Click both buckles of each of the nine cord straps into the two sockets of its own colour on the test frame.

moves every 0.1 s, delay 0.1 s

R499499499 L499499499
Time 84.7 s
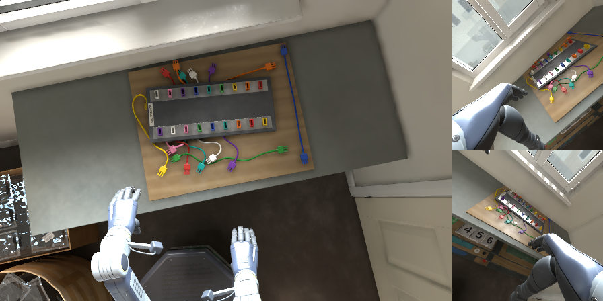C582 R495796212500600500494500600096t515488623i521606624m504606625r487607622l472604602e515805143 L422778241500600500507500400096t515512623i521394624m504394625r487393622l472396602e439780163

hold
L499497501501500499500
L498493504503500499500e497500506
L497488508505501498500e494501510
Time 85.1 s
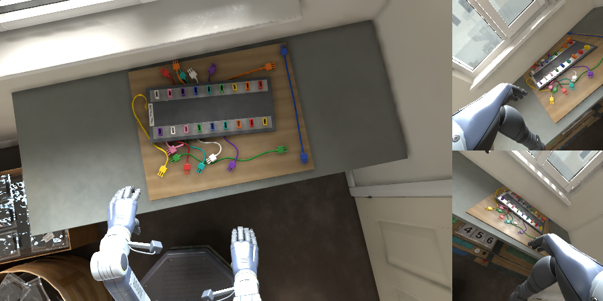C582 R495795212500600500494500600096t515488623i521606624m504606625r487607622l472604602e516805143 L422778242500600500507500400096t515512623i521394624m504394625r487393622l472396602e439780163

L496484511507501498500e493501513
L496480514508501497500e491500516
L495475516509502497500e488500520
L494471517511502497500e485500522
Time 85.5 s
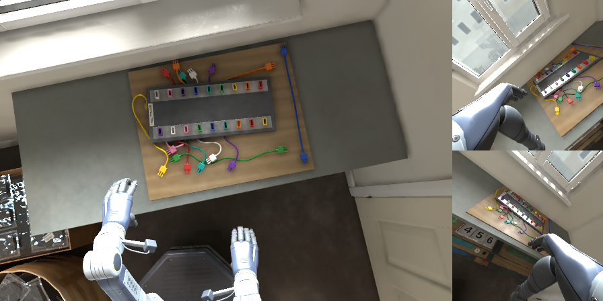C582 R495795212500600500494500600096t515488623i521606624m504606625r487607622l472604602e516805143 L421770248504599511505511401096t515512623i521394624m504394625r487393622l472396602e436780169

L493469517513503497500e482501524
L492466517513504498500e479501525
L492465517513504499500e475500527
L492465515514505500500e471500527
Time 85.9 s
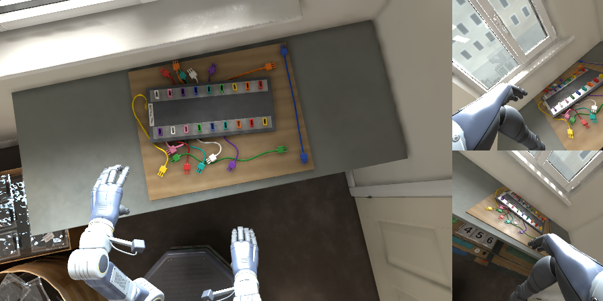C582 R495795212500600500494500600096t515488623i521606624m504606625r487607622l472604602e515805143 L419755257508595529501529404096t515512623i521394624m504394625r487393622l472396602e428780179

L492466512514506501500e467501526
L492467510513507502500e463500525
L493472508511507503500e460499523
L494478506509508504500e457499520
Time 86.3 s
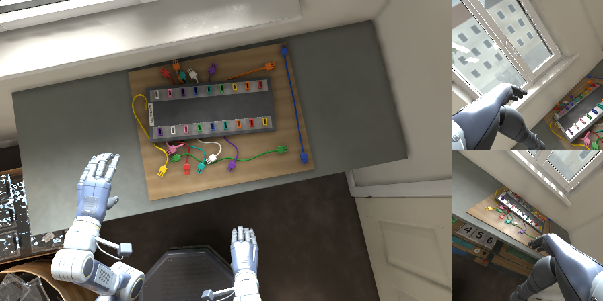C582 R495795212500600500494500600096t515488623i521606624m504606625r487607622l472604602e516805143 L416741263508588546491547412096t515512623i521394624m504394625r487393622l472396602e414780191

L494484503508509506500e454500517
L494492501506509507500e451500513
L495500500503509507500e450499509
L494507499500509507500e450498505
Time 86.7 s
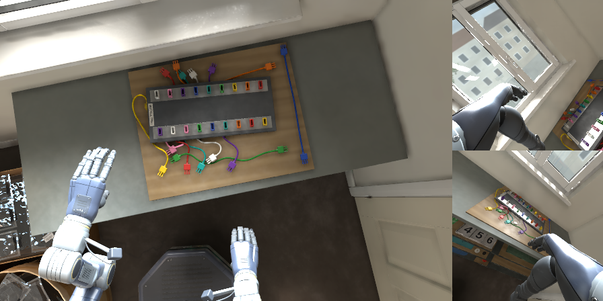C582 R495795212500600500494500600096t515488623i521606624m504606625r487607622l472604602e516805143 L414735266506584554475553419096t515512623i521394624m504394625r487393622l472396602e394780198

L492515497497508508500e450497501
L490522495494508508500e450497497
L489527493492507506500e452497493
L487531492491507505500e454497489
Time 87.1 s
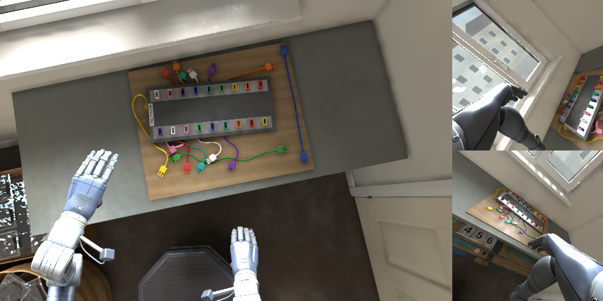C582 R495795212500600500494500600096t515488623i521606624m504606625r487607622l472604602e515805143 L410743264502588548459544420096t515512623i521394624m504394625r487393622l472396602e372778199

L485534489489506505500e457497486
L483536487487504504500e461497484
L483536486487503503500e464497482
L483535484487503502500e467497481
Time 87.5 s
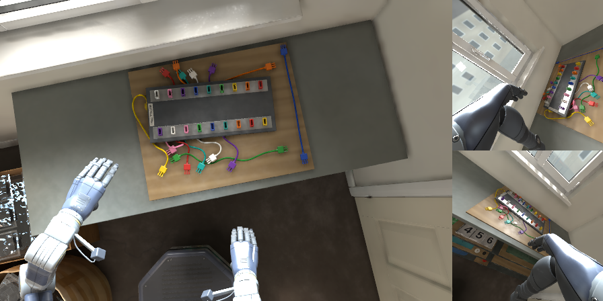C582 R495795212500600500494500600096t515488623i521606624m504606625r487607622l472604602e515805143 L403759259499595532450527418096t515512623i521394624m504394625r487393622l472396602e353777193

L483533483487502501500e472497482
L484530483487501500500e476497483
L486526483488501500500e479497484
L488522484490500499500e483497485
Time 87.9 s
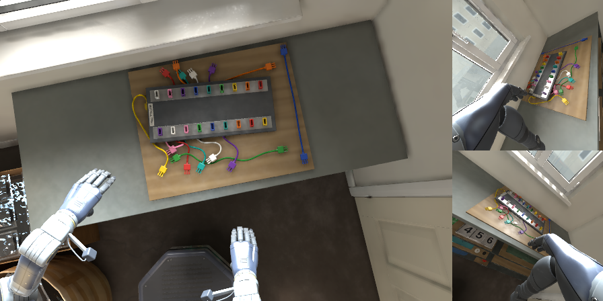C582 R495795212500600500494500600096t515488623i521606624m504606625r487607622l472604602e515805143 L396774252498599513448511415096t515512623i521394624m504394625r487393622l472396602e340776185

L490518486492500499500e486498487
L492514489493500499500e490498490
L494510492495500499500e493499493
L497506494497500500500e496499496
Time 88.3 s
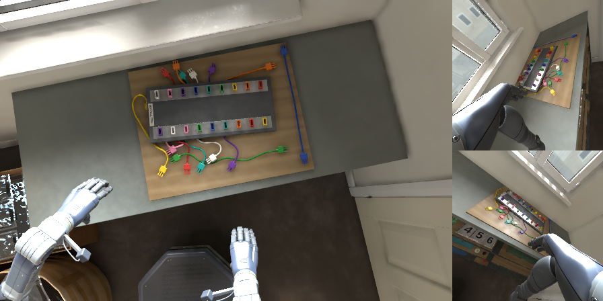C582 R495795212500600500494500600096t515488623i521606624m504606625r487607622l472604602e515805143 L392781246500600502448501415096t515512623i521394624m504394625r487393622l472396602e334775179

hold
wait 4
L500499499
L500498498
hold
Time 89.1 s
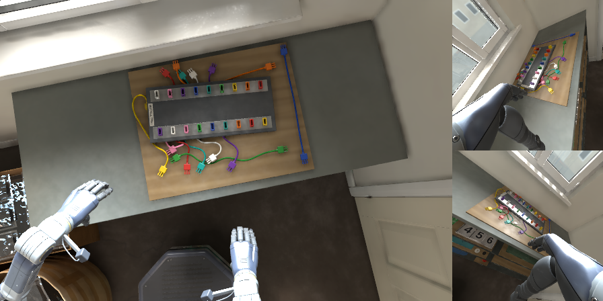C582 R495795212500600500494500600096t515488623i521606624m504606625r487607622l472604602e515805143 L392783245500600500448500415096t515512623i521394624m504394625r487393622l472396602e333775177

hold
hold
L500500499 B502498503
B509492513
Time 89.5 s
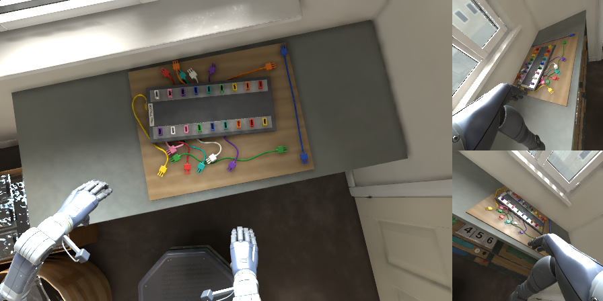C582 R495795212500600500493500600096t515488623i521606624m504606625r487607622l472604602e515805143 L392782245500600500448500415096t515512623i521394624m504394625r487393622l472396602e333775177

B520482530
B531473546
R504503504 B539467556
B542464560
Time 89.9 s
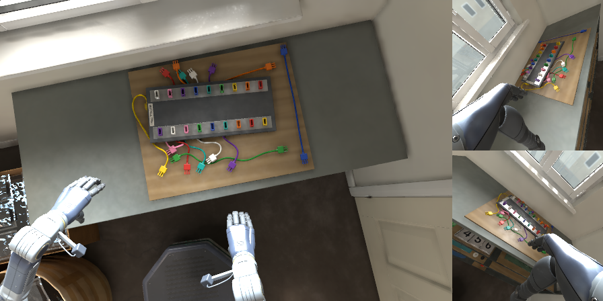C582 R493795227500600500483500599096t515488623i521606624m504606625r487607622l472604602e520805157 L387782249500600500457500410096t515512623i521394624m504394625r487393622l472396602e335775177

B541465559
B536470553
B528478541
B516487524
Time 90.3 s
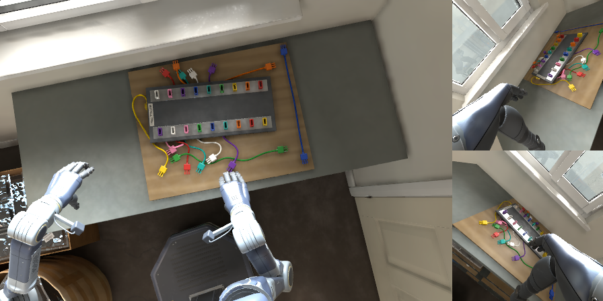C582 R488796255500600499467501594096t515488623i521606624m504606625r487607622l472604602e525805190 L379783259499600499473499404096t515512623i521394624m504394625r487393622l472396602e340775177

hold
hold
hold
hold
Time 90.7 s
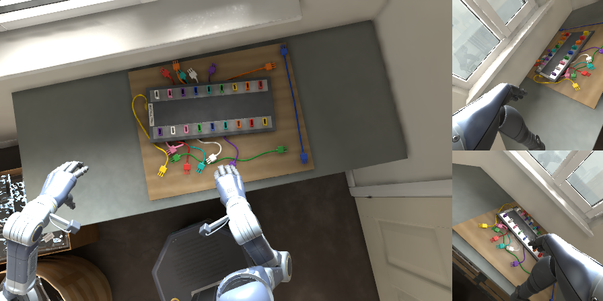C582 R485795257500600500464500593096t515488623i521606624m504606625r487607622l472604602e525806198 L377782258500600500476500403096t515512623i521394624m504394625r487393622l472396602e341775177

hold
hold
hold
hold
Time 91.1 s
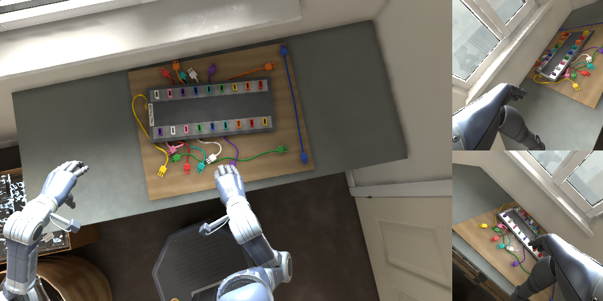C582 R486796258500600500464500593096t515488623i521606624m504606625r487607622l472604602e525805198 L377783259500600500475500403096t515512623i521394624m504394625r487393622l472396602e341775177

hold
hold
R500501500 L500501500
R500507500e501507501 L501507500e500507501
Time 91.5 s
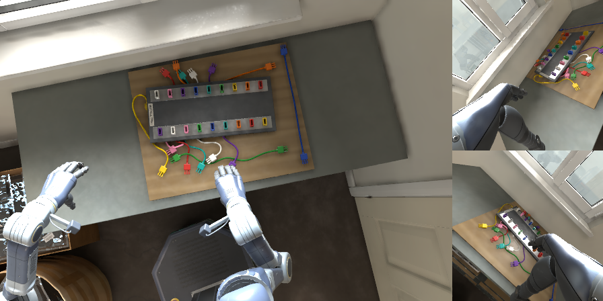C582 R486795258500600500464500593096t515488623i521606624m504606625r487607622l472604602e525805198 L377782259500600500475500403096t515512623i521394624m504394625r487393622l472396602e341775177

R501515499e501515501 L501515499e500515501
R501522499e497522497 L500521499e500522500
R501526499e490525491 L500525499e502524498
R500524498e493523494 L500523499e501523499
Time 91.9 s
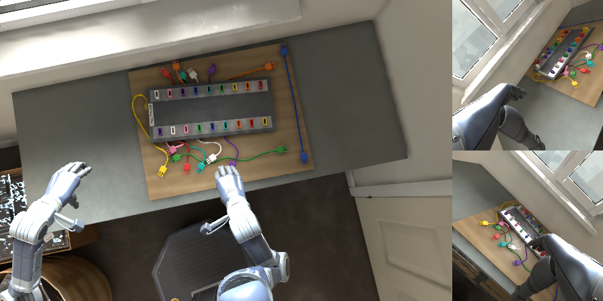C582 R486803258500600500464500593096t515488623i521606624m504606625r487607622l472604602e524811197 L377790259500600500475500403096t515512623i521394624m504394625r487393622l472396602e341781177

R500520498e499521500 L501520498e500521500
R501520499e502520502 L501519499e500520501
R501517500e508518507 L501517499e499518502
R501510499e512511512 L500509499e498512503
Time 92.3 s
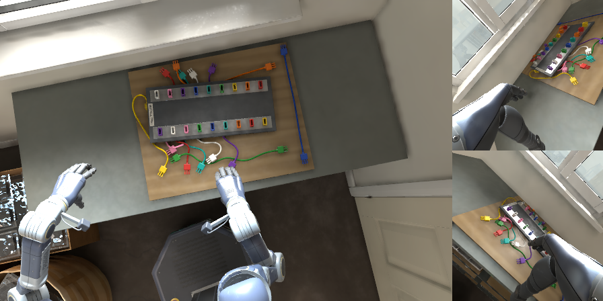C582 R486813258500600500464500593096t515488623i521606624m504606625r487607622l472604602e522821195 L377800259500600500475500403096t515512623i521394624m504394625r487393622l472396602e341791177

R500502499e508504508
hold
hold
hold
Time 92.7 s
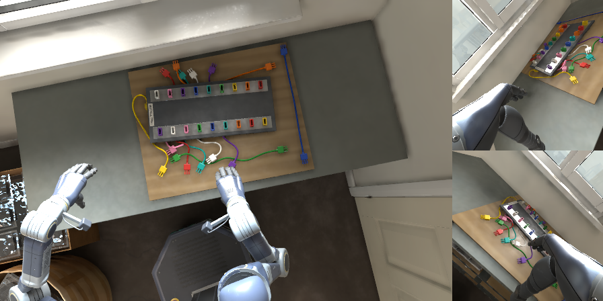C582 R486814258500600500464500593096t515488623i521606624m504606625r487607622l472604602e525824198 L377801259500600500475500403096t515512623i521394624m504394625r487393622l472396602e341794177

hold
Rm500498500
Ri498500500m500481499r500489501l500498501
Ri496500500m500456485r500458494l502476507
Ri495500500m502445462r502437467l506446496
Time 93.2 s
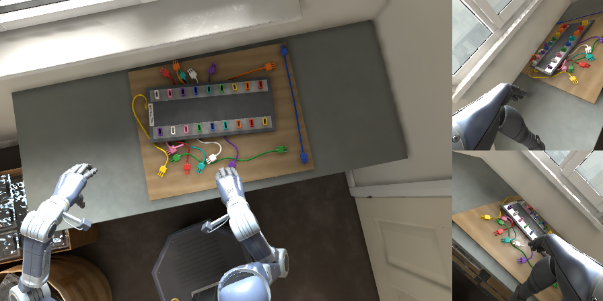C582 R486814258500600500464500593096t515488623i520606624m504593625r487599622l472602604e525824198 L377801259500600500475500403096t515512623i521394624m504394625r487393622l472396602e341794177

Rm502460457r503451448l507440468
Ri498500500m502484470l505463455
Rl501490466
Rm500499494l500500486
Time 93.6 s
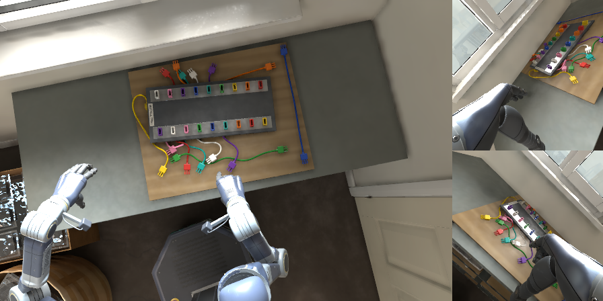C582 R486814258500600500464500593072t515488623i516605624m506544580r490540572l479538570e525824198 L377801259500600500475500403096t515512623i521394624m504394625r487393622l472396602e341794177

Rt500501500i500499500m500500495r500500495l500501494
R495502505500500501500t500509501i500491501
R486504514499499503500t500514501i500488501
R475507526497497509500t500515501i500485501
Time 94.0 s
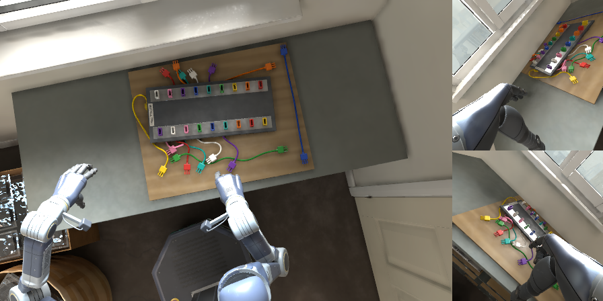C582 R484815260499600499464500593063t515494624i515599625m506544574r490540567l479539560e525824199 L377801259500600500475500403096t515512623i521394624m504394625r487393622l472396602e341794177

R467511537494496517500t500513500i500486500
R462515542492495522500t500513500i500487500e501495522
R461517544491494523500t500513500i500488500e501494523
R464518542491494523500t500512500i500488500e498495521
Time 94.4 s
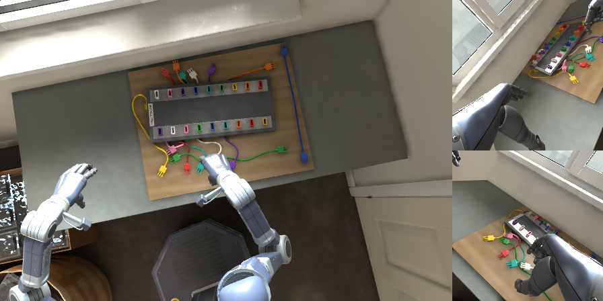C582 R468820275475596488457500590037t515511624i515581625m506544574r490540566l479539560e527822209 L377801259500600500475500403096t515512623i521394624m504394625r487393622l472396602e341794177

R469520537491494523500t500510500i500494500e495496518
R477522528491495521500t500507500i500495500
R485523519493497517500t500502500
R491520512496498511500t500499500i500498500
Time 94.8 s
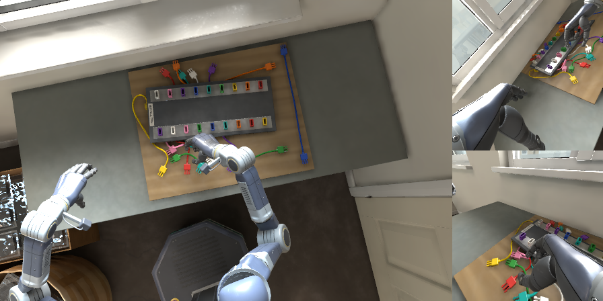C582 R454829290449581471450499586020t515523624i516572625m506544574r490540566l479539560e525820217 L377801259500600500475500403096t515512623i521394624m504394625r487393622l472396602e341794177

R494514505t501513497i501486497m500500499r500501498l500500498
R497507501t500502500i500498500m500500501r500501500l501500500
R499503499t501514497i501488497m500500499r500500498l500500499
Rt499494501i499506501m500500501r500500501l500500501
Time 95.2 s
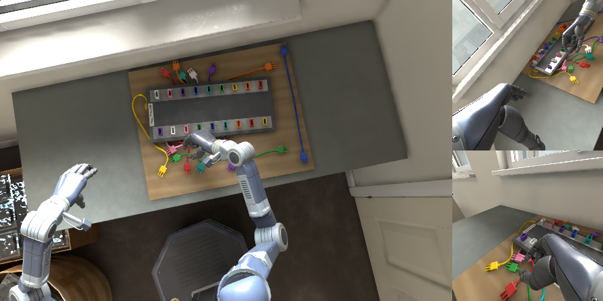C582 R452834292444577469449498586011t516529624i516565624m506544574r490541565l479539559e523820218 L377801259500600500475500403096t515512623i521394624m504394625r487393622l472396602e341794177

Ri499506501
hold
hold
hold
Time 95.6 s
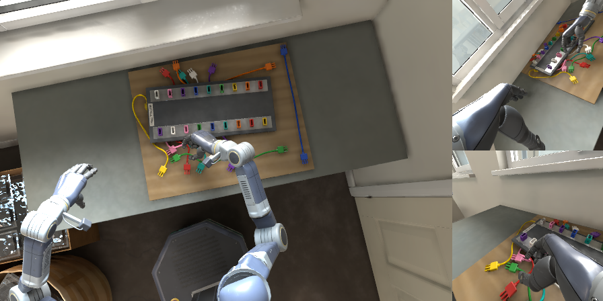C582 R452834292444577469449498586018t515524624i515569625m506544574r490540566l478539560e523820218 L377801259500600500475500403096t515512623i521394624m504394625r487393622l472396602e341794177

R501498498
hold
hold
R499501499
R490511496500502500500
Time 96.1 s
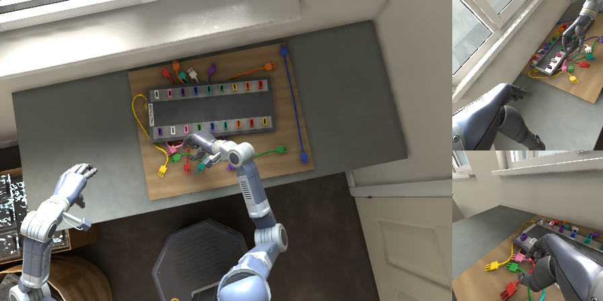C582 R452834292444577469449498586018t515524624i515570625m506544574r490540566l478539560e523820217 L377801259500600500475500403096t515512623i521394624m504394625r487393622l472396602e341794177

R481522492500503500500
R480524491500502500500
R483521492
R487517494
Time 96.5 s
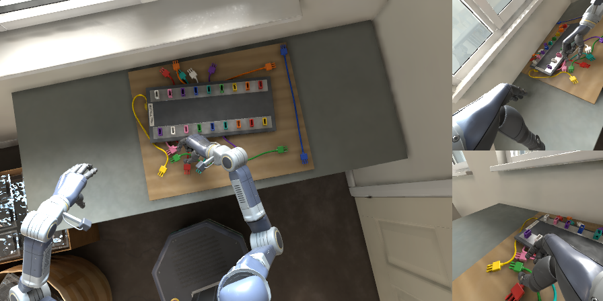C582 R446841289443577470451498587018t515524624i515570625m506544574r490540566l478539560e519823214 L377801259500600500475500403096t515512623i521394624m504394625r487393622l472396602e341794177

R492513495
R496511496
R498509497
R499506498
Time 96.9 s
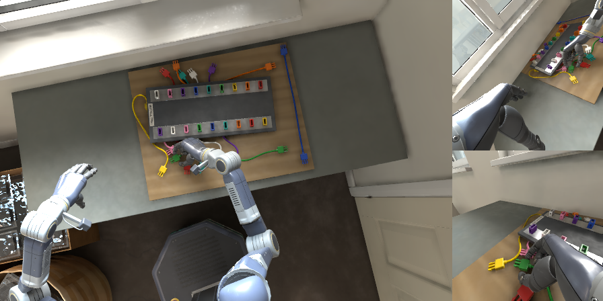C582 R441848287443577470451498587018t515523624i515569625m506544574r490540566l478539560e517825211 L377801259500600500475500403096t515512623i521394624m504394625r487393622l472396602e341794177

hold
Ri499501500
hold
Rt500505500i499498500
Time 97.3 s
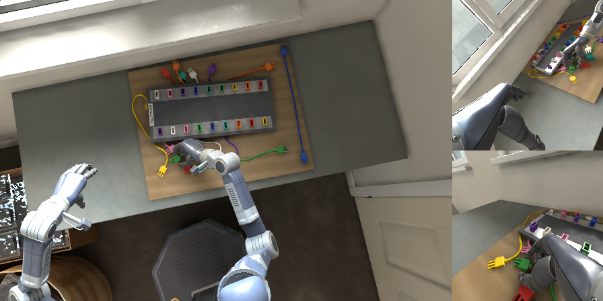C582 R441849287443577470451498587018t515524624i515569625m506544574r490540566l478539560e516825210 L377801259500600500475500403096t515512623i521394624m504394625r487393622l472396602e341794177

Ri500496500
hold
Rt499504500i500496500
Rt499504500i500501500
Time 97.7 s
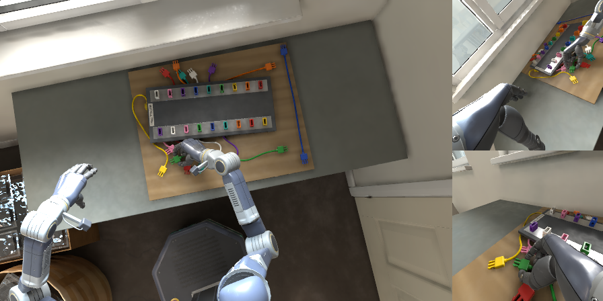C582 R441849287443577470451498587013t516527624i515567625m506544574r490540566l478539560e516825210 L377801259500600500475500403096t515512623i521394624m504394625r487393622l472396602e341794177

Rt500505499i501495499
Rt501517495i503482495m500500497r500500498l500500498
Rt502527489i504472489r500500497l501500497
Rt501519493i502480493m500500497
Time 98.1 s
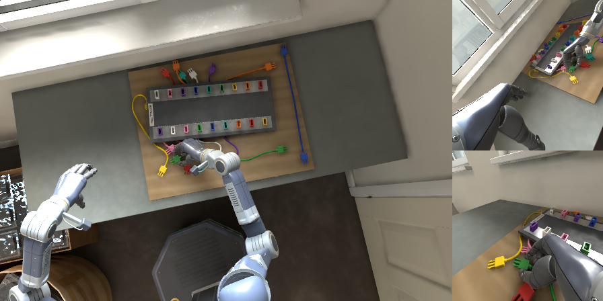C582 R441849287443577470451498587010t516530624i516565625m506544574r490540566l478539559e516825210 L377801259500600500475500403096t515512623i521394624m504394625r487393622l472396602e341794177

Rt501514496i503485496m500500497r500500497l501501497
Rm500500497r500500497
Rm500500497r500500497l500500498
Rm500500497r500500497l500500498
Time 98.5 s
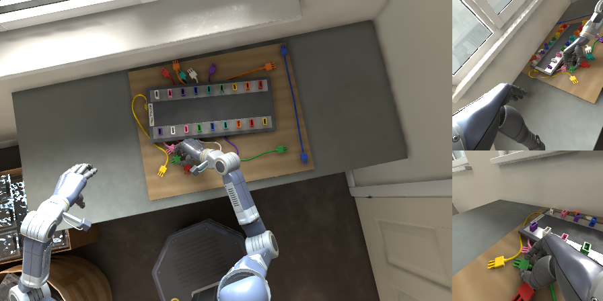C582 R441849287443577470451498587009t516530624i515565625m506544570r490540562l479540556e516825210 L377801259500600500475500403096t515512623i521394624m504394625r487393622l472396602e341794177

R501497498
R504487496t501515496m500500497r500501497l500501498e505499501
R508476492e506499498
R514468482m500500497l500501498
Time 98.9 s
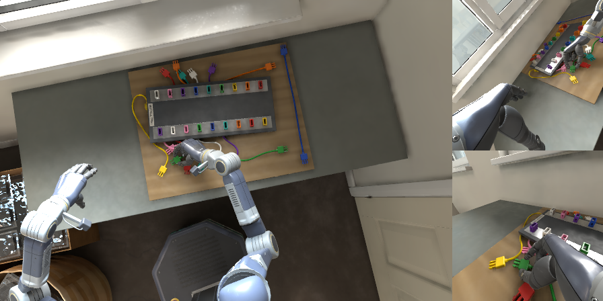C582 R442847287443577470451498587010t515530624i516564626m506544566r491541559l479540553e517825210 L377801259500600500475500403096t515512623i521394624m504394625r487393622l472396602e341794177

R518466470m500501498r499501499
R521473461t502517495i502483494r499501499l500501499
R523480456t502520494i503480493m500501499
R525480456t502523492i503477491r500501499
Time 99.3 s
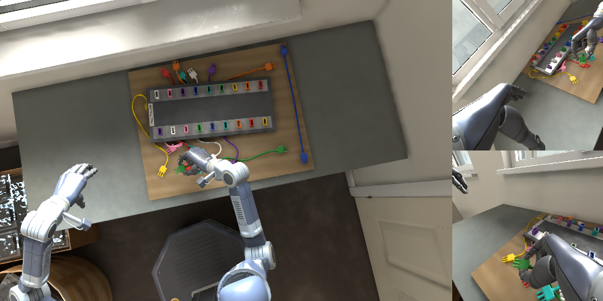C582 R449834275443577471452497588010t515530624i516564626m506545563r490542557l478541551e513827200 L377801259500600500475500403096t515512623i521394624m504394625r487393622l472396602e341794177

R526475459t502526490i503474489
R527469464t503529489i504471488
R528463470499500500500t504532487i505469486
R528459477499502500500i506469486
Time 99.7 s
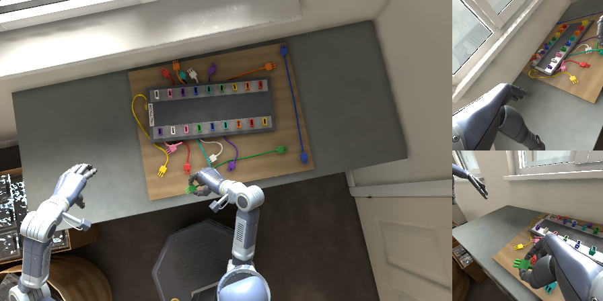C582 R460823258443577472452497588010t515530624i515564625m506545562r490543556l478542551e498829187 L377801259500600500475500403096t515512623i521394624m504394625r487393622l472396602e341794177

R527456483499504500500t504532486
R525453492499505500500e561492529
R523452502499505498500e573483538
R517456514501505493500e570470551
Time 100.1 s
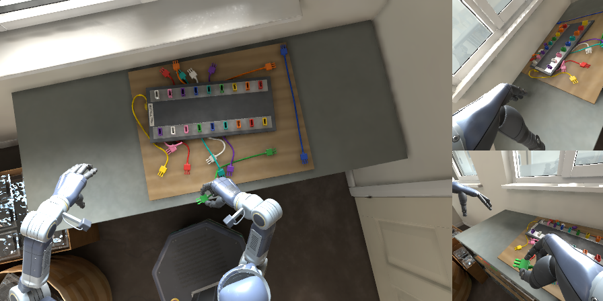C582 R471804252441577475458498591009t515531624i515564625m506545562r490543556l478542551e512828195 L377801259500600500475500403096t515512623i521394624m504394625r487393622l472396602e341794177

R510460525505505488500e562459561
R500477535508506481500e554450558
R491499542509506474500e540447552
R486519541510506470500e516457546
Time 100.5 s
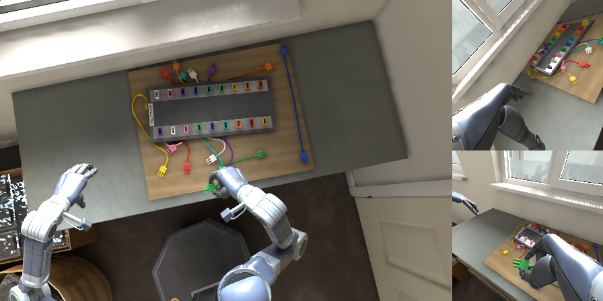C582 R477790260451586482464499593009t515531624i515564625m506545562r490543556l478542551e540811219 L377801259500600500475500403096t515512623i521394624m504394625r487393622l472396602e341794177

R483532536510507469500e496469543
R481539532510507469500e484476543
R481542530509506469500e475479542
R480543530508506468500e463480543
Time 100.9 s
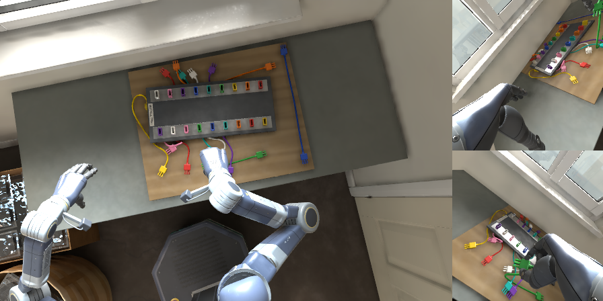C582 R472800278493600498473500596009t515531624i515564625m506545562r490543556l478542551e541795238 L377801259500600500475500403096t515512623i521394624m504394625r487393622l472396602e341794177

R481543531507507467500e453481541
R481542534507506467500
R482540537506505468500
R485533537505505471500
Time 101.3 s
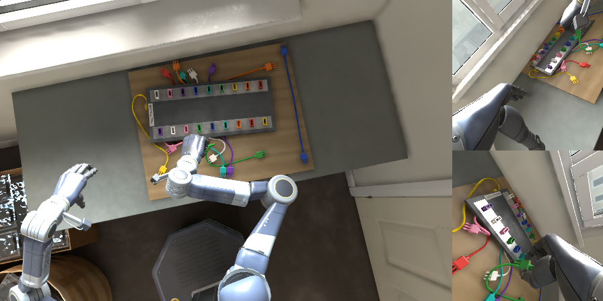C582 R465818292540592506483500599009t515531624i515564625m506545562r490543556l478542551e523787256 L377801259500600500475500403096t515512623i521394624m504394625r487393622l472396602e341794177

R489525535503504475500
R493516530502502484500
R497509525e479495503
R500506515e491497502
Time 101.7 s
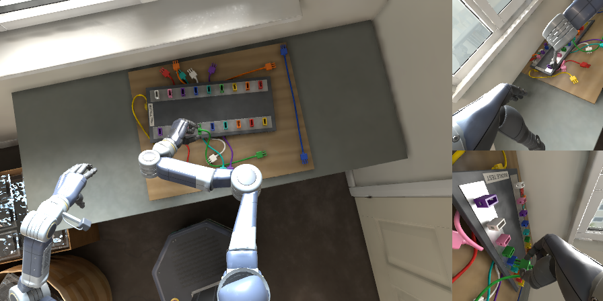C582 R460830310574567507490500600009t515531624i515564625m506545562r490543556l478542551e500784261 L377801259500600500475500403096t515512623i521394624m504394625r487393622l472396602e341794177

R501506505500499500500
Rt503526490i505474489r500501499
Rt501518494i503482494m500500499l500500499
Rt501514496i503485496
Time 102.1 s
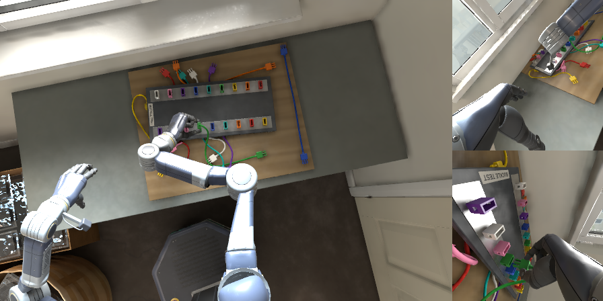C582 R459832314574566508490500599009t515531624i515564625m506545562r490543556l478542551e498783262 L377801259500600500475500403096t515512623i521394624m504394625r487393622l472396602e341794177

hold
Ri502484495m500500501
hold
R501500499501500499500
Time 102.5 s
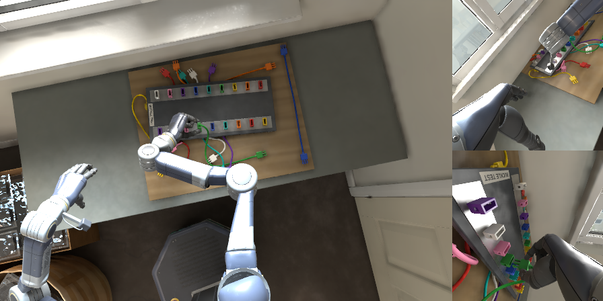C582 R459832314574566508490499599010t514530624i516564626m506545562r490543555l478542550e499783262 L377801259500600500475500403096t515512623i521394624m504394625r487393622l472396602e341794177

R500502499503498498500
R499503498504497498500
R500503498
R501504499
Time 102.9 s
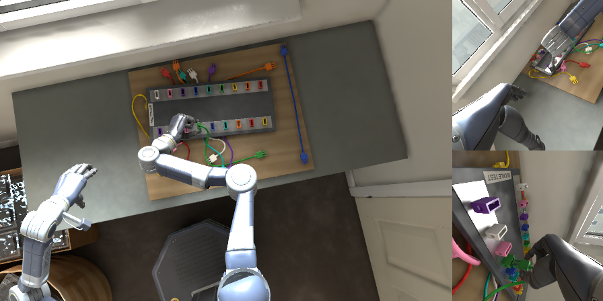C582 R459833314575564512487496599010t514529624i515564625m506545562r490543555l478542550e498784262 L377801259500600500475500403096t515512623i521394624m504394625r487393622l472396602e341794177

R501504500
R500503499
R501502499
R501502499t503518494i503482494l500500501
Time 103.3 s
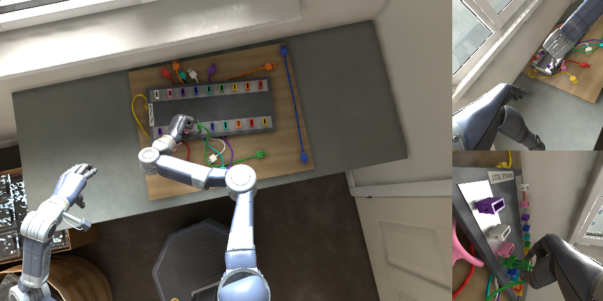C582 R459834314576564513487496599010t514530624i515564625m506545562r490543555l478542550e498785261 L377801259500600500475500403096t515512623i521394624m504394625r487393622l472396602e341794177

Rt504522493i504479492
Rt504525491i504475490
Rt503522493i503479492l501500500
Rt504525491i504476491
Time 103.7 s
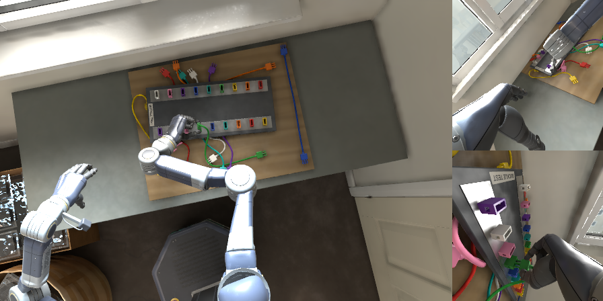C582 R459835314576564513487496599010t514530624i515564625m506545562r490543555l478542551e498785261 L377801259500600500475500403096t515512623i521394624m504394625r487393622l472396602e341794177

Rt504528489i505473489
Rt505531487i506471487
Rt504525491i504476491
Rt503517495i503484495m500500499
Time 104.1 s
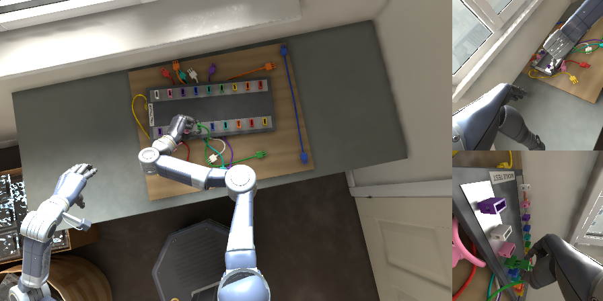C582 R459835314576564513487496599009t513530624i515564625m506545562r490543555l478542551e498785261 L377801259500600500475500403096t515512623i521394624m504394625r487393622l472396602e341794177

Rt503515496i503485496
hold
R501501499t503517495i502483495m500500501
R501503498503500500500t503520493i503480492
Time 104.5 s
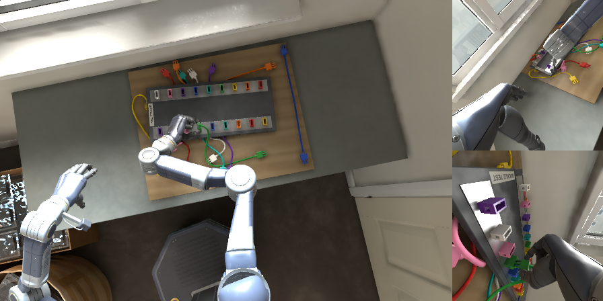C582 R459835314576564513487496599010t514530624i516564626m507545562r490543555l478542551e498785261 L377801259500600500475500403096t515512623i521394624m504394625r487393622l472396602e341794177

R501505498505500500500t503523492i503477491
R502507497505500501500t504526490i504474489
R502509497505501501500t505529489i505471488
R502510498504501501500t506531487i506468486
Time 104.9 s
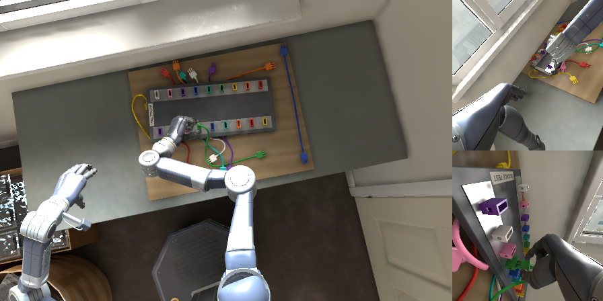C582 R459835314576564516487491599009t513530624i515564625m507545563r490543555l478542551e498786260 L377801259500600500475500403096t515512623i521394624m504394625r487393622l472396602e341794177

R502507498502500500500
R503507498t507531487
Ri506468486
R503502499497500500500
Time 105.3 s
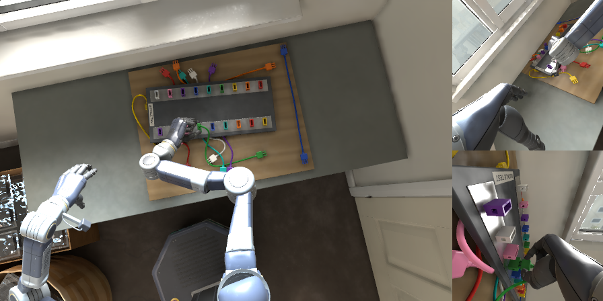C582 R459837314575563519488485598008t511532624i515565625m507545563r490543555l478542551e498787260 L377801258500600500475500403096t515512623i521394624m504394625r487393622l472396602e341794177

R503499499496500500500
hold
R502500499
hold
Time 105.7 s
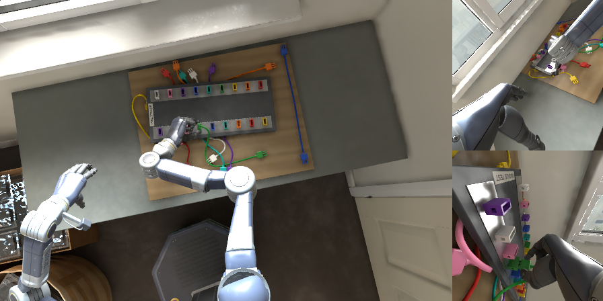C582 R459837314575563517487488598009t513531624i515564625m507545563r490543555l478542551e498787260 L377801259500600500475500403096t515512623i521394624m504394625r487393622l472396602e341794177

hold
R502500499499500501500t505522492i504477491
R502499499499500504500t501507498i501493498
R504494499498500510500t500499500i500501500
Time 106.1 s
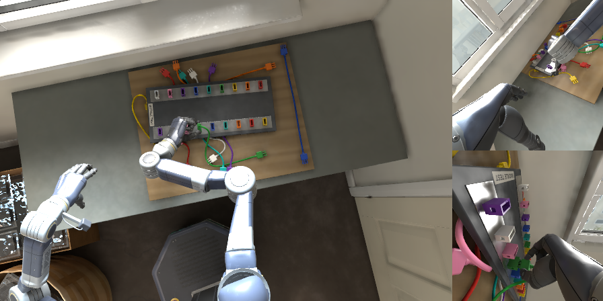C582 R459837314575564517487489599009t514531624i515565625m507545563r490543555l478542551e498787260 L377801259500600500475500403096t515512623i521394624m504394625r487393622l472396602e341794177

R505488500497499515500t499498500i500502500e525495501
R506482501496499519500t499497500i500502500
R506480500496499519500t499497500i500503500
R504487499498499512500t500497500
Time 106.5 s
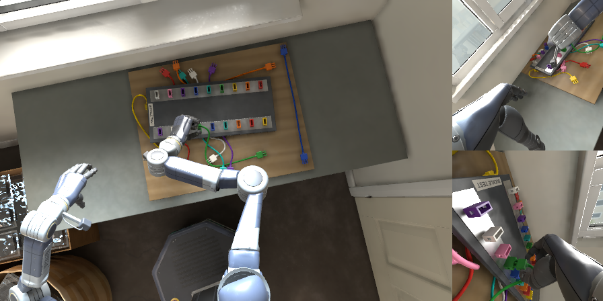C582 R460833314560579514489491599013t514528624i515567626m507545563r490543555l478542551e508786260 L377801259500600500475500403096t515512623i521394624m504394625r487393622l472396602e341794177

Ri500501500m500499505r500499502l500499501
Rt501499500m500498507r500498506l501498505
R500500500500501500500i500499500m500498508r500496506l500498504
Rt501499500m500498504r500498506l500500504
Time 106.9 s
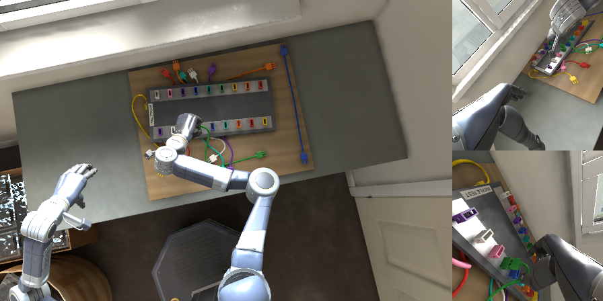C582 R461830314551585513489491599016t514525624i515570626m507544567r490542558l478541552e513786259 L377801259500600500475500403096t515512623i521394624m504394625r487393622l472396602e341794177

R501499499500500502500t501504501i500494500m500501505r500499506l501499505
R502498499498499509500i500494500
R504498499497499517500t501505500i501493500
R505498499496499520500t500506500i501493500l500500501e528509486
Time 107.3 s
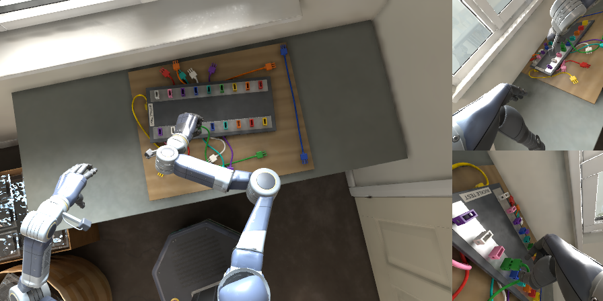C582 R460830314549586513489491599013t515527625i515566626m507543573r490540565l479539558e515787258 L377801259500600500475500403096t515512623i521394624m504394625r487393622l472396602e341794177

R505498500496499521500t500506500i501493500e526509485
R504499500496499519500t500505500
R503499500497499516500t500502499i500497499
R502499500498499512500t501506498i501493498m500500499r500501499l500500499
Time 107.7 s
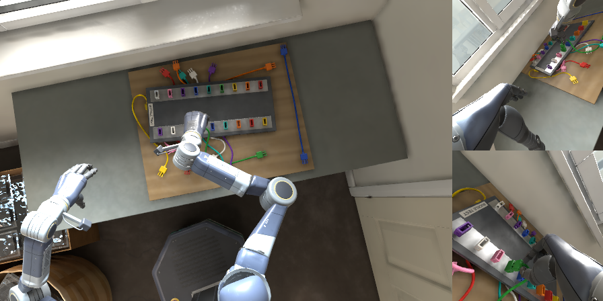C582 R461830314518598507490495599001t515534625i516557626m507544574r490540566l479539560e526791252 L377801259500600500475500403096t515512623i521394624m504394625r487393622l472396602e341794177

R502499499499500507500t500502500i500499500m499500500l500501500
R501502499500500503500t499500500
R500505499t500506498i501494498m500500499r500500499l500500499
R501507499t501512496i502487495m500500497r500500497l500500497
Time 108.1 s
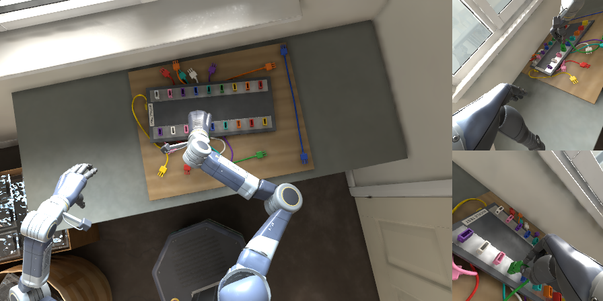C582 R461830314506600505490496599000t515536624i516555626m506544574r490541565l479539559e530794248 L377801259500600500475500403096t515512623i521394624m504394625r487393622l472396602e341794177

R501508499l501500497
R501511499t501513496i502486495m500500497r500500497
R500513498m500500497r500500497l501501498
R500515498m500500497l500500498
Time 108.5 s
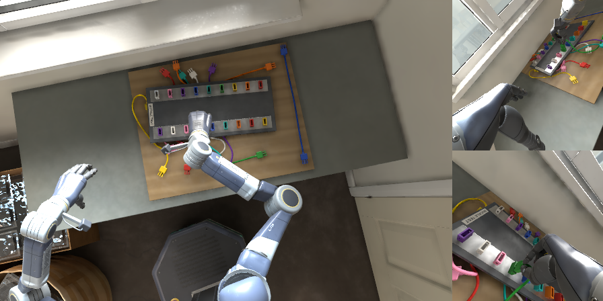C582 R461831314505600506490494599000t515538624i516554625m506544571r490541562l479540557e530795247 L377801258500600500475500403096t515512623i521394624m504394625r487393622l472396602e341794177

R500516498t501512496i502487495m500500497r500500497l500500498
R499514499t501510497i502489496m500500497l500500498
R498514498t501508498i502491497m500500497r500501497l500501498
Rt501506498i501492497m500500497l500501498 L501500501
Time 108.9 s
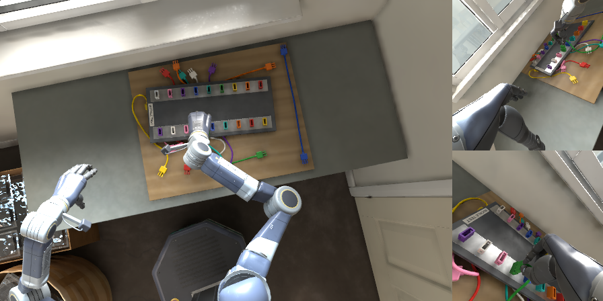C582 R461833314505600507490494599000t515538624i516554625m506544567r490540559l479540554e529796247 L377801258500600500475500403096t515512623i521394624m504394625r487393622l472396602e341794177

Rt501505499i501493498
Rt501504499i501494498r499501500
Rt502507498i502491497
R499513498
R500509498t501502499i500497498m500500502r500500502l500500501e500498501
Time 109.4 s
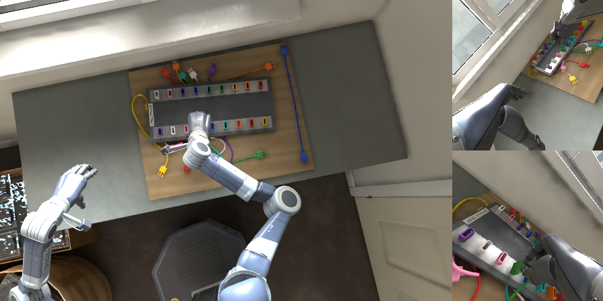C582 R460833314505600507490494599000t514538623i516554625m506544564r490542557l478541552e529796247 L377801258500600500475500403096t515512623i521394624m504394625r487393622l472396602e341794177

R501504498t501493501i499508500m500500504r500499504
R501500498t501486501i499515500m500499508r501497505l500499504
R501495498t501485501i499515500r500499506
R501484498i499514501m500500505
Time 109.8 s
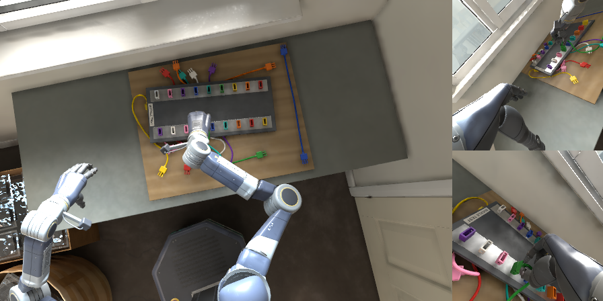C582 R460833314506600505490495599010t515529624i516564625m506543571r490540562l478540555e529795247 L377801259500600500475500403096t515512623i521394624m504394625r487393622l472396602e341794177

R501474498t500497500i499504500r500501503l500500502
R500470499
R500470499r500500501l500500502e499484511
R500471499i500499500
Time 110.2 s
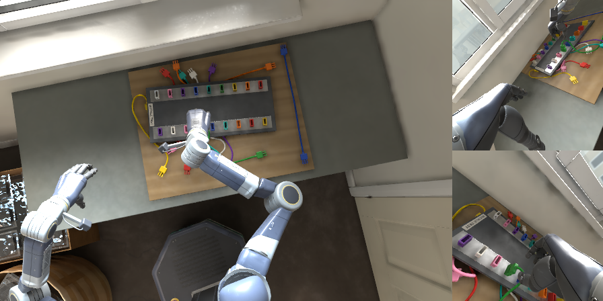C582 R461822314506600505490495599019t515523624i515571625m506544574r490541566l478540557e530792250 L377801259500600500475500403096t515512623i521394624m504394625r487393622l472396602e341794177

R500475499
R500485499
R500494499l501499501
hold
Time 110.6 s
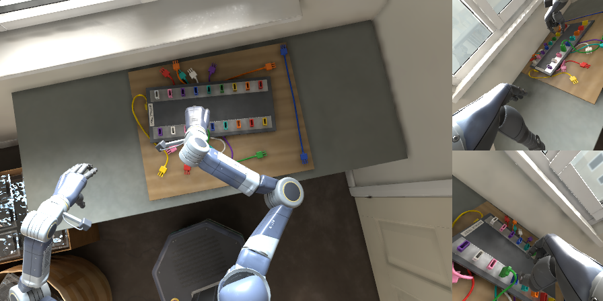C582 R461813314506600505490495599019t515524624i515571625m506544574r490540566l478540558e529786253 L377801259500600500475500403096t515512623i521394624m504394625r487393622l472396602e341794177

hold
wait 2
B500497500
B500490501
B499478502
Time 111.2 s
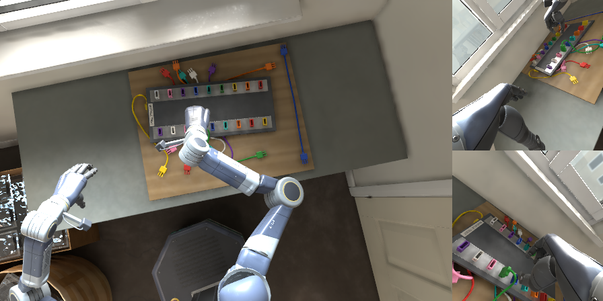C582 R461813314506600505490495599019t515524624i515571625m506544574r490540566l479539559e530786253 L377801259500600500475500403096t515512623i521394624m504394625r487393622l472396602e341794177

B498467503
B497457503
B497449504
R502500499 B497442505
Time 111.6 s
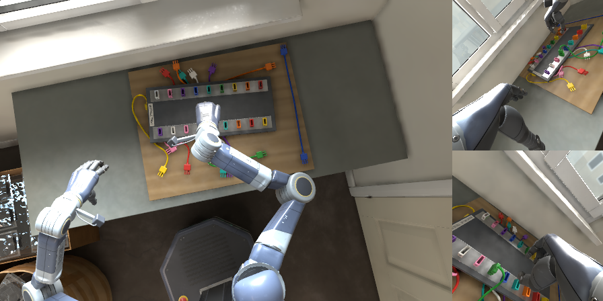C582 R472813318506600505489495599019t515524624i515571625m506544574r490540566l479539559e542786258 L389801262500600500476500403096t515512623i521394624m504394625r487393622l472396602e354794181

B497439505
B497437505
B497438505
B497440505
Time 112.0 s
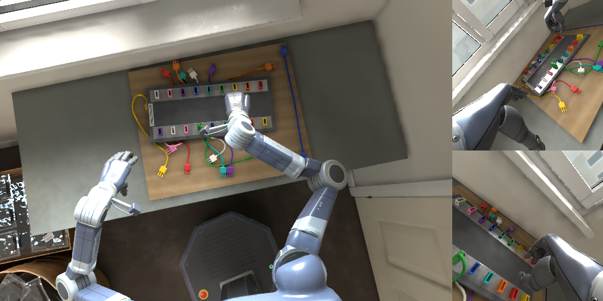C582 R495813327506600505487495599019t515524624i515571625m506544574r490540566l479539559e565786267 L413801270500600500478500403096t515512623i521394624m504394625r487393622l472396602e378794187

B497445504
B497451504
B498460503
B498470503
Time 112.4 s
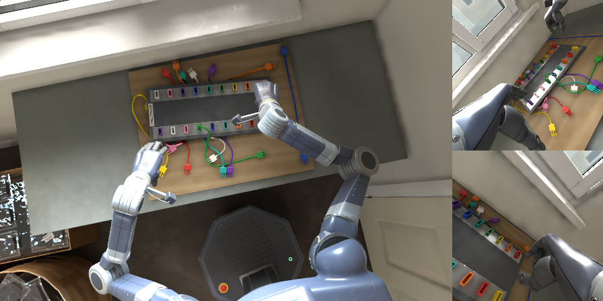C582 R514814334505600505486495599019t515524624i515571625m506544574r490540566l479539559e587786276 L433801276499600500479500402096t515512623i521394624m504394625r487393622l472396602e401794194

B499481502
B499491501
hold
hold
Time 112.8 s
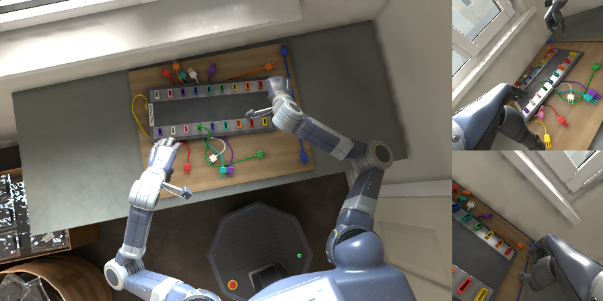C582 R524814338505600505485495599019t515524624i515571625m506544574r490540566l479539559e595786280 L443801280499600500480500402096t515512623i521394624m504394625r487393622l472396602e410794196

hold
hold
hold
hold
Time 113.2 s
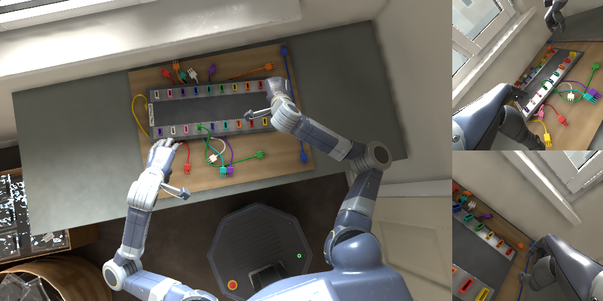C582 R523813338506600506485495599019t515524624i515571625m506544574r490540566l479539559e595786280 L442801279500600500480500402096t515512623i521394624m504394625r487393622l472396602e410794196

Li501500500r500507501l500501500
Li502500500m501500500r500533498l502518507
Lm502500500r502561474l505549500
Li502500500r502553453l507562474
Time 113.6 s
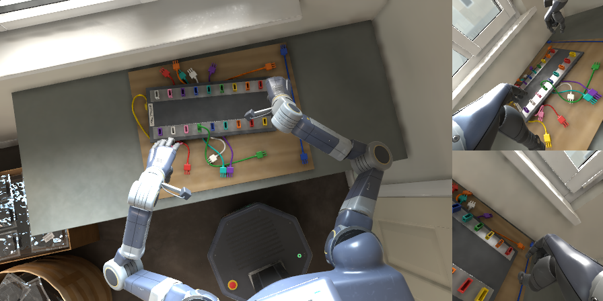C582 R524813338506600505485495599019t515524624i515571625m506544574r490540566l479539559e595786280 L443801279500600500480500402096t515512623i522395624m504394625r487406623l472401605e410794196

Lr504528453l505542454
Lr502506474l503513462
Lr500501492l501500483
Lr500500494l501500494
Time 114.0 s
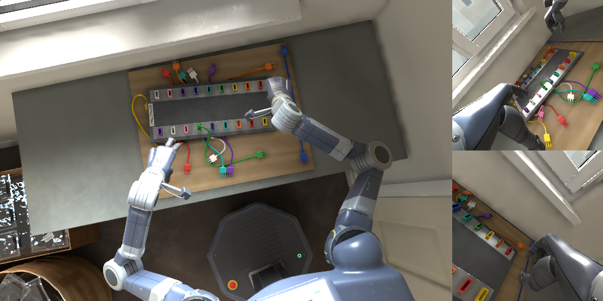C582 R524814338506600505485495599019t515524624i515571625m506544574r490540566l479539559e595786280 L443801279500600500480500402096t515512623i524395624m506394625r490460572l478462566e410794196

R501499505 L498501503500501500500t500493501i500510501m500508500l500500496
R502500517500500501500 L493505513500502501500t500488501i500515501m500512500r500500497
R503501529499499503500 L489509521501508502500t500488501i500513500m500512500
R505503538499497506500 L487511524502518505500t500488500i500511500m500512500
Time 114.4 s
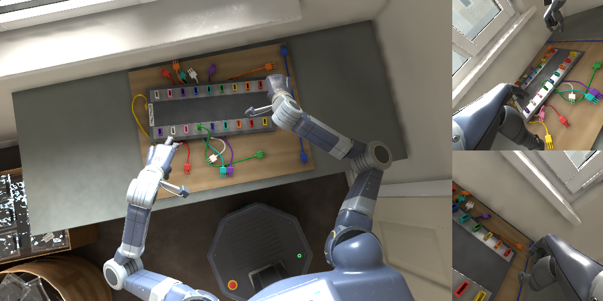C582 R524813341505600505485495599019t515524624i515571625m506544574r490540566l479539559e594786280 L441802282499600500478500402087t515505624i524405626m506401625r490460566l479461560e410794197

R506505541499496508500 L486512524503525507500t500487500i500512500m500512500
R507508541498496508500e494496504 L487513523504529508500t500487500i500512500m500512500
R507513539498496508500e492496505 L487514522505530508500t500488500i500512500m500512500
R506520535499496509500 L487516522506531507500t500489500i500510500m500512500
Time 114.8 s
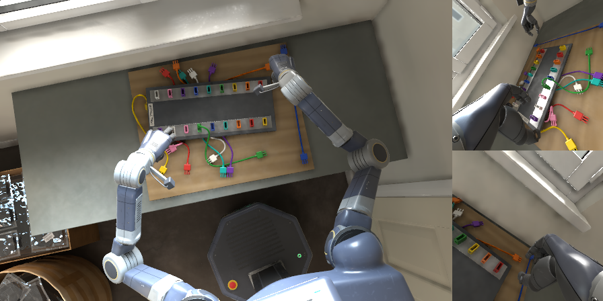C582 R526816359495600502481497598019t515524624i515571625m506544574r490540566l479539559e592785282 L435808293491599505447499415056t515489624i524420625m506417625r490460566l479461559e410791202

R505526527499497508500 L487518520507531507500t500490500i500505500m500510500
R503528515499498506500 L487519519508530506500t500498500i500504500m500505500
R501524507499498504500 L487522516508530505500t500497500i500502500m500503500
R501517503 L488525513508531504500t500497499i500503499m500502499
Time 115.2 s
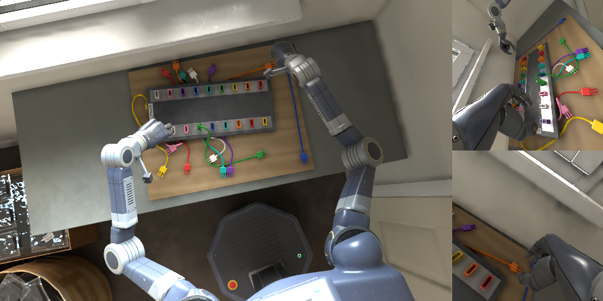C582 R527827371484599499476498597019t515524624i515571625m506544574r490540566l479539559e588787282 L429816303487597519415499448034t515478624i524429625m506429625r490460566l479461559e412788209

R501509502 L490527509508528504500t501484496i499508498m500508497r500500498l500500498
L493528505506521502500t500497500i500501500m500502500r500499500l501500500
L497524503504513501500t501489498i499504499m500505499r500499498l501500499
R500499498 L500515503t499507502i500495501m500496502r500500501l500500501
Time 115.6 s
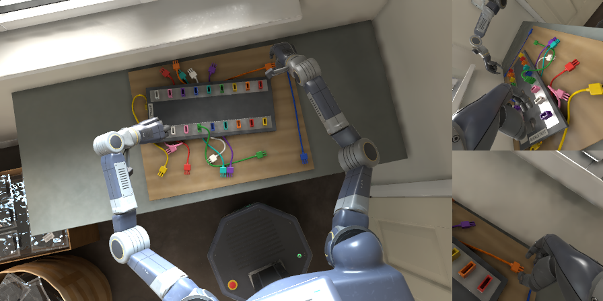C582 R528832372483598498475498597019t515524624i515571625m506544574r490540566l479539559e586788282 L425826308492594532402498482020t516470622i523435624m506434624r490460565l478461558e416787217

L502507503
hold
hold
L500499499
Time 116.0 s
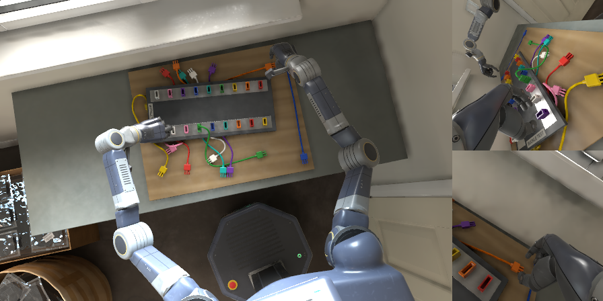C582 R528832372483598498475498597019t515524624i515571625m506544574r490540566l479539559e587788282 L425832310494593535401498489028t515474624i523431625m506432625r490460566l479461559e418787219

hold
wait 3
R499499498 L500499498
Le498495501
hold
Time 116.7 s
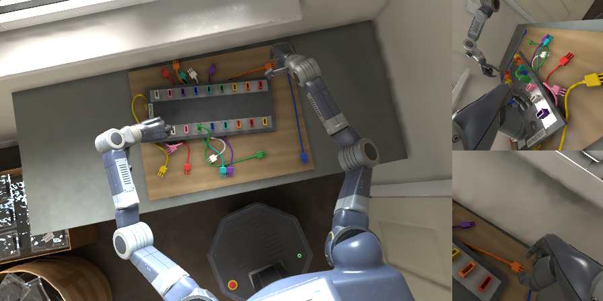C582 R527832372483598498475498597019t515524624i515571625m506544574r490540566l479539559e587788282 L425832310494593535401498489030t514476624i523431625m506431626r490460566l478461559e418787219

hold
hold
L500507498
L500515497
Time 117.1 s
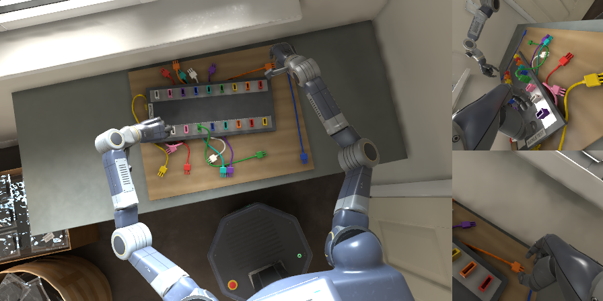C582 R527832372483598498475498597019t515524624i515571625m506544574r490540566l479539559e586788282 L425832310494593535401498489030t514476624i523431625m506431626r490460566l478461559e417786219

L501517497
L501514498
L501512499
L500510499
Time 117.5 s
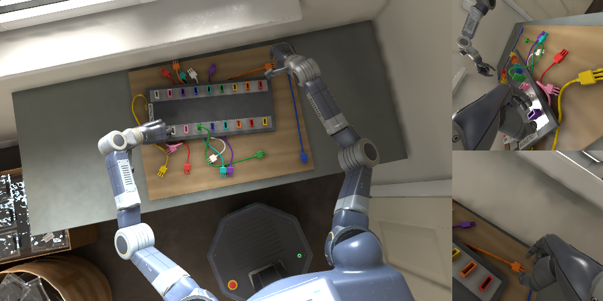C582 R527832372483598498475498597019t515524624i515571625m506544574r490540566l479539559e586788282 L425839310494593535401498489030t514476624i523431625m506431626r490460566l478461559e419789218

L500506498
L500504498
hold
Lm501499500
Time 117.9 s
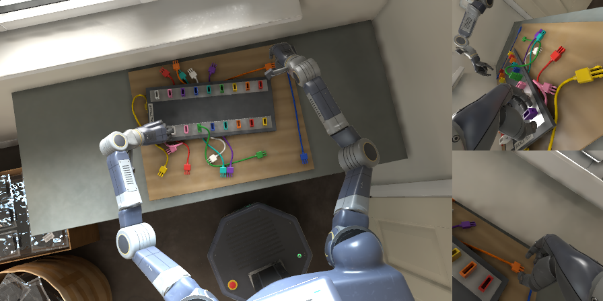C582 R527832372483598498475498597019t515524624i515571625m506544574r490540566l479539559e586788282 L425842310494593535401498489030t514476624i523431625m506431626r490460566l478461559e420790218

L501500499
hold
Lt501495500i500504500m500504500
Lm500505500
Lt500495500i500505500m500505500
Lt500495500i500505500m500505500
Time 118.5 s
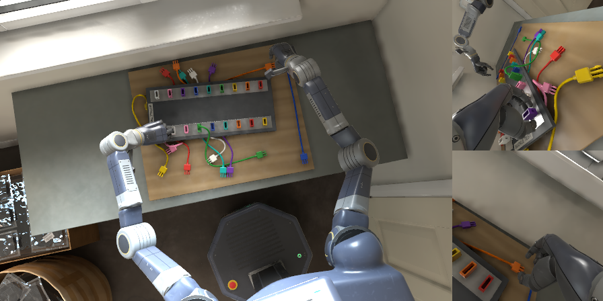C582 R527832372483598498475498597019t515524624i515571625m506544574r490540566l479539559e586788282 L425842310494593535401498489023t515472624i523433625m506435625r490460566l478461559e420790219

Lt500496500i500505500m500505500
Lt500495500i500505500m500505500
Lt500495500i500505500m500500499
Lt500495500i500503500m500500499
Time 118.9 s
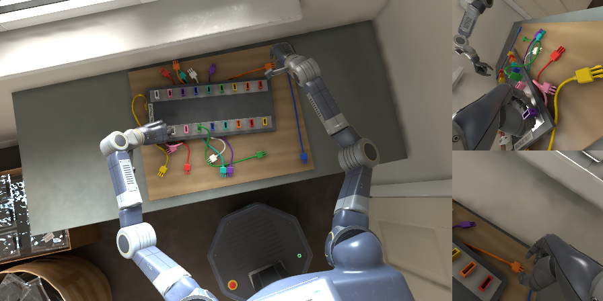C582 R527832372483598498475498597019t515524624i515571625m506544574r490540566l479539559e586788282 L425842310494593535401498489014t515468624i523439625m507439626r490460566l478461559e420790219

Lt501489496i499505498m499507497
Lt504468485i497517493m499519492r500500498l501500498
Lt508453468i495527486m498527485r500500497
Lt509450462i495529484m497529482l501500497
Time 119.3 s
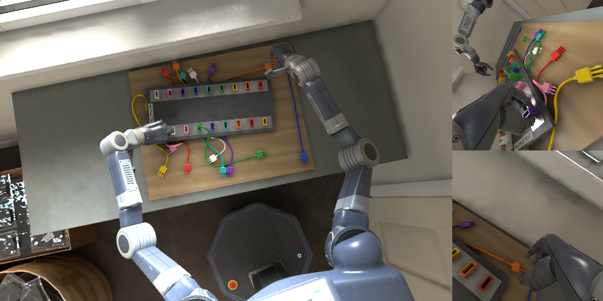C582 R527832372483598498475498597019t515524624i515571625m506544574r490540566l479539559e586788282 L425842310494593535401498489008t515464624i524440625m507440625r490460565l479461559e420790219

Lt509449462i494530484m496529482r500500497
Lr500500497l501500497
Lr500500497
Lr500500497l500500498
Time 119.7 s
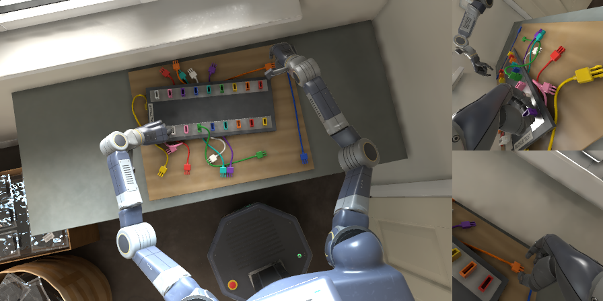C582 R527832372483598498475498597019t515524624i515571625m506544574r490540566l479539559e586788282 L425842310494593535401498489007t515463624i524441625m506441625r490460562l479461556e420790219

Lr500500497l500500498
R500501499
R498510502500499501500
R495521505500497501500 Lr499499499l500499499
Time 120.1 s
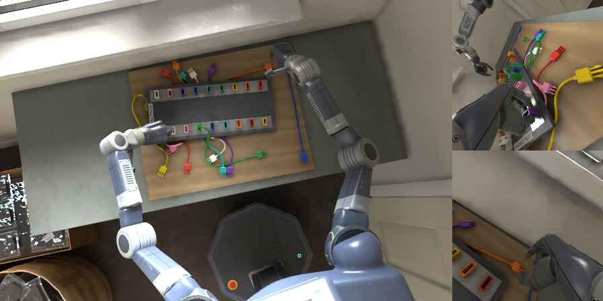C582 R527832372483598498475498597019t515524624i515571625m506544574r490540566l479539559e586788282 L425842310494593535401498489007t515463624i524441625m506441625r491460559l479461553e420790219

R494526505
R495524504
R497521501 Lr500499499l500499499
R498518499
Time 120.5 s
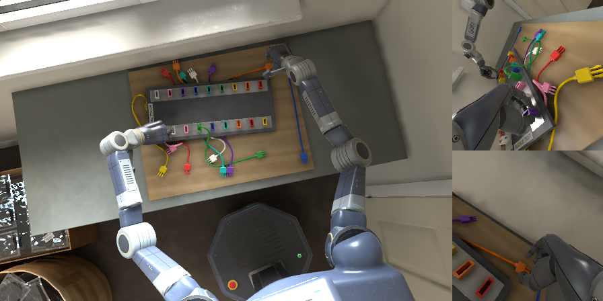C582 R525842375482598497473498596019t515524624i515571625m506544574r490540566l479539559e581790282 L425842310494593535401498489007t515463624i524441625m506441625r490459557l479460552e420790219

R499514498
R499509498 Lr500498499l500499499
R500505499
hold
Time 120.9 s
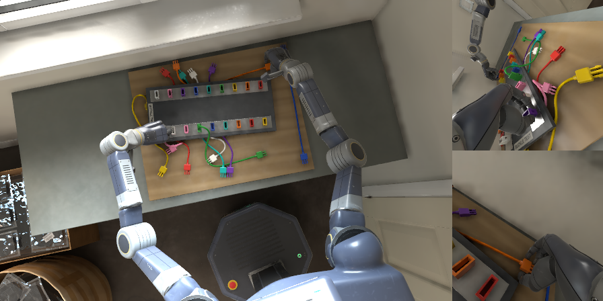C582 R524849375482598497473498596019t515524624i515571625m506544574r490540566l479539559e578792282 L425842310494593535401498489007t515463624i524441625m506441625r490458556l478459551e420790219

hold
R500501498
R500500498t500504500i500496500e501497502
hold
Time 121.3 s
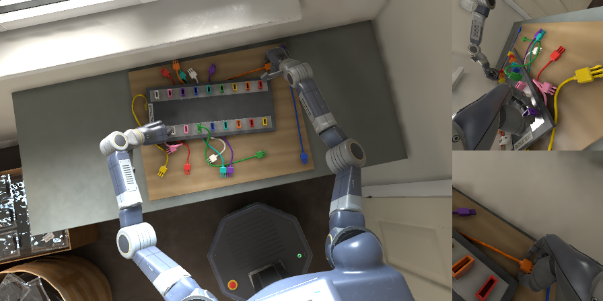C582 R524849375482598497473498596019t515523624i515571625m506544574r490540566l479539559e578792282 L425842310494593535401498489007t515463624i524441625m506441625r490457556l478458550e420790219

Rt500504500i500496500
Rt500505500i500496500
Ri500496500
Rt500505500i500495500
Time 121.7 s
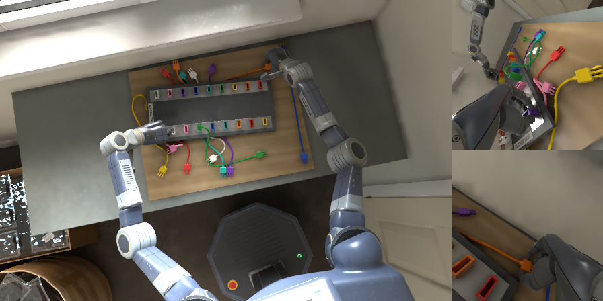C582 R524849375482598497473498596014t515526624i515566625m506544574r490540566l479539559e579791282 L425842310494593535401498489007t515463624i524441625m506441625r490457556l478458550e420790219

Rt500501500i500499500
Rt501513497i502489497m500500499r500500498l500500499
R501500498t502525491i504478491m500500497r500500497l500500497
Rt503533486i505470486r500500497l501500497 L500497498500500501500
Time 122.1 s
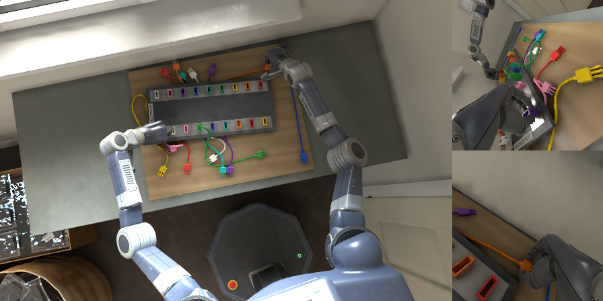C582 R524849375482598497473498596012t515527625i516564625m506544574r490540566l479539559e579791282 L425842310494593535401498489007t515463624i524441625m506441625r490457556l478458550e420790219

Rt503531487m500500497r500500497 L501495498500500502500
R500499499t503528489i504473488m500500497r500500497l501501498 L501491499500500502500
Rt504531487i504470486m500500497r500500497l500500498 L502487499500500503500
Rm500500497r500500497l500500498 L503482499500500503500
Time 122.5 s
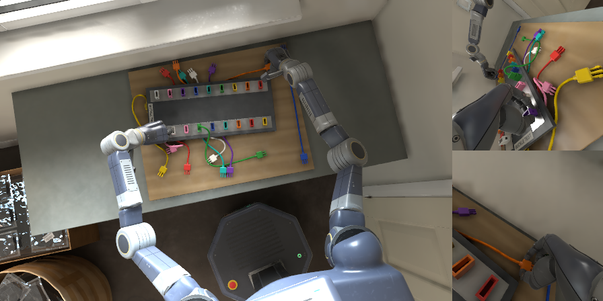C582 R524849375482598497473498596009t515529624i516563625m506544570r490540562l479539556e579791282 L425842310493594534401496490007t516463624i524441625m506441625r490457556l478458550e420790218

Rm500500497r500500497l500500498 L503478499501500503500
Rm500500497l500501498 L504477498501499504500
L504476499
Rm500500497r500501498l500501499 L503476500502500502500
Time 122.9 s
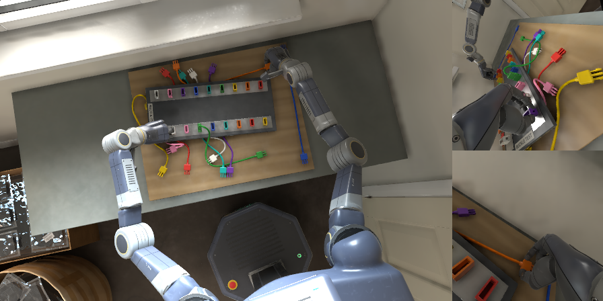C582 R524849375482598497473498596009t515529624i516563625m506544566r490540559l479540553e579792282 L426839309488594533401491489007t516463624i524441626m507441626r490457556l478458550e419790218

L503471499502500502500
Rt503528489i504473488m500501498l500501499
Rt503524492i504477491r499501499l500501499
Rt503522493i502478492 L501490497
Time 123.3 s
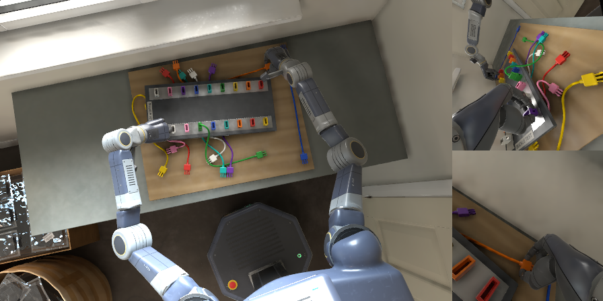C582 R524849375482598497473498596009t515530624i517563625m506544563r490541557l478541552e579792282 L426833310486593534401489489007t516463624i524441626m507441626r490457556l478458550e417788217

Rt503517495i499482494r500501499
Rt504520493i500479492r500502499
Rt504524492i503476491
Rt504527490i504473489
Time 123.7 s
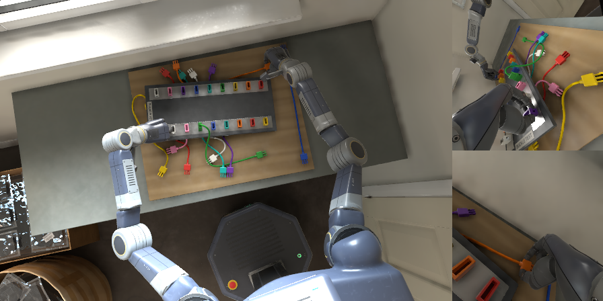C582 R524849375482598497473498596010t515529624i516563625m506545563r490542556l478542551e579791282 L426834310486593534401489490007t516463624i524441626m507441626r490457556l478458550e417788217

R501492496t504531488i505470486
R499483495t504531487
R495470493501500502500t503526490i505474489
R493462491502500505500t502518494i503482493m500500499l500500499
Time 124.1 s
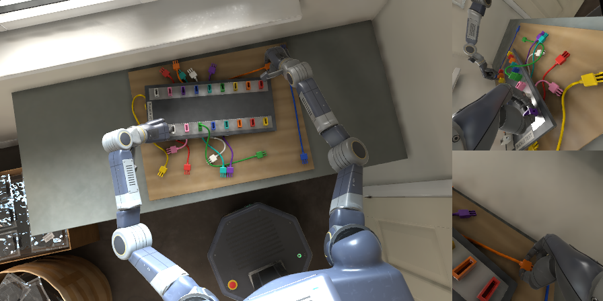C582 R524847375482598497473498596010t516530624i515563625m506545563r490543556l478542551e580791282 L426834310486593533401489490007t516463624i524441626m507441626r490457556l478458550e417788217

R491457489503500507500t502514496i502486495 L501488497
R488455488503500509500
R486454487503499511500m500500501e508496499
R484455486503499512500t501517495i503483495l501500501e507497499
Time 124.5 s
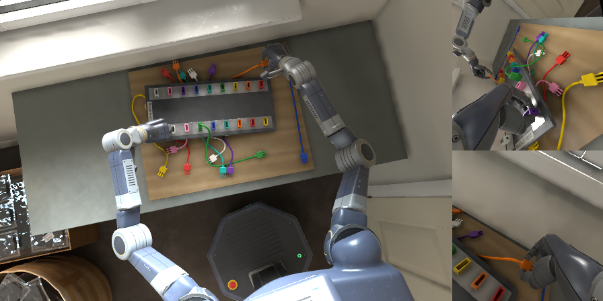C582 R519829372473596501474492596010t516529624i515563625m507545562r490543556l478542550e586791281 L426834310486593534401489490007t516463624i524441626m507441626r490457556l478458550e417788217

R483457486504499512500e504499499
R481458486504499512500t500515496i502486496e501501499
R479458487504499512500e497499502
R476460487504498511500e494497504
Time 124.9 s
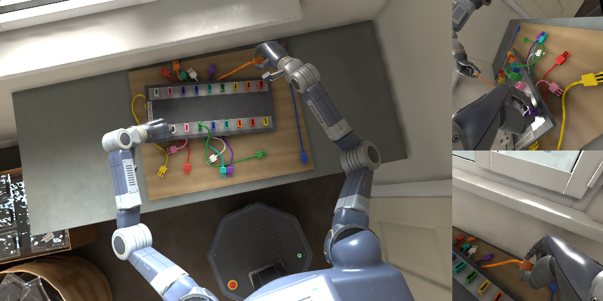C582 R510811367456590506475482595010t516529624i515563625m507545563r490543556l478542551e589791280 L426834310486593534401489490007t516463624i524441626m507441626r490457556l478458550e417788217

R474461489504498510500
R472462490504498510500
R470463491503498509500
R469464491503498508500
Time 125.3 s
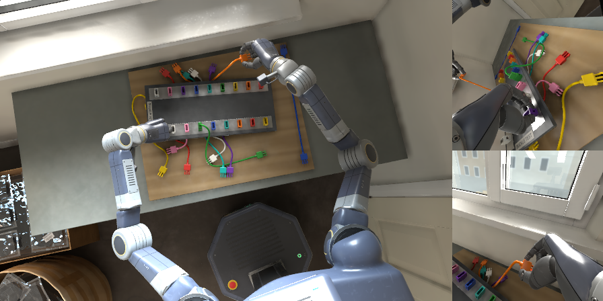C582 R498794363443581509476473593011t515529624i515563625m507545563r490543556l478542551e586789281 L426834310486593534401489490007t516463624i524441626m507441626r490457556l478458550e417788217

R468465492503499508500
R467466493503499507500e479486511
R468466493503498506500e479483511
R469464493503498506500e478483510
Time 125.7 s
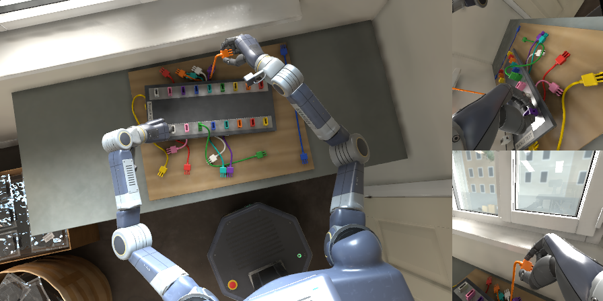C582 R485781361435575510477467592011t515529624i515563625m507545563r490543556l478542551e579785286 L426834310486593534401489490007t516463624i524441626m507441626r490457556l478458550e417788217

R472461493503499505500e477481510
R474459493503499505500e477479509
R477456493502499505500e478476508
R480455493502499504500
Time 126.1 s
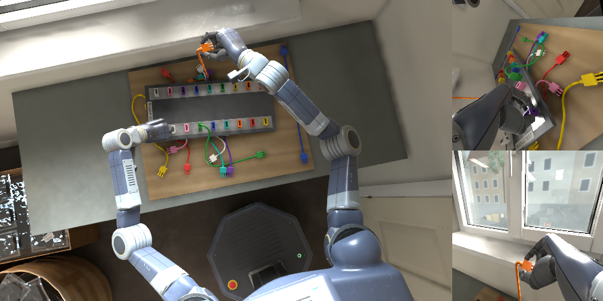C582 R470763359428569511477461589011t515529624i515563625m507545563r490543556l478542551e570777290 L426834310486593534401489490007t516463624i524441626m507441626r490457556l478458550e417788217

R485458494502499503500
R488461494501499503500
R492467495t501511497i501490497
R495474495501500501500t501509497i502492497
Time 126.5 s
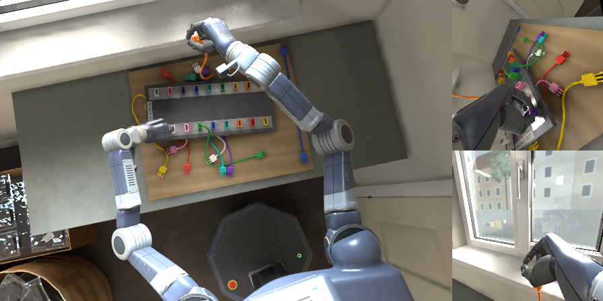C582 R461745358425565511478459588000t516540621i517552622m507545563r490543556l478542551e562766292 L426834310486593534401489490007t516463624i524441626m507441626r490457556l478458550e417788217

R499483495t499495503i499505503m500499512r500497510l501497509
Rt499496503i499504503
Rt499498502r500498508
Rt500503501i500498501
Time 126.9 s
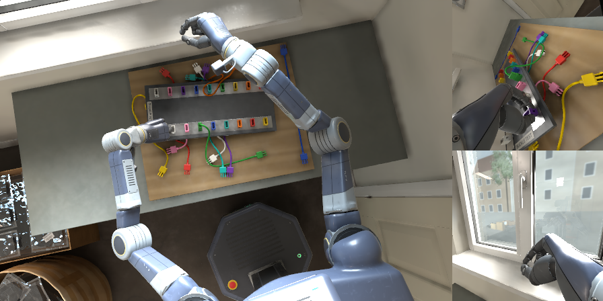C582 R459738357424564512478458588000t515538624i516556625m507543572r490541564l479539558e559762292 L426834310486593534401489490007t516463624i524441626m507441626r490457556l478458550e417788217

R502498497t500505500i500496500
Rt500505500i501495500
Rt501511496i502488496m500500499r500500499l500500499 L502490496500500500500
Rt503523490i505476489m500500497r500500497l500500498
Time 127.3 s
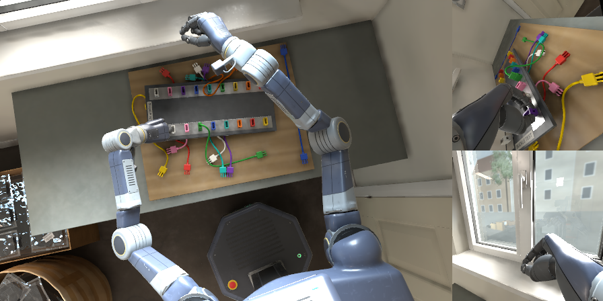C582 R459738358424564512478458588000t515541625i516554626m507544574r490540566l479539560e559762292 L426834310486593534401489490007t516463624i524441626m507441626r490457556l478458550e417788217

Rt504532483i506468481l501500497
Rt504531484i506470483m500500497r500500497
Rt505530484i507471483m500500497r500500497l501501497
Rt505526486i505475486m500500497r500500497
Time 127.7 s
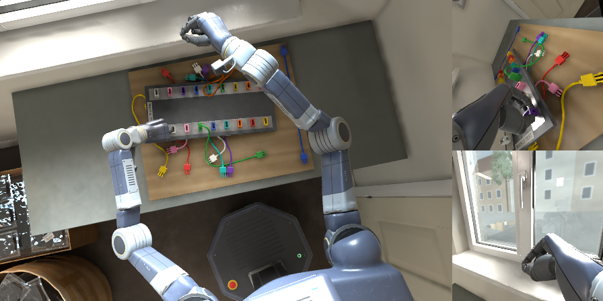C582 R459738358424564512478458588000t513543624i517550625m507544571r490540563l479539557e559762292 L426834309486593533401489490007t516463624i524441626m507441626r490457556l478458550e418788217

Rt504517491i504483491m500500497r500500497l500500498
Rt503508495i503491496m500500497r500501497l500500498
Rt502499499i502500500m500500497l500500498
R505503491t501497500i501502501m500500499r500500499 L502488497
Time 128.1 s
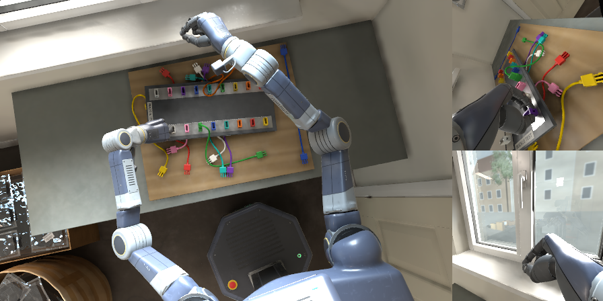C582 R459738357424564512478458588000t513543623i517551625m507544568r490540560l479539554e559762292 L426834309486593533401489490007t516463624i524441626m507441626r490457556l478458550e418788217

R509511483500499500500t500490501i499509502m500500503r500500502l500500502 L502487497
R513522474499496498500t500482501i498518502m500500506r500499506l500499504 L503486497501500501500
R517531464497490496500t500482501i498518500m500500506r500500506 L503484497501500502500
R520537458495486494500m500500505e524528493 L504483497
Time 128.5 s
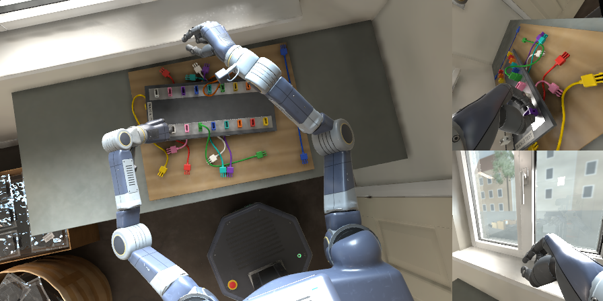C582 R462744352425565510475459588005t514532623i517561627m507544569r490540561l479539555e564768292 L426834309486593533401489490007t516463624i524441626m507441626r490457556l478458550e417788217

R521541455495483493500t501496500i499504499r500500502l501500502e525527491 L504482497500499502500
R521544453494480492500r500500502e522527489 L504482497500499502500
R521545453494479493500i499499499e518528487 L504482498501500502500
R521545454494479493500t500501500l500500501e515527486 L504483498501500502500
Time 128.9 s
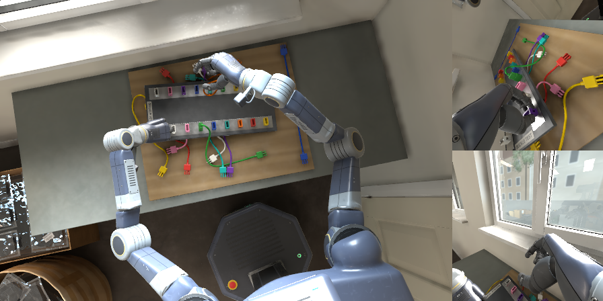C582 R470763333432572487452469582022t515521624i516572626m507544574r490540565l479538558e575781288 L427831309484593533401486490007t516463624i524441626m507441626r490457556l478458550e417787217

R521546454494480493500e513526485 L504483498501500502500
R520546454497480491500i500499500e511523485 L503484498500500502500
R519546454501481488500l500501501e510517487 L503486498
R518546453506481486500t500501500e510514488 L503487497501499501500
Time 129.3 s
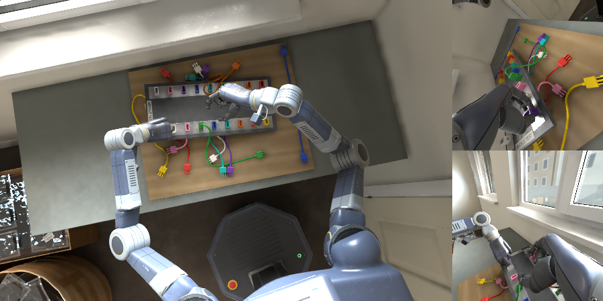C582 R479784313448577464427481566020t515522624i515571625m507544574r490540566l479538559e582793281 L428828309482593533402484490007t516463624i524441626m507441626r490457556l478458550e416786218

R518547453509481486500e509514488
R517547455511481487500t500501501e509514487
R517546458512481489500e508514486
R515543462512481491500e507513486
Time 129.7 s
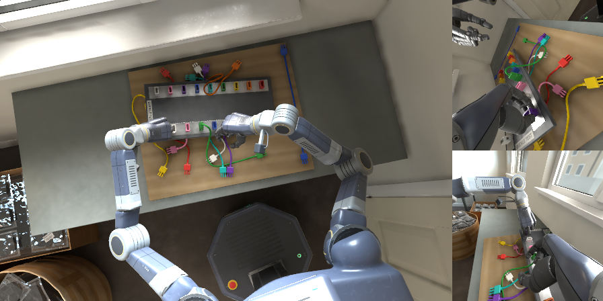C582 R487805294475590464409491541019t515523624i515570625m507544574r490540566l479539560e587800275 L428828309481592533402484490007t516463624i524441626m507441626r490457556l478458550e416786217

R512539467513482493500e505512487
R510535475512485495500e505510487
R508530482510490497500
R504522489507495499500
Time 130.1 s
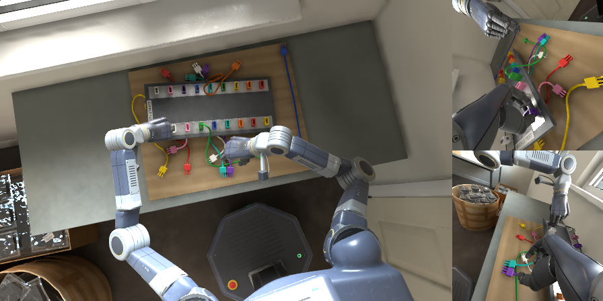C582 R493824281493597477401497515019t515523625i515570625m507544574r490540566l479539560e590805268 L428828309481592533402484490007t516463624i524441626m507441626r490457556l478458550e416786217

R501515496
R500508500
R501502500500500500500 L502490498
R501499498
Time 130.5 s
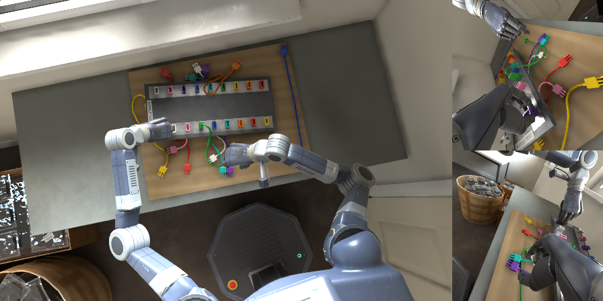C582 R493831279495598483401497510019t515523625i515570625m507544574r490540566l479539560e591809264 L428828309481592533402484490007t516463624i524441626m507441626r490457556l478458550e416786218

hold
hold
R502498498
hold
R504498498 L503488497
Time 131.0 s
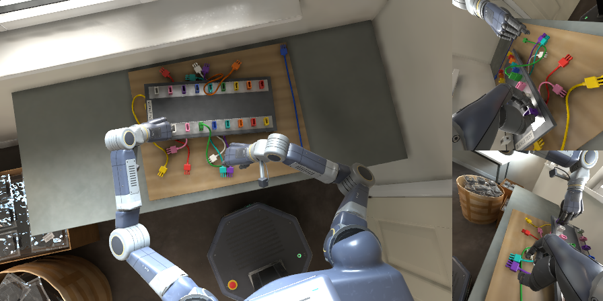C582 R493831279496598483401497510019t515523625i515570625m507544574r490540566l479539560e591809264 L428828309481592533402484490007t516463624i524441626m507441626r490457556l478458550e416786218

R504498498 L504487497
R503498498
hold
hold
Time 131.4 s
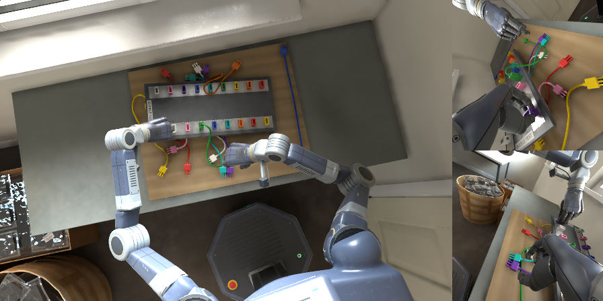C582 R493831279496598483401497510019t515523625i515570625m507544574r490540566l479539560e591809264 L428827309481592533402483490007t516463624i524441626m507441626r490457556l478458550e416786217

R502501497
R503512494
R504524491 L503489498
R504528492
R503525494e501508489
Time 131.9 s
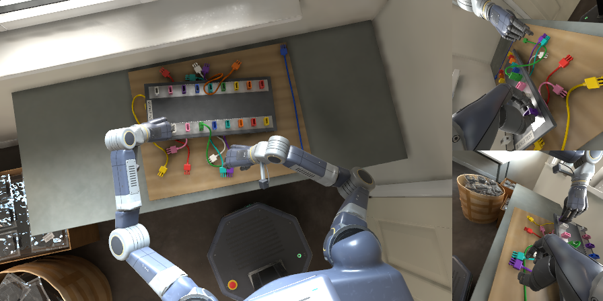C582 R494835278496598483401497510019t515523625i515570625m507544574r490540566l479539560e592811260 L428827309481592533402483490007t516463624i524441626m507441626r490457556l478458550e416786218

R502518497
R502511499
R502505499
R503501498
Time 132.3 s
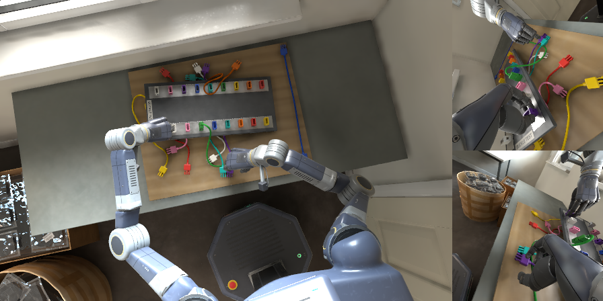C582 R494846276496598483401497510019t515523625i515570625m507544574r490540566l479539560e592814255 L428827309481592533402483490007t516463624i524441626m507441626r490457556l478458550e416786218

R505499498
R508499498
R511499498
R513499498
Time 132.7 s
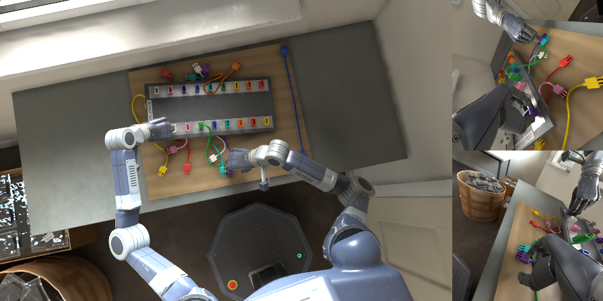C582 R495846276495598483401497510019t515523625i515570625m507544574r490540566l479539560e593815254 L428827309481592533402484490007t516463624i524441626m507441626r490457556l478458550e416786218

R513498499
R511498499
R507496498
R504492498
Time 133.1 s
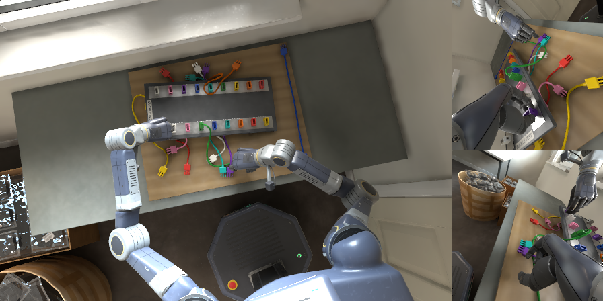C582 R500846277495598483401497510019t515523625i515570625m507544574r490540566l479539560e596815251 L428827309481592533402483490007t516463624i524441626m507441626r490457556l478458550e416786218

R502484501
R500476504
R499471505
R499471504
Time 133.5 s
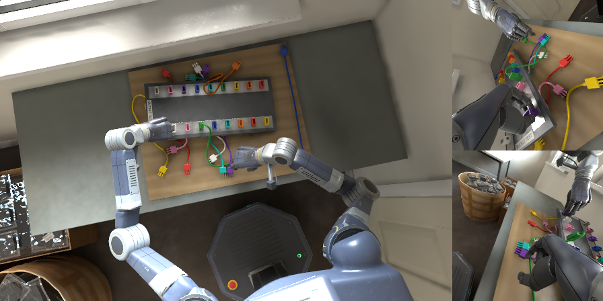C582 R500840278496598483401497510019t515523625i515570625m507544574r490540566l479539560e596813255 L428827309481592533402483490007t516463624i524441626m507441626r490457556l478458550e416786218

R501480502
R502490499
hold
R502498498
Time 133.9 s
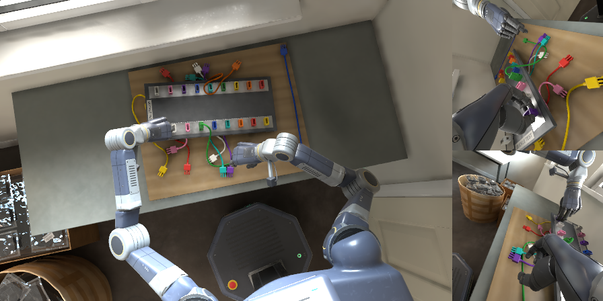C582 R499832279496598483401497510019t515523625i515570625m507544574r490540566l479539560e595810260 L428827309481592533402483490007t516463624i524441626m507441626r490457556l478458550e416786218

hold
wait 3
R502500498
hold
hold
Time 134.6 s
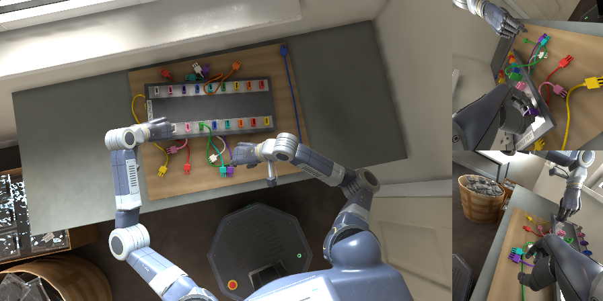C582 R499831279496598483401497510019t515523625i515570625m507544574r490540566l479539560e595810260 L428827309481592533402483490007t516463624i524441626m507441626r490457556l478458550e416786218

hold
R494513494500499500500e496501500
R487527489e492506497
R489529490500499500500
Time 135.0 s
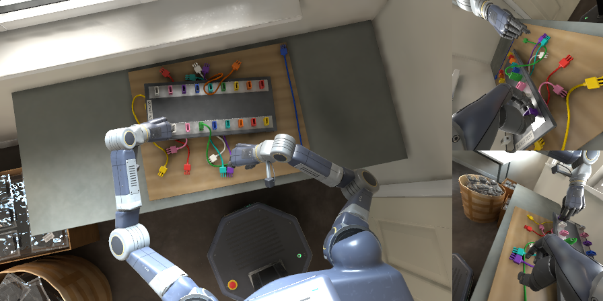C582 R497836278496598483400498509019t515523625i515570625m507544574r490540566l479539560e594810260 L428827309481592533402483490007t516463624i524441626m507441626r490457556l478458550e416786218

R495524494
R500517497
R502511498
R502505499
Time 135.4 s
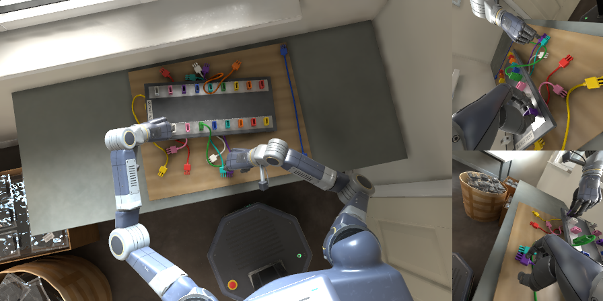C582 R494846276496598482400498509019t515523625i515570625m507544574r490540566l479539560e592814256 L428827309481592533402484490007t516463624i524441626m507441626r490457556l478458550e416786218

R502502499
hold
R503501498
hold
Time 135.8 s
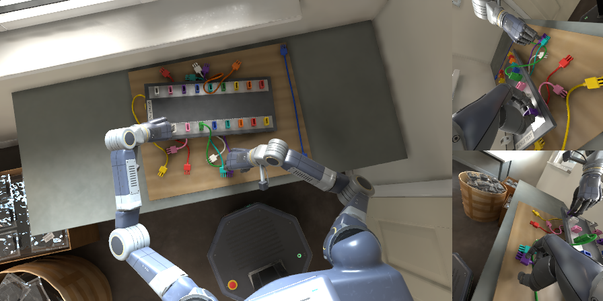C582 R494847277496598482400497509019t515523625i515570625m507544574r490540566l479539560e592814255 L428827309481592533402483490007t516463624i524441626m507441626r490457556l478458550e416786218

hold
R504501498i499500501
R506501498
R509501498i499500500
R512502499
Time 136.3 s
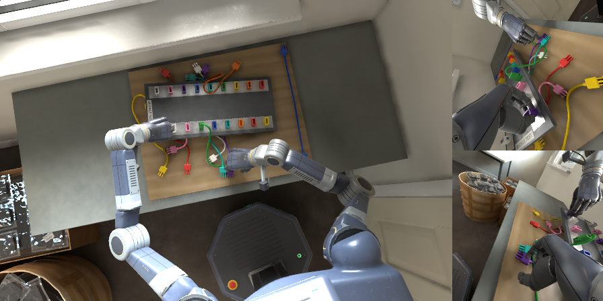C582 R495846276495598483400497509019t515523625i515571626m507544574r490540566l479539560e593815255 L428827309481592533402484490007t516463624i524441626m507441626r490457556l478458550e416786218

R513502499i500497499
R513501499
R512501499i500496500
R510501499
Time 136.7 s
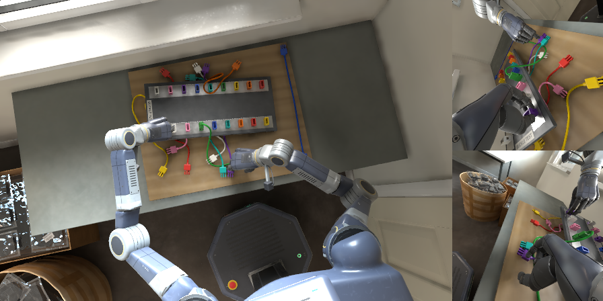C582 R498847276495598483400497509020t515523625i514573626m507544574r490540566l479539560e595815252 L428827309481592533402484490007t516463624i524441626m507441626r490457556l478458550e416786218

R507498498i500496499
R503492498
R501482501i500501500
R500475503
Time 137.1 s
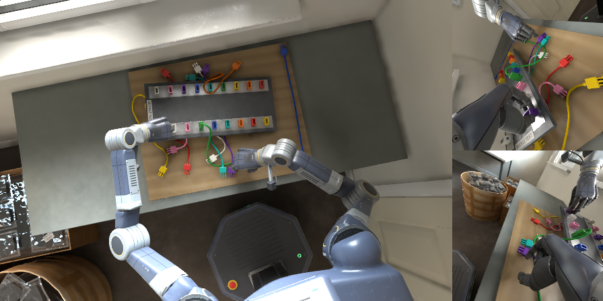C582 R500846277496598482400497509018t515523625i515568625m507544574r490540566l479539560e596815252 L428827309481592533402483490007t516463624i524441626m507441626r490457556l478458550e416786218

R500471504i500502501
R500470504e498485522
R501479502
R501489500
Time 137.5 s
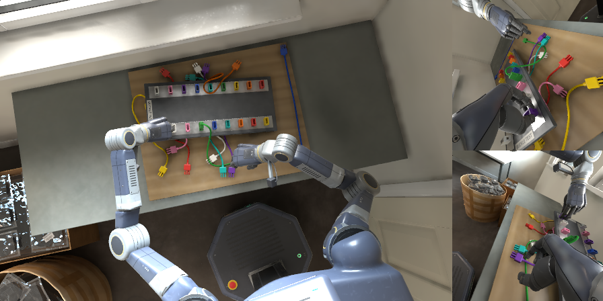C582 R500834279496598482400498509019t515523625i515570626m507544574r490540566l479539560e596810259 L428827309481592533402483490007t516463624i524441626m507441626r490457556l478458550e416786218

hold
hold
hold
R493504498501501501500
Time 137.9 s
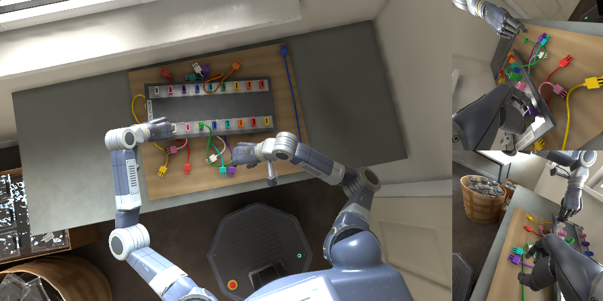C582 R499832279496598482400498509019t515523625i515570626m507544574r490540566l479539560e595809261 L428827309481592533402483490007t516463624i524441626m507441626r490457556l478458550e416786218

R484508498501502500500
R485513496500501500500
R491516495
R496520494
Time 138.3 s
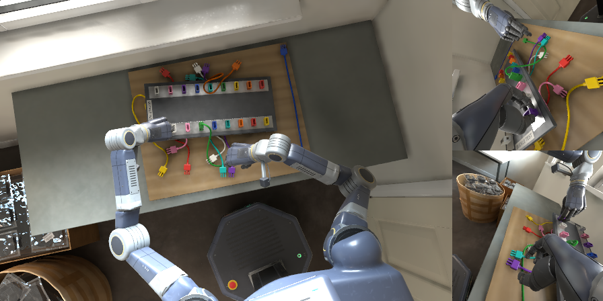C582 R494835279496598483401498510019t515523625i515570626m507544574r490540566l479539560e592810262 L428827309481592533402484490007t516463624i524441626m507441626r490457556l478458550e416786218

R499523494
R501520495
R503515496
R505509497e502501497
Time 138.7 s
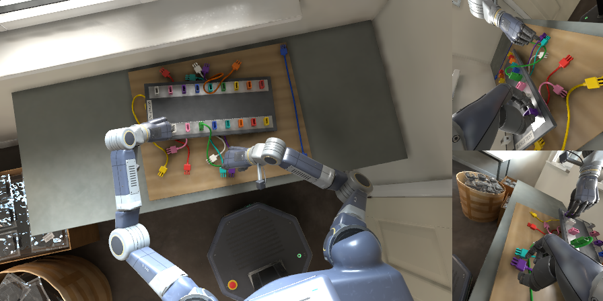C582 R492845277496598483401498510019t515523625i515570626m507544574r490540566l479539560e591814257 L428827309481592533402483490007t516463624i524441626m507441626r490457556l478458550e416786218

R506505497
R506504498
R505506498
Ri500499499
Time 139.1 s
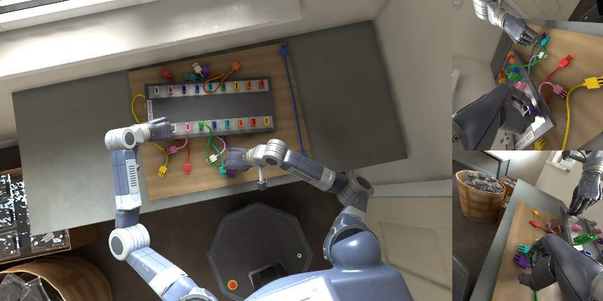C582 R493848277495598483401497510019t515523625i515571626m507544574r490540566l479539560e592814255 L428827309481592533402484490007t516463624i524441626m507441626r490457556l478458550e416786218

R504503498i500498499
hold
hold
Rt500505500i500497501
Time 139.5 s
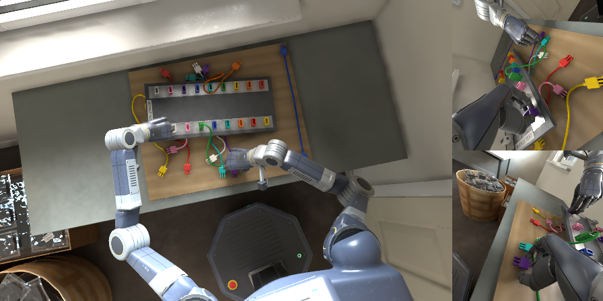C582 R494849277496598483401497510018t515524625i515570625m507544574r490540566l479539560e592815254 L428827309481592533402484490007t516463624i524441626m507441626r490457556l478458550e416786218

hold
Rt500506500i500495500
Rt500506500i500493500
Rt500506500i501493500
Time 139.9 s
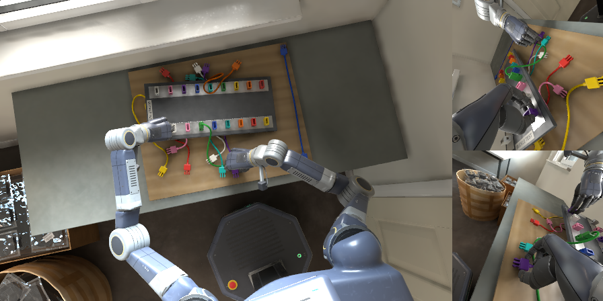C582 R494849277496598483401498510014t515527625i515567626m507544574r490540566l479539560e592815254 L428827309481592533402483490007t516463624i524441626m507441626r490457556l478458550e416786218

Rt500507498i501493498
Rt501520493i503482493m500500497r500500497l500500498
Rt503531487i505472487
Rt504533486i506470486m500500497r500500497l501500497
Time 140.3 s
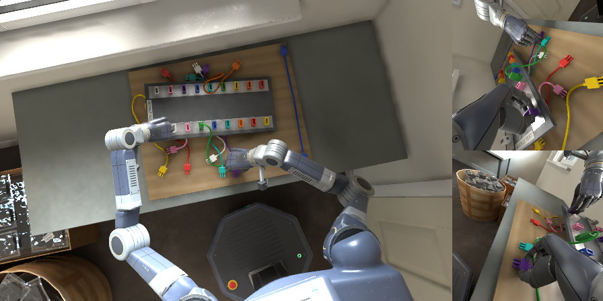C582 R494849277496598483401498510011t515529625i515564626m507544574r490540566l479539559e592815255 L428827309481592533402483490007t516463624i524441626m507441626r490457556l478458550e416786218

Rt503529488i505473488m500500497r500500497
Rt501520493i503480493m500500497l501501497
Rt501514496i503486496m500500497r500500497
Rm500500497r500500497l500500498
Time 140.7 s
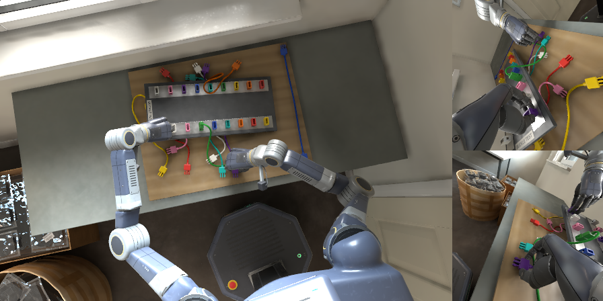C582 R494849277496598483401498510009t515530624i515564625m507544569r491540562l479540556e592815254 L428827309481592533402483490007t516463624i524441626m507441626r490457556l478458550e416786218

R502497498m500500497l500500498
R502489498m500500497r499501497l500500498
R502479497
R502469497i501485495m500500497l500501498
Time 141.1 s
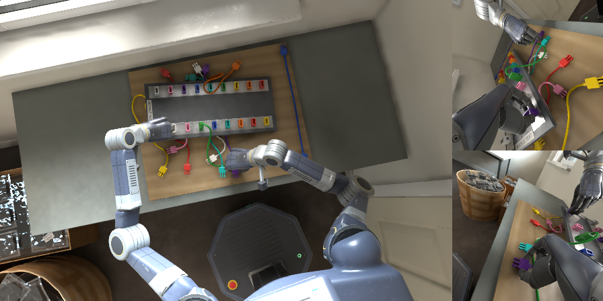C582 R494848277496598483401498510010t515529624i516564626m507544566r490540558l479540553e592814255 L428827309481592533402483490007t516463624i524441626m507441626r490457556l478458550e416786218

R502462497
R502458496499499500500m500501498r500501499l500501499
R502457496e496480527
R502456496
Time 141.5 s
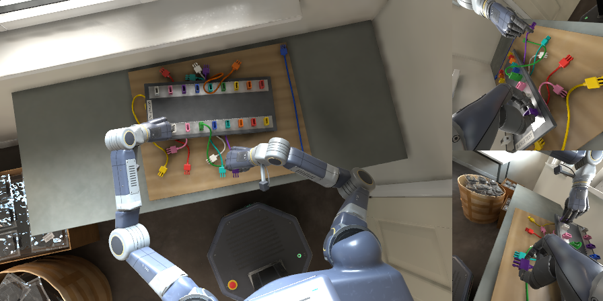C582 R494832276496598482401498510010t515529624i515564625m507545563r490541557l478541551e592810262 L428827309481592533402483490007t516463624i524441626m507441626r490457556l478458550e416786218

R502456496499500499500r500502499
R502456496499499499500
R502456496
R502457496499499500500e491473523
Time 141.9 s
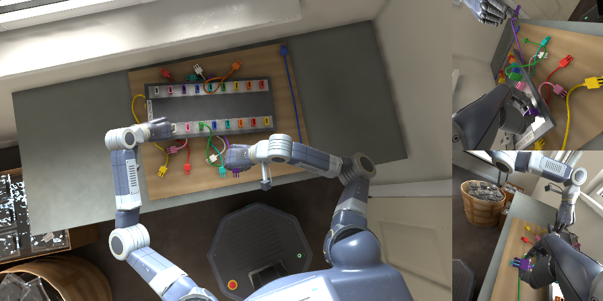C582 R494814275497598481400499509011t515529624i515564625m507545562r490543556l478542551e589801273 L428827309481592533402483490007t516463624i524441626m507441626r490457556l478458550e416786218

R502457496e491471522
R502459497499499500500
R502462497
R502468497
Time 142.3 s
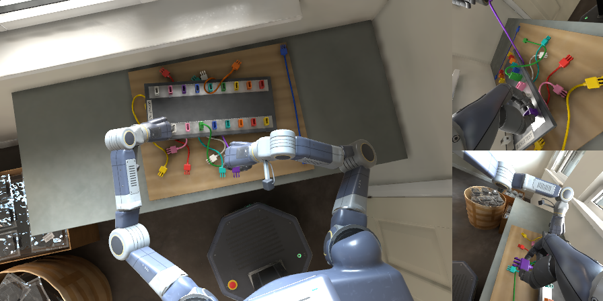C582 R494795274498598480400499508011t515529624i515564625m507545562r490543556l478542551e585789282 L428827309481592533402483490007t516463624i524441626m507441626r490457556l478458550e416786218

R502475497499500500500
R503486497
hold
hold
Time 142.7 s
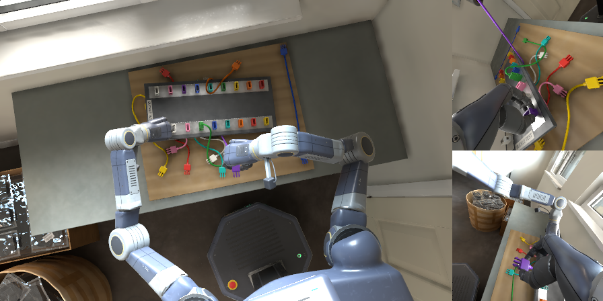C582 R494785274498598479400500507011t515529624i515564625m507545562r490543556l478542551e582783286 L428827309481592533402484490007t516463624i524441626m507441626r490457556l478458550e416786218

hold
R502499498
hold
hold
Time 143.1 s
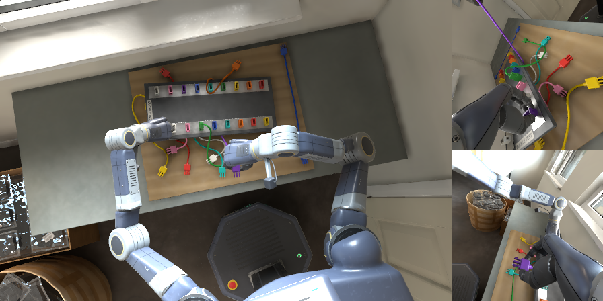C582 R494785274498598479400500507011t515529624i515564625m507545562r490543556l478542551e582783286 L428827309481592533402483490007t516463624i524441626m507441626r490457556l478458550e416786218

R503494497
R503488496
R503482494
R504479493
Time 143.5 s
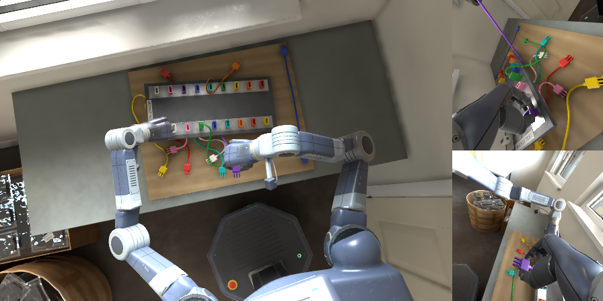C582 R494782274498598479400500508011t515529624i515564625m507545562r490543556l478542551e582781286 L428827309481592533402483490007t517463624i524441626m507441626r490457556l478458550e416786218

R504481494i502486496e497485505
R504484495t503517495i502484495
R503491496
Rt502515496i502486496
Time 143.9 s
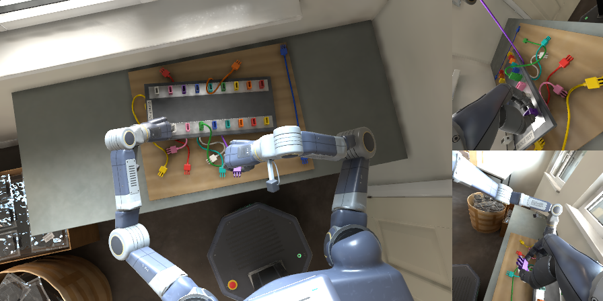C582 R494775272498598479400500507010t515529624i515564625m507545562r490543556l478542551e581776289 L428827309481592533402484490007t517463624i524441626m507441626r490457556l478458550e416786218

hold
hold
hold
R503494497
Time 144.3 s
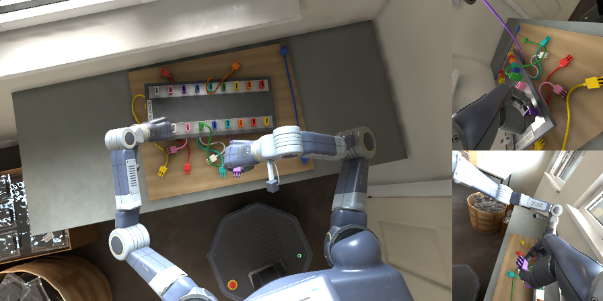C582 R494775272498598479400500507010t515530624i515564625m507545562r490543556l478542551e581775289 L428827309481592533402484490007t517463624i524441626m507441626r490457556l478458550e416786218

R504489496
R504484495
R503482495
R503483495
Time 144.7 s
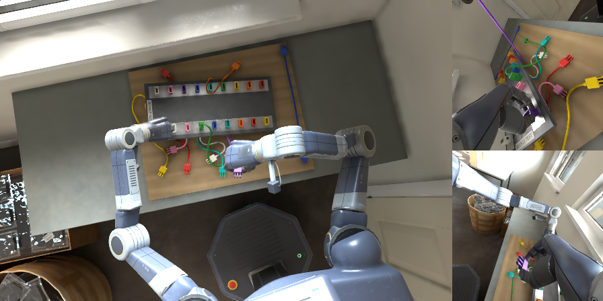C582 R495771271498598479400500508010t515530624i515564625m507545562r490543556l478542551e580773290 L428827309481592533402483490007t517463624i524441626m507441626r490457556l478458550e416786218

R503487496
R503493497
hold
hold
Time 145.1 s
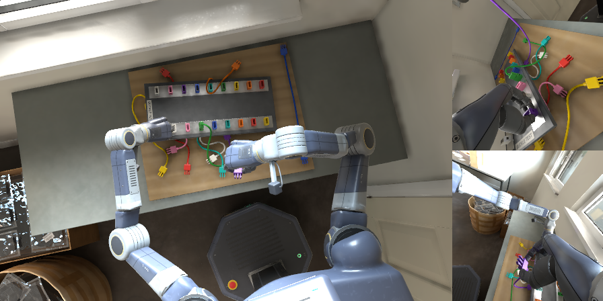C582 R495766271498598479400500507010t515530624i515564625m507545562r490543556l478542551e578769291 L428827309481592533402484490007t517463624i524441626m507441626r490457556l478458550e416786218

hold
hold
hold
hold
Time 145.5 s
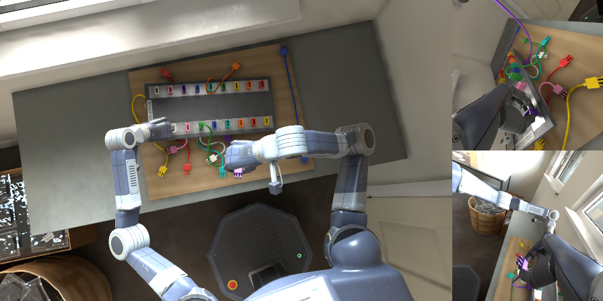C582 R495766271498598479400500507010t515530624i515564625m507545562r490543556l478542551e578769291 L428827309481592533402484490007t517463624i524441626m507441626r490457556l478458550e416786218

hold
hold
hold
hold
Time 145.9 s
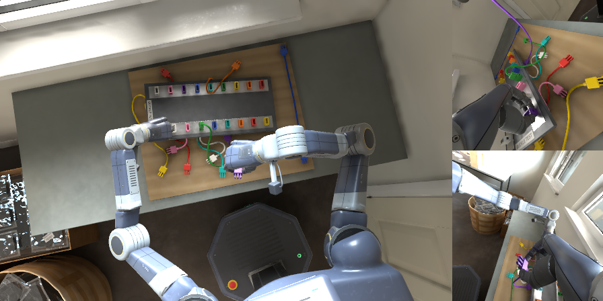C582 R495766271498598479400500507010t515530624i515564625m507545562r490543556l478542551e578769291 L428827309481592533402484490007t517463624i524441626m507441626r490457556l478458550e416786218

hold
hold
hold
hold
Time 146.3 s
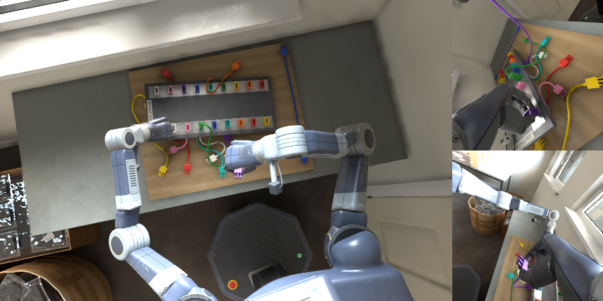C582 R495766271498598479400500507010t515530624i515564625m507545562r490543556l478542551e578769291 L428827309481592533402484490007t517463624i524441626m507441626r490457556l478458550e416786218

hold
hold
hold
hold
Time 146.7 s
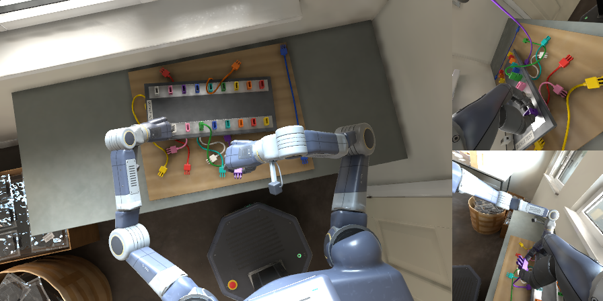C582 R495766271498598479400500507010t515530624i515564625m507545562r490543556l478542551e578769291 L428827309481592533402484490007t517463624i524441626m507441626r490457556l478458550e416786218

R502489499502500500500
R502479502503500500500
R501471504504500499500t503515496
R501466506506500499500e492467504
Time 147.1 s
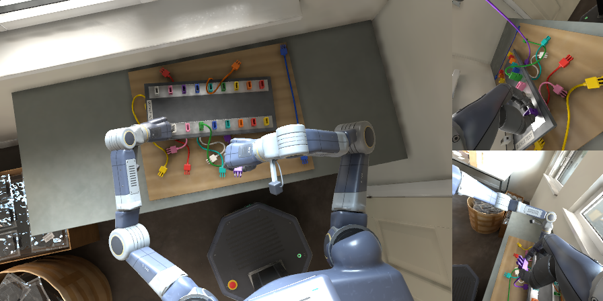C582 R495761272499598481400500507010t515530624i515564625m507545562r490543556l478542551e577765292 L428827309481592533402484490007t517463624i524441626m507441626r490457556l478458550e416786218

R502462508507501500500e494465503
R503461509507501500500e495467501
R503463510507501500500e503461497
R503465511507501500500e505462495
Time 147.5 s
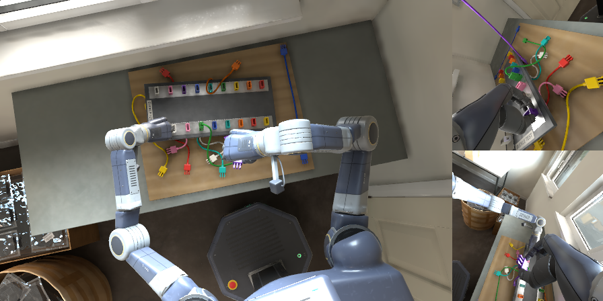C582 R494745277499600491400500508010t516530624i515564626m507545562r490543556l478542551e574751293 L428827309481592533402483490007t517463624i524441626m507441626r490457556l478458550e416786218

R505471509506502500500e501471495
R505477506505502500500e497482497
R504487503503501500500t500514495e496493499
Re498498500
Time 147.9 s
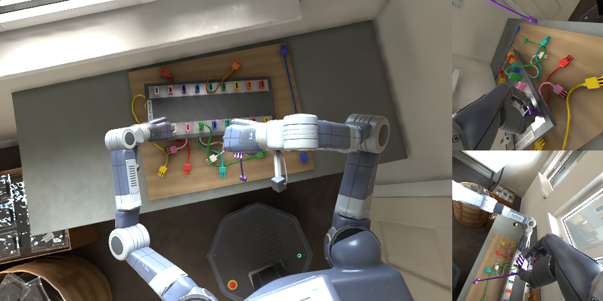C582 R495734282500600499401500511010t517530624i515564626m507545562r490543556l478542551e576737291 L428827309481592533402483490007t517463624i524441626m507441626r490457556l478458550e416786218

hold
hold
hold
hold
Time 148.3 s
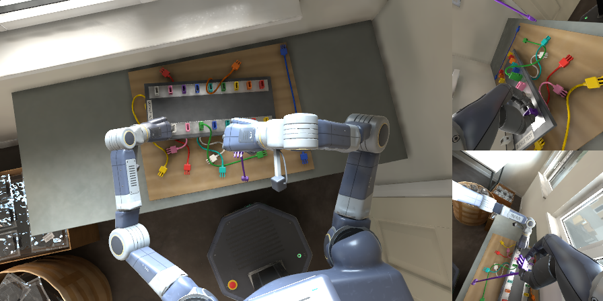C582 R495734282500600499401500511010t516530624i515564626m507545562r490543556l478542551e575736291 L428827309481592533402483490007t517463624i524441626m507441626r490457556l478458550e416786218

hold
hold
hold
hold
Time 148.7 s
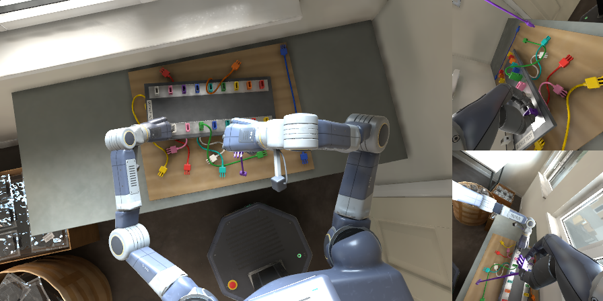C582 R495734282500600499401500511010t516530624i515564626m507545562r490543556l478542551e575736291 L428827309481592533402484490007t517463624i524441626m507441626r490457556l478458550e416786218

hold
hold
hold
hold
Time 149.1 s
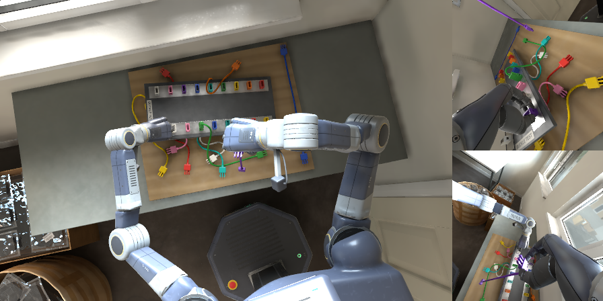C582 R495734282500600499401500511010t516530624i515564626m507545562r490543556l478542551e575736291 L428827309481592533402484490007t517463624i524441626m507441626r490457556l478458550e416786218

hold
hold
hold
Rt500514496i503485495
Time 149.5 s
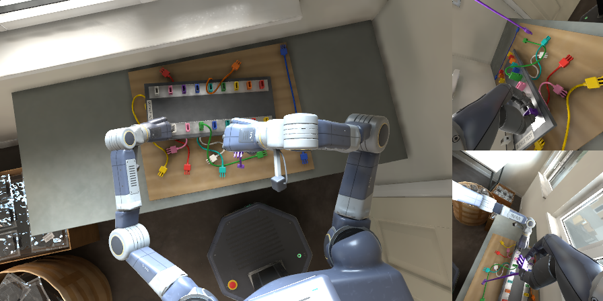C582 R495734282500600499401500511010t516530624i515564626m507545562r490543556l478542551e575736291 L428827309481592533402484490007t517463624i524441626m507441626r490457556l478458550e416786218

hold
hold
hold
hold
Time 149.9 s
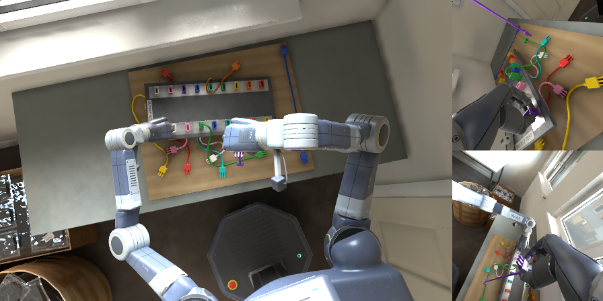C582 R495734282500600499401500511010t515530624i516564625m507545562r490543556l478542551e575736291 L428827309481592533402484490007t517463624i524441626m507441626r490457556l478458550e416786218

hold
hold
hold
hold
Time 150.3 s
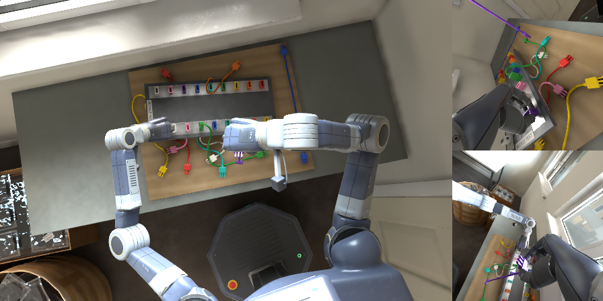C582 R495734282500600499401500511010t515530624i516564625m507545562r490543556l478542551e575736291 L428827309481592533402484490007t517463624i524441626m507441626r490457556l478458550e416786218

hold
hold
hold
hold
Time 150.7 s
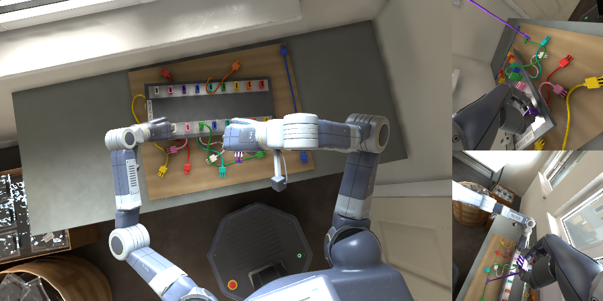C582 R495734282500600499401500511010t515530624i516564625m507545562r490543556l478542551e575736291 L428827309481592533402484490007t517463624i524441626m507441626r490457556l478458550e416786218

hold
hold
hold
hold
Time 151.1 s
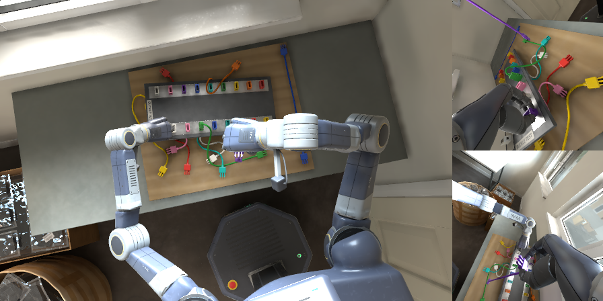C582 R495734282500600499401500511010t515530624i516564625m507545562r490543556l478542551e575736291 L428827309481592533402484490007t517463624i524441626m507441626r490457556l478458550e416786218

hold
R508497503504499500500
R513496511507498499500
R519494519510497499500
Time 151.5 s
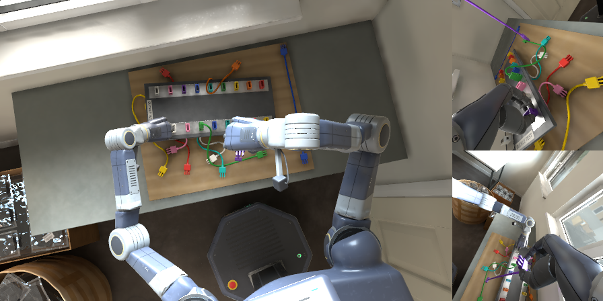C582 R496733284500600503400500510010t515530624i516564625m507545562r490543556l478542551e576736291 L428827309481592533402484490007t517463624i524441626m507441626r490457556l478458550e416786218

R523493526512496500500
R529493533515496500500t502514496
R533493540517495499500
R537493545519495499500
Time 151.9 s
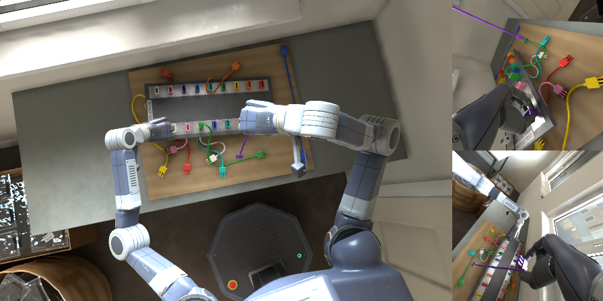C582 R504731296500598519400500505010t515530624i516564625m507545562r490543556l478542551e582737290 L428827309481592533402484490007t517463624i524441626m507441626r490457556l478458550e416786218

R539495547519495500500
R539496548518495500500
R539498550517495500500
R539499550517495501500t501516496i501484495
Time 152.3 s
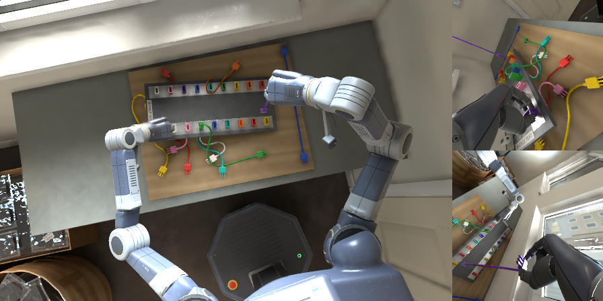C582 R521729321498588547400500496010t516529624i516564625m507545562r490543556l478542551e592742288 L428827309481592533402483490007t517463624i524441626m507441626r490457556l478458550e416786218

R540501550516495501500t501514496i501485495e516516495
R539502550515496501500t501516496i502484495e515514494
R539503550514496501500t501515496i502486496e507516497
R539506549514496501500t501516495i502484495e500516501
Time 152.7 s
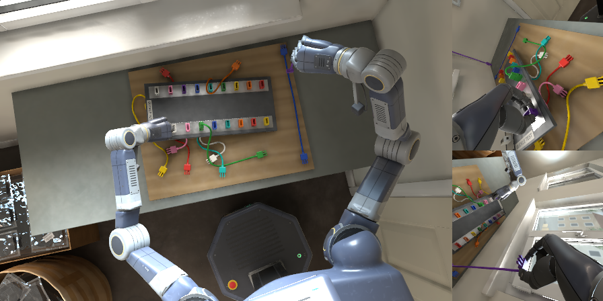C582 R538730346493575565401500489010t516529624i515564625m507545562r490543556l478542551e600749285 L428827309481592533402483490007t517463624i524441626m507441626r490457556l478458550e416786218

R538509550514497502500t501519494i503481493e499514501 Le500496503
R538513550513497502500t502522492i504478491
R538517548512497501500t501519494i503481493
R535523545510497501500t502522493i504478492
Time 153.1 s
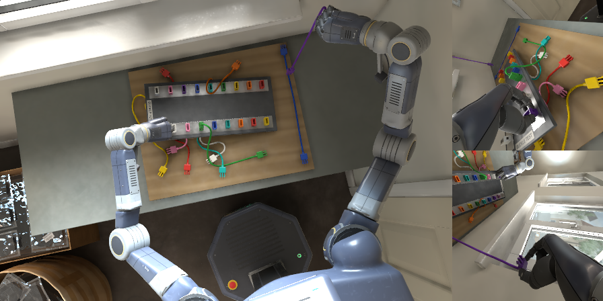C582 R553735369487562577401499484010t516530624i515564625m507545562r490543556l478542551e601755285 L428827309481592533402483490007t517463624i524441626m507441626r490457556l478458550e416786218

R532530541509498501500t502525491i504475490
R527534534507498501500t502529489i505473488
R522537526505498501500t503531487i506470486
R516536515504499501500
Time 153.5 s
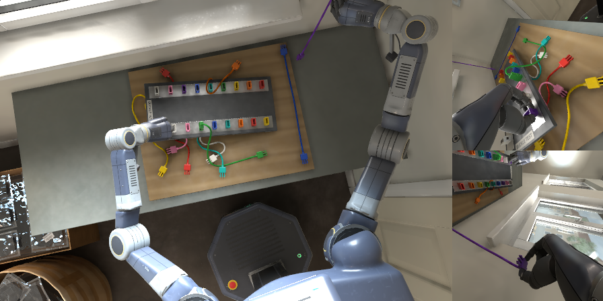C582 R566749388483553583402500481010t516530624i515563625m507545562r490543556l478542551e598757286 L428827309481592533402483490007t517463624i524441626m507441626r490457556l478458550e416786218

R510535505503500500500t502528489i505473488
R507531493501501499500t502525491i505476490l500500499e506526494
R506529483498501499500t501516495i503483495l500501499e510529490
R507530471496502500500t501514496i499486495e514537484
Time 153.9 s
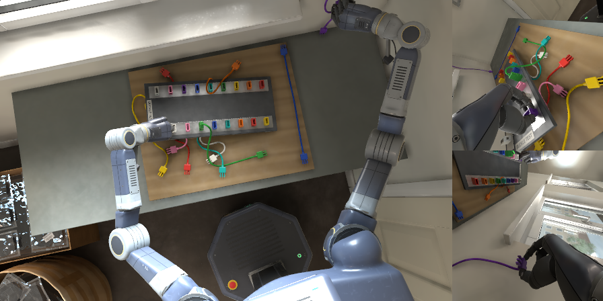C582 R569762390483551585402500481010t516530624i519564625m507545562r490543556l478542551e598765285 L428827310481592533402483490007t517463624i524441626m507441626r490457556l478458550e416786218

R508533461494503500500t504514496i496485495e516542478
R509535452492503499500t504514496i500485495e517542472
R510534447491503499500t503518494i502482494l500499500
R511533445490504499500t502521493i503479493
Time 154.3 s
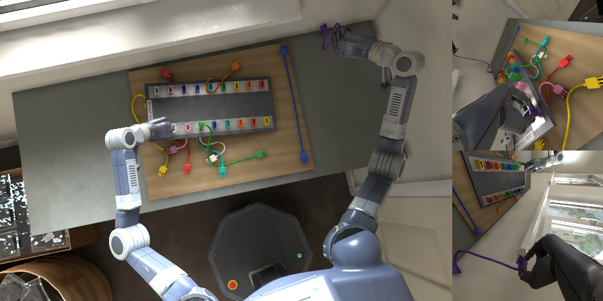C582 R573778375487558580401500485010t516529624i516564625m507545562r490543556l478542550e606784275 L428827309481592533402483490007t517463624i524441626m507441626r490457556l478458550e416786218

R511532444490504499500t502524492i504477491
R511531444489504499500t502527490i505474489
R512532444489504499500t503530488i506471487
R512532444489503499500t503531487i506470486e500526464
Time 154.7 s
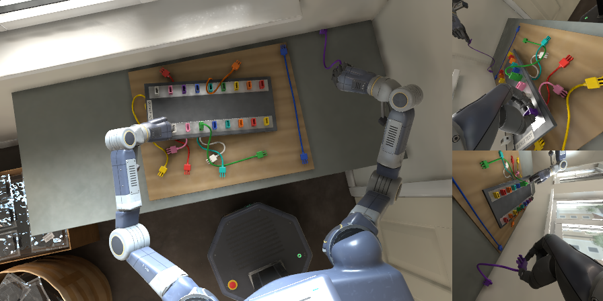C582 R578795349494571571400500492010t517530624i515564625m507545562r490543556l478542550e610800259 L428827309481592533402483490007t517463624i524441626m507441626r490457556l478458550e416786218

R512533444489503500500e497525463
R512534445489504500500t502531487
R512536446489504500500
R512538448489504499500
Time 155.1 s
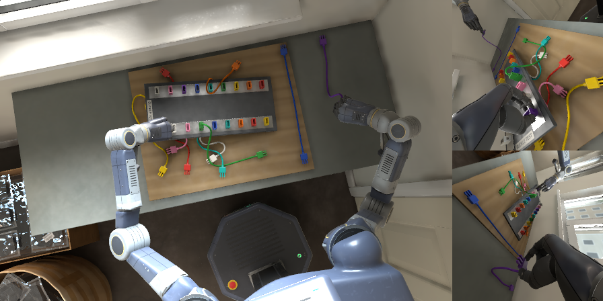C582 R582808328498579561400500497009t517530624i515563625m507545562r490543556l478542550e608813241 L428827309481592533402483490007t517463624i524441626m507441626r490457556l478458550e416786218

R511540450490503500500
R510542455491503500500
R509543461492503500500
R508541468493502500500e460514484
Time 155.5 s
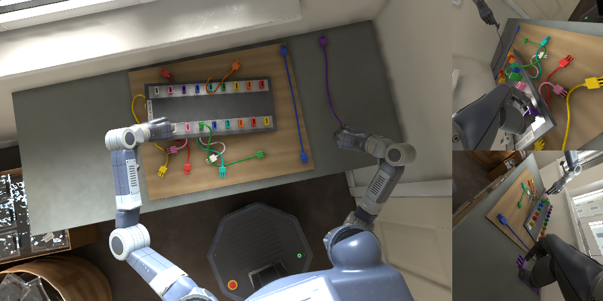C582 R586828305502588548400500504009t516530624i515563625m507545562r490543556l478542550e595824225 L428827309481592533402483490007t517463624i524441626m507441626r490457556l478458550e416786218

R507538473494501500500e461510491
R505534479496501500500e468506494
R505528484497501500500e477504495
R504521488t501528489i505473488e485502497
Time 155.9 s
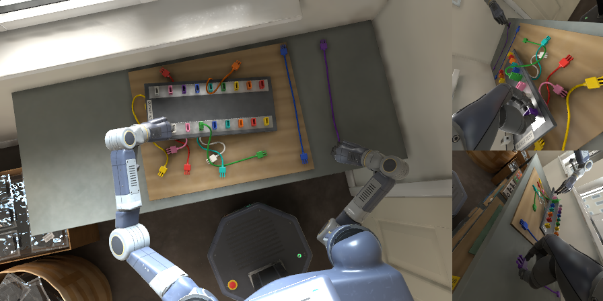C582 R588844295502591542400500506009t516530624i515563625m507545562r490543556l478542550e578828219 L428827309481592533402483490007t517463624i524441626m507441626r490457556l478458550e416786218

R503515492499500500500t501525491i504475490e490501499
R503508496t500516495i502483494l501501500
R502502498t500514496i502486496
hold
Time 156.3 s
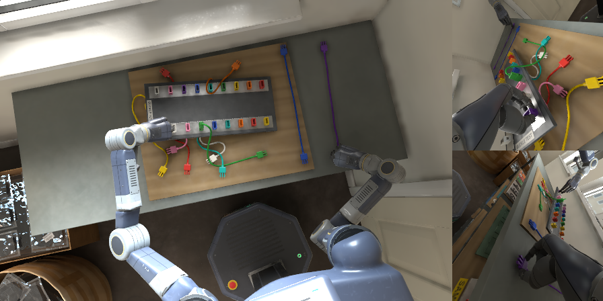C582 R589850292503591541400500506010t515530624i515564625m507545562r490543556l478542550e572829218 L428827309481592533402484490007t517463624i524441626m507441626r490457556l478458550e416786218

hold
hold
hold
R501500499
R500500499
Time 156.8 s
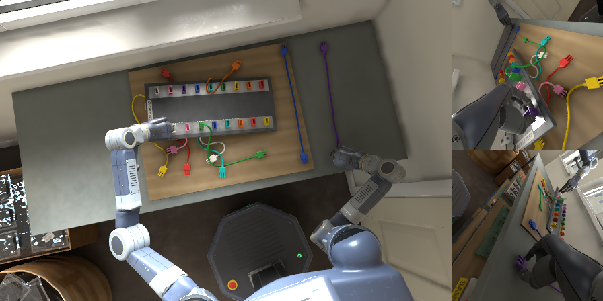C582 R589850292503591540400500506010t515529624i515564625m507545562r490543556l478542550e572829218 L428827309481592533402483490007t517463624i524441626m507441626r490457556l478458550e416786218

hold
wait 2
Rt501507498i501492498
Rt500501500i500499500
Rt500498500i500501500
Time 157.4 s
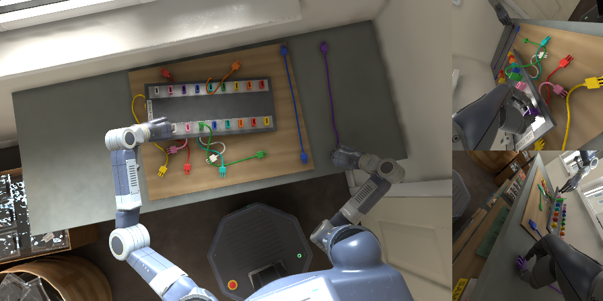C582 R589850292503591540400500506011t515529624i515564625m507545562r490543556l478542550e572829218 L428827309481592533402483490007t517463624i524441626m507441626r490457556l478458550e416786218

Rt500498500i500503500
Rt500497500i500504500
Rt500497500i500504500
Rt500497500m500499504r500499502l500499501
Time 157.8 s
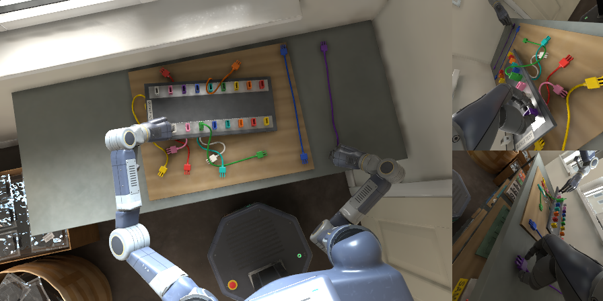C582 R589850292503591540400500506015t515526624i515568626m507545562r490543556l478542550e572829218 L428827309481592533402483490007t517463624i524441626m507441626r490457556l478458550e416786218

Rm500499506r500498506l501498505
Rm499500506r500498504l501497505
Rm499500506r500498506l500498505
R502499499m500499505r500499505l500500503
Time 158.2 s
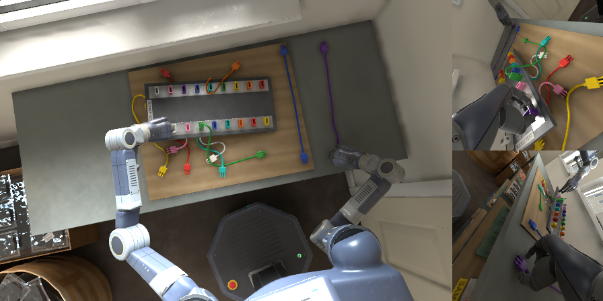C582 R589850292503591540400500506019t515524624i515570626m507544568r490542560l479540554e572829218 L428827309481592533402483490007t517463624i524441626m507441626r490457556l478458550e416786218

R502498499m500499504l500500503
R502497498m500500502
R502495498m500500502r500500501
R502491498l500500501
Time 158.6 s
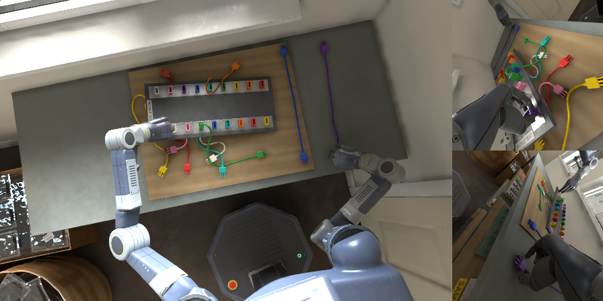C582 R589850292503591540400500506018t515524624i515571626m506543573r490540565l478539558e573829218 L428827309481592533402483490007t517463624i524441626m507441626r490457556l478458550e416786218

R501486498
R500480498
R498474499498500501500
R489468498494499501500
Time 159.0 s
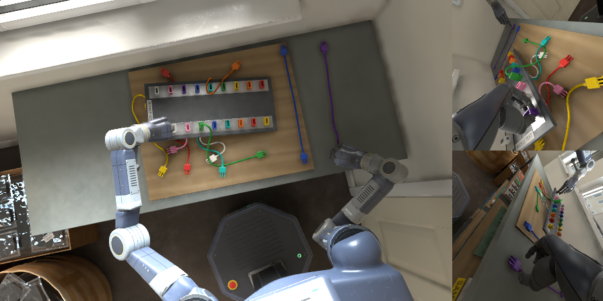C582 R588844292503591540400500506018t515524624i515571626m506543574r490540566l478539559e575829219 L428827309481592533402483490007t517463624i524441626m507441626r490457556l478458550e416786218

R475462498489499501500e534492513
R461465497484499502500e541489514
R453474494482499502500e536488519
R446481494482498502500e531486523
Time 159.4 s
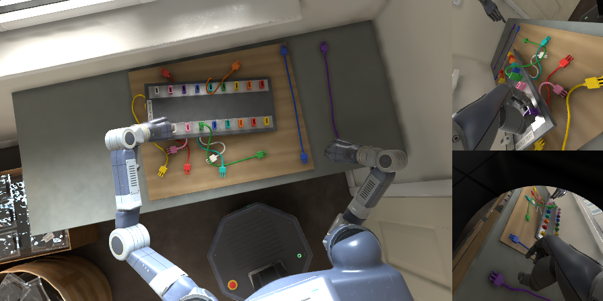C582 R578829292501597525400500505018t515524624i515571626m506543574r490540566l478539559e588826224 L428827309481592533402483490007t517463624i524441626m507441626r490457556l478458550e416786218

R443487495483498502500e532481527
R442493495483498502500e532477532
R442497494482498502500e527474538
R442499493485498502500e510480539
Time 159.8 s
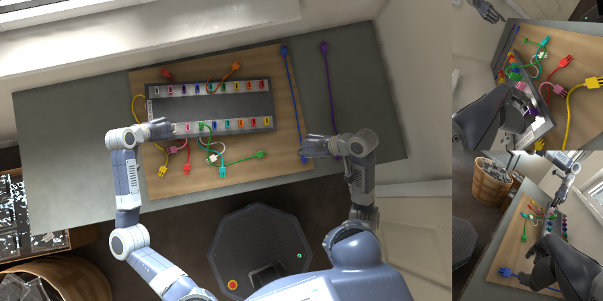C582 R553824289500600499400500502018t515524624i515571626m506543574r490540566l478539559e602818236 L428827309481592533402483490007t517463624i524441626m507441626r490457556l478458550e416786218

R442500493491499502500e491490535
R441501492496499502500e481497530
R441502491499499502500e477497528
R442503491500498502500
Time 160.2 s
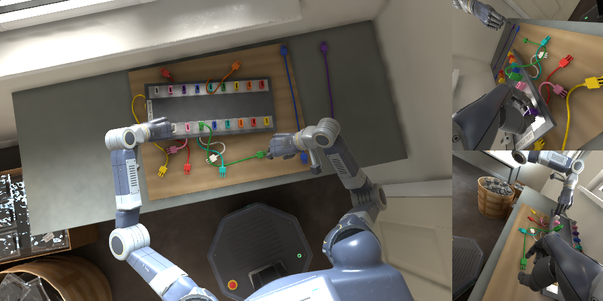C582 R527824286500598482400500499018t515524624i515571626m506543574r490540566l478539559e601812251 L428827309481592533402483490007t517463624i524441626m507441626r490457556l478458550e416786218

R443503492e467499525
R446504492501499502500
R451505492501498502500
R459507493
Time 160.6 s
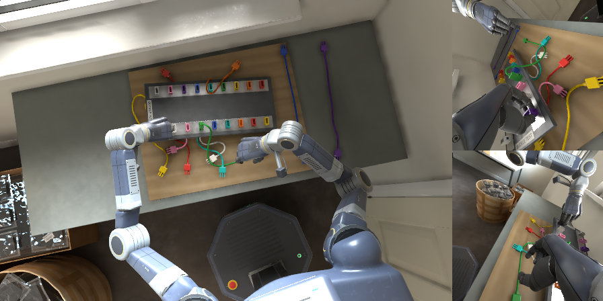C582 R502826282500598482400499496018t515524624i515571626m506543574r490540566l478539559e588811262 L428827309481592533402483490007t517463624i524441626m507441626r490457556l478458550e416786218

R469510495
R481511496
R491510498
R497507500
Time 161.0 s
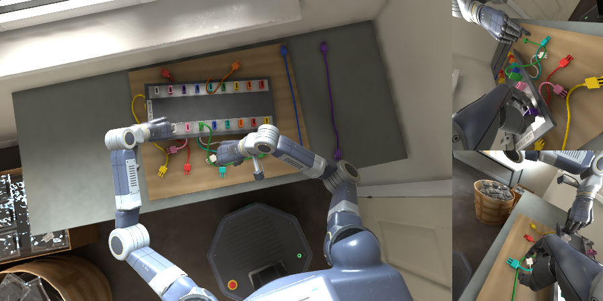C582 R487830280499598482400498495018t515524624i515571626m506543574r490540566l478539559e580810266 L428827309481592533402484490007t517463624i524441626m507441626r490457556l478458550e416786218

hold
hold
hold
hold
hold
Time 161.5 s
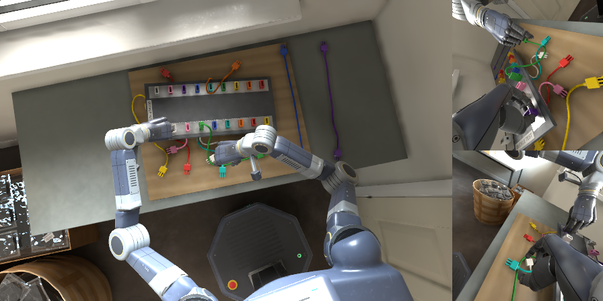C582 R486832281499598482400498495018t515524624i515571626m506543574r490540566l478539559e579811266 L428827309481592533402484490007t517463624i524441626m507441626r490457556l478458550e416786218

R503498498
hold
R502498498
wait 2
R497510494500504501500
R493521490500507501500
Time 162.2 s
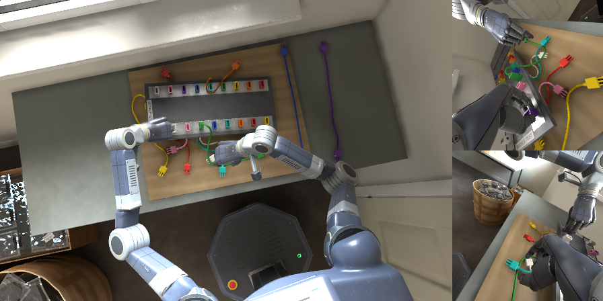C582 R486832280499598482400498495018t515524624i515571626m506543574r490540566l478539559e579811266 L428827309481592533402484490007t517463624i524441626m507441626r490457556l478458550e416786218

R493526489500505500500
R496525492e499506491
R499521495
R501517497
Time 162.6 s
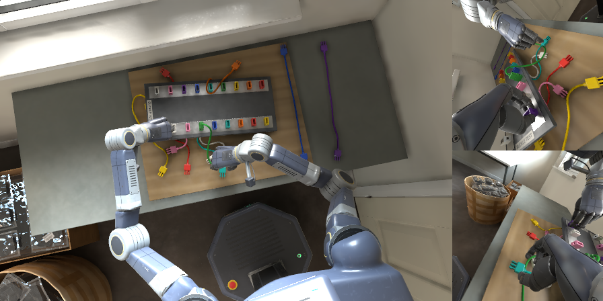C582 R482842277497598482400497502018t515524624i515571626m506543574r490540566l478539559e578816260 L428827309481592533402484490007t517463624i524441626m507441626r490457556l478458550e416786218

R502512497
R503507498
R502503500
R502500503
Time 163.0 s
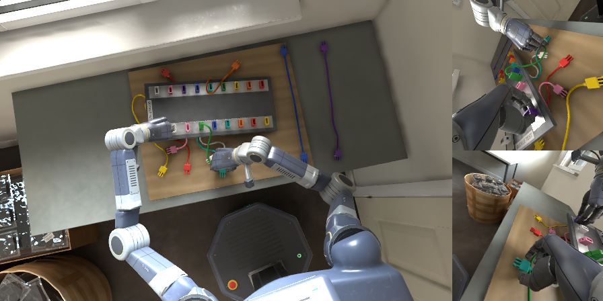C582 R482849277497598482400498502018t515524624i515571626m506543574r490540566l478539559e579817257 L428827309481592533402484490007t517463624i524441626m507441626r490457556l478458550e416786218

hold
hold
R502499498
hold
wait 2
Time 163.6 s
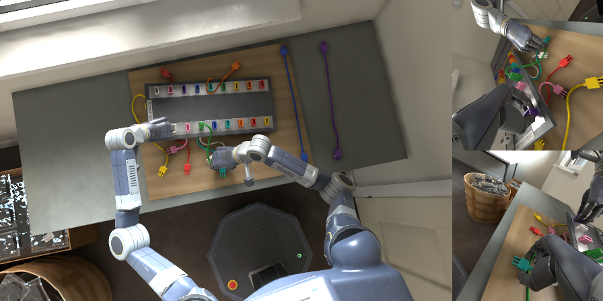C582 R482849278497598482400497502018t515524624i515571626m506543574r490540566l478539559e578817257 L428827309481592533402484490007t517463624i524441626m507441626r490457556l478458550e416786218

Rt500505500i500494500
hold
Rt500505500i500494500
Rt500505500i500494500
Rt501506498i501493498
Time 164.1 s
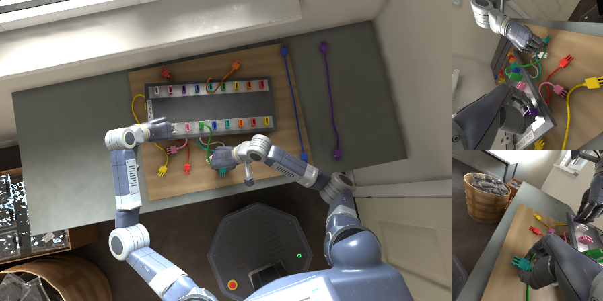C582 R482849278497598482400497502012t515528625i515565626m506543574r490540566l478539559e578817257 L428827309481592533402484490007t517463624i524441626m507441626r490457556l478458550e416786218

Rt502518494i503481493m500500498r500500498l501500498
Rt503529488i505471487m500500497r500500497
Rt504532487i506470486m500500497l501501497
Ri505470486m500500497r500500497
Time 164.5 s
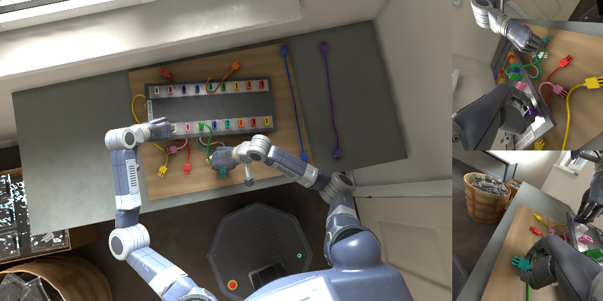C582 R482849278497598482400497502009t515530624i517563625m507543572r490540563l479539557e578817257 L428827309481592533402484490007t517463624i524441626m507441626r490457556l478458550e416786218

Ri504469486m500500497r500500497l500500498
Rm500500497r500500497l500500498
Rm500500497r500500497l500500498
hold
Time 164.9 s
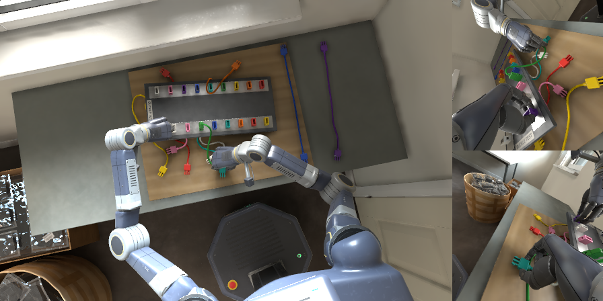C582 R482849278497598482400497502009t515530624i515563625m507543568r490540560l479540554e578817257 L428827309481592533402484490007t517463624i524441626m507441626r490457556l478458550e416786218

R504494498500500500500m500500497r500501497l500501498
R507485497498498499500
R512476497495496499500
R517470497493495499500m500501498r499501499l500501499
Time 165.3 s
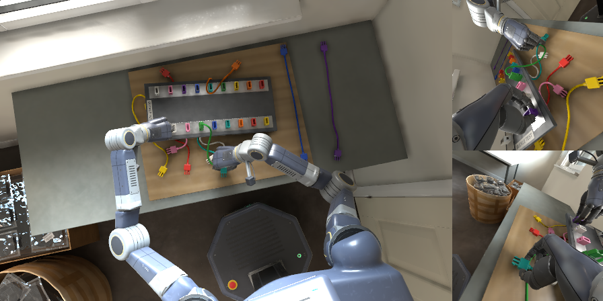C582 R484845277499598480400499500009t515530624i515563625m507543565r490541557l478541552e579816258 L428827309481592533402484490007t517463624i524441626m507441626r490457556l478458550e416786218

R521468497491494499500
R524469496490493499500
R524470495490493499500m500501499r500501499l500500499e506487515
R522469495489494498500
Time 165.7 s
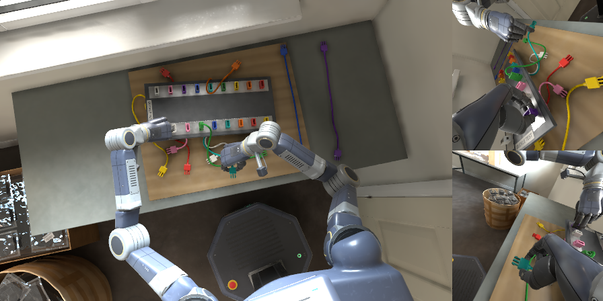C582 R492832276502594467400499491009t515530624i515563625m507544563r490542556l478542551e581813263 L428827309481592533402484490007t517463624i524441626m507441626r490457556l478458550e416786218

R517467495489496498500
R510464494489497498500
R504463494489498498500
R500463495490499499500
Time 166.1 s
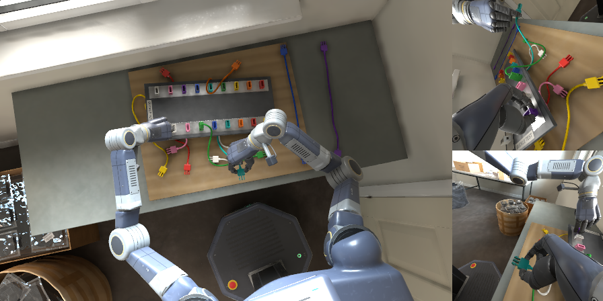C582 R498817274507588452401500485010t515530624i515563625m507545563r490543556l478542551e581807270 L428827309481592533402484490007t517463624i524441626m507441626r490457556l478458550e416786218

R498463496491500499500e491483517
R497463496492501499500e491481517
R498462496493501499500
R499462496493501499500
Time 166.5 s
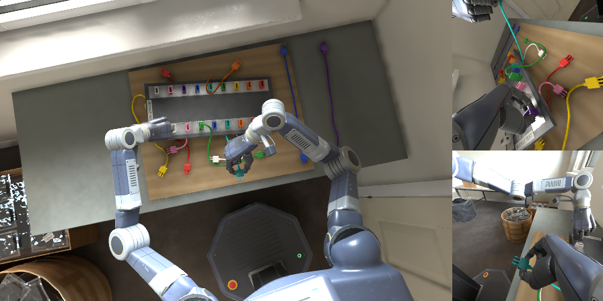C582 R496801273509580441401500485010t515530624i515563625m507545563r490543556l478542551e578800277 L428827309481592533402484490007t517463624i524441626m507441626r490457556l478458550e416786218

R499462497494501499500
R499462498495502500500
R500463497495502500500
R500463497495502500500e494480512
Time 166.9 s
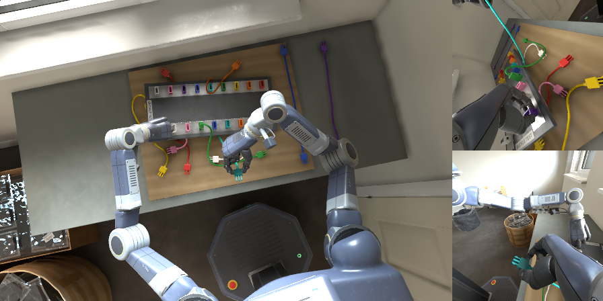C582 R495784272508575434401500488010t515530624i515563625m507545563r490543556l478542551e573793282 L428827309481592533402484490007t517463624i524441626m507441626r490457556l478458550e416786218

R500466497496502500500
R501472498497501500500
R502481498498500500500
hold
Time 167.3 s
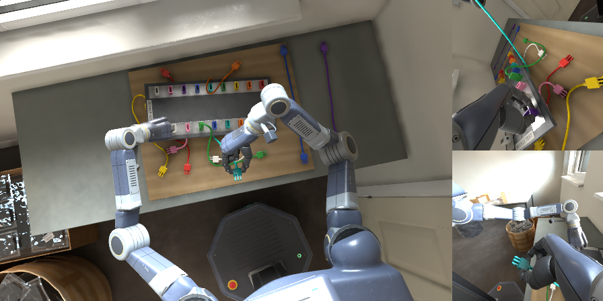C582 R494772272508571430401500489010t515530624i515563625m507545563r490543556l478542551e571785286 L428827309481592533402484490007t517463624i524441626m507441626r490457556l478458550e416786218

hold
R503499497
hold
hold
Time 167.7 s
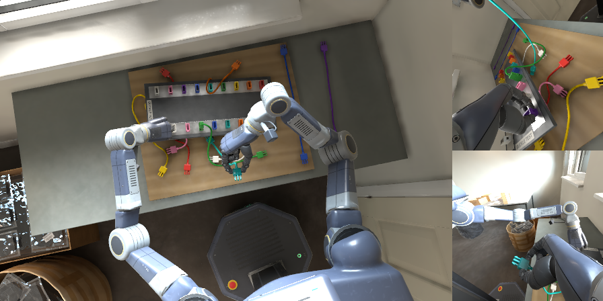C582 R494770272508571430401500489010t515530624i515563625m507545563r490543556l478542551e571784287 L428827309481592533402484490007t517463624i524441626m507441626r490457556l478458550e416786218

hold
hold
hold
hold
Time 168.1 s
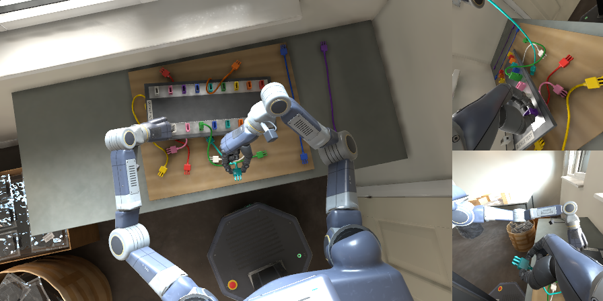C582 R494770272508571430401500489010t515530624i515563625m507545563r490543556l478542551e571784287 L428827309481592533402484490007t517463624i524441626m507441626r490457556l478458550e416786218

hold
hold
hold
hold
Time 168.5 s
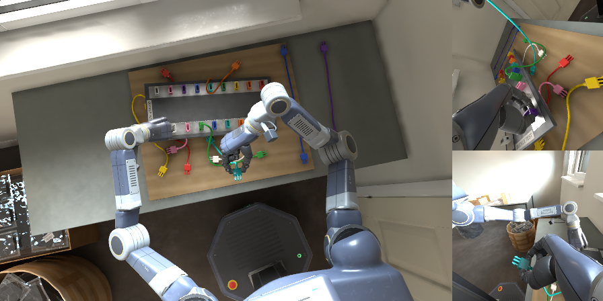C582 R494770272508571430401500489010t515530624i515563625m507545563r490543556l478542551e571784287 L428827309481592533402484490007t517463624i524441626m507441626r490457556l478458550e416786218

hold
hold
R504490501503501500500
R506481504506502501500
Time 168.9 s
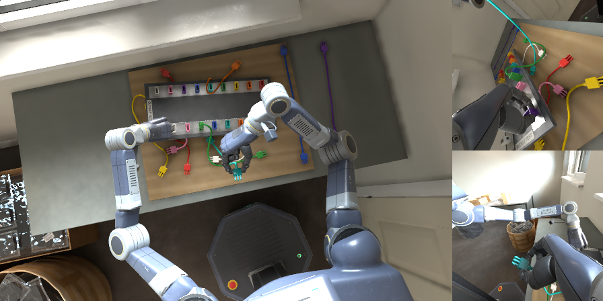C582 R494770272508571430401500489010t515530624i515563625m507545563r490543556l478542551e571784287 L428827309481592533402484490007t517463624i524441626m507441626r490457556l478458550e416786218

R508473506509502501500e508470510
R510468508512501501500e511461511
R510465510514502501500e506458510
R508465511515502502500e506458507
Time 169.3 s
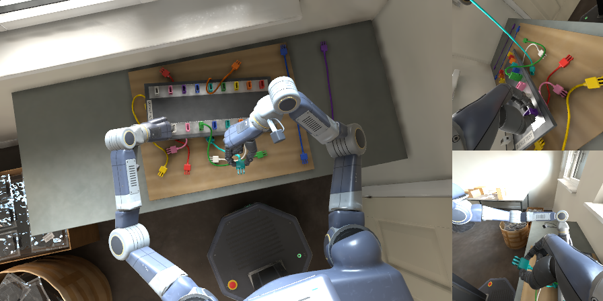C582 R496759276505581441400500492010t515530624i515563625m507545563r490543556l478542551e573773291 L428827309481592533402484490007t517463624i524441626m507441626r490457556l478458550e416786218

R508465512516502502500e509455504
R508466512517502501500e505457501 Le500495503
R507468512517501501500e500462500
R506470511517501501500e503463497
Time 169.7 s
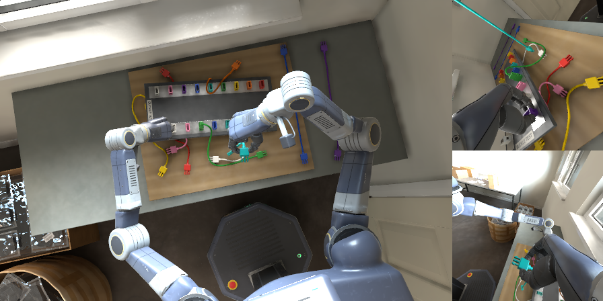C582 R499744284502593463400500495010t515530624i515563625m507545563r490543556l478542551e577754293 L428827309481592533402483490007t517463624i524441626m507441626r490457556l478458550e416786218

R505475509515501501500e506465495
R505480507512501501500e504474495
R504488503507501501500
hold
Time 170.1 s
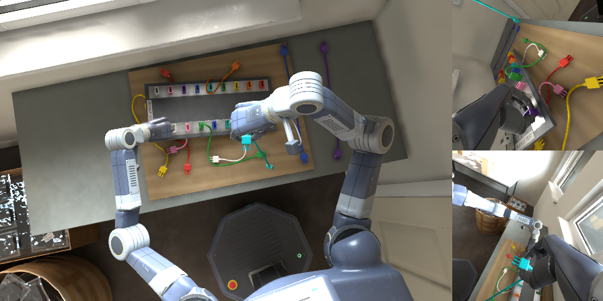C582 R499736289501598481400500496010t515530624i515563625m507545563r490543556l478542551e579739291 L428827309481592533402484490007t517463624i524441626m507441626r490457556l478458550e416786218

hold
hold
hold
R503499496
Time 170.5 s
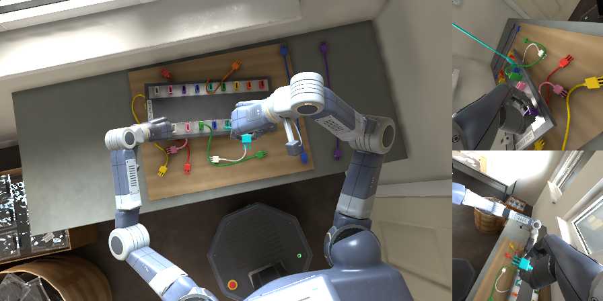C582 R499735289500598483400500497010t515530624i515563625m507545563r490543556l478542551e580739290 L428827309481592533402484490007t517463624i524441626m507441626r490457556l478458550e416786218

hold
hold
R503499497
hold
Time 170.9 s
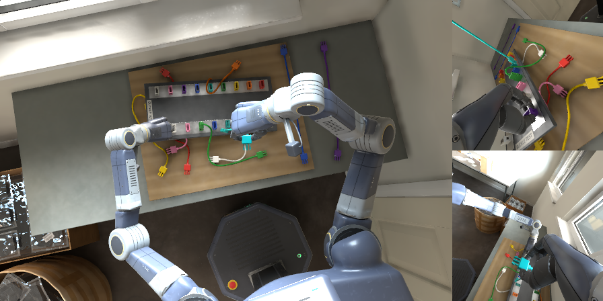C582 R500735289500598483400500497010t515530624i515563625m507545563r490543556l478542551e580739290 L428827309481592533402484490007t517463624i524441626m507441626r490457556l478458550e416786218

hold
hold
hold
hold
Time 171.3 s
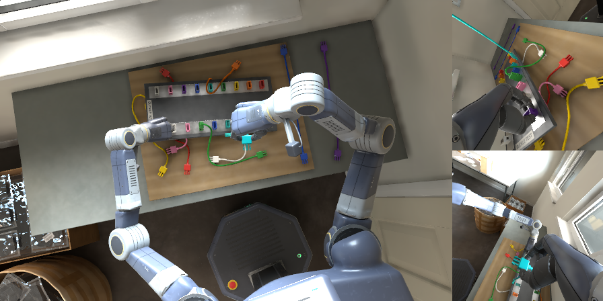C582 R500735289500598482400500497010t515530624i515563625m507545563r490543556l478542551e580739290 L428827309481592533402484490007t517463624i524441626m507441626r490457556l478458550e416786218

hold
hold
hold
hold
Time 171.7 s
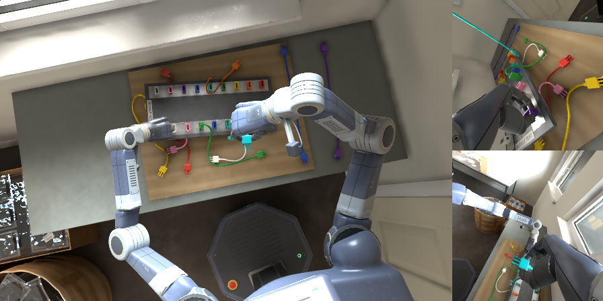C582 R500735289500598482400500497010t515530624i515563625m507545563r490543556l478542551e580739290 L428827309481592533402484490007t517463624i524441626m507441626r490457556l478458550e416786218

hold
hold
hold
hold
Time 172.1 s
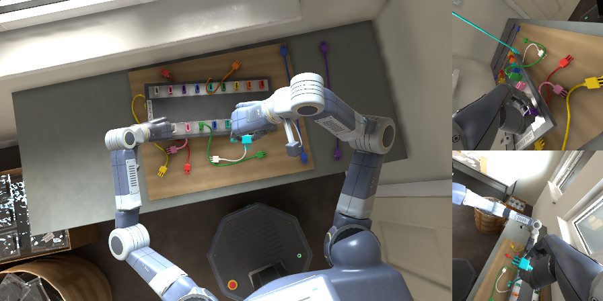C582 R500735289500598482400500497010t515530624i515563625m507545563r490543556l478542551e580739290 L428827309481592533402484490007t517463624i524441626m507441626r490457556l478458550e416786218

hold
hold
hold
hold
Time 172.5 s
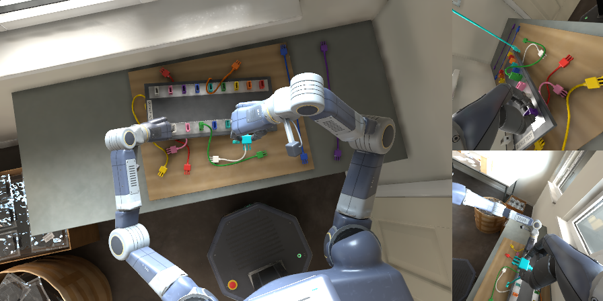C582 R500735289500598482400500497010t515530624i515563625m507545563r490543556l478542551e580739290 L428827309481592533402484490007t517463624i524441626m507441626r490457556l478458550e416786218

hold
hold
hold
hold
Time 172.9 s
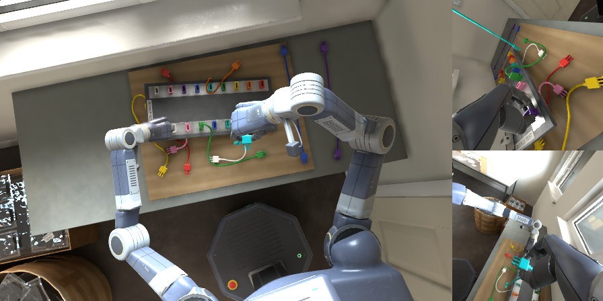C582 R500735289500598482400500497010t515530624i515563625m507545563r490543556l478542551e580739290 L428827309481592533402484490007t517463624i524441626m507441626r490457556l478458550e416786218

hold
hold
hold
hold
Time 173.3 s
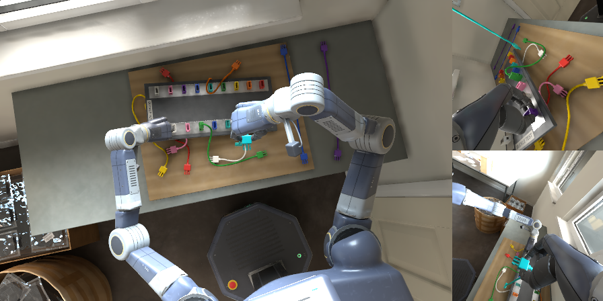C582 R500735289500598482400500497010t515530624i515563625m507545563r490543556l478542551e580739290 L428827309481592533402484490007t517463624i524441626m507441626r490457556l478458550e416786218

hold
hold
hold
hold
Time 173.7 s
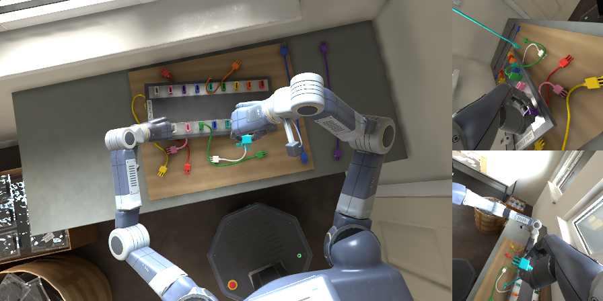C582 R500735289500598482400500497010t515530624i515563625m507545563r490543556l478542551e580739290 L428827309481592533402484490007t517463624i524441626m507441626r490457556l478458550e416786218

hold
hold
hold
hold
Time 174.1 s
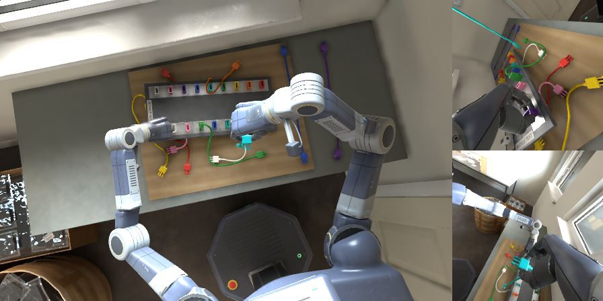C582 R500735289500598482400500497010t515530624i515563625m507545563r490543556l478542551e580739290 L428827309481592533402484490007t517463624i524441626m507441626r490457556l478458550e416786218

hold
R507496504504499500500
R512494511509499500500
R516492519513499501500
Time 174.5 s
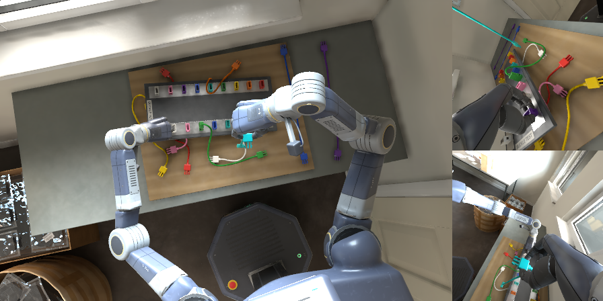C582 R501734291501599486400500496010t515530624i515563625m507545563r490543556l478542551e580738290 L428827309481592533402484490007t517463624i524441626m507441626r490457556l478458550e416786218

R520491526516498501500
R525490534520497501500e506502499
R529491541523497502500e505509501
R532493546524497502500e512508499
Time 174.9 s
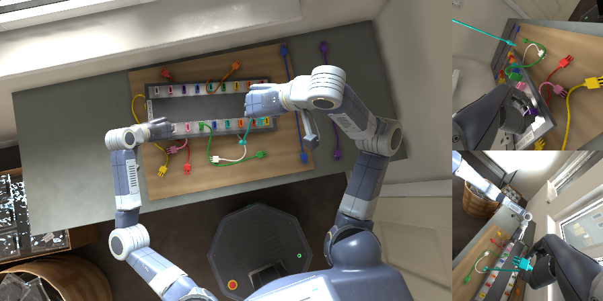C582 R509731306499599513400500493010t515530624i515563625m507545563r490543556l478542551e583737289 L428827309481592533402484490007t517463624i524441626m507441626r490457556l478458550e416786218

R533494550524497502500e518506496
R534496551523497502500e518509496
R534498551522497503500e518513496
R534501552521497503500e514514498
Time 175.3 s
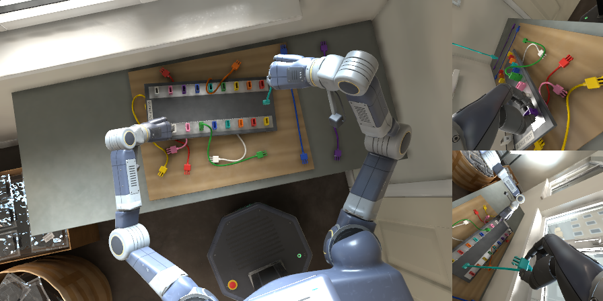C582 R522729330494589545401500488010t515530624i515563625m507545563r490543556l478542551e591741288 L428827309481592533402484490007t517463624i524441626m507441626r490457556l478458550e416786218

R534503552520497502500
R534506552519497502500
R533509552518498503500
R533514551516498503500
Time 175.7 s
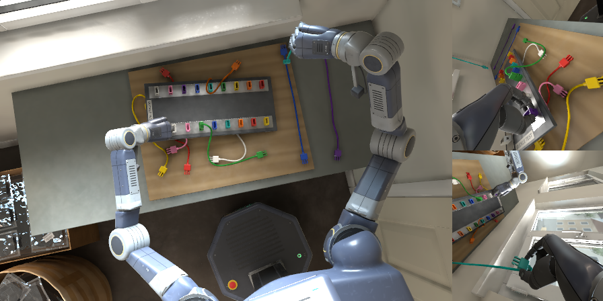C582 R536731355489573568401500484010t515530624i515563625m507545563r490543556l478542551e596748287 L428827309481592533402483490007t517463624i524441626m507441626r490457556l478458550e416786218

R532519549515498502500
R529526546513498502500
R525532541511498502500
R521537532509499501500
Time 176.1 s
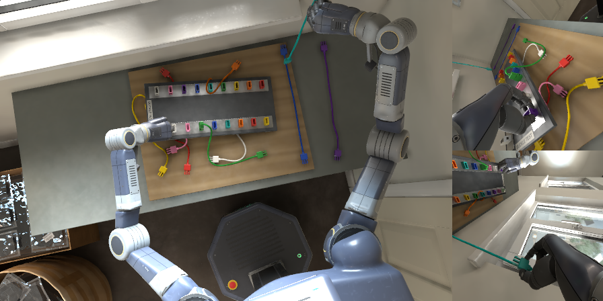C582 R548741378484557580402499481010t515530624i515563625m507545563r490543556l478542551e597756287 L428827309481592533402483490007t517463624i524441626m507441626r490457556l478458550e416786218

R518538523506500501500
R513537512504500501500
R508534502
R506531491499500499500e505522492
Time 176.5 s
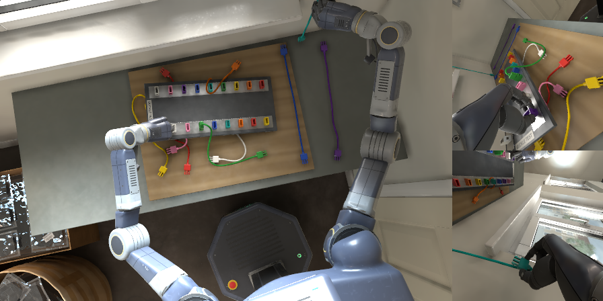C582 R554758388483551584402500480010t515530624i515563625m507545563r490543556l478542551e595766287 L428827310481592533402483490007t517463624i524441626m507441626r490457556l478458550e416786218

R506529481496500499500e510521490
R507530469491500498500
R509532460487500498500
R511533453484500497500
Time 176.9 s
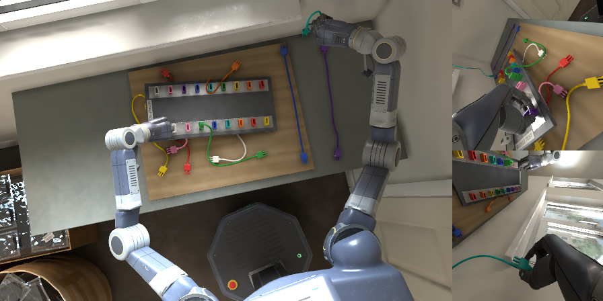C582 R556772379484559579402500480010t515530624i515563625m507545563r490543556l478542551e600776282 L428827309481592533402483490007t517463624i524441626m507441626r490457556l478458550e416786217

R512533448482500497500
R512532446481500497500e515516482
R512531446480500496500
R513530446479500496500e514511482
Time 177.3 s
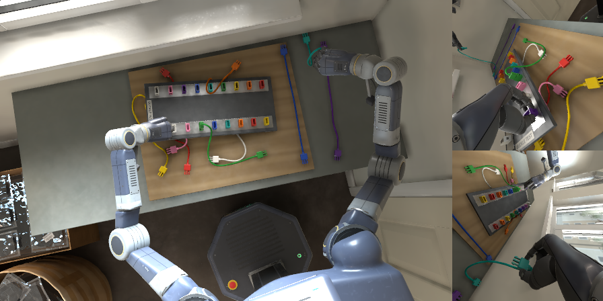C582 R561788357488578561402500481010t515530624i515563625m507545563r490543556l478542551e607787273 L428827309481592533402483490007t517463624i524441626m507441626r490457556l478458550e416786218

R513531446479500496500t503531487e513511481
R513532446480499497500e510513480
R512532447480499497500
R512534448480500496500
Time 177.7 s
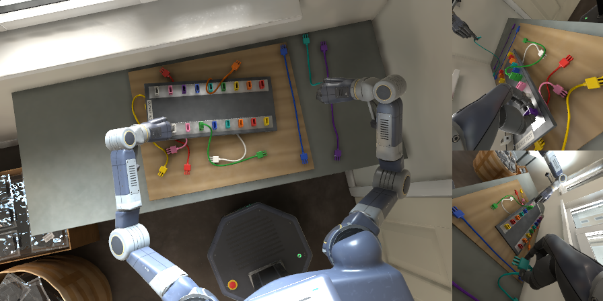C582 R566803334493593536402500480010t515530624i515563625m507545563r490543556l478542551e613793263 L428827309481592533402483490007t517463624i524441626m507441626r490457556l478458550e416786218

R512536449480500496500e511510476
R511538450481500496500e518502473
R511540452482500497500e518500473
R510543457484500498500e514500475
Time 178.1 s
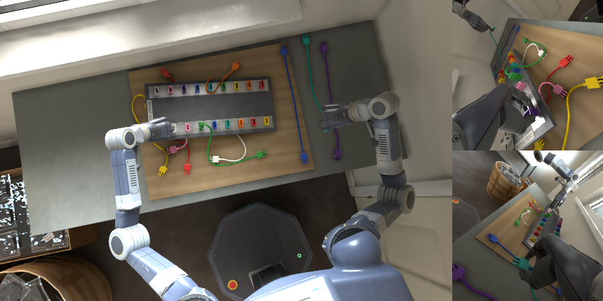C582 R571820311499600508402501480010t515530624i515563625m507545563r490543556l478542551e618798251 L428827309481592533402483490007t517463624i524441626m507441626r490457556l478458550e416786218

R509544463486500498500e505506479
R507541470489500498500e497511484
R506537476491500498500
R505532481494500499500
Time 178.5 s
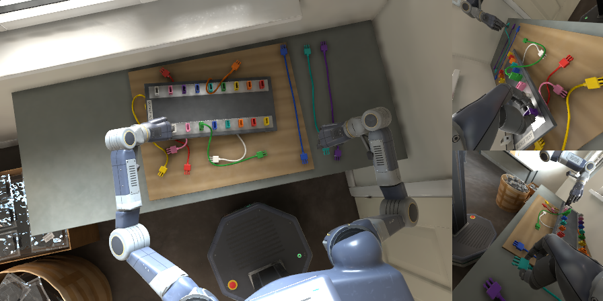C582 R574838296502599489402500481010t515530624i515563625m507545563r490543556l478542551e621802240 L428827309481592533402483490007t517463624i524441626m507441626r490457556l478458550e416786218

R504527485496500499500
R503521489
R503515492499500500500
R502507496
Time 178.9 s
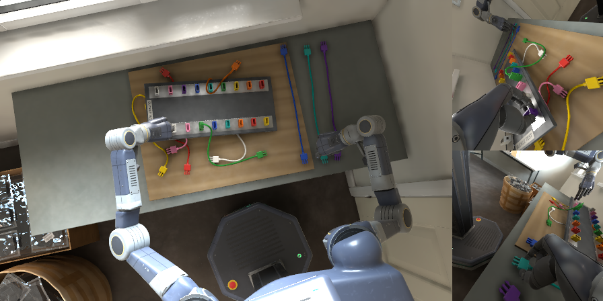C582 R575850291503599483402500481010t515530624i515563625m507545563r490543556l478542551e618806235 L428827309481592533402483490007t517463624i524441626m507441626r490457556l478458550e416786218

hold
R501499498
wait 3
R501499499
R500499499
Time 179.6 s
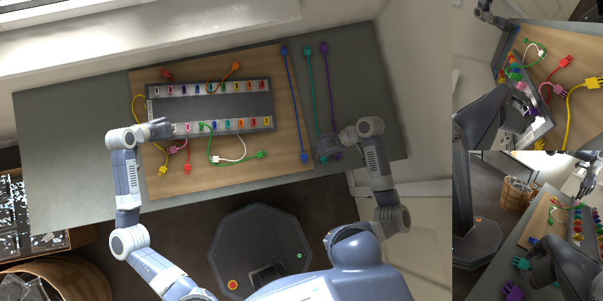C582 R575851290503598483402500481010t515530624i515563625m507545563r490543556l478542551e618807234 L428827309481592533402483490007t517463624i524441626m507441626r490457556l478458550e416786218

hold
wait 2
Rt502516495i503483494
Rt501500500i500499500
Rt500499500i500501500
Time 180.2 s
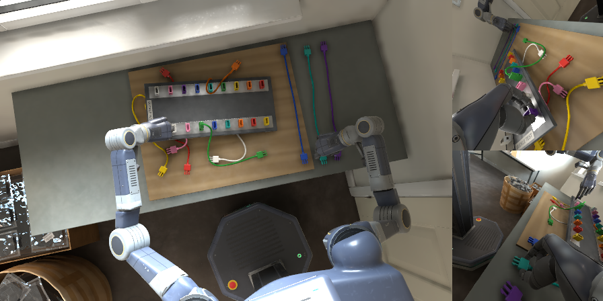C582 R575851290503598483402500481010t515529624i515563625m507545563r490543556l478542551e618807234 L428827309481592533402483490007t517463624i524441626m507441626r490457556l478458550e416786218

Rt500498500i500503500
Rt500497500i500503500
Rt500496500i500505500m500499503r500499502l500499501
Ri500503500m500499506r500497503l501497503
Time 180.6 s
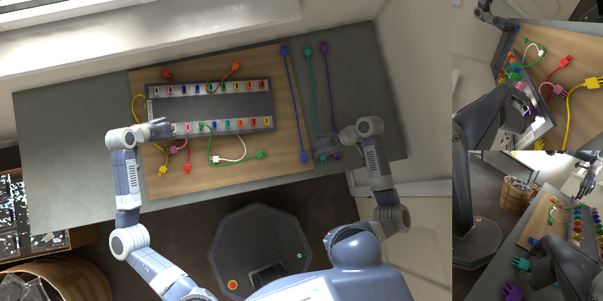C582 R575851290503598483402500481016t515526624i515567626m507545563r490543556l478542551e618807234 L428827309481592533402483490007t517463624i524441626m507441626r490457556l478458550e416786218

Rr500498506l500499504
Rm499500506r500499504l501499503
Rm499500505r500500503l501500505
Rm500499504r500500502
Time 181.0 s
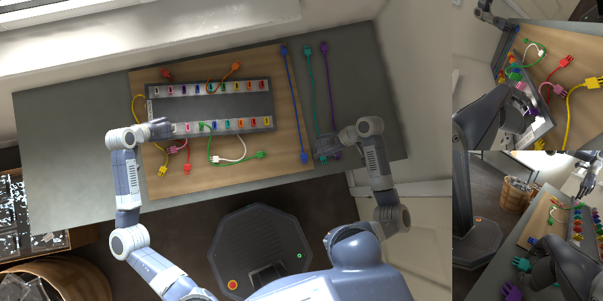C582 R575851290503598483402500481019t515524624i515570626m506544570r490540561l478540555e618807234 L428827309481592533402483490007t517463624i524441626m507441626r490457556l478458550e416786218

R502498498m500500502r500500502l500500504
R502497498m500500502r500500502l500500502
R501495499r500500502
R501491499r500500502
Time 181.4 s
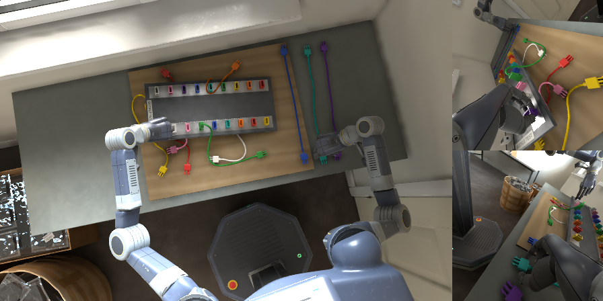C582 R575850290503598483402500481019t515523624i515570626m506543574r490540564l478539559e618807234 L428827309481592533402483490007t517463624i524441626m507441626r490457556l478458550e416786218

R501485498
R500479498e506492506
R498473498500502500500
R489467497500508500500
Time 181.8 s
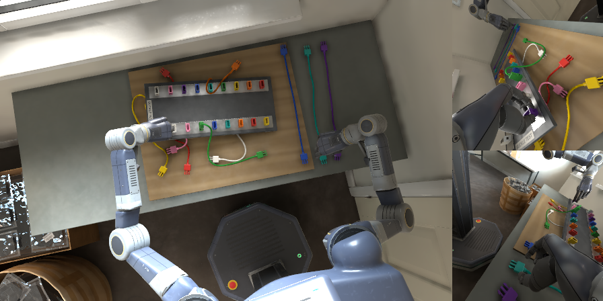C582 R574845291503599483402500481018t515523624i515570626m506543574r490540566l479539559e619805235 L428827309481592533402483490007t517463624i524441626m507441626r490457556l478458550e416786218

R475461496500518500500
R461463495500526500500e495507497
R448471494501530501500e489511497
R440480493501532501500e483516499
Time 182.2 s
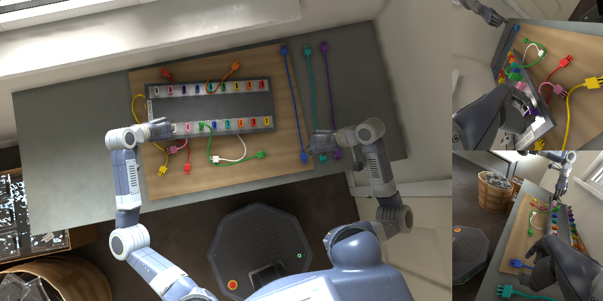C582 R561828290499599483401501510019t515523624i515570626m506543574r490540566l479539559e619806235 L428827309481592533402483490007t517463624i524441626m507441626r490457556l478458550e416786218

R437488492500533501500e478518504
R436494492500534501500
R435498493501534501500
R438500493501532501500
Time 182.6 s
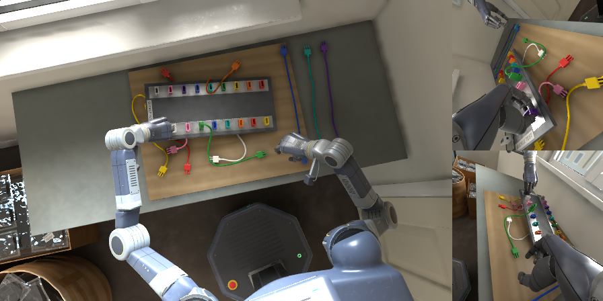C582 R532824287491599486417500556019t515523624i515570626m506543574r490540566l479539559e610813236 L428827309481592533402483490007t517463624i524441626m507441626r490457556l478458550e416786218

R445501493501529501500
R450502493501527501500e464503534
R453502494501526501500e461499537
R456503494501525501500e453498534
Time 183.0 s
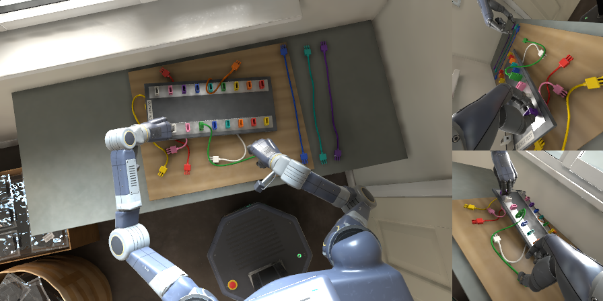C582 R507824285486599492448499585019t515523624i515570626m506543574r490540566l479539559e595818247 L428827309481592533402483490007t517463624i524441626m507441626r490457556l478458550e416786218

R457504494501525501500e447496530
R458504494501527501500e443493527
R460505493501528501500e442490521
R466508492501521501500
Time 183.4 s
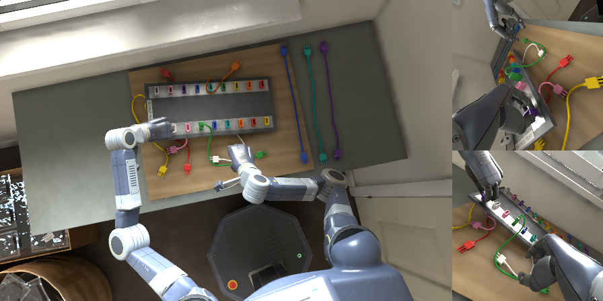C582 R488827284483599499485498599019t515523624i515570626m506543574r490540566l479539559e573816260 L428827309481592533402484490007t517463624i524441626m507441626r490457556l478458550e416786218

R476510492501513501500
R490510496501506501500
R500507500
R503504501
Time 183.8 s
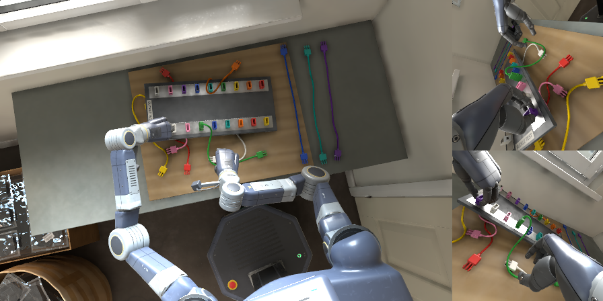C582 R479831283483599503503497600019t515523624i515570626m506543574r490540566l479539559e558814262 L428827309481592533402484490007t517463624i524441626m507441626r490457556l478458550e416786218

hold
R502499498
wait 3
R503498498
hold
hold
R503500499
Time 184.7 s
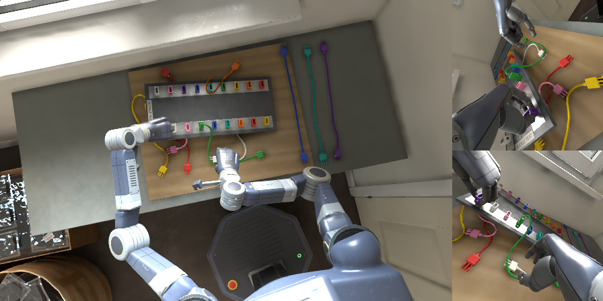C582 R479832283483598503502497600019t515523624i515570626m506543574r490540566l479539559e559815262 L428827309481592533402484490007t517463624i524441626m507441626r490457556l478458550e416786218

R508510505
R512521510
R510525510
R506524507e512505493
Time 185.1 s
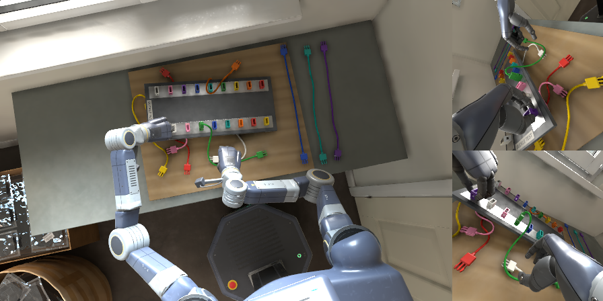C582 R481837286483599503502497600019t515523624i515570626m506543574r490540566l479539559e563817259 L428827309481592533402484490007t517463624i524441626m507441626r490457556l478458550e416786218

R502521503
R501517500
R501511499
R500506498
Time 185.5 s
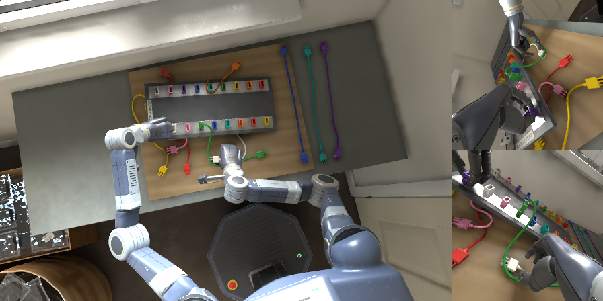C582 R482847288483599503502497600019t515523624i515570626m506543574r490540566l479539559e567819256 L428827309481592533402484490007t517463624i524441626m507441626r490457556l478458550e416786218

R497502496
R493500494
R490500494
R491500494
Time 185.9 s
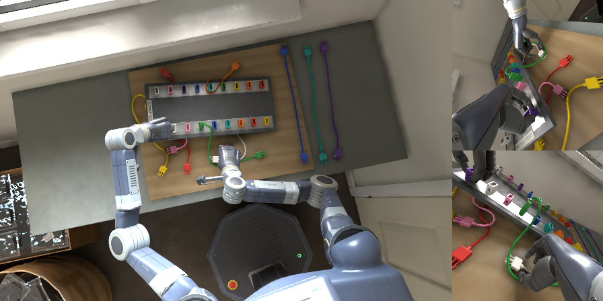C582 R481849288483598503502497600018t514524624i515570626m506543574r490540566l479539559e565819256 L428827309481592533402484490007t517463624i524441626m507441626r490457556l478458550e416786218

R495500496t502499501
hold
hold
hold
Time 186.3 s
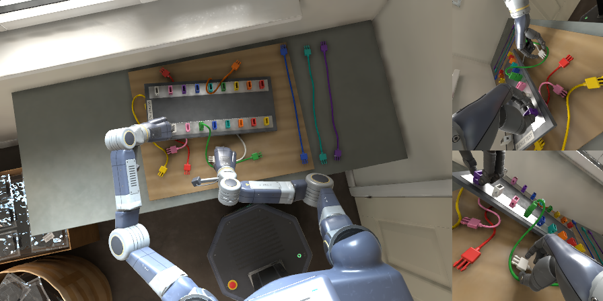C582 R477849286483599503502497600017t514524624i515570626m506543574r490540566l479539559e562818257 L428827309481592533402484490007t517463624i524441626m507441626r490457556l478458550e416786218

Rt502504500i500495500
Rt501506500i500494500
Ri500494500
Rt499505500i500494500
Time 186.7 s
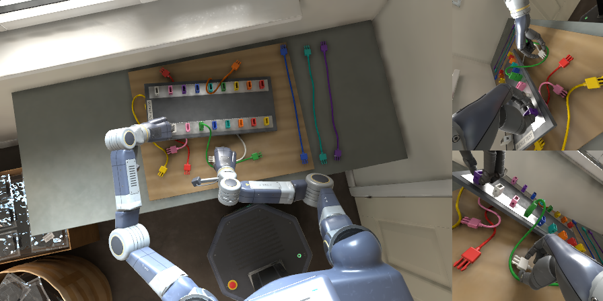C582 R477849286483598503502497600014t515526625i515568626m506543574r490540566l479539559e562818257 L428827309481592533402484490007t517463624i524441626m507441626r490457556l478458550e416786218

Rt500508498i501491498
Rt501520494i503479493m500500497r500501498l500500498
Rt503531487i505469486r500500497l501500497
Rt504533486i506468485m500500497r500500497
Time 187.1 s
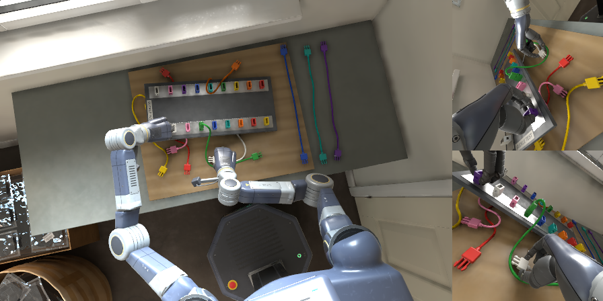C582 R477849286483598503502497600010t515529625i515564626m506543573r490540565l479539559e562818257 L428827309481592533402484490007t517463624i524441626m507441626r490457556l478458550e416786218

Rt504533486i506467484m500500497r500500497l501501498
Rm500500497r500500497l500500498
Rm500500497r500500497l500500498
Rm500500497r500500497l500500498
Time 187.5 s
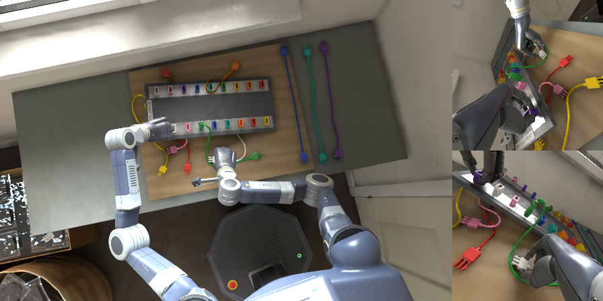C582 R477849286483598503502497600009t515530624i515563626m506544569r490540561l479540556e562818257 L428827309481592533402484490007t517463624i524441626m507441626r490457556l478458550e416786218

hold
R502497498500499501500m500500497r500501498l500501498
R504489498
R507480497499498502500
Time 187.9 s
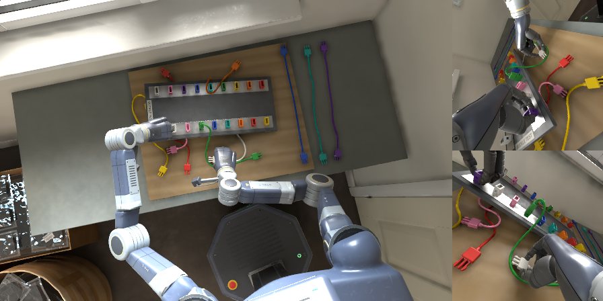C582 R477849286483598503502497600009t515530624i515563626m506544566r490540558l479540553e563818257 L428827309481592533402484490007t517463624i524441626m507441626r490457556l478458550e416786218

R511471496498494504500m500501498r500501498l500501498e511498504
R514466494498489506500e518499503
R516465492498484506500e524501498
R518467489498479507500r499502499e528502494
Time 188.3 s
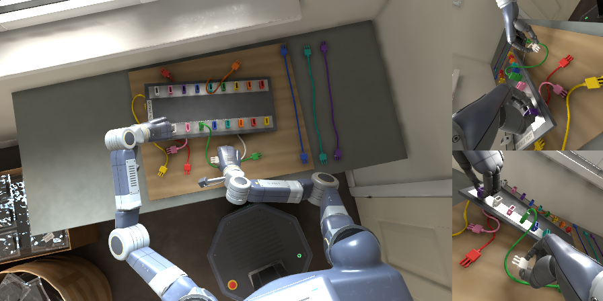C582 R480838285477597499493500600009t515530624i515563626m506545563r490542556l478542551e567818258 L428827309481592533402484490007t517463624i524441626m507441626r490457556l478458550e416786218

R517467488498474508500e531501493
R516468488497470509500e530498496
R515470489496469509500e527493502
R513472489495469508500e523488509
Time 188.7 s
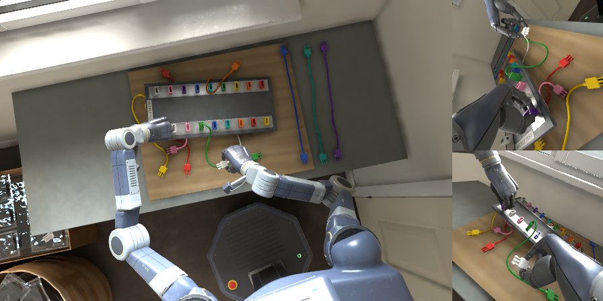C582 R486824280469594485457500590009t515530624i515563626m506545563r490543555l478542551e580819255 L428827309481592533402484490007t517463624i524441626m507441626r490457556l478458550e416786218

R510470490493469508500
R509467491492470507500
R507465492492473506500
R505463492492476506500
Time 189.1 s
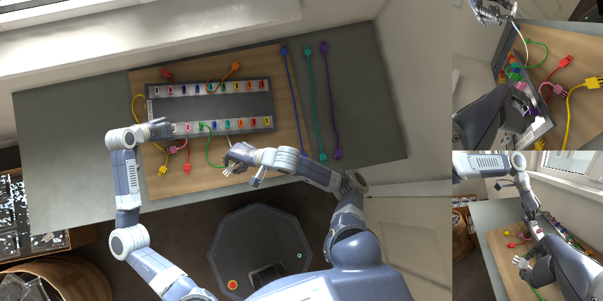C582 R490811276471588462421500562009t515530624i515563626m506545563r490543555l478542551e588812261 L428827309481592533402484490007t517463624i524441626m507441626r490457556l478458550e416786218

R504462493492479505500
R504462494492481504500
R503463494492482503500
R503463494492484502500
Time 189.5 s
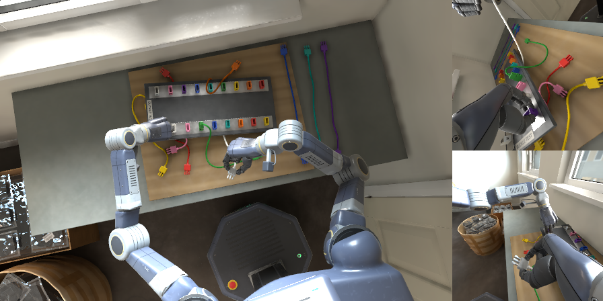C582 R492795273481581445406500533009t515530624i515563626m506545563r490543555l478542551e585803273 L428827309481592533402484490007t517463624i524441626m507441626r490457556l478458550e416786218

R502463495492485502500e484474523
R502465495493486501500e484474520
R502470495494488501500e484479515
R502476496495491501500
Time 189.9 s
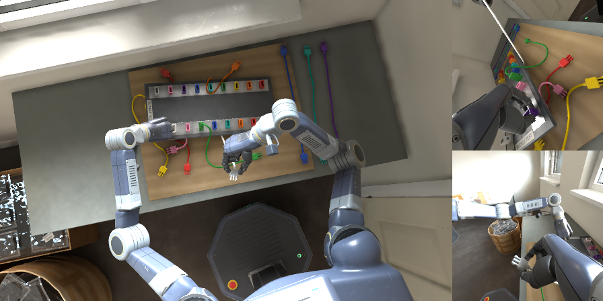C582 R493779272493574433401500510009t515530624i515563626m506545563r490543555l478542551e578792282 L428827309481592533402484490007t517463624i524441626m507441626r490457556l478458550e416786218

R503486497
R503495497499499500500
hold
hold
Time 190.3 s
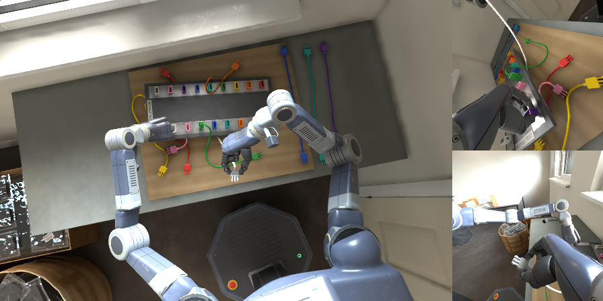C582 R493773271498570429400500502009t515530624i515563626m506545563r490543555l478542551e575788285 L428827309481592533402484490007t517463624i524441626m507441626r490457556l478458550e416786218

hold
hold
R502500498
hold
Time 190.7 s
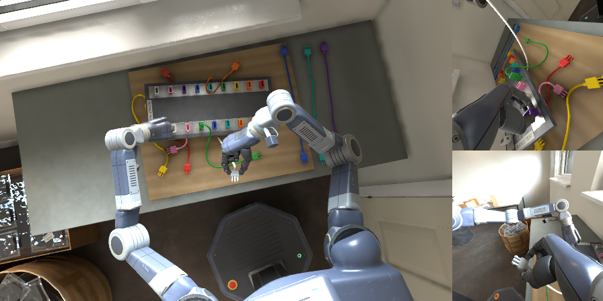C582 R493773271499570429400500502009t515530624i515563626m506545563r490543555l478542551e575788285 L428827309481592533402484490007t517463624i524441626m507441626r490457556l478458550e416786218

hold
hold
hold
hold
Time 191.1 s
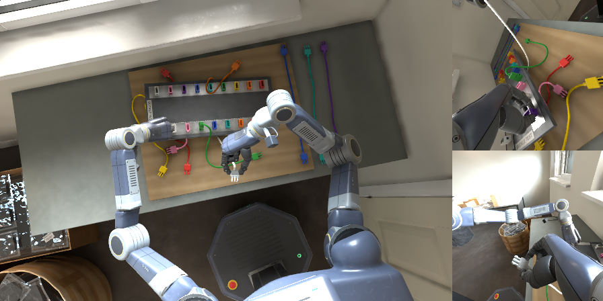C582 R493773271499570429400500502009t515530624i515563626m506545563r490543555l478542551e575788285 L428827309481592533402484490007t517463624i524441626m507441626r490457556l478458550e416786218

hold
hold
hold
hold
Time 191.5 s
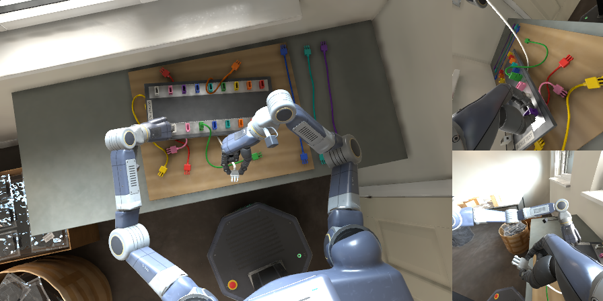C582 R493773271499570429400500502009t515530624i515563626m506545563r490543555l478542551e575788285 L428827309481592533402484490007t517463624i524441626m507441626r490457556l478458550e416786218

hold
hold
Rt506533486
hold
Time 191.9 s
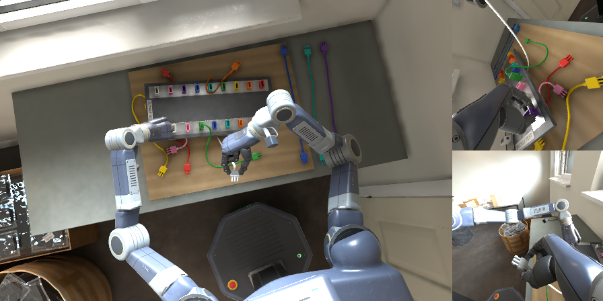C582 R493773271499570429400500502009t515530624i515563626m506545563r490543555l478542551e575788285 L428827309481592533402484490007t517463624i524441626m507441626r490457556l478458550e416786218

hold
hold
hold
R503490498501499500500
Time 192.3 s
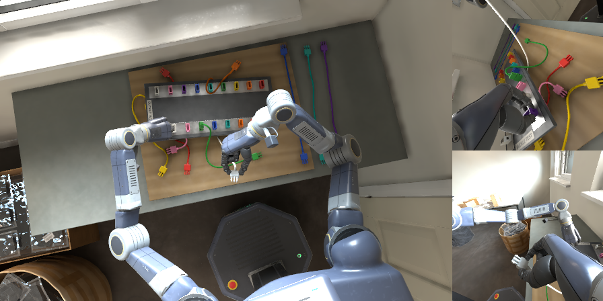C582 R493773271499570429400500502009t517530625i515563626m506545563r490543555l478542551e575788285 L428827309481592533402484490007t517463624i524441626m507441626r490457556l478458550e416786218

R504480498503498500500
R504472498504498500500t502533486
R504468498504498500500
R505466499506498500500
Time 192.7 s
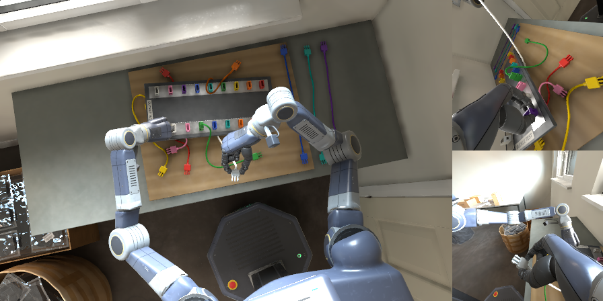C582 R493766271500573431400500500009t517530625i515563626m506545563r490543555l478542551e573782287 L428827309481592533402484490007t517463624i524441626m507441626r490457556l478458550e416786218

R505465501508498501500e494468510
R506466504511498501500e500462509
R507468508514499500500e507456507
R508470512516500501500e505455505
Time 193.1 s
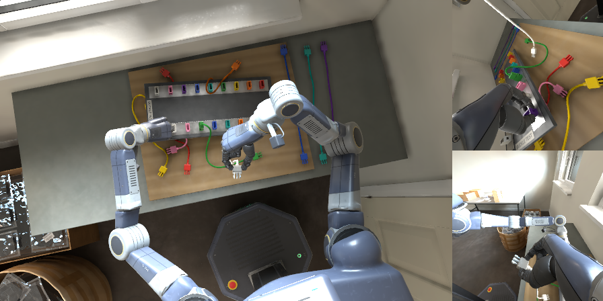C582 R494752273502580441400500497009t516530625i515563626m506545563r490543555l478542551e571768292 L428827309481592533402484490007t517463624i524441626m507441626r490457556l478458550e416786218

R509472514518500501500e508457501
R509474516519500501500e510458498
R509476517519500501500e509464496
R508481514517500501500
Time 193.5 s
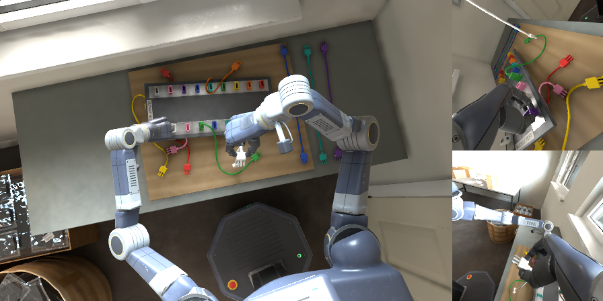C582 R497741281501593464400500497009t516530625i515563626m506545563r490543555l478542551e575748292 L428827310481592533402484490007t517463624i524441626m507441626r490457556l478458550e416786218

R507485511513500501500
R505491505507500500500
R504496500503500500500
hold
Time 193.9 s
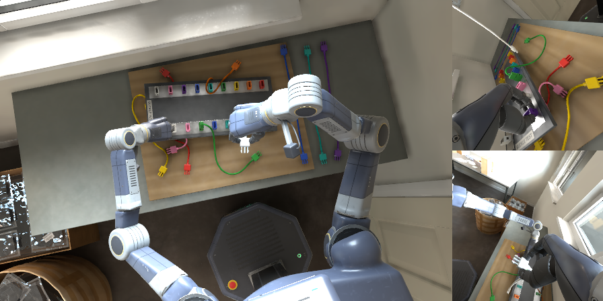C582 R498735287500598481400500497009t516530625i515563626m506545563r490543555l478542551e577740291 L428827309481592533402484490007t517463624i524441626m507441626r490457556l478458550e416786218

hold
hold
hold
hold
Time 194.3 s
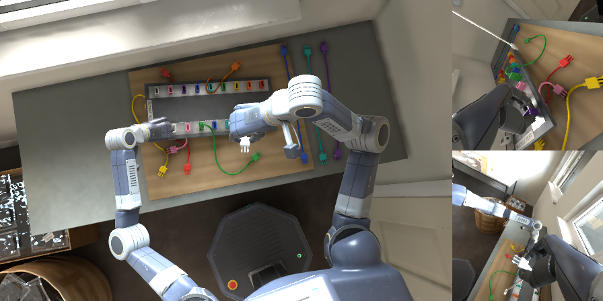C582 R499735288501598483400500496009t516530625i515563626m506545563r490543555l478542551e577740291 L428827309481592533402484490007t517463624i524441626m507441626r490457556l478458550e416786218

hold
hold
hold
hold
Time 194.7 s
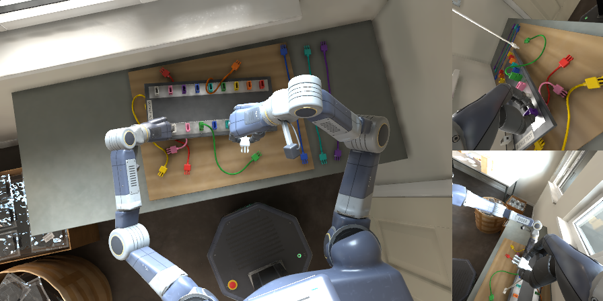C582 R499735288501598483400500496009t516530625i515563626m506545563r490543555l478542551e577740291 L428827309481592533402484490007t517463624i524441626m507441626r490457556l478458550e416786218

hold
hold
hold
Rt502533486
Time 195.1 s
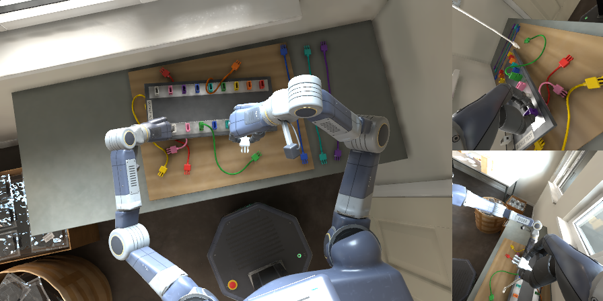C582 R499735288501598483400500496009t516530625i515563626m506545563r490543555l478542551e577740291 L428827309481592533402484490007t517463624i524441626m507441626r490457556l478458550e416786218

hold
hold
hold
hold
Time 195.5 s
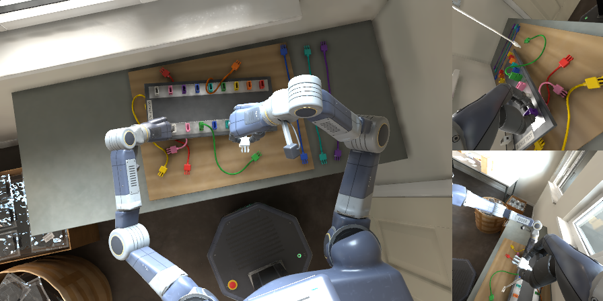C582 R499735288501598483400500496009t515530625i515563626m506545563r490543555l478542551e577740291 L428827309481592533402484490007t517463624i524441626m507441626r490457556l478458550e416786218

hold
hold
hold
hold
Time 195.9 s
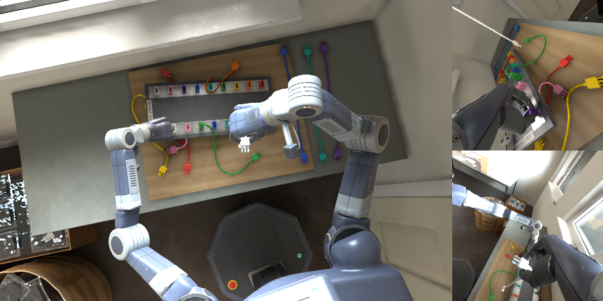C582 R499735288501598483400500496009t515530625i515563626m506545563r490543555l478542551e577740291 L428827309481592533402484490007t517463624i524441626m507441626r490457556l478458550e416786218

hold
hold
hold
hold
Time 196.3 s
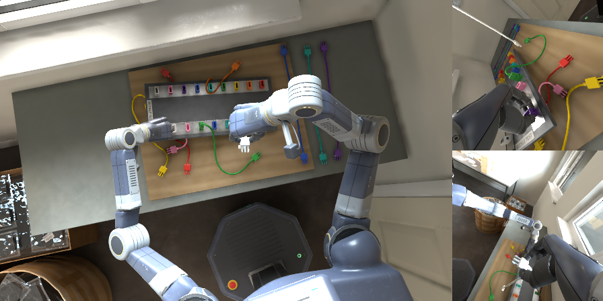C582 R499735288501598483400500496009t515530625i515563626m506545563r490543555l478542551e577740291 L428827309481592533402484490007t517463624i524441626m507441626r490457556l478458550e416786218

hold
hold
hold
hold
R508497502503500500500
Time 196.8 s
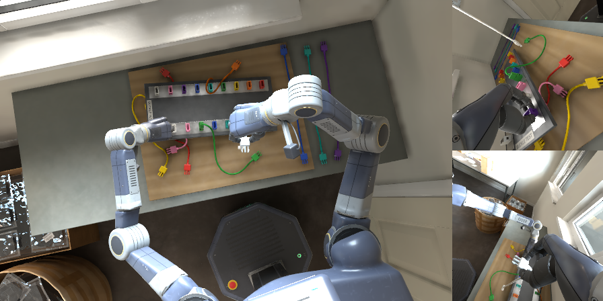C582 R499735288501598483400500496009t515530625i515563626m506545563r490543555l478542551e577740291 L428827309481592533402484490007t517463624i524441626m507441626r490457556l478458550e416786218

R513495509507501501500
R519493516510501501500
R525493522513501500500
R531492529517501500500
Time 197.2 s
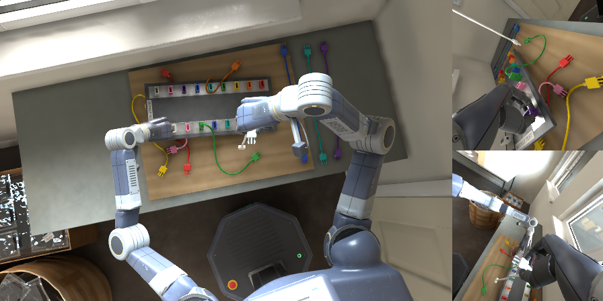C582 R504733294500600494400500497009t515530625i515563626m506545563r490543555l478542551e580739290 L428827309481592533402484490007t517463624i524441626m507441626r490457556l478458550e416786218

R535491535520501501500e516502497
R539492539520502501500e515507498
R541494543520502500500e517509497
R542496544520502499500e520509495
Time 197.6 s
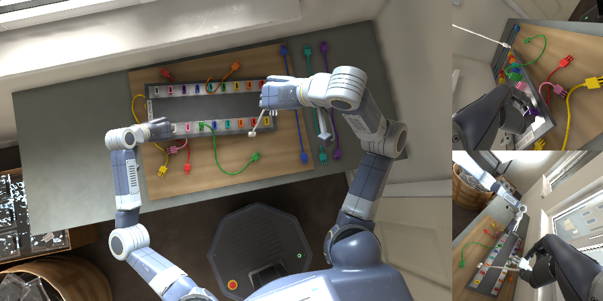C582 R518730312499598522400499500009t515530625i515563626m506545563r490543555l478542551e588740289 L428827309481592533402484490007t517463624i524441626m507441626r490457556l478458550e416786218

R542497544520501499500e522508493
R542498544519501500500e521509493
R542499545518501500500e519511493
R541501545517501500500
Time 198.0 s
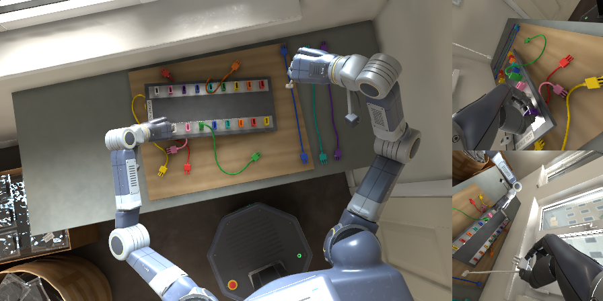C582 R536729334501588548400500502009t515530625i515563626m506545563r490543555l478542551e598743286 L428827309481592533402484490007t517463624i524441626m507441626r490457556l478458550e416786218

R541503546516502499500
R541504545515501499500
R541506545515501499500
R540508545514501500500
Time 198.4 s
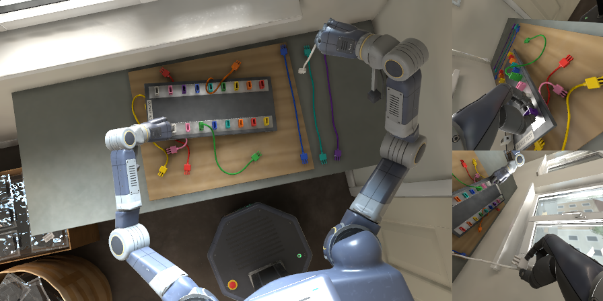C582 R551730354502576565400500503009t515530625i515563626m506545563r490543555l478542551e604749283 L428827309481592533402483490007t517463624i524441626m507441626r490457556l478458550e416786218

R540511545514501500500
R540517544513501499500
R538522542512501499500
R535528538510501499500
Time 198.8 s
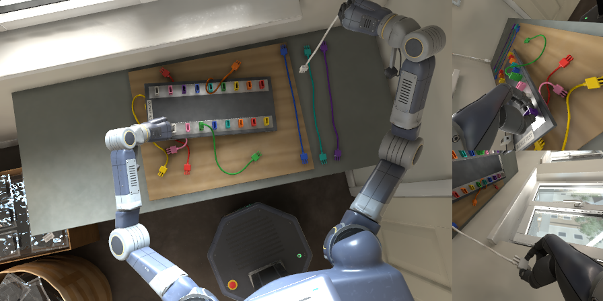C582 R568735375504562578400500505009t515530625i515563626m506545563r490543555l478542551e604755283 L428827309481592533402483490007t517463624i524441626m507441626r490457556l478458550e416786218

R531533534508501500500
R525535525506500500500
R519536517504500499500
R512533507503500500500
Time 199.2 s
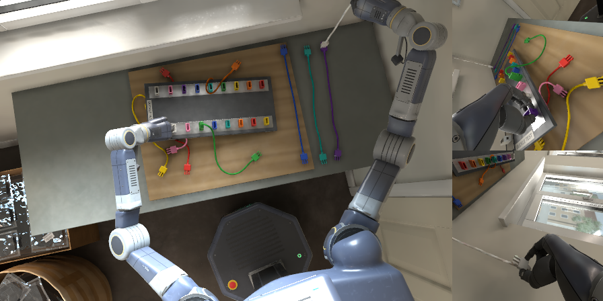C582 R581750392505553585400500506009t515530625i515563626m506545563r490543555l478542551e603760284 L428827310481592533402483490007t517463624i524441626m507441626r490457556l478458550e416786218

R507531497e503521496
R506529486498500500500
R506529476494499500500
R508531465489498501500
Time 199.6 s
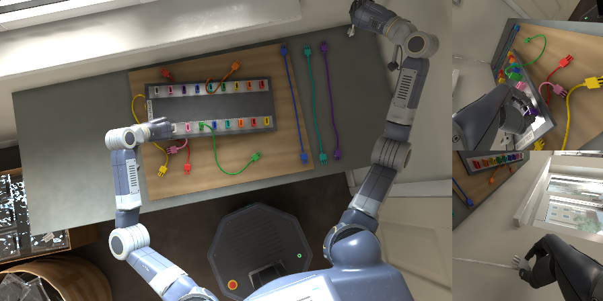C582 R585766391505553585400500506009t515530625i515563626m506545563r490543555l478542551e604770281 L428827309481592533402483490007t517463624i524441626m507441626r490457556l478458550e416786218

R510532457485497501500
R511532452483496501500
R512532449482496501500e514514482
R512531447481496500500
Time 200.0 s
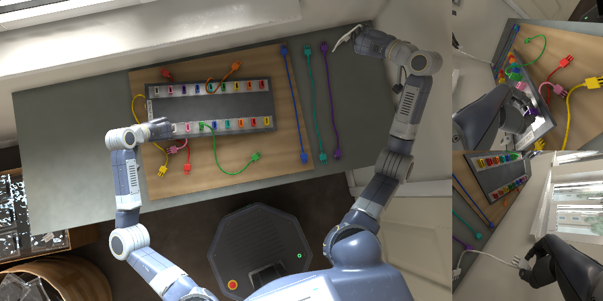C582 R589782373501570571400500501009t515530625i515563626m506545563r490543555l478542551e610780274 L428827309481592533402483490007t517463624i524441626m507441626r490457556l478458550e416786218

R512530446480496500500e514509482
R511530446479495500500e513508482
R512530446479495499500
R512531447479496499500
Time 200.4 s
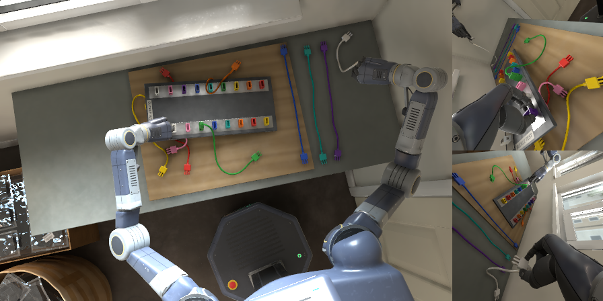C582 R593796349498588548400500495009t515530625i515563626m506545563r490543555l478542551e617786264 L428827309481592533402483490007t517463624i524441626m507441626r490457556l478458550e416786218

R512532448480496499500e506511483
R511534449480495499500e513504478
R511536449481496498500e521495474
R511538451481496498500e520493474
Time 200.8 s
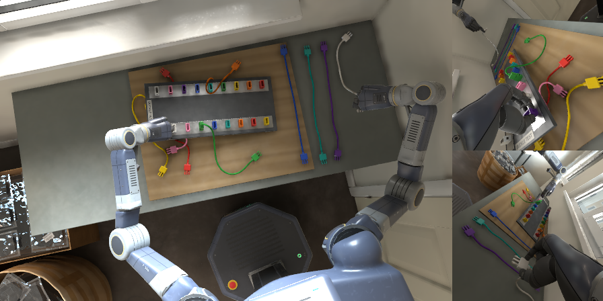C582 R597812327498598521401500488009t515530625i515563626m506545563r490543555l478542551e621791255 L428827309481592533402483490007t517463624i524441626m507441626r490457556l478458550e416786218

R511540453482496498500e515494478
R510542459484497498500e507501483
R508542465487497498500e499509488
R506540471490498499500e495513492
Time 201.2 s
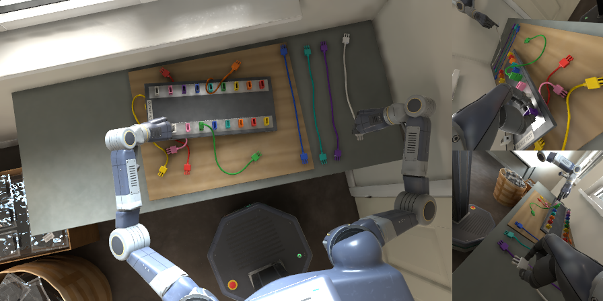C582 R602830308501600496401500483009t515530625i515563626m506545563r490543555l478542551e628790244 L428827309481592533402483490007t517463624i524441626m507441626r490457556l478458550e416786218

R505536476492499499500e495512494
R505531481494499499500e496509497
R504526485496499499500
R503520490498499499500
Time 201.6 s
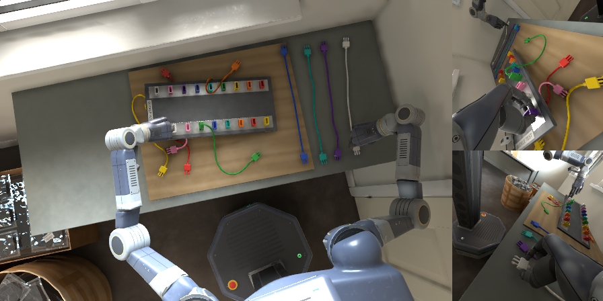C582 R603845298503599484402500481009t515530625i515563626m506545563r490543555l478542551e626795239 L428827309481592533402483490007t517463624i524441626m507441626r490457556l478458550e416786218

R502515493
R502507496
R501501497500500500500
hold
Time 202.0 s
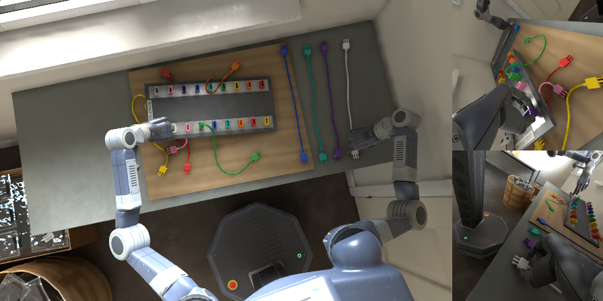C582 R604851296504598483402500480009t515530625i515563626m506545563r490543555l478542551e625798238 L428827309481592533402483490007t517463624i524441626m507441626r490457556l478458550e416786218

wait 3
R500499499
hold
R500499499
hold
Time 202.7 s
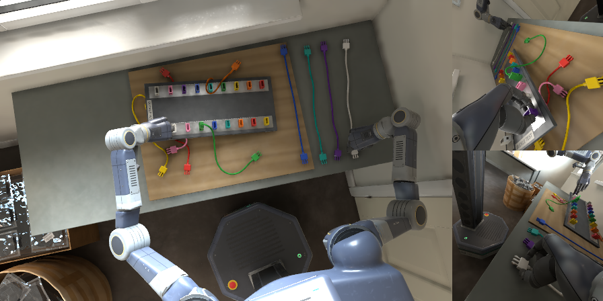C582 R603851296504598483402500480009t515530625i515563626m506545563r490543555l478542551e625798238 L428827309481592533402483490007t517463624i524441626m507441626r490457556l478458550e416786218

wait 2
Rt502519494i503481493
Rt500502500i500498500
Rt500499500i500501500
Rt500498500i500502500
Rt500497499i500503499
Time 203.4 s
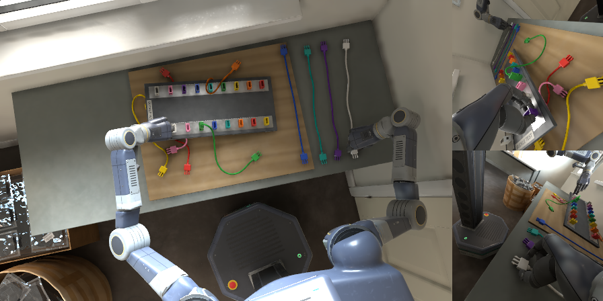C582 R603851296504598483402500480012t514528625i515565626m506545563r490543555l478542551e625798238 L428827309481592533402483490007t517463624i524441626m507441626r490457556l478458550e416786218

Rt500494499i500506499m500500502r500499502l500499501
Rt500496500i500504500m500498504r500498504l500499504
Rm500498507r500497505l500499503
Rt501500500m500499507r500499506l501499505
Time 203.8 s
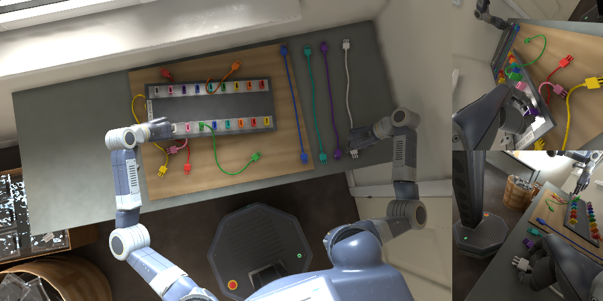C582 R603851296504598483402500480019t514523624i515570625m506544565r490542557l478541552e625798238 L428827309481592533402483490007t517463624i524441626m507441626r490457556l478458550e416786218

Ri500499500m500501506r500500503
R501497498r500500502l500500503
R501495498m500500502r500500502l500500502
R501491498
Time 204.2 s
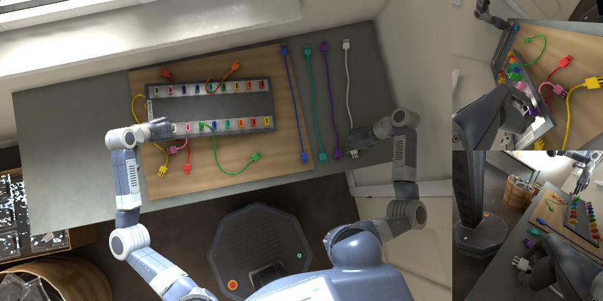C582 R603851296504598483402500480019t515523624i515570626m506543573r490541563l478540557e625797238 L428827309481592533402483490007t517463624i524441626m507441626r490457556l478458550e416786218

R501486498m500500501r500500502
R501480498r500500502l501500501
R500474499e509485504
R495466502500502500500e513476506
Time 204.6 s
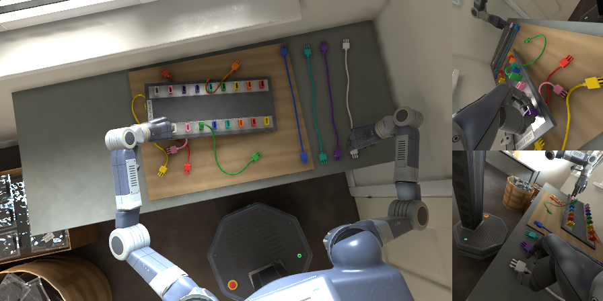C582 R603845296504598483402500480019t515523624i515570626m507543574r490541565l478540559e626796238 L428827309481592533402483490007t517463624i524441626m507441626r490457556l478458550e416786218

R487456507500505501500l500499501e514470510
R477452514500507501500e508474517
R466455522500509501500e499483525
R456463528501510501500e493488530
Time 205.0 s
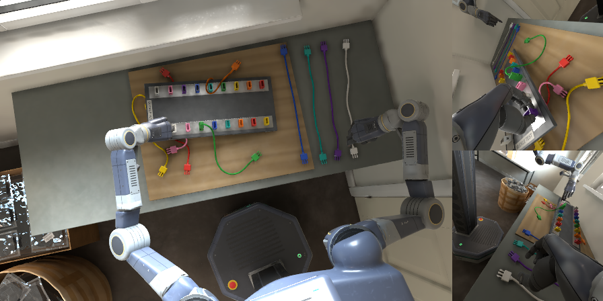C582 R597827300502598482401500487019t515523624i515570626m507543574r490541566l479539560e631785241 L428827309481592533402483490007t517463624i524441626m507441626r490457556l478458550e416786218

R451472532501511501500
R449480533500511500500
R447486534500511501500
R446491535501511501500
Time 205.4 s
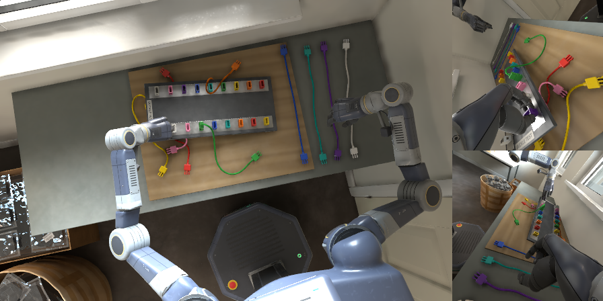C582 R576815315499598482400500502019t515523624i515570626m507543574r490541566l478539560e626781255 L428827310481592533402483490007t517463624i524441626m507441626r490457556l478458550e416786218

R446495535502511500500
R446497534504511500500
R446500534507511500500e471495529
R446501533509512499500e471494526
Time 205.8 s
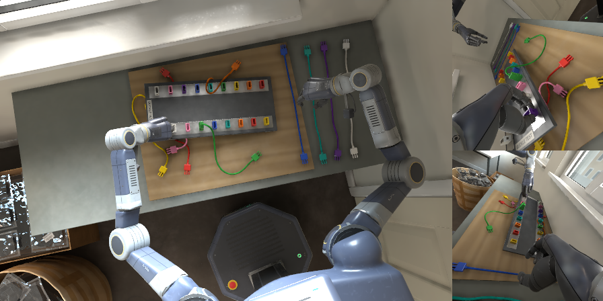C582 R554812329497599484401500516019t515523624i515570626m507543574r490541566l478539560e615780270 L428827310481592533402483490007t517463624i524441626m507441626r490457556l478458550e416786218

R446503533511512498500e468494525
R446504533512511497500e464493525
R446506533512511496500e459492524
R447509532512512496500e455491523
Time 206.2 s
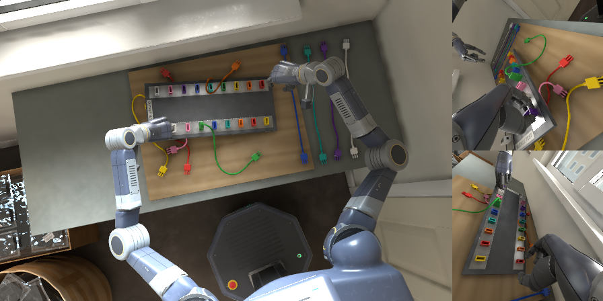C582 R526813347498600498406498534019t515523624i515570626m507543574r490541566l478539560e601776281 L428827309481592533402483490007t517463624i524441626m507441626r490457556l478458550e416786218

R449511531512512495500
R454514527512511495500
R461517522512510495500
R471520516510508495500
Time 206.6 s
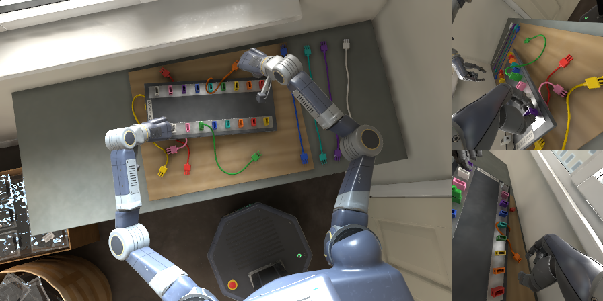C582 R503818361506599514413498549019t515523624i515570626m507543574r490541566l478539560e582773289 L428827310481592533402483490007t517463624i524441626m507441626r490457556l478458550e416786218

R482523509508505496500
R492521505506503497500
R500515505
R504508503
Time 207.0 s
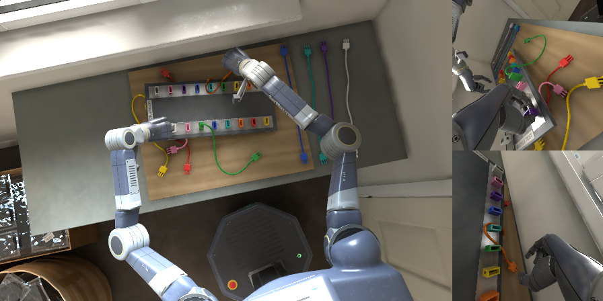C582 R493828367513596523417497556019t515523624i515570626m507543574r490541566l478539560e569774290 L428827310481592533402484490007t517463624i524441626m507441626r490457556l478458550e416786218

hold
R503499498
hold
hold
hold
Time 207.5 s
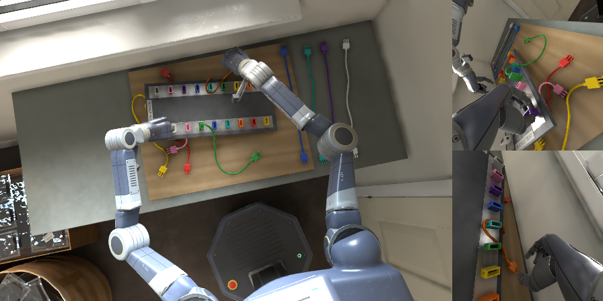C582 R493830368513596524418497557019t515523624i515570626m507543574r490541566l478539560e568775290 L428827309481592533402484490007t517463624i524441626m507441626r490457556l478458550e416786217

hold
R503497497
R503496497
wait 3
R500507495503500498500e494501500
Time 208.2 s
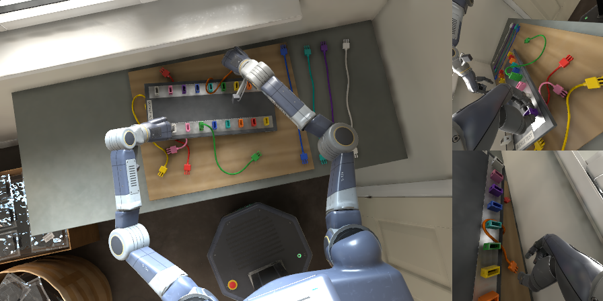C582 R493830368513596524418497557019t515523624i515570626m507543574r490541566l478539560e568775290 L428827309481592533402484490007t517463624i524441626m507441626r490457556l478458550e416786218

R498516495505499497500e492504499
R499517503504499498500
R502514512
R503517512
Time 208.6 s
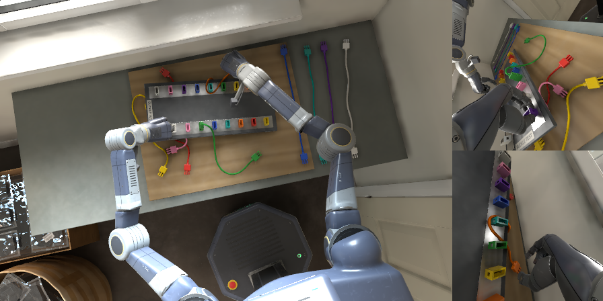C582 R492835369516594529417497556019t515523624i515570626m507543574r490541566l478539560e566776290 L428827309481592533402484490007t517463624i524441626m507441626r490457556l478458550e416786218

R502521508
R503520503
R504517500
R504511499
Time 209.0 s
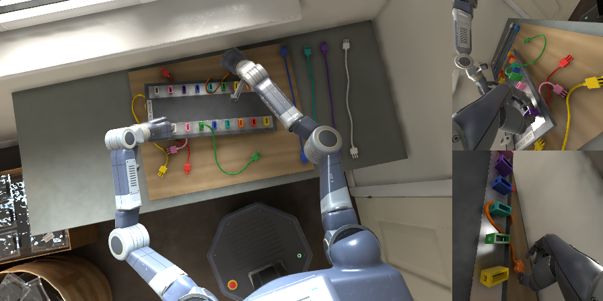C582 R492844374516594529417497556019t515523624i515570626m507543574r490541566l478539560e558780288 L428827310481592533402484490007t517463624i524441626m507441626r490457556l478458550e416786217

R503506497
R503501497
hold
hold
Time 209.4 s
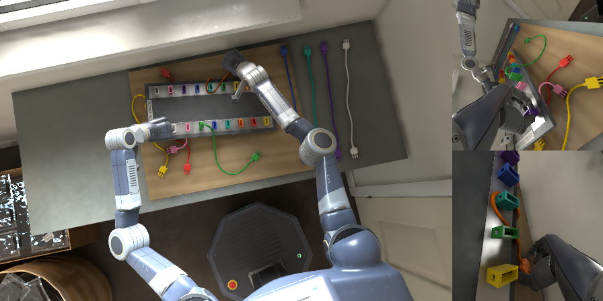C582 R493849375516594529417497556019t515523624i515570626m507543574r490541566l478539560e555781287 L428827309481592533402484490007t517463624i524441626m507441626r490457556l478458550e416786217

Rt500501500
hold
hold
R503497495
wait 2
R502496496
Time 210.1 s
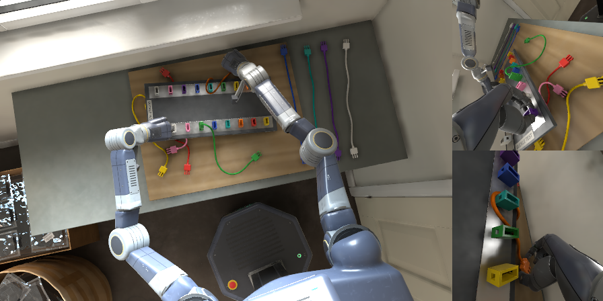C582 R493849375516594529417497556018t515524624i515570626m507543574r490541566l478539560e556782287 L428827309481592533402484490007t517463624i524441626m507441626r490457556l478458550e416786217

hold
hold
R503497496t500504500i500494500
hold
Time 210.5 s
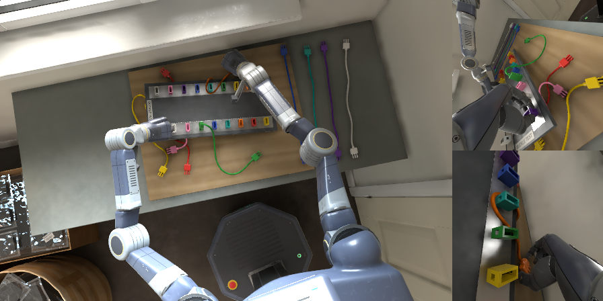C582 R493849375516594529417497556018t515524624i515570626m507543574r490541566l478539560e556781287 L428827309481592533402484490007t517463624i524441626m507441626r490457556l478458550e416786217

Rt499504500i500494500
Rt500504500i501493500
Rt500505499i501492498l500500499
Rt502517495i503481493m500500498r500500497l501501498
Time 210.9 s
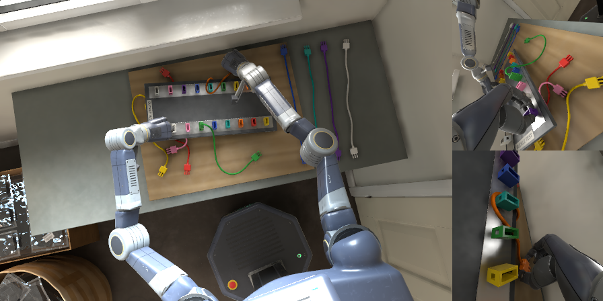C582 R493849375516594529417497556012t515527625i515564626m507543574r490541566l478539560e556781287 L428827309481592533402484490007t517463624i524441626m507441626r490457556l478458550e416786217

Rt503529489i505472487m500500497l501500497
Rt504532487i506471486m500500497r500500497l501501497
Rt504533486i506470486m500500497r500500497
Rm500500497r500500497l501500498
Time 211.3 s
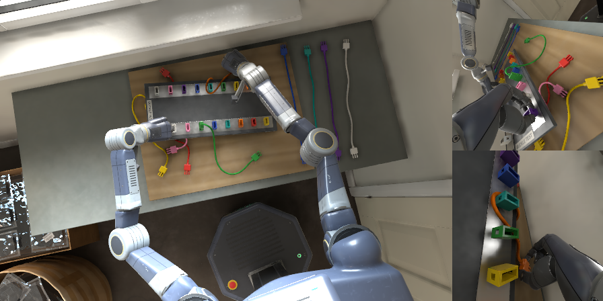C582 R493849375516594529417497556009t515529624i515562625m507544571r490541563l479540557e556781287 L428827309481592533402484490007t517463624i524441626m507441626r490457556l478458550e416786217

Rt504532487m500500497r500500497l500500498
Rm500500497r500500497l500500498
hold
R501492495501500499500m500500497r500501497l500501498
R499483492502500498500
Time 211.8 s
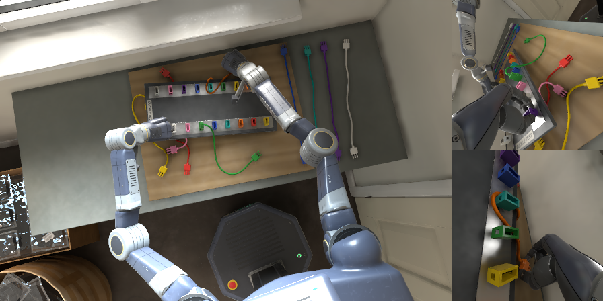C582 R493849375516594529417497556009t515529624i515562625m507544567r490540559l479540554e556781287 L428827309481592533402484490007t517463624i524441626m507441626r490457556l478458550e416786217

R497473488503499497500m500500497l500501498
R495466485504498496500e511483507
R492463482506497495500m500501498r500501499l500501499
R491464480507495494500
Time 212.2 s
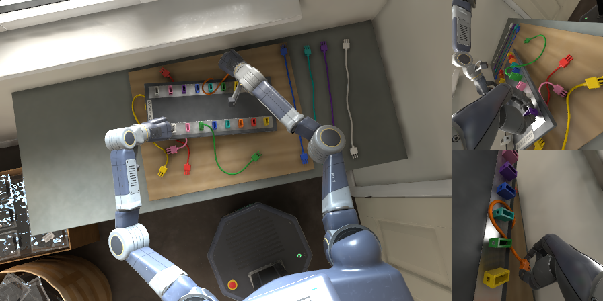C582 R491839371520592533416499554009t515529624i515562625m507544564r490541557l478541552e561777290 L428827309481592533402484490007t517463624i524441626m507441626r490457556l478458550e416786217

R490465479508493494500
R488466478510492494500
R486467478511490495500
R484468479511489495500e499484503
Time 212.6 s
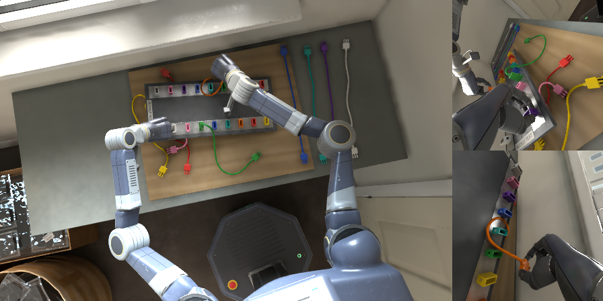C582 R485824364524585547411500546010t515529624i515562625m507545563r490542556l478542551e566770292 L428827309481592533402484490007t517463624i524441626m507441626r490457556l478458550e416786218

R482468483512489495500e494483503
R479469485513488495500e491486502
R477470489512488496500e488490501
R477471495512488497500e486488501
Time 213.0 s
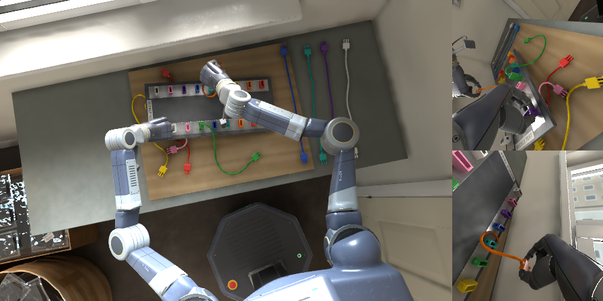C582 R477810358521573565405500530010t515529624i515562625m507545563r490542556l478542551e566763293 L428827309481592533402484490007t517463624i524441626m507441626r490457556l478458550e416786218

R479470502512488498500
R485469509512489498500
R490469516511490499500
R495471520510492500500
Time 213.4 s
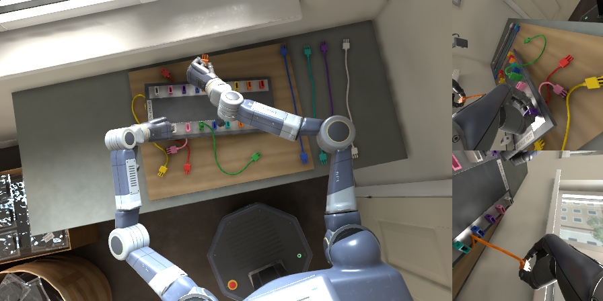C582 R466798360511559580401501513010t515529624i515562625m507545563r490542556l478542551e562758293 L428827309481592533402484490007t517463624i524441626m507441626r490457556l478458550e416786218

R500474521509494500500
R502479518506495500500
R503486511504497501500
R503493504502499501500
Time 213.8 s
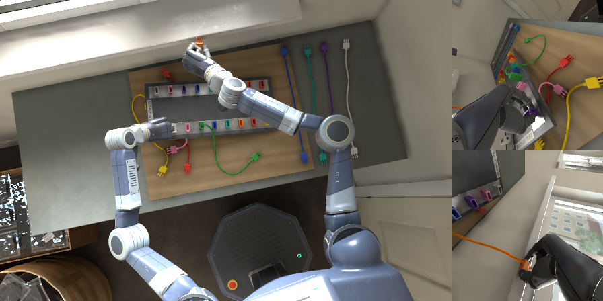C582 R464787369503549587400501503010t516529624i515562625m507545563r490542556l478542551e560754293 L428827309481592533402484490007t517463624i524441626m507441626r490457556l478458550e416786218

R503498500
hold
hold
hold
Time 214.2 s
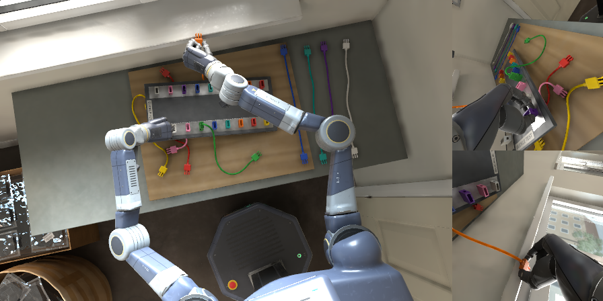C582 R464785370501547588400500501010t516529624i515562625m507545563r490542556l478542551e561754293 L428827309481592533402484490007t517463624i524441626m507441626r490457556l478458550e416786218

hold
hold
hold
hold
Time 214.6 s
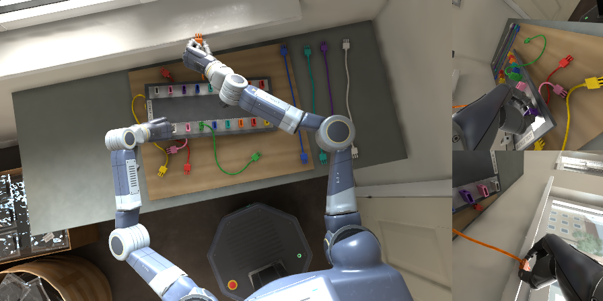C582 R464785370501547588400500501010t516529624i515562625m507545563r490542556l478542551e561754293 L428827309481592533402484490007t517463624i524441626m507441626r490457556l478458550e416786218

hold
hold
hold
hold
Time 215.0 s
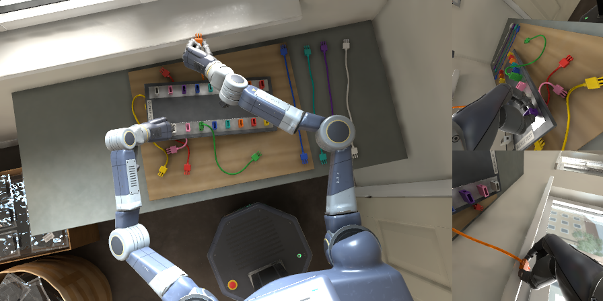C582 R464785370501547588400500501010t516529624i515562625m507545563r490542556l478542551e560754293 L428827309481592533402484490007t517463624i524441626m507441626r490457556l478458550e416786218

hold
hold
hold
hold
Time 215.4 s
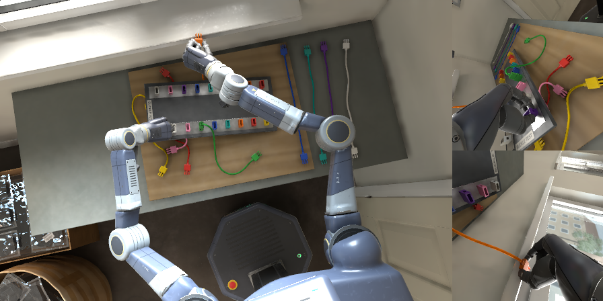C582 R464785370501547588400500501010t516529624i515562625m507545563r490542556l478542551e560754293 L428827309481592533402484490007t517463624i524441626m507441626r490457556l478458550e416786218

hold
R503491496e499493499
R503481494
R502474493501500500500t502533486r499501499
R502472494502500500500
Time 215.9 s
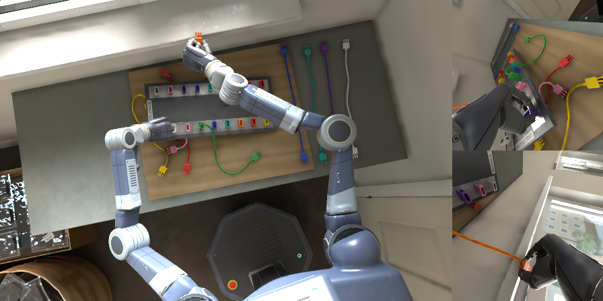C582 R464782370501547588400500502010t516529624i515562625m507545563r490542556l478542551e561751293 L428827310481592533402484490007t517463624i524441626m507441626r490457556l478458550e416786218

R502471497502500500500
R501471501502500500500
R501472503503500500500
R501472503503500501500e492488498
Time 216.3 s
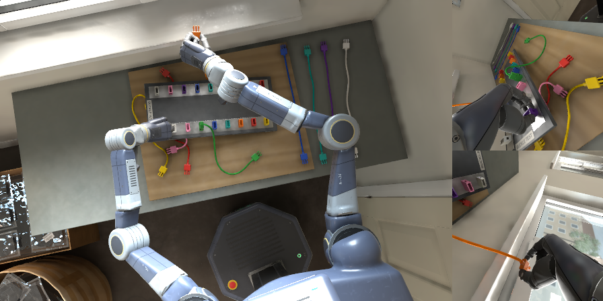C582 R463770370502545589400500501010t515529624i515562625m507545563r489543556l478542551e560745292 L428827309481592533402484490007t517463624i524441626m507441626r490457556l478458550e416786218

R501474503503500501500
R502478502
R502488499501500500500
hold
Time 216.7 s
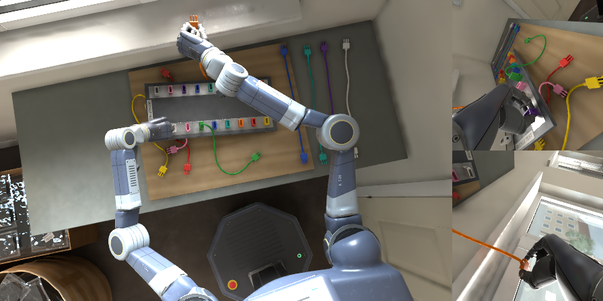C582 R462760373501542591400500501010t515529624i515562625m507545563r489543556l478542551e558741292 L428827309481592533402484490007t517463624i524441626m507441626r490457556l478458550e416786218

hold
R503498497
hold
hold
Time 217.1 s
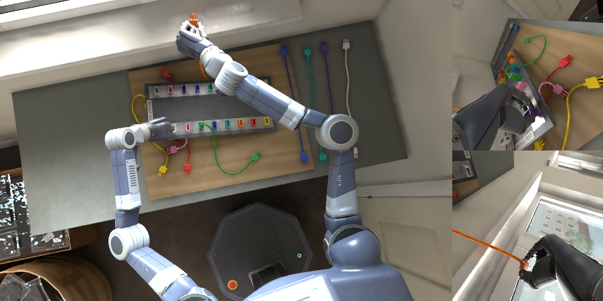C582 R462759373501541591400500501010t515529624i515562625m507545563r489543556l478542551e558740291 L428827310481592533402484490007t517463624i524441626m507441626r490457556l478458550e416786218

hold
hold
hold
hold
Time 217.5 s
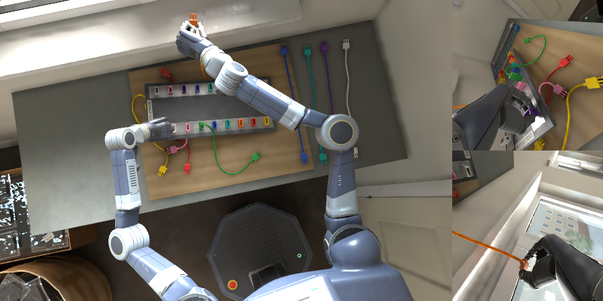C582 R462759373501541591400500501010t515529624i515562625m507545563r489543556l478542551e558740291 L428827309481592533402484490007t517463624i524441626m507441626r490457556l478458550e416786218

hold
hold
hold
hold
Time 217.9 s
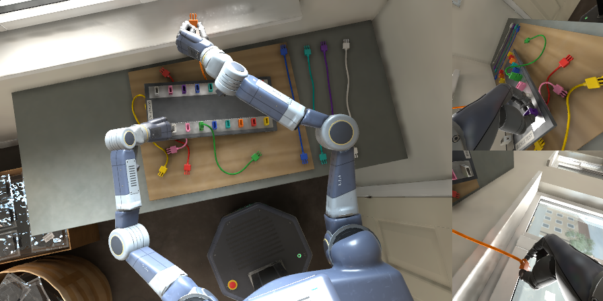C582 R462759373501541591400500501010t515529624i515562625m507545563r489543556l478542551e558740291 L428827309481592533402484490007t517463624i524441626m507441626r490457556l478458550e416786218

hold
hold
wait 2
R503490498501500500500
R502482499
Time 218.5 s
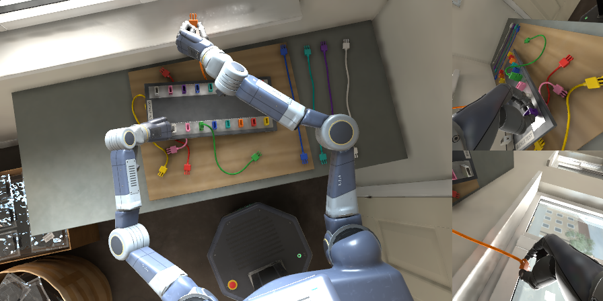C582 R462759373501541591400500501010t515529624i515562625m507545563r489543556l478542551e558740291 L428827309481592533402484490007t517463624i524441626m507441626r490457556l478458550e416786218

R502477499501500500500
R502476499502500500500
R503476499
R503477499501500501500
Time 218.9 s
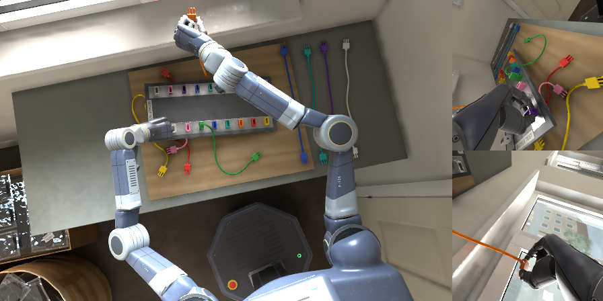C582 R462752374501540592400500501010t515529624i515562625m507545563r489543556l478542551e556738291 L428827309481592533402484490007t517463624i524441626m507441626r490457556l478458550e416786218

R503478499502500501500
R503481498
R503485497
hold
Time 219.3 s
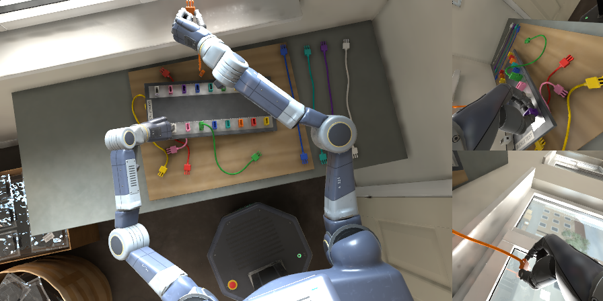C582 R462742375501538593400500501010t516529624i515562625m507545563r489543556l478542551e555735290 L428827310481592533402484490007t517463624i524441626m507441626r490457556l478458550e416786218

hold
hold
hold
hold
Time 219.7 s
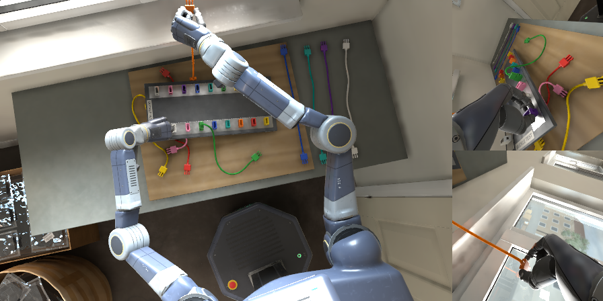C582 R462741374501538593400500501010t515529624i515562625m507545563r489543556l478542551e554735290 L428827310481592533402484490007t517463624i524441626m507441626r490457556l478458550e416786218

R504499497
hold
R504499497
hold
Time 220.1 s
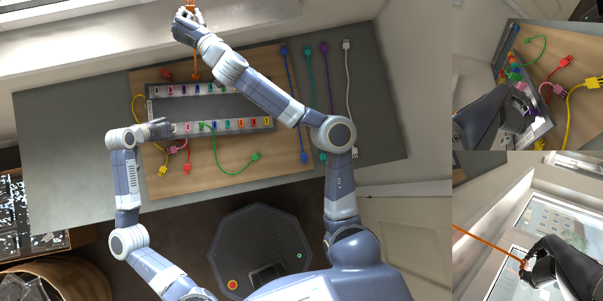C582 R462742375501538593400500501010t515529624i515562625m507545563r489543556l478542551e554735290 L428827309481592533402484490007t517463624i524441626m507441626r490457556l478458550e416786218

hold
hold
hold
hold
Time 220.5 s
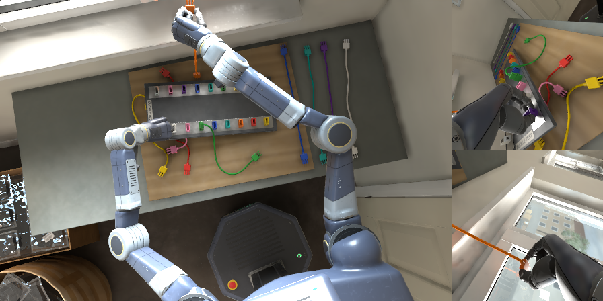C582 R462742375501538593400500501010t515529624i515562625m507545563r489543556l478542551e555735290 L428827309481592533402484490007t517463624i524441626m507441626r490457556l478458550e416786218

hold
hold
hold
hold
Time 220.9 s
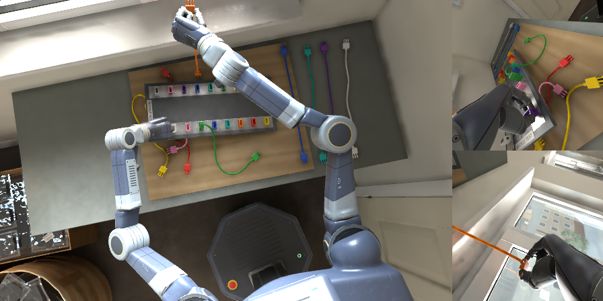C582 R462742375501538593400500501010t515529624i515562625m507545563r489543556l478542551e555735290 L428827309481592533402484490007t517463624i524441626m507441626r490457556l478458550e416786218

hold
hold
hold
hold
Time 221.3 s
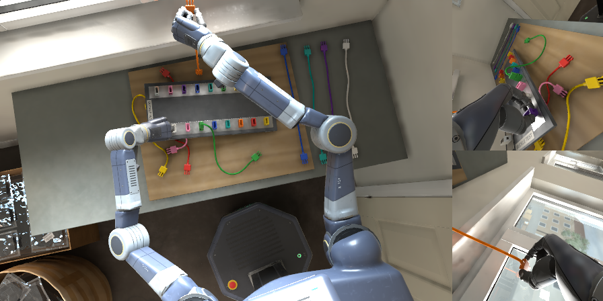C582 R462742375501538593400500501010t515529624i515562625m507545563r489543556l478542551e555735290 L428827309481592533402484490007t517463624i524441626m507441626r490457556l478458550e416786218

hold
hold
hold
hold
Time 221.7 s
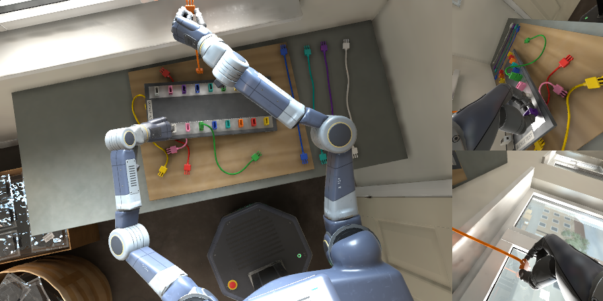C582 R462742375501538593400500501010t515529624i515562625m507545563r489543556l478542551e555735290 L428827309481592533402484490007t517463624i524441626m507441626r490457556l478458550e416786218

hold
hold
hold
hold
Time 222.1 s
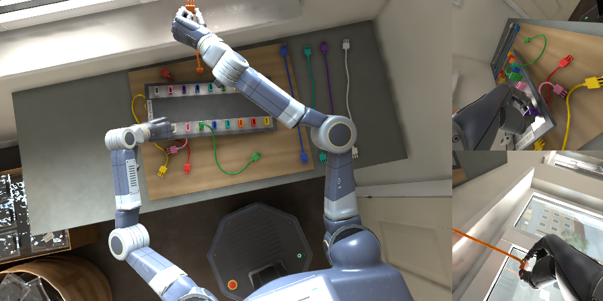C582 R462742375501538593400500501010t515529624i515562625m507545563r489543556l478542551e555735290 L428827309481592533402484490007t517463624i524441626m507441626r490457556l478458550e416786218

Rt504533486i506470487
hold
hold
hold
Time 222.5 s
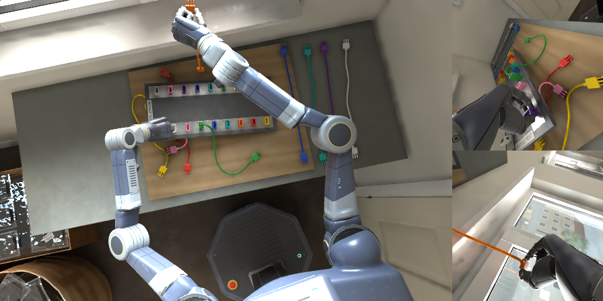C582 R462742375501538593400500501010t515530624i515563626m507545563r489543556l478542551e555735290 L428827309481592533402484490007t517463624i524441626m507441626r490457556l478458550e416786218

hold
hold
hold
R511494497500501500500e502496499
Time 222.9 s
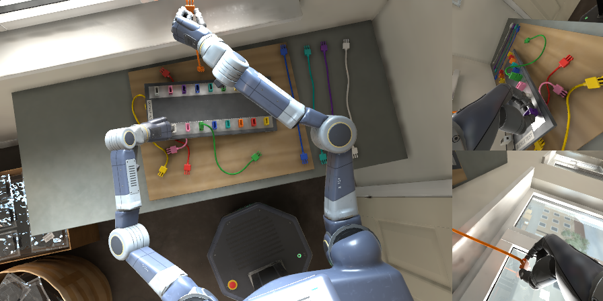C582 R462742375501538593400500501009t515530624i515563626m507545563r489543556l478542551e555735290 L428827309481592533402484490007t517463624i524441626m507441626r490457556l478458550e416786218

R519490496500502500500
R527485496501503500500
R534484497500503500500
R543483499500504500500
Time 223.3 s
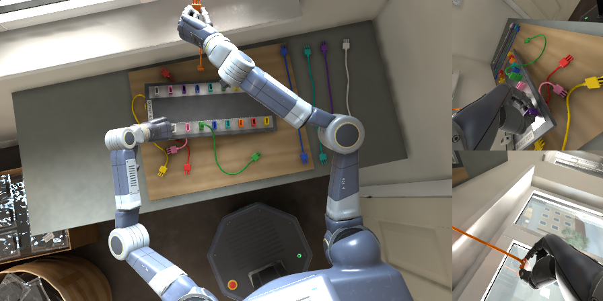C582 R468739374504537593400500504009t516530624i515563626m507545563r489543556l478542551e560732289 L428827310481592533402484490007t517463624i524441626m507441626r490457556l478458550e416786218

R549484500500505500500
R555484502500505501500e533506500
R560486503500506501500e533517502
R563490506499506500500e531521501
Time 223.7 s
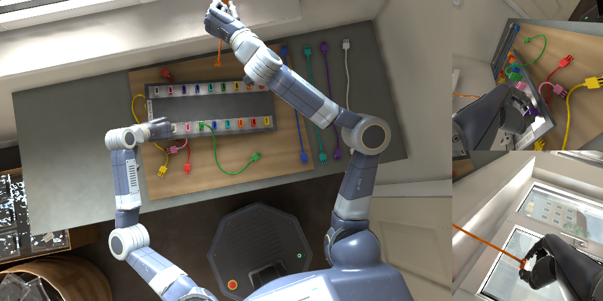C582 R488732375510538592401500510009t515530624i515563626m507545563r489543556l478542551e575730289 L428827309481592533402484490007t517463624i524441626m507441626r490457556l478458550e416786218

R562492507499506500500e526521500
R561494507500506500500e526519497
R561496508500506500500
R562498509500506500500
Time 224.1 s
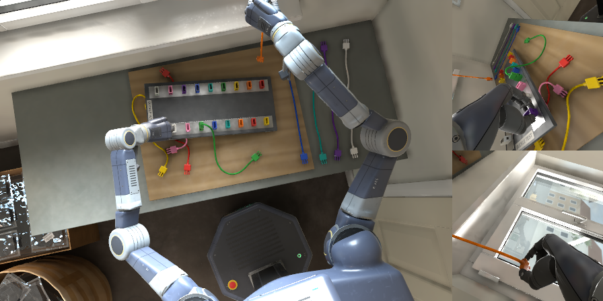C582 R514729379518539591402500519009t516530624i515563626m507545563r489543556l478542551e589739288 L428827309481592533402484490007t517463624i524441626m507441626r490457556l478458550e416786218

R562499509500506500500
R561500510500506500500e521505491
R560501510500507500500e519504491
R561502510500508500500e516505492
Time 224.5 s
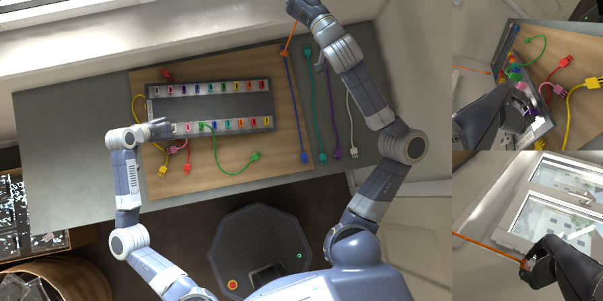C582 R540730385526539589404500528009t516530624i515563626m507545563r489543556l478542551e602742284 L428827309481592533402484490007t517463624i524441626m507441626r490457556l478458550e416786218

R560504511500508500500e512506494
R560505511500508500500e511505493
R559506512500509501500
R558509513499511501500
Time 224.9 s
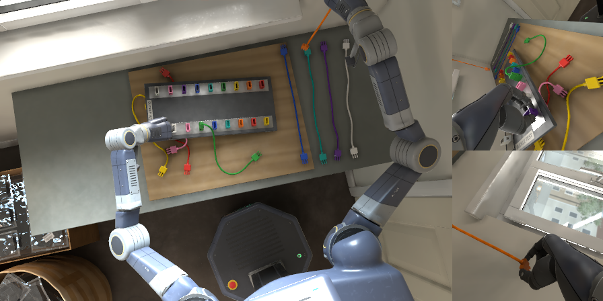C582 R567732391536539585408500539009t516530624i515563626m507545563r489543556l478542551e609744279 L428827309481592533402483490007t517463624i524441626m507441626r490457556l478458550e416786218

R557512513499512500500
R553515512500514500500e499502502
R549517511500514501500e498501502
R541520508500514501500
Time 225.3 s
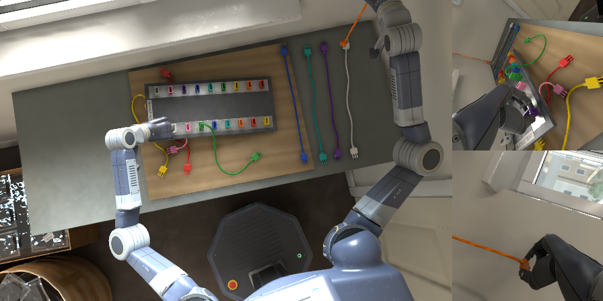C582 R589737397548541578415500552009t516530624i515563626m507545563r489543556l478542551e612746278 L428827309481592533402483490007t517463624i524441626m507441626r490457556l478458550e416786218

R533523505499515501500
R521525501498514502500
R512526496498514502500
R505528488498514503500
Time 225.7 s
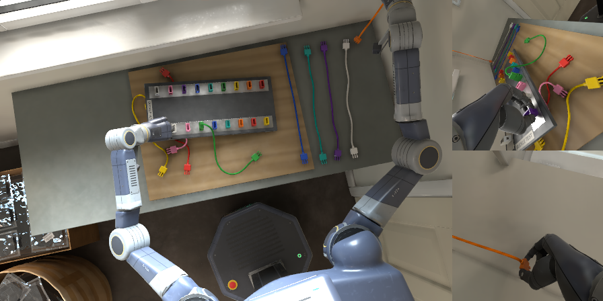C582 R606748401564543563430500571009t515530624i515563626m507545563r489543556l478542551e611748279 L428827310481592533402483490007t517463624i524441626m507441626r490457556l478458550e416786218

R502529479498516504500
R503532470497519505500e505508496
R504534463496521507500e506510496
R505535458497523508500
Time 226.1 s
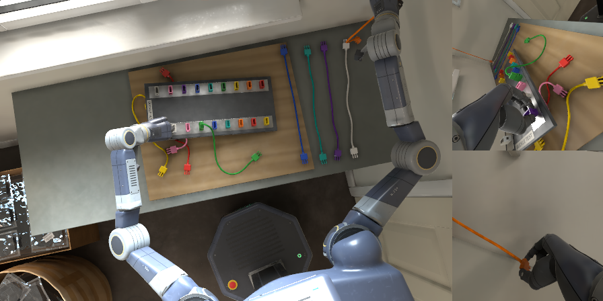C582 R607760395574548547446500584009t516530624i515563626m507545563r489543556l478542551e613753277 L428827310481592533402483490007t517463624i524441626m507441626r490457556l478458550e416786218

R505537455497524509500
R505535453498524509500
R506534452498524509500e503517495
R506534452499524510500e503515495
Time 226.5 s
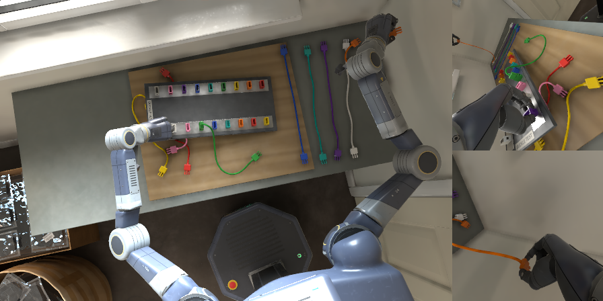C582 R609777376579559519477499597009t515530624i515563626m507545563r489543556l478542551e617760274 L428827310481592533402483490007t517463624i524441626m507441626r490457556l478458550e416786218

R507534451499523510500
R507535451500523509500e504519492
R507535451501524509500e505518490
R507536451501523509500e504522488
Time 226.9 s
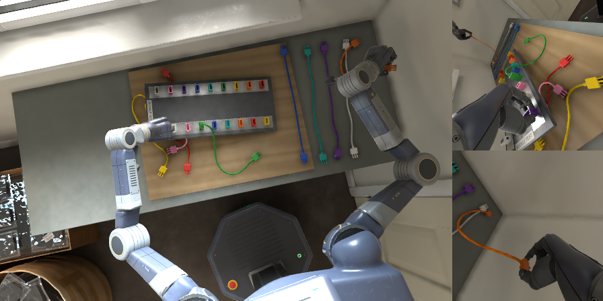C582 R612795352571570490516499599009t515530624i515563626m507545563r489543556l478542551e620768269 L428827309481592533402483490007t517463624i524441626m507441626r490457556l478458550e416786218

R508537451502523509500e504527485
R509537452503522509500
R509538453503522508500
R509540454504521507500
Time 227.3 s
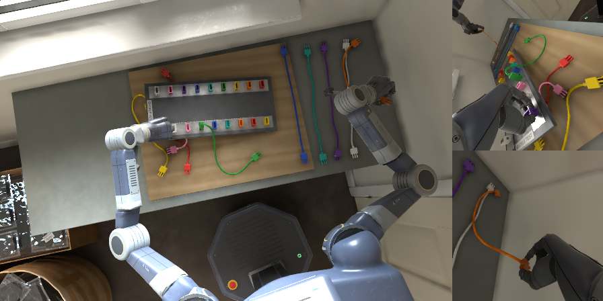C582 R614811331554579472548499588009t516530624i515563626m507545563r489543556l478542551e623779261 L428827309481592533402483490007t517463624i524441626m507441626r490457556l478458550e416786218

R509541456504520506500e500531472
R509541461504518506500e498527472
R508540466504515505500e496525473
R507536472503512503500t503531487i506469486
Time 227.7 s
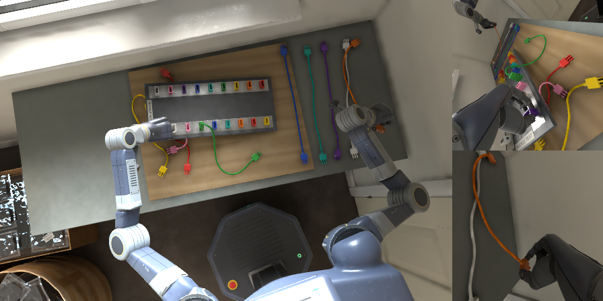C582 R617829313536586463572499570009t516530624i515563626m507545563r489543556l478542551e624793248 L428827309481592533402484490007t517463624i524441626m507441626r490457556l478458550e416786218

R507532477503509502500
R506528481502507502500
R504524485502505502500
R503518489501503501500
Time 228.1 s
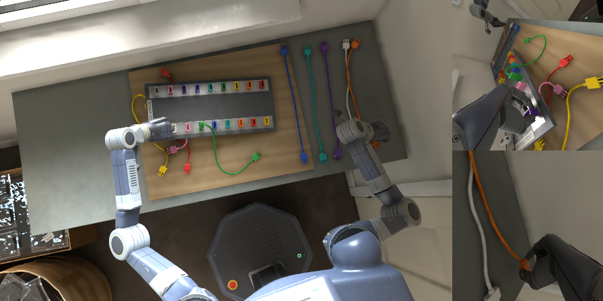C582 R619844303528588462581500558009t515530624i515563626m507545563r489543556l478542551e622802237 L428827309481592533402483490007t517463624i524441626m507441626r490457556l478458550e416786218

R503513492
R502507495
hold
hold
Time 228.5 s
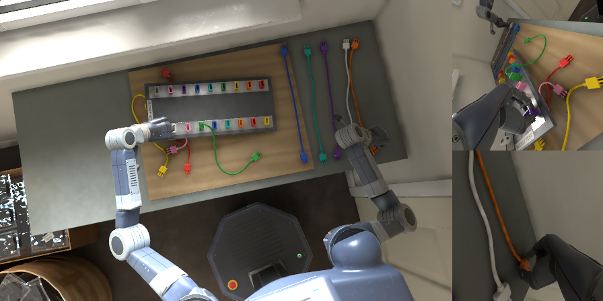C582 R619851300526589462583500556009t515530624i515563626m507545563r489543556l478542551e620805233 L428827309481592533402483490007t517463624i524441626m507441626r490457556l478458550e416786218

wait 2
R501500499
R500500500
hold
R500499498
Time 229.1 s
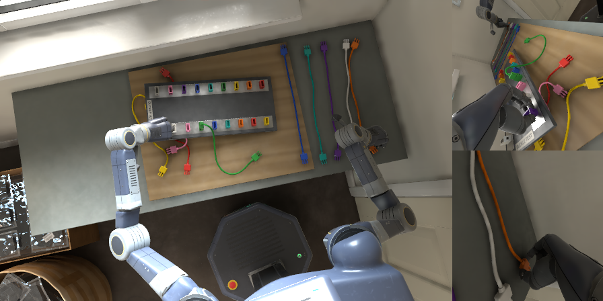C582 R619851301526589462583500556009t515530624i515563626m507545563r489543556l478542551e620805234 L428827309481592533402483490007t517463624i524441626m507441626r490457556l478458550e416786218

hold
hold
Rt502523492i504477491 L502491497
Rt501507498i501493498 L502492497
Rt500499500i500501500 L501495497501499499500
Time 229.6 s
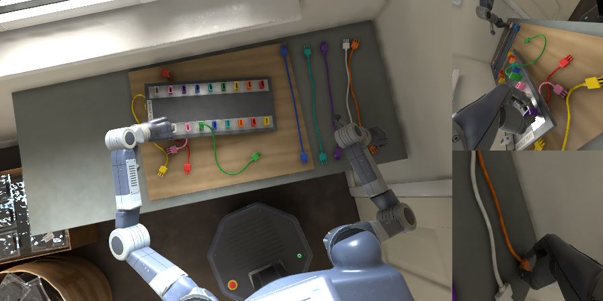C582 R619851301526589462583500556010t515530624i515563626m507545563r489543556l478542551e620805234 L428827309481592533402483490007t517463624i524441626m507441626r490457556l478458550e416786218

R501498498t500498500i500502500 L501497498501499498500
R501496498t500497500i500503500 L501499497500500497500
R501493499t500496500i500504500m500500501r500500501e503496505 L501500497501500497500
R502488499t500495500i500505499m500499505r500499502l500500503e504494506 L501502498501500497500
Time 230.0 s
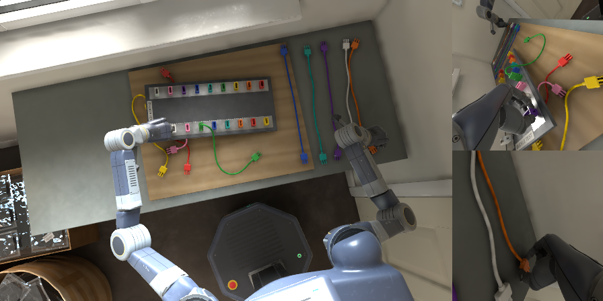C582 R619850301526589462583500556014t515527624i515566626m507545563r489543556l478542551e620805234 L427830309483593533402486489007t517463624i524441626m507441626r490457556l478458550e417787217

R502483498t500498500i500503499m500498507r500498506l501498505e504494506 L500502498501500497500
R499477499m499499507r500499504l501497504e504493507 L501502498501500497500
R495471500500497501500m499500506r500499506l501498504e504491510 L501502497501499497500
R485464505501489501500i500499500m500501503r500499505l500500503e506488513 L501502498501499496500
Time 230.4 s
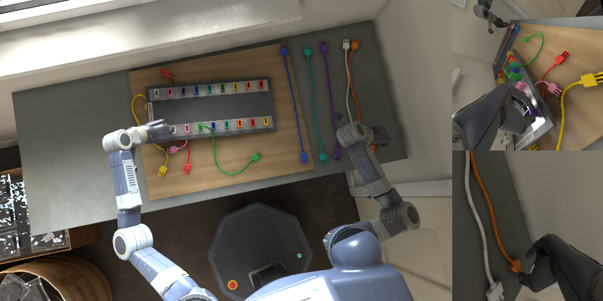C582 R618843301526589462583500556019t515523624i515571625m507543569r490541561l478540555e622802236 L426836309488593534401491490007t517463624i524441626m507441626r490457556l478458550e418789217

R474459509501481501500m500500502e506485518 L501501498501500496500
R464461513501473501500m500500502l500500502e504484520 L501500498501500497500
R457467515501467502500r500500501e503484520 L501497498
R453473516501465502500e501485521 L502495498501500499500
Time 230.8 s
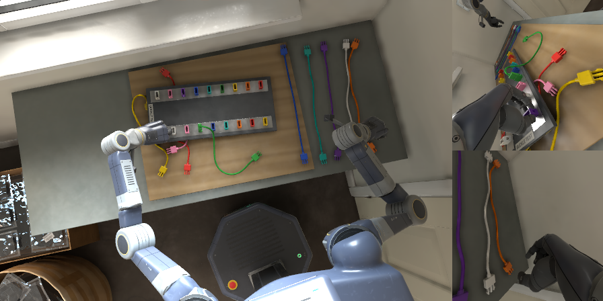C582 R608827306534590472565500576018t515524624i515570625m506543573r490540565l478540559e625796241 L426841309493594534401496489007t517463624i524441626m507442626r490457556l478458550e420791218

R452477518501465502500 L502495497500500499500
R450480519501465502500l501500500
R450483520500465502500
R450485520500465503500e495488520
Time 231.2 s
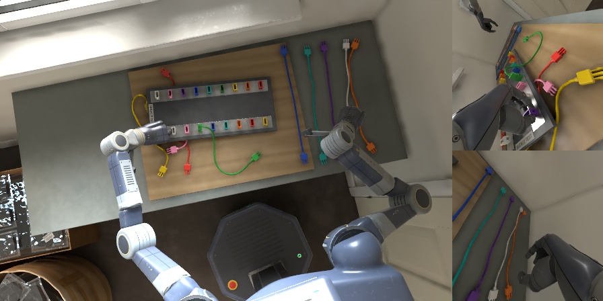C582 R586816315541591493517500599018t515524624i515570625m506543574r490540566l478539559e624790250 L426841309494594535401497489007t517463624i524442625m507442626r490457556l478458550e420791218

R450486520501464503500e495487519
R450488520500464503500e494489519
R451490520500465503500e490490520
R451491521500465503500e489490520
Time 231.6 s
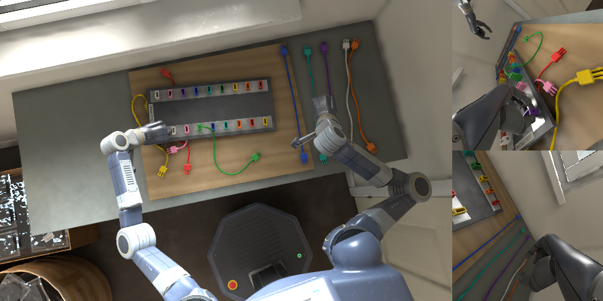C582 R563811325537592514463500593018t515524624i515570625m506543574r490540566l479539559e622785259 L426841309494594535401497489007t517463624i524442625m507442626r490457556l478458550e420791218

R451492522500465503500e486490522
R451492522500465503500e482490524
R451493522500464502500e478490526
R452494523499464502500e473490528
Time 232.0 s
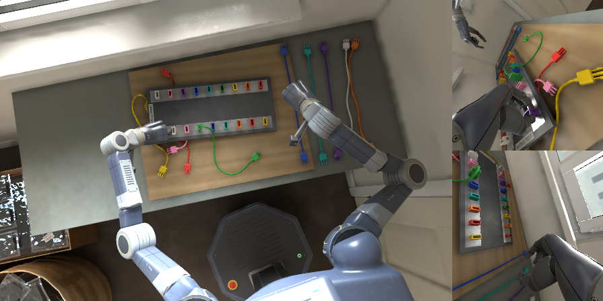C582 R540807335522593529421500562018t515524624i515570625m506543574r490540566l479539559e616780268 L426841309494594535401497489007t517463624i524442626m507442626r490457556l478458550e420791218

R454495523499466502500e467491529
R459495520500471502500
R464496517500477502500
R471497514500486501500
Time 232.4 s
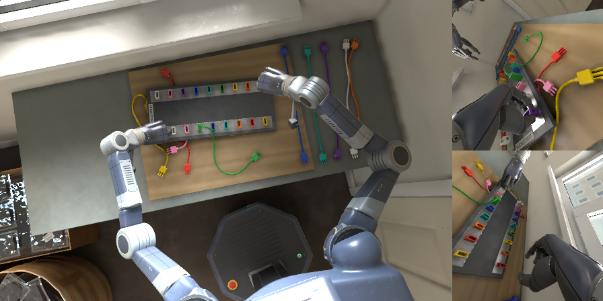C582 R521805344506594535402499521018t515524624i515570625m506543574r490540566l479539559e603776280 L426841309494594535401497489007t517463624i524442625m507442626r490457556l478458550e420791218

R478498510500494501500
R488498505
hold
hold
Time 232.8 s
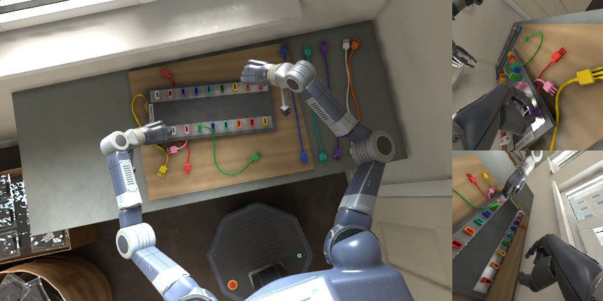C582 R508805350499594534400498502018t515524624i515570625m506543574r490540566l479539559e592774286 L426841309494594535401498489007t517463624i524442626m507441626r490457556l478458550e420791218

hold
hold
hold
L503501498500500500500t503470486i497515494m499516492
L504499498t500501500i500501500m500501500
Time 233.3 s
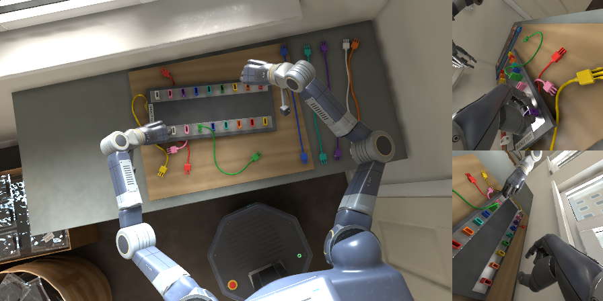C582 R508805350499594535400498503018t515524624i515570625m506543574r490540566l479539559e593774286 L426841309494594535401498489007t517463624i524442626m507441626r490457556l478458550e420791218

Lt500501500i500498500m499499500
Lt499501499i500497500m499497500
Lt499501499i500495500m500495500
Lt499505499i500492500m500492500r500501502l500501501
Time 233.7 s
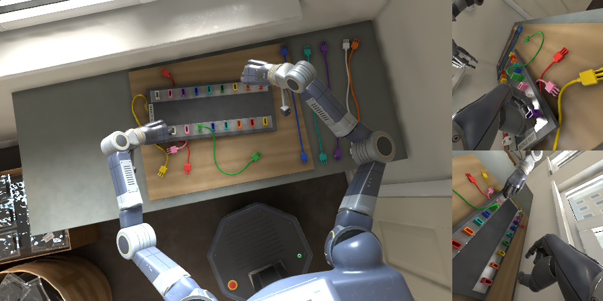C582 R508804350499594535400497503018t515524624i515570625m506543574r490540566l479539559e592774286 L426840310494593536401498489013t517468625i524440626m507440626r490457556l478458550e420791218

Lt499509500i499491500m499491500r500503503l501502505
L500500497t499509500i499495500r500502506l500501504
L501496496t499504500m500494500r500501504l501502504
L502489494t499500500m500495500l501501504
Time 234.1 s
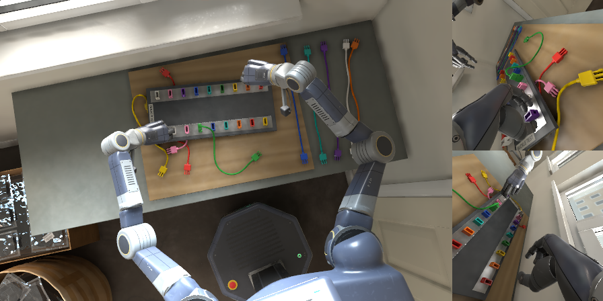C582 R508805350499594535400497503018t515524624i515570625m506543574r490540566l479539559e592774286 L426841309494593535401498489029t516477624i524431626m506434625r490460559l478460554e420791218

L502481491t500498500r500500502l501501504
L502472488m500501500r500500502
L502465485t500499500m500501500r500500502
L502462483r500500502l500500501e488493489
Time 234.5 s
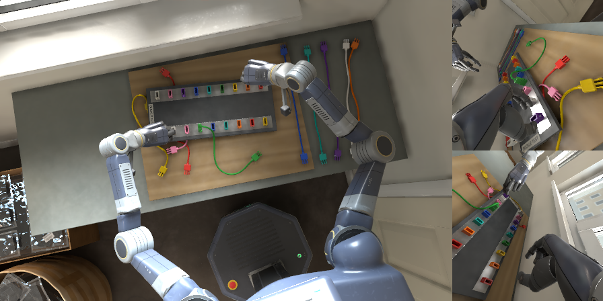C582 R508805350499594535400497503018t515524624i515570625m506543574r490540566l479539559e592774286 L427833306494594535401497489031t515476624i524431626m506429625r490460563l479461559e417791215

L502466479r500500502e488494487
L502472476e490498485
L502480476
L502487479
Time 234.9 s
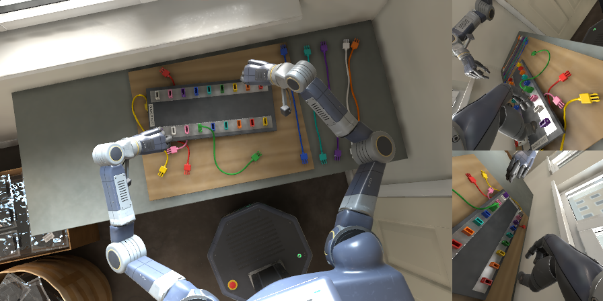C582 R508804350499594535400497503018t515524624i515570625m506543574r490540566l479539559e592774286 L428819298494593535401497489030t515476624i524431626m506430625r490460565l479461559e412790208

L501492485
L501496491
hold
hold
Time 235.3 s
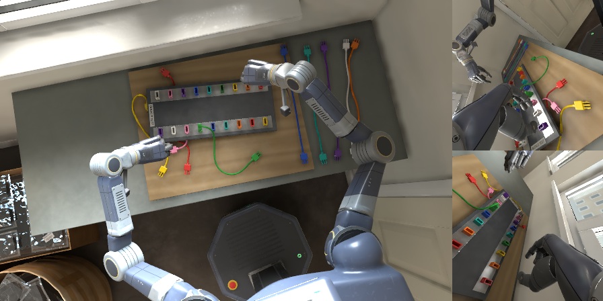C582 R508804350499594535400498503018t515524624i515570625m506543574r490540566l479539559e592774286 L428815291494594535401497489030t515476624i524431626m506430625r490460565l479461560e411791203

L500499499
hold
hold
L499501499
hold
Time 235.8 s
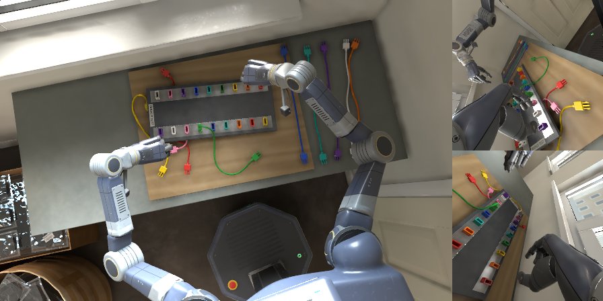C582 R508804350499594535400498503018t515524624i515570625m506543574r490540566l479539559e592774286 L428815291494594535401498489030t515476624i524431626m506430625r490460565l479461560e411791203

hold
hold
B501502501
B503511504
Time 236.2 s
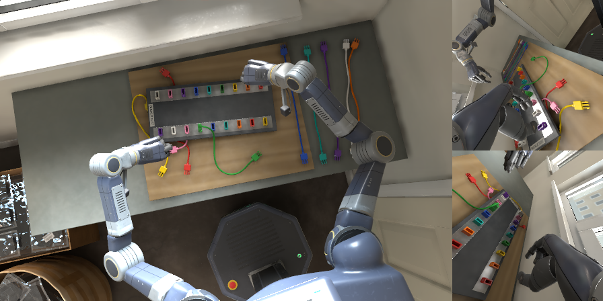C582 R508804350499594535400498503018t515524624i515570625m506543574r490540566l479539559e592774286 L428815291494594535401498489030t515476624i524431626m506430625r490460565l479461560e411791203

B506524508
B510537512
B513547516
B514554519
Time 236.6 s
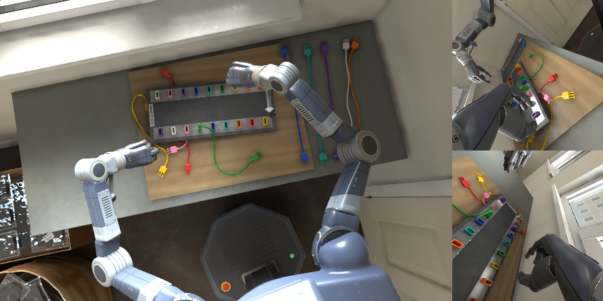C582 R492804348497594534400497500018t515524624i515570625m506543574r490540566l479539559e580774286 L414815287493594534401497487030t515476624i524431626m506430625r490460565l479461560e401791199

B515558520
B515559520
B515558520
B514553518
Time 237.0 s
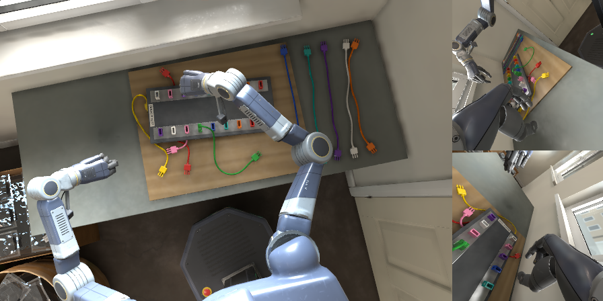C582 R455804341496594534400498494018t515524624i515570625m506543574r490540566l479539559e549774285 L380815275491594534402498481030t515476624i524431626m506430625r490460565l479461560e375791188

B512545515
B509534512
B506522508
B502509504
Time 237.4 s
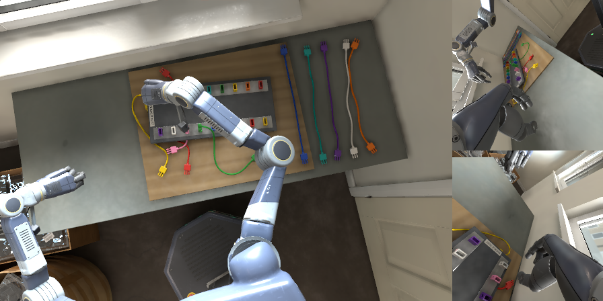C582 R430804334495594534401498490018t515524624i515570625m506543574r490540566l479539559e523774282 L358816266490594534403498477030t515476624i524431626m506430625r490460565l479461560e354791177

hold
hold
hold
hold
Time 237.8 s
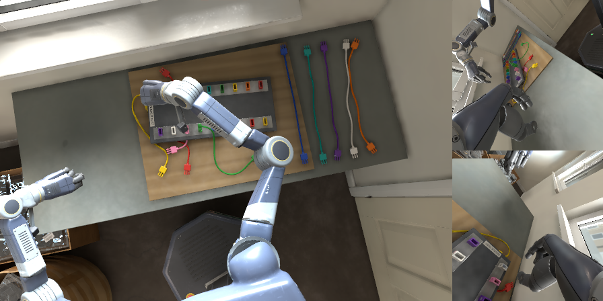C582 R429804334494594534401497489018t515524624i515570625m506543574r490540566l479539559e520774282 L358815265489594534403497476030t515476624i524431626m506430625r490460565l479461560e352791175

hold
hold
hold
hold
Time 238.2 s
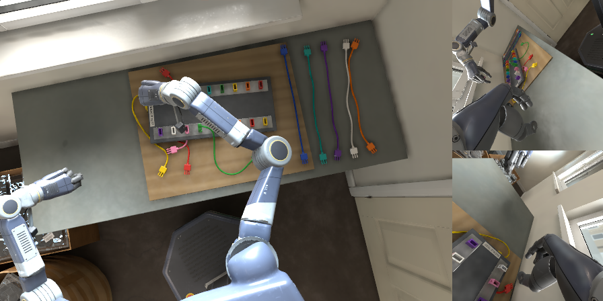C582 R428804334494594534401498489018t515524624i515570625m506543574r490540566l479539559e520774282 L356815265489594534403498476030t515476624i524431626m506430625r490460565l479461560e352791175

hold
hold
Rt500497501i500504501m500500503
Rt499487502i502515502m499504520
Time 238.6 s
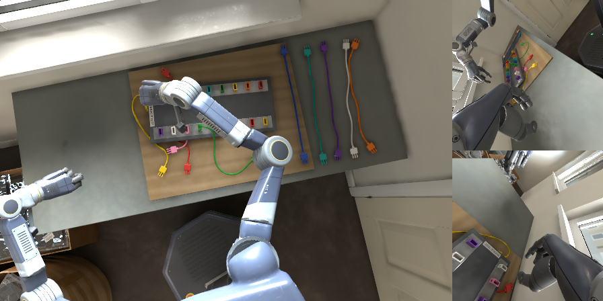C582 R428804334494594534401497489018t515524624i515570625m506543574r490540566l479539559e520774282 L357815265489594534403497476030t515476624i524431626m506430625r490460565l479461560e351791175

Rt500475501i505526501m498524542
Rt500470498i504526499m499547545
Rt500477497i507520497m501556528
Rm502540508
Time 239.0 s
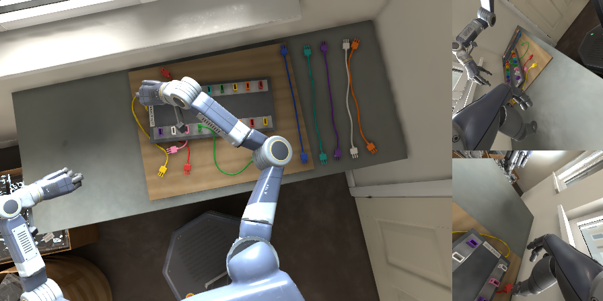C582 R428804334494594534401497489078t515495625i519599626m504577623r490540566l479539559e520774282 L357815265489594534403498476030t515476624i524431626m506430625r490460565l479461560e352791175

Ri503504499m501520500
hold
Rm500502500
Lt500503501i500495501m500503498
Lt500513502i498484502m499516488
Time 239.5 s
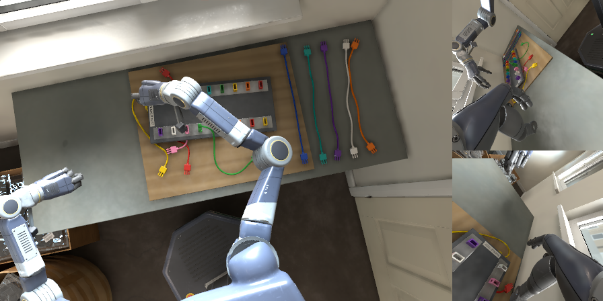C582 R428804334494594534401498489096t515488623i524606624m506606626r490540566l479539559e520774282 L357815265489594534403498476030t515476624i524431626m506430625r490460565l479461560e352791175

Lt500526501i496472500m499524471
Lt500530498i493471497m500521461
Lt500523497i493480496m501507467
Lm501502483
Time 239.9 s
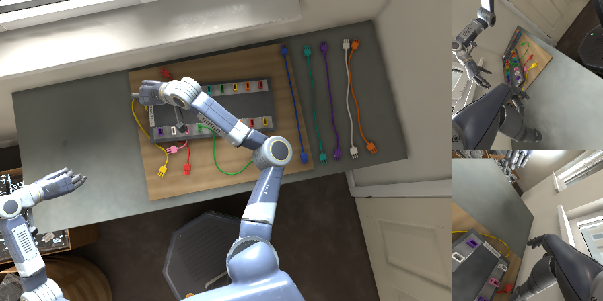C582 R428804334494594534401498489096t515488623i524606624m506606626r490540566l479539559e520774282 L357815265489594534403498476056t515500626i519403626m505455595r490460565l479461560e352791175

Lm501502493
Lm500501495
R500500499t500503501i500497501m500497500 L502499499t500493501i500503501
R499509503t500511502i500488501m500488500 L513501500500501500500t500484501i500512502
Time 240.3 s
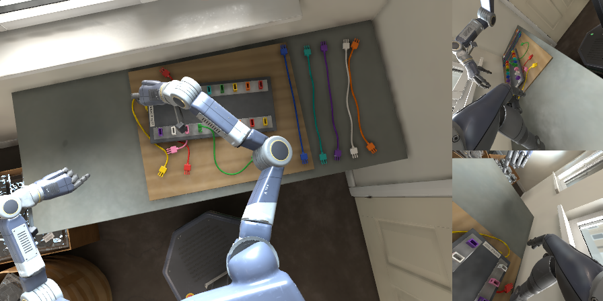C582 R428804334494594534401498489096t515488623i524606624m506606626r490540566l479539559e520774282 L357815265489594534403498476071t515512623i515394623m506457576r490460565l479461560e352791175

R497520507t500511501 L526504502500504500500t500485501
R495528509t500512500i500489499m500489499 L542507505500510499500t500488500i500513500
R495530511t500510500i500490500m500489500 L555509506499516499500t500487500i500511500
R495531511t500511500i500488500m500488500 L563510507499519499500t500486500i500511500e511504522
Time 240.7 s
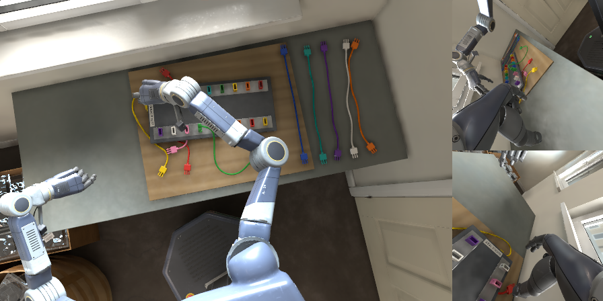C582 R426812337494594534401497489078t515500625i523592625m506594625r490540566l479539559e517778281 L367817266492594534401498483048t515495624i515408626m506456574r490460565l479461560e354794177

R495530511500500501500t500513500i500487500m500488500 L566511507500520498500t500486500i500512500e513502525
R495528510t500511500i500488500m500488500 L565512506500520498500t500490500i500512500e516502527
R495526509t500510500i500489500m500488500 L562513506500520498500t500497500e518501529
R495518507t500509500i500495500m500495500 L555514505500520498500t501489498i502513498m500500499r500500499l500500499
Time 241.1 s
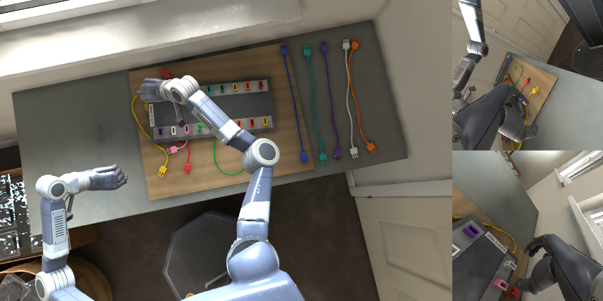C582 R424826342493594533401497489048t515515625i523577625m506579625r490540566l479539559e511783280 L396822270504594534401500513024t515479625i515423625m506457574r490460565l479461560e360795188

R496510505t500503500i500496500m500495500 L547514504500520498500t500501500i500503500m500500501r500500501l500499500
R498503502t500503500 L535515502500517499500t501489497i501512497m500500499r499500500
Rt501503499i500498499m500498499 L525516501500512499500t503471489i504529489m500500497r500500498l500499498
Rt501514497i499493499m500494498r500500498l500500499 L516513501500506499500t500495499i500505499m500499500r500500499l500501500
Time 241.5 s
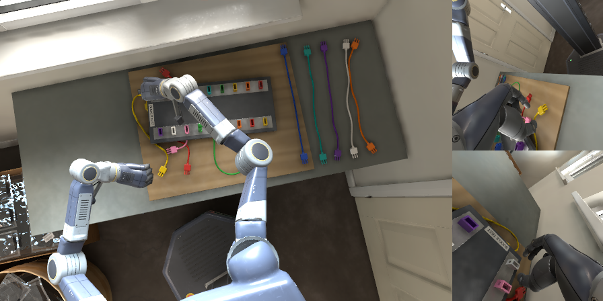C582 R422832345493594534401497489034t515521625i523570625m506571625r490540566l479539559e507784280 L417829272515594530409502541014t515474624i516433625m506457574r490460566l479460559e368795199

Rt500504500i500498500m500498500r501500500l500499500 L509509502t499513504i496487504m500500502r500500501
Rt501510498i500495499m500495499r500501498l500500499 L504504501i496483505l500500501
Rt500494501i501504500m500503501r500500501l500500501 L501501499t499510502i498491502
Li499497500l501500500
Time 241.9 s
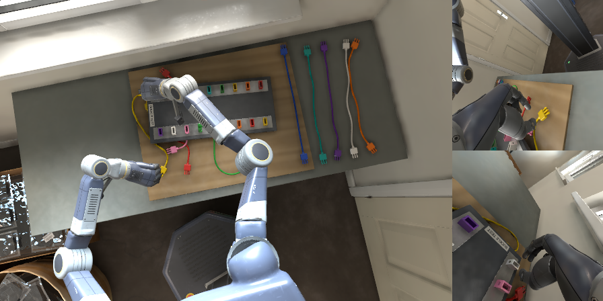C582 R422831345493594534401497489021t515530623i523565625m506567624r490540565l479539559e507784280 L422833273518594529411503545013t515473624i516433625m506456574r490460566l478461559e371796201

hold
R500499499
hold
R499503499
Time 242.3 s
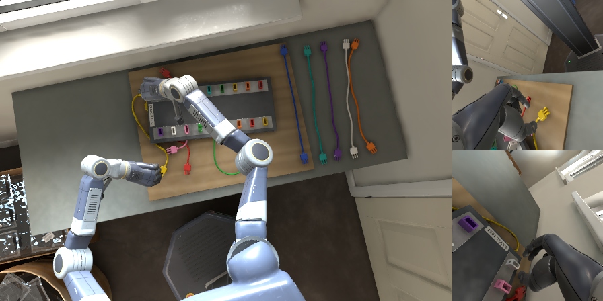C582 R422831345493594534401497489030t515525624i524569625m506570625r490540566l478539560e507784280 L422833273518594529411503545017t515476624i515430625m506457574r490460566l479461559e371796201

R499510498
R499515498
R499515499
R499514498
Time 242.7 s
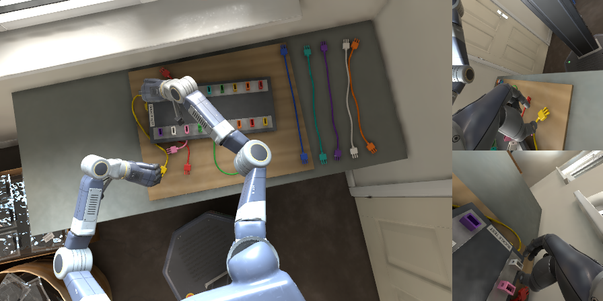C582 R422836345493594534401497489030t515524624i524569625m506570625r490540566l478539560e506786279 L422833273518594529411503545017t515476624i515430625m506457574r490460566l479461559e371796201

R500511498
R500508499
R500505499
R500503498
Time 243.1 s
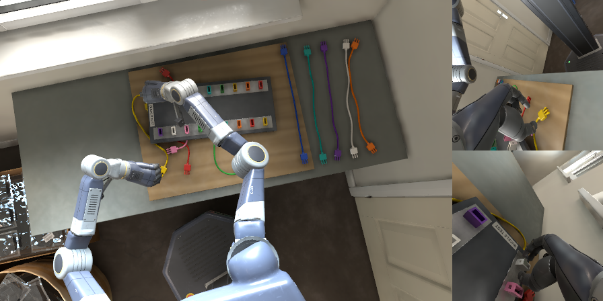C582 R422841345493594534401497489030t515524624i524569625m506570625r490540566l478539560e504788278 L422833273518594529411503545017t515476624i515430625m506457574r490460566l479461559e371796201

R500501498
hold
Ri500500501
hold
Rt500504500i500497500m500495500
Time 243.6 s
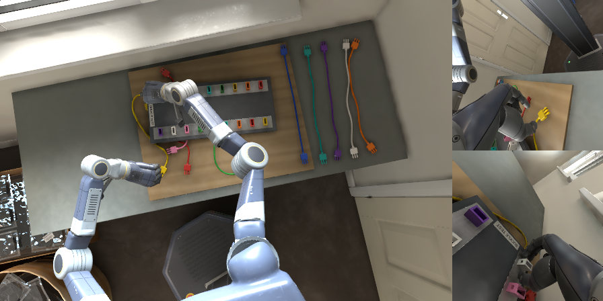C582 R421842345493594534401496489030t515524624i524569625m506570625r490540566l478539560e504788278 L422833273518594529411503545017t515476624i515430625m506457574r490460566l479461559e371796201

Ri500495500
Rt500504500m500495500
Rt500503500i500496500m500495500
Rt500503500i500495500m500495500
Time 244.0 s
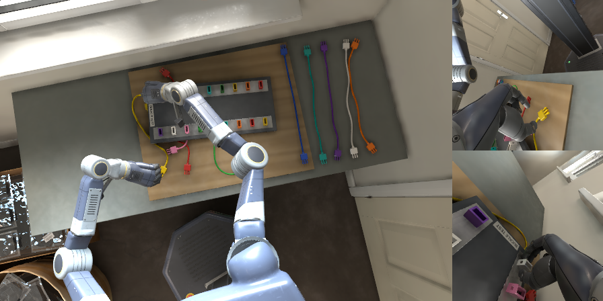C582 R421842345493594534401496489021t516528624i524565625m506564625r490540566l478539560e504788278 L422833273518594529411503545017t515476624i515430625m506457574r490460566l479461559e371796201

Rt499503500i500495500m500495500
Rt499503500i500495500m500495500
Rt500503500i500495500m500495500
Rt500501500i500495500m501500500
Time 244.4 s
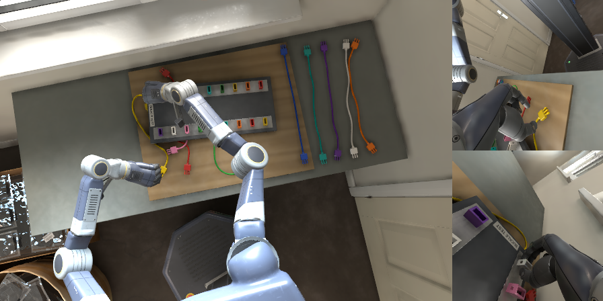C582 R421842345493594534401496489013t515531624i524560626m506558626r490540566l478539560e504788278 L422833273518594529411503545017t515476624i515430625m506457574r490460566l479461559e371796201

Rt500499500i500494500
Rt501509497i499495498m500494497
Rt504532486i497485493m499483492r500501498l501500498
Rt507549470i495476486m498475485r500500497
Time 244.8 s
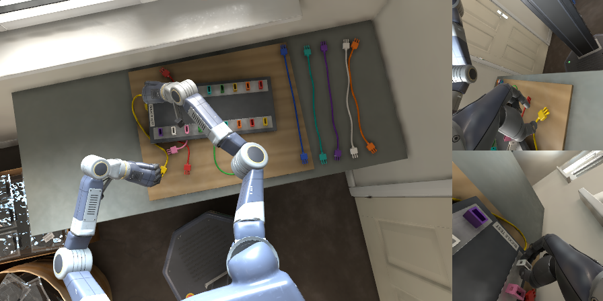C582 R421842345493594534401496489010t515532624i524557626m507557625r490540566l478539560e504788278 L421833273518594529411503545017t515476624i515430625m506457574r490460566l479461559e371796201

Rt509552463i494472483m496473482r500500497l501500497
Ri494472484r500500497
Rr500500497l501500497
Rt509551464r500500497
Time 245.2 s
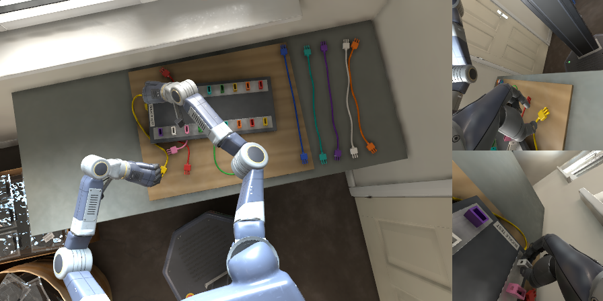C582 R421842345493594534401496489007t515535623i523556625m507556625r490540563l479539557e504788278 L422833273518594529411503545017t515476624i515430625m506457574r490460566l479461559e371796201

Rr500500497l500500498
Rr500500497l500500498
L503504501
Rr500501498l500501498 L510512504500499500500
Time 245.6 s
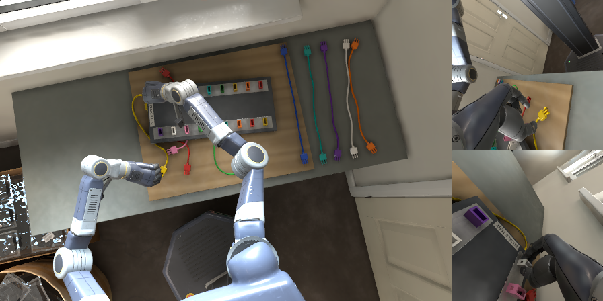C582 R421842345493594534401496489007t515535623i524556625m507556625r490540559l479539554e504788278 L422833273518594529411503545017t515476624i515430625m506457574r490460566l479461559e371796201

L513520506500498500500
L512524505
Rr499501499l500501499 L508524504e507503504
Re498496502 L505521503
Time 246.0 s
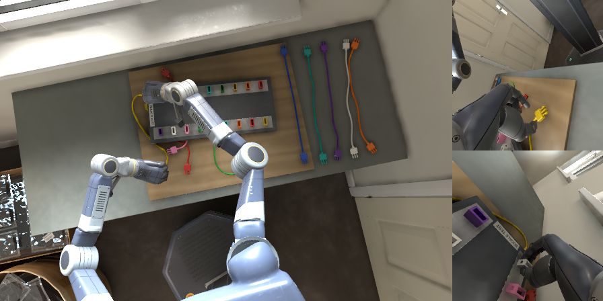C582 R421842345493594534401496489007t515535623i524556625m507556625r490541557l479540552e504788278 L427842276517594529410503544018t515476624i515430625m506457574r490460566l479461559e374799203

L501515502
Rr500502499l500501500 L501511500
L501507500
hold
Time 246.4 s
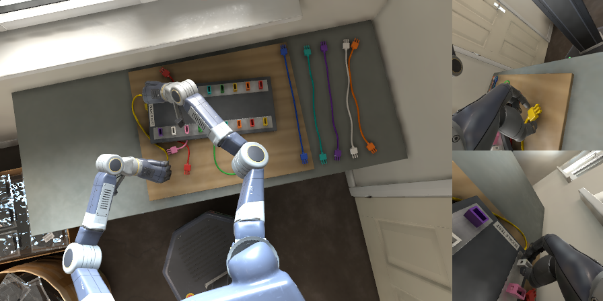C582 R421842345493594534401496489007t515535623i524556625m507556625r490542556l478541551e505788278 L427849277517594529410503544018t515476624i515430625m506457574r490460566l479461559e376799203

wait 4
L499500499
Lt501501500
hold
L500500499t501502501
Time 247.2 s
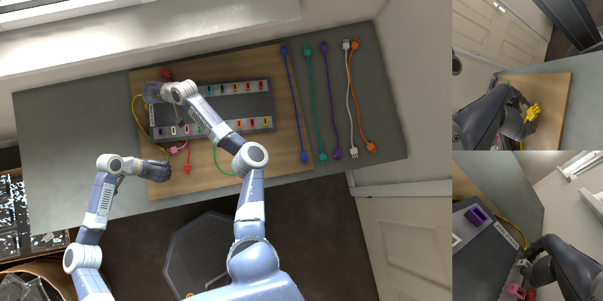C582 R421842345493594534401496489007t515535623i524556625m507556625r490543556l478542551e504788278 L427849277517594530410503544017t515476624i515430625m506457574r490460566l479461559e377799203

hold
Lt501496500i500504500
Lt501495500
Li500504500
Lt501495500i500504500
Lt501495500i500504500
Lt501499500i500501500
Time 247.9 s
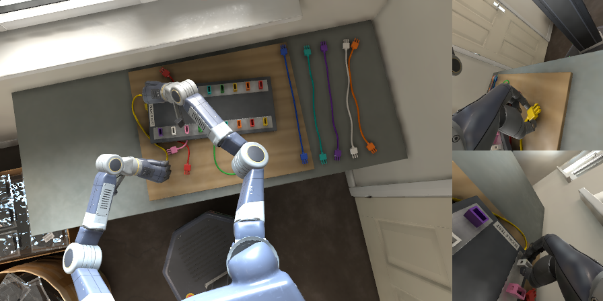C582 R421842345493594534401496489007t515535623i524556625m507556625r490543556l478542551e504788278 L427849277517594530410503544012t515472625i515434626m506457574r490460566l479461559e377799203

Lt501488497i501511497m500500498r500500499l500500499
Lt503476491i504522491m500500497r500500497l500500498
Lt504467486i505530486m500500497l501500497
Lt504471488i504527488m500500497r500500497
Lt503480493i501519493m500500497r500500497l501499497
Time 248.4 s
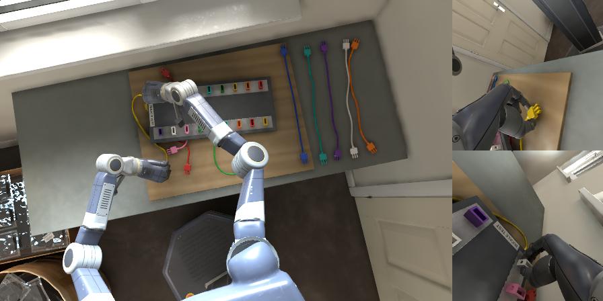C582 R421842345493594534401496489007t515535623i524556625m507556625r490543556l478542551e504788278 L427849277517594530410503544008t514470624i517436625m506457572r490460564l479461557e377799203

Lm500500497
Lt504481494i500518494m500500497r500500497l500500498
Lt504486496i502512496m500500497l500500498
Lm500500497r500499497l500500498
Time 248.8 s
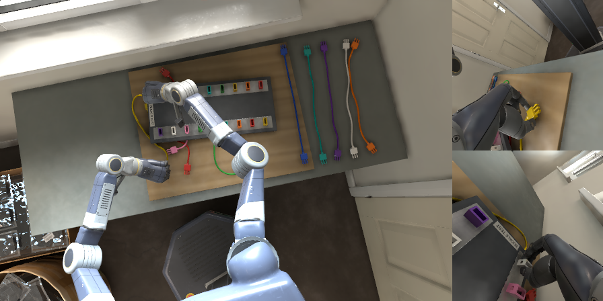C582 R421842345493594534401496489007t515535623i524556625m507556625r490543556l478542551e504788278 L427849277517594530410503544009t514470624i515436625m506456568r490460560l479460554e377799203

R501499499 Li502513496m500500497l500499498
R502497499500500500500 Lr500499498
R502494499500500501500 Lm500499498r500499498l500499499
R503489499500500502500 Lt503483495i503517495l500499499
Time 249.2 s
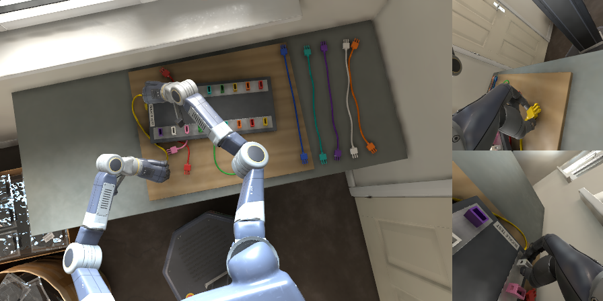C582 R421842345493594534401496489007t515535623i524556625m507557625r490543556l478542551e505788278 L427849277517594530410503544009t515470624i515435625m506456564r490459557l479460552e377799203

R504484499500500503500m497472481 Lt503481494i504520493m500499499r499499499
R504479499500500504500 Lt503478492i504524491r499498499
R504473499501500505500 Lt503475491i504527489
R504469499501501505500 Lt504473489i505530487
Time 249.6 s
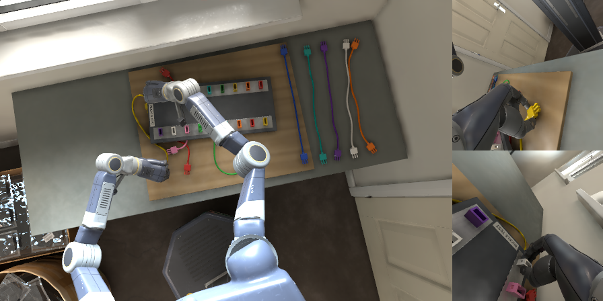C582 R422841345491594532401494489007t515536623i524557626m507558626r490543556l478542551e506789278 L427849277517594529410503544009t515469624i516435625m506455563r490458556l478459551e376800203

R504469499501501505500 Lt504472488i506531486
R504473499 Lt504471488
R503477500
hold
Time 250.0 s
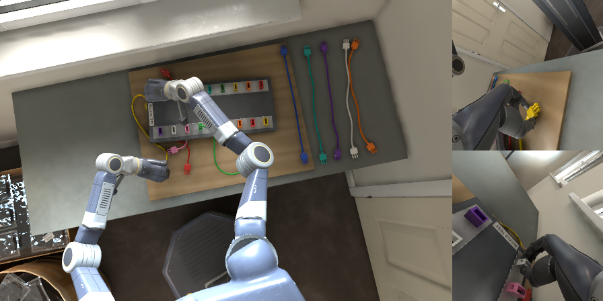C582 R422837345486594531401489488007t515536623i524558626m507558626r490543556l478542551e509789278 L427849277517594529410503544008t515469624i515435625m506455563r490457556l478459551e376800203

hold
R503480499502501503500
R504478499
R504475500501501503500
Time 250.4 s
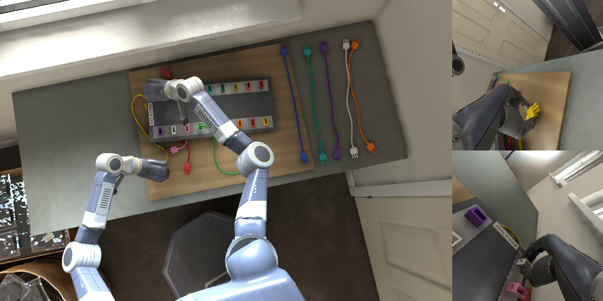C582 R423836345485594532401488489007t515536623i524558626m507558626r490543556l478542551e509789277 L427849277517594529410503544008t515469624i515435625m506455563r490457556l478459551e376800203

R505474500501501503500
R505474500501501503500
R504476499501501503500
hold
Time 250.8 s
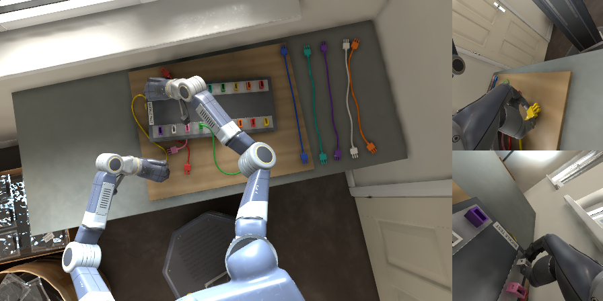C582 R423833345483593531402486489007t515536623i524558626m507558626r490543556l478542551e511789277 L427849277517594529410503544008t515469624i515435625m506455563r490457556l478459551e376800203

hold
R503482500
hold
L501498497
L499490496
L494479496501499501500t503475490i505528488
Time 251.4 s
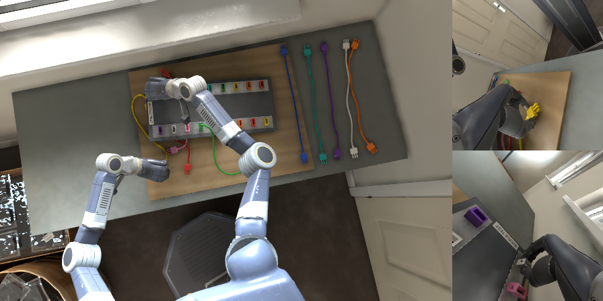C582 R423833345482593531402485489007t515536623i524558626m507558626r490543556l478542551e511789277 L427849277517594529410503544008t515469624i515436625m506455563r490457556l478459551e376800203

L488467496501496502500t502483494i504520493m500499499l500499499
L482460496501492501500t501488497i502514496
L476457496501489501500t502488497
L473457497500487501500e480487493
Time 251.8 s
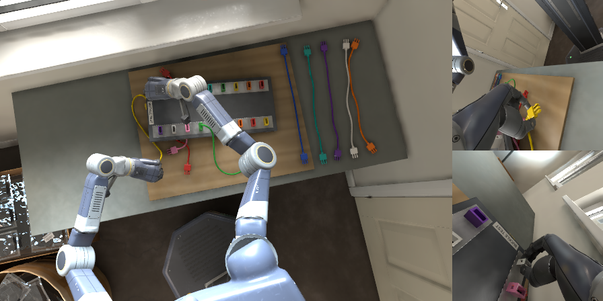C582 R423833345482593531402485489007t515536623i524558626m507558626r490543556l478542551e511789277 L421837277514594531407501538010t515470624i517435625m506454562r490457555l478458550e372797201

L470458498500485501500t502486496m500501501l501501501e480485493
L469459498500484500500
L469459499501483500500
L470460501501483500500
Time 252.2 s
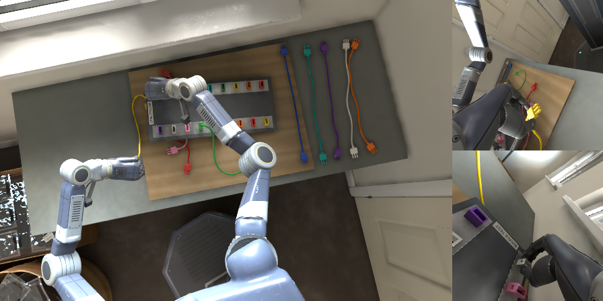C582 R423833345482593531402485489007t515536623i524557626m507558626r490543556l478542551e511789277 L409822277507594533402500520010t515471624i516436625m506455562r490457556l478458551e363792196

L470460503501483500500
L471459504502482500500e487480498
L472458506502482501500
L473458508502482501500
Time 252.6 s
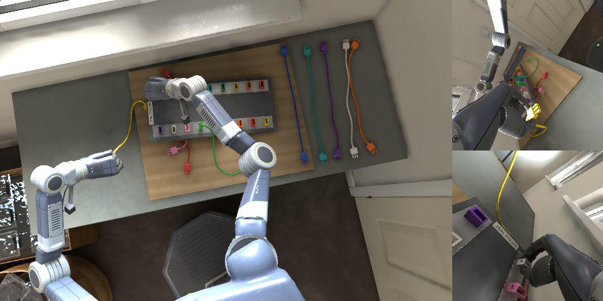C582 R423833345482593531402485489007t515536623i524557626m507558626r490543556l478542551e511789277 L393802280497594535401501490010t515471624i516436625m506455563r490457556l478458551e357786194

L474458510503482501500
L476457511504482502500
L478456511505484502500
L481455511506486503500e495471506
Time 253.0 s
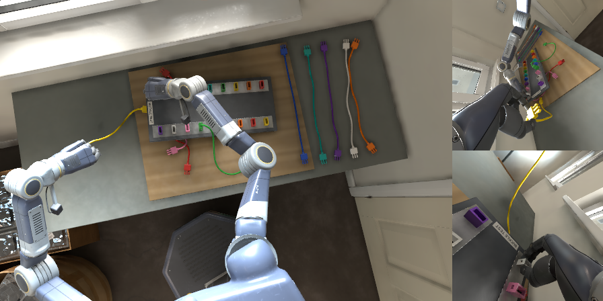C582 R423833345482593531402485489007t515536623i524557626m507558626r490543556l478542551e511789277 L381785285486592536407500463010t515471624i516436625m506455563r490457556l478458551e353776195

L483455511507488504500
L483454511508490505500
L485453510508491505500
L487454510508492505500
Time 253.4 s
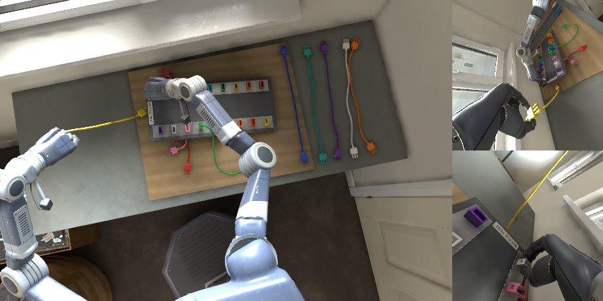C582 R423833345482593531402485489007t515536623i524557626m507558626r490543556l478542551e511789277 L371765292474587541415500447010t515471624i516436625m506455563r490457556l478458551e352764197

L489457509508494506500
L491461507508496506500e504476506
Re501491504 L493468504507497505500e503480504
L495476502505498504500
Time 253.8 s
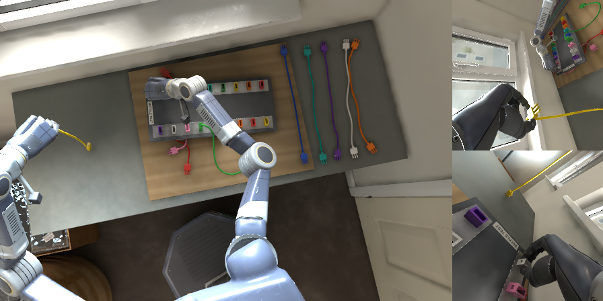C582 R423833345482593531402485489007t515536623i524557626m507558626r490543556l478542551e511789277 L365747297463580547421500439010t515471624i516436625m506455563r490457556l478458551e353752200

L499486500
hold
L502497496
hold
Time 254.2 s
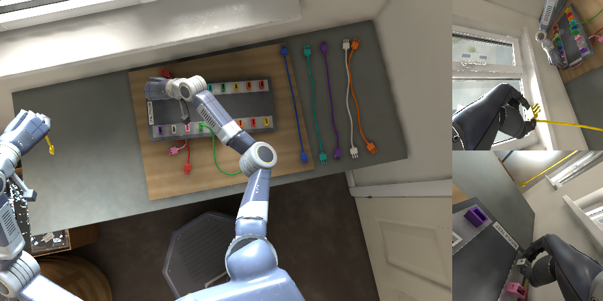C582 R423832345482593531402485489007t515536623i524557626m507558626r490543556l478542551e511788278 L363741299460577550422500437010t515471624i516436625m506455563r490457556l478458551e353748201

hold
hold
L503498495
L504497494
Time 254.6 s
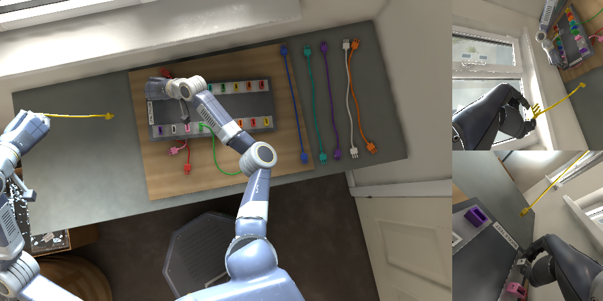C582 R423833345482593531402485489007t515536623i524557626m507558626r490543556l478542551e511788278 L363741299460577550422500438010t515471624i516436625m506455563r490457556l478458551e353748201

L504496494
hold
hold
hold
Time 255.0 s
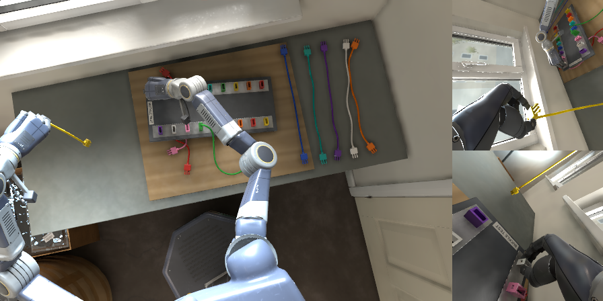C582 R423833345482593531402485489007t515536623i524557626m507558626r490543556l478542551e511788278 L363741298460577550422500438010t515471624i516436625m506455563r490457556l478458551e353748200

hold
hold
hold
hold
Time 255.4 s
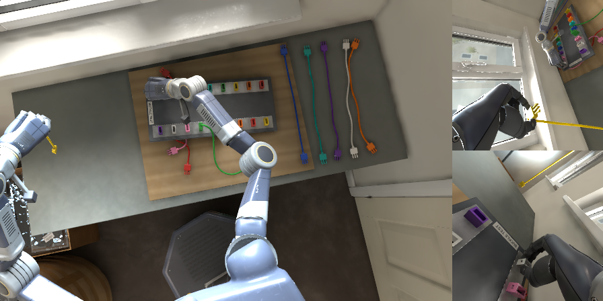C582 R423833345482593531402485489007t515536623i524557626m507558626r490543556l478542551e511788278 L363740298460577550422500438010t515471624i516436625m506455563r490457556l478458551e353748200

hold
hold
hold
hold
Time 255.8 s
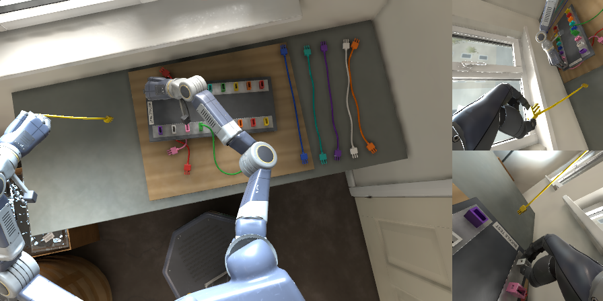C582 R423833345482593531402485489007t515536623i524557626m507558626r490543556l478542551e511788278 L363740298460577550422500438010t515471624i516436625m506455563r490457556l478458551e353748200

hold
hold
hold
hold
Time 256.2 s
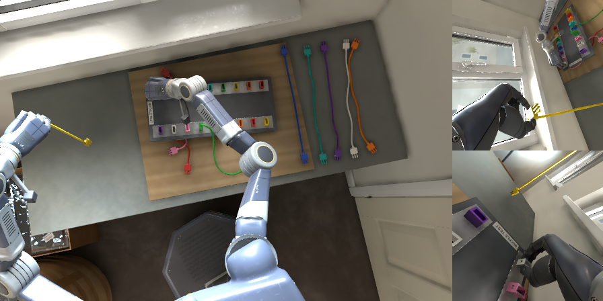C582 R423833345482593531402485489007t515536623i524557626m507558626r490543556l478542551e511788278 L363741298460577550422500438010t515471624i516436625m506455563r490457556l478458551e353748200

hold
hold
hold
hold
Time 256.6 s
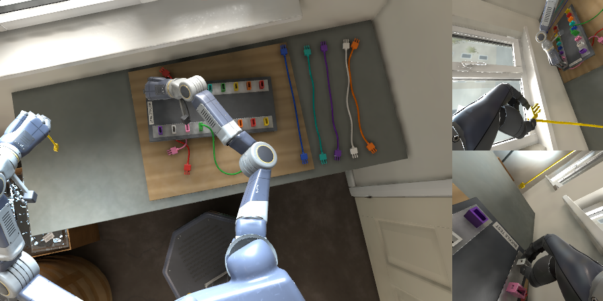C582 R423833345482593531402485489007t515536623i524557626m507558626r490543556l478542551e511788278 L363741298460577550422500438010t515471624i516436625m506455563r490457556l478458551e353748200

hold
hold
hold
hold
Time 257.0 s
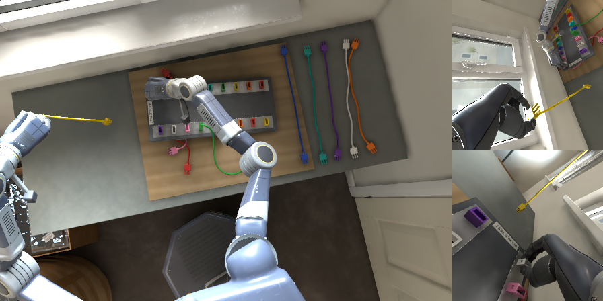C582 R423833345482593531402485489007t515536623i524557626m507558626r490543556l478542551e511788278 L363741298460577550422500438010t515471624i516436625m506455563r490457556l478458551e353748200

hold
hold
hold
hold
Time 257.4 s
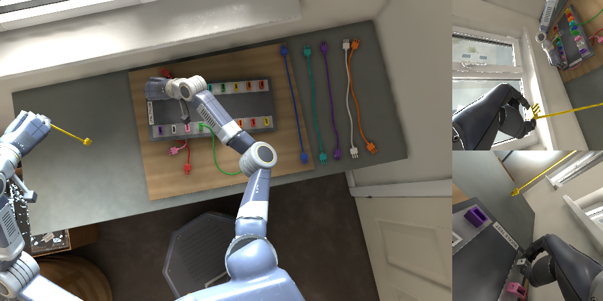C582 R423833345482593531402485489007t515536623i524557626m507558626r490543556l478542551e511788278 L363741298460577550422500438010t515471624i516436625m506455563r490457556l478458551e353748200

hold
hold
hold
hold
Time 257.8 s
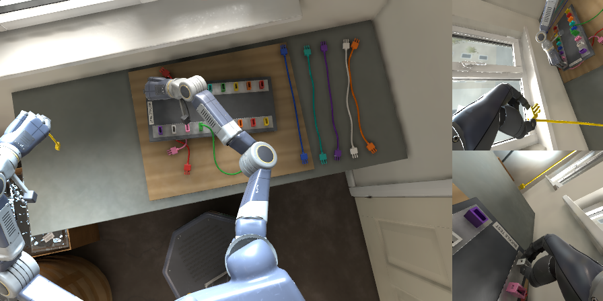C582 R423833345482593531402485489007t515536623i524557626m507558626r490543556l478542551e511788278 L363741298460577550422500438010t515471624i516436625m506455563r490457556l478458551e353748200

hold
hold
hold
hold
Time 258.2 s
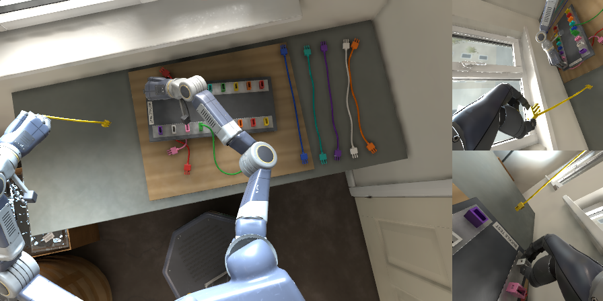C582 R423833345482593531402485489007t515536623i524557626m507558626r490543556l478542551e511788278 L363741298460577550422500438010t515471624i516436625m506455563r490457556l478458551e353748200

hold
hold
hold
hold
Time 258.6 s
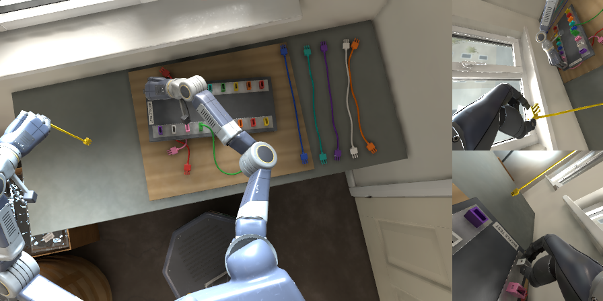C582 R423833345482593531402485489007t515536623i524557626m507558626r490543556l478542551e511788278 L363741298460577550422500438010t515471624i516436625m506455563r490457556l478458551e353748200

hold
hold
hold
hold
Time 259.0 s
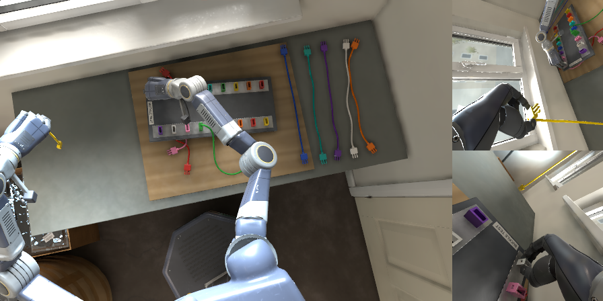C582 R423833345482593531402485489007t515536623i524557626m507558626r490543556l478542551e511788278 L363741298460577550422500438010t515471624i516436625m506455563r490457556l478458551e353748200

hold
hold
hold
hold
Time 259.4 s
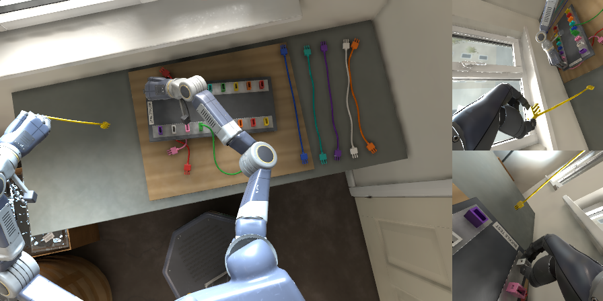C582 R423833345482593531402485489007t515536623i524557626m507558626r490543556l478542551e511788278 L363741298460577550422500438010t515471624i516436625m506455563r490457556l478458551e353748200

hold
hold
hold
hold
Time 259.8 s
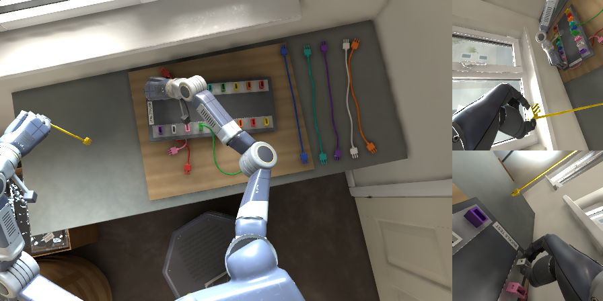C582 R423833345482593531402485489007t515536623i524557626m507558626r490543556l478542551e511788278 L363741298460577550422500438010t515471624i516436625m506455563r490457556l478458551e353748200

hold
hold
hold
hold
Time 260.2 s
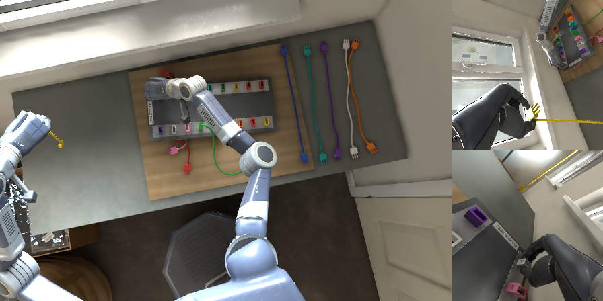C582 R423833345482593531402485489007t515536623i524557626m507558626r490543556l478542551e511788278 L363741298460577550422500438010t515471624i516436625m506455563r490457556l478458551e353748200

hold
hold
hold
hold
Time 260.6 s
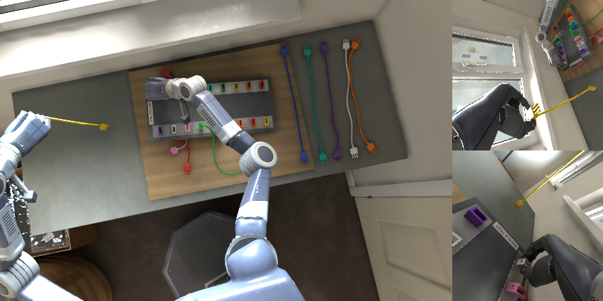C582 R423833345482593531402485489007t515536623i524557626m507558626r490543556l478542551e511788278 L363741298460577550422500438010t515471624i516436625m506455563r490457556l478458551e353748200

hold
hold
hold
L494500495502498501500
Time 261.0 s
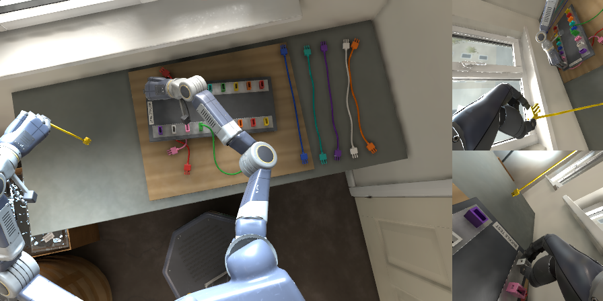C582 R423833345482593531402485489007t515536623i524557626m507558626r490543556l478542551e511788278 L363741298460577550422500438010t515471624i516436625m506455563r490457556l478458551e353748200

L485502495504496503500
R503481499 L475504495505494504500
L467507495505493505500
L460510495506492506500
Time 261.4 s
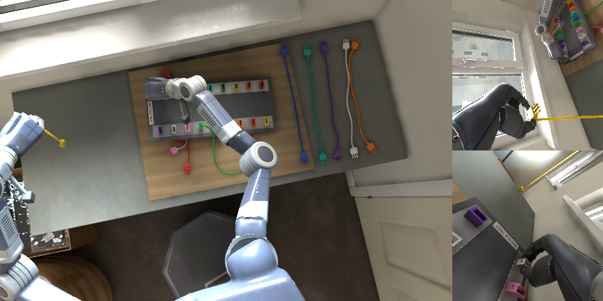C582 R423832345482593531402485489007t515536623i524557626m507558626r490543556l478542551e511788278 L356742298455573551425500433010t515471624i516436625m506455563r490457556l478458551e351751198

L456513495507491507500e491515484
L457516494507490507500
L462517494506491507500
L472519494505494506500
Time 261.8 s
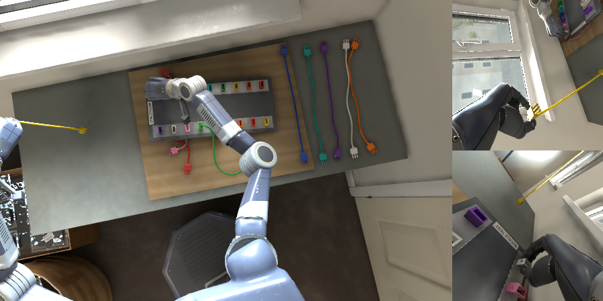C582 R423832345482593531402485489007t515536623i524557626m507558626r490543556l478542551e512788278 L337748298441564550435500424010t515471624i516436625m506455563r490457556l478458551e347758190

L483521494504496504500
L495524493
L505526490500500500500
L514531484497502497500
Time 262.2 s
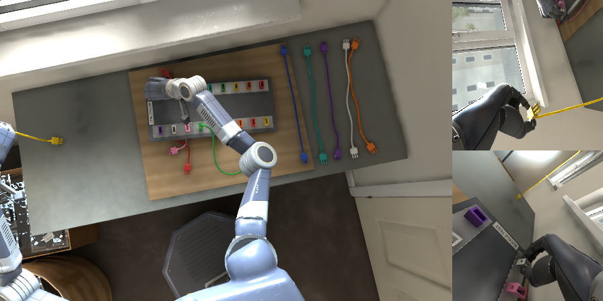C582 R423833345482593531402485489007t515536623i524557626m507558626r490543556l478542551e512788278 L327759296435558549440500420010t515471624i516436625m506455563r490457556l478458551e346767185

L519536479496503495500e500522485
L523541475494505493500
L526544471493506491500
L529544469492507491500t502483495i502517494
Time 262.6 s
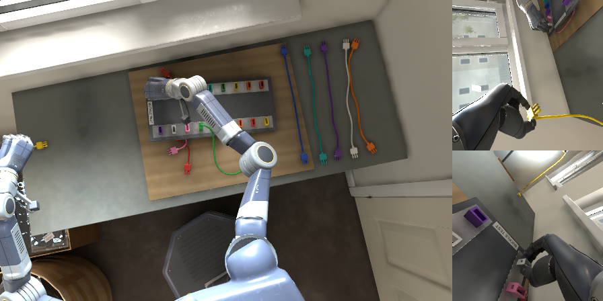C582 R423833345482593531402485489007t515536623i524557626m507558626r490543556l478542551e512788278 L334775289441565548437500423010t515471624i516436625m506455563r490457556l478458551e346778178

L530544468491507491500t503480494i503520493
L530543468491508491500t504477492i504523491e508523482
L530543469491508491500t504474490i505525489e509522483
L529544469491507491500t503471488i504528487e512523484
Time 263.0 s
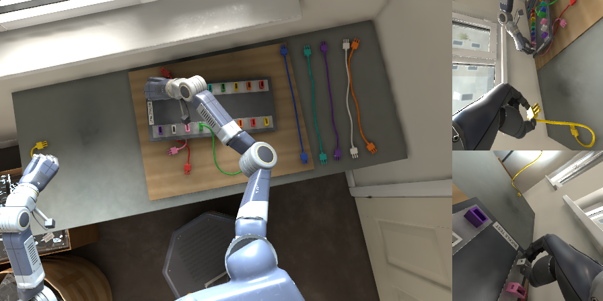C582 R423832345482593531402485489007t515536623i524557626m507558626r490543556l478542551e511788278 L347796276456578545429500430009t515470624i516436625m506455563r490457556l478458551e349790168

L529545469491506492500t504470488i499530486e514524485
L529545470491506493500t510472489e516523484
L529545471492506494500t513471488e518523485
L527545472493505495500t511473490i502526489e520522484
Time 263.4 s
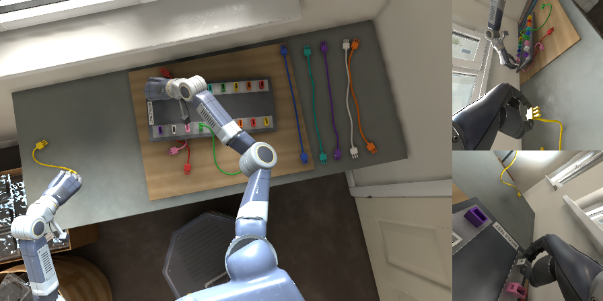C582 R423832345482593531402485489007t515536623i524557626m507558626r490543556l478542551e511788278 L359817264470588537422500438008t511469624i518437625m506455563r490457556l478458551e356801160

L525544474494504496500t506475491i503523491e521522484
L521540477496503497500t502479492i501521492e521519486
L518535480497502498500t502480493i498520492
L515529484497502498500t502479493i500521492
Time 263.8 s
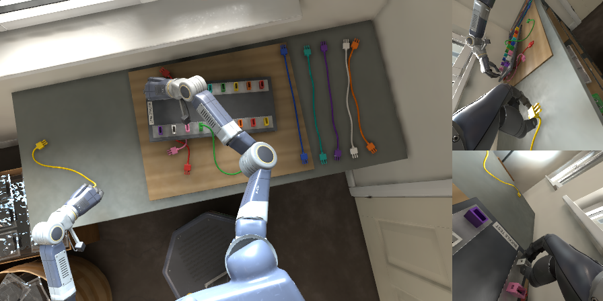C582 R423833345482593531402485489007t515536623i524557626m507558626r490543556l478542551e511788278 L370837253478593531418500443009t518470624i519436625m506455563r490457556l478458551e366812152

L512525487t501482494i501517494
L509520490t500486496i501512496m500499499
L506514492499500500500i502512496
L504506495t500487496i502513496
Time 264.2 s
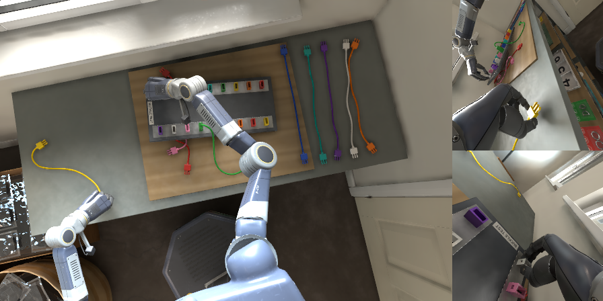C582 R423832345482593531402485489007t515536623i524557626m507558626r490543556l478542551e511788278 L375849248481594529417500444010t518471624i515436625m506455563r490457556l478458551e374817147

L502501497t500487496
hold
hold
hold
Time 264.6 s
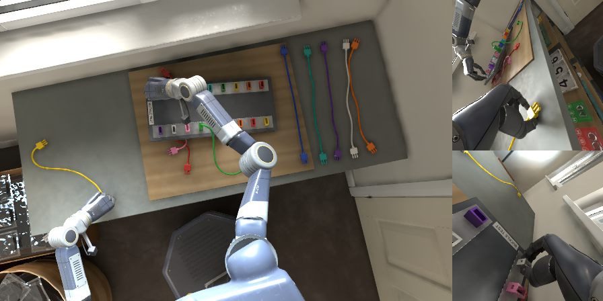C582 R423832345482593531402485489007t515536623i524557626m507558626r490543556l478542551e511788278 L375851248481594528417500444010t518471624i515436625m506454562r490457556l478458551e375818147

Lt499487496m500501501
L501498498
L500498499
hold
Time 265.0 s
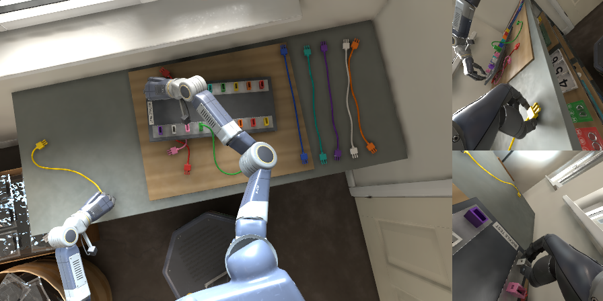C582 R423832345482593531402485489007t515536623i524557626m507558626r490543556l478542551e511788278 L375851248481594528417500444010t517471624i515436625m506455563r490457556l478458551e375818147

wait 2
R503482499 Lt500493498i501507498
R503484499 Lt501500500i500501500
R502486500502500500500 Lt500501500i500498500
R502488500 Lt500502500i500497500
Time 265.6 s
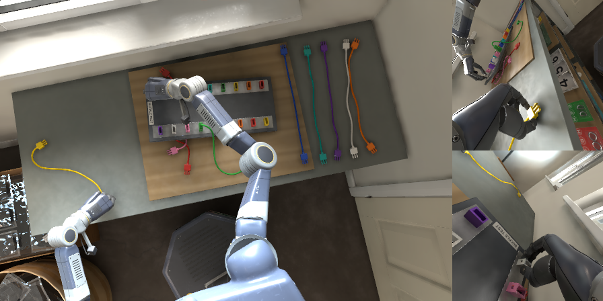C582 R423833345482593531402485489007t515536623i524557626m507558626r490543556l478542551e511789278 L375851248481594528417500444011t516471624i515436625m506455563r490457556l478458551e375817147

R501490499501501499500 L502495498t500502500i500497500
R501492499501501498500 L502492497t500502500
R501493499502501498500 L502487497t499502500m500501504r500501502l500501502
R501493499502501498500 L502482497t499502500i500499500m500501506r500502506l501502505
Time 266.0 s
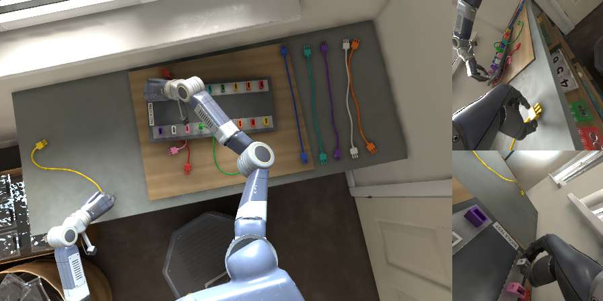C582 R423836345485594531401488489007t515536623i524558626m507558626r490543556l478542551e509789278 L375850248481594528417500444015t517474624i515432625m506455563r490457556l478458551e374817147

R500493499502501498500 L503475499500499499500i500499500m500500506r500501504l500501504
R500493500502501498500 L506469501499496498500t499501500i500499500m500500502r501503504
R500493500502501499500 L514461507496488496500m500500502r500502504l500500502e479486520
R500493500502501499500 L523458515493480494500m500500502
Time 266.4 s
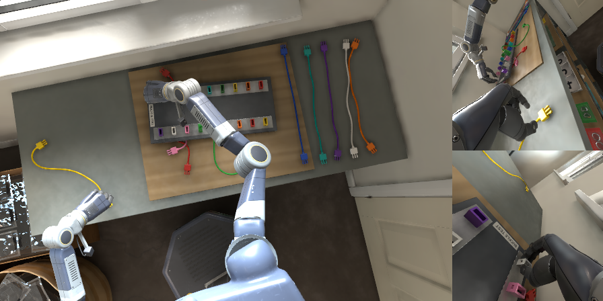C582 R422841344490594532401493489007t515536623i524558626m507558626r490543556l478542551e507789278 L376842249481594527418500443017t516476624i515431625m506456569r490458561l478460555e370815150

R500496500501500498500 L534464524491476491500r500500502
R500498500501500498500 L541474530491473489500m500500502r500500502l500500502
R500500500 L544484533493471488500m500500502
L546491534495471487500m500500502r500499501
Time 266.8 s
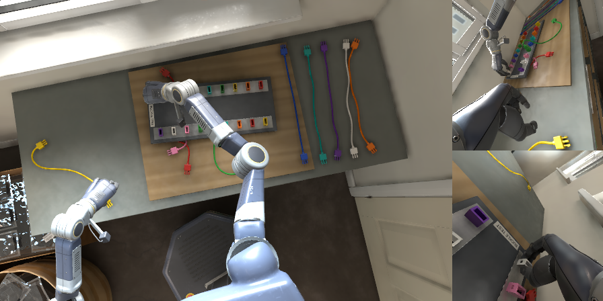C582 R422842344492594533401496489007t515536623i524557626m507557625r490543556l478542551e505788278 L390825258487599509443500418018t515476624i515430625m507456571r490461565l478460557e363809167

R500500500500500499500t508547469i494474486m498474484 L547497534496472486500m500500502r500499501l501500501e515498541
Rt509550464i494471484m497472482 L546501533497472485500m500500502e519499537
L545504532499472485500e524503532
Rt509550463 L544506530500471485500l500501501e527505527
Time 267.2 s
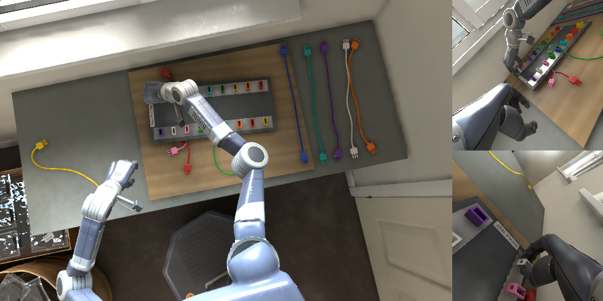C582 R422842345493594533401496488007t515535623i524557626m506557625r490543556l478542551e504788278 L410823273506600500482501402017t515476624i515430625m507457573r490460566l479460559e369807185

L541508527502472485500
L536509523503473486500
R500500499 L529513516503479489500
L520515510503487493500
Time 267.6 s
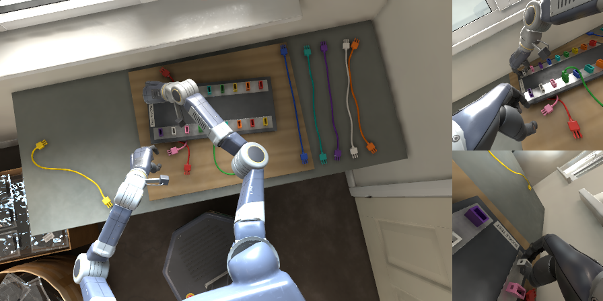C582 R422842345493594533401496488007t515535623i524557626m507557625r490543556l478542551e504788278 L429826285526596508524502403017t515476624i515430625m507457574r490460566l478461560e382810195

L510513506502494496500
L502510503
L498506501
hold
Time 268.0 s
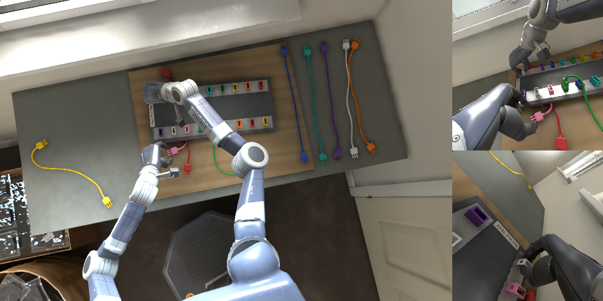C582 R422842345493594533401496488007t515535623i523557626m507557625r490543556l478542551e504788278 L434832289531594514535502406017t515476624i515430625m507457574r490460566l478461560e387813195

hold
L500499499
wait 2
L499499500
L498500501
hold
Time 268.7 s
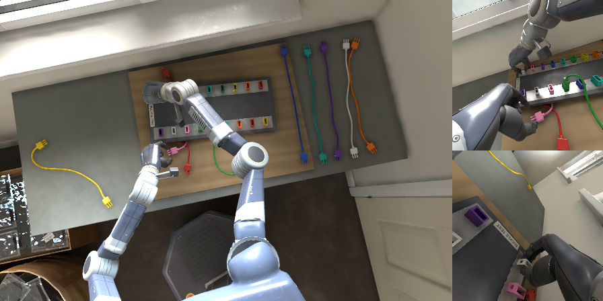C582 R422842345493594533401496488007t515535623i523557626m507557625r490543556l478542551e504788278 L434833290531594514535502406017t515476624i515430625m507457574r490460566l478461560e387813195

hold
L500499499
hold
L501503500
L504512505500502500500
L507521508500503500500
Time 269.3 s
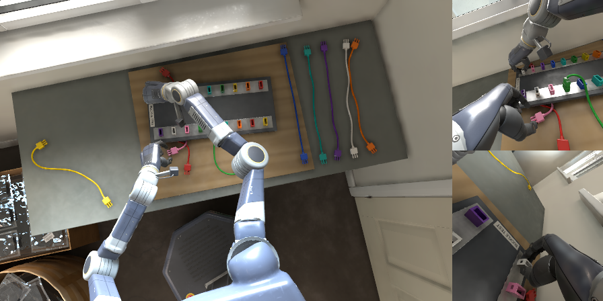C582 R422842345493594533401496488007t515535623i523557626m507557625r490543556l478542551e504788278 L434834290531594514535502406017t515476624i515430625m507457574r490460566l478461560e387813195

L507525508e503500502
L506524505501501500500
L504520503
L504517500500500500500
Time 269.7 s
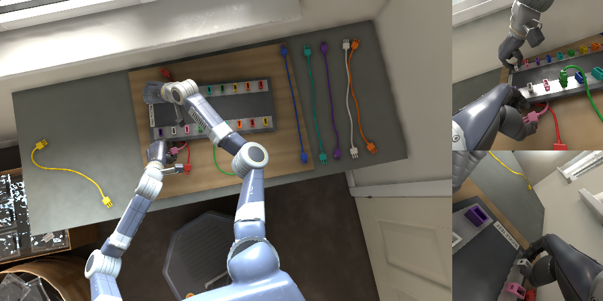C582 R422842345493594533401496488007t515535623i523557626m507557625r490543556l478542551e504788278 L437845294531594513532503405017t515476624i515430625m507457574r490460566l478461560e388813195

L503512498
L502507497
hold
hold
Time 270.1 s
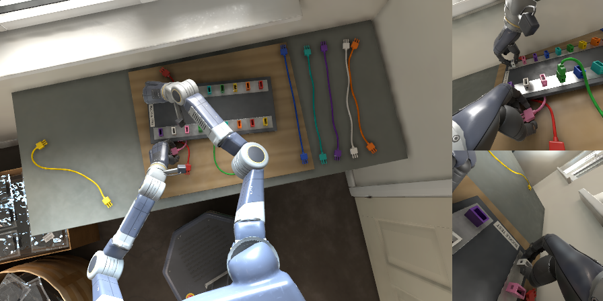C582 R422842345493594534401496488007t515535623i523557626m507557625r490543556l478542551e504788278 L438849293531594513532503405017t515476624i515431625m507457574r490460566l478461560e390814194

hold
Lt500497500i500502500
Lt500496500i500503500
Li500504500
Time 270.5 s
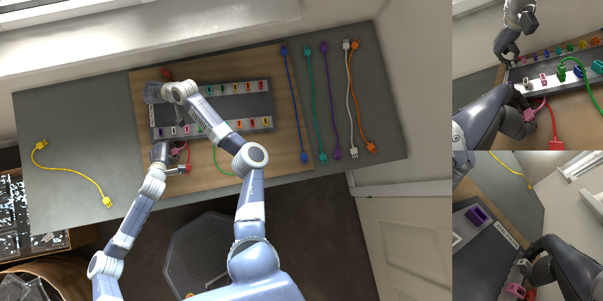C582 R422842345493594533401496488007t515535623i523557626m507557625r490543556l478542551e504788278 L438849293531594513532503405016t515475624i515431625m507457574r490460566l478461560e390814194

Lt500496500i500504500
Li500504500
Lt499500500i499500500
Lt500490497i501510497m500500499r500500498l501500499
Lt502478492i504522492m500500497r500500497l501500497
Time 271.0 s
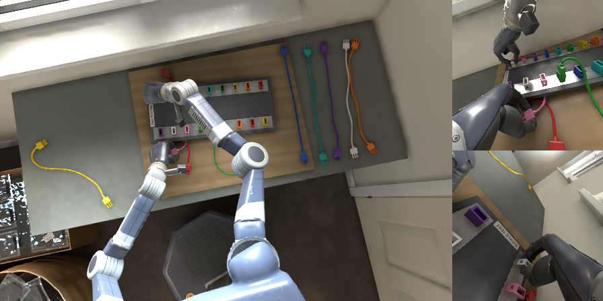C582 R422842345493594533401496488007t515535623i523557626m507557625r490543556l478542551e504788278 L438849293531594513532502405012t516472624i515434625m507457574r490460566l478461560e390814194

Lt503469488i505530487r500500497
Lt502477492i504523491m500500497r500500497l501500497
Lt502486496i501515495m500500497r500500497l501499497
Lt503489497i499512496m500500497r500500497
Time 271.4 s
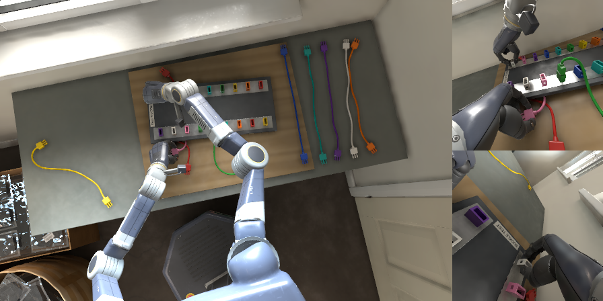C582 R422842345493594533401496488007t515535623i523557626m507557625r490543556l478542551e504788278 L438849293531594513532503405008t514470624i517436625m507457570r490460562l479461556e390814194

Lm500500497r500500497l500500498
L500499498m500500497r500500497l500500498
R500499499 L499495495
R501497499500501500500 L497491490499500500500m500500497r500499498l500499498
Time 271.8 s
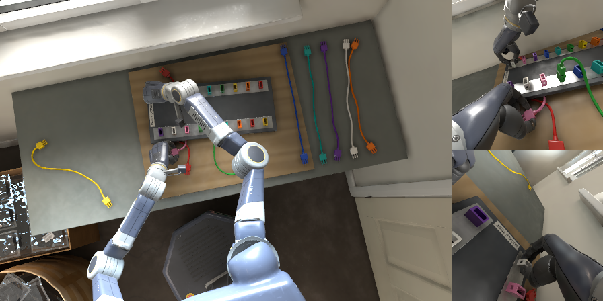C582 R422842345493594533401496488007t515535623i523557626m507557625r490543556l478542551e504788278 L438849293531594513532503405010t515471624i515436625m507456567r490460559l479461554e390815194

R501492499500501502500t508549465i494473485m497473483 L495488488498501501500
R502487499500500503500t507544472i495476488m497476486l500500499 L494487487498502502500
R503481500500500504500t507545470i495475487 L492485488499502503500m500499499r499499499l500499499
R504475499501500504500t508549465i493473485m497473482 L490485488499502504500
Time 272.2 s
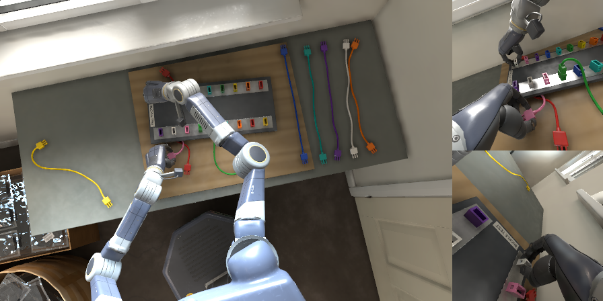C582 R422841345490594532401494488007t516536623i525558626m507558626r490543556l478542551e506789278 L435844289530595510531501405010t516471624i515436625m507456564r490459557l479460552e388815192

R504469499501501505500t508550464i493470483m496471480 L489484489498503505500
R504465499501501506500e509491504 L488483489498504506500m500499499r500499499e488491506
R505457497501500506500 L487483490498504507500
R505460497501500505500 L485483492498504507500
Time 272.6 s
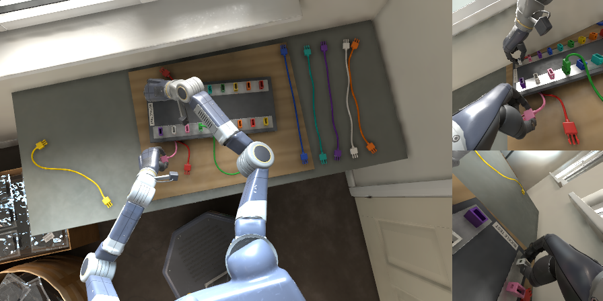C582 R423836345485594532401488489007t516536623i524558626m507558626r490543556l478542550e509789278 L430838285523597507526500404010t516471624i515436625m507455563r490458556l478459551e385814192

R504469498501501504500 L483483494498505508500
R502477498 L481483495498505509500
R502480499 L480482496498505510500
L481480496498506511500
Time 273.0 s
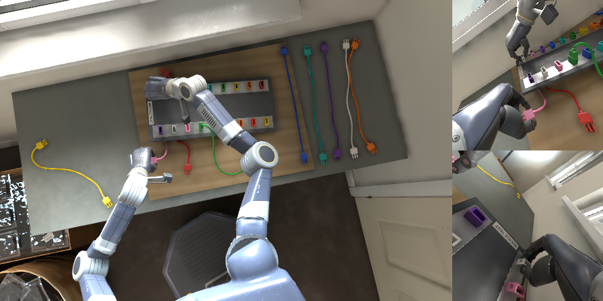C582 R424830345482593531402485489007t516536623i524558626m507558626r490543556l478542550e512788278 L421831284511599502520500402010t516471624i515436625m507455562r490458556l478459551e380810195

L481478497499507512500
L480477497499507512500
L480475498499507513500
L480474500499508514500e486476512
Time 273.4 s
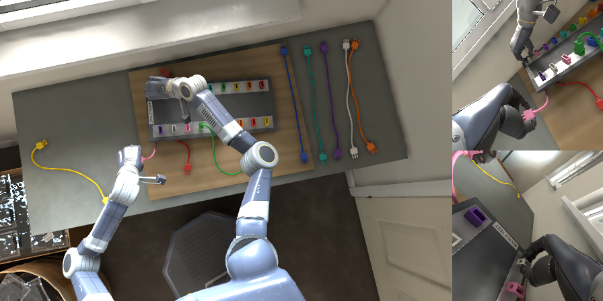C582 R424830345482593531402485489007t516536623i524558626m507558626r490543556l478542550e512788278 L413824283495600500511500401010t516471624i515436625m507455562r490458556l478459551e375803198

L480473501499508515500
L479471502500508515500
L479470502501509516500
L479468503501509517500
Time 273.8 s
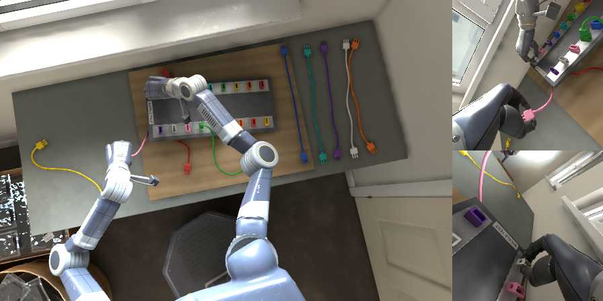C582 R424830345482593531402485489007t516536623i524558626m507558626r490543556l478542550e512788278 L402812285474596500498500400010t516471624i515436625m507455562r490458556l478459551e369793203

L479467504502509518500
L480467505503510518500
L480466506504511518500e488476501
L480464508504511518500e488474501
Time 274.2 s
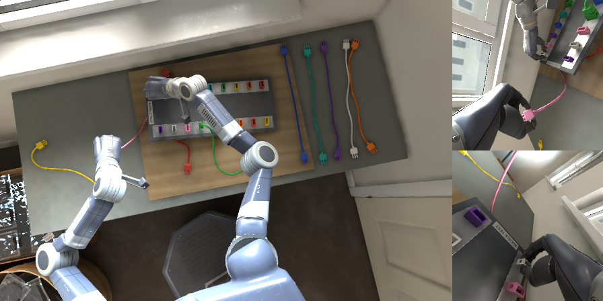C582 R424830345482593531402485489007t516536623i524558626m507558626r490543556l478542550e512788278 L392798289450586508484500401010t516471624i515436625m507455562r490458556l478459551e365783205

L481463510505511519500
L483463512506510519500t501486496i502513496r500499500
L485463515507510518500t502482494i503517494
L487463518508511517500t501486496i502513496r500499499l500499500
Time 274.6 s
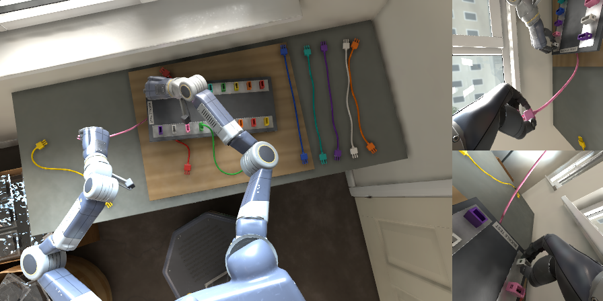C582 R424830345482593531402485489007t516536623i524558626m507558626r490543556l478542550e512788278 L381780296428565525467499406010t516471624i515436625m507455562r490457556l478459551e360773205

L489462519508510516500t502483495i503516495
L491462519507509515500t502480493i503520493e497480502
L493461518507507512500t503476491i504523491e499480503
L494460517506506509500t503474490i505525490e502482505
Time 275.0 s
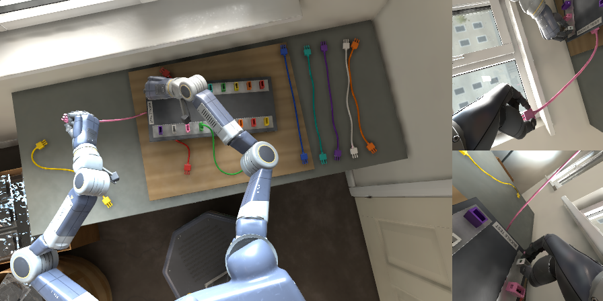C582 R424830345482593531402485489007t516536623i524558626m507558626r490543556l478542550e512788278 L376764307420544541454499411010t516470624i515436625m507455562r490457556l478458551e358765205

L497460516504505506500i504524490e506481509
L498462514503503504500i499526489e507480509
L500467510t508473489i495529486
L501474506501501501500t508474490i505526489
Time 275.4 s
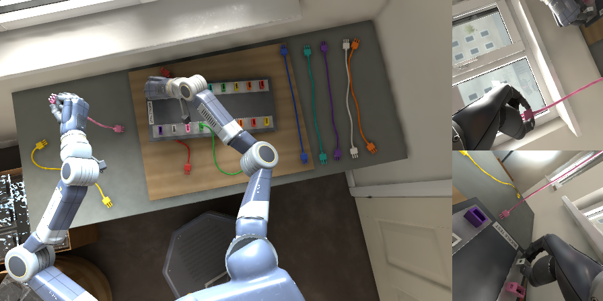C582 R424830345482593531402485489007t516536623i524558626m507558626r490543556l478542550e512788278 L374747315420535548449500414009t514470623i515436625m507455562r490457556l478458551e360756208

L501485501t505476491i504523491
L500493498t503485495i502515495
L501497496501500500500t500488497i502511497
hold
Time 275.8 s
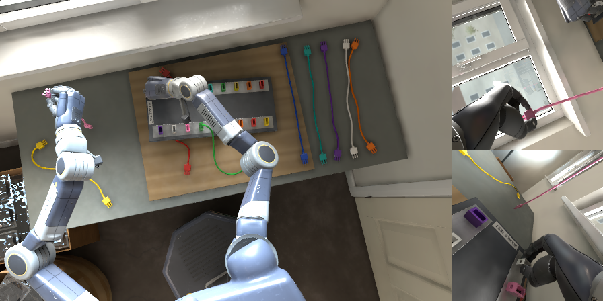C582 R424830345482593531402485489007t516536623i524558626m507558626r490543556l478542550e512787278 L374743318420535548448499415010t518470624i515436625m507455562r490457556l478458551e361752210

hold
hold
hold
hold
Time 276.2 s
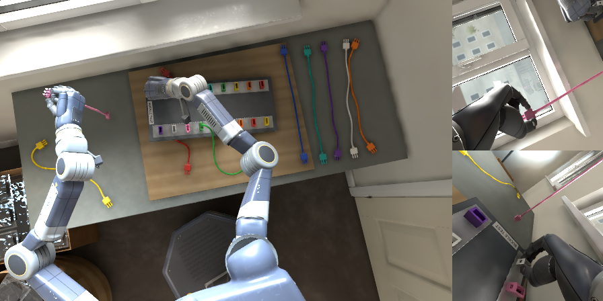C582 R424830345482593531402485489007t516536623i524558626m507558626r490543556l478542550e512787278 L374743318420535549448500414010t517471624i515436625m507455562r490457556l478458551e361752210

hold
hold
hold
hold
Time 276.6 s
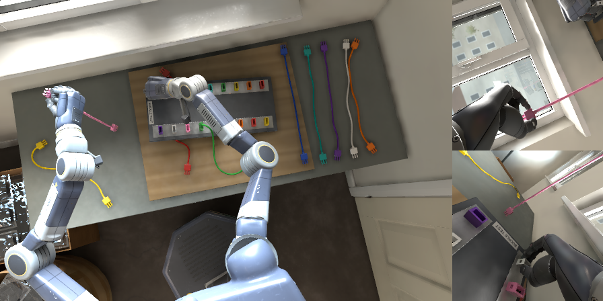C582 R424830345482593531402485489007t516536623i524558626m507558626r490543556l478542550e512787278 L374743318420535549448500414010t517471624i515436625m507455562r490457556l478458551e361752210

hold
hold
hold
hold
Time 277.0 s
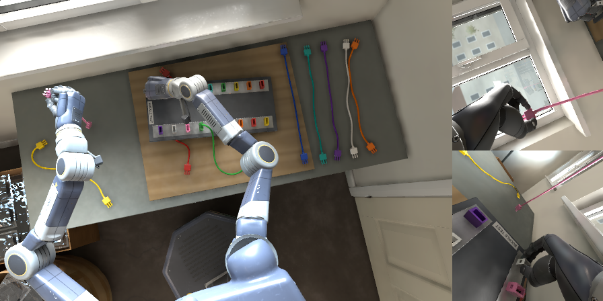C582 R424830345482593531402485489007t516536623i524558626m507558626r490543556l478542550e512787278 L374743318420535549448500414010t517471624i515436625m507455562r490457556l478458551e361752210

Lt499487496i502512496
hold
hold
hold
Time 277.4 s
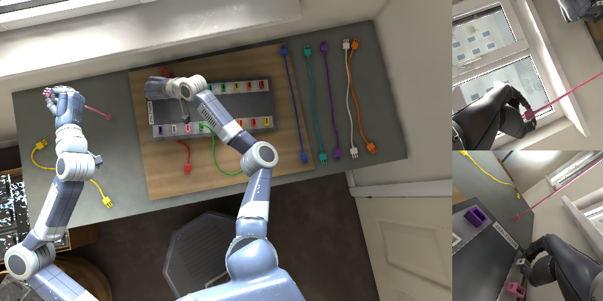C582 R424830345482593531402485489007t516536623i524558626m507558626r490543556l478542550e512787278 L374743318420535549448500414010t516470624i516436625m507455562r490457556l478458551e361752210

hold
hold
hold
hold
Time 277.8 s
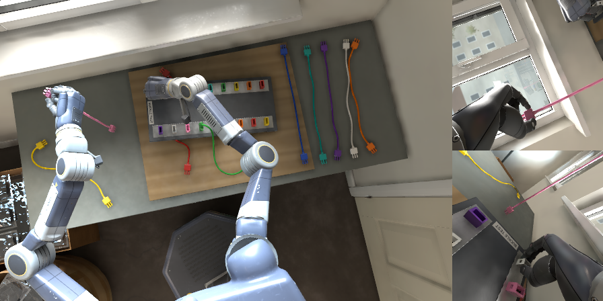C582 R424830345482593531402485489007t516536623i524558626m507558626r490543556l478542550e512787278 L374743318420535549448500414010t515470624i516436625m507455562r490457556l478458551e361752210

hold
hold
hold
hold
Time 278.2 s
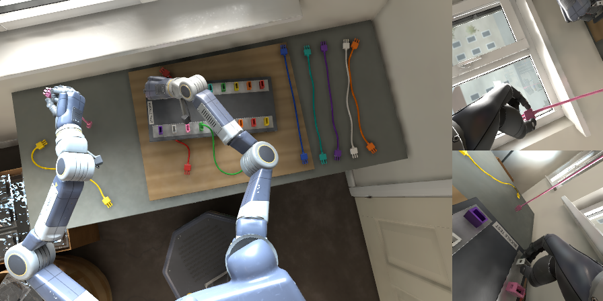C582 R424830345482593531402485489007t516536623i524558626m507558626r490543556l478542550e512787278 L374743318420535549448500414010t515470624i516436625m507455562r490457556l478458551e361752210

hold
hold
hold
hold
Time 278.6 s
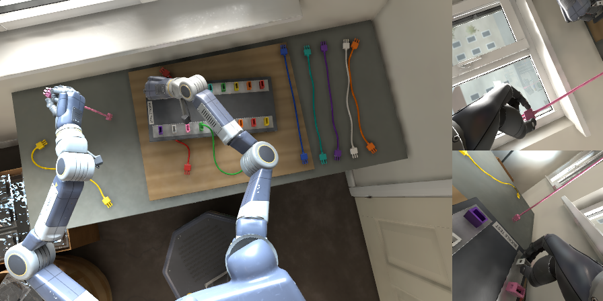C582 R424830345482593531402485489007t516536623i524558626m507558626r490543556l478542550e512787278 L374743318420535549448500414010t515470624i516436625m507455562r490457556l478458551e361752210

hold
Lt502488496
hold
hold
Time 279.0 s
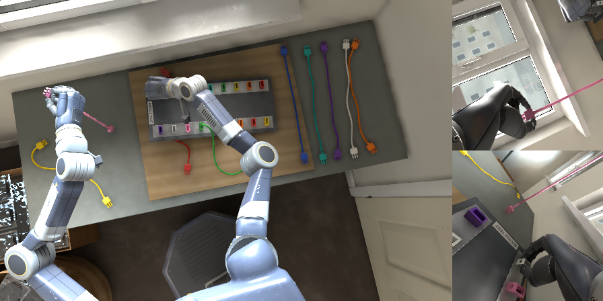C582 R424830345482593531402485489007t516536623i524558626m507558626r490543556l478542550e512787278 L374743318420535549448500414010t516470624i516436625m507455562r490457556l478458551e361752210

hold
hold
hold
hold
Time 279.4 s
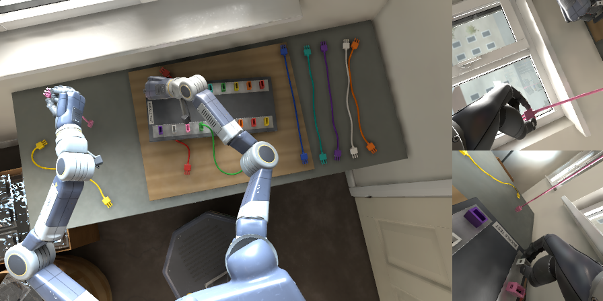C582 R424830345482593531402485489007t516536623i524558626m507558626r490543556l478542550e512787278 L374743318420535549448500414010t516471624i516436625m507455562r490457556l478458551e361752210

hold
hold
hold
hold
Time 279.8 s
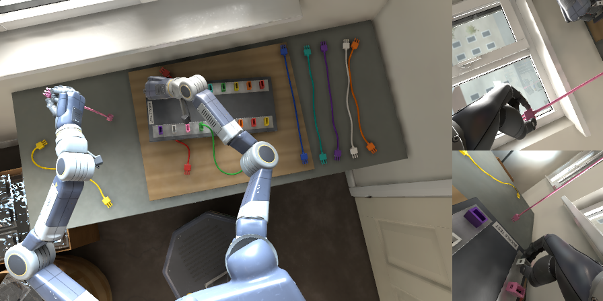C582 R424830345482593531402485489007t516536623i524558626m507558626r490543556l478542550e512787278 L374743318420535549448500414010t516471624i516436625m507455562r490457556l478458551e361752210

hold
hold
hold
hold
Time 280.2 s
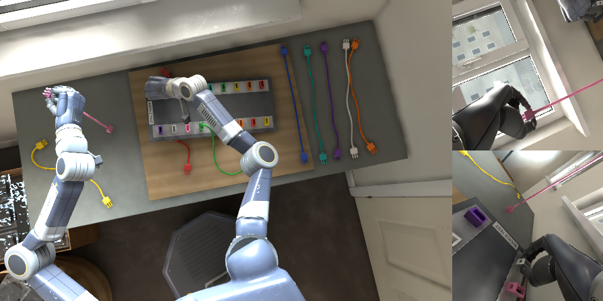C582 R424830345482593531402485489007t516536623i524558626m507558626r490543556l478542550e512787278 L374743318420535549448500414010t516471624i516436625m507455562r490457556l478458551e361752210

hold
hold
hold
hold
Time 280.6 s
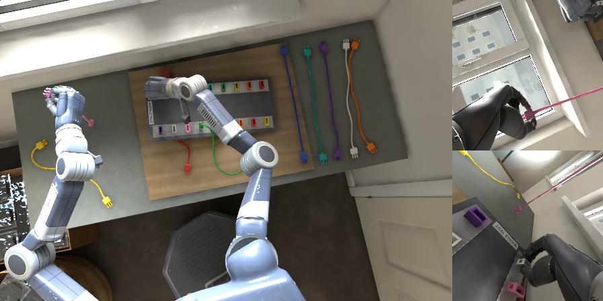C582 R424830345482593531402485489007t516536623i524558626m507558626r490543556l478542550e512787278 L374743318420535549448500414010t516471624i516436625m507455562r490457556l478458551e361752210

hold
hold
hold
hold
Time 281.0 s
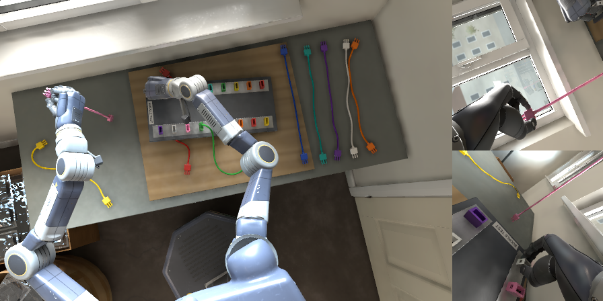C582 R424830345482593531402485489007t516536623i524558626m507558626r490543556l478542550e512787278 L374743318420535549448500414010t516471624i516436625m507455562r490457556l478458551e361752210

hold
hold
hold
hold
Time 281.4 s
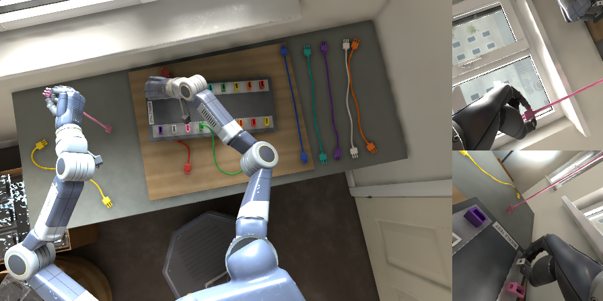C582 R424830345482593531402485489007t516536623i524558626m507558626r490543556l478542550e512787278 L374743318420535549448500414010t516471624i516436625m507455562r490457556l478458551e361752210

hold
L500499504499499499500
L498501514498497496500
L496505523497496494500
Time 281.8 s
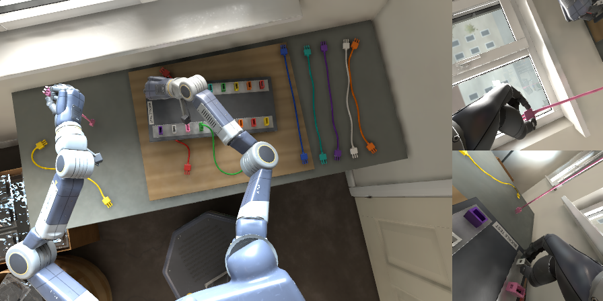C582 R424830345482593531402485489007t516536623i524558626m507558626r490543556l478542550e512787278 L373743320420537547449499414010t516471624i516436625m507455562r490457556l478458551e362751211

L495508527496496493500
L495514525497496493500t501486496i502514496
L497519520498497494500t501483495i502517495
L500523509498498496500t502480493i503520493
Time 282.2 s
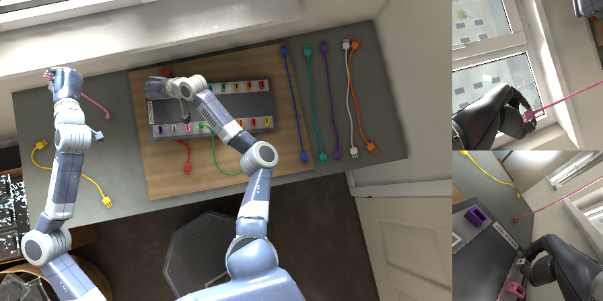C582 R424831345482593531402485489007t516536623i524558626m507558626r490543556l478542550e512787278 L371748331421546540454499411010t516471624i516436625m507455562r490457556l478458551e372750219

L504526498499497496500t502477492i503523491
L509529488498494494500t502478493i503521492
L515530480497489491500t501487496i502513496
L521532473496484487500t501488497i502511497e508510505
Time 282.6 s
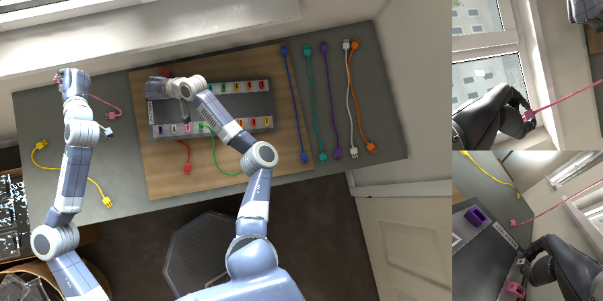C582 R424830345482593531402485489007t516536623i524558626m507558626r490543556l478542550e512787278 L373763332423555532462500408010t516470624i515436625m507455562r490457556l478458551e376754221

L525534469495480483500e511509506
L527533466496477480500t500486496i502514496
L527532465498475478500t501482494i503517494
L526532464500475478500t501479493i503520493
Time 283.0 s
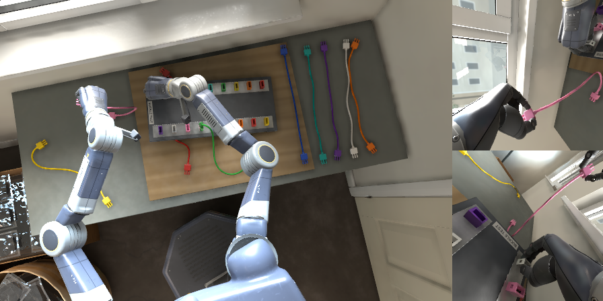C582 R424830345482593531402485489007t516536623i524558626m507558626r490543556l478542550e512788278 L384779319435576506492500400010t516471624i515436625m507455562r490457556l478458551e379760223

L526531463501475478500t502477492i504523491
L525531462503475478500t503474490i505525489
L525531462506475478500t503471488i505528487e498530491
L525533461508475479500t504471488
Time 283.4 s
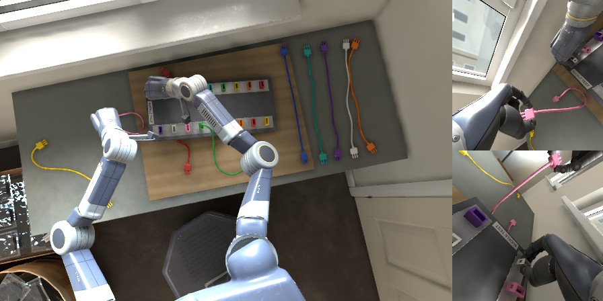C582 R424830345482593531402485489007t516536623i524558626m507558626r490543556l478542550e512788278 L396795304465593490529500404008t513469623i526438625m507455562r490457556l478458551e380771222

L525534460509475480500t510473489i494527487
L525536460511476482500t513473489i499528487
L525538460512476483500i502527488
L524540460513477485500e506547469
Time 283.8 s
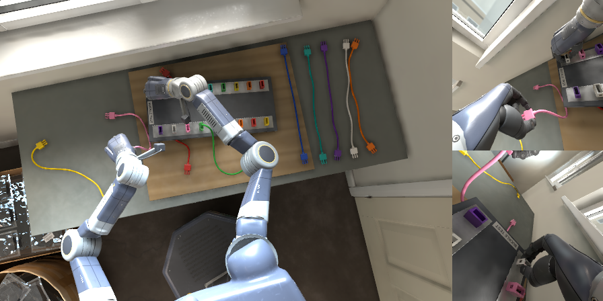C582 R424830345482593531402485489007t516536623i524558626m507558626r490543556l478542550e512788278 L408811288496600498562501421010t517471624i516437624m507455562r490457556l478458551e380789214

L524541461513479487500e509545465
L522542465512482489500t501474490i504523491e512541463
L520541469510485492500t499477491i503520492e513535463
L516537474509488494500t498485495i500513496e513528466
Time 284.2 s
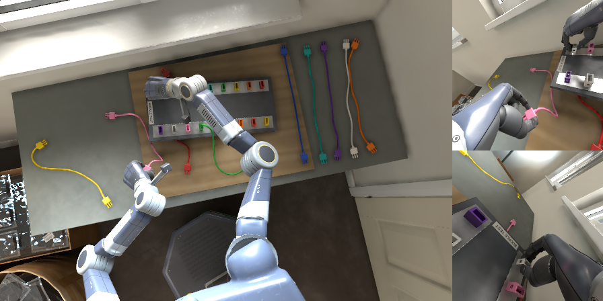C582 R424830345482593531402485489007t516536623i524558626m507558626r490543556l478542550e512788278 L418830274512598518582500443010t520470624i518437625m507455562r490457556l478458551e384809199

L514533478507491496500t499488497i499511497e512522470
L511529482505493497500e510516475
L509524485503495498500
L506518489502497499500
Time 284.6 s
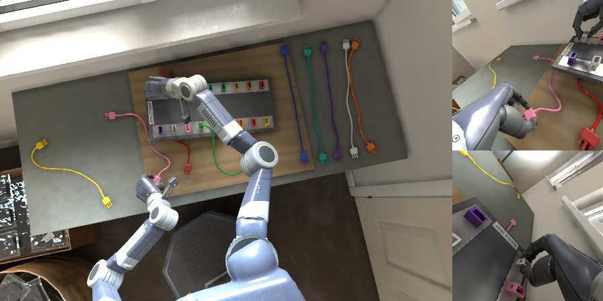C582 R424830345482593531402485489007t516536623i524558626m507558626r490543556l478542550e512788278 L424844266515595529589500454010t518470624i515435625m507455562r490457556l478458551e389819185

L504513492
L503506495501500500500
Lt499488496
L501499497
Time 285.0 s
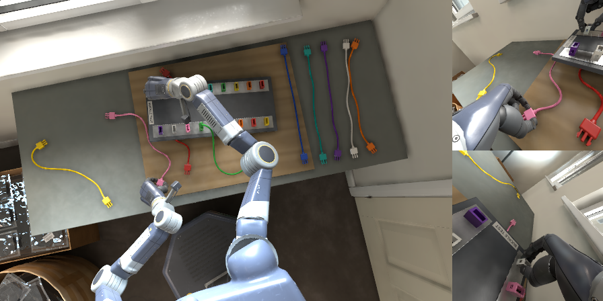C582 R424830345482593531402485489007t516536623i524558626m507558626r490543556l478542550e512788278 L425849265515594530590500456010t518470624i515435625m507455562r490457556l478458551e392822180

hold
hold
hold
L497490498499500501500
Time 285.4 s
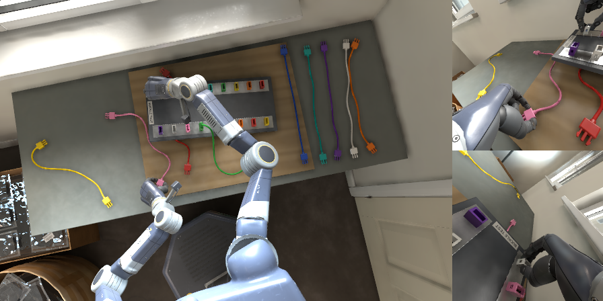C582 R424830345482593531402485489007t516536623i524558626m507558626r490543556l478542550e512788278 L425849265515594530590500456010t517470624i515435625m507455562r490457556l478458551e392822180

L493480499498501501500
L489469501498502501500
L485462503497503502500e486485522
L480454505495504503500e482480528
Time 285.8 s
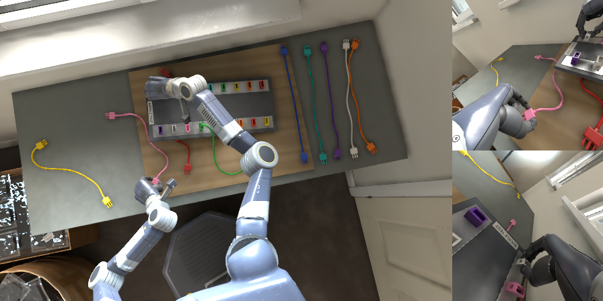C582 R424830345482593531402485489007t516536623i524558626m507558626r490543556l478542550e512788278 L421840266514595527589500454010t517470624i515435625m507455562r490457556l478458551e390820183

L476449507495505503500e482476530
L474447508495506503500e482473529
L472447509495506504500t499489497i502513496e481469528
L472448509495506504500e481467526
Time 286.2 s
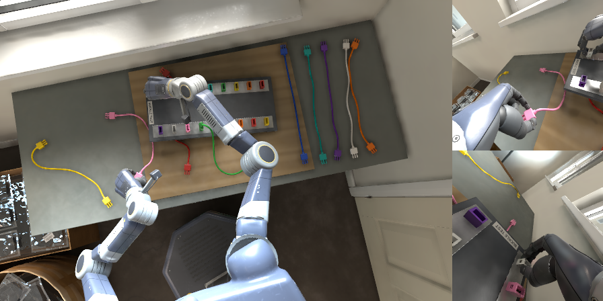C582 R424831345482593531402485489007t516536623i524558626m507558626r490543556l478542550e512788278 L410819270512598518585500447010t517470624i515435625m507455562r490457556l478458551e382810195

L471449510495506504500e482466523
L470450510495507504500e483464520
L470451510496507503500e483463516
L470453509496507503500
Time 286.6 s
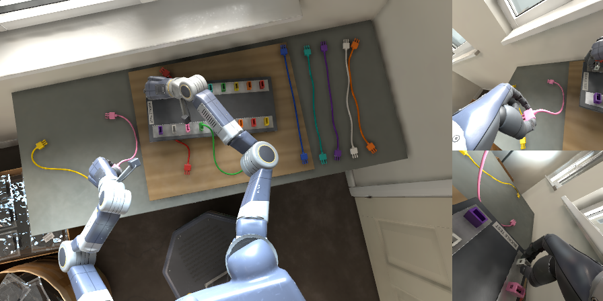C582 R424830345482593531402485489007t516536623i524558626m507558626r490543556l478542550e512788278 L398800274508599510580500440010t515470624i515436625m507455562r490457556l478458551e374795206

L472456508497506504500
L475463506497505504500
L479470504498504503500
L482477501498503503500
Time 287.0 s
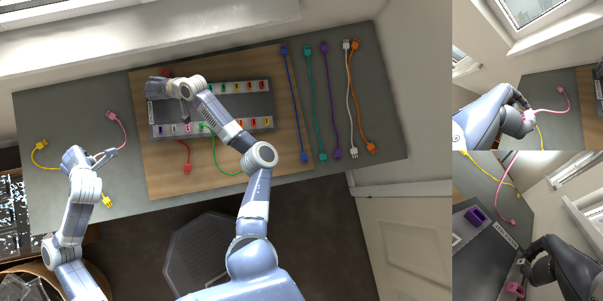C582 R424830345482593531402485489007t516536623i524558626m507558626r490543556l478542550e512788278 L386782279504600503574499433010t515470624i515436625m507455562r490457556l478458551e369781211

L485484498
L490497493500500502500
L496510489500497501500
L502522485501493500500e498517491
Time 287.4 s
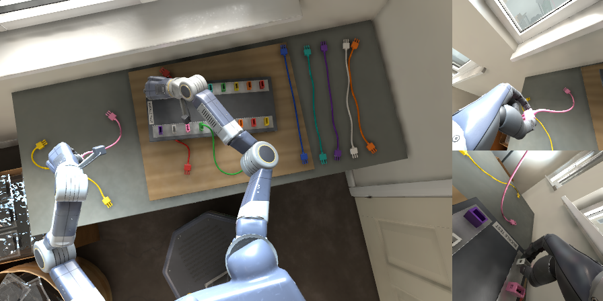C582 R424830345482593531402485489007t516536623i524558626m507558626r490543556l478542550e512788278 L378777279500600500572500431010t515470624i515436625m507455562r490457556l478458551e366776210

L507531483502490498500e496520486
L511541480504485497500e494521482
L514547478506481497500e495521481
L517550478507478496500e497521482
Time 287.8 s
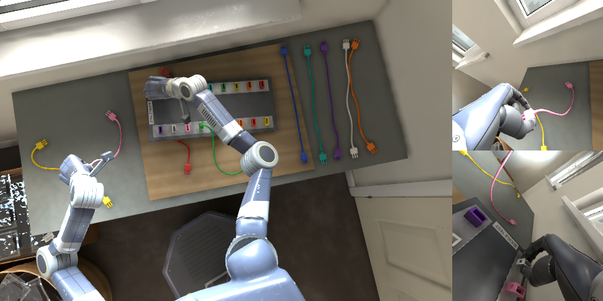C582 R424830345482593531402485489007t516536623i524558626m507558626r490543556l478542550e512788278 L381793273503600505584500446010t515470624i515436625m507455562r490457556l478458551e364784204

L519551479508477496500t502485496i503516495e500519485
L520552479508476497500t502486496i503514495e503518488
L521552479508476498500t502483495i503517494e506517491
L522551480509477498500t502480493i503520492e510517494
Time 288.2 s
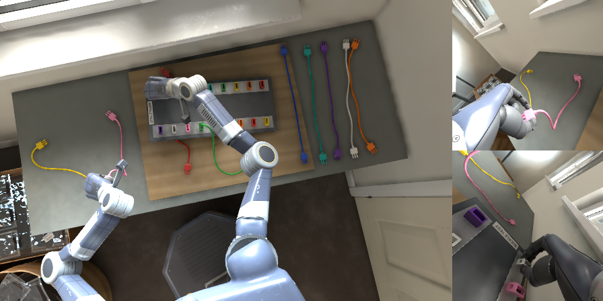C582 R424830345482593531402485489007t516536623i524558626m507558626r490543556l478542550e512788278 L389816265504598518597500478010t515470624i516436625m507455562r490457556l478458551e364793197

L522550482509479499500t502482494i502518494e514520496
L522546485508482500500t502485495i502515495e519522497
L522541487506486500500t501488497i501512497e522522496
L519534489505490500500e519518495
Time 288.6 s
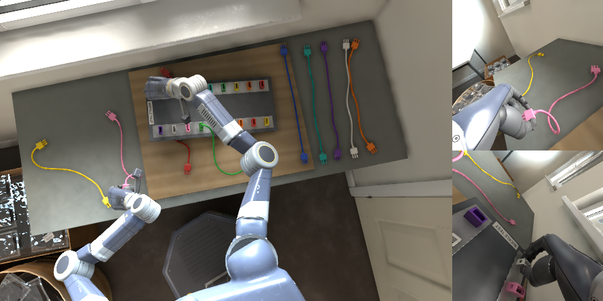C582 R424830345482593531402485489007t516536623i524558626m507558626r490543556l478542550e512788278 L398838260497595530600501507010t516471624i516436625m507455562r490457556l478458551e370802195

L514529491504494500500e513514495
L508522493502497500500
L505515494
L503507495
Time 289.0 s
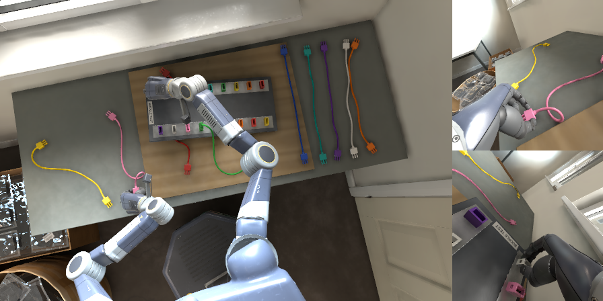C582 R424831345482593531402485489007t516536623i524558626m507558626r490543556l478542550e512788278 L403850257495594534599500515010t515471624i515436625m507455562r490457556l478458551e377809192

hold
Lt501486496i502514496
Lt502483494i503517494
Lt501485496i502514496
Lt501495499i501505499
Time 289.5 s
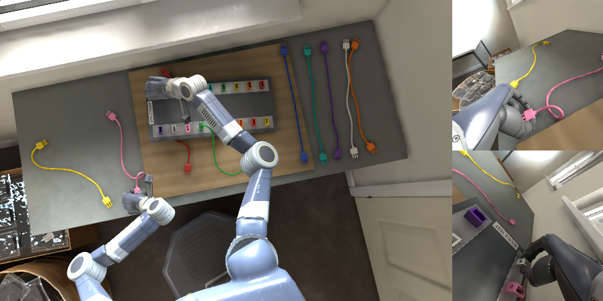C582 R424830345482593531402485489007t516536623i524558626m507558626r490543556l478542550e512788278 L404852257495594534599500515010t516471624i515436625m507455562r490457556l478458551e377810192

Lt500501500i500499500
Lt500502500i500498500
Lt500503500i500497500
Lt500503500i500497500
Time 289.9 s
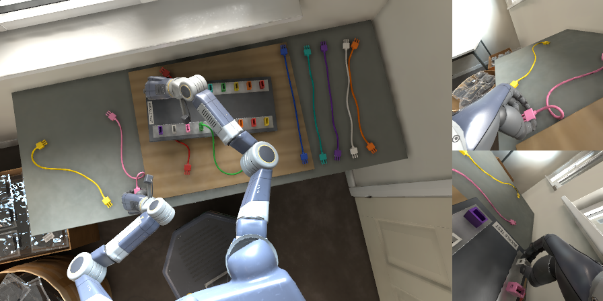C582 R424830345482593531402485489007t516536623i524558626m507558626r490543556l478542550e512788278 L404852257495594533599500515013t516473624i515434625m507455562r490457556l478458551e377810192

hold
Lt500503500
hold
L501498498t499502500
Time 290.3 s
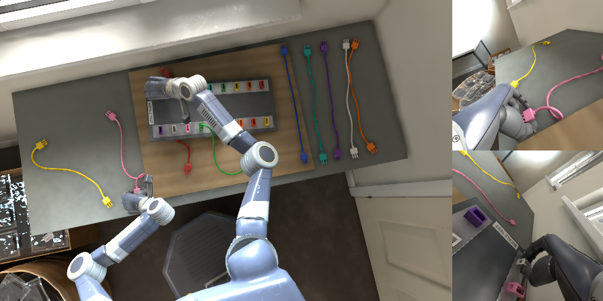C582 R424830345482593531402485489007t516536623i524558626m507558626r490543556l478542550e512788278 L404852257495594533599500515017t516476624i515432625m507455562r490457556l478458551e377810192

L501497498
L500495498
L500492497m500501505r500502504l501502503
L500487497i500499500m500502507l501503504
L501482498m499501508r500502507l500501504e495490509
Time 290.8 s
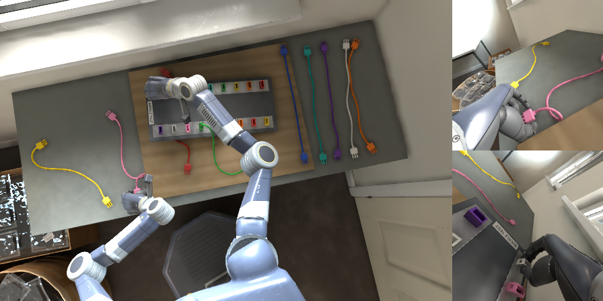C582 R424830345482593531402485489007t516536623i524558626m507558626r490543556l478542550e512788278 L404850257495594533599500515018t515477624i515431625m507455564r490457556l478458551e377809192

L502481498m499500506r500500504l500501502e484471522
L502481497500501500500m500500505r500500504l500500502e481464525
L501481497499505500500m500500502e485474514
L502481498498511500500m500500502r500500502l500500502e487483504
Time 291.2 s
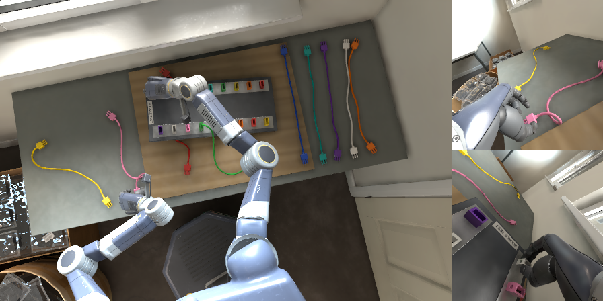C582 R424830345482593531402485489007t516536623i524558626m507558626r490543556l478542550e512788278 L404843257495594534599500514018t515477624i515430625m506457572r490459563l478460556e372800199

L503481499496519500500r500500502e484483499
L504481500495526500500l500500502e480480497
L505481501494530501500r500501501e478478495
L506482502494533501500l501500501e479475494
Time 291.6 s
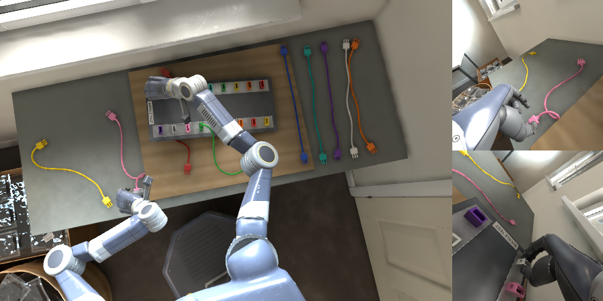C582 R424830345482593531402485489007t516536623i524558626m507558626r490543556l478542550e512788278 L405835258504596528599500487018t515477624i515430625m506457574r490459565l478460558e365792200

L508483502494534502500l501500501e479474493
L510484502494534503500e482475494
L513486503495534504500e486475496
L514488504496534505500e488477496
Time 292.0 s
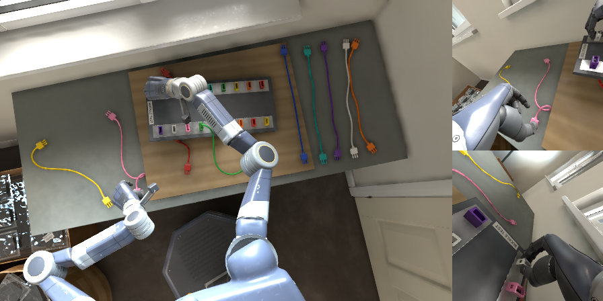C582 R424831345482593531402485489007t516536623i524558626m507558626r490543556l478542550e512788278 L408829259512598514581499441018t515477624i515430625m506457574r490460566l479460559e357781197

L516490504496535506500e491479498
L517491504497535506500e493480499
L517493504498534506500e494482499
L518494504499534506500e496484500
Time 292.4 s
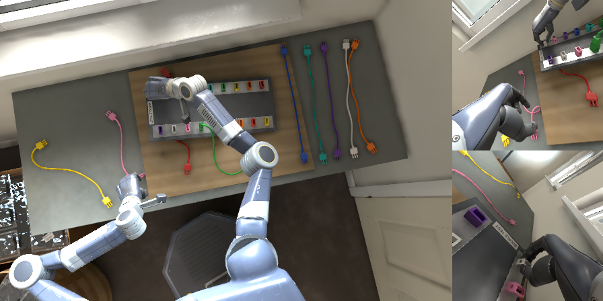C582 R424830345482593531402485489007t516536623i524558626m507558626r490543556l478542550e512788278 L415825262508600503540499408018t515477624i515430625m506457574r490460566l479460559e353771197

L519496503500534506500e498484502
L519497503501534506500e499485503
L518498503502534507500e499487503
L518499503503534507500e501486505
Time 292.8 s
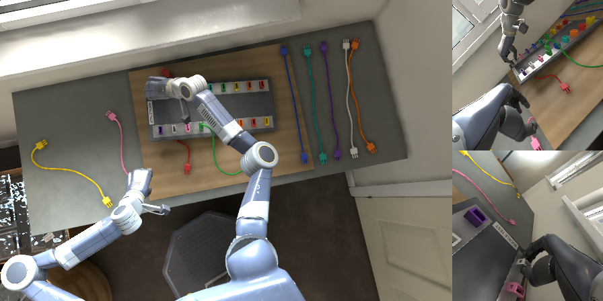C582 R424831345482593531402485489007t516536623i524558626m507558626r490543556l478542550e512788278 L422824265499600500490499401018t515477624i515430625m506457574r490460566l479460559e352764198

L518499502504534506500e502487505
L518500502505535505500e504489506
L518501501506535505500e505491507
L517501501506534505500
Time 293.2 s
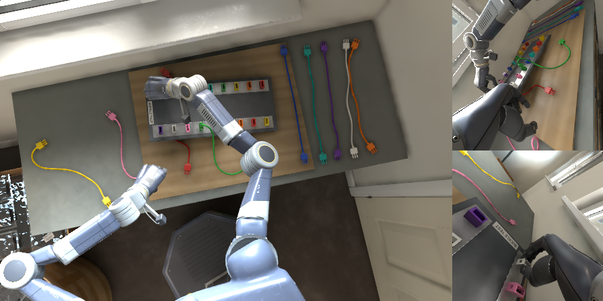C582 R424830345482593531402485489007t516536623i524558626m507558626r490543556l478542550e512788278 L429824267491599507442501419018t515477624i515430625m506457574r490460566l479460559e353758201

L517501501507534504500
L517501501508534503500
L516503500508534502500
L516504500508533502500
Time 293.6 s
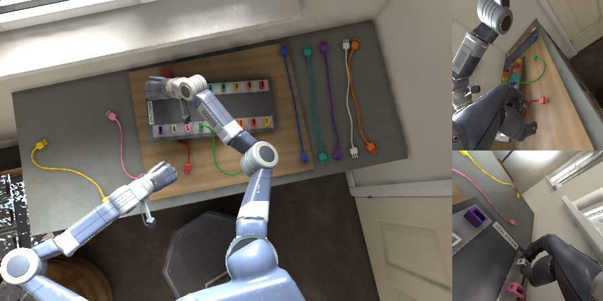C582 R424830345482593531402485489007t516536623i524558626m507558626r490543556l478542550e512788278 L436825270492597522409502458018t515477624i515430625m506457574r490460566l479460559e356757204

L515505500507528501500
L514507500506523500500e511522507
L511510499504515500500e510517506
L508512498502508500500
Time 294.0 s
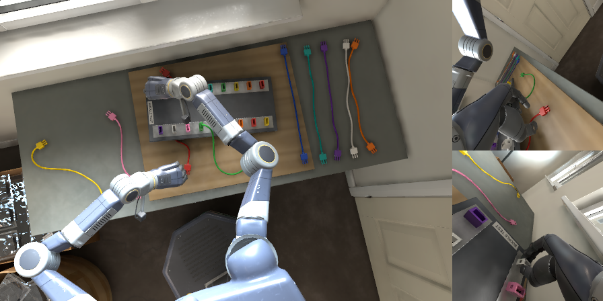C582 R424830345482593531402485489007t516536623i524558626m507558626r490543556l478542550e512788278 L443828272503595532400503499018t515477624i515430625m506457574r490460566l479460559e359768206

L506511499501504501500
L505507501
hold
L501499498
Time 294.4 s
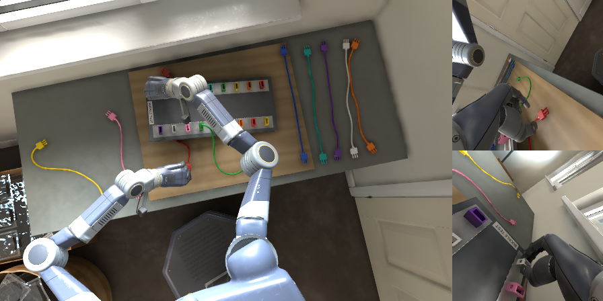C582 R424830345482593531402485489007t516536623i524558626m507558626r490543556l478542550e512788278 L445833273505594533400503507018t515477624i515430625m506457574r490460566l479460559e362772208

hold
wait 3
L502498495
hold
hold
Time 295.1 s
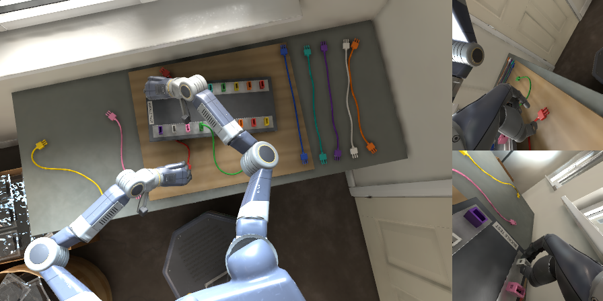C582 R424830345482593531402485489007t516536623i524558626m507558626r490543556l478542550e512788278 L446833273505594533400502507018t515477624i515430625m506457574r490460566l479460559e362772208

L500499503492502501500
L500501508485504501500
L506506508489503501500
L510513506496501500500
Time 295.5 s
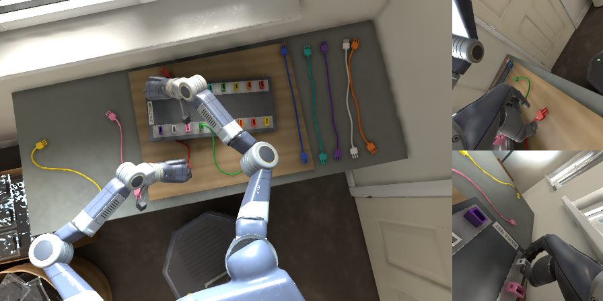C582 R424830345482593531402485489007t516536623i524558626m507558626r490543556l478542550e512788278 L446834274505597526400502509018t515477624i515430625m506457574r490460566l479460559e367773212

L510519503e515510508
L508522501
L504520500
L502516499
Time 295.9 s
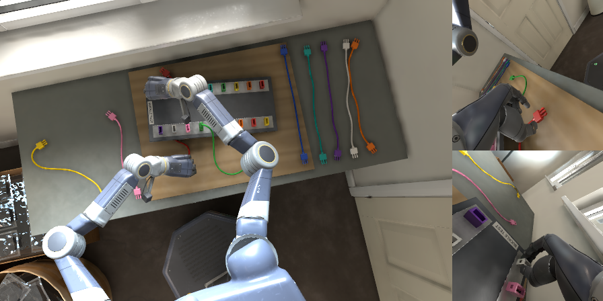C582 R424830345482593531402485489007t516536623i524558626m507558626r490543556l478542550e512788278 L449842278505598518401503511018t515477624i515430625m506457574r490460566l479460559e373777216

L501511498
L501506497
L500502498
hold
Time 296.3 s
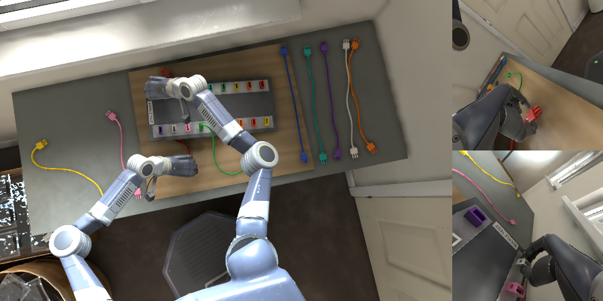C582 R424831345482593531402485489007t516536623i524558626m507558626r490543556l478542550e512788278 L450849278505598519401503511018t515477624i515430625m506457574r490460566l479460559e375781215

hold
hold
Lt500496500i500504500
hold
Li500504500
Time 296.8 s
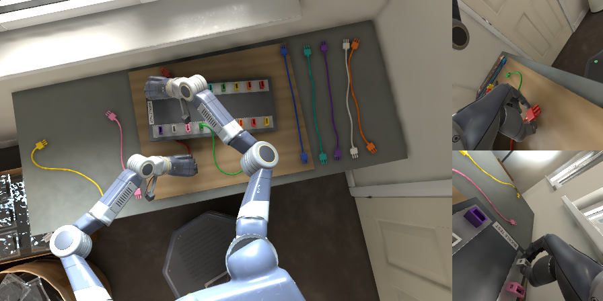C582 R424830345482593531402485489007t516536623i524558626m507558626r490543556l478542550e512788278 L450849278505598519401503511015t515475624i515432625m506457574r490460566l479460559e375781215

Lt500497500i500504500
Lt500497500i500504500
Lt500501500i499500500
Lt501490498i502511497m500500499r500500499l500500499
Lt502478493i504522492m500500497r500500497l500500497
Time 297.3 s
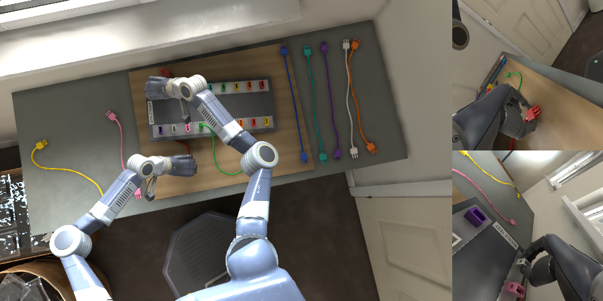C582 R424830345482593531402485489007t516536623i524558626m507558626r490543556l478542550e512788278 L450849278505598519401503511012t515473624i515435626m506457574r490460566l479460559e375781215

Lt503469488i505530487
Lm500500497r500500497l501500498
Lt504470488i504530486m500500497r500500497l501499498
Lm500500497r500500497l501499498
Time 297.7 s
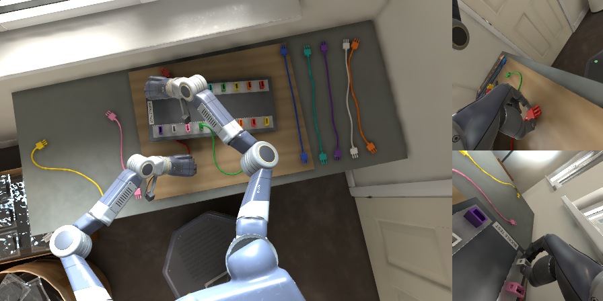C582 R424830345482593531402485489007t516536623i524558626m507558626r490543556l478542550e512788278 L450849278505598519401503511009t515470624i517437625m506457571r490460563l479460556e375781215

Lm500500497r500500497l500500498
Lm500500497r500500497l500500498
hold
L500492495m500500497r500499498l500499498
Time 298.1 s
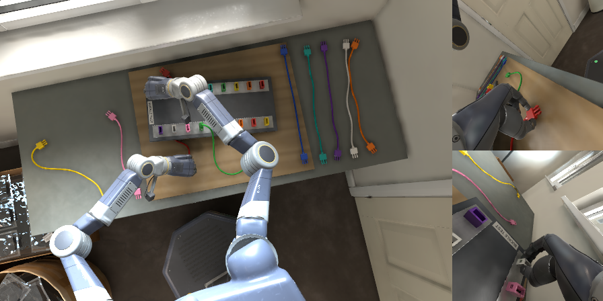C582 R424830345482593531402485489007t516536623i524558626m507558626r490543556l478542550e512788278 L450849278505598519401503511009t515471624i516437625m506456567r490460559l479460554e375781215

L498483494501500501500
L493474493503499502500e488484498
L488467491505499501500m500499498r499499499l500499499e481480494
L484463490506498501500
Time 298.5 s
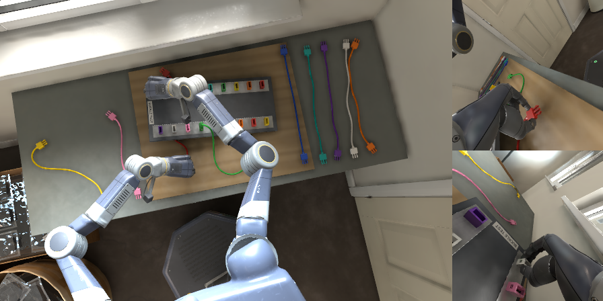C582 R424830345482593531402485489007t516536623i524558626m507558626r490543556l478542550e512788278 L448843277504598520401502510009t515471624i515437625m506456564r491459557l479459552e372777215

L480463489508497500500
L478463488510497500500r500499499
L475464488511496500500e472484474
L474465489511496500500e474485472
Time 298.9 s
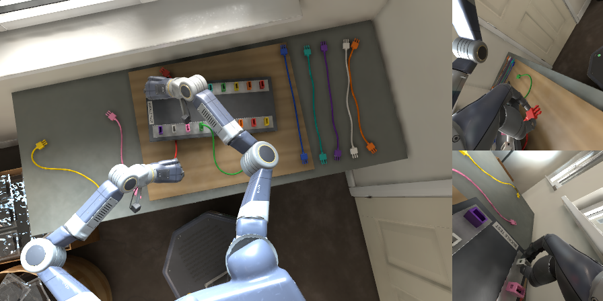C582 R424831345482593531402485489007t516536623i524558626m507558626r490543556l478542550e512788278 L439827274502595532400500506009t515471624i515437625m507455563r490458557l478458551e360769207

L474465489512496500500e476486470
L474463490512496500500e478489468
L474461492512496500500e482489470
L474460494512496500500e485489471
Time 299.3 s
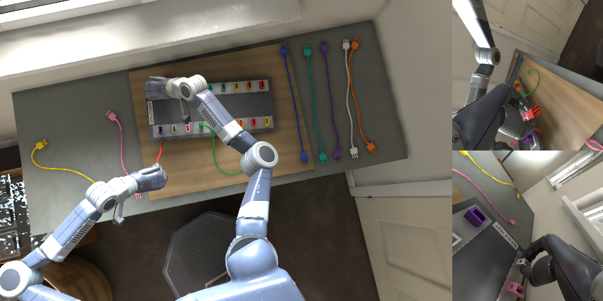C582 R424830345482593531402485489007t516536623i524558626m507558626r490543556l478542550e512788278 L427812272500588548400500500009t515471624i515437625m507455563r490458556l478458551e349762193

L475460494512496500500e488492472
L477459496511496501500e490493475
L478459498511496501500e493493479
L479458500511497501500e495492483
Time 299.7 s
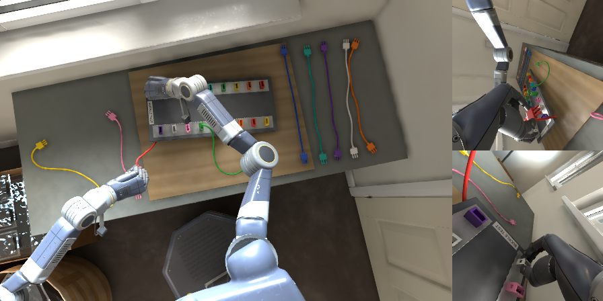C582 R424830345482593531402485489007t516536623i524558626m507558626r490543556l478542550e512788278 L416794271496578563400500494009t515471624i515437625m507455563r490458556l478458551e343757180

L480458501510497501500e495494485
L483458502510497501500e498495490
L484458503509497501500e499491493
L487459504508497501500e500491498
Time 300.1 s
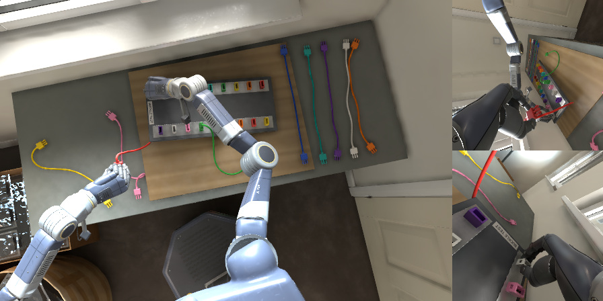C582 R424830345482593531402485489007t516536623i524558626m507558626r490543556l478542550e512788278 L406776273492567573401500489009t515471624i515437625m507455563r490458556l478458551e341753172

L490460506507498501500e501491503
L492461508505498501500e502487507
L494464509503499501500
L496466511502499501500
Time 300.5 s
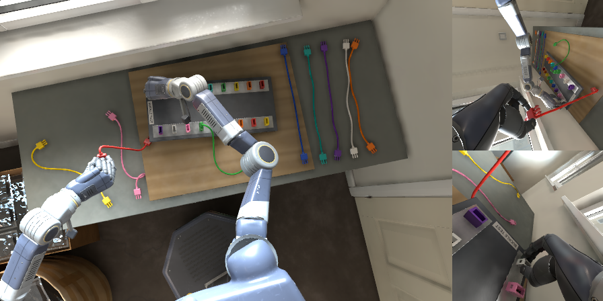C582 R424830345482593531402485489007t516536623i524558626m507558626r490543556l478542550e512788278 L400759277489560579401500486009t515471624i515437625m507455563r490458556l478458551e341747172

L496468513502499500500
L496469513502500500500e507487517
L496470513
L497472512
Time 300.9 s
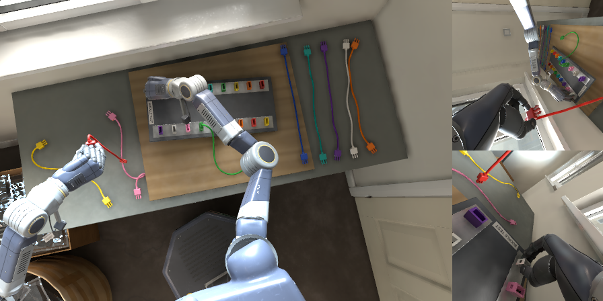C582 R424831345482593531402485489007t516536623i524558626m507558626r490543556l478542550e512788278 L398746284488558580401500485009t515471624i515437625m507455563r490458556l478458551e343742178

L498476510501499500500
L499483506
L500491500
hold
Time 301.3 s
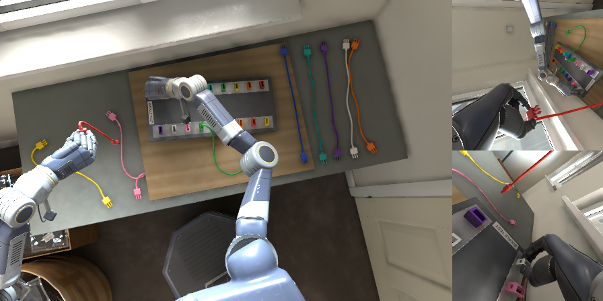C582 R424831345482593531402485489007t516536623i524558626m507558626r490543556l478542550e512788278 L396736290488558581401500484009t515471624i515437625m507455563r490458556l478458551e346737184

hold
hold
hold
L502499496
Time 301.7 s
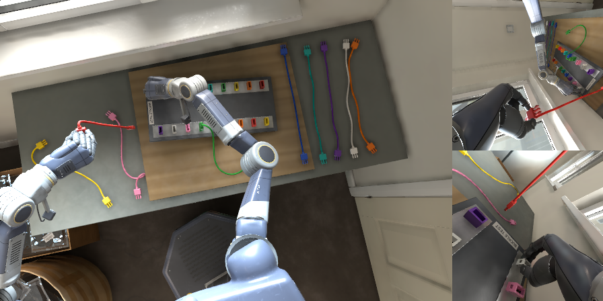C582 R424830345482593531402485489007t516536623i524558626m507558626r490543556l478542550e512788278 L396736290487558581401500484009t515471624i515437625m507455563r490458556l478458551e346737184

hold
L502499495
hold
hold
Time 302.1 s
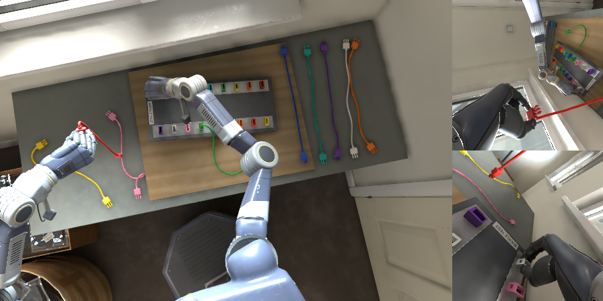C582 R424830345482593531402485489007t516536623i524558626m507558626r490543556l478542550e512788278 L396736290487558581401500484009t515471624i515437625m507455563r490458556l478458551e346737184

hold
hold
hold
hold
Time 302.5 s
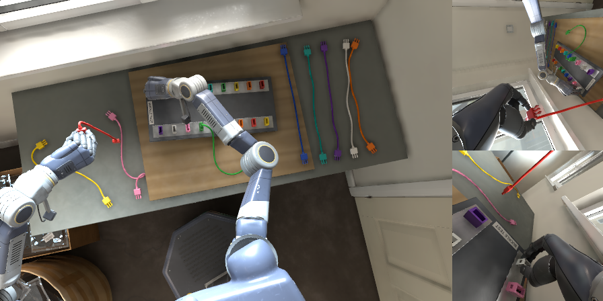C582 R424830345482593531402485489007t516536623i524558626m507558626r490543556l478542550e512788278 L396736290487558581401500484009t515471624i515437625m507455563r490458556l478458551e346737184

hold
hold
hold
hold
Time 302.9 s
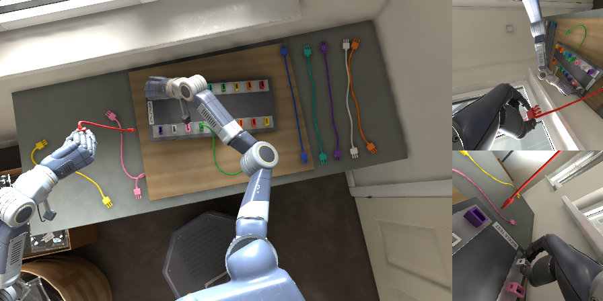C582 R424830345482593531402485489007t516536623i524558626m507558626r490543556l478542550e512788278 L396736290487558581401500484009t515471624i515437625m507455563r490458556l478458551e346737184

hold
hold
hold
hold
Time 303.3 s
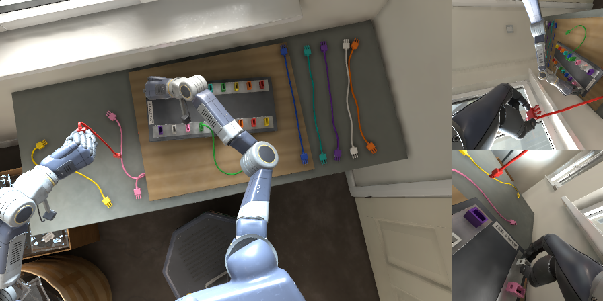C582 R424830345482593531402485489007t516536623i524558626m507558626r490543556l478542550e512788278 L396736290487558581401500484009t515471624i515437625m507455563r490458556l478458551e346737184

hold
hold
hold
hold
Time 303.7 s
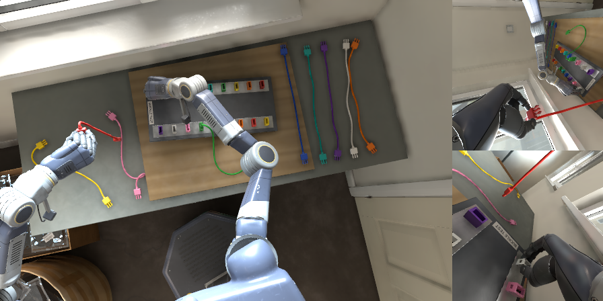C582 R424830345482593531402485489007t516536623i524558626m507558626r490543556l478542550e512788278 L396736290487558581401500484009t515471624i515437625m507455563r490458556l478458551e346737184

hold
hold
hold
hold
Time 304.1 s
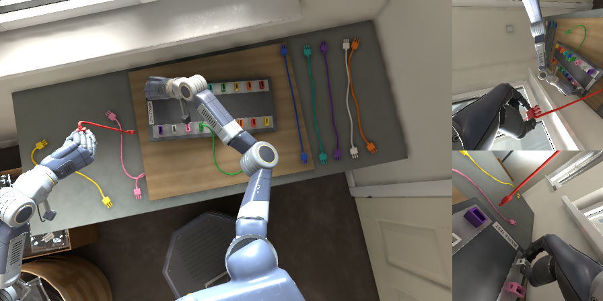C582 R424830345482593531402485489007t516536623i524558626m507558626r490543556l478542550e512788278 L396736290487558581401500484009t515471624i515437625m507455563r490458556l478458551e346737184

hold
hold
hold
hold
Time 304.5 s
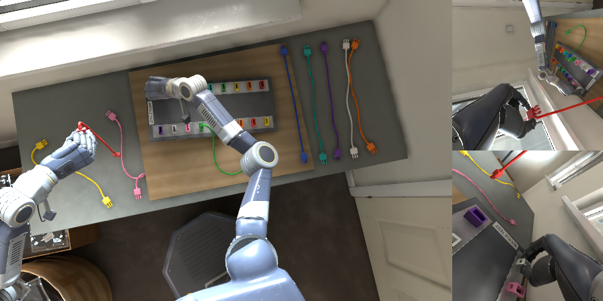C582 R424830345482593531402485489007t516536623i524558626m507558626r490543556l478542550e512788278 L396736290487558581401500484009t515471624i515437625m507455563r490458556l478458551e346737184

hold
Lt504469487i505529487r500499500
hold
hold
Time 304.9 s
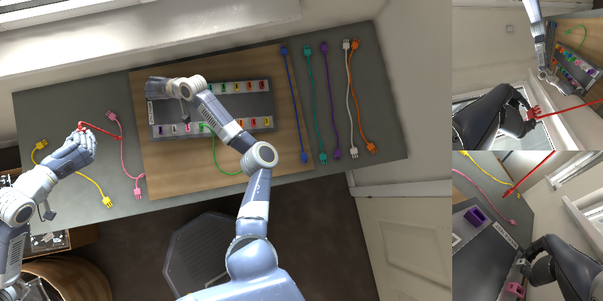C582 R424830345482593531402485489007t516536623i524558626m507558626r490543556l478542550e512788278 L396736290487558581401500484009t515470624i516437625m507455563r490458556l478458551e346737184

R501482498 L497498499
R501483498 L490498504501499501500
R501485498 L482499509502498501500e501505505
R500487499502500500500 L475499513503497500500e501507506
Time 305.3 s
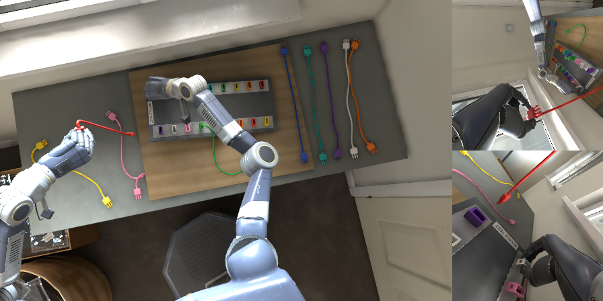C582 R424831345482593531402485489007t516536623i524558626m507558626r490543556l478542550e512788278 L394736292487557581401500484009t515470624i517437625m506455563r490457556l478458551e346738185

R500489498502500499500 L468500517503496500500e502510509
R500490498501501499500 L462501521504496501500e504510514
R500491498501501499500 L457502525505495502500e506510517
R500493499502500498500 L455503527505494502500e508510519
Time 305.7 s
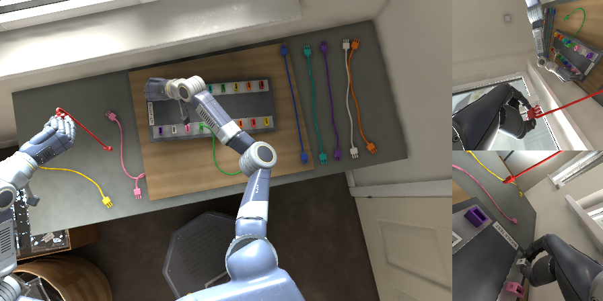C582 R423833344485594531401487489007t516536623i524558626m507558626r490543556l478542550e511788278 L379737301482554582402500479009t515470624i517437625m506455563r490457556l478458551e347741187

R499494498502500498500 L454505527506493502500e509511521
R499493498502501498500 L455508527508493502500e510513523
R499493498502501498500 L458513526509493503500t505470488e510515521
R500493499502500498500 L463518524510493504500e510519519
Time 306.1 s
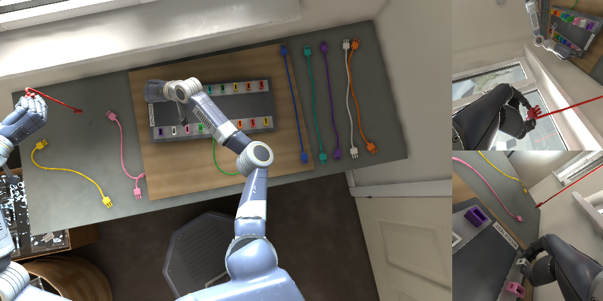C582 R422838344489594532401492489007t516536623i524558626m507558626r490543556l478542550e509789278 L358740315473546585405500470009t515470624i517437625m506455563r490457556l478458551e350745195

R499493498502500498500 L471523519510494504500e508521515
R499494498501501498500e494494502 L478528513508494503500e507525512
R499492499502501498500 L488528505506496502500e504524506
R499491499502500498500 L497530497e501523501
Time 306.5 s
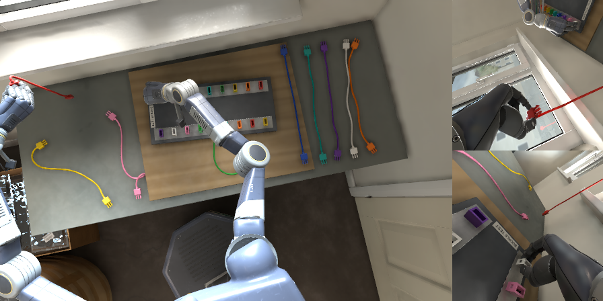C582 R422843344493594532401497489007t516536623i524558626m507558626r490543556l478542550e506788278 L343751325464534587408500461009t516470624i517437625m506455563r490457556l478458551e352754199

R499490498 L505529488499499500500e498522494
R499493499501501499500 L510531481496500499500e494519487
R499494499 L516533475492501497500
R499495499501500499500 L520535469489501495500
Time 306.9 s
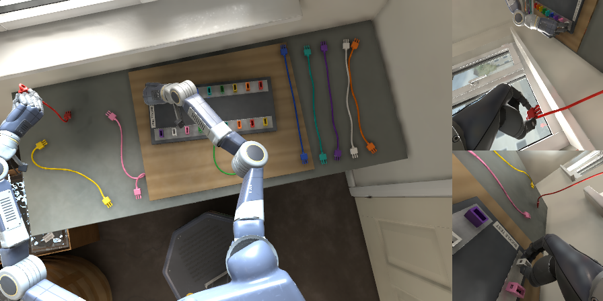C582 R422845344495594533401499489007t516536623i524558626m507558626r490543556l478542550e504788278 L343763323462534586408500460009t516470624i517437625m506455563r490457556l478458551e350764195

L523535465487501494500
L524536462485501493500e490502477
L525535461484502493500t505469487e491498478
L525533461484502494500
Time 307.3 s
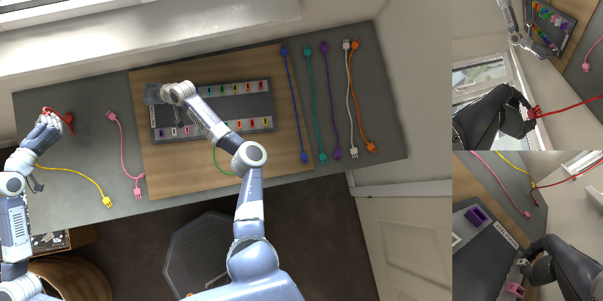C582 R422845344496594534401500489007t516536623i524558626m507558626r490543556l478542550e504788279 L353782308467553578408500461009t516470624i517437625m506455563r490457556l478458551e345767184

L525533461484502494500
L525534461484502493500
L525534461484501493500e497502487
L524534462484501494500e497499488
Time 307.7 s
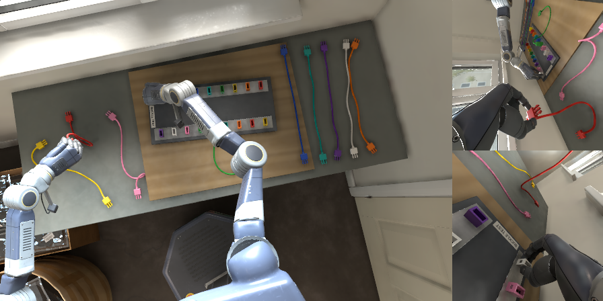C582 R422845344496594534401500489007t516536623i524558626m507558626r490543556l478542550e504788279 L365798291475573564407500464009t517470624i517437625m506455563r490457556l478458551e343768175

L524535462484502495500e499503491
L524537463485502494500e500507492
L523539465486501494500
L522540466487501495500
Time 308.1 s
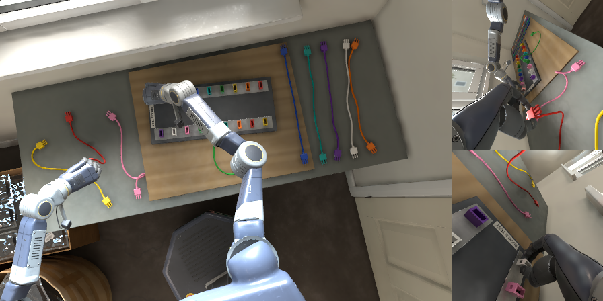C582 R422845344496594534401500489007t516536623i524557626m507558626r490543556l478542550e503787279 L375814274483588545406500466009t517470624i517437625m506455563r490457556l478458551e342769169

L520541469488501496500
L517540472490501497500e503513496
L515537476492501497500e504513497
L513534480494501498500e504514497
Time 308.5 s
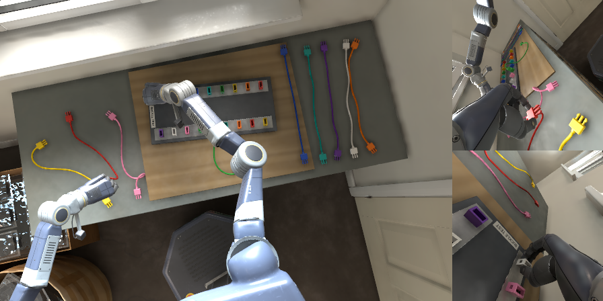C582 R422845344496594534401500489007t516536623i524557626m507558626r490543556l478542550e503787279 L384833260490595529406500467009t517470624i517437625m506455563r490457556l478458551e343776166

L510530484496501499500e505515498
L508525487497500499500e504512498
L505519490498500499500
L504514493
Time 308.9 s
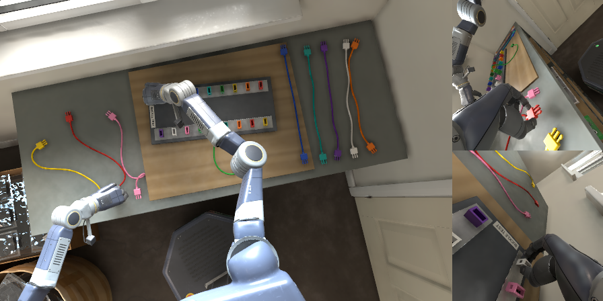C582 R422845344496594534401500489007t516536623i524557626m507558626r490543556l478542550e503787279 L389847253492597522405500467009t517470624i517437625m506455563r490457556l478458551e344781164

L502508496
hold
hold
hold
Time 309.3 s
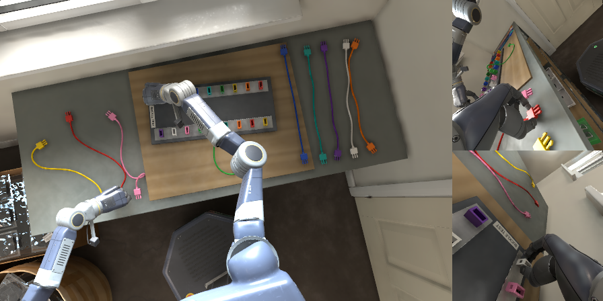C582 R422845344496594534401500489007t516536623i524557626m507558626r490543556l478542550e503787279 L390851251493597522405500468009t517470624i517437625m506455563r490457556l478458551e345784163

hold
L500499499
L499500501
hold
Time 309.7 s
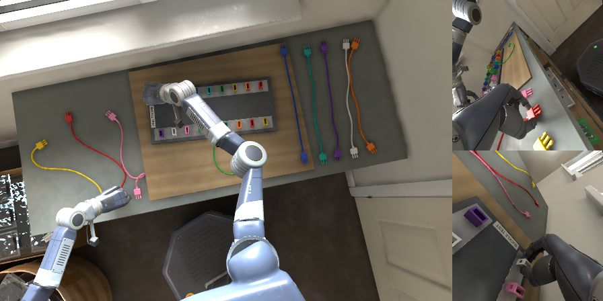C582 R422845344496594534401500489007t516536623i524557626m507558626r490543556l478542550e503787279 L390851251493597522405500468009t517470624i517437625m506455563r490457556l478458551e345784163

hold
R500494498t507547470i494474487m497475485 Lt504474490i503526490
R500501499t502522492i498489496m499489495 Lt501489497i500511497
Rt500499500i500501500m500501500 L500499499t499500500i502500500
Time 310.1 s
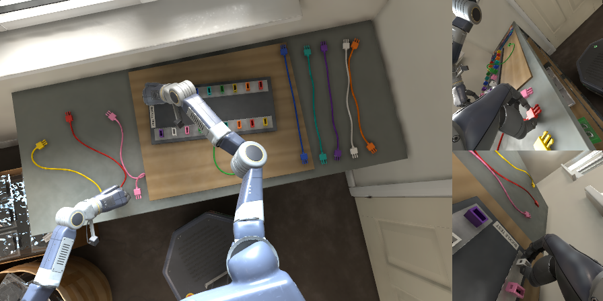C582 R422845344496594534401500489007t516535623i524557626m507558626r490543556l478542550e504788279 L390851252493597522405500468009t518470624i515437625m507455563r490457556l478458551e345784163

R501500499t500499500i500502500m500502500 L500498499t499502500i502498500
R501500499t500498499i499503500m500503500 L500496500t499503500i501497500
R501498498t500498499i499504500m500503500 L501494500t500503500i501497500
R501494496t499492500i500509500m500509500r500498504l501498502 L501488499t500503500
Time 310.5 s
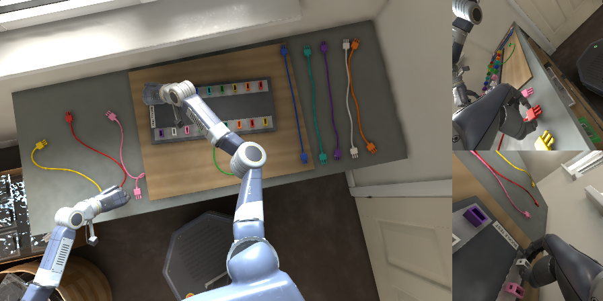C582 R421845344496594534401500489014t516532624i524560626m508560626r490543556l478542550e503788279 L389850252493597522405500468014t517473624i517433626m507455563r490457556l478458551e345784163

R502489494t499490500i500509499m499510499l501498505 L501482499t499503500i499498500m500501504r500501502l501502502
R502481492t499493501m499507499r500498507l500499504 L501476499m500502507r500502506l500501503e495486502
R502474490t500498501i500503500l500499506 L500470499t499501500i498499500m500502507r500501505l501502506e494482502
R502468488r500500504 L500463499t499500500i499499500m500500506r500501503l500501504e494480502
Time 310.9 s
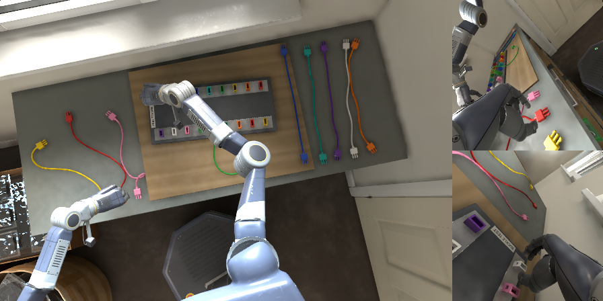C582 R422838342496594534401500489032t515523624i524570625m507570625r490541562l478540555e506787279 L390842252493597522405500468017t516476624i516431626m507457568r490459560l478459554e344780163

R502465487r500500502l501499504 L501458499m500499505r500500502e494479502
R501465491r500500502l501500502 L501456499r500500502l500500502e494477501
R501466496 L500458499r500500502
R501467499 L500465499r500500502l500500502
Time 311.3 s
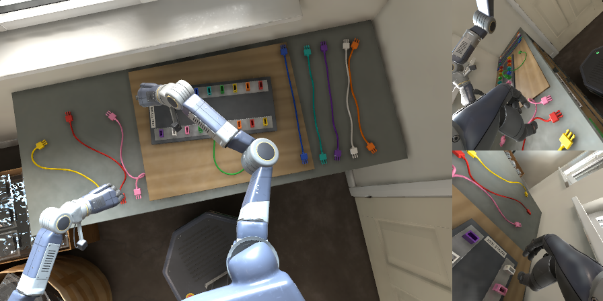C582 R422824338496594534401500489032t515524625i524570626m507570625r490541565l479539559e511782281 L390824252493597522405500468018t515476624i515430626m507457574r490459563l478460558e341770163

R500471499 L501473499r500500502
R500482499 L501485499
L501495499r500501501l501501501
hold
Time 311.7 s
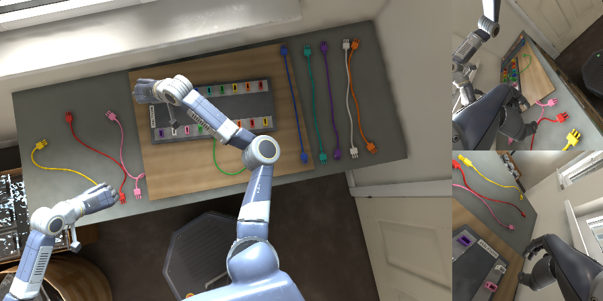C582 R422814338496594534401500489032t515524625i524570626m507570625r490541566l479539560e512777282 L390814252493597522405500468018t515476624i515430626m507457574r490459565l478460559e340765163

L500499500
hold
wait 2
R500500500
hold
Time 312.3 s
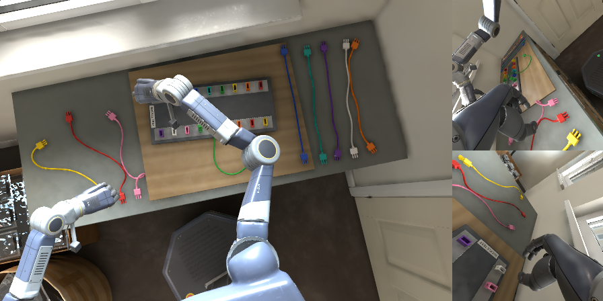C582 R422814338496594534401500489032t515524625i524570626m507570625r490541566l479539560e512777282 L389814252493597522405500468018t515476624i515430626m507457574r490460566l479461560e340765163

R500499499
hold
hold
B501503500
B505513500
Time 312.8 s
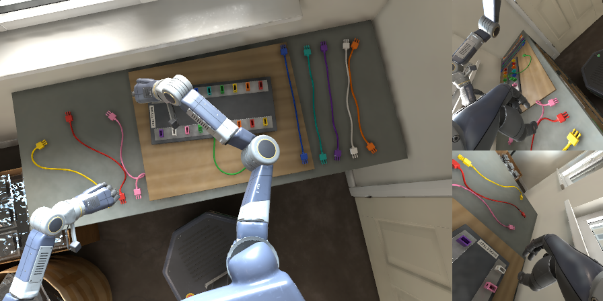C582 R422814338496594534401500489032t515524625i524570626m507570625r490541566l479539560e511777282 L389814252493597522405500468018t515476624i515430626m507457574r490460566l479461560e340765163

B510526500
L496501498 B515539501
B518549501
B520555501
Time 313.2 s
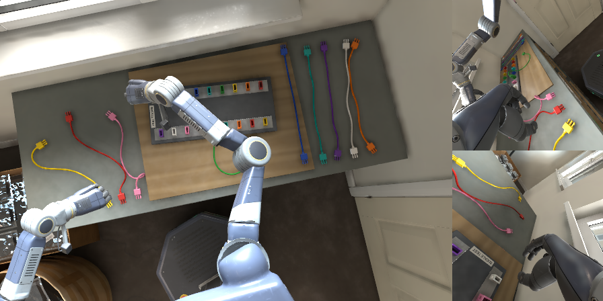C582 R412814337496594534401500489032t515524625i524570626m507570625r490541566l479539560e500777281 L380814250492597522405500468018t515476624i515430626m507457574r490460566l479461560e330765161

B520555501
B519552501
B517546501
B514537501
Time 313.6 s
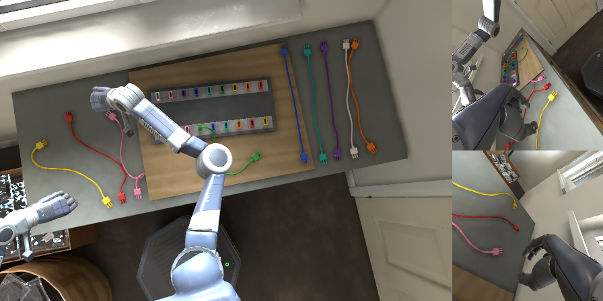C582 R385814331497594534401501488032t515524625i524570626m507570625r490541566l479539560e476777276 L353814244493597522406501467018t515476624i515430626m507457574r490460566l479461560e305765156

B510525500
B505512500
hold
hold
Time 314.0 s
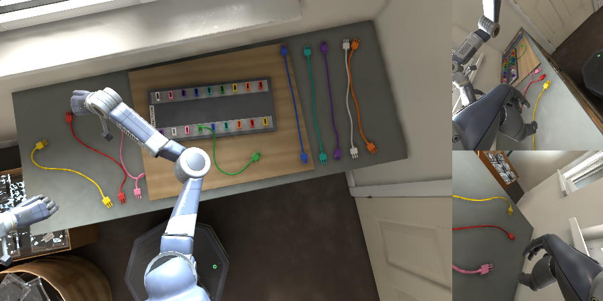C582 R372814329497594534401501488032t515524625i524570626m507570625r490541566l479539560e463777273 L340814242493597522406501467018t515476624i515430626m507457574r490460566l479461560e292765154

hold
hold
hold
hold
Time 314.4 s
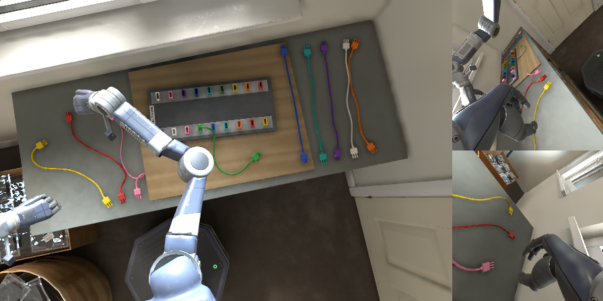C582 R374814329496594534401500488032t515524625i524570626m507570625r490541566l479539560e463777274 L342814242492597522406500467018t515476624i515430626m507457574r490460566l479461560e293765154

hold
hold
hold
Rt500497500i500503501m500497499
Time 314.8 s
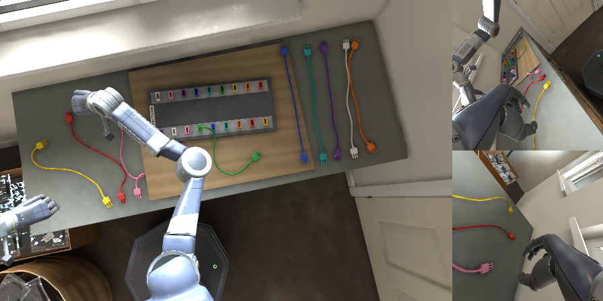C582 R373814329496594534401500488032t515524625i524570626m507570625r490541566l479539560e463777274 L341814242493597522406500467018t515476624i515430626m507457574r490460566l479461560e292765153

Rt500488501i498514502m499485490
Rt500476501i496526501m499474471
Rt500470499i493529498m499479459
Rt500476497i493520496m501490464
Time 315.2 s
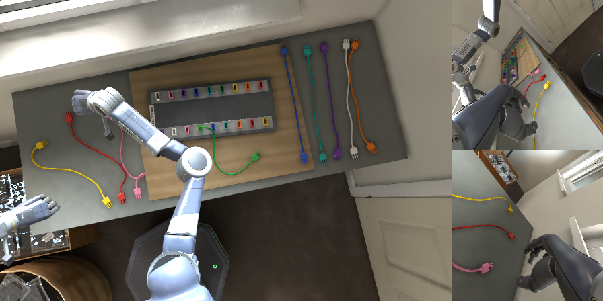C582 R373814329496594534401500488043t515512626i522586628m505553612r490541566l479539560e463777274 L341814242493597522406500467018t515476624i515430626m507457574r490460566l479461560e292765153

Rm501498482
Rm501499494
Rm500500496
hold
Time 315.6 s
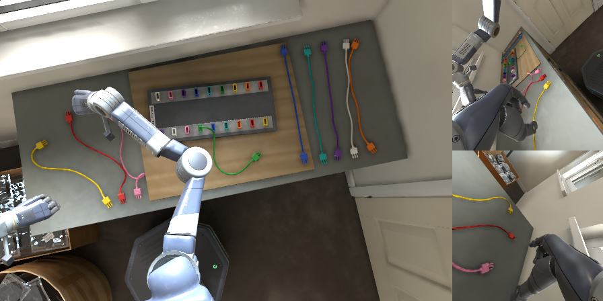C582 R373814329496594534401500488071t515488623i515605624m506543577r490541566l479539560e463777274 L341814242493597522406500467018t515476624i515430626m507457574r490460566l479461560e292765153

R502499498t500503501i500492502
R511499495500499500500t500511502i500483502
R524500491500498500500t500511501i500484501
R538500486500494500500t500512500i500489500
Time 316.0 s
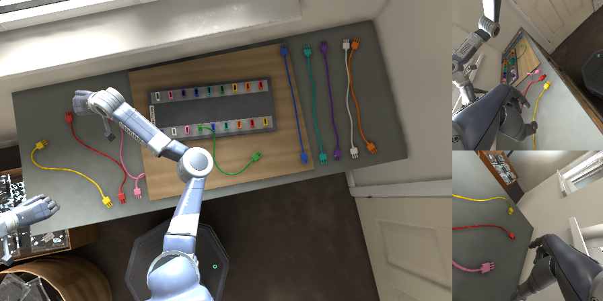C582 R374814329496594534401500488068t515489624i515600625m506543574r490541566l479539560e465777273 L341814242493597522406500467018t515476624i515430626m507457574r490460566l479461560e292765153

R547499483500488500500t500510500i500490500
R551499482499482500500t500511500i500488500e534508486
R552500482499478500500t500512500i500489500e530505487
R552501482499475500500t500510500i500490500e525504488
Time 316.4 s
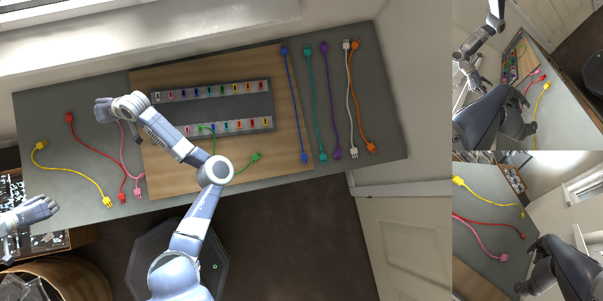C582 R394814322490594533404500472040t515507625i515580626m506543574r490541566l479539560e480782268 L341814242493597522406500467018t515476624i515430626m507457574r490460566l479461560e292765153

R552501482499474500500t500510500i500494500e521502489
R553500483499474500500t500509500i500496500e518498491
R553500483499474499500t500503499i500493498e516496492
R552501483499474499500t502520495i503476493m500500498r500500498l500500498e514494494
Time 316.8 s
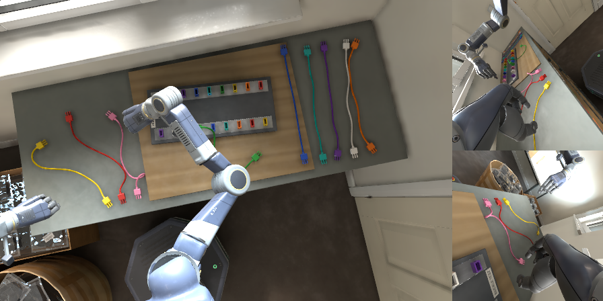C582 R416815314479594527421500439023t515520625i516571626m506543574r490541566l479539560e491783262 L341814242493597522406500467018t515476624i515430626m507457574r490460566l479461560e292765154

R551502483499474499500t500503499i500497499m500501500r500500501l501500500e512493496
R551502483497474497500t501518495i501488496m500500499r500500499l500500499e511484500
R550502483495474492500t499493502i498514503m500500501r500500501l500500501e511469505
R548502484493474485500m500500501e506458510
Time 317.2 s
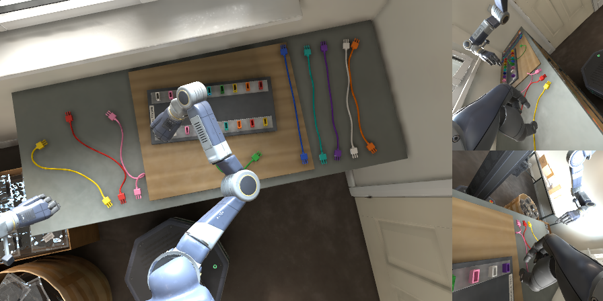C582 R438816307472595515450500413005t516531622i517558623m506544573r490541565l479539559e498780259 L341814242493597522406500467018t515476624i515430626m507457574r490460566l479461560e292765154

R547502484493474480500e500451514
R546503484494474477500e497449511
R546504483496474476500e495453509
R546505481499474475500e495456505
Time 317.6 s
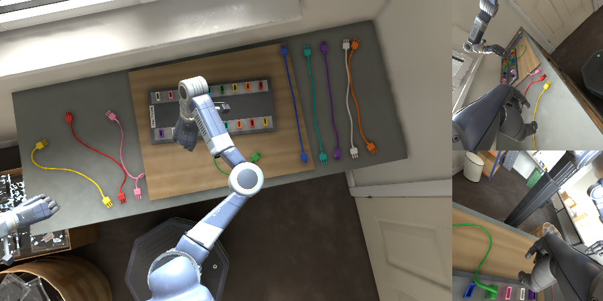C582 R457818300491600501482499402017t515525624i515569625m506544574r490541566l479539560e500761263 L341814242493597522406500467018t515476624i515430626m507457574r490460566l479461560e292765154

R545507480501474475500e495458501
R545509480503474476500e499468497
R545513479505475477500e504482494
R542517480508477478500e506492494
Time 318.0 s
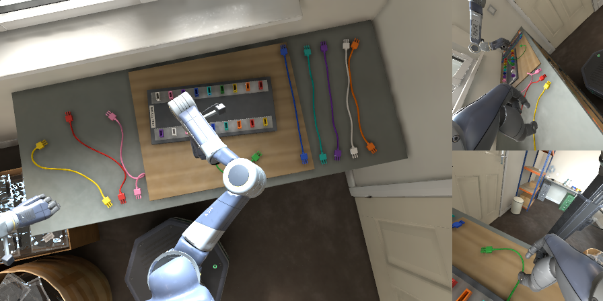C582 R481821292531595506526498403018t515524624i515570625m506544574r490541566l479539560e499743263 L341814242493597522406500467018t515476624i515430626m507457574r490460566l479461560e292765154

R536520482509480480500e504500497
R526522487508486484500e500510502
R516524491506492489500e499519504
R508519495503496495500e501517502
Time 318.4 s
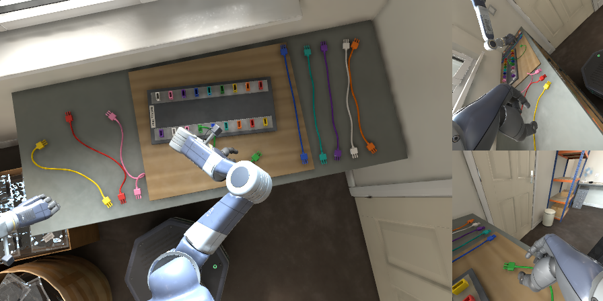C582 R498830285552580529552497415018t515524624i515570625m506544574r490541566l479539560e502743261 L341814242493597522406500467018t515476624i515430626m507457574r490460566l479461560e292765154

R505512497
R503505498501500500500
R501501498
hold
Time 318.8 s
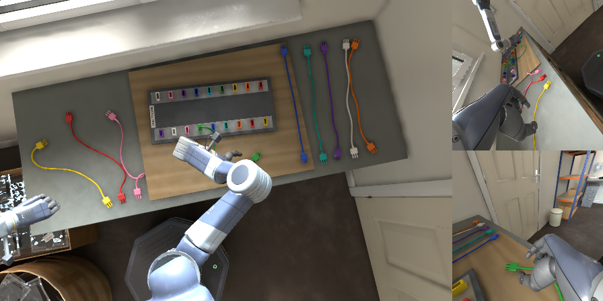C582 R500836284555577534555497417018t515524624i515570625m506544574r490541566l479539560e502748261 L341814242493597522406500467018t515476624i515430626m507457574r490460566l479461560e292765154

hold
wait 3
R499499499
hold
hold
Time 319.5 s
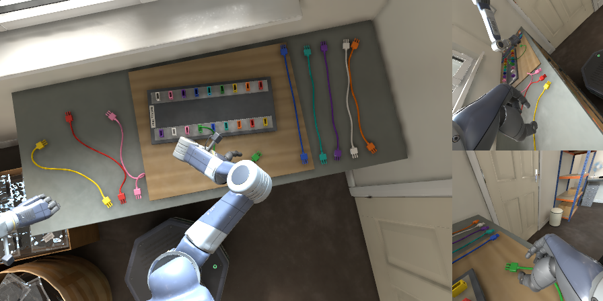C582 R500836284555577534555497417018t515524624i515570625m506544574r490541566l479539560e502748261 L341814242493597522406500467018t515476624i515430626m507457574r490460566l479461560e292765154

hold
R502504496500491500500
R506508494500484500500
R512510496500488500500
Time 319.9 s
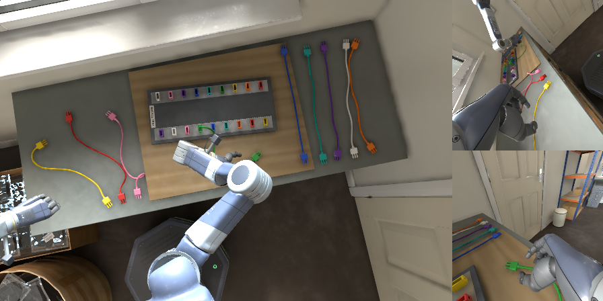C582 R501837284552577538562497422018t515524624i515570625m506544574r490541566l479539560e502748261 L341814242493597522406500467018t515476624i515430626m507457574r490460566l479461560e292765154

R518511501e509506493
R519514505500499500500e510516492
R517518507e508519494
R512517506e506520495 Le500499500
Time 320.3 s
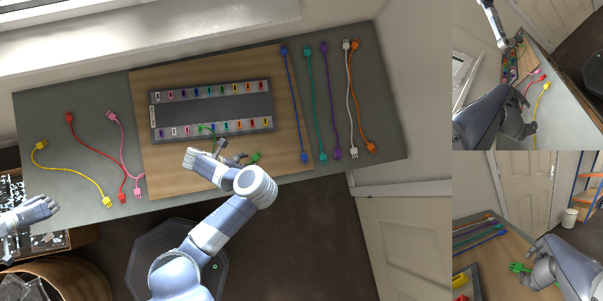C582 R508843285549577542568497427018t515524624i515570625m506544574r490541566l479539560e506750258 L341814242493597522406500467018t515476624i515430626m507457574r490460566l479461560e292765154

R508515505e507521493
R504511503
R502507501
R501503500
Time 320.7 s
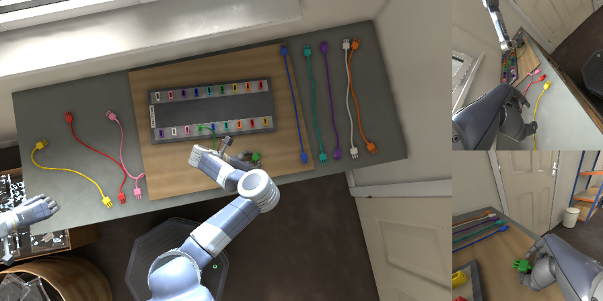C582 R511849287549577542568497427018t515524624i515570625m506544574r490541566l479539560e509758255 L341814242493597522406500467018t515476624i515430626m507457574r490460566l479461560e292765154

R500501499
hold
hold
Rt499503500i500498500
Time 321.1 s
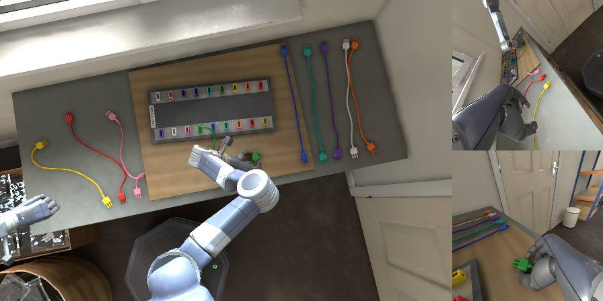C582 R511850287549576542568497427018t516524624i515570625m506544574r490541566l479539560e509759256 L341814242493597522406500467018t515476624i515430626m507457574r490460566l479461560e292765154

Rt499504500i500497500
hold
Rt498504500i499497500
Rt498504500i499497500
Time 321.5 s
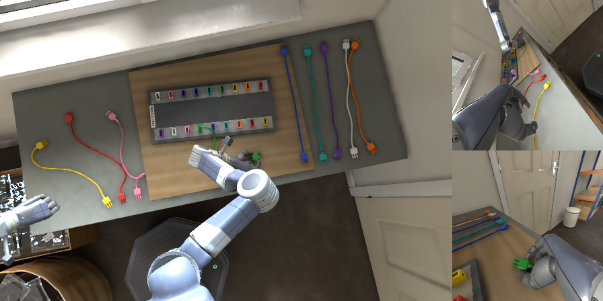C582 R511850288549577542568497427014t517527624i515568625m506544574r490541566l479539560e509759256 L341814242493597522406500467018t515476624i515430626m507457574r490460566l479461560e292765154

Rt498504500i500496500
Rt498505500i500496500
Rt499506498i501494498
Rt500518494i503483494m500500497r500500498l500500498
Rt501529488i505473489r500500497l501500497
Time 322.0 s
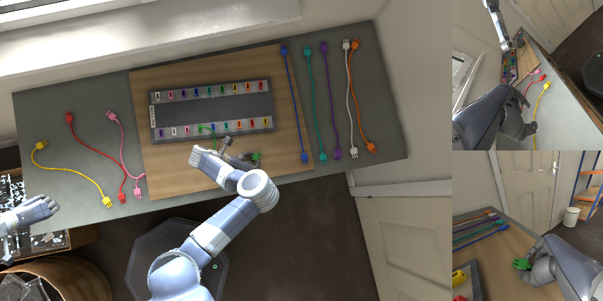C582 R511850288549576542568497427011t517529625i515565625m506544574r490541566l479539560e509759256 L341814242493597522406500467018t515476624i515430626m507457574r490460566l479461560e292765154

Rt500524491i503479492m500500497
Rt500519494i502482494m500500497r500500497l501501497
Rt500514496i501486496m500500497r500500497
Rt500512496i502487496m500500497l500500498
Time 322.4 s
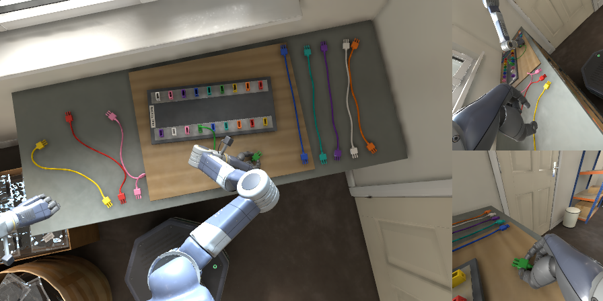C582 R511850287549577542568497427009t517531624i515565625m506544570r490541562l479539556e509759256 L341814242493597522406500467018t515476624i515430626m507457574r490460566l479461560e292765154

Rm500500497r500500497l500500498
Rm500500497l500500498
R500497499m500500497r500501497l500501498
R499487499
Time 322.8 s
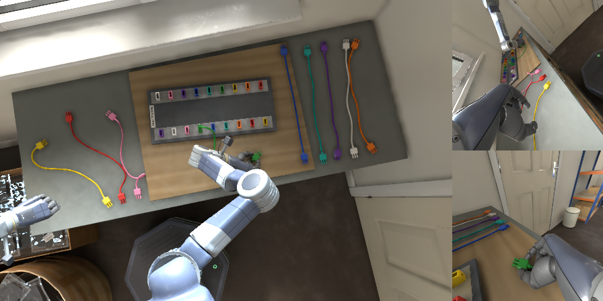C582 R511850287549577542568497427009t517530624i515565625m506544566r490540559l479540553e509759256 L341814242493597522406500467018t515476624i515430626m507457574r490460566l479461560e292765154

R498474500500501500500m500501498l500501498
R496466499498503503500m500501498r499501499
R493462499495506506500
R490461500492511510500t500515496i502486496r500501499l500501500
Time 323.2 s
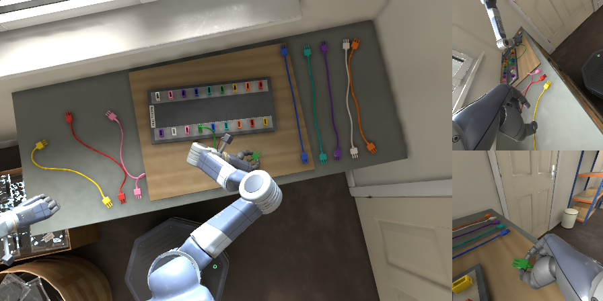C582 R510840288548578540566498425010t517530624i515564625m506545563r490542557l478541551e510752254 L341814242493597522406500467018t515476624i515430626m507457574r490460566l479461560e292765154

R488461502490515514500t501518494i503483494r500501499
R486463502489520517500t501521493i503480493e498478498
R483465501490524519500t502524491i504477491e495479501
R480466501492526520500t503527490i505474490e495481500
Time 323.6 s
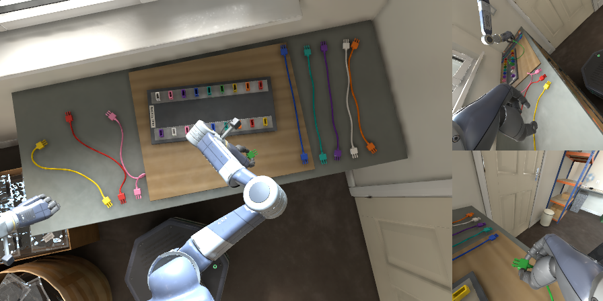C582 R505826287540589522553498415010t516530624i515564625m506545563r490543556l478542551e512742251 L341814242493597522406500467018t515476624i515430626m507457574r490460566l479461560e292765154

R479468500494528520500t503530488i505472488e497485498
R478470499497529521500i503471487e503493494
R477472498499529521500t505529488e510500488
R477473497501529521500t507529487e514502483
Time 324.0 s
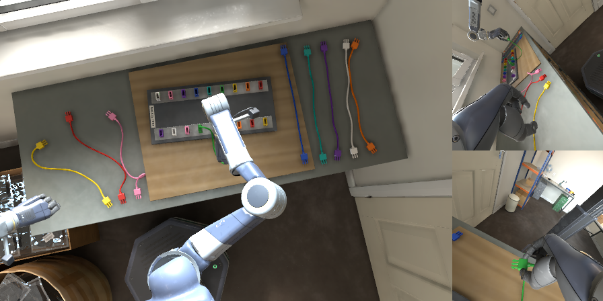C582 R494810287511599500511498401009t514531624i518564625m506545563r490543556l478542551e511736250 L341814242493597522406500467018t515476624i515430626m507457574r490460566l479461560e292765154

R476475497503529521500i505472488e518504476
R475476499506529521500
R475477501508529521500
R476478507510529520500t501529488
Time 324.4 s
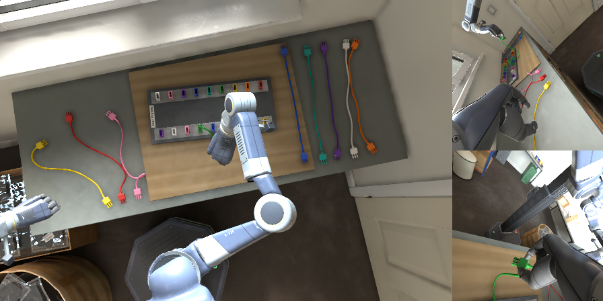C582 R482799287480598506468500405009t519531624i517564625m506545563r490543556l478542551e519737240 L342814242493597522406500467018t515476624i515430626m507457574r490460566l479461560e292765154

R477479512512529518500
R480483519514529517500e516528469
R484488525515529516500e514547472
R489492529517529514500e509554475
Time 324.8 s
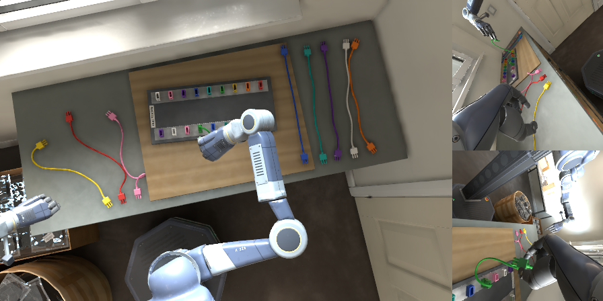C582 R472790294463586535431501427009t519531624i518564625m506545563r490543556l478542551e527744225 L341814242493597522406500467018t515476624i515430626m507457574r490460566l479461560e292765154

R493496532517529511500e503553479
R496499534514529507500e498546488
R498501536510529503500e496530497
R499503536505529501500e498506504
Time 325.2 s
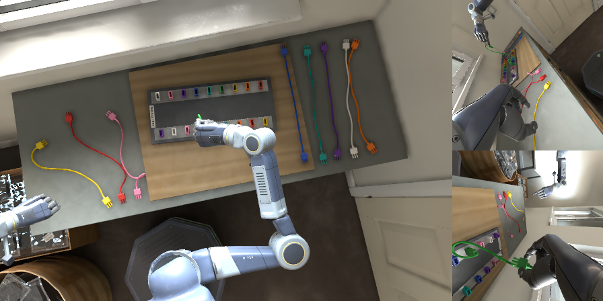C582 R469787309473569567407500463009t519531624i518564625m506545563r490543556l478542551e529766217 L342814242493597522406500467018t515476624i515430626m507457574r490460566l479461560e292765154

R499504537502530500500
R500506537501530499500
R501508536502529499500
R501509533502526499500e493458527
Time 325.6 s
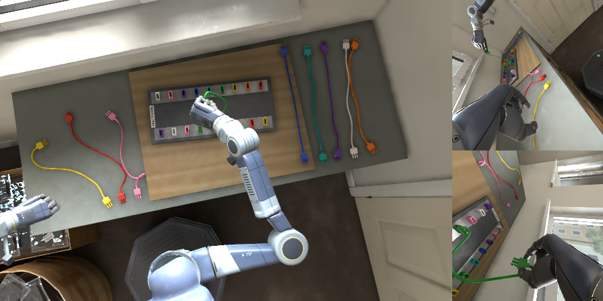C582 R470788326505566575400501506009t519531624i518564625m506545563r490543556l478542551e528762221 L341814242493597522406500467018t515476624i515430626m507457574r490460566l479461560e292765154

R500510530501524500500e489466531
R500511529501523500500e487486532
R501513529502524499500t503529488i503471487e484509536
R503516530502525499500e480525538 Le500500500
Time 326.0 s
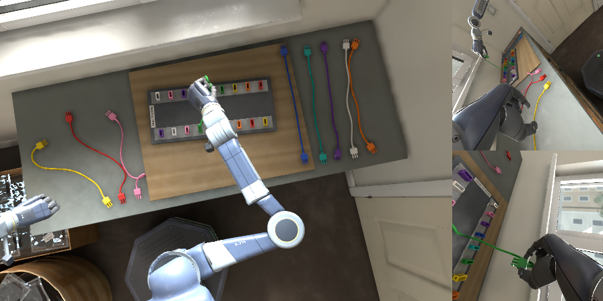C582 R472792339529566569408501538009t519531624i518564625m506545563r490543556l478542551e524750233 L341814242493597522406500467018t515476624i515430626m507457574r490460566l479461560e292765154

R503519531501527500500e474530541
R504523531501529499500
R504526530501529499500
R505528528501528499500
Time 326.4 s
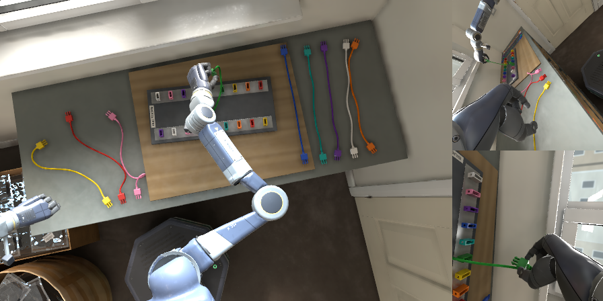C582 R475801353556565550433501574009t521531624i515564625m506545563r490543556l478542551e514761249 L342814242493597522406500467018t515476624i515430626m507457574r490460566l479461560e292765154

R505530526501527499500t499528488
R505531524501525499500e451514533
R504533520501522498500e451512527
R503534513501517498500e456514520
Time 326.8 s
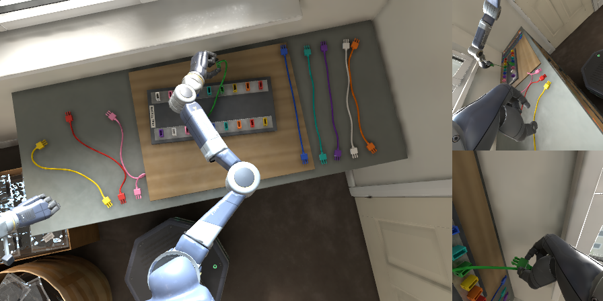C582 R478814365572566524468501595009t520531624i515564625m506545563r490543556l478542551e496769264 L341814242493597522406500467018t515476624i515430626m507457574r490460566l479461560e292765154

R501534500501512499500e470516510
R500530486501507499500
R500521473501503499500t498524491i504476490
R502512467t497516495i503483494m500501499r500501499l500500499
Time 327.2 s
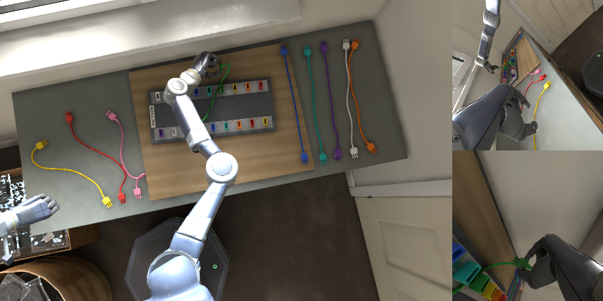C582 R479829365576565509487500599009t520531624i515564625m506545563r490543556l478542551e484775269 L341814242493597522406500467018t515476624i515430626m507457574r490460566l479461560e292765153

R503505469t497513496i503485495
R502502476t498517495i503482494
R500502487t500522492i503479492m500500501
R500503496t501518494i503483494
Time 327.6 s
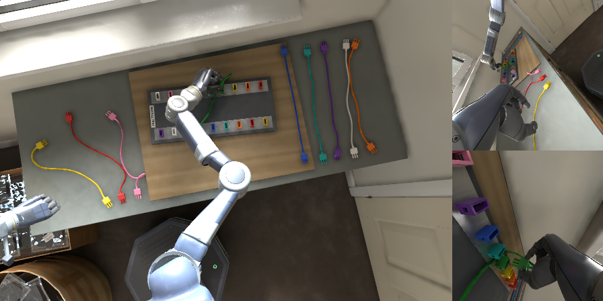C582 R480832353576564510488499599010t517530624i515564625m506546562r490544555l478542550e493779263 L342814242493597522406500467018t515476624i515430626m507457574r490460566l479461560e292765153

R500502499499501500500t501513496i502488496
hold
hold
Rl501500501
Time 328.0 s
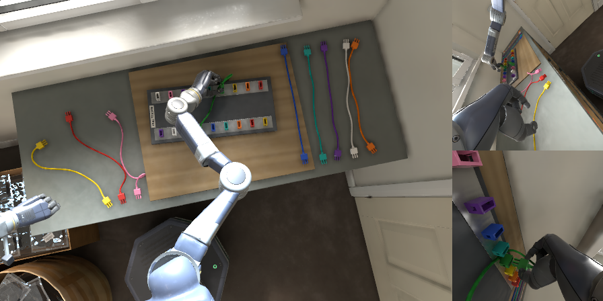C582 R480834352576564509489500599010t517530624i515565625m506546563r490544555l478542550e493780262 L341814242493597522406500467018t515476624i515430626m507457574r490460566l479461560e292765154

hold
hold
R499499498501499498500
R499500497501498497500
R499502497e499499501
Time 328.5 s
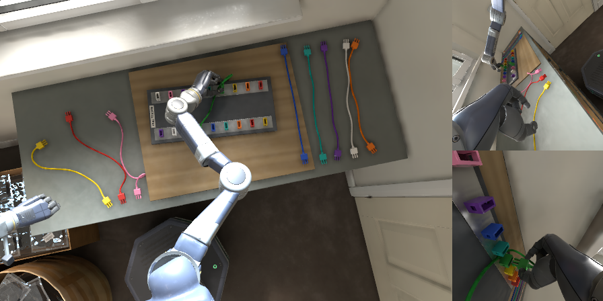C582 R480833352576564509489500599010t517530624i515565625m506546563r490544555l478542551e493780262 L341814242493597522406500467018t515476624i515430626m507457574r490460566l479461560e292765154

R500503498e498498502
R500503499501500500500
R500505498502500500500
R500506498503500501500
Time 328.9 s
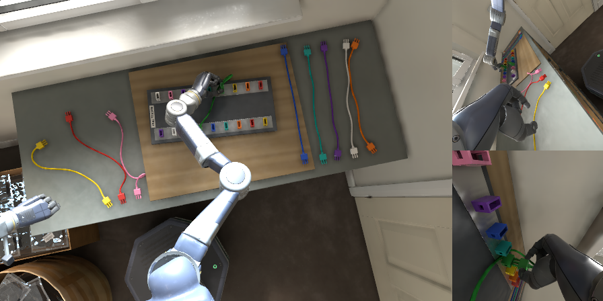C582 R480835351578562511487499599010t517530624i515565625m506546563r490544555l478542551e493780262 L341814242493597522406500467018t515476624i515430626m507457574r490460566l479461560e292765154

R500505498504500501500
R500507497505500501500t501515496i502485496
R501509497504500501500t502518494i503481494
R502510498503500500500t504521493i504478492
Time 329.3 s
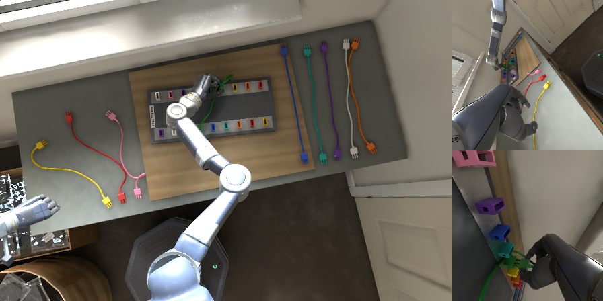C582 R479837351577562514487493599010t515530624i515565625m506546563r490544555l478542551e493782261 L341814242493597522406500467018t515476624i515430626m507457574r490460566l479461560e292765154

R502508498502500500500t505524491i505475490
R501506498t506527490i505472489
Rt506529488i503471487
R501501499498500500500t508528489i502470487
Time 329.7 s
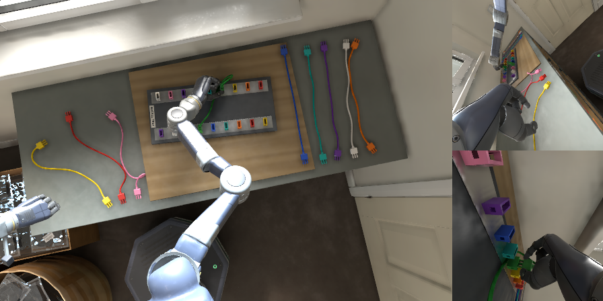C582 R479838351577561517487489599009t514531623i519565625m506546563r490544555l478542551e493783260 L341814242493597522406500467018t515476624i515430626m507457574r490460566l479461560e292765154

R501497500496500500500
Rt508529488i504471487
hold
Ri505473488
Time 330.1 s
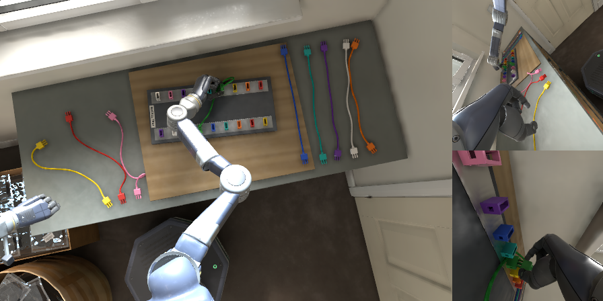C582 R480838351577562515487493599010t517530624i515563625m506546563r490544555l478542551e493783261 L341814242493597522406500467018t515476624i515430626m507457574r490460566l479461560e292765154

hold
hold
hold
hold
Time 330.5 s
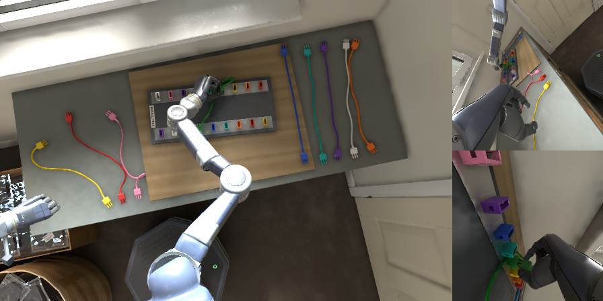C582 R480838351577562515487493599010t518530624i517564625m506546563r490544555l478542551e493783261 L341814242493597522406500467018t515476624i515430626m507457574r490460566l479461560e292765154

R501502498503500501500
R501504498506500501500
R501506498507500501500
R501508498506500501500
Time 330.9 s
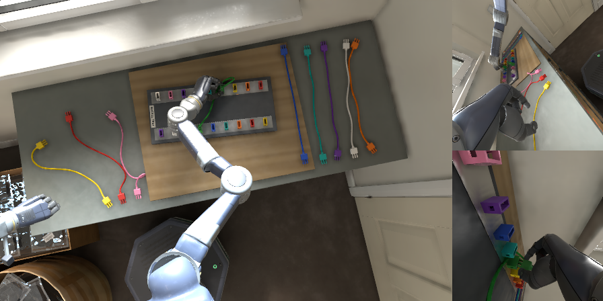C582 R480838351577562516487490599010t518530624i517564625m506546563r490544555l478542551e494784260 L341814242493597522406500467018t515476624i515430626m507457574r490460566l479461560e292765154

R501508498504500500500
R502508499
hold
hold
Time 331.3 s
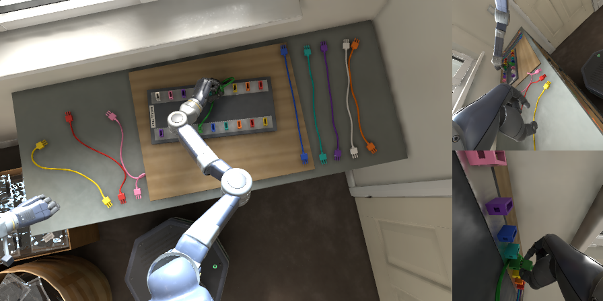C582 R479840350577561522487482597010t515530624i517564625m506546563r490544555l478542551e494786259 L341814242493597522406500467018t515476624i515430626m507457574r490460566l479461560e292765154

R502501500496500500500
R501496501494500500500
R501496501496500500500
hold
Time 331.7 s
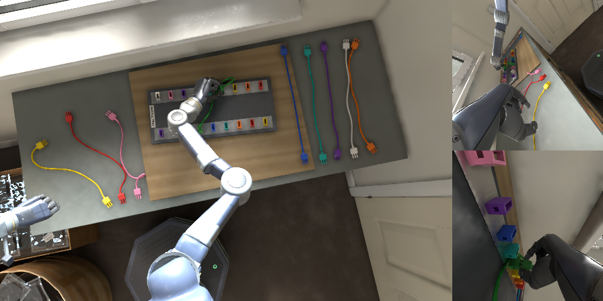C582 R480839350577561519487486598010t517530624i517564625m506546563r490544555l478542551e494785259 L341814242493597522406500467018t515476624i515430626m507457574r490460566l479461560e292765154

R501498499500500500500
hold
Rt504523492i502478492
R501498500500500501500t501508498i500492498
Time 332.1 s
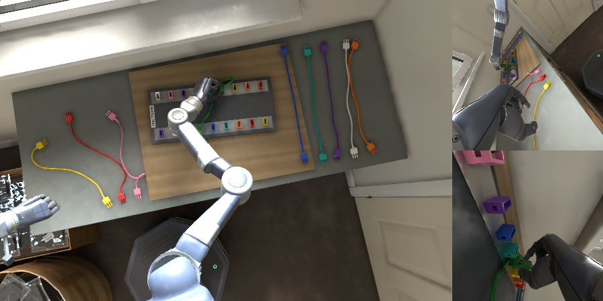C582 R480839351577562518487488598010t518530624i517564625m506546563r490544555l478542551e494784259 L341814242493597522406500467018t515476624i515430626m507457574r490460566l479461560e292765154

R501496500499500504500t500499500i501501500
R502492500498500510500t500498500i501502500e509493498
R504487501497499515500t500498500i501503500e515490495
R505482501496499519500i500502500e517490492
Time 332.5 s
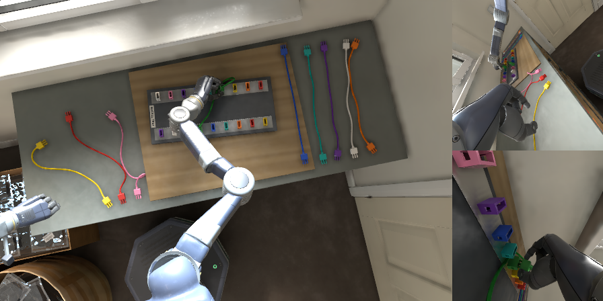C582 R480838351572567517487489599013t518527624i517565625m506546563r490544555l478542551e496783259 L341814242493597522406500467018t515476624i515430626m507457574r490460566l479461560e292765154

R504481501496499519500i500501500e515491492
R502488501498499512500t500501499i500498500
Rt499499499i499499500m500499503r500499502l500499501
R500499499t498499500i498501500m500499506r500497504l501497503
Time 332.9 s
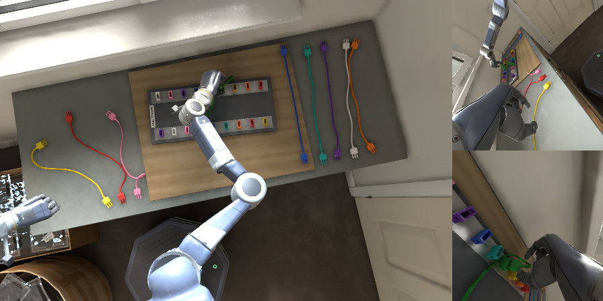C582 R481832352553583514488491599015t518526624i517567625m506546563r490544555l478542551e503779255 L342814242493597522406500467018t515476624i515430626m507457574r490460566l479461560e292765154

Rm500500506r500498504l500499504
R500499498499500502500t498502501i499498501m500499509r500498509l501499508
R502499499498500509500t499504500m500499506r500499507
R504498499496499516500t499505500i500495500
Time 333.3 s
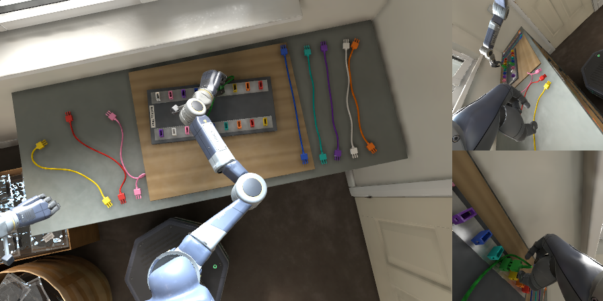C582 R481832352552584514488491599015t516526624i515567625m506544570r490541561l478540556e503779255 L341814242493597522406500467018t515476624i515430626m507457574r490460566l479461560e292765154

R504498499495499520500t500505500i501493500
R504497500496499521500t500504500i501494500
R503498500496499519500t500504500i501494500
R503498499497499516500t500504500
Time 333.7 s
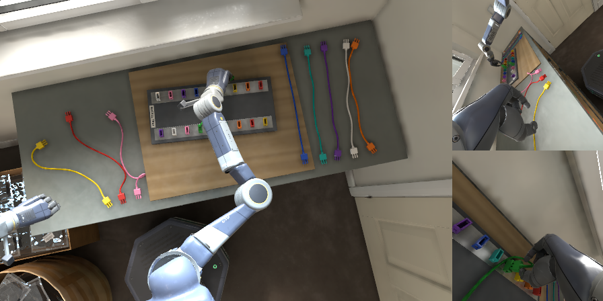C582 R481832352527596508489495599006t515531624i516560626m506544574r490540566l479539560e507780251 L342814242493597522406500467018t515476624i515430626m507457574r490460566l479461560e292765154

R501498499498499512500t500504500e502500498
R501499499499500507500t500502499i500497499
R501501499499500503500t501506498i501492498m500500499r500500499l500500499
R500504499t500503499i500497499m499500500r499500500
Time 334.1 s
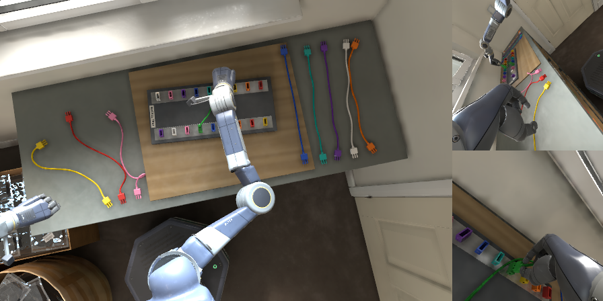C582 R482832352509599505489496599000t515535624i517556626m506544574r490540566l479539560e508781250 L342814242493597522406500467018t515476624i515430626m507457574r490460566l479461560e292765154

R500507499t500508498i501494498m500500499r500500499l500500498
R500509498t501513496i502489495m500500497r500500497l500500497
R501511498t501510497i501492497
R501514498t501507498i501495498m500500497r500500497l501500498
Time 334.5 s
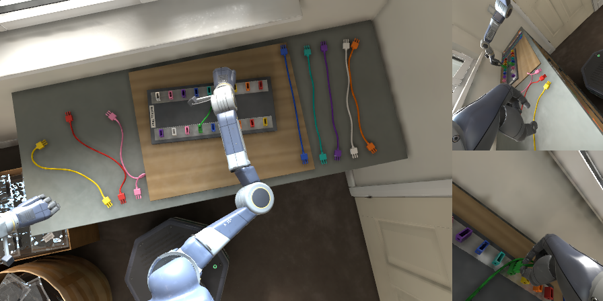C582 R482833352508600505488496599000t515535624i517553625m506544572r490540564l479539558e507781250 L341814242493597522406500467018t515476624i515430626m507457574r490460566l479461560e292765154

R501515498m500500497r500501498l500501498
R500517498r500501498
R499518498
R498518497t501510498i500495499
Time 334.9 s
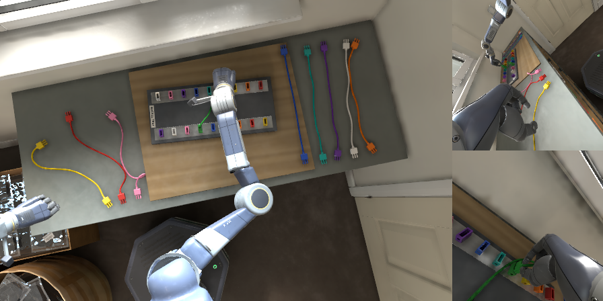C582 R481834352508599506488495599000t515534624i517552624m506544568r490541561l478540555e507782250 L341814242493597522406500467018t515476624i515430626m507457574r490460566l479461560e292765154

Rt501511497i500494498m500500499r500501499l501500499
R500518497498500500500t502512497i501493498m500500498r500501498
Rt502513496i502492497m500501498l500500498
Rt502515496i502491497m500501498r500501498
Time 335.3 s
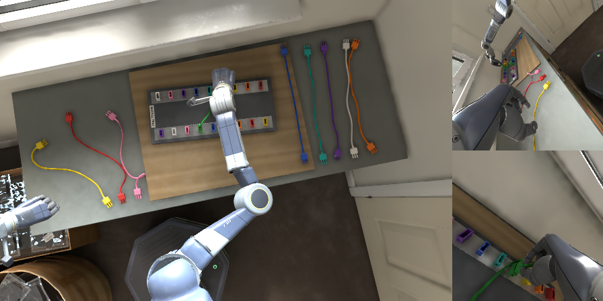C582 R481834352508599506489494599000t514534625i517552624m506544567r490542559l479541554e507782250 L341814242493597522406500467018t515476624i515430626m507457574r490460566l479461560e292765154

Rt502516495i502490496m500501498r500501498l500501498
R501518498
R502515498i501489496m500500498r499501498
R503516499
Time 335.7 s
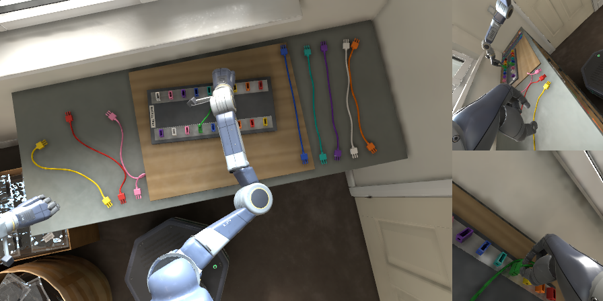C582 R481835352508600506489495599000t514534625i517552624m506545565r490543557l478541552e506783250 L341814242493597522406500467018t515476624i515430626m507457574r490460566l479461560e292765154

R504517500
R505517499
R505517499t502515496i501493498m500500499l500500499
R506518499t502514496i501495498
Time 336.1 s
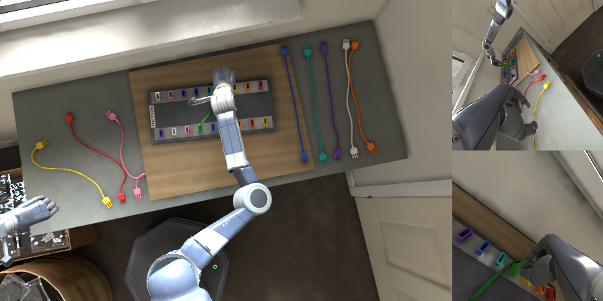C582 R481835353508600506488495599000t514533625i517550624m506545563r489543556l478542552e506783250 L341814241493597522406501467018t515476624i515430626m507457574r490460566l479461560e292765154

Rt502513497i501496499
Rt501511497i500498499l501500500
R505518499t501510498i500499500m500500502r500499501l501500501
Rt501509498i500501500m500499503r500499502l501499502
Rt501508498m500499504r500499503l501499503
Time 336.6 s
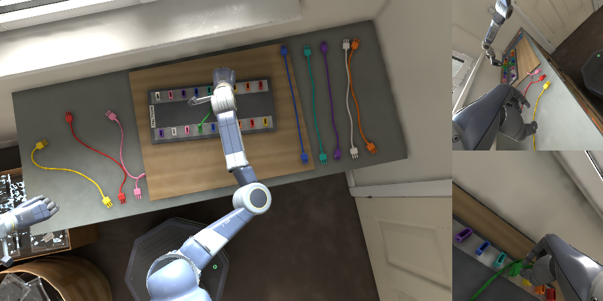C582 R481835353507600506488495599000t514532625i517550624m506545563r490543556l478542551e506783251 L341814241493597522406501467018t515476624i515430626m507457574r490460566l479461560e292765154

R505516499i499502501m500500502l500500501
R503510499t501503499i499506502m500500502r500500502l501499502
R501504500t501497499i498514502m500500505r500501503l501498503
R501499500t501492499i498519501m500499506r500498506l501498504
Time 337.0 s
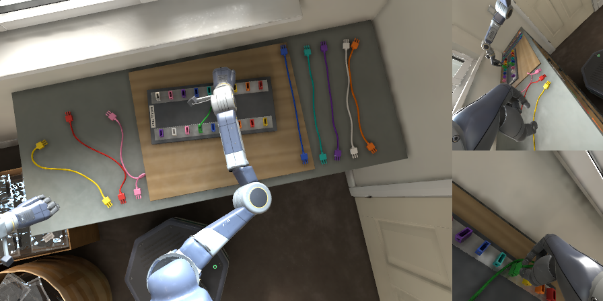C582 R481835353508600505488496599000t514532625i517550624m506544567r490542560l479540554e506783251 L341814242493597522406500467018t515476624i515430626m507457574r490460566l479461560e292765154

R501494498t501491500i498520502m500501504r500498505l501498503e503494500
R499482496t500491500i499510500m500500502l500500502
R495471492t500497500m500500502r500500502
R485465482500498501500l500501501
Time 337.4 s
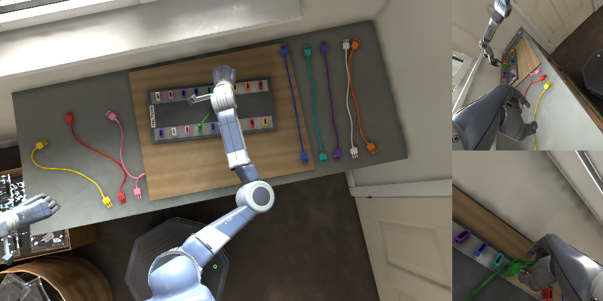C582 R481830353508600504489497599019t515523624i515570625m506544573r490540565l479538558e507780250 L342814242493597522406500467018t515476624i515430626m507457574r490460566l479461560e292765154

R476465472500494503500t500501500e513492489
R468472463499487506500i500499500l500500501e514496485
R464482458497480508500e512502483
R461489456495476510500
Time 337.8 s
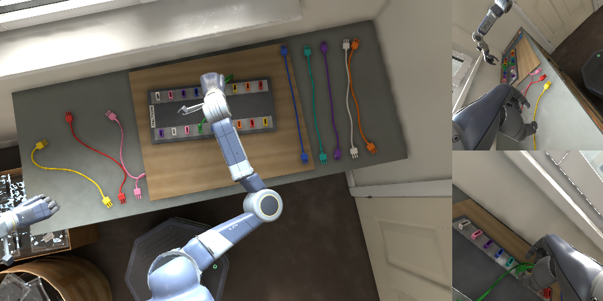C582 R470817340501600504475496597019t515524624i515570625m507544574r490540566l478539559e513777245 L341814242493597522406500467018t515476624i515430626m507457574r490460566l479461560e292765154

R460495455494474511500
R460499455493473512500
R460501456492473511500e496513496
R460503456491474510500e493510502
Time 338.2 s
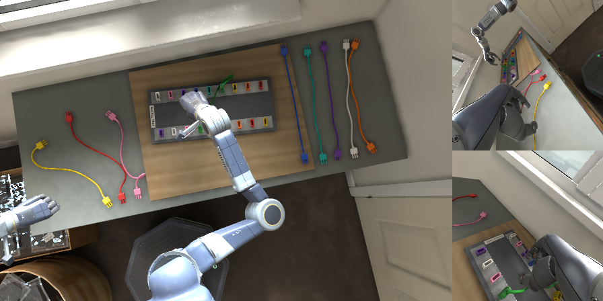C582 R452815320486599493441497581018t515524624i515570625m507544574r490540566l478539559e515783239 L341814242493597522406500467018t515476624i515430626m507457574r490460566l479461560e292765154

R459506456490474509500e490511507
R458507457489473509500e486511512
R458508457489473508500e483510515
R458510458488474507500e480509518
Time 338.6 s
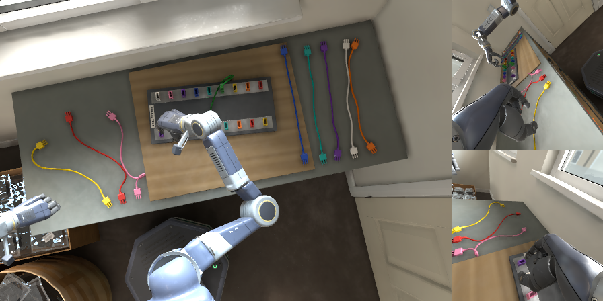C582 R434817301481594472415498552018t515524624i515570625m507544574r490540566l478539559e511787241 L341814242493597522406500467018t515476624i515430626m507457574r490460566l479461560e292765154

R458512458488474505500e476509521
R459514458488474504500e471509524
R460517460487474503500e467508525
R465520465488475502500e463507525
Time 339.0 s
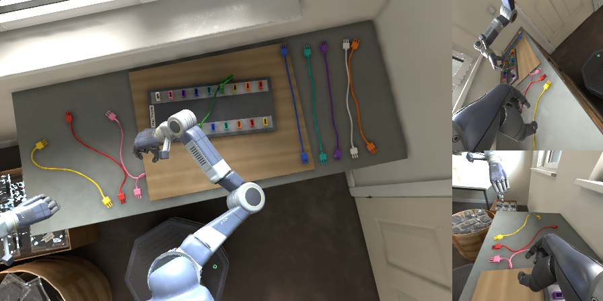C582 R417823282490586449401498516018t515524624i515570625m507544574r490540566l478539559e501791249 L341814242493597522406500467018t515476624i515430626m507457574r490460566l479461560e292765154

R471523471489478501500e462506522
R480525480492484500500
R489525488496490499500
R495519493498496500500
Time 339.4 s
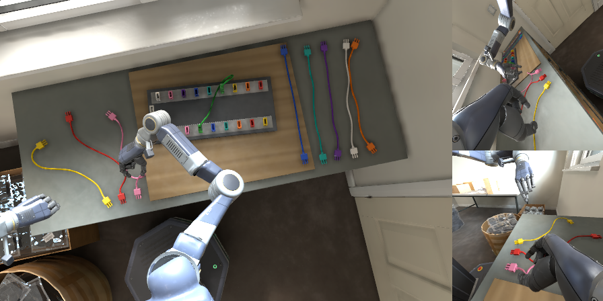C582 R406833271507577437401497486018t515524624i515570625m507544574r490540566l478539559e486794258 L341814242493597522406500467018t515476624i515430626m507457574r490460566l479461560e292765154

R497512495
hold
R500501499501500500500
hold
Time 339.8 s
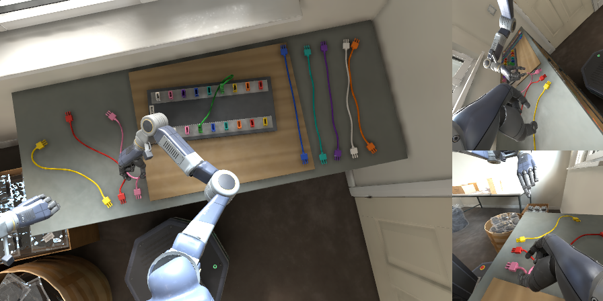C582 R405838270508576436401497484018t515524624i515570625m507544574r490540566l478539559e483797258 L341814242493597522406500467018t515476624i515430626m507457574r490460566l479461560e292765154

hold
R502500495506500501500
R503502490511500502500
R499507484508500501500
R495512481e504507492
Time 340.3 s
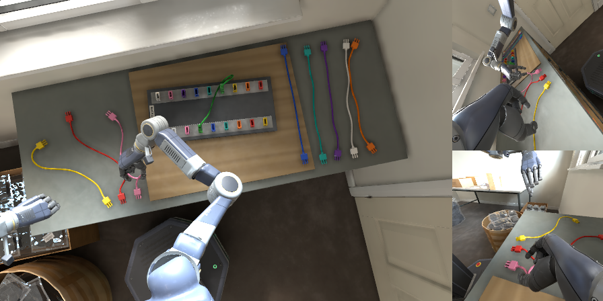C582 R405839268507582443401497484018t515524624i515570625m507544574r490540566l478539559e486798255 L341814242493597522406500467018t515476624i515430626m507457574r490460566l479461560e292765154

R494517482e501508493
R496519484e500509492
R499518488
R501515491
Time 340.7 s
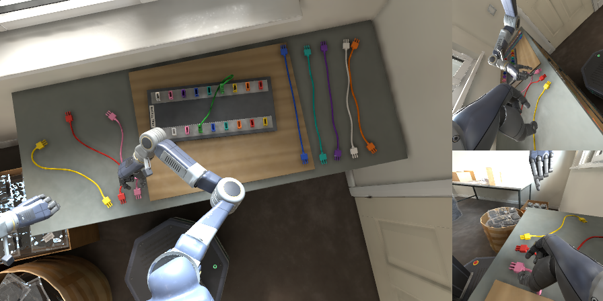C582 R403845261507583444401498484018t515524624i515570625m507544574r490540566l478539559e487801252 L341814242493597522406500467018t515476624i515430626m507457574r490460566l479461560e292765154

R501511494
R501508497
R501505498
hold
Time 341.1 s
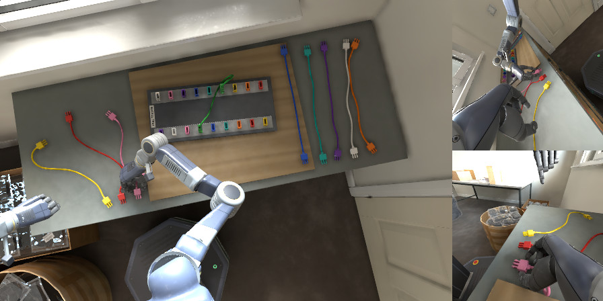C582 R403851258507583444401497484018t515524624i515570625m507544574r490540566l478539559e487804249 L341814242493597522406500467018t515476624i515430626m507457574r490460566l479461560e292765154

hold
Rt500503500i500497500
Rt500504500
Rt500504500i500496500
Rt500504500i500496500
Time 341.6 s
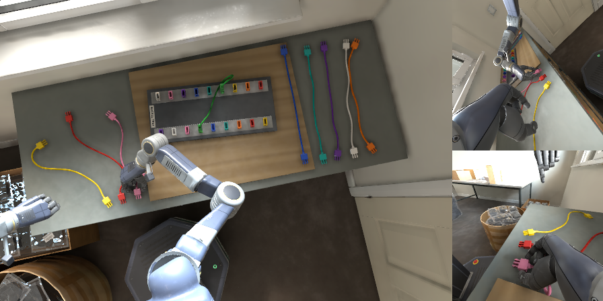C582 R403852258507583444401498484015t516526624i515568625m507544574r490540566l478539559e487804249 L341814242493597522406500467018t515476624i515430626m507457574r490460566l479461560e292765154

Rt500504500
Rt499500500i499500500
Rt500512497i501488497m500500499r500500498l501501499
Rt502524492i504476492m500500497r500500497l501501498
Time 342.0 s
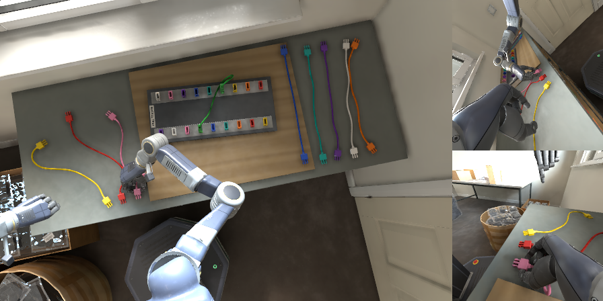C582 R403851258507583444401497484012t516528624i515566625m507544574r490540566l478539559e487804249 L341814242493597522406500467018t515476624i515430626m507457574r490460566l479461560e292765154

Rt503532487i506469487r500500497l501500497
Rm500500497r500500497l501500497
Rt503532487i505470486m500500497r500500497
Rt502525491i504476491m500500497r500500497l500500498
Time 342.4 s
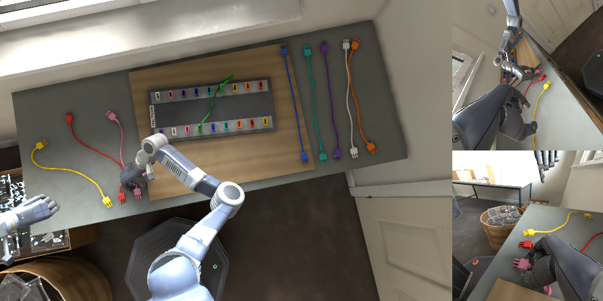C582 R403852258507583444401497484009t515530624i515564625m507544570r490540563l479539556e487804249 L341814242493597522406500467018t515476624i515430626m507457574r490460566l479461560e292765154

Rt501517495i502484495m500500497r500500497l500500498
R500497500t501515496i502485496m500500497l500500498
R501486500m500500497r500501497l500501498
R502473500501501500500m500500497l500501498
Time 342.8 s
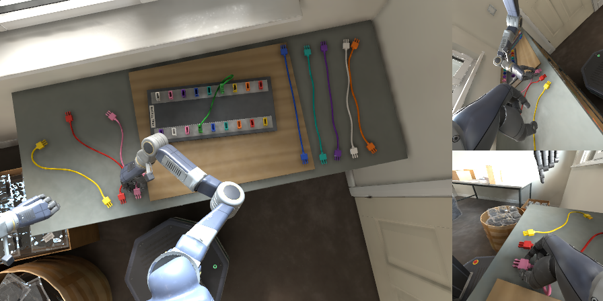C582 R403851258507583444401497484010t515530624i515564625m507544567r490540560l479539554e487804249 L341814242493597522406500467018t515476624i515430626m507457574r490460566l479461560e292765154

R505458502505505501500e516487501
R509446504509510501500m500501498r500501498l500501499e525483498
R514440506513516500500e532481491
R517438507517520500500t502519494i503481494r500501499l500501499e534479487
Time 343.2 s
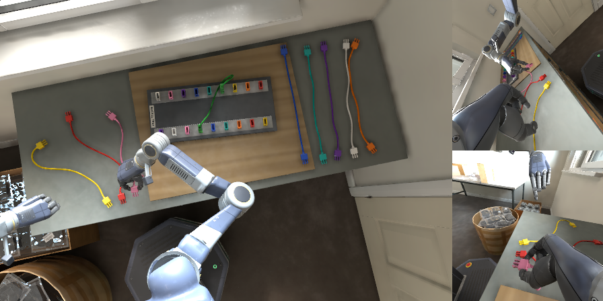C582 R406831260501588452400498495010t515530624i515564626m507545564r490541557l478541551e494799249 L341814242493597522406500467018t515476624i515430626m507457574r490460566l479461560e292765154

R519439509520523498500t502523492i503478492r500502499e532474489
R520440510521524496500t502526491i504475490e528468495
R520441511520524494500t503529489i505473488e522459503
R519444512519524492500t504531487i506470486e516452510
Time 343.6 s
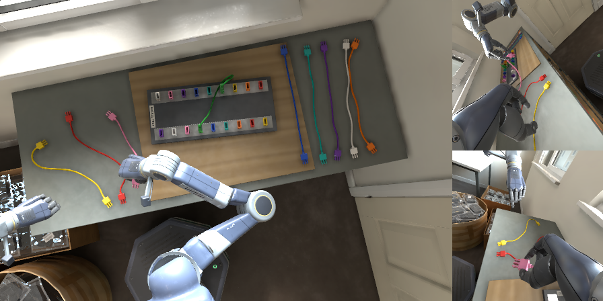C582 R414805266493598483404498529010t515530624i515564626m507545563r490543556l478542551e509787244 L341814242493597522406500467018t515476624i515430626m507457574r490460566l479461560e292765154

R519454513518524490500t504533486i506469485e510449513
R521470515518524489500i505469486
R524503519517524487500
R526534522516524485500
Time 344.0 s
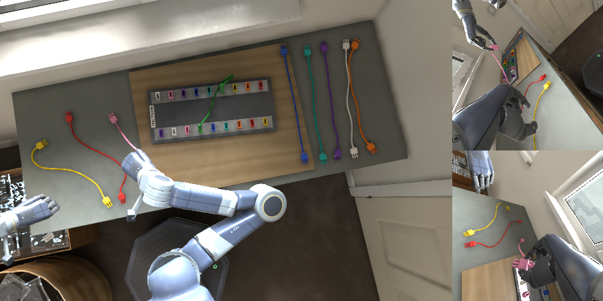C582 R424789274507599512421499561009t515530624i516563625m507545563r490543556l478542551e514767248 L341814242493597522406500467018t515476624i515430626m507457574r490460566l479461560e292765154

R527549524515524483500
R527551524513524482500e482500521
R526551526512524481500
R524550530511524480500
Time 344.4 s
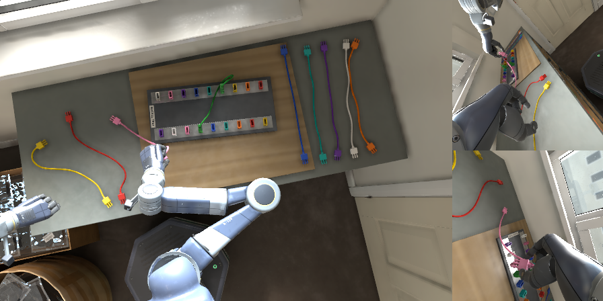C582 R435806284534591523444500583009t515530624i516563625m507545563r490543556l478542551e511764252 L341814242493597522406500467018t515476624i515430626m507457574r490460566l479461560e292765154

R521548533508523479500
R519543536506522479500
R514534536504518482500
R509525534502513487500e467509516
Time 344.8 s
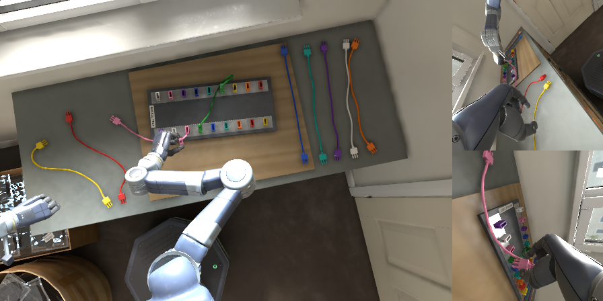C582 R446827301568571515479500598009t515530624i516563625m507545563r490543556l478542551e495771264 L341814242493597522406500467018t515476624i515430626m507457574r490460566l479461560e292765154

R505515529501507492500
R502508523
R500506513
R500505503500500500500t505529488i505472488m500500499
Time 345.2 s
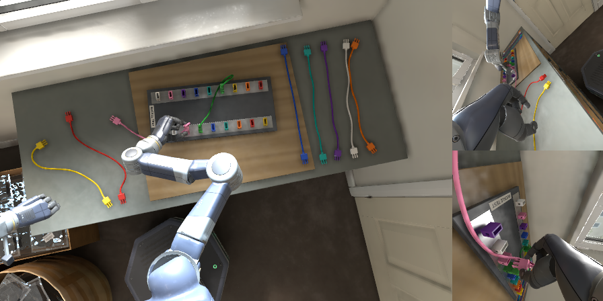C582 R448832313576564509488500599009t515530624i516563625m507545563r490543556l478542551e486773268 L341814242493597522406500467018t515476624i515430626m507457574r490460566l479461560e292765154

Rt504521493i503480493
Rt503516495i503485495
Rt501516495
hold
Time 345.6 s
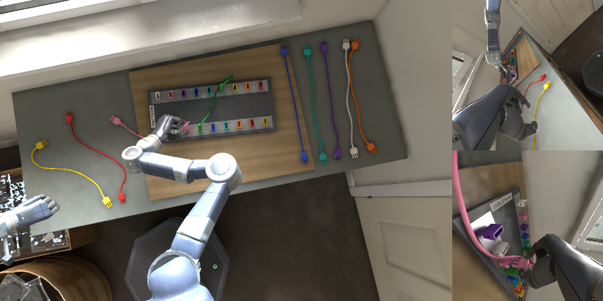C582 R448833313576564509488500599010t516530624i516564626m507545562r490543556l478542551e485774269 L341814242493597522406500467018t515476624i515430626m507457574r490460566l479461560e292765154

hold
hold
R501500498502499503500
R501501496503497505500
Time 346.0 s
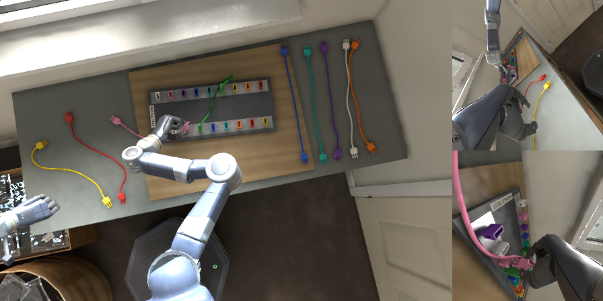C582 R448833313576565509488500599010t516530624i516564626m507545562r490543556l478542551e485774268 L341814242493597522406500467018t515476624i515430626m507457574r490460566l479461560e292765154

R500502496
R500503498501499501500
R500504499
R500505499502500500500
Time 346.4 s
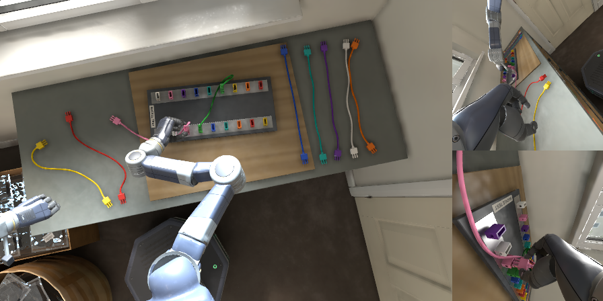C582 R448835312573567513485497599010t516530624i516564626m507545562r490543556l478542551e488775267 L341814242493597522406500467018t515476624i515430626m507457574r490460566l479461560e292765154

R500505499503500500500
R501506498504500501500
R501507497505500501500t503518494i503481493
R502509497504500501500t504521493i503477492
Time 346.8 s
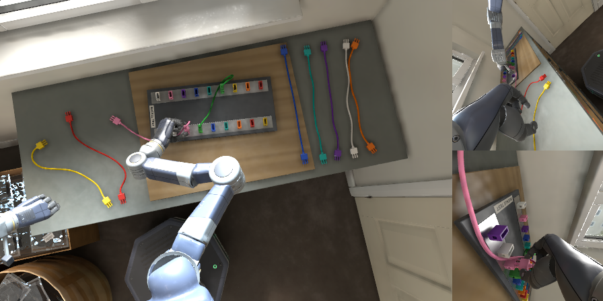C582 R448837312572567517485491599009t513531624i516565626m507545562r490543556l478542551e488776267 L341814242493597522406500467018t515476624i515430626m507457574r490460566l479461560e292765154

R502510498503500501500t506524491i504474490
R502511498502500500500t507527490i505472489
R502508498t506530488i505469486
Rt505531487i505467485
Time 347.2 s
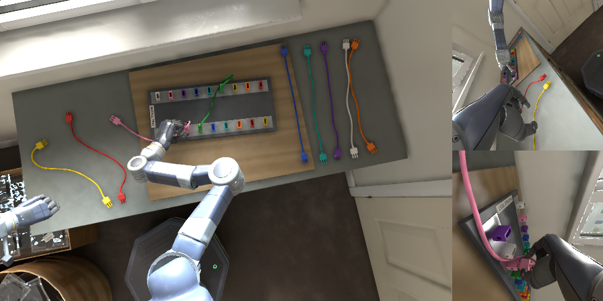C582 R448838312572566520486486598009t513532624i516565626m507545562r490543556l478542551e487778266 L341814242493597522406500467018t515476624i515430626m507457574r490460566l479461560e292765154

R502503500497500501500t506531487e500496501
R501499500496500501500
R501499499497500500500
hold
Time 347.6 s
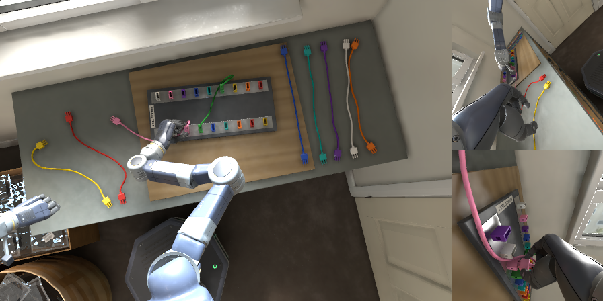C582 R448838312572567518486488598009t513531624i516565625m507545562r490543556l478542551e487777266 L341814242493597522406500467018t515476624i515430626m507457574r490460566l479461560e292765154

hold
R501500499499500501500t505530487i505468486
R502499499498500503500t504522492i503476491m500499503r499499502l500499501
R503494499497500509500t503507498i501491497m500498507r500497506l501498505
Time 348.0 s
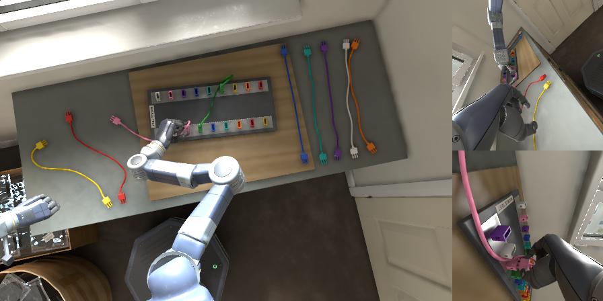C582 R448838312572567518486489598009t513531624i516565625m507545562r490543556l478542551e488777266 L341814242493597522406500467018t515476624i515430626m507457574r490460566l479461560e292765154

R504489500497499514500t502495501i500502500m499499511r500498508l501498507
R505484502497499517500t501494500i500504500r500499507l501499506
R505481502497500518500t499495500i499504500
R503487500498500511500r500500502l500500502
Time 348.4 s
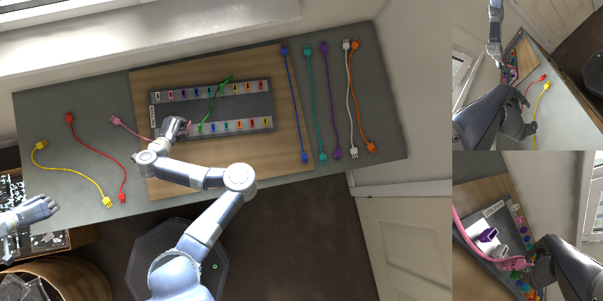C582 R449834313555582514487491599015t515526624i515568625m506543573r490541564l479539558e497775261 L341814242493597522406500467018t515476624i515430626m507457574r490460566l479461560e292765154

R501496500499499504500t500499500m500500501
Ri500499500r500499501
Rt500501500i500499500
hold
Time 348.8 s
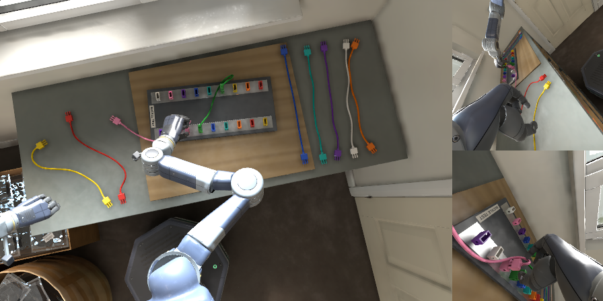C582 R449832313549586514487492599017t515524624i515569625m506543574r490541566l478539559e502774258 L341814242493597522406500467018t515476624i515430626m507457574r490460566l479461560e292765154

R501499498
R501499498499500504500t500505500i500495500e504499497
R502498499497500512500e514499488
R504498500496500518500t500504500i500494500
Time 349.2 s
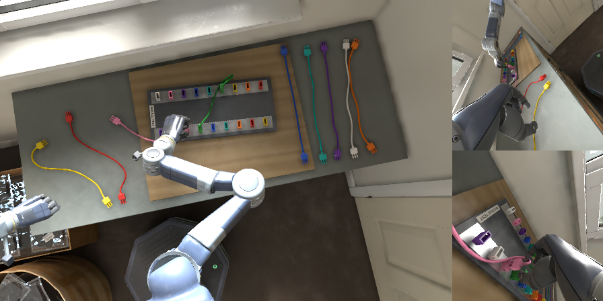C582 R449832313545588512487493599013t515527624i515567626m506543574r490540566l478539559e503774257 L341814242493597522406500467018t515476624i515430626m507457574r490460566l479461560e292765154

R505498500496500519500t500504500i501494500
R504498500496500518500t500504500i501494500
R503498500497499517500t500504500i501494500
R502499500498499513500t500504500i500496500e512502483
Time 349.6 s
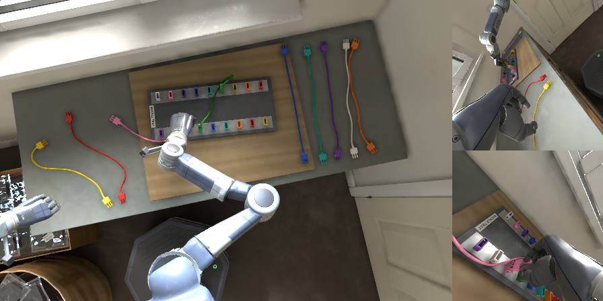C582 R450832313520598506489496599004t515532624i516559626m506543574r490540566l478539559e512776247 L342814242493597522406500467018t515476624i515430626m507457574r490460566l479461560e292765154

R502499499499500508500t500504500
R501501499499500505500t500501499i500497499
R500504499t500506498i501492497m500500499r500500499l500500499
R501506499t501511496i502487495m500500497r500500497l501500497
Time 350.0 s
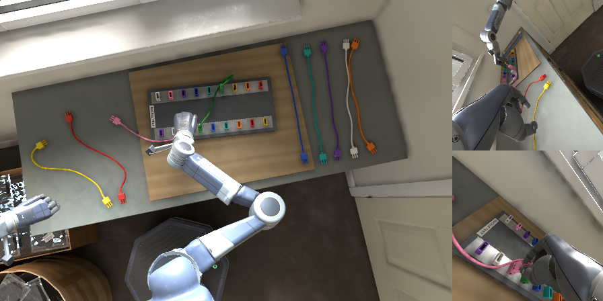C582 R450832313508600504489496599000t515536624i516555625m506543574r490540566l478539559e516777242 L341814242493597522406500467018t515476624i515430626m507457574r490460566l479461560e292765154

R501508499t501513496i503486495
R501510499m500500497r500500497l501501497
R501512499i502486495m500500497r500500497
R501515499m500500497r500500497l500500498
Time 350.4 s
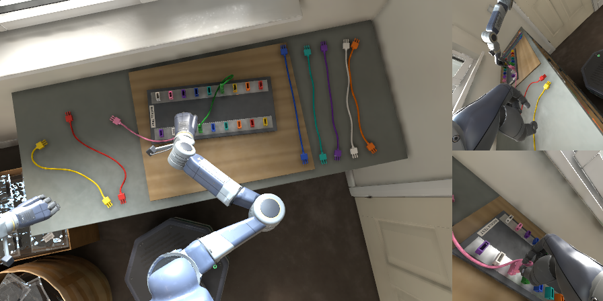C582 R450833313507600505488495599000t517537624i518554625m506543571r490540562l479540556e516778241 L341814242493597522406500467018t515476624i515430626m507457574r490460566l479461560e292765154

R502516499m500500497r500500497l500500498
R502517499m500500497r500501497l500500498
R500514498m500500497r500501497l500501498
R499515498m500500497l500501498
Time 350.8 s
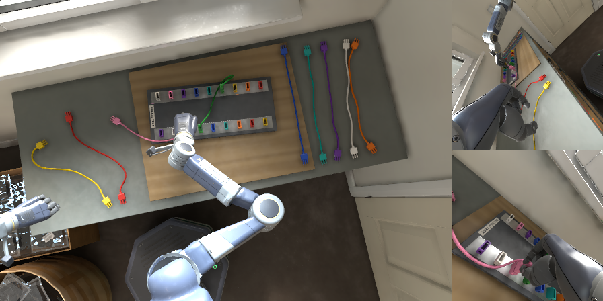C582 R449834313507600505488495599000t516537624i516554625m506544567r490540559l479540553e515779241 L341814242493597522406500467018t515476624i515430626m507457574r490460566l479461560e292765154

Rm500500497r500501498
Rm500501498l500501499
Rm500501498r500501499
Rr499502499
R501511499t501510497i502489496m500501500r499501500
R501506499t500501499i500500498m500498503r500499504l501499503
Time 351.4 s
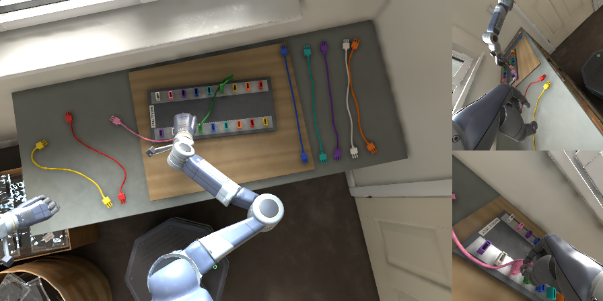C582 R449834313508600506488495599000t515537623i516554625m506545563r490542556l478542551e515779241 L341814241493597522406500467018t515476624i515430626m507457574r490460566l479461560e292765154

R501501499t500490501i499511500m500500506r500498508l501497505
R501497499t500487501i499515500m500499506l500498504
R501488499t500485502i499515501e501491503
R501477498t500493501i499507501m500500502r500500502l500500502e502485505
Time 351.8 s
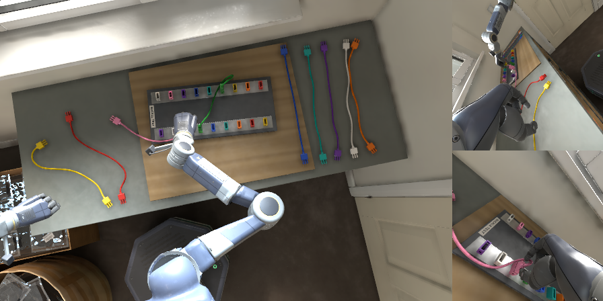C582 R449834313508600504488497599013t515528624i516566625m506544569r490540563l478539556e515779241 L341814242493597521406500467018t515476624i515430626m507457574r490460566l479461560e292765154

R500470498t500498500m500500502r500500502e502482506
R500467499i500499500m500500502r500500502
R500467499m500500502l501500502
R500471499m500500502
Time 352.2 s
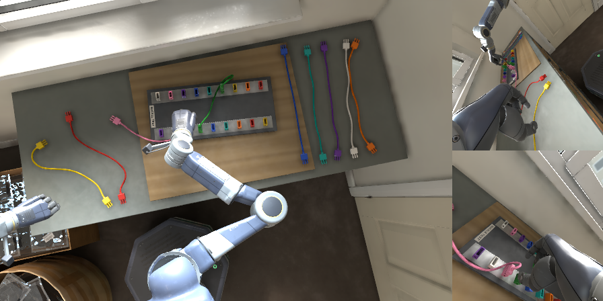C582 R450821313508600505489496599019t515524624i515570626m506544571r490540566l478539558e517772243 L341814242493597522406500467018t515476624i515430626m507457574r490460566l479461560e292765154

R500479499m500500502
R500490499m500500502l500500501
hold
hold
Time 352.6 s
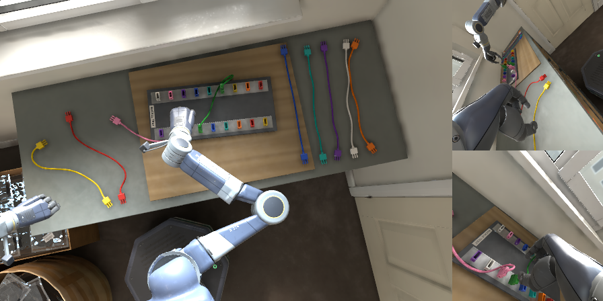C582 R449814313508600504488497599018t515524624i515570626m506543574r490540566l479539560e517768244 L341814242493597522406500467018t515476624i515430626m507457574r490460566l479461560e292765154

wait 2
B500500501
B500500511
B501501528
B501502544
B501502550
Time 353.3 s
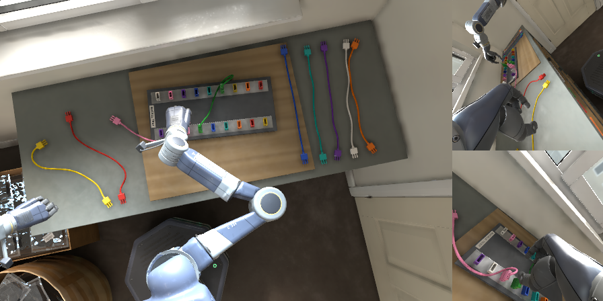C582 R444814314507600505485497599018t515524624i515570626m506543574r490540566l479539560e513768247 L339814239492597521407500464018t515476624i515430626m507457574r490460566l479461560e292765149

B501501545
B501501530
hold
hold
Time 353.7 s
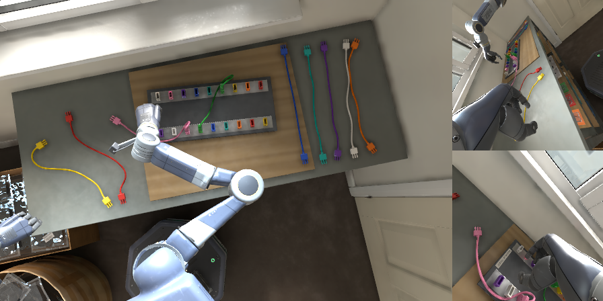C582 R422814315507600506472497596018t515524624i515570626m506543574r490540566l479539560e500768259 L327814227489597520412500452018t515476624i515430626m507457574r490460566l479461560e294765132

R489500499500502502500 B500500500
R473501499499506505500
R458503498498514512500
R449506497497522518500e462523522
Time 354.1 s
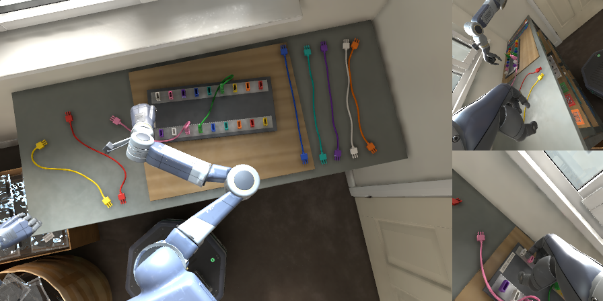C582 R416814315504600505476496597018t515524624i515570626m506543574r490540566l479539560e496770262 L328814227489597520413500452018t515476624i515430626m507457574r490460566l479461560e294765132

R447514496499527522500e458531517
R450521495501528523500e459537509
R460528494504527523500e465542498
R472532493506526521500e473543489
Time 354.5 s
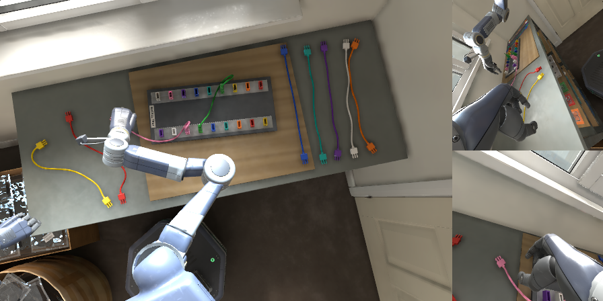C582 R392820314475597506514497599018t515524624i515570626m506543574r490540566l479539560e479783269 L327814227489597520413500452018t515476624i515430626m507457574r490460566l479461560e294765132

R484532493506523518500e481539483
R493529495506517514500e488531482
R498521499504509508500e494517489
R501512503
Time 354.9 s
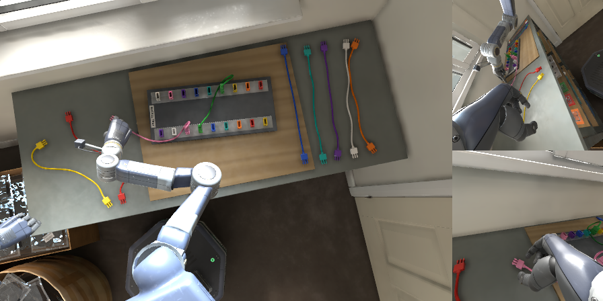C582 R383833313456586526546497589018t515524624i515570626m506543574r490540566l479539560e470799263 L327814227489597520413500452018t515476624i515430626m507457574r490460566l479461560e294765132

R501505503500501500500
hold
hold
hold
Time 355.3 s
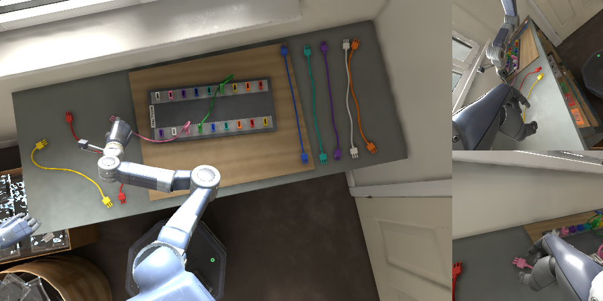C582 R383837314455585528549497587018t515524624i515570626m506543574r490540566l479539560e470801262 L327814227489597520413500452018t515476624i515430626m507457574r490460566l479461560e294765132

R512502501500502500500
R521507505500503500500
R512512510500502500500
R498515513
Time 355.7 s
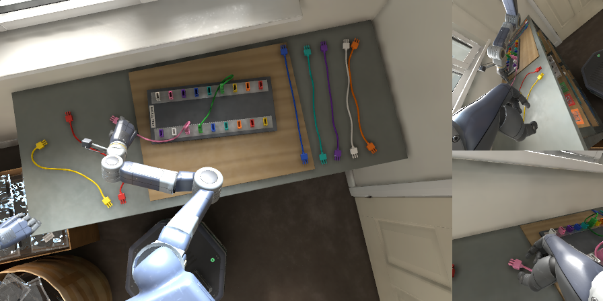C582 R387838315456585529551497586018t515524624i515570626m506543574r490540566l479539560e473802260 L327814227489597520413500452018t515476624i515430626m507457574r490460566l479461560e294765132

R491518513e488501505
R492519511e489501504
R494517507e490502502
R495514503e491503501
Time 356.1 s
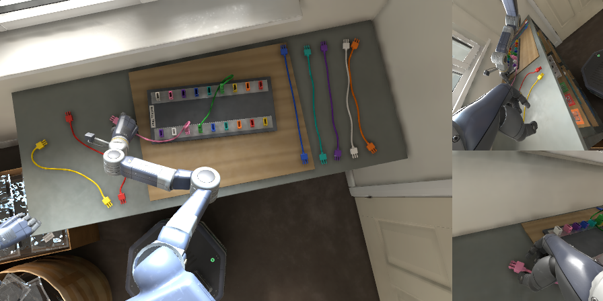C582 R385846321456585529552497586018t515524624i515570626m506543574r490540566l479539560e469802260 L327814227489597520413500452018t515476624i515430626m507457574r490460566l479461560e294765132

R497511501e493503500
R498508500e495502500
R500504500
hold
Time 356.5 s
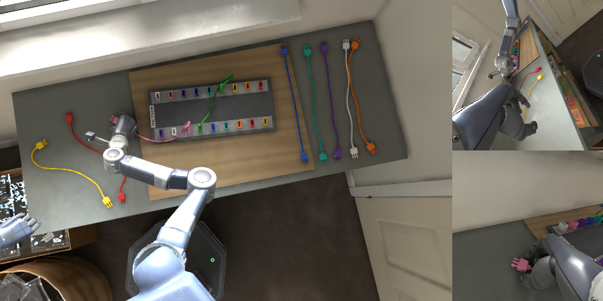C582 R383851322456585529552497586018t515524624i515570626m506543574r490540566l479539560e467804260 L327814227489597520413500452018t515476624i515430626m507457574r490460566l479461560e294765132

hold
Rt499503500i500495500
Rt499504500
Ri500494500
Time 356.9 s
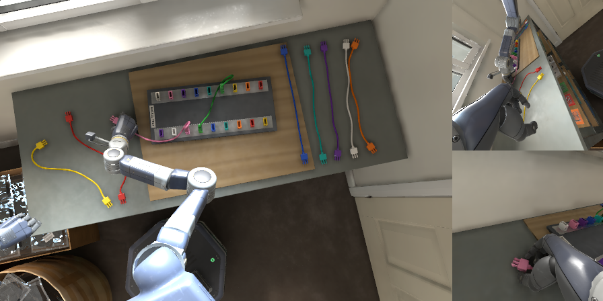C582 R383852322456585529552498586016t516525624i515567626m506543574r490540566l479539560e467804260 L327814227489597520413500452018t515476624i515430626m507457574r490460566l479461560e294765132

Rt499504500i500494500
Rt499504500i501494500
Rt499506499i501493498
Rt500518494i503482493m500500497r500500497l500500498
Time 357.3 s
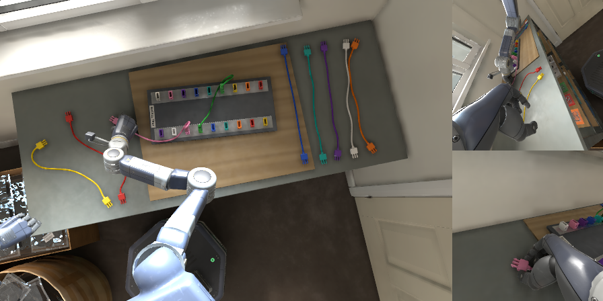C582 R383852322456585529552498586012t516526625i516563626m506544574r490540566l479539560e467804260 L327814227489597520413500452018t515476624i515430626m507457574r490460566l479461560e294765132

Rt502530488i505473487l501500497
Rt502533487i505471486m500500497r500500497
Rt502533487i506471486m500500497r500500497l501501497
Rm500500497r500500497
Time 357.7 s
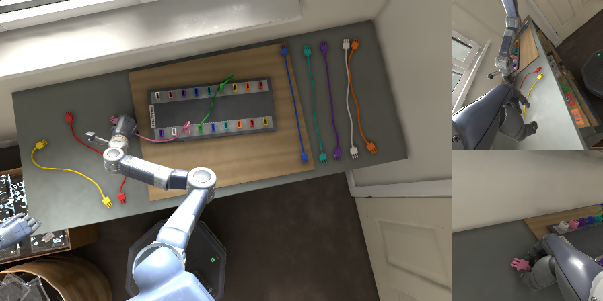C582 R383852322456585529552498586010t517528624i515561625m507544571r490540563l479539557e467804260 L327814227489597520413500452018t515476624i515430626m507457574r490460566l479461560e294765132

Rt502532487m500500497r500500497l500500498
Rm500500497r500500497l500500498
R501499499
R501488500m500500497r500501497l500501498
R502475501499500498500t501529489i505473488m500500497l500501498
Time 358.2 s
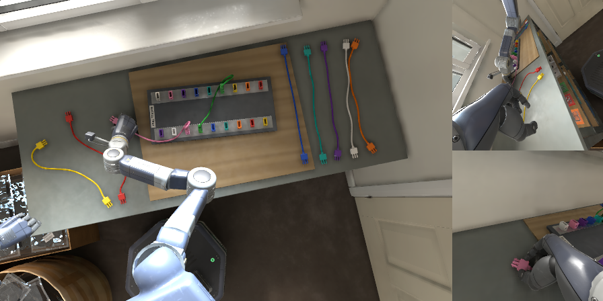C582 R383851322456585529552498586010t517528624i515561625m507544567r490540559l479540553e467804260 L327814227489597520413500452018t515476624i515430626m507457574r490460566l479461560e294765132

R504466503495500491500t500521493i503481493m500500497r500501498l500501498e494479520
R504463504491498483500t500515496i502487496m500501498r500501498e484467530
R505463507487496476500t501517496i503484495l500501499e475459533
R508465509484494471500t502520494i504481493r500502499e467456531
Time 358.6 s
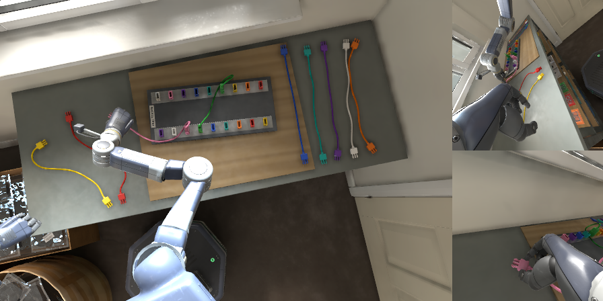C582 R385837323471594520550497587011t515528624i515562625m507545563r490542556l478541551e464795268 L327814227489597520413500452018t515476624i515430626m507457574r490460566l479461560e294765132

R511468510483493468500t502517495i503484494e464456526
R514471511484493468500t501515496i501485495e463458520
R518475513485493468500t502516495i501484494
R522480514486493467500
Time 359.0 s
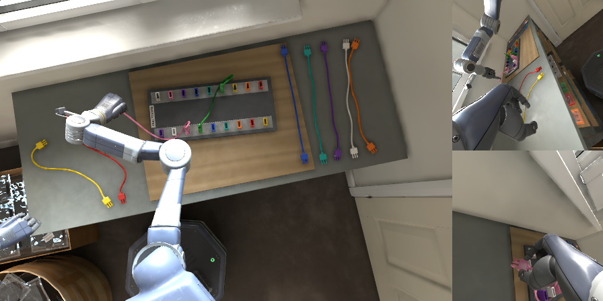C582 R392824328517598495539497592011t515528624i516562625m507545563r490543555l478542551e450777279 L327814227489597520413500452018t515476624i515430626m507457574r490460566l479461560e294765132

R524486515487492466500
R526490515488492466500t502520494i503481493
R528493515490492467500t502523492i503478491
R529496515492492470500t502526491i504475490
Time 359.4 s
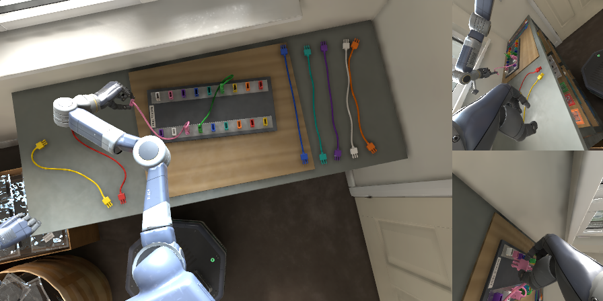C582 R405818334564575482528499596011t516528624i515562625m507545563r490543555l478542551e435767281 L327814227489597520413500452018t515476624i515430626m507457574r490460566l479461560e294765132

R530496515495492478500t503529489i505472488
R531496516498491488500t503532487i504469485e514497504
R532496517499491495500t506524491i498476489r499500500e527494505
R532496518500492499500t507516495i499484494m500500499e529494505
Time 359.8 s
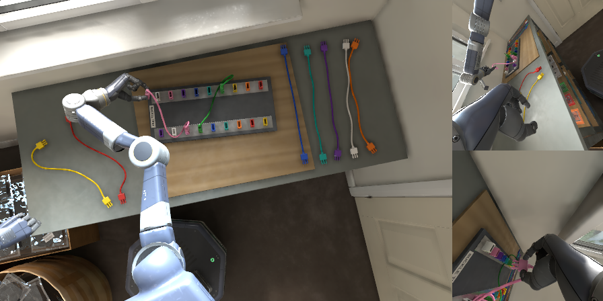C582 R418816341584553488515499599010t513529624i518562625m507545563r490543555l478542551e433766280 L327814227489597520413500452018t515476624i515430626m507457574r490460566l479461560e294765131

R529498520500492501500t506515496i502486496
R525501523500492501500t501515496i502487496
R518505527500492500500
R511510528500492500500
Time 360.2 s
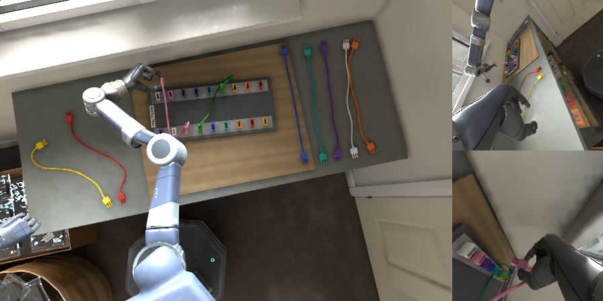C582 R429815350585553496505500600011t519528624i515562626m507545562r490543555l478542551e446764282 L327814227489597520413500452018t515476624i515430626m507457574r490460566l479461560e294765131

R505518525500492500500t499516495i502484494m500500501
R501524519500492501500t499520494i503481493
R498527503500493501500t500523492i504478491
R497528487501495500500t501526491i505475490
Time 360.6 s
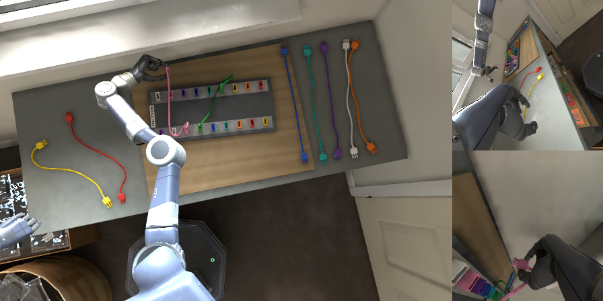C582 R432824362584553506492501600011t518528624i515562625m507545563r490543555l478542551e445769281 L327814227489597520413500452018t515476624i515430626m507457574r490460566l479461560e294765132

R500522474t501524492i504477491e513506498
R502513467t500516496i503485495m500500499e517502499
R503505468i503484495
R503502473t500520494i503481493
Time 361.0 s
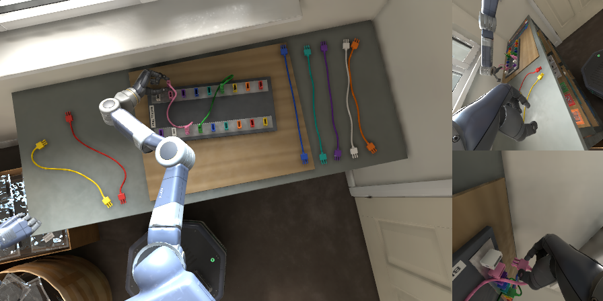C582 R431833351584553510488500599011t517528624i515562625m507545562r490543555l478542551e451772280 L327814227489597520413500452018t515476624i515430626m507457574r490460566l479461560e294765131

R502502485t501523492i504478491m500500501
R500503495t501521493i504479492
R500502499t500515496i502485495
hold
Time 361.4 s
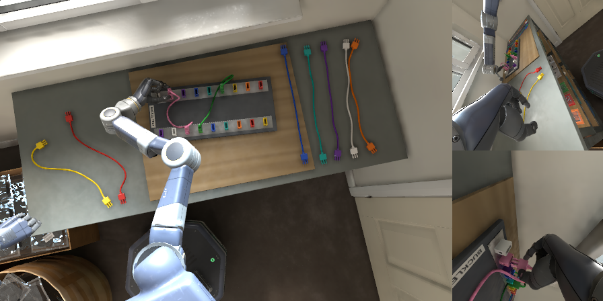C582 R432834346584553510489500599010t517528624i518562626m507545563r490543555l478542551e455773280 L327814227489597520413500452018t515476624i515430626m507457574r490460566l479461560e294765132

hold
hold
R499497498500498499500
R498497498501497498500
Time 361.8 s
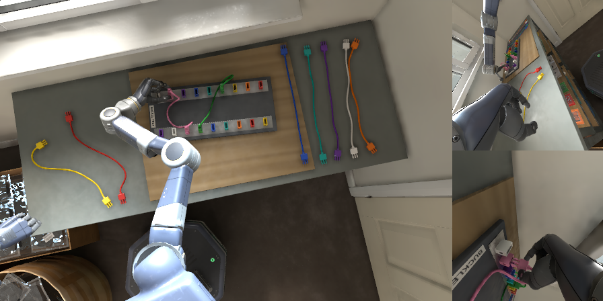C582 R432834346584553510489500599011t517528624i516562625m507545563r490543555l478542551e455773280 L327814227489597520413500452018t515476624i515430626m507457574r490460566l479461560e294765132

R498498499502497498500
hold
R500501499501499499500
R501503498
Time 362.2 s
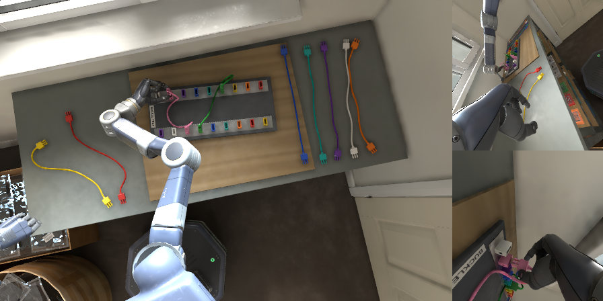C582 R431834346585551514485498599011t517528624i516562625m507545563r490543555l478542551e455773280 L327814227489597520413500452018t515476624i515430626m507457574r490460566l479461560e294765132

R500505498501500500500
R500505499502500500500
R500505498503500500500
R501505498504500501500
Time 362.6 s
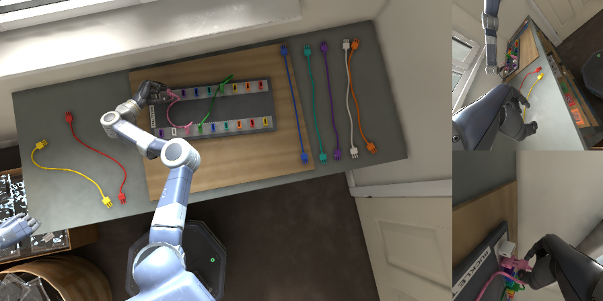C582 R431836346585550515485496599011t517528624i516562625m507545563r490543555l478542551e454774280 L327814227489597520413500452018t515476624i515430626m507457574r490460566l479461560e294765132

R501506497504500501500
R502508497504500501500t503519494i503483494
R502509498503500501500t504522493i503479492
R502510498502500500500t505524492i504476491
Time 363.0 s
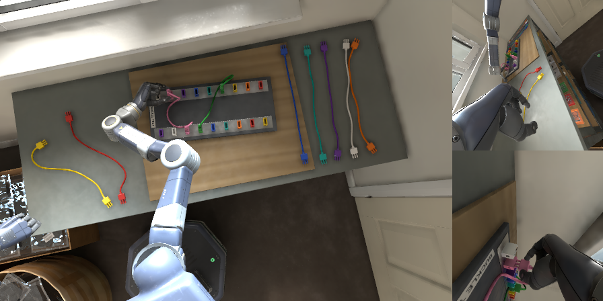C582 R431837346585549519484489598010t514529624i515563625m507545563r490543555l478542551e454776279 L327814227489597520413500452018t515476624i515430626m507457574r490460566l479461560e294765132

R502510499t507527490i505473489
Rt507529488i506470486
R502502499498500501500t507531487i506469485
R502499500496500501500
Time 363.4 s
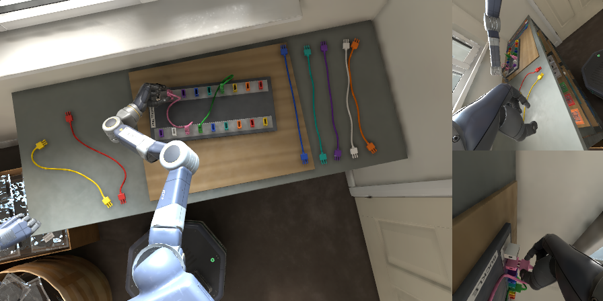C582 R431838345585549520485488598009t514530624i515563625m507545563r490543555l478542551e453777279 L327814227489597520413500452018t515476624i515430626m507457574r490460566l479461560e294765132

R502499500t507530488
hold
hold
hold
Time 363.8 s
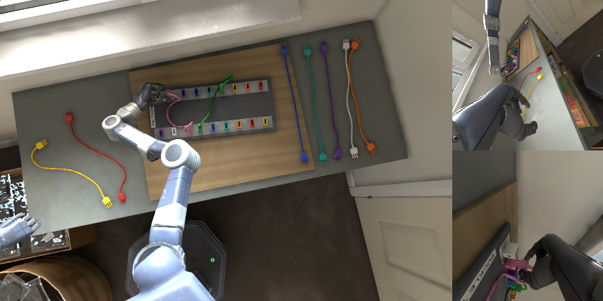C582 R431838346585550518485491598010t516529624i516562625m507545563r490543555l478542551e454776279 L327814227489597520412500452018t515476624i515430626m507457574r490460566l479461560e294765132

hold
R501500500499500502500t503524492i504476491
R502499500499500504500t501508498i501492498e503495501
R503495500498500511500t500499500i500501500
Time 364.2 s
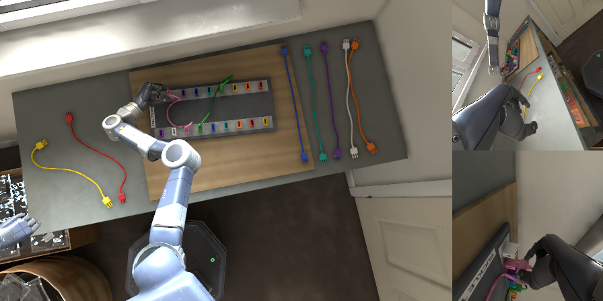C582 R431838346584551518485491598010t516529624i516563626m507545563r490543555l478542551e454776279 L327814227489597520413500452018t515476624i515430626m507457574r490460566l479461560e294765132

R505490500496500518500t500498500i499502500
R507484500496499523500t500497500i500503500
R508482500496499523500t500497500i500503500
R505488500497500515500
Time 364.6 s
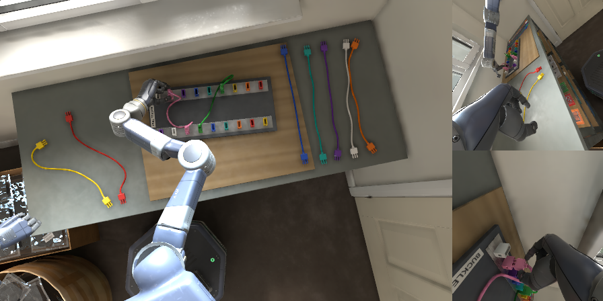C582 R433834346567573515486492599015t517526624i515566626m507545563r490543555l478542551e466772278 L327814227489597520413500452018t515476624i515430626m507457574r490460566l479461560e294765132

Rt500499500m500499505r500498504l501498504
R499499499t499500500i500501500m500498507r500499503l500499503
Rm499498507r500498506l501498506
R501499499500500502500t499504500i500495500m499500507r500499508l501499506
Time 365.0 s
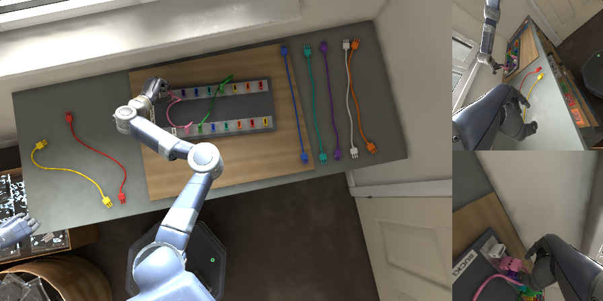C582 R433832346560579513487493599017t516524624i516568626m507543569r490542559l478541554e473771276 L327814227489597520413500452018t515476624i515430626m507457574r490460566l479461560e294765132

R503498499499500511500t499505500i500494500l501499505e513499495
R505497499497500520500t499505500i500494500
R505496500496499524500t499504500i500493500
R505498500495499525500t500504500i500493500
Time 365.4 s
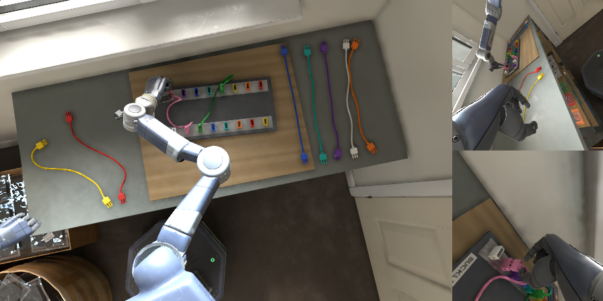C582 R433832346547587511488494599010t515529624i516563626m506543574r490540566l479539559e479771273 L327814227489597520413500452018t515476624i515430626m507457574r490460566l479461560e294765132

R504498500496499523500t500504500
R503498500497499519500t500504500e518506486
R503498499498500513500t500504500
R502499499498500508500t500501500i500497499
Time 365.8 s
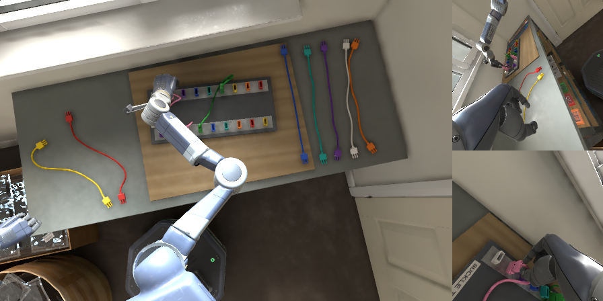C582 R434832346513599505488496599001t515534624i516556626m506543574r490540566l479539559e489775266 L327814227489597520413500452018t515476624i515430626m507457574r490460566l479461560e294765132

R501502499499500504500t500505498i501492497m500500499r500500499l500500499
R501505499t501510497i502486496m500500497r500500497l500500497
R500507499t501513496i502485495l501500497
R500509498m500500497r500500497
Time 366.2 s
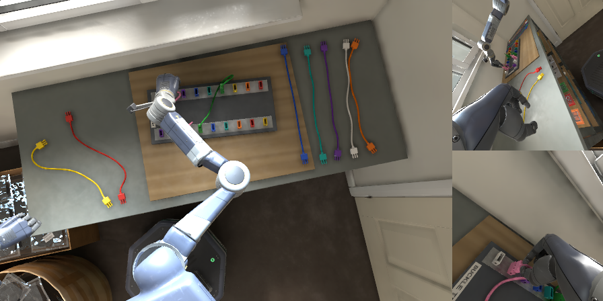C582 R434833346508600505489496599000t515535624i517552625m506543572r490540564l478539558e491776264 L327814227489597520413500452018t515476624i515430626m507457574r490460566l479461560e294765132

R501512498t501513496i502489496m500500497r500500497l501501498
R502515499t500510497i501492497m500500497l501500498
R502517499t500508498i501494498m500500497r500500497l500500498
R501518498t499503499i500499499m500500497l500500498
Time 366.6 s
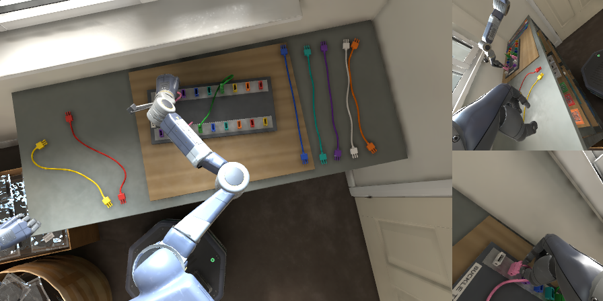C582 R434833347507600506489495599000t516534624i517551625m506544569r490540561l479540555e491777264 L327814227489597520413500452018t515476624i515430626m507457574r490460566l479461560e294765132

R500519498t500502500i500500501m500500499r500501499l500501500
R498516498m500500502r500501502l500500502
Rt501507498i501496499m500500503
Rt501507498m500500501r500500501l500500501
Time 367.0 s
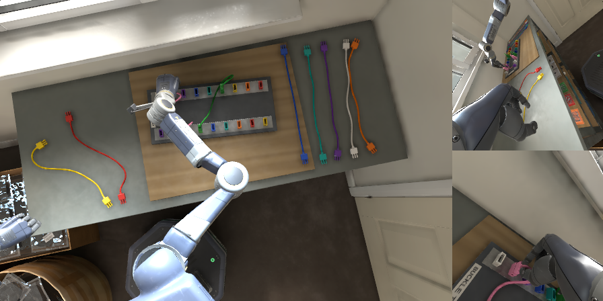C582 R434835347508600506489495599000t515533625i517550625m506543568r490541561l478540555e490778264 L327814227489597520412500452018t515476624i515430626m507457574r490460566l479461560e294765132

Ri501498499
Rt501506499i500499500
R498514496t501505499m500500501
R496509499t501502499i500504501m500500502r500500501l501500501
R493504501t501495500i499513501m500500504r500500502l501499502
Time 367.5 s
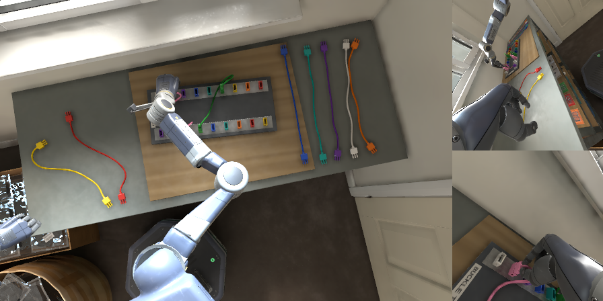C582 R434835347508599506489495599000t514533625i517550625m506544569r490541561l478540556e490778264 L327814227489597520412500452018t515476624i515430626m507457574r490460566l479461560e294765132

R493500501t501492500i498519501m500500505r500499504l501499503
R495494500t501492500i498519501m500500502
R498483497t502493500i499509500m500500502r500500502l500500502e502489502
R498472492t501497500e505483502
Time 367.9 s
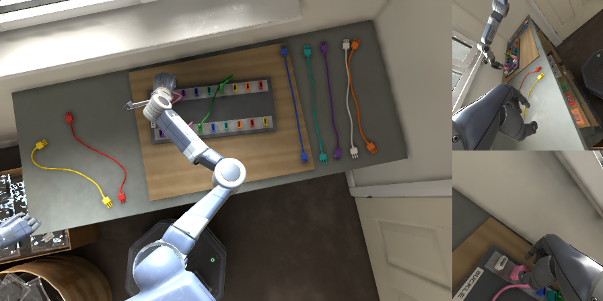C582 R431833348508600504489497599017t515525625i515569626m506544574r490540565l479539559e489777266 L327814228489597520413500452018t515476624i515430626m507457574r490460566l479461560e294765132

R493465480500497502500
R487464469499492504500t500501500
R482472460498484507500
R479482454496476509500e522500480
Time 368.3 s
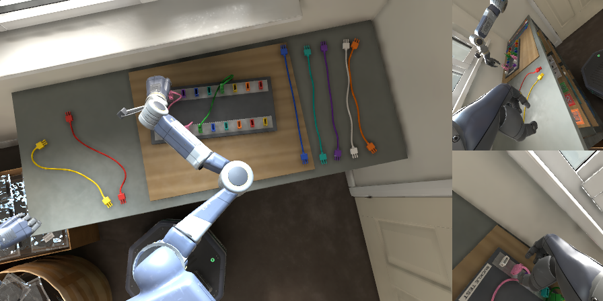C582 R427819338504600504480497598019t515523625i515570626m506543575r490540566l479539559e493771264 L327814227489597520413500452018t515476624i515430626m507457574r490460566l479461560e294765132

R478491450494471511500
R477496450493469512500
R476500450492469512500
R476503451490469512500
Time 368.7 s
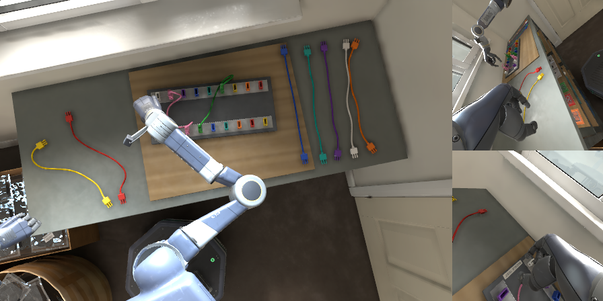C582 R417816317488599494442498581018t515524625i515570626m506543575r490540566l479539559e502774255 L327814227489597520413500452018t515476624i515430626m507457574r490460566l479461560e294765132

R475505452489469511500e494518497
R474507452488469509500e489516504
R474510452487468507500e482516511
R474512452486469506500e477516515
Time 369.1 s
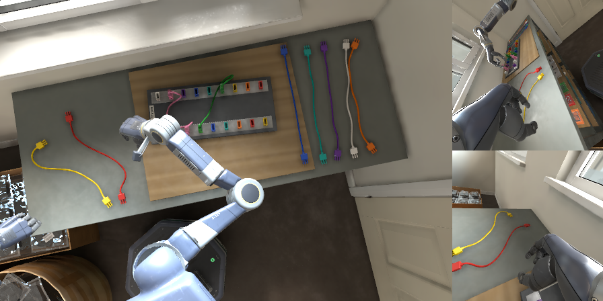C582 R406818295482594470412499547018t515524625i515570626m506543575r490540566l479539559e500782252 L327814227489597520413500452018t515476624i515430626m507457574r490460566l479461560e294765132

R474515453486469505500e471515519
R475518455486469503500e466514521
R477522460486470502500e461512523
R480526467487473500500e458510522
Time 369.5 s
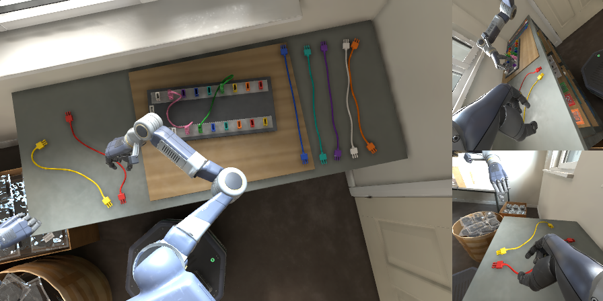C582 R395825275497584446400498502018t515524625i515570626m506543575r490540566l479539559e489788260 L327814227489597520413500452018t515476624i515430626m507457574r490460566l479461560e294765132

R487528478490480499500e464509515
R493526487494488499500e474508508
R497519492498494500500
R498511495
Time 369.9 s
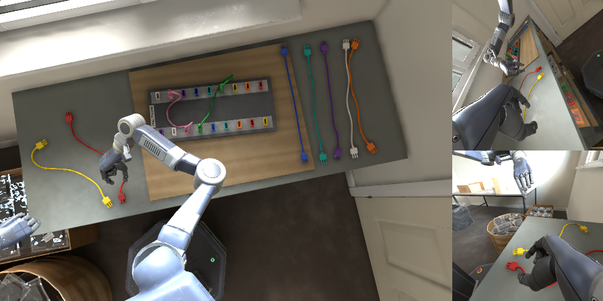C582 R390836266514576437403497476018t515524625i515570626m506543575r490540566l479539559e474792266 L327814227489597520413500452018t515476624i515430626m507457574r490460566l479461560e294765132

R499505497
hold
hold
hold
R497507490500499500500
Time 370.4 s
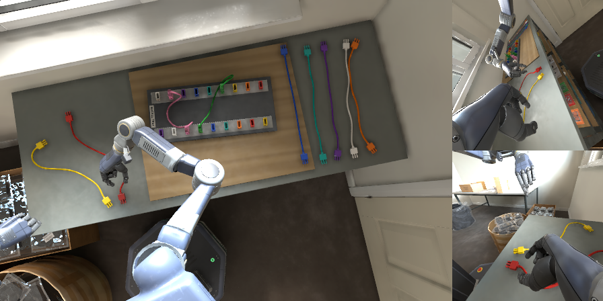C582 R390838265514576437403497475018t515524625i515570626m506543575r490540566l479539559e472794266 L327814227489597520413500452018t515476624i515430626m507457574r490460566l479461560e294765132

R494515480500498500500
R495519477500498500500
R498519480
R501518485e501507494
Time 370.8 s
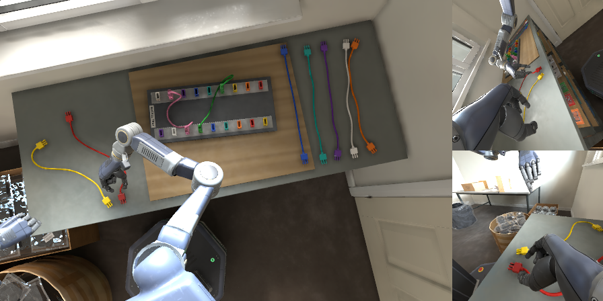C582 R388844259515576437404497473018t515524625i515570626m506543575r490540566l479539559e472797264 L327814227489597520413500452018t515476624i515430626m507457574r490460566l479461560e294765132

R502516489
R502512494
R502508496
R501504498
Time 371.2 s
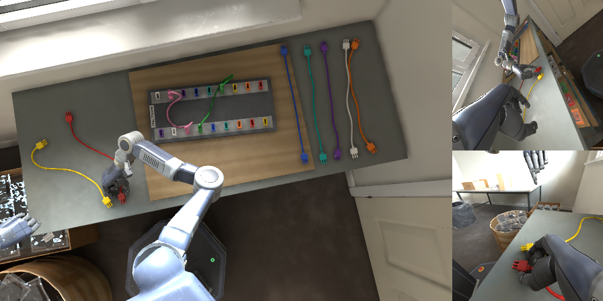C582 R389851254515576437404497473018t515524625i515570626m506543575r490540566l479539559e472800261 L327814227489597520413500452018t515476624i515430626m507457574r490460566l479461560e294765132

hold
hold
Rt499504500i500494500
Rt499505500i500493500
Rt498505500i500493500
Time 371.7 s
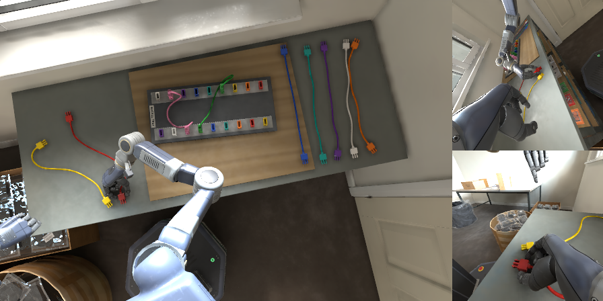C582 R389852254515576437404497473017t517524625i515569626m506543575r490540566l479539559e472801261 L327814227489597520413500452018t515476624i515430626m507457574r490460566l479461560e294765132

Rt498506500i500493500
Rt499506498i501492498m500500499
Rt500519494i503481493m500500497r500500498l500500498
Rt501530488i505472487r500500497
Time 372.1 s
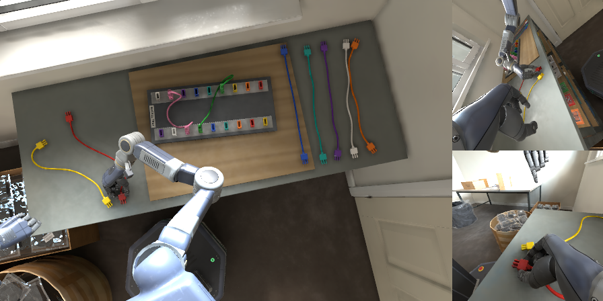C582 R389852254515576437404497473012t517527625i515563626m506543574r490540566l479539559e472801261 L327814227489597520413500452018t515476624i515430626m507457574r490460566l479461560e294765132

Rt502534486i506470485m500500497r500500497l501500497
Rt502534486i506469485m500500497r500500497
Rt501530489i504472487m500500497r500500497l501501498
Rt500522493i503479492m500500497r500500497l500500498
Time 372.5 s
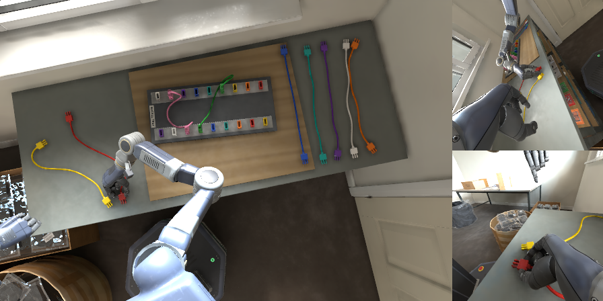C582 R389852254515576437404497473009t517528624i515562625m506544571r490540562l479539556e472801260 L327814227489597520413500452018t515476624i515430626m507457574r490460566l479461560e294765132

Rt500517495i503484494m500500497r500500497l500500498
Rt500516495i503485495m500500497l500500498
R502498499m500500497r500501497l500501498
R504487500m500500497l500501498
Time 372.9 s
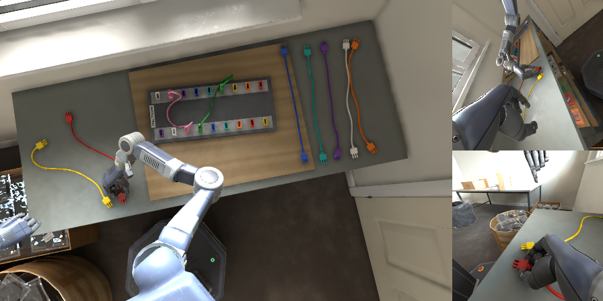C582 R389852254515576437404497473010t517528624i516562626m506544567r490540559l479540554e472801260 L327814227489597520413500452018t515476624i515430626m507457574r490460566l479461560e294765132

R509474503m500500497
R521464507502503501500m500501498r499501499l500501499e524485499
R533458512505506501500
R545458515508509501500
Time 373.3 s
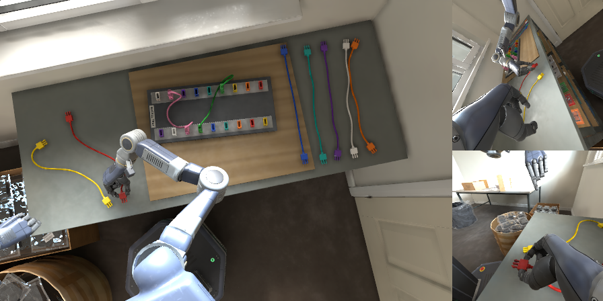C582 R393842255514577438403497475010t516528624i516562626m506544563r490541557l478541552e478797260 L327814227489597520413500452018t515476624i515430626m507457574r490460566l479461560e294765132

R552460517511513502500t501519494i502481493r500502499
R556464518514516501500t502523493i503478491e551481460
R555468518515517500500t502526492i504475490e544481457
R543476514511514500500t502529490i505472488e530486464
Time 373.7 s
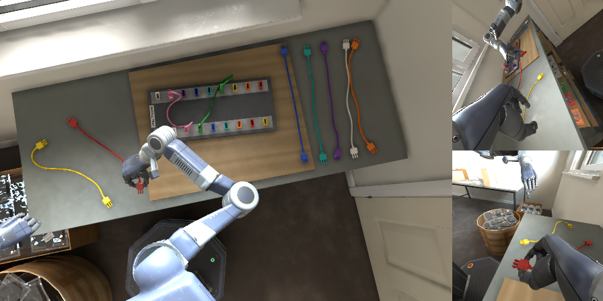C582 R414825264501587451400498493010t517528624i515562626m506545563r490543556l478541551e500790247 L327814227489597520413500452018t515476624i515430626m507457574r490460566l479461560e294765132

R530484509508510499500t503532487i506470486
R523488508507507499500t503533487i505468485e507503480
R523488509507506499500t502526491i504475490m500500499l500501499e487536479
R528486510508508499500t503528490i505473489e468559480
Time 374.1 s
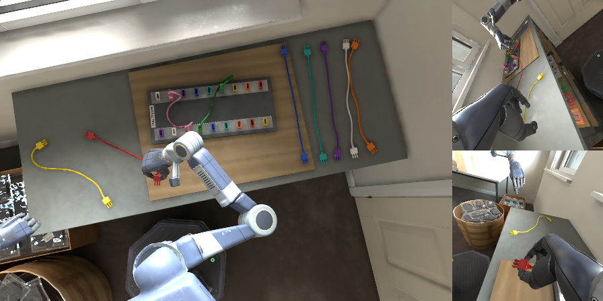C582 R429817269494593465401498510010t517529624i515562626m506545563r490543556l478541551e510787233 L327814227489597520413500452018t515476624i515430626m507457574r490460566l479461560e294765132

R542481513511514497500t503531487i504470486e462555484
R554477517514518495500t504533486i505468484e469537490
R558476518515519494500m500500501e481518497
R558476519515518493500t504532487e492506502
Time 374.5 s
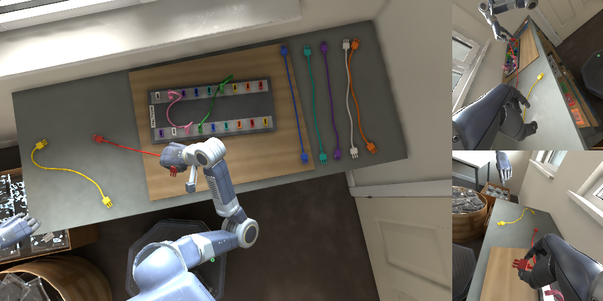C582 R443811275492598479403498526010t517529624i516562626m506545562r490543556l478542550e496808225 L327814227489597520413500452018t515476624i515430626m507457574r490460566l479461560e294765132

R558477520514518492500i506468485e500499506
R557477521514518490500e504494507
R556476521514519489500e507491507
R556476521513519489500e508490508
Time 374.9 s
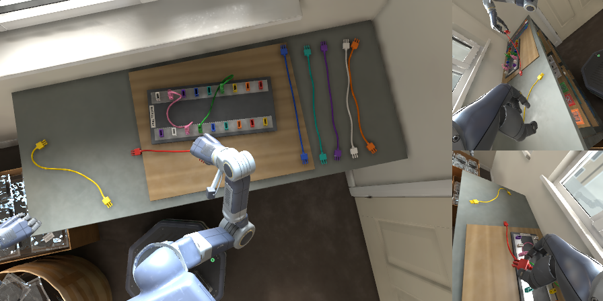C582 R469801285500600502414498552010t518529625i515562626m506545563r490543556l478542550e495809226 L327814227489597520413500452018t515476624i515430626m507457574r490460566l479461560e294765132

R556476521513518488500e508490509
R555477522512518486500e504490513
R555477523511519485500e500491517
R547489521510519485500e490502514
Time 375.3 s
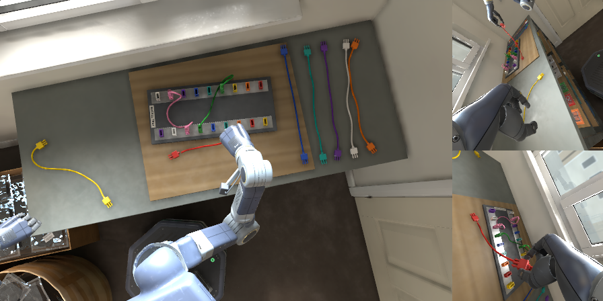C582 R497790296523595520434500576010t518529625i516562626m506545563r490543556l478542550e498804230 L327814227489597520413500452018t515476624i515430626m507457574r490460566l479461560e294765132

R525524514509518485500e467531497
R505556507508518484500e445553475
R495566504507518483500e433553463
R493564506507517483500e425542465
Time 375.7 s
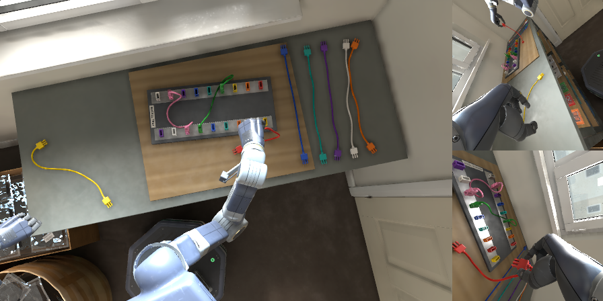C582 R511798303548585522458500591010t518529625i516562626m506545563r490543556l478542550e485815229 L327814227489597520413500452018t515476624i515430626m507457574r490460566l479461560e294765132

R494560511505516484500e430528471
R494556517503514486500
R493544524502510489500
R493531529501506492500
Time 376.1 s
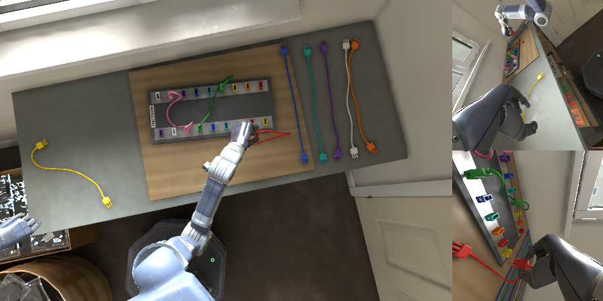C582 R510823307570570512482500598010t518529625i516562626m506545563r490543556l478542550e459828216 L327814227489597520413500452018t515476624i515430626m507457574r490460566l479461560e294765132

R494518529501503495500
R495509525
R497504514
R498503504t501524491i504475490m500500499
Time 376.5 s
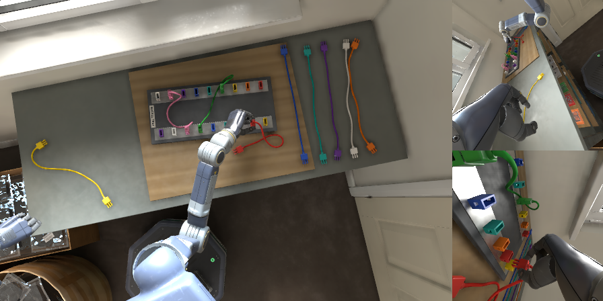C582 R508832317576565508489501599010t518529625i516562626m506545563r490543556l478542550e460827219 L327814227489597520413500452018t515476624i515430626m507457574r490460566l479461560e294765132

R499502499t499516495i502483494m500501499r500500499
Rt499515496i502484495
hold
Rm500500501
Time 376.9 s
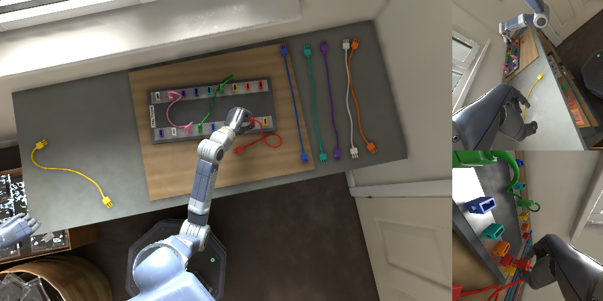C582 R508834320576565509488500599011t517528625i515562626m506545562r490543555l478542550e460827220 L327814227489597520413500452018t515476624i515430626m507457574r490460566l479461560e294765132

hold
hold
R500499499499500502500
R500500500499500503500
R500502500
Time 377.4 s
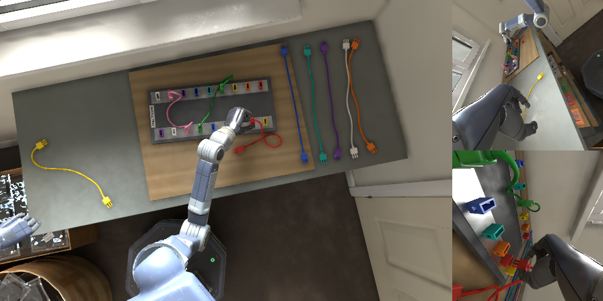C582 R508833320575565508488501599011t517528625i515562626m507545562r490543555l478542550e460827220 L327814227489597520413500452018t515476624i515430626m507457574r490460566l479461560e294765132

R500503499500500501500
R500504498
R500505498502500500500
R501506498504500500500t501516495r500500501
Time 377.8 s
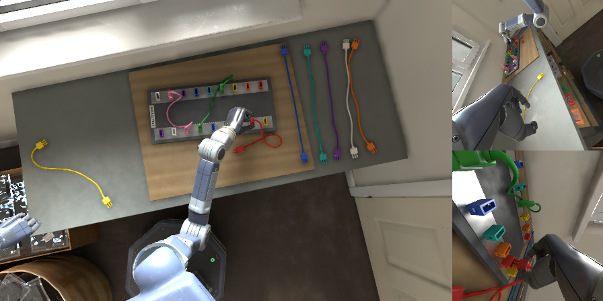C582 R507835320574567508488501599011t517528625i515562626m507545562r490543555l478542550e460827220 L327814227489597520413500452018t515476624i515430626m507457574r490460566l479461560e294765132

R501506498504500501500
R501507497504500501500t502520494i503481493
R501509498504500501500t504523493i504478492
R502511498503500501500t505525491i505475490
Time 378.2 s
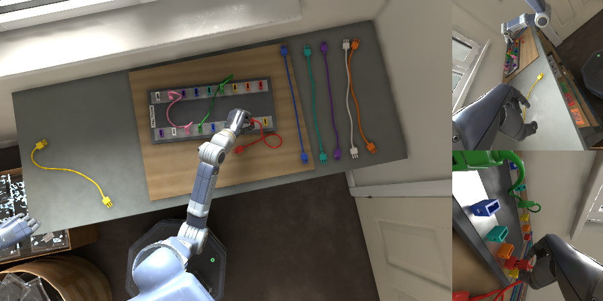C582 R507836319574566512488495599011t515528624i515563626m507545562r490543556l478542550e458828217 L327814227489597520413500452018t515476624i515430626m507457574r490460566l479461560e294765132

R502512498502500501500t506528490i506472488
R502510498t505530488i502468485
R501509498t507531487i500466483
R501502500497500501500i507468485
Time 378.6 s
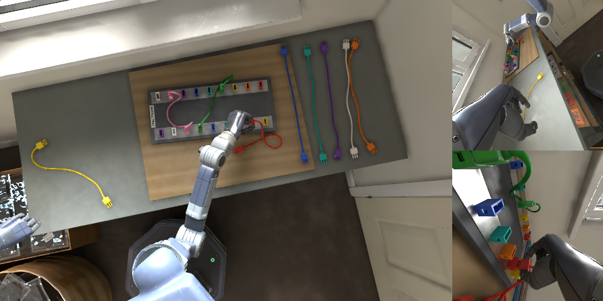C582 R507838319574566515488490599010t513529624i515563626m507546563r490543556l478542550e456828215 L327814227489597520413500452018t515476624i515430626m507457574r490460566l479461560e294765132

R501499500496500501500t510532487
R501499500
hold
hold
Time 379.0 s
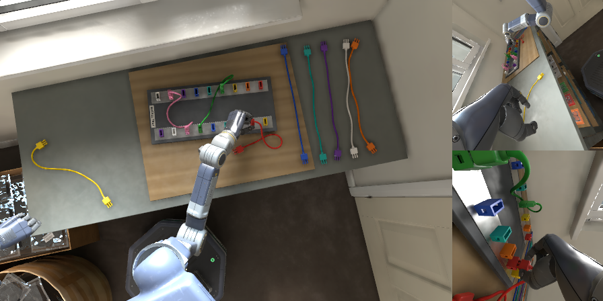C582 R507838319573567513488494599010t516529624i515562626m507545563r490543556l478542550e457828216 L327814227489597520413500452018t515476624i515430626m507457574r490460566l479461560e294765132

R501500500500500501500t505524492i504477491
R502499500499500503500t501507498i501493498
R504495500499500509500t500499500i500501500
R506490500498500514500t500498500i500502500
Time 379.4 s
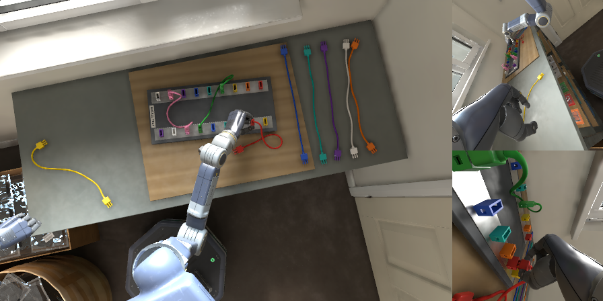C582 R507838319572569513488494599011t516528624i515563626m507545563r490543556l478542550e458828217 L327814227489597520413500452018t515476624i515430626m507457574r490460566l479461560e294765132

R507484501498500517500t500497500i500503500
R506483501498499518500t500497500i500505500
R503489499498499512500t499497500m500501503r500500503l501498503
Rt499500500m500499506r500498506l501498506
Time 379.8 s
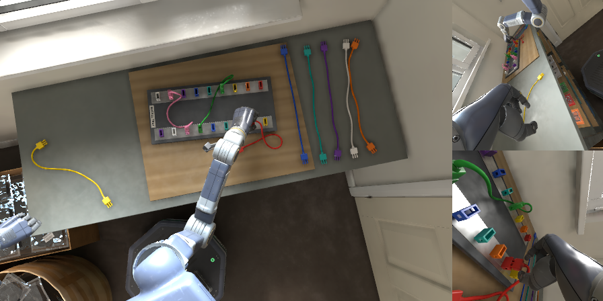C582 R509833320553584511489495599017t516525625i515567626m507546563r490543556l478542550e465825224 L327814227489597520413500452018t515476624i515430626m507457574r490460566l479461560e294765132

R500499499m500497508r500496505l500498504
Ri500499500m500498506r500498505l501498503
R501499499500500501500t500505500i500493500m500500506r500499505l501499504
R502499499499500508500t500506500
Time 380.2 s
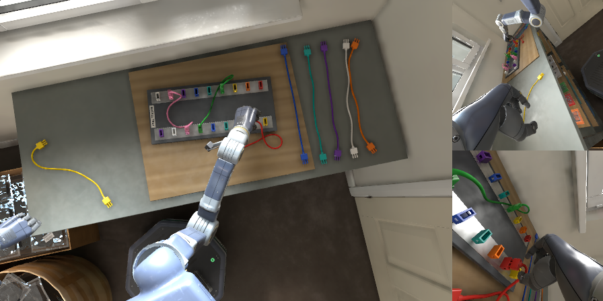C582 R509832320550586510488495599017t515524625i515569626m507543571r490540562l478539556e466824226 L327814227489597520413500452018t515476624i515430626m507457574r490460566l479461560e294765132

R503498499498500516500i501492500
R504498500498499520500t500505500i501492500l500500501
R504498500497499520500t500504500
R504498499497499517500t500505500i500496499
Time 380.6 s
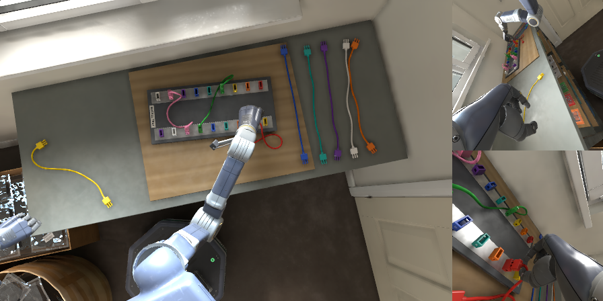C582 R509832320532594508489496599007t515531625i516560626m507544574r490540566l479539559e471822230 L327814227489597520413500452018t515476624i515430626m507457574r490460566l479461560e294765132

R503499499498499515500t500505500
R502499499499499511500t500502499i501495499e511494505
R501499499499500507500t500506498i501491498m500500498r500500498l500500499
R501502499t500503499i500498499m500499500r500501500l500501500
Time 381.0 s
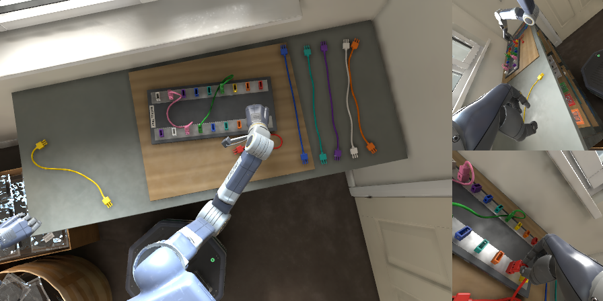C582 R510832320510599505488496599000t515536625i516555625m507544574r490540566l479539559e476818234 L327814227489597520413500452018t515476624i515430626m507457574r490460566l479461560e294765132

R500505499t500509498i501495498m500499498r500500499l500500499
R500507499t501514496i502490496m500500497r500500497l501500497
R501509499t501514495i502488495m500500497l501500497
R501512499t501514495i502487495m500500497r500500497
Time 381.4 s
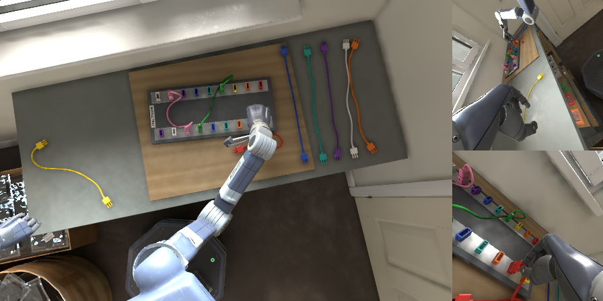C582 R510833320508600505489496599000t515537624i516554625m507543572r490540564l479539558e477818234 L327814227489597520413500452018t515476624i515430626m507457574r490460566l479461560e294765132

R501515500t501513496i502488496m500500497r500500497l501501498
R500517500t501514495i502488495m500500497l500500498
R499518499i502488495m500500497r500500497l500500498
R499515499t501513496i502489496m500500497r500500497l500500498
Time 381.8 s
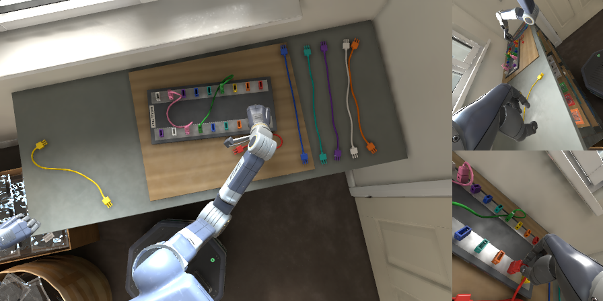C582 R510834320508600505489496599000t515537624i516554625m507544569r490540561l479540555e476818234 L327814227489597520413500452018t515476624i515430626m507457574r490460566l479461560e294765132

R498516499m500500497l500501498
Rt501514496i502487495m500500497r500501498l500501498
Rm500501498
Rt501513496i502488495m500501498r499501499l500501499
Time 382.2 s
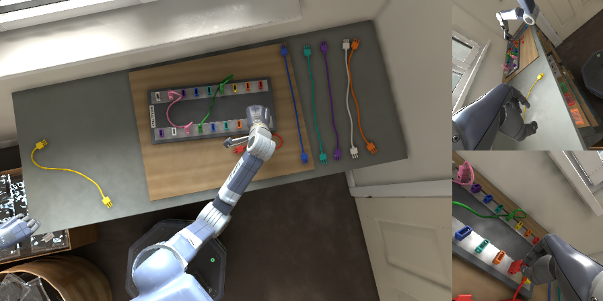C582 R510834320509599505489496599000t515538624i516555625m507544564r491541557l479541552e476818234 L327814227489597520413501452018t515476624i515430626m507457574r490460566l479461560e294765132

Rt501511497i502489496r499501499
R499515500t501510497i502490496
R501510500t501504498i501495498m500500502r500500501l500500501
R502504499t501493500i500506500m500500504r500499506l500499503
R502500499t500486500i499514500m500498508r500499505l500499505
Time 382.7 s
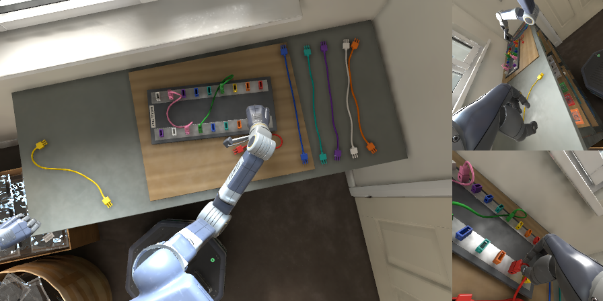C582 R510834320508600504488497599000t515538623i516555625m507545564r490541557l478541552e476818234 L327814227489597520413500452018t515476624i515430626m507457574r490460566l479461560e294765132

R502494499t500485501i498515500m499499508l500499504
R501481498i499510500r500500502
R500470496501500501500t500496500r500500502l500500502
R501462493500498505500m500500502r500500502
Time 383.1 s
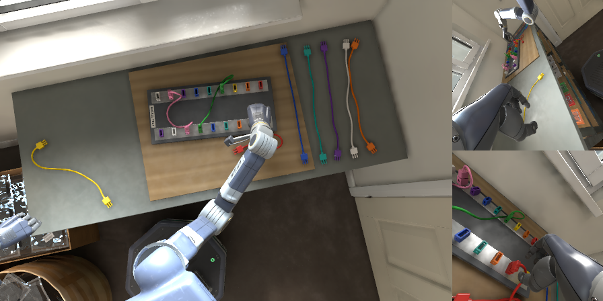C582 R510830320508600504488497599019t515523624i515570625m506544573r490540562l478540556e477817235 L327814227489597520413500452018t515476624i515430626m507457574r490460566l479461560e294765132

R502460488498495510500t500501500r500500502l501500502
R503466478497492517500r500500502
R504478467495489523500i500499500r500500502
R505499463494488525500l500499501
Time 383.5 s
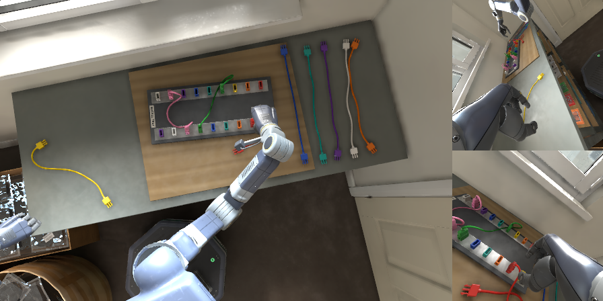C582 R510816315493600502482497598019t515524624i515571625m506543574r490540565l478540558e485810240 L327814227489597520413500452018t515476624i515430626m507457574r490460566l479461560e294765132

R505518465493488525500
R505532475492489524500
R505537485492489522500
R505537492492491519500
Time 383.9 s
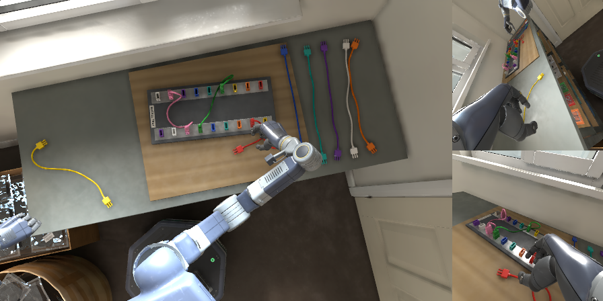C582 R511823300455588485464497593018t515524624i515570625m506543574r490540566l478539559e491806239 L327814227489597520413500452018t515476624i515430626m507457574r490460566l479461560e294765132

R504533497493493515500
R500524498496496508500
R496514499
R496506499500500500500
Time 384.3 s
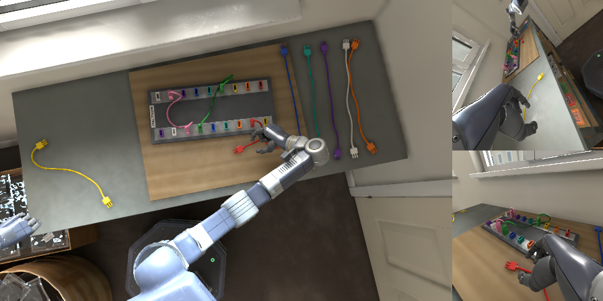C582 R512835298441576474457497590018t515524624i515570625m506543574r490540566l478539559e497798242 L327814227489597520413500452018t515476624i515430626m507457574r490460566l479461560e294765132

R498502499500500500500
hold
hold
R490508500
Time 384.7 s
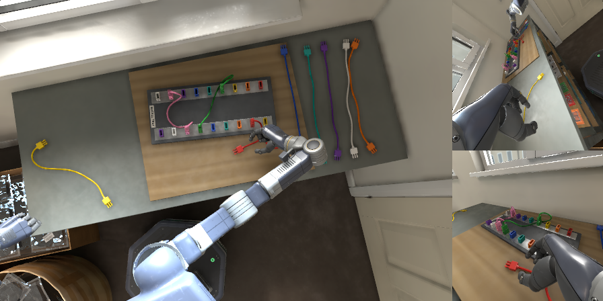C582 R511836298441576474456497590018t515524624i515570625m506543574r490540566l478539559e496799242 L327814227489597520413500452018t515476624i515430626m507457574r490460566l479461560e294765132

R480516500
R477519498
R481518496
R486517495
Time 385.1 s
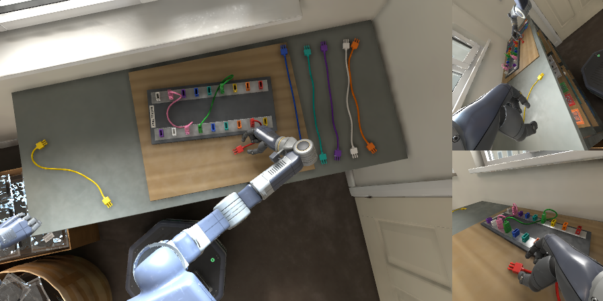C582 R503843298441577474457497590018t515524624i515570625m506543574r490540566l478539559e491805241 L327814227489597520413500452018t515476624i515430626m507457574r490460566l479461560e294765132

R491515495e495508493
R494512497
R497508497
R499504498
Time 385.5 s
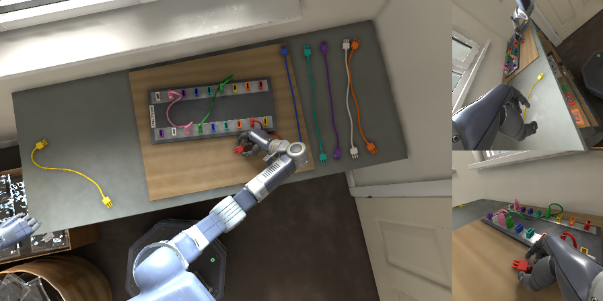C582 R500849297441576474456497590018t515524624i515570625m506543574r490540566l478539559e488809238 L327814227489597520413500452018t515476624i515430626m507457574r490460566l479461560e294765132

R500501499
Rt499499500
hold
Rt499502500i500498500
Rt499503500i500497500
Ri500497500
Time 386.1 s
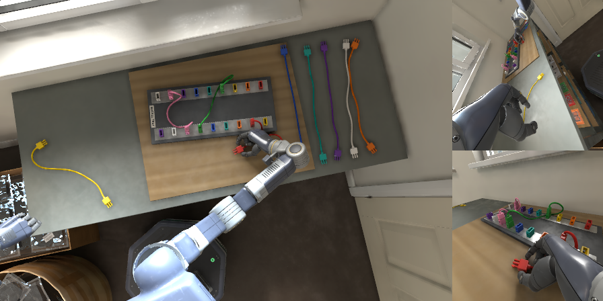C582 R500850297441577474456497590017t516524624i515570625m506543574r490540566l478539559e487809238 L327814227489597520413500452018t515476624i515430626m507457574r490460566l479461560e294765132

Rt499504500i500497500
Ri500497500
Rt499504500i500496500
hold
Rt498501500i499500500
Rt499512497i501489497m500500499r500500499l501500499
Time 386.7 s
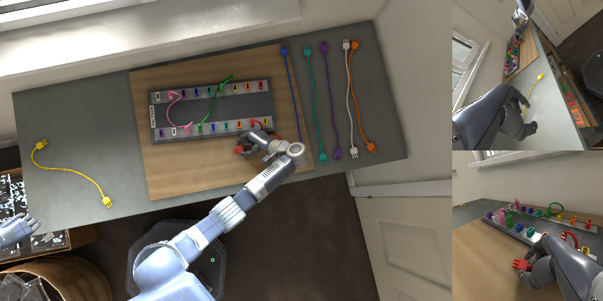C582 R499850297441577474456497590012t517527625i515565625m506543574r490540566l478539559e487809238 L327814227489597520413500452018t515476624i515430626m507457574r490460566l479461560e294765132

Rt501524492i504478492m500500497r500500497l501500497
Rt502531487i505471487
Rm500500497r500500497l501500497
Rt502530488i504470487m500500497r500500497
Rt501523492i502477491m500500497l501501498
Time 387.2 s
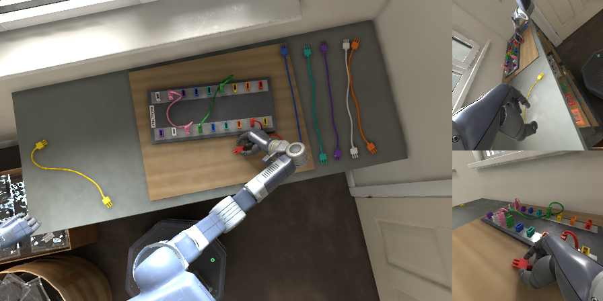C582 R499850297441576474456497590008t517530624i517564625m506543571r490540563l479539556e487810238 L327814227489597520413500452018t515476624i515430626m507457574r490460566l479461560e294765132

Rt500514496i502485495m500500497r500500497l500500498
R500498499t500518494i503482494m500500497l500500498
R500487499t500515496i502485495m500500497r500501497l500500498
R501473499501500498500t500513496i501486496m500500497l500501498
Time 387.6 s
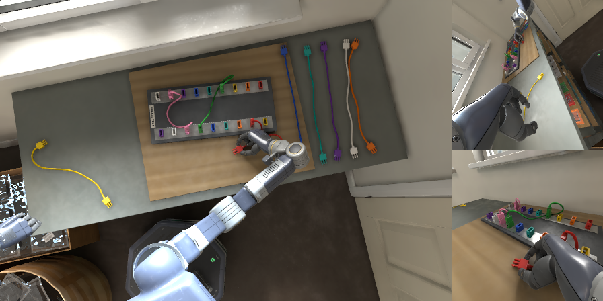C582 R499850297441576474457497590009t516530624i516564625m506544567r490540559l479539554e487810238 L327814227489597520413500452018t515476624i515430626m507457574r490460566l479461560e294765132

R502458498504500491500i502486496m500500497r500501498
R501449498508501484500t501517495i502484495m500501498r500501499l500501499
R501444497511503477500t501520494i503480493l500501499
R502443497513504472500t502524491i504476490r499501499
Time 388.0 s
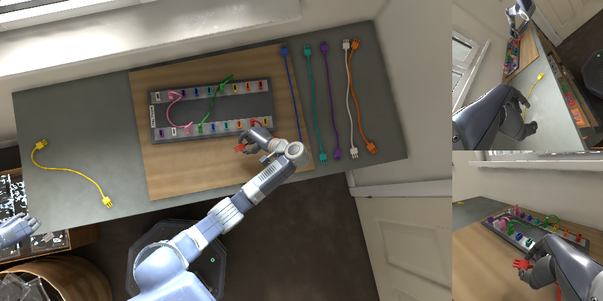C582 R500834297452585479457497590010t516530624i515564625m506544563r490541557l479541552e485812236 L327814227489597520413500452018t515476624i515430626m507457574r490460566l479461560e294765132

R505443497513504469500t502527489i505472488r499501499
R507444498513504468500t503530487i506470486m500501500r500501499
R509446501513505468500i506470487r500501499e510493501
R511448507512505468500
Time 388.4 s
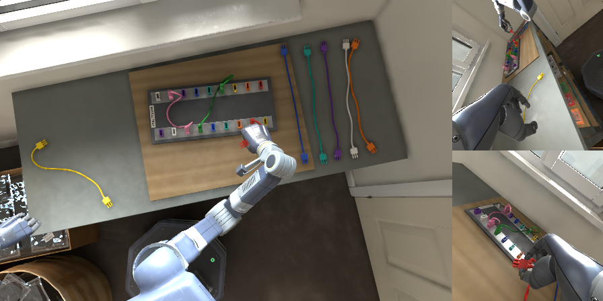C582 R503813297488599497461498592009t516530624i516564625m506544563r490542556l478541551e484813235 L327814227489597520413500452018t515476624i515430626m507457574r490460566l479461560e294765132

R511456519512504467500
R508465533512504467500t502528489i505471487
R505478544511505467500
R501490551510505468500t502529488i505470486
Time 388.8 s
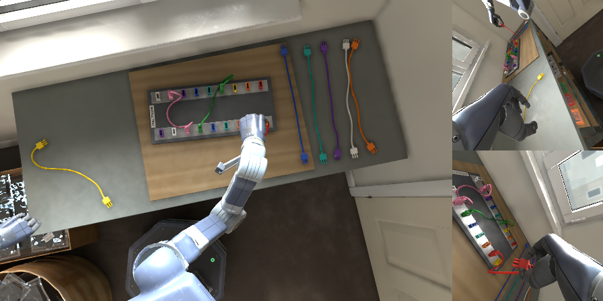C582 R510790306543589516468498595009t516531624i516564625m506545563r490543556l478541551e488809238 L327814227489597520413500452018t515476624i515430626m507457574r490460566l479461560e294765132

R499500555507504476500t503529488i503469486
R500506556504503486500t505529488
R502511555502504493500
R503517554501504498500e497484523
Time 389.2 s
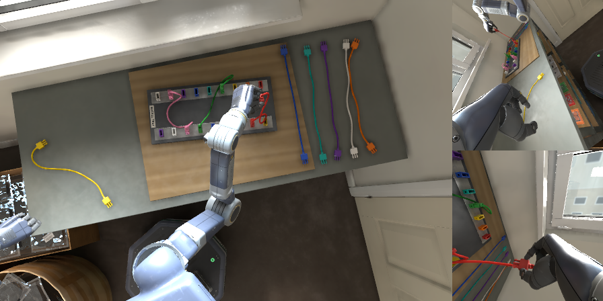C582 R512788330572566520474499597009t515531624i516564625m506545563r490543556l478541551e484808244 L327814227489597520413500452018t515476624i515430626m507457574r490460566l479461560e294765132

R503523552500504500500e496484523
R504529549500504500500e493485522
R504536544500504500500
R504541540500504500500
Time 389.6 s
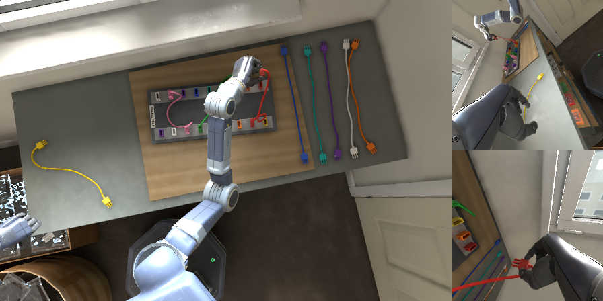C582 R513796353575564515480500598009t517531624i516564625m506545563r490543556l478541551e482801254 L327814227489597520413500452018t515476624i515430626m507457574r490460566l479461560e294765132

R504546535500504501500
R504549530500503501500
R503551516500503501500
R500551500
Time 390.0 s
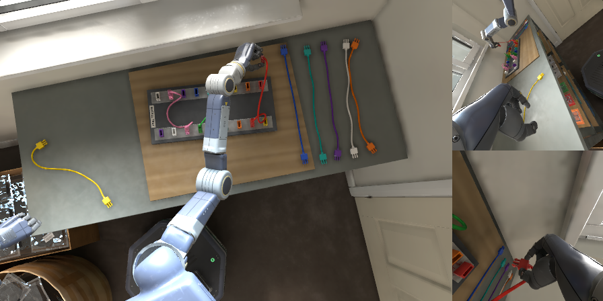C582 R515815370576564510486501599009t517531624i516564625m506545563r490543556l478541551e477795263 L327814227489597520413500452018t515476624i515430626m507457574r490460566l479461560e294765132

R500540481501501500500
R502523467t502524491i504475490m500500499r500501500l500501500
R503510464t501516495i502483494r500501499l500501499
R502504470t501515495
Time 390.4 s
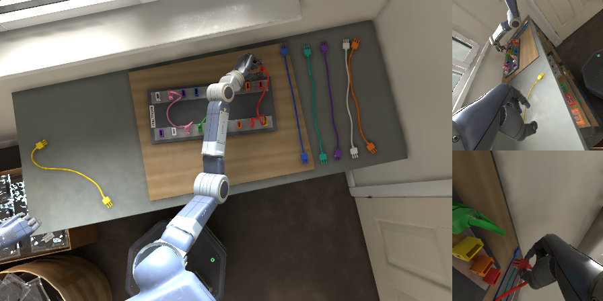C582 R515831364576564509488500599009t517530624i515564625m506545563r490543556l478542551e475804256 L327814227489597520413500452018t515476624i515430626m507457574r490460566l479461560e294765132

R501503482t502519494i504480493
R501503494
R501502499t501513497i502486496
Rt501513496l500500501
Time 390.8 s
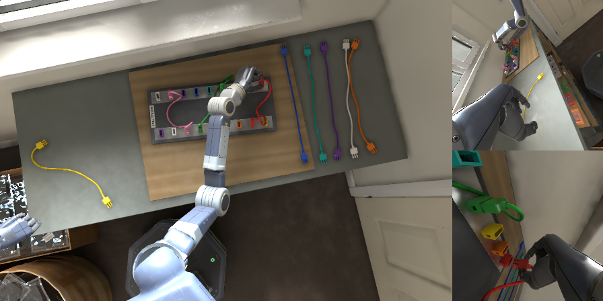C582 R516833356576564509488500599010t517530624i517564625m506545562r490543555l478542550e475810249 L327814227489597520413500452018t515476624i515430626m507457574r490460566l479461560e294765132

Rr500500501
Rt501514496
hold
hold
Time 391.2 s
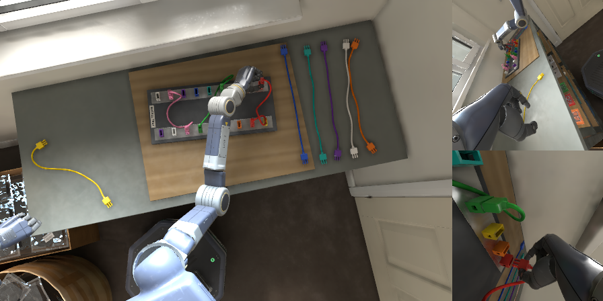C582 R516834356576564509488500599011t517529624i515564625m506545562r490543556l478542551e475810249 L327814227489597520413500452018t515476624i515430626m507457574r490460566l479461560e294765132

R498500498500499498500
R497500497500499497500
R498502497501499497500
R499503498
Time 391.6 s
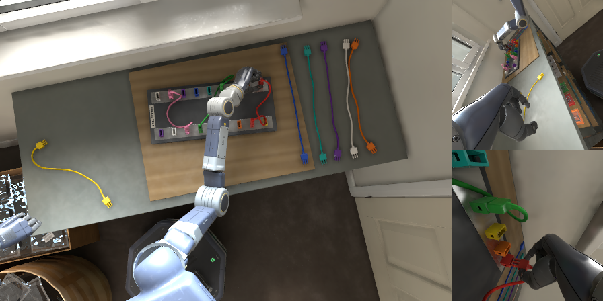C582 R515834356578562510487500599011t517529624i515564625m506545562r490543556l478542551e475810248 L327814227489597520413500452018t515476624i515430626m507457574r490460566l479461560e294765132

R500504499
R500504499502500500500
R500505498503500501500
R501505497504500501500
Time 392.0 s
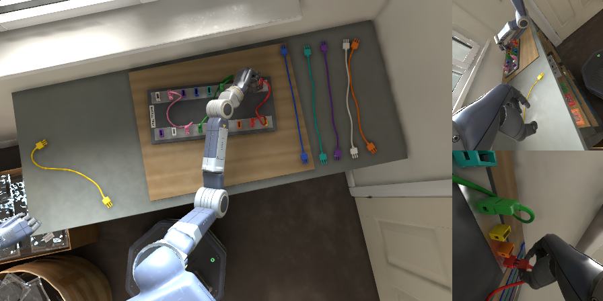C582 R515836356578561512487498599010t516529624i515564625m506545562r490543556l478542551e475811247 L327814227489597520413500452018t515476624i515430626m507457574r490460566l479461560e294765132

R501507497504500501500t502517495i503483494m500500501
R501509497504500501500t502520494i503480493
R502510498504500501500t504523492i504477491
R502508499503500500500t504526490i505474489
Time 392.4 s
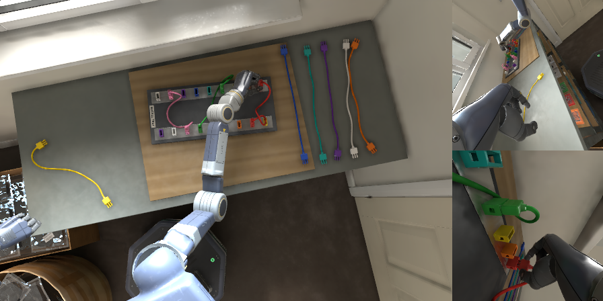C582 R515838355578561516486492599010t514530624i515564625m506545563r490543556l478542551e474813245 L327814227489597520413500452018t515476624i515430626m507457574r490460566l479461560e294765132

R502507498t506529489i506472488
Rt507530488i506470487
R502503499498501501500
R501500500496501501500e505496504
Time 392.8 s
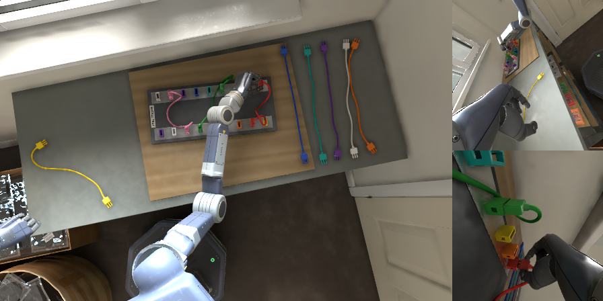C582 R515838355578560518486489598009t514530624i515564625m506545563r490543556l478542551e473814244 L327814227489597520413500452018t515476624i515430626m507457574r490460566l479461560e294765132

hold
R501501499
hold
hold
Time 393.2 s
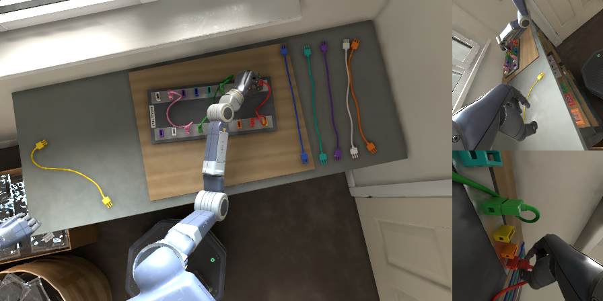C582 R515838355578561515487492599010t516530624i515563625m506545563r490543556l478542551e475813245 L327814227489597520413500452018t515476624i515430626m507457574r490460566l479461560e294765132

hold
R501501499499500501500t503523492i504477491
R501499499499500504500t501508498i501492498
R503495499498500510500t500499500i500501500
R505490500497499515500t500498500i500502500
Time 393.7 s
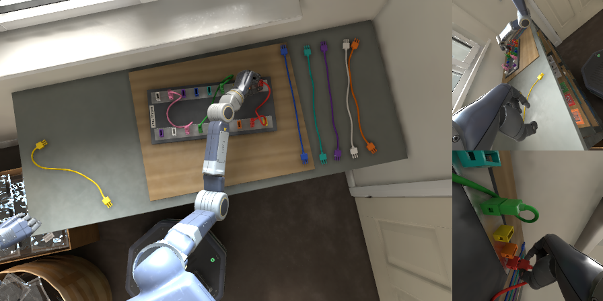C582 R515838355576563514487493599010t516529624i515564625m506545563r490543556l478542551e475813245 L327814227489597520413500452018t515476624i515430626m507457574r490460566l479461560e294765132

R507483501497499519500t500497500i500503500
R506480501497499520500
R503487500498499513500i500501500
Rt499498500m500499504r500498503l501498502
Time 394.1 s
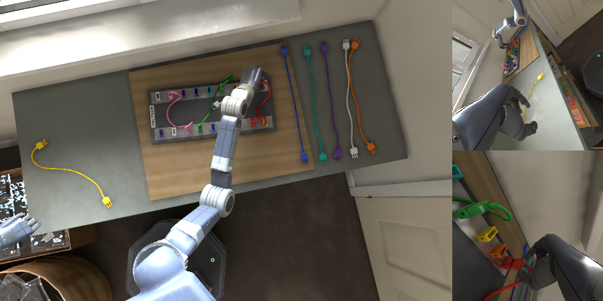C582 R517833356557581512488494599015t516526624i515567625m506545563r490543556l478542551e480807249 L327814227489597520413500452018t515476624i515430626m507457574r490460566l479461560e294765132

R499499499t499499500i500501500m500498507r500499503l500499502
Rm500499507r500498506l500499504
Rr500500504l500499503
Rm500501503r500499503l501498505
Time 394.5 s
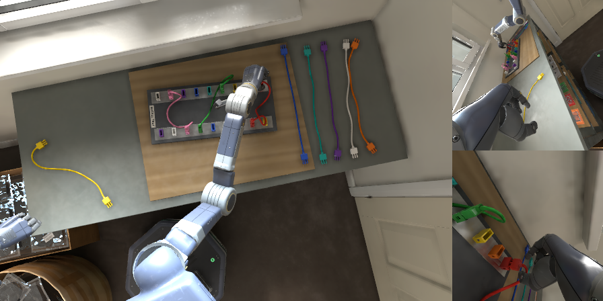C582 R517832356554584511487495599016t515525624i515568625m507543569r490542560l478541553e481806250 L327814227489597520413500452018t515476624i515430626m507457574r490460566l479461560e294765132

R501498499500500505500t500505500i500495500m500500504r500499504l501498505
R503498499498500514500r500499504
R505497499497500519500i500495500
R504497499497499521500t500504500i501495500
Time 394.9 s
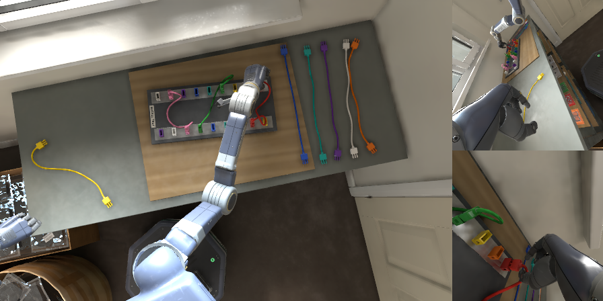C582 R517832356545589510488495599011t515528624i515565625m507543574r490540565l478539559e482804252 L327814227489597520413500452018t515476624i515430626m507457574r490460566l479461560e294765132

R504497499497499520500i501495500
R503497499497500518500t500504500i501495500
R502498499498500515500t500504500i500495500
R501499499499499510500t500504500
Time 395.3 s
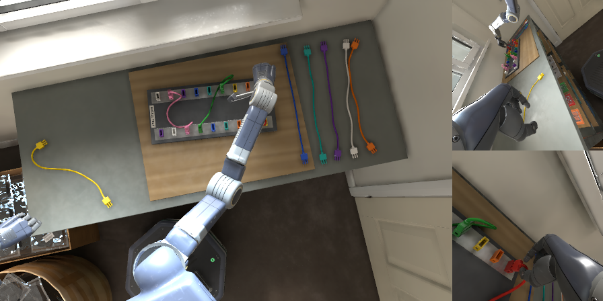C582 R518832356517598506489496599004t515532624i516559626m507544574r490540566l478539560e485795257 L327814227489597520413500452018t515476624i515430626m507457574r490460566l479461560e294765132

R501500499499499505500t500502500i500499500
R500503499t500504499i501495499m500500499r500500499l500501499
R500505499t500502500i500499500m499500500r499500500l500501500
R500507499t500504499i500496499
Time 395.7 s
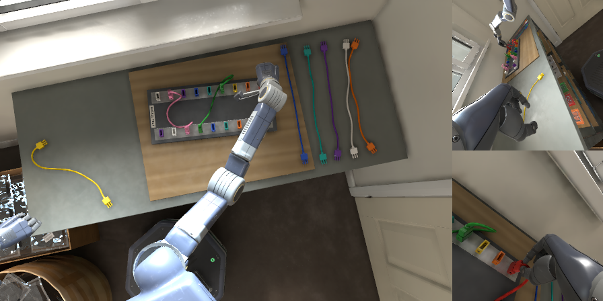C582 R518833356508600504488497599000t515536624i516556625m507544574r490540566l478539560e487791260 L327814227489597520413500452018t515476624i515430626m507457574r490460566l479461560e294765132

R500509498t501510497i502491497m500500498r500500498l501500498
R501512498t501508498i501493498m501500497r501500497
R500515498l501500497
R499517498m500500497r500500497l500500498
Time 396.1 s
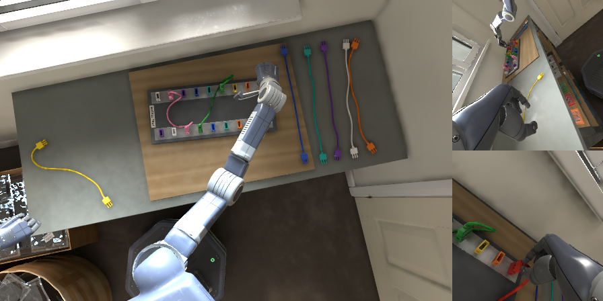C582 R518833356508600505488496599000t515536624i517555625m506544572r490540564l479539558e486791260 L327814227489597520413500452018t515476624i515430626m507457574r490460566l479461560e294765132

R499517497t501509497i501492497m500500497l500500498
R498518497i501493498m500500497r500500497l500500498
R497518497t501507498i501495498m500500497l500501498
Rr500501498
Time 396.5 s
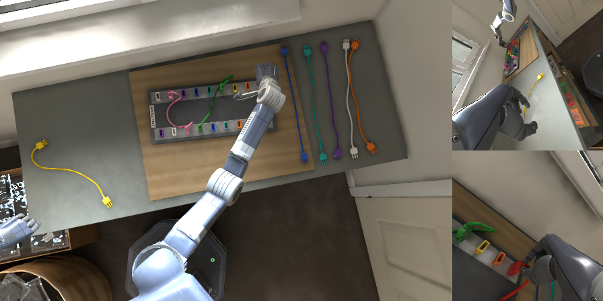C582 R517834357508599506488495599000t514535625i516553625m507544568r490540561l479539555e486791260 L327814227489597520413500452018t515476624i515430626m507457574r490460566l479461560e294765132

Rt501507498i500497499
Rt502510498i501495499r499501500
Rt502514496i502490497m500501499r499501499l500501499
Ri502490496m500501498r500501498l500501498
Rt501512496i501492497m500501498
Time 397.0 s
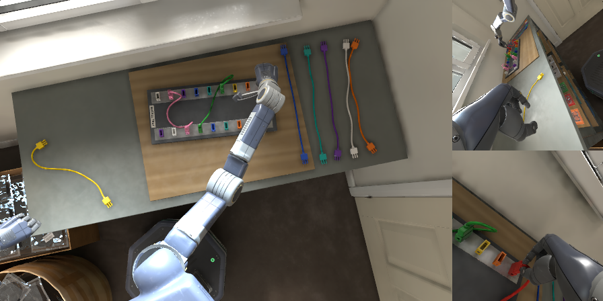C582 R517834357508599506488495599000t514535625i517552625m507544566r490541559l478541554e486792260 L327814227489597520412500452018t515476624i515430626m507457574r490460566l479461560e294765132

Rt502510497i501495498r500501498
Rt501509498i500496499r500501500
R499513497t501508498i500497499m500499501r500500501l500500501
R500509498t501503499i500502500m500499503l501499502
R502504499t501495500i499511501m500499503r500500504l500499503
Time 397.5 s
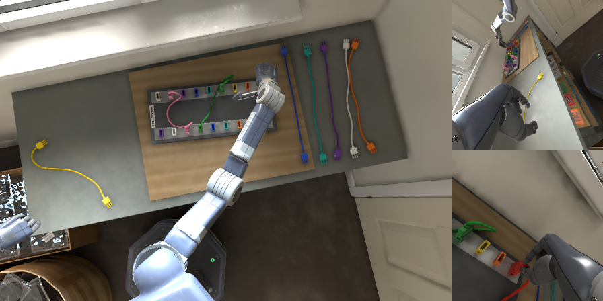C582 R517835357508599506488495599000t514534625i517552625m507544565r490542558l478541553e486792260 L327814227489597520413500452018t515476624i515430626m507457574r490460566l479461560e294765132

R502499499t501490500i499517501m500499508r500499504l500499504
R501493499t500489500i498518501r500497504
R501482498t500490500i499510500r500498504
R501472498t500496500i499503500m500501502l500500502
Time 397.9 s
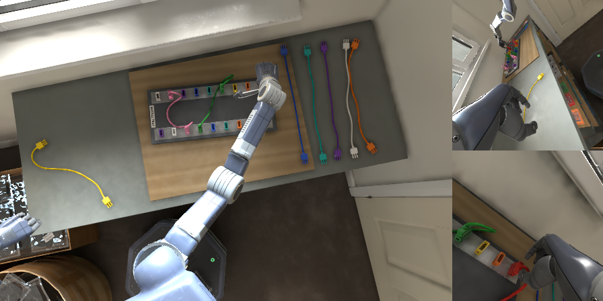C582 R517833357508600504488497599016t515525625i515569625m507543573r490540563l478540557e486791260 L327814228489597520413500452018t515476624i515430626m507457574r490460566l479461560e294765132

R500466498t500499500r500500502
R499465499t500501500i500499500r500500502
R500468499r500501501l501499502
R500474499
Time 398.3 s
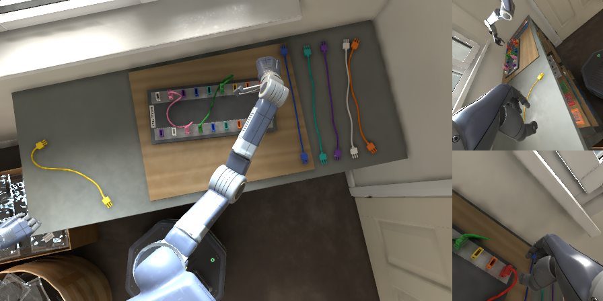C582 R518819357508600504488497599019t515523625i515571626m507544574r490540566l478540558e488787261 L327814227489597520413500452018t515476624i515430626m507457574r490460566l479461560e294765132

R500485498
hold
hold
hold
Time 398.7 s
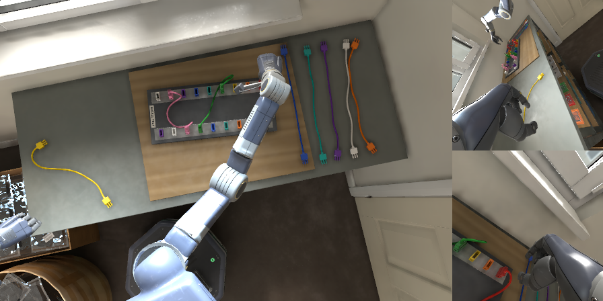C582 R518814357508600504488497599019t515523625i515570626m507544574r490540566l479539560e488785262 L327814227489597520413500452018t515476624i515430626m507457574r490460566l479461560e294765132

B500500494
B501500479
B501501461
B501501450
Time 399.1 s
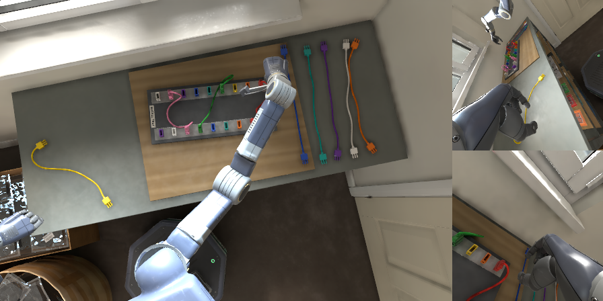C582 R526814353508600504492497600019t515523625i515570626m507544574r490540566l479539560e491785260 L330814231490597521411500455018t515476624i515430626m507457574r490460566l479461560e293765135

B501501449
B501501459
B501501476
hold
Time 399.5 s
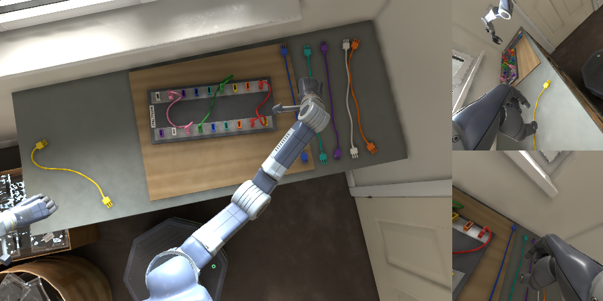C582 R551814336508600503506497600019t515523625i515570626m507544574r490540566l479539560e504785249 L341814243493597522405500468018t515476624i515430626m507457574r490460566l479461560e291765154

hold
hold
hold
hold
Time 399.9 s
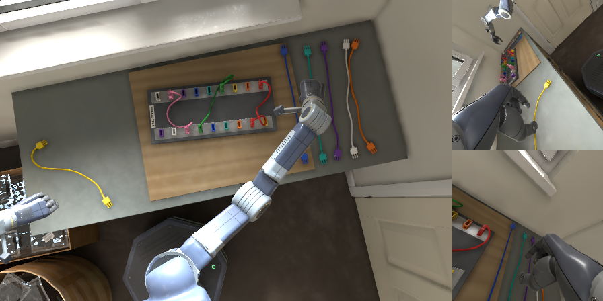C582 R551814336508600503506497600019t515523625i515570626m507544574r490540566l479539560e505785248 L340814243493597522405500468018t515476624i515430626m507457574r490460566l479461560e290765155

hold
hold
hold
R487499493500499500500
R474500487500498501500
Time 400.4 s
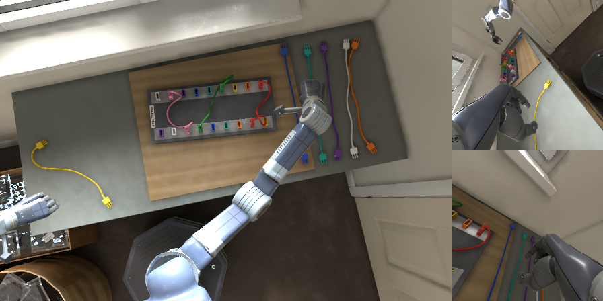C582 R551814336508600503506497600019t515523625i515570626m507544574r490540566l479539560e505785248 L340814243493597522405500468018t515476624i515430626m507457574r490460566l479461560e290765155

R460501481500494502500
R450501477500490503500
R443502474499484506500
R440502473498479507500
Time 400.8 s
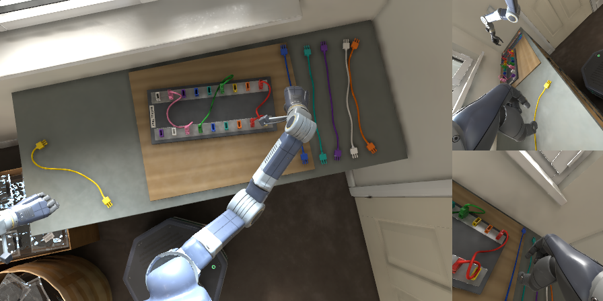C582 R535815329506600504498497600019t515523625i515570626m507544574r490540566l479539560e500798242 L341814243493597522405500468018t515476624i515430626m507457574r490460566l479461560e290765155

R438502473498476508500e489518489
R438503473497475509500
R439503473496475509500
R438503474495474508500
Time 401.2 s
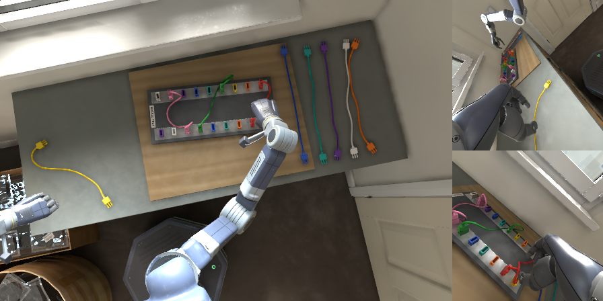C582 R508816318495600501465498594019t515523625i515570626m507544574r490540566l479539560e495807237 L340814243493597522405500468018t515476624i515430626m507457574r490460566l479461560e290765155

R437503474494474508500
R437503474494474508500e489508500
R437503474493474507500e498504496
R437503474493475506500e506498495
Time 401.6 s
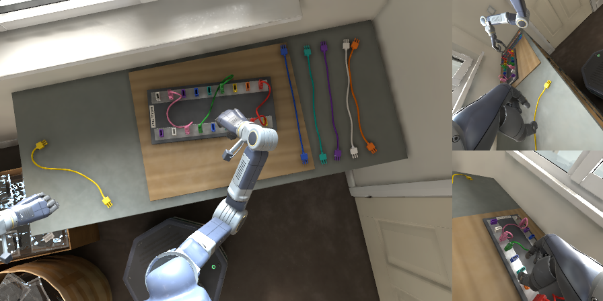C582 R481818306486598489433499574019t515523625i515570626m507544574r490541566l479539560e489812236 L340814243493597522405500468018t515476624i515430626m507457574r490460566l479461560e290765155

R437504475492475506500e510494497
R437505475492475505500e512490503
R436505475492475505500e512486510
R436505475491475504500e505486518
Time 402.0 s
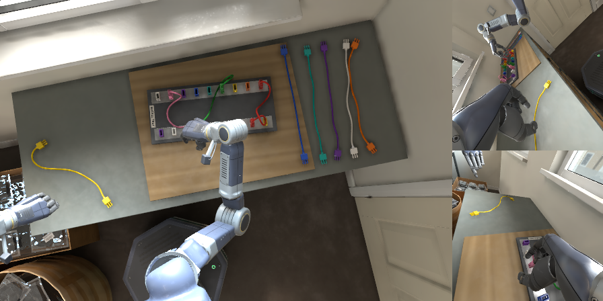C582 R454819295486595473410500544019t515523625i515570626m507544574r490541566l479539560e492810235 L340814243493597522405500468018t515476624i515430626m507457574r490460566l479461560e290765155

R436506475491475503500e490490526
R435506475491475503500e476494530
R435507474491475502500e468494532
R435508474491476500500e462492533
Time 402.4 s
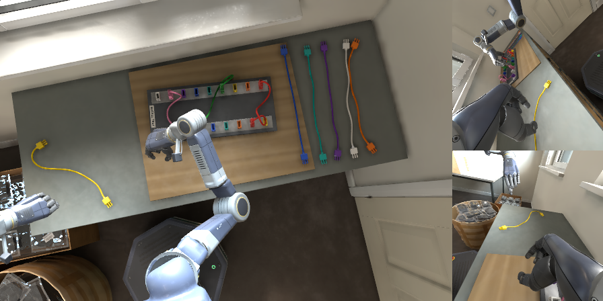C582 R429822285494591459401499512019t515523625i515570626m507544574r490541566l479539560e489806245 L340814243493597522405500468018t515476624i515430626m507457574r490460566l479461560e290765155

R436508474492476500500e455490533
R436509474492476500500e447487531
R438511475492476498500
R441512476493476498500
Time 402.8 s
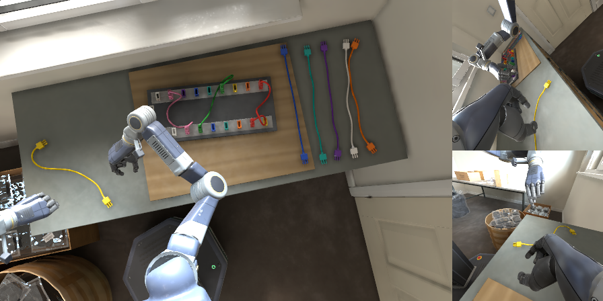C582 R398826272515584447404498470019t515523625i515570626m507544574r490541566l479539560e470801259 L340814243493597522405500468018t515476624i515430626m507457574r490460566l479461560e290765155

R448512479494479498500
R456513481496484498500
R468515486497489499500
R479517490499494500500
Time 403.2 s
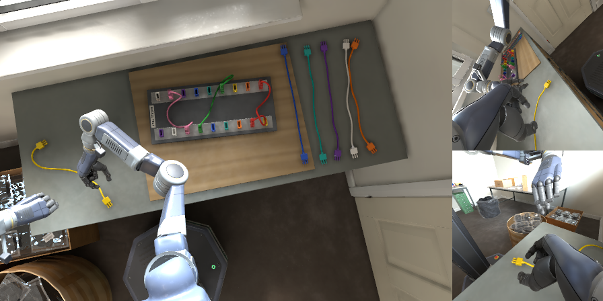C582 R376831263535577447418498442019t515523625i515570626m507544574r490541566l479539560e441794265 L340814243493597522405500468018t515476624i515430626m507457574r490460566l479461560e290765155

R490515493500498500500
R497510495
R501505497
hold
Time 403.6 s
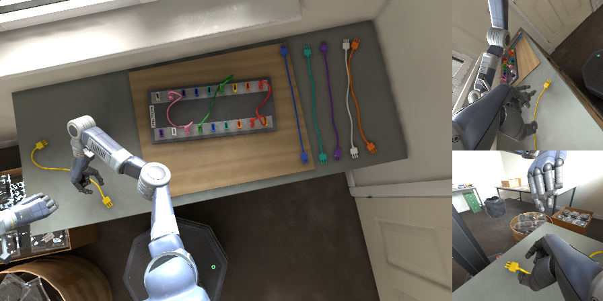C582 R370837260539576448422497438019t515523625i515570626m507544574r490541566l479539560e431792263 L340814243493597522405500468018t515476624i515430626m507457574r490460566l479461560e290765155

hold
hold
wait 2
R502499499
hold
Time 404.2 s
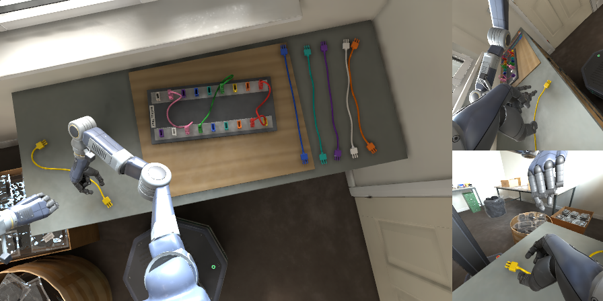C582 R370838260539577448422497438019t515523625i515570626m507544574r490541566l479539560e432793263 L340814243493597522405500468018t515476624i515430626m507457574r490460566l479461560e290765155

hold
hold
R504508490
R506516481500501500500e514514495
R507520479
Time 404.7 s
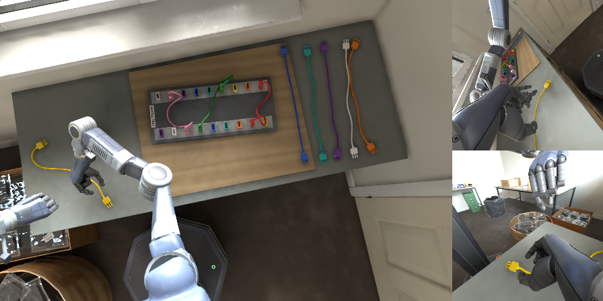C582 R370838260538577448422497438019t515523625i515570626m507544574r490541566l479539560e433794262 L340814243493597522405500468018t515476624i515430626m507457574r490460566l479461560e290765155

R507519482
R507518486
R507515491
R505511495
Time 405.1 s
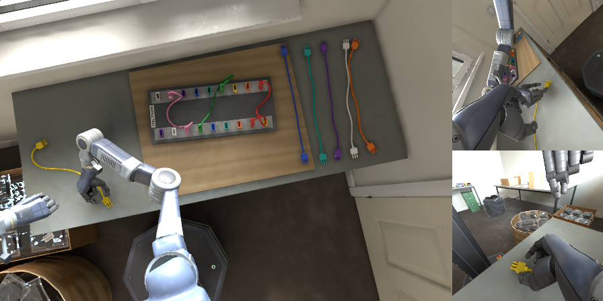C582 R373848251538576448421498439019t515523625i515570626m507544574r490541566l479539560e439801259 L340814243493597522405500468018t515476624i515430626m507457574r490460566l479461560e290765155

R503508497
hold
R501501499
hold
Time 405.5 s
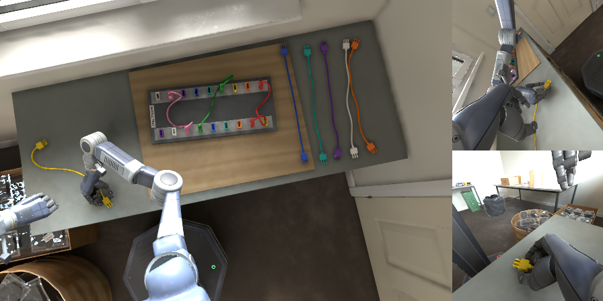C582 R374852249538576448421498439019t516524625i515570626m507544574r490541566l479539560e440803258 L340814243493597522405500468018t515476624i515430626m507457574r490460566l479461560e290765155

hold
Rt499506500i500494500
hold
Ri500494500
Rt499506500i501494500
Rt499508498i501492498l500500499
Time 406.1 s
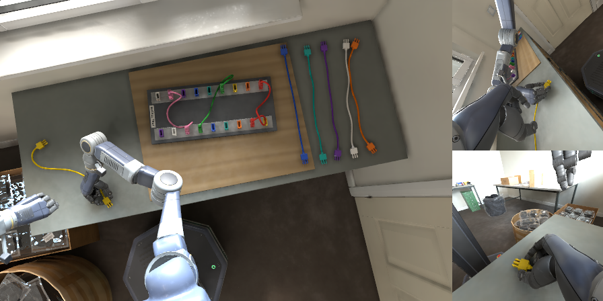C582 R374852249538576448421498439013t516527625i515565626m507544574r490541566l479539560e439803258 L340814243493597522405500468018t515476624i515430626m507457574r490460566l479461560e290765155

Rt500520493i503481493m500500497r500500498l500500498
Rt502531487i505471487r500500497l501500497
Rt501525491i504477491m500500497r500500497
Rt500516495i502486495m500500497r500500497l501501497
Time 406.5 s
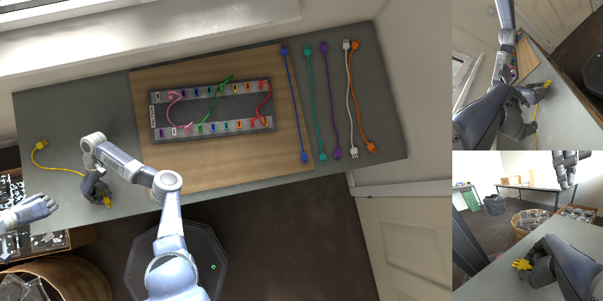C582 R374852249538576448421498438009t516529624i515563625m507544572r490540564l479539558e439803258 L340814243493597522405500468018t515476624i515430626m507457574r490460566l479461560e290765155

Rt500514496m500500497r500500497
Rm500500497r500500497l500500498
Rm500500497r500500497l500500498
hold
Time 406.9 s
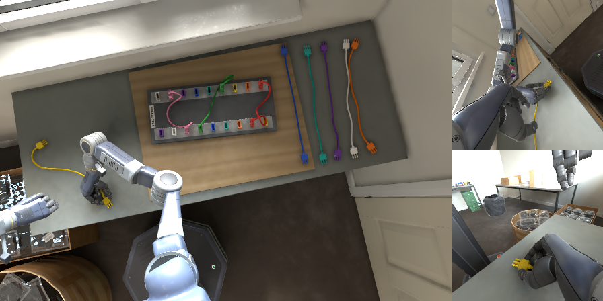C582 R374852249538576448421498439010t516529624i515564625m507544569r490540561l479540555e439803258 L340814243493597522405500468018t515476624i515430626m507457574r490460566l479461560e290765155

R504493500m500500497r500501497l500501498
R508482502
R519474507501503501500m500500497l500501498
R536470512504507503500r499501499e544505501
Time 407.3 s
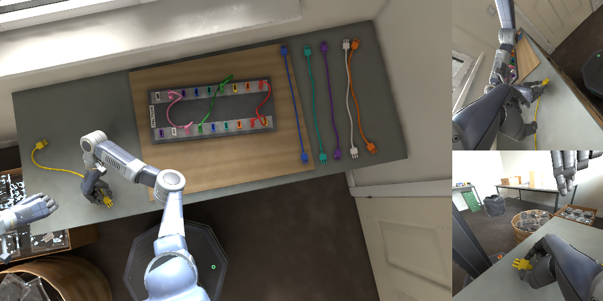C582 R376847250538577448421498439010t516529624i515564625m507544565r491541557l479541552e442803258 L340814243493597522405500468018t515476624i515430626m507457574r490460566l479461560e290765155

R549473516507512505500e560510493
R557479518510517506500t501516495i503484495m500501499r499501499l500501499e566515479
R560484519514521506500t501521493i503480493r500501499
R562486519516525506500t502524491i504477491
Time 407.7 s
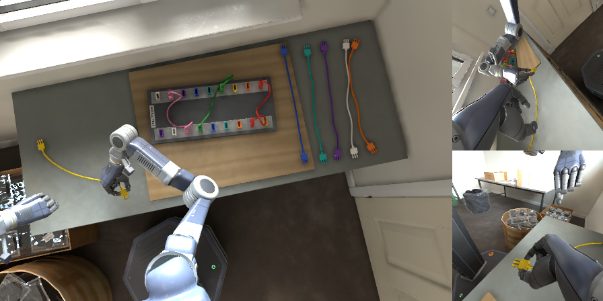C582 R397837258520586453410498457010t516529624i515564625m507545563r490542556l478542551e466807254 L340814243493597522405500468018t515476624i515430626m507457574r490460566l479461560e290765155

R562489519518526505500t502527490i505474489r500501500
R562492519519526502500t503529488i506471487e532516445
R562494519519526500500t503530487i506470486e521514447
R562496519519526499500e509513449
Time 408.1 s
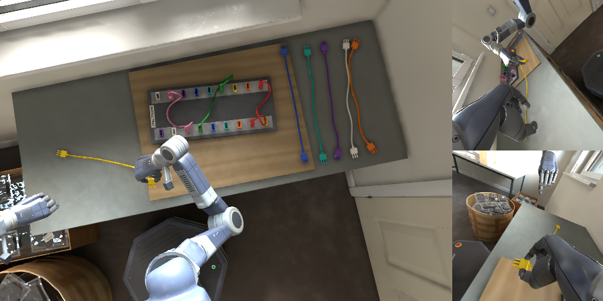C582 R423833267500597474400498495009t516530624i515564625m507545563r490543556l478542551e486816231 L340814243493597522405500468018t515476624i515430626m507457574r490460566l479461560e290765155

R561497519519526497500e499512453
R560498519519526494500e486513460
R559499520519526492500e468517471
R558499521518526491500e457517482
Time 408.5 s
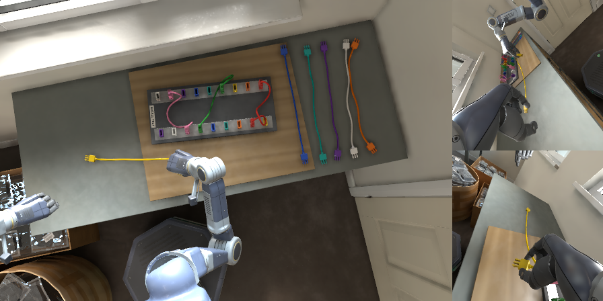C582 R450832277500600503406499534009t516530624i515564625m507545563r490543556l478542551e485822209 L340814243493597522405500468018t515476624i515430626m507457574r490460566l479461560e290765155

R557500521517526489500e457513491
R557501522516526487500e462509496
R557502524515526486500e469505499
R556502525513526484500e477503501
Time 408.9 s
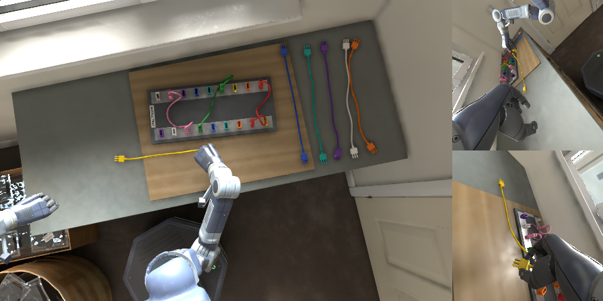C582 R475832288521595524427499568009t516530624i515564625m507545563r490543556l478542551e468828204 L340814243493597522405500468018t515476624i515430626m507457574r490460566l479461560e290765155

R555502527512526483500
R553502530511526482500
R551503532509526481500t503532487i506468486
R547503534507525481500
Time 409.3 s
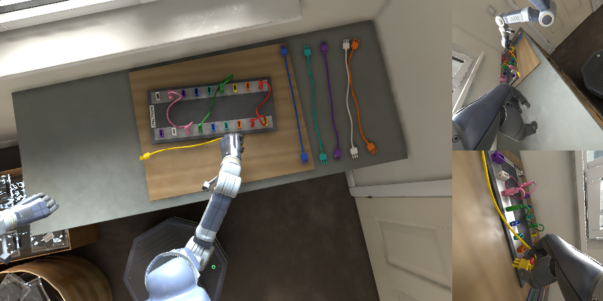C582 R497832298549584525454500589009t516530624i515564625m507545563r490543556l478542551e462829204 L340814243493597522405500468018t515476624i515430626m507457574r490460566l479461560e290765155

R540502535505521483500
R532501535503515486500
R523501533502509491500
R513501529502504496500
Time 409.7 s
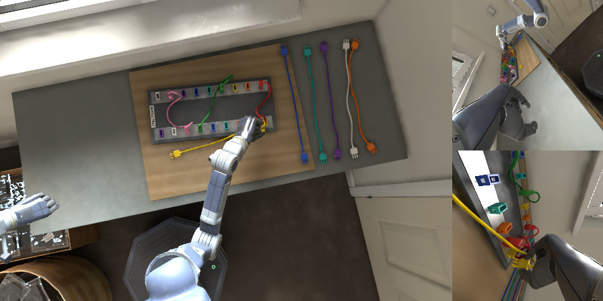C582 R517832314574566509487501599009t516530624i515564625m507545563r490543556l478542551e469827213 L340814243493597522405500468018t515476624i515430626m507457574r490460566l479461560e290765155

R506501521501501498500
R501502510
R499503502t502526490i505473489
Rt501518495i503481494m500500499r500501499
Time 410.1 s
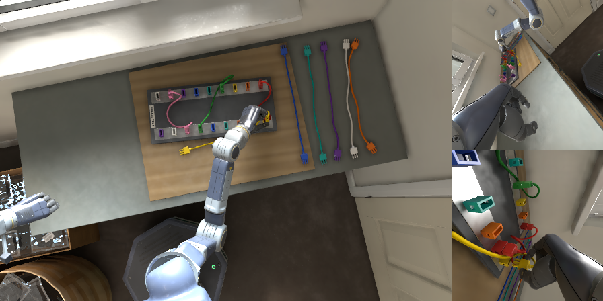C582 R520833321576564508489500599009t516530624i515564625m507545563r490543556l478542551e474825220 L340814243493597522405500468018t515476624i515430626m507457574r490460566l479461560e290765155

Rt501516496i503483495
hold
Rm499500500
hold
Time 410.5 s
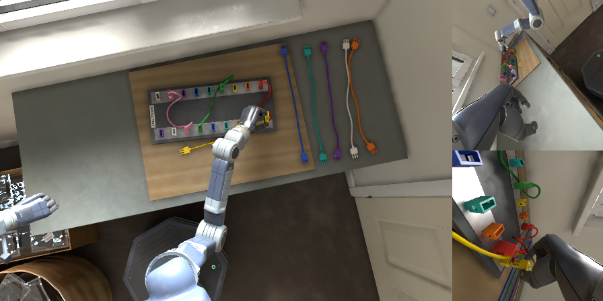C582 R520833321576564509489500599010t516529625i515564626m507545562r490544555l478542550e474825219 L340814243493597522405500468018t515476624i515430626m507457574r490460566l479461560e290765155

hold
R499500499
hold
hold
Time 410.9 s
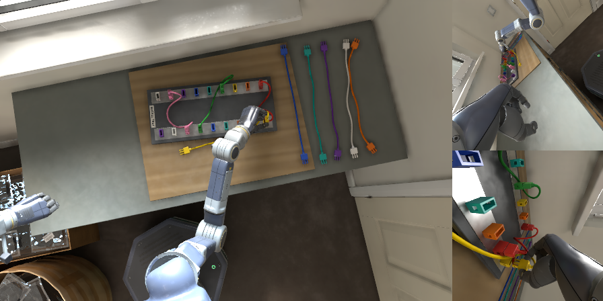C582 R520834321576564509489500599010t516529625i515564626m506545562r490544555l478542550e474825219 L340814243493597522405500468018t515476624i515430626m507457574r490460566l479461560e290765155

hold
hold
R499500499501498500500
R498501499501496499500
R499502499
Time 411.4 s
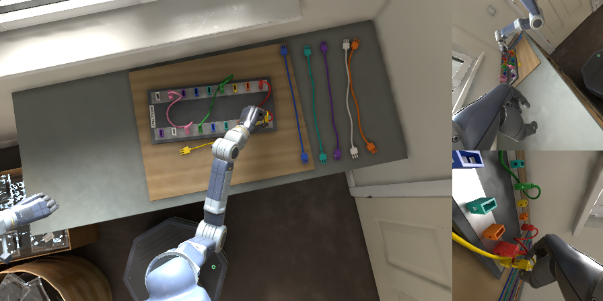C582 R519834321576564509488500599010t516529625i515564626m506545562r490544555l478542550e473825219 L340814243493597522405500468018t515476624i515430626m507457574r490460566l479461560e290765155

R500503499
R500505499501500500500t502521493i503480493m500500501r500499500
R500507499502500501500t503524492i504477492
R501508499503500501500t504527490i505474490
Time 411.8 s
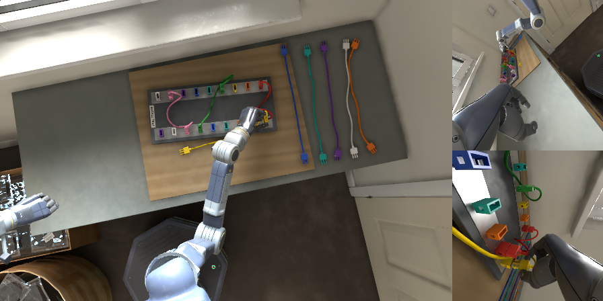C582 R519835321577563512485499599010t514529625i515563626m506545562r490543555l478542550e472826217 L340814243493597522405500468018t515476624i515430626m507457574r490460566l479461560e290765155

R501508499504500501500t505530489i504471488
R502508498504500501500t506532487i503468485
R502510497504500501500t508533486i503467484
R503512497503501501500
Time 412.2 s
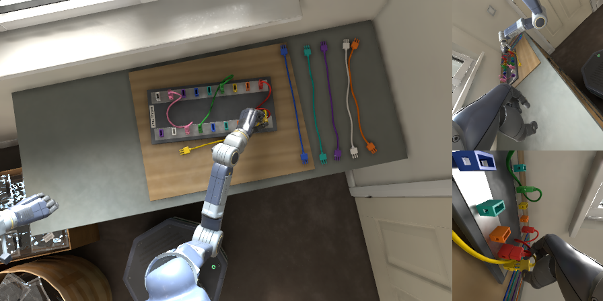C582 R518836321576563516485494599009t509531624i518563626m506545563r490543555l478542550e470827215 L340814243493597522405500468018t515476624i515430626m507457574r490460566l479461560e290765155

R504512497502501501500
R504512497
hold
R504508498497500501500
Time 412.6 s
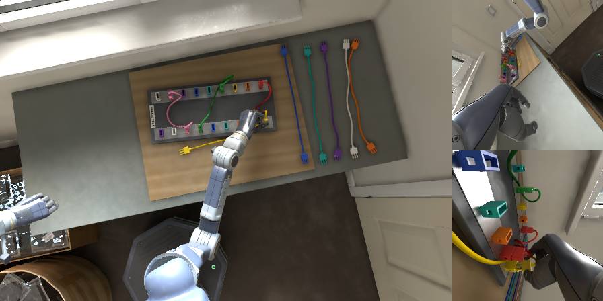C582 R518837321576562520485488598007t505533623i516564626m506545563r490543555l478542550e469827213 L340814243493597522405500468018t515476624i515430626m507457574r490460566l479461560e290765155

R503504499495500501500
hold
R503505498
hold
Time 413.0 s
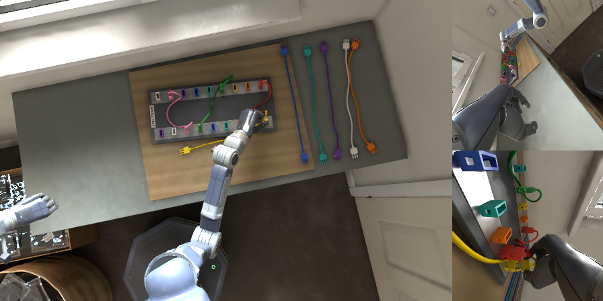C582 R518837321576562518484491598007t506533623i516564626m506545563r490543555l478542550e470827214 L340814243493597522405500468018t515476624i515430626m507457574r490460566l479461560e290765155

hold
R503501499496501500500
R503497499494501500500
R503493499494500500500
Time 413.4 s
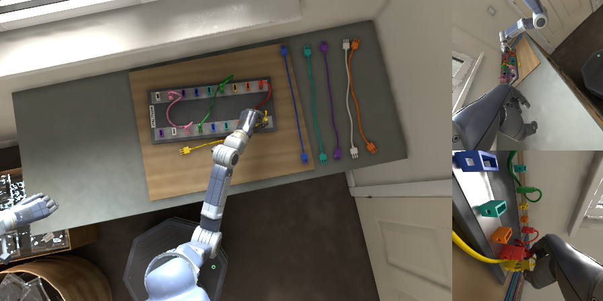C582 R518837321576563516485493599007t507532623i516564626m506545563r490543555l478542550e470827215 L340814243493597522405500468018t515476624i515430626m507457574r490460566l479461560e290765155

R502490499496500500500
R500490500498500500500t509530488i504469486e508496506
R499493500t509522493i503476491m500500499r499501500e506497503
R500496499t508516496i501482494
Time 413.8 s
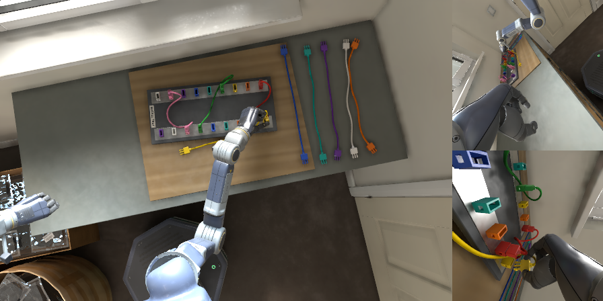C582 R519834321576564512485499599008t508531624i517564626m506545563r490543555l478542550e473825218 L341814243493597522405500468018t515476624i515430626m507457574r490460566l479461560e290765155

hold
hold
Rm500500501
R501499499502501500500
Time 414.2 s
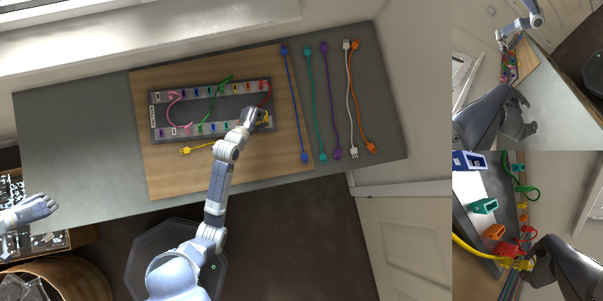C582 R519833321576564512485500599010t513529625i515563626m506545562r489543556l478542550e474825218 L340814243493597522405500468018t515476624i515430626m507457574r490460566l479461560e290765155

R501499499510506501500
R500500498518510503500
R499502498517509503500
R500503498511505501500
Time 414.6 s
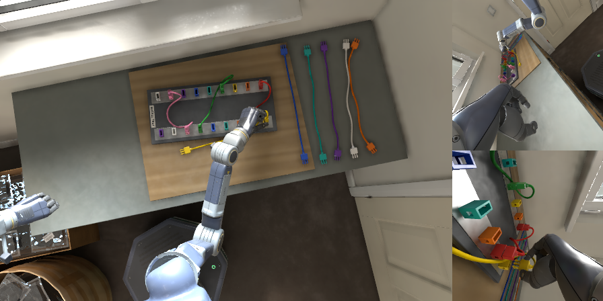C582 R519833321576564514493485599010t513529625i515563626m506545562r489543556l478542550e470826215 L340814243493597522405500468018t515476624i515430626m507457574r490460566l479461560e290765155

R501505499505502500500
R501505499502501500500
R500504499
R500504499
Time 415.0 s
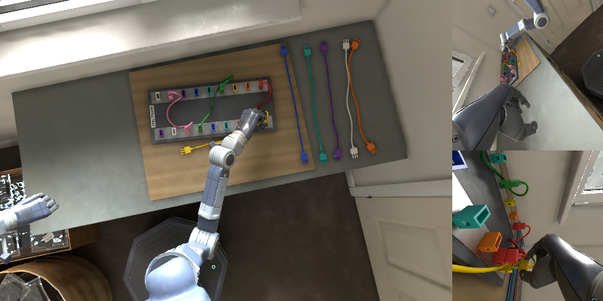C582 R519835321576563517498475597010t513529625i515563626m506545562r489543556l478542550e467827213 L340814243493597522405500468018t515476624i515430626m507457574r490460566l479461560e290765155

hold
R500502499
Rt504522493i504479493
Rt503520494i503481494
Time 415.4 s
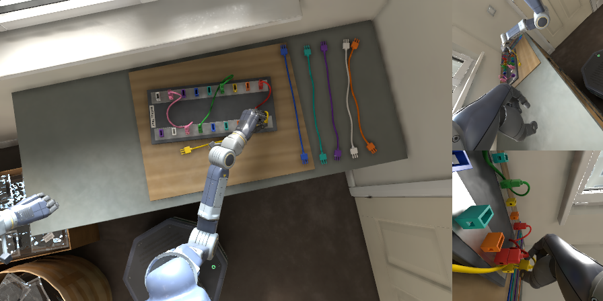C582 R519836321576563518498475597010t513529625i515563626m506545562r489543556l478542550e467827213 L340814243493597522405500468018t515476624i515430626m507457574r490460566l479461560e290765155

Rt504523493i504477492
R501502499t504526491i504474490
R501501499t505531488i505470487
R501499499t506533486i505467485
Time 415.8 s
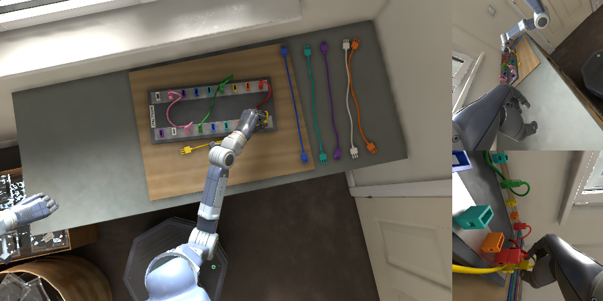C582 R519836321576563518498475597010t513530625i517564626m506545563r489543556l478542550e467827213 L340814243493597522405500468018t515476624i515430626m507457574r490460566l479461560e290765155

R501497499t506534486i505466484
R501494499t505531487i505469486
R500493499t504523492i504476491m500500499
R500495499t503518495i503482494
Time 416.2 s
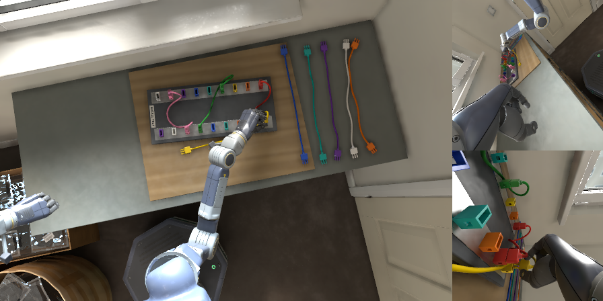C582 R519835321576563517498475597009t513530625i515563626m506545563r489543556l478542550e467827213 L340814243493597522405500468018t515476624i515430626m507457574r490460566l479461560e290765155

hold
Rt503518495
Rm500500501
hold
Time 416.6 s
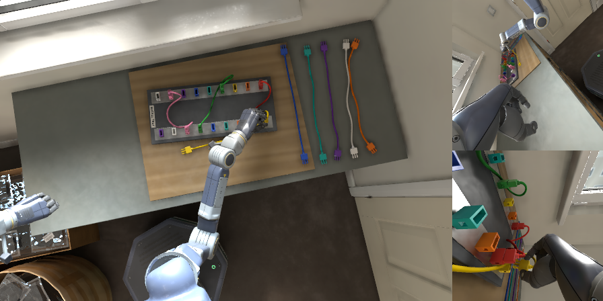C582 R519834321576563517499475597010t514529625i515563626m506545562r489543556l478542550e467827213 L340814243493597522405500468018t515476624i515430626m507457574r490460566l479461560e290765155

hold
R501499500492501501500
R501499501485501502500
R500499502487501502500t503520494i503480494
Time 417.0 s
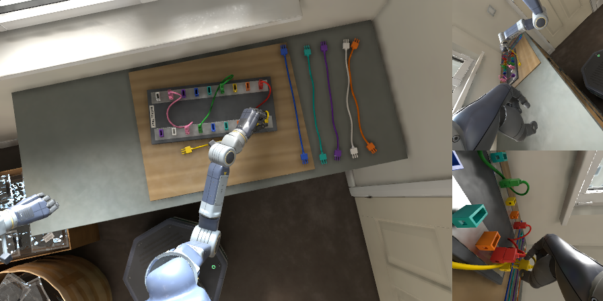C582 R519834321575565512499483599010t514529625i515563626m506545562r489543556l478542550e469827215 L340814243493597522405500468018t515476624i515430626m507457574r490460566l479461560e290765155

R500501500492501501500t503518494i503482494
R500502499
R501503499
R501504499
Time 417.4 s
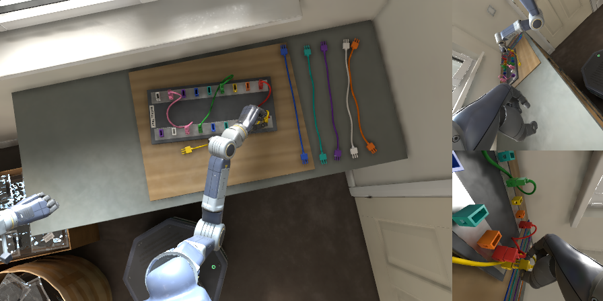C582 R519835321575566504500493600010t514529625i516563626m506545563r489543556l478542550e472825220 L340814243493597522405500468018t515476624i515430626m507457574r490460566l479461560e290765155

R500504499
R500503499
hold
Rt503520494i502481493
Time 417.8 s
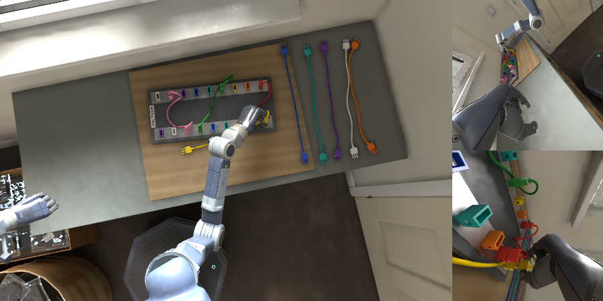C582 R519836321575566504501493600010t514529625i516563626m506545563r489543556l478542550e472825220 L340814243493597522405500468018t515476624i515430626m507457574r490460566l479461560e290765155

Rt503524493i503477492
Rt504527491i504475490
Rt505530489i505472488
Rt505532487i503468485
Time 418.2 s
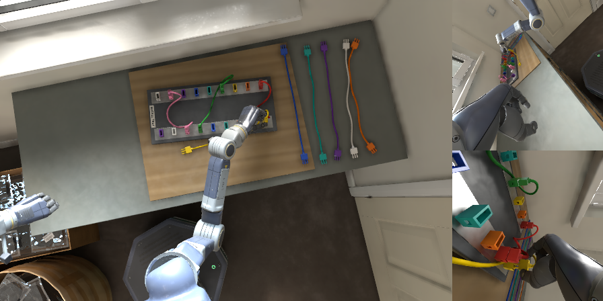C582 R519836321575566504500493600009t513531624i520564626m506545563r489543556l478542550e472825220 L340814243493597522405500468018t515476624i515430626m507457574r490460566l479461560e290765155

Rt506534485i502466483
Rt506526491i504473489
R501500499t505523492i503477491m500500499r500500499
R501502498502500501500t505517495i502482494
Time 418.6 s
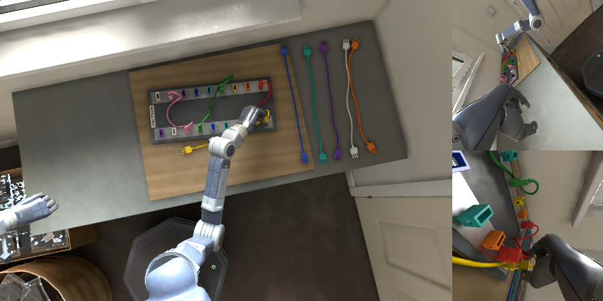C582 R519836321575566504501493600009t511530625i515563626m506545563r489543556l478542550e472825220 L340814243493597522405500468018t515476624i515430626m507457574r490460566l479461560e290765155

R501504498505500501500t505520494i503480493
R501507497506500501500t505523493i504477492
R501509497505500501500t506526491i505474490m500500501r500500501
R502511498503500501500t507529489i505471488
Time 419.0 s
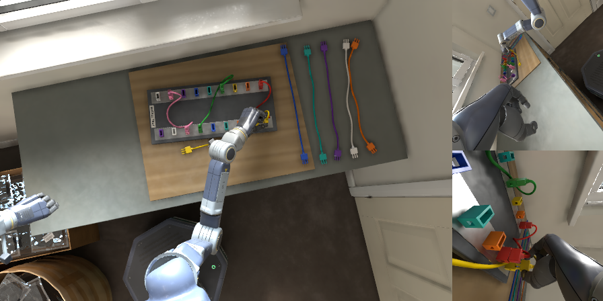C582 R519837321574567509500486599009t510530624i515564626m506545562r490543555l478542550e470826217 L340814243493597522405500468018t515476624i515430626m507457574r490460566l479461560e290765155

R503512498502500501500t508532488i505468486
R503512498t510533486i505465483
hold
R502504498498501501500
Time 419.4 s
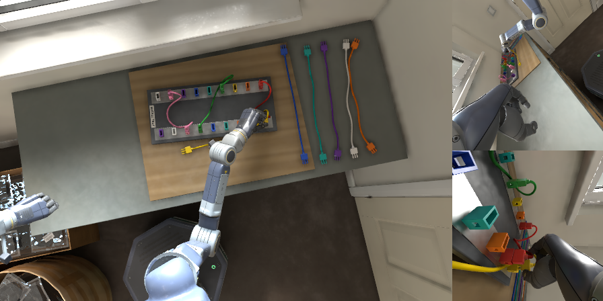C582 R519839321574566512500482598008t507532623i516564626m506545563r490543556l478542550e469827215 L340814243493597522405500468018t515476624i515430626m507457574r490460566l479461560e290765155

R502500498496501500500
hold
hold
R501501498
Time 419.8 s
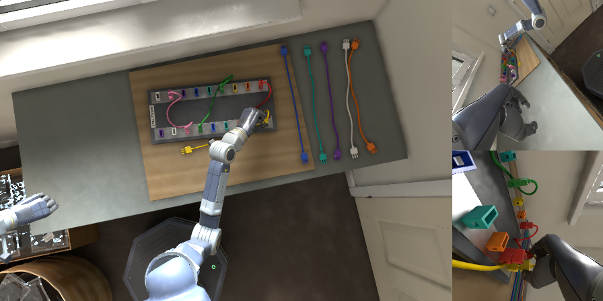C582 R519838321574566509500486599008t509531624i515564626m506545563r490543556l478542550e469826216 L340814243493597522405500468018t515476624i515430626m507457574r490460566l479461560e290765155

hold
R502501498499500501500i506466484
R502501499499500502500t507525491i504474489m500500502r500499502l500499501
R502499499499500503500t506508498i501491497m500499505r500499503l501499503
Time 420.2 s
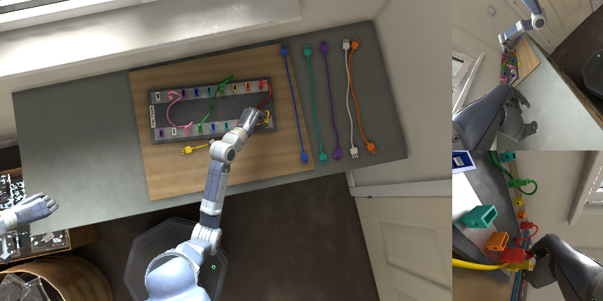C582 R519838321574567509500486599009t510531624i516564626m506545563r490543556l478542550e470826217 L340814243493597522405500468018t515476624i515430626m507457574r490460566l479461560e290765155

R503496498498498509500t505495500i497503499m500500508r500498508l501498507
R505491498497497514500t504493501i494505499m500500506r500498507l500498505
R506483499497496517500t504494500m500500506l500499502e522491514
R504481499497495518500i498503499m500499504r500500502l500500502
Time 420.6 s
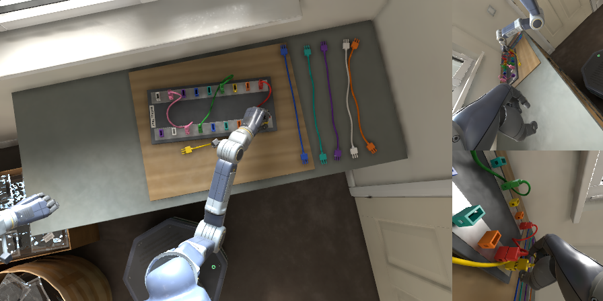C582 R520837321565576509500489599014t514527624i516567626m506545570r490541563l478540556e473825219 L340814243493597522405500468018t515476624i515430626m507457574r490460566l479461560e290765155

R502487499498497512500t500499500i499500500r500500502
Rt499501500
Ri500499500l501500501
hold
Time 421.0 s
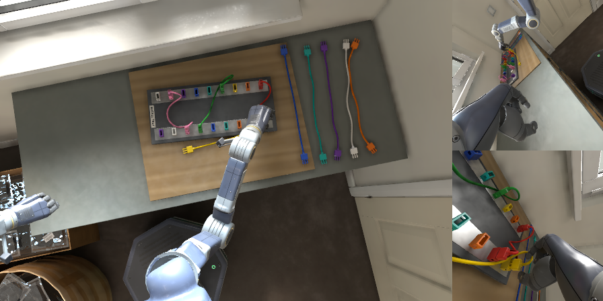C582 R520832321550586509497491600017t515525624i514569626m506544574r490540566l478540558e479822223 L340814243493597522405500468018t515476624i515430626m507457574r490460566l479461560e290765155

R500499499500499501500t500504500i501495500l501500501
R502498499499498508500t500505500
R504498499497497516500i500495500
R505498499496495519500t500504500i500495500
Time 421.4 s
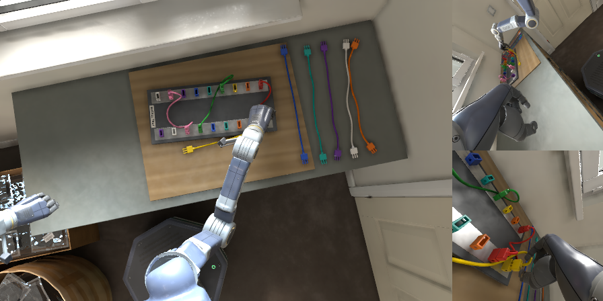C582 R520832321543590509496492600011t515529624i515565625m506544574r490540566l479539559e480821224 L340814243493597522405500468018t515476624i515430626m507457574r490460566l479461560e290765155

R504498499497495519500t500504500i500495500
R503498500497496518500t500504500i501495500
R502498500497497515500t500504500i501495500
R502498499499497510500t500504500
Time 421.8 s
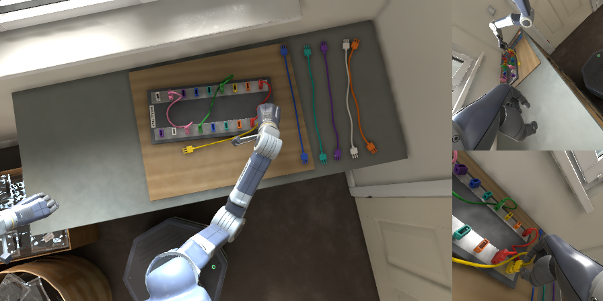C582 R521832321516598505490496599003t515533624i516559626m506544574r490540566l479539559e487816230 L340814243493597522405500468018t515476624i515430626m507457574r490460566l479461560e290765155

R501499498500498506500t500501500
R501501498500500503500t500505498i501494498m500500499r500500499l500500499
R500505499499500501500t500502500i500499500m500500501l500499500
R500507499t500504499i500495499m500500499
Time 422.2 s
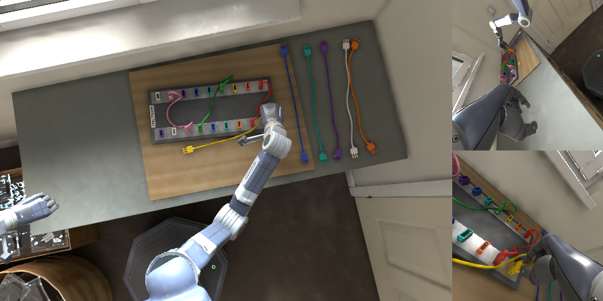C582 R521832321508600505489496599000t515536624i516556625m506544574r490540566l479539559e490814232 L340814243493597522405500468018t515476624i515430626m507457574r490460566l479461560e290765155

R500509499500500500500t500509498i501490497m500500497r500500497l500500498
R501511499t501512496i502486495l501500497
R500514499t500507498i501493497m500500497r500500497
R500515499i501493498m500500497r500500497l501501498
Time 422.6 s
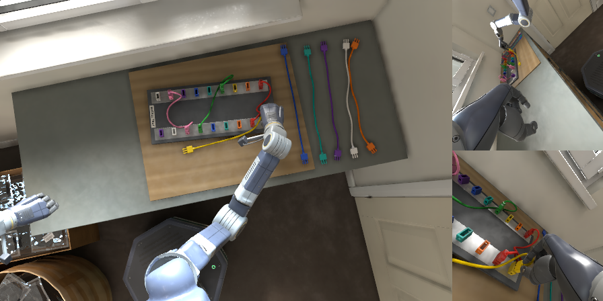C582 R521833321508599506489495599000t515537624i516554625m506544571r490540563l479539557e489814232 L340814243493597522405500468018t515476624i515430626m507457574r490460566l479461560e290765155

R499517499t501507498i501494498m500500497l500500498
R498517499t501508498i501493498m500500497r500500497l500500498
R497518498m500500497r500501498l500501498
Rt502507498i501495498r500501498
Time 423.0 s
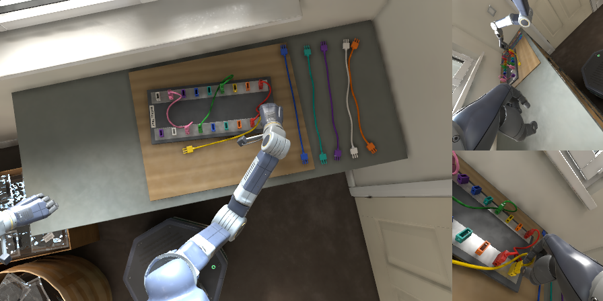C582 R521834322509599507489494599000t514536624i516554625m506544567r490540560l479539554e489814231 L340814243493597522405500468018t515476624i515430626m507457574r490460566l479461560e290765155

Rt502506499i501496499r500501499
Rt502505499i501497499m500500501r500501500
Rt502508498i501494498l500500501
Rt502506498i501495498
R500518498i501495499
R501519499t502508498i501494498
R502519499t502512497i502490497m500500499r500500499l500500499
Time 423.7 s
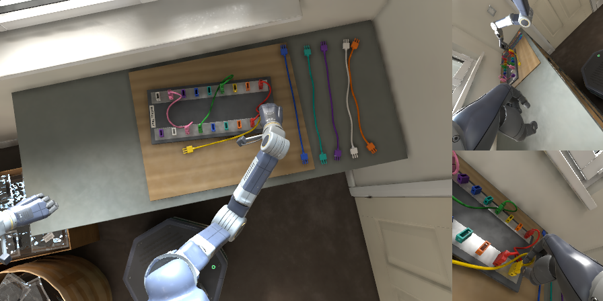C582 R521834322509599507489494599000t514536624i516554625m506544567r490542559l478540554e489814231 L340814243493597522405501468018t515476624i515430626m507457574r490460566l479461560e290765156

R502519499t502514496i502488496m500501498r500501498l500501498
R502517499i502490496m500500497
R503518499t501512496i501493497m500500497r499501498l500501498
Rt501510497i500495498m500500498
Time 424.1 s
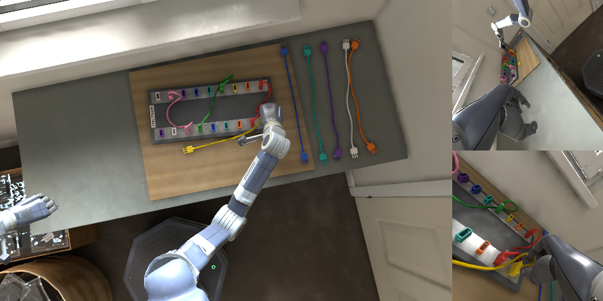C582 R521835322509599506489495599000t514534625i517552625m507544565r490542558l478541552e489814232 L340814243493597522405501468018t515476624i515430626m507457574r490460566l479461560e290765156

Rt501509498i500497499m500501500l501500500
Rm500500502r500500501l501499501
Rt502511497i501496499
Rt501510497
Rt501509498i500498500m500500501l500500501
R502517498t501508498m500500501r500499501
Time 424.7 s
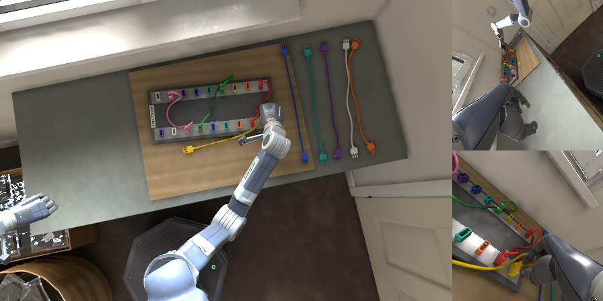C582 R521835322508599506489495599000t515533625i517551624m507544565r490543558l478541552e489814232 L340814243493597522405501468018t515476624i515430626m507457574r490460566l479461560e290765156

R501511498t500504499i499504501m500499503r500499502l500500502
R500504498t501496499i499512501m500499505r500499504l501499504
R500499499t500491499i498518501m500500507r500499504l500500504
R499494499t500489500i498519501
R498482498t500491500r500500502l500500502
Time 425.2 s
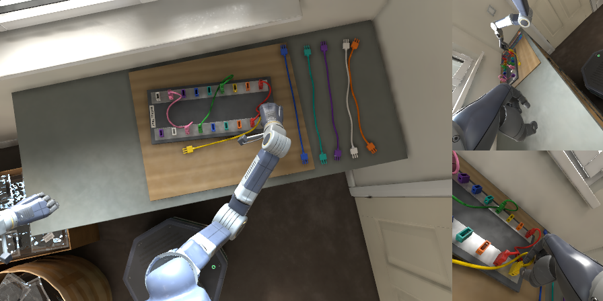C582 R521835322508600504489496599006t515531624i516560625m507543571r490541562l478540556e489814232 L340814243493597522405500468018t515476624i515430626m507457574r490460566l479461560e290765156

R495470496t501497500i500503500m500500501r500500502
R486462492500499502500r500500502e508492505
R476459488499498506500t500501500r500500502l500499501
R466466483498496511500
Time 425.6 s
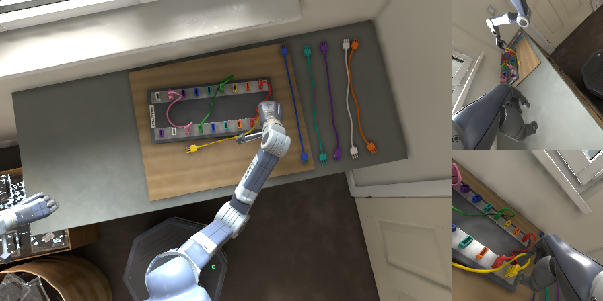C582 R518823321507600505488496599019t515523624i515570625m507544574r490541564l478540558e491812234 L340814243493597522405500468018t515476624i515430626m507457574r490460566l479461560e290765155

R457476480497495515500l501499501
R452487478497494518500r500499501
R450495477496494519500
R449503476496494519500
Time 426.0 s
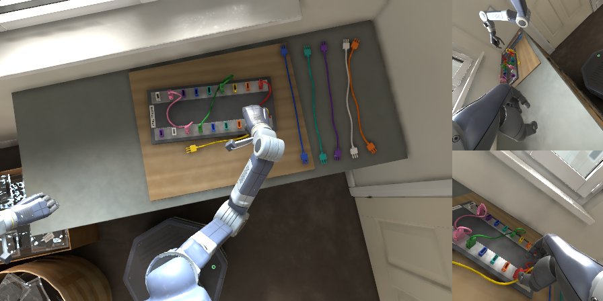C582 R500812313487599501482496598018t515524624i515570625m507544574r490540566l479539559e489812234 L340814243493597522405500468018t515476624i515430626m507457574r490460566l479461560e290765155

R449508477495493518500
R452515478495493518500
R456523479495494518500
R466530483494494518500e481515479
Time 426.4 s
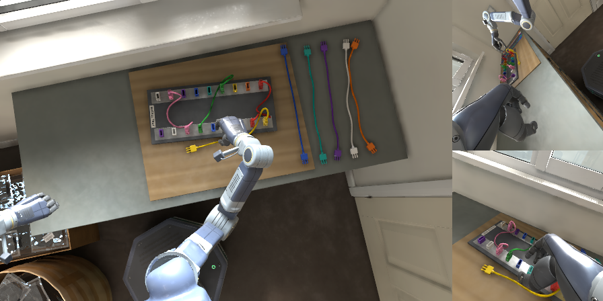C582 R477816303461592492474497596018t515524624i515570625m507544574r490540566l479539560e481819230 L340814243493597522405500468018t515476624i515430626m507457574r490460566l479461560e290765155

R476535487494494517500
R488535492496495513500
R495530496497497509500
R497521499
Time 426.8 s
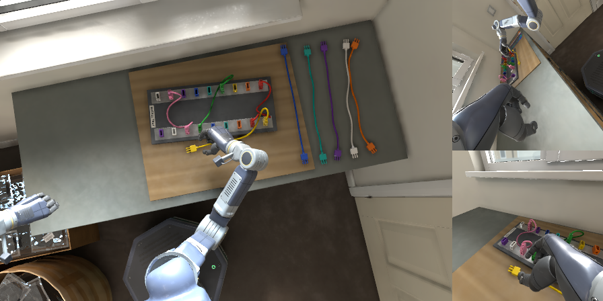C582 R465829297442579481466497594018t515524624i515570625m507544574r490540566l479539560e473824222 L340814243493597522405500468018t515476624i515430626m507457574r490460566l479461560e290765155

R497512501
R498505501500500500500
hold
hold
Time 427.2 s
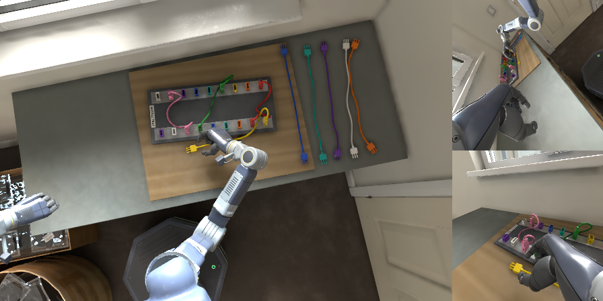C582 R464836297439576479465498594018t515524624i515570625m507544574r490540566l479539560e472825221 L340814243493597522405500468018t515476624i515430626m507457574r490460566l479461560e290765155

hold
R507503497500506500500
R510507496500511500500
R500509498500509500500
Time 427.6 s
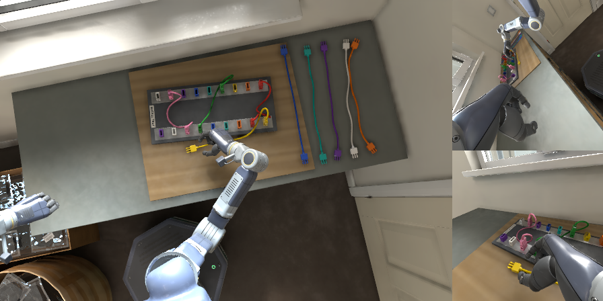C582 R465836297438576481469498595018t515524624i515570625m507544574r490540566l479539560e471825220 L340814243493597522405500468018t515476624i515430626m507457574r490460566l479461560e290765155

R486510502
R481514503
R482518501
R486518499
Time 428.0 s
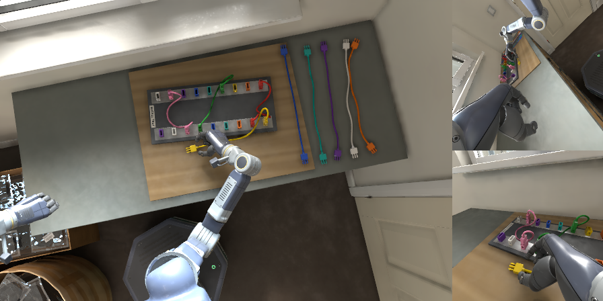C582 R460843298437576486476498597018t515524624i515570625m507544574r490540566l479539560e467827216 L340814243493597522405500468018t515476624i515430626m507457574r490460566l479461560e290765155

R490516497
R494512497
R497508498
R499504498
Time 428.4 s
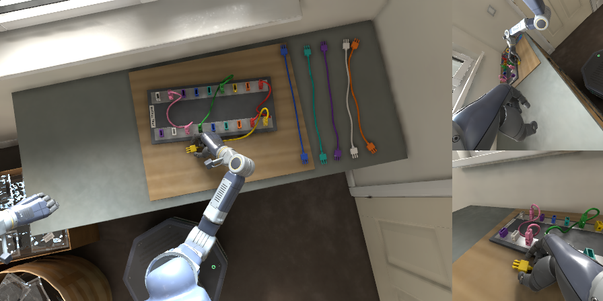C582 R456849297437576486476498597018t515524624i515570625m507544574r490540566l479539560e464828213 L340814243493597522405500468018t515476624i515430626m507457574r490460566l479461560e290765155

hold
hold
Rt500503500i500496500
Rt500504500i500495500
Ri500495500
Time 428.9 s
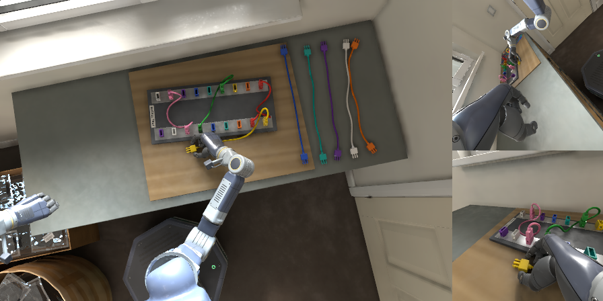C582 R456849297437576486476498597016t516525624i515568626m507544574r490540566l479539560e463828212 L340814243493597522405500468018t515476624i515430626m507457574r490460566l479461560e290765155

Rt499504500i500495500
Rt499504500i500495500
Rt500506498i501493498r500500499
Rt501518494i503482493m500500497r500500497l500500498
Rt502528489i505474488
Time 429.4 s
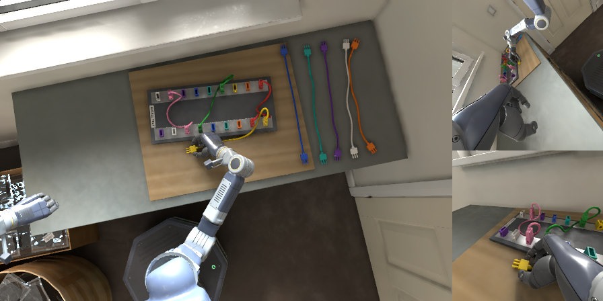C582 R456849297437576486476498597012t516527625i515564626m507544574r490540566l479539560e463828212 L340814243493597522405500468018t515476624i515430626m507457574r490460566l479461560e290765155

Rt501520494i503482494m500500497r500500497l501500497
Rt500514496i502488496m500500497r500500497
Rm500500497r500500497l501501497
Rm500500497r500500497
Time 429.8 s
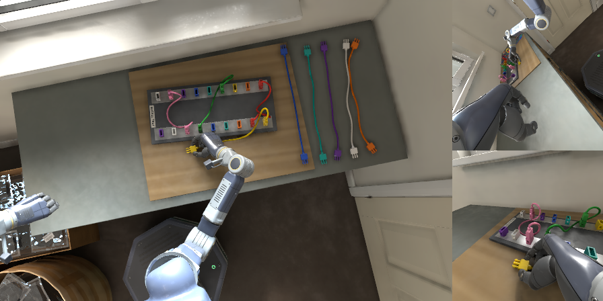C582 R456850297437576486476498597010t516528624i515563625m507544570r490540562l479539556e463828212 L340814243493597522405500468018t515476624i515430626m507457574r490460566l479461560e290765155

Rm500500497r500500497l500500498
R501497499m500500497r500501497l500500498
R502486500
R504473500501500499500m500500497r500501498l500501498
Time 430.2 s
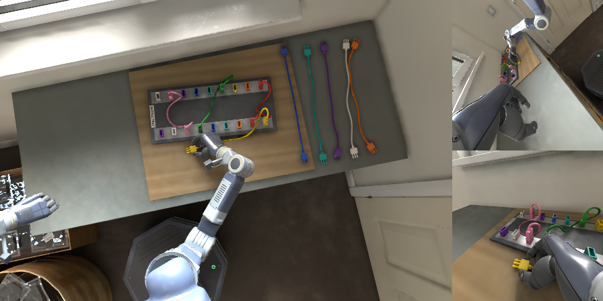C582 R456849297437576486476498597010t516529624i515563625m507544566r490540559l479540553e463828212 L340814243493597522405500468018t515476624i515430626m507457574r490460566l479461560e290765155

R510459500501500497500
R518448500501500495500t501515496i503485495m500501498r500501499l500501499
R527444500502501491500t501518495i503482494l500501499
R534445501503501487500t501521493i503479492r499501499e531486526
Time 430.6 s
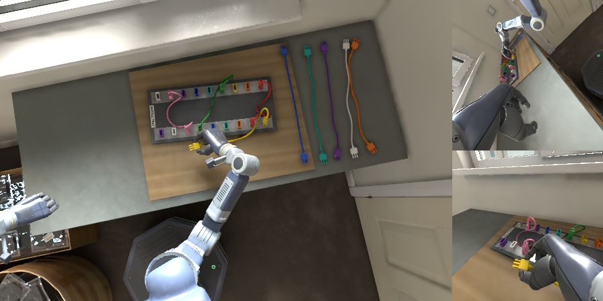C582 R461833297440579487476498597010t516529624i515563625m507544563r490541557l478541552e468827217 L340814243493597522405500468018t515476624i515430626m507457574r490460566l479461560e290765155

R540448501503501485500t502524491i504476490r499501499e536481527
R544451501503502484500t503527490i505474489r500501499
R546454502504502483500t502525491i504475490r500502499e541473520
R548457502504501482500t501517495i502483494m500500499e550467509
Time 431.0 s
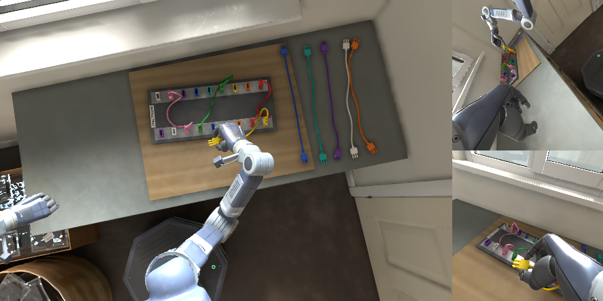C582 R481808299462592494479498598010t516529624i515563625m507545563r490542556l478541551e482819229 L340814243493597522405500468018t515476624i515430626m507457574r490460566l479461560e290765155

R549459503503501482500t501512497i502487496e547464507
R549460506503502483500e538463511
R547460514503502483500t501513496
R542462523504502482500t501516495i502486495
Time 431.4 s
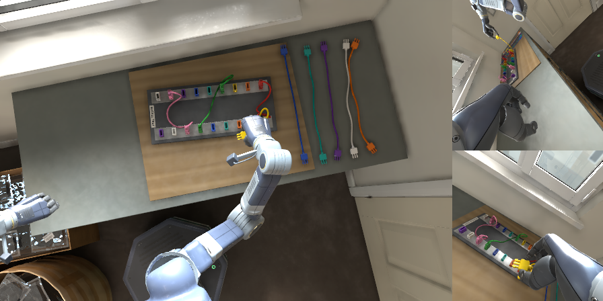C582 R504791302488599499481499598011t515528624i515563625m507545562r490543556l478542551e501804234 L341814243493597522405500468018t515476624i515430626m507457574r490460566l479461560e290765155

R530467537504502482500t502519494i503482494m499500501
R515475549503502482500t502521493i504479492
R496489557503501481500t502524491i504476490
R481502561504501481500t503527490i505474489
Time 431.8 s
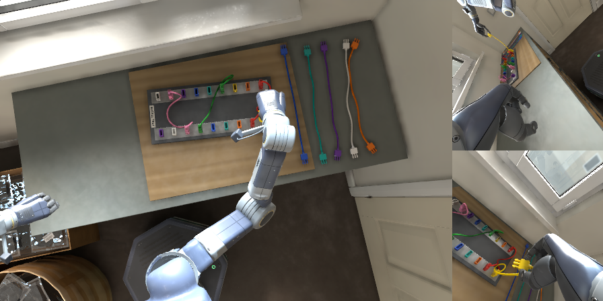C582 R516778320514599503483500599010t516529624i516563625m506545563r490543556l478542551e508787243 L341814243493597522405500468018t515476624i515430626m507457574r490460566l479461560e290765155

R473513560504501482500t503530488i505471487
R471523557504502482500i506471487
R471533552504502482500
R472542547503501482500
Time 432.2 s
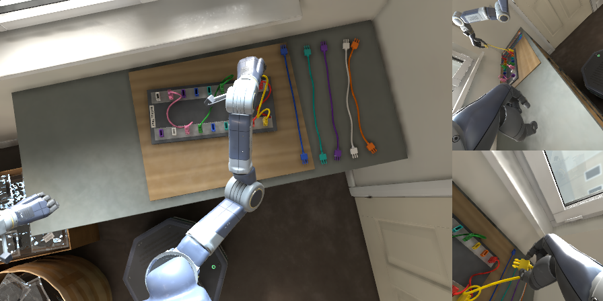C582 R506785346541591506486500599010t516530624i515563625m506545563r490543556l478542551e500783255 L340814243493597522405500468018t515476624i515430626m507457574r490460566l479461560e290765155

R473550541503501481500
R474555535503501482500
R474559530503500483500
R476561525503500484500
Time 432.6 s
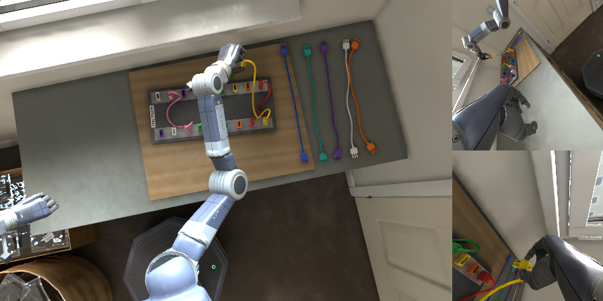C582 R498802361561579507488501599010t516530624i515563625m506545563r490543556l478542551e488787261 L340814243493597522405500468018t515476624i515430626m507457574r490460566l479461560e290765155

R480560511503500488500
R485554494502500492500e488519493
R492539477501499495500t503526490i505474489
R499521466t502518494i503481493m500500499l500501500
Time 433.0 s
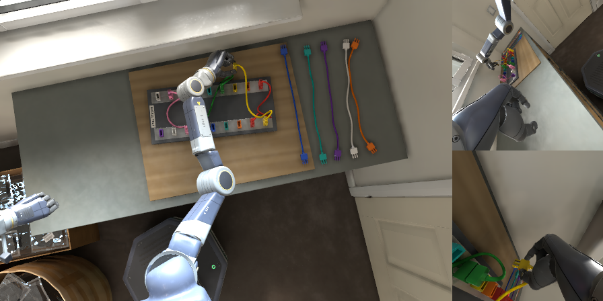C582 R491829366576565508489500599010t516530624i515563625m506545563r490543556l478542551e479793262 L340814243493597522405500468018t515476624i515430626m507457574r490460566l479461560e290765155

R501509465t502519494
R501503472t502522492i504478491
R500503485t502525491i504475490m500500501
R500504495t502524492i504477491
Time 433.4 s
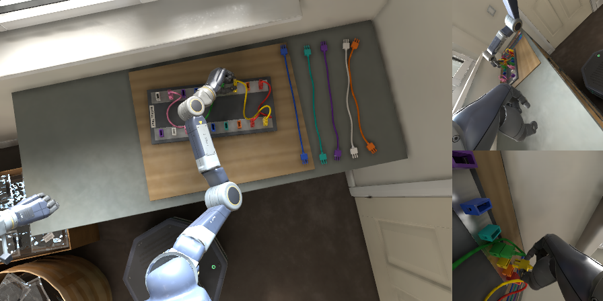C582 R491832353576564510488499599010t516529624i515563625m506545562r490544555l478542551e484803250 L341814243493597522405500468018t515476624i515430626m507457574r490460566l479461560e290765155

Rt501515496i503484495m500501500
Rt501512497i502487496
Rt500514496i502485496
hold
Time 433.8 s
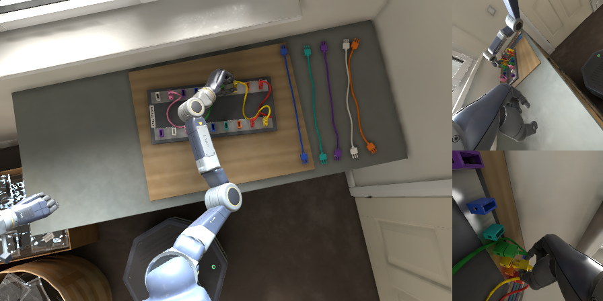C582 R491834353576564509488500599011t516528624i515563625m506546562r490544555l478542551e484804249 L340814243493597522405500468018t515476624i515430626m507457574r490460566l479461560e290765155

hold
hold
hold
R499501499500503499500
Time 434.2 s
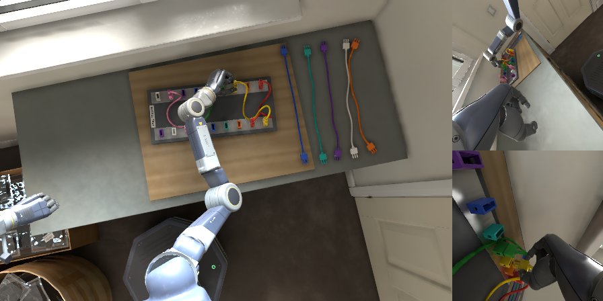C582 R491833353576564509488500599011t515529624i515563626m506546562r490544555l478542551e484804250 L340814243493597522405500468018t515476624i515430626m507457574r490460566l479461560e290765155

R499502500500505498500
R499503500501504499500
R499503499
R500504498501500500500
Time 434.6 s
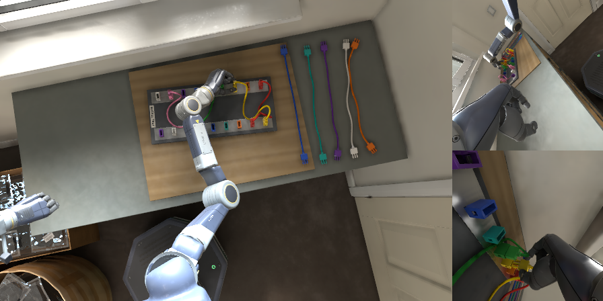C582 R491835353577563506493500600011t515529624i515563626m506546562r490544555l478542551e482804251 L340814243493597522405500468018t515476624i515430626m507457574r490460566l479461560e290765155

R500505498502500500500
R500505498503500500500
R500505498504499501500
R501507497504500501500t502517495i503483494m500499501
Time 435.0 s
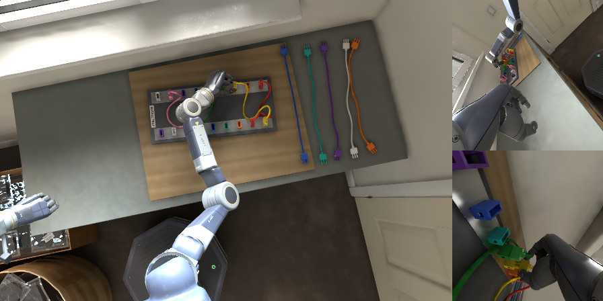C582 R491837353577563508493496600011t514529624i515563626m506546562r490544555l478542551e482805250 L340814243493597522405500468018t515476624i515430626m507457574r490460566l479461560e290765155

R502508497504500501500t503520494i503479492
R502510497503500501500t504523493i504476491
R503511497502501501500t506525491i505473489
R504511497t507528490i506470487
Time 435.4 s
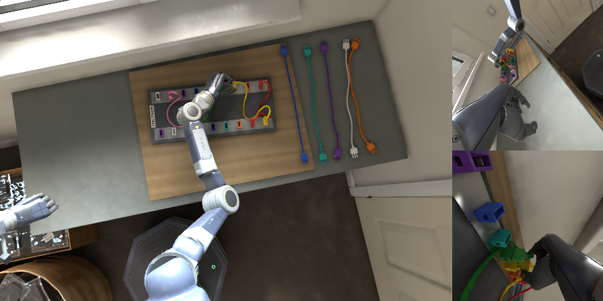C582 R490838353577563512492490599009t511530623i515564626m506545562r490544555l478542551e482807248 L340814243493597522405500468018t515476624i515430626m507457574r490460566l479461560e290765155

R503507498t507531488i506467485
R502503498498500500500
R502500498496500500500
R502500498
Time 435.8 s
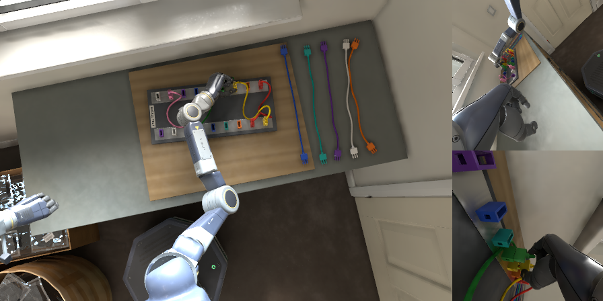C582 R491839353577563512492490599009t511531624i516564626m506545563r490544555l478542551e482807247 L340814243493597522405500468018t515476624i515430626m507457574r490460566l479461560e290765155

R502500498
hold
hold
R502500498499501502500t505528489i504469487m500500501r500499501l501499501
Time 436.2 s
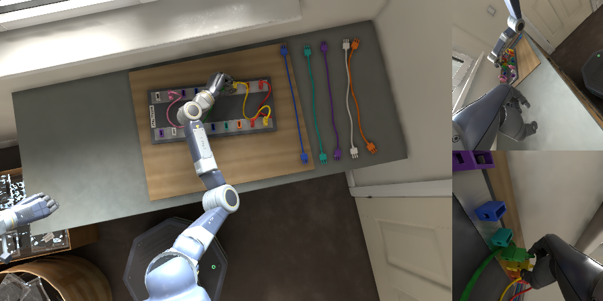C582 R491838353577563511492492599009t513531624i516564626m506545563r490544555l478542551e482807248 L340814243493597522405500468018t515476624i515430626m507457574r490460566l479461560e290765155

R502499498499500504500t504516495i502483494m500499505r500499502l501498503
R503494498498499509500t503500500i499499499m500501507r500496506l501498505
R505489498497499515500t502495500i498504499m500499509r500498509l500498505
R506482499498498519500t501494500i498504499r500499507e512492502
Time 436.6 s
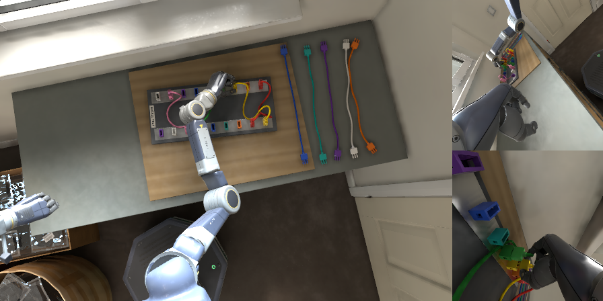C582 R491838353570571510493494600011t515529624i516566626m506545568r490540560l479540555e483807248 L340814243493597522405500468018t515476624i515430626m507457574r490460566l479461560e290765155

R504479500498498519500t500495500i499504500m500499504r500500504e513490503
R503486499498499512500t500498500i500502500m500500502l501500502
Ri500500501r500500501
Rt500501500i500499500
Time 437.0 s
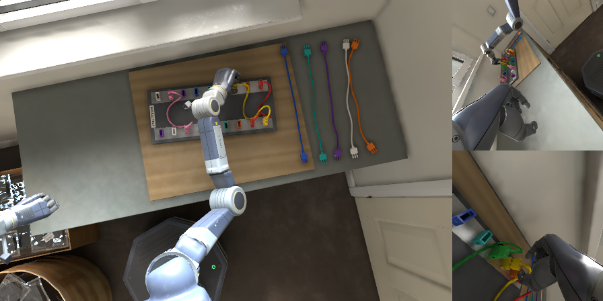C582 R492832353553584509492495600018t515524624i515569625m506543574r490540566l479539558e488804248 L341814243493597522405500468018t515476624i515430626m507457574r490460566l479461560e290765155

Rl500500502
R500499499500500501500t500503501i500494500
R502498499499499509500t500504500i500495500
R504498499498498517500t500505500i500495500
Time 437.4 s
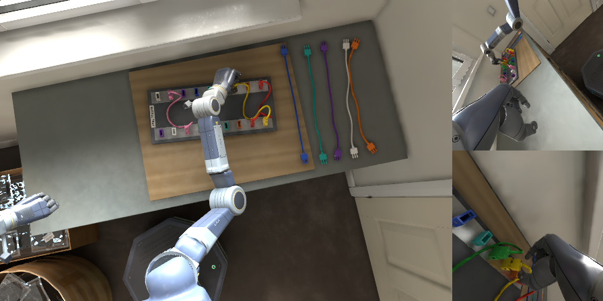C582 R492832353552585509492495600015t515525624i515568626m506543574r490540566l479539560e488803248 L340814243493597522405500468018t515476624i515430626m507457574r490460566l479461560e290765155

R504498499498498520500t500505500i501494500
R504498499498498521500t500504500i501494500
R504497499498498519500t500504500i501494500
R502498499498498516500t500505500i500496500
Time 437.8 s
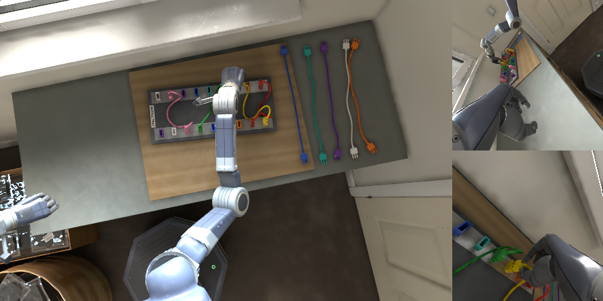C582 R493832353523597506490496599005t515532625i516559626m506543574r490540566l479539560e490802248 L340814243493597522405500468018t515476624i515430626m507457574r490460566l479461560e290765155

R501498499499498511500t500505500
R501498499499499507500t500501499i500498499
R501502499t500505498i501494498m500500499r500500499l500500499
R500505499500500501500t500502500i500499500m500501500r500500499
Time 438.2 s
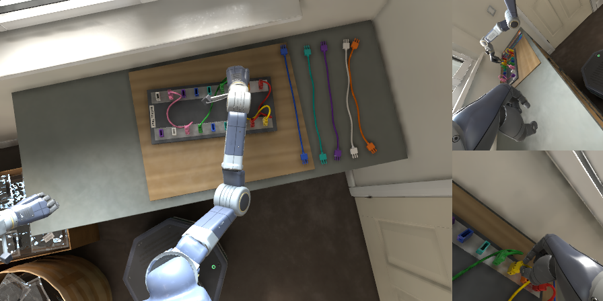C582 R493832353508600504488496599000t516536624i516556625m506543574r490540566l479539560e491800250 L340814243493597522405500468018t515476624i515430626m507457574r490460566l479461560e290765155

R500507499t500499500
R500509499t500504499i501495498m500500499
R501510499t501511496i502487495m500500497r500500497l501500497
R501513498t500507498i501493498
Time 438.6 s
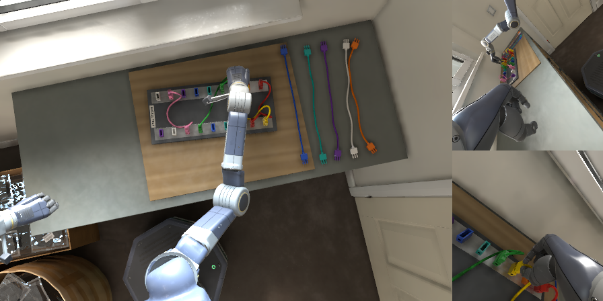C582 R493833353508600506488495599000t515536624i516554625m506544573r490540565l478539559e491800250 L340814243493597522405500468018t515476624i515430626m507457574r490460566l479461560e290765155

R500514498t501507498m500500497r500500497
R500516498m500500497r500501498l500501498
R499517498
R498517498
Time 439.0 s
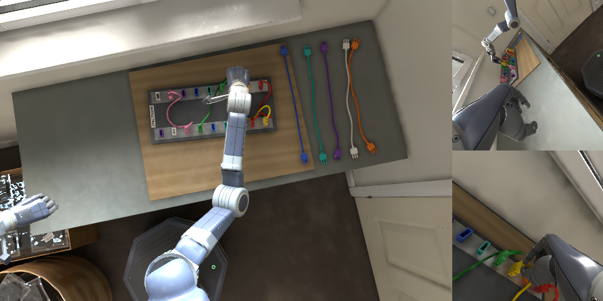C582 R493834354508599506489495599000t515536624i516554625m506544569r490541562l479540555e490800250 L340814243493597522405500468018t515476624i515430626m507457574r490460566l479461560e290765155

R498515498
hold
hold
hold
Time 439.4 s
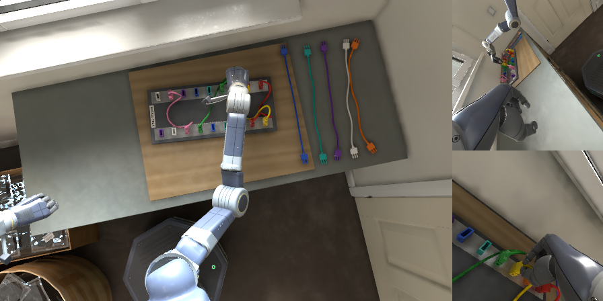C582 R493835353508599506489495599000t515535624i517552625m506544569r490541561l479540555e490801249 L340814243493597522405500468018t515476624i515430626m507457574r490460566l479461560e290765156

R499508498t501506498i501498499
R499503498t501499499i500506500m500500502r500500502l500500502
R500499499t500491500i498514501m500499504r500499503
R499493499t500489501i498517501r500498503
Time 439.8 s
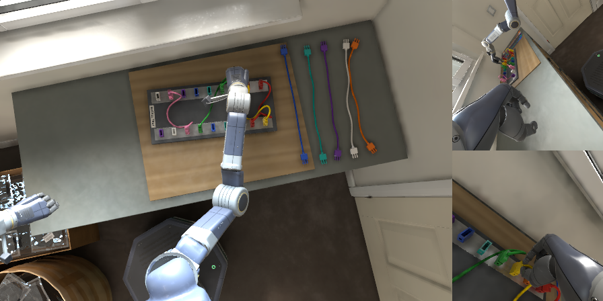C582 R493835353508600505489496599000t515534624i517554624m506544570r490541562l479540556e490801250 L340814243493597522405500468018t515476624i515430626m507457574r490460566l479461560e290765156

R499481497i498516501m500500503r500500502l500500502e505493502
R497469494i499506500m500500502r500500502e507491502
R491458487501499500500i500501500e507493500
R484451479501497501500l500499501
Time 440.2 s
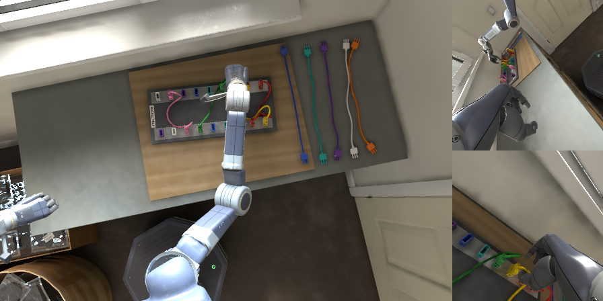C582 R491825352508600505488496599018t515524625i515571625m506543574r490540565l478540558e492798250 L340814243493597522405500468018t515476624i515430626m507457574r490460566l479461560e290765155

R474454467502495503500
R466462457504493504500
R460474450504491505500
R457483446504490505500l501500501e496523475
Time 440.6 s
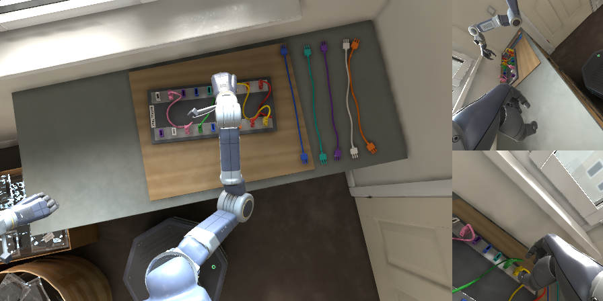C582 R479807337503599511480490598018t515524625i515570625m506543574r490540566l478539559e494801245 L340814243493597522405500468018t515476624i515430626m507457574r490460566l479461560e290765155

R456490445504490504500
R455496444504490504500
R455499444504491504500
R455500445504491504500e479525470
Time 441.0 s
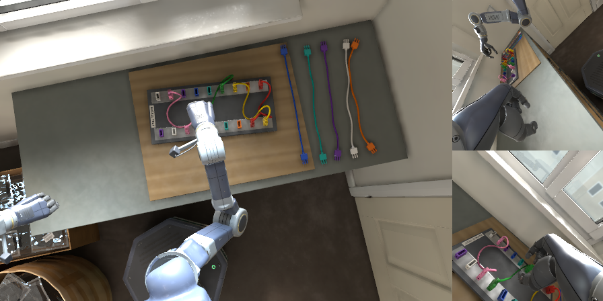C582 R460804314496598518467482593018t515524625i515570625m506543574r490540566l479539560e490813233 L340814243493597522405500468018t515476624i515430626m507457574r490460566l479461560e290765155

R458500448504490504500e478522470
R461500452504490503500e475521471
R466500458505491503500e474517472
R471500463504492503500e475514473
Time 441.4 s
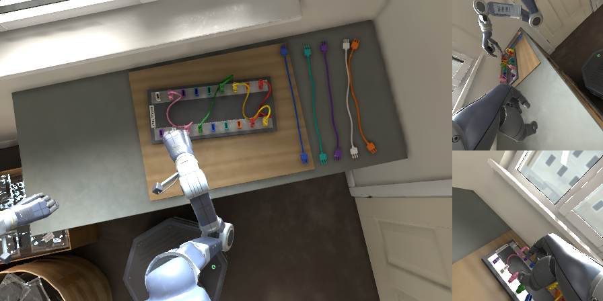C582 R442804293488596524456473586018t515524625i515570625m506543574r490540566l479539560e480823220 L340814243493597522405500468018t515476624i515430626m507457574r490460566l479461560e290765155

R477500470502495502500
R483500478
R490500488500499500500
R497500496
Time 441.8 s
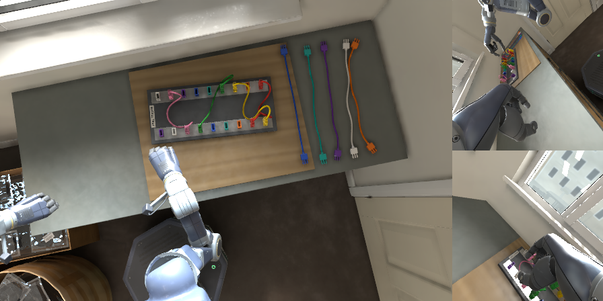C582 R433803282485595526452470582018t515524625i515570625m506543574r490540566l479539560e470827210 L340814243493597522405500468018t515476624i515430626m507457574r490460566l479461560e290765155

hold
hold
R501500499
hold
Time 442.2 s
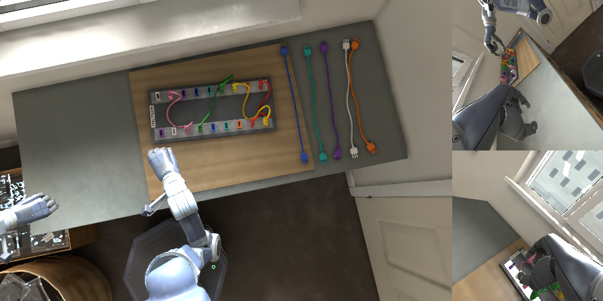C582 R432804281485595526451470582018t515524625i515570625m506543574r490540566l479539560e469828210 L340814243493597522405500468018t515476624i515430626m507457574r490460566l479461560e290765155

B497494502
B493484506
B488473511
B483463515
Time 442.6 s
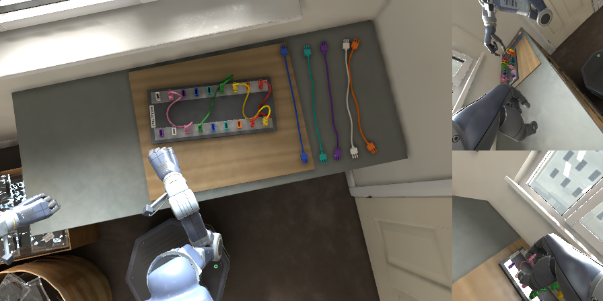C582 R433803282485595526450470582018t515524625i515570625m506543574r490540566l479539560e472828211 L341815243493597522405501467018t515476624i515430626m507457574r490460566l479461560e294765155

B479453519
B477447521
B476443523
B475442523
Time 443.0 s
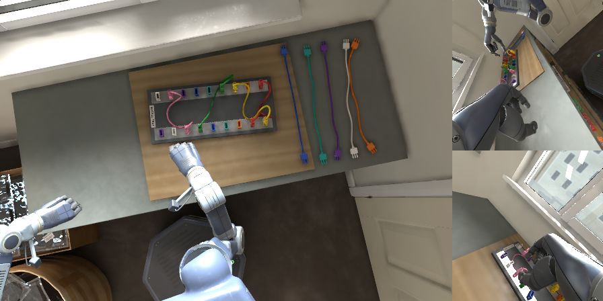C582 R451804286483595525446470578018t515524625i515570625m506543574r490540566l479539560e490828216 L362814241491597521408500462018t515476624i515430626m507457574r490460566l479461560e315765151

B475442523
B476445522
B478449521
B480456518
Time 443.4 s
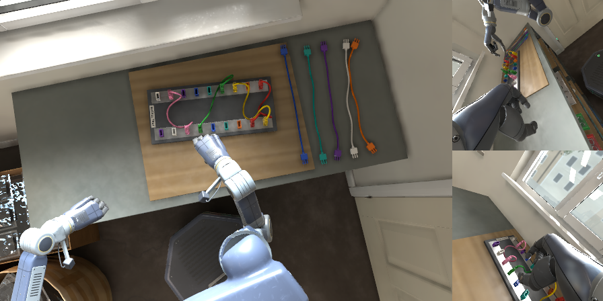C582 R469804292481595524440470574018t515524625i515570625m506543574r490540566l479539560e513828225 L383814241490597521411500455018t515476624i515430626m507457574r490460566l479461560e343765147

B484465514
B489476510
B494487506
hold
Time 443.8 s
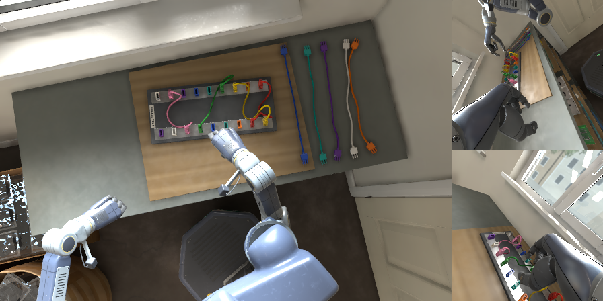C582 R480804296480595523438470572018t515524625i515570625m506543574r490540566l479539560e527828231 L396814242489597520412500452018t515476624i515430626m507457574r490460566l479461560e361765146

hold
hold
hold
hold
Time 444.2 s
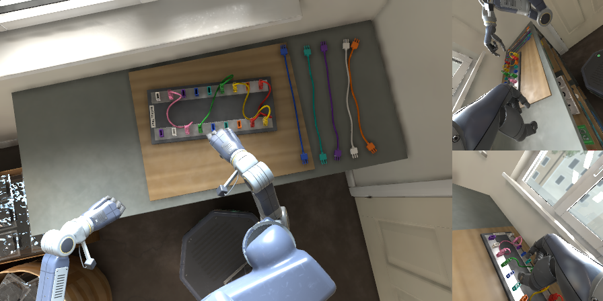C582 R478804295481595523437470572018t515524625i515570625m506543574r490540566l479539560e528828232 L394814241489597520412501452018t515476624i515430626m507457574r490460566l479461560e362765146

hold
hold
hold
R508501510500501500500
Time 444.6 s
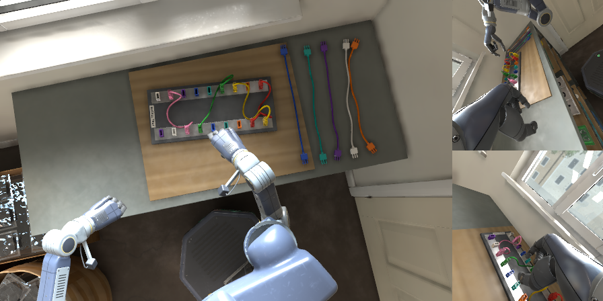C582 R479804295480595523437470572018t515524625i515570625m506543574r490540566l479539560e528828232 L395814241489597520412500452018t515476624i515430626m507457574r490460566l479461560e362765146

R517502521498503501500
R525504531495509504500
R529505538492516507500
R530505540489522510500
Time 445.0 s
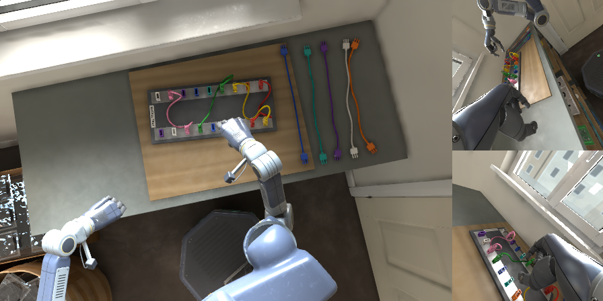C582 R487805306479596520446472579018t515524625i515570625m506543574r490540566l479539560e531826235 L395814241489597520412500452018t515476624i515430626m507457574r490460566l479461560e362765146

R530505540488527512500
R531506539489529512500e508494513
R531507538491530512500e507494512
R531508538493531512500
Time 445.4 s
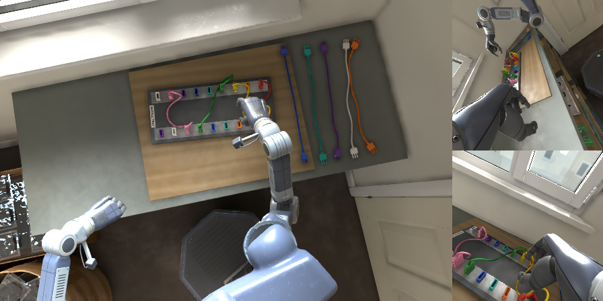C582 R499808324468594513486481597018t515524625i515570625m506543574r490540566l479539560e535824242 L395814241489597520412500452018t515476624i515430626m507457574r490460566l479461560e362765146

R530508538494531511500
R530508537495531511500
R529509536497531510500
R528510536499532509500
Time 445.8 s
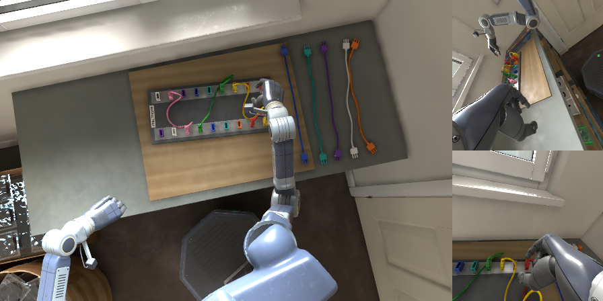C582 R512811341460589521534493594018t515524625i515570625m506543574r490540566l479539560e536822248 L395814241489597520412500452018t515476624i515430626m507457574r490460566l479461560e362765146

R527511535501533508500e497495513
R527512535502533507500
R526513534503532506500
R525516534505532504500
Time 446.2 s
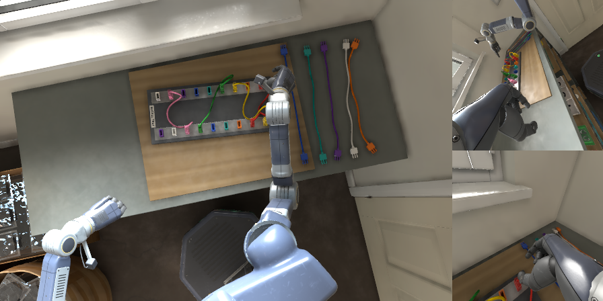C582 R523816355463585538570499571018t515524625i515570625m506543574r490540566l479539560e534819254 L395814241489597520412500452018t515476624i515430626m507457574r490460566l479461560e362765146

R524518533506533502500
R521521531506531501500
R518524527506528500500e491488521
R512526518505520499500
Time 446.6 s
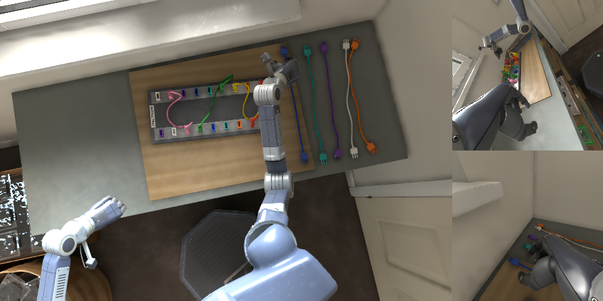C582 R535825373484579559596499526018t515524625i515570625m506543574r490540566l479539560e530816262 L395814241489597520412500452018t515476624i515430626m507457574r490460566l479461560e362765146

R507525510503512499500
R504519505502506499500
R503511502
R501505500500500500500
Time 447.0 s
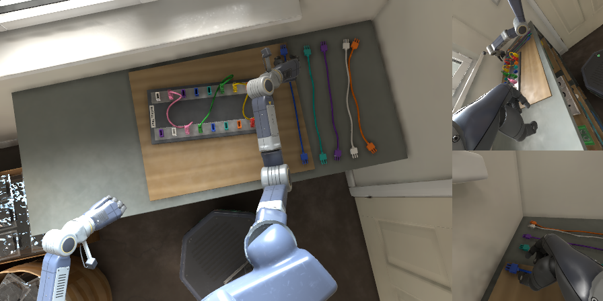C582 R538834378495577564599498510018t515524625i515570625m506543574r490540566l479539560e527813266 L395814241489597520412500452018t515476624i515430626m507457574r490460566l479461560e362765146

hold
hold
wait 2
R502508507500498500500
R505517515500496500500
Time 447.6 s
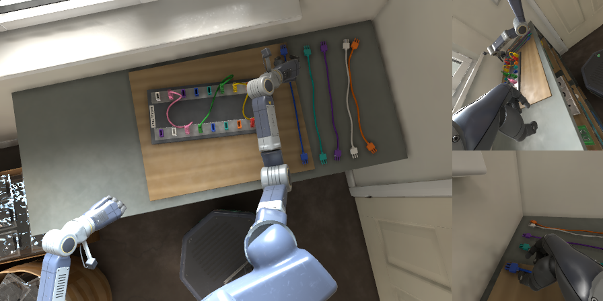C582 R539836378495577564599498510018t515524625i515570625m506543574r490540566l479539560e527813266 L395814241489597520412500452018t515476624i515430626m507457574r490460566l479461560e362765146

R505520517500497500500
R503519516
R501517513
R500514508
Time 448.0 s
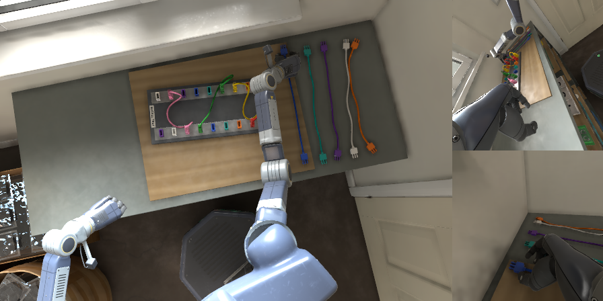C582 R540843384493577564599498514018t515524625i515570625m506543574r490540566l479539560e527810271 L395814241489597520412500452018t515476624i515430626m507457574r490460566l479461560e362765146

R500510504
R500507502
hold
hold
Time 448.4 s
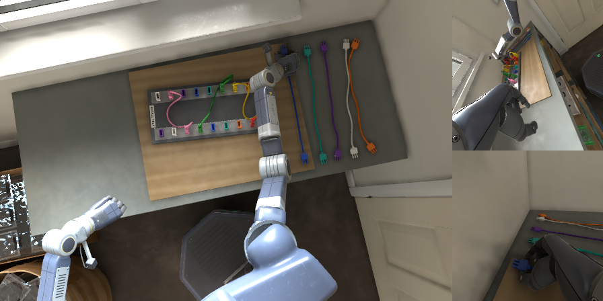C582 R540849388493577564599497514018t515524625i515570625m506543574r490540566l479539560e526807274 L395814241489597520412500452018t515476624i515430626m507457574r490460566l479461560e362765146

R500501499
hold
Rt499505500i500496500
Ri500495500
Rt499506500i500495500
Rt499506500i500495500
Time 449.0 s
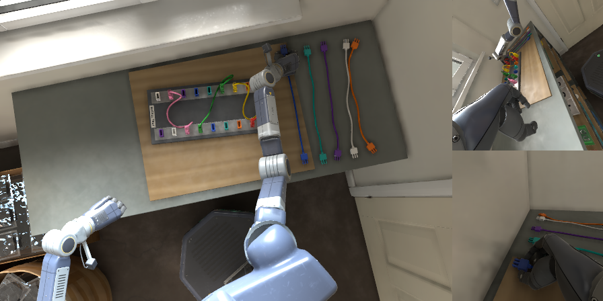C582 R540849388493577564599498514015t516526625i515568625m506543574r490540566l479539560e525807274 L395814241489597520412500452018t515476624i515430626m507457574r490460566l479461560e362765146

Rt499502499i500499499
Rt500513496i502488496m500500499r500501499l500500499
Rt501525491i504476491m500500497r500500497l500500497
Rt502532486i505470487
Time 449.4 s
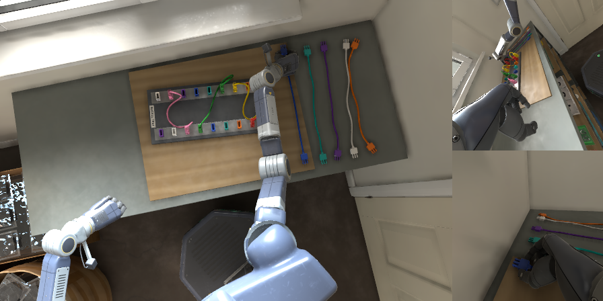C582 R540850389493577564599498514010t517529625i515565625m506543574r490540566l479539560e525807274 L395814241489597520412500452018t515476624i515430626m507457574r490460566l479461560e362765146

Rm500500497r500500497l501500497
Rt501528489i504473489m500500497r500500497
Rt500519493i502481493m500500497r500500497l501500498
Rt499515495i500485495m500500497r500500497l500500498
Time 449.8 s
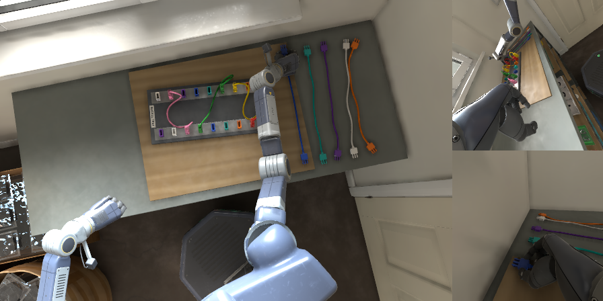C582 R540850388493577564599498514008t517531624i517564625m507543570r491540562l479539556e525807274 L395814241489597520412500452018t515476624i515430626m507457574r490460566l479461560e362765146

Rt500518494i501481494m500500497r500500497l500500498
Rt500522492i503478492m500500497l500500498
R500498498t501527490i504474490m500500497r499501498l500501498
R500487496t502529488i505471488m500500497
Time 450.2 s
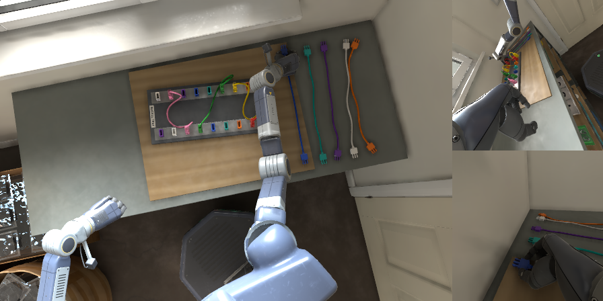C582 R540850388493577564599498514009t517530624i515564625m507543566r491540559l479540553e526807274 L395814241489597520412500452018t515476624i515430626m507457574r490460566l479461560e362765146

R501474491500499500500t502527489i505473489m500501498l500501499
R504466477497496499500t501519493i503480493m500501498r500501499l500501498e511513483
R506464463493493499500t500517495i502483495m500501499e514517476
R507469451488488498500t501520494i503480493r500501499l500501499e514518472
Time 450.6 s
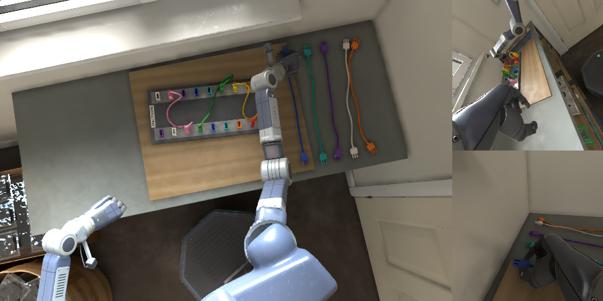C582 R541841384492578562599497516009t516530624i516564625m507544563r490541557l478541552e528811269 L395814242489597520412500452018t515476624i515430626m507457574r490460566l479461560e362765146

R509476443483484496500t502523492i504477491r500502499e513516471
R509483439480481493500t503527490i505474489e511514472
R508488437480479492500t503529488i505471488e509512473
R506493436480479491500t503531487i505470487e506512473
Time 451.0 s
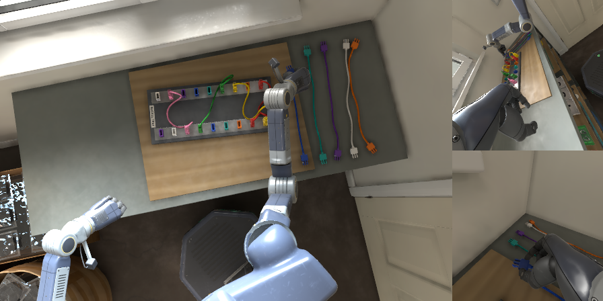C582 R544831360486590540593497538009t516530624i516564625m507545562r490543556l478542551e534818257 L395814241489597520412500452018t515476624i515430626m507457574r490460566l479461560e362765146

R504496436480479489500i502470486e503511473
R498497436481479487500t505530487
R491498436483479486500
R479499439484479485500
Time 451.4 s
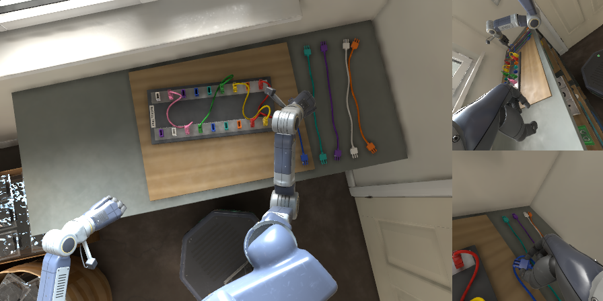C582 R546829331494599510576498565009t515531624i516564625m507545562r490543556l478542551e534823244 L395814241489597520412500452018t515476624i515430626m507457574r490460566l479461560e362765146

R467500444485479484500
R452501455486479483500
R440503467487479482500e489503490
R434504480489479480500e498499508
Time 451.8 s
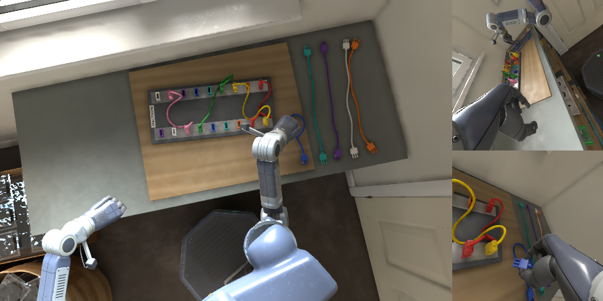C582 R533829307518598491552499585009t516531624i516564625m507545562r490543556l478542551e526828231 L395814241489597520412500452018t515476624i515430626m507457574r490460566l479461560e362765146

R432504490492479480500e501496527
R440504497494482483500e493496531
R451504501496485486500e480497521
R456504502497487488500e473498512
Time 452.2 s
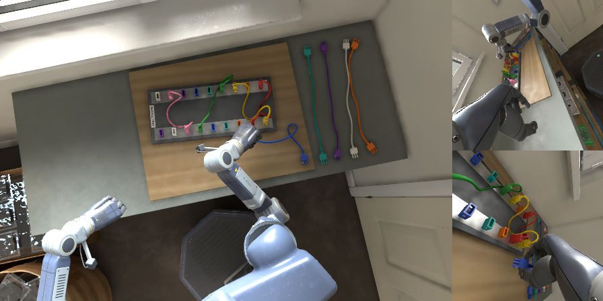C582 R506830301548587489524499597009t516531624i516564625m507545562r490543556l478542551e524827238 L395814241489597520412500452018t515476624i515430626m507457574r490460566l479461560e362765146

R454504505498485486500t504522492i503477491e473497515
R448504509499482483500t503514496i501485495m500501499r499501499e474493522
R450504514500484484500t502513496i501486496m500501500e474491523
R460504520500488489500t501515495i502485495e476490521
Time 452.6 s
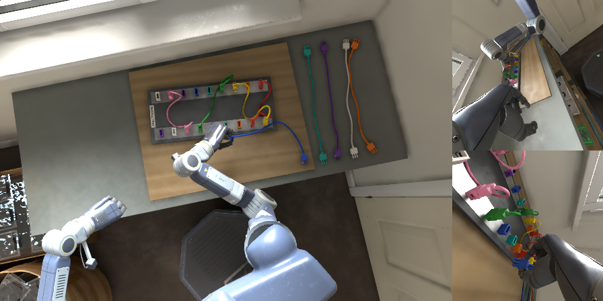C582 R486831304568573499501500600010t518530624i516564625m507545562r490543556l478542551e513825246 L395814241489597520412500452018t515476624i515430626m507457574r490460566l479461560e362765146

R473503522500492494500t501519494i503482494e483490519
R485501523500496498500t501522492i504478492
R494502517t501525491i504475490
R499503507t500517495i502483494
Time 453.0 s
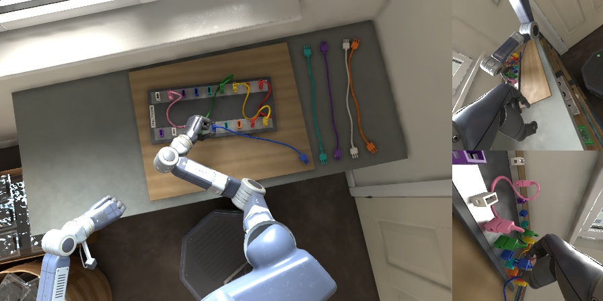C582 R473832314576564508489501599010t518530624i516564625m507546562r489543555l478542551e505821254 L395814241489597520412500452018t515476624i515430626m507457574r490460566l479461560e362765146

Rt500514496i502486496
R501501499
R501500499501500500500
hold
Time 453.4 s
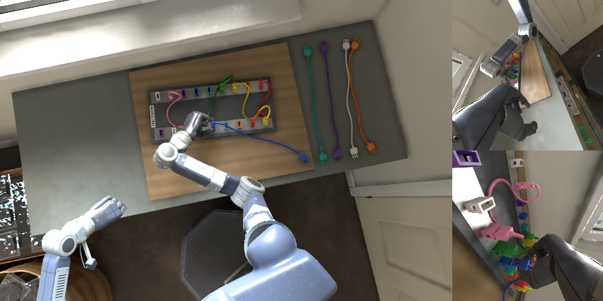C582 R472833316576565508489501599010t518530624i515564625m507546562r489543555l478542551e504821255 L395814241489597520412500452018t515476624i515430626m507457574r490460566l479461560e362765146

R501500500
R501500500499498500500
R500500499497496500500
R500500498496496499500
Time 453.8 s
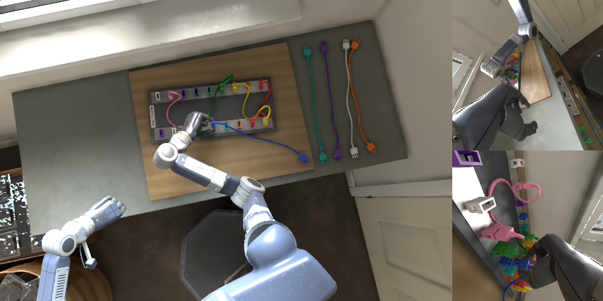C582 R472833316576564509488500599010t518530624i516564625m507546562r489543555l478542551e505821254 L395814241489597520412500452018t515476624i515430626m507457574r490460566l479461560e362765146

R500500499497497499500t499514496
R501501499
R501503499
R501504499
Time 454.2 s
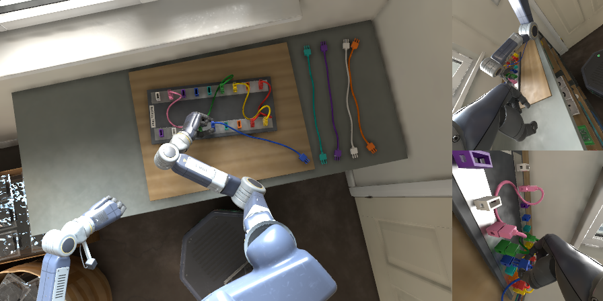C582 R472834315576564510483505598010t517530624i516564625m507546562r489543555l478542551e505821254 L395814241489597520412500452018t515476624i515430626m507457574r490460566l479461560e362765146

R501504499502500501500
R501505499503500501500
R501506498504500500500
R501507498504500500500
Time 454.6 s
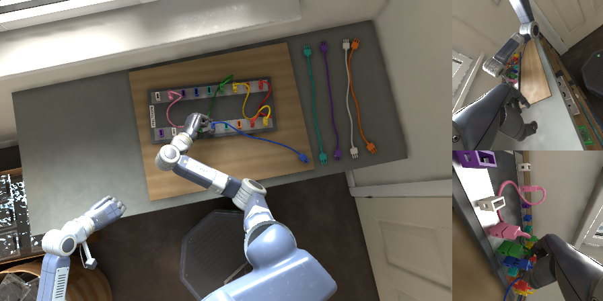C582 R472836315576564511483502599010t516530624i516565625m507546562r489543555l478542551e506822253 L395814241489597520412500452018t515476624i515430626m507457574r490460566l479461560e362765146

R502508498504500501500t501518494i502482494m500499500
R503509498503500501500t502521493i503479492
R503510498502500500500t504524492i504476491
R503510498501500500500t506525491i505472489
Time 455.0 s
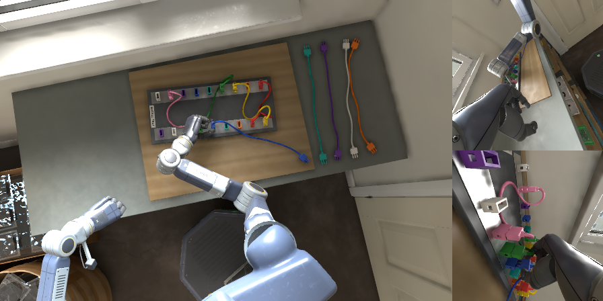C582 R471838315575564516483495598009t512532623i515566625m507545562r489543555l478542551e507823250 L395814241489597520412500452018t515476624i515430626m507457574r490460566l479461560e362765146

Rt506528489i506469487
R504504499498500500500t507529488i506467486
R503500499496500500500
R503498499
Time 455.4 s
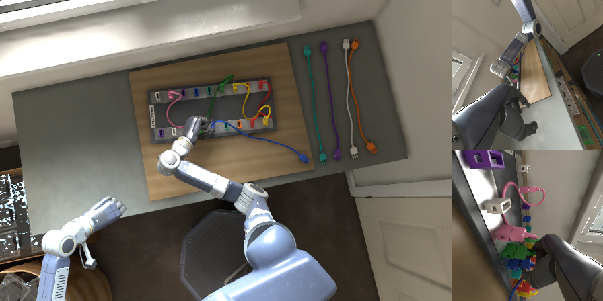C582 R471839315575564517483494598008t511533623i515566625m507545562r489543555l478542551e507823250 L395814241489597520412500452018t515476624i515430626m507457574r490460566l479461560e362765146

hold
R502500499499500500500
hold
Rt505530487
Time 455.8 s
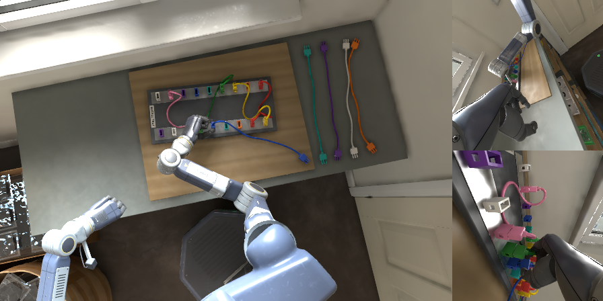C582 R472838315575564515483497598008t513533623i515566625m507545562r489543555l478542551e507823250 L395814241489597520412500452018t515476624i515430626m507457574r490460566l479461560e362765146

R502500499t504526490i505471488m500500502r500499501l500499501
R502499499500501502500t503512496i503484495m500499506r501497503
R503496500499501507500t502497500i501498499r500499506l501497505
R504491500498500513500t501493501i500502500m499499508r500499507l501498508
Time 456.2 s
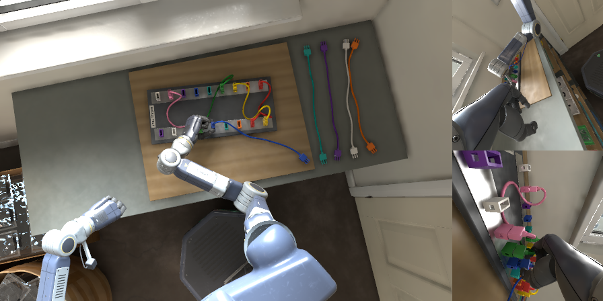C582 R472838315575564515483497598008t514532624i515566625m507545563r490543556l478541551e507823250 L395814241489597520412500452018t515476624i515430626m507457574r490460566l479461560e362765146

R505486501498500517500t500493501i499503500r500499505
R505482501498501520500t500494500m500500505r500500502
R504486500498501515500t500498500r500500502
R502493500499500507500r500500502
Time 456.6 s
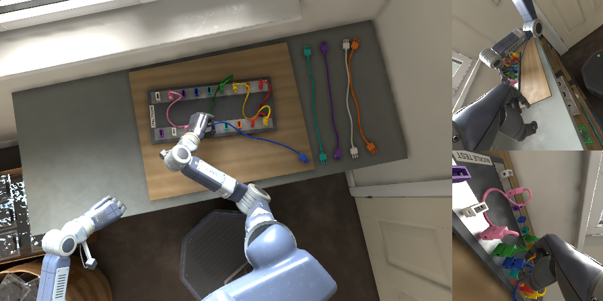C582 R473833315557581512485496599017t515524624i515569625m506543573r490541563l478539559e509824248 L395814241489597520412500452018t515476624i515430626m507457574r490460566l479461560e362765146

Rt500501500i500499500
Rt500501500r500499501
hold
R502499499499500505500t500505500i500495500r500500501
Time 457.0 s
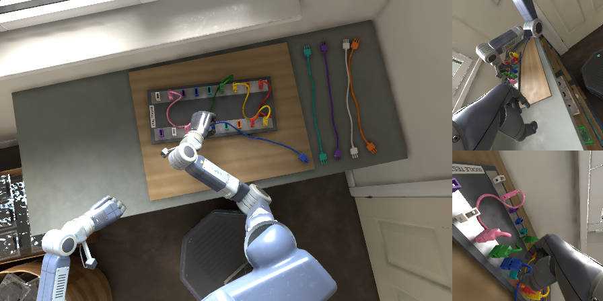C582 R473832315552585511485497599017t515524624i515569626m507543574r490540565l478539559e510824248 L395814241489597520412500452018t515476624i515430626m507457574r490460566l479461560e362765146

R504498500498501513500i500495500
R505498500498501519500t499505500i500494500
R505498500498501521500t499504500i500494500
R504498500497501520500t500504500i501494500
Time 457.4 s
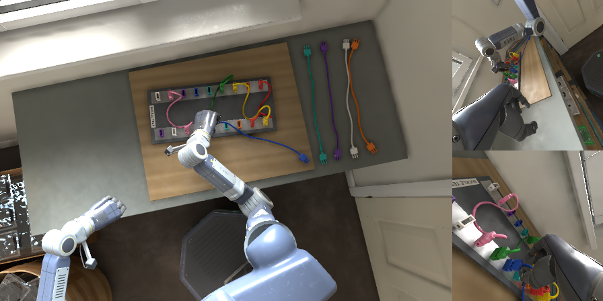C582 R473832315533594508487496599009t515530624i515563626m507543574r490540566l478539559e511825245 L395814241489597520412500452018t515476624i515430626m507457574r490460566l479461560e362765146

R504499500497500517500t500504500i501494500
R503500500499500513500t500504500
R502499500500501509500t500504500
R502501499t500502499i500497499
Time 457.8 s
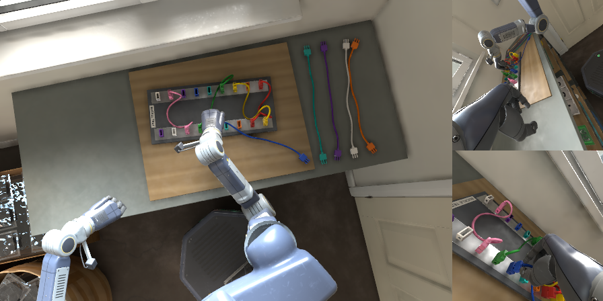C582 R473832316511599505488496599001t515535624i516557626m507543574r490540566l478539559e514827240 L395814241489597520412500452018t515476624i515430626m507457574r490460566l479461560e362765146

R501504499500500501500t501506498i501492497m500500499r500500498l500500499
R501507500t500502499i500497499m499500500r500500499l501500500
R501508500t500507499i501493498m500500499r500500499l501500499
R501510500499500500500t501511497i502488496m500500497r500500497l501500497
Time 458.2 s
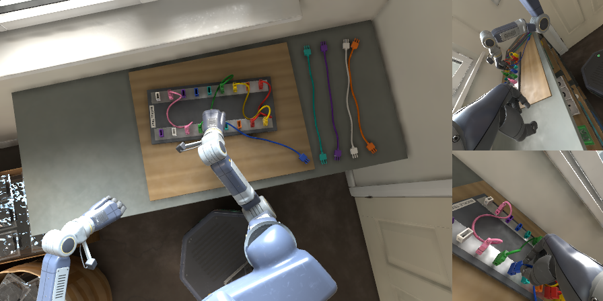C582 R473833316508600505489496599000t515537623i516554625m506543573r490540565l479539559e514827238 L395814241489597520412500452018t515476624i515430626m507457574r490460566l479461560e362765146

R502513500t501512496i502486495
R502515500m500500497r500500497
R501516500m500500497r500500497l500500498
R500513500m500500497l500500498
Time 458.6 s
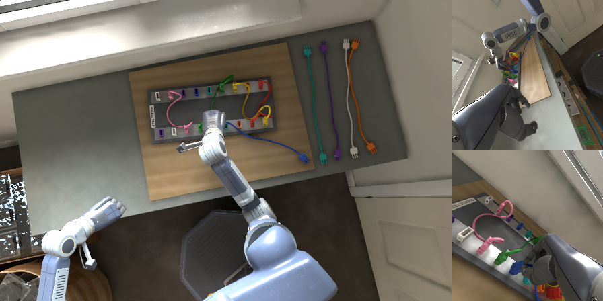C582 R473834316508600505488495599000t515538623i516554625m506543570r490540562l479539556e514828237 L395814241489597520412500452018t515476624i515430626m507457574r490460566l479461560e362765146

R499514500t502512496m500500497r500500497l500501498
R499514500m500500497r500501497l500501498
Rm500500497l500501498
Rm500500497r500501498l500501498
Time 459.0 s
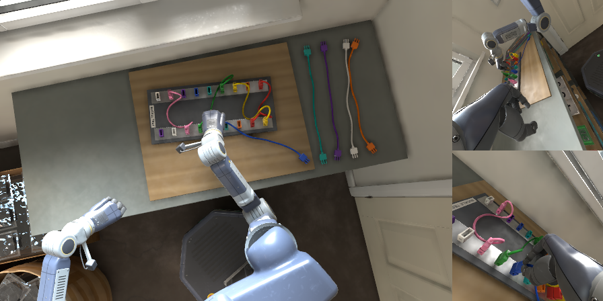C582 R473835316508600506489495599000t514538623i516553625m506544566r490541558l479540553e514828237 L395814241489597520412500452018t515476624i515430626m507457574r490460566l479461560e362765146

Rr500501498
hold
R500511500t502509497i502491496m500501500r499501500
R500506499t501499500i500502499m500499503r500498503l500499501
R500501499t501489501i499513500m500499507r500499506l500498505
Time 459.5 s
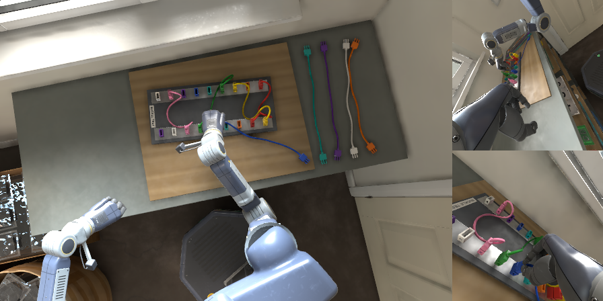C582 R473835316508600505489496599000t514538623i516554625m506544564r490542557l478541551e514828237 L395814241489597520412500452018t515476624i515430626m507457574r490460566l479461560e362765146

R500497500t501485502i499516501m500500505
R501487499t501485502i498515501m500500503r500500503
R502475497t500493500i499506500m500500502r500500502l501500502
R502464496502495502500t500499500m500500502r500500502e499494521
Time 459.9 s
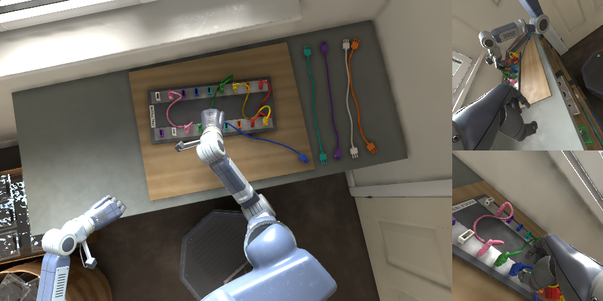C582 R472831316508600504489497599019t515524625i515570626m507543570r490540562l478539556e514827240 L395814241489597520412500452018t515476624i515430626m507457574r490460566l479461560e362765146

R503455494503489505500i500499500m500500502r500500502l500500502e502494521
R506451489506482507500m500500502r500500502l500500502
R508452482508475508500m500500502r500500502
R511464473510472509500
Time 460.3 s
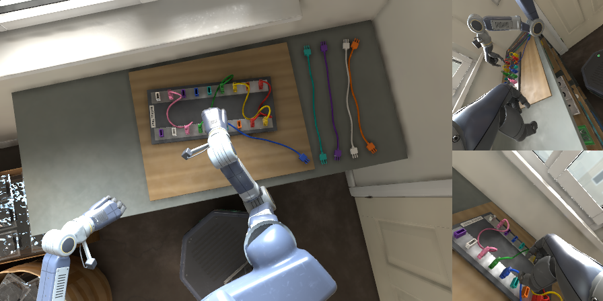C582 R474812312499599512469488594018t515524624i515570625m507543573r490540565l478539559e514825247 L395814241489597520412500452018t515476624i515430626m507457574r490460566l479461560e362765146

R513481464511471509500
R513493464509477506500
R510498469506486503500
R506500480502493502500
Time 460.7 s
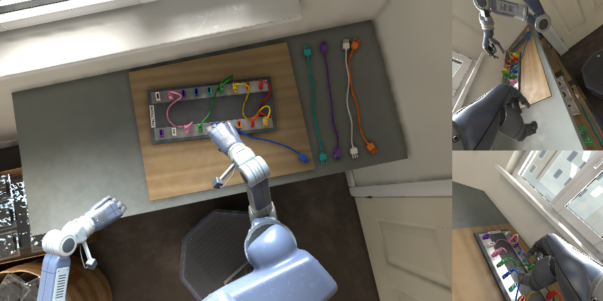C582 R478804299482596523439471574018t515524624i515570625m507543573r490540566l479539559e517828236 L395814241489597520412500452018t515476624i515430626m507457574r490460566l479461560e362765146

R502501492
hold
hold
hold
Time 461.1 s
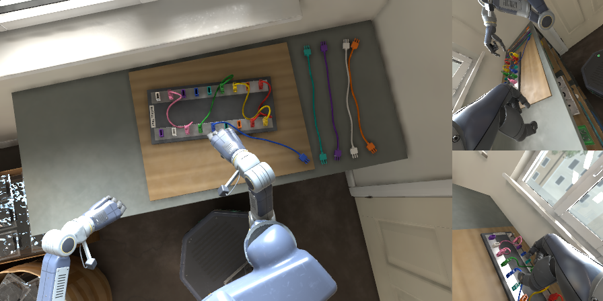C582 R479804295480595523437470571018t515524624i515570625m507543573r490540566l479539559e517829230 L395814241489597520412500452018t515476624i515430626m507457574r490460566l479461560e362765146

hold
R502500499
hold
R502500499
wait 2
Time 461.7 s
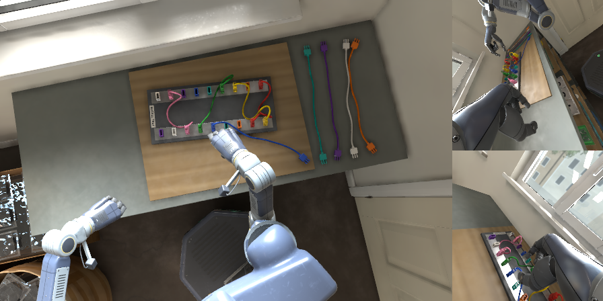C582 R479804295480595523437470572018t515524624i515570625m507543574r490540566l479539559e517829230 L395814241489597520412500452018t515476624i515430626m507457574r490460566l479461560e362765146

hold
B500499497
R501500500 B500498488
B499495475
B498493462
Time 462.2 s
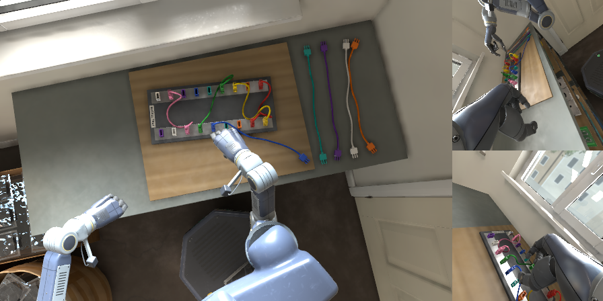C582 R482804296481595523439470573018t515524624i515570625m507543574r490540566l479539559e518829230 L397814244490597520411500454018t515476624i515430626m507457574r490460566l479461560e362765148

B498490452
B497489443
B497487436
B496486430
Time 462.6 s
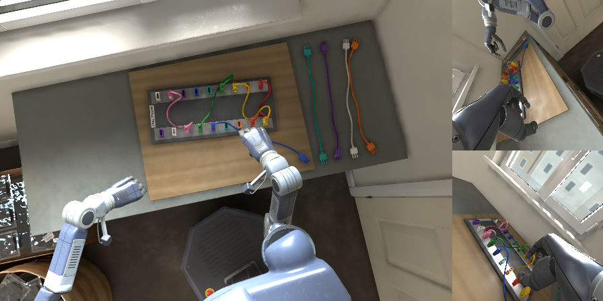C582 R506804297485595526451470582018t515524624i515570625m507543574r490540566l479539559e530829227 L414814259493597522405500468018t515476624i515430626m507457574r490460566l479461560e363765168

B496486426
R501500499 B496486423
B496485424
B496485427
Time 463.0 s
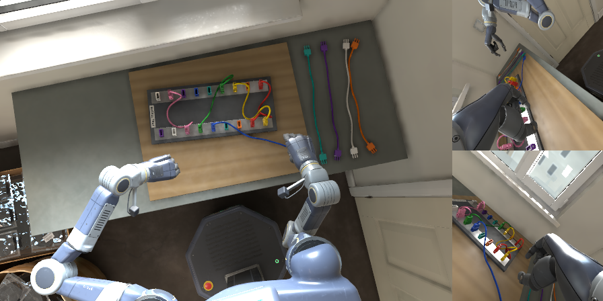C582 R540804293491595529471470591018t515524624i515570625m507543574r490540566l479539559e547829219 L441814276498597523400500490018t515476624i515430626m507457574r490460566l479461560e371765198

B497487431
B497488437
B497489446
B498491456
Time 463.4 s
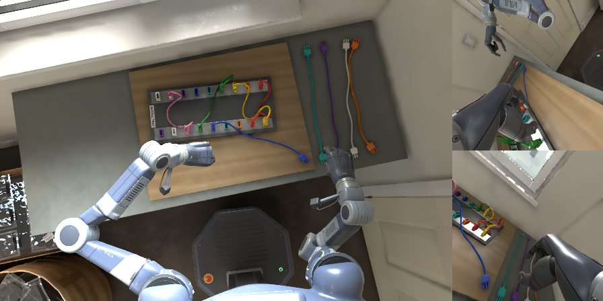C582 R569804282497595530490470595018t515524624i515570625m507543574r490540566l479539559e561829208 L469814286503597523401500511018t515476624i515430626m507457574r490460566l479461560e385765225

B499494467
B499496479
B500498490
B501499493
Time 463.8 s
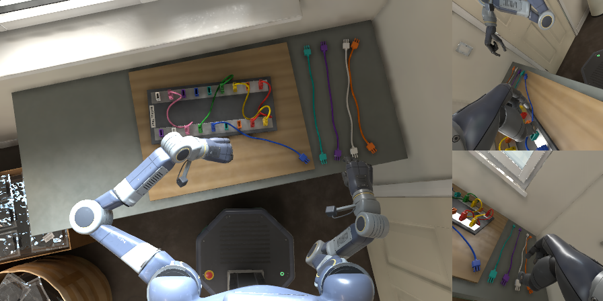C582 R581804276499595530498470595018t515524624i515570625m507543574r490540566l479539559e567829201 L482814289504597522402500519018t515476624i515430626m507457574r490460566l479461560e394765237

B502498485
B502495472
B503493460
B505491449
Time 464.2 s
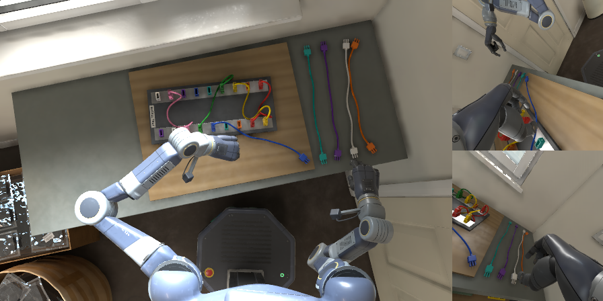C582 R587804272502595530504470595018t515524624i515570625m507543574r490540566l479539559e569829199 L489814291506597522403501525018t515476624i515430626m507457574r490460566l479461560e398765243

B506489440
B506488434
B506487429
B506487425
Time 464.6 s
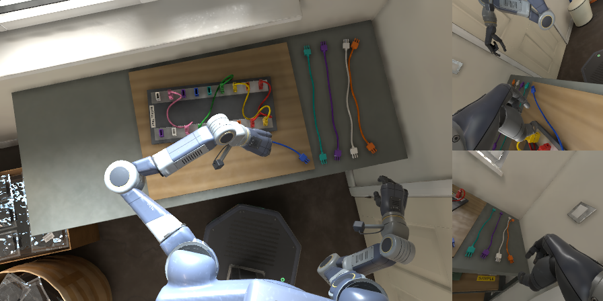C582 R606804260506595529519470594018t515524624i515570625m507543574r490540566l479539559e577829190 L512814295510597521409500540018t515476624i515430626m507457574r490460566l479461560e416765263

B506486424
B506486425
B506487428
B506488432
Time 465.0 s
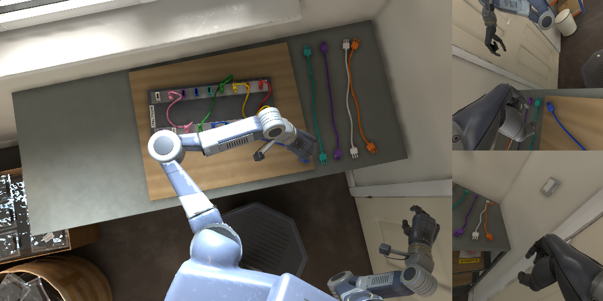C582 R632804235513595527542470586018t515524624i515570625m507543574r490540566l479539559e585829177 L550814292514597518422500562018t515476624i515430626m507457574r490460566l479461560e445765284

B506489439
B505491448
B503493458
B502495469
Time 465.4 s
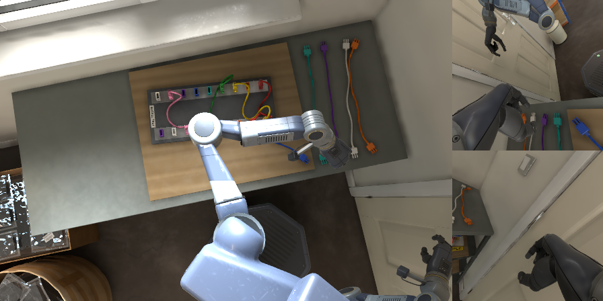C582 R645804215518595524557470577018t515524624i515570625m507543574r490540566l479539559e588829165 L574814285517597515434500575018t515476624i515430626m507457574r490460566l479461560e471765297

B502497481
hold
hold
hold
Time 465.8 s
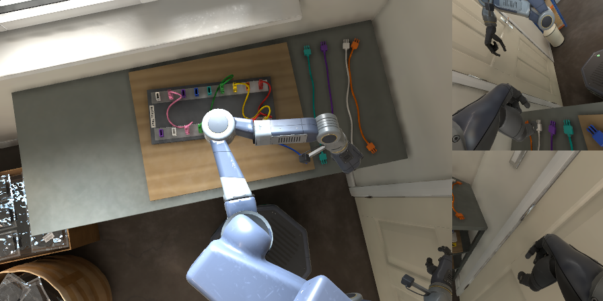C582 R648804209519595523560470574018t515524624i515570625m507543574r490540566l479539559e589829160 L580814282518597514438500578018t515476624i515430626m507457574r490460566l479461560e481765300

hold
hold
L499500499
L492502502500499500500
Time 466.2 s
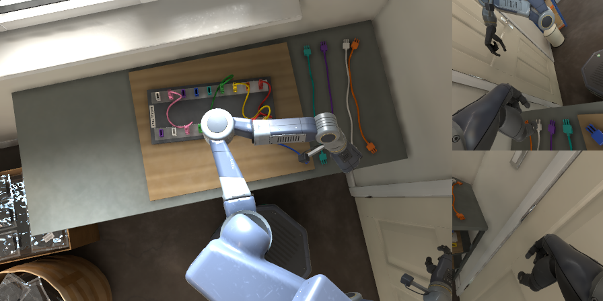C582 R647804209519595523560470574018t515524624i515570625m507543574r490540566l479539559e589829160 L580814283518597514438500578018t515476624i515430626m507457574r490460566l479461560e480765300

L483505504499496501500
L480506506496488505500
L481506507492480508500e485492496
L482506507489474509500
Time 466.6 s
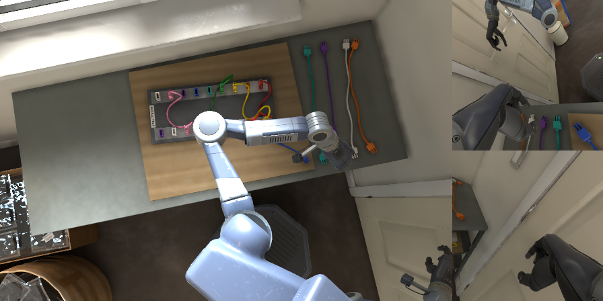C582 R647804209519595523560470574018t515524624i515570625m507543574r490540566l479539559e589829160 L574816284514598513431500573018t515476624i515430626m507457574r490460566l479461560e475766298

L482506507487470509500
L481506508485468507500e479496491
L480507509484468506500
L479508509483468504500
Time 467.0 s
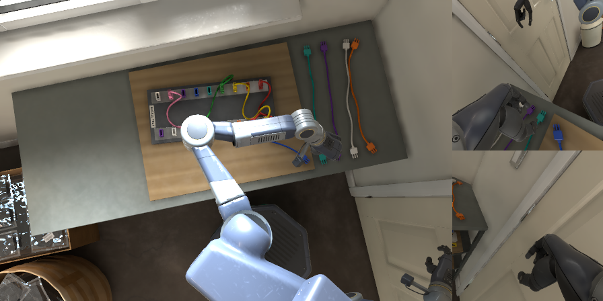C582 R648804209519595523560470574018t515524624i515570625m507543574r490540566l479539559e589829160 L565820288499600492405501531018t515476624i515430626m507457574r490460566l479461560e466763295

L479508508483468501500e471506481
L479509508483468499500e468507477
L478510508484469498500e469510474
L478511507484469495500e469513469
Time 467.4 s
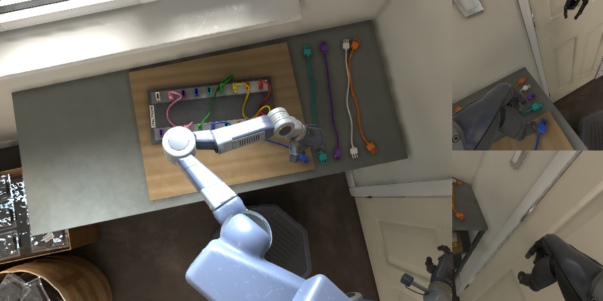C582 R647804209519595523560470574018t515524624i515570625m507543574r490540566l479539559e589829160 L556823291508594468402502482018t515476624i515430626m507457574r490460566l479461560e454765286

L478511506484469493500
L478512505485469491500
L479514504487471491500
L482516502491479493500e484517465
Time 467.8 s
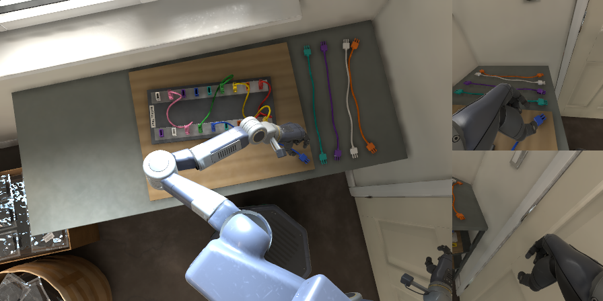C582 R647804209519595523560470574018t515524624i515570625m507543574r490540566l479539559e589829160 L547828294536582456421503439018t515476624i515430626m507457574r490460566l479461560e440772270

L487518502495487495500e491515475
L495515501498494498500
L502510500
L503505499
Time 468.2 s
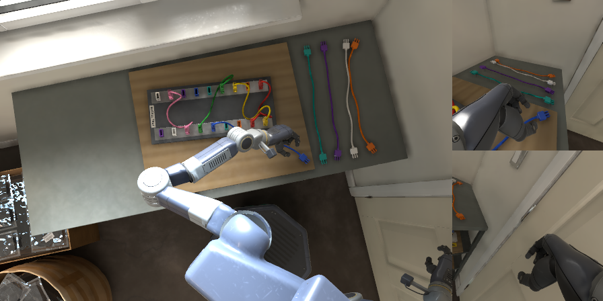C582 R647804209519595523560470574018t515524624i515570625m507543574r490540566l479539559e590829160 L544835295549577458433502426018t515476624i515430626m507457574r490460566l479461560e435779259

hold
hold
L499499499
L501501499
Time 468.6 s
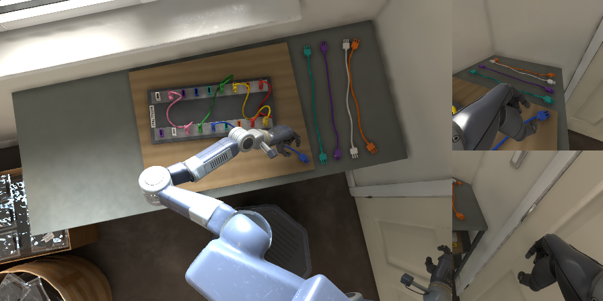C582 R647804209519595523560470574018t515524624i515570625m507543574r490540566l479539559e590829160 L544836295548577458433502426018t515476624i515430626m507457574r490460566l479461560e436780259

L509508496500499500500
L516515492500498500500
L519519491
L517519492
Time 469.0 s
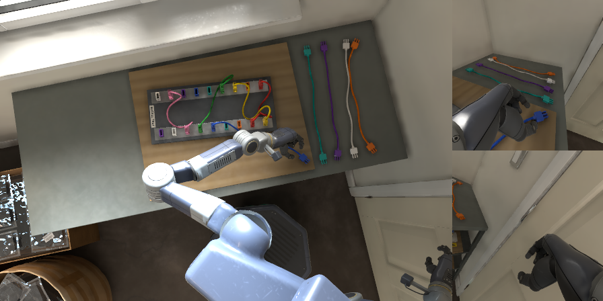C582 R647804209519595523560470574018t515524624i515570625m507543574r490540566l479539559e590829160 L548840293549577459434502425018t515476624i515430626m507457574r490460566l479461560e438781262

L512517492
L507515493e507506505
L504512495e505505503
L502508497
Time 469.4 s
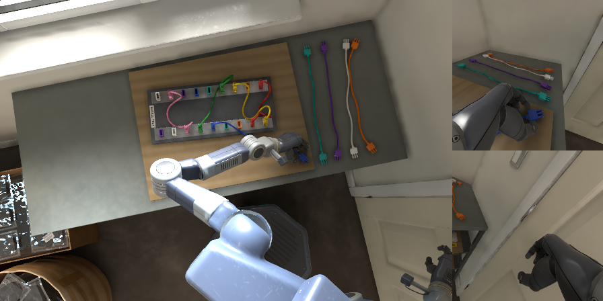C582 R647804209519595523560470574018t515524624i515570625m507543574r490540566l479539559e589829160 L554847290549577459434502425018t515476624i515430626m507457574r490460566l479461560e442785265

L501504499
hold
hold
Lt499496500i500505500
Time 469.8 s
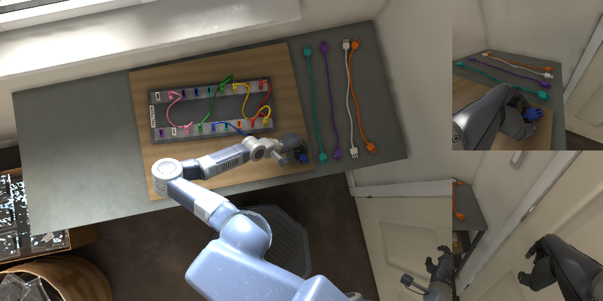C582 R647804209519595523560470574018t515524624i515570625m507543574r490540566l479539559e589829160 L554850290549577459434502425018t516476624i515430626m507457574r490460566l479461560e443786266

hold
Li500506500
Lt498496500i500506500
Lt498496500i500506500
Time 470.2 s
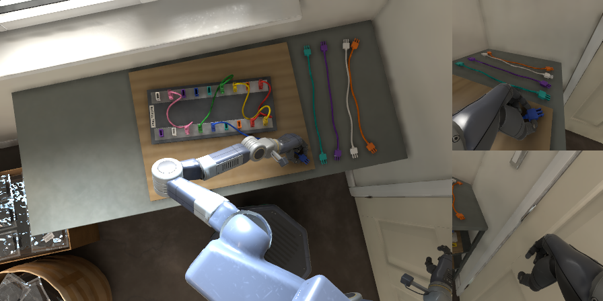C582 R647804209519595523560470574018t515524624i515570625m507543574r490540566l479539559e589829160 L554850290549577459434502425013t517474624i515435626m507457574r490460566l479461560e443786266

Lt499494499i501508498l500500499
Lt500481494i503519493m500500497r500499498l500500498
Lt502470488i505528486r500500497l501500497
Lt502468487i506529486m500500497r500500497
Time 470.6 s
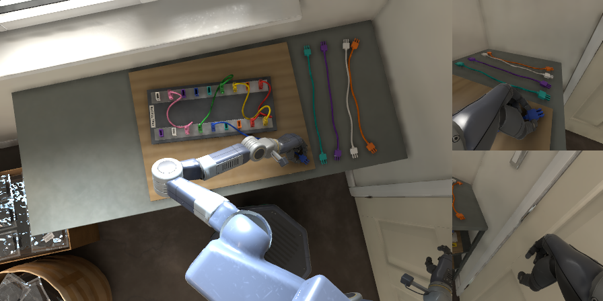C582 R647804209519595523560470574018t515524624i515570625m507543574r490540566l479539559e589829160 L554850290549577459434502425010t517473624i516438625m507456572r490460565l479461558e443786266

Lt502467487i505530486m500500497r500500497l501500497
Lt502468487m500500497r500500497
Lm500500497r500500497l500500497
Li506531485m500500497r500500497
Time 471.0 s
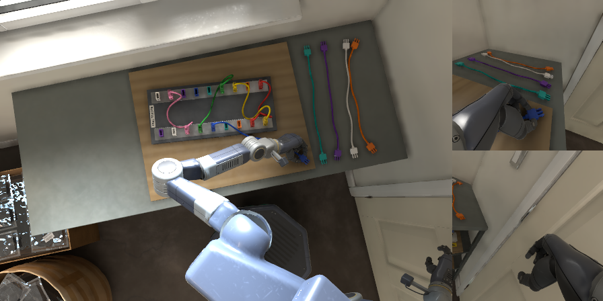C582 R647804209519595523560470574018t515524624i515570625m507543574r490540566l479539559e589829160 L554850290549577459434502425009t517471624i516438625m507456569r490460561l480461555e443786266

L500497499
L499485499t501472489i505529487m500500497r500499498l500499498
L497473500502499501500t501474491i505526489m500500497
L494467500505499506500t500482495i503519494m500500497r499499498e493465512
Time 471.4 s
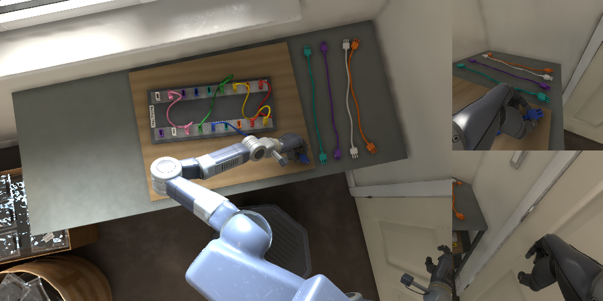C582 R647804209519595523560470574018t515524624i515570625m507543574r490540566l479539559e589829160 L554846290549577459434502425009t516471624i515438625m507456565r491460558l479461553e442784266

L493464499509500510500t500485496i502515495m500499498r499499498l500499499e494469508
L491462499513500515500t501482494i503519493e494480502
L486460501518499521500t502478493i504522492r500498499l500499499
L480460503521498525500t502475491i504525490l500499500
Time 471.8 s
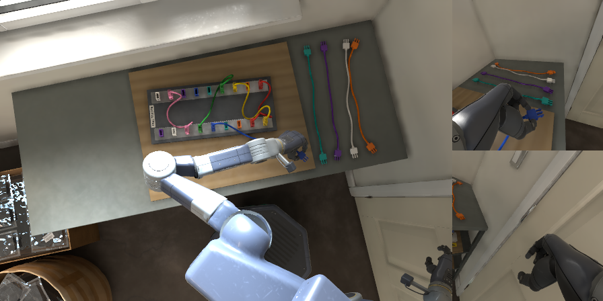C582 R647804209519595523560470574018t515524624i515570625m507543574r490540566l479539559e589829160 L550831291533590473434502425010t516472624i515438626m507455563r490459556l478459551e439772269

L477462504522496526500t503472490i505527488l500499500
L474465505522495527500t504469488i501530485e522458531
L471468505522493528500t509469488i496531484
L469472506521491529500t511468487i503531484
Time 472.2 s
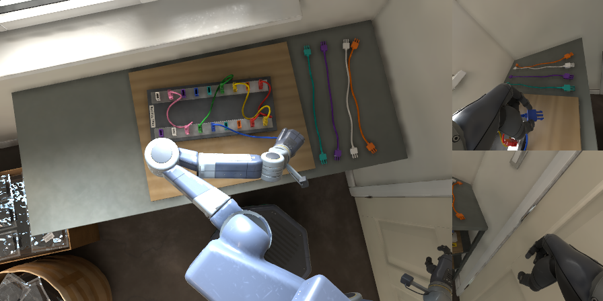C582 R647804209519595523560470574018t515524624i515570625m507543574r490540566l479539559e589829160 L537815294496600506438502421009t512471624i517438626m507455563r490457556l478458551e443759278

L468475507519490529500i506530486
L467477508518490530500
L466479510517490531500e547480524
L464480512515490528500t501468487i506530486e529494515
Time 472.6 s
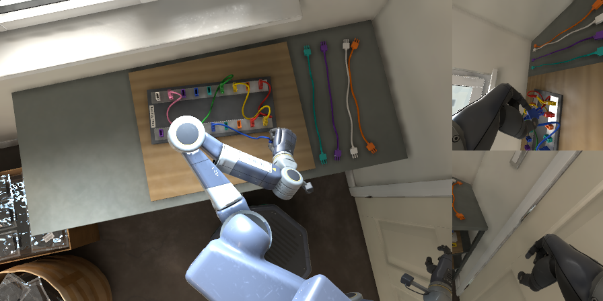C582 R647804209519595523560470574018t515524624i515570625m507543574r490540566l479539559e590829160 L522803299453583530450502414010t520472624i515439625m507455563r490457556l478458551e461742291

L462481514509490520500e501499499
L461481516504490512500e475495486
L460481519501491506500t499471489i505527488e460494474
L461483522500491502500t499468487i506530486
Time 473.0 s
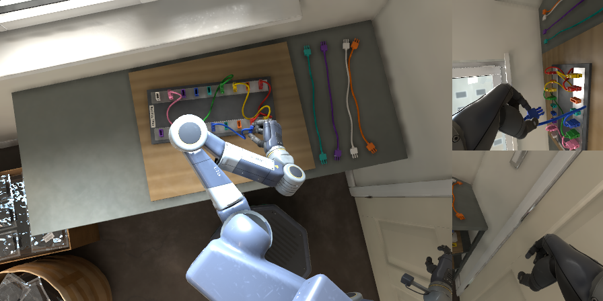C582 R647804209519595523560470574018t515524624i515570625m507543574r490540566l479539559e589829160 L505794306430565530462502407010t520472624i515439625m507455563r490457556l478458551e462740291

L462485525500491501500e462496467
L465487529500491501500e470499471
L468491533500491500500e479500477
L471495536500491500500e488499486
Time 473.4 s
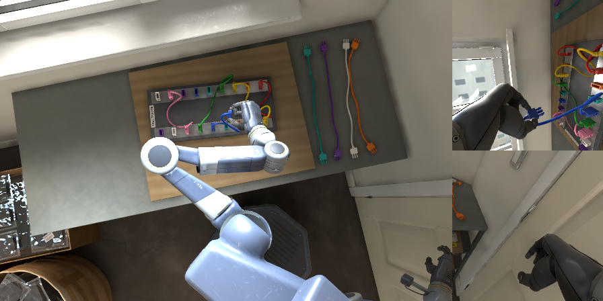C582 R647804209519595523560470574018t515524624i515570625m507543574r490540566l479539559e589829160 L489788317426564519476501403010t519472624i515439625m507455563r490457556l478458551e445738277

L474500539500491500500e495501495
L476506540500491500500e501505503
L477511540500491500500e503508507
L477515538501491500500e507512511
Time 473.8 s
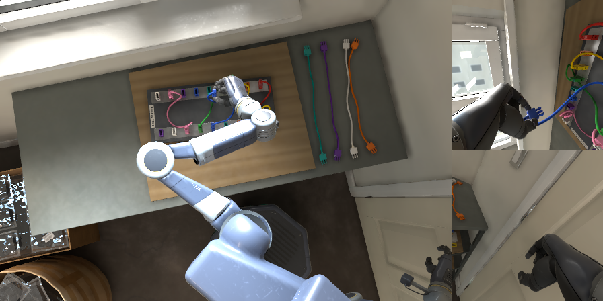C582 R647804209519595523560470574018t515524624i515570625m507543574r490540566l479539559e589829160 L477789335424565508490500401010t519472624i515439625m507455563r490457556l478458551e442739274

L478520536501491500500t499468487i506531485
L479524534501492500500e506524512
L480529531500492500500e510525514
L480532529500493500500
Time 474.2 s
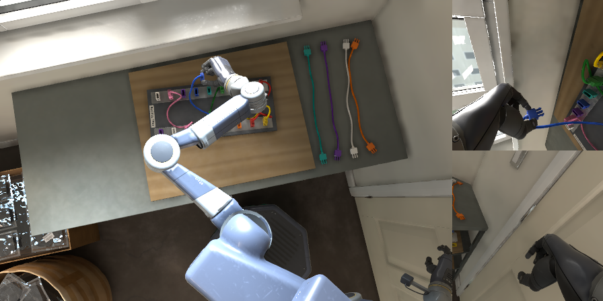C582 R647804209519595523560470574018t515524624i515570625m507543574r490540566l479539559e589829160 L467798350424565497504500400010t517472624i516438626m507455563r490457556l478458551e445746279

L482534527501495500500
L483536524501496501500
L484538520
L489540513500500500500e509520506
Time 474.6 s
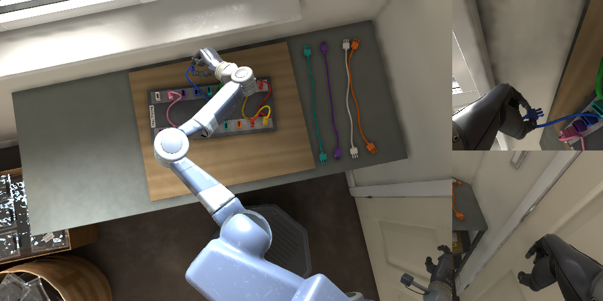C582 R647804209519595523560470574018t515524624i515570625m507543574r490540566l479539559e590829160 L458814362424564490513500401010t516472624i516438626m507455563r490457556l478458551e449756284

L497542502e506520502
L503537487e501519498
L506525472t502470489i505529487e493513492
L506512466t501478493i503521492l500500499e489507489
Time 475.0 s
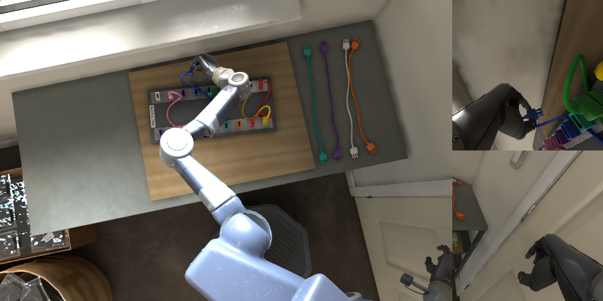C582 R647804209519595523560470574018t515524624i515570625m507543574r490540566l479539559e589829160 L456830361424564490512499401010t516472624i516438626m507455563r490457556l478458551e451765285

L505505468t501483495i502516494m500499499e489501490
L504503477t502480494i504519493
L502502489t502476492i504523491
L501503497t502477492i504522491
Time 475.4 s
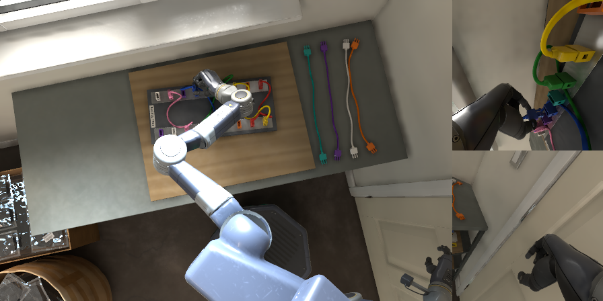C582 R647804209519595523560470574018t515524624i515570625m507543574r490540566l479539559e589829160 L458833350424564491512500401011t516472624i516438626m507454562r490457556l478458550e447766280

Lt502485496i502515495
hold
Lm500501501l501500501
hold
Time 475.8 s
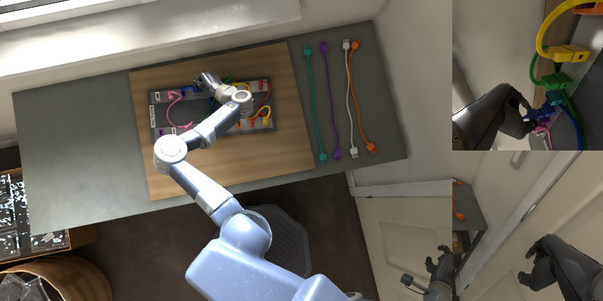C582 R647804209519595523560470574018t515524624i515570625m507543574r490540566l479539559e589829160 L458834349424564490512499401011t516472624i516438626m507454562r490457556l478458550e447767280

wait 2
L501499498
hold
L501499498
hold
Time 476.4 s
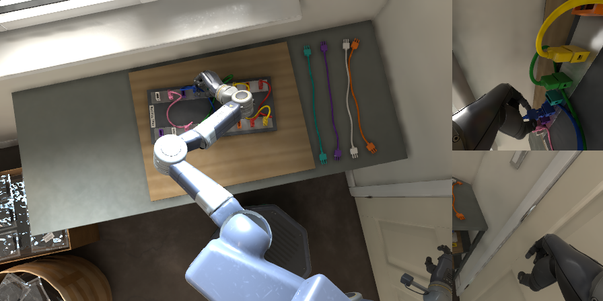C582 R647804209519595523560470574018t515524624i515570625m507543574r490540566l479539559e589829160 L458834349424564490512499401011t516472624i516438626m507455563r490457556l478458551e447767280

hold
L501498499501501501500
L502498500502502503500
L502499500502502503500
hold
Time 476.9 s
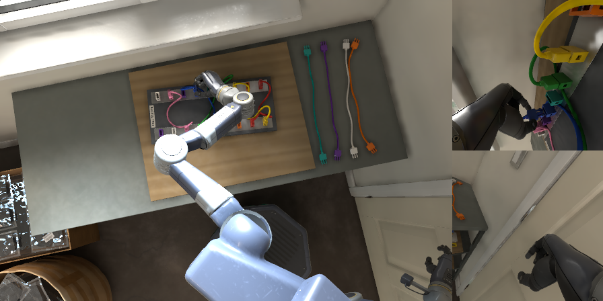C582 R647804209519595523560470574018t515524624i515570625m507543574r490540566l479539559e589829160 L459833349422562493510501401011t516472624i516438626m507455563r490457556l478458551e447767281

L501501499
L500503499
L500504499t503484495
L500504499
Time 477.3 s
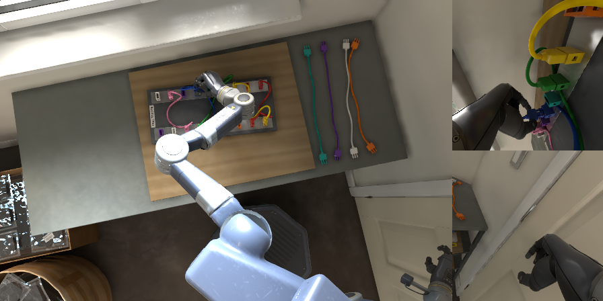C582 R647804209519595523560470574018t515524624i515570625m507543574r490540566l479539559e589829160 L459834350422562493510502401011t516472624i516438626m507455563r490457556l478458551e448767281

hold
L500501498
Lt501484496
Lt501482495i502516494
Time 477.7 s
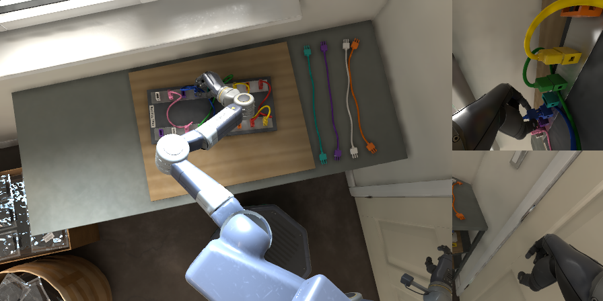C582 R647804209519595523560470574018t515524624i515570625m507543574r490540566l479539559e589829160 L459836350422562493510502401011t517472624i516438626m507455563r490457556l478458551e448768281

Lt502479494i503520493
Lt503476492i504523491
L500500499501500500500t503472490i505527489
L500502498503500500500t504469488i506530487
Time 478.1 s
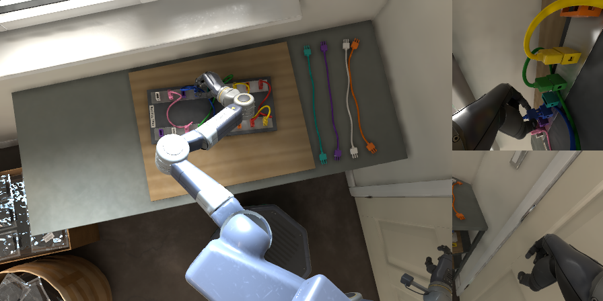C582 R647804209519595523560470574018t515524624i515570625m507543574r490540566l479539559e589829160 L459836349422562494510502401010t517472624i516438626m507455563r490457556l478458551e448768281

L500505497505500501500t504468487i506531486
L499507497505500501500
L499509497505500500500
L499510498504500500500
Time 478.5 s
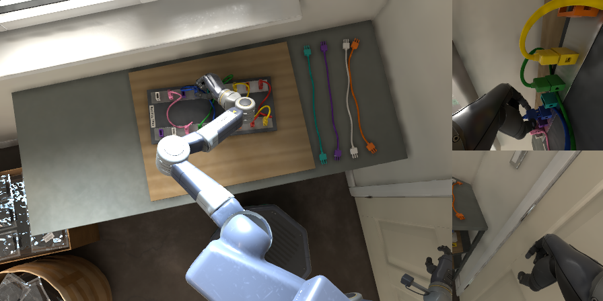C582 R648804209519595523560470574018t515524624i515570625m507543574r490540566l479539559e589829160 L459836349421561498510509401009t515471624i515438626m507455563r490457556l478458551e448770281

L498511498502500500500
L498508499501500499500
hold
L498503499498500499500
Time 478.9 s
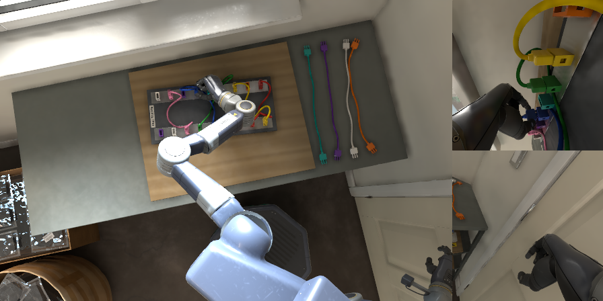C582 R648804209519595523560470574018t515524624i515570625m507543574r490540566l479539559e589829160 L460838349420561500510513401009t513470624i515437626m507455563r490457556l478458551e448772280

L499500500496500499500
L499500500t508469487i506532485
hold
hold
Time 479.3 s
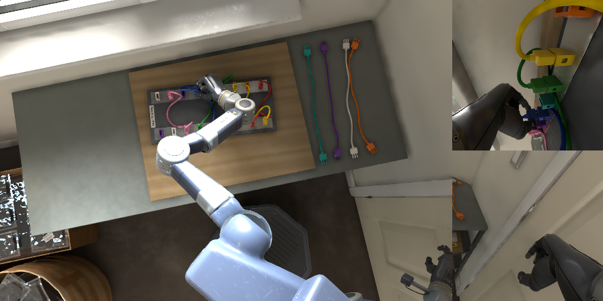C582 R647804209519595523560470574018t515524624i515570625m507543574r490540566l479539559e589829160 L459838349421561498510510401009t515471624i515437626m507455563r490457556l478458551e448771280

hold
L499501499500500498500t505476491i504525490
L498500499500500496500t502492498i501509498
L498496499500501491500t500501500i499499500
L497491498500501485500t500502500i499498500e483488485
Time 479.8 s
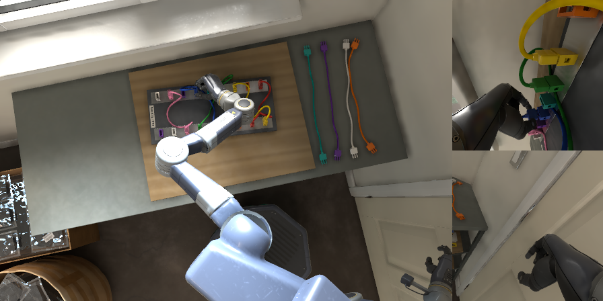C582 R647804209519595523560470574018t515524624i515570625m507543574r490540566l479539559e589829160 L459837349422563498510510401010t516471624i517437626m507455563r490457556l478458551e447771279

L496484498500501482500t500503500i500497500e479486479
L497481498501501482500t500503500i500497500e480490477
L498487498501500488500t499503500i499496499m500501505r500502503l500501504e488495485
Lt499501500i499498499m500501506r500503504l500501503e496498495
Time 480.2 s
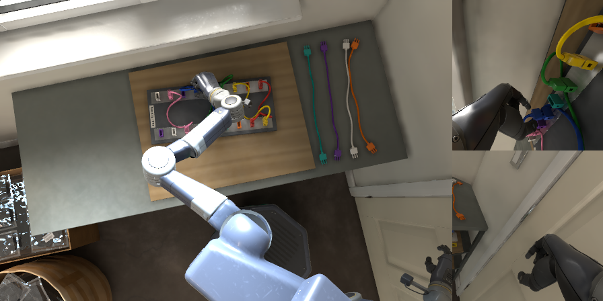C582 R647804209519595523560470574018t515524624i515570625m507543574r490540566l479539559e589829160 L459833349440580500510507401015t516475624i516433626m507455563r490457556l478458551e439766271

Lm499500506r500500505l501502506
L500500500500500500500t500499500m499500506r500501503l500501503
L500499499m500500502r500500502l500500503
L499498498500500499500t500496500i500504500m500500504r500501505l500500503
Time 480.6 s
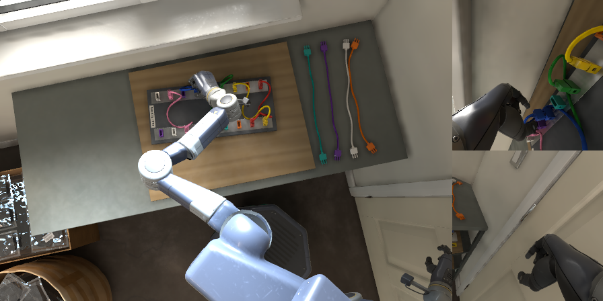C582 R647804209519595523560470574018t515524624i515570625m507543574r490540566l479539559e589829160 L459832349443582500511507401017t515476624i515431625m506456570r490459561l478461556e438765270

L498498498500500492500t500496500i500505500
L497498498501501484500t500496500i500505500
L497497498501501480500t500497500i500505500
L497497499501501480500t500497500i500505500
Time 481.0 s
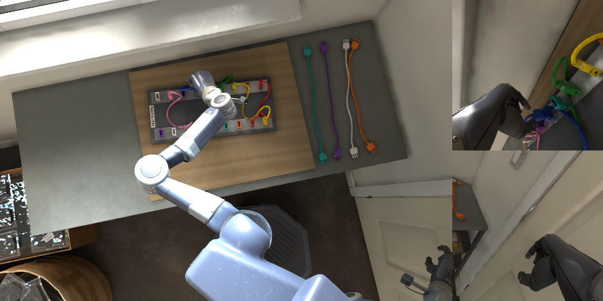C582 R647804209519595523560470574018t515524624i515570625m507543574r490540566l479539559e589829160 L458832349453588500511506401011t515471624i515435625m506456574r490460566l478461559e435766265

L497498499501501482500t500497500i501505500e490501479
L497498499501500484500t500497500i501505500
L498498499500500489500t500496500i501504500
L499499499500500493500i500503500
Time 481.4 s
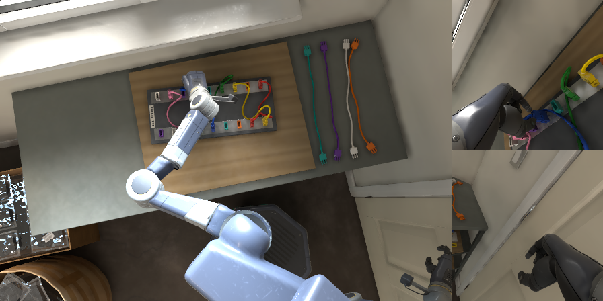C582 R647804209519595523560470574018t515524624i515570625m507543574r490540566l479539559e589829160 L458832349476597501511504401005t515468624i516440626m506456574r490460566l478461559e430767256

L499502498t500496500
L499505498t500499500i500502499
L500506498t500495499i501507498m500500499r500500499l501500499
L500507498t500499500i500502500m500500501r500500499l501500500
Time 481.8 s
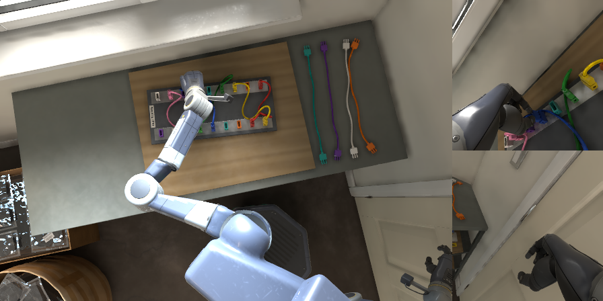C582 R647804209519595523560470574018t515524624i515570625m507543574r490540566l479539559e589829160 L458833349485599502512503401000t515464624i516444625m506456574r490460566l478461559e430768254

L499510497t500494498i501507498m500500499l500500499
L498513497499500500500m500500497r500500497l500500498
L498515497t500493498i501508497
L498517497m500500497r500500497l500500498
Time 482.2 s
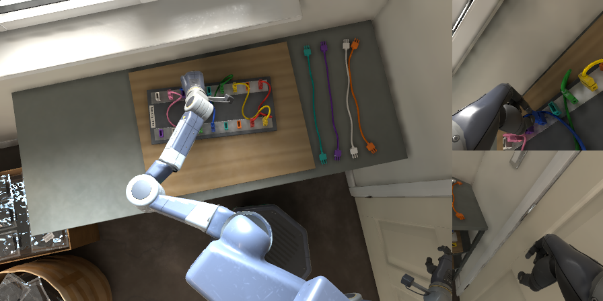C582 R648804208519595523560470574018t515524624i515570625m507543574r490540566l479539559e589829160 L458833349486599503511505401000t515464624i516445625m506456573r490460565l479460558e430769254

L500517497m500500497r500499498l500499498
L501514498i501507498
L502514498
hold
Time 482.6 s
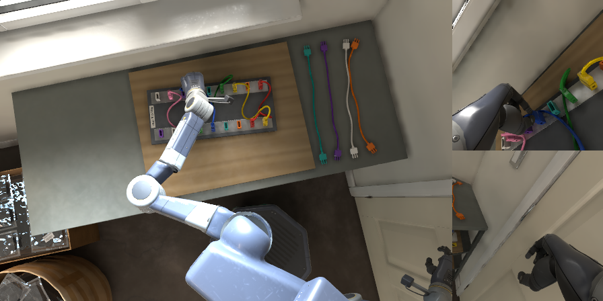C582 R648804208519595523560470574018t515524624i515570625m507543574r490540566l479539559e589829160 L458835349485599503512505401000t515464624i516446625m506456569r490459562l478460556e430770254

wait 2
Lt501493498r500500499l500500499
Lm500500499
Lr500499498
Lm500500499
Lm500500499l501500499
hold
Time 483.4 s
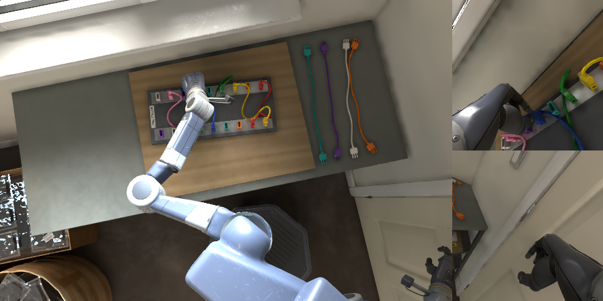C582 R648804208519595524560470574018t515524624i515570625m507543574r490540566l479539559e589829160 L459835349485599503512505401000t515464624i516447625m506456567r490458559l479459554e431770254

hold
Lm500500499
hold
hold
hold
hold
Lr499500499
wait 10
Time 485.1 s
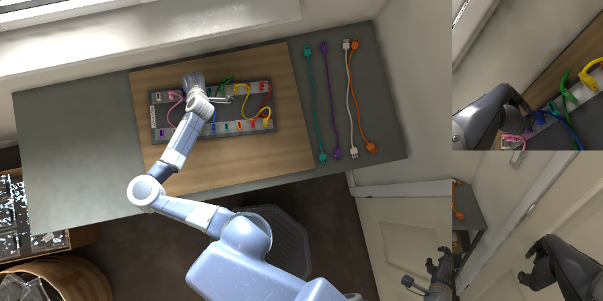C582 R648804208519595524560470574018t515524624i515570625m507543574r490540566l479539559e589829160 L459835349485599503511505401000t515464624i516447625m506456566r490458559l479459554e431770254

hold
hold
hold
hold
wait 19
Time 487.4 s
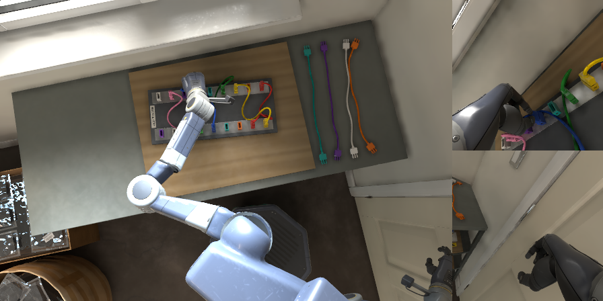C582 R648804208519595524560470574018t515524624i515570625m507543574r490540566l479539559e589829160 L459835349485599503511505401000t515465624i517448625m506456566r490458559l479459554e431770254

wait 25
Lm500500499l500500499
hold
hold
hold
hold
hold
hold
hold
hold
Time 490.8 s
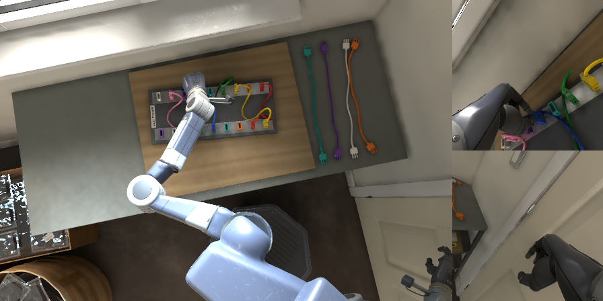C582 R648804208519595524560470574018t515524624i515570625m507543574r490540566l479539559e589829160 L459835349486599503511505401000t514465624i517448625m506456565r490458558l478459553e431770254

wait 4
L498508499i501504499
L498504499t501497499i500498500m500500502r500500501l500500501e499496500
L498500499t501505500i499488501m500499504r501502503l500500503
L499494499t500510500i498482501m500500504r500501507l500501503
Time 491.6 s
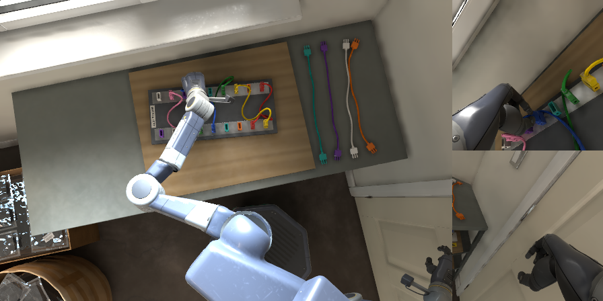C582 R647804209519595523560470574018t515524624i515570625m507543574r490540566l479539559e589829160 L459835349486599502511504401000t515466624i517448624m506456566r490459559l478459553e430769254

L501483498t500511500i498482501
L507472495t500507500m500500502r500500504l500500502
L522466489500503500500i500497500m500500502e498481502
L536465483500506500500m500500502l501500502e498480502
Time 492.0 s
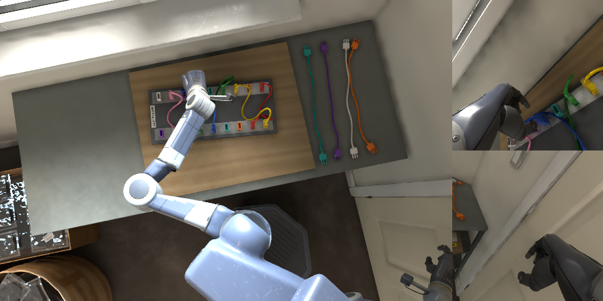C582 R647804209519595523560470574018t515524624i515570625m507543574r490540566l479539559e589829160 L461826348486599502511503401018t515476624i515429625m506456570r490460566l478460557e430766254

L548473477500512500500i500501500m500500502e500486503
L555482473500518500500m500500502e502489505
L559490472499522500500m500500502l500500501e503493508
L559494472499523500500e505496512
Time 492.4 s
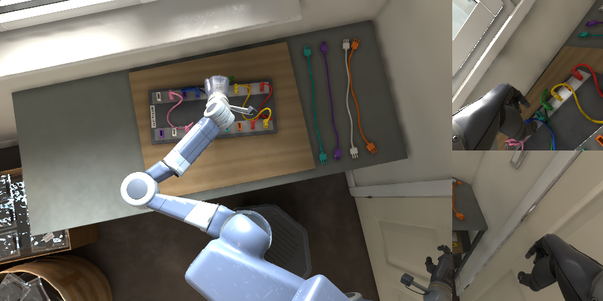C582 R647804209519595523560470574018t515524624i515570625m507543574r490540566l479539559e589829160 L483816338486599505490503401019t515477624i515430625m506456573r490460566l479460558e429759255

L560498471499524500500m500500501l500501501e506499515
Re499500500 L560501471500524500500e509502519
L559503472499524499500e513504523
L558505472497524496500e514506523
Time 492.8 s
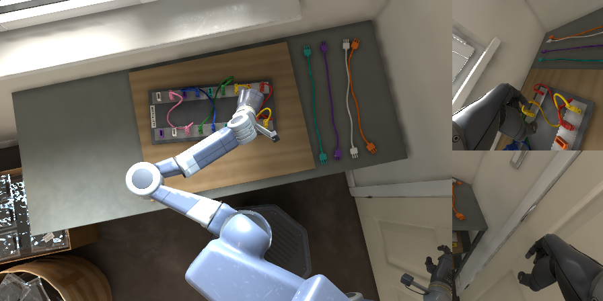C582 R647804209519595523560470574018t515524624i515570625m507543574r490540566l479539559e590829161 L509815326488599509455502411019t515477624i515430625m507456574r490460566l478461559e432758262

L557507473493524490500e513510519
L556507475488525486500e513511518
L556509477483525484500
L556511478481524484500
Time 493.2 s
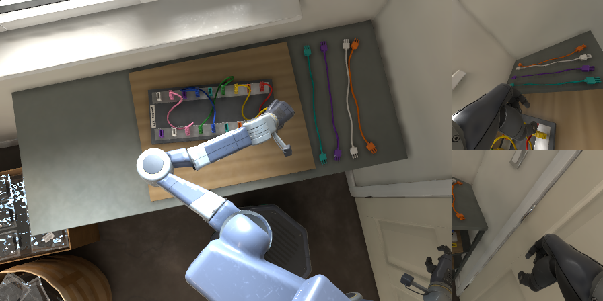C582 R647804209519595523560470574018t515524624i515570625m507543574r490540566l479539559e589829160 L535819315504600497426501433019t515477624i515430625m507456574r490460566l478461559e438761271

L555514480479524485500
L552517481478524487500
L546520484478523489500
L538523487478521491500
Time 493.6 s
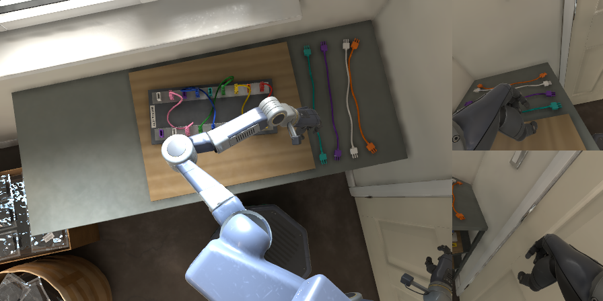C582 R647804209519595523560470574018t515524624i515570625m507543574r490540566l479539559e589829160 L559825305516591461407501464019t515477624i515430625m507456574r490460566l478461559e453776283

L525525490482515494500
L514525494487509496500e532519506
L507519496493504498500
L504512497
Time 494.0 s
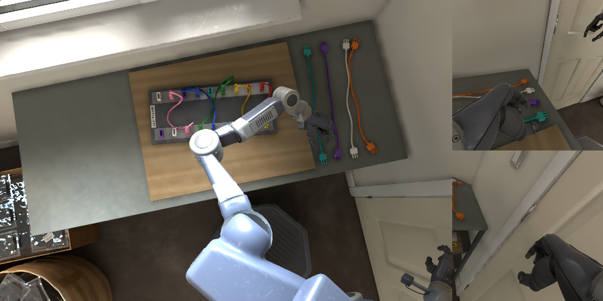C582 R647804209519595523560470574018t515524624i515570625m507543574r490540566l479539559e589829160 L569836301513577437402503483019t515477624i515430625m507456574r490460566l478461559e471789288

L502505498
L501501499
hold
hold
hold
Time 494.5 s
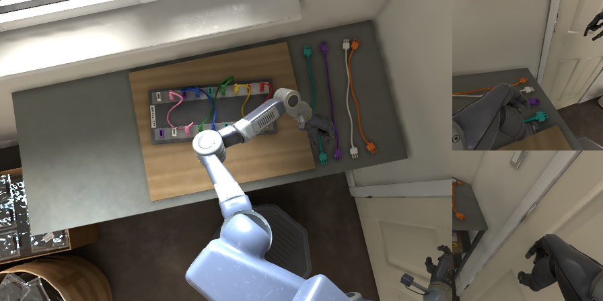C582 R647804209519595523560470574018t515524624i515570625m507543574r490540566l479539559e589829160 L570838300513576437401503483019t515477624i515430625m507456574r490460566l478461559e473791288

hold
hold
L499499500
hold
L499500499
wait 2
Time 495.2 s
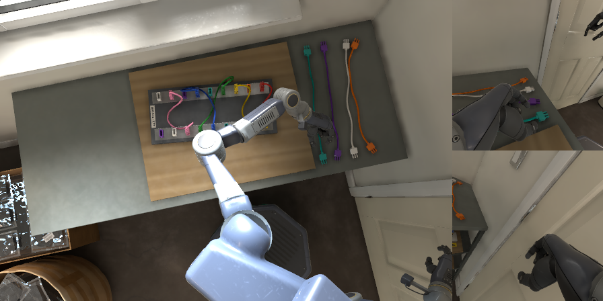C582 R647804209519595523560470574018t515524624i515570625m507543574r490540566l479539559e589829160 L569838300513577437402503483019t515477624i515430625m507456574r490460566l478461559e473791288

L500500496507498502500
L501501491513496503500
L504506486510497501500
L509512484504499500500e500504498
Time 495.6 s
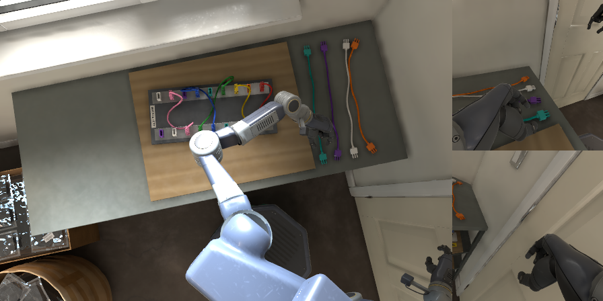C582 R647804209519595523560470574018t515524624i515570625m507543574r490540566l479539559e589829160 L570838300513581443402502481019t515477624i515430625m507456574r490460566l478461559e470789287

L511518485e506506499
L509520487
L505518490
L502515492
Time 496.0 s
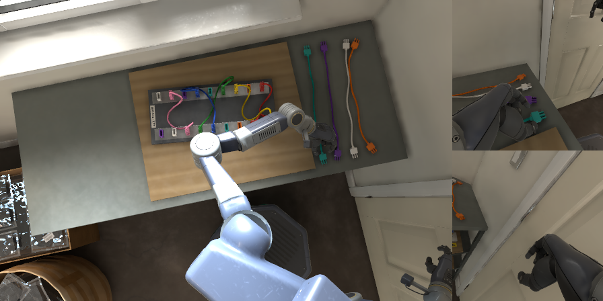C582 R648804209519595523560470574018t515524624i515570625m507543574r490540566l479539559e589829160 L574846293513584448402502479019t515477624i515430625m507456574r490460566l478461559e471792286

L500511494
L500508496
hold
L500501499
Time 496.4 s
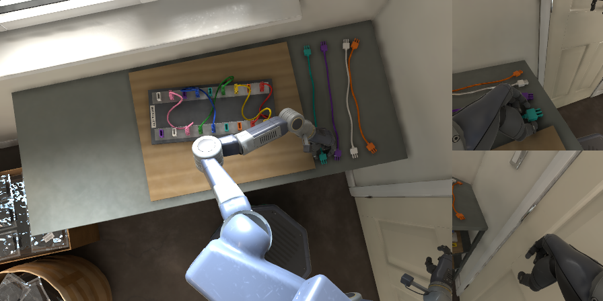C582 R647804209519595523560470574018t515524624i515570625m507543574r490540566l479539559e589829160 L574851291513584448402503479019t515477624i515430625m507456574r490460566l478461559e472795284

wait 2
Lt500495500i500505500
hold
Li500505500
Lt499496500i500505500
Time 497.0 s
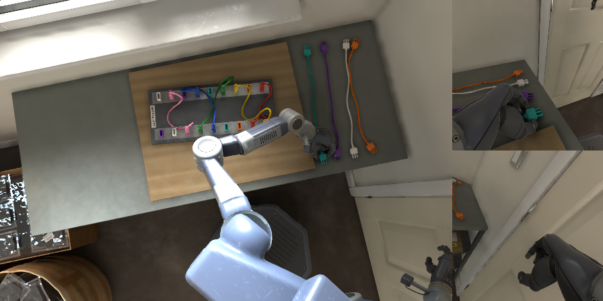C582 R647804209519595523560470574018t515524624i515570625m507543574r490540566l479539559e589829160 L574852291513584448402502479014t516473624i515433626m507456574r490460566l478461559e472796284

Lt499496500i500506500
Lt500491497i501509497m500500499r500500499
Lt501480494i503519493m500500497r500500497l501499498
Lt502476491i504522491
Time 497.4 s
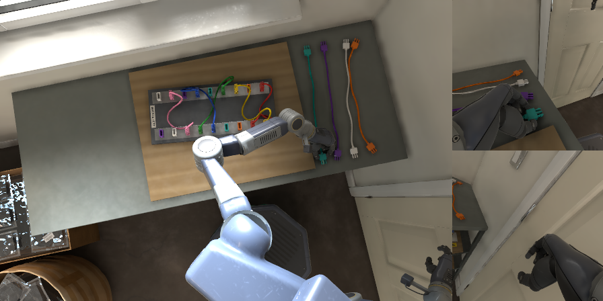C582 R647804209519595523560470574018t515524624i515570625m507543574r490540566l479539559e589829160 L574851291513584448402502479011t516472625i515436626m507456574r490460566l478461559e472796284

Lt501485495i502514495m500500497r500500497l501499497
Lt501486496i502513496m500500497r500500497
Lm500500497r500500497l500500498
Lm500500497r500500497l500500498
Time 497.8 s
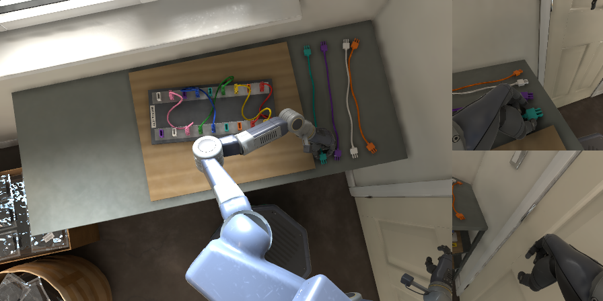C582 R647804209519595523560470574018t515524624i515570625m507543574r490540566l479539559e589829160 L574852291513584448402502479010t516471624i515436625m507456569r490460561l479460556e472796284

hold
L499493501m500500497r500499497l500499498
L498481504
L494470513504498501500m500500497l500499498e491479510
L489464525512496503500
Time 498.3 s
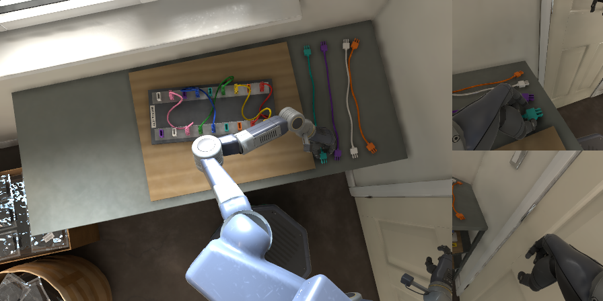C582 R647804209519595523560470574018t515524624i515570625m507543574r490540566l479539559e589829160 L574850291513584448402502479010t516471624i515436625m507456566r490459558l479459553e471794285

L485467536519493505500m500499498r499499499l500499498
L484474542524489507500
L483481546527485510500
L482487547528483512500t501485495i503515495r500498499
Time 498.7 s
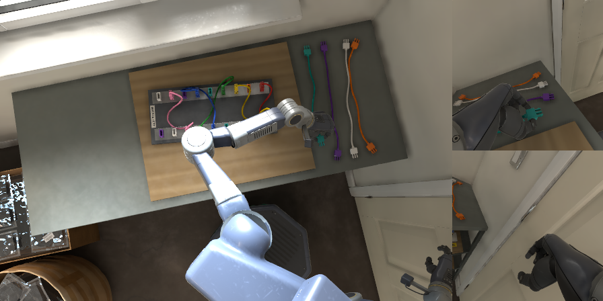C582 R647804209519595523560470574018t515524624i515570625m507543574r490540566l479539559e589829160 L568835308511596473405502469010t516471624i515436625m507455563r490458557l478458551e465779290

L483491548527483513500
L484494549526483514500t501481494i503518493
L484496550525483517500t502478493i503521492e523487513
L482498550525482519500t502475491i503524490e529491514
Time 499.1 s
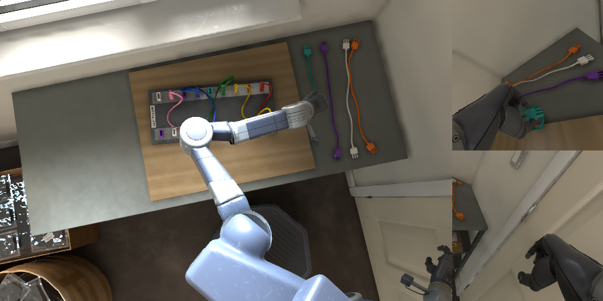C582 R647804209519595523560470574018t515524624i515570625m507543574r490540566l479539559e589829160 L560831331493599513415501447010t516471624i516437625m507455563r490457556l478458551e466766294

L479499550524482520500t503472490i504526489e534498513
L476500549523483521500t504470488i506529487e537499512
L471501546519483521500
L465501542515482519500
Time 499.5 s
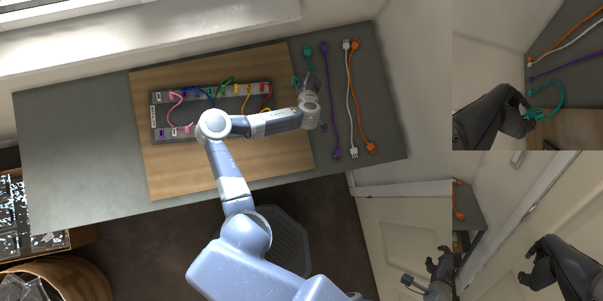C582 R647804209519595523560470574018t515524624i515570625m507543574r490540566l479539559e589829160 L550830354459582540431501427010t516470624i517437625m507455563r490457556l478458551e479763299

L457502537510482514500e518505503
L451502531504482508500e504503500
L446501522501483503500t502473490i505526489e492504498
L443502512500483501500t502476491i504523491e483501496
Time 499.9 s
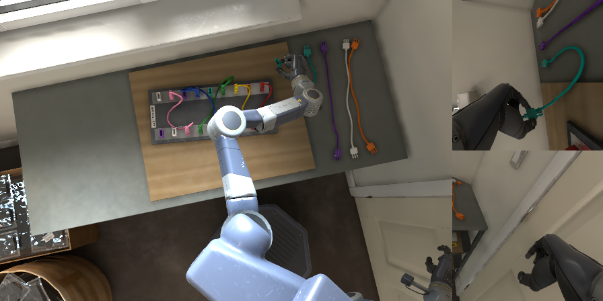C582 R648804209519595523560470574018t515524624i515570625m507543574r490540566l479539559e589829160 L532829371433565536453501412009t516470624i515437625m507455563r490457556l478458551e486764301

L441502503500483501500t501479493i503520493
L442502495500483501500t500487496i502513496m500500499
L444502489500483500500
L444502486500483500500e476500491
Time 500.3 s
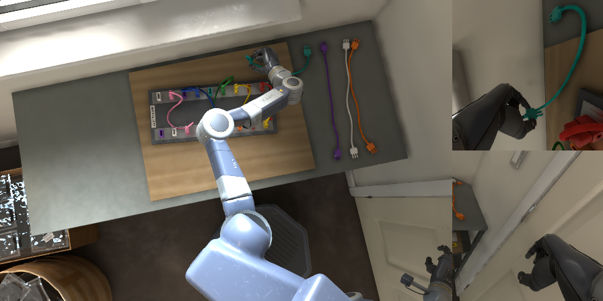C582 R647804209519595523560470574018t515524624i515570625m507543574r490540566l479539559e590829160 L506831373426564518476500403010t516471624i515436625m507455563r490457556l478458551e477765299

L445502482499483500500e477498491
L449502478499485501500t501485496i503515495m500500501e476500489
L457502474500487501500e475500487
L467501470500490500500e477500487
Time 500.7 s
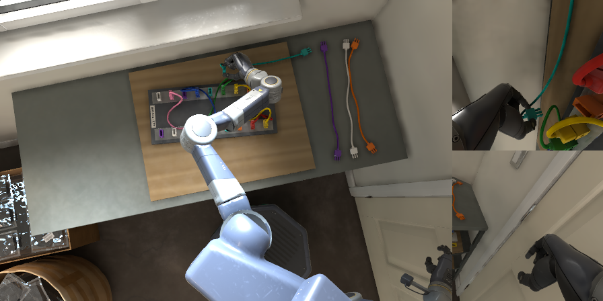C582 R647804209519595523560470574018t515524624i515570625m507543574r490540566l479539559e589829160 L485832366424565501498500400010t515471624i515436625m507455562r490457556l478458551e465765294

L478500470500494500500e480499488
L489500472
L497501480
L500502491
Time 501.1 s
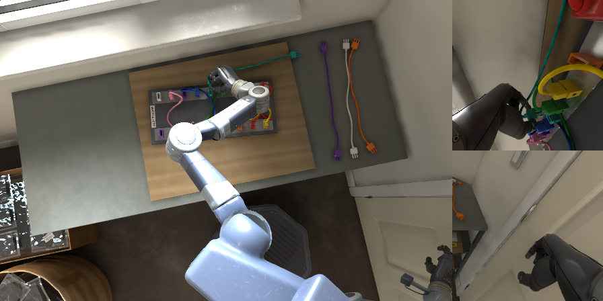C582 R647804209519595523560470574018t515524624i515570625m507543574r490540566l479539559e589829160 L472833353424565492510500401010t515471624i516437625m507455563r490457556l478458551e456764288

L500503497
hold
hold
hold
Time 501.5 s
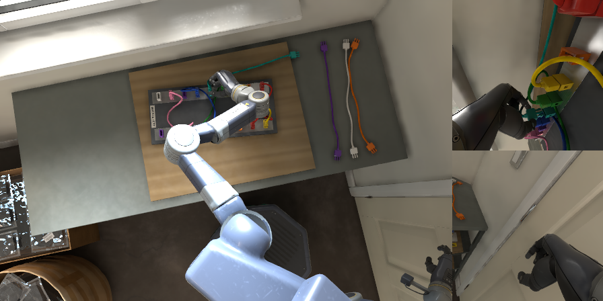C582 R647804209519595523560470574018t515524624i515570625m507543574r490540566l479539559e589829160 L472834350424564492510500401010t515471624i516437625m507455563r490457556l478458551e455765287

hold
hold
hold
L500498498
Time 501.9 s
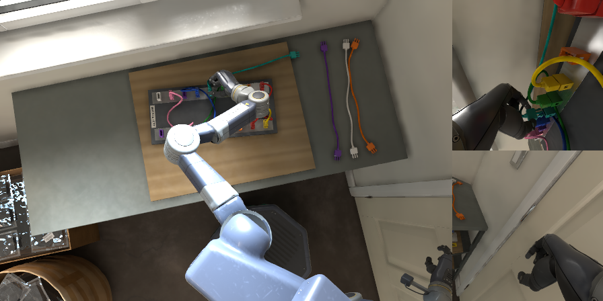C582 R647804209519595523560470574018t515524624i515570625m507543574r490540566l479539559e589829160 L472834350424564492510500401010t515471624i516437625m507455563r490457556l478458551e455765288

hold
hold
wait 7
L501500499501500501500
L501501499502501501500
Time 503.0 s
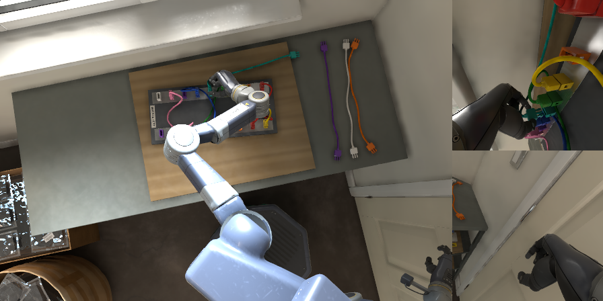C582 R647804209519595523560470574018t515524624i515570625m507543574r490540566l479539559e589829160 L472834350424564492510500401010t515471624i516437625m507455563r490457556l478458551e455765287

L500502499
L499503499
L500504498501500500500
L501505498502500500500
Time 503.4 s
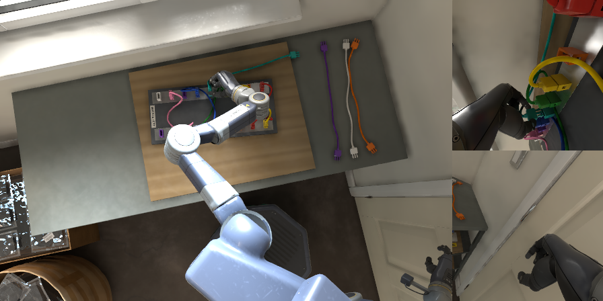C582 R647804209519595523560470574018t515524624i515570625m507543574r490540566l479539559e589829160 L472835350423564493510501400010t515471624i516437625m507455563r490457556l478458551e455766287

L500505498503500501500
L500505497504500501500
L500507497505500500500t503482495i502518494
L499509497504500500500t504479493i503521492
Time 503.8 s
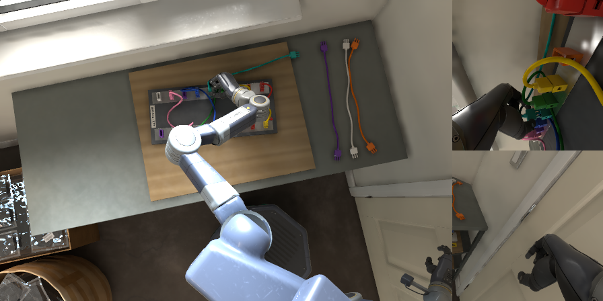C582 R647804209519595523560470574018t515524624i515570625m507543574r490540566l479539559e589829160 L472837350422563496509506401010t513471624i516437625m507455563r490457556l478458551e456768287

L498510497503500500500t505476492i504524491
L498511497502500499500t506473490i505527489
L498509498t506471489i504530487
Lt507470488i505532486
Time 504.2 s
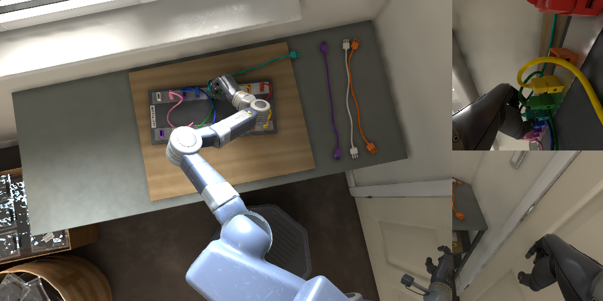C582 R648804209519595523560470574018t515524624i515570625m507543574r490540566l479539559e589829160 L472839349422563500509512401009t511469623i516436625m507455563r490457556l478458551e456770287

L499503498498500500500
L499499499496500499500
L499499499
hold
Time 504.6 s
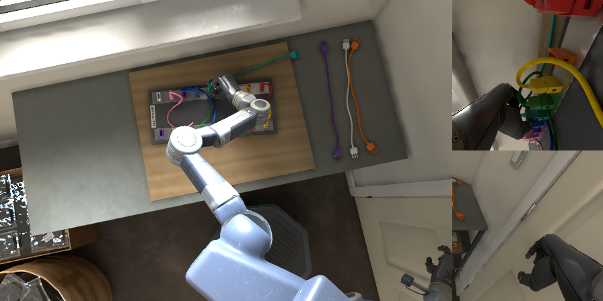C582 R648804209519595523560470574018t515524624i515570625m507543574r490540566l479539559e589829160 L472839349422563499509511401008t510469623i515436625m507455563r490457556l478458551e456769287

hold
L499499498500500499500
L498498498500500496500t506477492i504524490m500500502r500501502l500501501e496495498
L498494498500500490500t504493498i501508497m499501503r500501504l501502505
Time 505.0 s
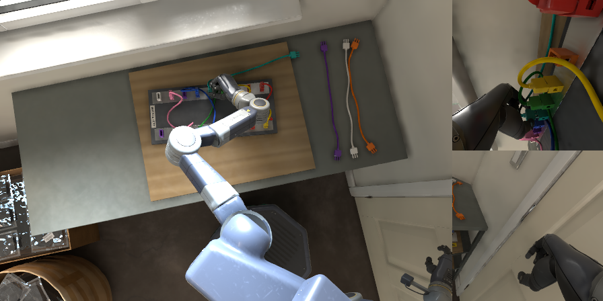C582 R647804209519595523560470574018t515524624i515570625m507543574r490540566l479539559e589829160 L472838349423564498510509401009t511469623i515436625m507455563r490457556l478458551e455769287

L497489498500501485500t503504501i500497500m499501509r500504507l501502506
L496482499501501482500t502505501i500495500m500501506r500502507
L497479499501501481500t500505500r500501505
L499487498500501488500t500503500i500497500m500500502r500499503l500500502
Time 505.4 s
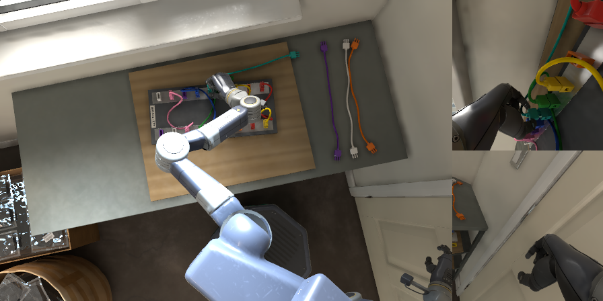C582 R647804209519595523560470574018t515524624i515570625m507543574r490540566l479539559e589829160 L471835349437578499510507401013t515473624i515433625m506456570r490460563l479460556e447765280

Lt500501500i500499500r500500502
L500499500m500500502l500500502
Lm500500502
L500499499501500500500m500500502l500501501
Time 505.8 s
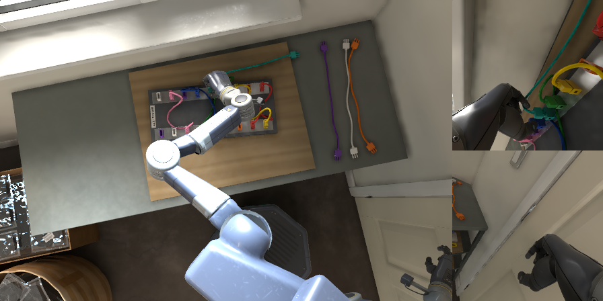C582 R647804209519595523560470574018t515524624i515570625m507543574r490540566l479539559e589829160 L471832349446584500510506401017t515476624i515431625m506457572r490460566l479460558e443764276

Li499500500
L499499498500500498500t500495500i500504500
L498498498500500490500i500504500
L497498499501501483500t500495500i500505500e483498479
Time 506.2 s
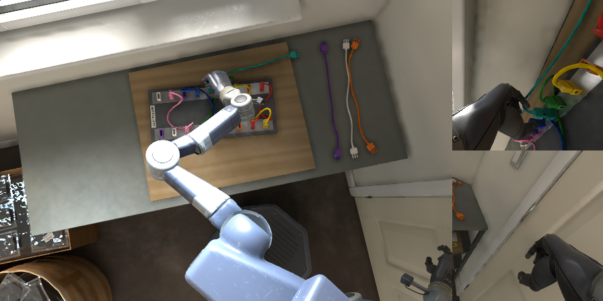C582 R647804209519595523560470574018t515524624i515570625m507543574r490540566l479539559e589829160 L471832349447585500510506401015t515474624i515432625m506457574r490460566l478461560e442764276

L496498498501501479500t500495500i500504500
L496497498501501479500t500496500i500504500
L497497499501501481500t500496500i500505500
L497498499501501485500t500496500i501505500
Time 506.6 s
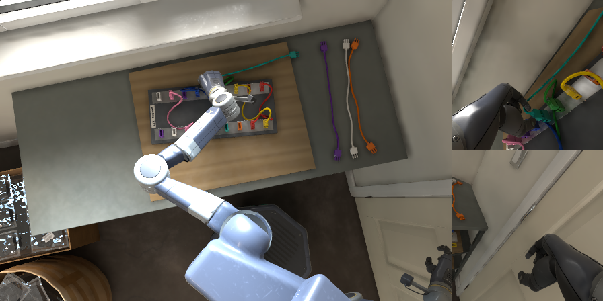C582 R647804209519595523560470574018t515524624i515570625m507543574r490540566l479539559e589829160 L471832349473596501511504401006t515468624i515437625m506457574r490460566l478461560e435764265

L498499499500501489500t500495500i501505500
L499499499500501493500t500497499i500503499
L499502499t500492498i501508498m500500498r500500498l501499499
L499505498t500498499i500503499m499500500r500500499l501500500
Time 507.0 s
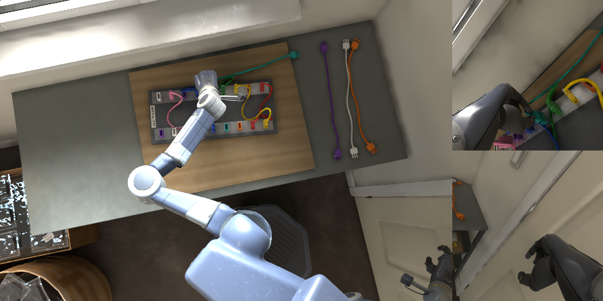C582 R647804209519595523560470574018t515524624i515570625m507543574r490540566l479539559e589829160 L471832349490600502510503401000t515463624i516443625m506457574r490460566l478461560e432766259

L500506498t500493498i501507498m500500499r500500498l500500499
L500509498t501489496i502511496m500500497r500500497l500500497
L499511499t502488496i502512495l501500497
L499513499i502511496m500500497r500500497l501499497
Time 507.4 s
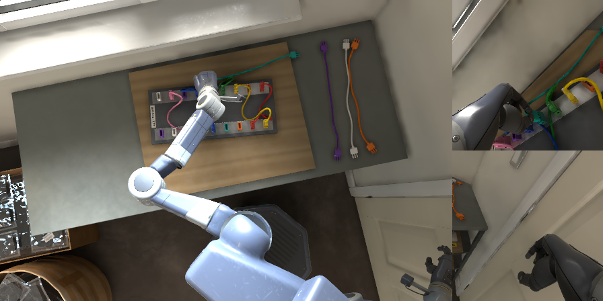C582 R647804209519595523560470574018t515524624i515570625m507543574r490540566l479539559e589829160 L471833349491600503510503401000t515461623i516445625m506457573r490460565l479461559e432768259

L498515499m500500497r500500497l501499498
L498516499m500500497l500500498
L499516499m500500497r500500497l500500498
L500513500m500500497l500500498
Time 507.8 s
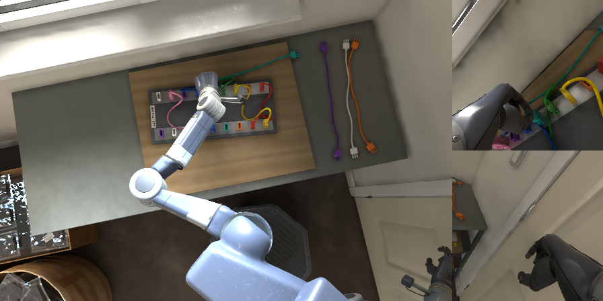C582 R648804208519595524560470574018t515524624i515570625m507543574r490540566l479539559e589829160 L471834349491600503509504401000t514458622i517448624m506456568r490460561l479460555e432769259

Lm500500497r500499498l500499498
L499512499m500500497l500499498
Lm500499498r500499499
Lr499499499l500499499
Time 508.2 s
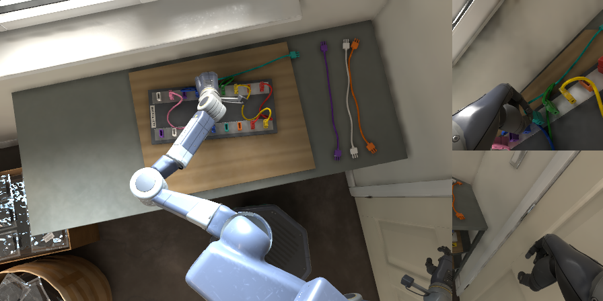C582 R648804208519595524560470574018t515524624i515570625m507543574r490540566l479539559e589829160 L471835349491600503509504401000t513458622i517448624m506456564r491459558l479459552e432770259

L499511499t503492497
L500508498t503499499i500502498m500500502r500500502l500500501e501499502
L501503498t502511502i498490501m500500505r500501504l501502506
L501499498t502518502i498483501m500501506r500501507l501502507
L501492499t502519503i498483502
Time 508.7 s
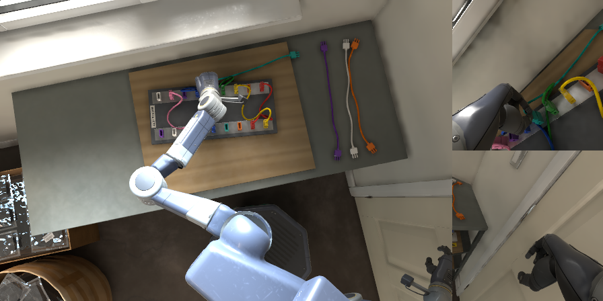C582 R647804209519595523560470574018t515524624i515570625m507543574r490540566l479539559e589829160 L472835349491600502510503401000t513459622i517446624m506455566r490459559l478459553e432768259

L502481499t501513501i499488501m500500502r500500504l500500503
L506469501t501504500i500496500m500500502
L518460507501499497500i500501500m500500502r500500502e504481513
L532458515501499493500t500499500i500501500m500500502e510480523
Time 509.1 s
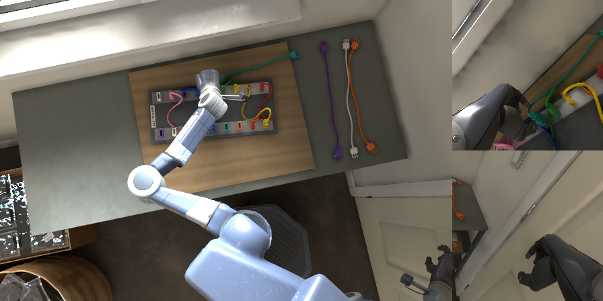C582 R647804209519595523560470574018t515524624i515570625m507543574r490540566l479539559e589829161 L473828349491600502510503401020t515477624i515429625m506456570r490460565l479461559e432765260

L545466522501499489500i500501500m500500502
L554478526501499484500m500500502
L558489528502499482500m500500502e524513530
L558497529503498482500e527513530
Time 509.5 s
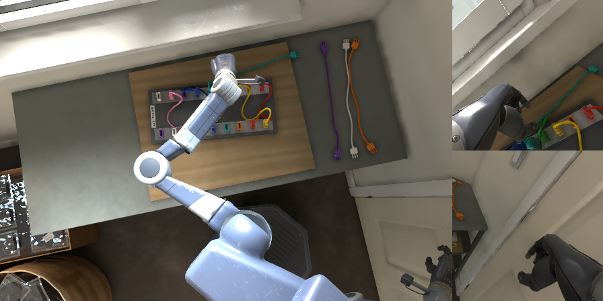C582 R647804209519595523560470574018t515524624i515570625m507543574r490540566l479539559e590829161 L492813359507600504512503401018t515476624i515430625m507456573r490460566l479460559e438761271

L558504528503498482500e530518528
L558510527503499482500e532524525
L554518526503499482500e533528520
L548527523503498482500e530530513
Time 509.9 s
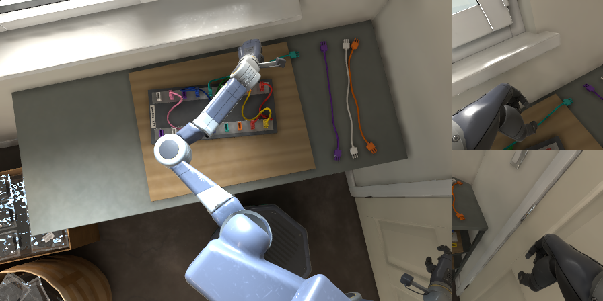C582 R647804209519595523560470574018t515524624i515570625m507543574r490540566l479539559e589829160 L515814370530595507514502401018t515476624i515430625m507456574r490460566l479460559e451769284

L535534516504498482500
L522538509504498483500
L511536504503498487500
L504531501502499492500
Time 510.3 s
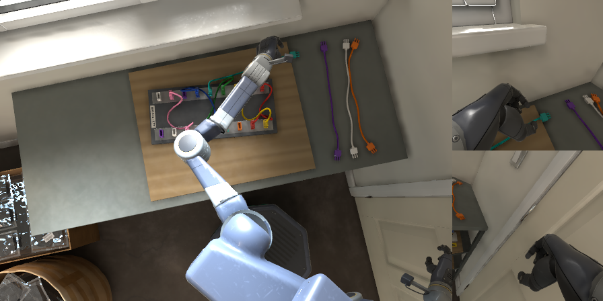C582 R647804209519595523560470574018t515524624i515570625m507543574r490540566l479539559e589829160 L536828380557582511517502402018t515476624i515430625m507456574r490460566l479460559e462783286

L502520501502499496500
L501511502
L500504501e503498503
hold
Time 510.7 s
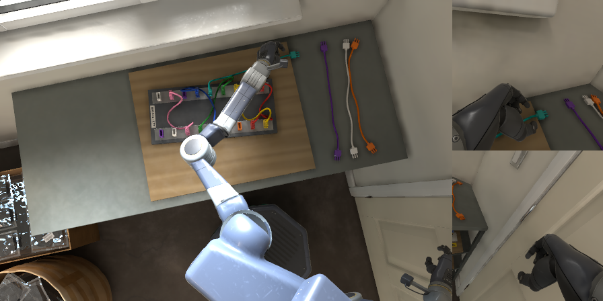C582 R647804209519595523560470574018t515524624i515570625m507543574r490540566l479539559e589829160 L538838381563577514519502402018t515476624i515430625m507456574r490460566l479460559e465790284

hold
hold
L510495499497498514500
L518491500494495525500
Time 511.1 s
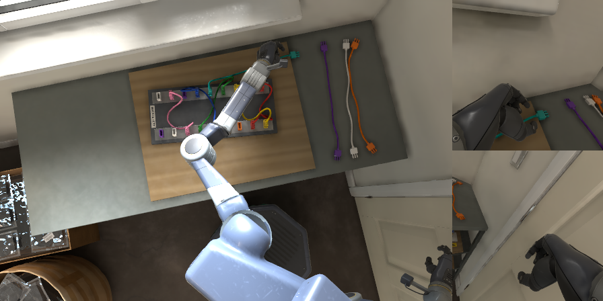C582 R647804209519595523560470574018t515524624i515570625m507543574r490540566l479539559e589829160 L537838382563577514519503402018t515476624i515430625m507456574r490460566l479460559e465789285

L518498506497495519500
L513511510
L510519510
L508519508500500500500
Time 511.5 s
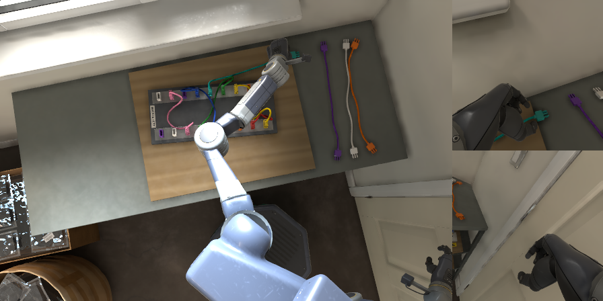C582 R648804209519595523560470574018t515524624i515570625m507543574r490540566l479539559e589829160 L544840384541590512524503403018t515476624i515430625m507456574r490460566l479460559e476783293

L506517504
L505514501
L504510499
L502507499
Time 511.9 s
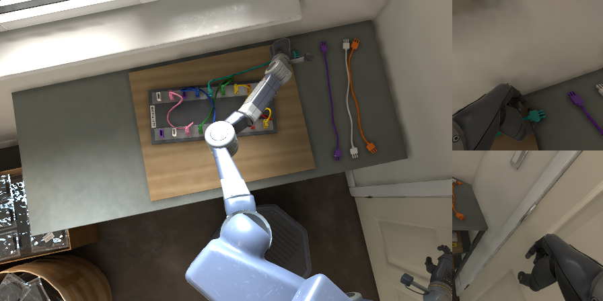C582 R647804209519595523560470574018t515524624i515570625m507543574r490540566l479539559e589829160 L546848387541590512524502403018t515476624i515430625m507456574r490460566l479460559e483786294

Le503498502
hold
hold
hold
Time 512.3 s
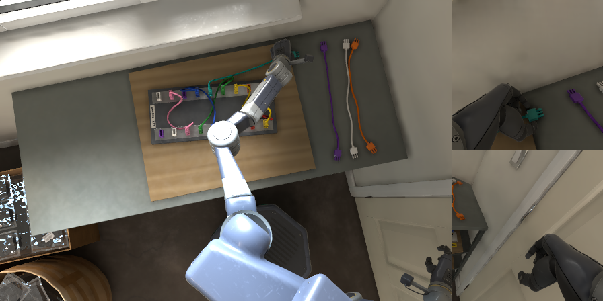C582 R647804209519595523560470574018t515524624i515570625m507543574r490540566l479539559e589829160 L547850387541590512524502403018t515476624i515430625m507456574r490460566l479460559e484786294

Lt500496500i500504500
hold
Lt500496500i500504500
Lt500496500i500504500
Li500505500
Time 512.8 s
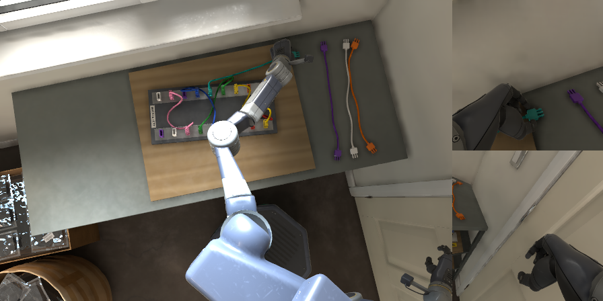C582 R647804209519595523560470574018t515524624i515570625m507543574r490540566l479539559e589829160 L547850387541590512524502403013t515472624i515433625m507456574r490460566l479460559e484786294

Lt499500500i500501500
Lt501489497i502512496m500500499r500500498l500500499
Lt502477492i504523491m500500497r500500497l500500497
Lt503469487i505529487r500500497
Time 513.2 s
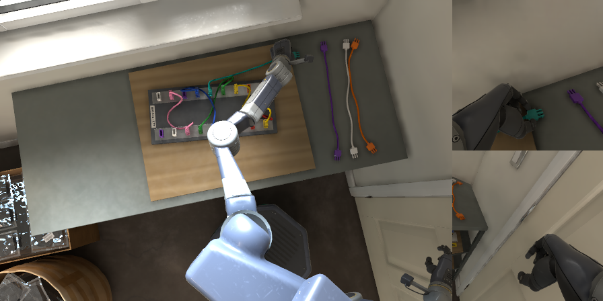C582 R647804209519595523560470574018t515524624i515570625m507543574r490540566l479539559e589829160 L547850387541590512524502403009t515471624i516436625m507456573r490460565l479460559e484786294

Lt503473489i504524489m500500497r500500497l501499498
Lt503474489i504525488m500500497r500500497l501499498
Lm500500497r500500497l501499498
Lm500500497r500500497l500500498
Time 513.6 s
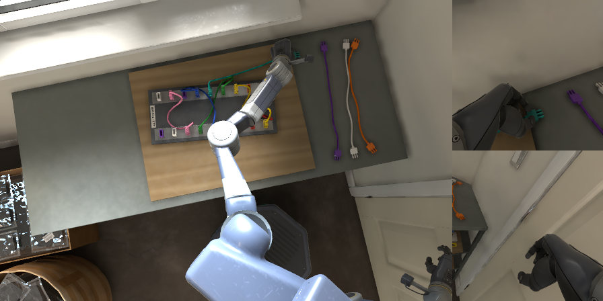C582 R647804209519595523560470574018t515524624i515570625m507543574r490540566l479539559e589829160 L547849387541590512524503403001t516465623i516441624m507456569r490460561l479460555e484786294

Lm500500497r500499497l500500498
hold
Lt502478490i503522490r500500499
Lt500491496i501509496m500500502r500500502l500500502
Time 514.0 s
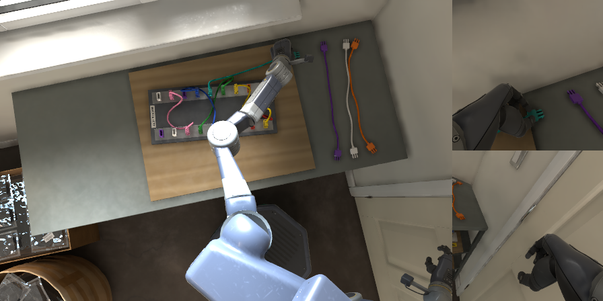C582 R647804209519595523560470574018t515524624i515570625m507543574r490540566l479539559e589829160 L547849387541590512524503403001t516465623i517441624m507456566r490459558l479459553e484786294

Lt499506501i498494501m499500506r500501507l501502503
Lt499512502i497489502m499501507l500501505
Lt499514502i497487502m500500503l500501504
Lt498513502i497490501m500500502l500500503
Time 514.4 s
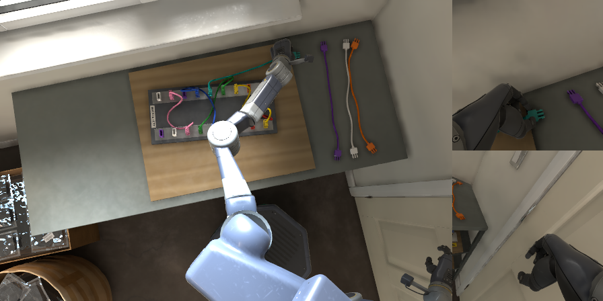C582 R647804209519595523560470574018t515524624i515570625m507543574r490540566l479539559e589829160 L547849387541590512524502403011t516471624i517434625m506457572r490460565l479461557e484786294

Lt500504500i499498499m500500502r500499501
Lt500499500m500500502
Li500502500
L500496499
L499492498
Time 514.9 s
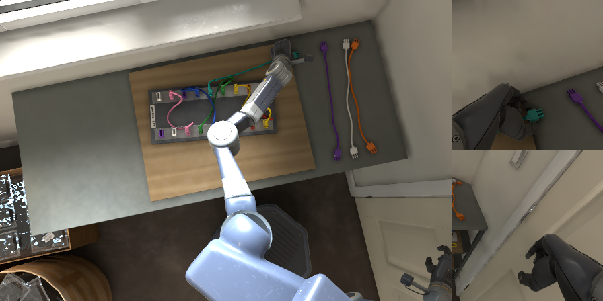C582 R647804209519595523560470574018t515524624i515570625m507543574r490540566l479539559e589829160 L547850387541590512524502403019t515477625i515429625m506457574r490460566l479461559e484786294

L497485497
L495479495
L493474492
L490473490
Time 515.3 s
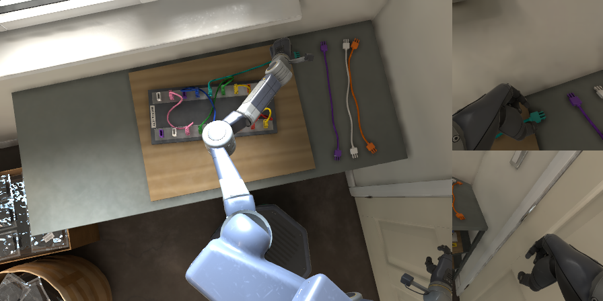C582 R647804209519595523560470574018t515524624i515570625m507543574r490540566l479539559e589829160 L546843386541590513524503403018t515477625i515430626m506457574r490460566l479461559e481784294

L488475489e479491496
L490482490e484492497
L495492494
hold
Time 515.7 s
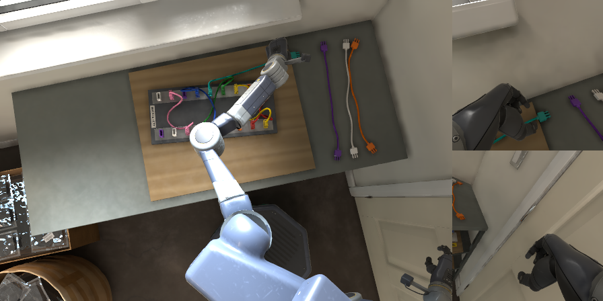C582 R647804209519595523560470574018t515524624i515570625m507543574r490540566l479539559e589829160 L541834382541590513524503403018t515477625i515430626m506457574r490460566l479461559e472781292

hold
hold
hold
L505508505500499500500
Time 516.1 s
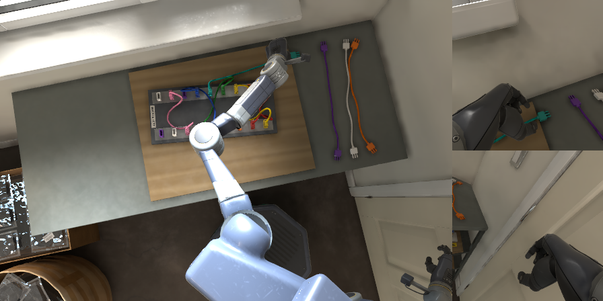C582 R647804209519595523560470574018t515524624i515570625m507543574r490540566l479539559e589829160 L541834382541590512524502403018t515477625i515430626m506457574r490460566l479461559e472781292

L511519511500497501500
L512525511
L509525508
L506521504
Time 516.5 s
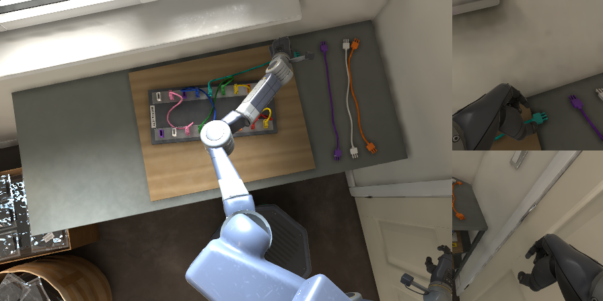C582 R647804209519595523560470574018t515524624i515570625m507543574r490540566l479539559e589829160 L545843386540591513526502403018t515477625i515430626m506457574r490460566l479461559e480783294

L505517500
L503511499
L501507499
L500503499
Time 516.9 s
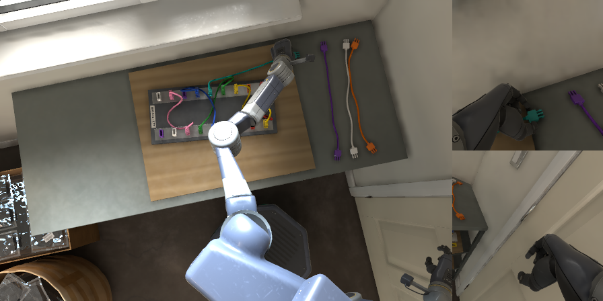C582 R647804209519595523560470574018t515524624i515570625m507543574r490540566l479539559e589829160 L547849387540591513526502404018t515477625i515430626m506457574r490460566l479461559e485786294

hold
hold
Lt500495500i500505500
Lt500494500i500506500
L500499499i500506500
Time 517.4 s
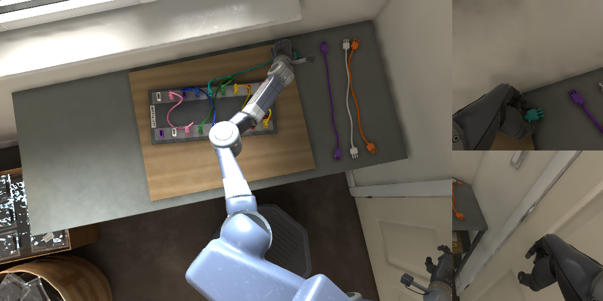C582 R647804209519595523560470574018t515524624i515570625m507543574r490540566l479539559e589829160 L547850387540591513526503404017t515476625i515431626m506457574r490460566l479461559e486787294

Lt500495500i501506500
Lt500493498i501508498
Lt502481494i503519493m500500498r500500498l500500498
Lt503470488i505529487m500500497r500500497
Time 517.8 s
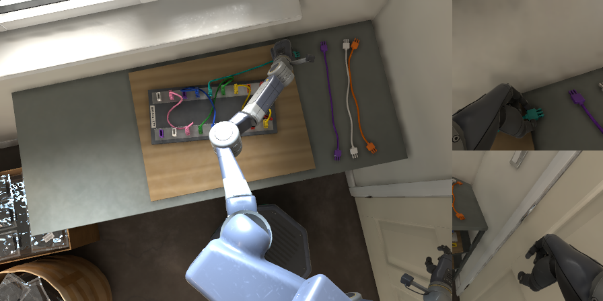C582 R647804209519595523560470574018t515524624i515570625m507543574r490540566l479539559e589829160 L547850387540591513526503404010t515472625i515436626m506457574r490460566l479461559e486787294

Lt504468486i506530486m500500497l501500497
Lt504467486i506531486m500500497r500500497
Lm500500497r500500497l501499498
Lm500500497l500500498
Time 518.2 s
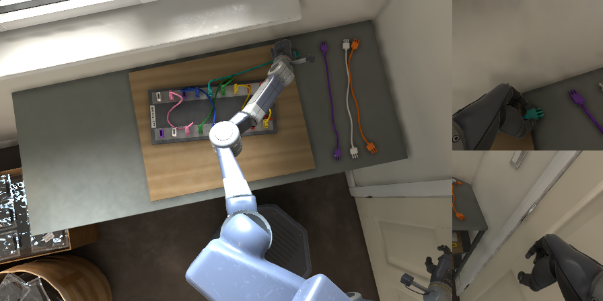C582 R647804209519595523560470574018t515524624i515570625m507543574r490540566l479539559e589829160 L547850387540591513526503404008t515470624i515437625m506456570r491460562l479461556e486787294

Lm500500497r500500497l500500498
hold
L499497498m500500497r499499497l500499498
L497486495e491493502
L495473492m500500497l500499498e482488502
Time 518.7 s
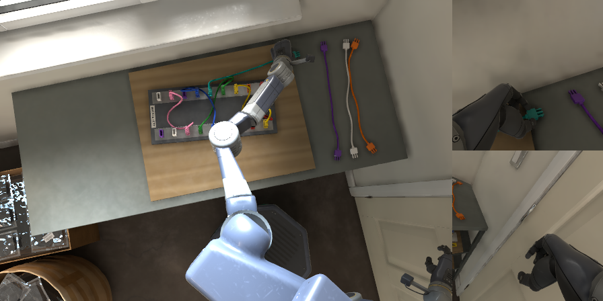C582 R647804209519595523560470574018t515524624i515570625m507543574r490540566l479539559e589829160 L547849387540591513526502404008t515470624i515437625m507456566r490459558l479460553e486787294

L490459486499500502500m500499498r500499498e475484501
L485450482498501505500e472479500
L480444479498501508500e472473500
L477444477497502511500m500499499r500498499l500499499e475468500
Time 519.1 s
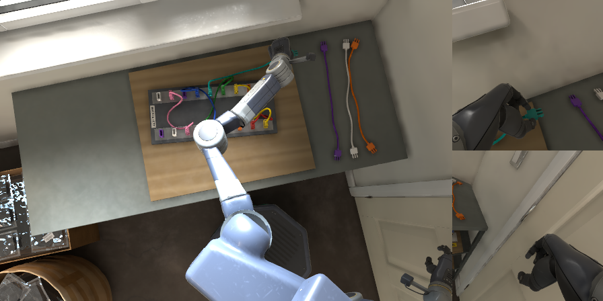C582 R647804209519595523560470574018t515524624i515570625m507543574r490540566l479539559e589829160 L542831381536593512526503403009t515470624i515437625m507455563r490458556l478459551e475780294

L473445475496502513500e479465500
L470447474495502514500e480463498
L467450474495502515500e483463497
L465452473496502515500e483465494
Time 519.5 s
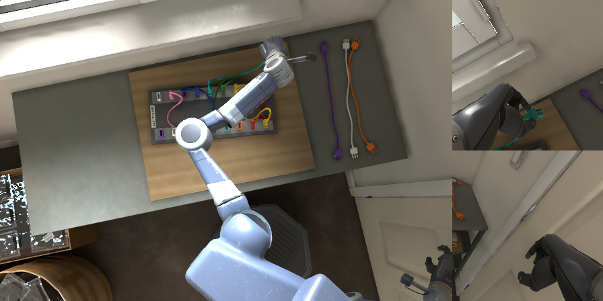C582 R647804209519595523560470574018t515524624i515570625m507543574r490540566l479539559e589829160 L531811372520598507524503403009t515470624i515437625m507454562r490457555l478458551e464765293

L463454473496502515500e482464490
L460456474496502515500e483464488
L456459475496502515500
L453464476495502515500
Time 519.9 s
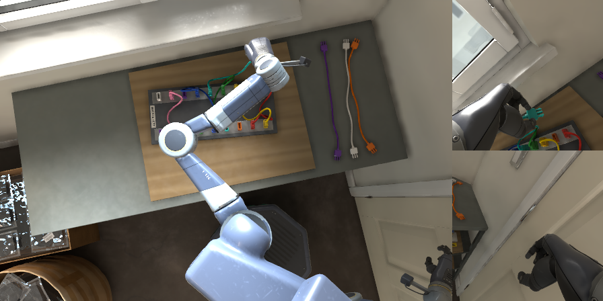C582 R647804209519595523560470574018t515524624i515570625m507543574r490540566l479539559e589829160 L511790359495600502520502402009t515470624i515437625m507454562r490457555l478458551e455750288

L449472478496502515500e480475478
L445482480496502515500
L445496476496502515500
L453509469497502515500e477495471
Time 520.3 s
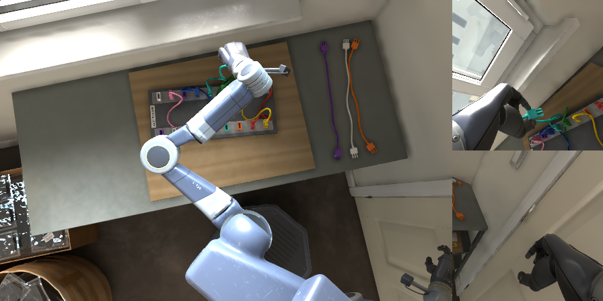C582 R647804209519595523560470574018t515524624i515570625m507543574r490540566l479539559e589829160 L487780350473596496517501401009t515470624i515437625m507454562r490457555l478458551e445740278

L474523459497501515500e483498478
L496534452497501515500e494500492
L510540450497502515500e503503505
L516541450498502515500e512506517
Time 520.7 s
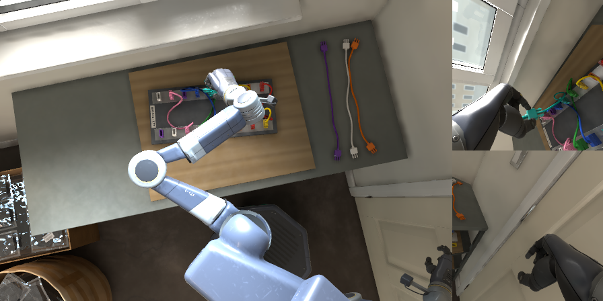C582 R647804209519595523560470574018t515524624i515570625m507543574r490540566l479539559e589829160 L478791332452588493515500401009t515470624i515437625m507454562r490457555l478458551e438739269

L517542450498502515500e522498527
L516542449497502515500e538486537
L515542450497501514500e554486545
L514544456498501513500e560507547
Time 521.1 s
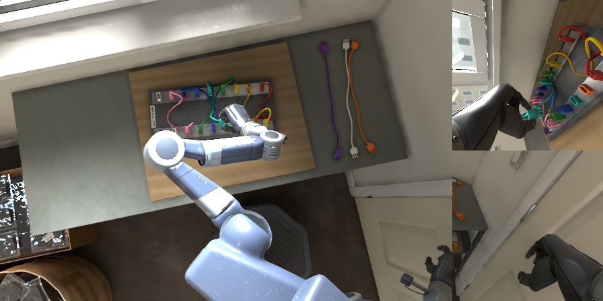C582 R647804209519595523560470574018t515524624i515570625m507543574r490540566l479539559e589829160 L484809310433574493511500401009t515470624i515437625m507454562r490457555l478458551e448738280

L511547475499500510500e550530538
L509547496499500507500e534539525
L504534517e518525511
L500519530
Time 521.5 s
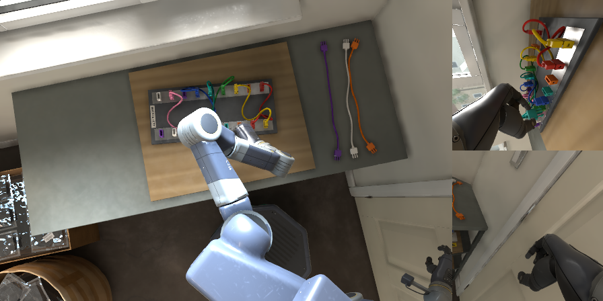C582 R648804209519595523560470574018t515524624i515570625m507543574r490540566l479539559e590829160 L488829303424564493510500400009t515470624i515437625m507454562r490457555l478458551e469747296

L498508531e495503498
L498503524
L498502513
L500502504
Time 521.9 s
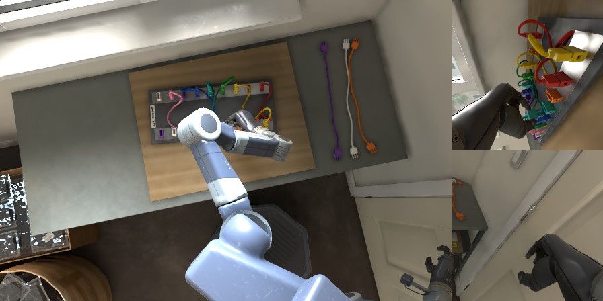C582 R647804209519595523560470574018t515524624i515570625m507543574r490540566l479539559e589829160 L488832315424564492510500401009t515470624i515437625m507454562r490457555l478458551e469750296

L500502500
hold
hold
L500499498
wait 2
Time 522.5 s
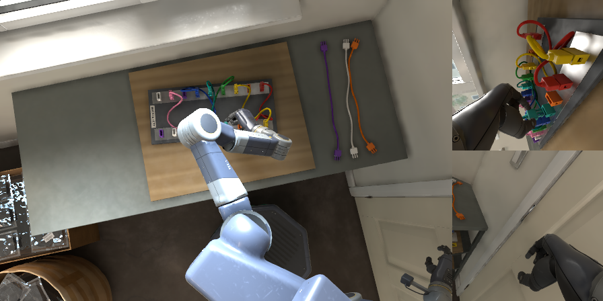C582 R647804209519595523560470574018t515524624i515570625m507543574r490540566l479539559e589829160 L488833316424564492510500400009t515470624i515437625m507454562r490457555l478458551e468750296

L500499499501500502500
L500500499502501503500
L500502499
L500504499
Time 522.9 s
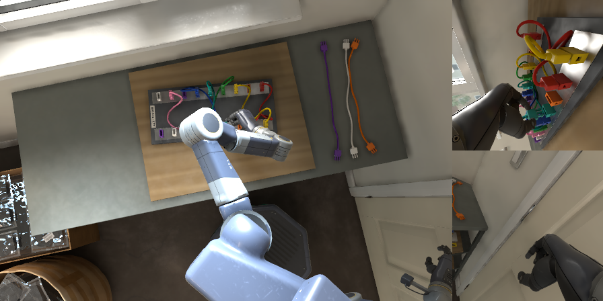C582 R647804209519595523560470574018t515524624i515570625m507543574r490540566l479539559e589829160 L488833316422562494509502400009t515470624i515437625m507454562r490457555l478458551e470751297

L500504499501500500500
L500505499502500501500
L500505498503500501500
L500506497504500500500
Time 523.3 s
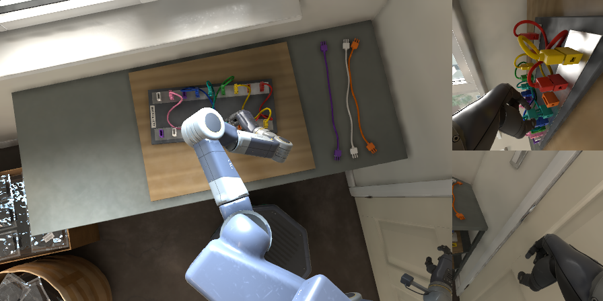C582 R647804209519595523560470574018t515524624i515570625m507543574r490540566l479539559e589829160 L488836316421562495509504400009t515470624i515437625m507454562r490457555l478458551e471753297

L499507497505500500500
L499508497505500500500
L498509498503500500500
L498508498502500500500
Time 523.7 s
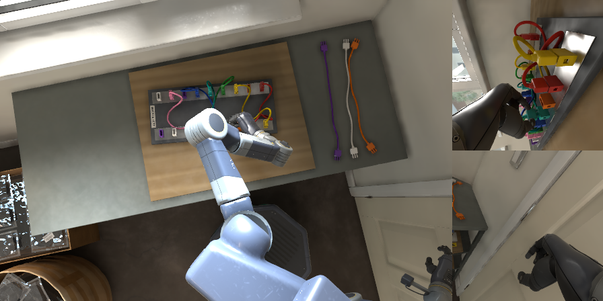C582 R648804209519595523560470574018t515524624i515570625m507543574r490540566l479539559e589829160 L488838315421561500509511401009t513469624i515436625m507454562r490457555l478458551e472757298

L498507498
Lt508470487i506532485
L497502499497499499500
L497499499496500499500
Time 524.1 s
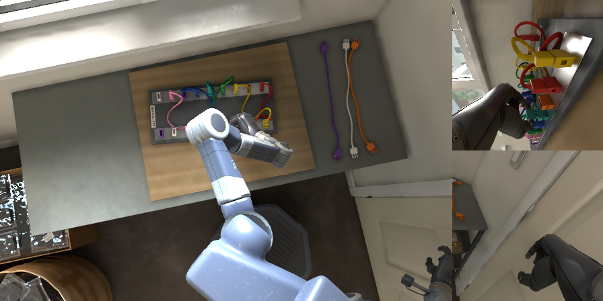C582 R648804209519595523560470574018t515524624i515570625m507543574r490540566l479539559e589829160 L488838315421561501509513401008t511469623i515436626m507454562r490457555l478458551e473758298

L498499499497500499500
hold
hold
L498500498499500499500t506477492i504525490
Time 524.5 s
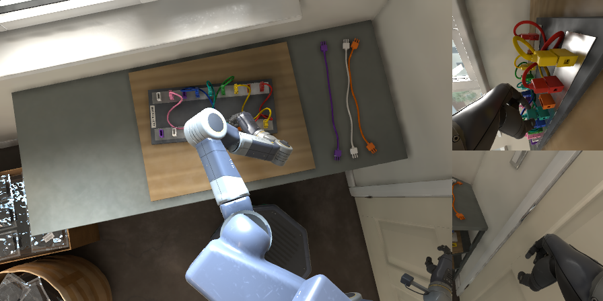C582 R647804209519595523560470574018t515524624i515570625m507543574r490540566l479539559e589829160 L488838315421562499509510401009t513469624i516436626m507454562r490457555l478458551e472757298

L498499498499500496500t502492498i501509498e494494498
L497496498500500490500t499501500i499499500e483487493
L496491498500501484500t498502500i496498500e471478486
L495485499500501481500t499503500i499498500
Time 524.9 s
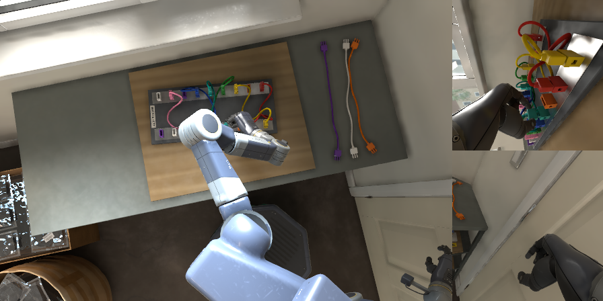C582 R648804209519595523560470574018t515524624i515570625m507543574r490540566l479539559e589829160 L487837315428570499510508401012t514471624i517434626m507454562r490457555l478458551e469754296

L495482498501501481500t499504499i499497499
L498488498501501487500t500504500m500500501r500501501l500500501
L500496499t501502500m500501505r500502504l500502504
Li499500500m500501506l501503504
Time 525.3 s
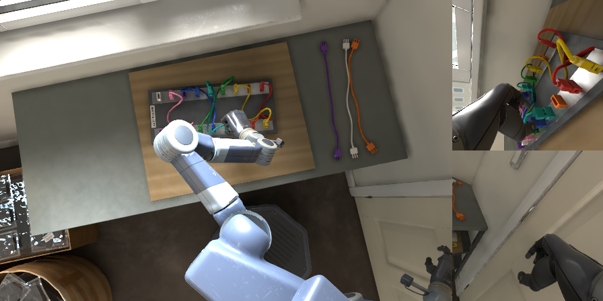C582 R647804209519595523560470574018t515524624i515570625m507543574r490540566l479539559e590829160 L486832315445583500510507401017t513474624i516431625m507454563r490457556l478458551e454744287

Lm500500506r500502506l500501504
Lm500500506r500501504l501500502
L499499498m500501505r500500504l501500502
L498499498r500500503l500500502
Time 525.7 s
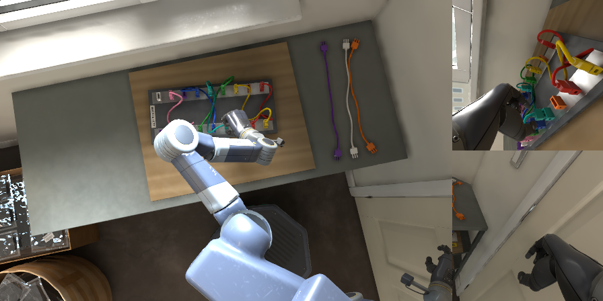C582 R647804209519595523560470574018t515524624i515570625m507543574r490540566l479539559e590829160 L487832315445584500510507401017t514475624i515431625m507456571r490460562l478460556e454744287

L498500499l500500502
Lt501500501m499500501r500500502l500500502
L500500499
Ll500500501
Lm500500501
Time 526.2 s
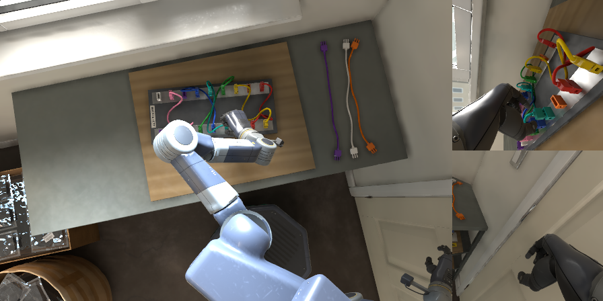C582 R647804209519595523560470574018t515524624i515570625m507543574r490540566l479539559e590829160 L486832315445584500510507401016t515475625i515431625m506457574r490459566l478461559e454744287

L499499498500501495500t500494500i500505500
L498498498500501487500l501500501
L496497499501501481500t500494500i500506500
L495497499501501478500t500494500i500506500e465488459
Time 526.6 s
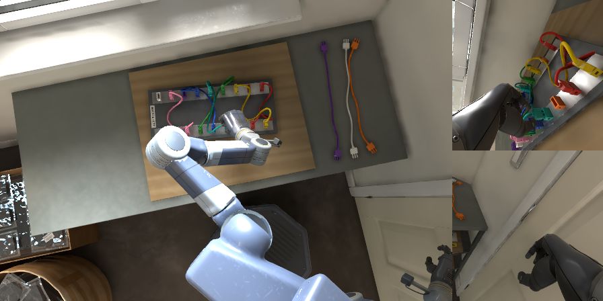C582 R647804209519595523560470574018t515524624i515570625m507543574r490540566l479539559e590829160 L486832315456590501510506401009t515470625i515435626m506457574r490459566l479461559e449743282

L496498499501501479500t500495500i501506500
L497498499500501482500t500495500i501506500
L498499499500501486500t500497499i500503499
L498499499501501490500t500492497i501508497m500500498r500500499l500500499
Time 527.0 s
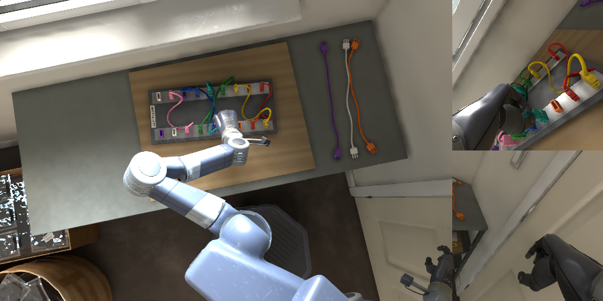C582 R647804209519595523560470574018t515524624i515570625m507543574r490540566l479539559e589829160 L486832315481598502510504401001t515465625i516441626m506457574r490459566l479461560e436739265

L499500499t500497499i500503499m500500499r500501500
L499503499500500498500t500493498i501507498m500500498r500500498l500500498
L499505499t501488496i502512496m500500497r500500497l500500497
L499508498t501487496i502513496m500500497
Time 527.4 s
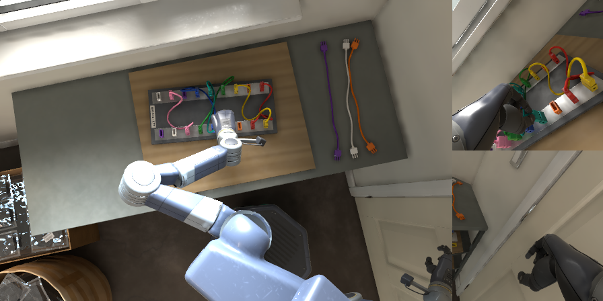C582 R647804209519595523560470574018t515524624i515570625m507543574r490540566l479539559e589829160 L486833315491600502509503401000t516462624i516444625m506456573r490460565l479461558e433739259

L499510498m500500497r500500497l501500498
L498512498m500500497r500500497l501499498
L498514498m500500497l501499498e500508504
L498515499t501486495m500500497r500500497l500500498
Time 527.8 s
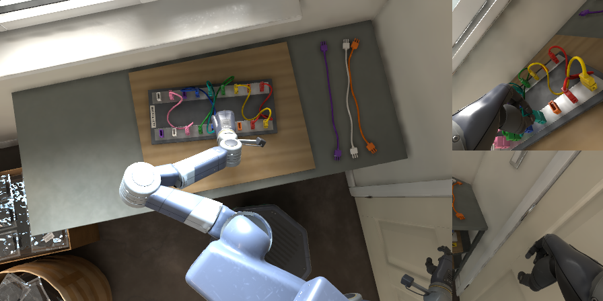C582 R648804208519595523560470574018t515524624i515570625m507543574r490540566l479539559e589829160 L486834315491600503509504401000t516462624i516445625m506456569r490460561l479460555e432741259

L500514498t500490497i501509497m500500497l500500498
L501515498m500500497r500499497l500500498
L501515499m500500497l500499498
Lt501490497i502511496
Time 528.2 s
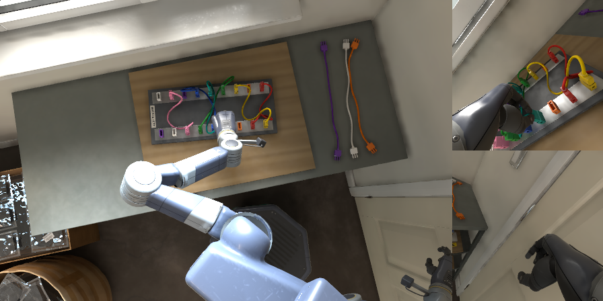C582 R648804208519595524560470574018t515524624i515570625m507543574r490540566l479539559e589829160 L486835315490599504509504401000t515461624i516444625m506456565r491459558l479460552e433742260

Lt502489497m500499498r499499499
Li502512496l500499499
Lt502488496i502513495r499499499
Lr500499499e497515499
Lt502489496r500499499e494523494
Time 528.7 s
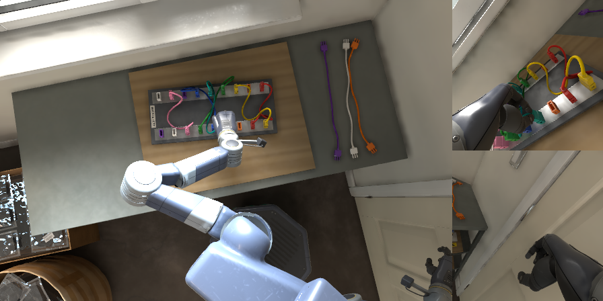C582 R648804208519595524560470574018t515524624i515570625m507543574r490540566l479539559e589829160 L486835315490599503509504401000t514461624i516444625m506455563r490458556l478458551e433742261

Le493529491
L499512499i502512496r500499500e494526491
L500508498t502498499i501503498m500500502r500501502l500500502
L500503497t501510501i499492500m500500505r500502506l501503504
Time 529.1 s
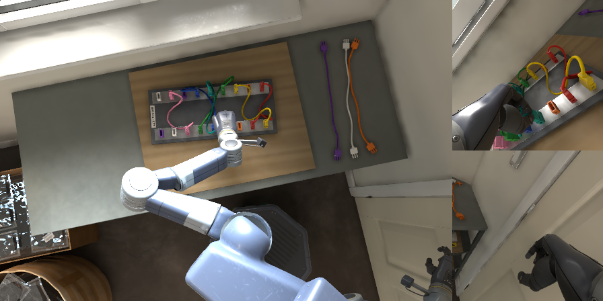C582 R647804208519595524560470574018t515524624i515570625m507543574r490540566l479539559e589829160 L486835315491599503509504401000t514461623i516444625m506455563r490457556l478458551e430749257

L500499497t501516501i499486500m500501510r500502509l501502506e502493502
L502492498t501517501i499485501l500501504e505481507
L506481498t500508501i499489501r500500504l500500502e508473509
L514474496t500502500i499497500m500500502r500500502l500500502e509476510
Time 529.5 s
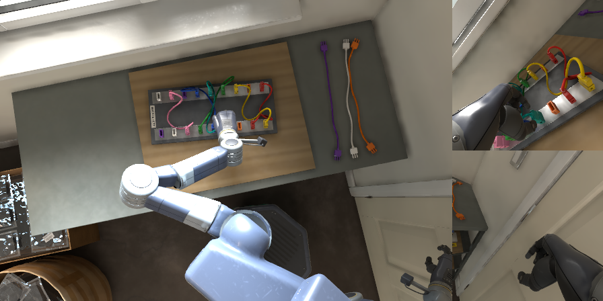C582 R647804209519595523560470574018t515524624i515570625m507543574r490540566l479539559e590829160 L487832315491600502510503400018t515476624i515430625m506456573r490460565l478460557e431745258

L527475495i500501500e514485520
L537480495l500500502e516495529
L541486494500500499500e521502534
L542490494500500497500
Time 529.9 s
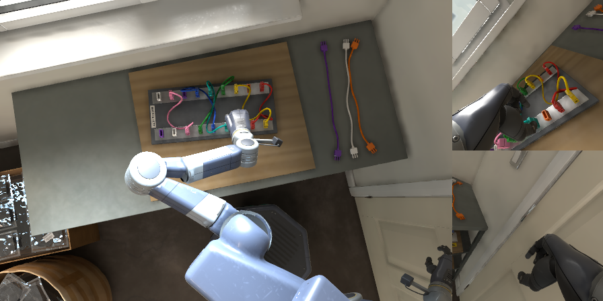C582 R647804209519595523560470574018t515524624i515570625m507543574r490540566l479539559e589829160 L500823313491600502510503401018t515476624i515429625m506456574r490460566l478460559e436738266

L543493494500501493500l501501501e516519526
L542495493500503491500
L541497493500510489500
L541499494500518489500
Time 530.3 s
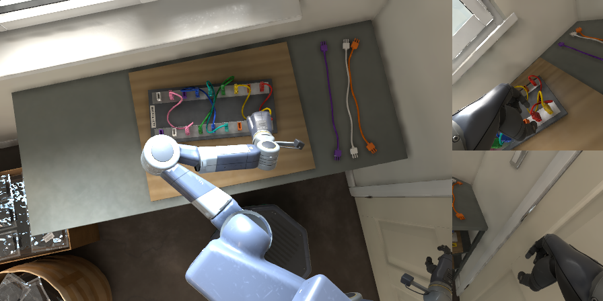C582 R647804209519595523560470574018t515524624i515570625m507543574r490540566l479539559e589829160 L519820311501600502506502400018t515476624i515430625m506456574r490460566l479461560e444744278

L542500495499527489500e499506499
L542501495497532489500e498498498
L542502495496534489500e502493502
L540501496496533489500e510486508
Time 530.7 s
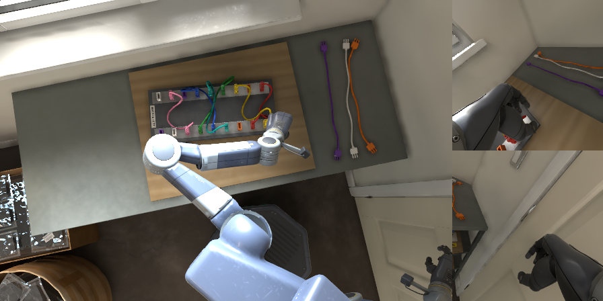C582 R647804209519595523560470574018t515524624i515570625m507543574r490540566l479539559e589829160 L538820309517598494466501406018t515476624i515430625m506456574r490460566l479461560e444747279

L533501498496527491500
L526501499496521494500e522481515
L524501499496519495500e517495514
L525502500496520495500e511522513
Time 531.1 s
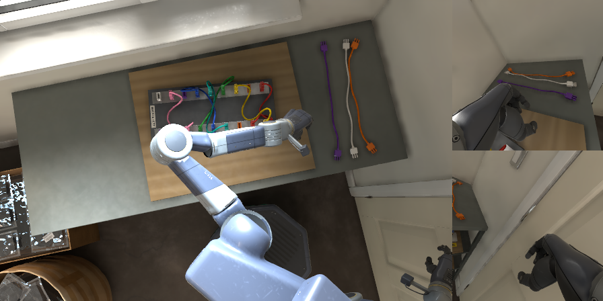C582 R647804209519595523560470574018t515524624i515570625m507543574r490540566l479539559e589829160 L552821307523595480433500426018t515476624i515430625m506456574r490460566l479461560e451740284

L526503500495520495500e505546511
L526503498495521495500
L531505497494524495500
L539509497492530496500
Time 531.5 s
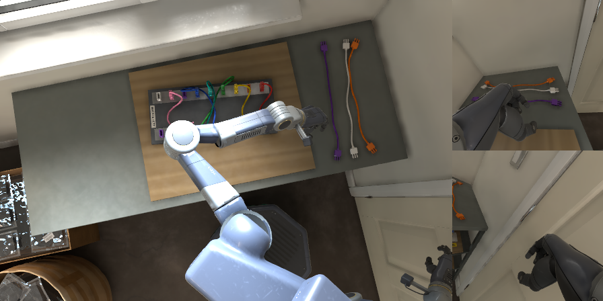C582 R647804209519595523560470574018t515524624i515570625m507543574r490540566l479539559e589829160 L564823307521591466414501450018t515476624i515430625m506456574r490460566l479461560e456756289

L542512497491532496500
L539515497491531497500e569529518
L533518497492527498500e570517513
L523522498495520499500
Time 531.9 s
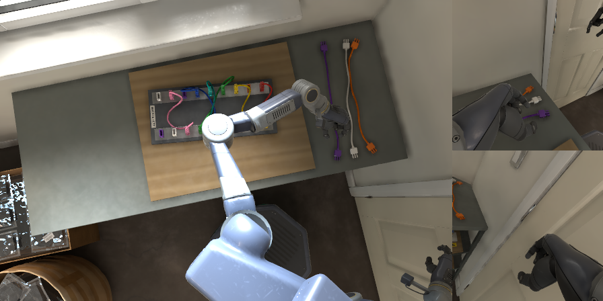C582 R648804209519595523560470574018t515524624i515570625m507543574r490540566l479539559e589829160 L581828305505584446400502493018t515476624i515430625m506456574r490460566l479461560e480774297

L513523498498513500500
L506517498499506500500
L503510498
hold
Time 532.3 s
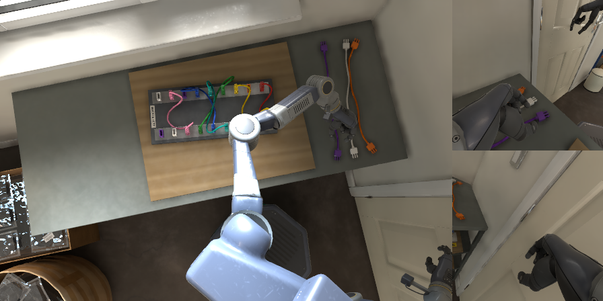C582 R648804209519595523560470574018t515524624i515570625m507543574r490540566l479539559e589829160 L586836304496582442401503510018t515476624i515430625m506456574r490460566l479461560e499780298

hold
hold
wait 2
L500499500
L500499501
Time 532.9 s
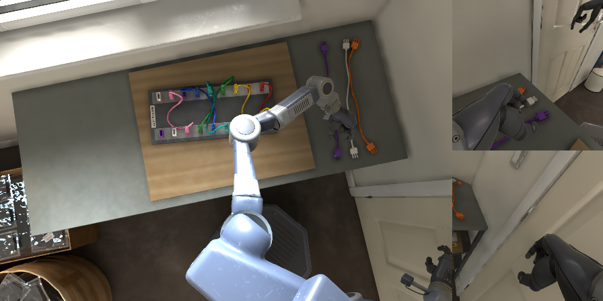C582 R647804209519595523560470574018t515524624i515570625m507543574r490540566l479539559e589829160 L586837304496582443401503510018t515476624i515430625m506456574r490460566l479461560e499780298

hold
hold
L503510490500498500500
L505520482500496500500
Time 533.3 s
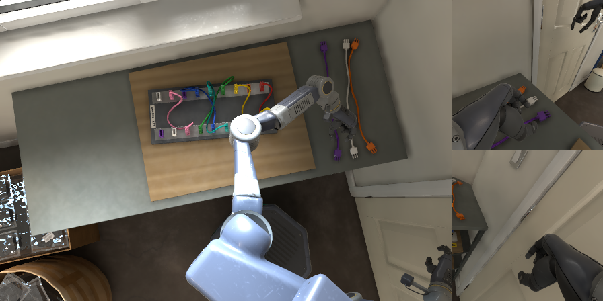C582 R647804209519595523560470574018t515524624i515570625m507543574r490540566l479539559e589829160 L587837305497582443400503509018t515476624i515430625m506456574r490460566l479461560e500780298

L505522481e497512495
L504520484e501509496
L502518487
L501515491
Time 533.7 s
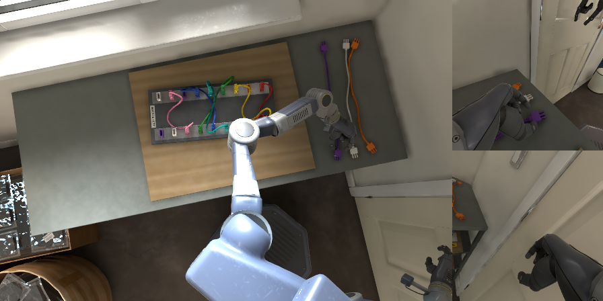C582 R647804209519595523560470574018t515524624i515570625m507543574r490540566l479539559e589829160 L589847297498582442400502506018t515476624i515430625m506456574r490460566l479461560e499785296

L500511494
L499508496
L499504498
hold
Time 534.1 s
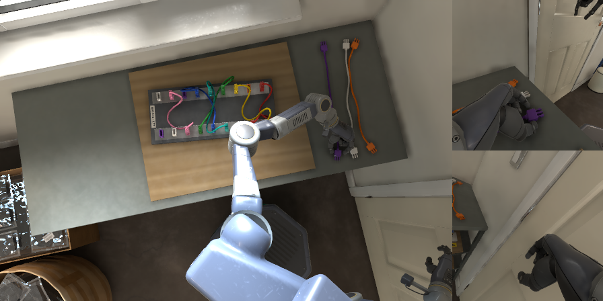C582 R647804209519595523560470574018t515524624i515570625m507543574r490540566l479539559e589829160 L589852295498582442400503506018t516476624i515430625m506456574r490460566l479461560e499788295

hold
Lt499496500i500505500
hold
Li500505500
Lt499496500i500505500
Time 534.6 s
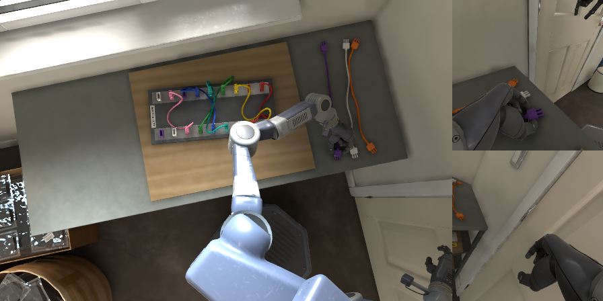C582 R647804209519595523560470574018t515524624i515570625m507543574r490540566l479539559e589829160 L589852295498582442400502506014t516474624i515434625m506456574r490460566l479461560e499788295

Li500505500
Lt499500500i500502500
Lt500488497i502512496m500500499r500500498l500499498
Lt501476491i504523490m500500497r500500497l500500497
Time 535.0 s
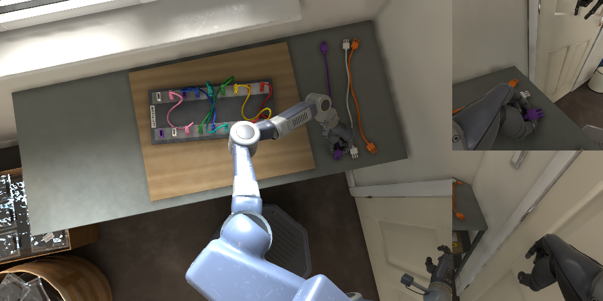C582 R647804209519595523560470574018t515524624i515570625m507543574r490540566l479539559e589829160 L589852295498582442400502506012t516473625i515436626m506456574r490460566l479461560e499788295

Lt502468487i505530486r500500497
Li505528487m500500497r500500497l501500497
Lt501472490i504526489m500500497r500500497
Lt501471489i504528488m500500497r500500497l501499498
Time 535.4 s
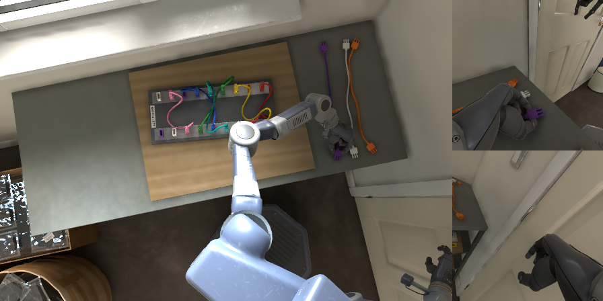C582 R647804209519595523560470574018t515524624i515570625m507543574r490540566l479539559e589829160 L589852295498582442400502506009t517471624i516438625m507456570r490460562l479461556e499788295

Lt502469487i505529486m500500497r500500497l500500498
Lm500500497l500500498
Lm500500497r500499497l500500498
Lt501477492i504522491m500500497l500499498
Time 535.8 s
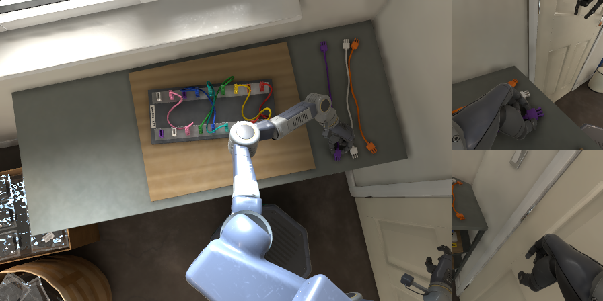C582 R647804209519595523560470574018t515524624i515570625m507543574r490540566l479539559e589829160 L589852295498582442400502506009t517471624i515438625m507456566r490460559l479460553e499788295

L499493500t500485496i503515495m500500497r500499498
L498481503t499486496i502514496r499499498l500499499
L493469511505498500500t500486496m500499498l500499499e485482508
L487462522511496499500r499499499e476471511
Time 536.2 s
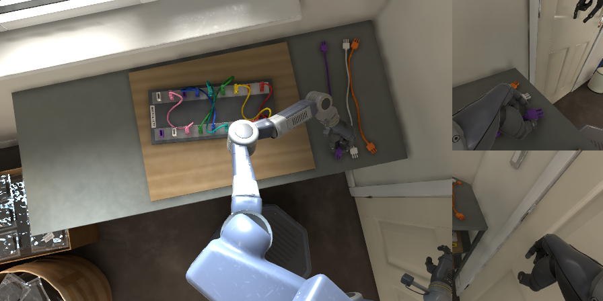C582 R648804209519595523560470574018t515524624i515570625m507543574r490540566l479539559e589829160 L589847296498582443400502506010t516472624i515437625m507456563r490459556l479459551e498787295

L481462532518494499500
L477467538524491500500
L476474541528488502500t502484496i503516495r500499500
L476480543529485503500t501486496i502514495e471457501
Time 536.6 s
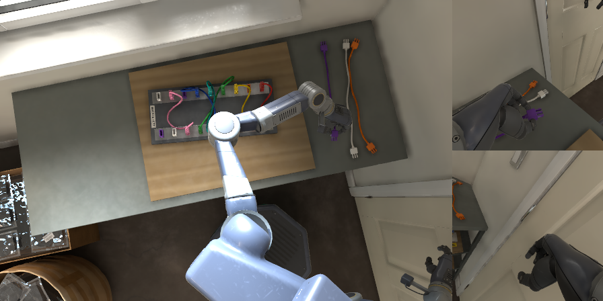C582 R647804209519595523560470574018t515524624i515570625m507543574r490540566l479539559e589829160 L580832312503596471400502495011t516471624i515437625m507455562r490458556l478459551e484773299

L476485545529484504500t502482495i503517494e479452500
L476489546529484506500t501486496i502514495
L476491544527484508500t501484495i502516495
L476492541526484509500
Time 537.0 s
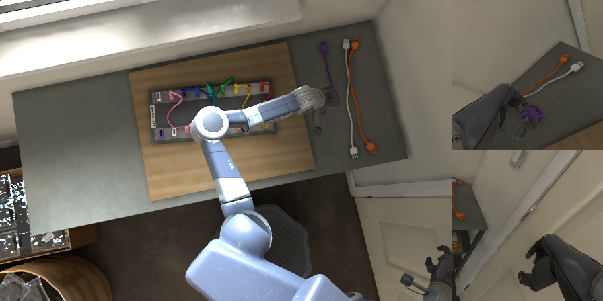C582 R647804209519595523560470574018t515524624i515570625m507543574r490540566l479539559e589829160 L569827334497599514404501472011t516472624i515437625m507455562r490457556l478459551e475754299

L476493540526485510500t502479493i504520492m500500501
L473494541526484512500t502476492i504524491e511498503
L468495542526483514500t503474490i505526489e511506504
L464495540526483516500t503470488i506529487e513512505
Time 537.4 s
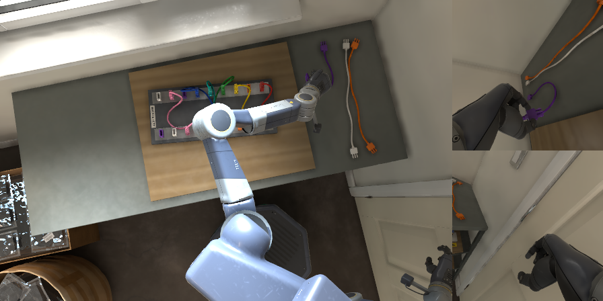C582 R647804209519595523560470574018t515524624i515570625m507543574r490540566l479539559e589829160 L557824353475585546413501451010t516471624i515437625m507455563r490457556l478459551e478744299

L459496535523483516500t503469487i506530486e514514505
L455497530517482513500e509508503
L450498525510482509500t503470488
L446498517504483505500t503472489i506529487
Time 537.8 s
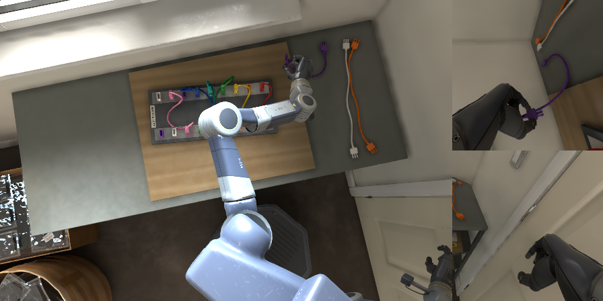C582 R647804209519595523560470574018t515524624i515570625m507543574r490540566l479539559e589829160 L538821369446561558428501431009t516470624i515437625m507455563r490457556l478459551e482747300

L443498510501484502500t502479493i504521492m500500499r500499499l500499500e484501496
L442498505500484501500t501487496i503514495l500499499e481497494
L442499502500483501500e483497494
L443500500500483501500
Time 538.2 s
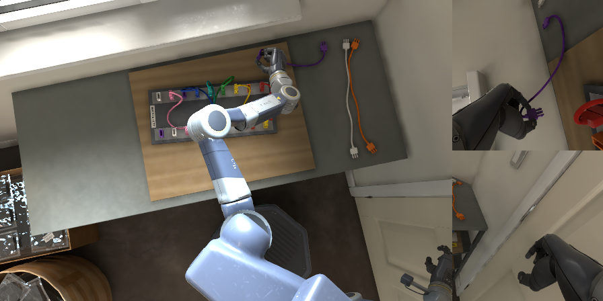C582 R647804209519595523560470574018t515524624i515570625m507543574r490540566l479539559e589829160 L512821373431558543447500415010t516471624i516437625m507455562r490457555l478458550e475747298

L444500499500484501500l500500501
L443500497500484500500
L442500495500484500500e482498491
L443501492500483501500
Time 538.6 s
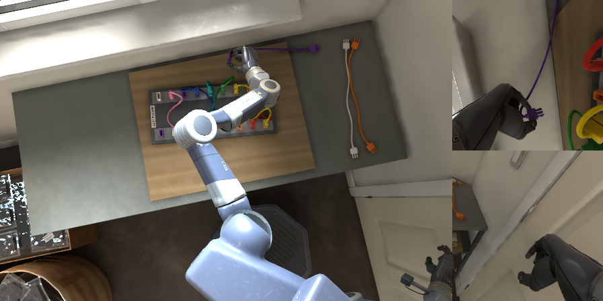C582 R647804209519595523560470574018t515524624i515570625m507543574r490540566l479539559e589829160 L490821372423558527466500406011t516471624i516437625m507455562r490457555l478458551e466747295

L444502490500483501500
L444507489500484500500
L447512487500485500500
L452518482500486501500t500485496i501516495m500500501
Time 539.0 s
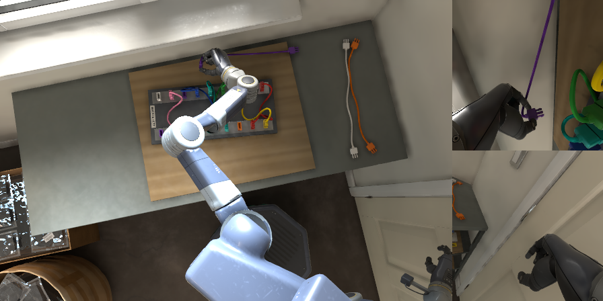C582 R647804209519595523560470574018t515524624i515570625m507543574r490540566l479539559e589829160 L462824367418558505493500400010t516471624i517437625m507455562r490457555l477458551e458748290

L463521476500489501500t500486496i501515495
L479516469500492500500e481518485
L492508465500495500500e481513484
L498503468
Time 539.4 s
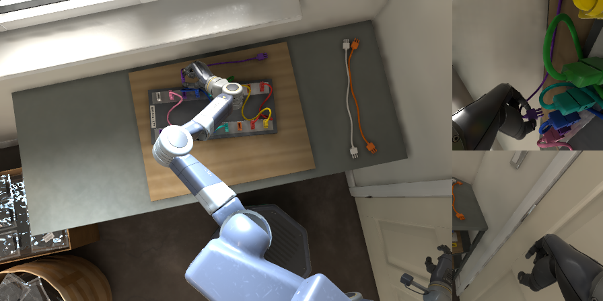C582 R647804209519595523560470574018t515524624i515570625m507543574r490540566l479539559e590829160 L449831357418557493508499400011t515472624i515437625m507455563r490457555l477458551e450755285

L500501476t501483495i503517494
L501502487t501486496i503515495
L501503496
hold
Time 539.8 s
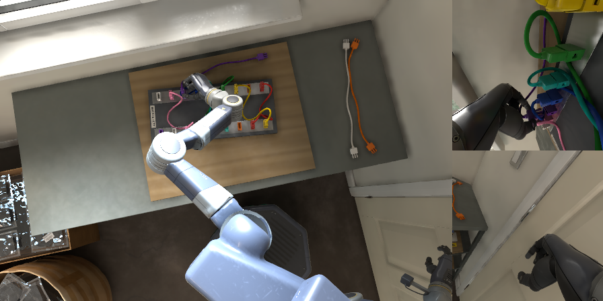C582 R647804209519595523560470574018t515524624i515570625m507543574r490540566l479539559e590829160 L448833347418557492509499400011t516472624i516437625m507455563r490457555l477458551e446756281

hold
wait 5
L500498498
hold
hold
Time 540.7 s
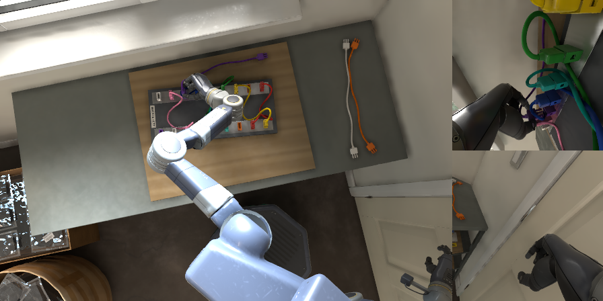C582 R647804209519595523560470574018t515524624i515570625m507543574r490540566l479539559e590829160 L448833347418557492509499400011t516472624i516437625m507455563r490457555l477458551e446757281

hold
L500500499503498500500
L500500499505497500500
L500500499505498500500
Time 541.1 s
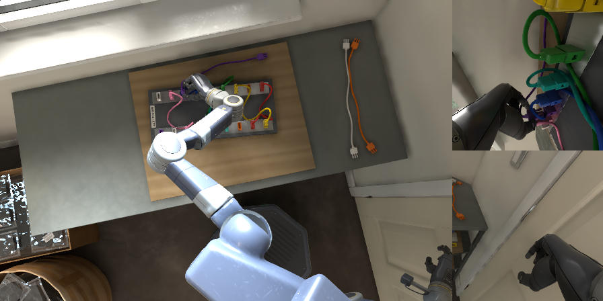C582 R647804209519595523560470574018t515524624i515570625m507543574r490540566l479539559e590829160 L448833347418557492511501401011t515472624i516437625m507455563r490457555l477458551e446757281

L500500500503499500500
L500501499
L500503499
L500504498501500500500
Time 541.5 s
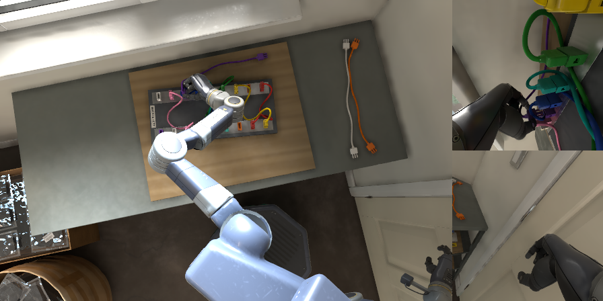C582 R647804209519595523560470574018t515524624i515570625m507543574r490540566l479539559e590829160 L448834347419558493513505401011t515472624i516437625m507455563r490457555l477458551e446759281

L500505498502500500500
L500505498504500501500
L500505497504500501500
L500507497504500500500t502483495i502518494
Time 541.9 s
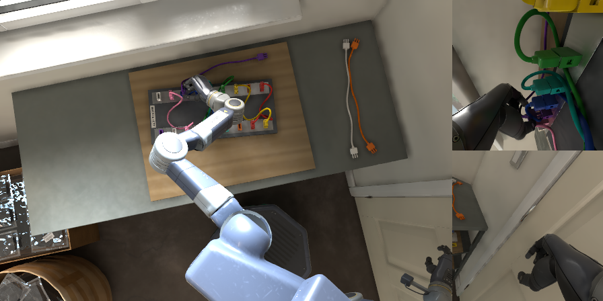C582 R647804209519595523560470574018t515524624i515570625m507543574r490540566l479539559e590829160 L448836347418557495513510401010t514471624i516437625m507455563r490457555l477458551e447761281

L499508497505500500500t503480494i503521493e499512497
L498509497504500500500t504477492i503524491e498515495
L498510497502500499500t506474491i505527489e498514495
L498510497t507472489i506531486e499510497
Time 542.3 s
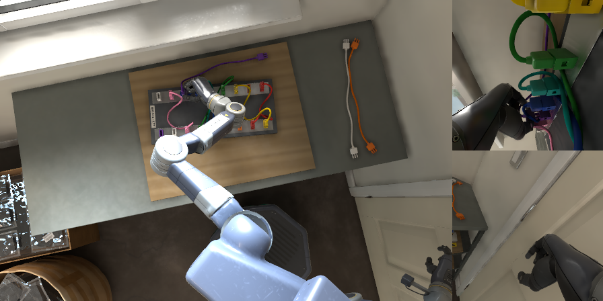C582 R648804209519595523560470574018t515524624i515570625m507543574r490540566l479539559e589829160 L448838347418557499512516402009t511470623i515436625m507455563r490457555l477458551e446765280

Lt507470488i506532485
L499502498498500499500
L500498498496500499500i506533485
hold
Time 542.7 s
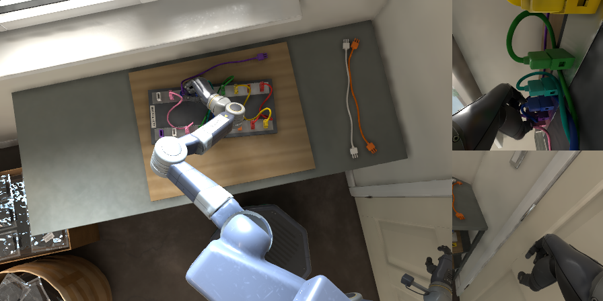C582 R648804209519595523560470574018t515524624i515570625m507543574r490540566l479539559e589829160 L448838347418557499512515402008t511469623i516436626m507455563r490457555l477458551e446766279

hold
hold
hold
L499499498499500499500
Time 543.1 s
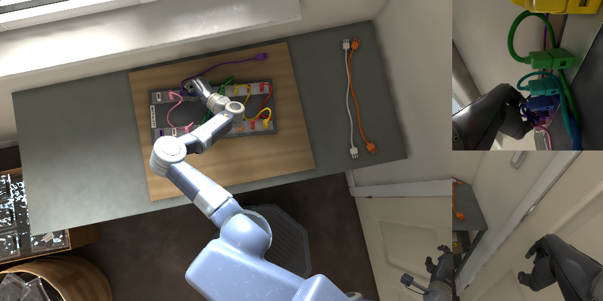C582 R647804209519595523560470574018t515524624i515570625m507543574r490540566l479539559e589829160 L448838347418558498512514402009t512469623i516436625m507455563r490457555l477458551e445765279

L499498498500499496500t505478492i503525490m500500502r500501502l501501501
L498494498501498491500t504493498i501508497m500501503r500502506l501502504
L497488498501498486500t503504501i500497500m499501509r500502509l501502505
L497482499502498482500t502505501i500495500m499501506r500502507
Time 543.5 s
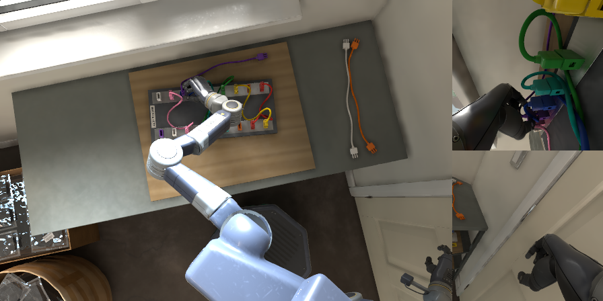C582 R647804209519595523560470574018t515524624i515570625m507543574r490540566l479539559e589829160 L448837347424565496515512402010t514471624i515436625m507456565r490458559l478459554e443764277

L497480499502497482500t500505500i500495500r500501505
L498487499501498489500t500503500m500500502r500500502l500500502
L500496499501500496500t500501500i500499500m500500502r500500501
Lt500499500i500501500m500500502l500500502
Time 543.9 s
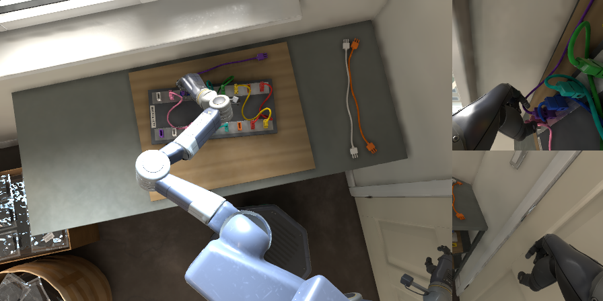C582 R647804209519595523560470574018t515524624i515570625m507543574r490540566l479539559e589829160 L447832347439579496520511403017t515476624i515431625m506456571r490460566l478460557e437760269

L501500499500500500500m500500502
L500499499m500500502
Li499500500l501501501
L499498499501499495500t500496500i500504500
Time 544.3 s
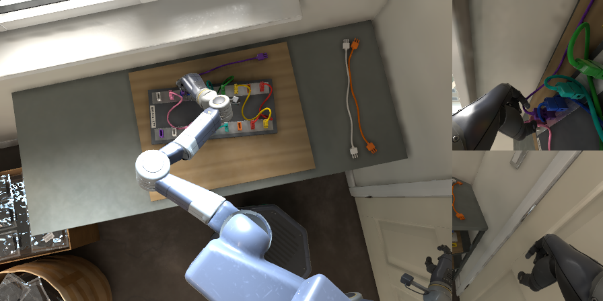C582 R647804209519595523560470574018t515524624i515570625m507543574r490540566l479539559e589829160 L448832347439579496520511403016t515475624i515431625m506457574r490460566l478460558e436760269

L498497499501498487500e491497486
L496497498502497481500t500496500i500505500
L496497498502497480500t500496500i500504500
L497498498502498481500i500505500
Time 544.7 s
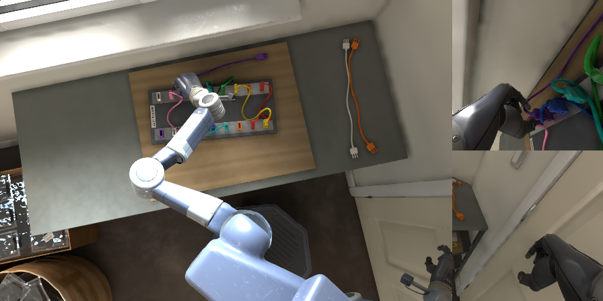C582 R647804209519595523560470574018t515524624i515570625m507543574r490540566l479539559e589829160 L447832347457590496526508404010t515471624i515435625m506457574r490460566l479461559e433760264

L497498499502498483500t500497500i501505500e492500483
L498498499501498487500t500497500i501505500
L499498499501499492500t499496500i500505500
L499501498501499496500t500496500
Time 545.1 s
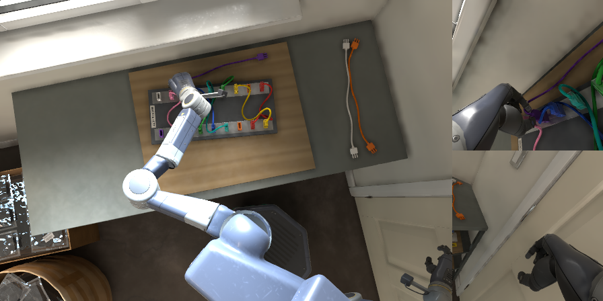C582 R647804209519595523560470574018t515524624i515570625m507543574r490540566l479539559e589829160 L447832347478598497530504405003t515467624i516441626m506457574r490460566l479461559e430760256

L499504498t500496500
L499506498500500500500t501497499i501504499
L499507498t501493498i502509497m500500498r500500498l500500498
L499510498t501488496i503514495m500500497r500500497
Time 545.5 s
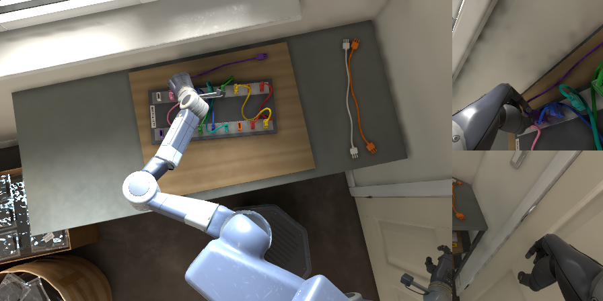C582 R647804209519595523560470574018t515524624i515570625m507543574r490540566l479539559e589829160 L447833347480598498530504405000t515463624i516444626m506457574r490460566l479461559e429761255

L499513497i502515494m500500497r500500497l501500497
L499515496m500500497r500500497
L498516496t502487495i502513495m500500497r500500497l501499498
L498517496m500500497r500500497l500500498
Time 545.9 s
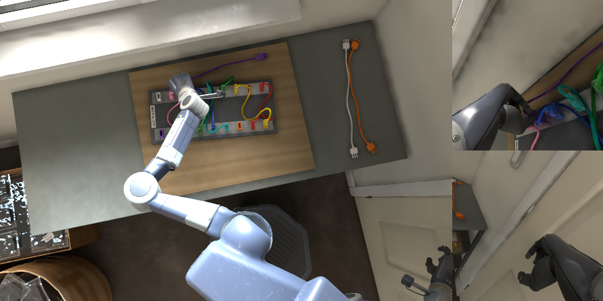C582 R648804208519595523560470574018t515524624i515570625m507543574r490540566l479539559e589829160 L447834347480598499530505405000t514463624i516446625m506456570r490460562l479461556e430763255

L500518497m500500497r500500497l500500498
L501515497
Lm500500497r500499497l500499498
hold
Lm500500497l500499498
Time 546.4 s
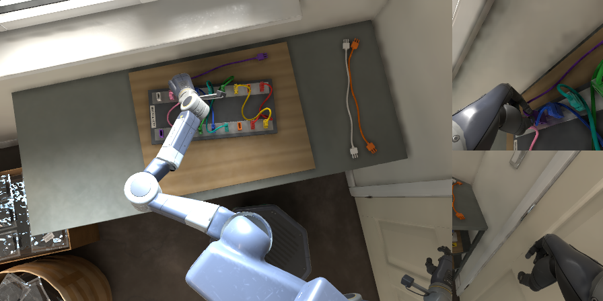C582 R648804208519595524560470574018t515524624i515570625m507543574r490540566l479539559e589829160 L447835347480598499530506405000t514464624i517448624m506456567r490460559l479460554e430764255

hold
Lm500499498r499499499l500499499
hold
L501511497t502489496i502508497m500499500r500499500
L501506498t501499499i500497500m500501505r500501504l501501503
L501501498t501509500i499486501m500501509r500501508l501502507
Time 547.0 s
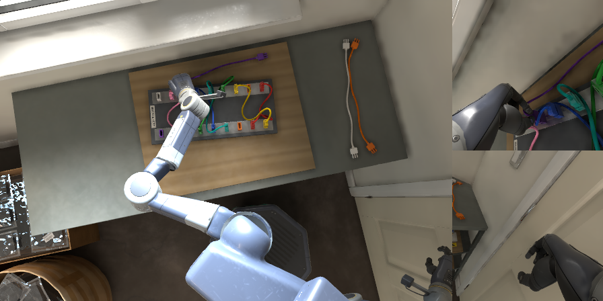C582 R648804208519595523560470574018t515524624i515570625m507543574r490540566l479539559e589829160 L447835347480598499530505405000t515464624i517448624m506455563r490458557l478459551e430764255

L502497498t500512500i498483501m500501509r500500506l500502505
L502487499t500511501i498482501r500500504e499488501
L503475500i499491500r500500502l500500502
L510465504500500498500i499498500m500500501r500500502
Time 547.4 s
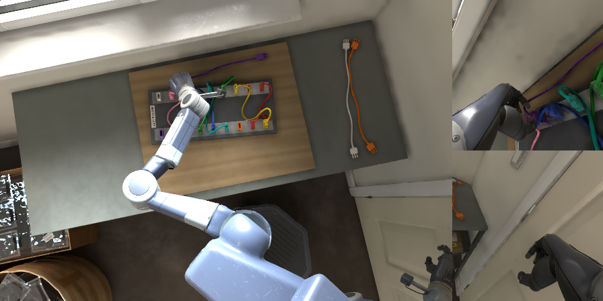C582 R647804209519595523560470574018t515524624i515570625m507543574r490540566l479539559e590829160 L447831347480598497530503405017t515475624i515430625m506456573r490459564l478461557e430761255

L521458510501501495500i500501500m500500501r500500502
L533462516503502491500l501500501e505487513
L543472521505502486500e507495516
L549483525505502481500l500500501e509508518
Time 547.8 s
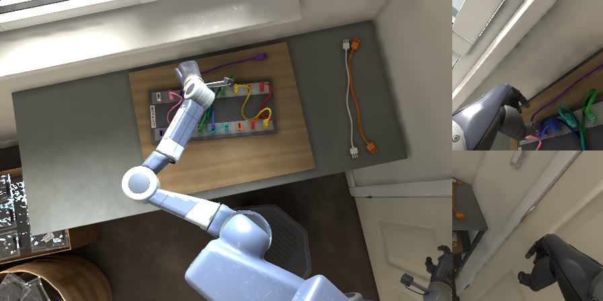C582 R647804209519595523560470574018t515524624i515570625m507543574r490540566l479539559e589829160 L459816353491600501529503404019t515477625i515429625m506457574r490460566l479461559e431755259

L552492527505502480500e512516521
L552499527506503480500e514522521
L552505526506503480500e516524521
L549513525506502480500e517529518
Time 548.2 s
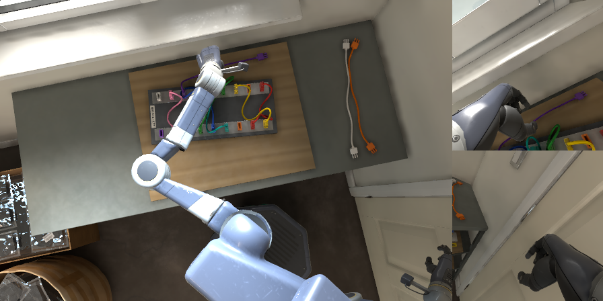C582 R647804209519595523560470574018t515524624i515570625m507543574r490540566l479539559e589829160 L483813366520598508526502403019t515477625i515429625m506457574r490460566l478461560e436760268

L547519524506502480500e519534516
L539526520505502480500e518537509
L528533514505502480500e516541501
L516535507505502483500e513539495
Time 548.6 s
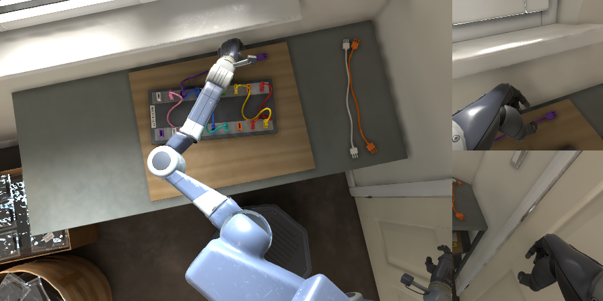C582 R647804209519595523560470574018t515524624i515570625m507543574r490540566l479539559e589829160 L501821375546588513524502403019t515477625i515429625m506457574r490460566l478461560e444774275

L507533502504501488500e511532492
L502524501502500493500e509521495
L502515501501500497500e507511500
L502508501
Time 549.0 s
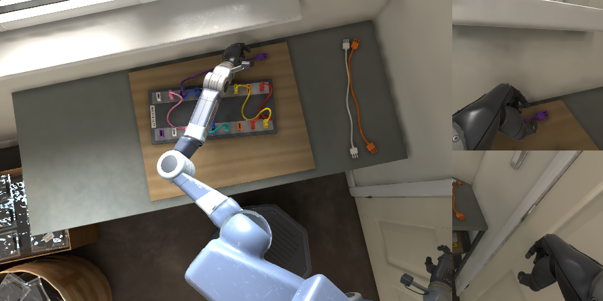C582 R647804209519595523560470574018t515524624i515570625m507543574r490540566l479539559e589829160 L506835378562577516522502403019t515477625i515429625m506457574r490460566l478461560e449787272

hold
hold
hold
hold
L506507505500498500500
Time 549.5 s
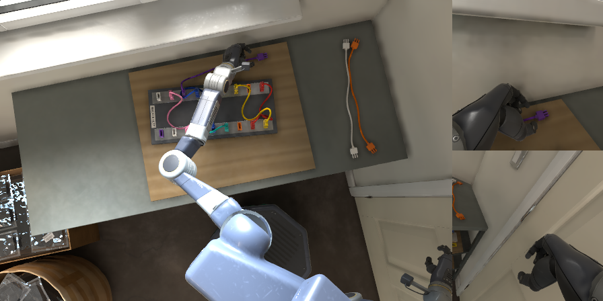C582 R647804209519595523560470574018t515524624i515570625m507543574r490540566l479539559e589829160 L507836379562577516522502403019t515477625i515429625m506457574r490460566l478461560e450789273

L512516511500497500500
L516520512500498500500
L515519510
L513516505
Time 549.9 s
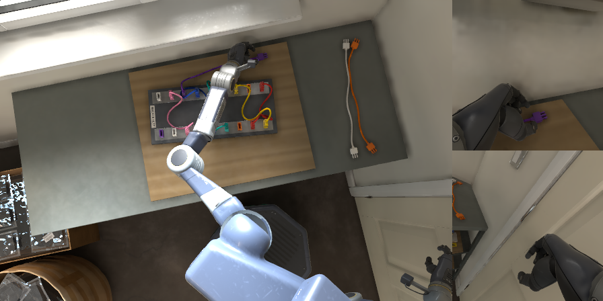C582 R647804209519595523560470574018t515524624i515570625m507543574r490540566l479539559e589829160 L512843383562577517525502403019t515477625i515429625m506457574r490460566l478461560e455790277

L509514502
L505510501
L503508499
L501504499
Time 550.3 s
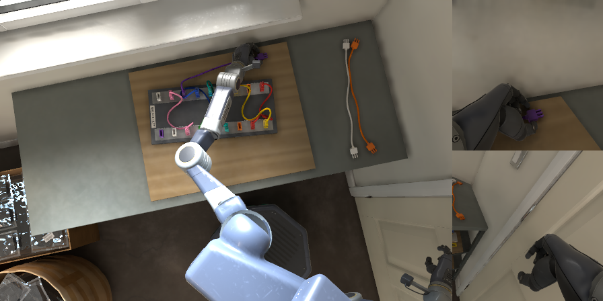C582 R647804209519595523560470574018t515524624i515570625m507543574r490540566l479539559e589829160 L515849385562577518525502403019t515477625i515429625m506457574r490460566l478461560e461793279

hold
hold
Lt499496500i500503500
Lt499495500
Lt499495500i500504500
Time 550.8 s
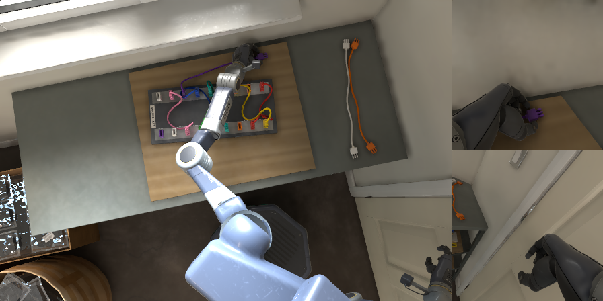C582 R647804209519595523560470574018t515524624i515570625m507543574r490540566l479539559e589829160 L515850385562576518525502403017t516476625i515431625m506457574r490460566l478461560e461794279

Lt499495499i500504500
Lt499495499i500504500
Lt499495500i500504500
Lt499495499i501505499r500500499
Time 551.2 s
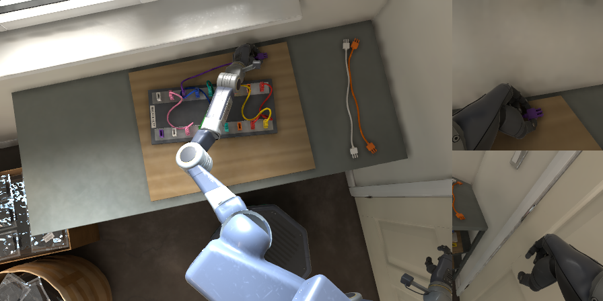C582 R647804209519595523560470574018t515524624i515570625m507543574r490540566l479539559e589829160 L516850385562576518525502403011t517472624i515434625m506457574r490460566l478461560e461794279

Lt500482494i503517494m500500497r500500497l501500498
Lt501471488i504527488
Lt502469487i505529487m500500497r500500497l501500497
Lt502469487m500500497r500500497
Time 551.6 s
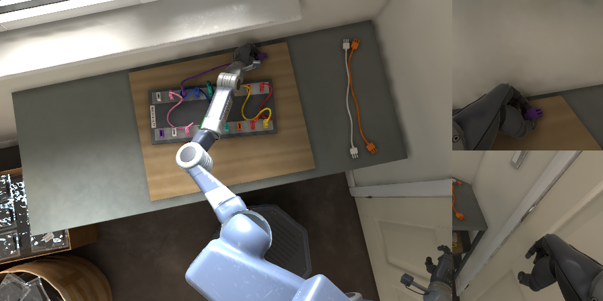C582 R647804209519595523560470574018t515524624i515570625m507543574r490540566l479539559e589829160 L516850385562577518525502403008t517470624i516436625m507456571r490460564l479461558e461794279

L500499499m500500497r500500497l501500497
Lt501476491i504522492m500500497r500500497
Lt499485495i502514496m500500497r500500497l500500498
Lt499487496i502513496m500500497l500500498
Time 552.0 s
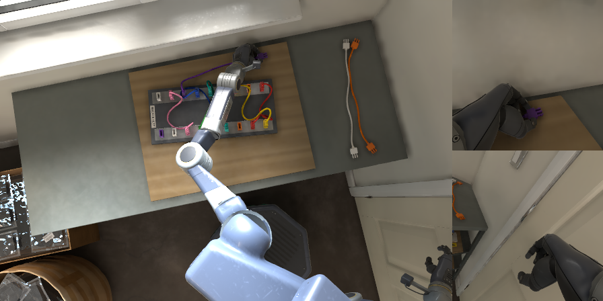C582 R647804209519595523560470574018t515524624i515570625m507543574r490540566l479539559e589829160 L516850385562577518525502403008t517470624i515436625m507456568r490460560l480461555e461794279

L500497498m500500497r500499497l500500498
L498487495m500500497l500499498e490492499
L495474490m500499498e481487495
L490460483t501486496m500499498r499499499e473484488
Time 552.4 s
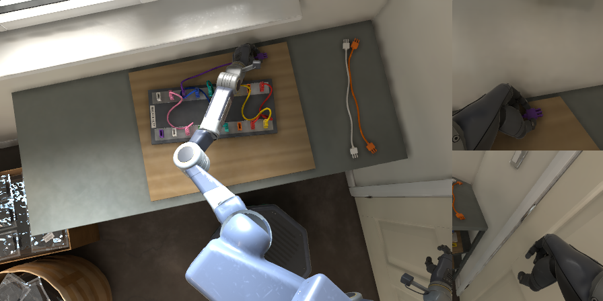C582 R647804209519595523560470574018t515524624i515570625m507543574r490540566l479539559e589829160 L515848384562577518525502403009t516470624i515436625m507456564r490459557l479460552e460793279

L486450477l500499499e469483483
L482445472500501500500t501484495i502515495r500499499e467481478
L479444469500502500500t501481494i503518494r500498499l500499499e468479476
L475445468499502500500t502478492i504521492e470478473
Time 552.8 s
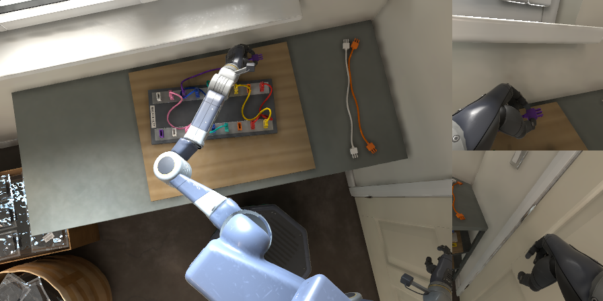C582 R647804209519595523560470574018t515524624i515570625m507543574r490540566l479539559e589829160 L508825374562577518525503403010t516470624i515436625m507455562r490458556l478459551e446785271

L472447466499503500500t502475491i504524491e472479470
L469449465t503472489i505527489e474479467
L468451466500503499500t503469487i505529487e478480467
L468456470e490505472
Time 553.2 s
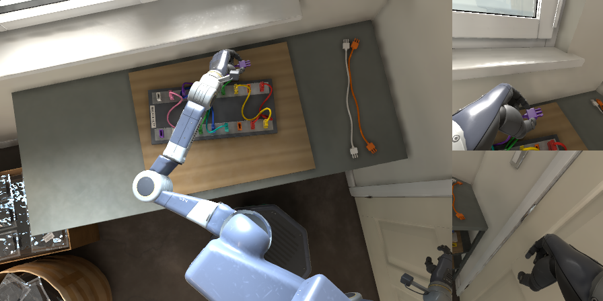C582 R647804209519595523560470574018t515524624i515570625m507543574r490540566l479539559e589829160 L495803359562577516523502403009t516470624i515436625m507455562r490457556l478458551e434776258

L468462474499503500500e507538483
L463466475e516546492
L454467476499502500500t505470488e515533497
L446470477499503503500e508514501
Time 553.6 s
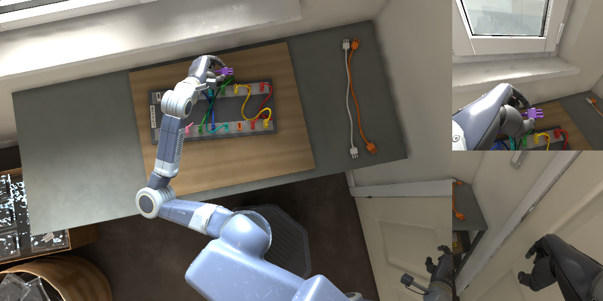C582 R647804209519595523560470574018t515524624i515570625m507543574r490540566l479539559e590829160 L480787348562577514520502402008t513469624i519436625m507455562r490457556l478458551e434786249

L441476481498503510500t508470488e499495504
L440485481496502518500e495487505
L443497477495502526500e497492504
L450510471495503531500e504506502
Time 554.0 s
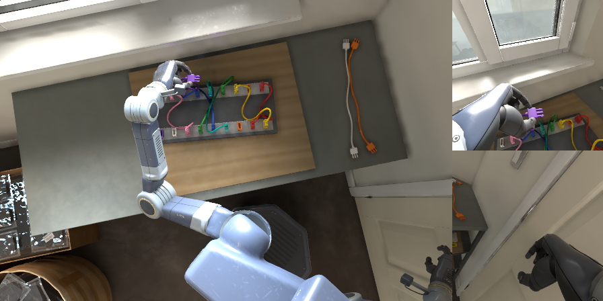C582 R647804209519595523560470574018t515524624i515570625m507543574r490540566l479539559e589829160 L454780340546588509518501402008t516469624i519436625m507455562r490457556l478458551e435786250

L459522464494503533500e513524498
L468532459494502533500e522539494
L475539456495502533500e532550489
L481541454495502533500e544555484
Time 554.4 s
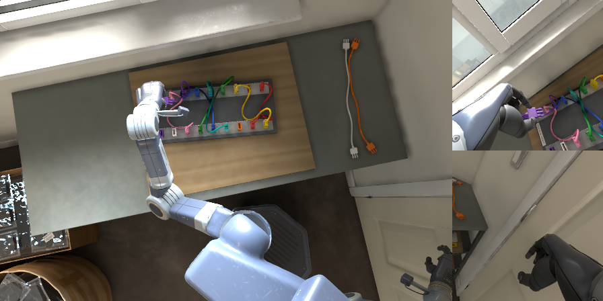C582 R647804209519595523560470574018t515524624i515570625m507543574r490540566l479539559e589829160 L435791324500600501514501401008t517469624i519436625m507455562r490457556l478458551e440796249

L488541454495502531500t506470487i502530486e555555479
L493539457495502529500e565552475
L497537461496502526500e571544472
L500535466496502523500i505528488e577534469
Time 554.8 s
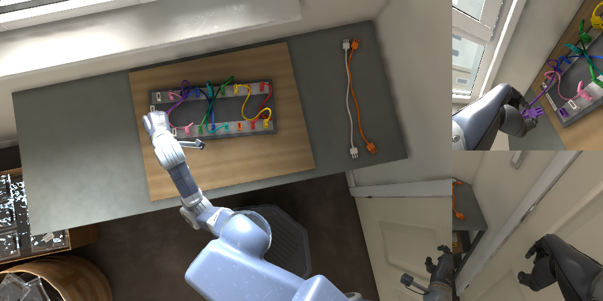C582 R647804209519595523560470574018t515524624i515570625m507543574r490540566l479539559e589829160 L428808305457590496512501401008t521469624i515436625m507455562r490457556l478458551e463819240

L501535471496501522500e585523467
L503542483497500522500t499471488e588511464
L504547497497500522500e573500463
L503537516497501515500e530498479
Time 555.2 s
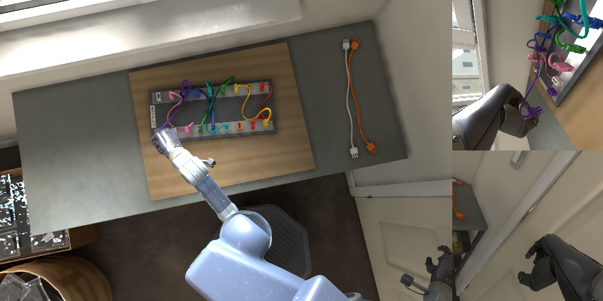C582 R647804209519595523560470574018t515524624i515570625m507543574r490540566l479539559e589829160 L428824296430571493511500401008t522469624i515436625m507455562r490457556l478458551e498829226

L501521530499502506500
L498510533t497474490i505526489
L497505526500500500500t496477492i504524491
L499503514t495484495i503517495
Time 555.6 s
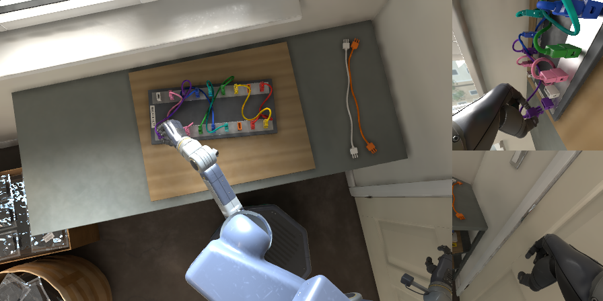C582 R647804209519595523560470574018t515524624i515570625m507543574r490540566l479539559e589829160 L428832307423564492510499400008t521469624i515436625m507455562r490457556l478458551e502829223

L500503504t496487496i502513496
hold
Lt500487496
hold
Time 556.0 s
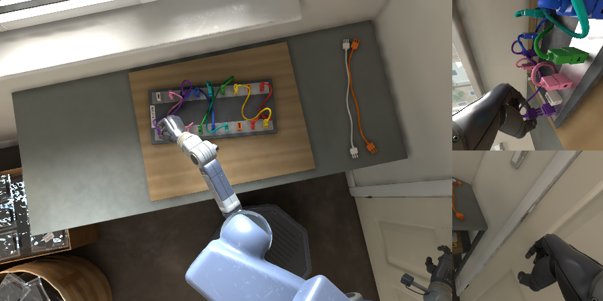C582 R647804209519595523560470574018t515524624i515570625m507543574r490540566l479539559e589829160 L428833310423564492510499400009t517470624i515435625m507455562r490457556l478458551e499829225

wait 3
L499500499
hold
hold
L500500499
hold
hold
L500500499501501501500
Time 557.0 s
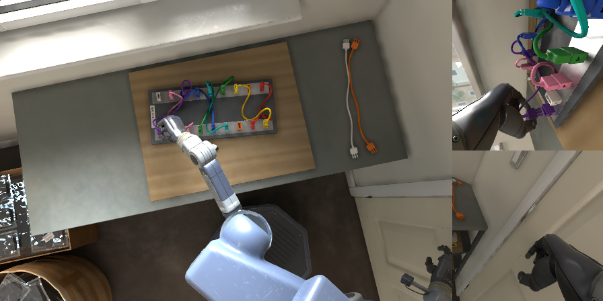C582 R647804209519595523560470574018t515524624i515570625m507543574r490540566l479539559e589829160 L428834310423564492510499400010t517470624i515435625m507455562r490457556l478458551e499829225

L500501498502501502500
L500502498502501501500
L499503499
L499504499501500500500
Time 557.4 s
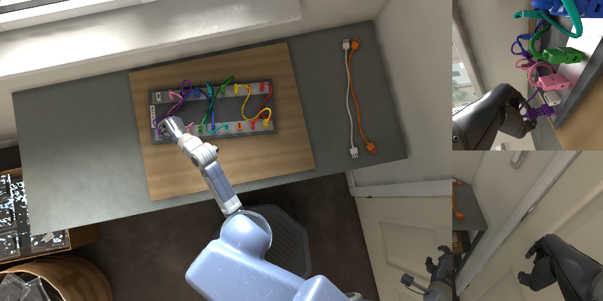C582 R647804209519595523560470574018t515524624i515570625m507543574r490540566l479539559e589829160 L428834310422563495508502400010t517470624i515435625m507455562r490457556l478458551e501829223

L499506498502500500500
L500506498503500500500
L500506498504500501500
L499508497504500501500t501484495i503517494
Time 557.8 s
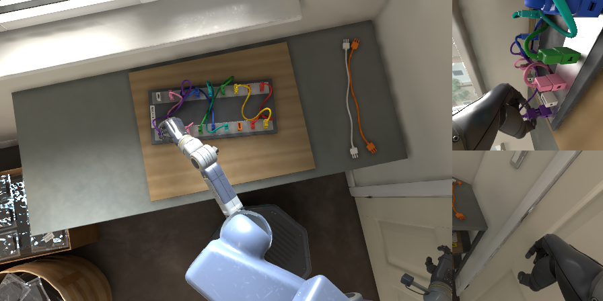C582 R648804209519595523560470574018t515524624i515570625m507543574r490540566l479539559e589829160 L428836310422562497508505400010t516470624i515435625m507455562r490457556l478458551e503829222

L498509497504500500500t502480494i504520493
L498510497504500499500t503478492i504524491
L498509498t504475491i505526490
L498509498t505472489i505529488
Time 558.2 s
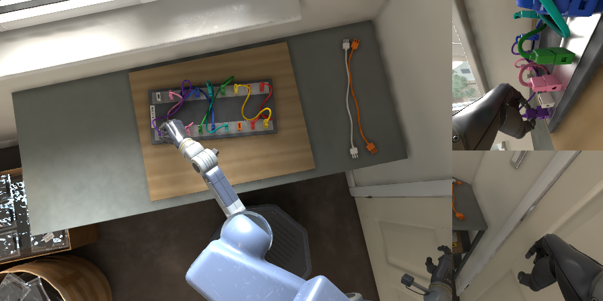C582 R648804209519595523560470574018t515524624i515570625m507543574r490540566l479539559e589829160 L428838309421562502508512401009t514469624i516435625m507455562r490457556l478458551e507829219

L498508498t506472489i501531486
L498503499498499499500t506475489i494525488
L496495499497499500500i500527487
hold
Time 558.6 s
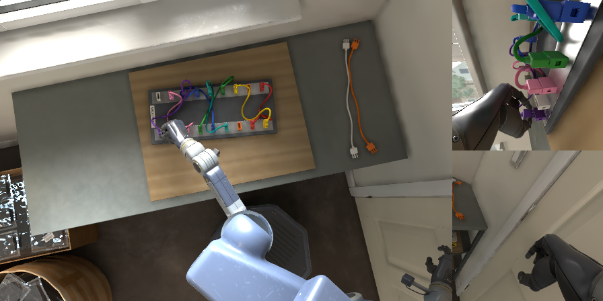C582 R648804209519595523560470574018t515524624i515570625m507543574r490540566l479539559e589829160 L429840309422563500508510401003t508464622i519437625m507455562r490457556l478458551e507829219

hold
hold
hold
L495494499500499500500t510474489
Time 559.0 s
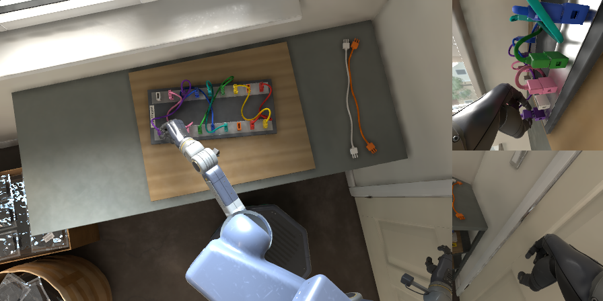C582 R648804209519595523560470574018t515524624i515570625m507543574r490540566l479539559e589829160 L429840309423563500507509401004t508465623i517438625m507455562r490457556l478458551e506829219

L495492499500499498500t509482493i502520492m500500503r500501502l500501501
L493488498501499492500t508497499i500506498m500501506r500501504l501502505
L492483499502499486500t507508501i498495500m500503509r500504507l501502507
L492479499501499482500t505508502i498493501m499501508r500502507l501501506
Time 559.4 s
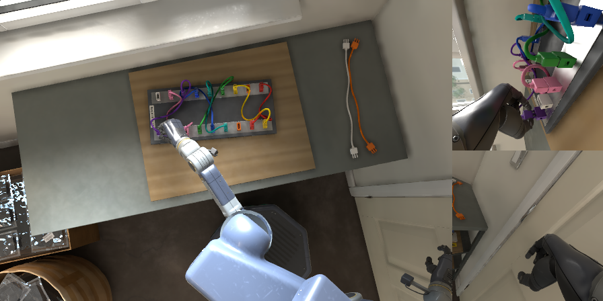C582 R647804209519595523560470574018t515524624i515570625m507543574r490540566l479539559e589829160 L428838309429571500508508401004t513467623i517439624m507456567r490458559l479460554e504829222

L494481499500500481500t501510502i498491502m499500506r500501505
L496487500501501488500t500504501i498494501m500499502r500499503l500500502
L499495500i499499500m500499501r500500502e496500508
hold
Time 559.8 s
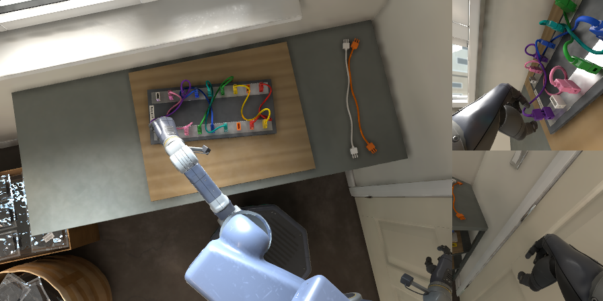C582 R647804209519595523560470574018t515524624i515570625m507543574r490540566l479539559e589829160 L426832309445584501509507401018t515476625i515430626m506457574r490460565l479461559e493829230

Lt500499500i501502500
hold
L499499499500500498500t500494500i500506500
L497499499500500491500t500494500i500506500
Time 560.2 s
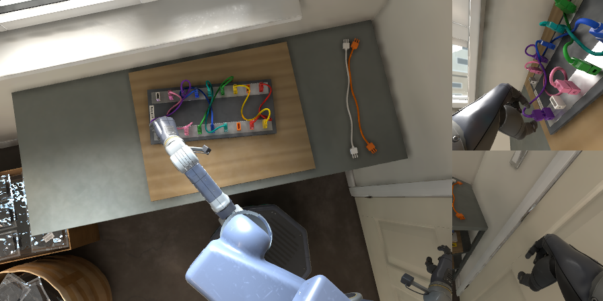C582 R647804209519595523560470574018t515524624i515570625m507543574r490540566l479539559e589829160 L427832309446584501509507401016t515475625i516431626m506456574r490460566l479461559e494829231

L496499499500500483500t500494500i500507500
L496498499500501479500t500495500i501507500
L496498499501501479500t499495500i500507500
L496498499501501481500t499495500e482493519
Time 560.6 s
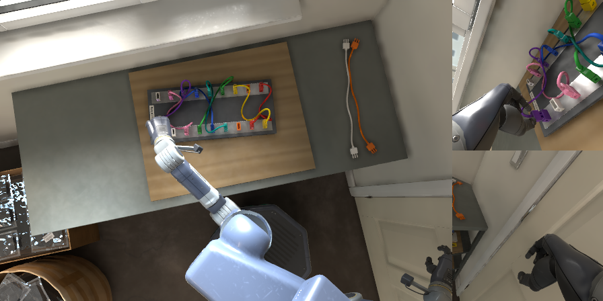C582 R647804209519595523560470574018t515524624i515570625m507543574r490540566l479539559e589829160 L426832309468595501510505401004t515467625i516440626m506456574r490460566l479461559e487828237

L497498499500501484500t500496499i501505499e485493518
L498498500500501488500i500501499
L498499499500500493500
L499502498500500497500
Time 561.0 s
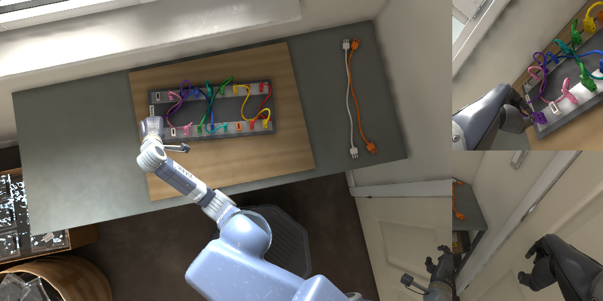C582 R647804209519595523560470574018t515524624i515570625m507543574r490540566l479539559e589829160 L426832310488599502509503400000t515463624i516445625m506456574r490460566l479461559e480825244

L499505498
L499507499
L499509499
L498511499t500495499i501505499m500500499r500500499l500500499
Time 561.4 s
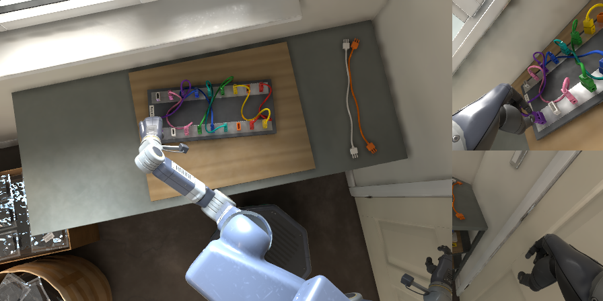C582 R648804209519595523560470574018t515524624i515570625m507543574r490540566l479539559e589829160 L426833310490599503509503400000t515463624i516444625m506456574r490460566l479461559e479825244

L497514499t501490497i502510497m500500497r500500497l501500497
L497516499t501487495i502512495
L498516500i501509496m500500497r500500497l501499497
L499516500t500490497m500500497r500500497
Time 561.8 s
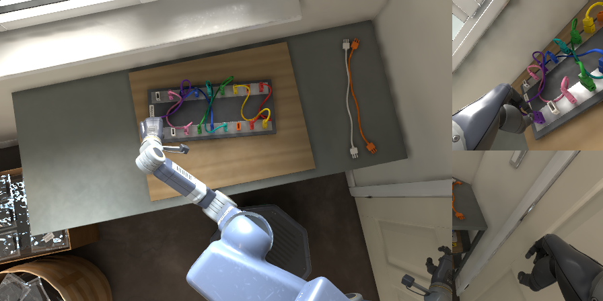C582 R648804208519595523560470574018t515524624i515570625m507543574r490540566l479539559e589829160 L426834310490599503509504400000t516459623i517450623m506456571r490460563l479461557e480825243

L500513500m500500497r500500497l500500498
Lm500500497r500500497l500500498
Lm500500497r500500497l500500498
L498513499499500499500m500500497l500499498
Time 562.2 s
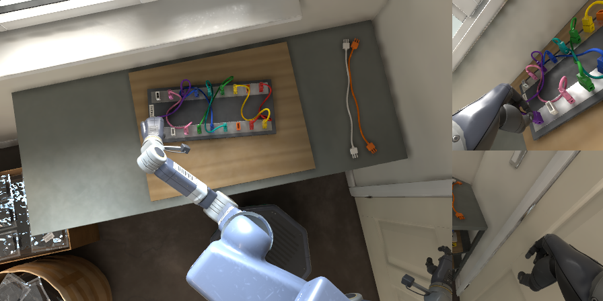C582 R648804208519595523560470574018t515524624i515570625m507543574r490540566l479539559e589829160 L427835310490599503509504401000t515457622i517448624m506456568r490460560l479460554e481826243

Lm500500497r500499498l500499498
Lm500500497
Ll500499499
Lm500499498r499499499l500499499
hold
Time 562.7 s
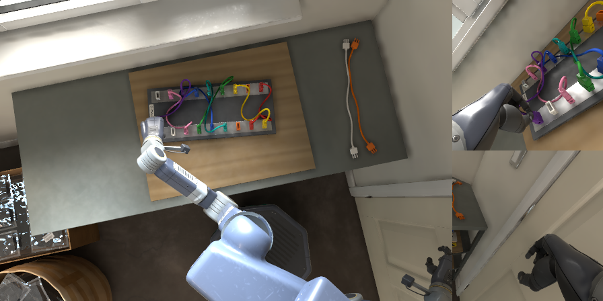C582 R648804208519595523560470574018t515524624i515570625m507543574r490540566l479539559e589829160 L426835310490599504509504401000t515457622i517448624m506456564r490459557l478458551e481826243

Lr500499499
Lr500498499
hold
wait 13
Lt500505502i499496501m500502508r500502507l501503506
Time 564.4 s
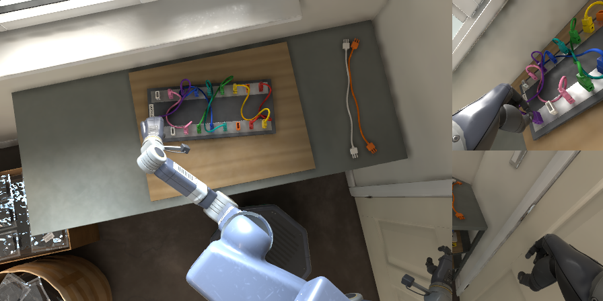C582 R648804208519595523560470574018t515524624i515570625m507543574r490540566l479539559e589829160 L426835310490599504509505401000t515457622i517448624m506455563r490457556l478458551e481826243

Lt500501501i500501500m500502511r500503510l501503508
Lt501496499i501506498m500501506r500501505l501501505
Lt502492497i502510496m500499498r500499498l500499499
Lm500500497r500500497
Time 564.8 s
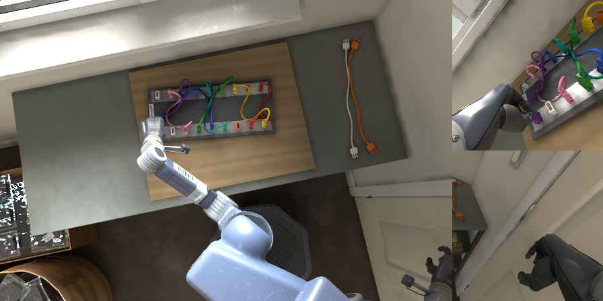C582 R648804208519595523560470574018t515524624i515570625m507543574r490540566l479539559e589829160 L426835310490599504509505401000t515457622i517447624m506457572r490460564l479461558e481826243

Lm500500497r500500497l500500498
Lm500500497r500500497l500499498
Ll501499498
Lm500500497r500499497l500499498
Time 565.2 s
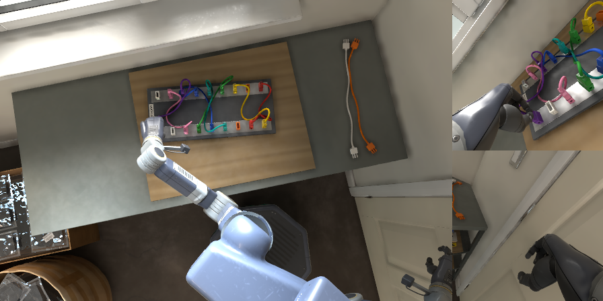C582 R648804208519595523560470574018t515524624i515570625m507543574r490540566l479539559e589829160 L426835310490599504509505401000t515456622i517447624m506456567r490459560l478460554e481826243

Lm500500497l500499498
hold
Lm500499498r499499499l500500499
Ll500500499
hold
Lr500499499
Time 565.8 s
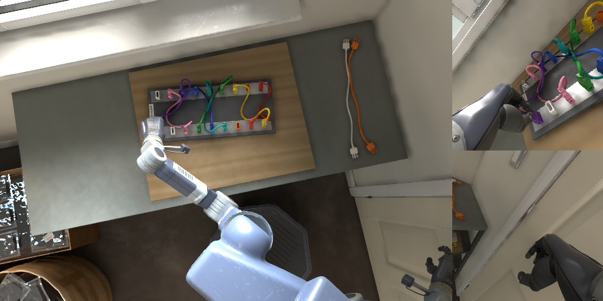C582 R648804208519595523560470574018t515524624i515570625m507543574r490540566l479539559e589829160 L426835310490599504509505401000t515456622i517447624m506455563r490457556l478458551e481826243

hold
hold
hold
hold
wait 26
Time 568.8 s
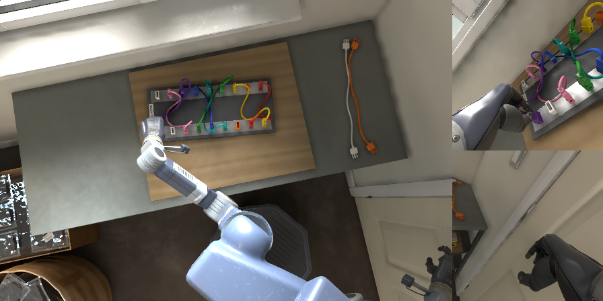C582 R648804208519595523560470574018t515524624i515570625m507543574r490540566l479539559e589829160 L426835310490599504509505401000t515456622i517447624m506455563r490457556l478458551e481826243

hold
hold
hold
hold
hold
L499512497
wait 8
L500508497
L501504497t501500500i500503499m500500502r500501502l500501501
L501500498t500512502i499491501m500501507r500502507l501502505
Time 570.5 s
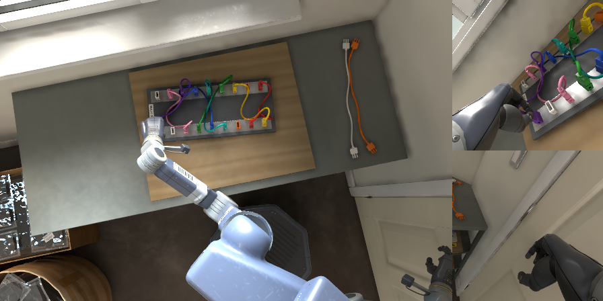C582 R648804209519595523560470574018t515524624i515570625m507543574r490540566l479539559e589829160 L426835310490599504509505401000t515456622i517447624m506455563r490457556l478458551e481826243

L501495498t500519502i498484501m500500507l501503506
L504484498t500519502i498484501m500501504r500501504l501501506
L510474499t500511501i499491501m500500502r500500502
L526469499500501499500t500504500m500500502r500500502l500500502
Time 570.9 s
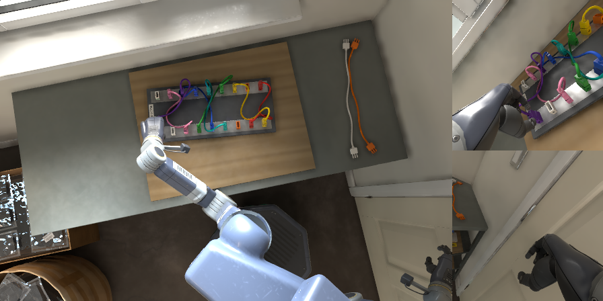C582 R647804209519595523560470574018t515524624i515570625m507543574r490540566l479539559e590829160 L427832310491600502509503400014t515473624i515433625m507456570r490459562l478461557e480825244

L542469498500503498500r500500502l500500502
L554474497500507497500m500500502r500500502
L562481497500511494500m500500502
L565488498499515492500r500501501
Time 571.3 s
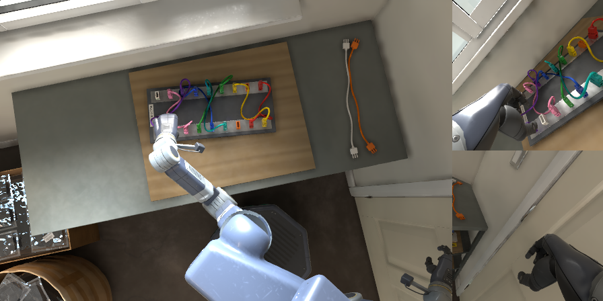C582 R647804209519595523560470574018t515524624i515570625m507543574r490540566l479539559e590829160 L444819309493600503504503400019t515477624i515430626m507456572r490459565l478461560e481825245

L566492498499517490500m500500502r500501501
L566496498498518490500
L566498498497518490500
L567500498497518490500
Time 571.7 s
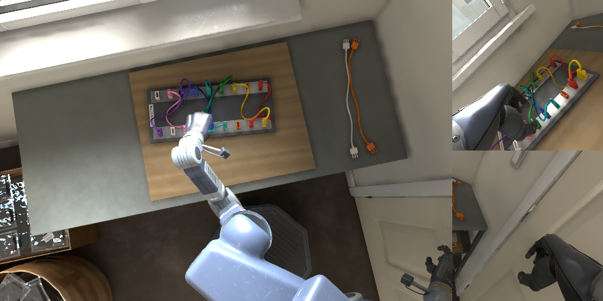C582 R647804209519595523560470574018t515524624i515570625m507543574r490540566l479539559e589829160 L473816309506600501481502402019t515477624i515430626m507456574r490460566l478461560e486826245

L567501498497518490500
L566502498496518490500e506501499
L566503499495518490500
L566504500495518491500
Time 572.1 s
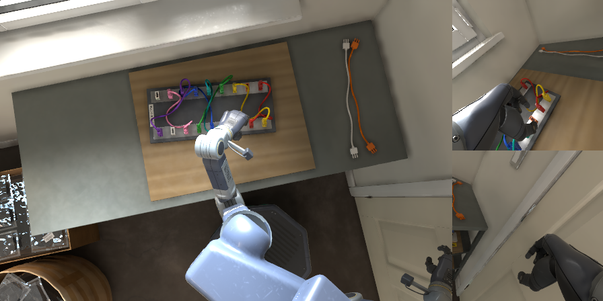C582 R647804209519595523560470574018t515524624i515570625m507543574r490540566l479539559e589829160 L503816308519598492456502410019t515477624i515430626m507456574r490460566l478461560e490827245

L567505500495518491500
L567506500494517492500
L567507500494517492500
L568507501494518492500
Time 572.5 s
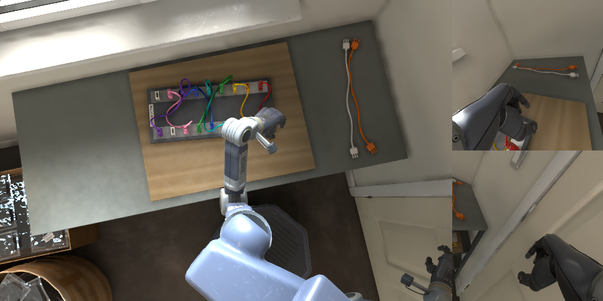C582 R647804209519595523560470574018t515524624i515570625m507543574r490540566l479539559e589829160 L532818308526594478433501425019t515477624i515430626m507456574r490460566l478461560e492826249

L568508501493518493500
L568510501492517493500
L567512501492517494500
L565513501492517494500
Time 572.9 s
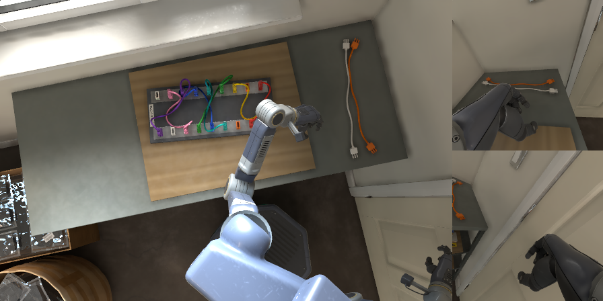C582 R647804209519595523560470574018t515524624i515570625m507543574r490540566l479539559e589829160 L562821307527587460416501446019t515477624i515430626m507456574r490460566l478461560e498822260

L561515501492516495500
L553518501493515496500
L544520501494513496500
L531522502496508497500
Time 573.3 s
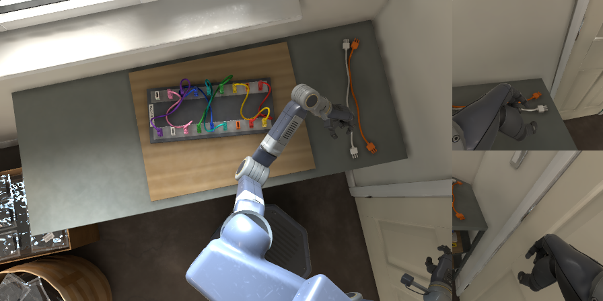C582 R648804209519595523560470574018t515524624i515570625m507543574r490540566l479539559e589829160 L588828307519580443405501469019t515477624i515430626m507456574r490460566l478461560e509814272

L519523502498504498500
L509518500
L504511499
L502505499
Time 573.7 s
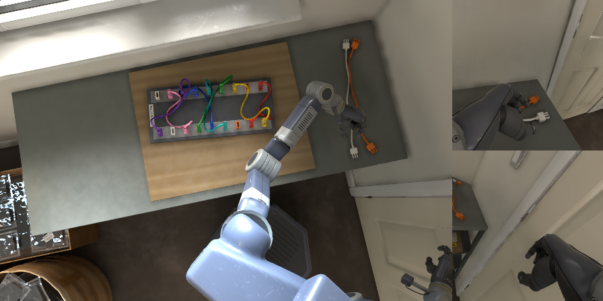C582 R648804209519595523560470574018t515524624i515570625m507543574r490540566l479539559e589829160 L598837307516576437403502478019t515477624i515430626m507456574r490460566l478461560e516810276

hold
L499500499
hold
L500501498
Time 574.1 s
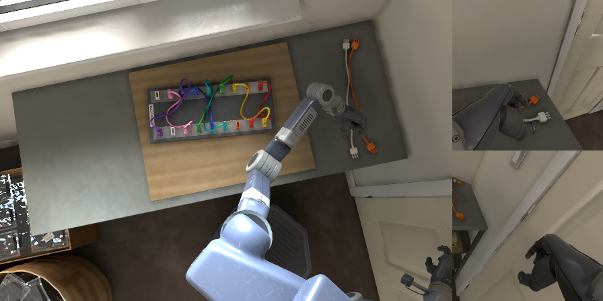C582 R648804209519595523560470574018t515524624i515570625m507543574r490540566l479539559e589829160 L598838307517577438403503477019t515477624i515430626m507456574r490460566l478461560e516810275

L504507492500501500500
L509515485500502500500e502502496
L510520483e501504494
L508520484
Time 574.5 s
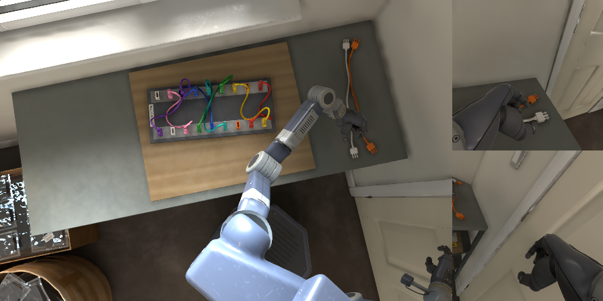C582 R647804209519595523560470574018t515524624i515570625m507543574r490540566l479539559e589829160 L600842304516576438402503479019t515477624i515430626m507456574r490460566l478461560e516811274

L505517486
L503515490
L501512493
L500508496
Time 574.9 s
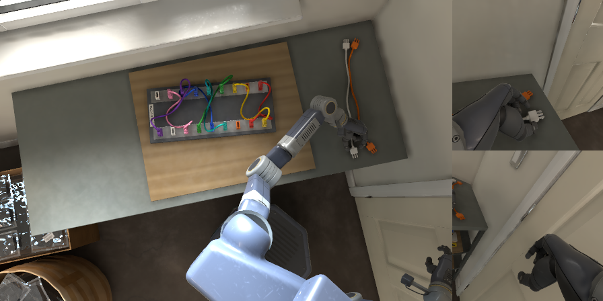C582 R648804209519595523560470574018t515524624i515570625m507543574r490540566l479539559e589829160 L603850298515576437402502479019t515477624i515430626m507456574r490460566l478461560e516813271

L499504498
L499501499
Lt499500500
hold
Lt499496500i500506499
Li500507499
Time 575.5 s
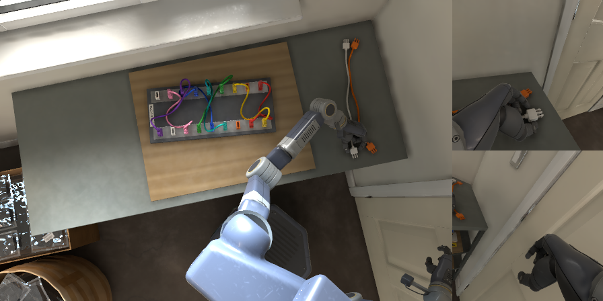C582 R647804209519595523560470574018t515524624i515570625m507543574r490540566l479539559e589829160 L603852297516577438402503479019t516477624i515430626m507456574r490460566l478461560e517814270

Lt499496500i500506500
Lt498496500i500504500
Lt499495500i500499500
Lt500489497i502511497m500500499r500500499l501500499
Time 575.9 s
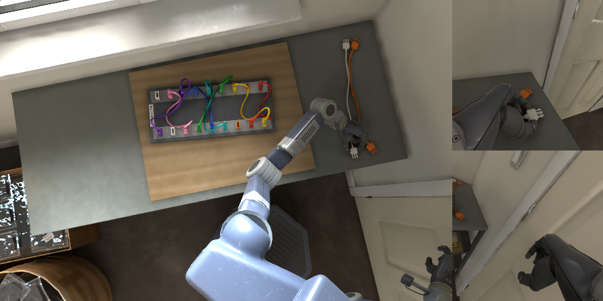C582 R647804209519595523560470574018t515524624i515570625m507543574r490540566l479539559e589829160 L603852297516577438402503479013t516474625i515436626m507456574r490460566l478461560e516814270

Lt501478492i504522491m500500497r500500497l501500497
Lt502470487i506532485
Lt501473490i505527488m500500497r500500497l501500497
Lt500482494i503519493m500500497r500500497l501500497
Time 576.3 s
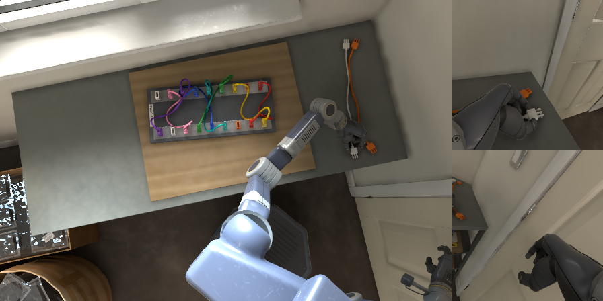C582 R648804209519595523560470574018t515524624i515570625m507543574r490540566l479539559e589829160 L603852297515577437402502479009t517471624i516438625m507456572r490460564l479461557e517814270

Lt499488497i502513496m500500497
Lm500500497r500500497l500500498
Lm500500497l500500498
L499498500t500482495i503518494m500500497r500499497l500500498
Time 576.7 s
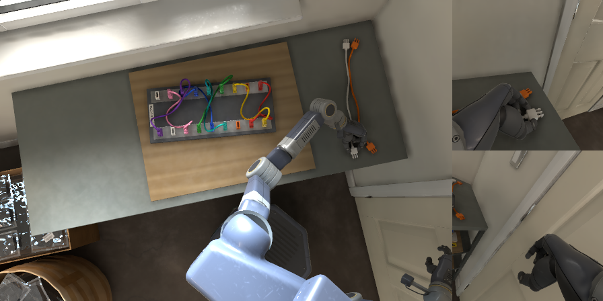C582 R648804209519595523560470574018t515524624i515570625m507543574r490540566l479539559e589829160 L603852297516577438402503479010t517472624i515437625m507456568r490460560l479461554e516814270

L498487502t500479493i504521492m500500497l500499498
L495474506501500500500t500486496i502514496m500500497r500499498
L488466516503499501500i502513496r500499498l500499499
L481463526505498501500m500499498l500499499
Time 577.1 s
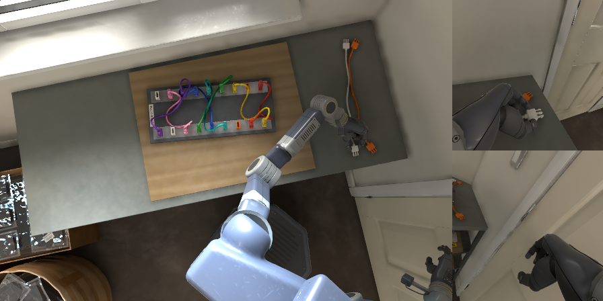C582 R648804209519595523560470574018t515524624i515570625m507543574r490540566l479539559e589829160 L602845299515577438402502479010t516472624i516437625m507456564r490459557l479460552e516813271

L476466535509496502500t501484495i502517494r499499499
L473473540513494504500t502480494i503520493r499498499l500499499
L472478542515491505500t502477492i504523491
L471482542516490505500t502479493i504521492
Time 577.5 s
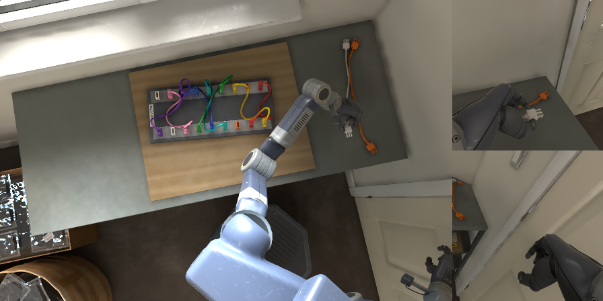C582 R647804209519595523560470574018t515524624i515570625m507543574r490540566l479539559e589829160 L591832316516587452404502471010t516472624i515437625m507455562r490458556l478458551e512810276

L471486542516489506500t501487497i502513496
L470489543516488507500e485493510
L470490543516488508500
L469490542516489509500
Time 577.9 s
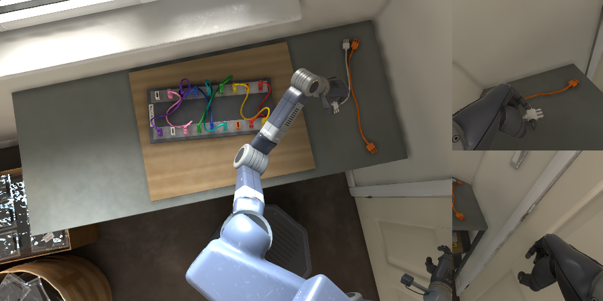C582 R647804209519595523560470574018t515524624i515570625m507543574r490540566l479539559e589829160 L578827336513596477410502455011t516472624i515437625m507455562r490457556l478458551e506807280

L468491540516489509500t502485495i503514495
L465492539515488510500t502486496i502513496
L462493536514488511500t502485495i502515495
L460493533514488511500t501487496i501513496
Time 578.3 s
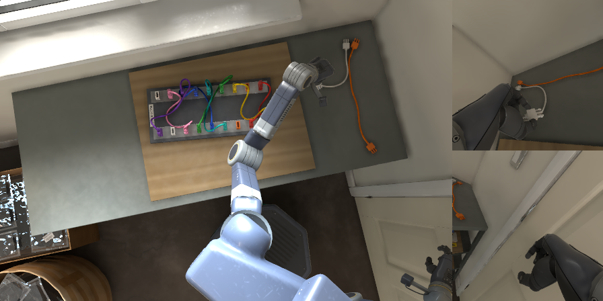C582 R647804209519595523560470574018t515524624i515570625m507543574r490540566l479539559e589829160 L563824355501600501419501441011t516472624i516437625m507455562r490457556l478458551e501805283

L457494529514488512500i502513496
L455495525514489512500t501485496i502514495
L452496520513489513500t501487497i502513496e483503496
L449497515512488514500e482504494
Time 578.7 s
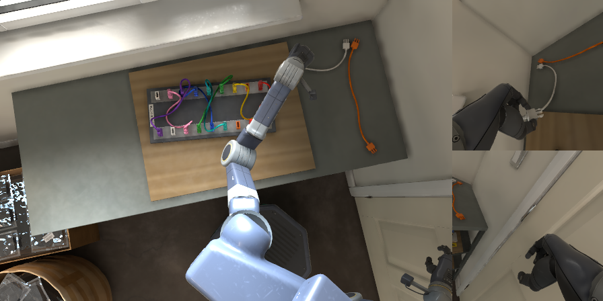C582 R647804209519595523560470574018t515524624i515570625m507543574r490540566l479539559e589829160 L546821367484597518429501429011t517472624i515437625m507455562r490457556l478458551e496805283

L448499508511488514500
L447500503511488515500t501486496
L447500500510488515500t501483495i502516495
L447500498509489515500t501480493i503519493
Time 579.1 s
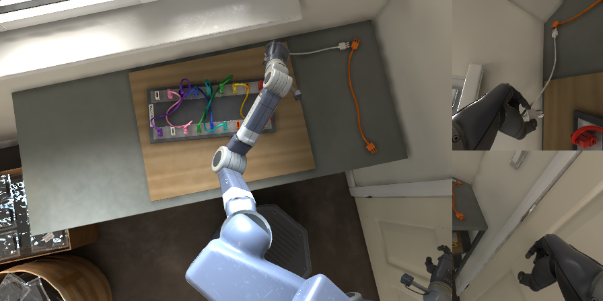C582 R647804209519595523560470574018t515524624i515570625m507543574r490540566l479539559e589829160 L522821372460587529443501418011t517472624i515437625m507455562r490457556l478458551e488808279

L446501497508489516500t501482495i503517494
L446502496507488515500t500486496i503515495
L446501496506488512500
L446500495504488509500e487504489
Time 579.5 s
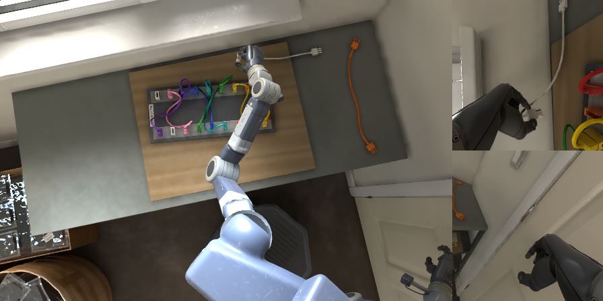C582 R647804209519595523560470574018t515524624i515570625m507543574r490540566l479539559e589829160 L495821371435570529460500408011t516472624i516437625m507455562r490457556l478458551e483813272

L445500494502488506500
L444500493500489502500
L444500492500489501500
L444500491500488501500
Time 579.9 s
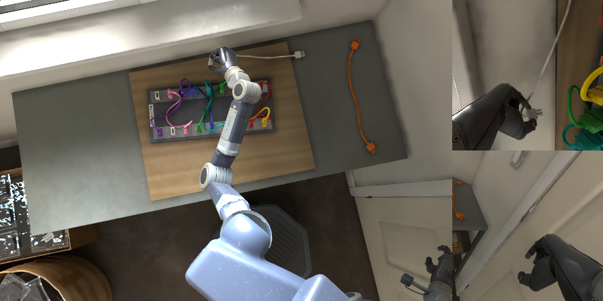C582 R647804209519595523560470574018t515524624i515570625m507543574r490540566l479539559e589829160 L470821369426565518476500403011t516472624i516437625m507455562r490457556l478458551e477814267

L445501491500488500500t501484496i502516495
L445502491500488500500t500485496i501515495
L445506491500489501500t501485496
L446509491500490501500e487497496
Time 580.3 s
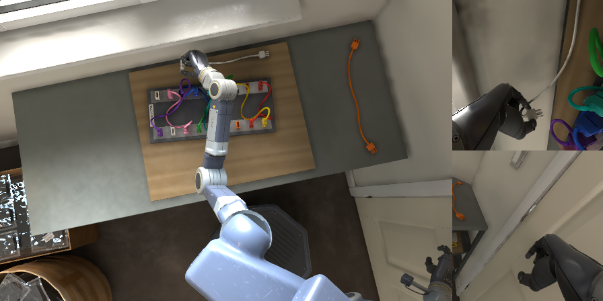C582 R647804209519595523560470574018t515524624i515570625m507543574r490540566l479539559e589829160 L446822364424564504494500400011t515472624i515437625m507455562r490457556l478458551e473814265

L451516489500491500500
L457521485500493500500
L472519475500495500500t501483496i503517495
L486512466501496500500t501485496i503515495
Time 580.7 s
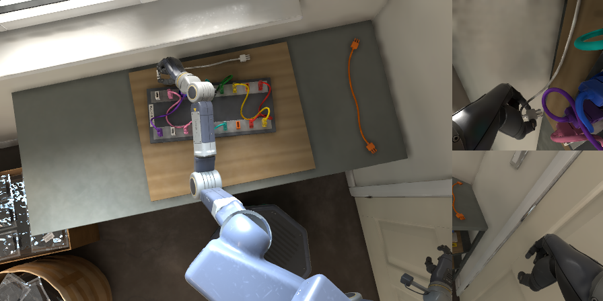C582 R647804209519595523560470574018t515524624i515570625m507543574r490540566l479539559e589829160 L425830358423564494507499400011t515472624i515437625m507455562r490457556l478458551e469814262

L496505467
L500502473i502515495
L501502484
L501503494
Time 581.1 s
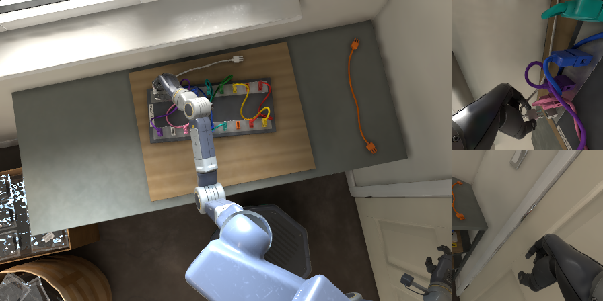C582 R647804209519595523560470574018t515524624i515570625m507543574r490540566l479539559e589829160 L423833346424564493509500400011t515472624i516437625m507455562r490457556l478458551e472821251

L500502499
L500501500
hold
hold
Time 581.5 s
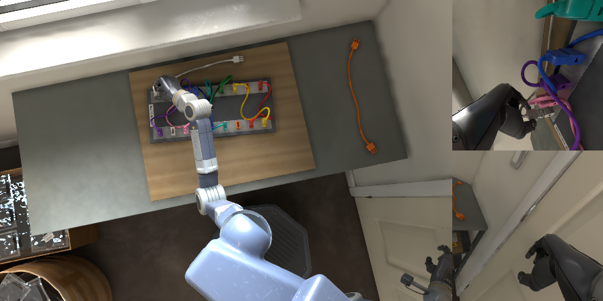C582 R647804209519595523560470574018t515524624i515570625m507543574r490540566l479539559e589829160 L424834346424564493509500400011t515472624i516437625m507455562r490457556l478458551e473821250

hold
hold
L500498499
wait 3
L499499499500500501500
L499499500
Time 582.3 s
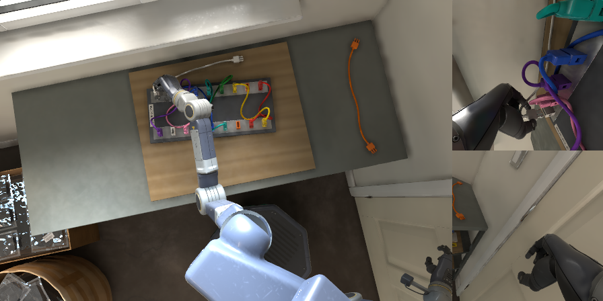C582 R647804209519595523560470574018t515524624i515570625m507543574r490540566l479539559e589829160 L424834346424564493509500400011t515472624i516437625m507455562r490457556l478458551e473821250

L499500500500500501500
hold
L500502499
L500503499
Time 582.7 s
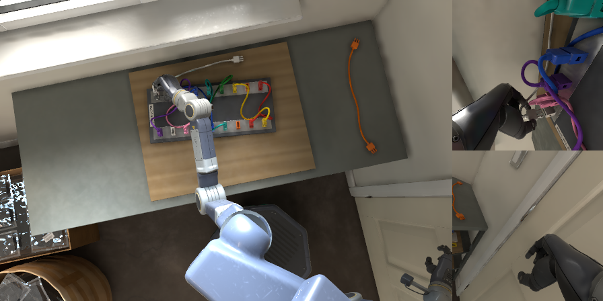C582 R647804209519595523560470574018t515524624i515570625m507543574r490540566l479539559e589829160 L423834346423563493509500400011t515472624i516437625m507455562r490457556l478458551e473821250

L500504499
L500503499
L500502499
hold
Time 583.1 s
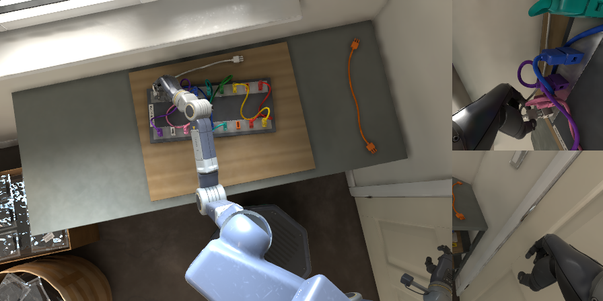C582 R647804209519595523560470574018t515524624i515570625m507543574r490540566l479539559e589829160 L423835346423563493509500400011t515472624i516437625m507455562r490457556l478458551e473821250

L500501499
Lt501482495i503518494
Lt501483495i503517494
Lt501480494i503520493
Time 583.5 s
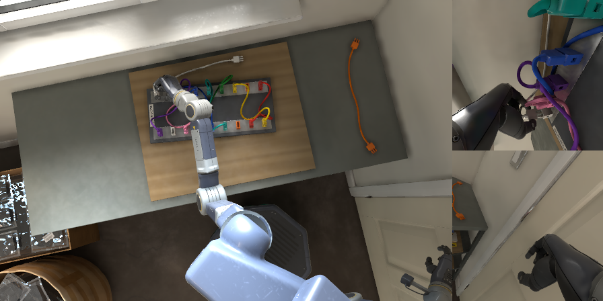C582 R647804209519595523560470574018t515524624i515570625m507543574r490540566l479539559e589829160 L423836346423563493509500400011t515472624i515437625m507455562r490457556l478458551e473821250

Lt502475491i504524490
L499498498t503472490i505527489
L499495498t504470488i505530486
L499493499t504472489i505528487
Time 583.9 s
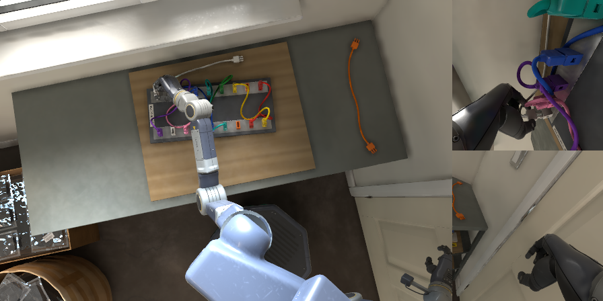C582 R647804209519595523560470574018t515524624i515570625m507543574r490540566l479539559e589829160 L423836346423563493509500400010t514471624i515438625m507455562r490457556l478458551e474822250

L500493499t503480493i503520492
L500495499t503486496i501515495
L500497499i501515495
L500498499
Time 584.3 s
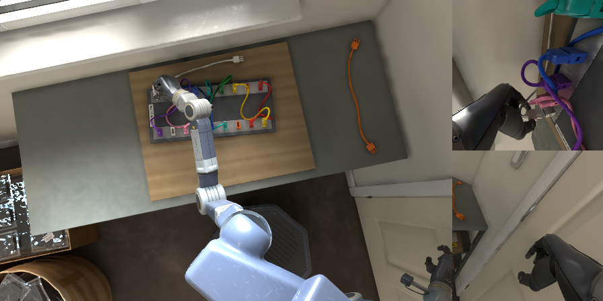C582 R647804209519595523560470574018t515524624i515570625m507543574r490540566l479539559e589829160 L423834346423563493509500400011t514472624i515438625m507455562r490457556l478458551e473821250

hold
hold
L500499499505500500500
L500500498509500499500
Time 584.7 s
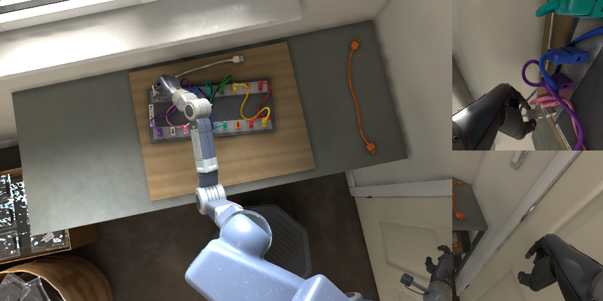C582 R647804209519595523560470574018t515524624i515570625m507543574r490540566l479539559e589829160 L423833346423563493509500400011t515472624i515438625m507455562r490457556l478458551e473821250

L500500498508500499500
L500500498505500499500
L500502499503500500500
L500504499
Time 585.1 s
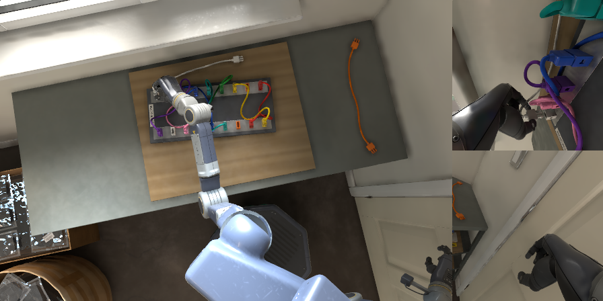C582 R647804209519595523560470574018t515524624i515570625m507543574r490540566l479539559e589829160 L423834346424565500509510401011t515472624i515438625m507455562r490457556l478458551e475823247

L500504499
L500503499
L500502499
L500501499
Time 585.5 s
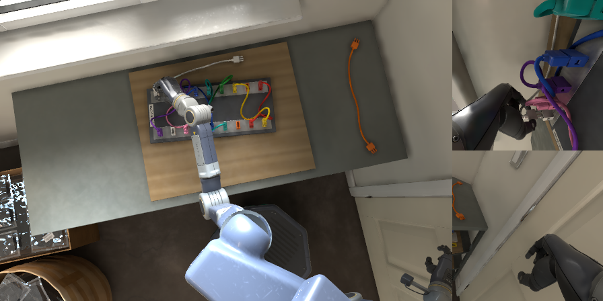C582 R647804209519595523560470574018t515524624i515570625m507543574r490540566l479539559e589829160 L423836346423564500509511401011t515472624i515438625m507455562r490457556l478458551e476823246

hold
hold
hold
L500502498503500500500
L500504497506500500500
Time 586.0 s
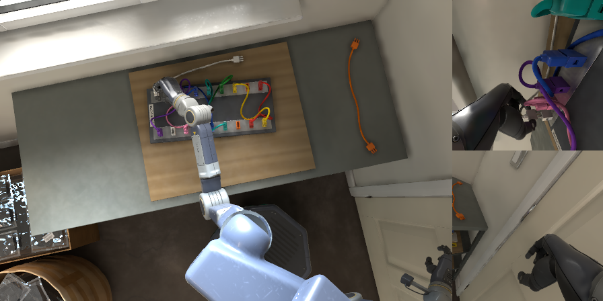C582 R647804209519595523560470574018t515524624i515570625m507543574r490540566l479539559e589829160 L423836346423564500509511401011t515472624i515438625m507455562r490457556l478458551e476824246

L499506497506500500500t502483495i503516495
L499508497505500500500t503480494i504519493
L498510497503500500500t504477492i504522491
L498511498502500500500t506474491i504526489
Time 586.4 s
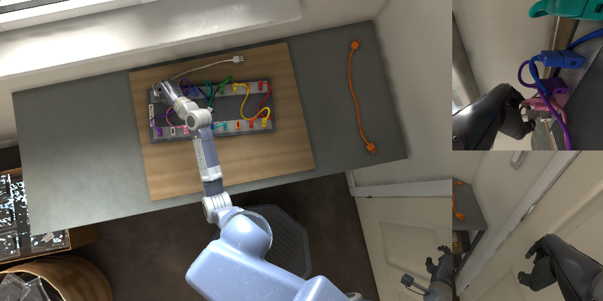C582 R648804209519595523560470574018t515524624i515570625m507543574r490540566l479539559e589829160 L423837346423564505509519402011t513472624i516438625m507455562r490457556l478458551e479825243

L498511498t506472490i504529487
Lt508469488i506531485
L497504500498499499500e494498501
L498500500496499498500
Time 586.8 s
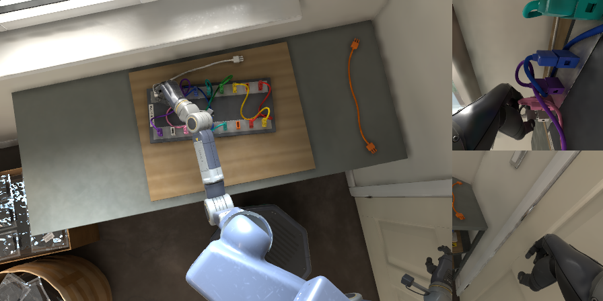C582 R648804209519595523560470574018t515524624i515570625m507543574r490540566l479539559e589829160 L423838345422562508508522403010t512471624i515438625m507455562r490457556l478458551e480826242

Li506531486
hold
hold
L499500499500501499500t505475492i504523491
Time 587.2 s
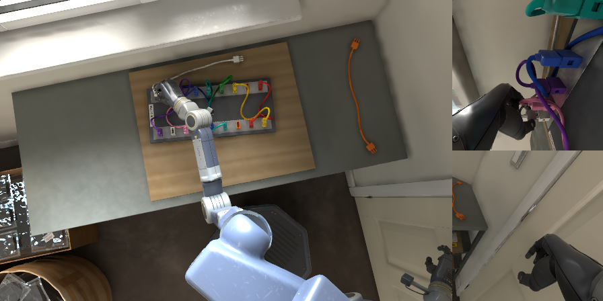C582 R647804209519595523560470574018t515524624i515570625m507543574r490540566l479539559e589829160 L423838346423564505509519402010t513471624i515438625m507455562r490457556l478458551e478825243

L499499499499501497500t501491498i501508498
L497495499499501491500t500501500i500499500
L496490498499501485500t500502500i500498500
L495483498499502481500t500503500i500497500
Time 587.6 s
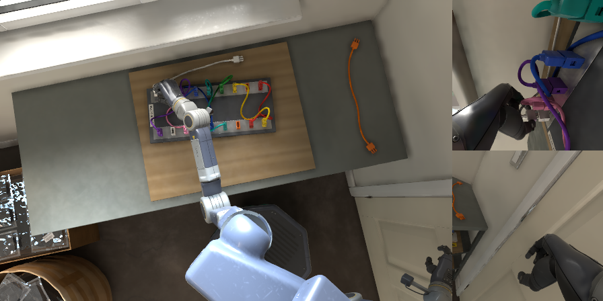C582 R647804209519595523560470574018t515524624i515570625m507543574r490540566l479539559e589829160 L423838346428569505509517402012t513473624i515437626m507455562r490457556l478458551e476824243

L497481498498502481500t500503500i500497500
L499487498499501488500m500500501
Lt501500500i500498500m500501505r500501502l500501501
Lm499501506r500502506l501502505
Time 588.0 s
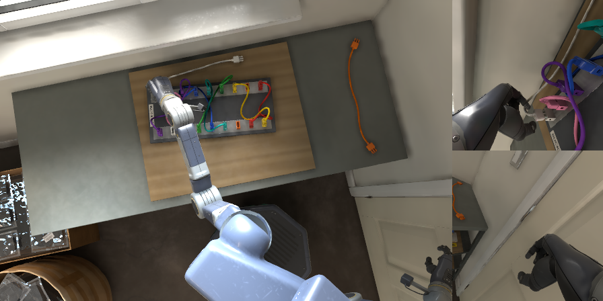C582 R647804209519595523560470574018t515524624i515570625m507543574r490540566l479539559e589829160 L422832345446584505511513401017t513476624i515433626m507455563r490457556l478458551e470820248

Lt501499500i500499500m499500506r500501505l500502504
Lt501499500i500501500m500501507r500501508l501501506
L498499499499501494500t501495500i500505500m500501506l501501505
L497498499498502486500
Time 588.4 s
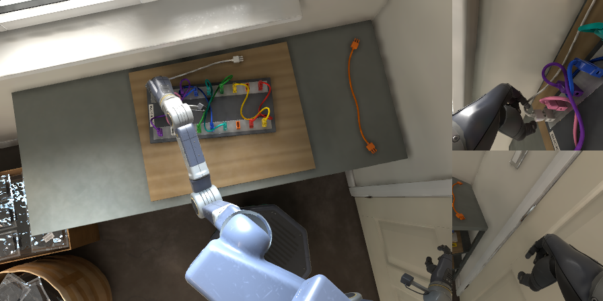C582 R647804209519595523560470574018t515524624i515570625m507543574r490540566l479539559e589829160 L422832345446584505511513401016t514475624i515432626m506456570r490459562l478460556e470820248

L496497499498502481500i500506500
L496498499499502480500t500496500i500506500
L496498499499502481500i500506500
L497498499498502482500t500496500i501505500
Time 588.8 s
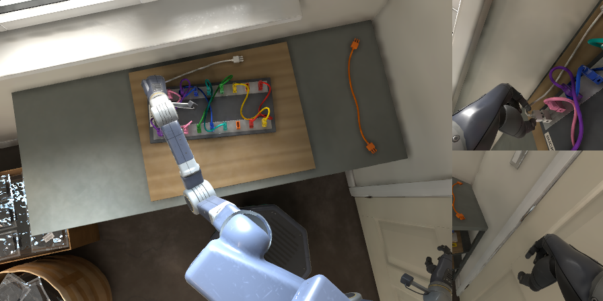C582 R647804209519595523560470574018t515524624i515570625m507543574r490540566l479539559e589829160 L422832345469595504511507401007t515470624i515439626m506457574r490459566l479461559e464816252

L498498499499501486500t500496500
L498498499500501492500t500496500
L499500499500501496500t500496500
L500503498t500498499i500505498
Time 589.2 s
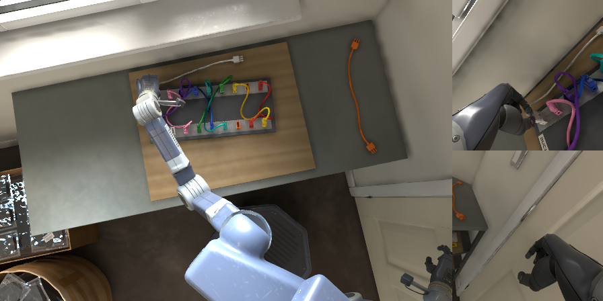C582 R647804209519595523560470574018t515524624i515570625m507543574r490540566l479539559e589829160 L422832345489599503510504401000t515465624i516444626m506457574r490459566l479461559e460812255

L500506498t501492497i502511496m500500498r500500498l500499498
L499507499t501488496i502515495m500500497r500500497l501500497
L499509499t501488496i502514495m500500497l501500497
L499512498m500500497r500500497l501499497
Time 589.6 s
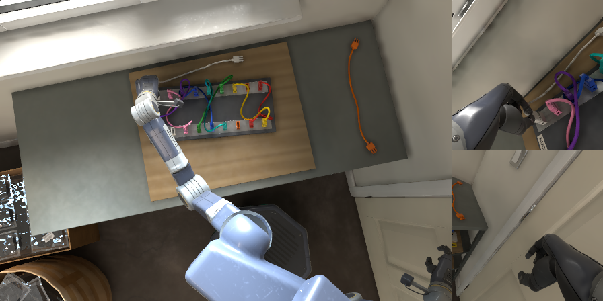C582 R647804209519595523560470574018t515524624i515570625m507543574r490540566l479539559e589829160 L422833346491600503509504400000t515462623i517448624m506457572r490459564l479461558e460812255

L499514498m500500497r500500497l501500498
L499516498t501490497i502510496m500500497l500500498
L500517498m500500497r500500497l500500498
L501517498t501491497i501509496m500500497l500500498
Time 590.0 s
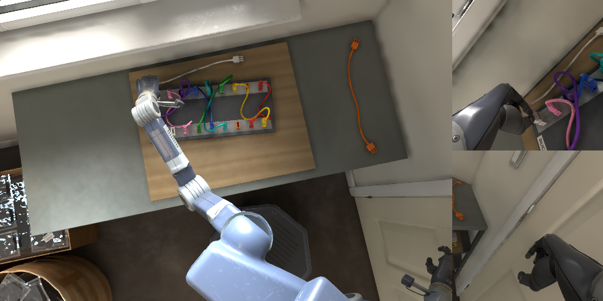C582 R648804208519595523560470574018t515524624i515570625m507543574r490540566l479539559e589829160 L422834346490599504509505401000t515462623i517449624m506457569r490460561l479461555e460812255

L501515499i501508497m500500497r500499497l500499498
Lt501493498m500500497
Lm500499498r500499498l500499499
Lm500499498r500499498l500499499
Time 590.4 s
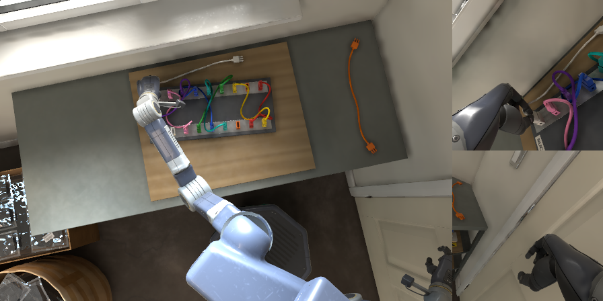C582 R648804208519595523560470574018t515524624i515570625m507543574r490540566l479539559e589829160 L422835346490599504509505401000t514461623i517449625m506457565r490459558l479460552e461813255

Li501507497
Lt501494499m500499499r500499499l500499499
Li501507498
L500510499t502497499i501504498m500500501r500499501l500500501
L501506499t501505500i499495500m500501505r500501502l501502503
L501501498t501513501i498485500m500501508r500502505l501502507
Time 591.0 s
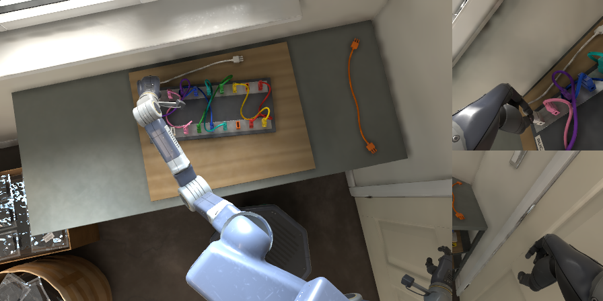C582 R648804208519595523560470574018t515524624i515570625m507543574r490540566l479539559e589829160 L422835346490599504509504401000t514461623i517448625m506455563r490457556l478458551e461813255

L501497498t501515502i498483501m500501509r500502508l501502507
L501487498t501514502i499483501r500501507e494496500
L502474497t500506500i499492500
L509462496501500495500t500502500i500498500m500500501l500500501
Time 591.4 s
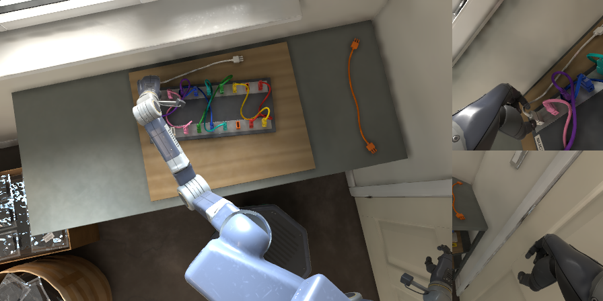C582 R647804209519595523560470574018t515524624i515570625m507543574r490540566l479539559e589829160 L423833346491600502509503400016t515475624i515431625m506456573r490460564l479461558e460812255

L519453498501500488500i500502500
L533457503502500479500
L547469508503499472500
L557484512503499468500
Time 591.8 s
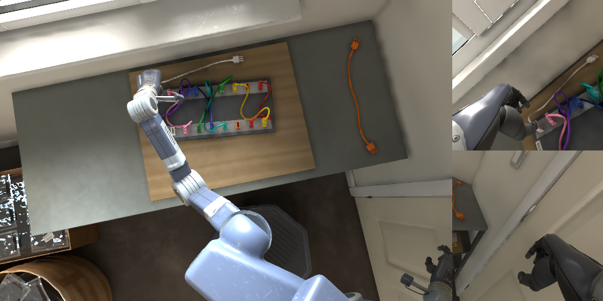C582 R647804209519595523560470574018t515524624i515570625m507543574r490540566l479539559e589829160 L432815346508600505510504401019t515477624i515430625m507457574r490460566l479461559e457807260

L561496515503499467500
L561506518503499470500e523513503
L560511522503499476500e524514501
L554517527502499485500e523511503
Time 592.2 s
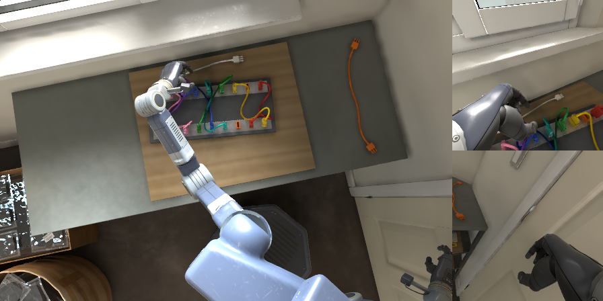C582 R647804209519595523560470574018t515524624i515570625m507543574r490540566l479539559e589829160 L459812353552585509513503401019t515477624i515430625m507457574r490460566l479461559e465810264

L545523533501498494500e520505507
L533528533501498498500e515501509
L521532530501498500500
L511532524500498501500
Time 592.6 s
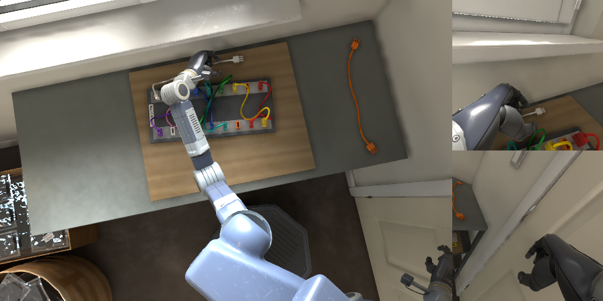C582 R647804209519595523560470574018t515524624i515570625m507543574r490540566l479539559e589829160 L480822367564576512515502401018t515477624i515430625m507457574r490460566l479461559e473813267

L504528518500498501500
L501521512
L501513506
L501506502
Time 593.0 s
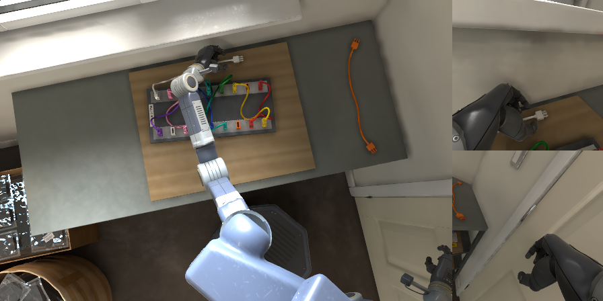C582 R647804209519595523560470574018t515524624i515570625m507543574r490540566l479539559e589829160 L483834376563576513518502402018t515477624i515430625m507457574r490460566l479461559e475812270

L500502500
hold
hold
L501500500500499500500
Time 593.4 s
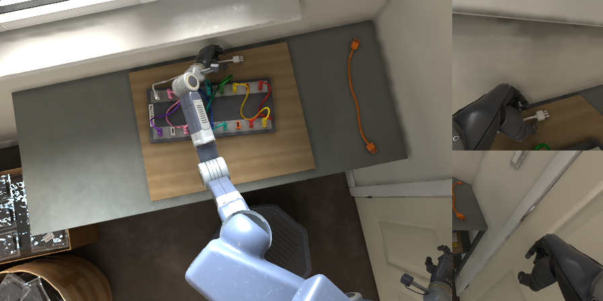C582 R647804209519595523560470574018t515524624i515570625m507543574r490540566l479539559e589829160 L483836377563577513518502402018t515477624i515430625m507457574r490460566l479461559e476811271

L506507504500496500500
L513515508501494500500
L516519509
L515519508500498500500
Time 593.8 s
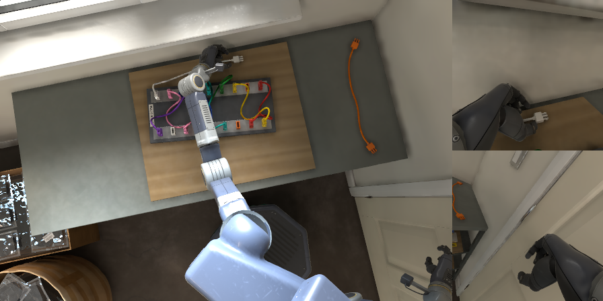C582 R647804209519595523560470574018t515524624i515570625m507543574r490540566l479539559e589829160 L487841380562576517523503403018t515477624i515430625m507457574r490460566l479461559e478812270

L512517505
L509515502
L506511500
L503507499
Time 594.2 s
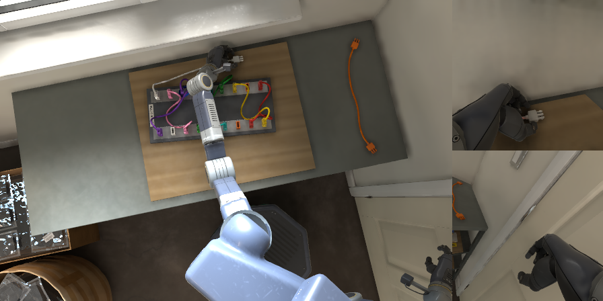C582 R647804209519595523560470574018t515524624i515570625m507543574r490540566l479539559e589829160 L492848382562576517524502403018t515477624i515430625m507457574r490460566l479461559e481813271

L502503499
L501501499
hold
Lt499499500
Lt499496500i500504500
Lt499495500i500505500
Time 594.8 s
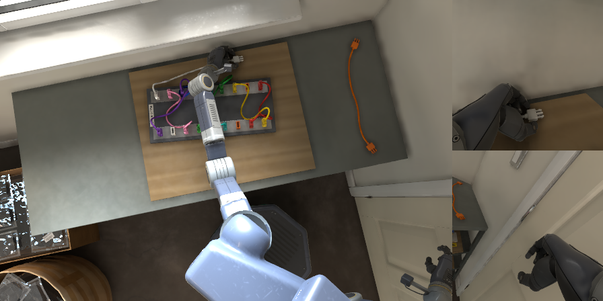C582 R647804209519595523560470574018t515524624i515570625m507543574r490540566l479539559e589829160 L492850382562576517524502403018t516477624i515430625m507457574r490460566l479461559e481813272

Lt499495500i500505500
Lt499495500i500505500
Lt498495500i500505500
Lt499494498i501506498
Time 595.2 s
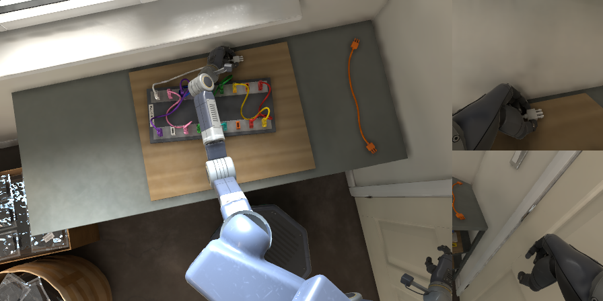C582 R647804209519595523560470574018t515524624i515570625m507543574r490540566l479539559e589829160 L492850382562576517524502403013t516473625i515435626m507457574r490460566l479461559e481813272

Lt500482494i503517494m500500498r500500498l500500498
Lt502470488i505527488m500500497r500500497l501500497
Lt502468487i505529487m500500497
Lt502468487i506530487m500500497r500500497l501499497
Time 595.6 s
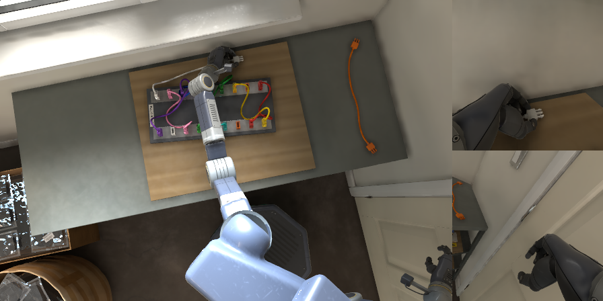C582 R647804209519595523560470574018t515524624i515570625m507543574r490540566l479539559e589829160 L492850382562576517524502403009t517471624i515437625m507456572r490460564l479461558e481813272

Lm500500497r500500497
Li506530486m500500497l500500498
Lm500500497r500500497l500500498
L500498498
L498488494m500500497r500499497l500499498
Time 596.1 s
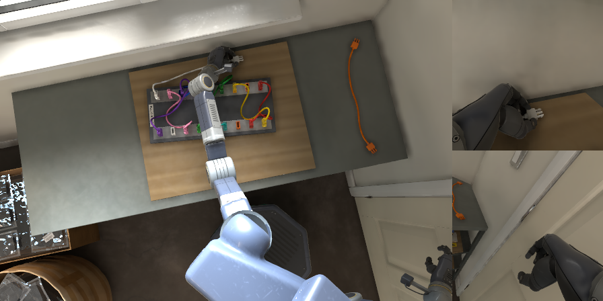C582 R647804209519595523560470574018t515524624i515570625m507543574r490540566l479539559e589829160 L492850382562576517524502403009t517471624i515437625m507456568r491460560l479460554e481813271

L496474488500500502500t500476492i504523491m500500497l500499498
L493459481498500509500t500481494i503518494m500500497
L490449475496501516500t501478492i504521492m500499498r499499499l500499499e489501494
L487442472494501524500t502474491i505524490
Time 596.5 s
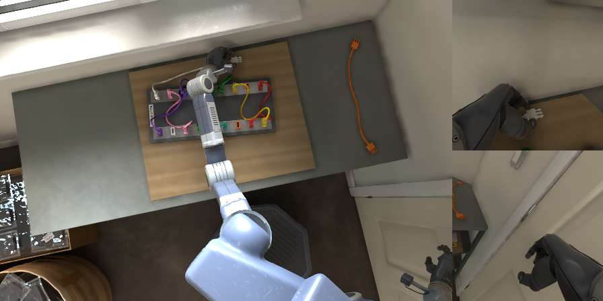C582 R647804209519595523560470574018t515524624i515570625m507543574r490540566l479539559e589829160 L490840378557580516524503403009t516471624i515437625m507456564r491459557l479459552e481815268

L484441469492501529500t502471489i505528488r499499499
L481442468492501531500t503469487i501531485r500498499
L478445467492501532500t507470487i499530485
L474447466492501533500t509470488
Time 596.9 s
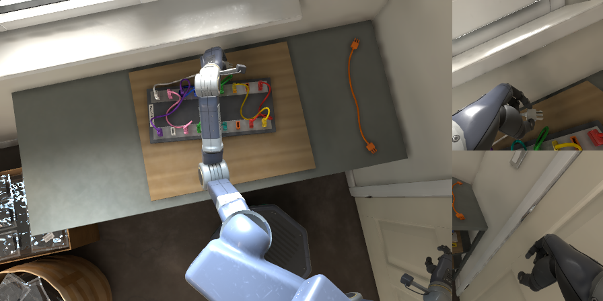C582 R647804209519595523560470574018t515524624i515570625m507543574r490540566l479539559e589829160 L482816365521597507522503403009t512470624i518437625m507455563r490458556l478458551e475811271

L472450466492502533500e478474515
L468453467492502532500e475473511
L463456469492502532500t503468487i505529487e474474506
L457462472493502533500e473478499
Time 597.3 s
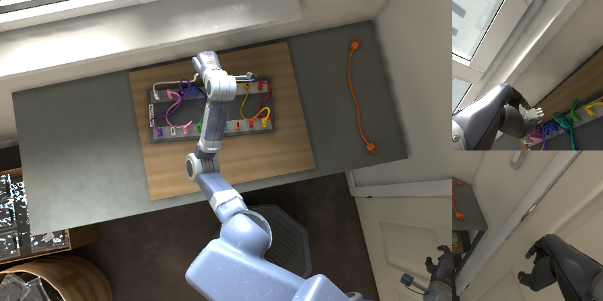C582 R647804209519595523560470574018t515524624i515570625m507543574r490540566l479539559e589829160 L468795350473596497520502402010t518471624i515438625m507455563r490457556l478458551e466801276

L451469476493501532500e471484491
L445478479494501528500e471491481
L442488480495502523500t502471489i503526489e473501471
L453507471497502514500t501479493i501519493m500499499l500499499
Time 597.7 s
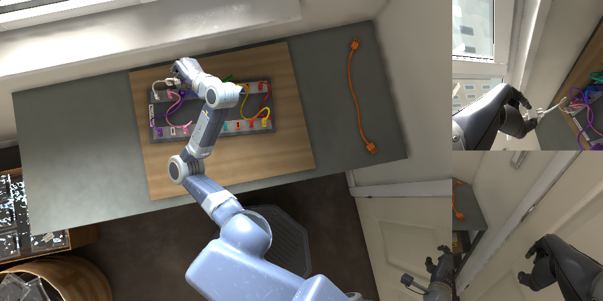C582 R647804209519595523560470574018t515524624i515570625m507543574r490540566l479539559e589829160 L446781339433574490517501401009t518471624i518437625m507455563r490457556l478458551e454794272

L470525461499502506500t500485496i502513496e504540455
L492536456500502502500e533556457
L508543456e551558456
L513544456499501500500t501481494i503516495l500501501e553548450
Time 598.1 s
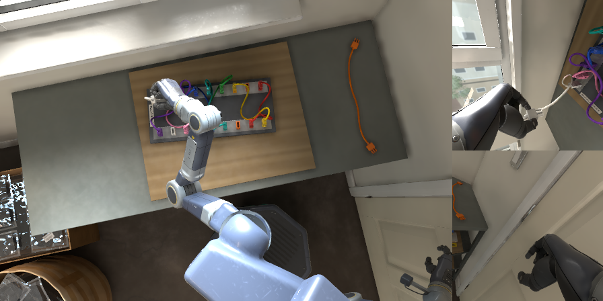C582 R647804209519595523560470574018t515524624i515570625m507543574r490540566l479539559e589829160 L432790324424564490513501401011t518472625i515437625m507454562r490457556l478458550e455810254

L511542456499501500500t501478492i503519493m500501501e557538445
L508540459500501500500t501475491i504522491e567530448
L506537464500501499500t501478493i504520493e581520456
L506536468t500486496i502514496l501500499e586507463
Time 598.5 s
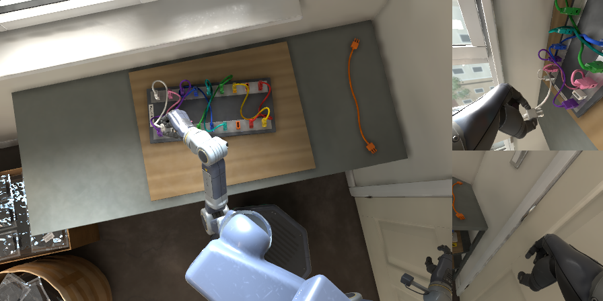C582 R647804209519595523560470574018t515524624i515570625m507543574r490540566l479539559e589829160 L436808306423564492511501401010t518471624i515437625m507455563r490457556l478458551e482828231

L506541479499501500500e572497468
L506546494l501500500e546493473
L503539514e508498488
L499524529e478504506
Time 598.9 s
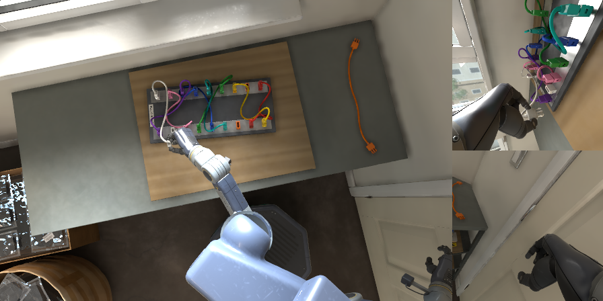C582 R648804209519595523560470574018t515524624i515570625m507543574r490540566l479539559e589829160 L439826298424564492510500401010t518471624i515436625m507455563r490457556l478458550e512828217

L497511532500500500500t500483495i503517494
L498504528t500485496i503516495
L499501516
L500502505t499486496i502514496
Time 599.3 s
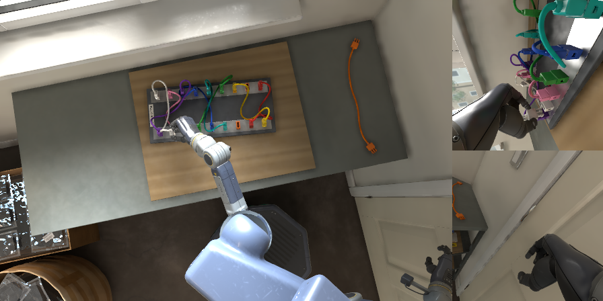C582 R647804209519595523560470574018t515524624i515570625m507543574r490540566l479539559e589829160 L438833310423564492510500401010t518471624i515437625m507455563r490457556l478458551e502829222

L500502500
Li502514495
hold
hold
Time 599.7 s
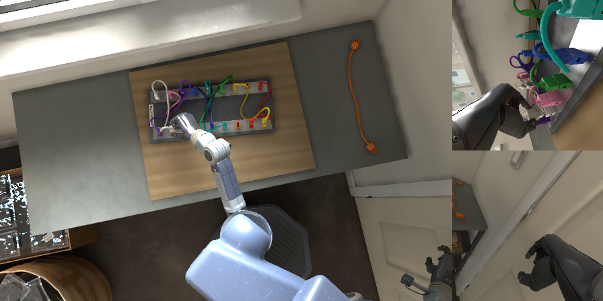C582 R647804209519595523560470574018t515524624i515570625m507543574r490540566l479539559e589829160 L439833312423564492510500400010t517471624i515436625m507455563r490457556l478458551e500829223

hold
hold
L499500499503501501500
L499500499505502502500
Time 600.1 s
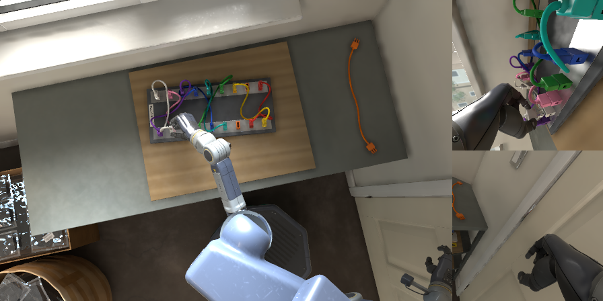C582 R647804209519595523560470574018t515524624i515570625m507543574r490540566l479539559e589829160 L439833312423564493510500400010t517471624i516437625m507455563r490457556l478458551e500829223

L499500499504502502500
L499501499
L499503499501501501500
L500504499
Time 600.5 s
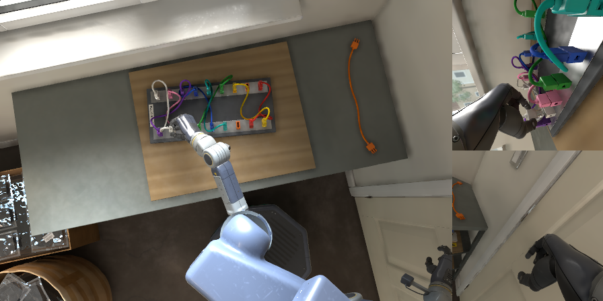C582 R647804209519595523560470574018t515524624i515570625m507543574r490540566l479539559e589829160 L438834312422562497507505400010t517471624i516437625m507455563r490457556l478458551e504829220

L500504499
L499504499
L499503499
hold
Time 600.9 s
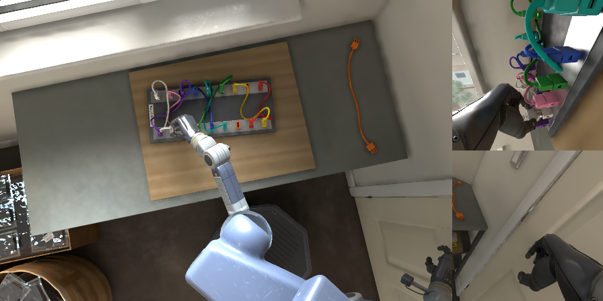C582 R647804209519595523560470574018t515524624i515570625m507543574r490540566l479539559e589829160 L438836312421562498507506400010t516471624i516436625m507455563r490457556l478458551e505829219

hold
L499498499
L499495499
L499493500
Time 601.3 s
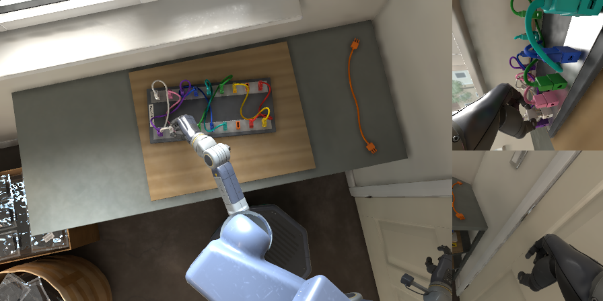C582 R647804209519595523560470574018t515524624i515570625m507543574r490540566l479539559e589829160 L438835312422562498507505400010t516471624i516436625m507455563r490457556l478458551e505829219

L500494500
hold
L500498499
hold
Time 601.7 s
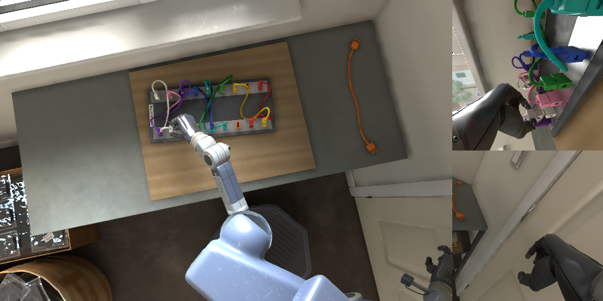C582 R647804209519595523560470574018t515524624i515570625m507543574r490540566l479539559e589829160 L438834312422562498507505400010t516471624i516436625m507455563r490457556l478458551e504829220

hold
hold
Lt502485496
hold
L499500499
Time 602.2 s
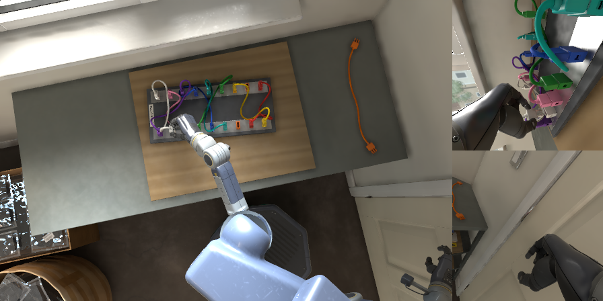C582 R647804209519595523560470574018t515524624i515570625m507543574r490540566l479539559e589829160 L438833312421562498507506400010t517471624i516436625m507455563r490457556l478458551e504829220

hold
hold
hold
L500501500503499500500
L500502500504498501500
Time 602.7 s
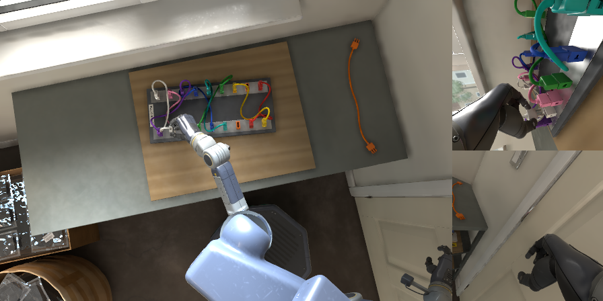C582 R647804209519595523560470574018t515524624i515570625m507543574r490540566l479539559e589829160 L438833312421562498507506400010t517471624i516436625m507455563r490457556l478458551e504829220

L500503499503499501500
L500504499
L499504499
L499504499
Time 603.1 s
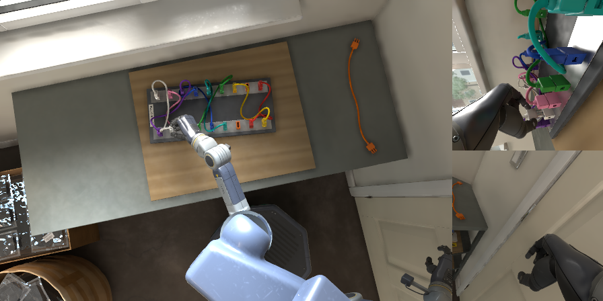C582 R647804209519595523560470574018t515524624i515570625m507543574r490540566l479539559e589829160 L438835312421561499508510401010t517471624i516436625m507455563r490457556l478458551e506829218

L499503499t500485496
Lt500483495i502516495
L499502500t501480494i503519494
Lt501485496i502514496
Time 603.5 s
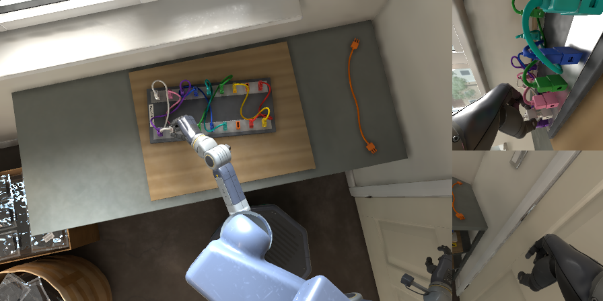C582 R648804209519595523560470574018t515524624i515570625m507543574r490540566l479539559e589829160 L438836312421561499508510401010t516471624i515437625m507455563r490457556l478458551e507829218

hold
Lt502482494i503517494
Lt503479493i504520493
Lt503476491i504523491
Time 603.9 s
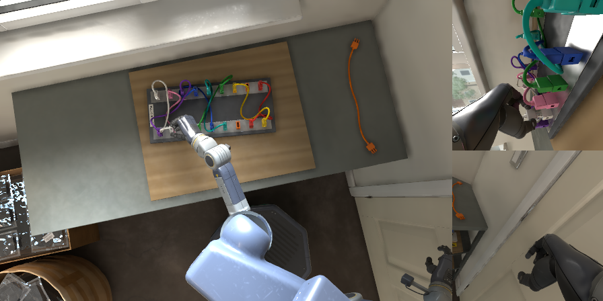C582 R648804209519595523560470574018t515524624i515570625m507543574r490540566l479539559e589829160 L438836312421561499508510401010t516471624i515437625m507455563r490457556l478458551e506829218

Lt503473490i504526489
Lt504470488i505529487
Lt504469487i505530486
hold
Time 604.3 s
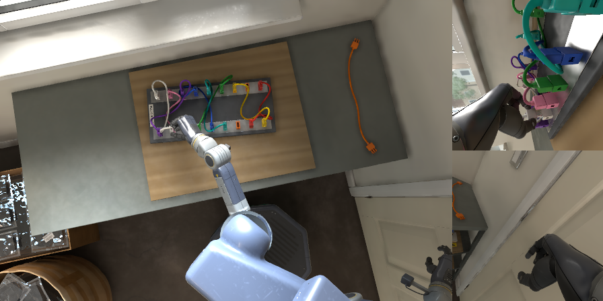C582 R648804209519595523560470574018t515524624i515570625m507543574r490540566l479539559e589829160 L438836312421561499508510401009t516470624i516437625m507455563r490457556l478458551e506829218

hold
L499503499503499500500
L499506498506499500500
L499508497506500500500
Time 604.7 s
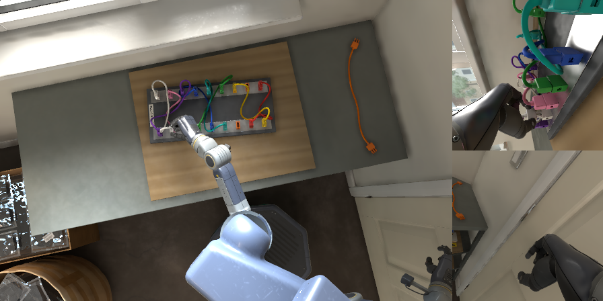C582 R648804209519595523560470574018t515524624i515570625m507543574r490540566l479539559e589829160 L438836312421561501509513401009t515470624i517437625m507455563r490457556l478458551e507829218

L499509497505500500500
L498511498503500500500t508470487
L498509498502500500500
L498508498
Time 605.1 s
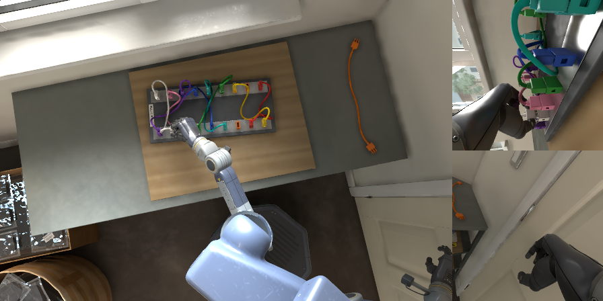C582 R648804209519595523560470574018t515524624i515570625m507543574r490540566l479539559e589829160 L438838312420560505508520402009t514470624i517436625m507455563r490457556l478458551e511828215

hold
L497504499498500499500
L498501500496500499500
L498501500
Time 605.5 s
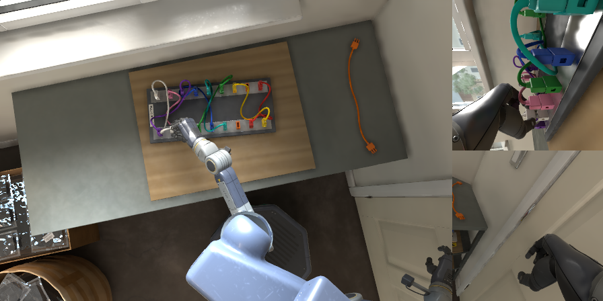C582 R648804209519595523560470574018t515524624i515570625m507543574r490540566l479539559e589829160 L438838312420560505508519402009t515469624i516436625m507455563r490457556l478458551e511827215

hold
L499502500
hold
hold
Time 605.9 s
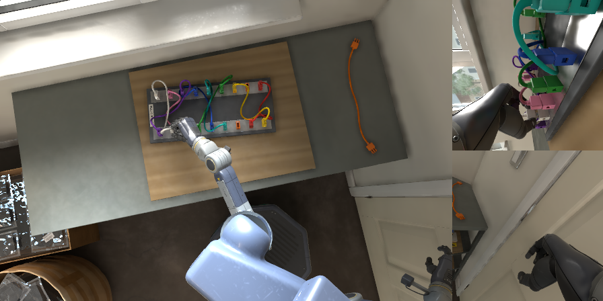C582 R648804209519595523560470574018t515524624i515570625m507543574r490540566l479539559e589829160 L438838312420560504508517402009t517470624i517436625m507455563r490457556l478458551e510828215

hold
hold
L499502499500500499500t505471489i504530487
L499502499500500498500t503486496i501515495
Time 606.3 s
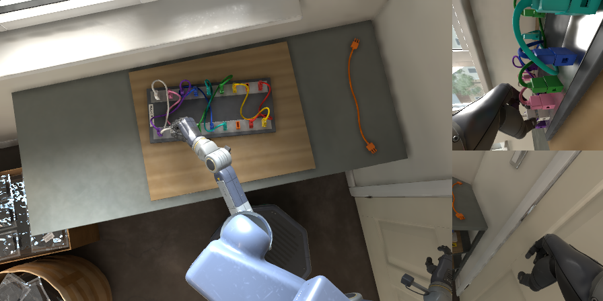C582 R648804209519595523560470574018t515524624i515570625m507543574r490540566l479539559e589829160 L438838312420560504508517402009t517470624i517436625m507455563r490457556l478458551e510828215

L498500499500500496500t499500500i501500500
L497496499499500490500t500501500i501498500
L495490499499501484500t500502500i501497500
L495484499499502480500t500503500i500498500
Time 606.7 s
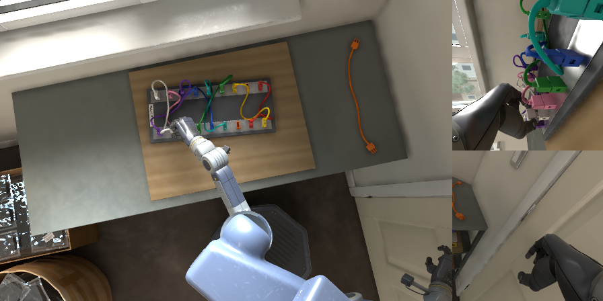C582 R648804209519595523560470574018t515524624i515570625m507543574r490540566l479539559e589829160 L438837312427569503510515402013t517472624i517434625m507455563r490457556l478458551e508828217

L496482499499502480500
L498488499499502487500t500502500m500500502r500501501l500501501
Lt499501500i499500500m500501506r500501502
Lr500502506l500501504
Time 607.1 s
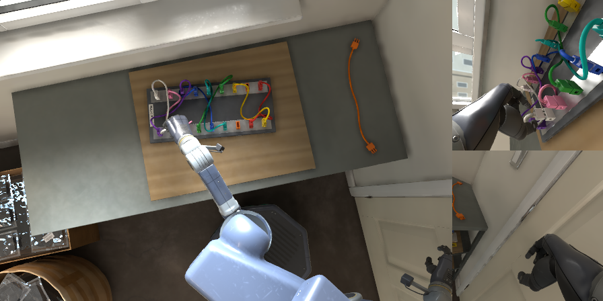C582 R647804209519595523560470574018t515524624i515570625m507543574r490540566l479539559e589829160 L437832312445583504510512401016t517475624i517432626m507455564r490457556l478459551e499830225

Li499499500m499500506r500501504
L500499499500500499500t499496500i499504500m499500506r500502508l501501507
L498499499499500491500t499495500i499505500
L495498499499501483500i500506500m500500503e481499520
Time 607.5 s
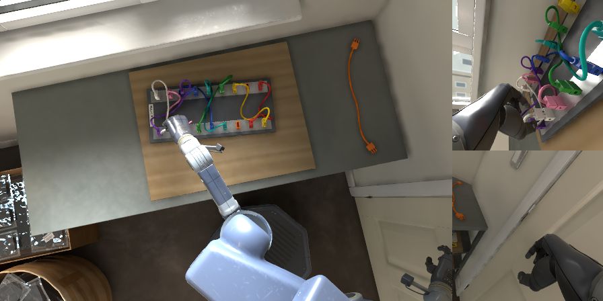C582 R648804209519595523560470574018t515524624i515570625m507543574r490540566l479539559e589829160 L438832312447585504510511401013t515473624i515433626m506456572r490460564l479461557e499830226

L495498500499502479500t500496500i501506500
L497498501499503478500t500496500i501506500
L496498499499502480500t500496500i501506500
L496498498499501483500t500496500i500504500
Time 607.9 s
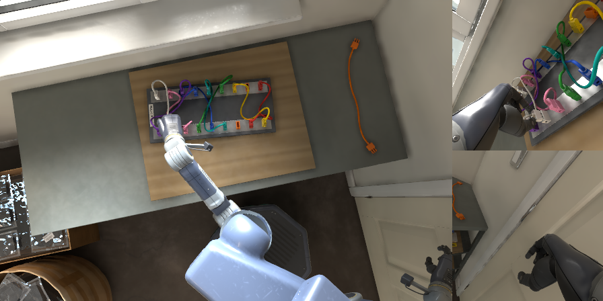C582 R647804209519595523560470574018t515524624i515570625m507543574r490540566l479539559e589829160 L437832312475597503510506401004t515468624i516441626m506456574r490460566l479461559e489829235

L497499499499501488500t500496500e490496513
L498500499499501493500t500498499i500503499
L500502499t500494498i501509497m500500498r500500498l500500499
L500505499500500499500t500498500i500500499m500500501r500500499l500501500
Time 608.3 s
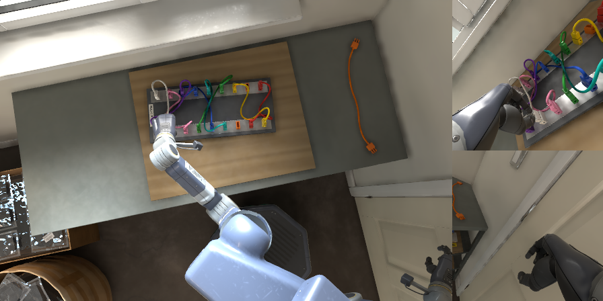C582 R647804209519595523560470574018t515524624i515570625m507543574r490540566l479539559e589829160 L437832312490599502509503400000t515464624i516444626m506456574r490460566l479461559e484827240

L499507499t500497500i501503499m500501500
L499509499t500492498i501509497m500500498r500499498l500500499
L498512499t501487495i502514495m500500497r500500497l501500497
L498514499t501492497i502509497m500500497r500500497
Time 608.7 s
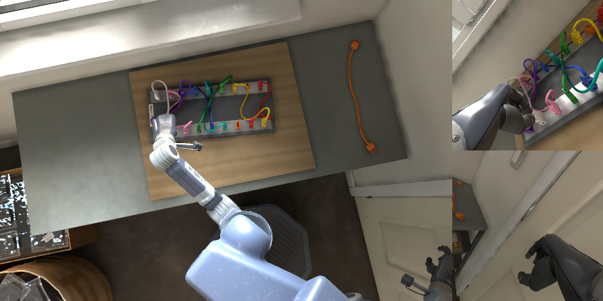C582 R648804209519595523560470574018t515524624i515570625m507543574r490540566l479539559e589829160 L437833312491599503509504401000t515463624i516446625m506457572r490460564l479461558e484827240

L498516499t500494498i501506498m500500497r500500497l501499497
L499518499m500500497
L500517499r500499498l500499499
L501515499
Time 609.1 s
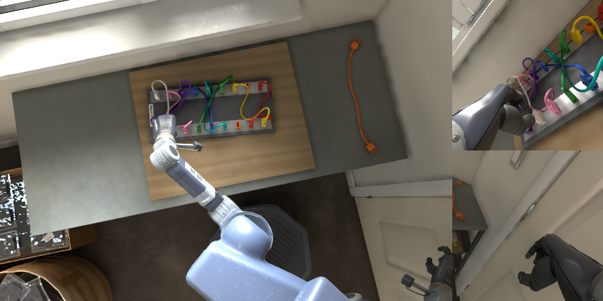C582 R648804208519595523560470574018t515524624i515570625m507543574r490540566l479539559e589829160 L436835312490599504509505401000t515465624i516446625m506456569r490460561l479460555e485827239

L502515499
hold
L501515499
hold
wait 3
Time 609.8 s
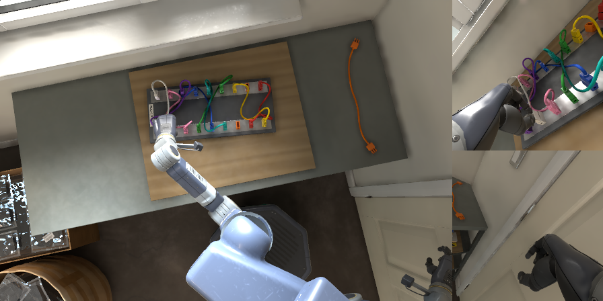C582 R648804208519595523560470574018t515524624i515570625m507543574r490540566l479539559e589829160 L437835312490599504509505401000t515464624i516446625m506456569r490459560l479460555e485827239

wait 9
L501514499
L501510499t501495499i501503499r500500501
L501505498t500502500i499495501m500500502r500500502l500500502
L501500498499500499500t500510501i499487501m500499503l500502503
L501495498t500512501i499485501m500499504r500500502
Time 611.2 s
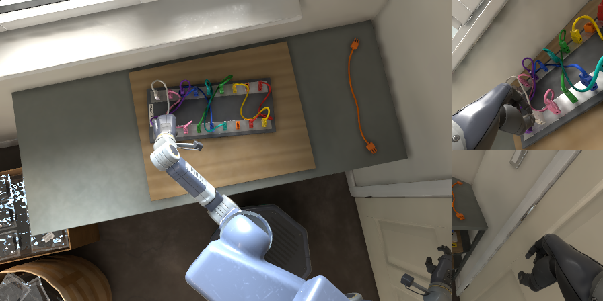C582 R647804209519595523560470574018t515524624i515570625m507543574r490540566l479539559e589829160 L437835312491600503509504401000t515465624i516444625m506456570r490459562l479460556e485827239

L504484499i499485500m500500502r500500502l500501502
L510474499t500504500i499494500m500500502
L526469498500501498500r499500502
L542469497500502495500i500501500m500501501l500499501
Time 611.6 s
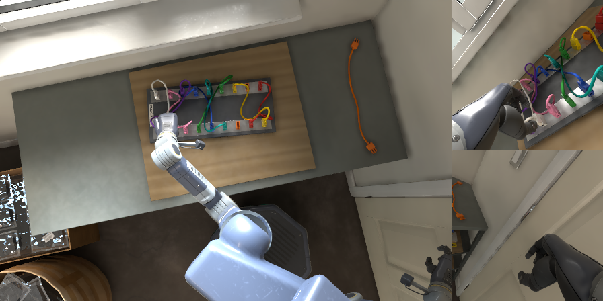C582 R647804209519595523560470574018t515524624i515570625m507543574r490540566l479539559e589829160 L439828312491600503509504401018t515476625i515429625m506456573r490459564l479462558e483827241

L554475497501505490500m500501501r500500502
L561482497501508485500
L563488497500511482500r500501501
L564493497499513482500
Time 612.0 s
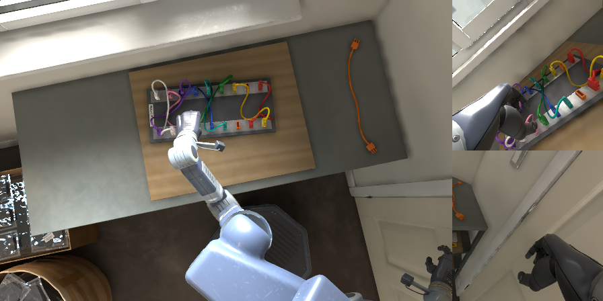C582 R647804209519595523560470574018t515524624i515570625m507543574r490540566l479539559e589829160 L465817311508600504501504400018t515476625i515430625m506457574r490459566l478461559e484826243

L565497497498513482500
L566499498497513482500
L566500498497513482500
L566502498496513482500
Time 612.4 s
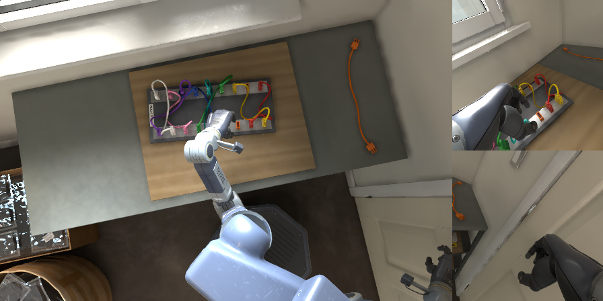C582 R647804209519595523560470574018t515524624i515570625m507543574r490540566l479539559e589829160 L495815310533594496482502402018t515476625i515430625m506457574r490460566l478461559e489827243

L565503499495513482500
L565505499495513483500
L566506499495512485500
L567506499496512488500
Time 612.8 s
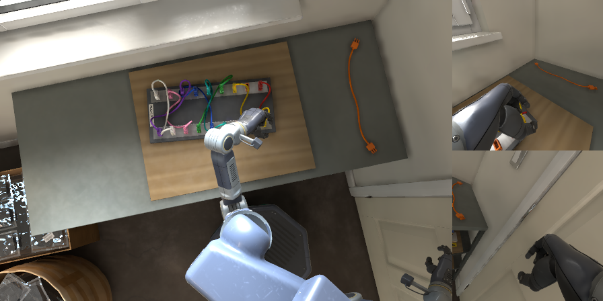C582 R647804209519595523560470574018t515524624i515570625m507543574r490540566l479539559e589829160 L524817309553582481464502407018t515476625i515430625m506457574r490460566l478461559e493828240

L568506499498512493500
L569506499499512497500
L569506499500512499500e501496521
L568507499501512500500
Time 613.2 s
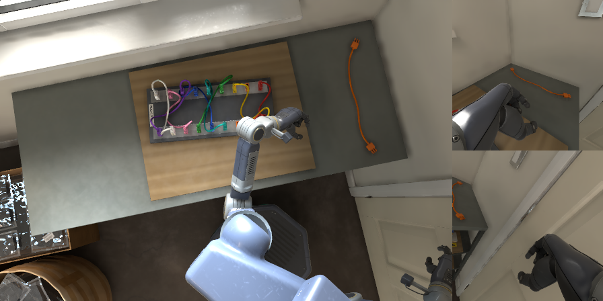C582 R647804209519595523560470574018t515524624i515570625m507543574r490540566l479539559e589829160 L554819308555576467447502415018t515476625i515430625m506457574r490460566l478461559e495828243

L568509499501512500500
L568511499501511499500
L565513500501511499500
L561515500501511500500
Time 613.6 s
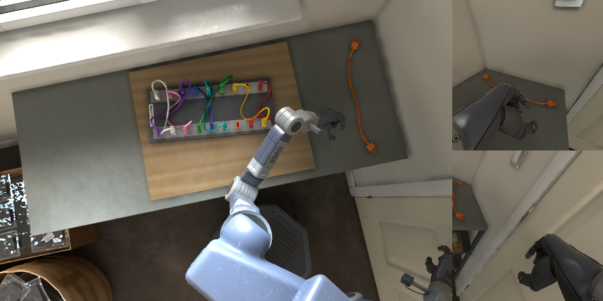C582 R647804209519595523560470574018t515524624i515570625m507543574r490540566l479539559e589829160 L584824307548576457432502427018t515476625i515430625m506457574r490460566l478461559e499824255

L553517499501510500500
L543518500501509499500
L530521500501506499500
L518523500501503499500
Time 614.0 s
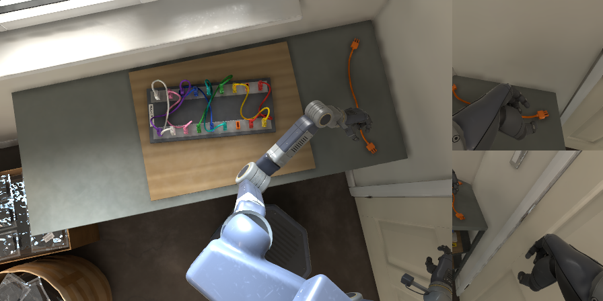C582 R648804209519595523560470574018t515524624i515570625m507543574r490540566l479539559e589829160 L605831307541576450421502438018t515476625i515430625m506457574r490460566l478461559e508818266

L510518500
L505511501
L502505501
hold
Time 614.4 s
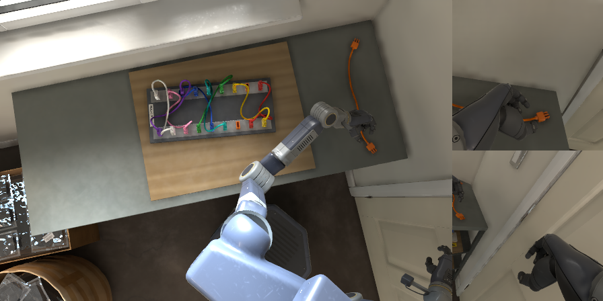C582 R647804209519595523560470574018t515524624i515570625m507543574r490540566l479539559e589829160 L610838307541576450420502439018t515476625i515430625m506457574r490460566l478461559e511817267

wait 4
L499499500
hold
hold
hold
L506508495500501500500
L513516491500502500500
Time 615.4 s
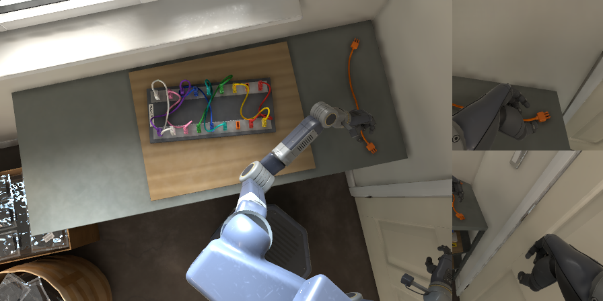C582 R648804209519595523560470574018t515524624i515570625m507543574r490540566l479539559e589829160 L610838307541576450421503439018t515476625i515430625m506457574r490460566l478461559e511817267

L516520489
L514519490
L510518490
L506515491
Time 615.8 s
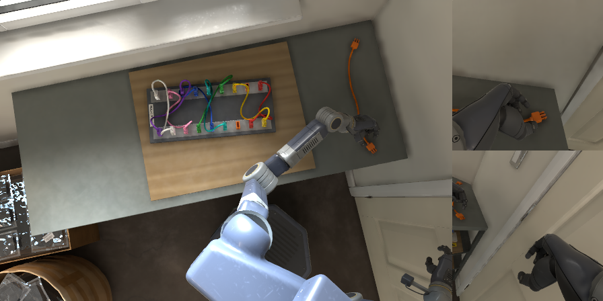C582 R648804209519595523560470574018t515524624i515570625m507543574r490540566l479539559e589829160 L616846303540576449419502441018t515476625i515430625m506457574r490460566l478461559e514817266

L503512494
L501508497
L500504499
hold
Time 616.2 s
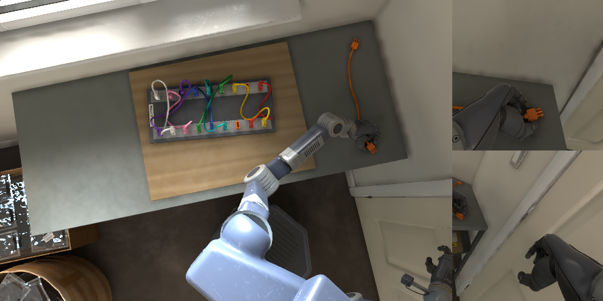C582 R648804209519595523560470574018t515524624i515570625m507543574r490540566l479539559e589829160 L618852301540576449420503441018t516476625i515430625m506457574r490460566l478461559e515818264

hold
Lt498495500i500504500
Lt499494500i500505500
Lt498494500i500505500
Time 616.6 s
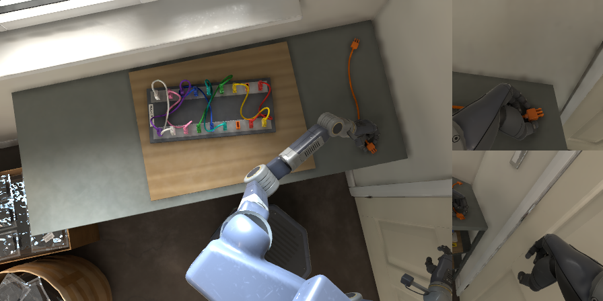C582 R647804209519595523560470574018t515524624i515570625m507543574r490540566l479539559e589829160 L618852301540576449420502441015t517475625i515432625m506457574r490460566l478461559e515818264

Lt498494499i500505500
Lt498498499i500501500
Lt499487496i502512496m500500499r500500499l501500499
Lt501475491i504523491m500500497r500500497l501500497
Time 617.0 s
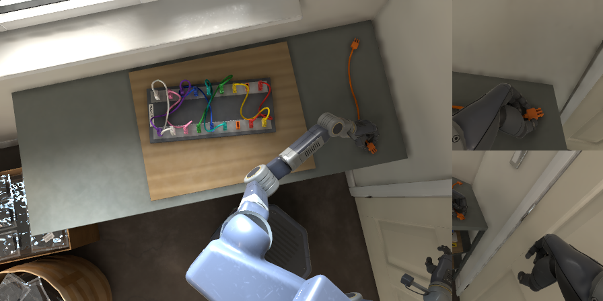C582 R647804209519595523560470574018t515524624i515570625m507543574r490540566l479539559e589829160 L618852301540576449420502441011t517472625i515434626m506457574r490460566l478461559e515818264

L499500499t501467486i505530486
Lm500500497r500500497l501500497
Lm500500497r500500497
Lm500500497l501499498
Lt501473489i503527489m500500497r500500497l500500498
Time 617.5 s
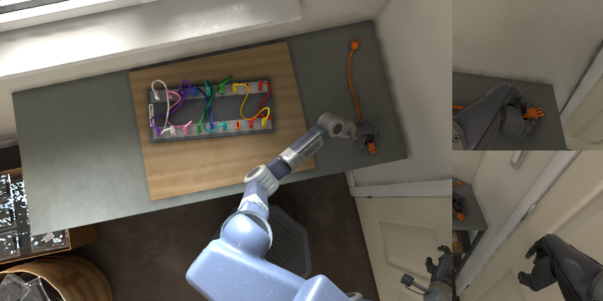C582 R648804209519595523560470574018t515524624i515570625m507543574r490540566l479539559e589829160 L618852301540576449420502441008t517469624i516436625m507457570r490460562l479461556e515818264

Lt500481493i502519493m500500497l500500498
Lt500487496i498514495m500500497r500499497l500500498
Lt502483495i495517494m500500497l500499498
Lt503480494i501521493m500500497r500499498
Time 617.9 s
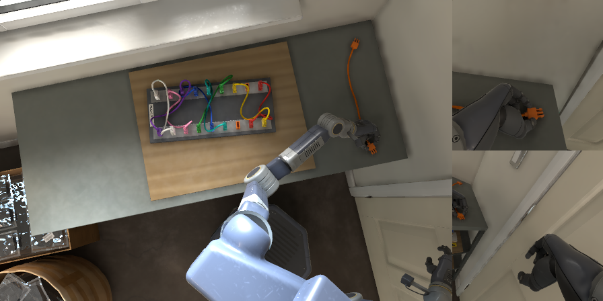C582 R648804209519595523560470574018t515524624i515570625m507543574r490540566l479539559e589829160 L618852301540576449420502441008t516469624i518435625m507457566r490460559l479460553e515818264

Lt502477492i503523492m500499498r500499498l500499499
Lt502476491i504524491l500499499
L498492500t501484495i502516495m500499498l500499499e497498504
L496479503t501487496i502514496m500499499r500499499l500499499
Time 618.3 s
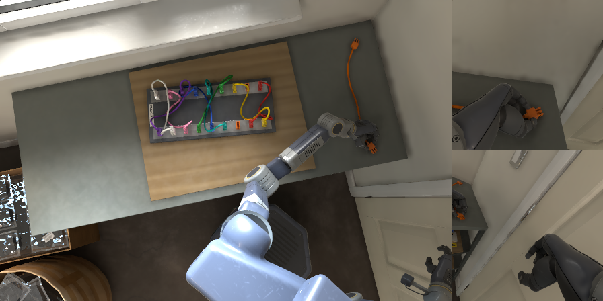C582 R648804209519595523560470574018t515524624i515570625m507543574r490540566l479539559e589829160 L618852301540576449420503441009t518469624i515436625m507456563r490459556l478459551e515818264

L489466510502499501500
L478460516504497503500t500486496r499498500
L470460523506494505500t500485495i502516495
L465463528508492508500t501481494i503519494
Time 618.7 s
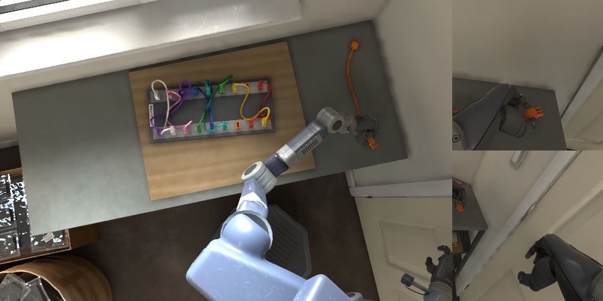C582 R648804209519595523560470574018t515524624i515570625m507543574r490540566l479539559e589829160 L613840305539579453421503439010t518470624i515435625m507455562r490458556l478458550e512817267

L463467530511490510500t501478492i504522492
L461470531512489512500t501475491i504525490
L460473532512488513500t502472489i505527488
L460476533512488514500t502470487i506530486e491487518
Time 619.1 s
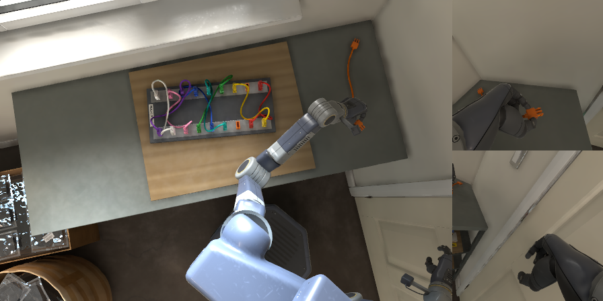C582 R647804209519595523560470574018t515524624i515570625m507543574r490540566l479539559e589829160 L597826319533590471430502428009t517469624i515436625m507455562r490457556l478458550e507815271

L460478534511488515500i506530487
L459479535510488515500
L460481534509488516500
L459482534509488516500
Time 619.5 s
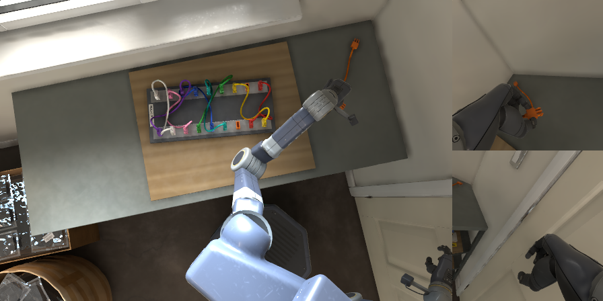C582 R647804209519595523560470574018t515524624i515570625m507543574r490540566l479539559e589829160 L581817333519598489443502418009t518469624i515436625m507455562r490457556l478458550e504810278

L459483534509489516500
L458485533508489517500t501474490i505527489e493480518
L458487533507488517500t501478492i504523491r500500499e492479518
L456488533506488517500t500486496i503515495
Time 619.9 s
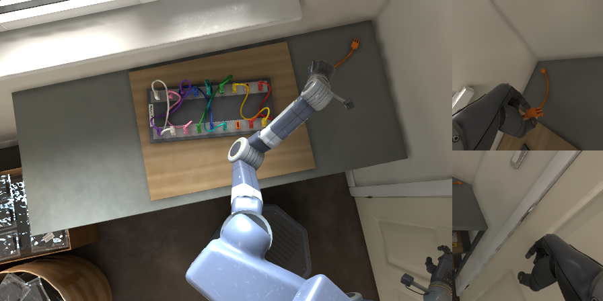C582 R647804209519595523560470574018t515524624i515570625m507543574r490540566l479539559e589829160 L562810349495600503458501409009t518469624i515436625m507455562r490457556l478458550e501802286

L455491531506488518500i503516495
L453495529505488518500t500482494i503519494
L452505524504488518500t501478492i503522492
L451515517504488518500t501475490i504524490
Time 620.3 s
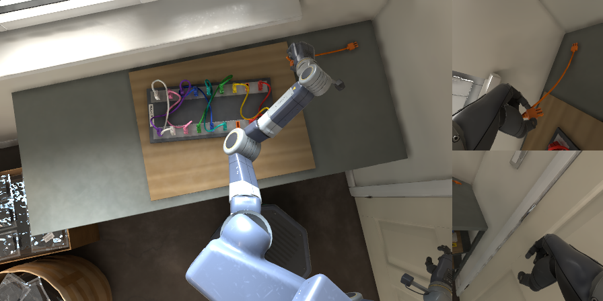C582 R647804209519595523560470574018t515524624i515570625m507543574r490540566l479539559e589829160 L542806363468594509475500403010t517470624i516436625m507455562r490457555l478458550e498794291

L452526510503489518500t502472489i505527488
L455534505502489518500t502470487i506530486e489507494
L462540498501489518500t501478492i504523491
L468544491500489517500t500481494i502519494
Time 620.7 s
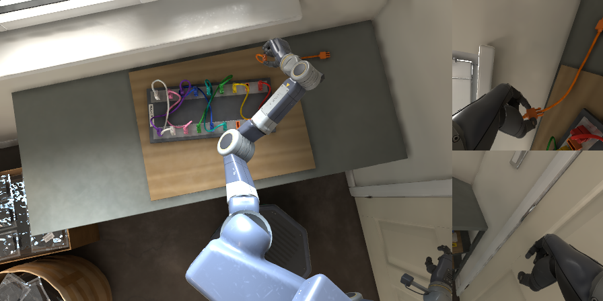C582 R647804209519595523560470574018t515524624i515570625m507543574r490540566l479539559e589829160 L517816370440580503495500400009t517469624i516436625m507455562r490457555l478458550e493796290

L479538481500491514500t500485495i502515495
L490525470500494510500t500486496i501514496
L496513466500497506500
L499505470
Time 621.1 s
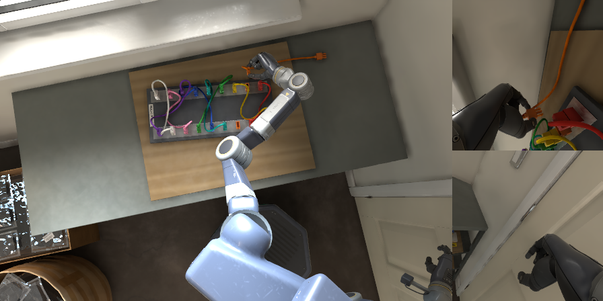C582 R647804209519595523560470574018t515524624i515570625m507543574r490540566l479539559e589829160 L507830364426567495507500400010t517470624i515435625m507455562r490457555l478458550e492803284

L500502480t501483495i502517494
L501503491t501485496i502515495
L500503498499499500500t501486496i502514496
hold
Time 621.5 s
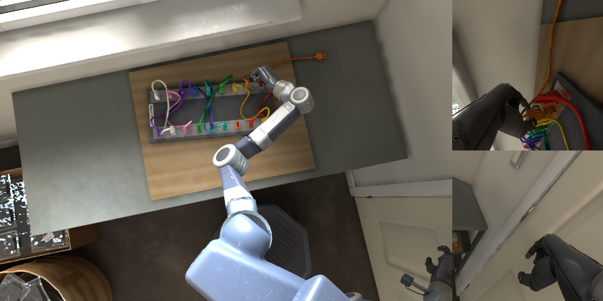C582 R647804209519595523560470574018t515524624i515570625m507543574r490540566l479539559e589829160 L507833354424564494509501400010t517470624i515436625m507455562r490457555l478458550e490808279

hold
hold
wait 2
L500500499
L501500498
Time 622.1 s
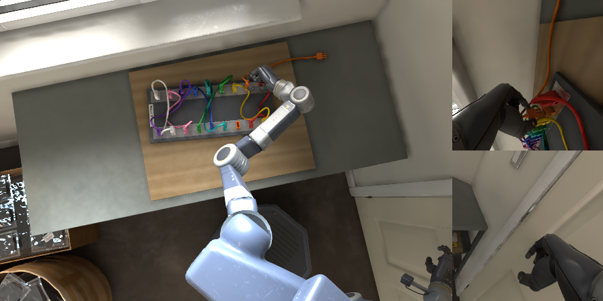C582 R647804209519595523560470574018t515524624i515570625m507543574r490540566l479539559e589829160 L507834354424564492510500400010t517470624i515436625m507455562r490457555l478458550e490807280

hold
L500499499
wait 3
L499500499501501501500
L499501499501501502500
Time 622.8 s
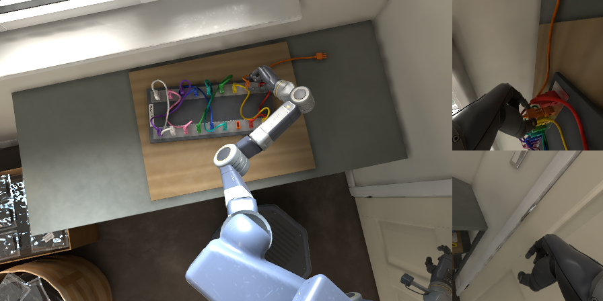C582 R647804209519595523560470574018t515524624i515570625m507543574r490540566l479539559e589829160 L507834354424564492510500400010t517470624i515436625m507455562r490457555l478458550e490808280

L499503499
L499503499501500500500
L499504499502500500500
L500505499503500500500
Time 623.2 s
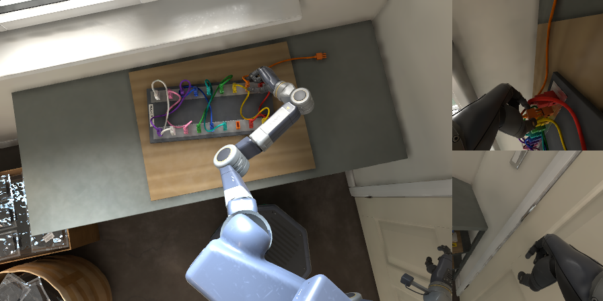C582 R647804209519595523560470574018t515524624i515570625m507543574r490540566l479539559e589829160 L507835354422563494509501400010t517470624i515436625m507455562r490457555l478458550e490808279

L500506498503500500500t500484496
L500507497504500500500
L498508497504500501500t501481494i503518494e497503497
L498510497504500500500t503478492i504522492
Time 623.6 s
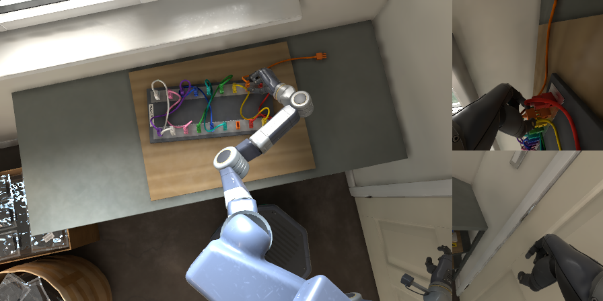C582 R648804209519595523560470574018t515524624i515570625m507543574r490540566l479539559e589829160 L507837354422563498508507401009t514469624i515435625m507455562r490457555l478458550e490810277

L497511498503499500500t504475491i504525491
L497511498t506473490i505528489
Lt506470488i506531487
L497504498498500499500t507469487i506532486
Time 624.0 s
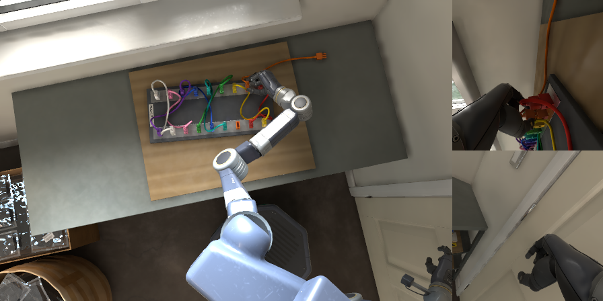C582 R648804209519595523560470574018t515524624i515570625m507543574r490540566l479539559e589829160 L507839353422562501509512401008t511468624i515435625m507455562r490457555l478458550e489810277

L498500499496500499500
L498499499
L498500499498500500500
hold
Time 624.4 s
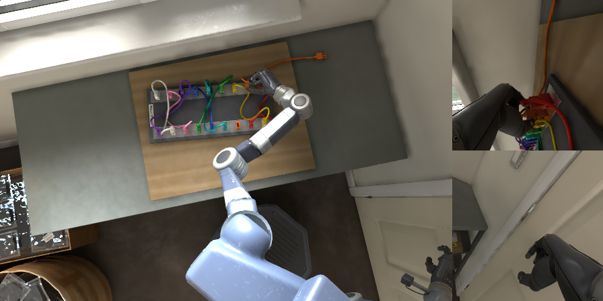C582 R648804209519595523560470574018t515524624i515570625m507543574r490540566l479539559e589829160 L507838354422563499509509401008t512468624i515435625m507455562r490457555l478458550e489810277

hold
L498500498500500498500m500500501r500500501l500500501
L498498499500500496500t505479492i504523491m500501504r500501502l501501502
L497494499500500491500t503495498i501508497m500501504r500501504l501502505
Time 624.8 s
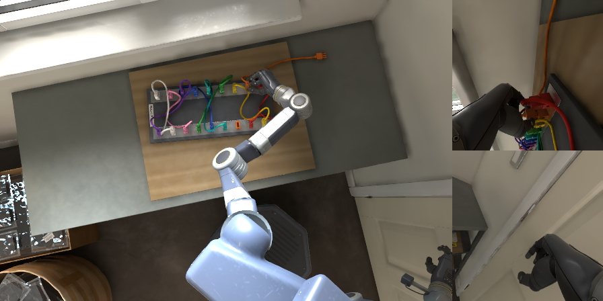C582 R648804209519595523560470574018t515524624i515570625m507543574r490540566l479539559e589829160 L507838353423564499509508401008t513468624i515435625m507455563r490457556l478458551e489810277

L496489498500501485500t502506500i499498500m500500508r500502508l501503506
L496484498501501481500t500506500i498496500m500500506r500502507l501502506
L497481499501501481500t499505500m500500503
L498487499501501488500m500500502r500500502
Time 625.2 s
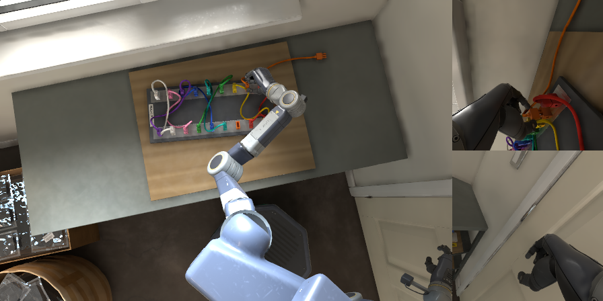C582 R647804209519595523560470574018t515524624i515570625m507543574r490540566l479539559e589829160 L506834353440580500510507401015t515474624i515432625m507456571r490460564l479461558e485812274

Lt500501500m500500502r500500502l500500501
Lr500500501
Lt500499500i500501500m499500502
hold
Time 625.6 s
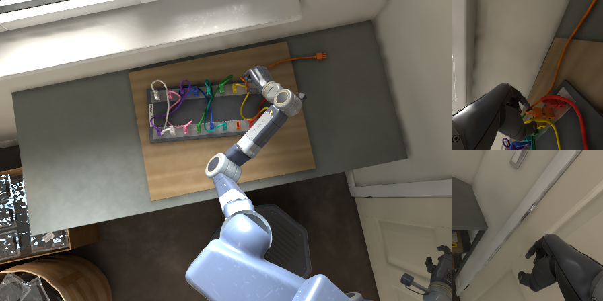C582 R647804209519595523560470574018t515524624i515570625m507543574r490540566l479539559e589829160 L506832353446584501509507401017t515476624i515431625m507456572r490460566l479461559e483812273

hold
L498499499500500491500t500496500i500505500m500500501
L497498499500501482500
L496497499501501479500t500496500i500505500
L495497499501501479500t500497500i501505500e491506487
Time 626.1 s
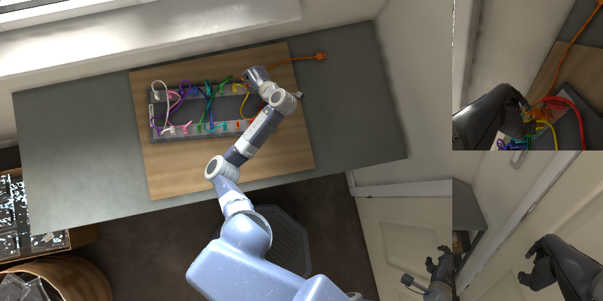C582 R647804209519595523560470574018t515524624i515570625m507543574r490540566l479539559e589829160 L506832353457590501510505401012t515472624i515434626m506456574r490460566l479461559e482814271

L496498499501501481500t500497500i501505500e492505488
L497499499501501484500t500497500i501506500e495505490
L498500498500501488500t500497500i500505500
L498499499500500493500t500497500
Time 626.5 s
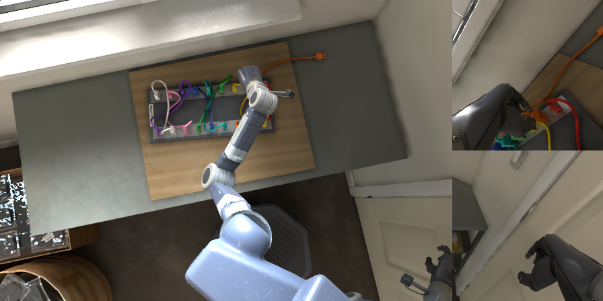C582 R647804209519595523560470574018t515524624i515570625m507543574r490540566l479539559e589829160 L505832353484599502509504401005t515469624i516440626m506456574r490460566l479461559e479816265

L499501499500500497500t500496500i500502500
L500505499
L499507499t499500500i500502500
L499509499t500497499i501507498m500500499r500500499
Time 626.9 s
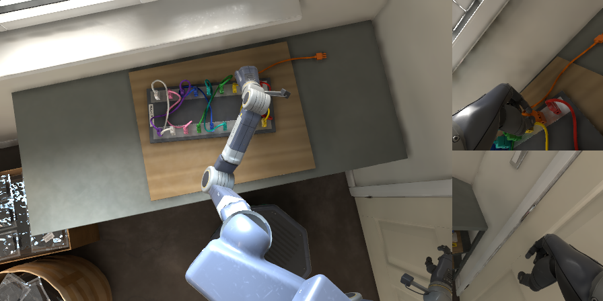C582 R647804209519595523560470574018t515524624i515570625m507543574r490540566l479539559e589829160 L505833353491600503509503400000t515465624i516443626m506456574r490460566l479461559e479817264

L499511498t501491497i502512496m500500497r500500497l501499498
L499514498t502487496i503516494
L498516498t501492497i502511496m500500497r500500497l501500497
L499516498t502495499i501505498m500500497r500500497l500500498
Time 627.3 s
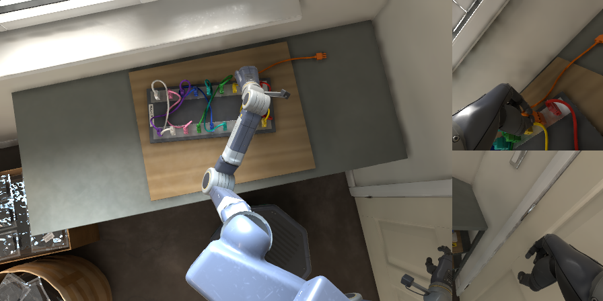C582 R648804208519595523560470574018t515524624i515570625m507543574r490540566l479539559e589829160 L505834354491599504509505401000t514463623i517448625m506456572r490460564l479461558e479817263

L500517498m500500497l500500498
L501518499r500499498l500499499
hold
L499514499t502493498i500504499
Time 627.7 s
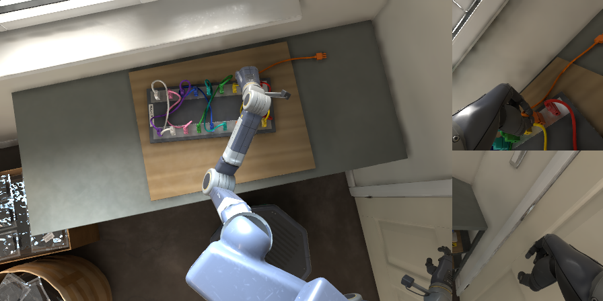C582 R648804208519595524560470574018t515524624i515570625m507543574r490540566l479539559e589829160 L506835354491599504509505401000t514464624i517450624m506456568r490459561l479460555e480818263

Lt502491498i500504499m500500499l500500499
Lt503490497i501506498m500500498r500499499l500499499
L499512498
L500509498t502495498i500500499m500500501r500500501l501500501
L501504498t502504499i499488501m500500505r500502503l500500502
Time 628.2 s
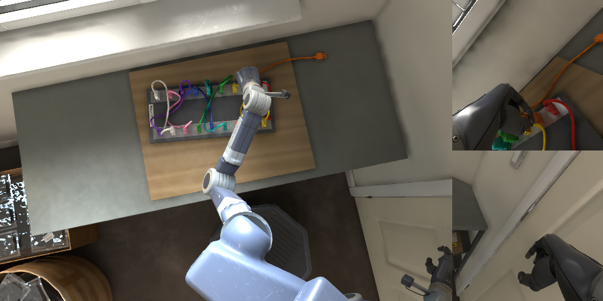C582 R648804208519595523560470574018t515524624i515570625m507543574r490540566l479539559e589829160 L506835354491599504509505401000t513465624i517451624m506456566r490458560l478459554e480818263

L501500498499500500500t502511500i498481501m500500507r500500504l500502505
L501494499t502513501i498480502r500499503l500501504
L501482499i498483501r500500502l501501503
L504471501t500503501i499494501m500500501r500500502
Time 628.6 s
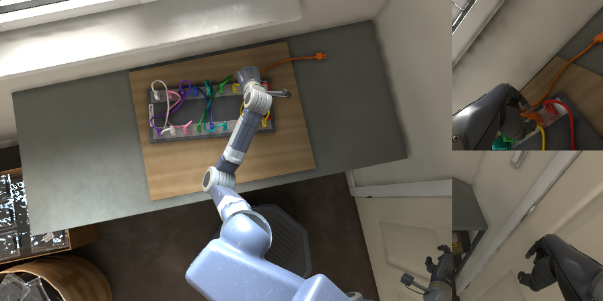C582 R647804209519595523560470574018t515524624i515570625m507543574r490540566l479539559e589829160 L507833354491600503509503400016t515475624i515432625m506456573r490458564l478461559e480818264

L513464505500500497500i500500501r500501501e499482525
L524462510500500494500i500503500r500501501
L534470516501499489500
L541482520501499485500
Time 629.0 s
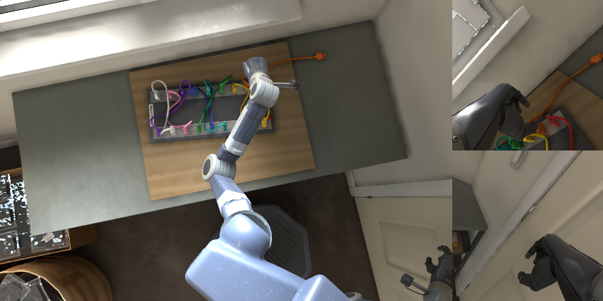C582 R647804209519595523560470574018t515524624i515570625m507543574r490540566l479539559e589829160 L514818357497600503510503401019t515477625i515430626m506456574r490460565l479461559e480811273

L545493521502500483500
L546501521502499482500
L545507521502499481500
L545511521503499481500e516499504
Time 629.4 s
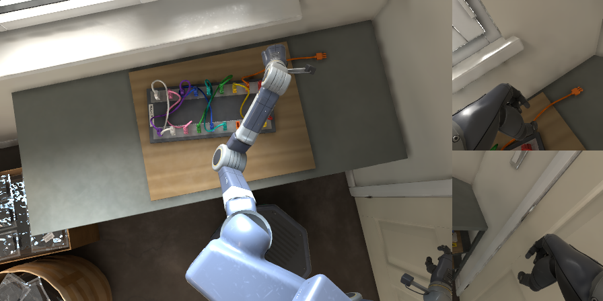C582 R647804209519595523560470574018t515524624i515570625m507543574r490540566l479539559e589829160 L532816366519598505511502401018t515476625i515430625m506456574r490460566l479461559e488806280

L544516521503499482500
L542520520503499482500
L536525516503499481500
L528530512503499482500
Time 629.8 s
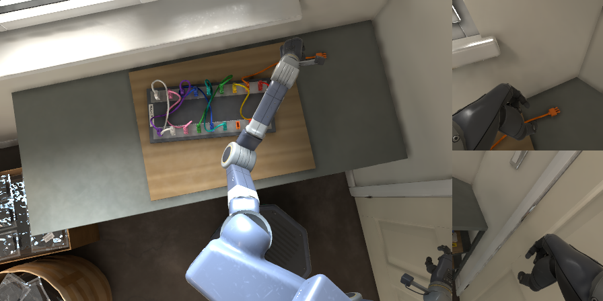C582 R647804209519595523560470574018t515524624i515570625m507543574r490540566l479539559e589829160 L555824377548587508513502401018t515476625i515430625m506456574r490460566l479461559e496806282

L516532507503499486500
L507530502502499491500
L503521501
L502512502501499499500
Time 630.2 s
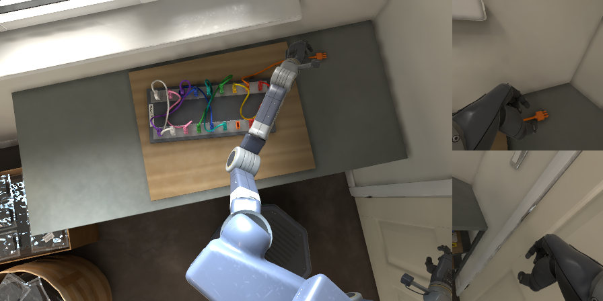C582 R647804209519595523560470574018t515524624i515570625m507543574r490540566l479539559e589829160 L563836380563577510515502401018t515476625i515430625m506456574r490460566l479461559e499810278

L500505502
hold
L499499499
hold
L500501500
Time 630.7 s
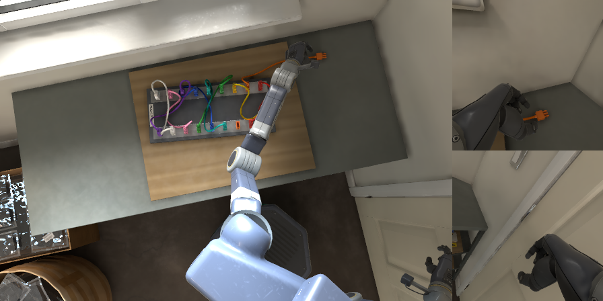C582 R647804209519595523560470574018t515524624i515570625m507543574r490540566l479539559e589829160 L563838381563577512515502401018t515476625i515430625m506456574r490460566l479461559e500810278

L505508505
L511515510
L514518511
L515519509
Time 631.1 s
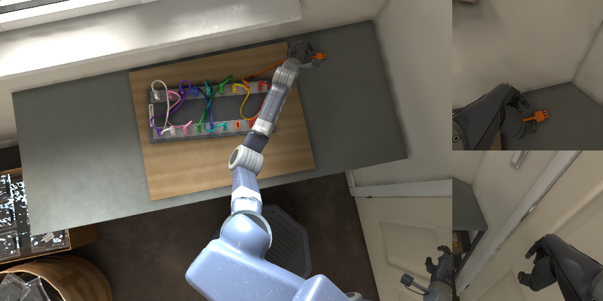C582 R647804209519595523560470574018t515524624i515570625m507543574r490540566l479539559e589829160 L565842383563577511515502401018t515476625i515430625m506456574r490460566l479461559e502808280

L512517504
L509515501
L506511500
L503507499
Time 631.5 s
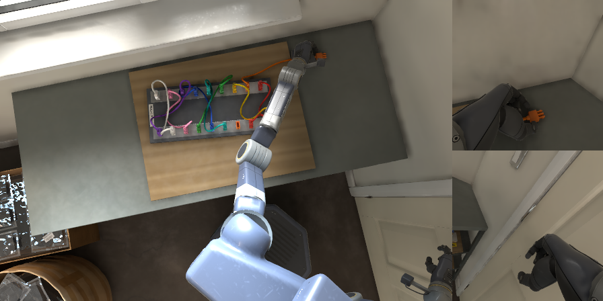C582 R647804209519595523560470574018t515524624i515570625m507543574r490540566l479539559e589829160 L571850386563577511515502401018t515476625i515430625m506456574r490460566l479461559e508804284

L501503499
hold
Lt499500499
L499501499500500500500t498500499
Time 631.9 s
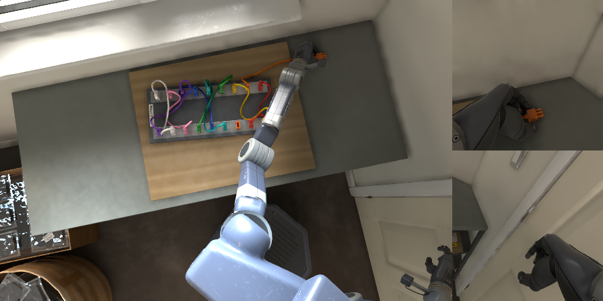C582 R647804209519595523560470574018t515524624i515570625m507543574r490540566l479539559e589829160 L572852386563577512515502401018t516476625i515430625m506456574r490460566l479461559e510803284

hold
hold
Lt498497500i500504500
Lt499496500i500505500
hold
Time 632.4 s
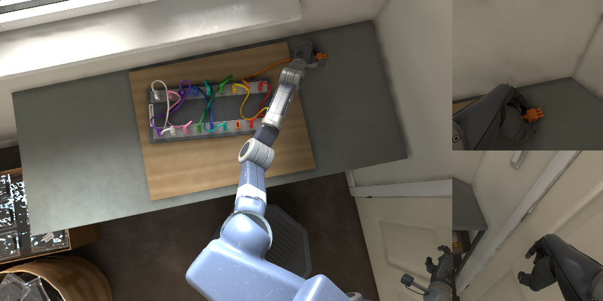C582 R647804209519595523560470574018t515524624i515570625m507543574r490540566l479539559e589829160 L572852386563577512515502401018t516477624i515431625m506456574r490460566l479461559e510803284

Lt499496500i500505500
Lt498496500i500505500
Li500505500
Lt499489497i501511496m500500499r500500499l500500499
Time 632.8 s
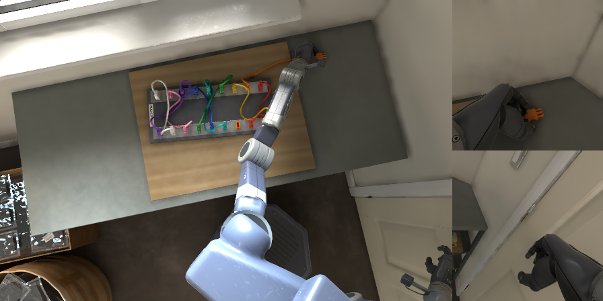C582 R647804209519595523560470574018t515524624i515570625m507543574r490540566l479539559e589829160 L572852386563577512515502401013t517474625i515436626m506456574r490460566l479461559e510803284

Lt501477492i504522491m500500497r500500497l500500498
Lt502468487i506529486l500500497
Lm500500497r500500497
Lt502468487i506530486m500500497r500500497l501499497
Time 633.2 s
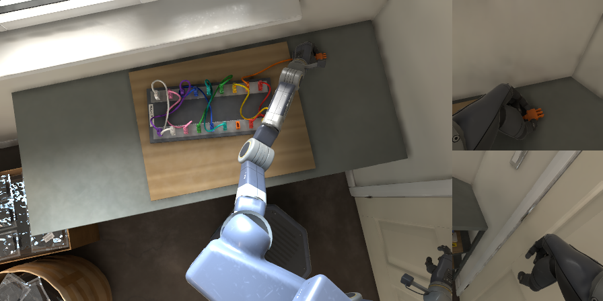C582 R647804209519595523560470574018t515524624i515570625m507543574r490540566l479539559e589829160 L572852386563577512515502401010t517472624i515438625m506456572r490460563l479461557e510803284

Lm500500497r500500497
Lm500500497r500500497l501499498
L500498498m500500497r500500497l500500498
L498487496
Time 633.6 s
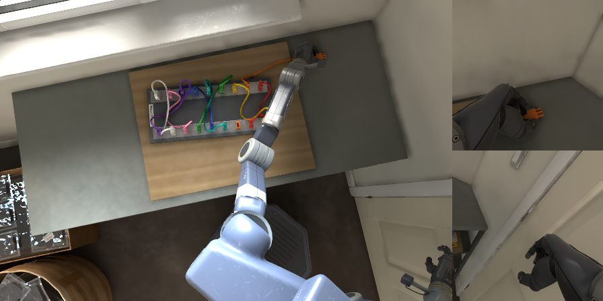C582 R647804209519595523560470574018t515524624i515570625m507543574r490540566l479539559e589829160 L572852386563577512515502401009t517472624i515438625m506456569r491460560l479460555e510803284

L495473494t500476492i504523491m500500497r499499498l500500498
L488458491t499484496i503516495m500500497r499499498l500499498e481509494
L481449487t499486496i502514495e477509494
L474445484t501482495i503518494m500499498r500499499l500499499
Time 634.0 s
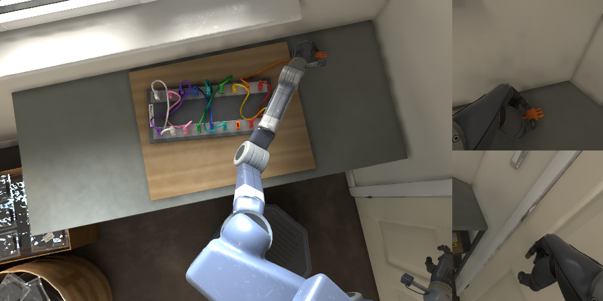C582 R647804209519595523560470574018t515524624i515570625m507543574r490540566l479539559e589829160 L569842384563577512516503401010t516472624i515438625m507456564r490459557l479460552e504806282

L469444482t502479493i504521492r500498499l500499499
L464446481499502500500t502476492i504523491
L461449481t503473490i504526489
L458451481t504470488i505529487
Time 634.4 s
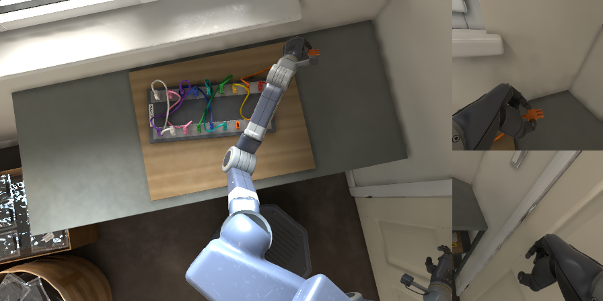C582 R647804209519595523560470574018t515524624i515570625m507543574r490540566l479539559e589829160 L556819377563577512515502401010t515472624i516438625m507455563r490458556l478458551e495809279

L455452480t504469487i505530485e477495501
L454454478500502499500e475493502
L453457476499502500500
L452460473499502502500
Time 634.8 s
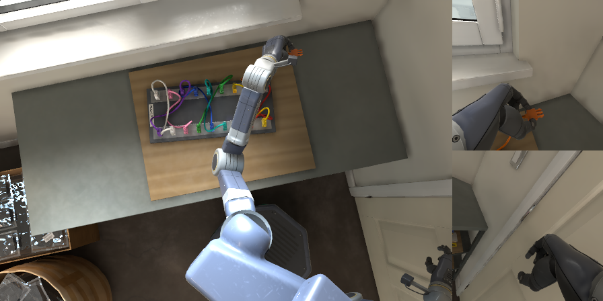C582 R647804209519595523560470574018t515524624i515570625m507543574r490540566l479539559e589829160 L539801370563577511515502401010t516471624i516438625m507455563r490457556l478458550e486808278

L453463470499502506500
L456471463497501516500
L460481456496501527500e473479507
L469499451495501533500e475486501
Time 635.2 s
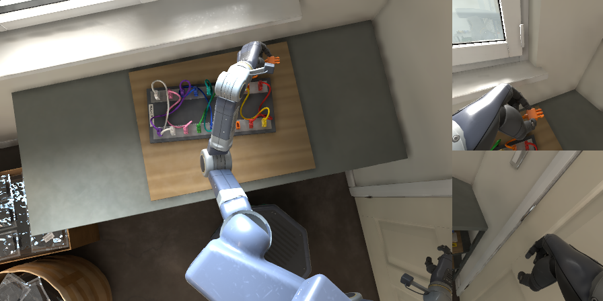C582 R647804209519595523560470574018t515524624i515570625m507543574r490540566l479539559e589829160 L516784355554584508513501401010t516471624i516438625m507455563r490457556l478458550e476804280

L478516449495501534500e482496494
L487523455496502530500
L492523463496501525500e485500490
L495522467496501522500e468484492
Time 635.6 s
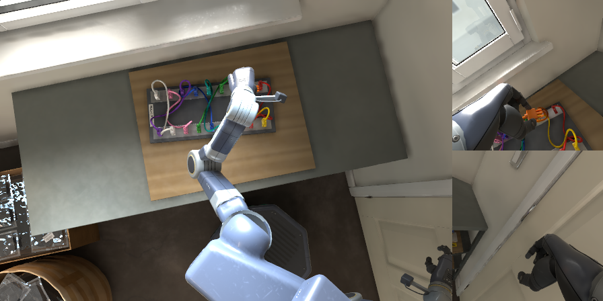C582 R647804209519595523560470574018t515524624i515570625m507543574r490540566l479539559e589829160 L504789335510599503512502401010t516471624i516438625m507455563r490457556l478458550e468802277

L496524468497501523500t505469488i505530486e455467494
L496529466497501524500e456452500
L497531465496501524500e467440509
L498535465496501525500e485431522
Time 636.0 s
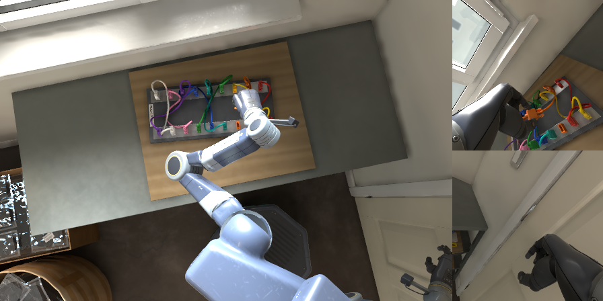C582 R647804209519595523560470574018t515524624i515570625m507543574r490540566l479539559e589829160 L501800321475597499510502401010t517471624i515438625m507455562r490457556l478458550e452789274

L499540466496500526500e512426537
L499544469496500526500e541436546
L500548481496499526500e563463546
Re500500500 L501547496497499523500e568488536
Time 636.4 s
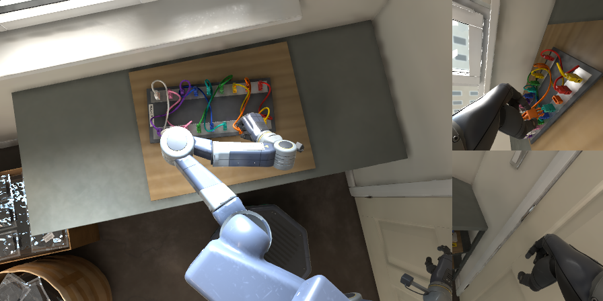C582 R647804209519595523560470574018t515524624i515570625m507543574r490540566l479539559e589829160 L499817306440580495509500400010t519471624i515438625m507455562r490457556l478458550e456760289

L501535515499500514500e548493520
L499521527499500505500e522491508
L497509528t501469487e507492502
L498503522e500496500
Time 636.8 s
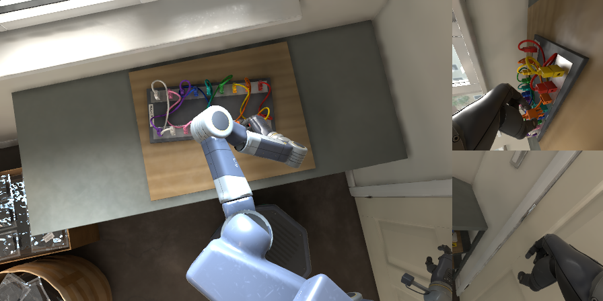C582 R648804209519595523560470574018t515524624i515570625m507543574r490540566l479539559e589829160 L499832312423564492510500401010t519471624i515438625m507455562r490457556l478458550e476755299

L499502512t501470488i506529487
L500503502t499478493i504522492r500499500
L500502499501501500500t498486496i502514496m500500499
hold
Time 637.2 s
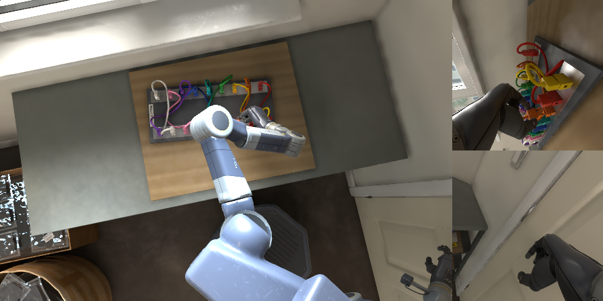C582 R647804209519595523560470574018t515524624i515570625m507543574r490540566l479539559e589829160 L498833318424564492510499401010t518471624i515438625m507455562r490457556l478458550e476754299

Li502515495
Lm500500501
L500499499499500500500
L500499500497501499500
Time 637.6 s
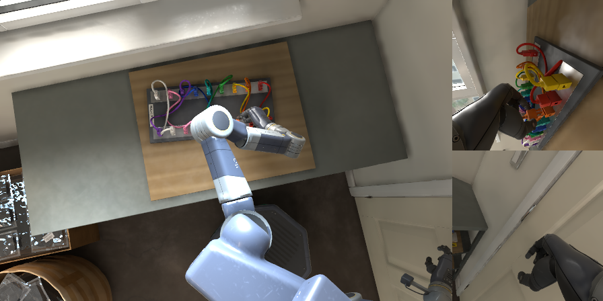C582 R647804209519595523560470574018t515524624i515570625m507543574r490540566l479539559e589829160 L498834318423564493509500400011t516472624i515437626m507455562r490457556l478458550e477754299

L499499501496502499500
L499501500497502500500
L500504499
L500505498501500500500
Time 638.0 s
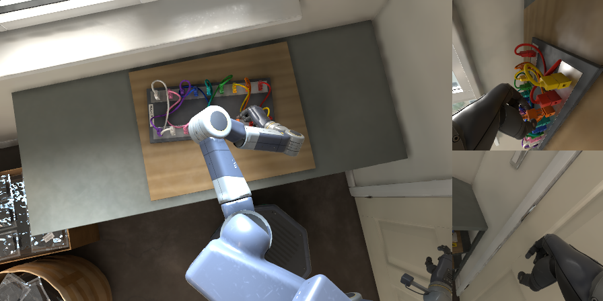C582 R647804209519595523560470574018t515524624i515570625m507543574r490540566l479539559e589829160 L498834318424564492507496400011t516472624i515437626m507455562r490457556l478458550e475753299

L500505498502500500500
L500505498503500500500
L500506498504500500500
L499507497505500500500t502484495i503517494
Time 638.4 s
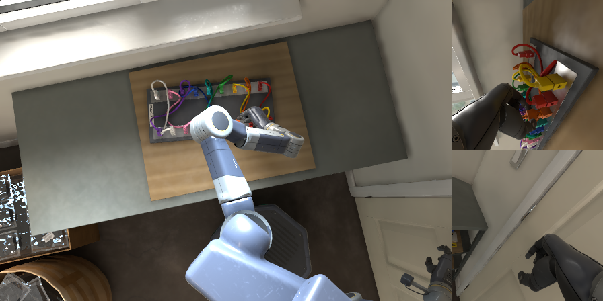C582 R647804209519595523560470574018t515524624i515570625m507543574r490540566l479539559e589829160 L498836318424564493507498400010t516472624i515437626m507455562r490457556l478458550e476755299

L499508497505500500500t504481494i503521492
L498509496503500500500t506479493i504525490
L498508497502500500500t506476491i505528488
L498507498t506473490i506530487
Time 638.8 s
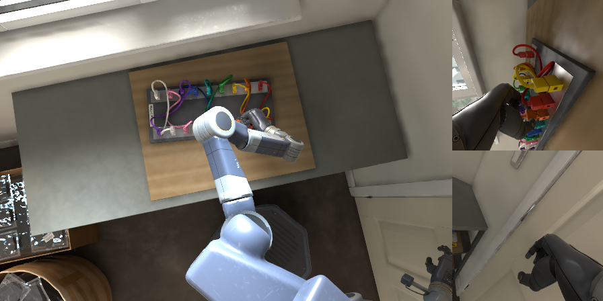C582 R648804209519595523560470574018t515524624i515570625m507543574r490540566l479539559e589829160 L498838318423564498507505400010t514470623i515436625m507455563r490457556l478458550e478758300

L498506498t507471489i506532485
L498502499497500499500
L499499499495500499500
L499499499i506532485
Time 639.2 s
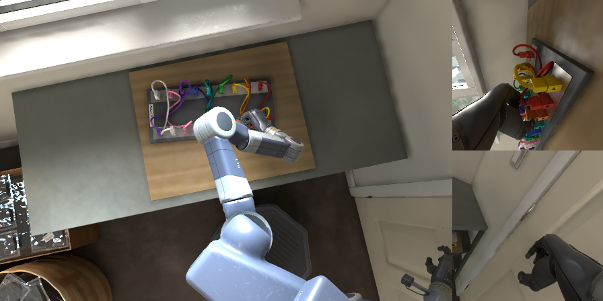C582 R648804209519595523560470574018t515524624i515570625m507543574r490540566l479539559e589829160 L498838318423564498507505400009t514470624i516437625m507455563r490457556l478458550e478758300

L499500498
hold
hold
L499500499500500499500t503480493i504521492
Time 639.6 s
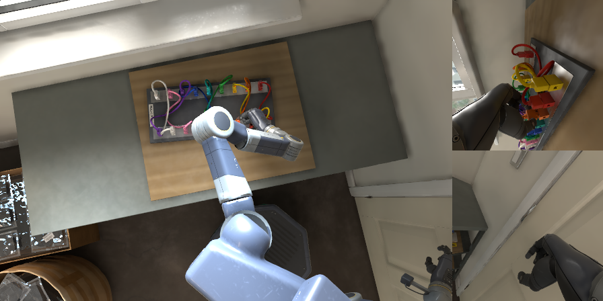C582 R647804209519595523560470574018t515524624i515570625m507543574r490540566l479539559e589829160 L498838318423564496507503400010t516471624i515437625m507455563r490457556l478458550e477758299

L499499499500500497500t501495499i501505499
L498495498501499491500t500501500i500499500e485489496
L496490498501500485500t499502500i499498500
L495484498502500481500t500503500i500497500
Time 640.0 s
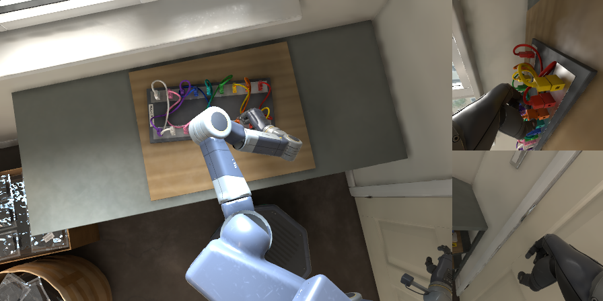C582 R647804209519595523560470574018t515524624i515570625m507543574r490540566l479539559e589829160 L498838318426567497507503400011t516472624i516436626m507455563r490457556l478458550e474756298

L496482497502500481500t500503500
L498488498502500488500t500502500i500498500m500500501r500501501l500500501
Lt499501500m500501505r500502504l500501503
Lt499500500m500502507l501503504
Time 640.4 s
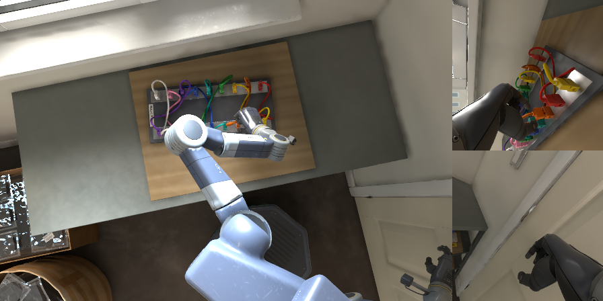C582 R647804209519595523560470574018t515524624i515570625m507543574r490540566l479539559e589829160 L497832317446584499508504400016t516475624i515433626m507455563r490457556l478458551e459748291

Li500499500m500502508r500502506l500501504
Lm500502504r500500504l500501502
Lm500500502r500500502l500500502
L498500498m500500502r500500502
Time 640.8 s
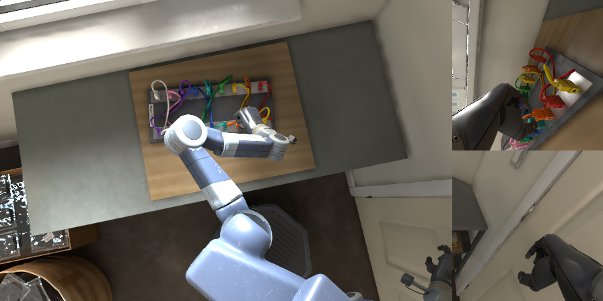C582 R648804209519595523560470574018t515524624i515570625m507543574r490540566l479539559e589829160 L497832318446584499508504400016t515475624i515431626m507458571r490459562l478460555e459749291

Lr500500502l501500502
Lm499499502
Lr500500502l500500502
Ll500500502
hold
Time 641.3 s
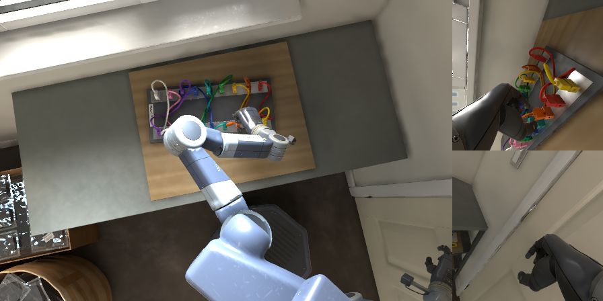C582 R647804209519595523560470574018t515524624i515570625m507543574r490540566l479539559e589829160 L497832317446584499508504400016t515475624i515431626m506457574r490459565l478461558e459749291

L499499498500500495500t500496500i500506499
L497498498501500487500
L496497498502500481500t500496500i500505500
L495497499502500479500t500496500i500504500e464493467
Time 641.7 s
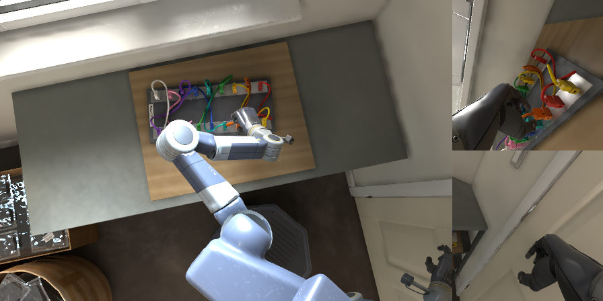C582 R648804209519595523560470574018t515524624i515570625m507543574r490540566l479539559e589829160 L497832317458591499508503400011t516472624i516436625m506457574r490459566l478461559e454748287

L496498499502500480500t499497500i500504500
L497499499502500482500t499497500i500505500
L498499499501500486500t499497500i500504500
L498499499501500491500t500496500i500504500
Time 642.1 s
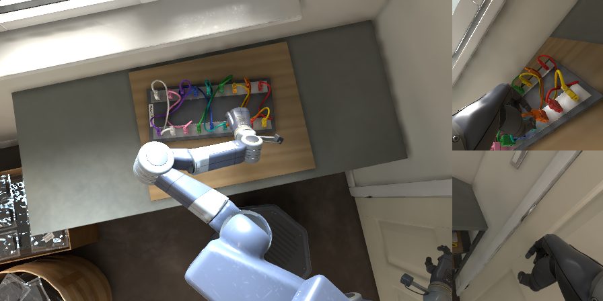C582 R647804209519595523560470574018t515524624i515570625m507543574r490540566l479539559e589829160 L496832317485599502509503401004t515468624i516441625m506457574r490459566l478461559e440746273

L499501498501500495500t500496500
L500504498t500496500i500502500
L500506499t500498499i500504499
L500507499t501493498i502509497m500500498r500500498l500500499
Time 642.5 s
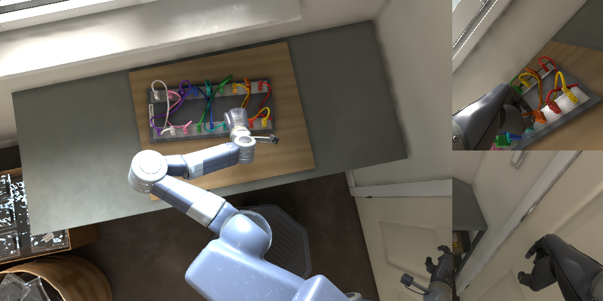C582 R647804209519595523560470574018t515524624i515570625m507543574r490540566l479539559e589829160 L496833317491600503510504401000t515464624i516443626m506457574r490459566l478461559e436748267

L499510498t501489496i502513495m501500497r500500497l501500497
L498512498t501490497i502511496m501500497
L498514499t501494498i501506498m500500497r500500497l501500498
L498512499m500500497r500500497l500500498
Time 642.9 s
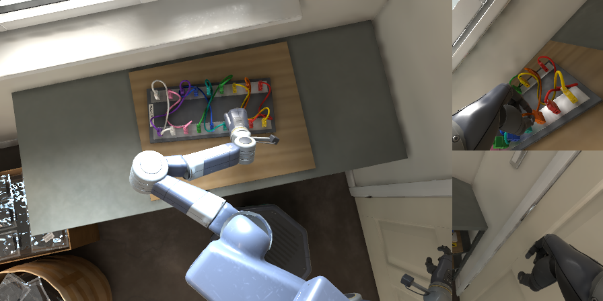C582 R648804209519595523560470574018t515524624i515570625m507543574r490540566l479539559e589829160 L496835318491600504509505401000t515463624i516445625m507457571r490459563l479461557e436750268

L500514499r500499498l500499498
L501515499
L502515499498500500500
hold
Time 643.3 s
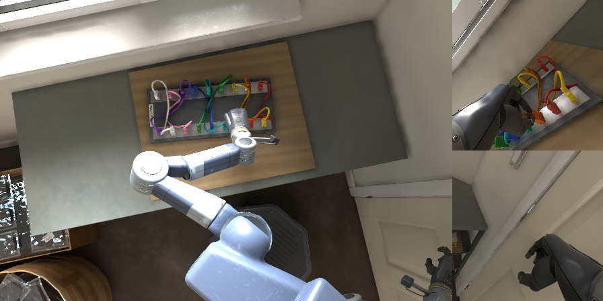C582 R647804208519595524560470574018t515524624i515570625m507543574r490540566l479539559e589829160 L496835318491599505510506401000t515464623i516445625m507456568r490459561l479460555e436751268

hold
hold
L501510498t501496499i501504499l500500501
L500505497t500505501i499494501m500500502r499500502l500500502e501497501
L500501497t500515501i499483501m500500505r500501505l500500503
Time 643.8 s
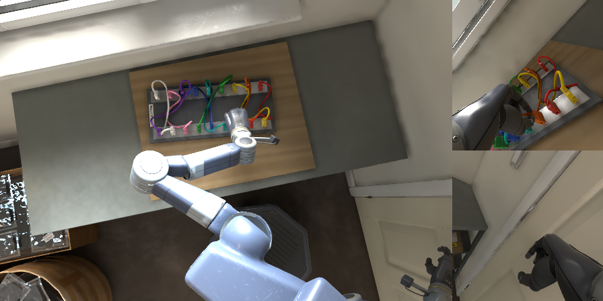C582 R647804208519595523560470574018t515524624i515570625m507543574r490540566l479539559e589829160 L496835318491599504509505401000t515464624i516445625m507456568r490459561l479460555e436751268

L501495497t500518501i499479501m500500505l500500502
L502484498i499479500m500500502r500501503l500500502
L505472496500499500500i499491500m499500501
L516465488500494500500i500498500l500501501e512481512
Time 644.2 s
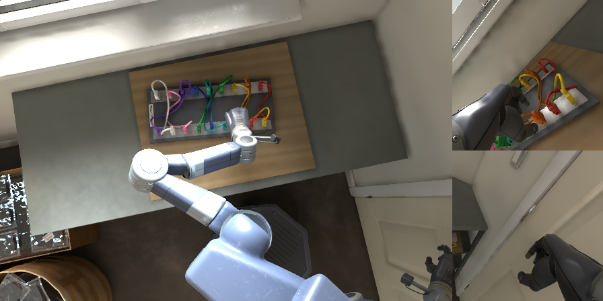C582 R647804209519595523560470574018t515524624i515570625m507543574r490540566l479539559e590829160 L497830317491600503510504401026t515481625i515423625m507457573r490460566l478460558e436747268

L528464480500487500500t500501500i500501500m500500501e523487529
L538471473499478500500l500501501e542501549
L543480468499471500500i500501500e561511560
L545488466499469501500e579506559
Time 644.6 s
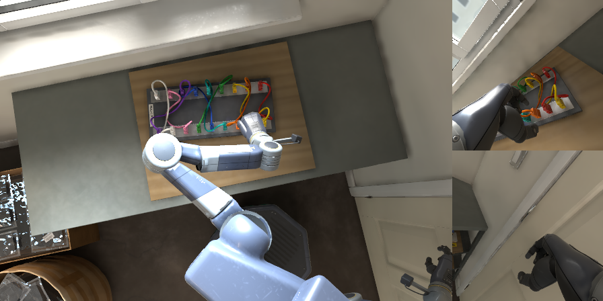C582 R647804209519595523560470574018t515524624i515570625m507543574r490540566l479539559e589829160 L510817308492600500534503406027t515482625i515423625m506457574r490460566l478461559e446743279

L544492465499468501500e586494547
L540495467500468501500l501500500e582487531
L535498471501470501500e571484517
L528499477500479501500e556485506
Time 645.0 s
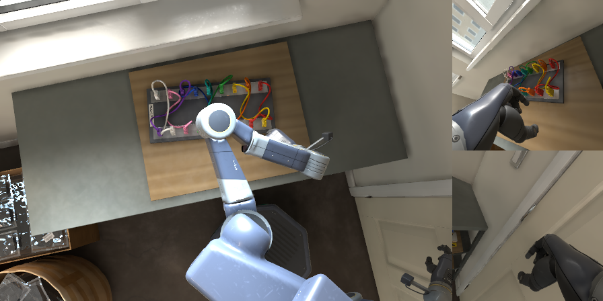C582 R647804209519595523560470574018t515524624i515570625m507543574r490540566l479539559e589829160 L528814294492600496572503431027t515482625i515424625m506457574r490460566l479461559e479742299

L522500482500489500500e539488501
L512501489e521494500
L503500496500499500500e507498500
Le501500500
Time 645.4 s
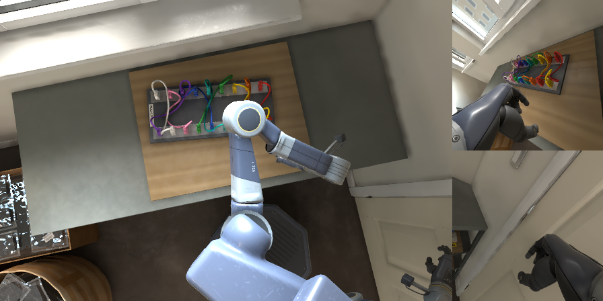C582 R648804209519595523560470574018t515524624i515570625m507543574r490540566l479539559e589829160 L536814288492600495582504443027t515482625i515424625m506457574r490460566l479461559e497736300

L499500500
hold
hold
L500500500
L501500501
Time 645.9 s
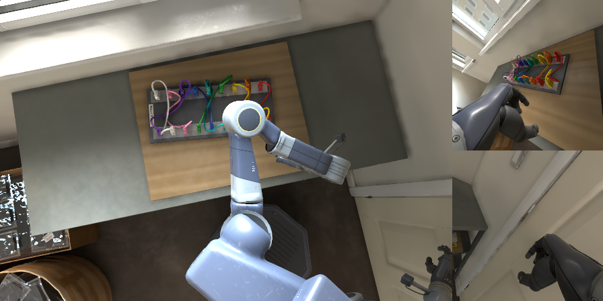C582 R648804209519595523560470574018t515524624i515570625m507543574r490540566l479539559e589829160 L536814288492600495582504443027t515482625i515424625m506457574r490460566l479461559e497736300

hold
hold
hold
hold
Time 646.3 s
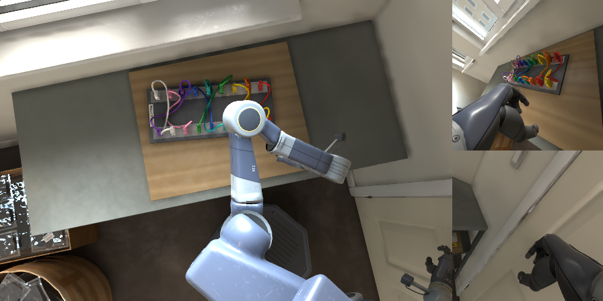C582 R647804209519595523560470574018t515524624i515570625m507543574r490540566l479539559e589829160 L536814288492600495582504443027t515482625i515424625m506457574r490460566l479461559e497736301

hold
hold
hold
hold
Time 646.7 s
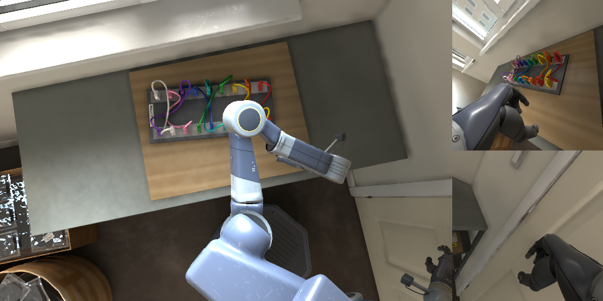C582 R647804209519595523560470574018t515524624i515570625m507543574r490540566l479539559e589829160 L536814288492600495582504443027t515482625i515424625m506457574r490460566l479461559e497736301

hold
hold
hold
hold
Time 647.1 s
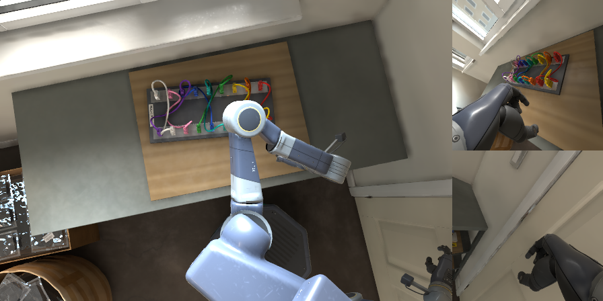C582 R647804209519595523560470574018t515524624i515570625m507543574r490540566l479539559e589829160 L536814288492600495582504443027t515482625i515424625m506457574r490460566l479461559e497736301

done
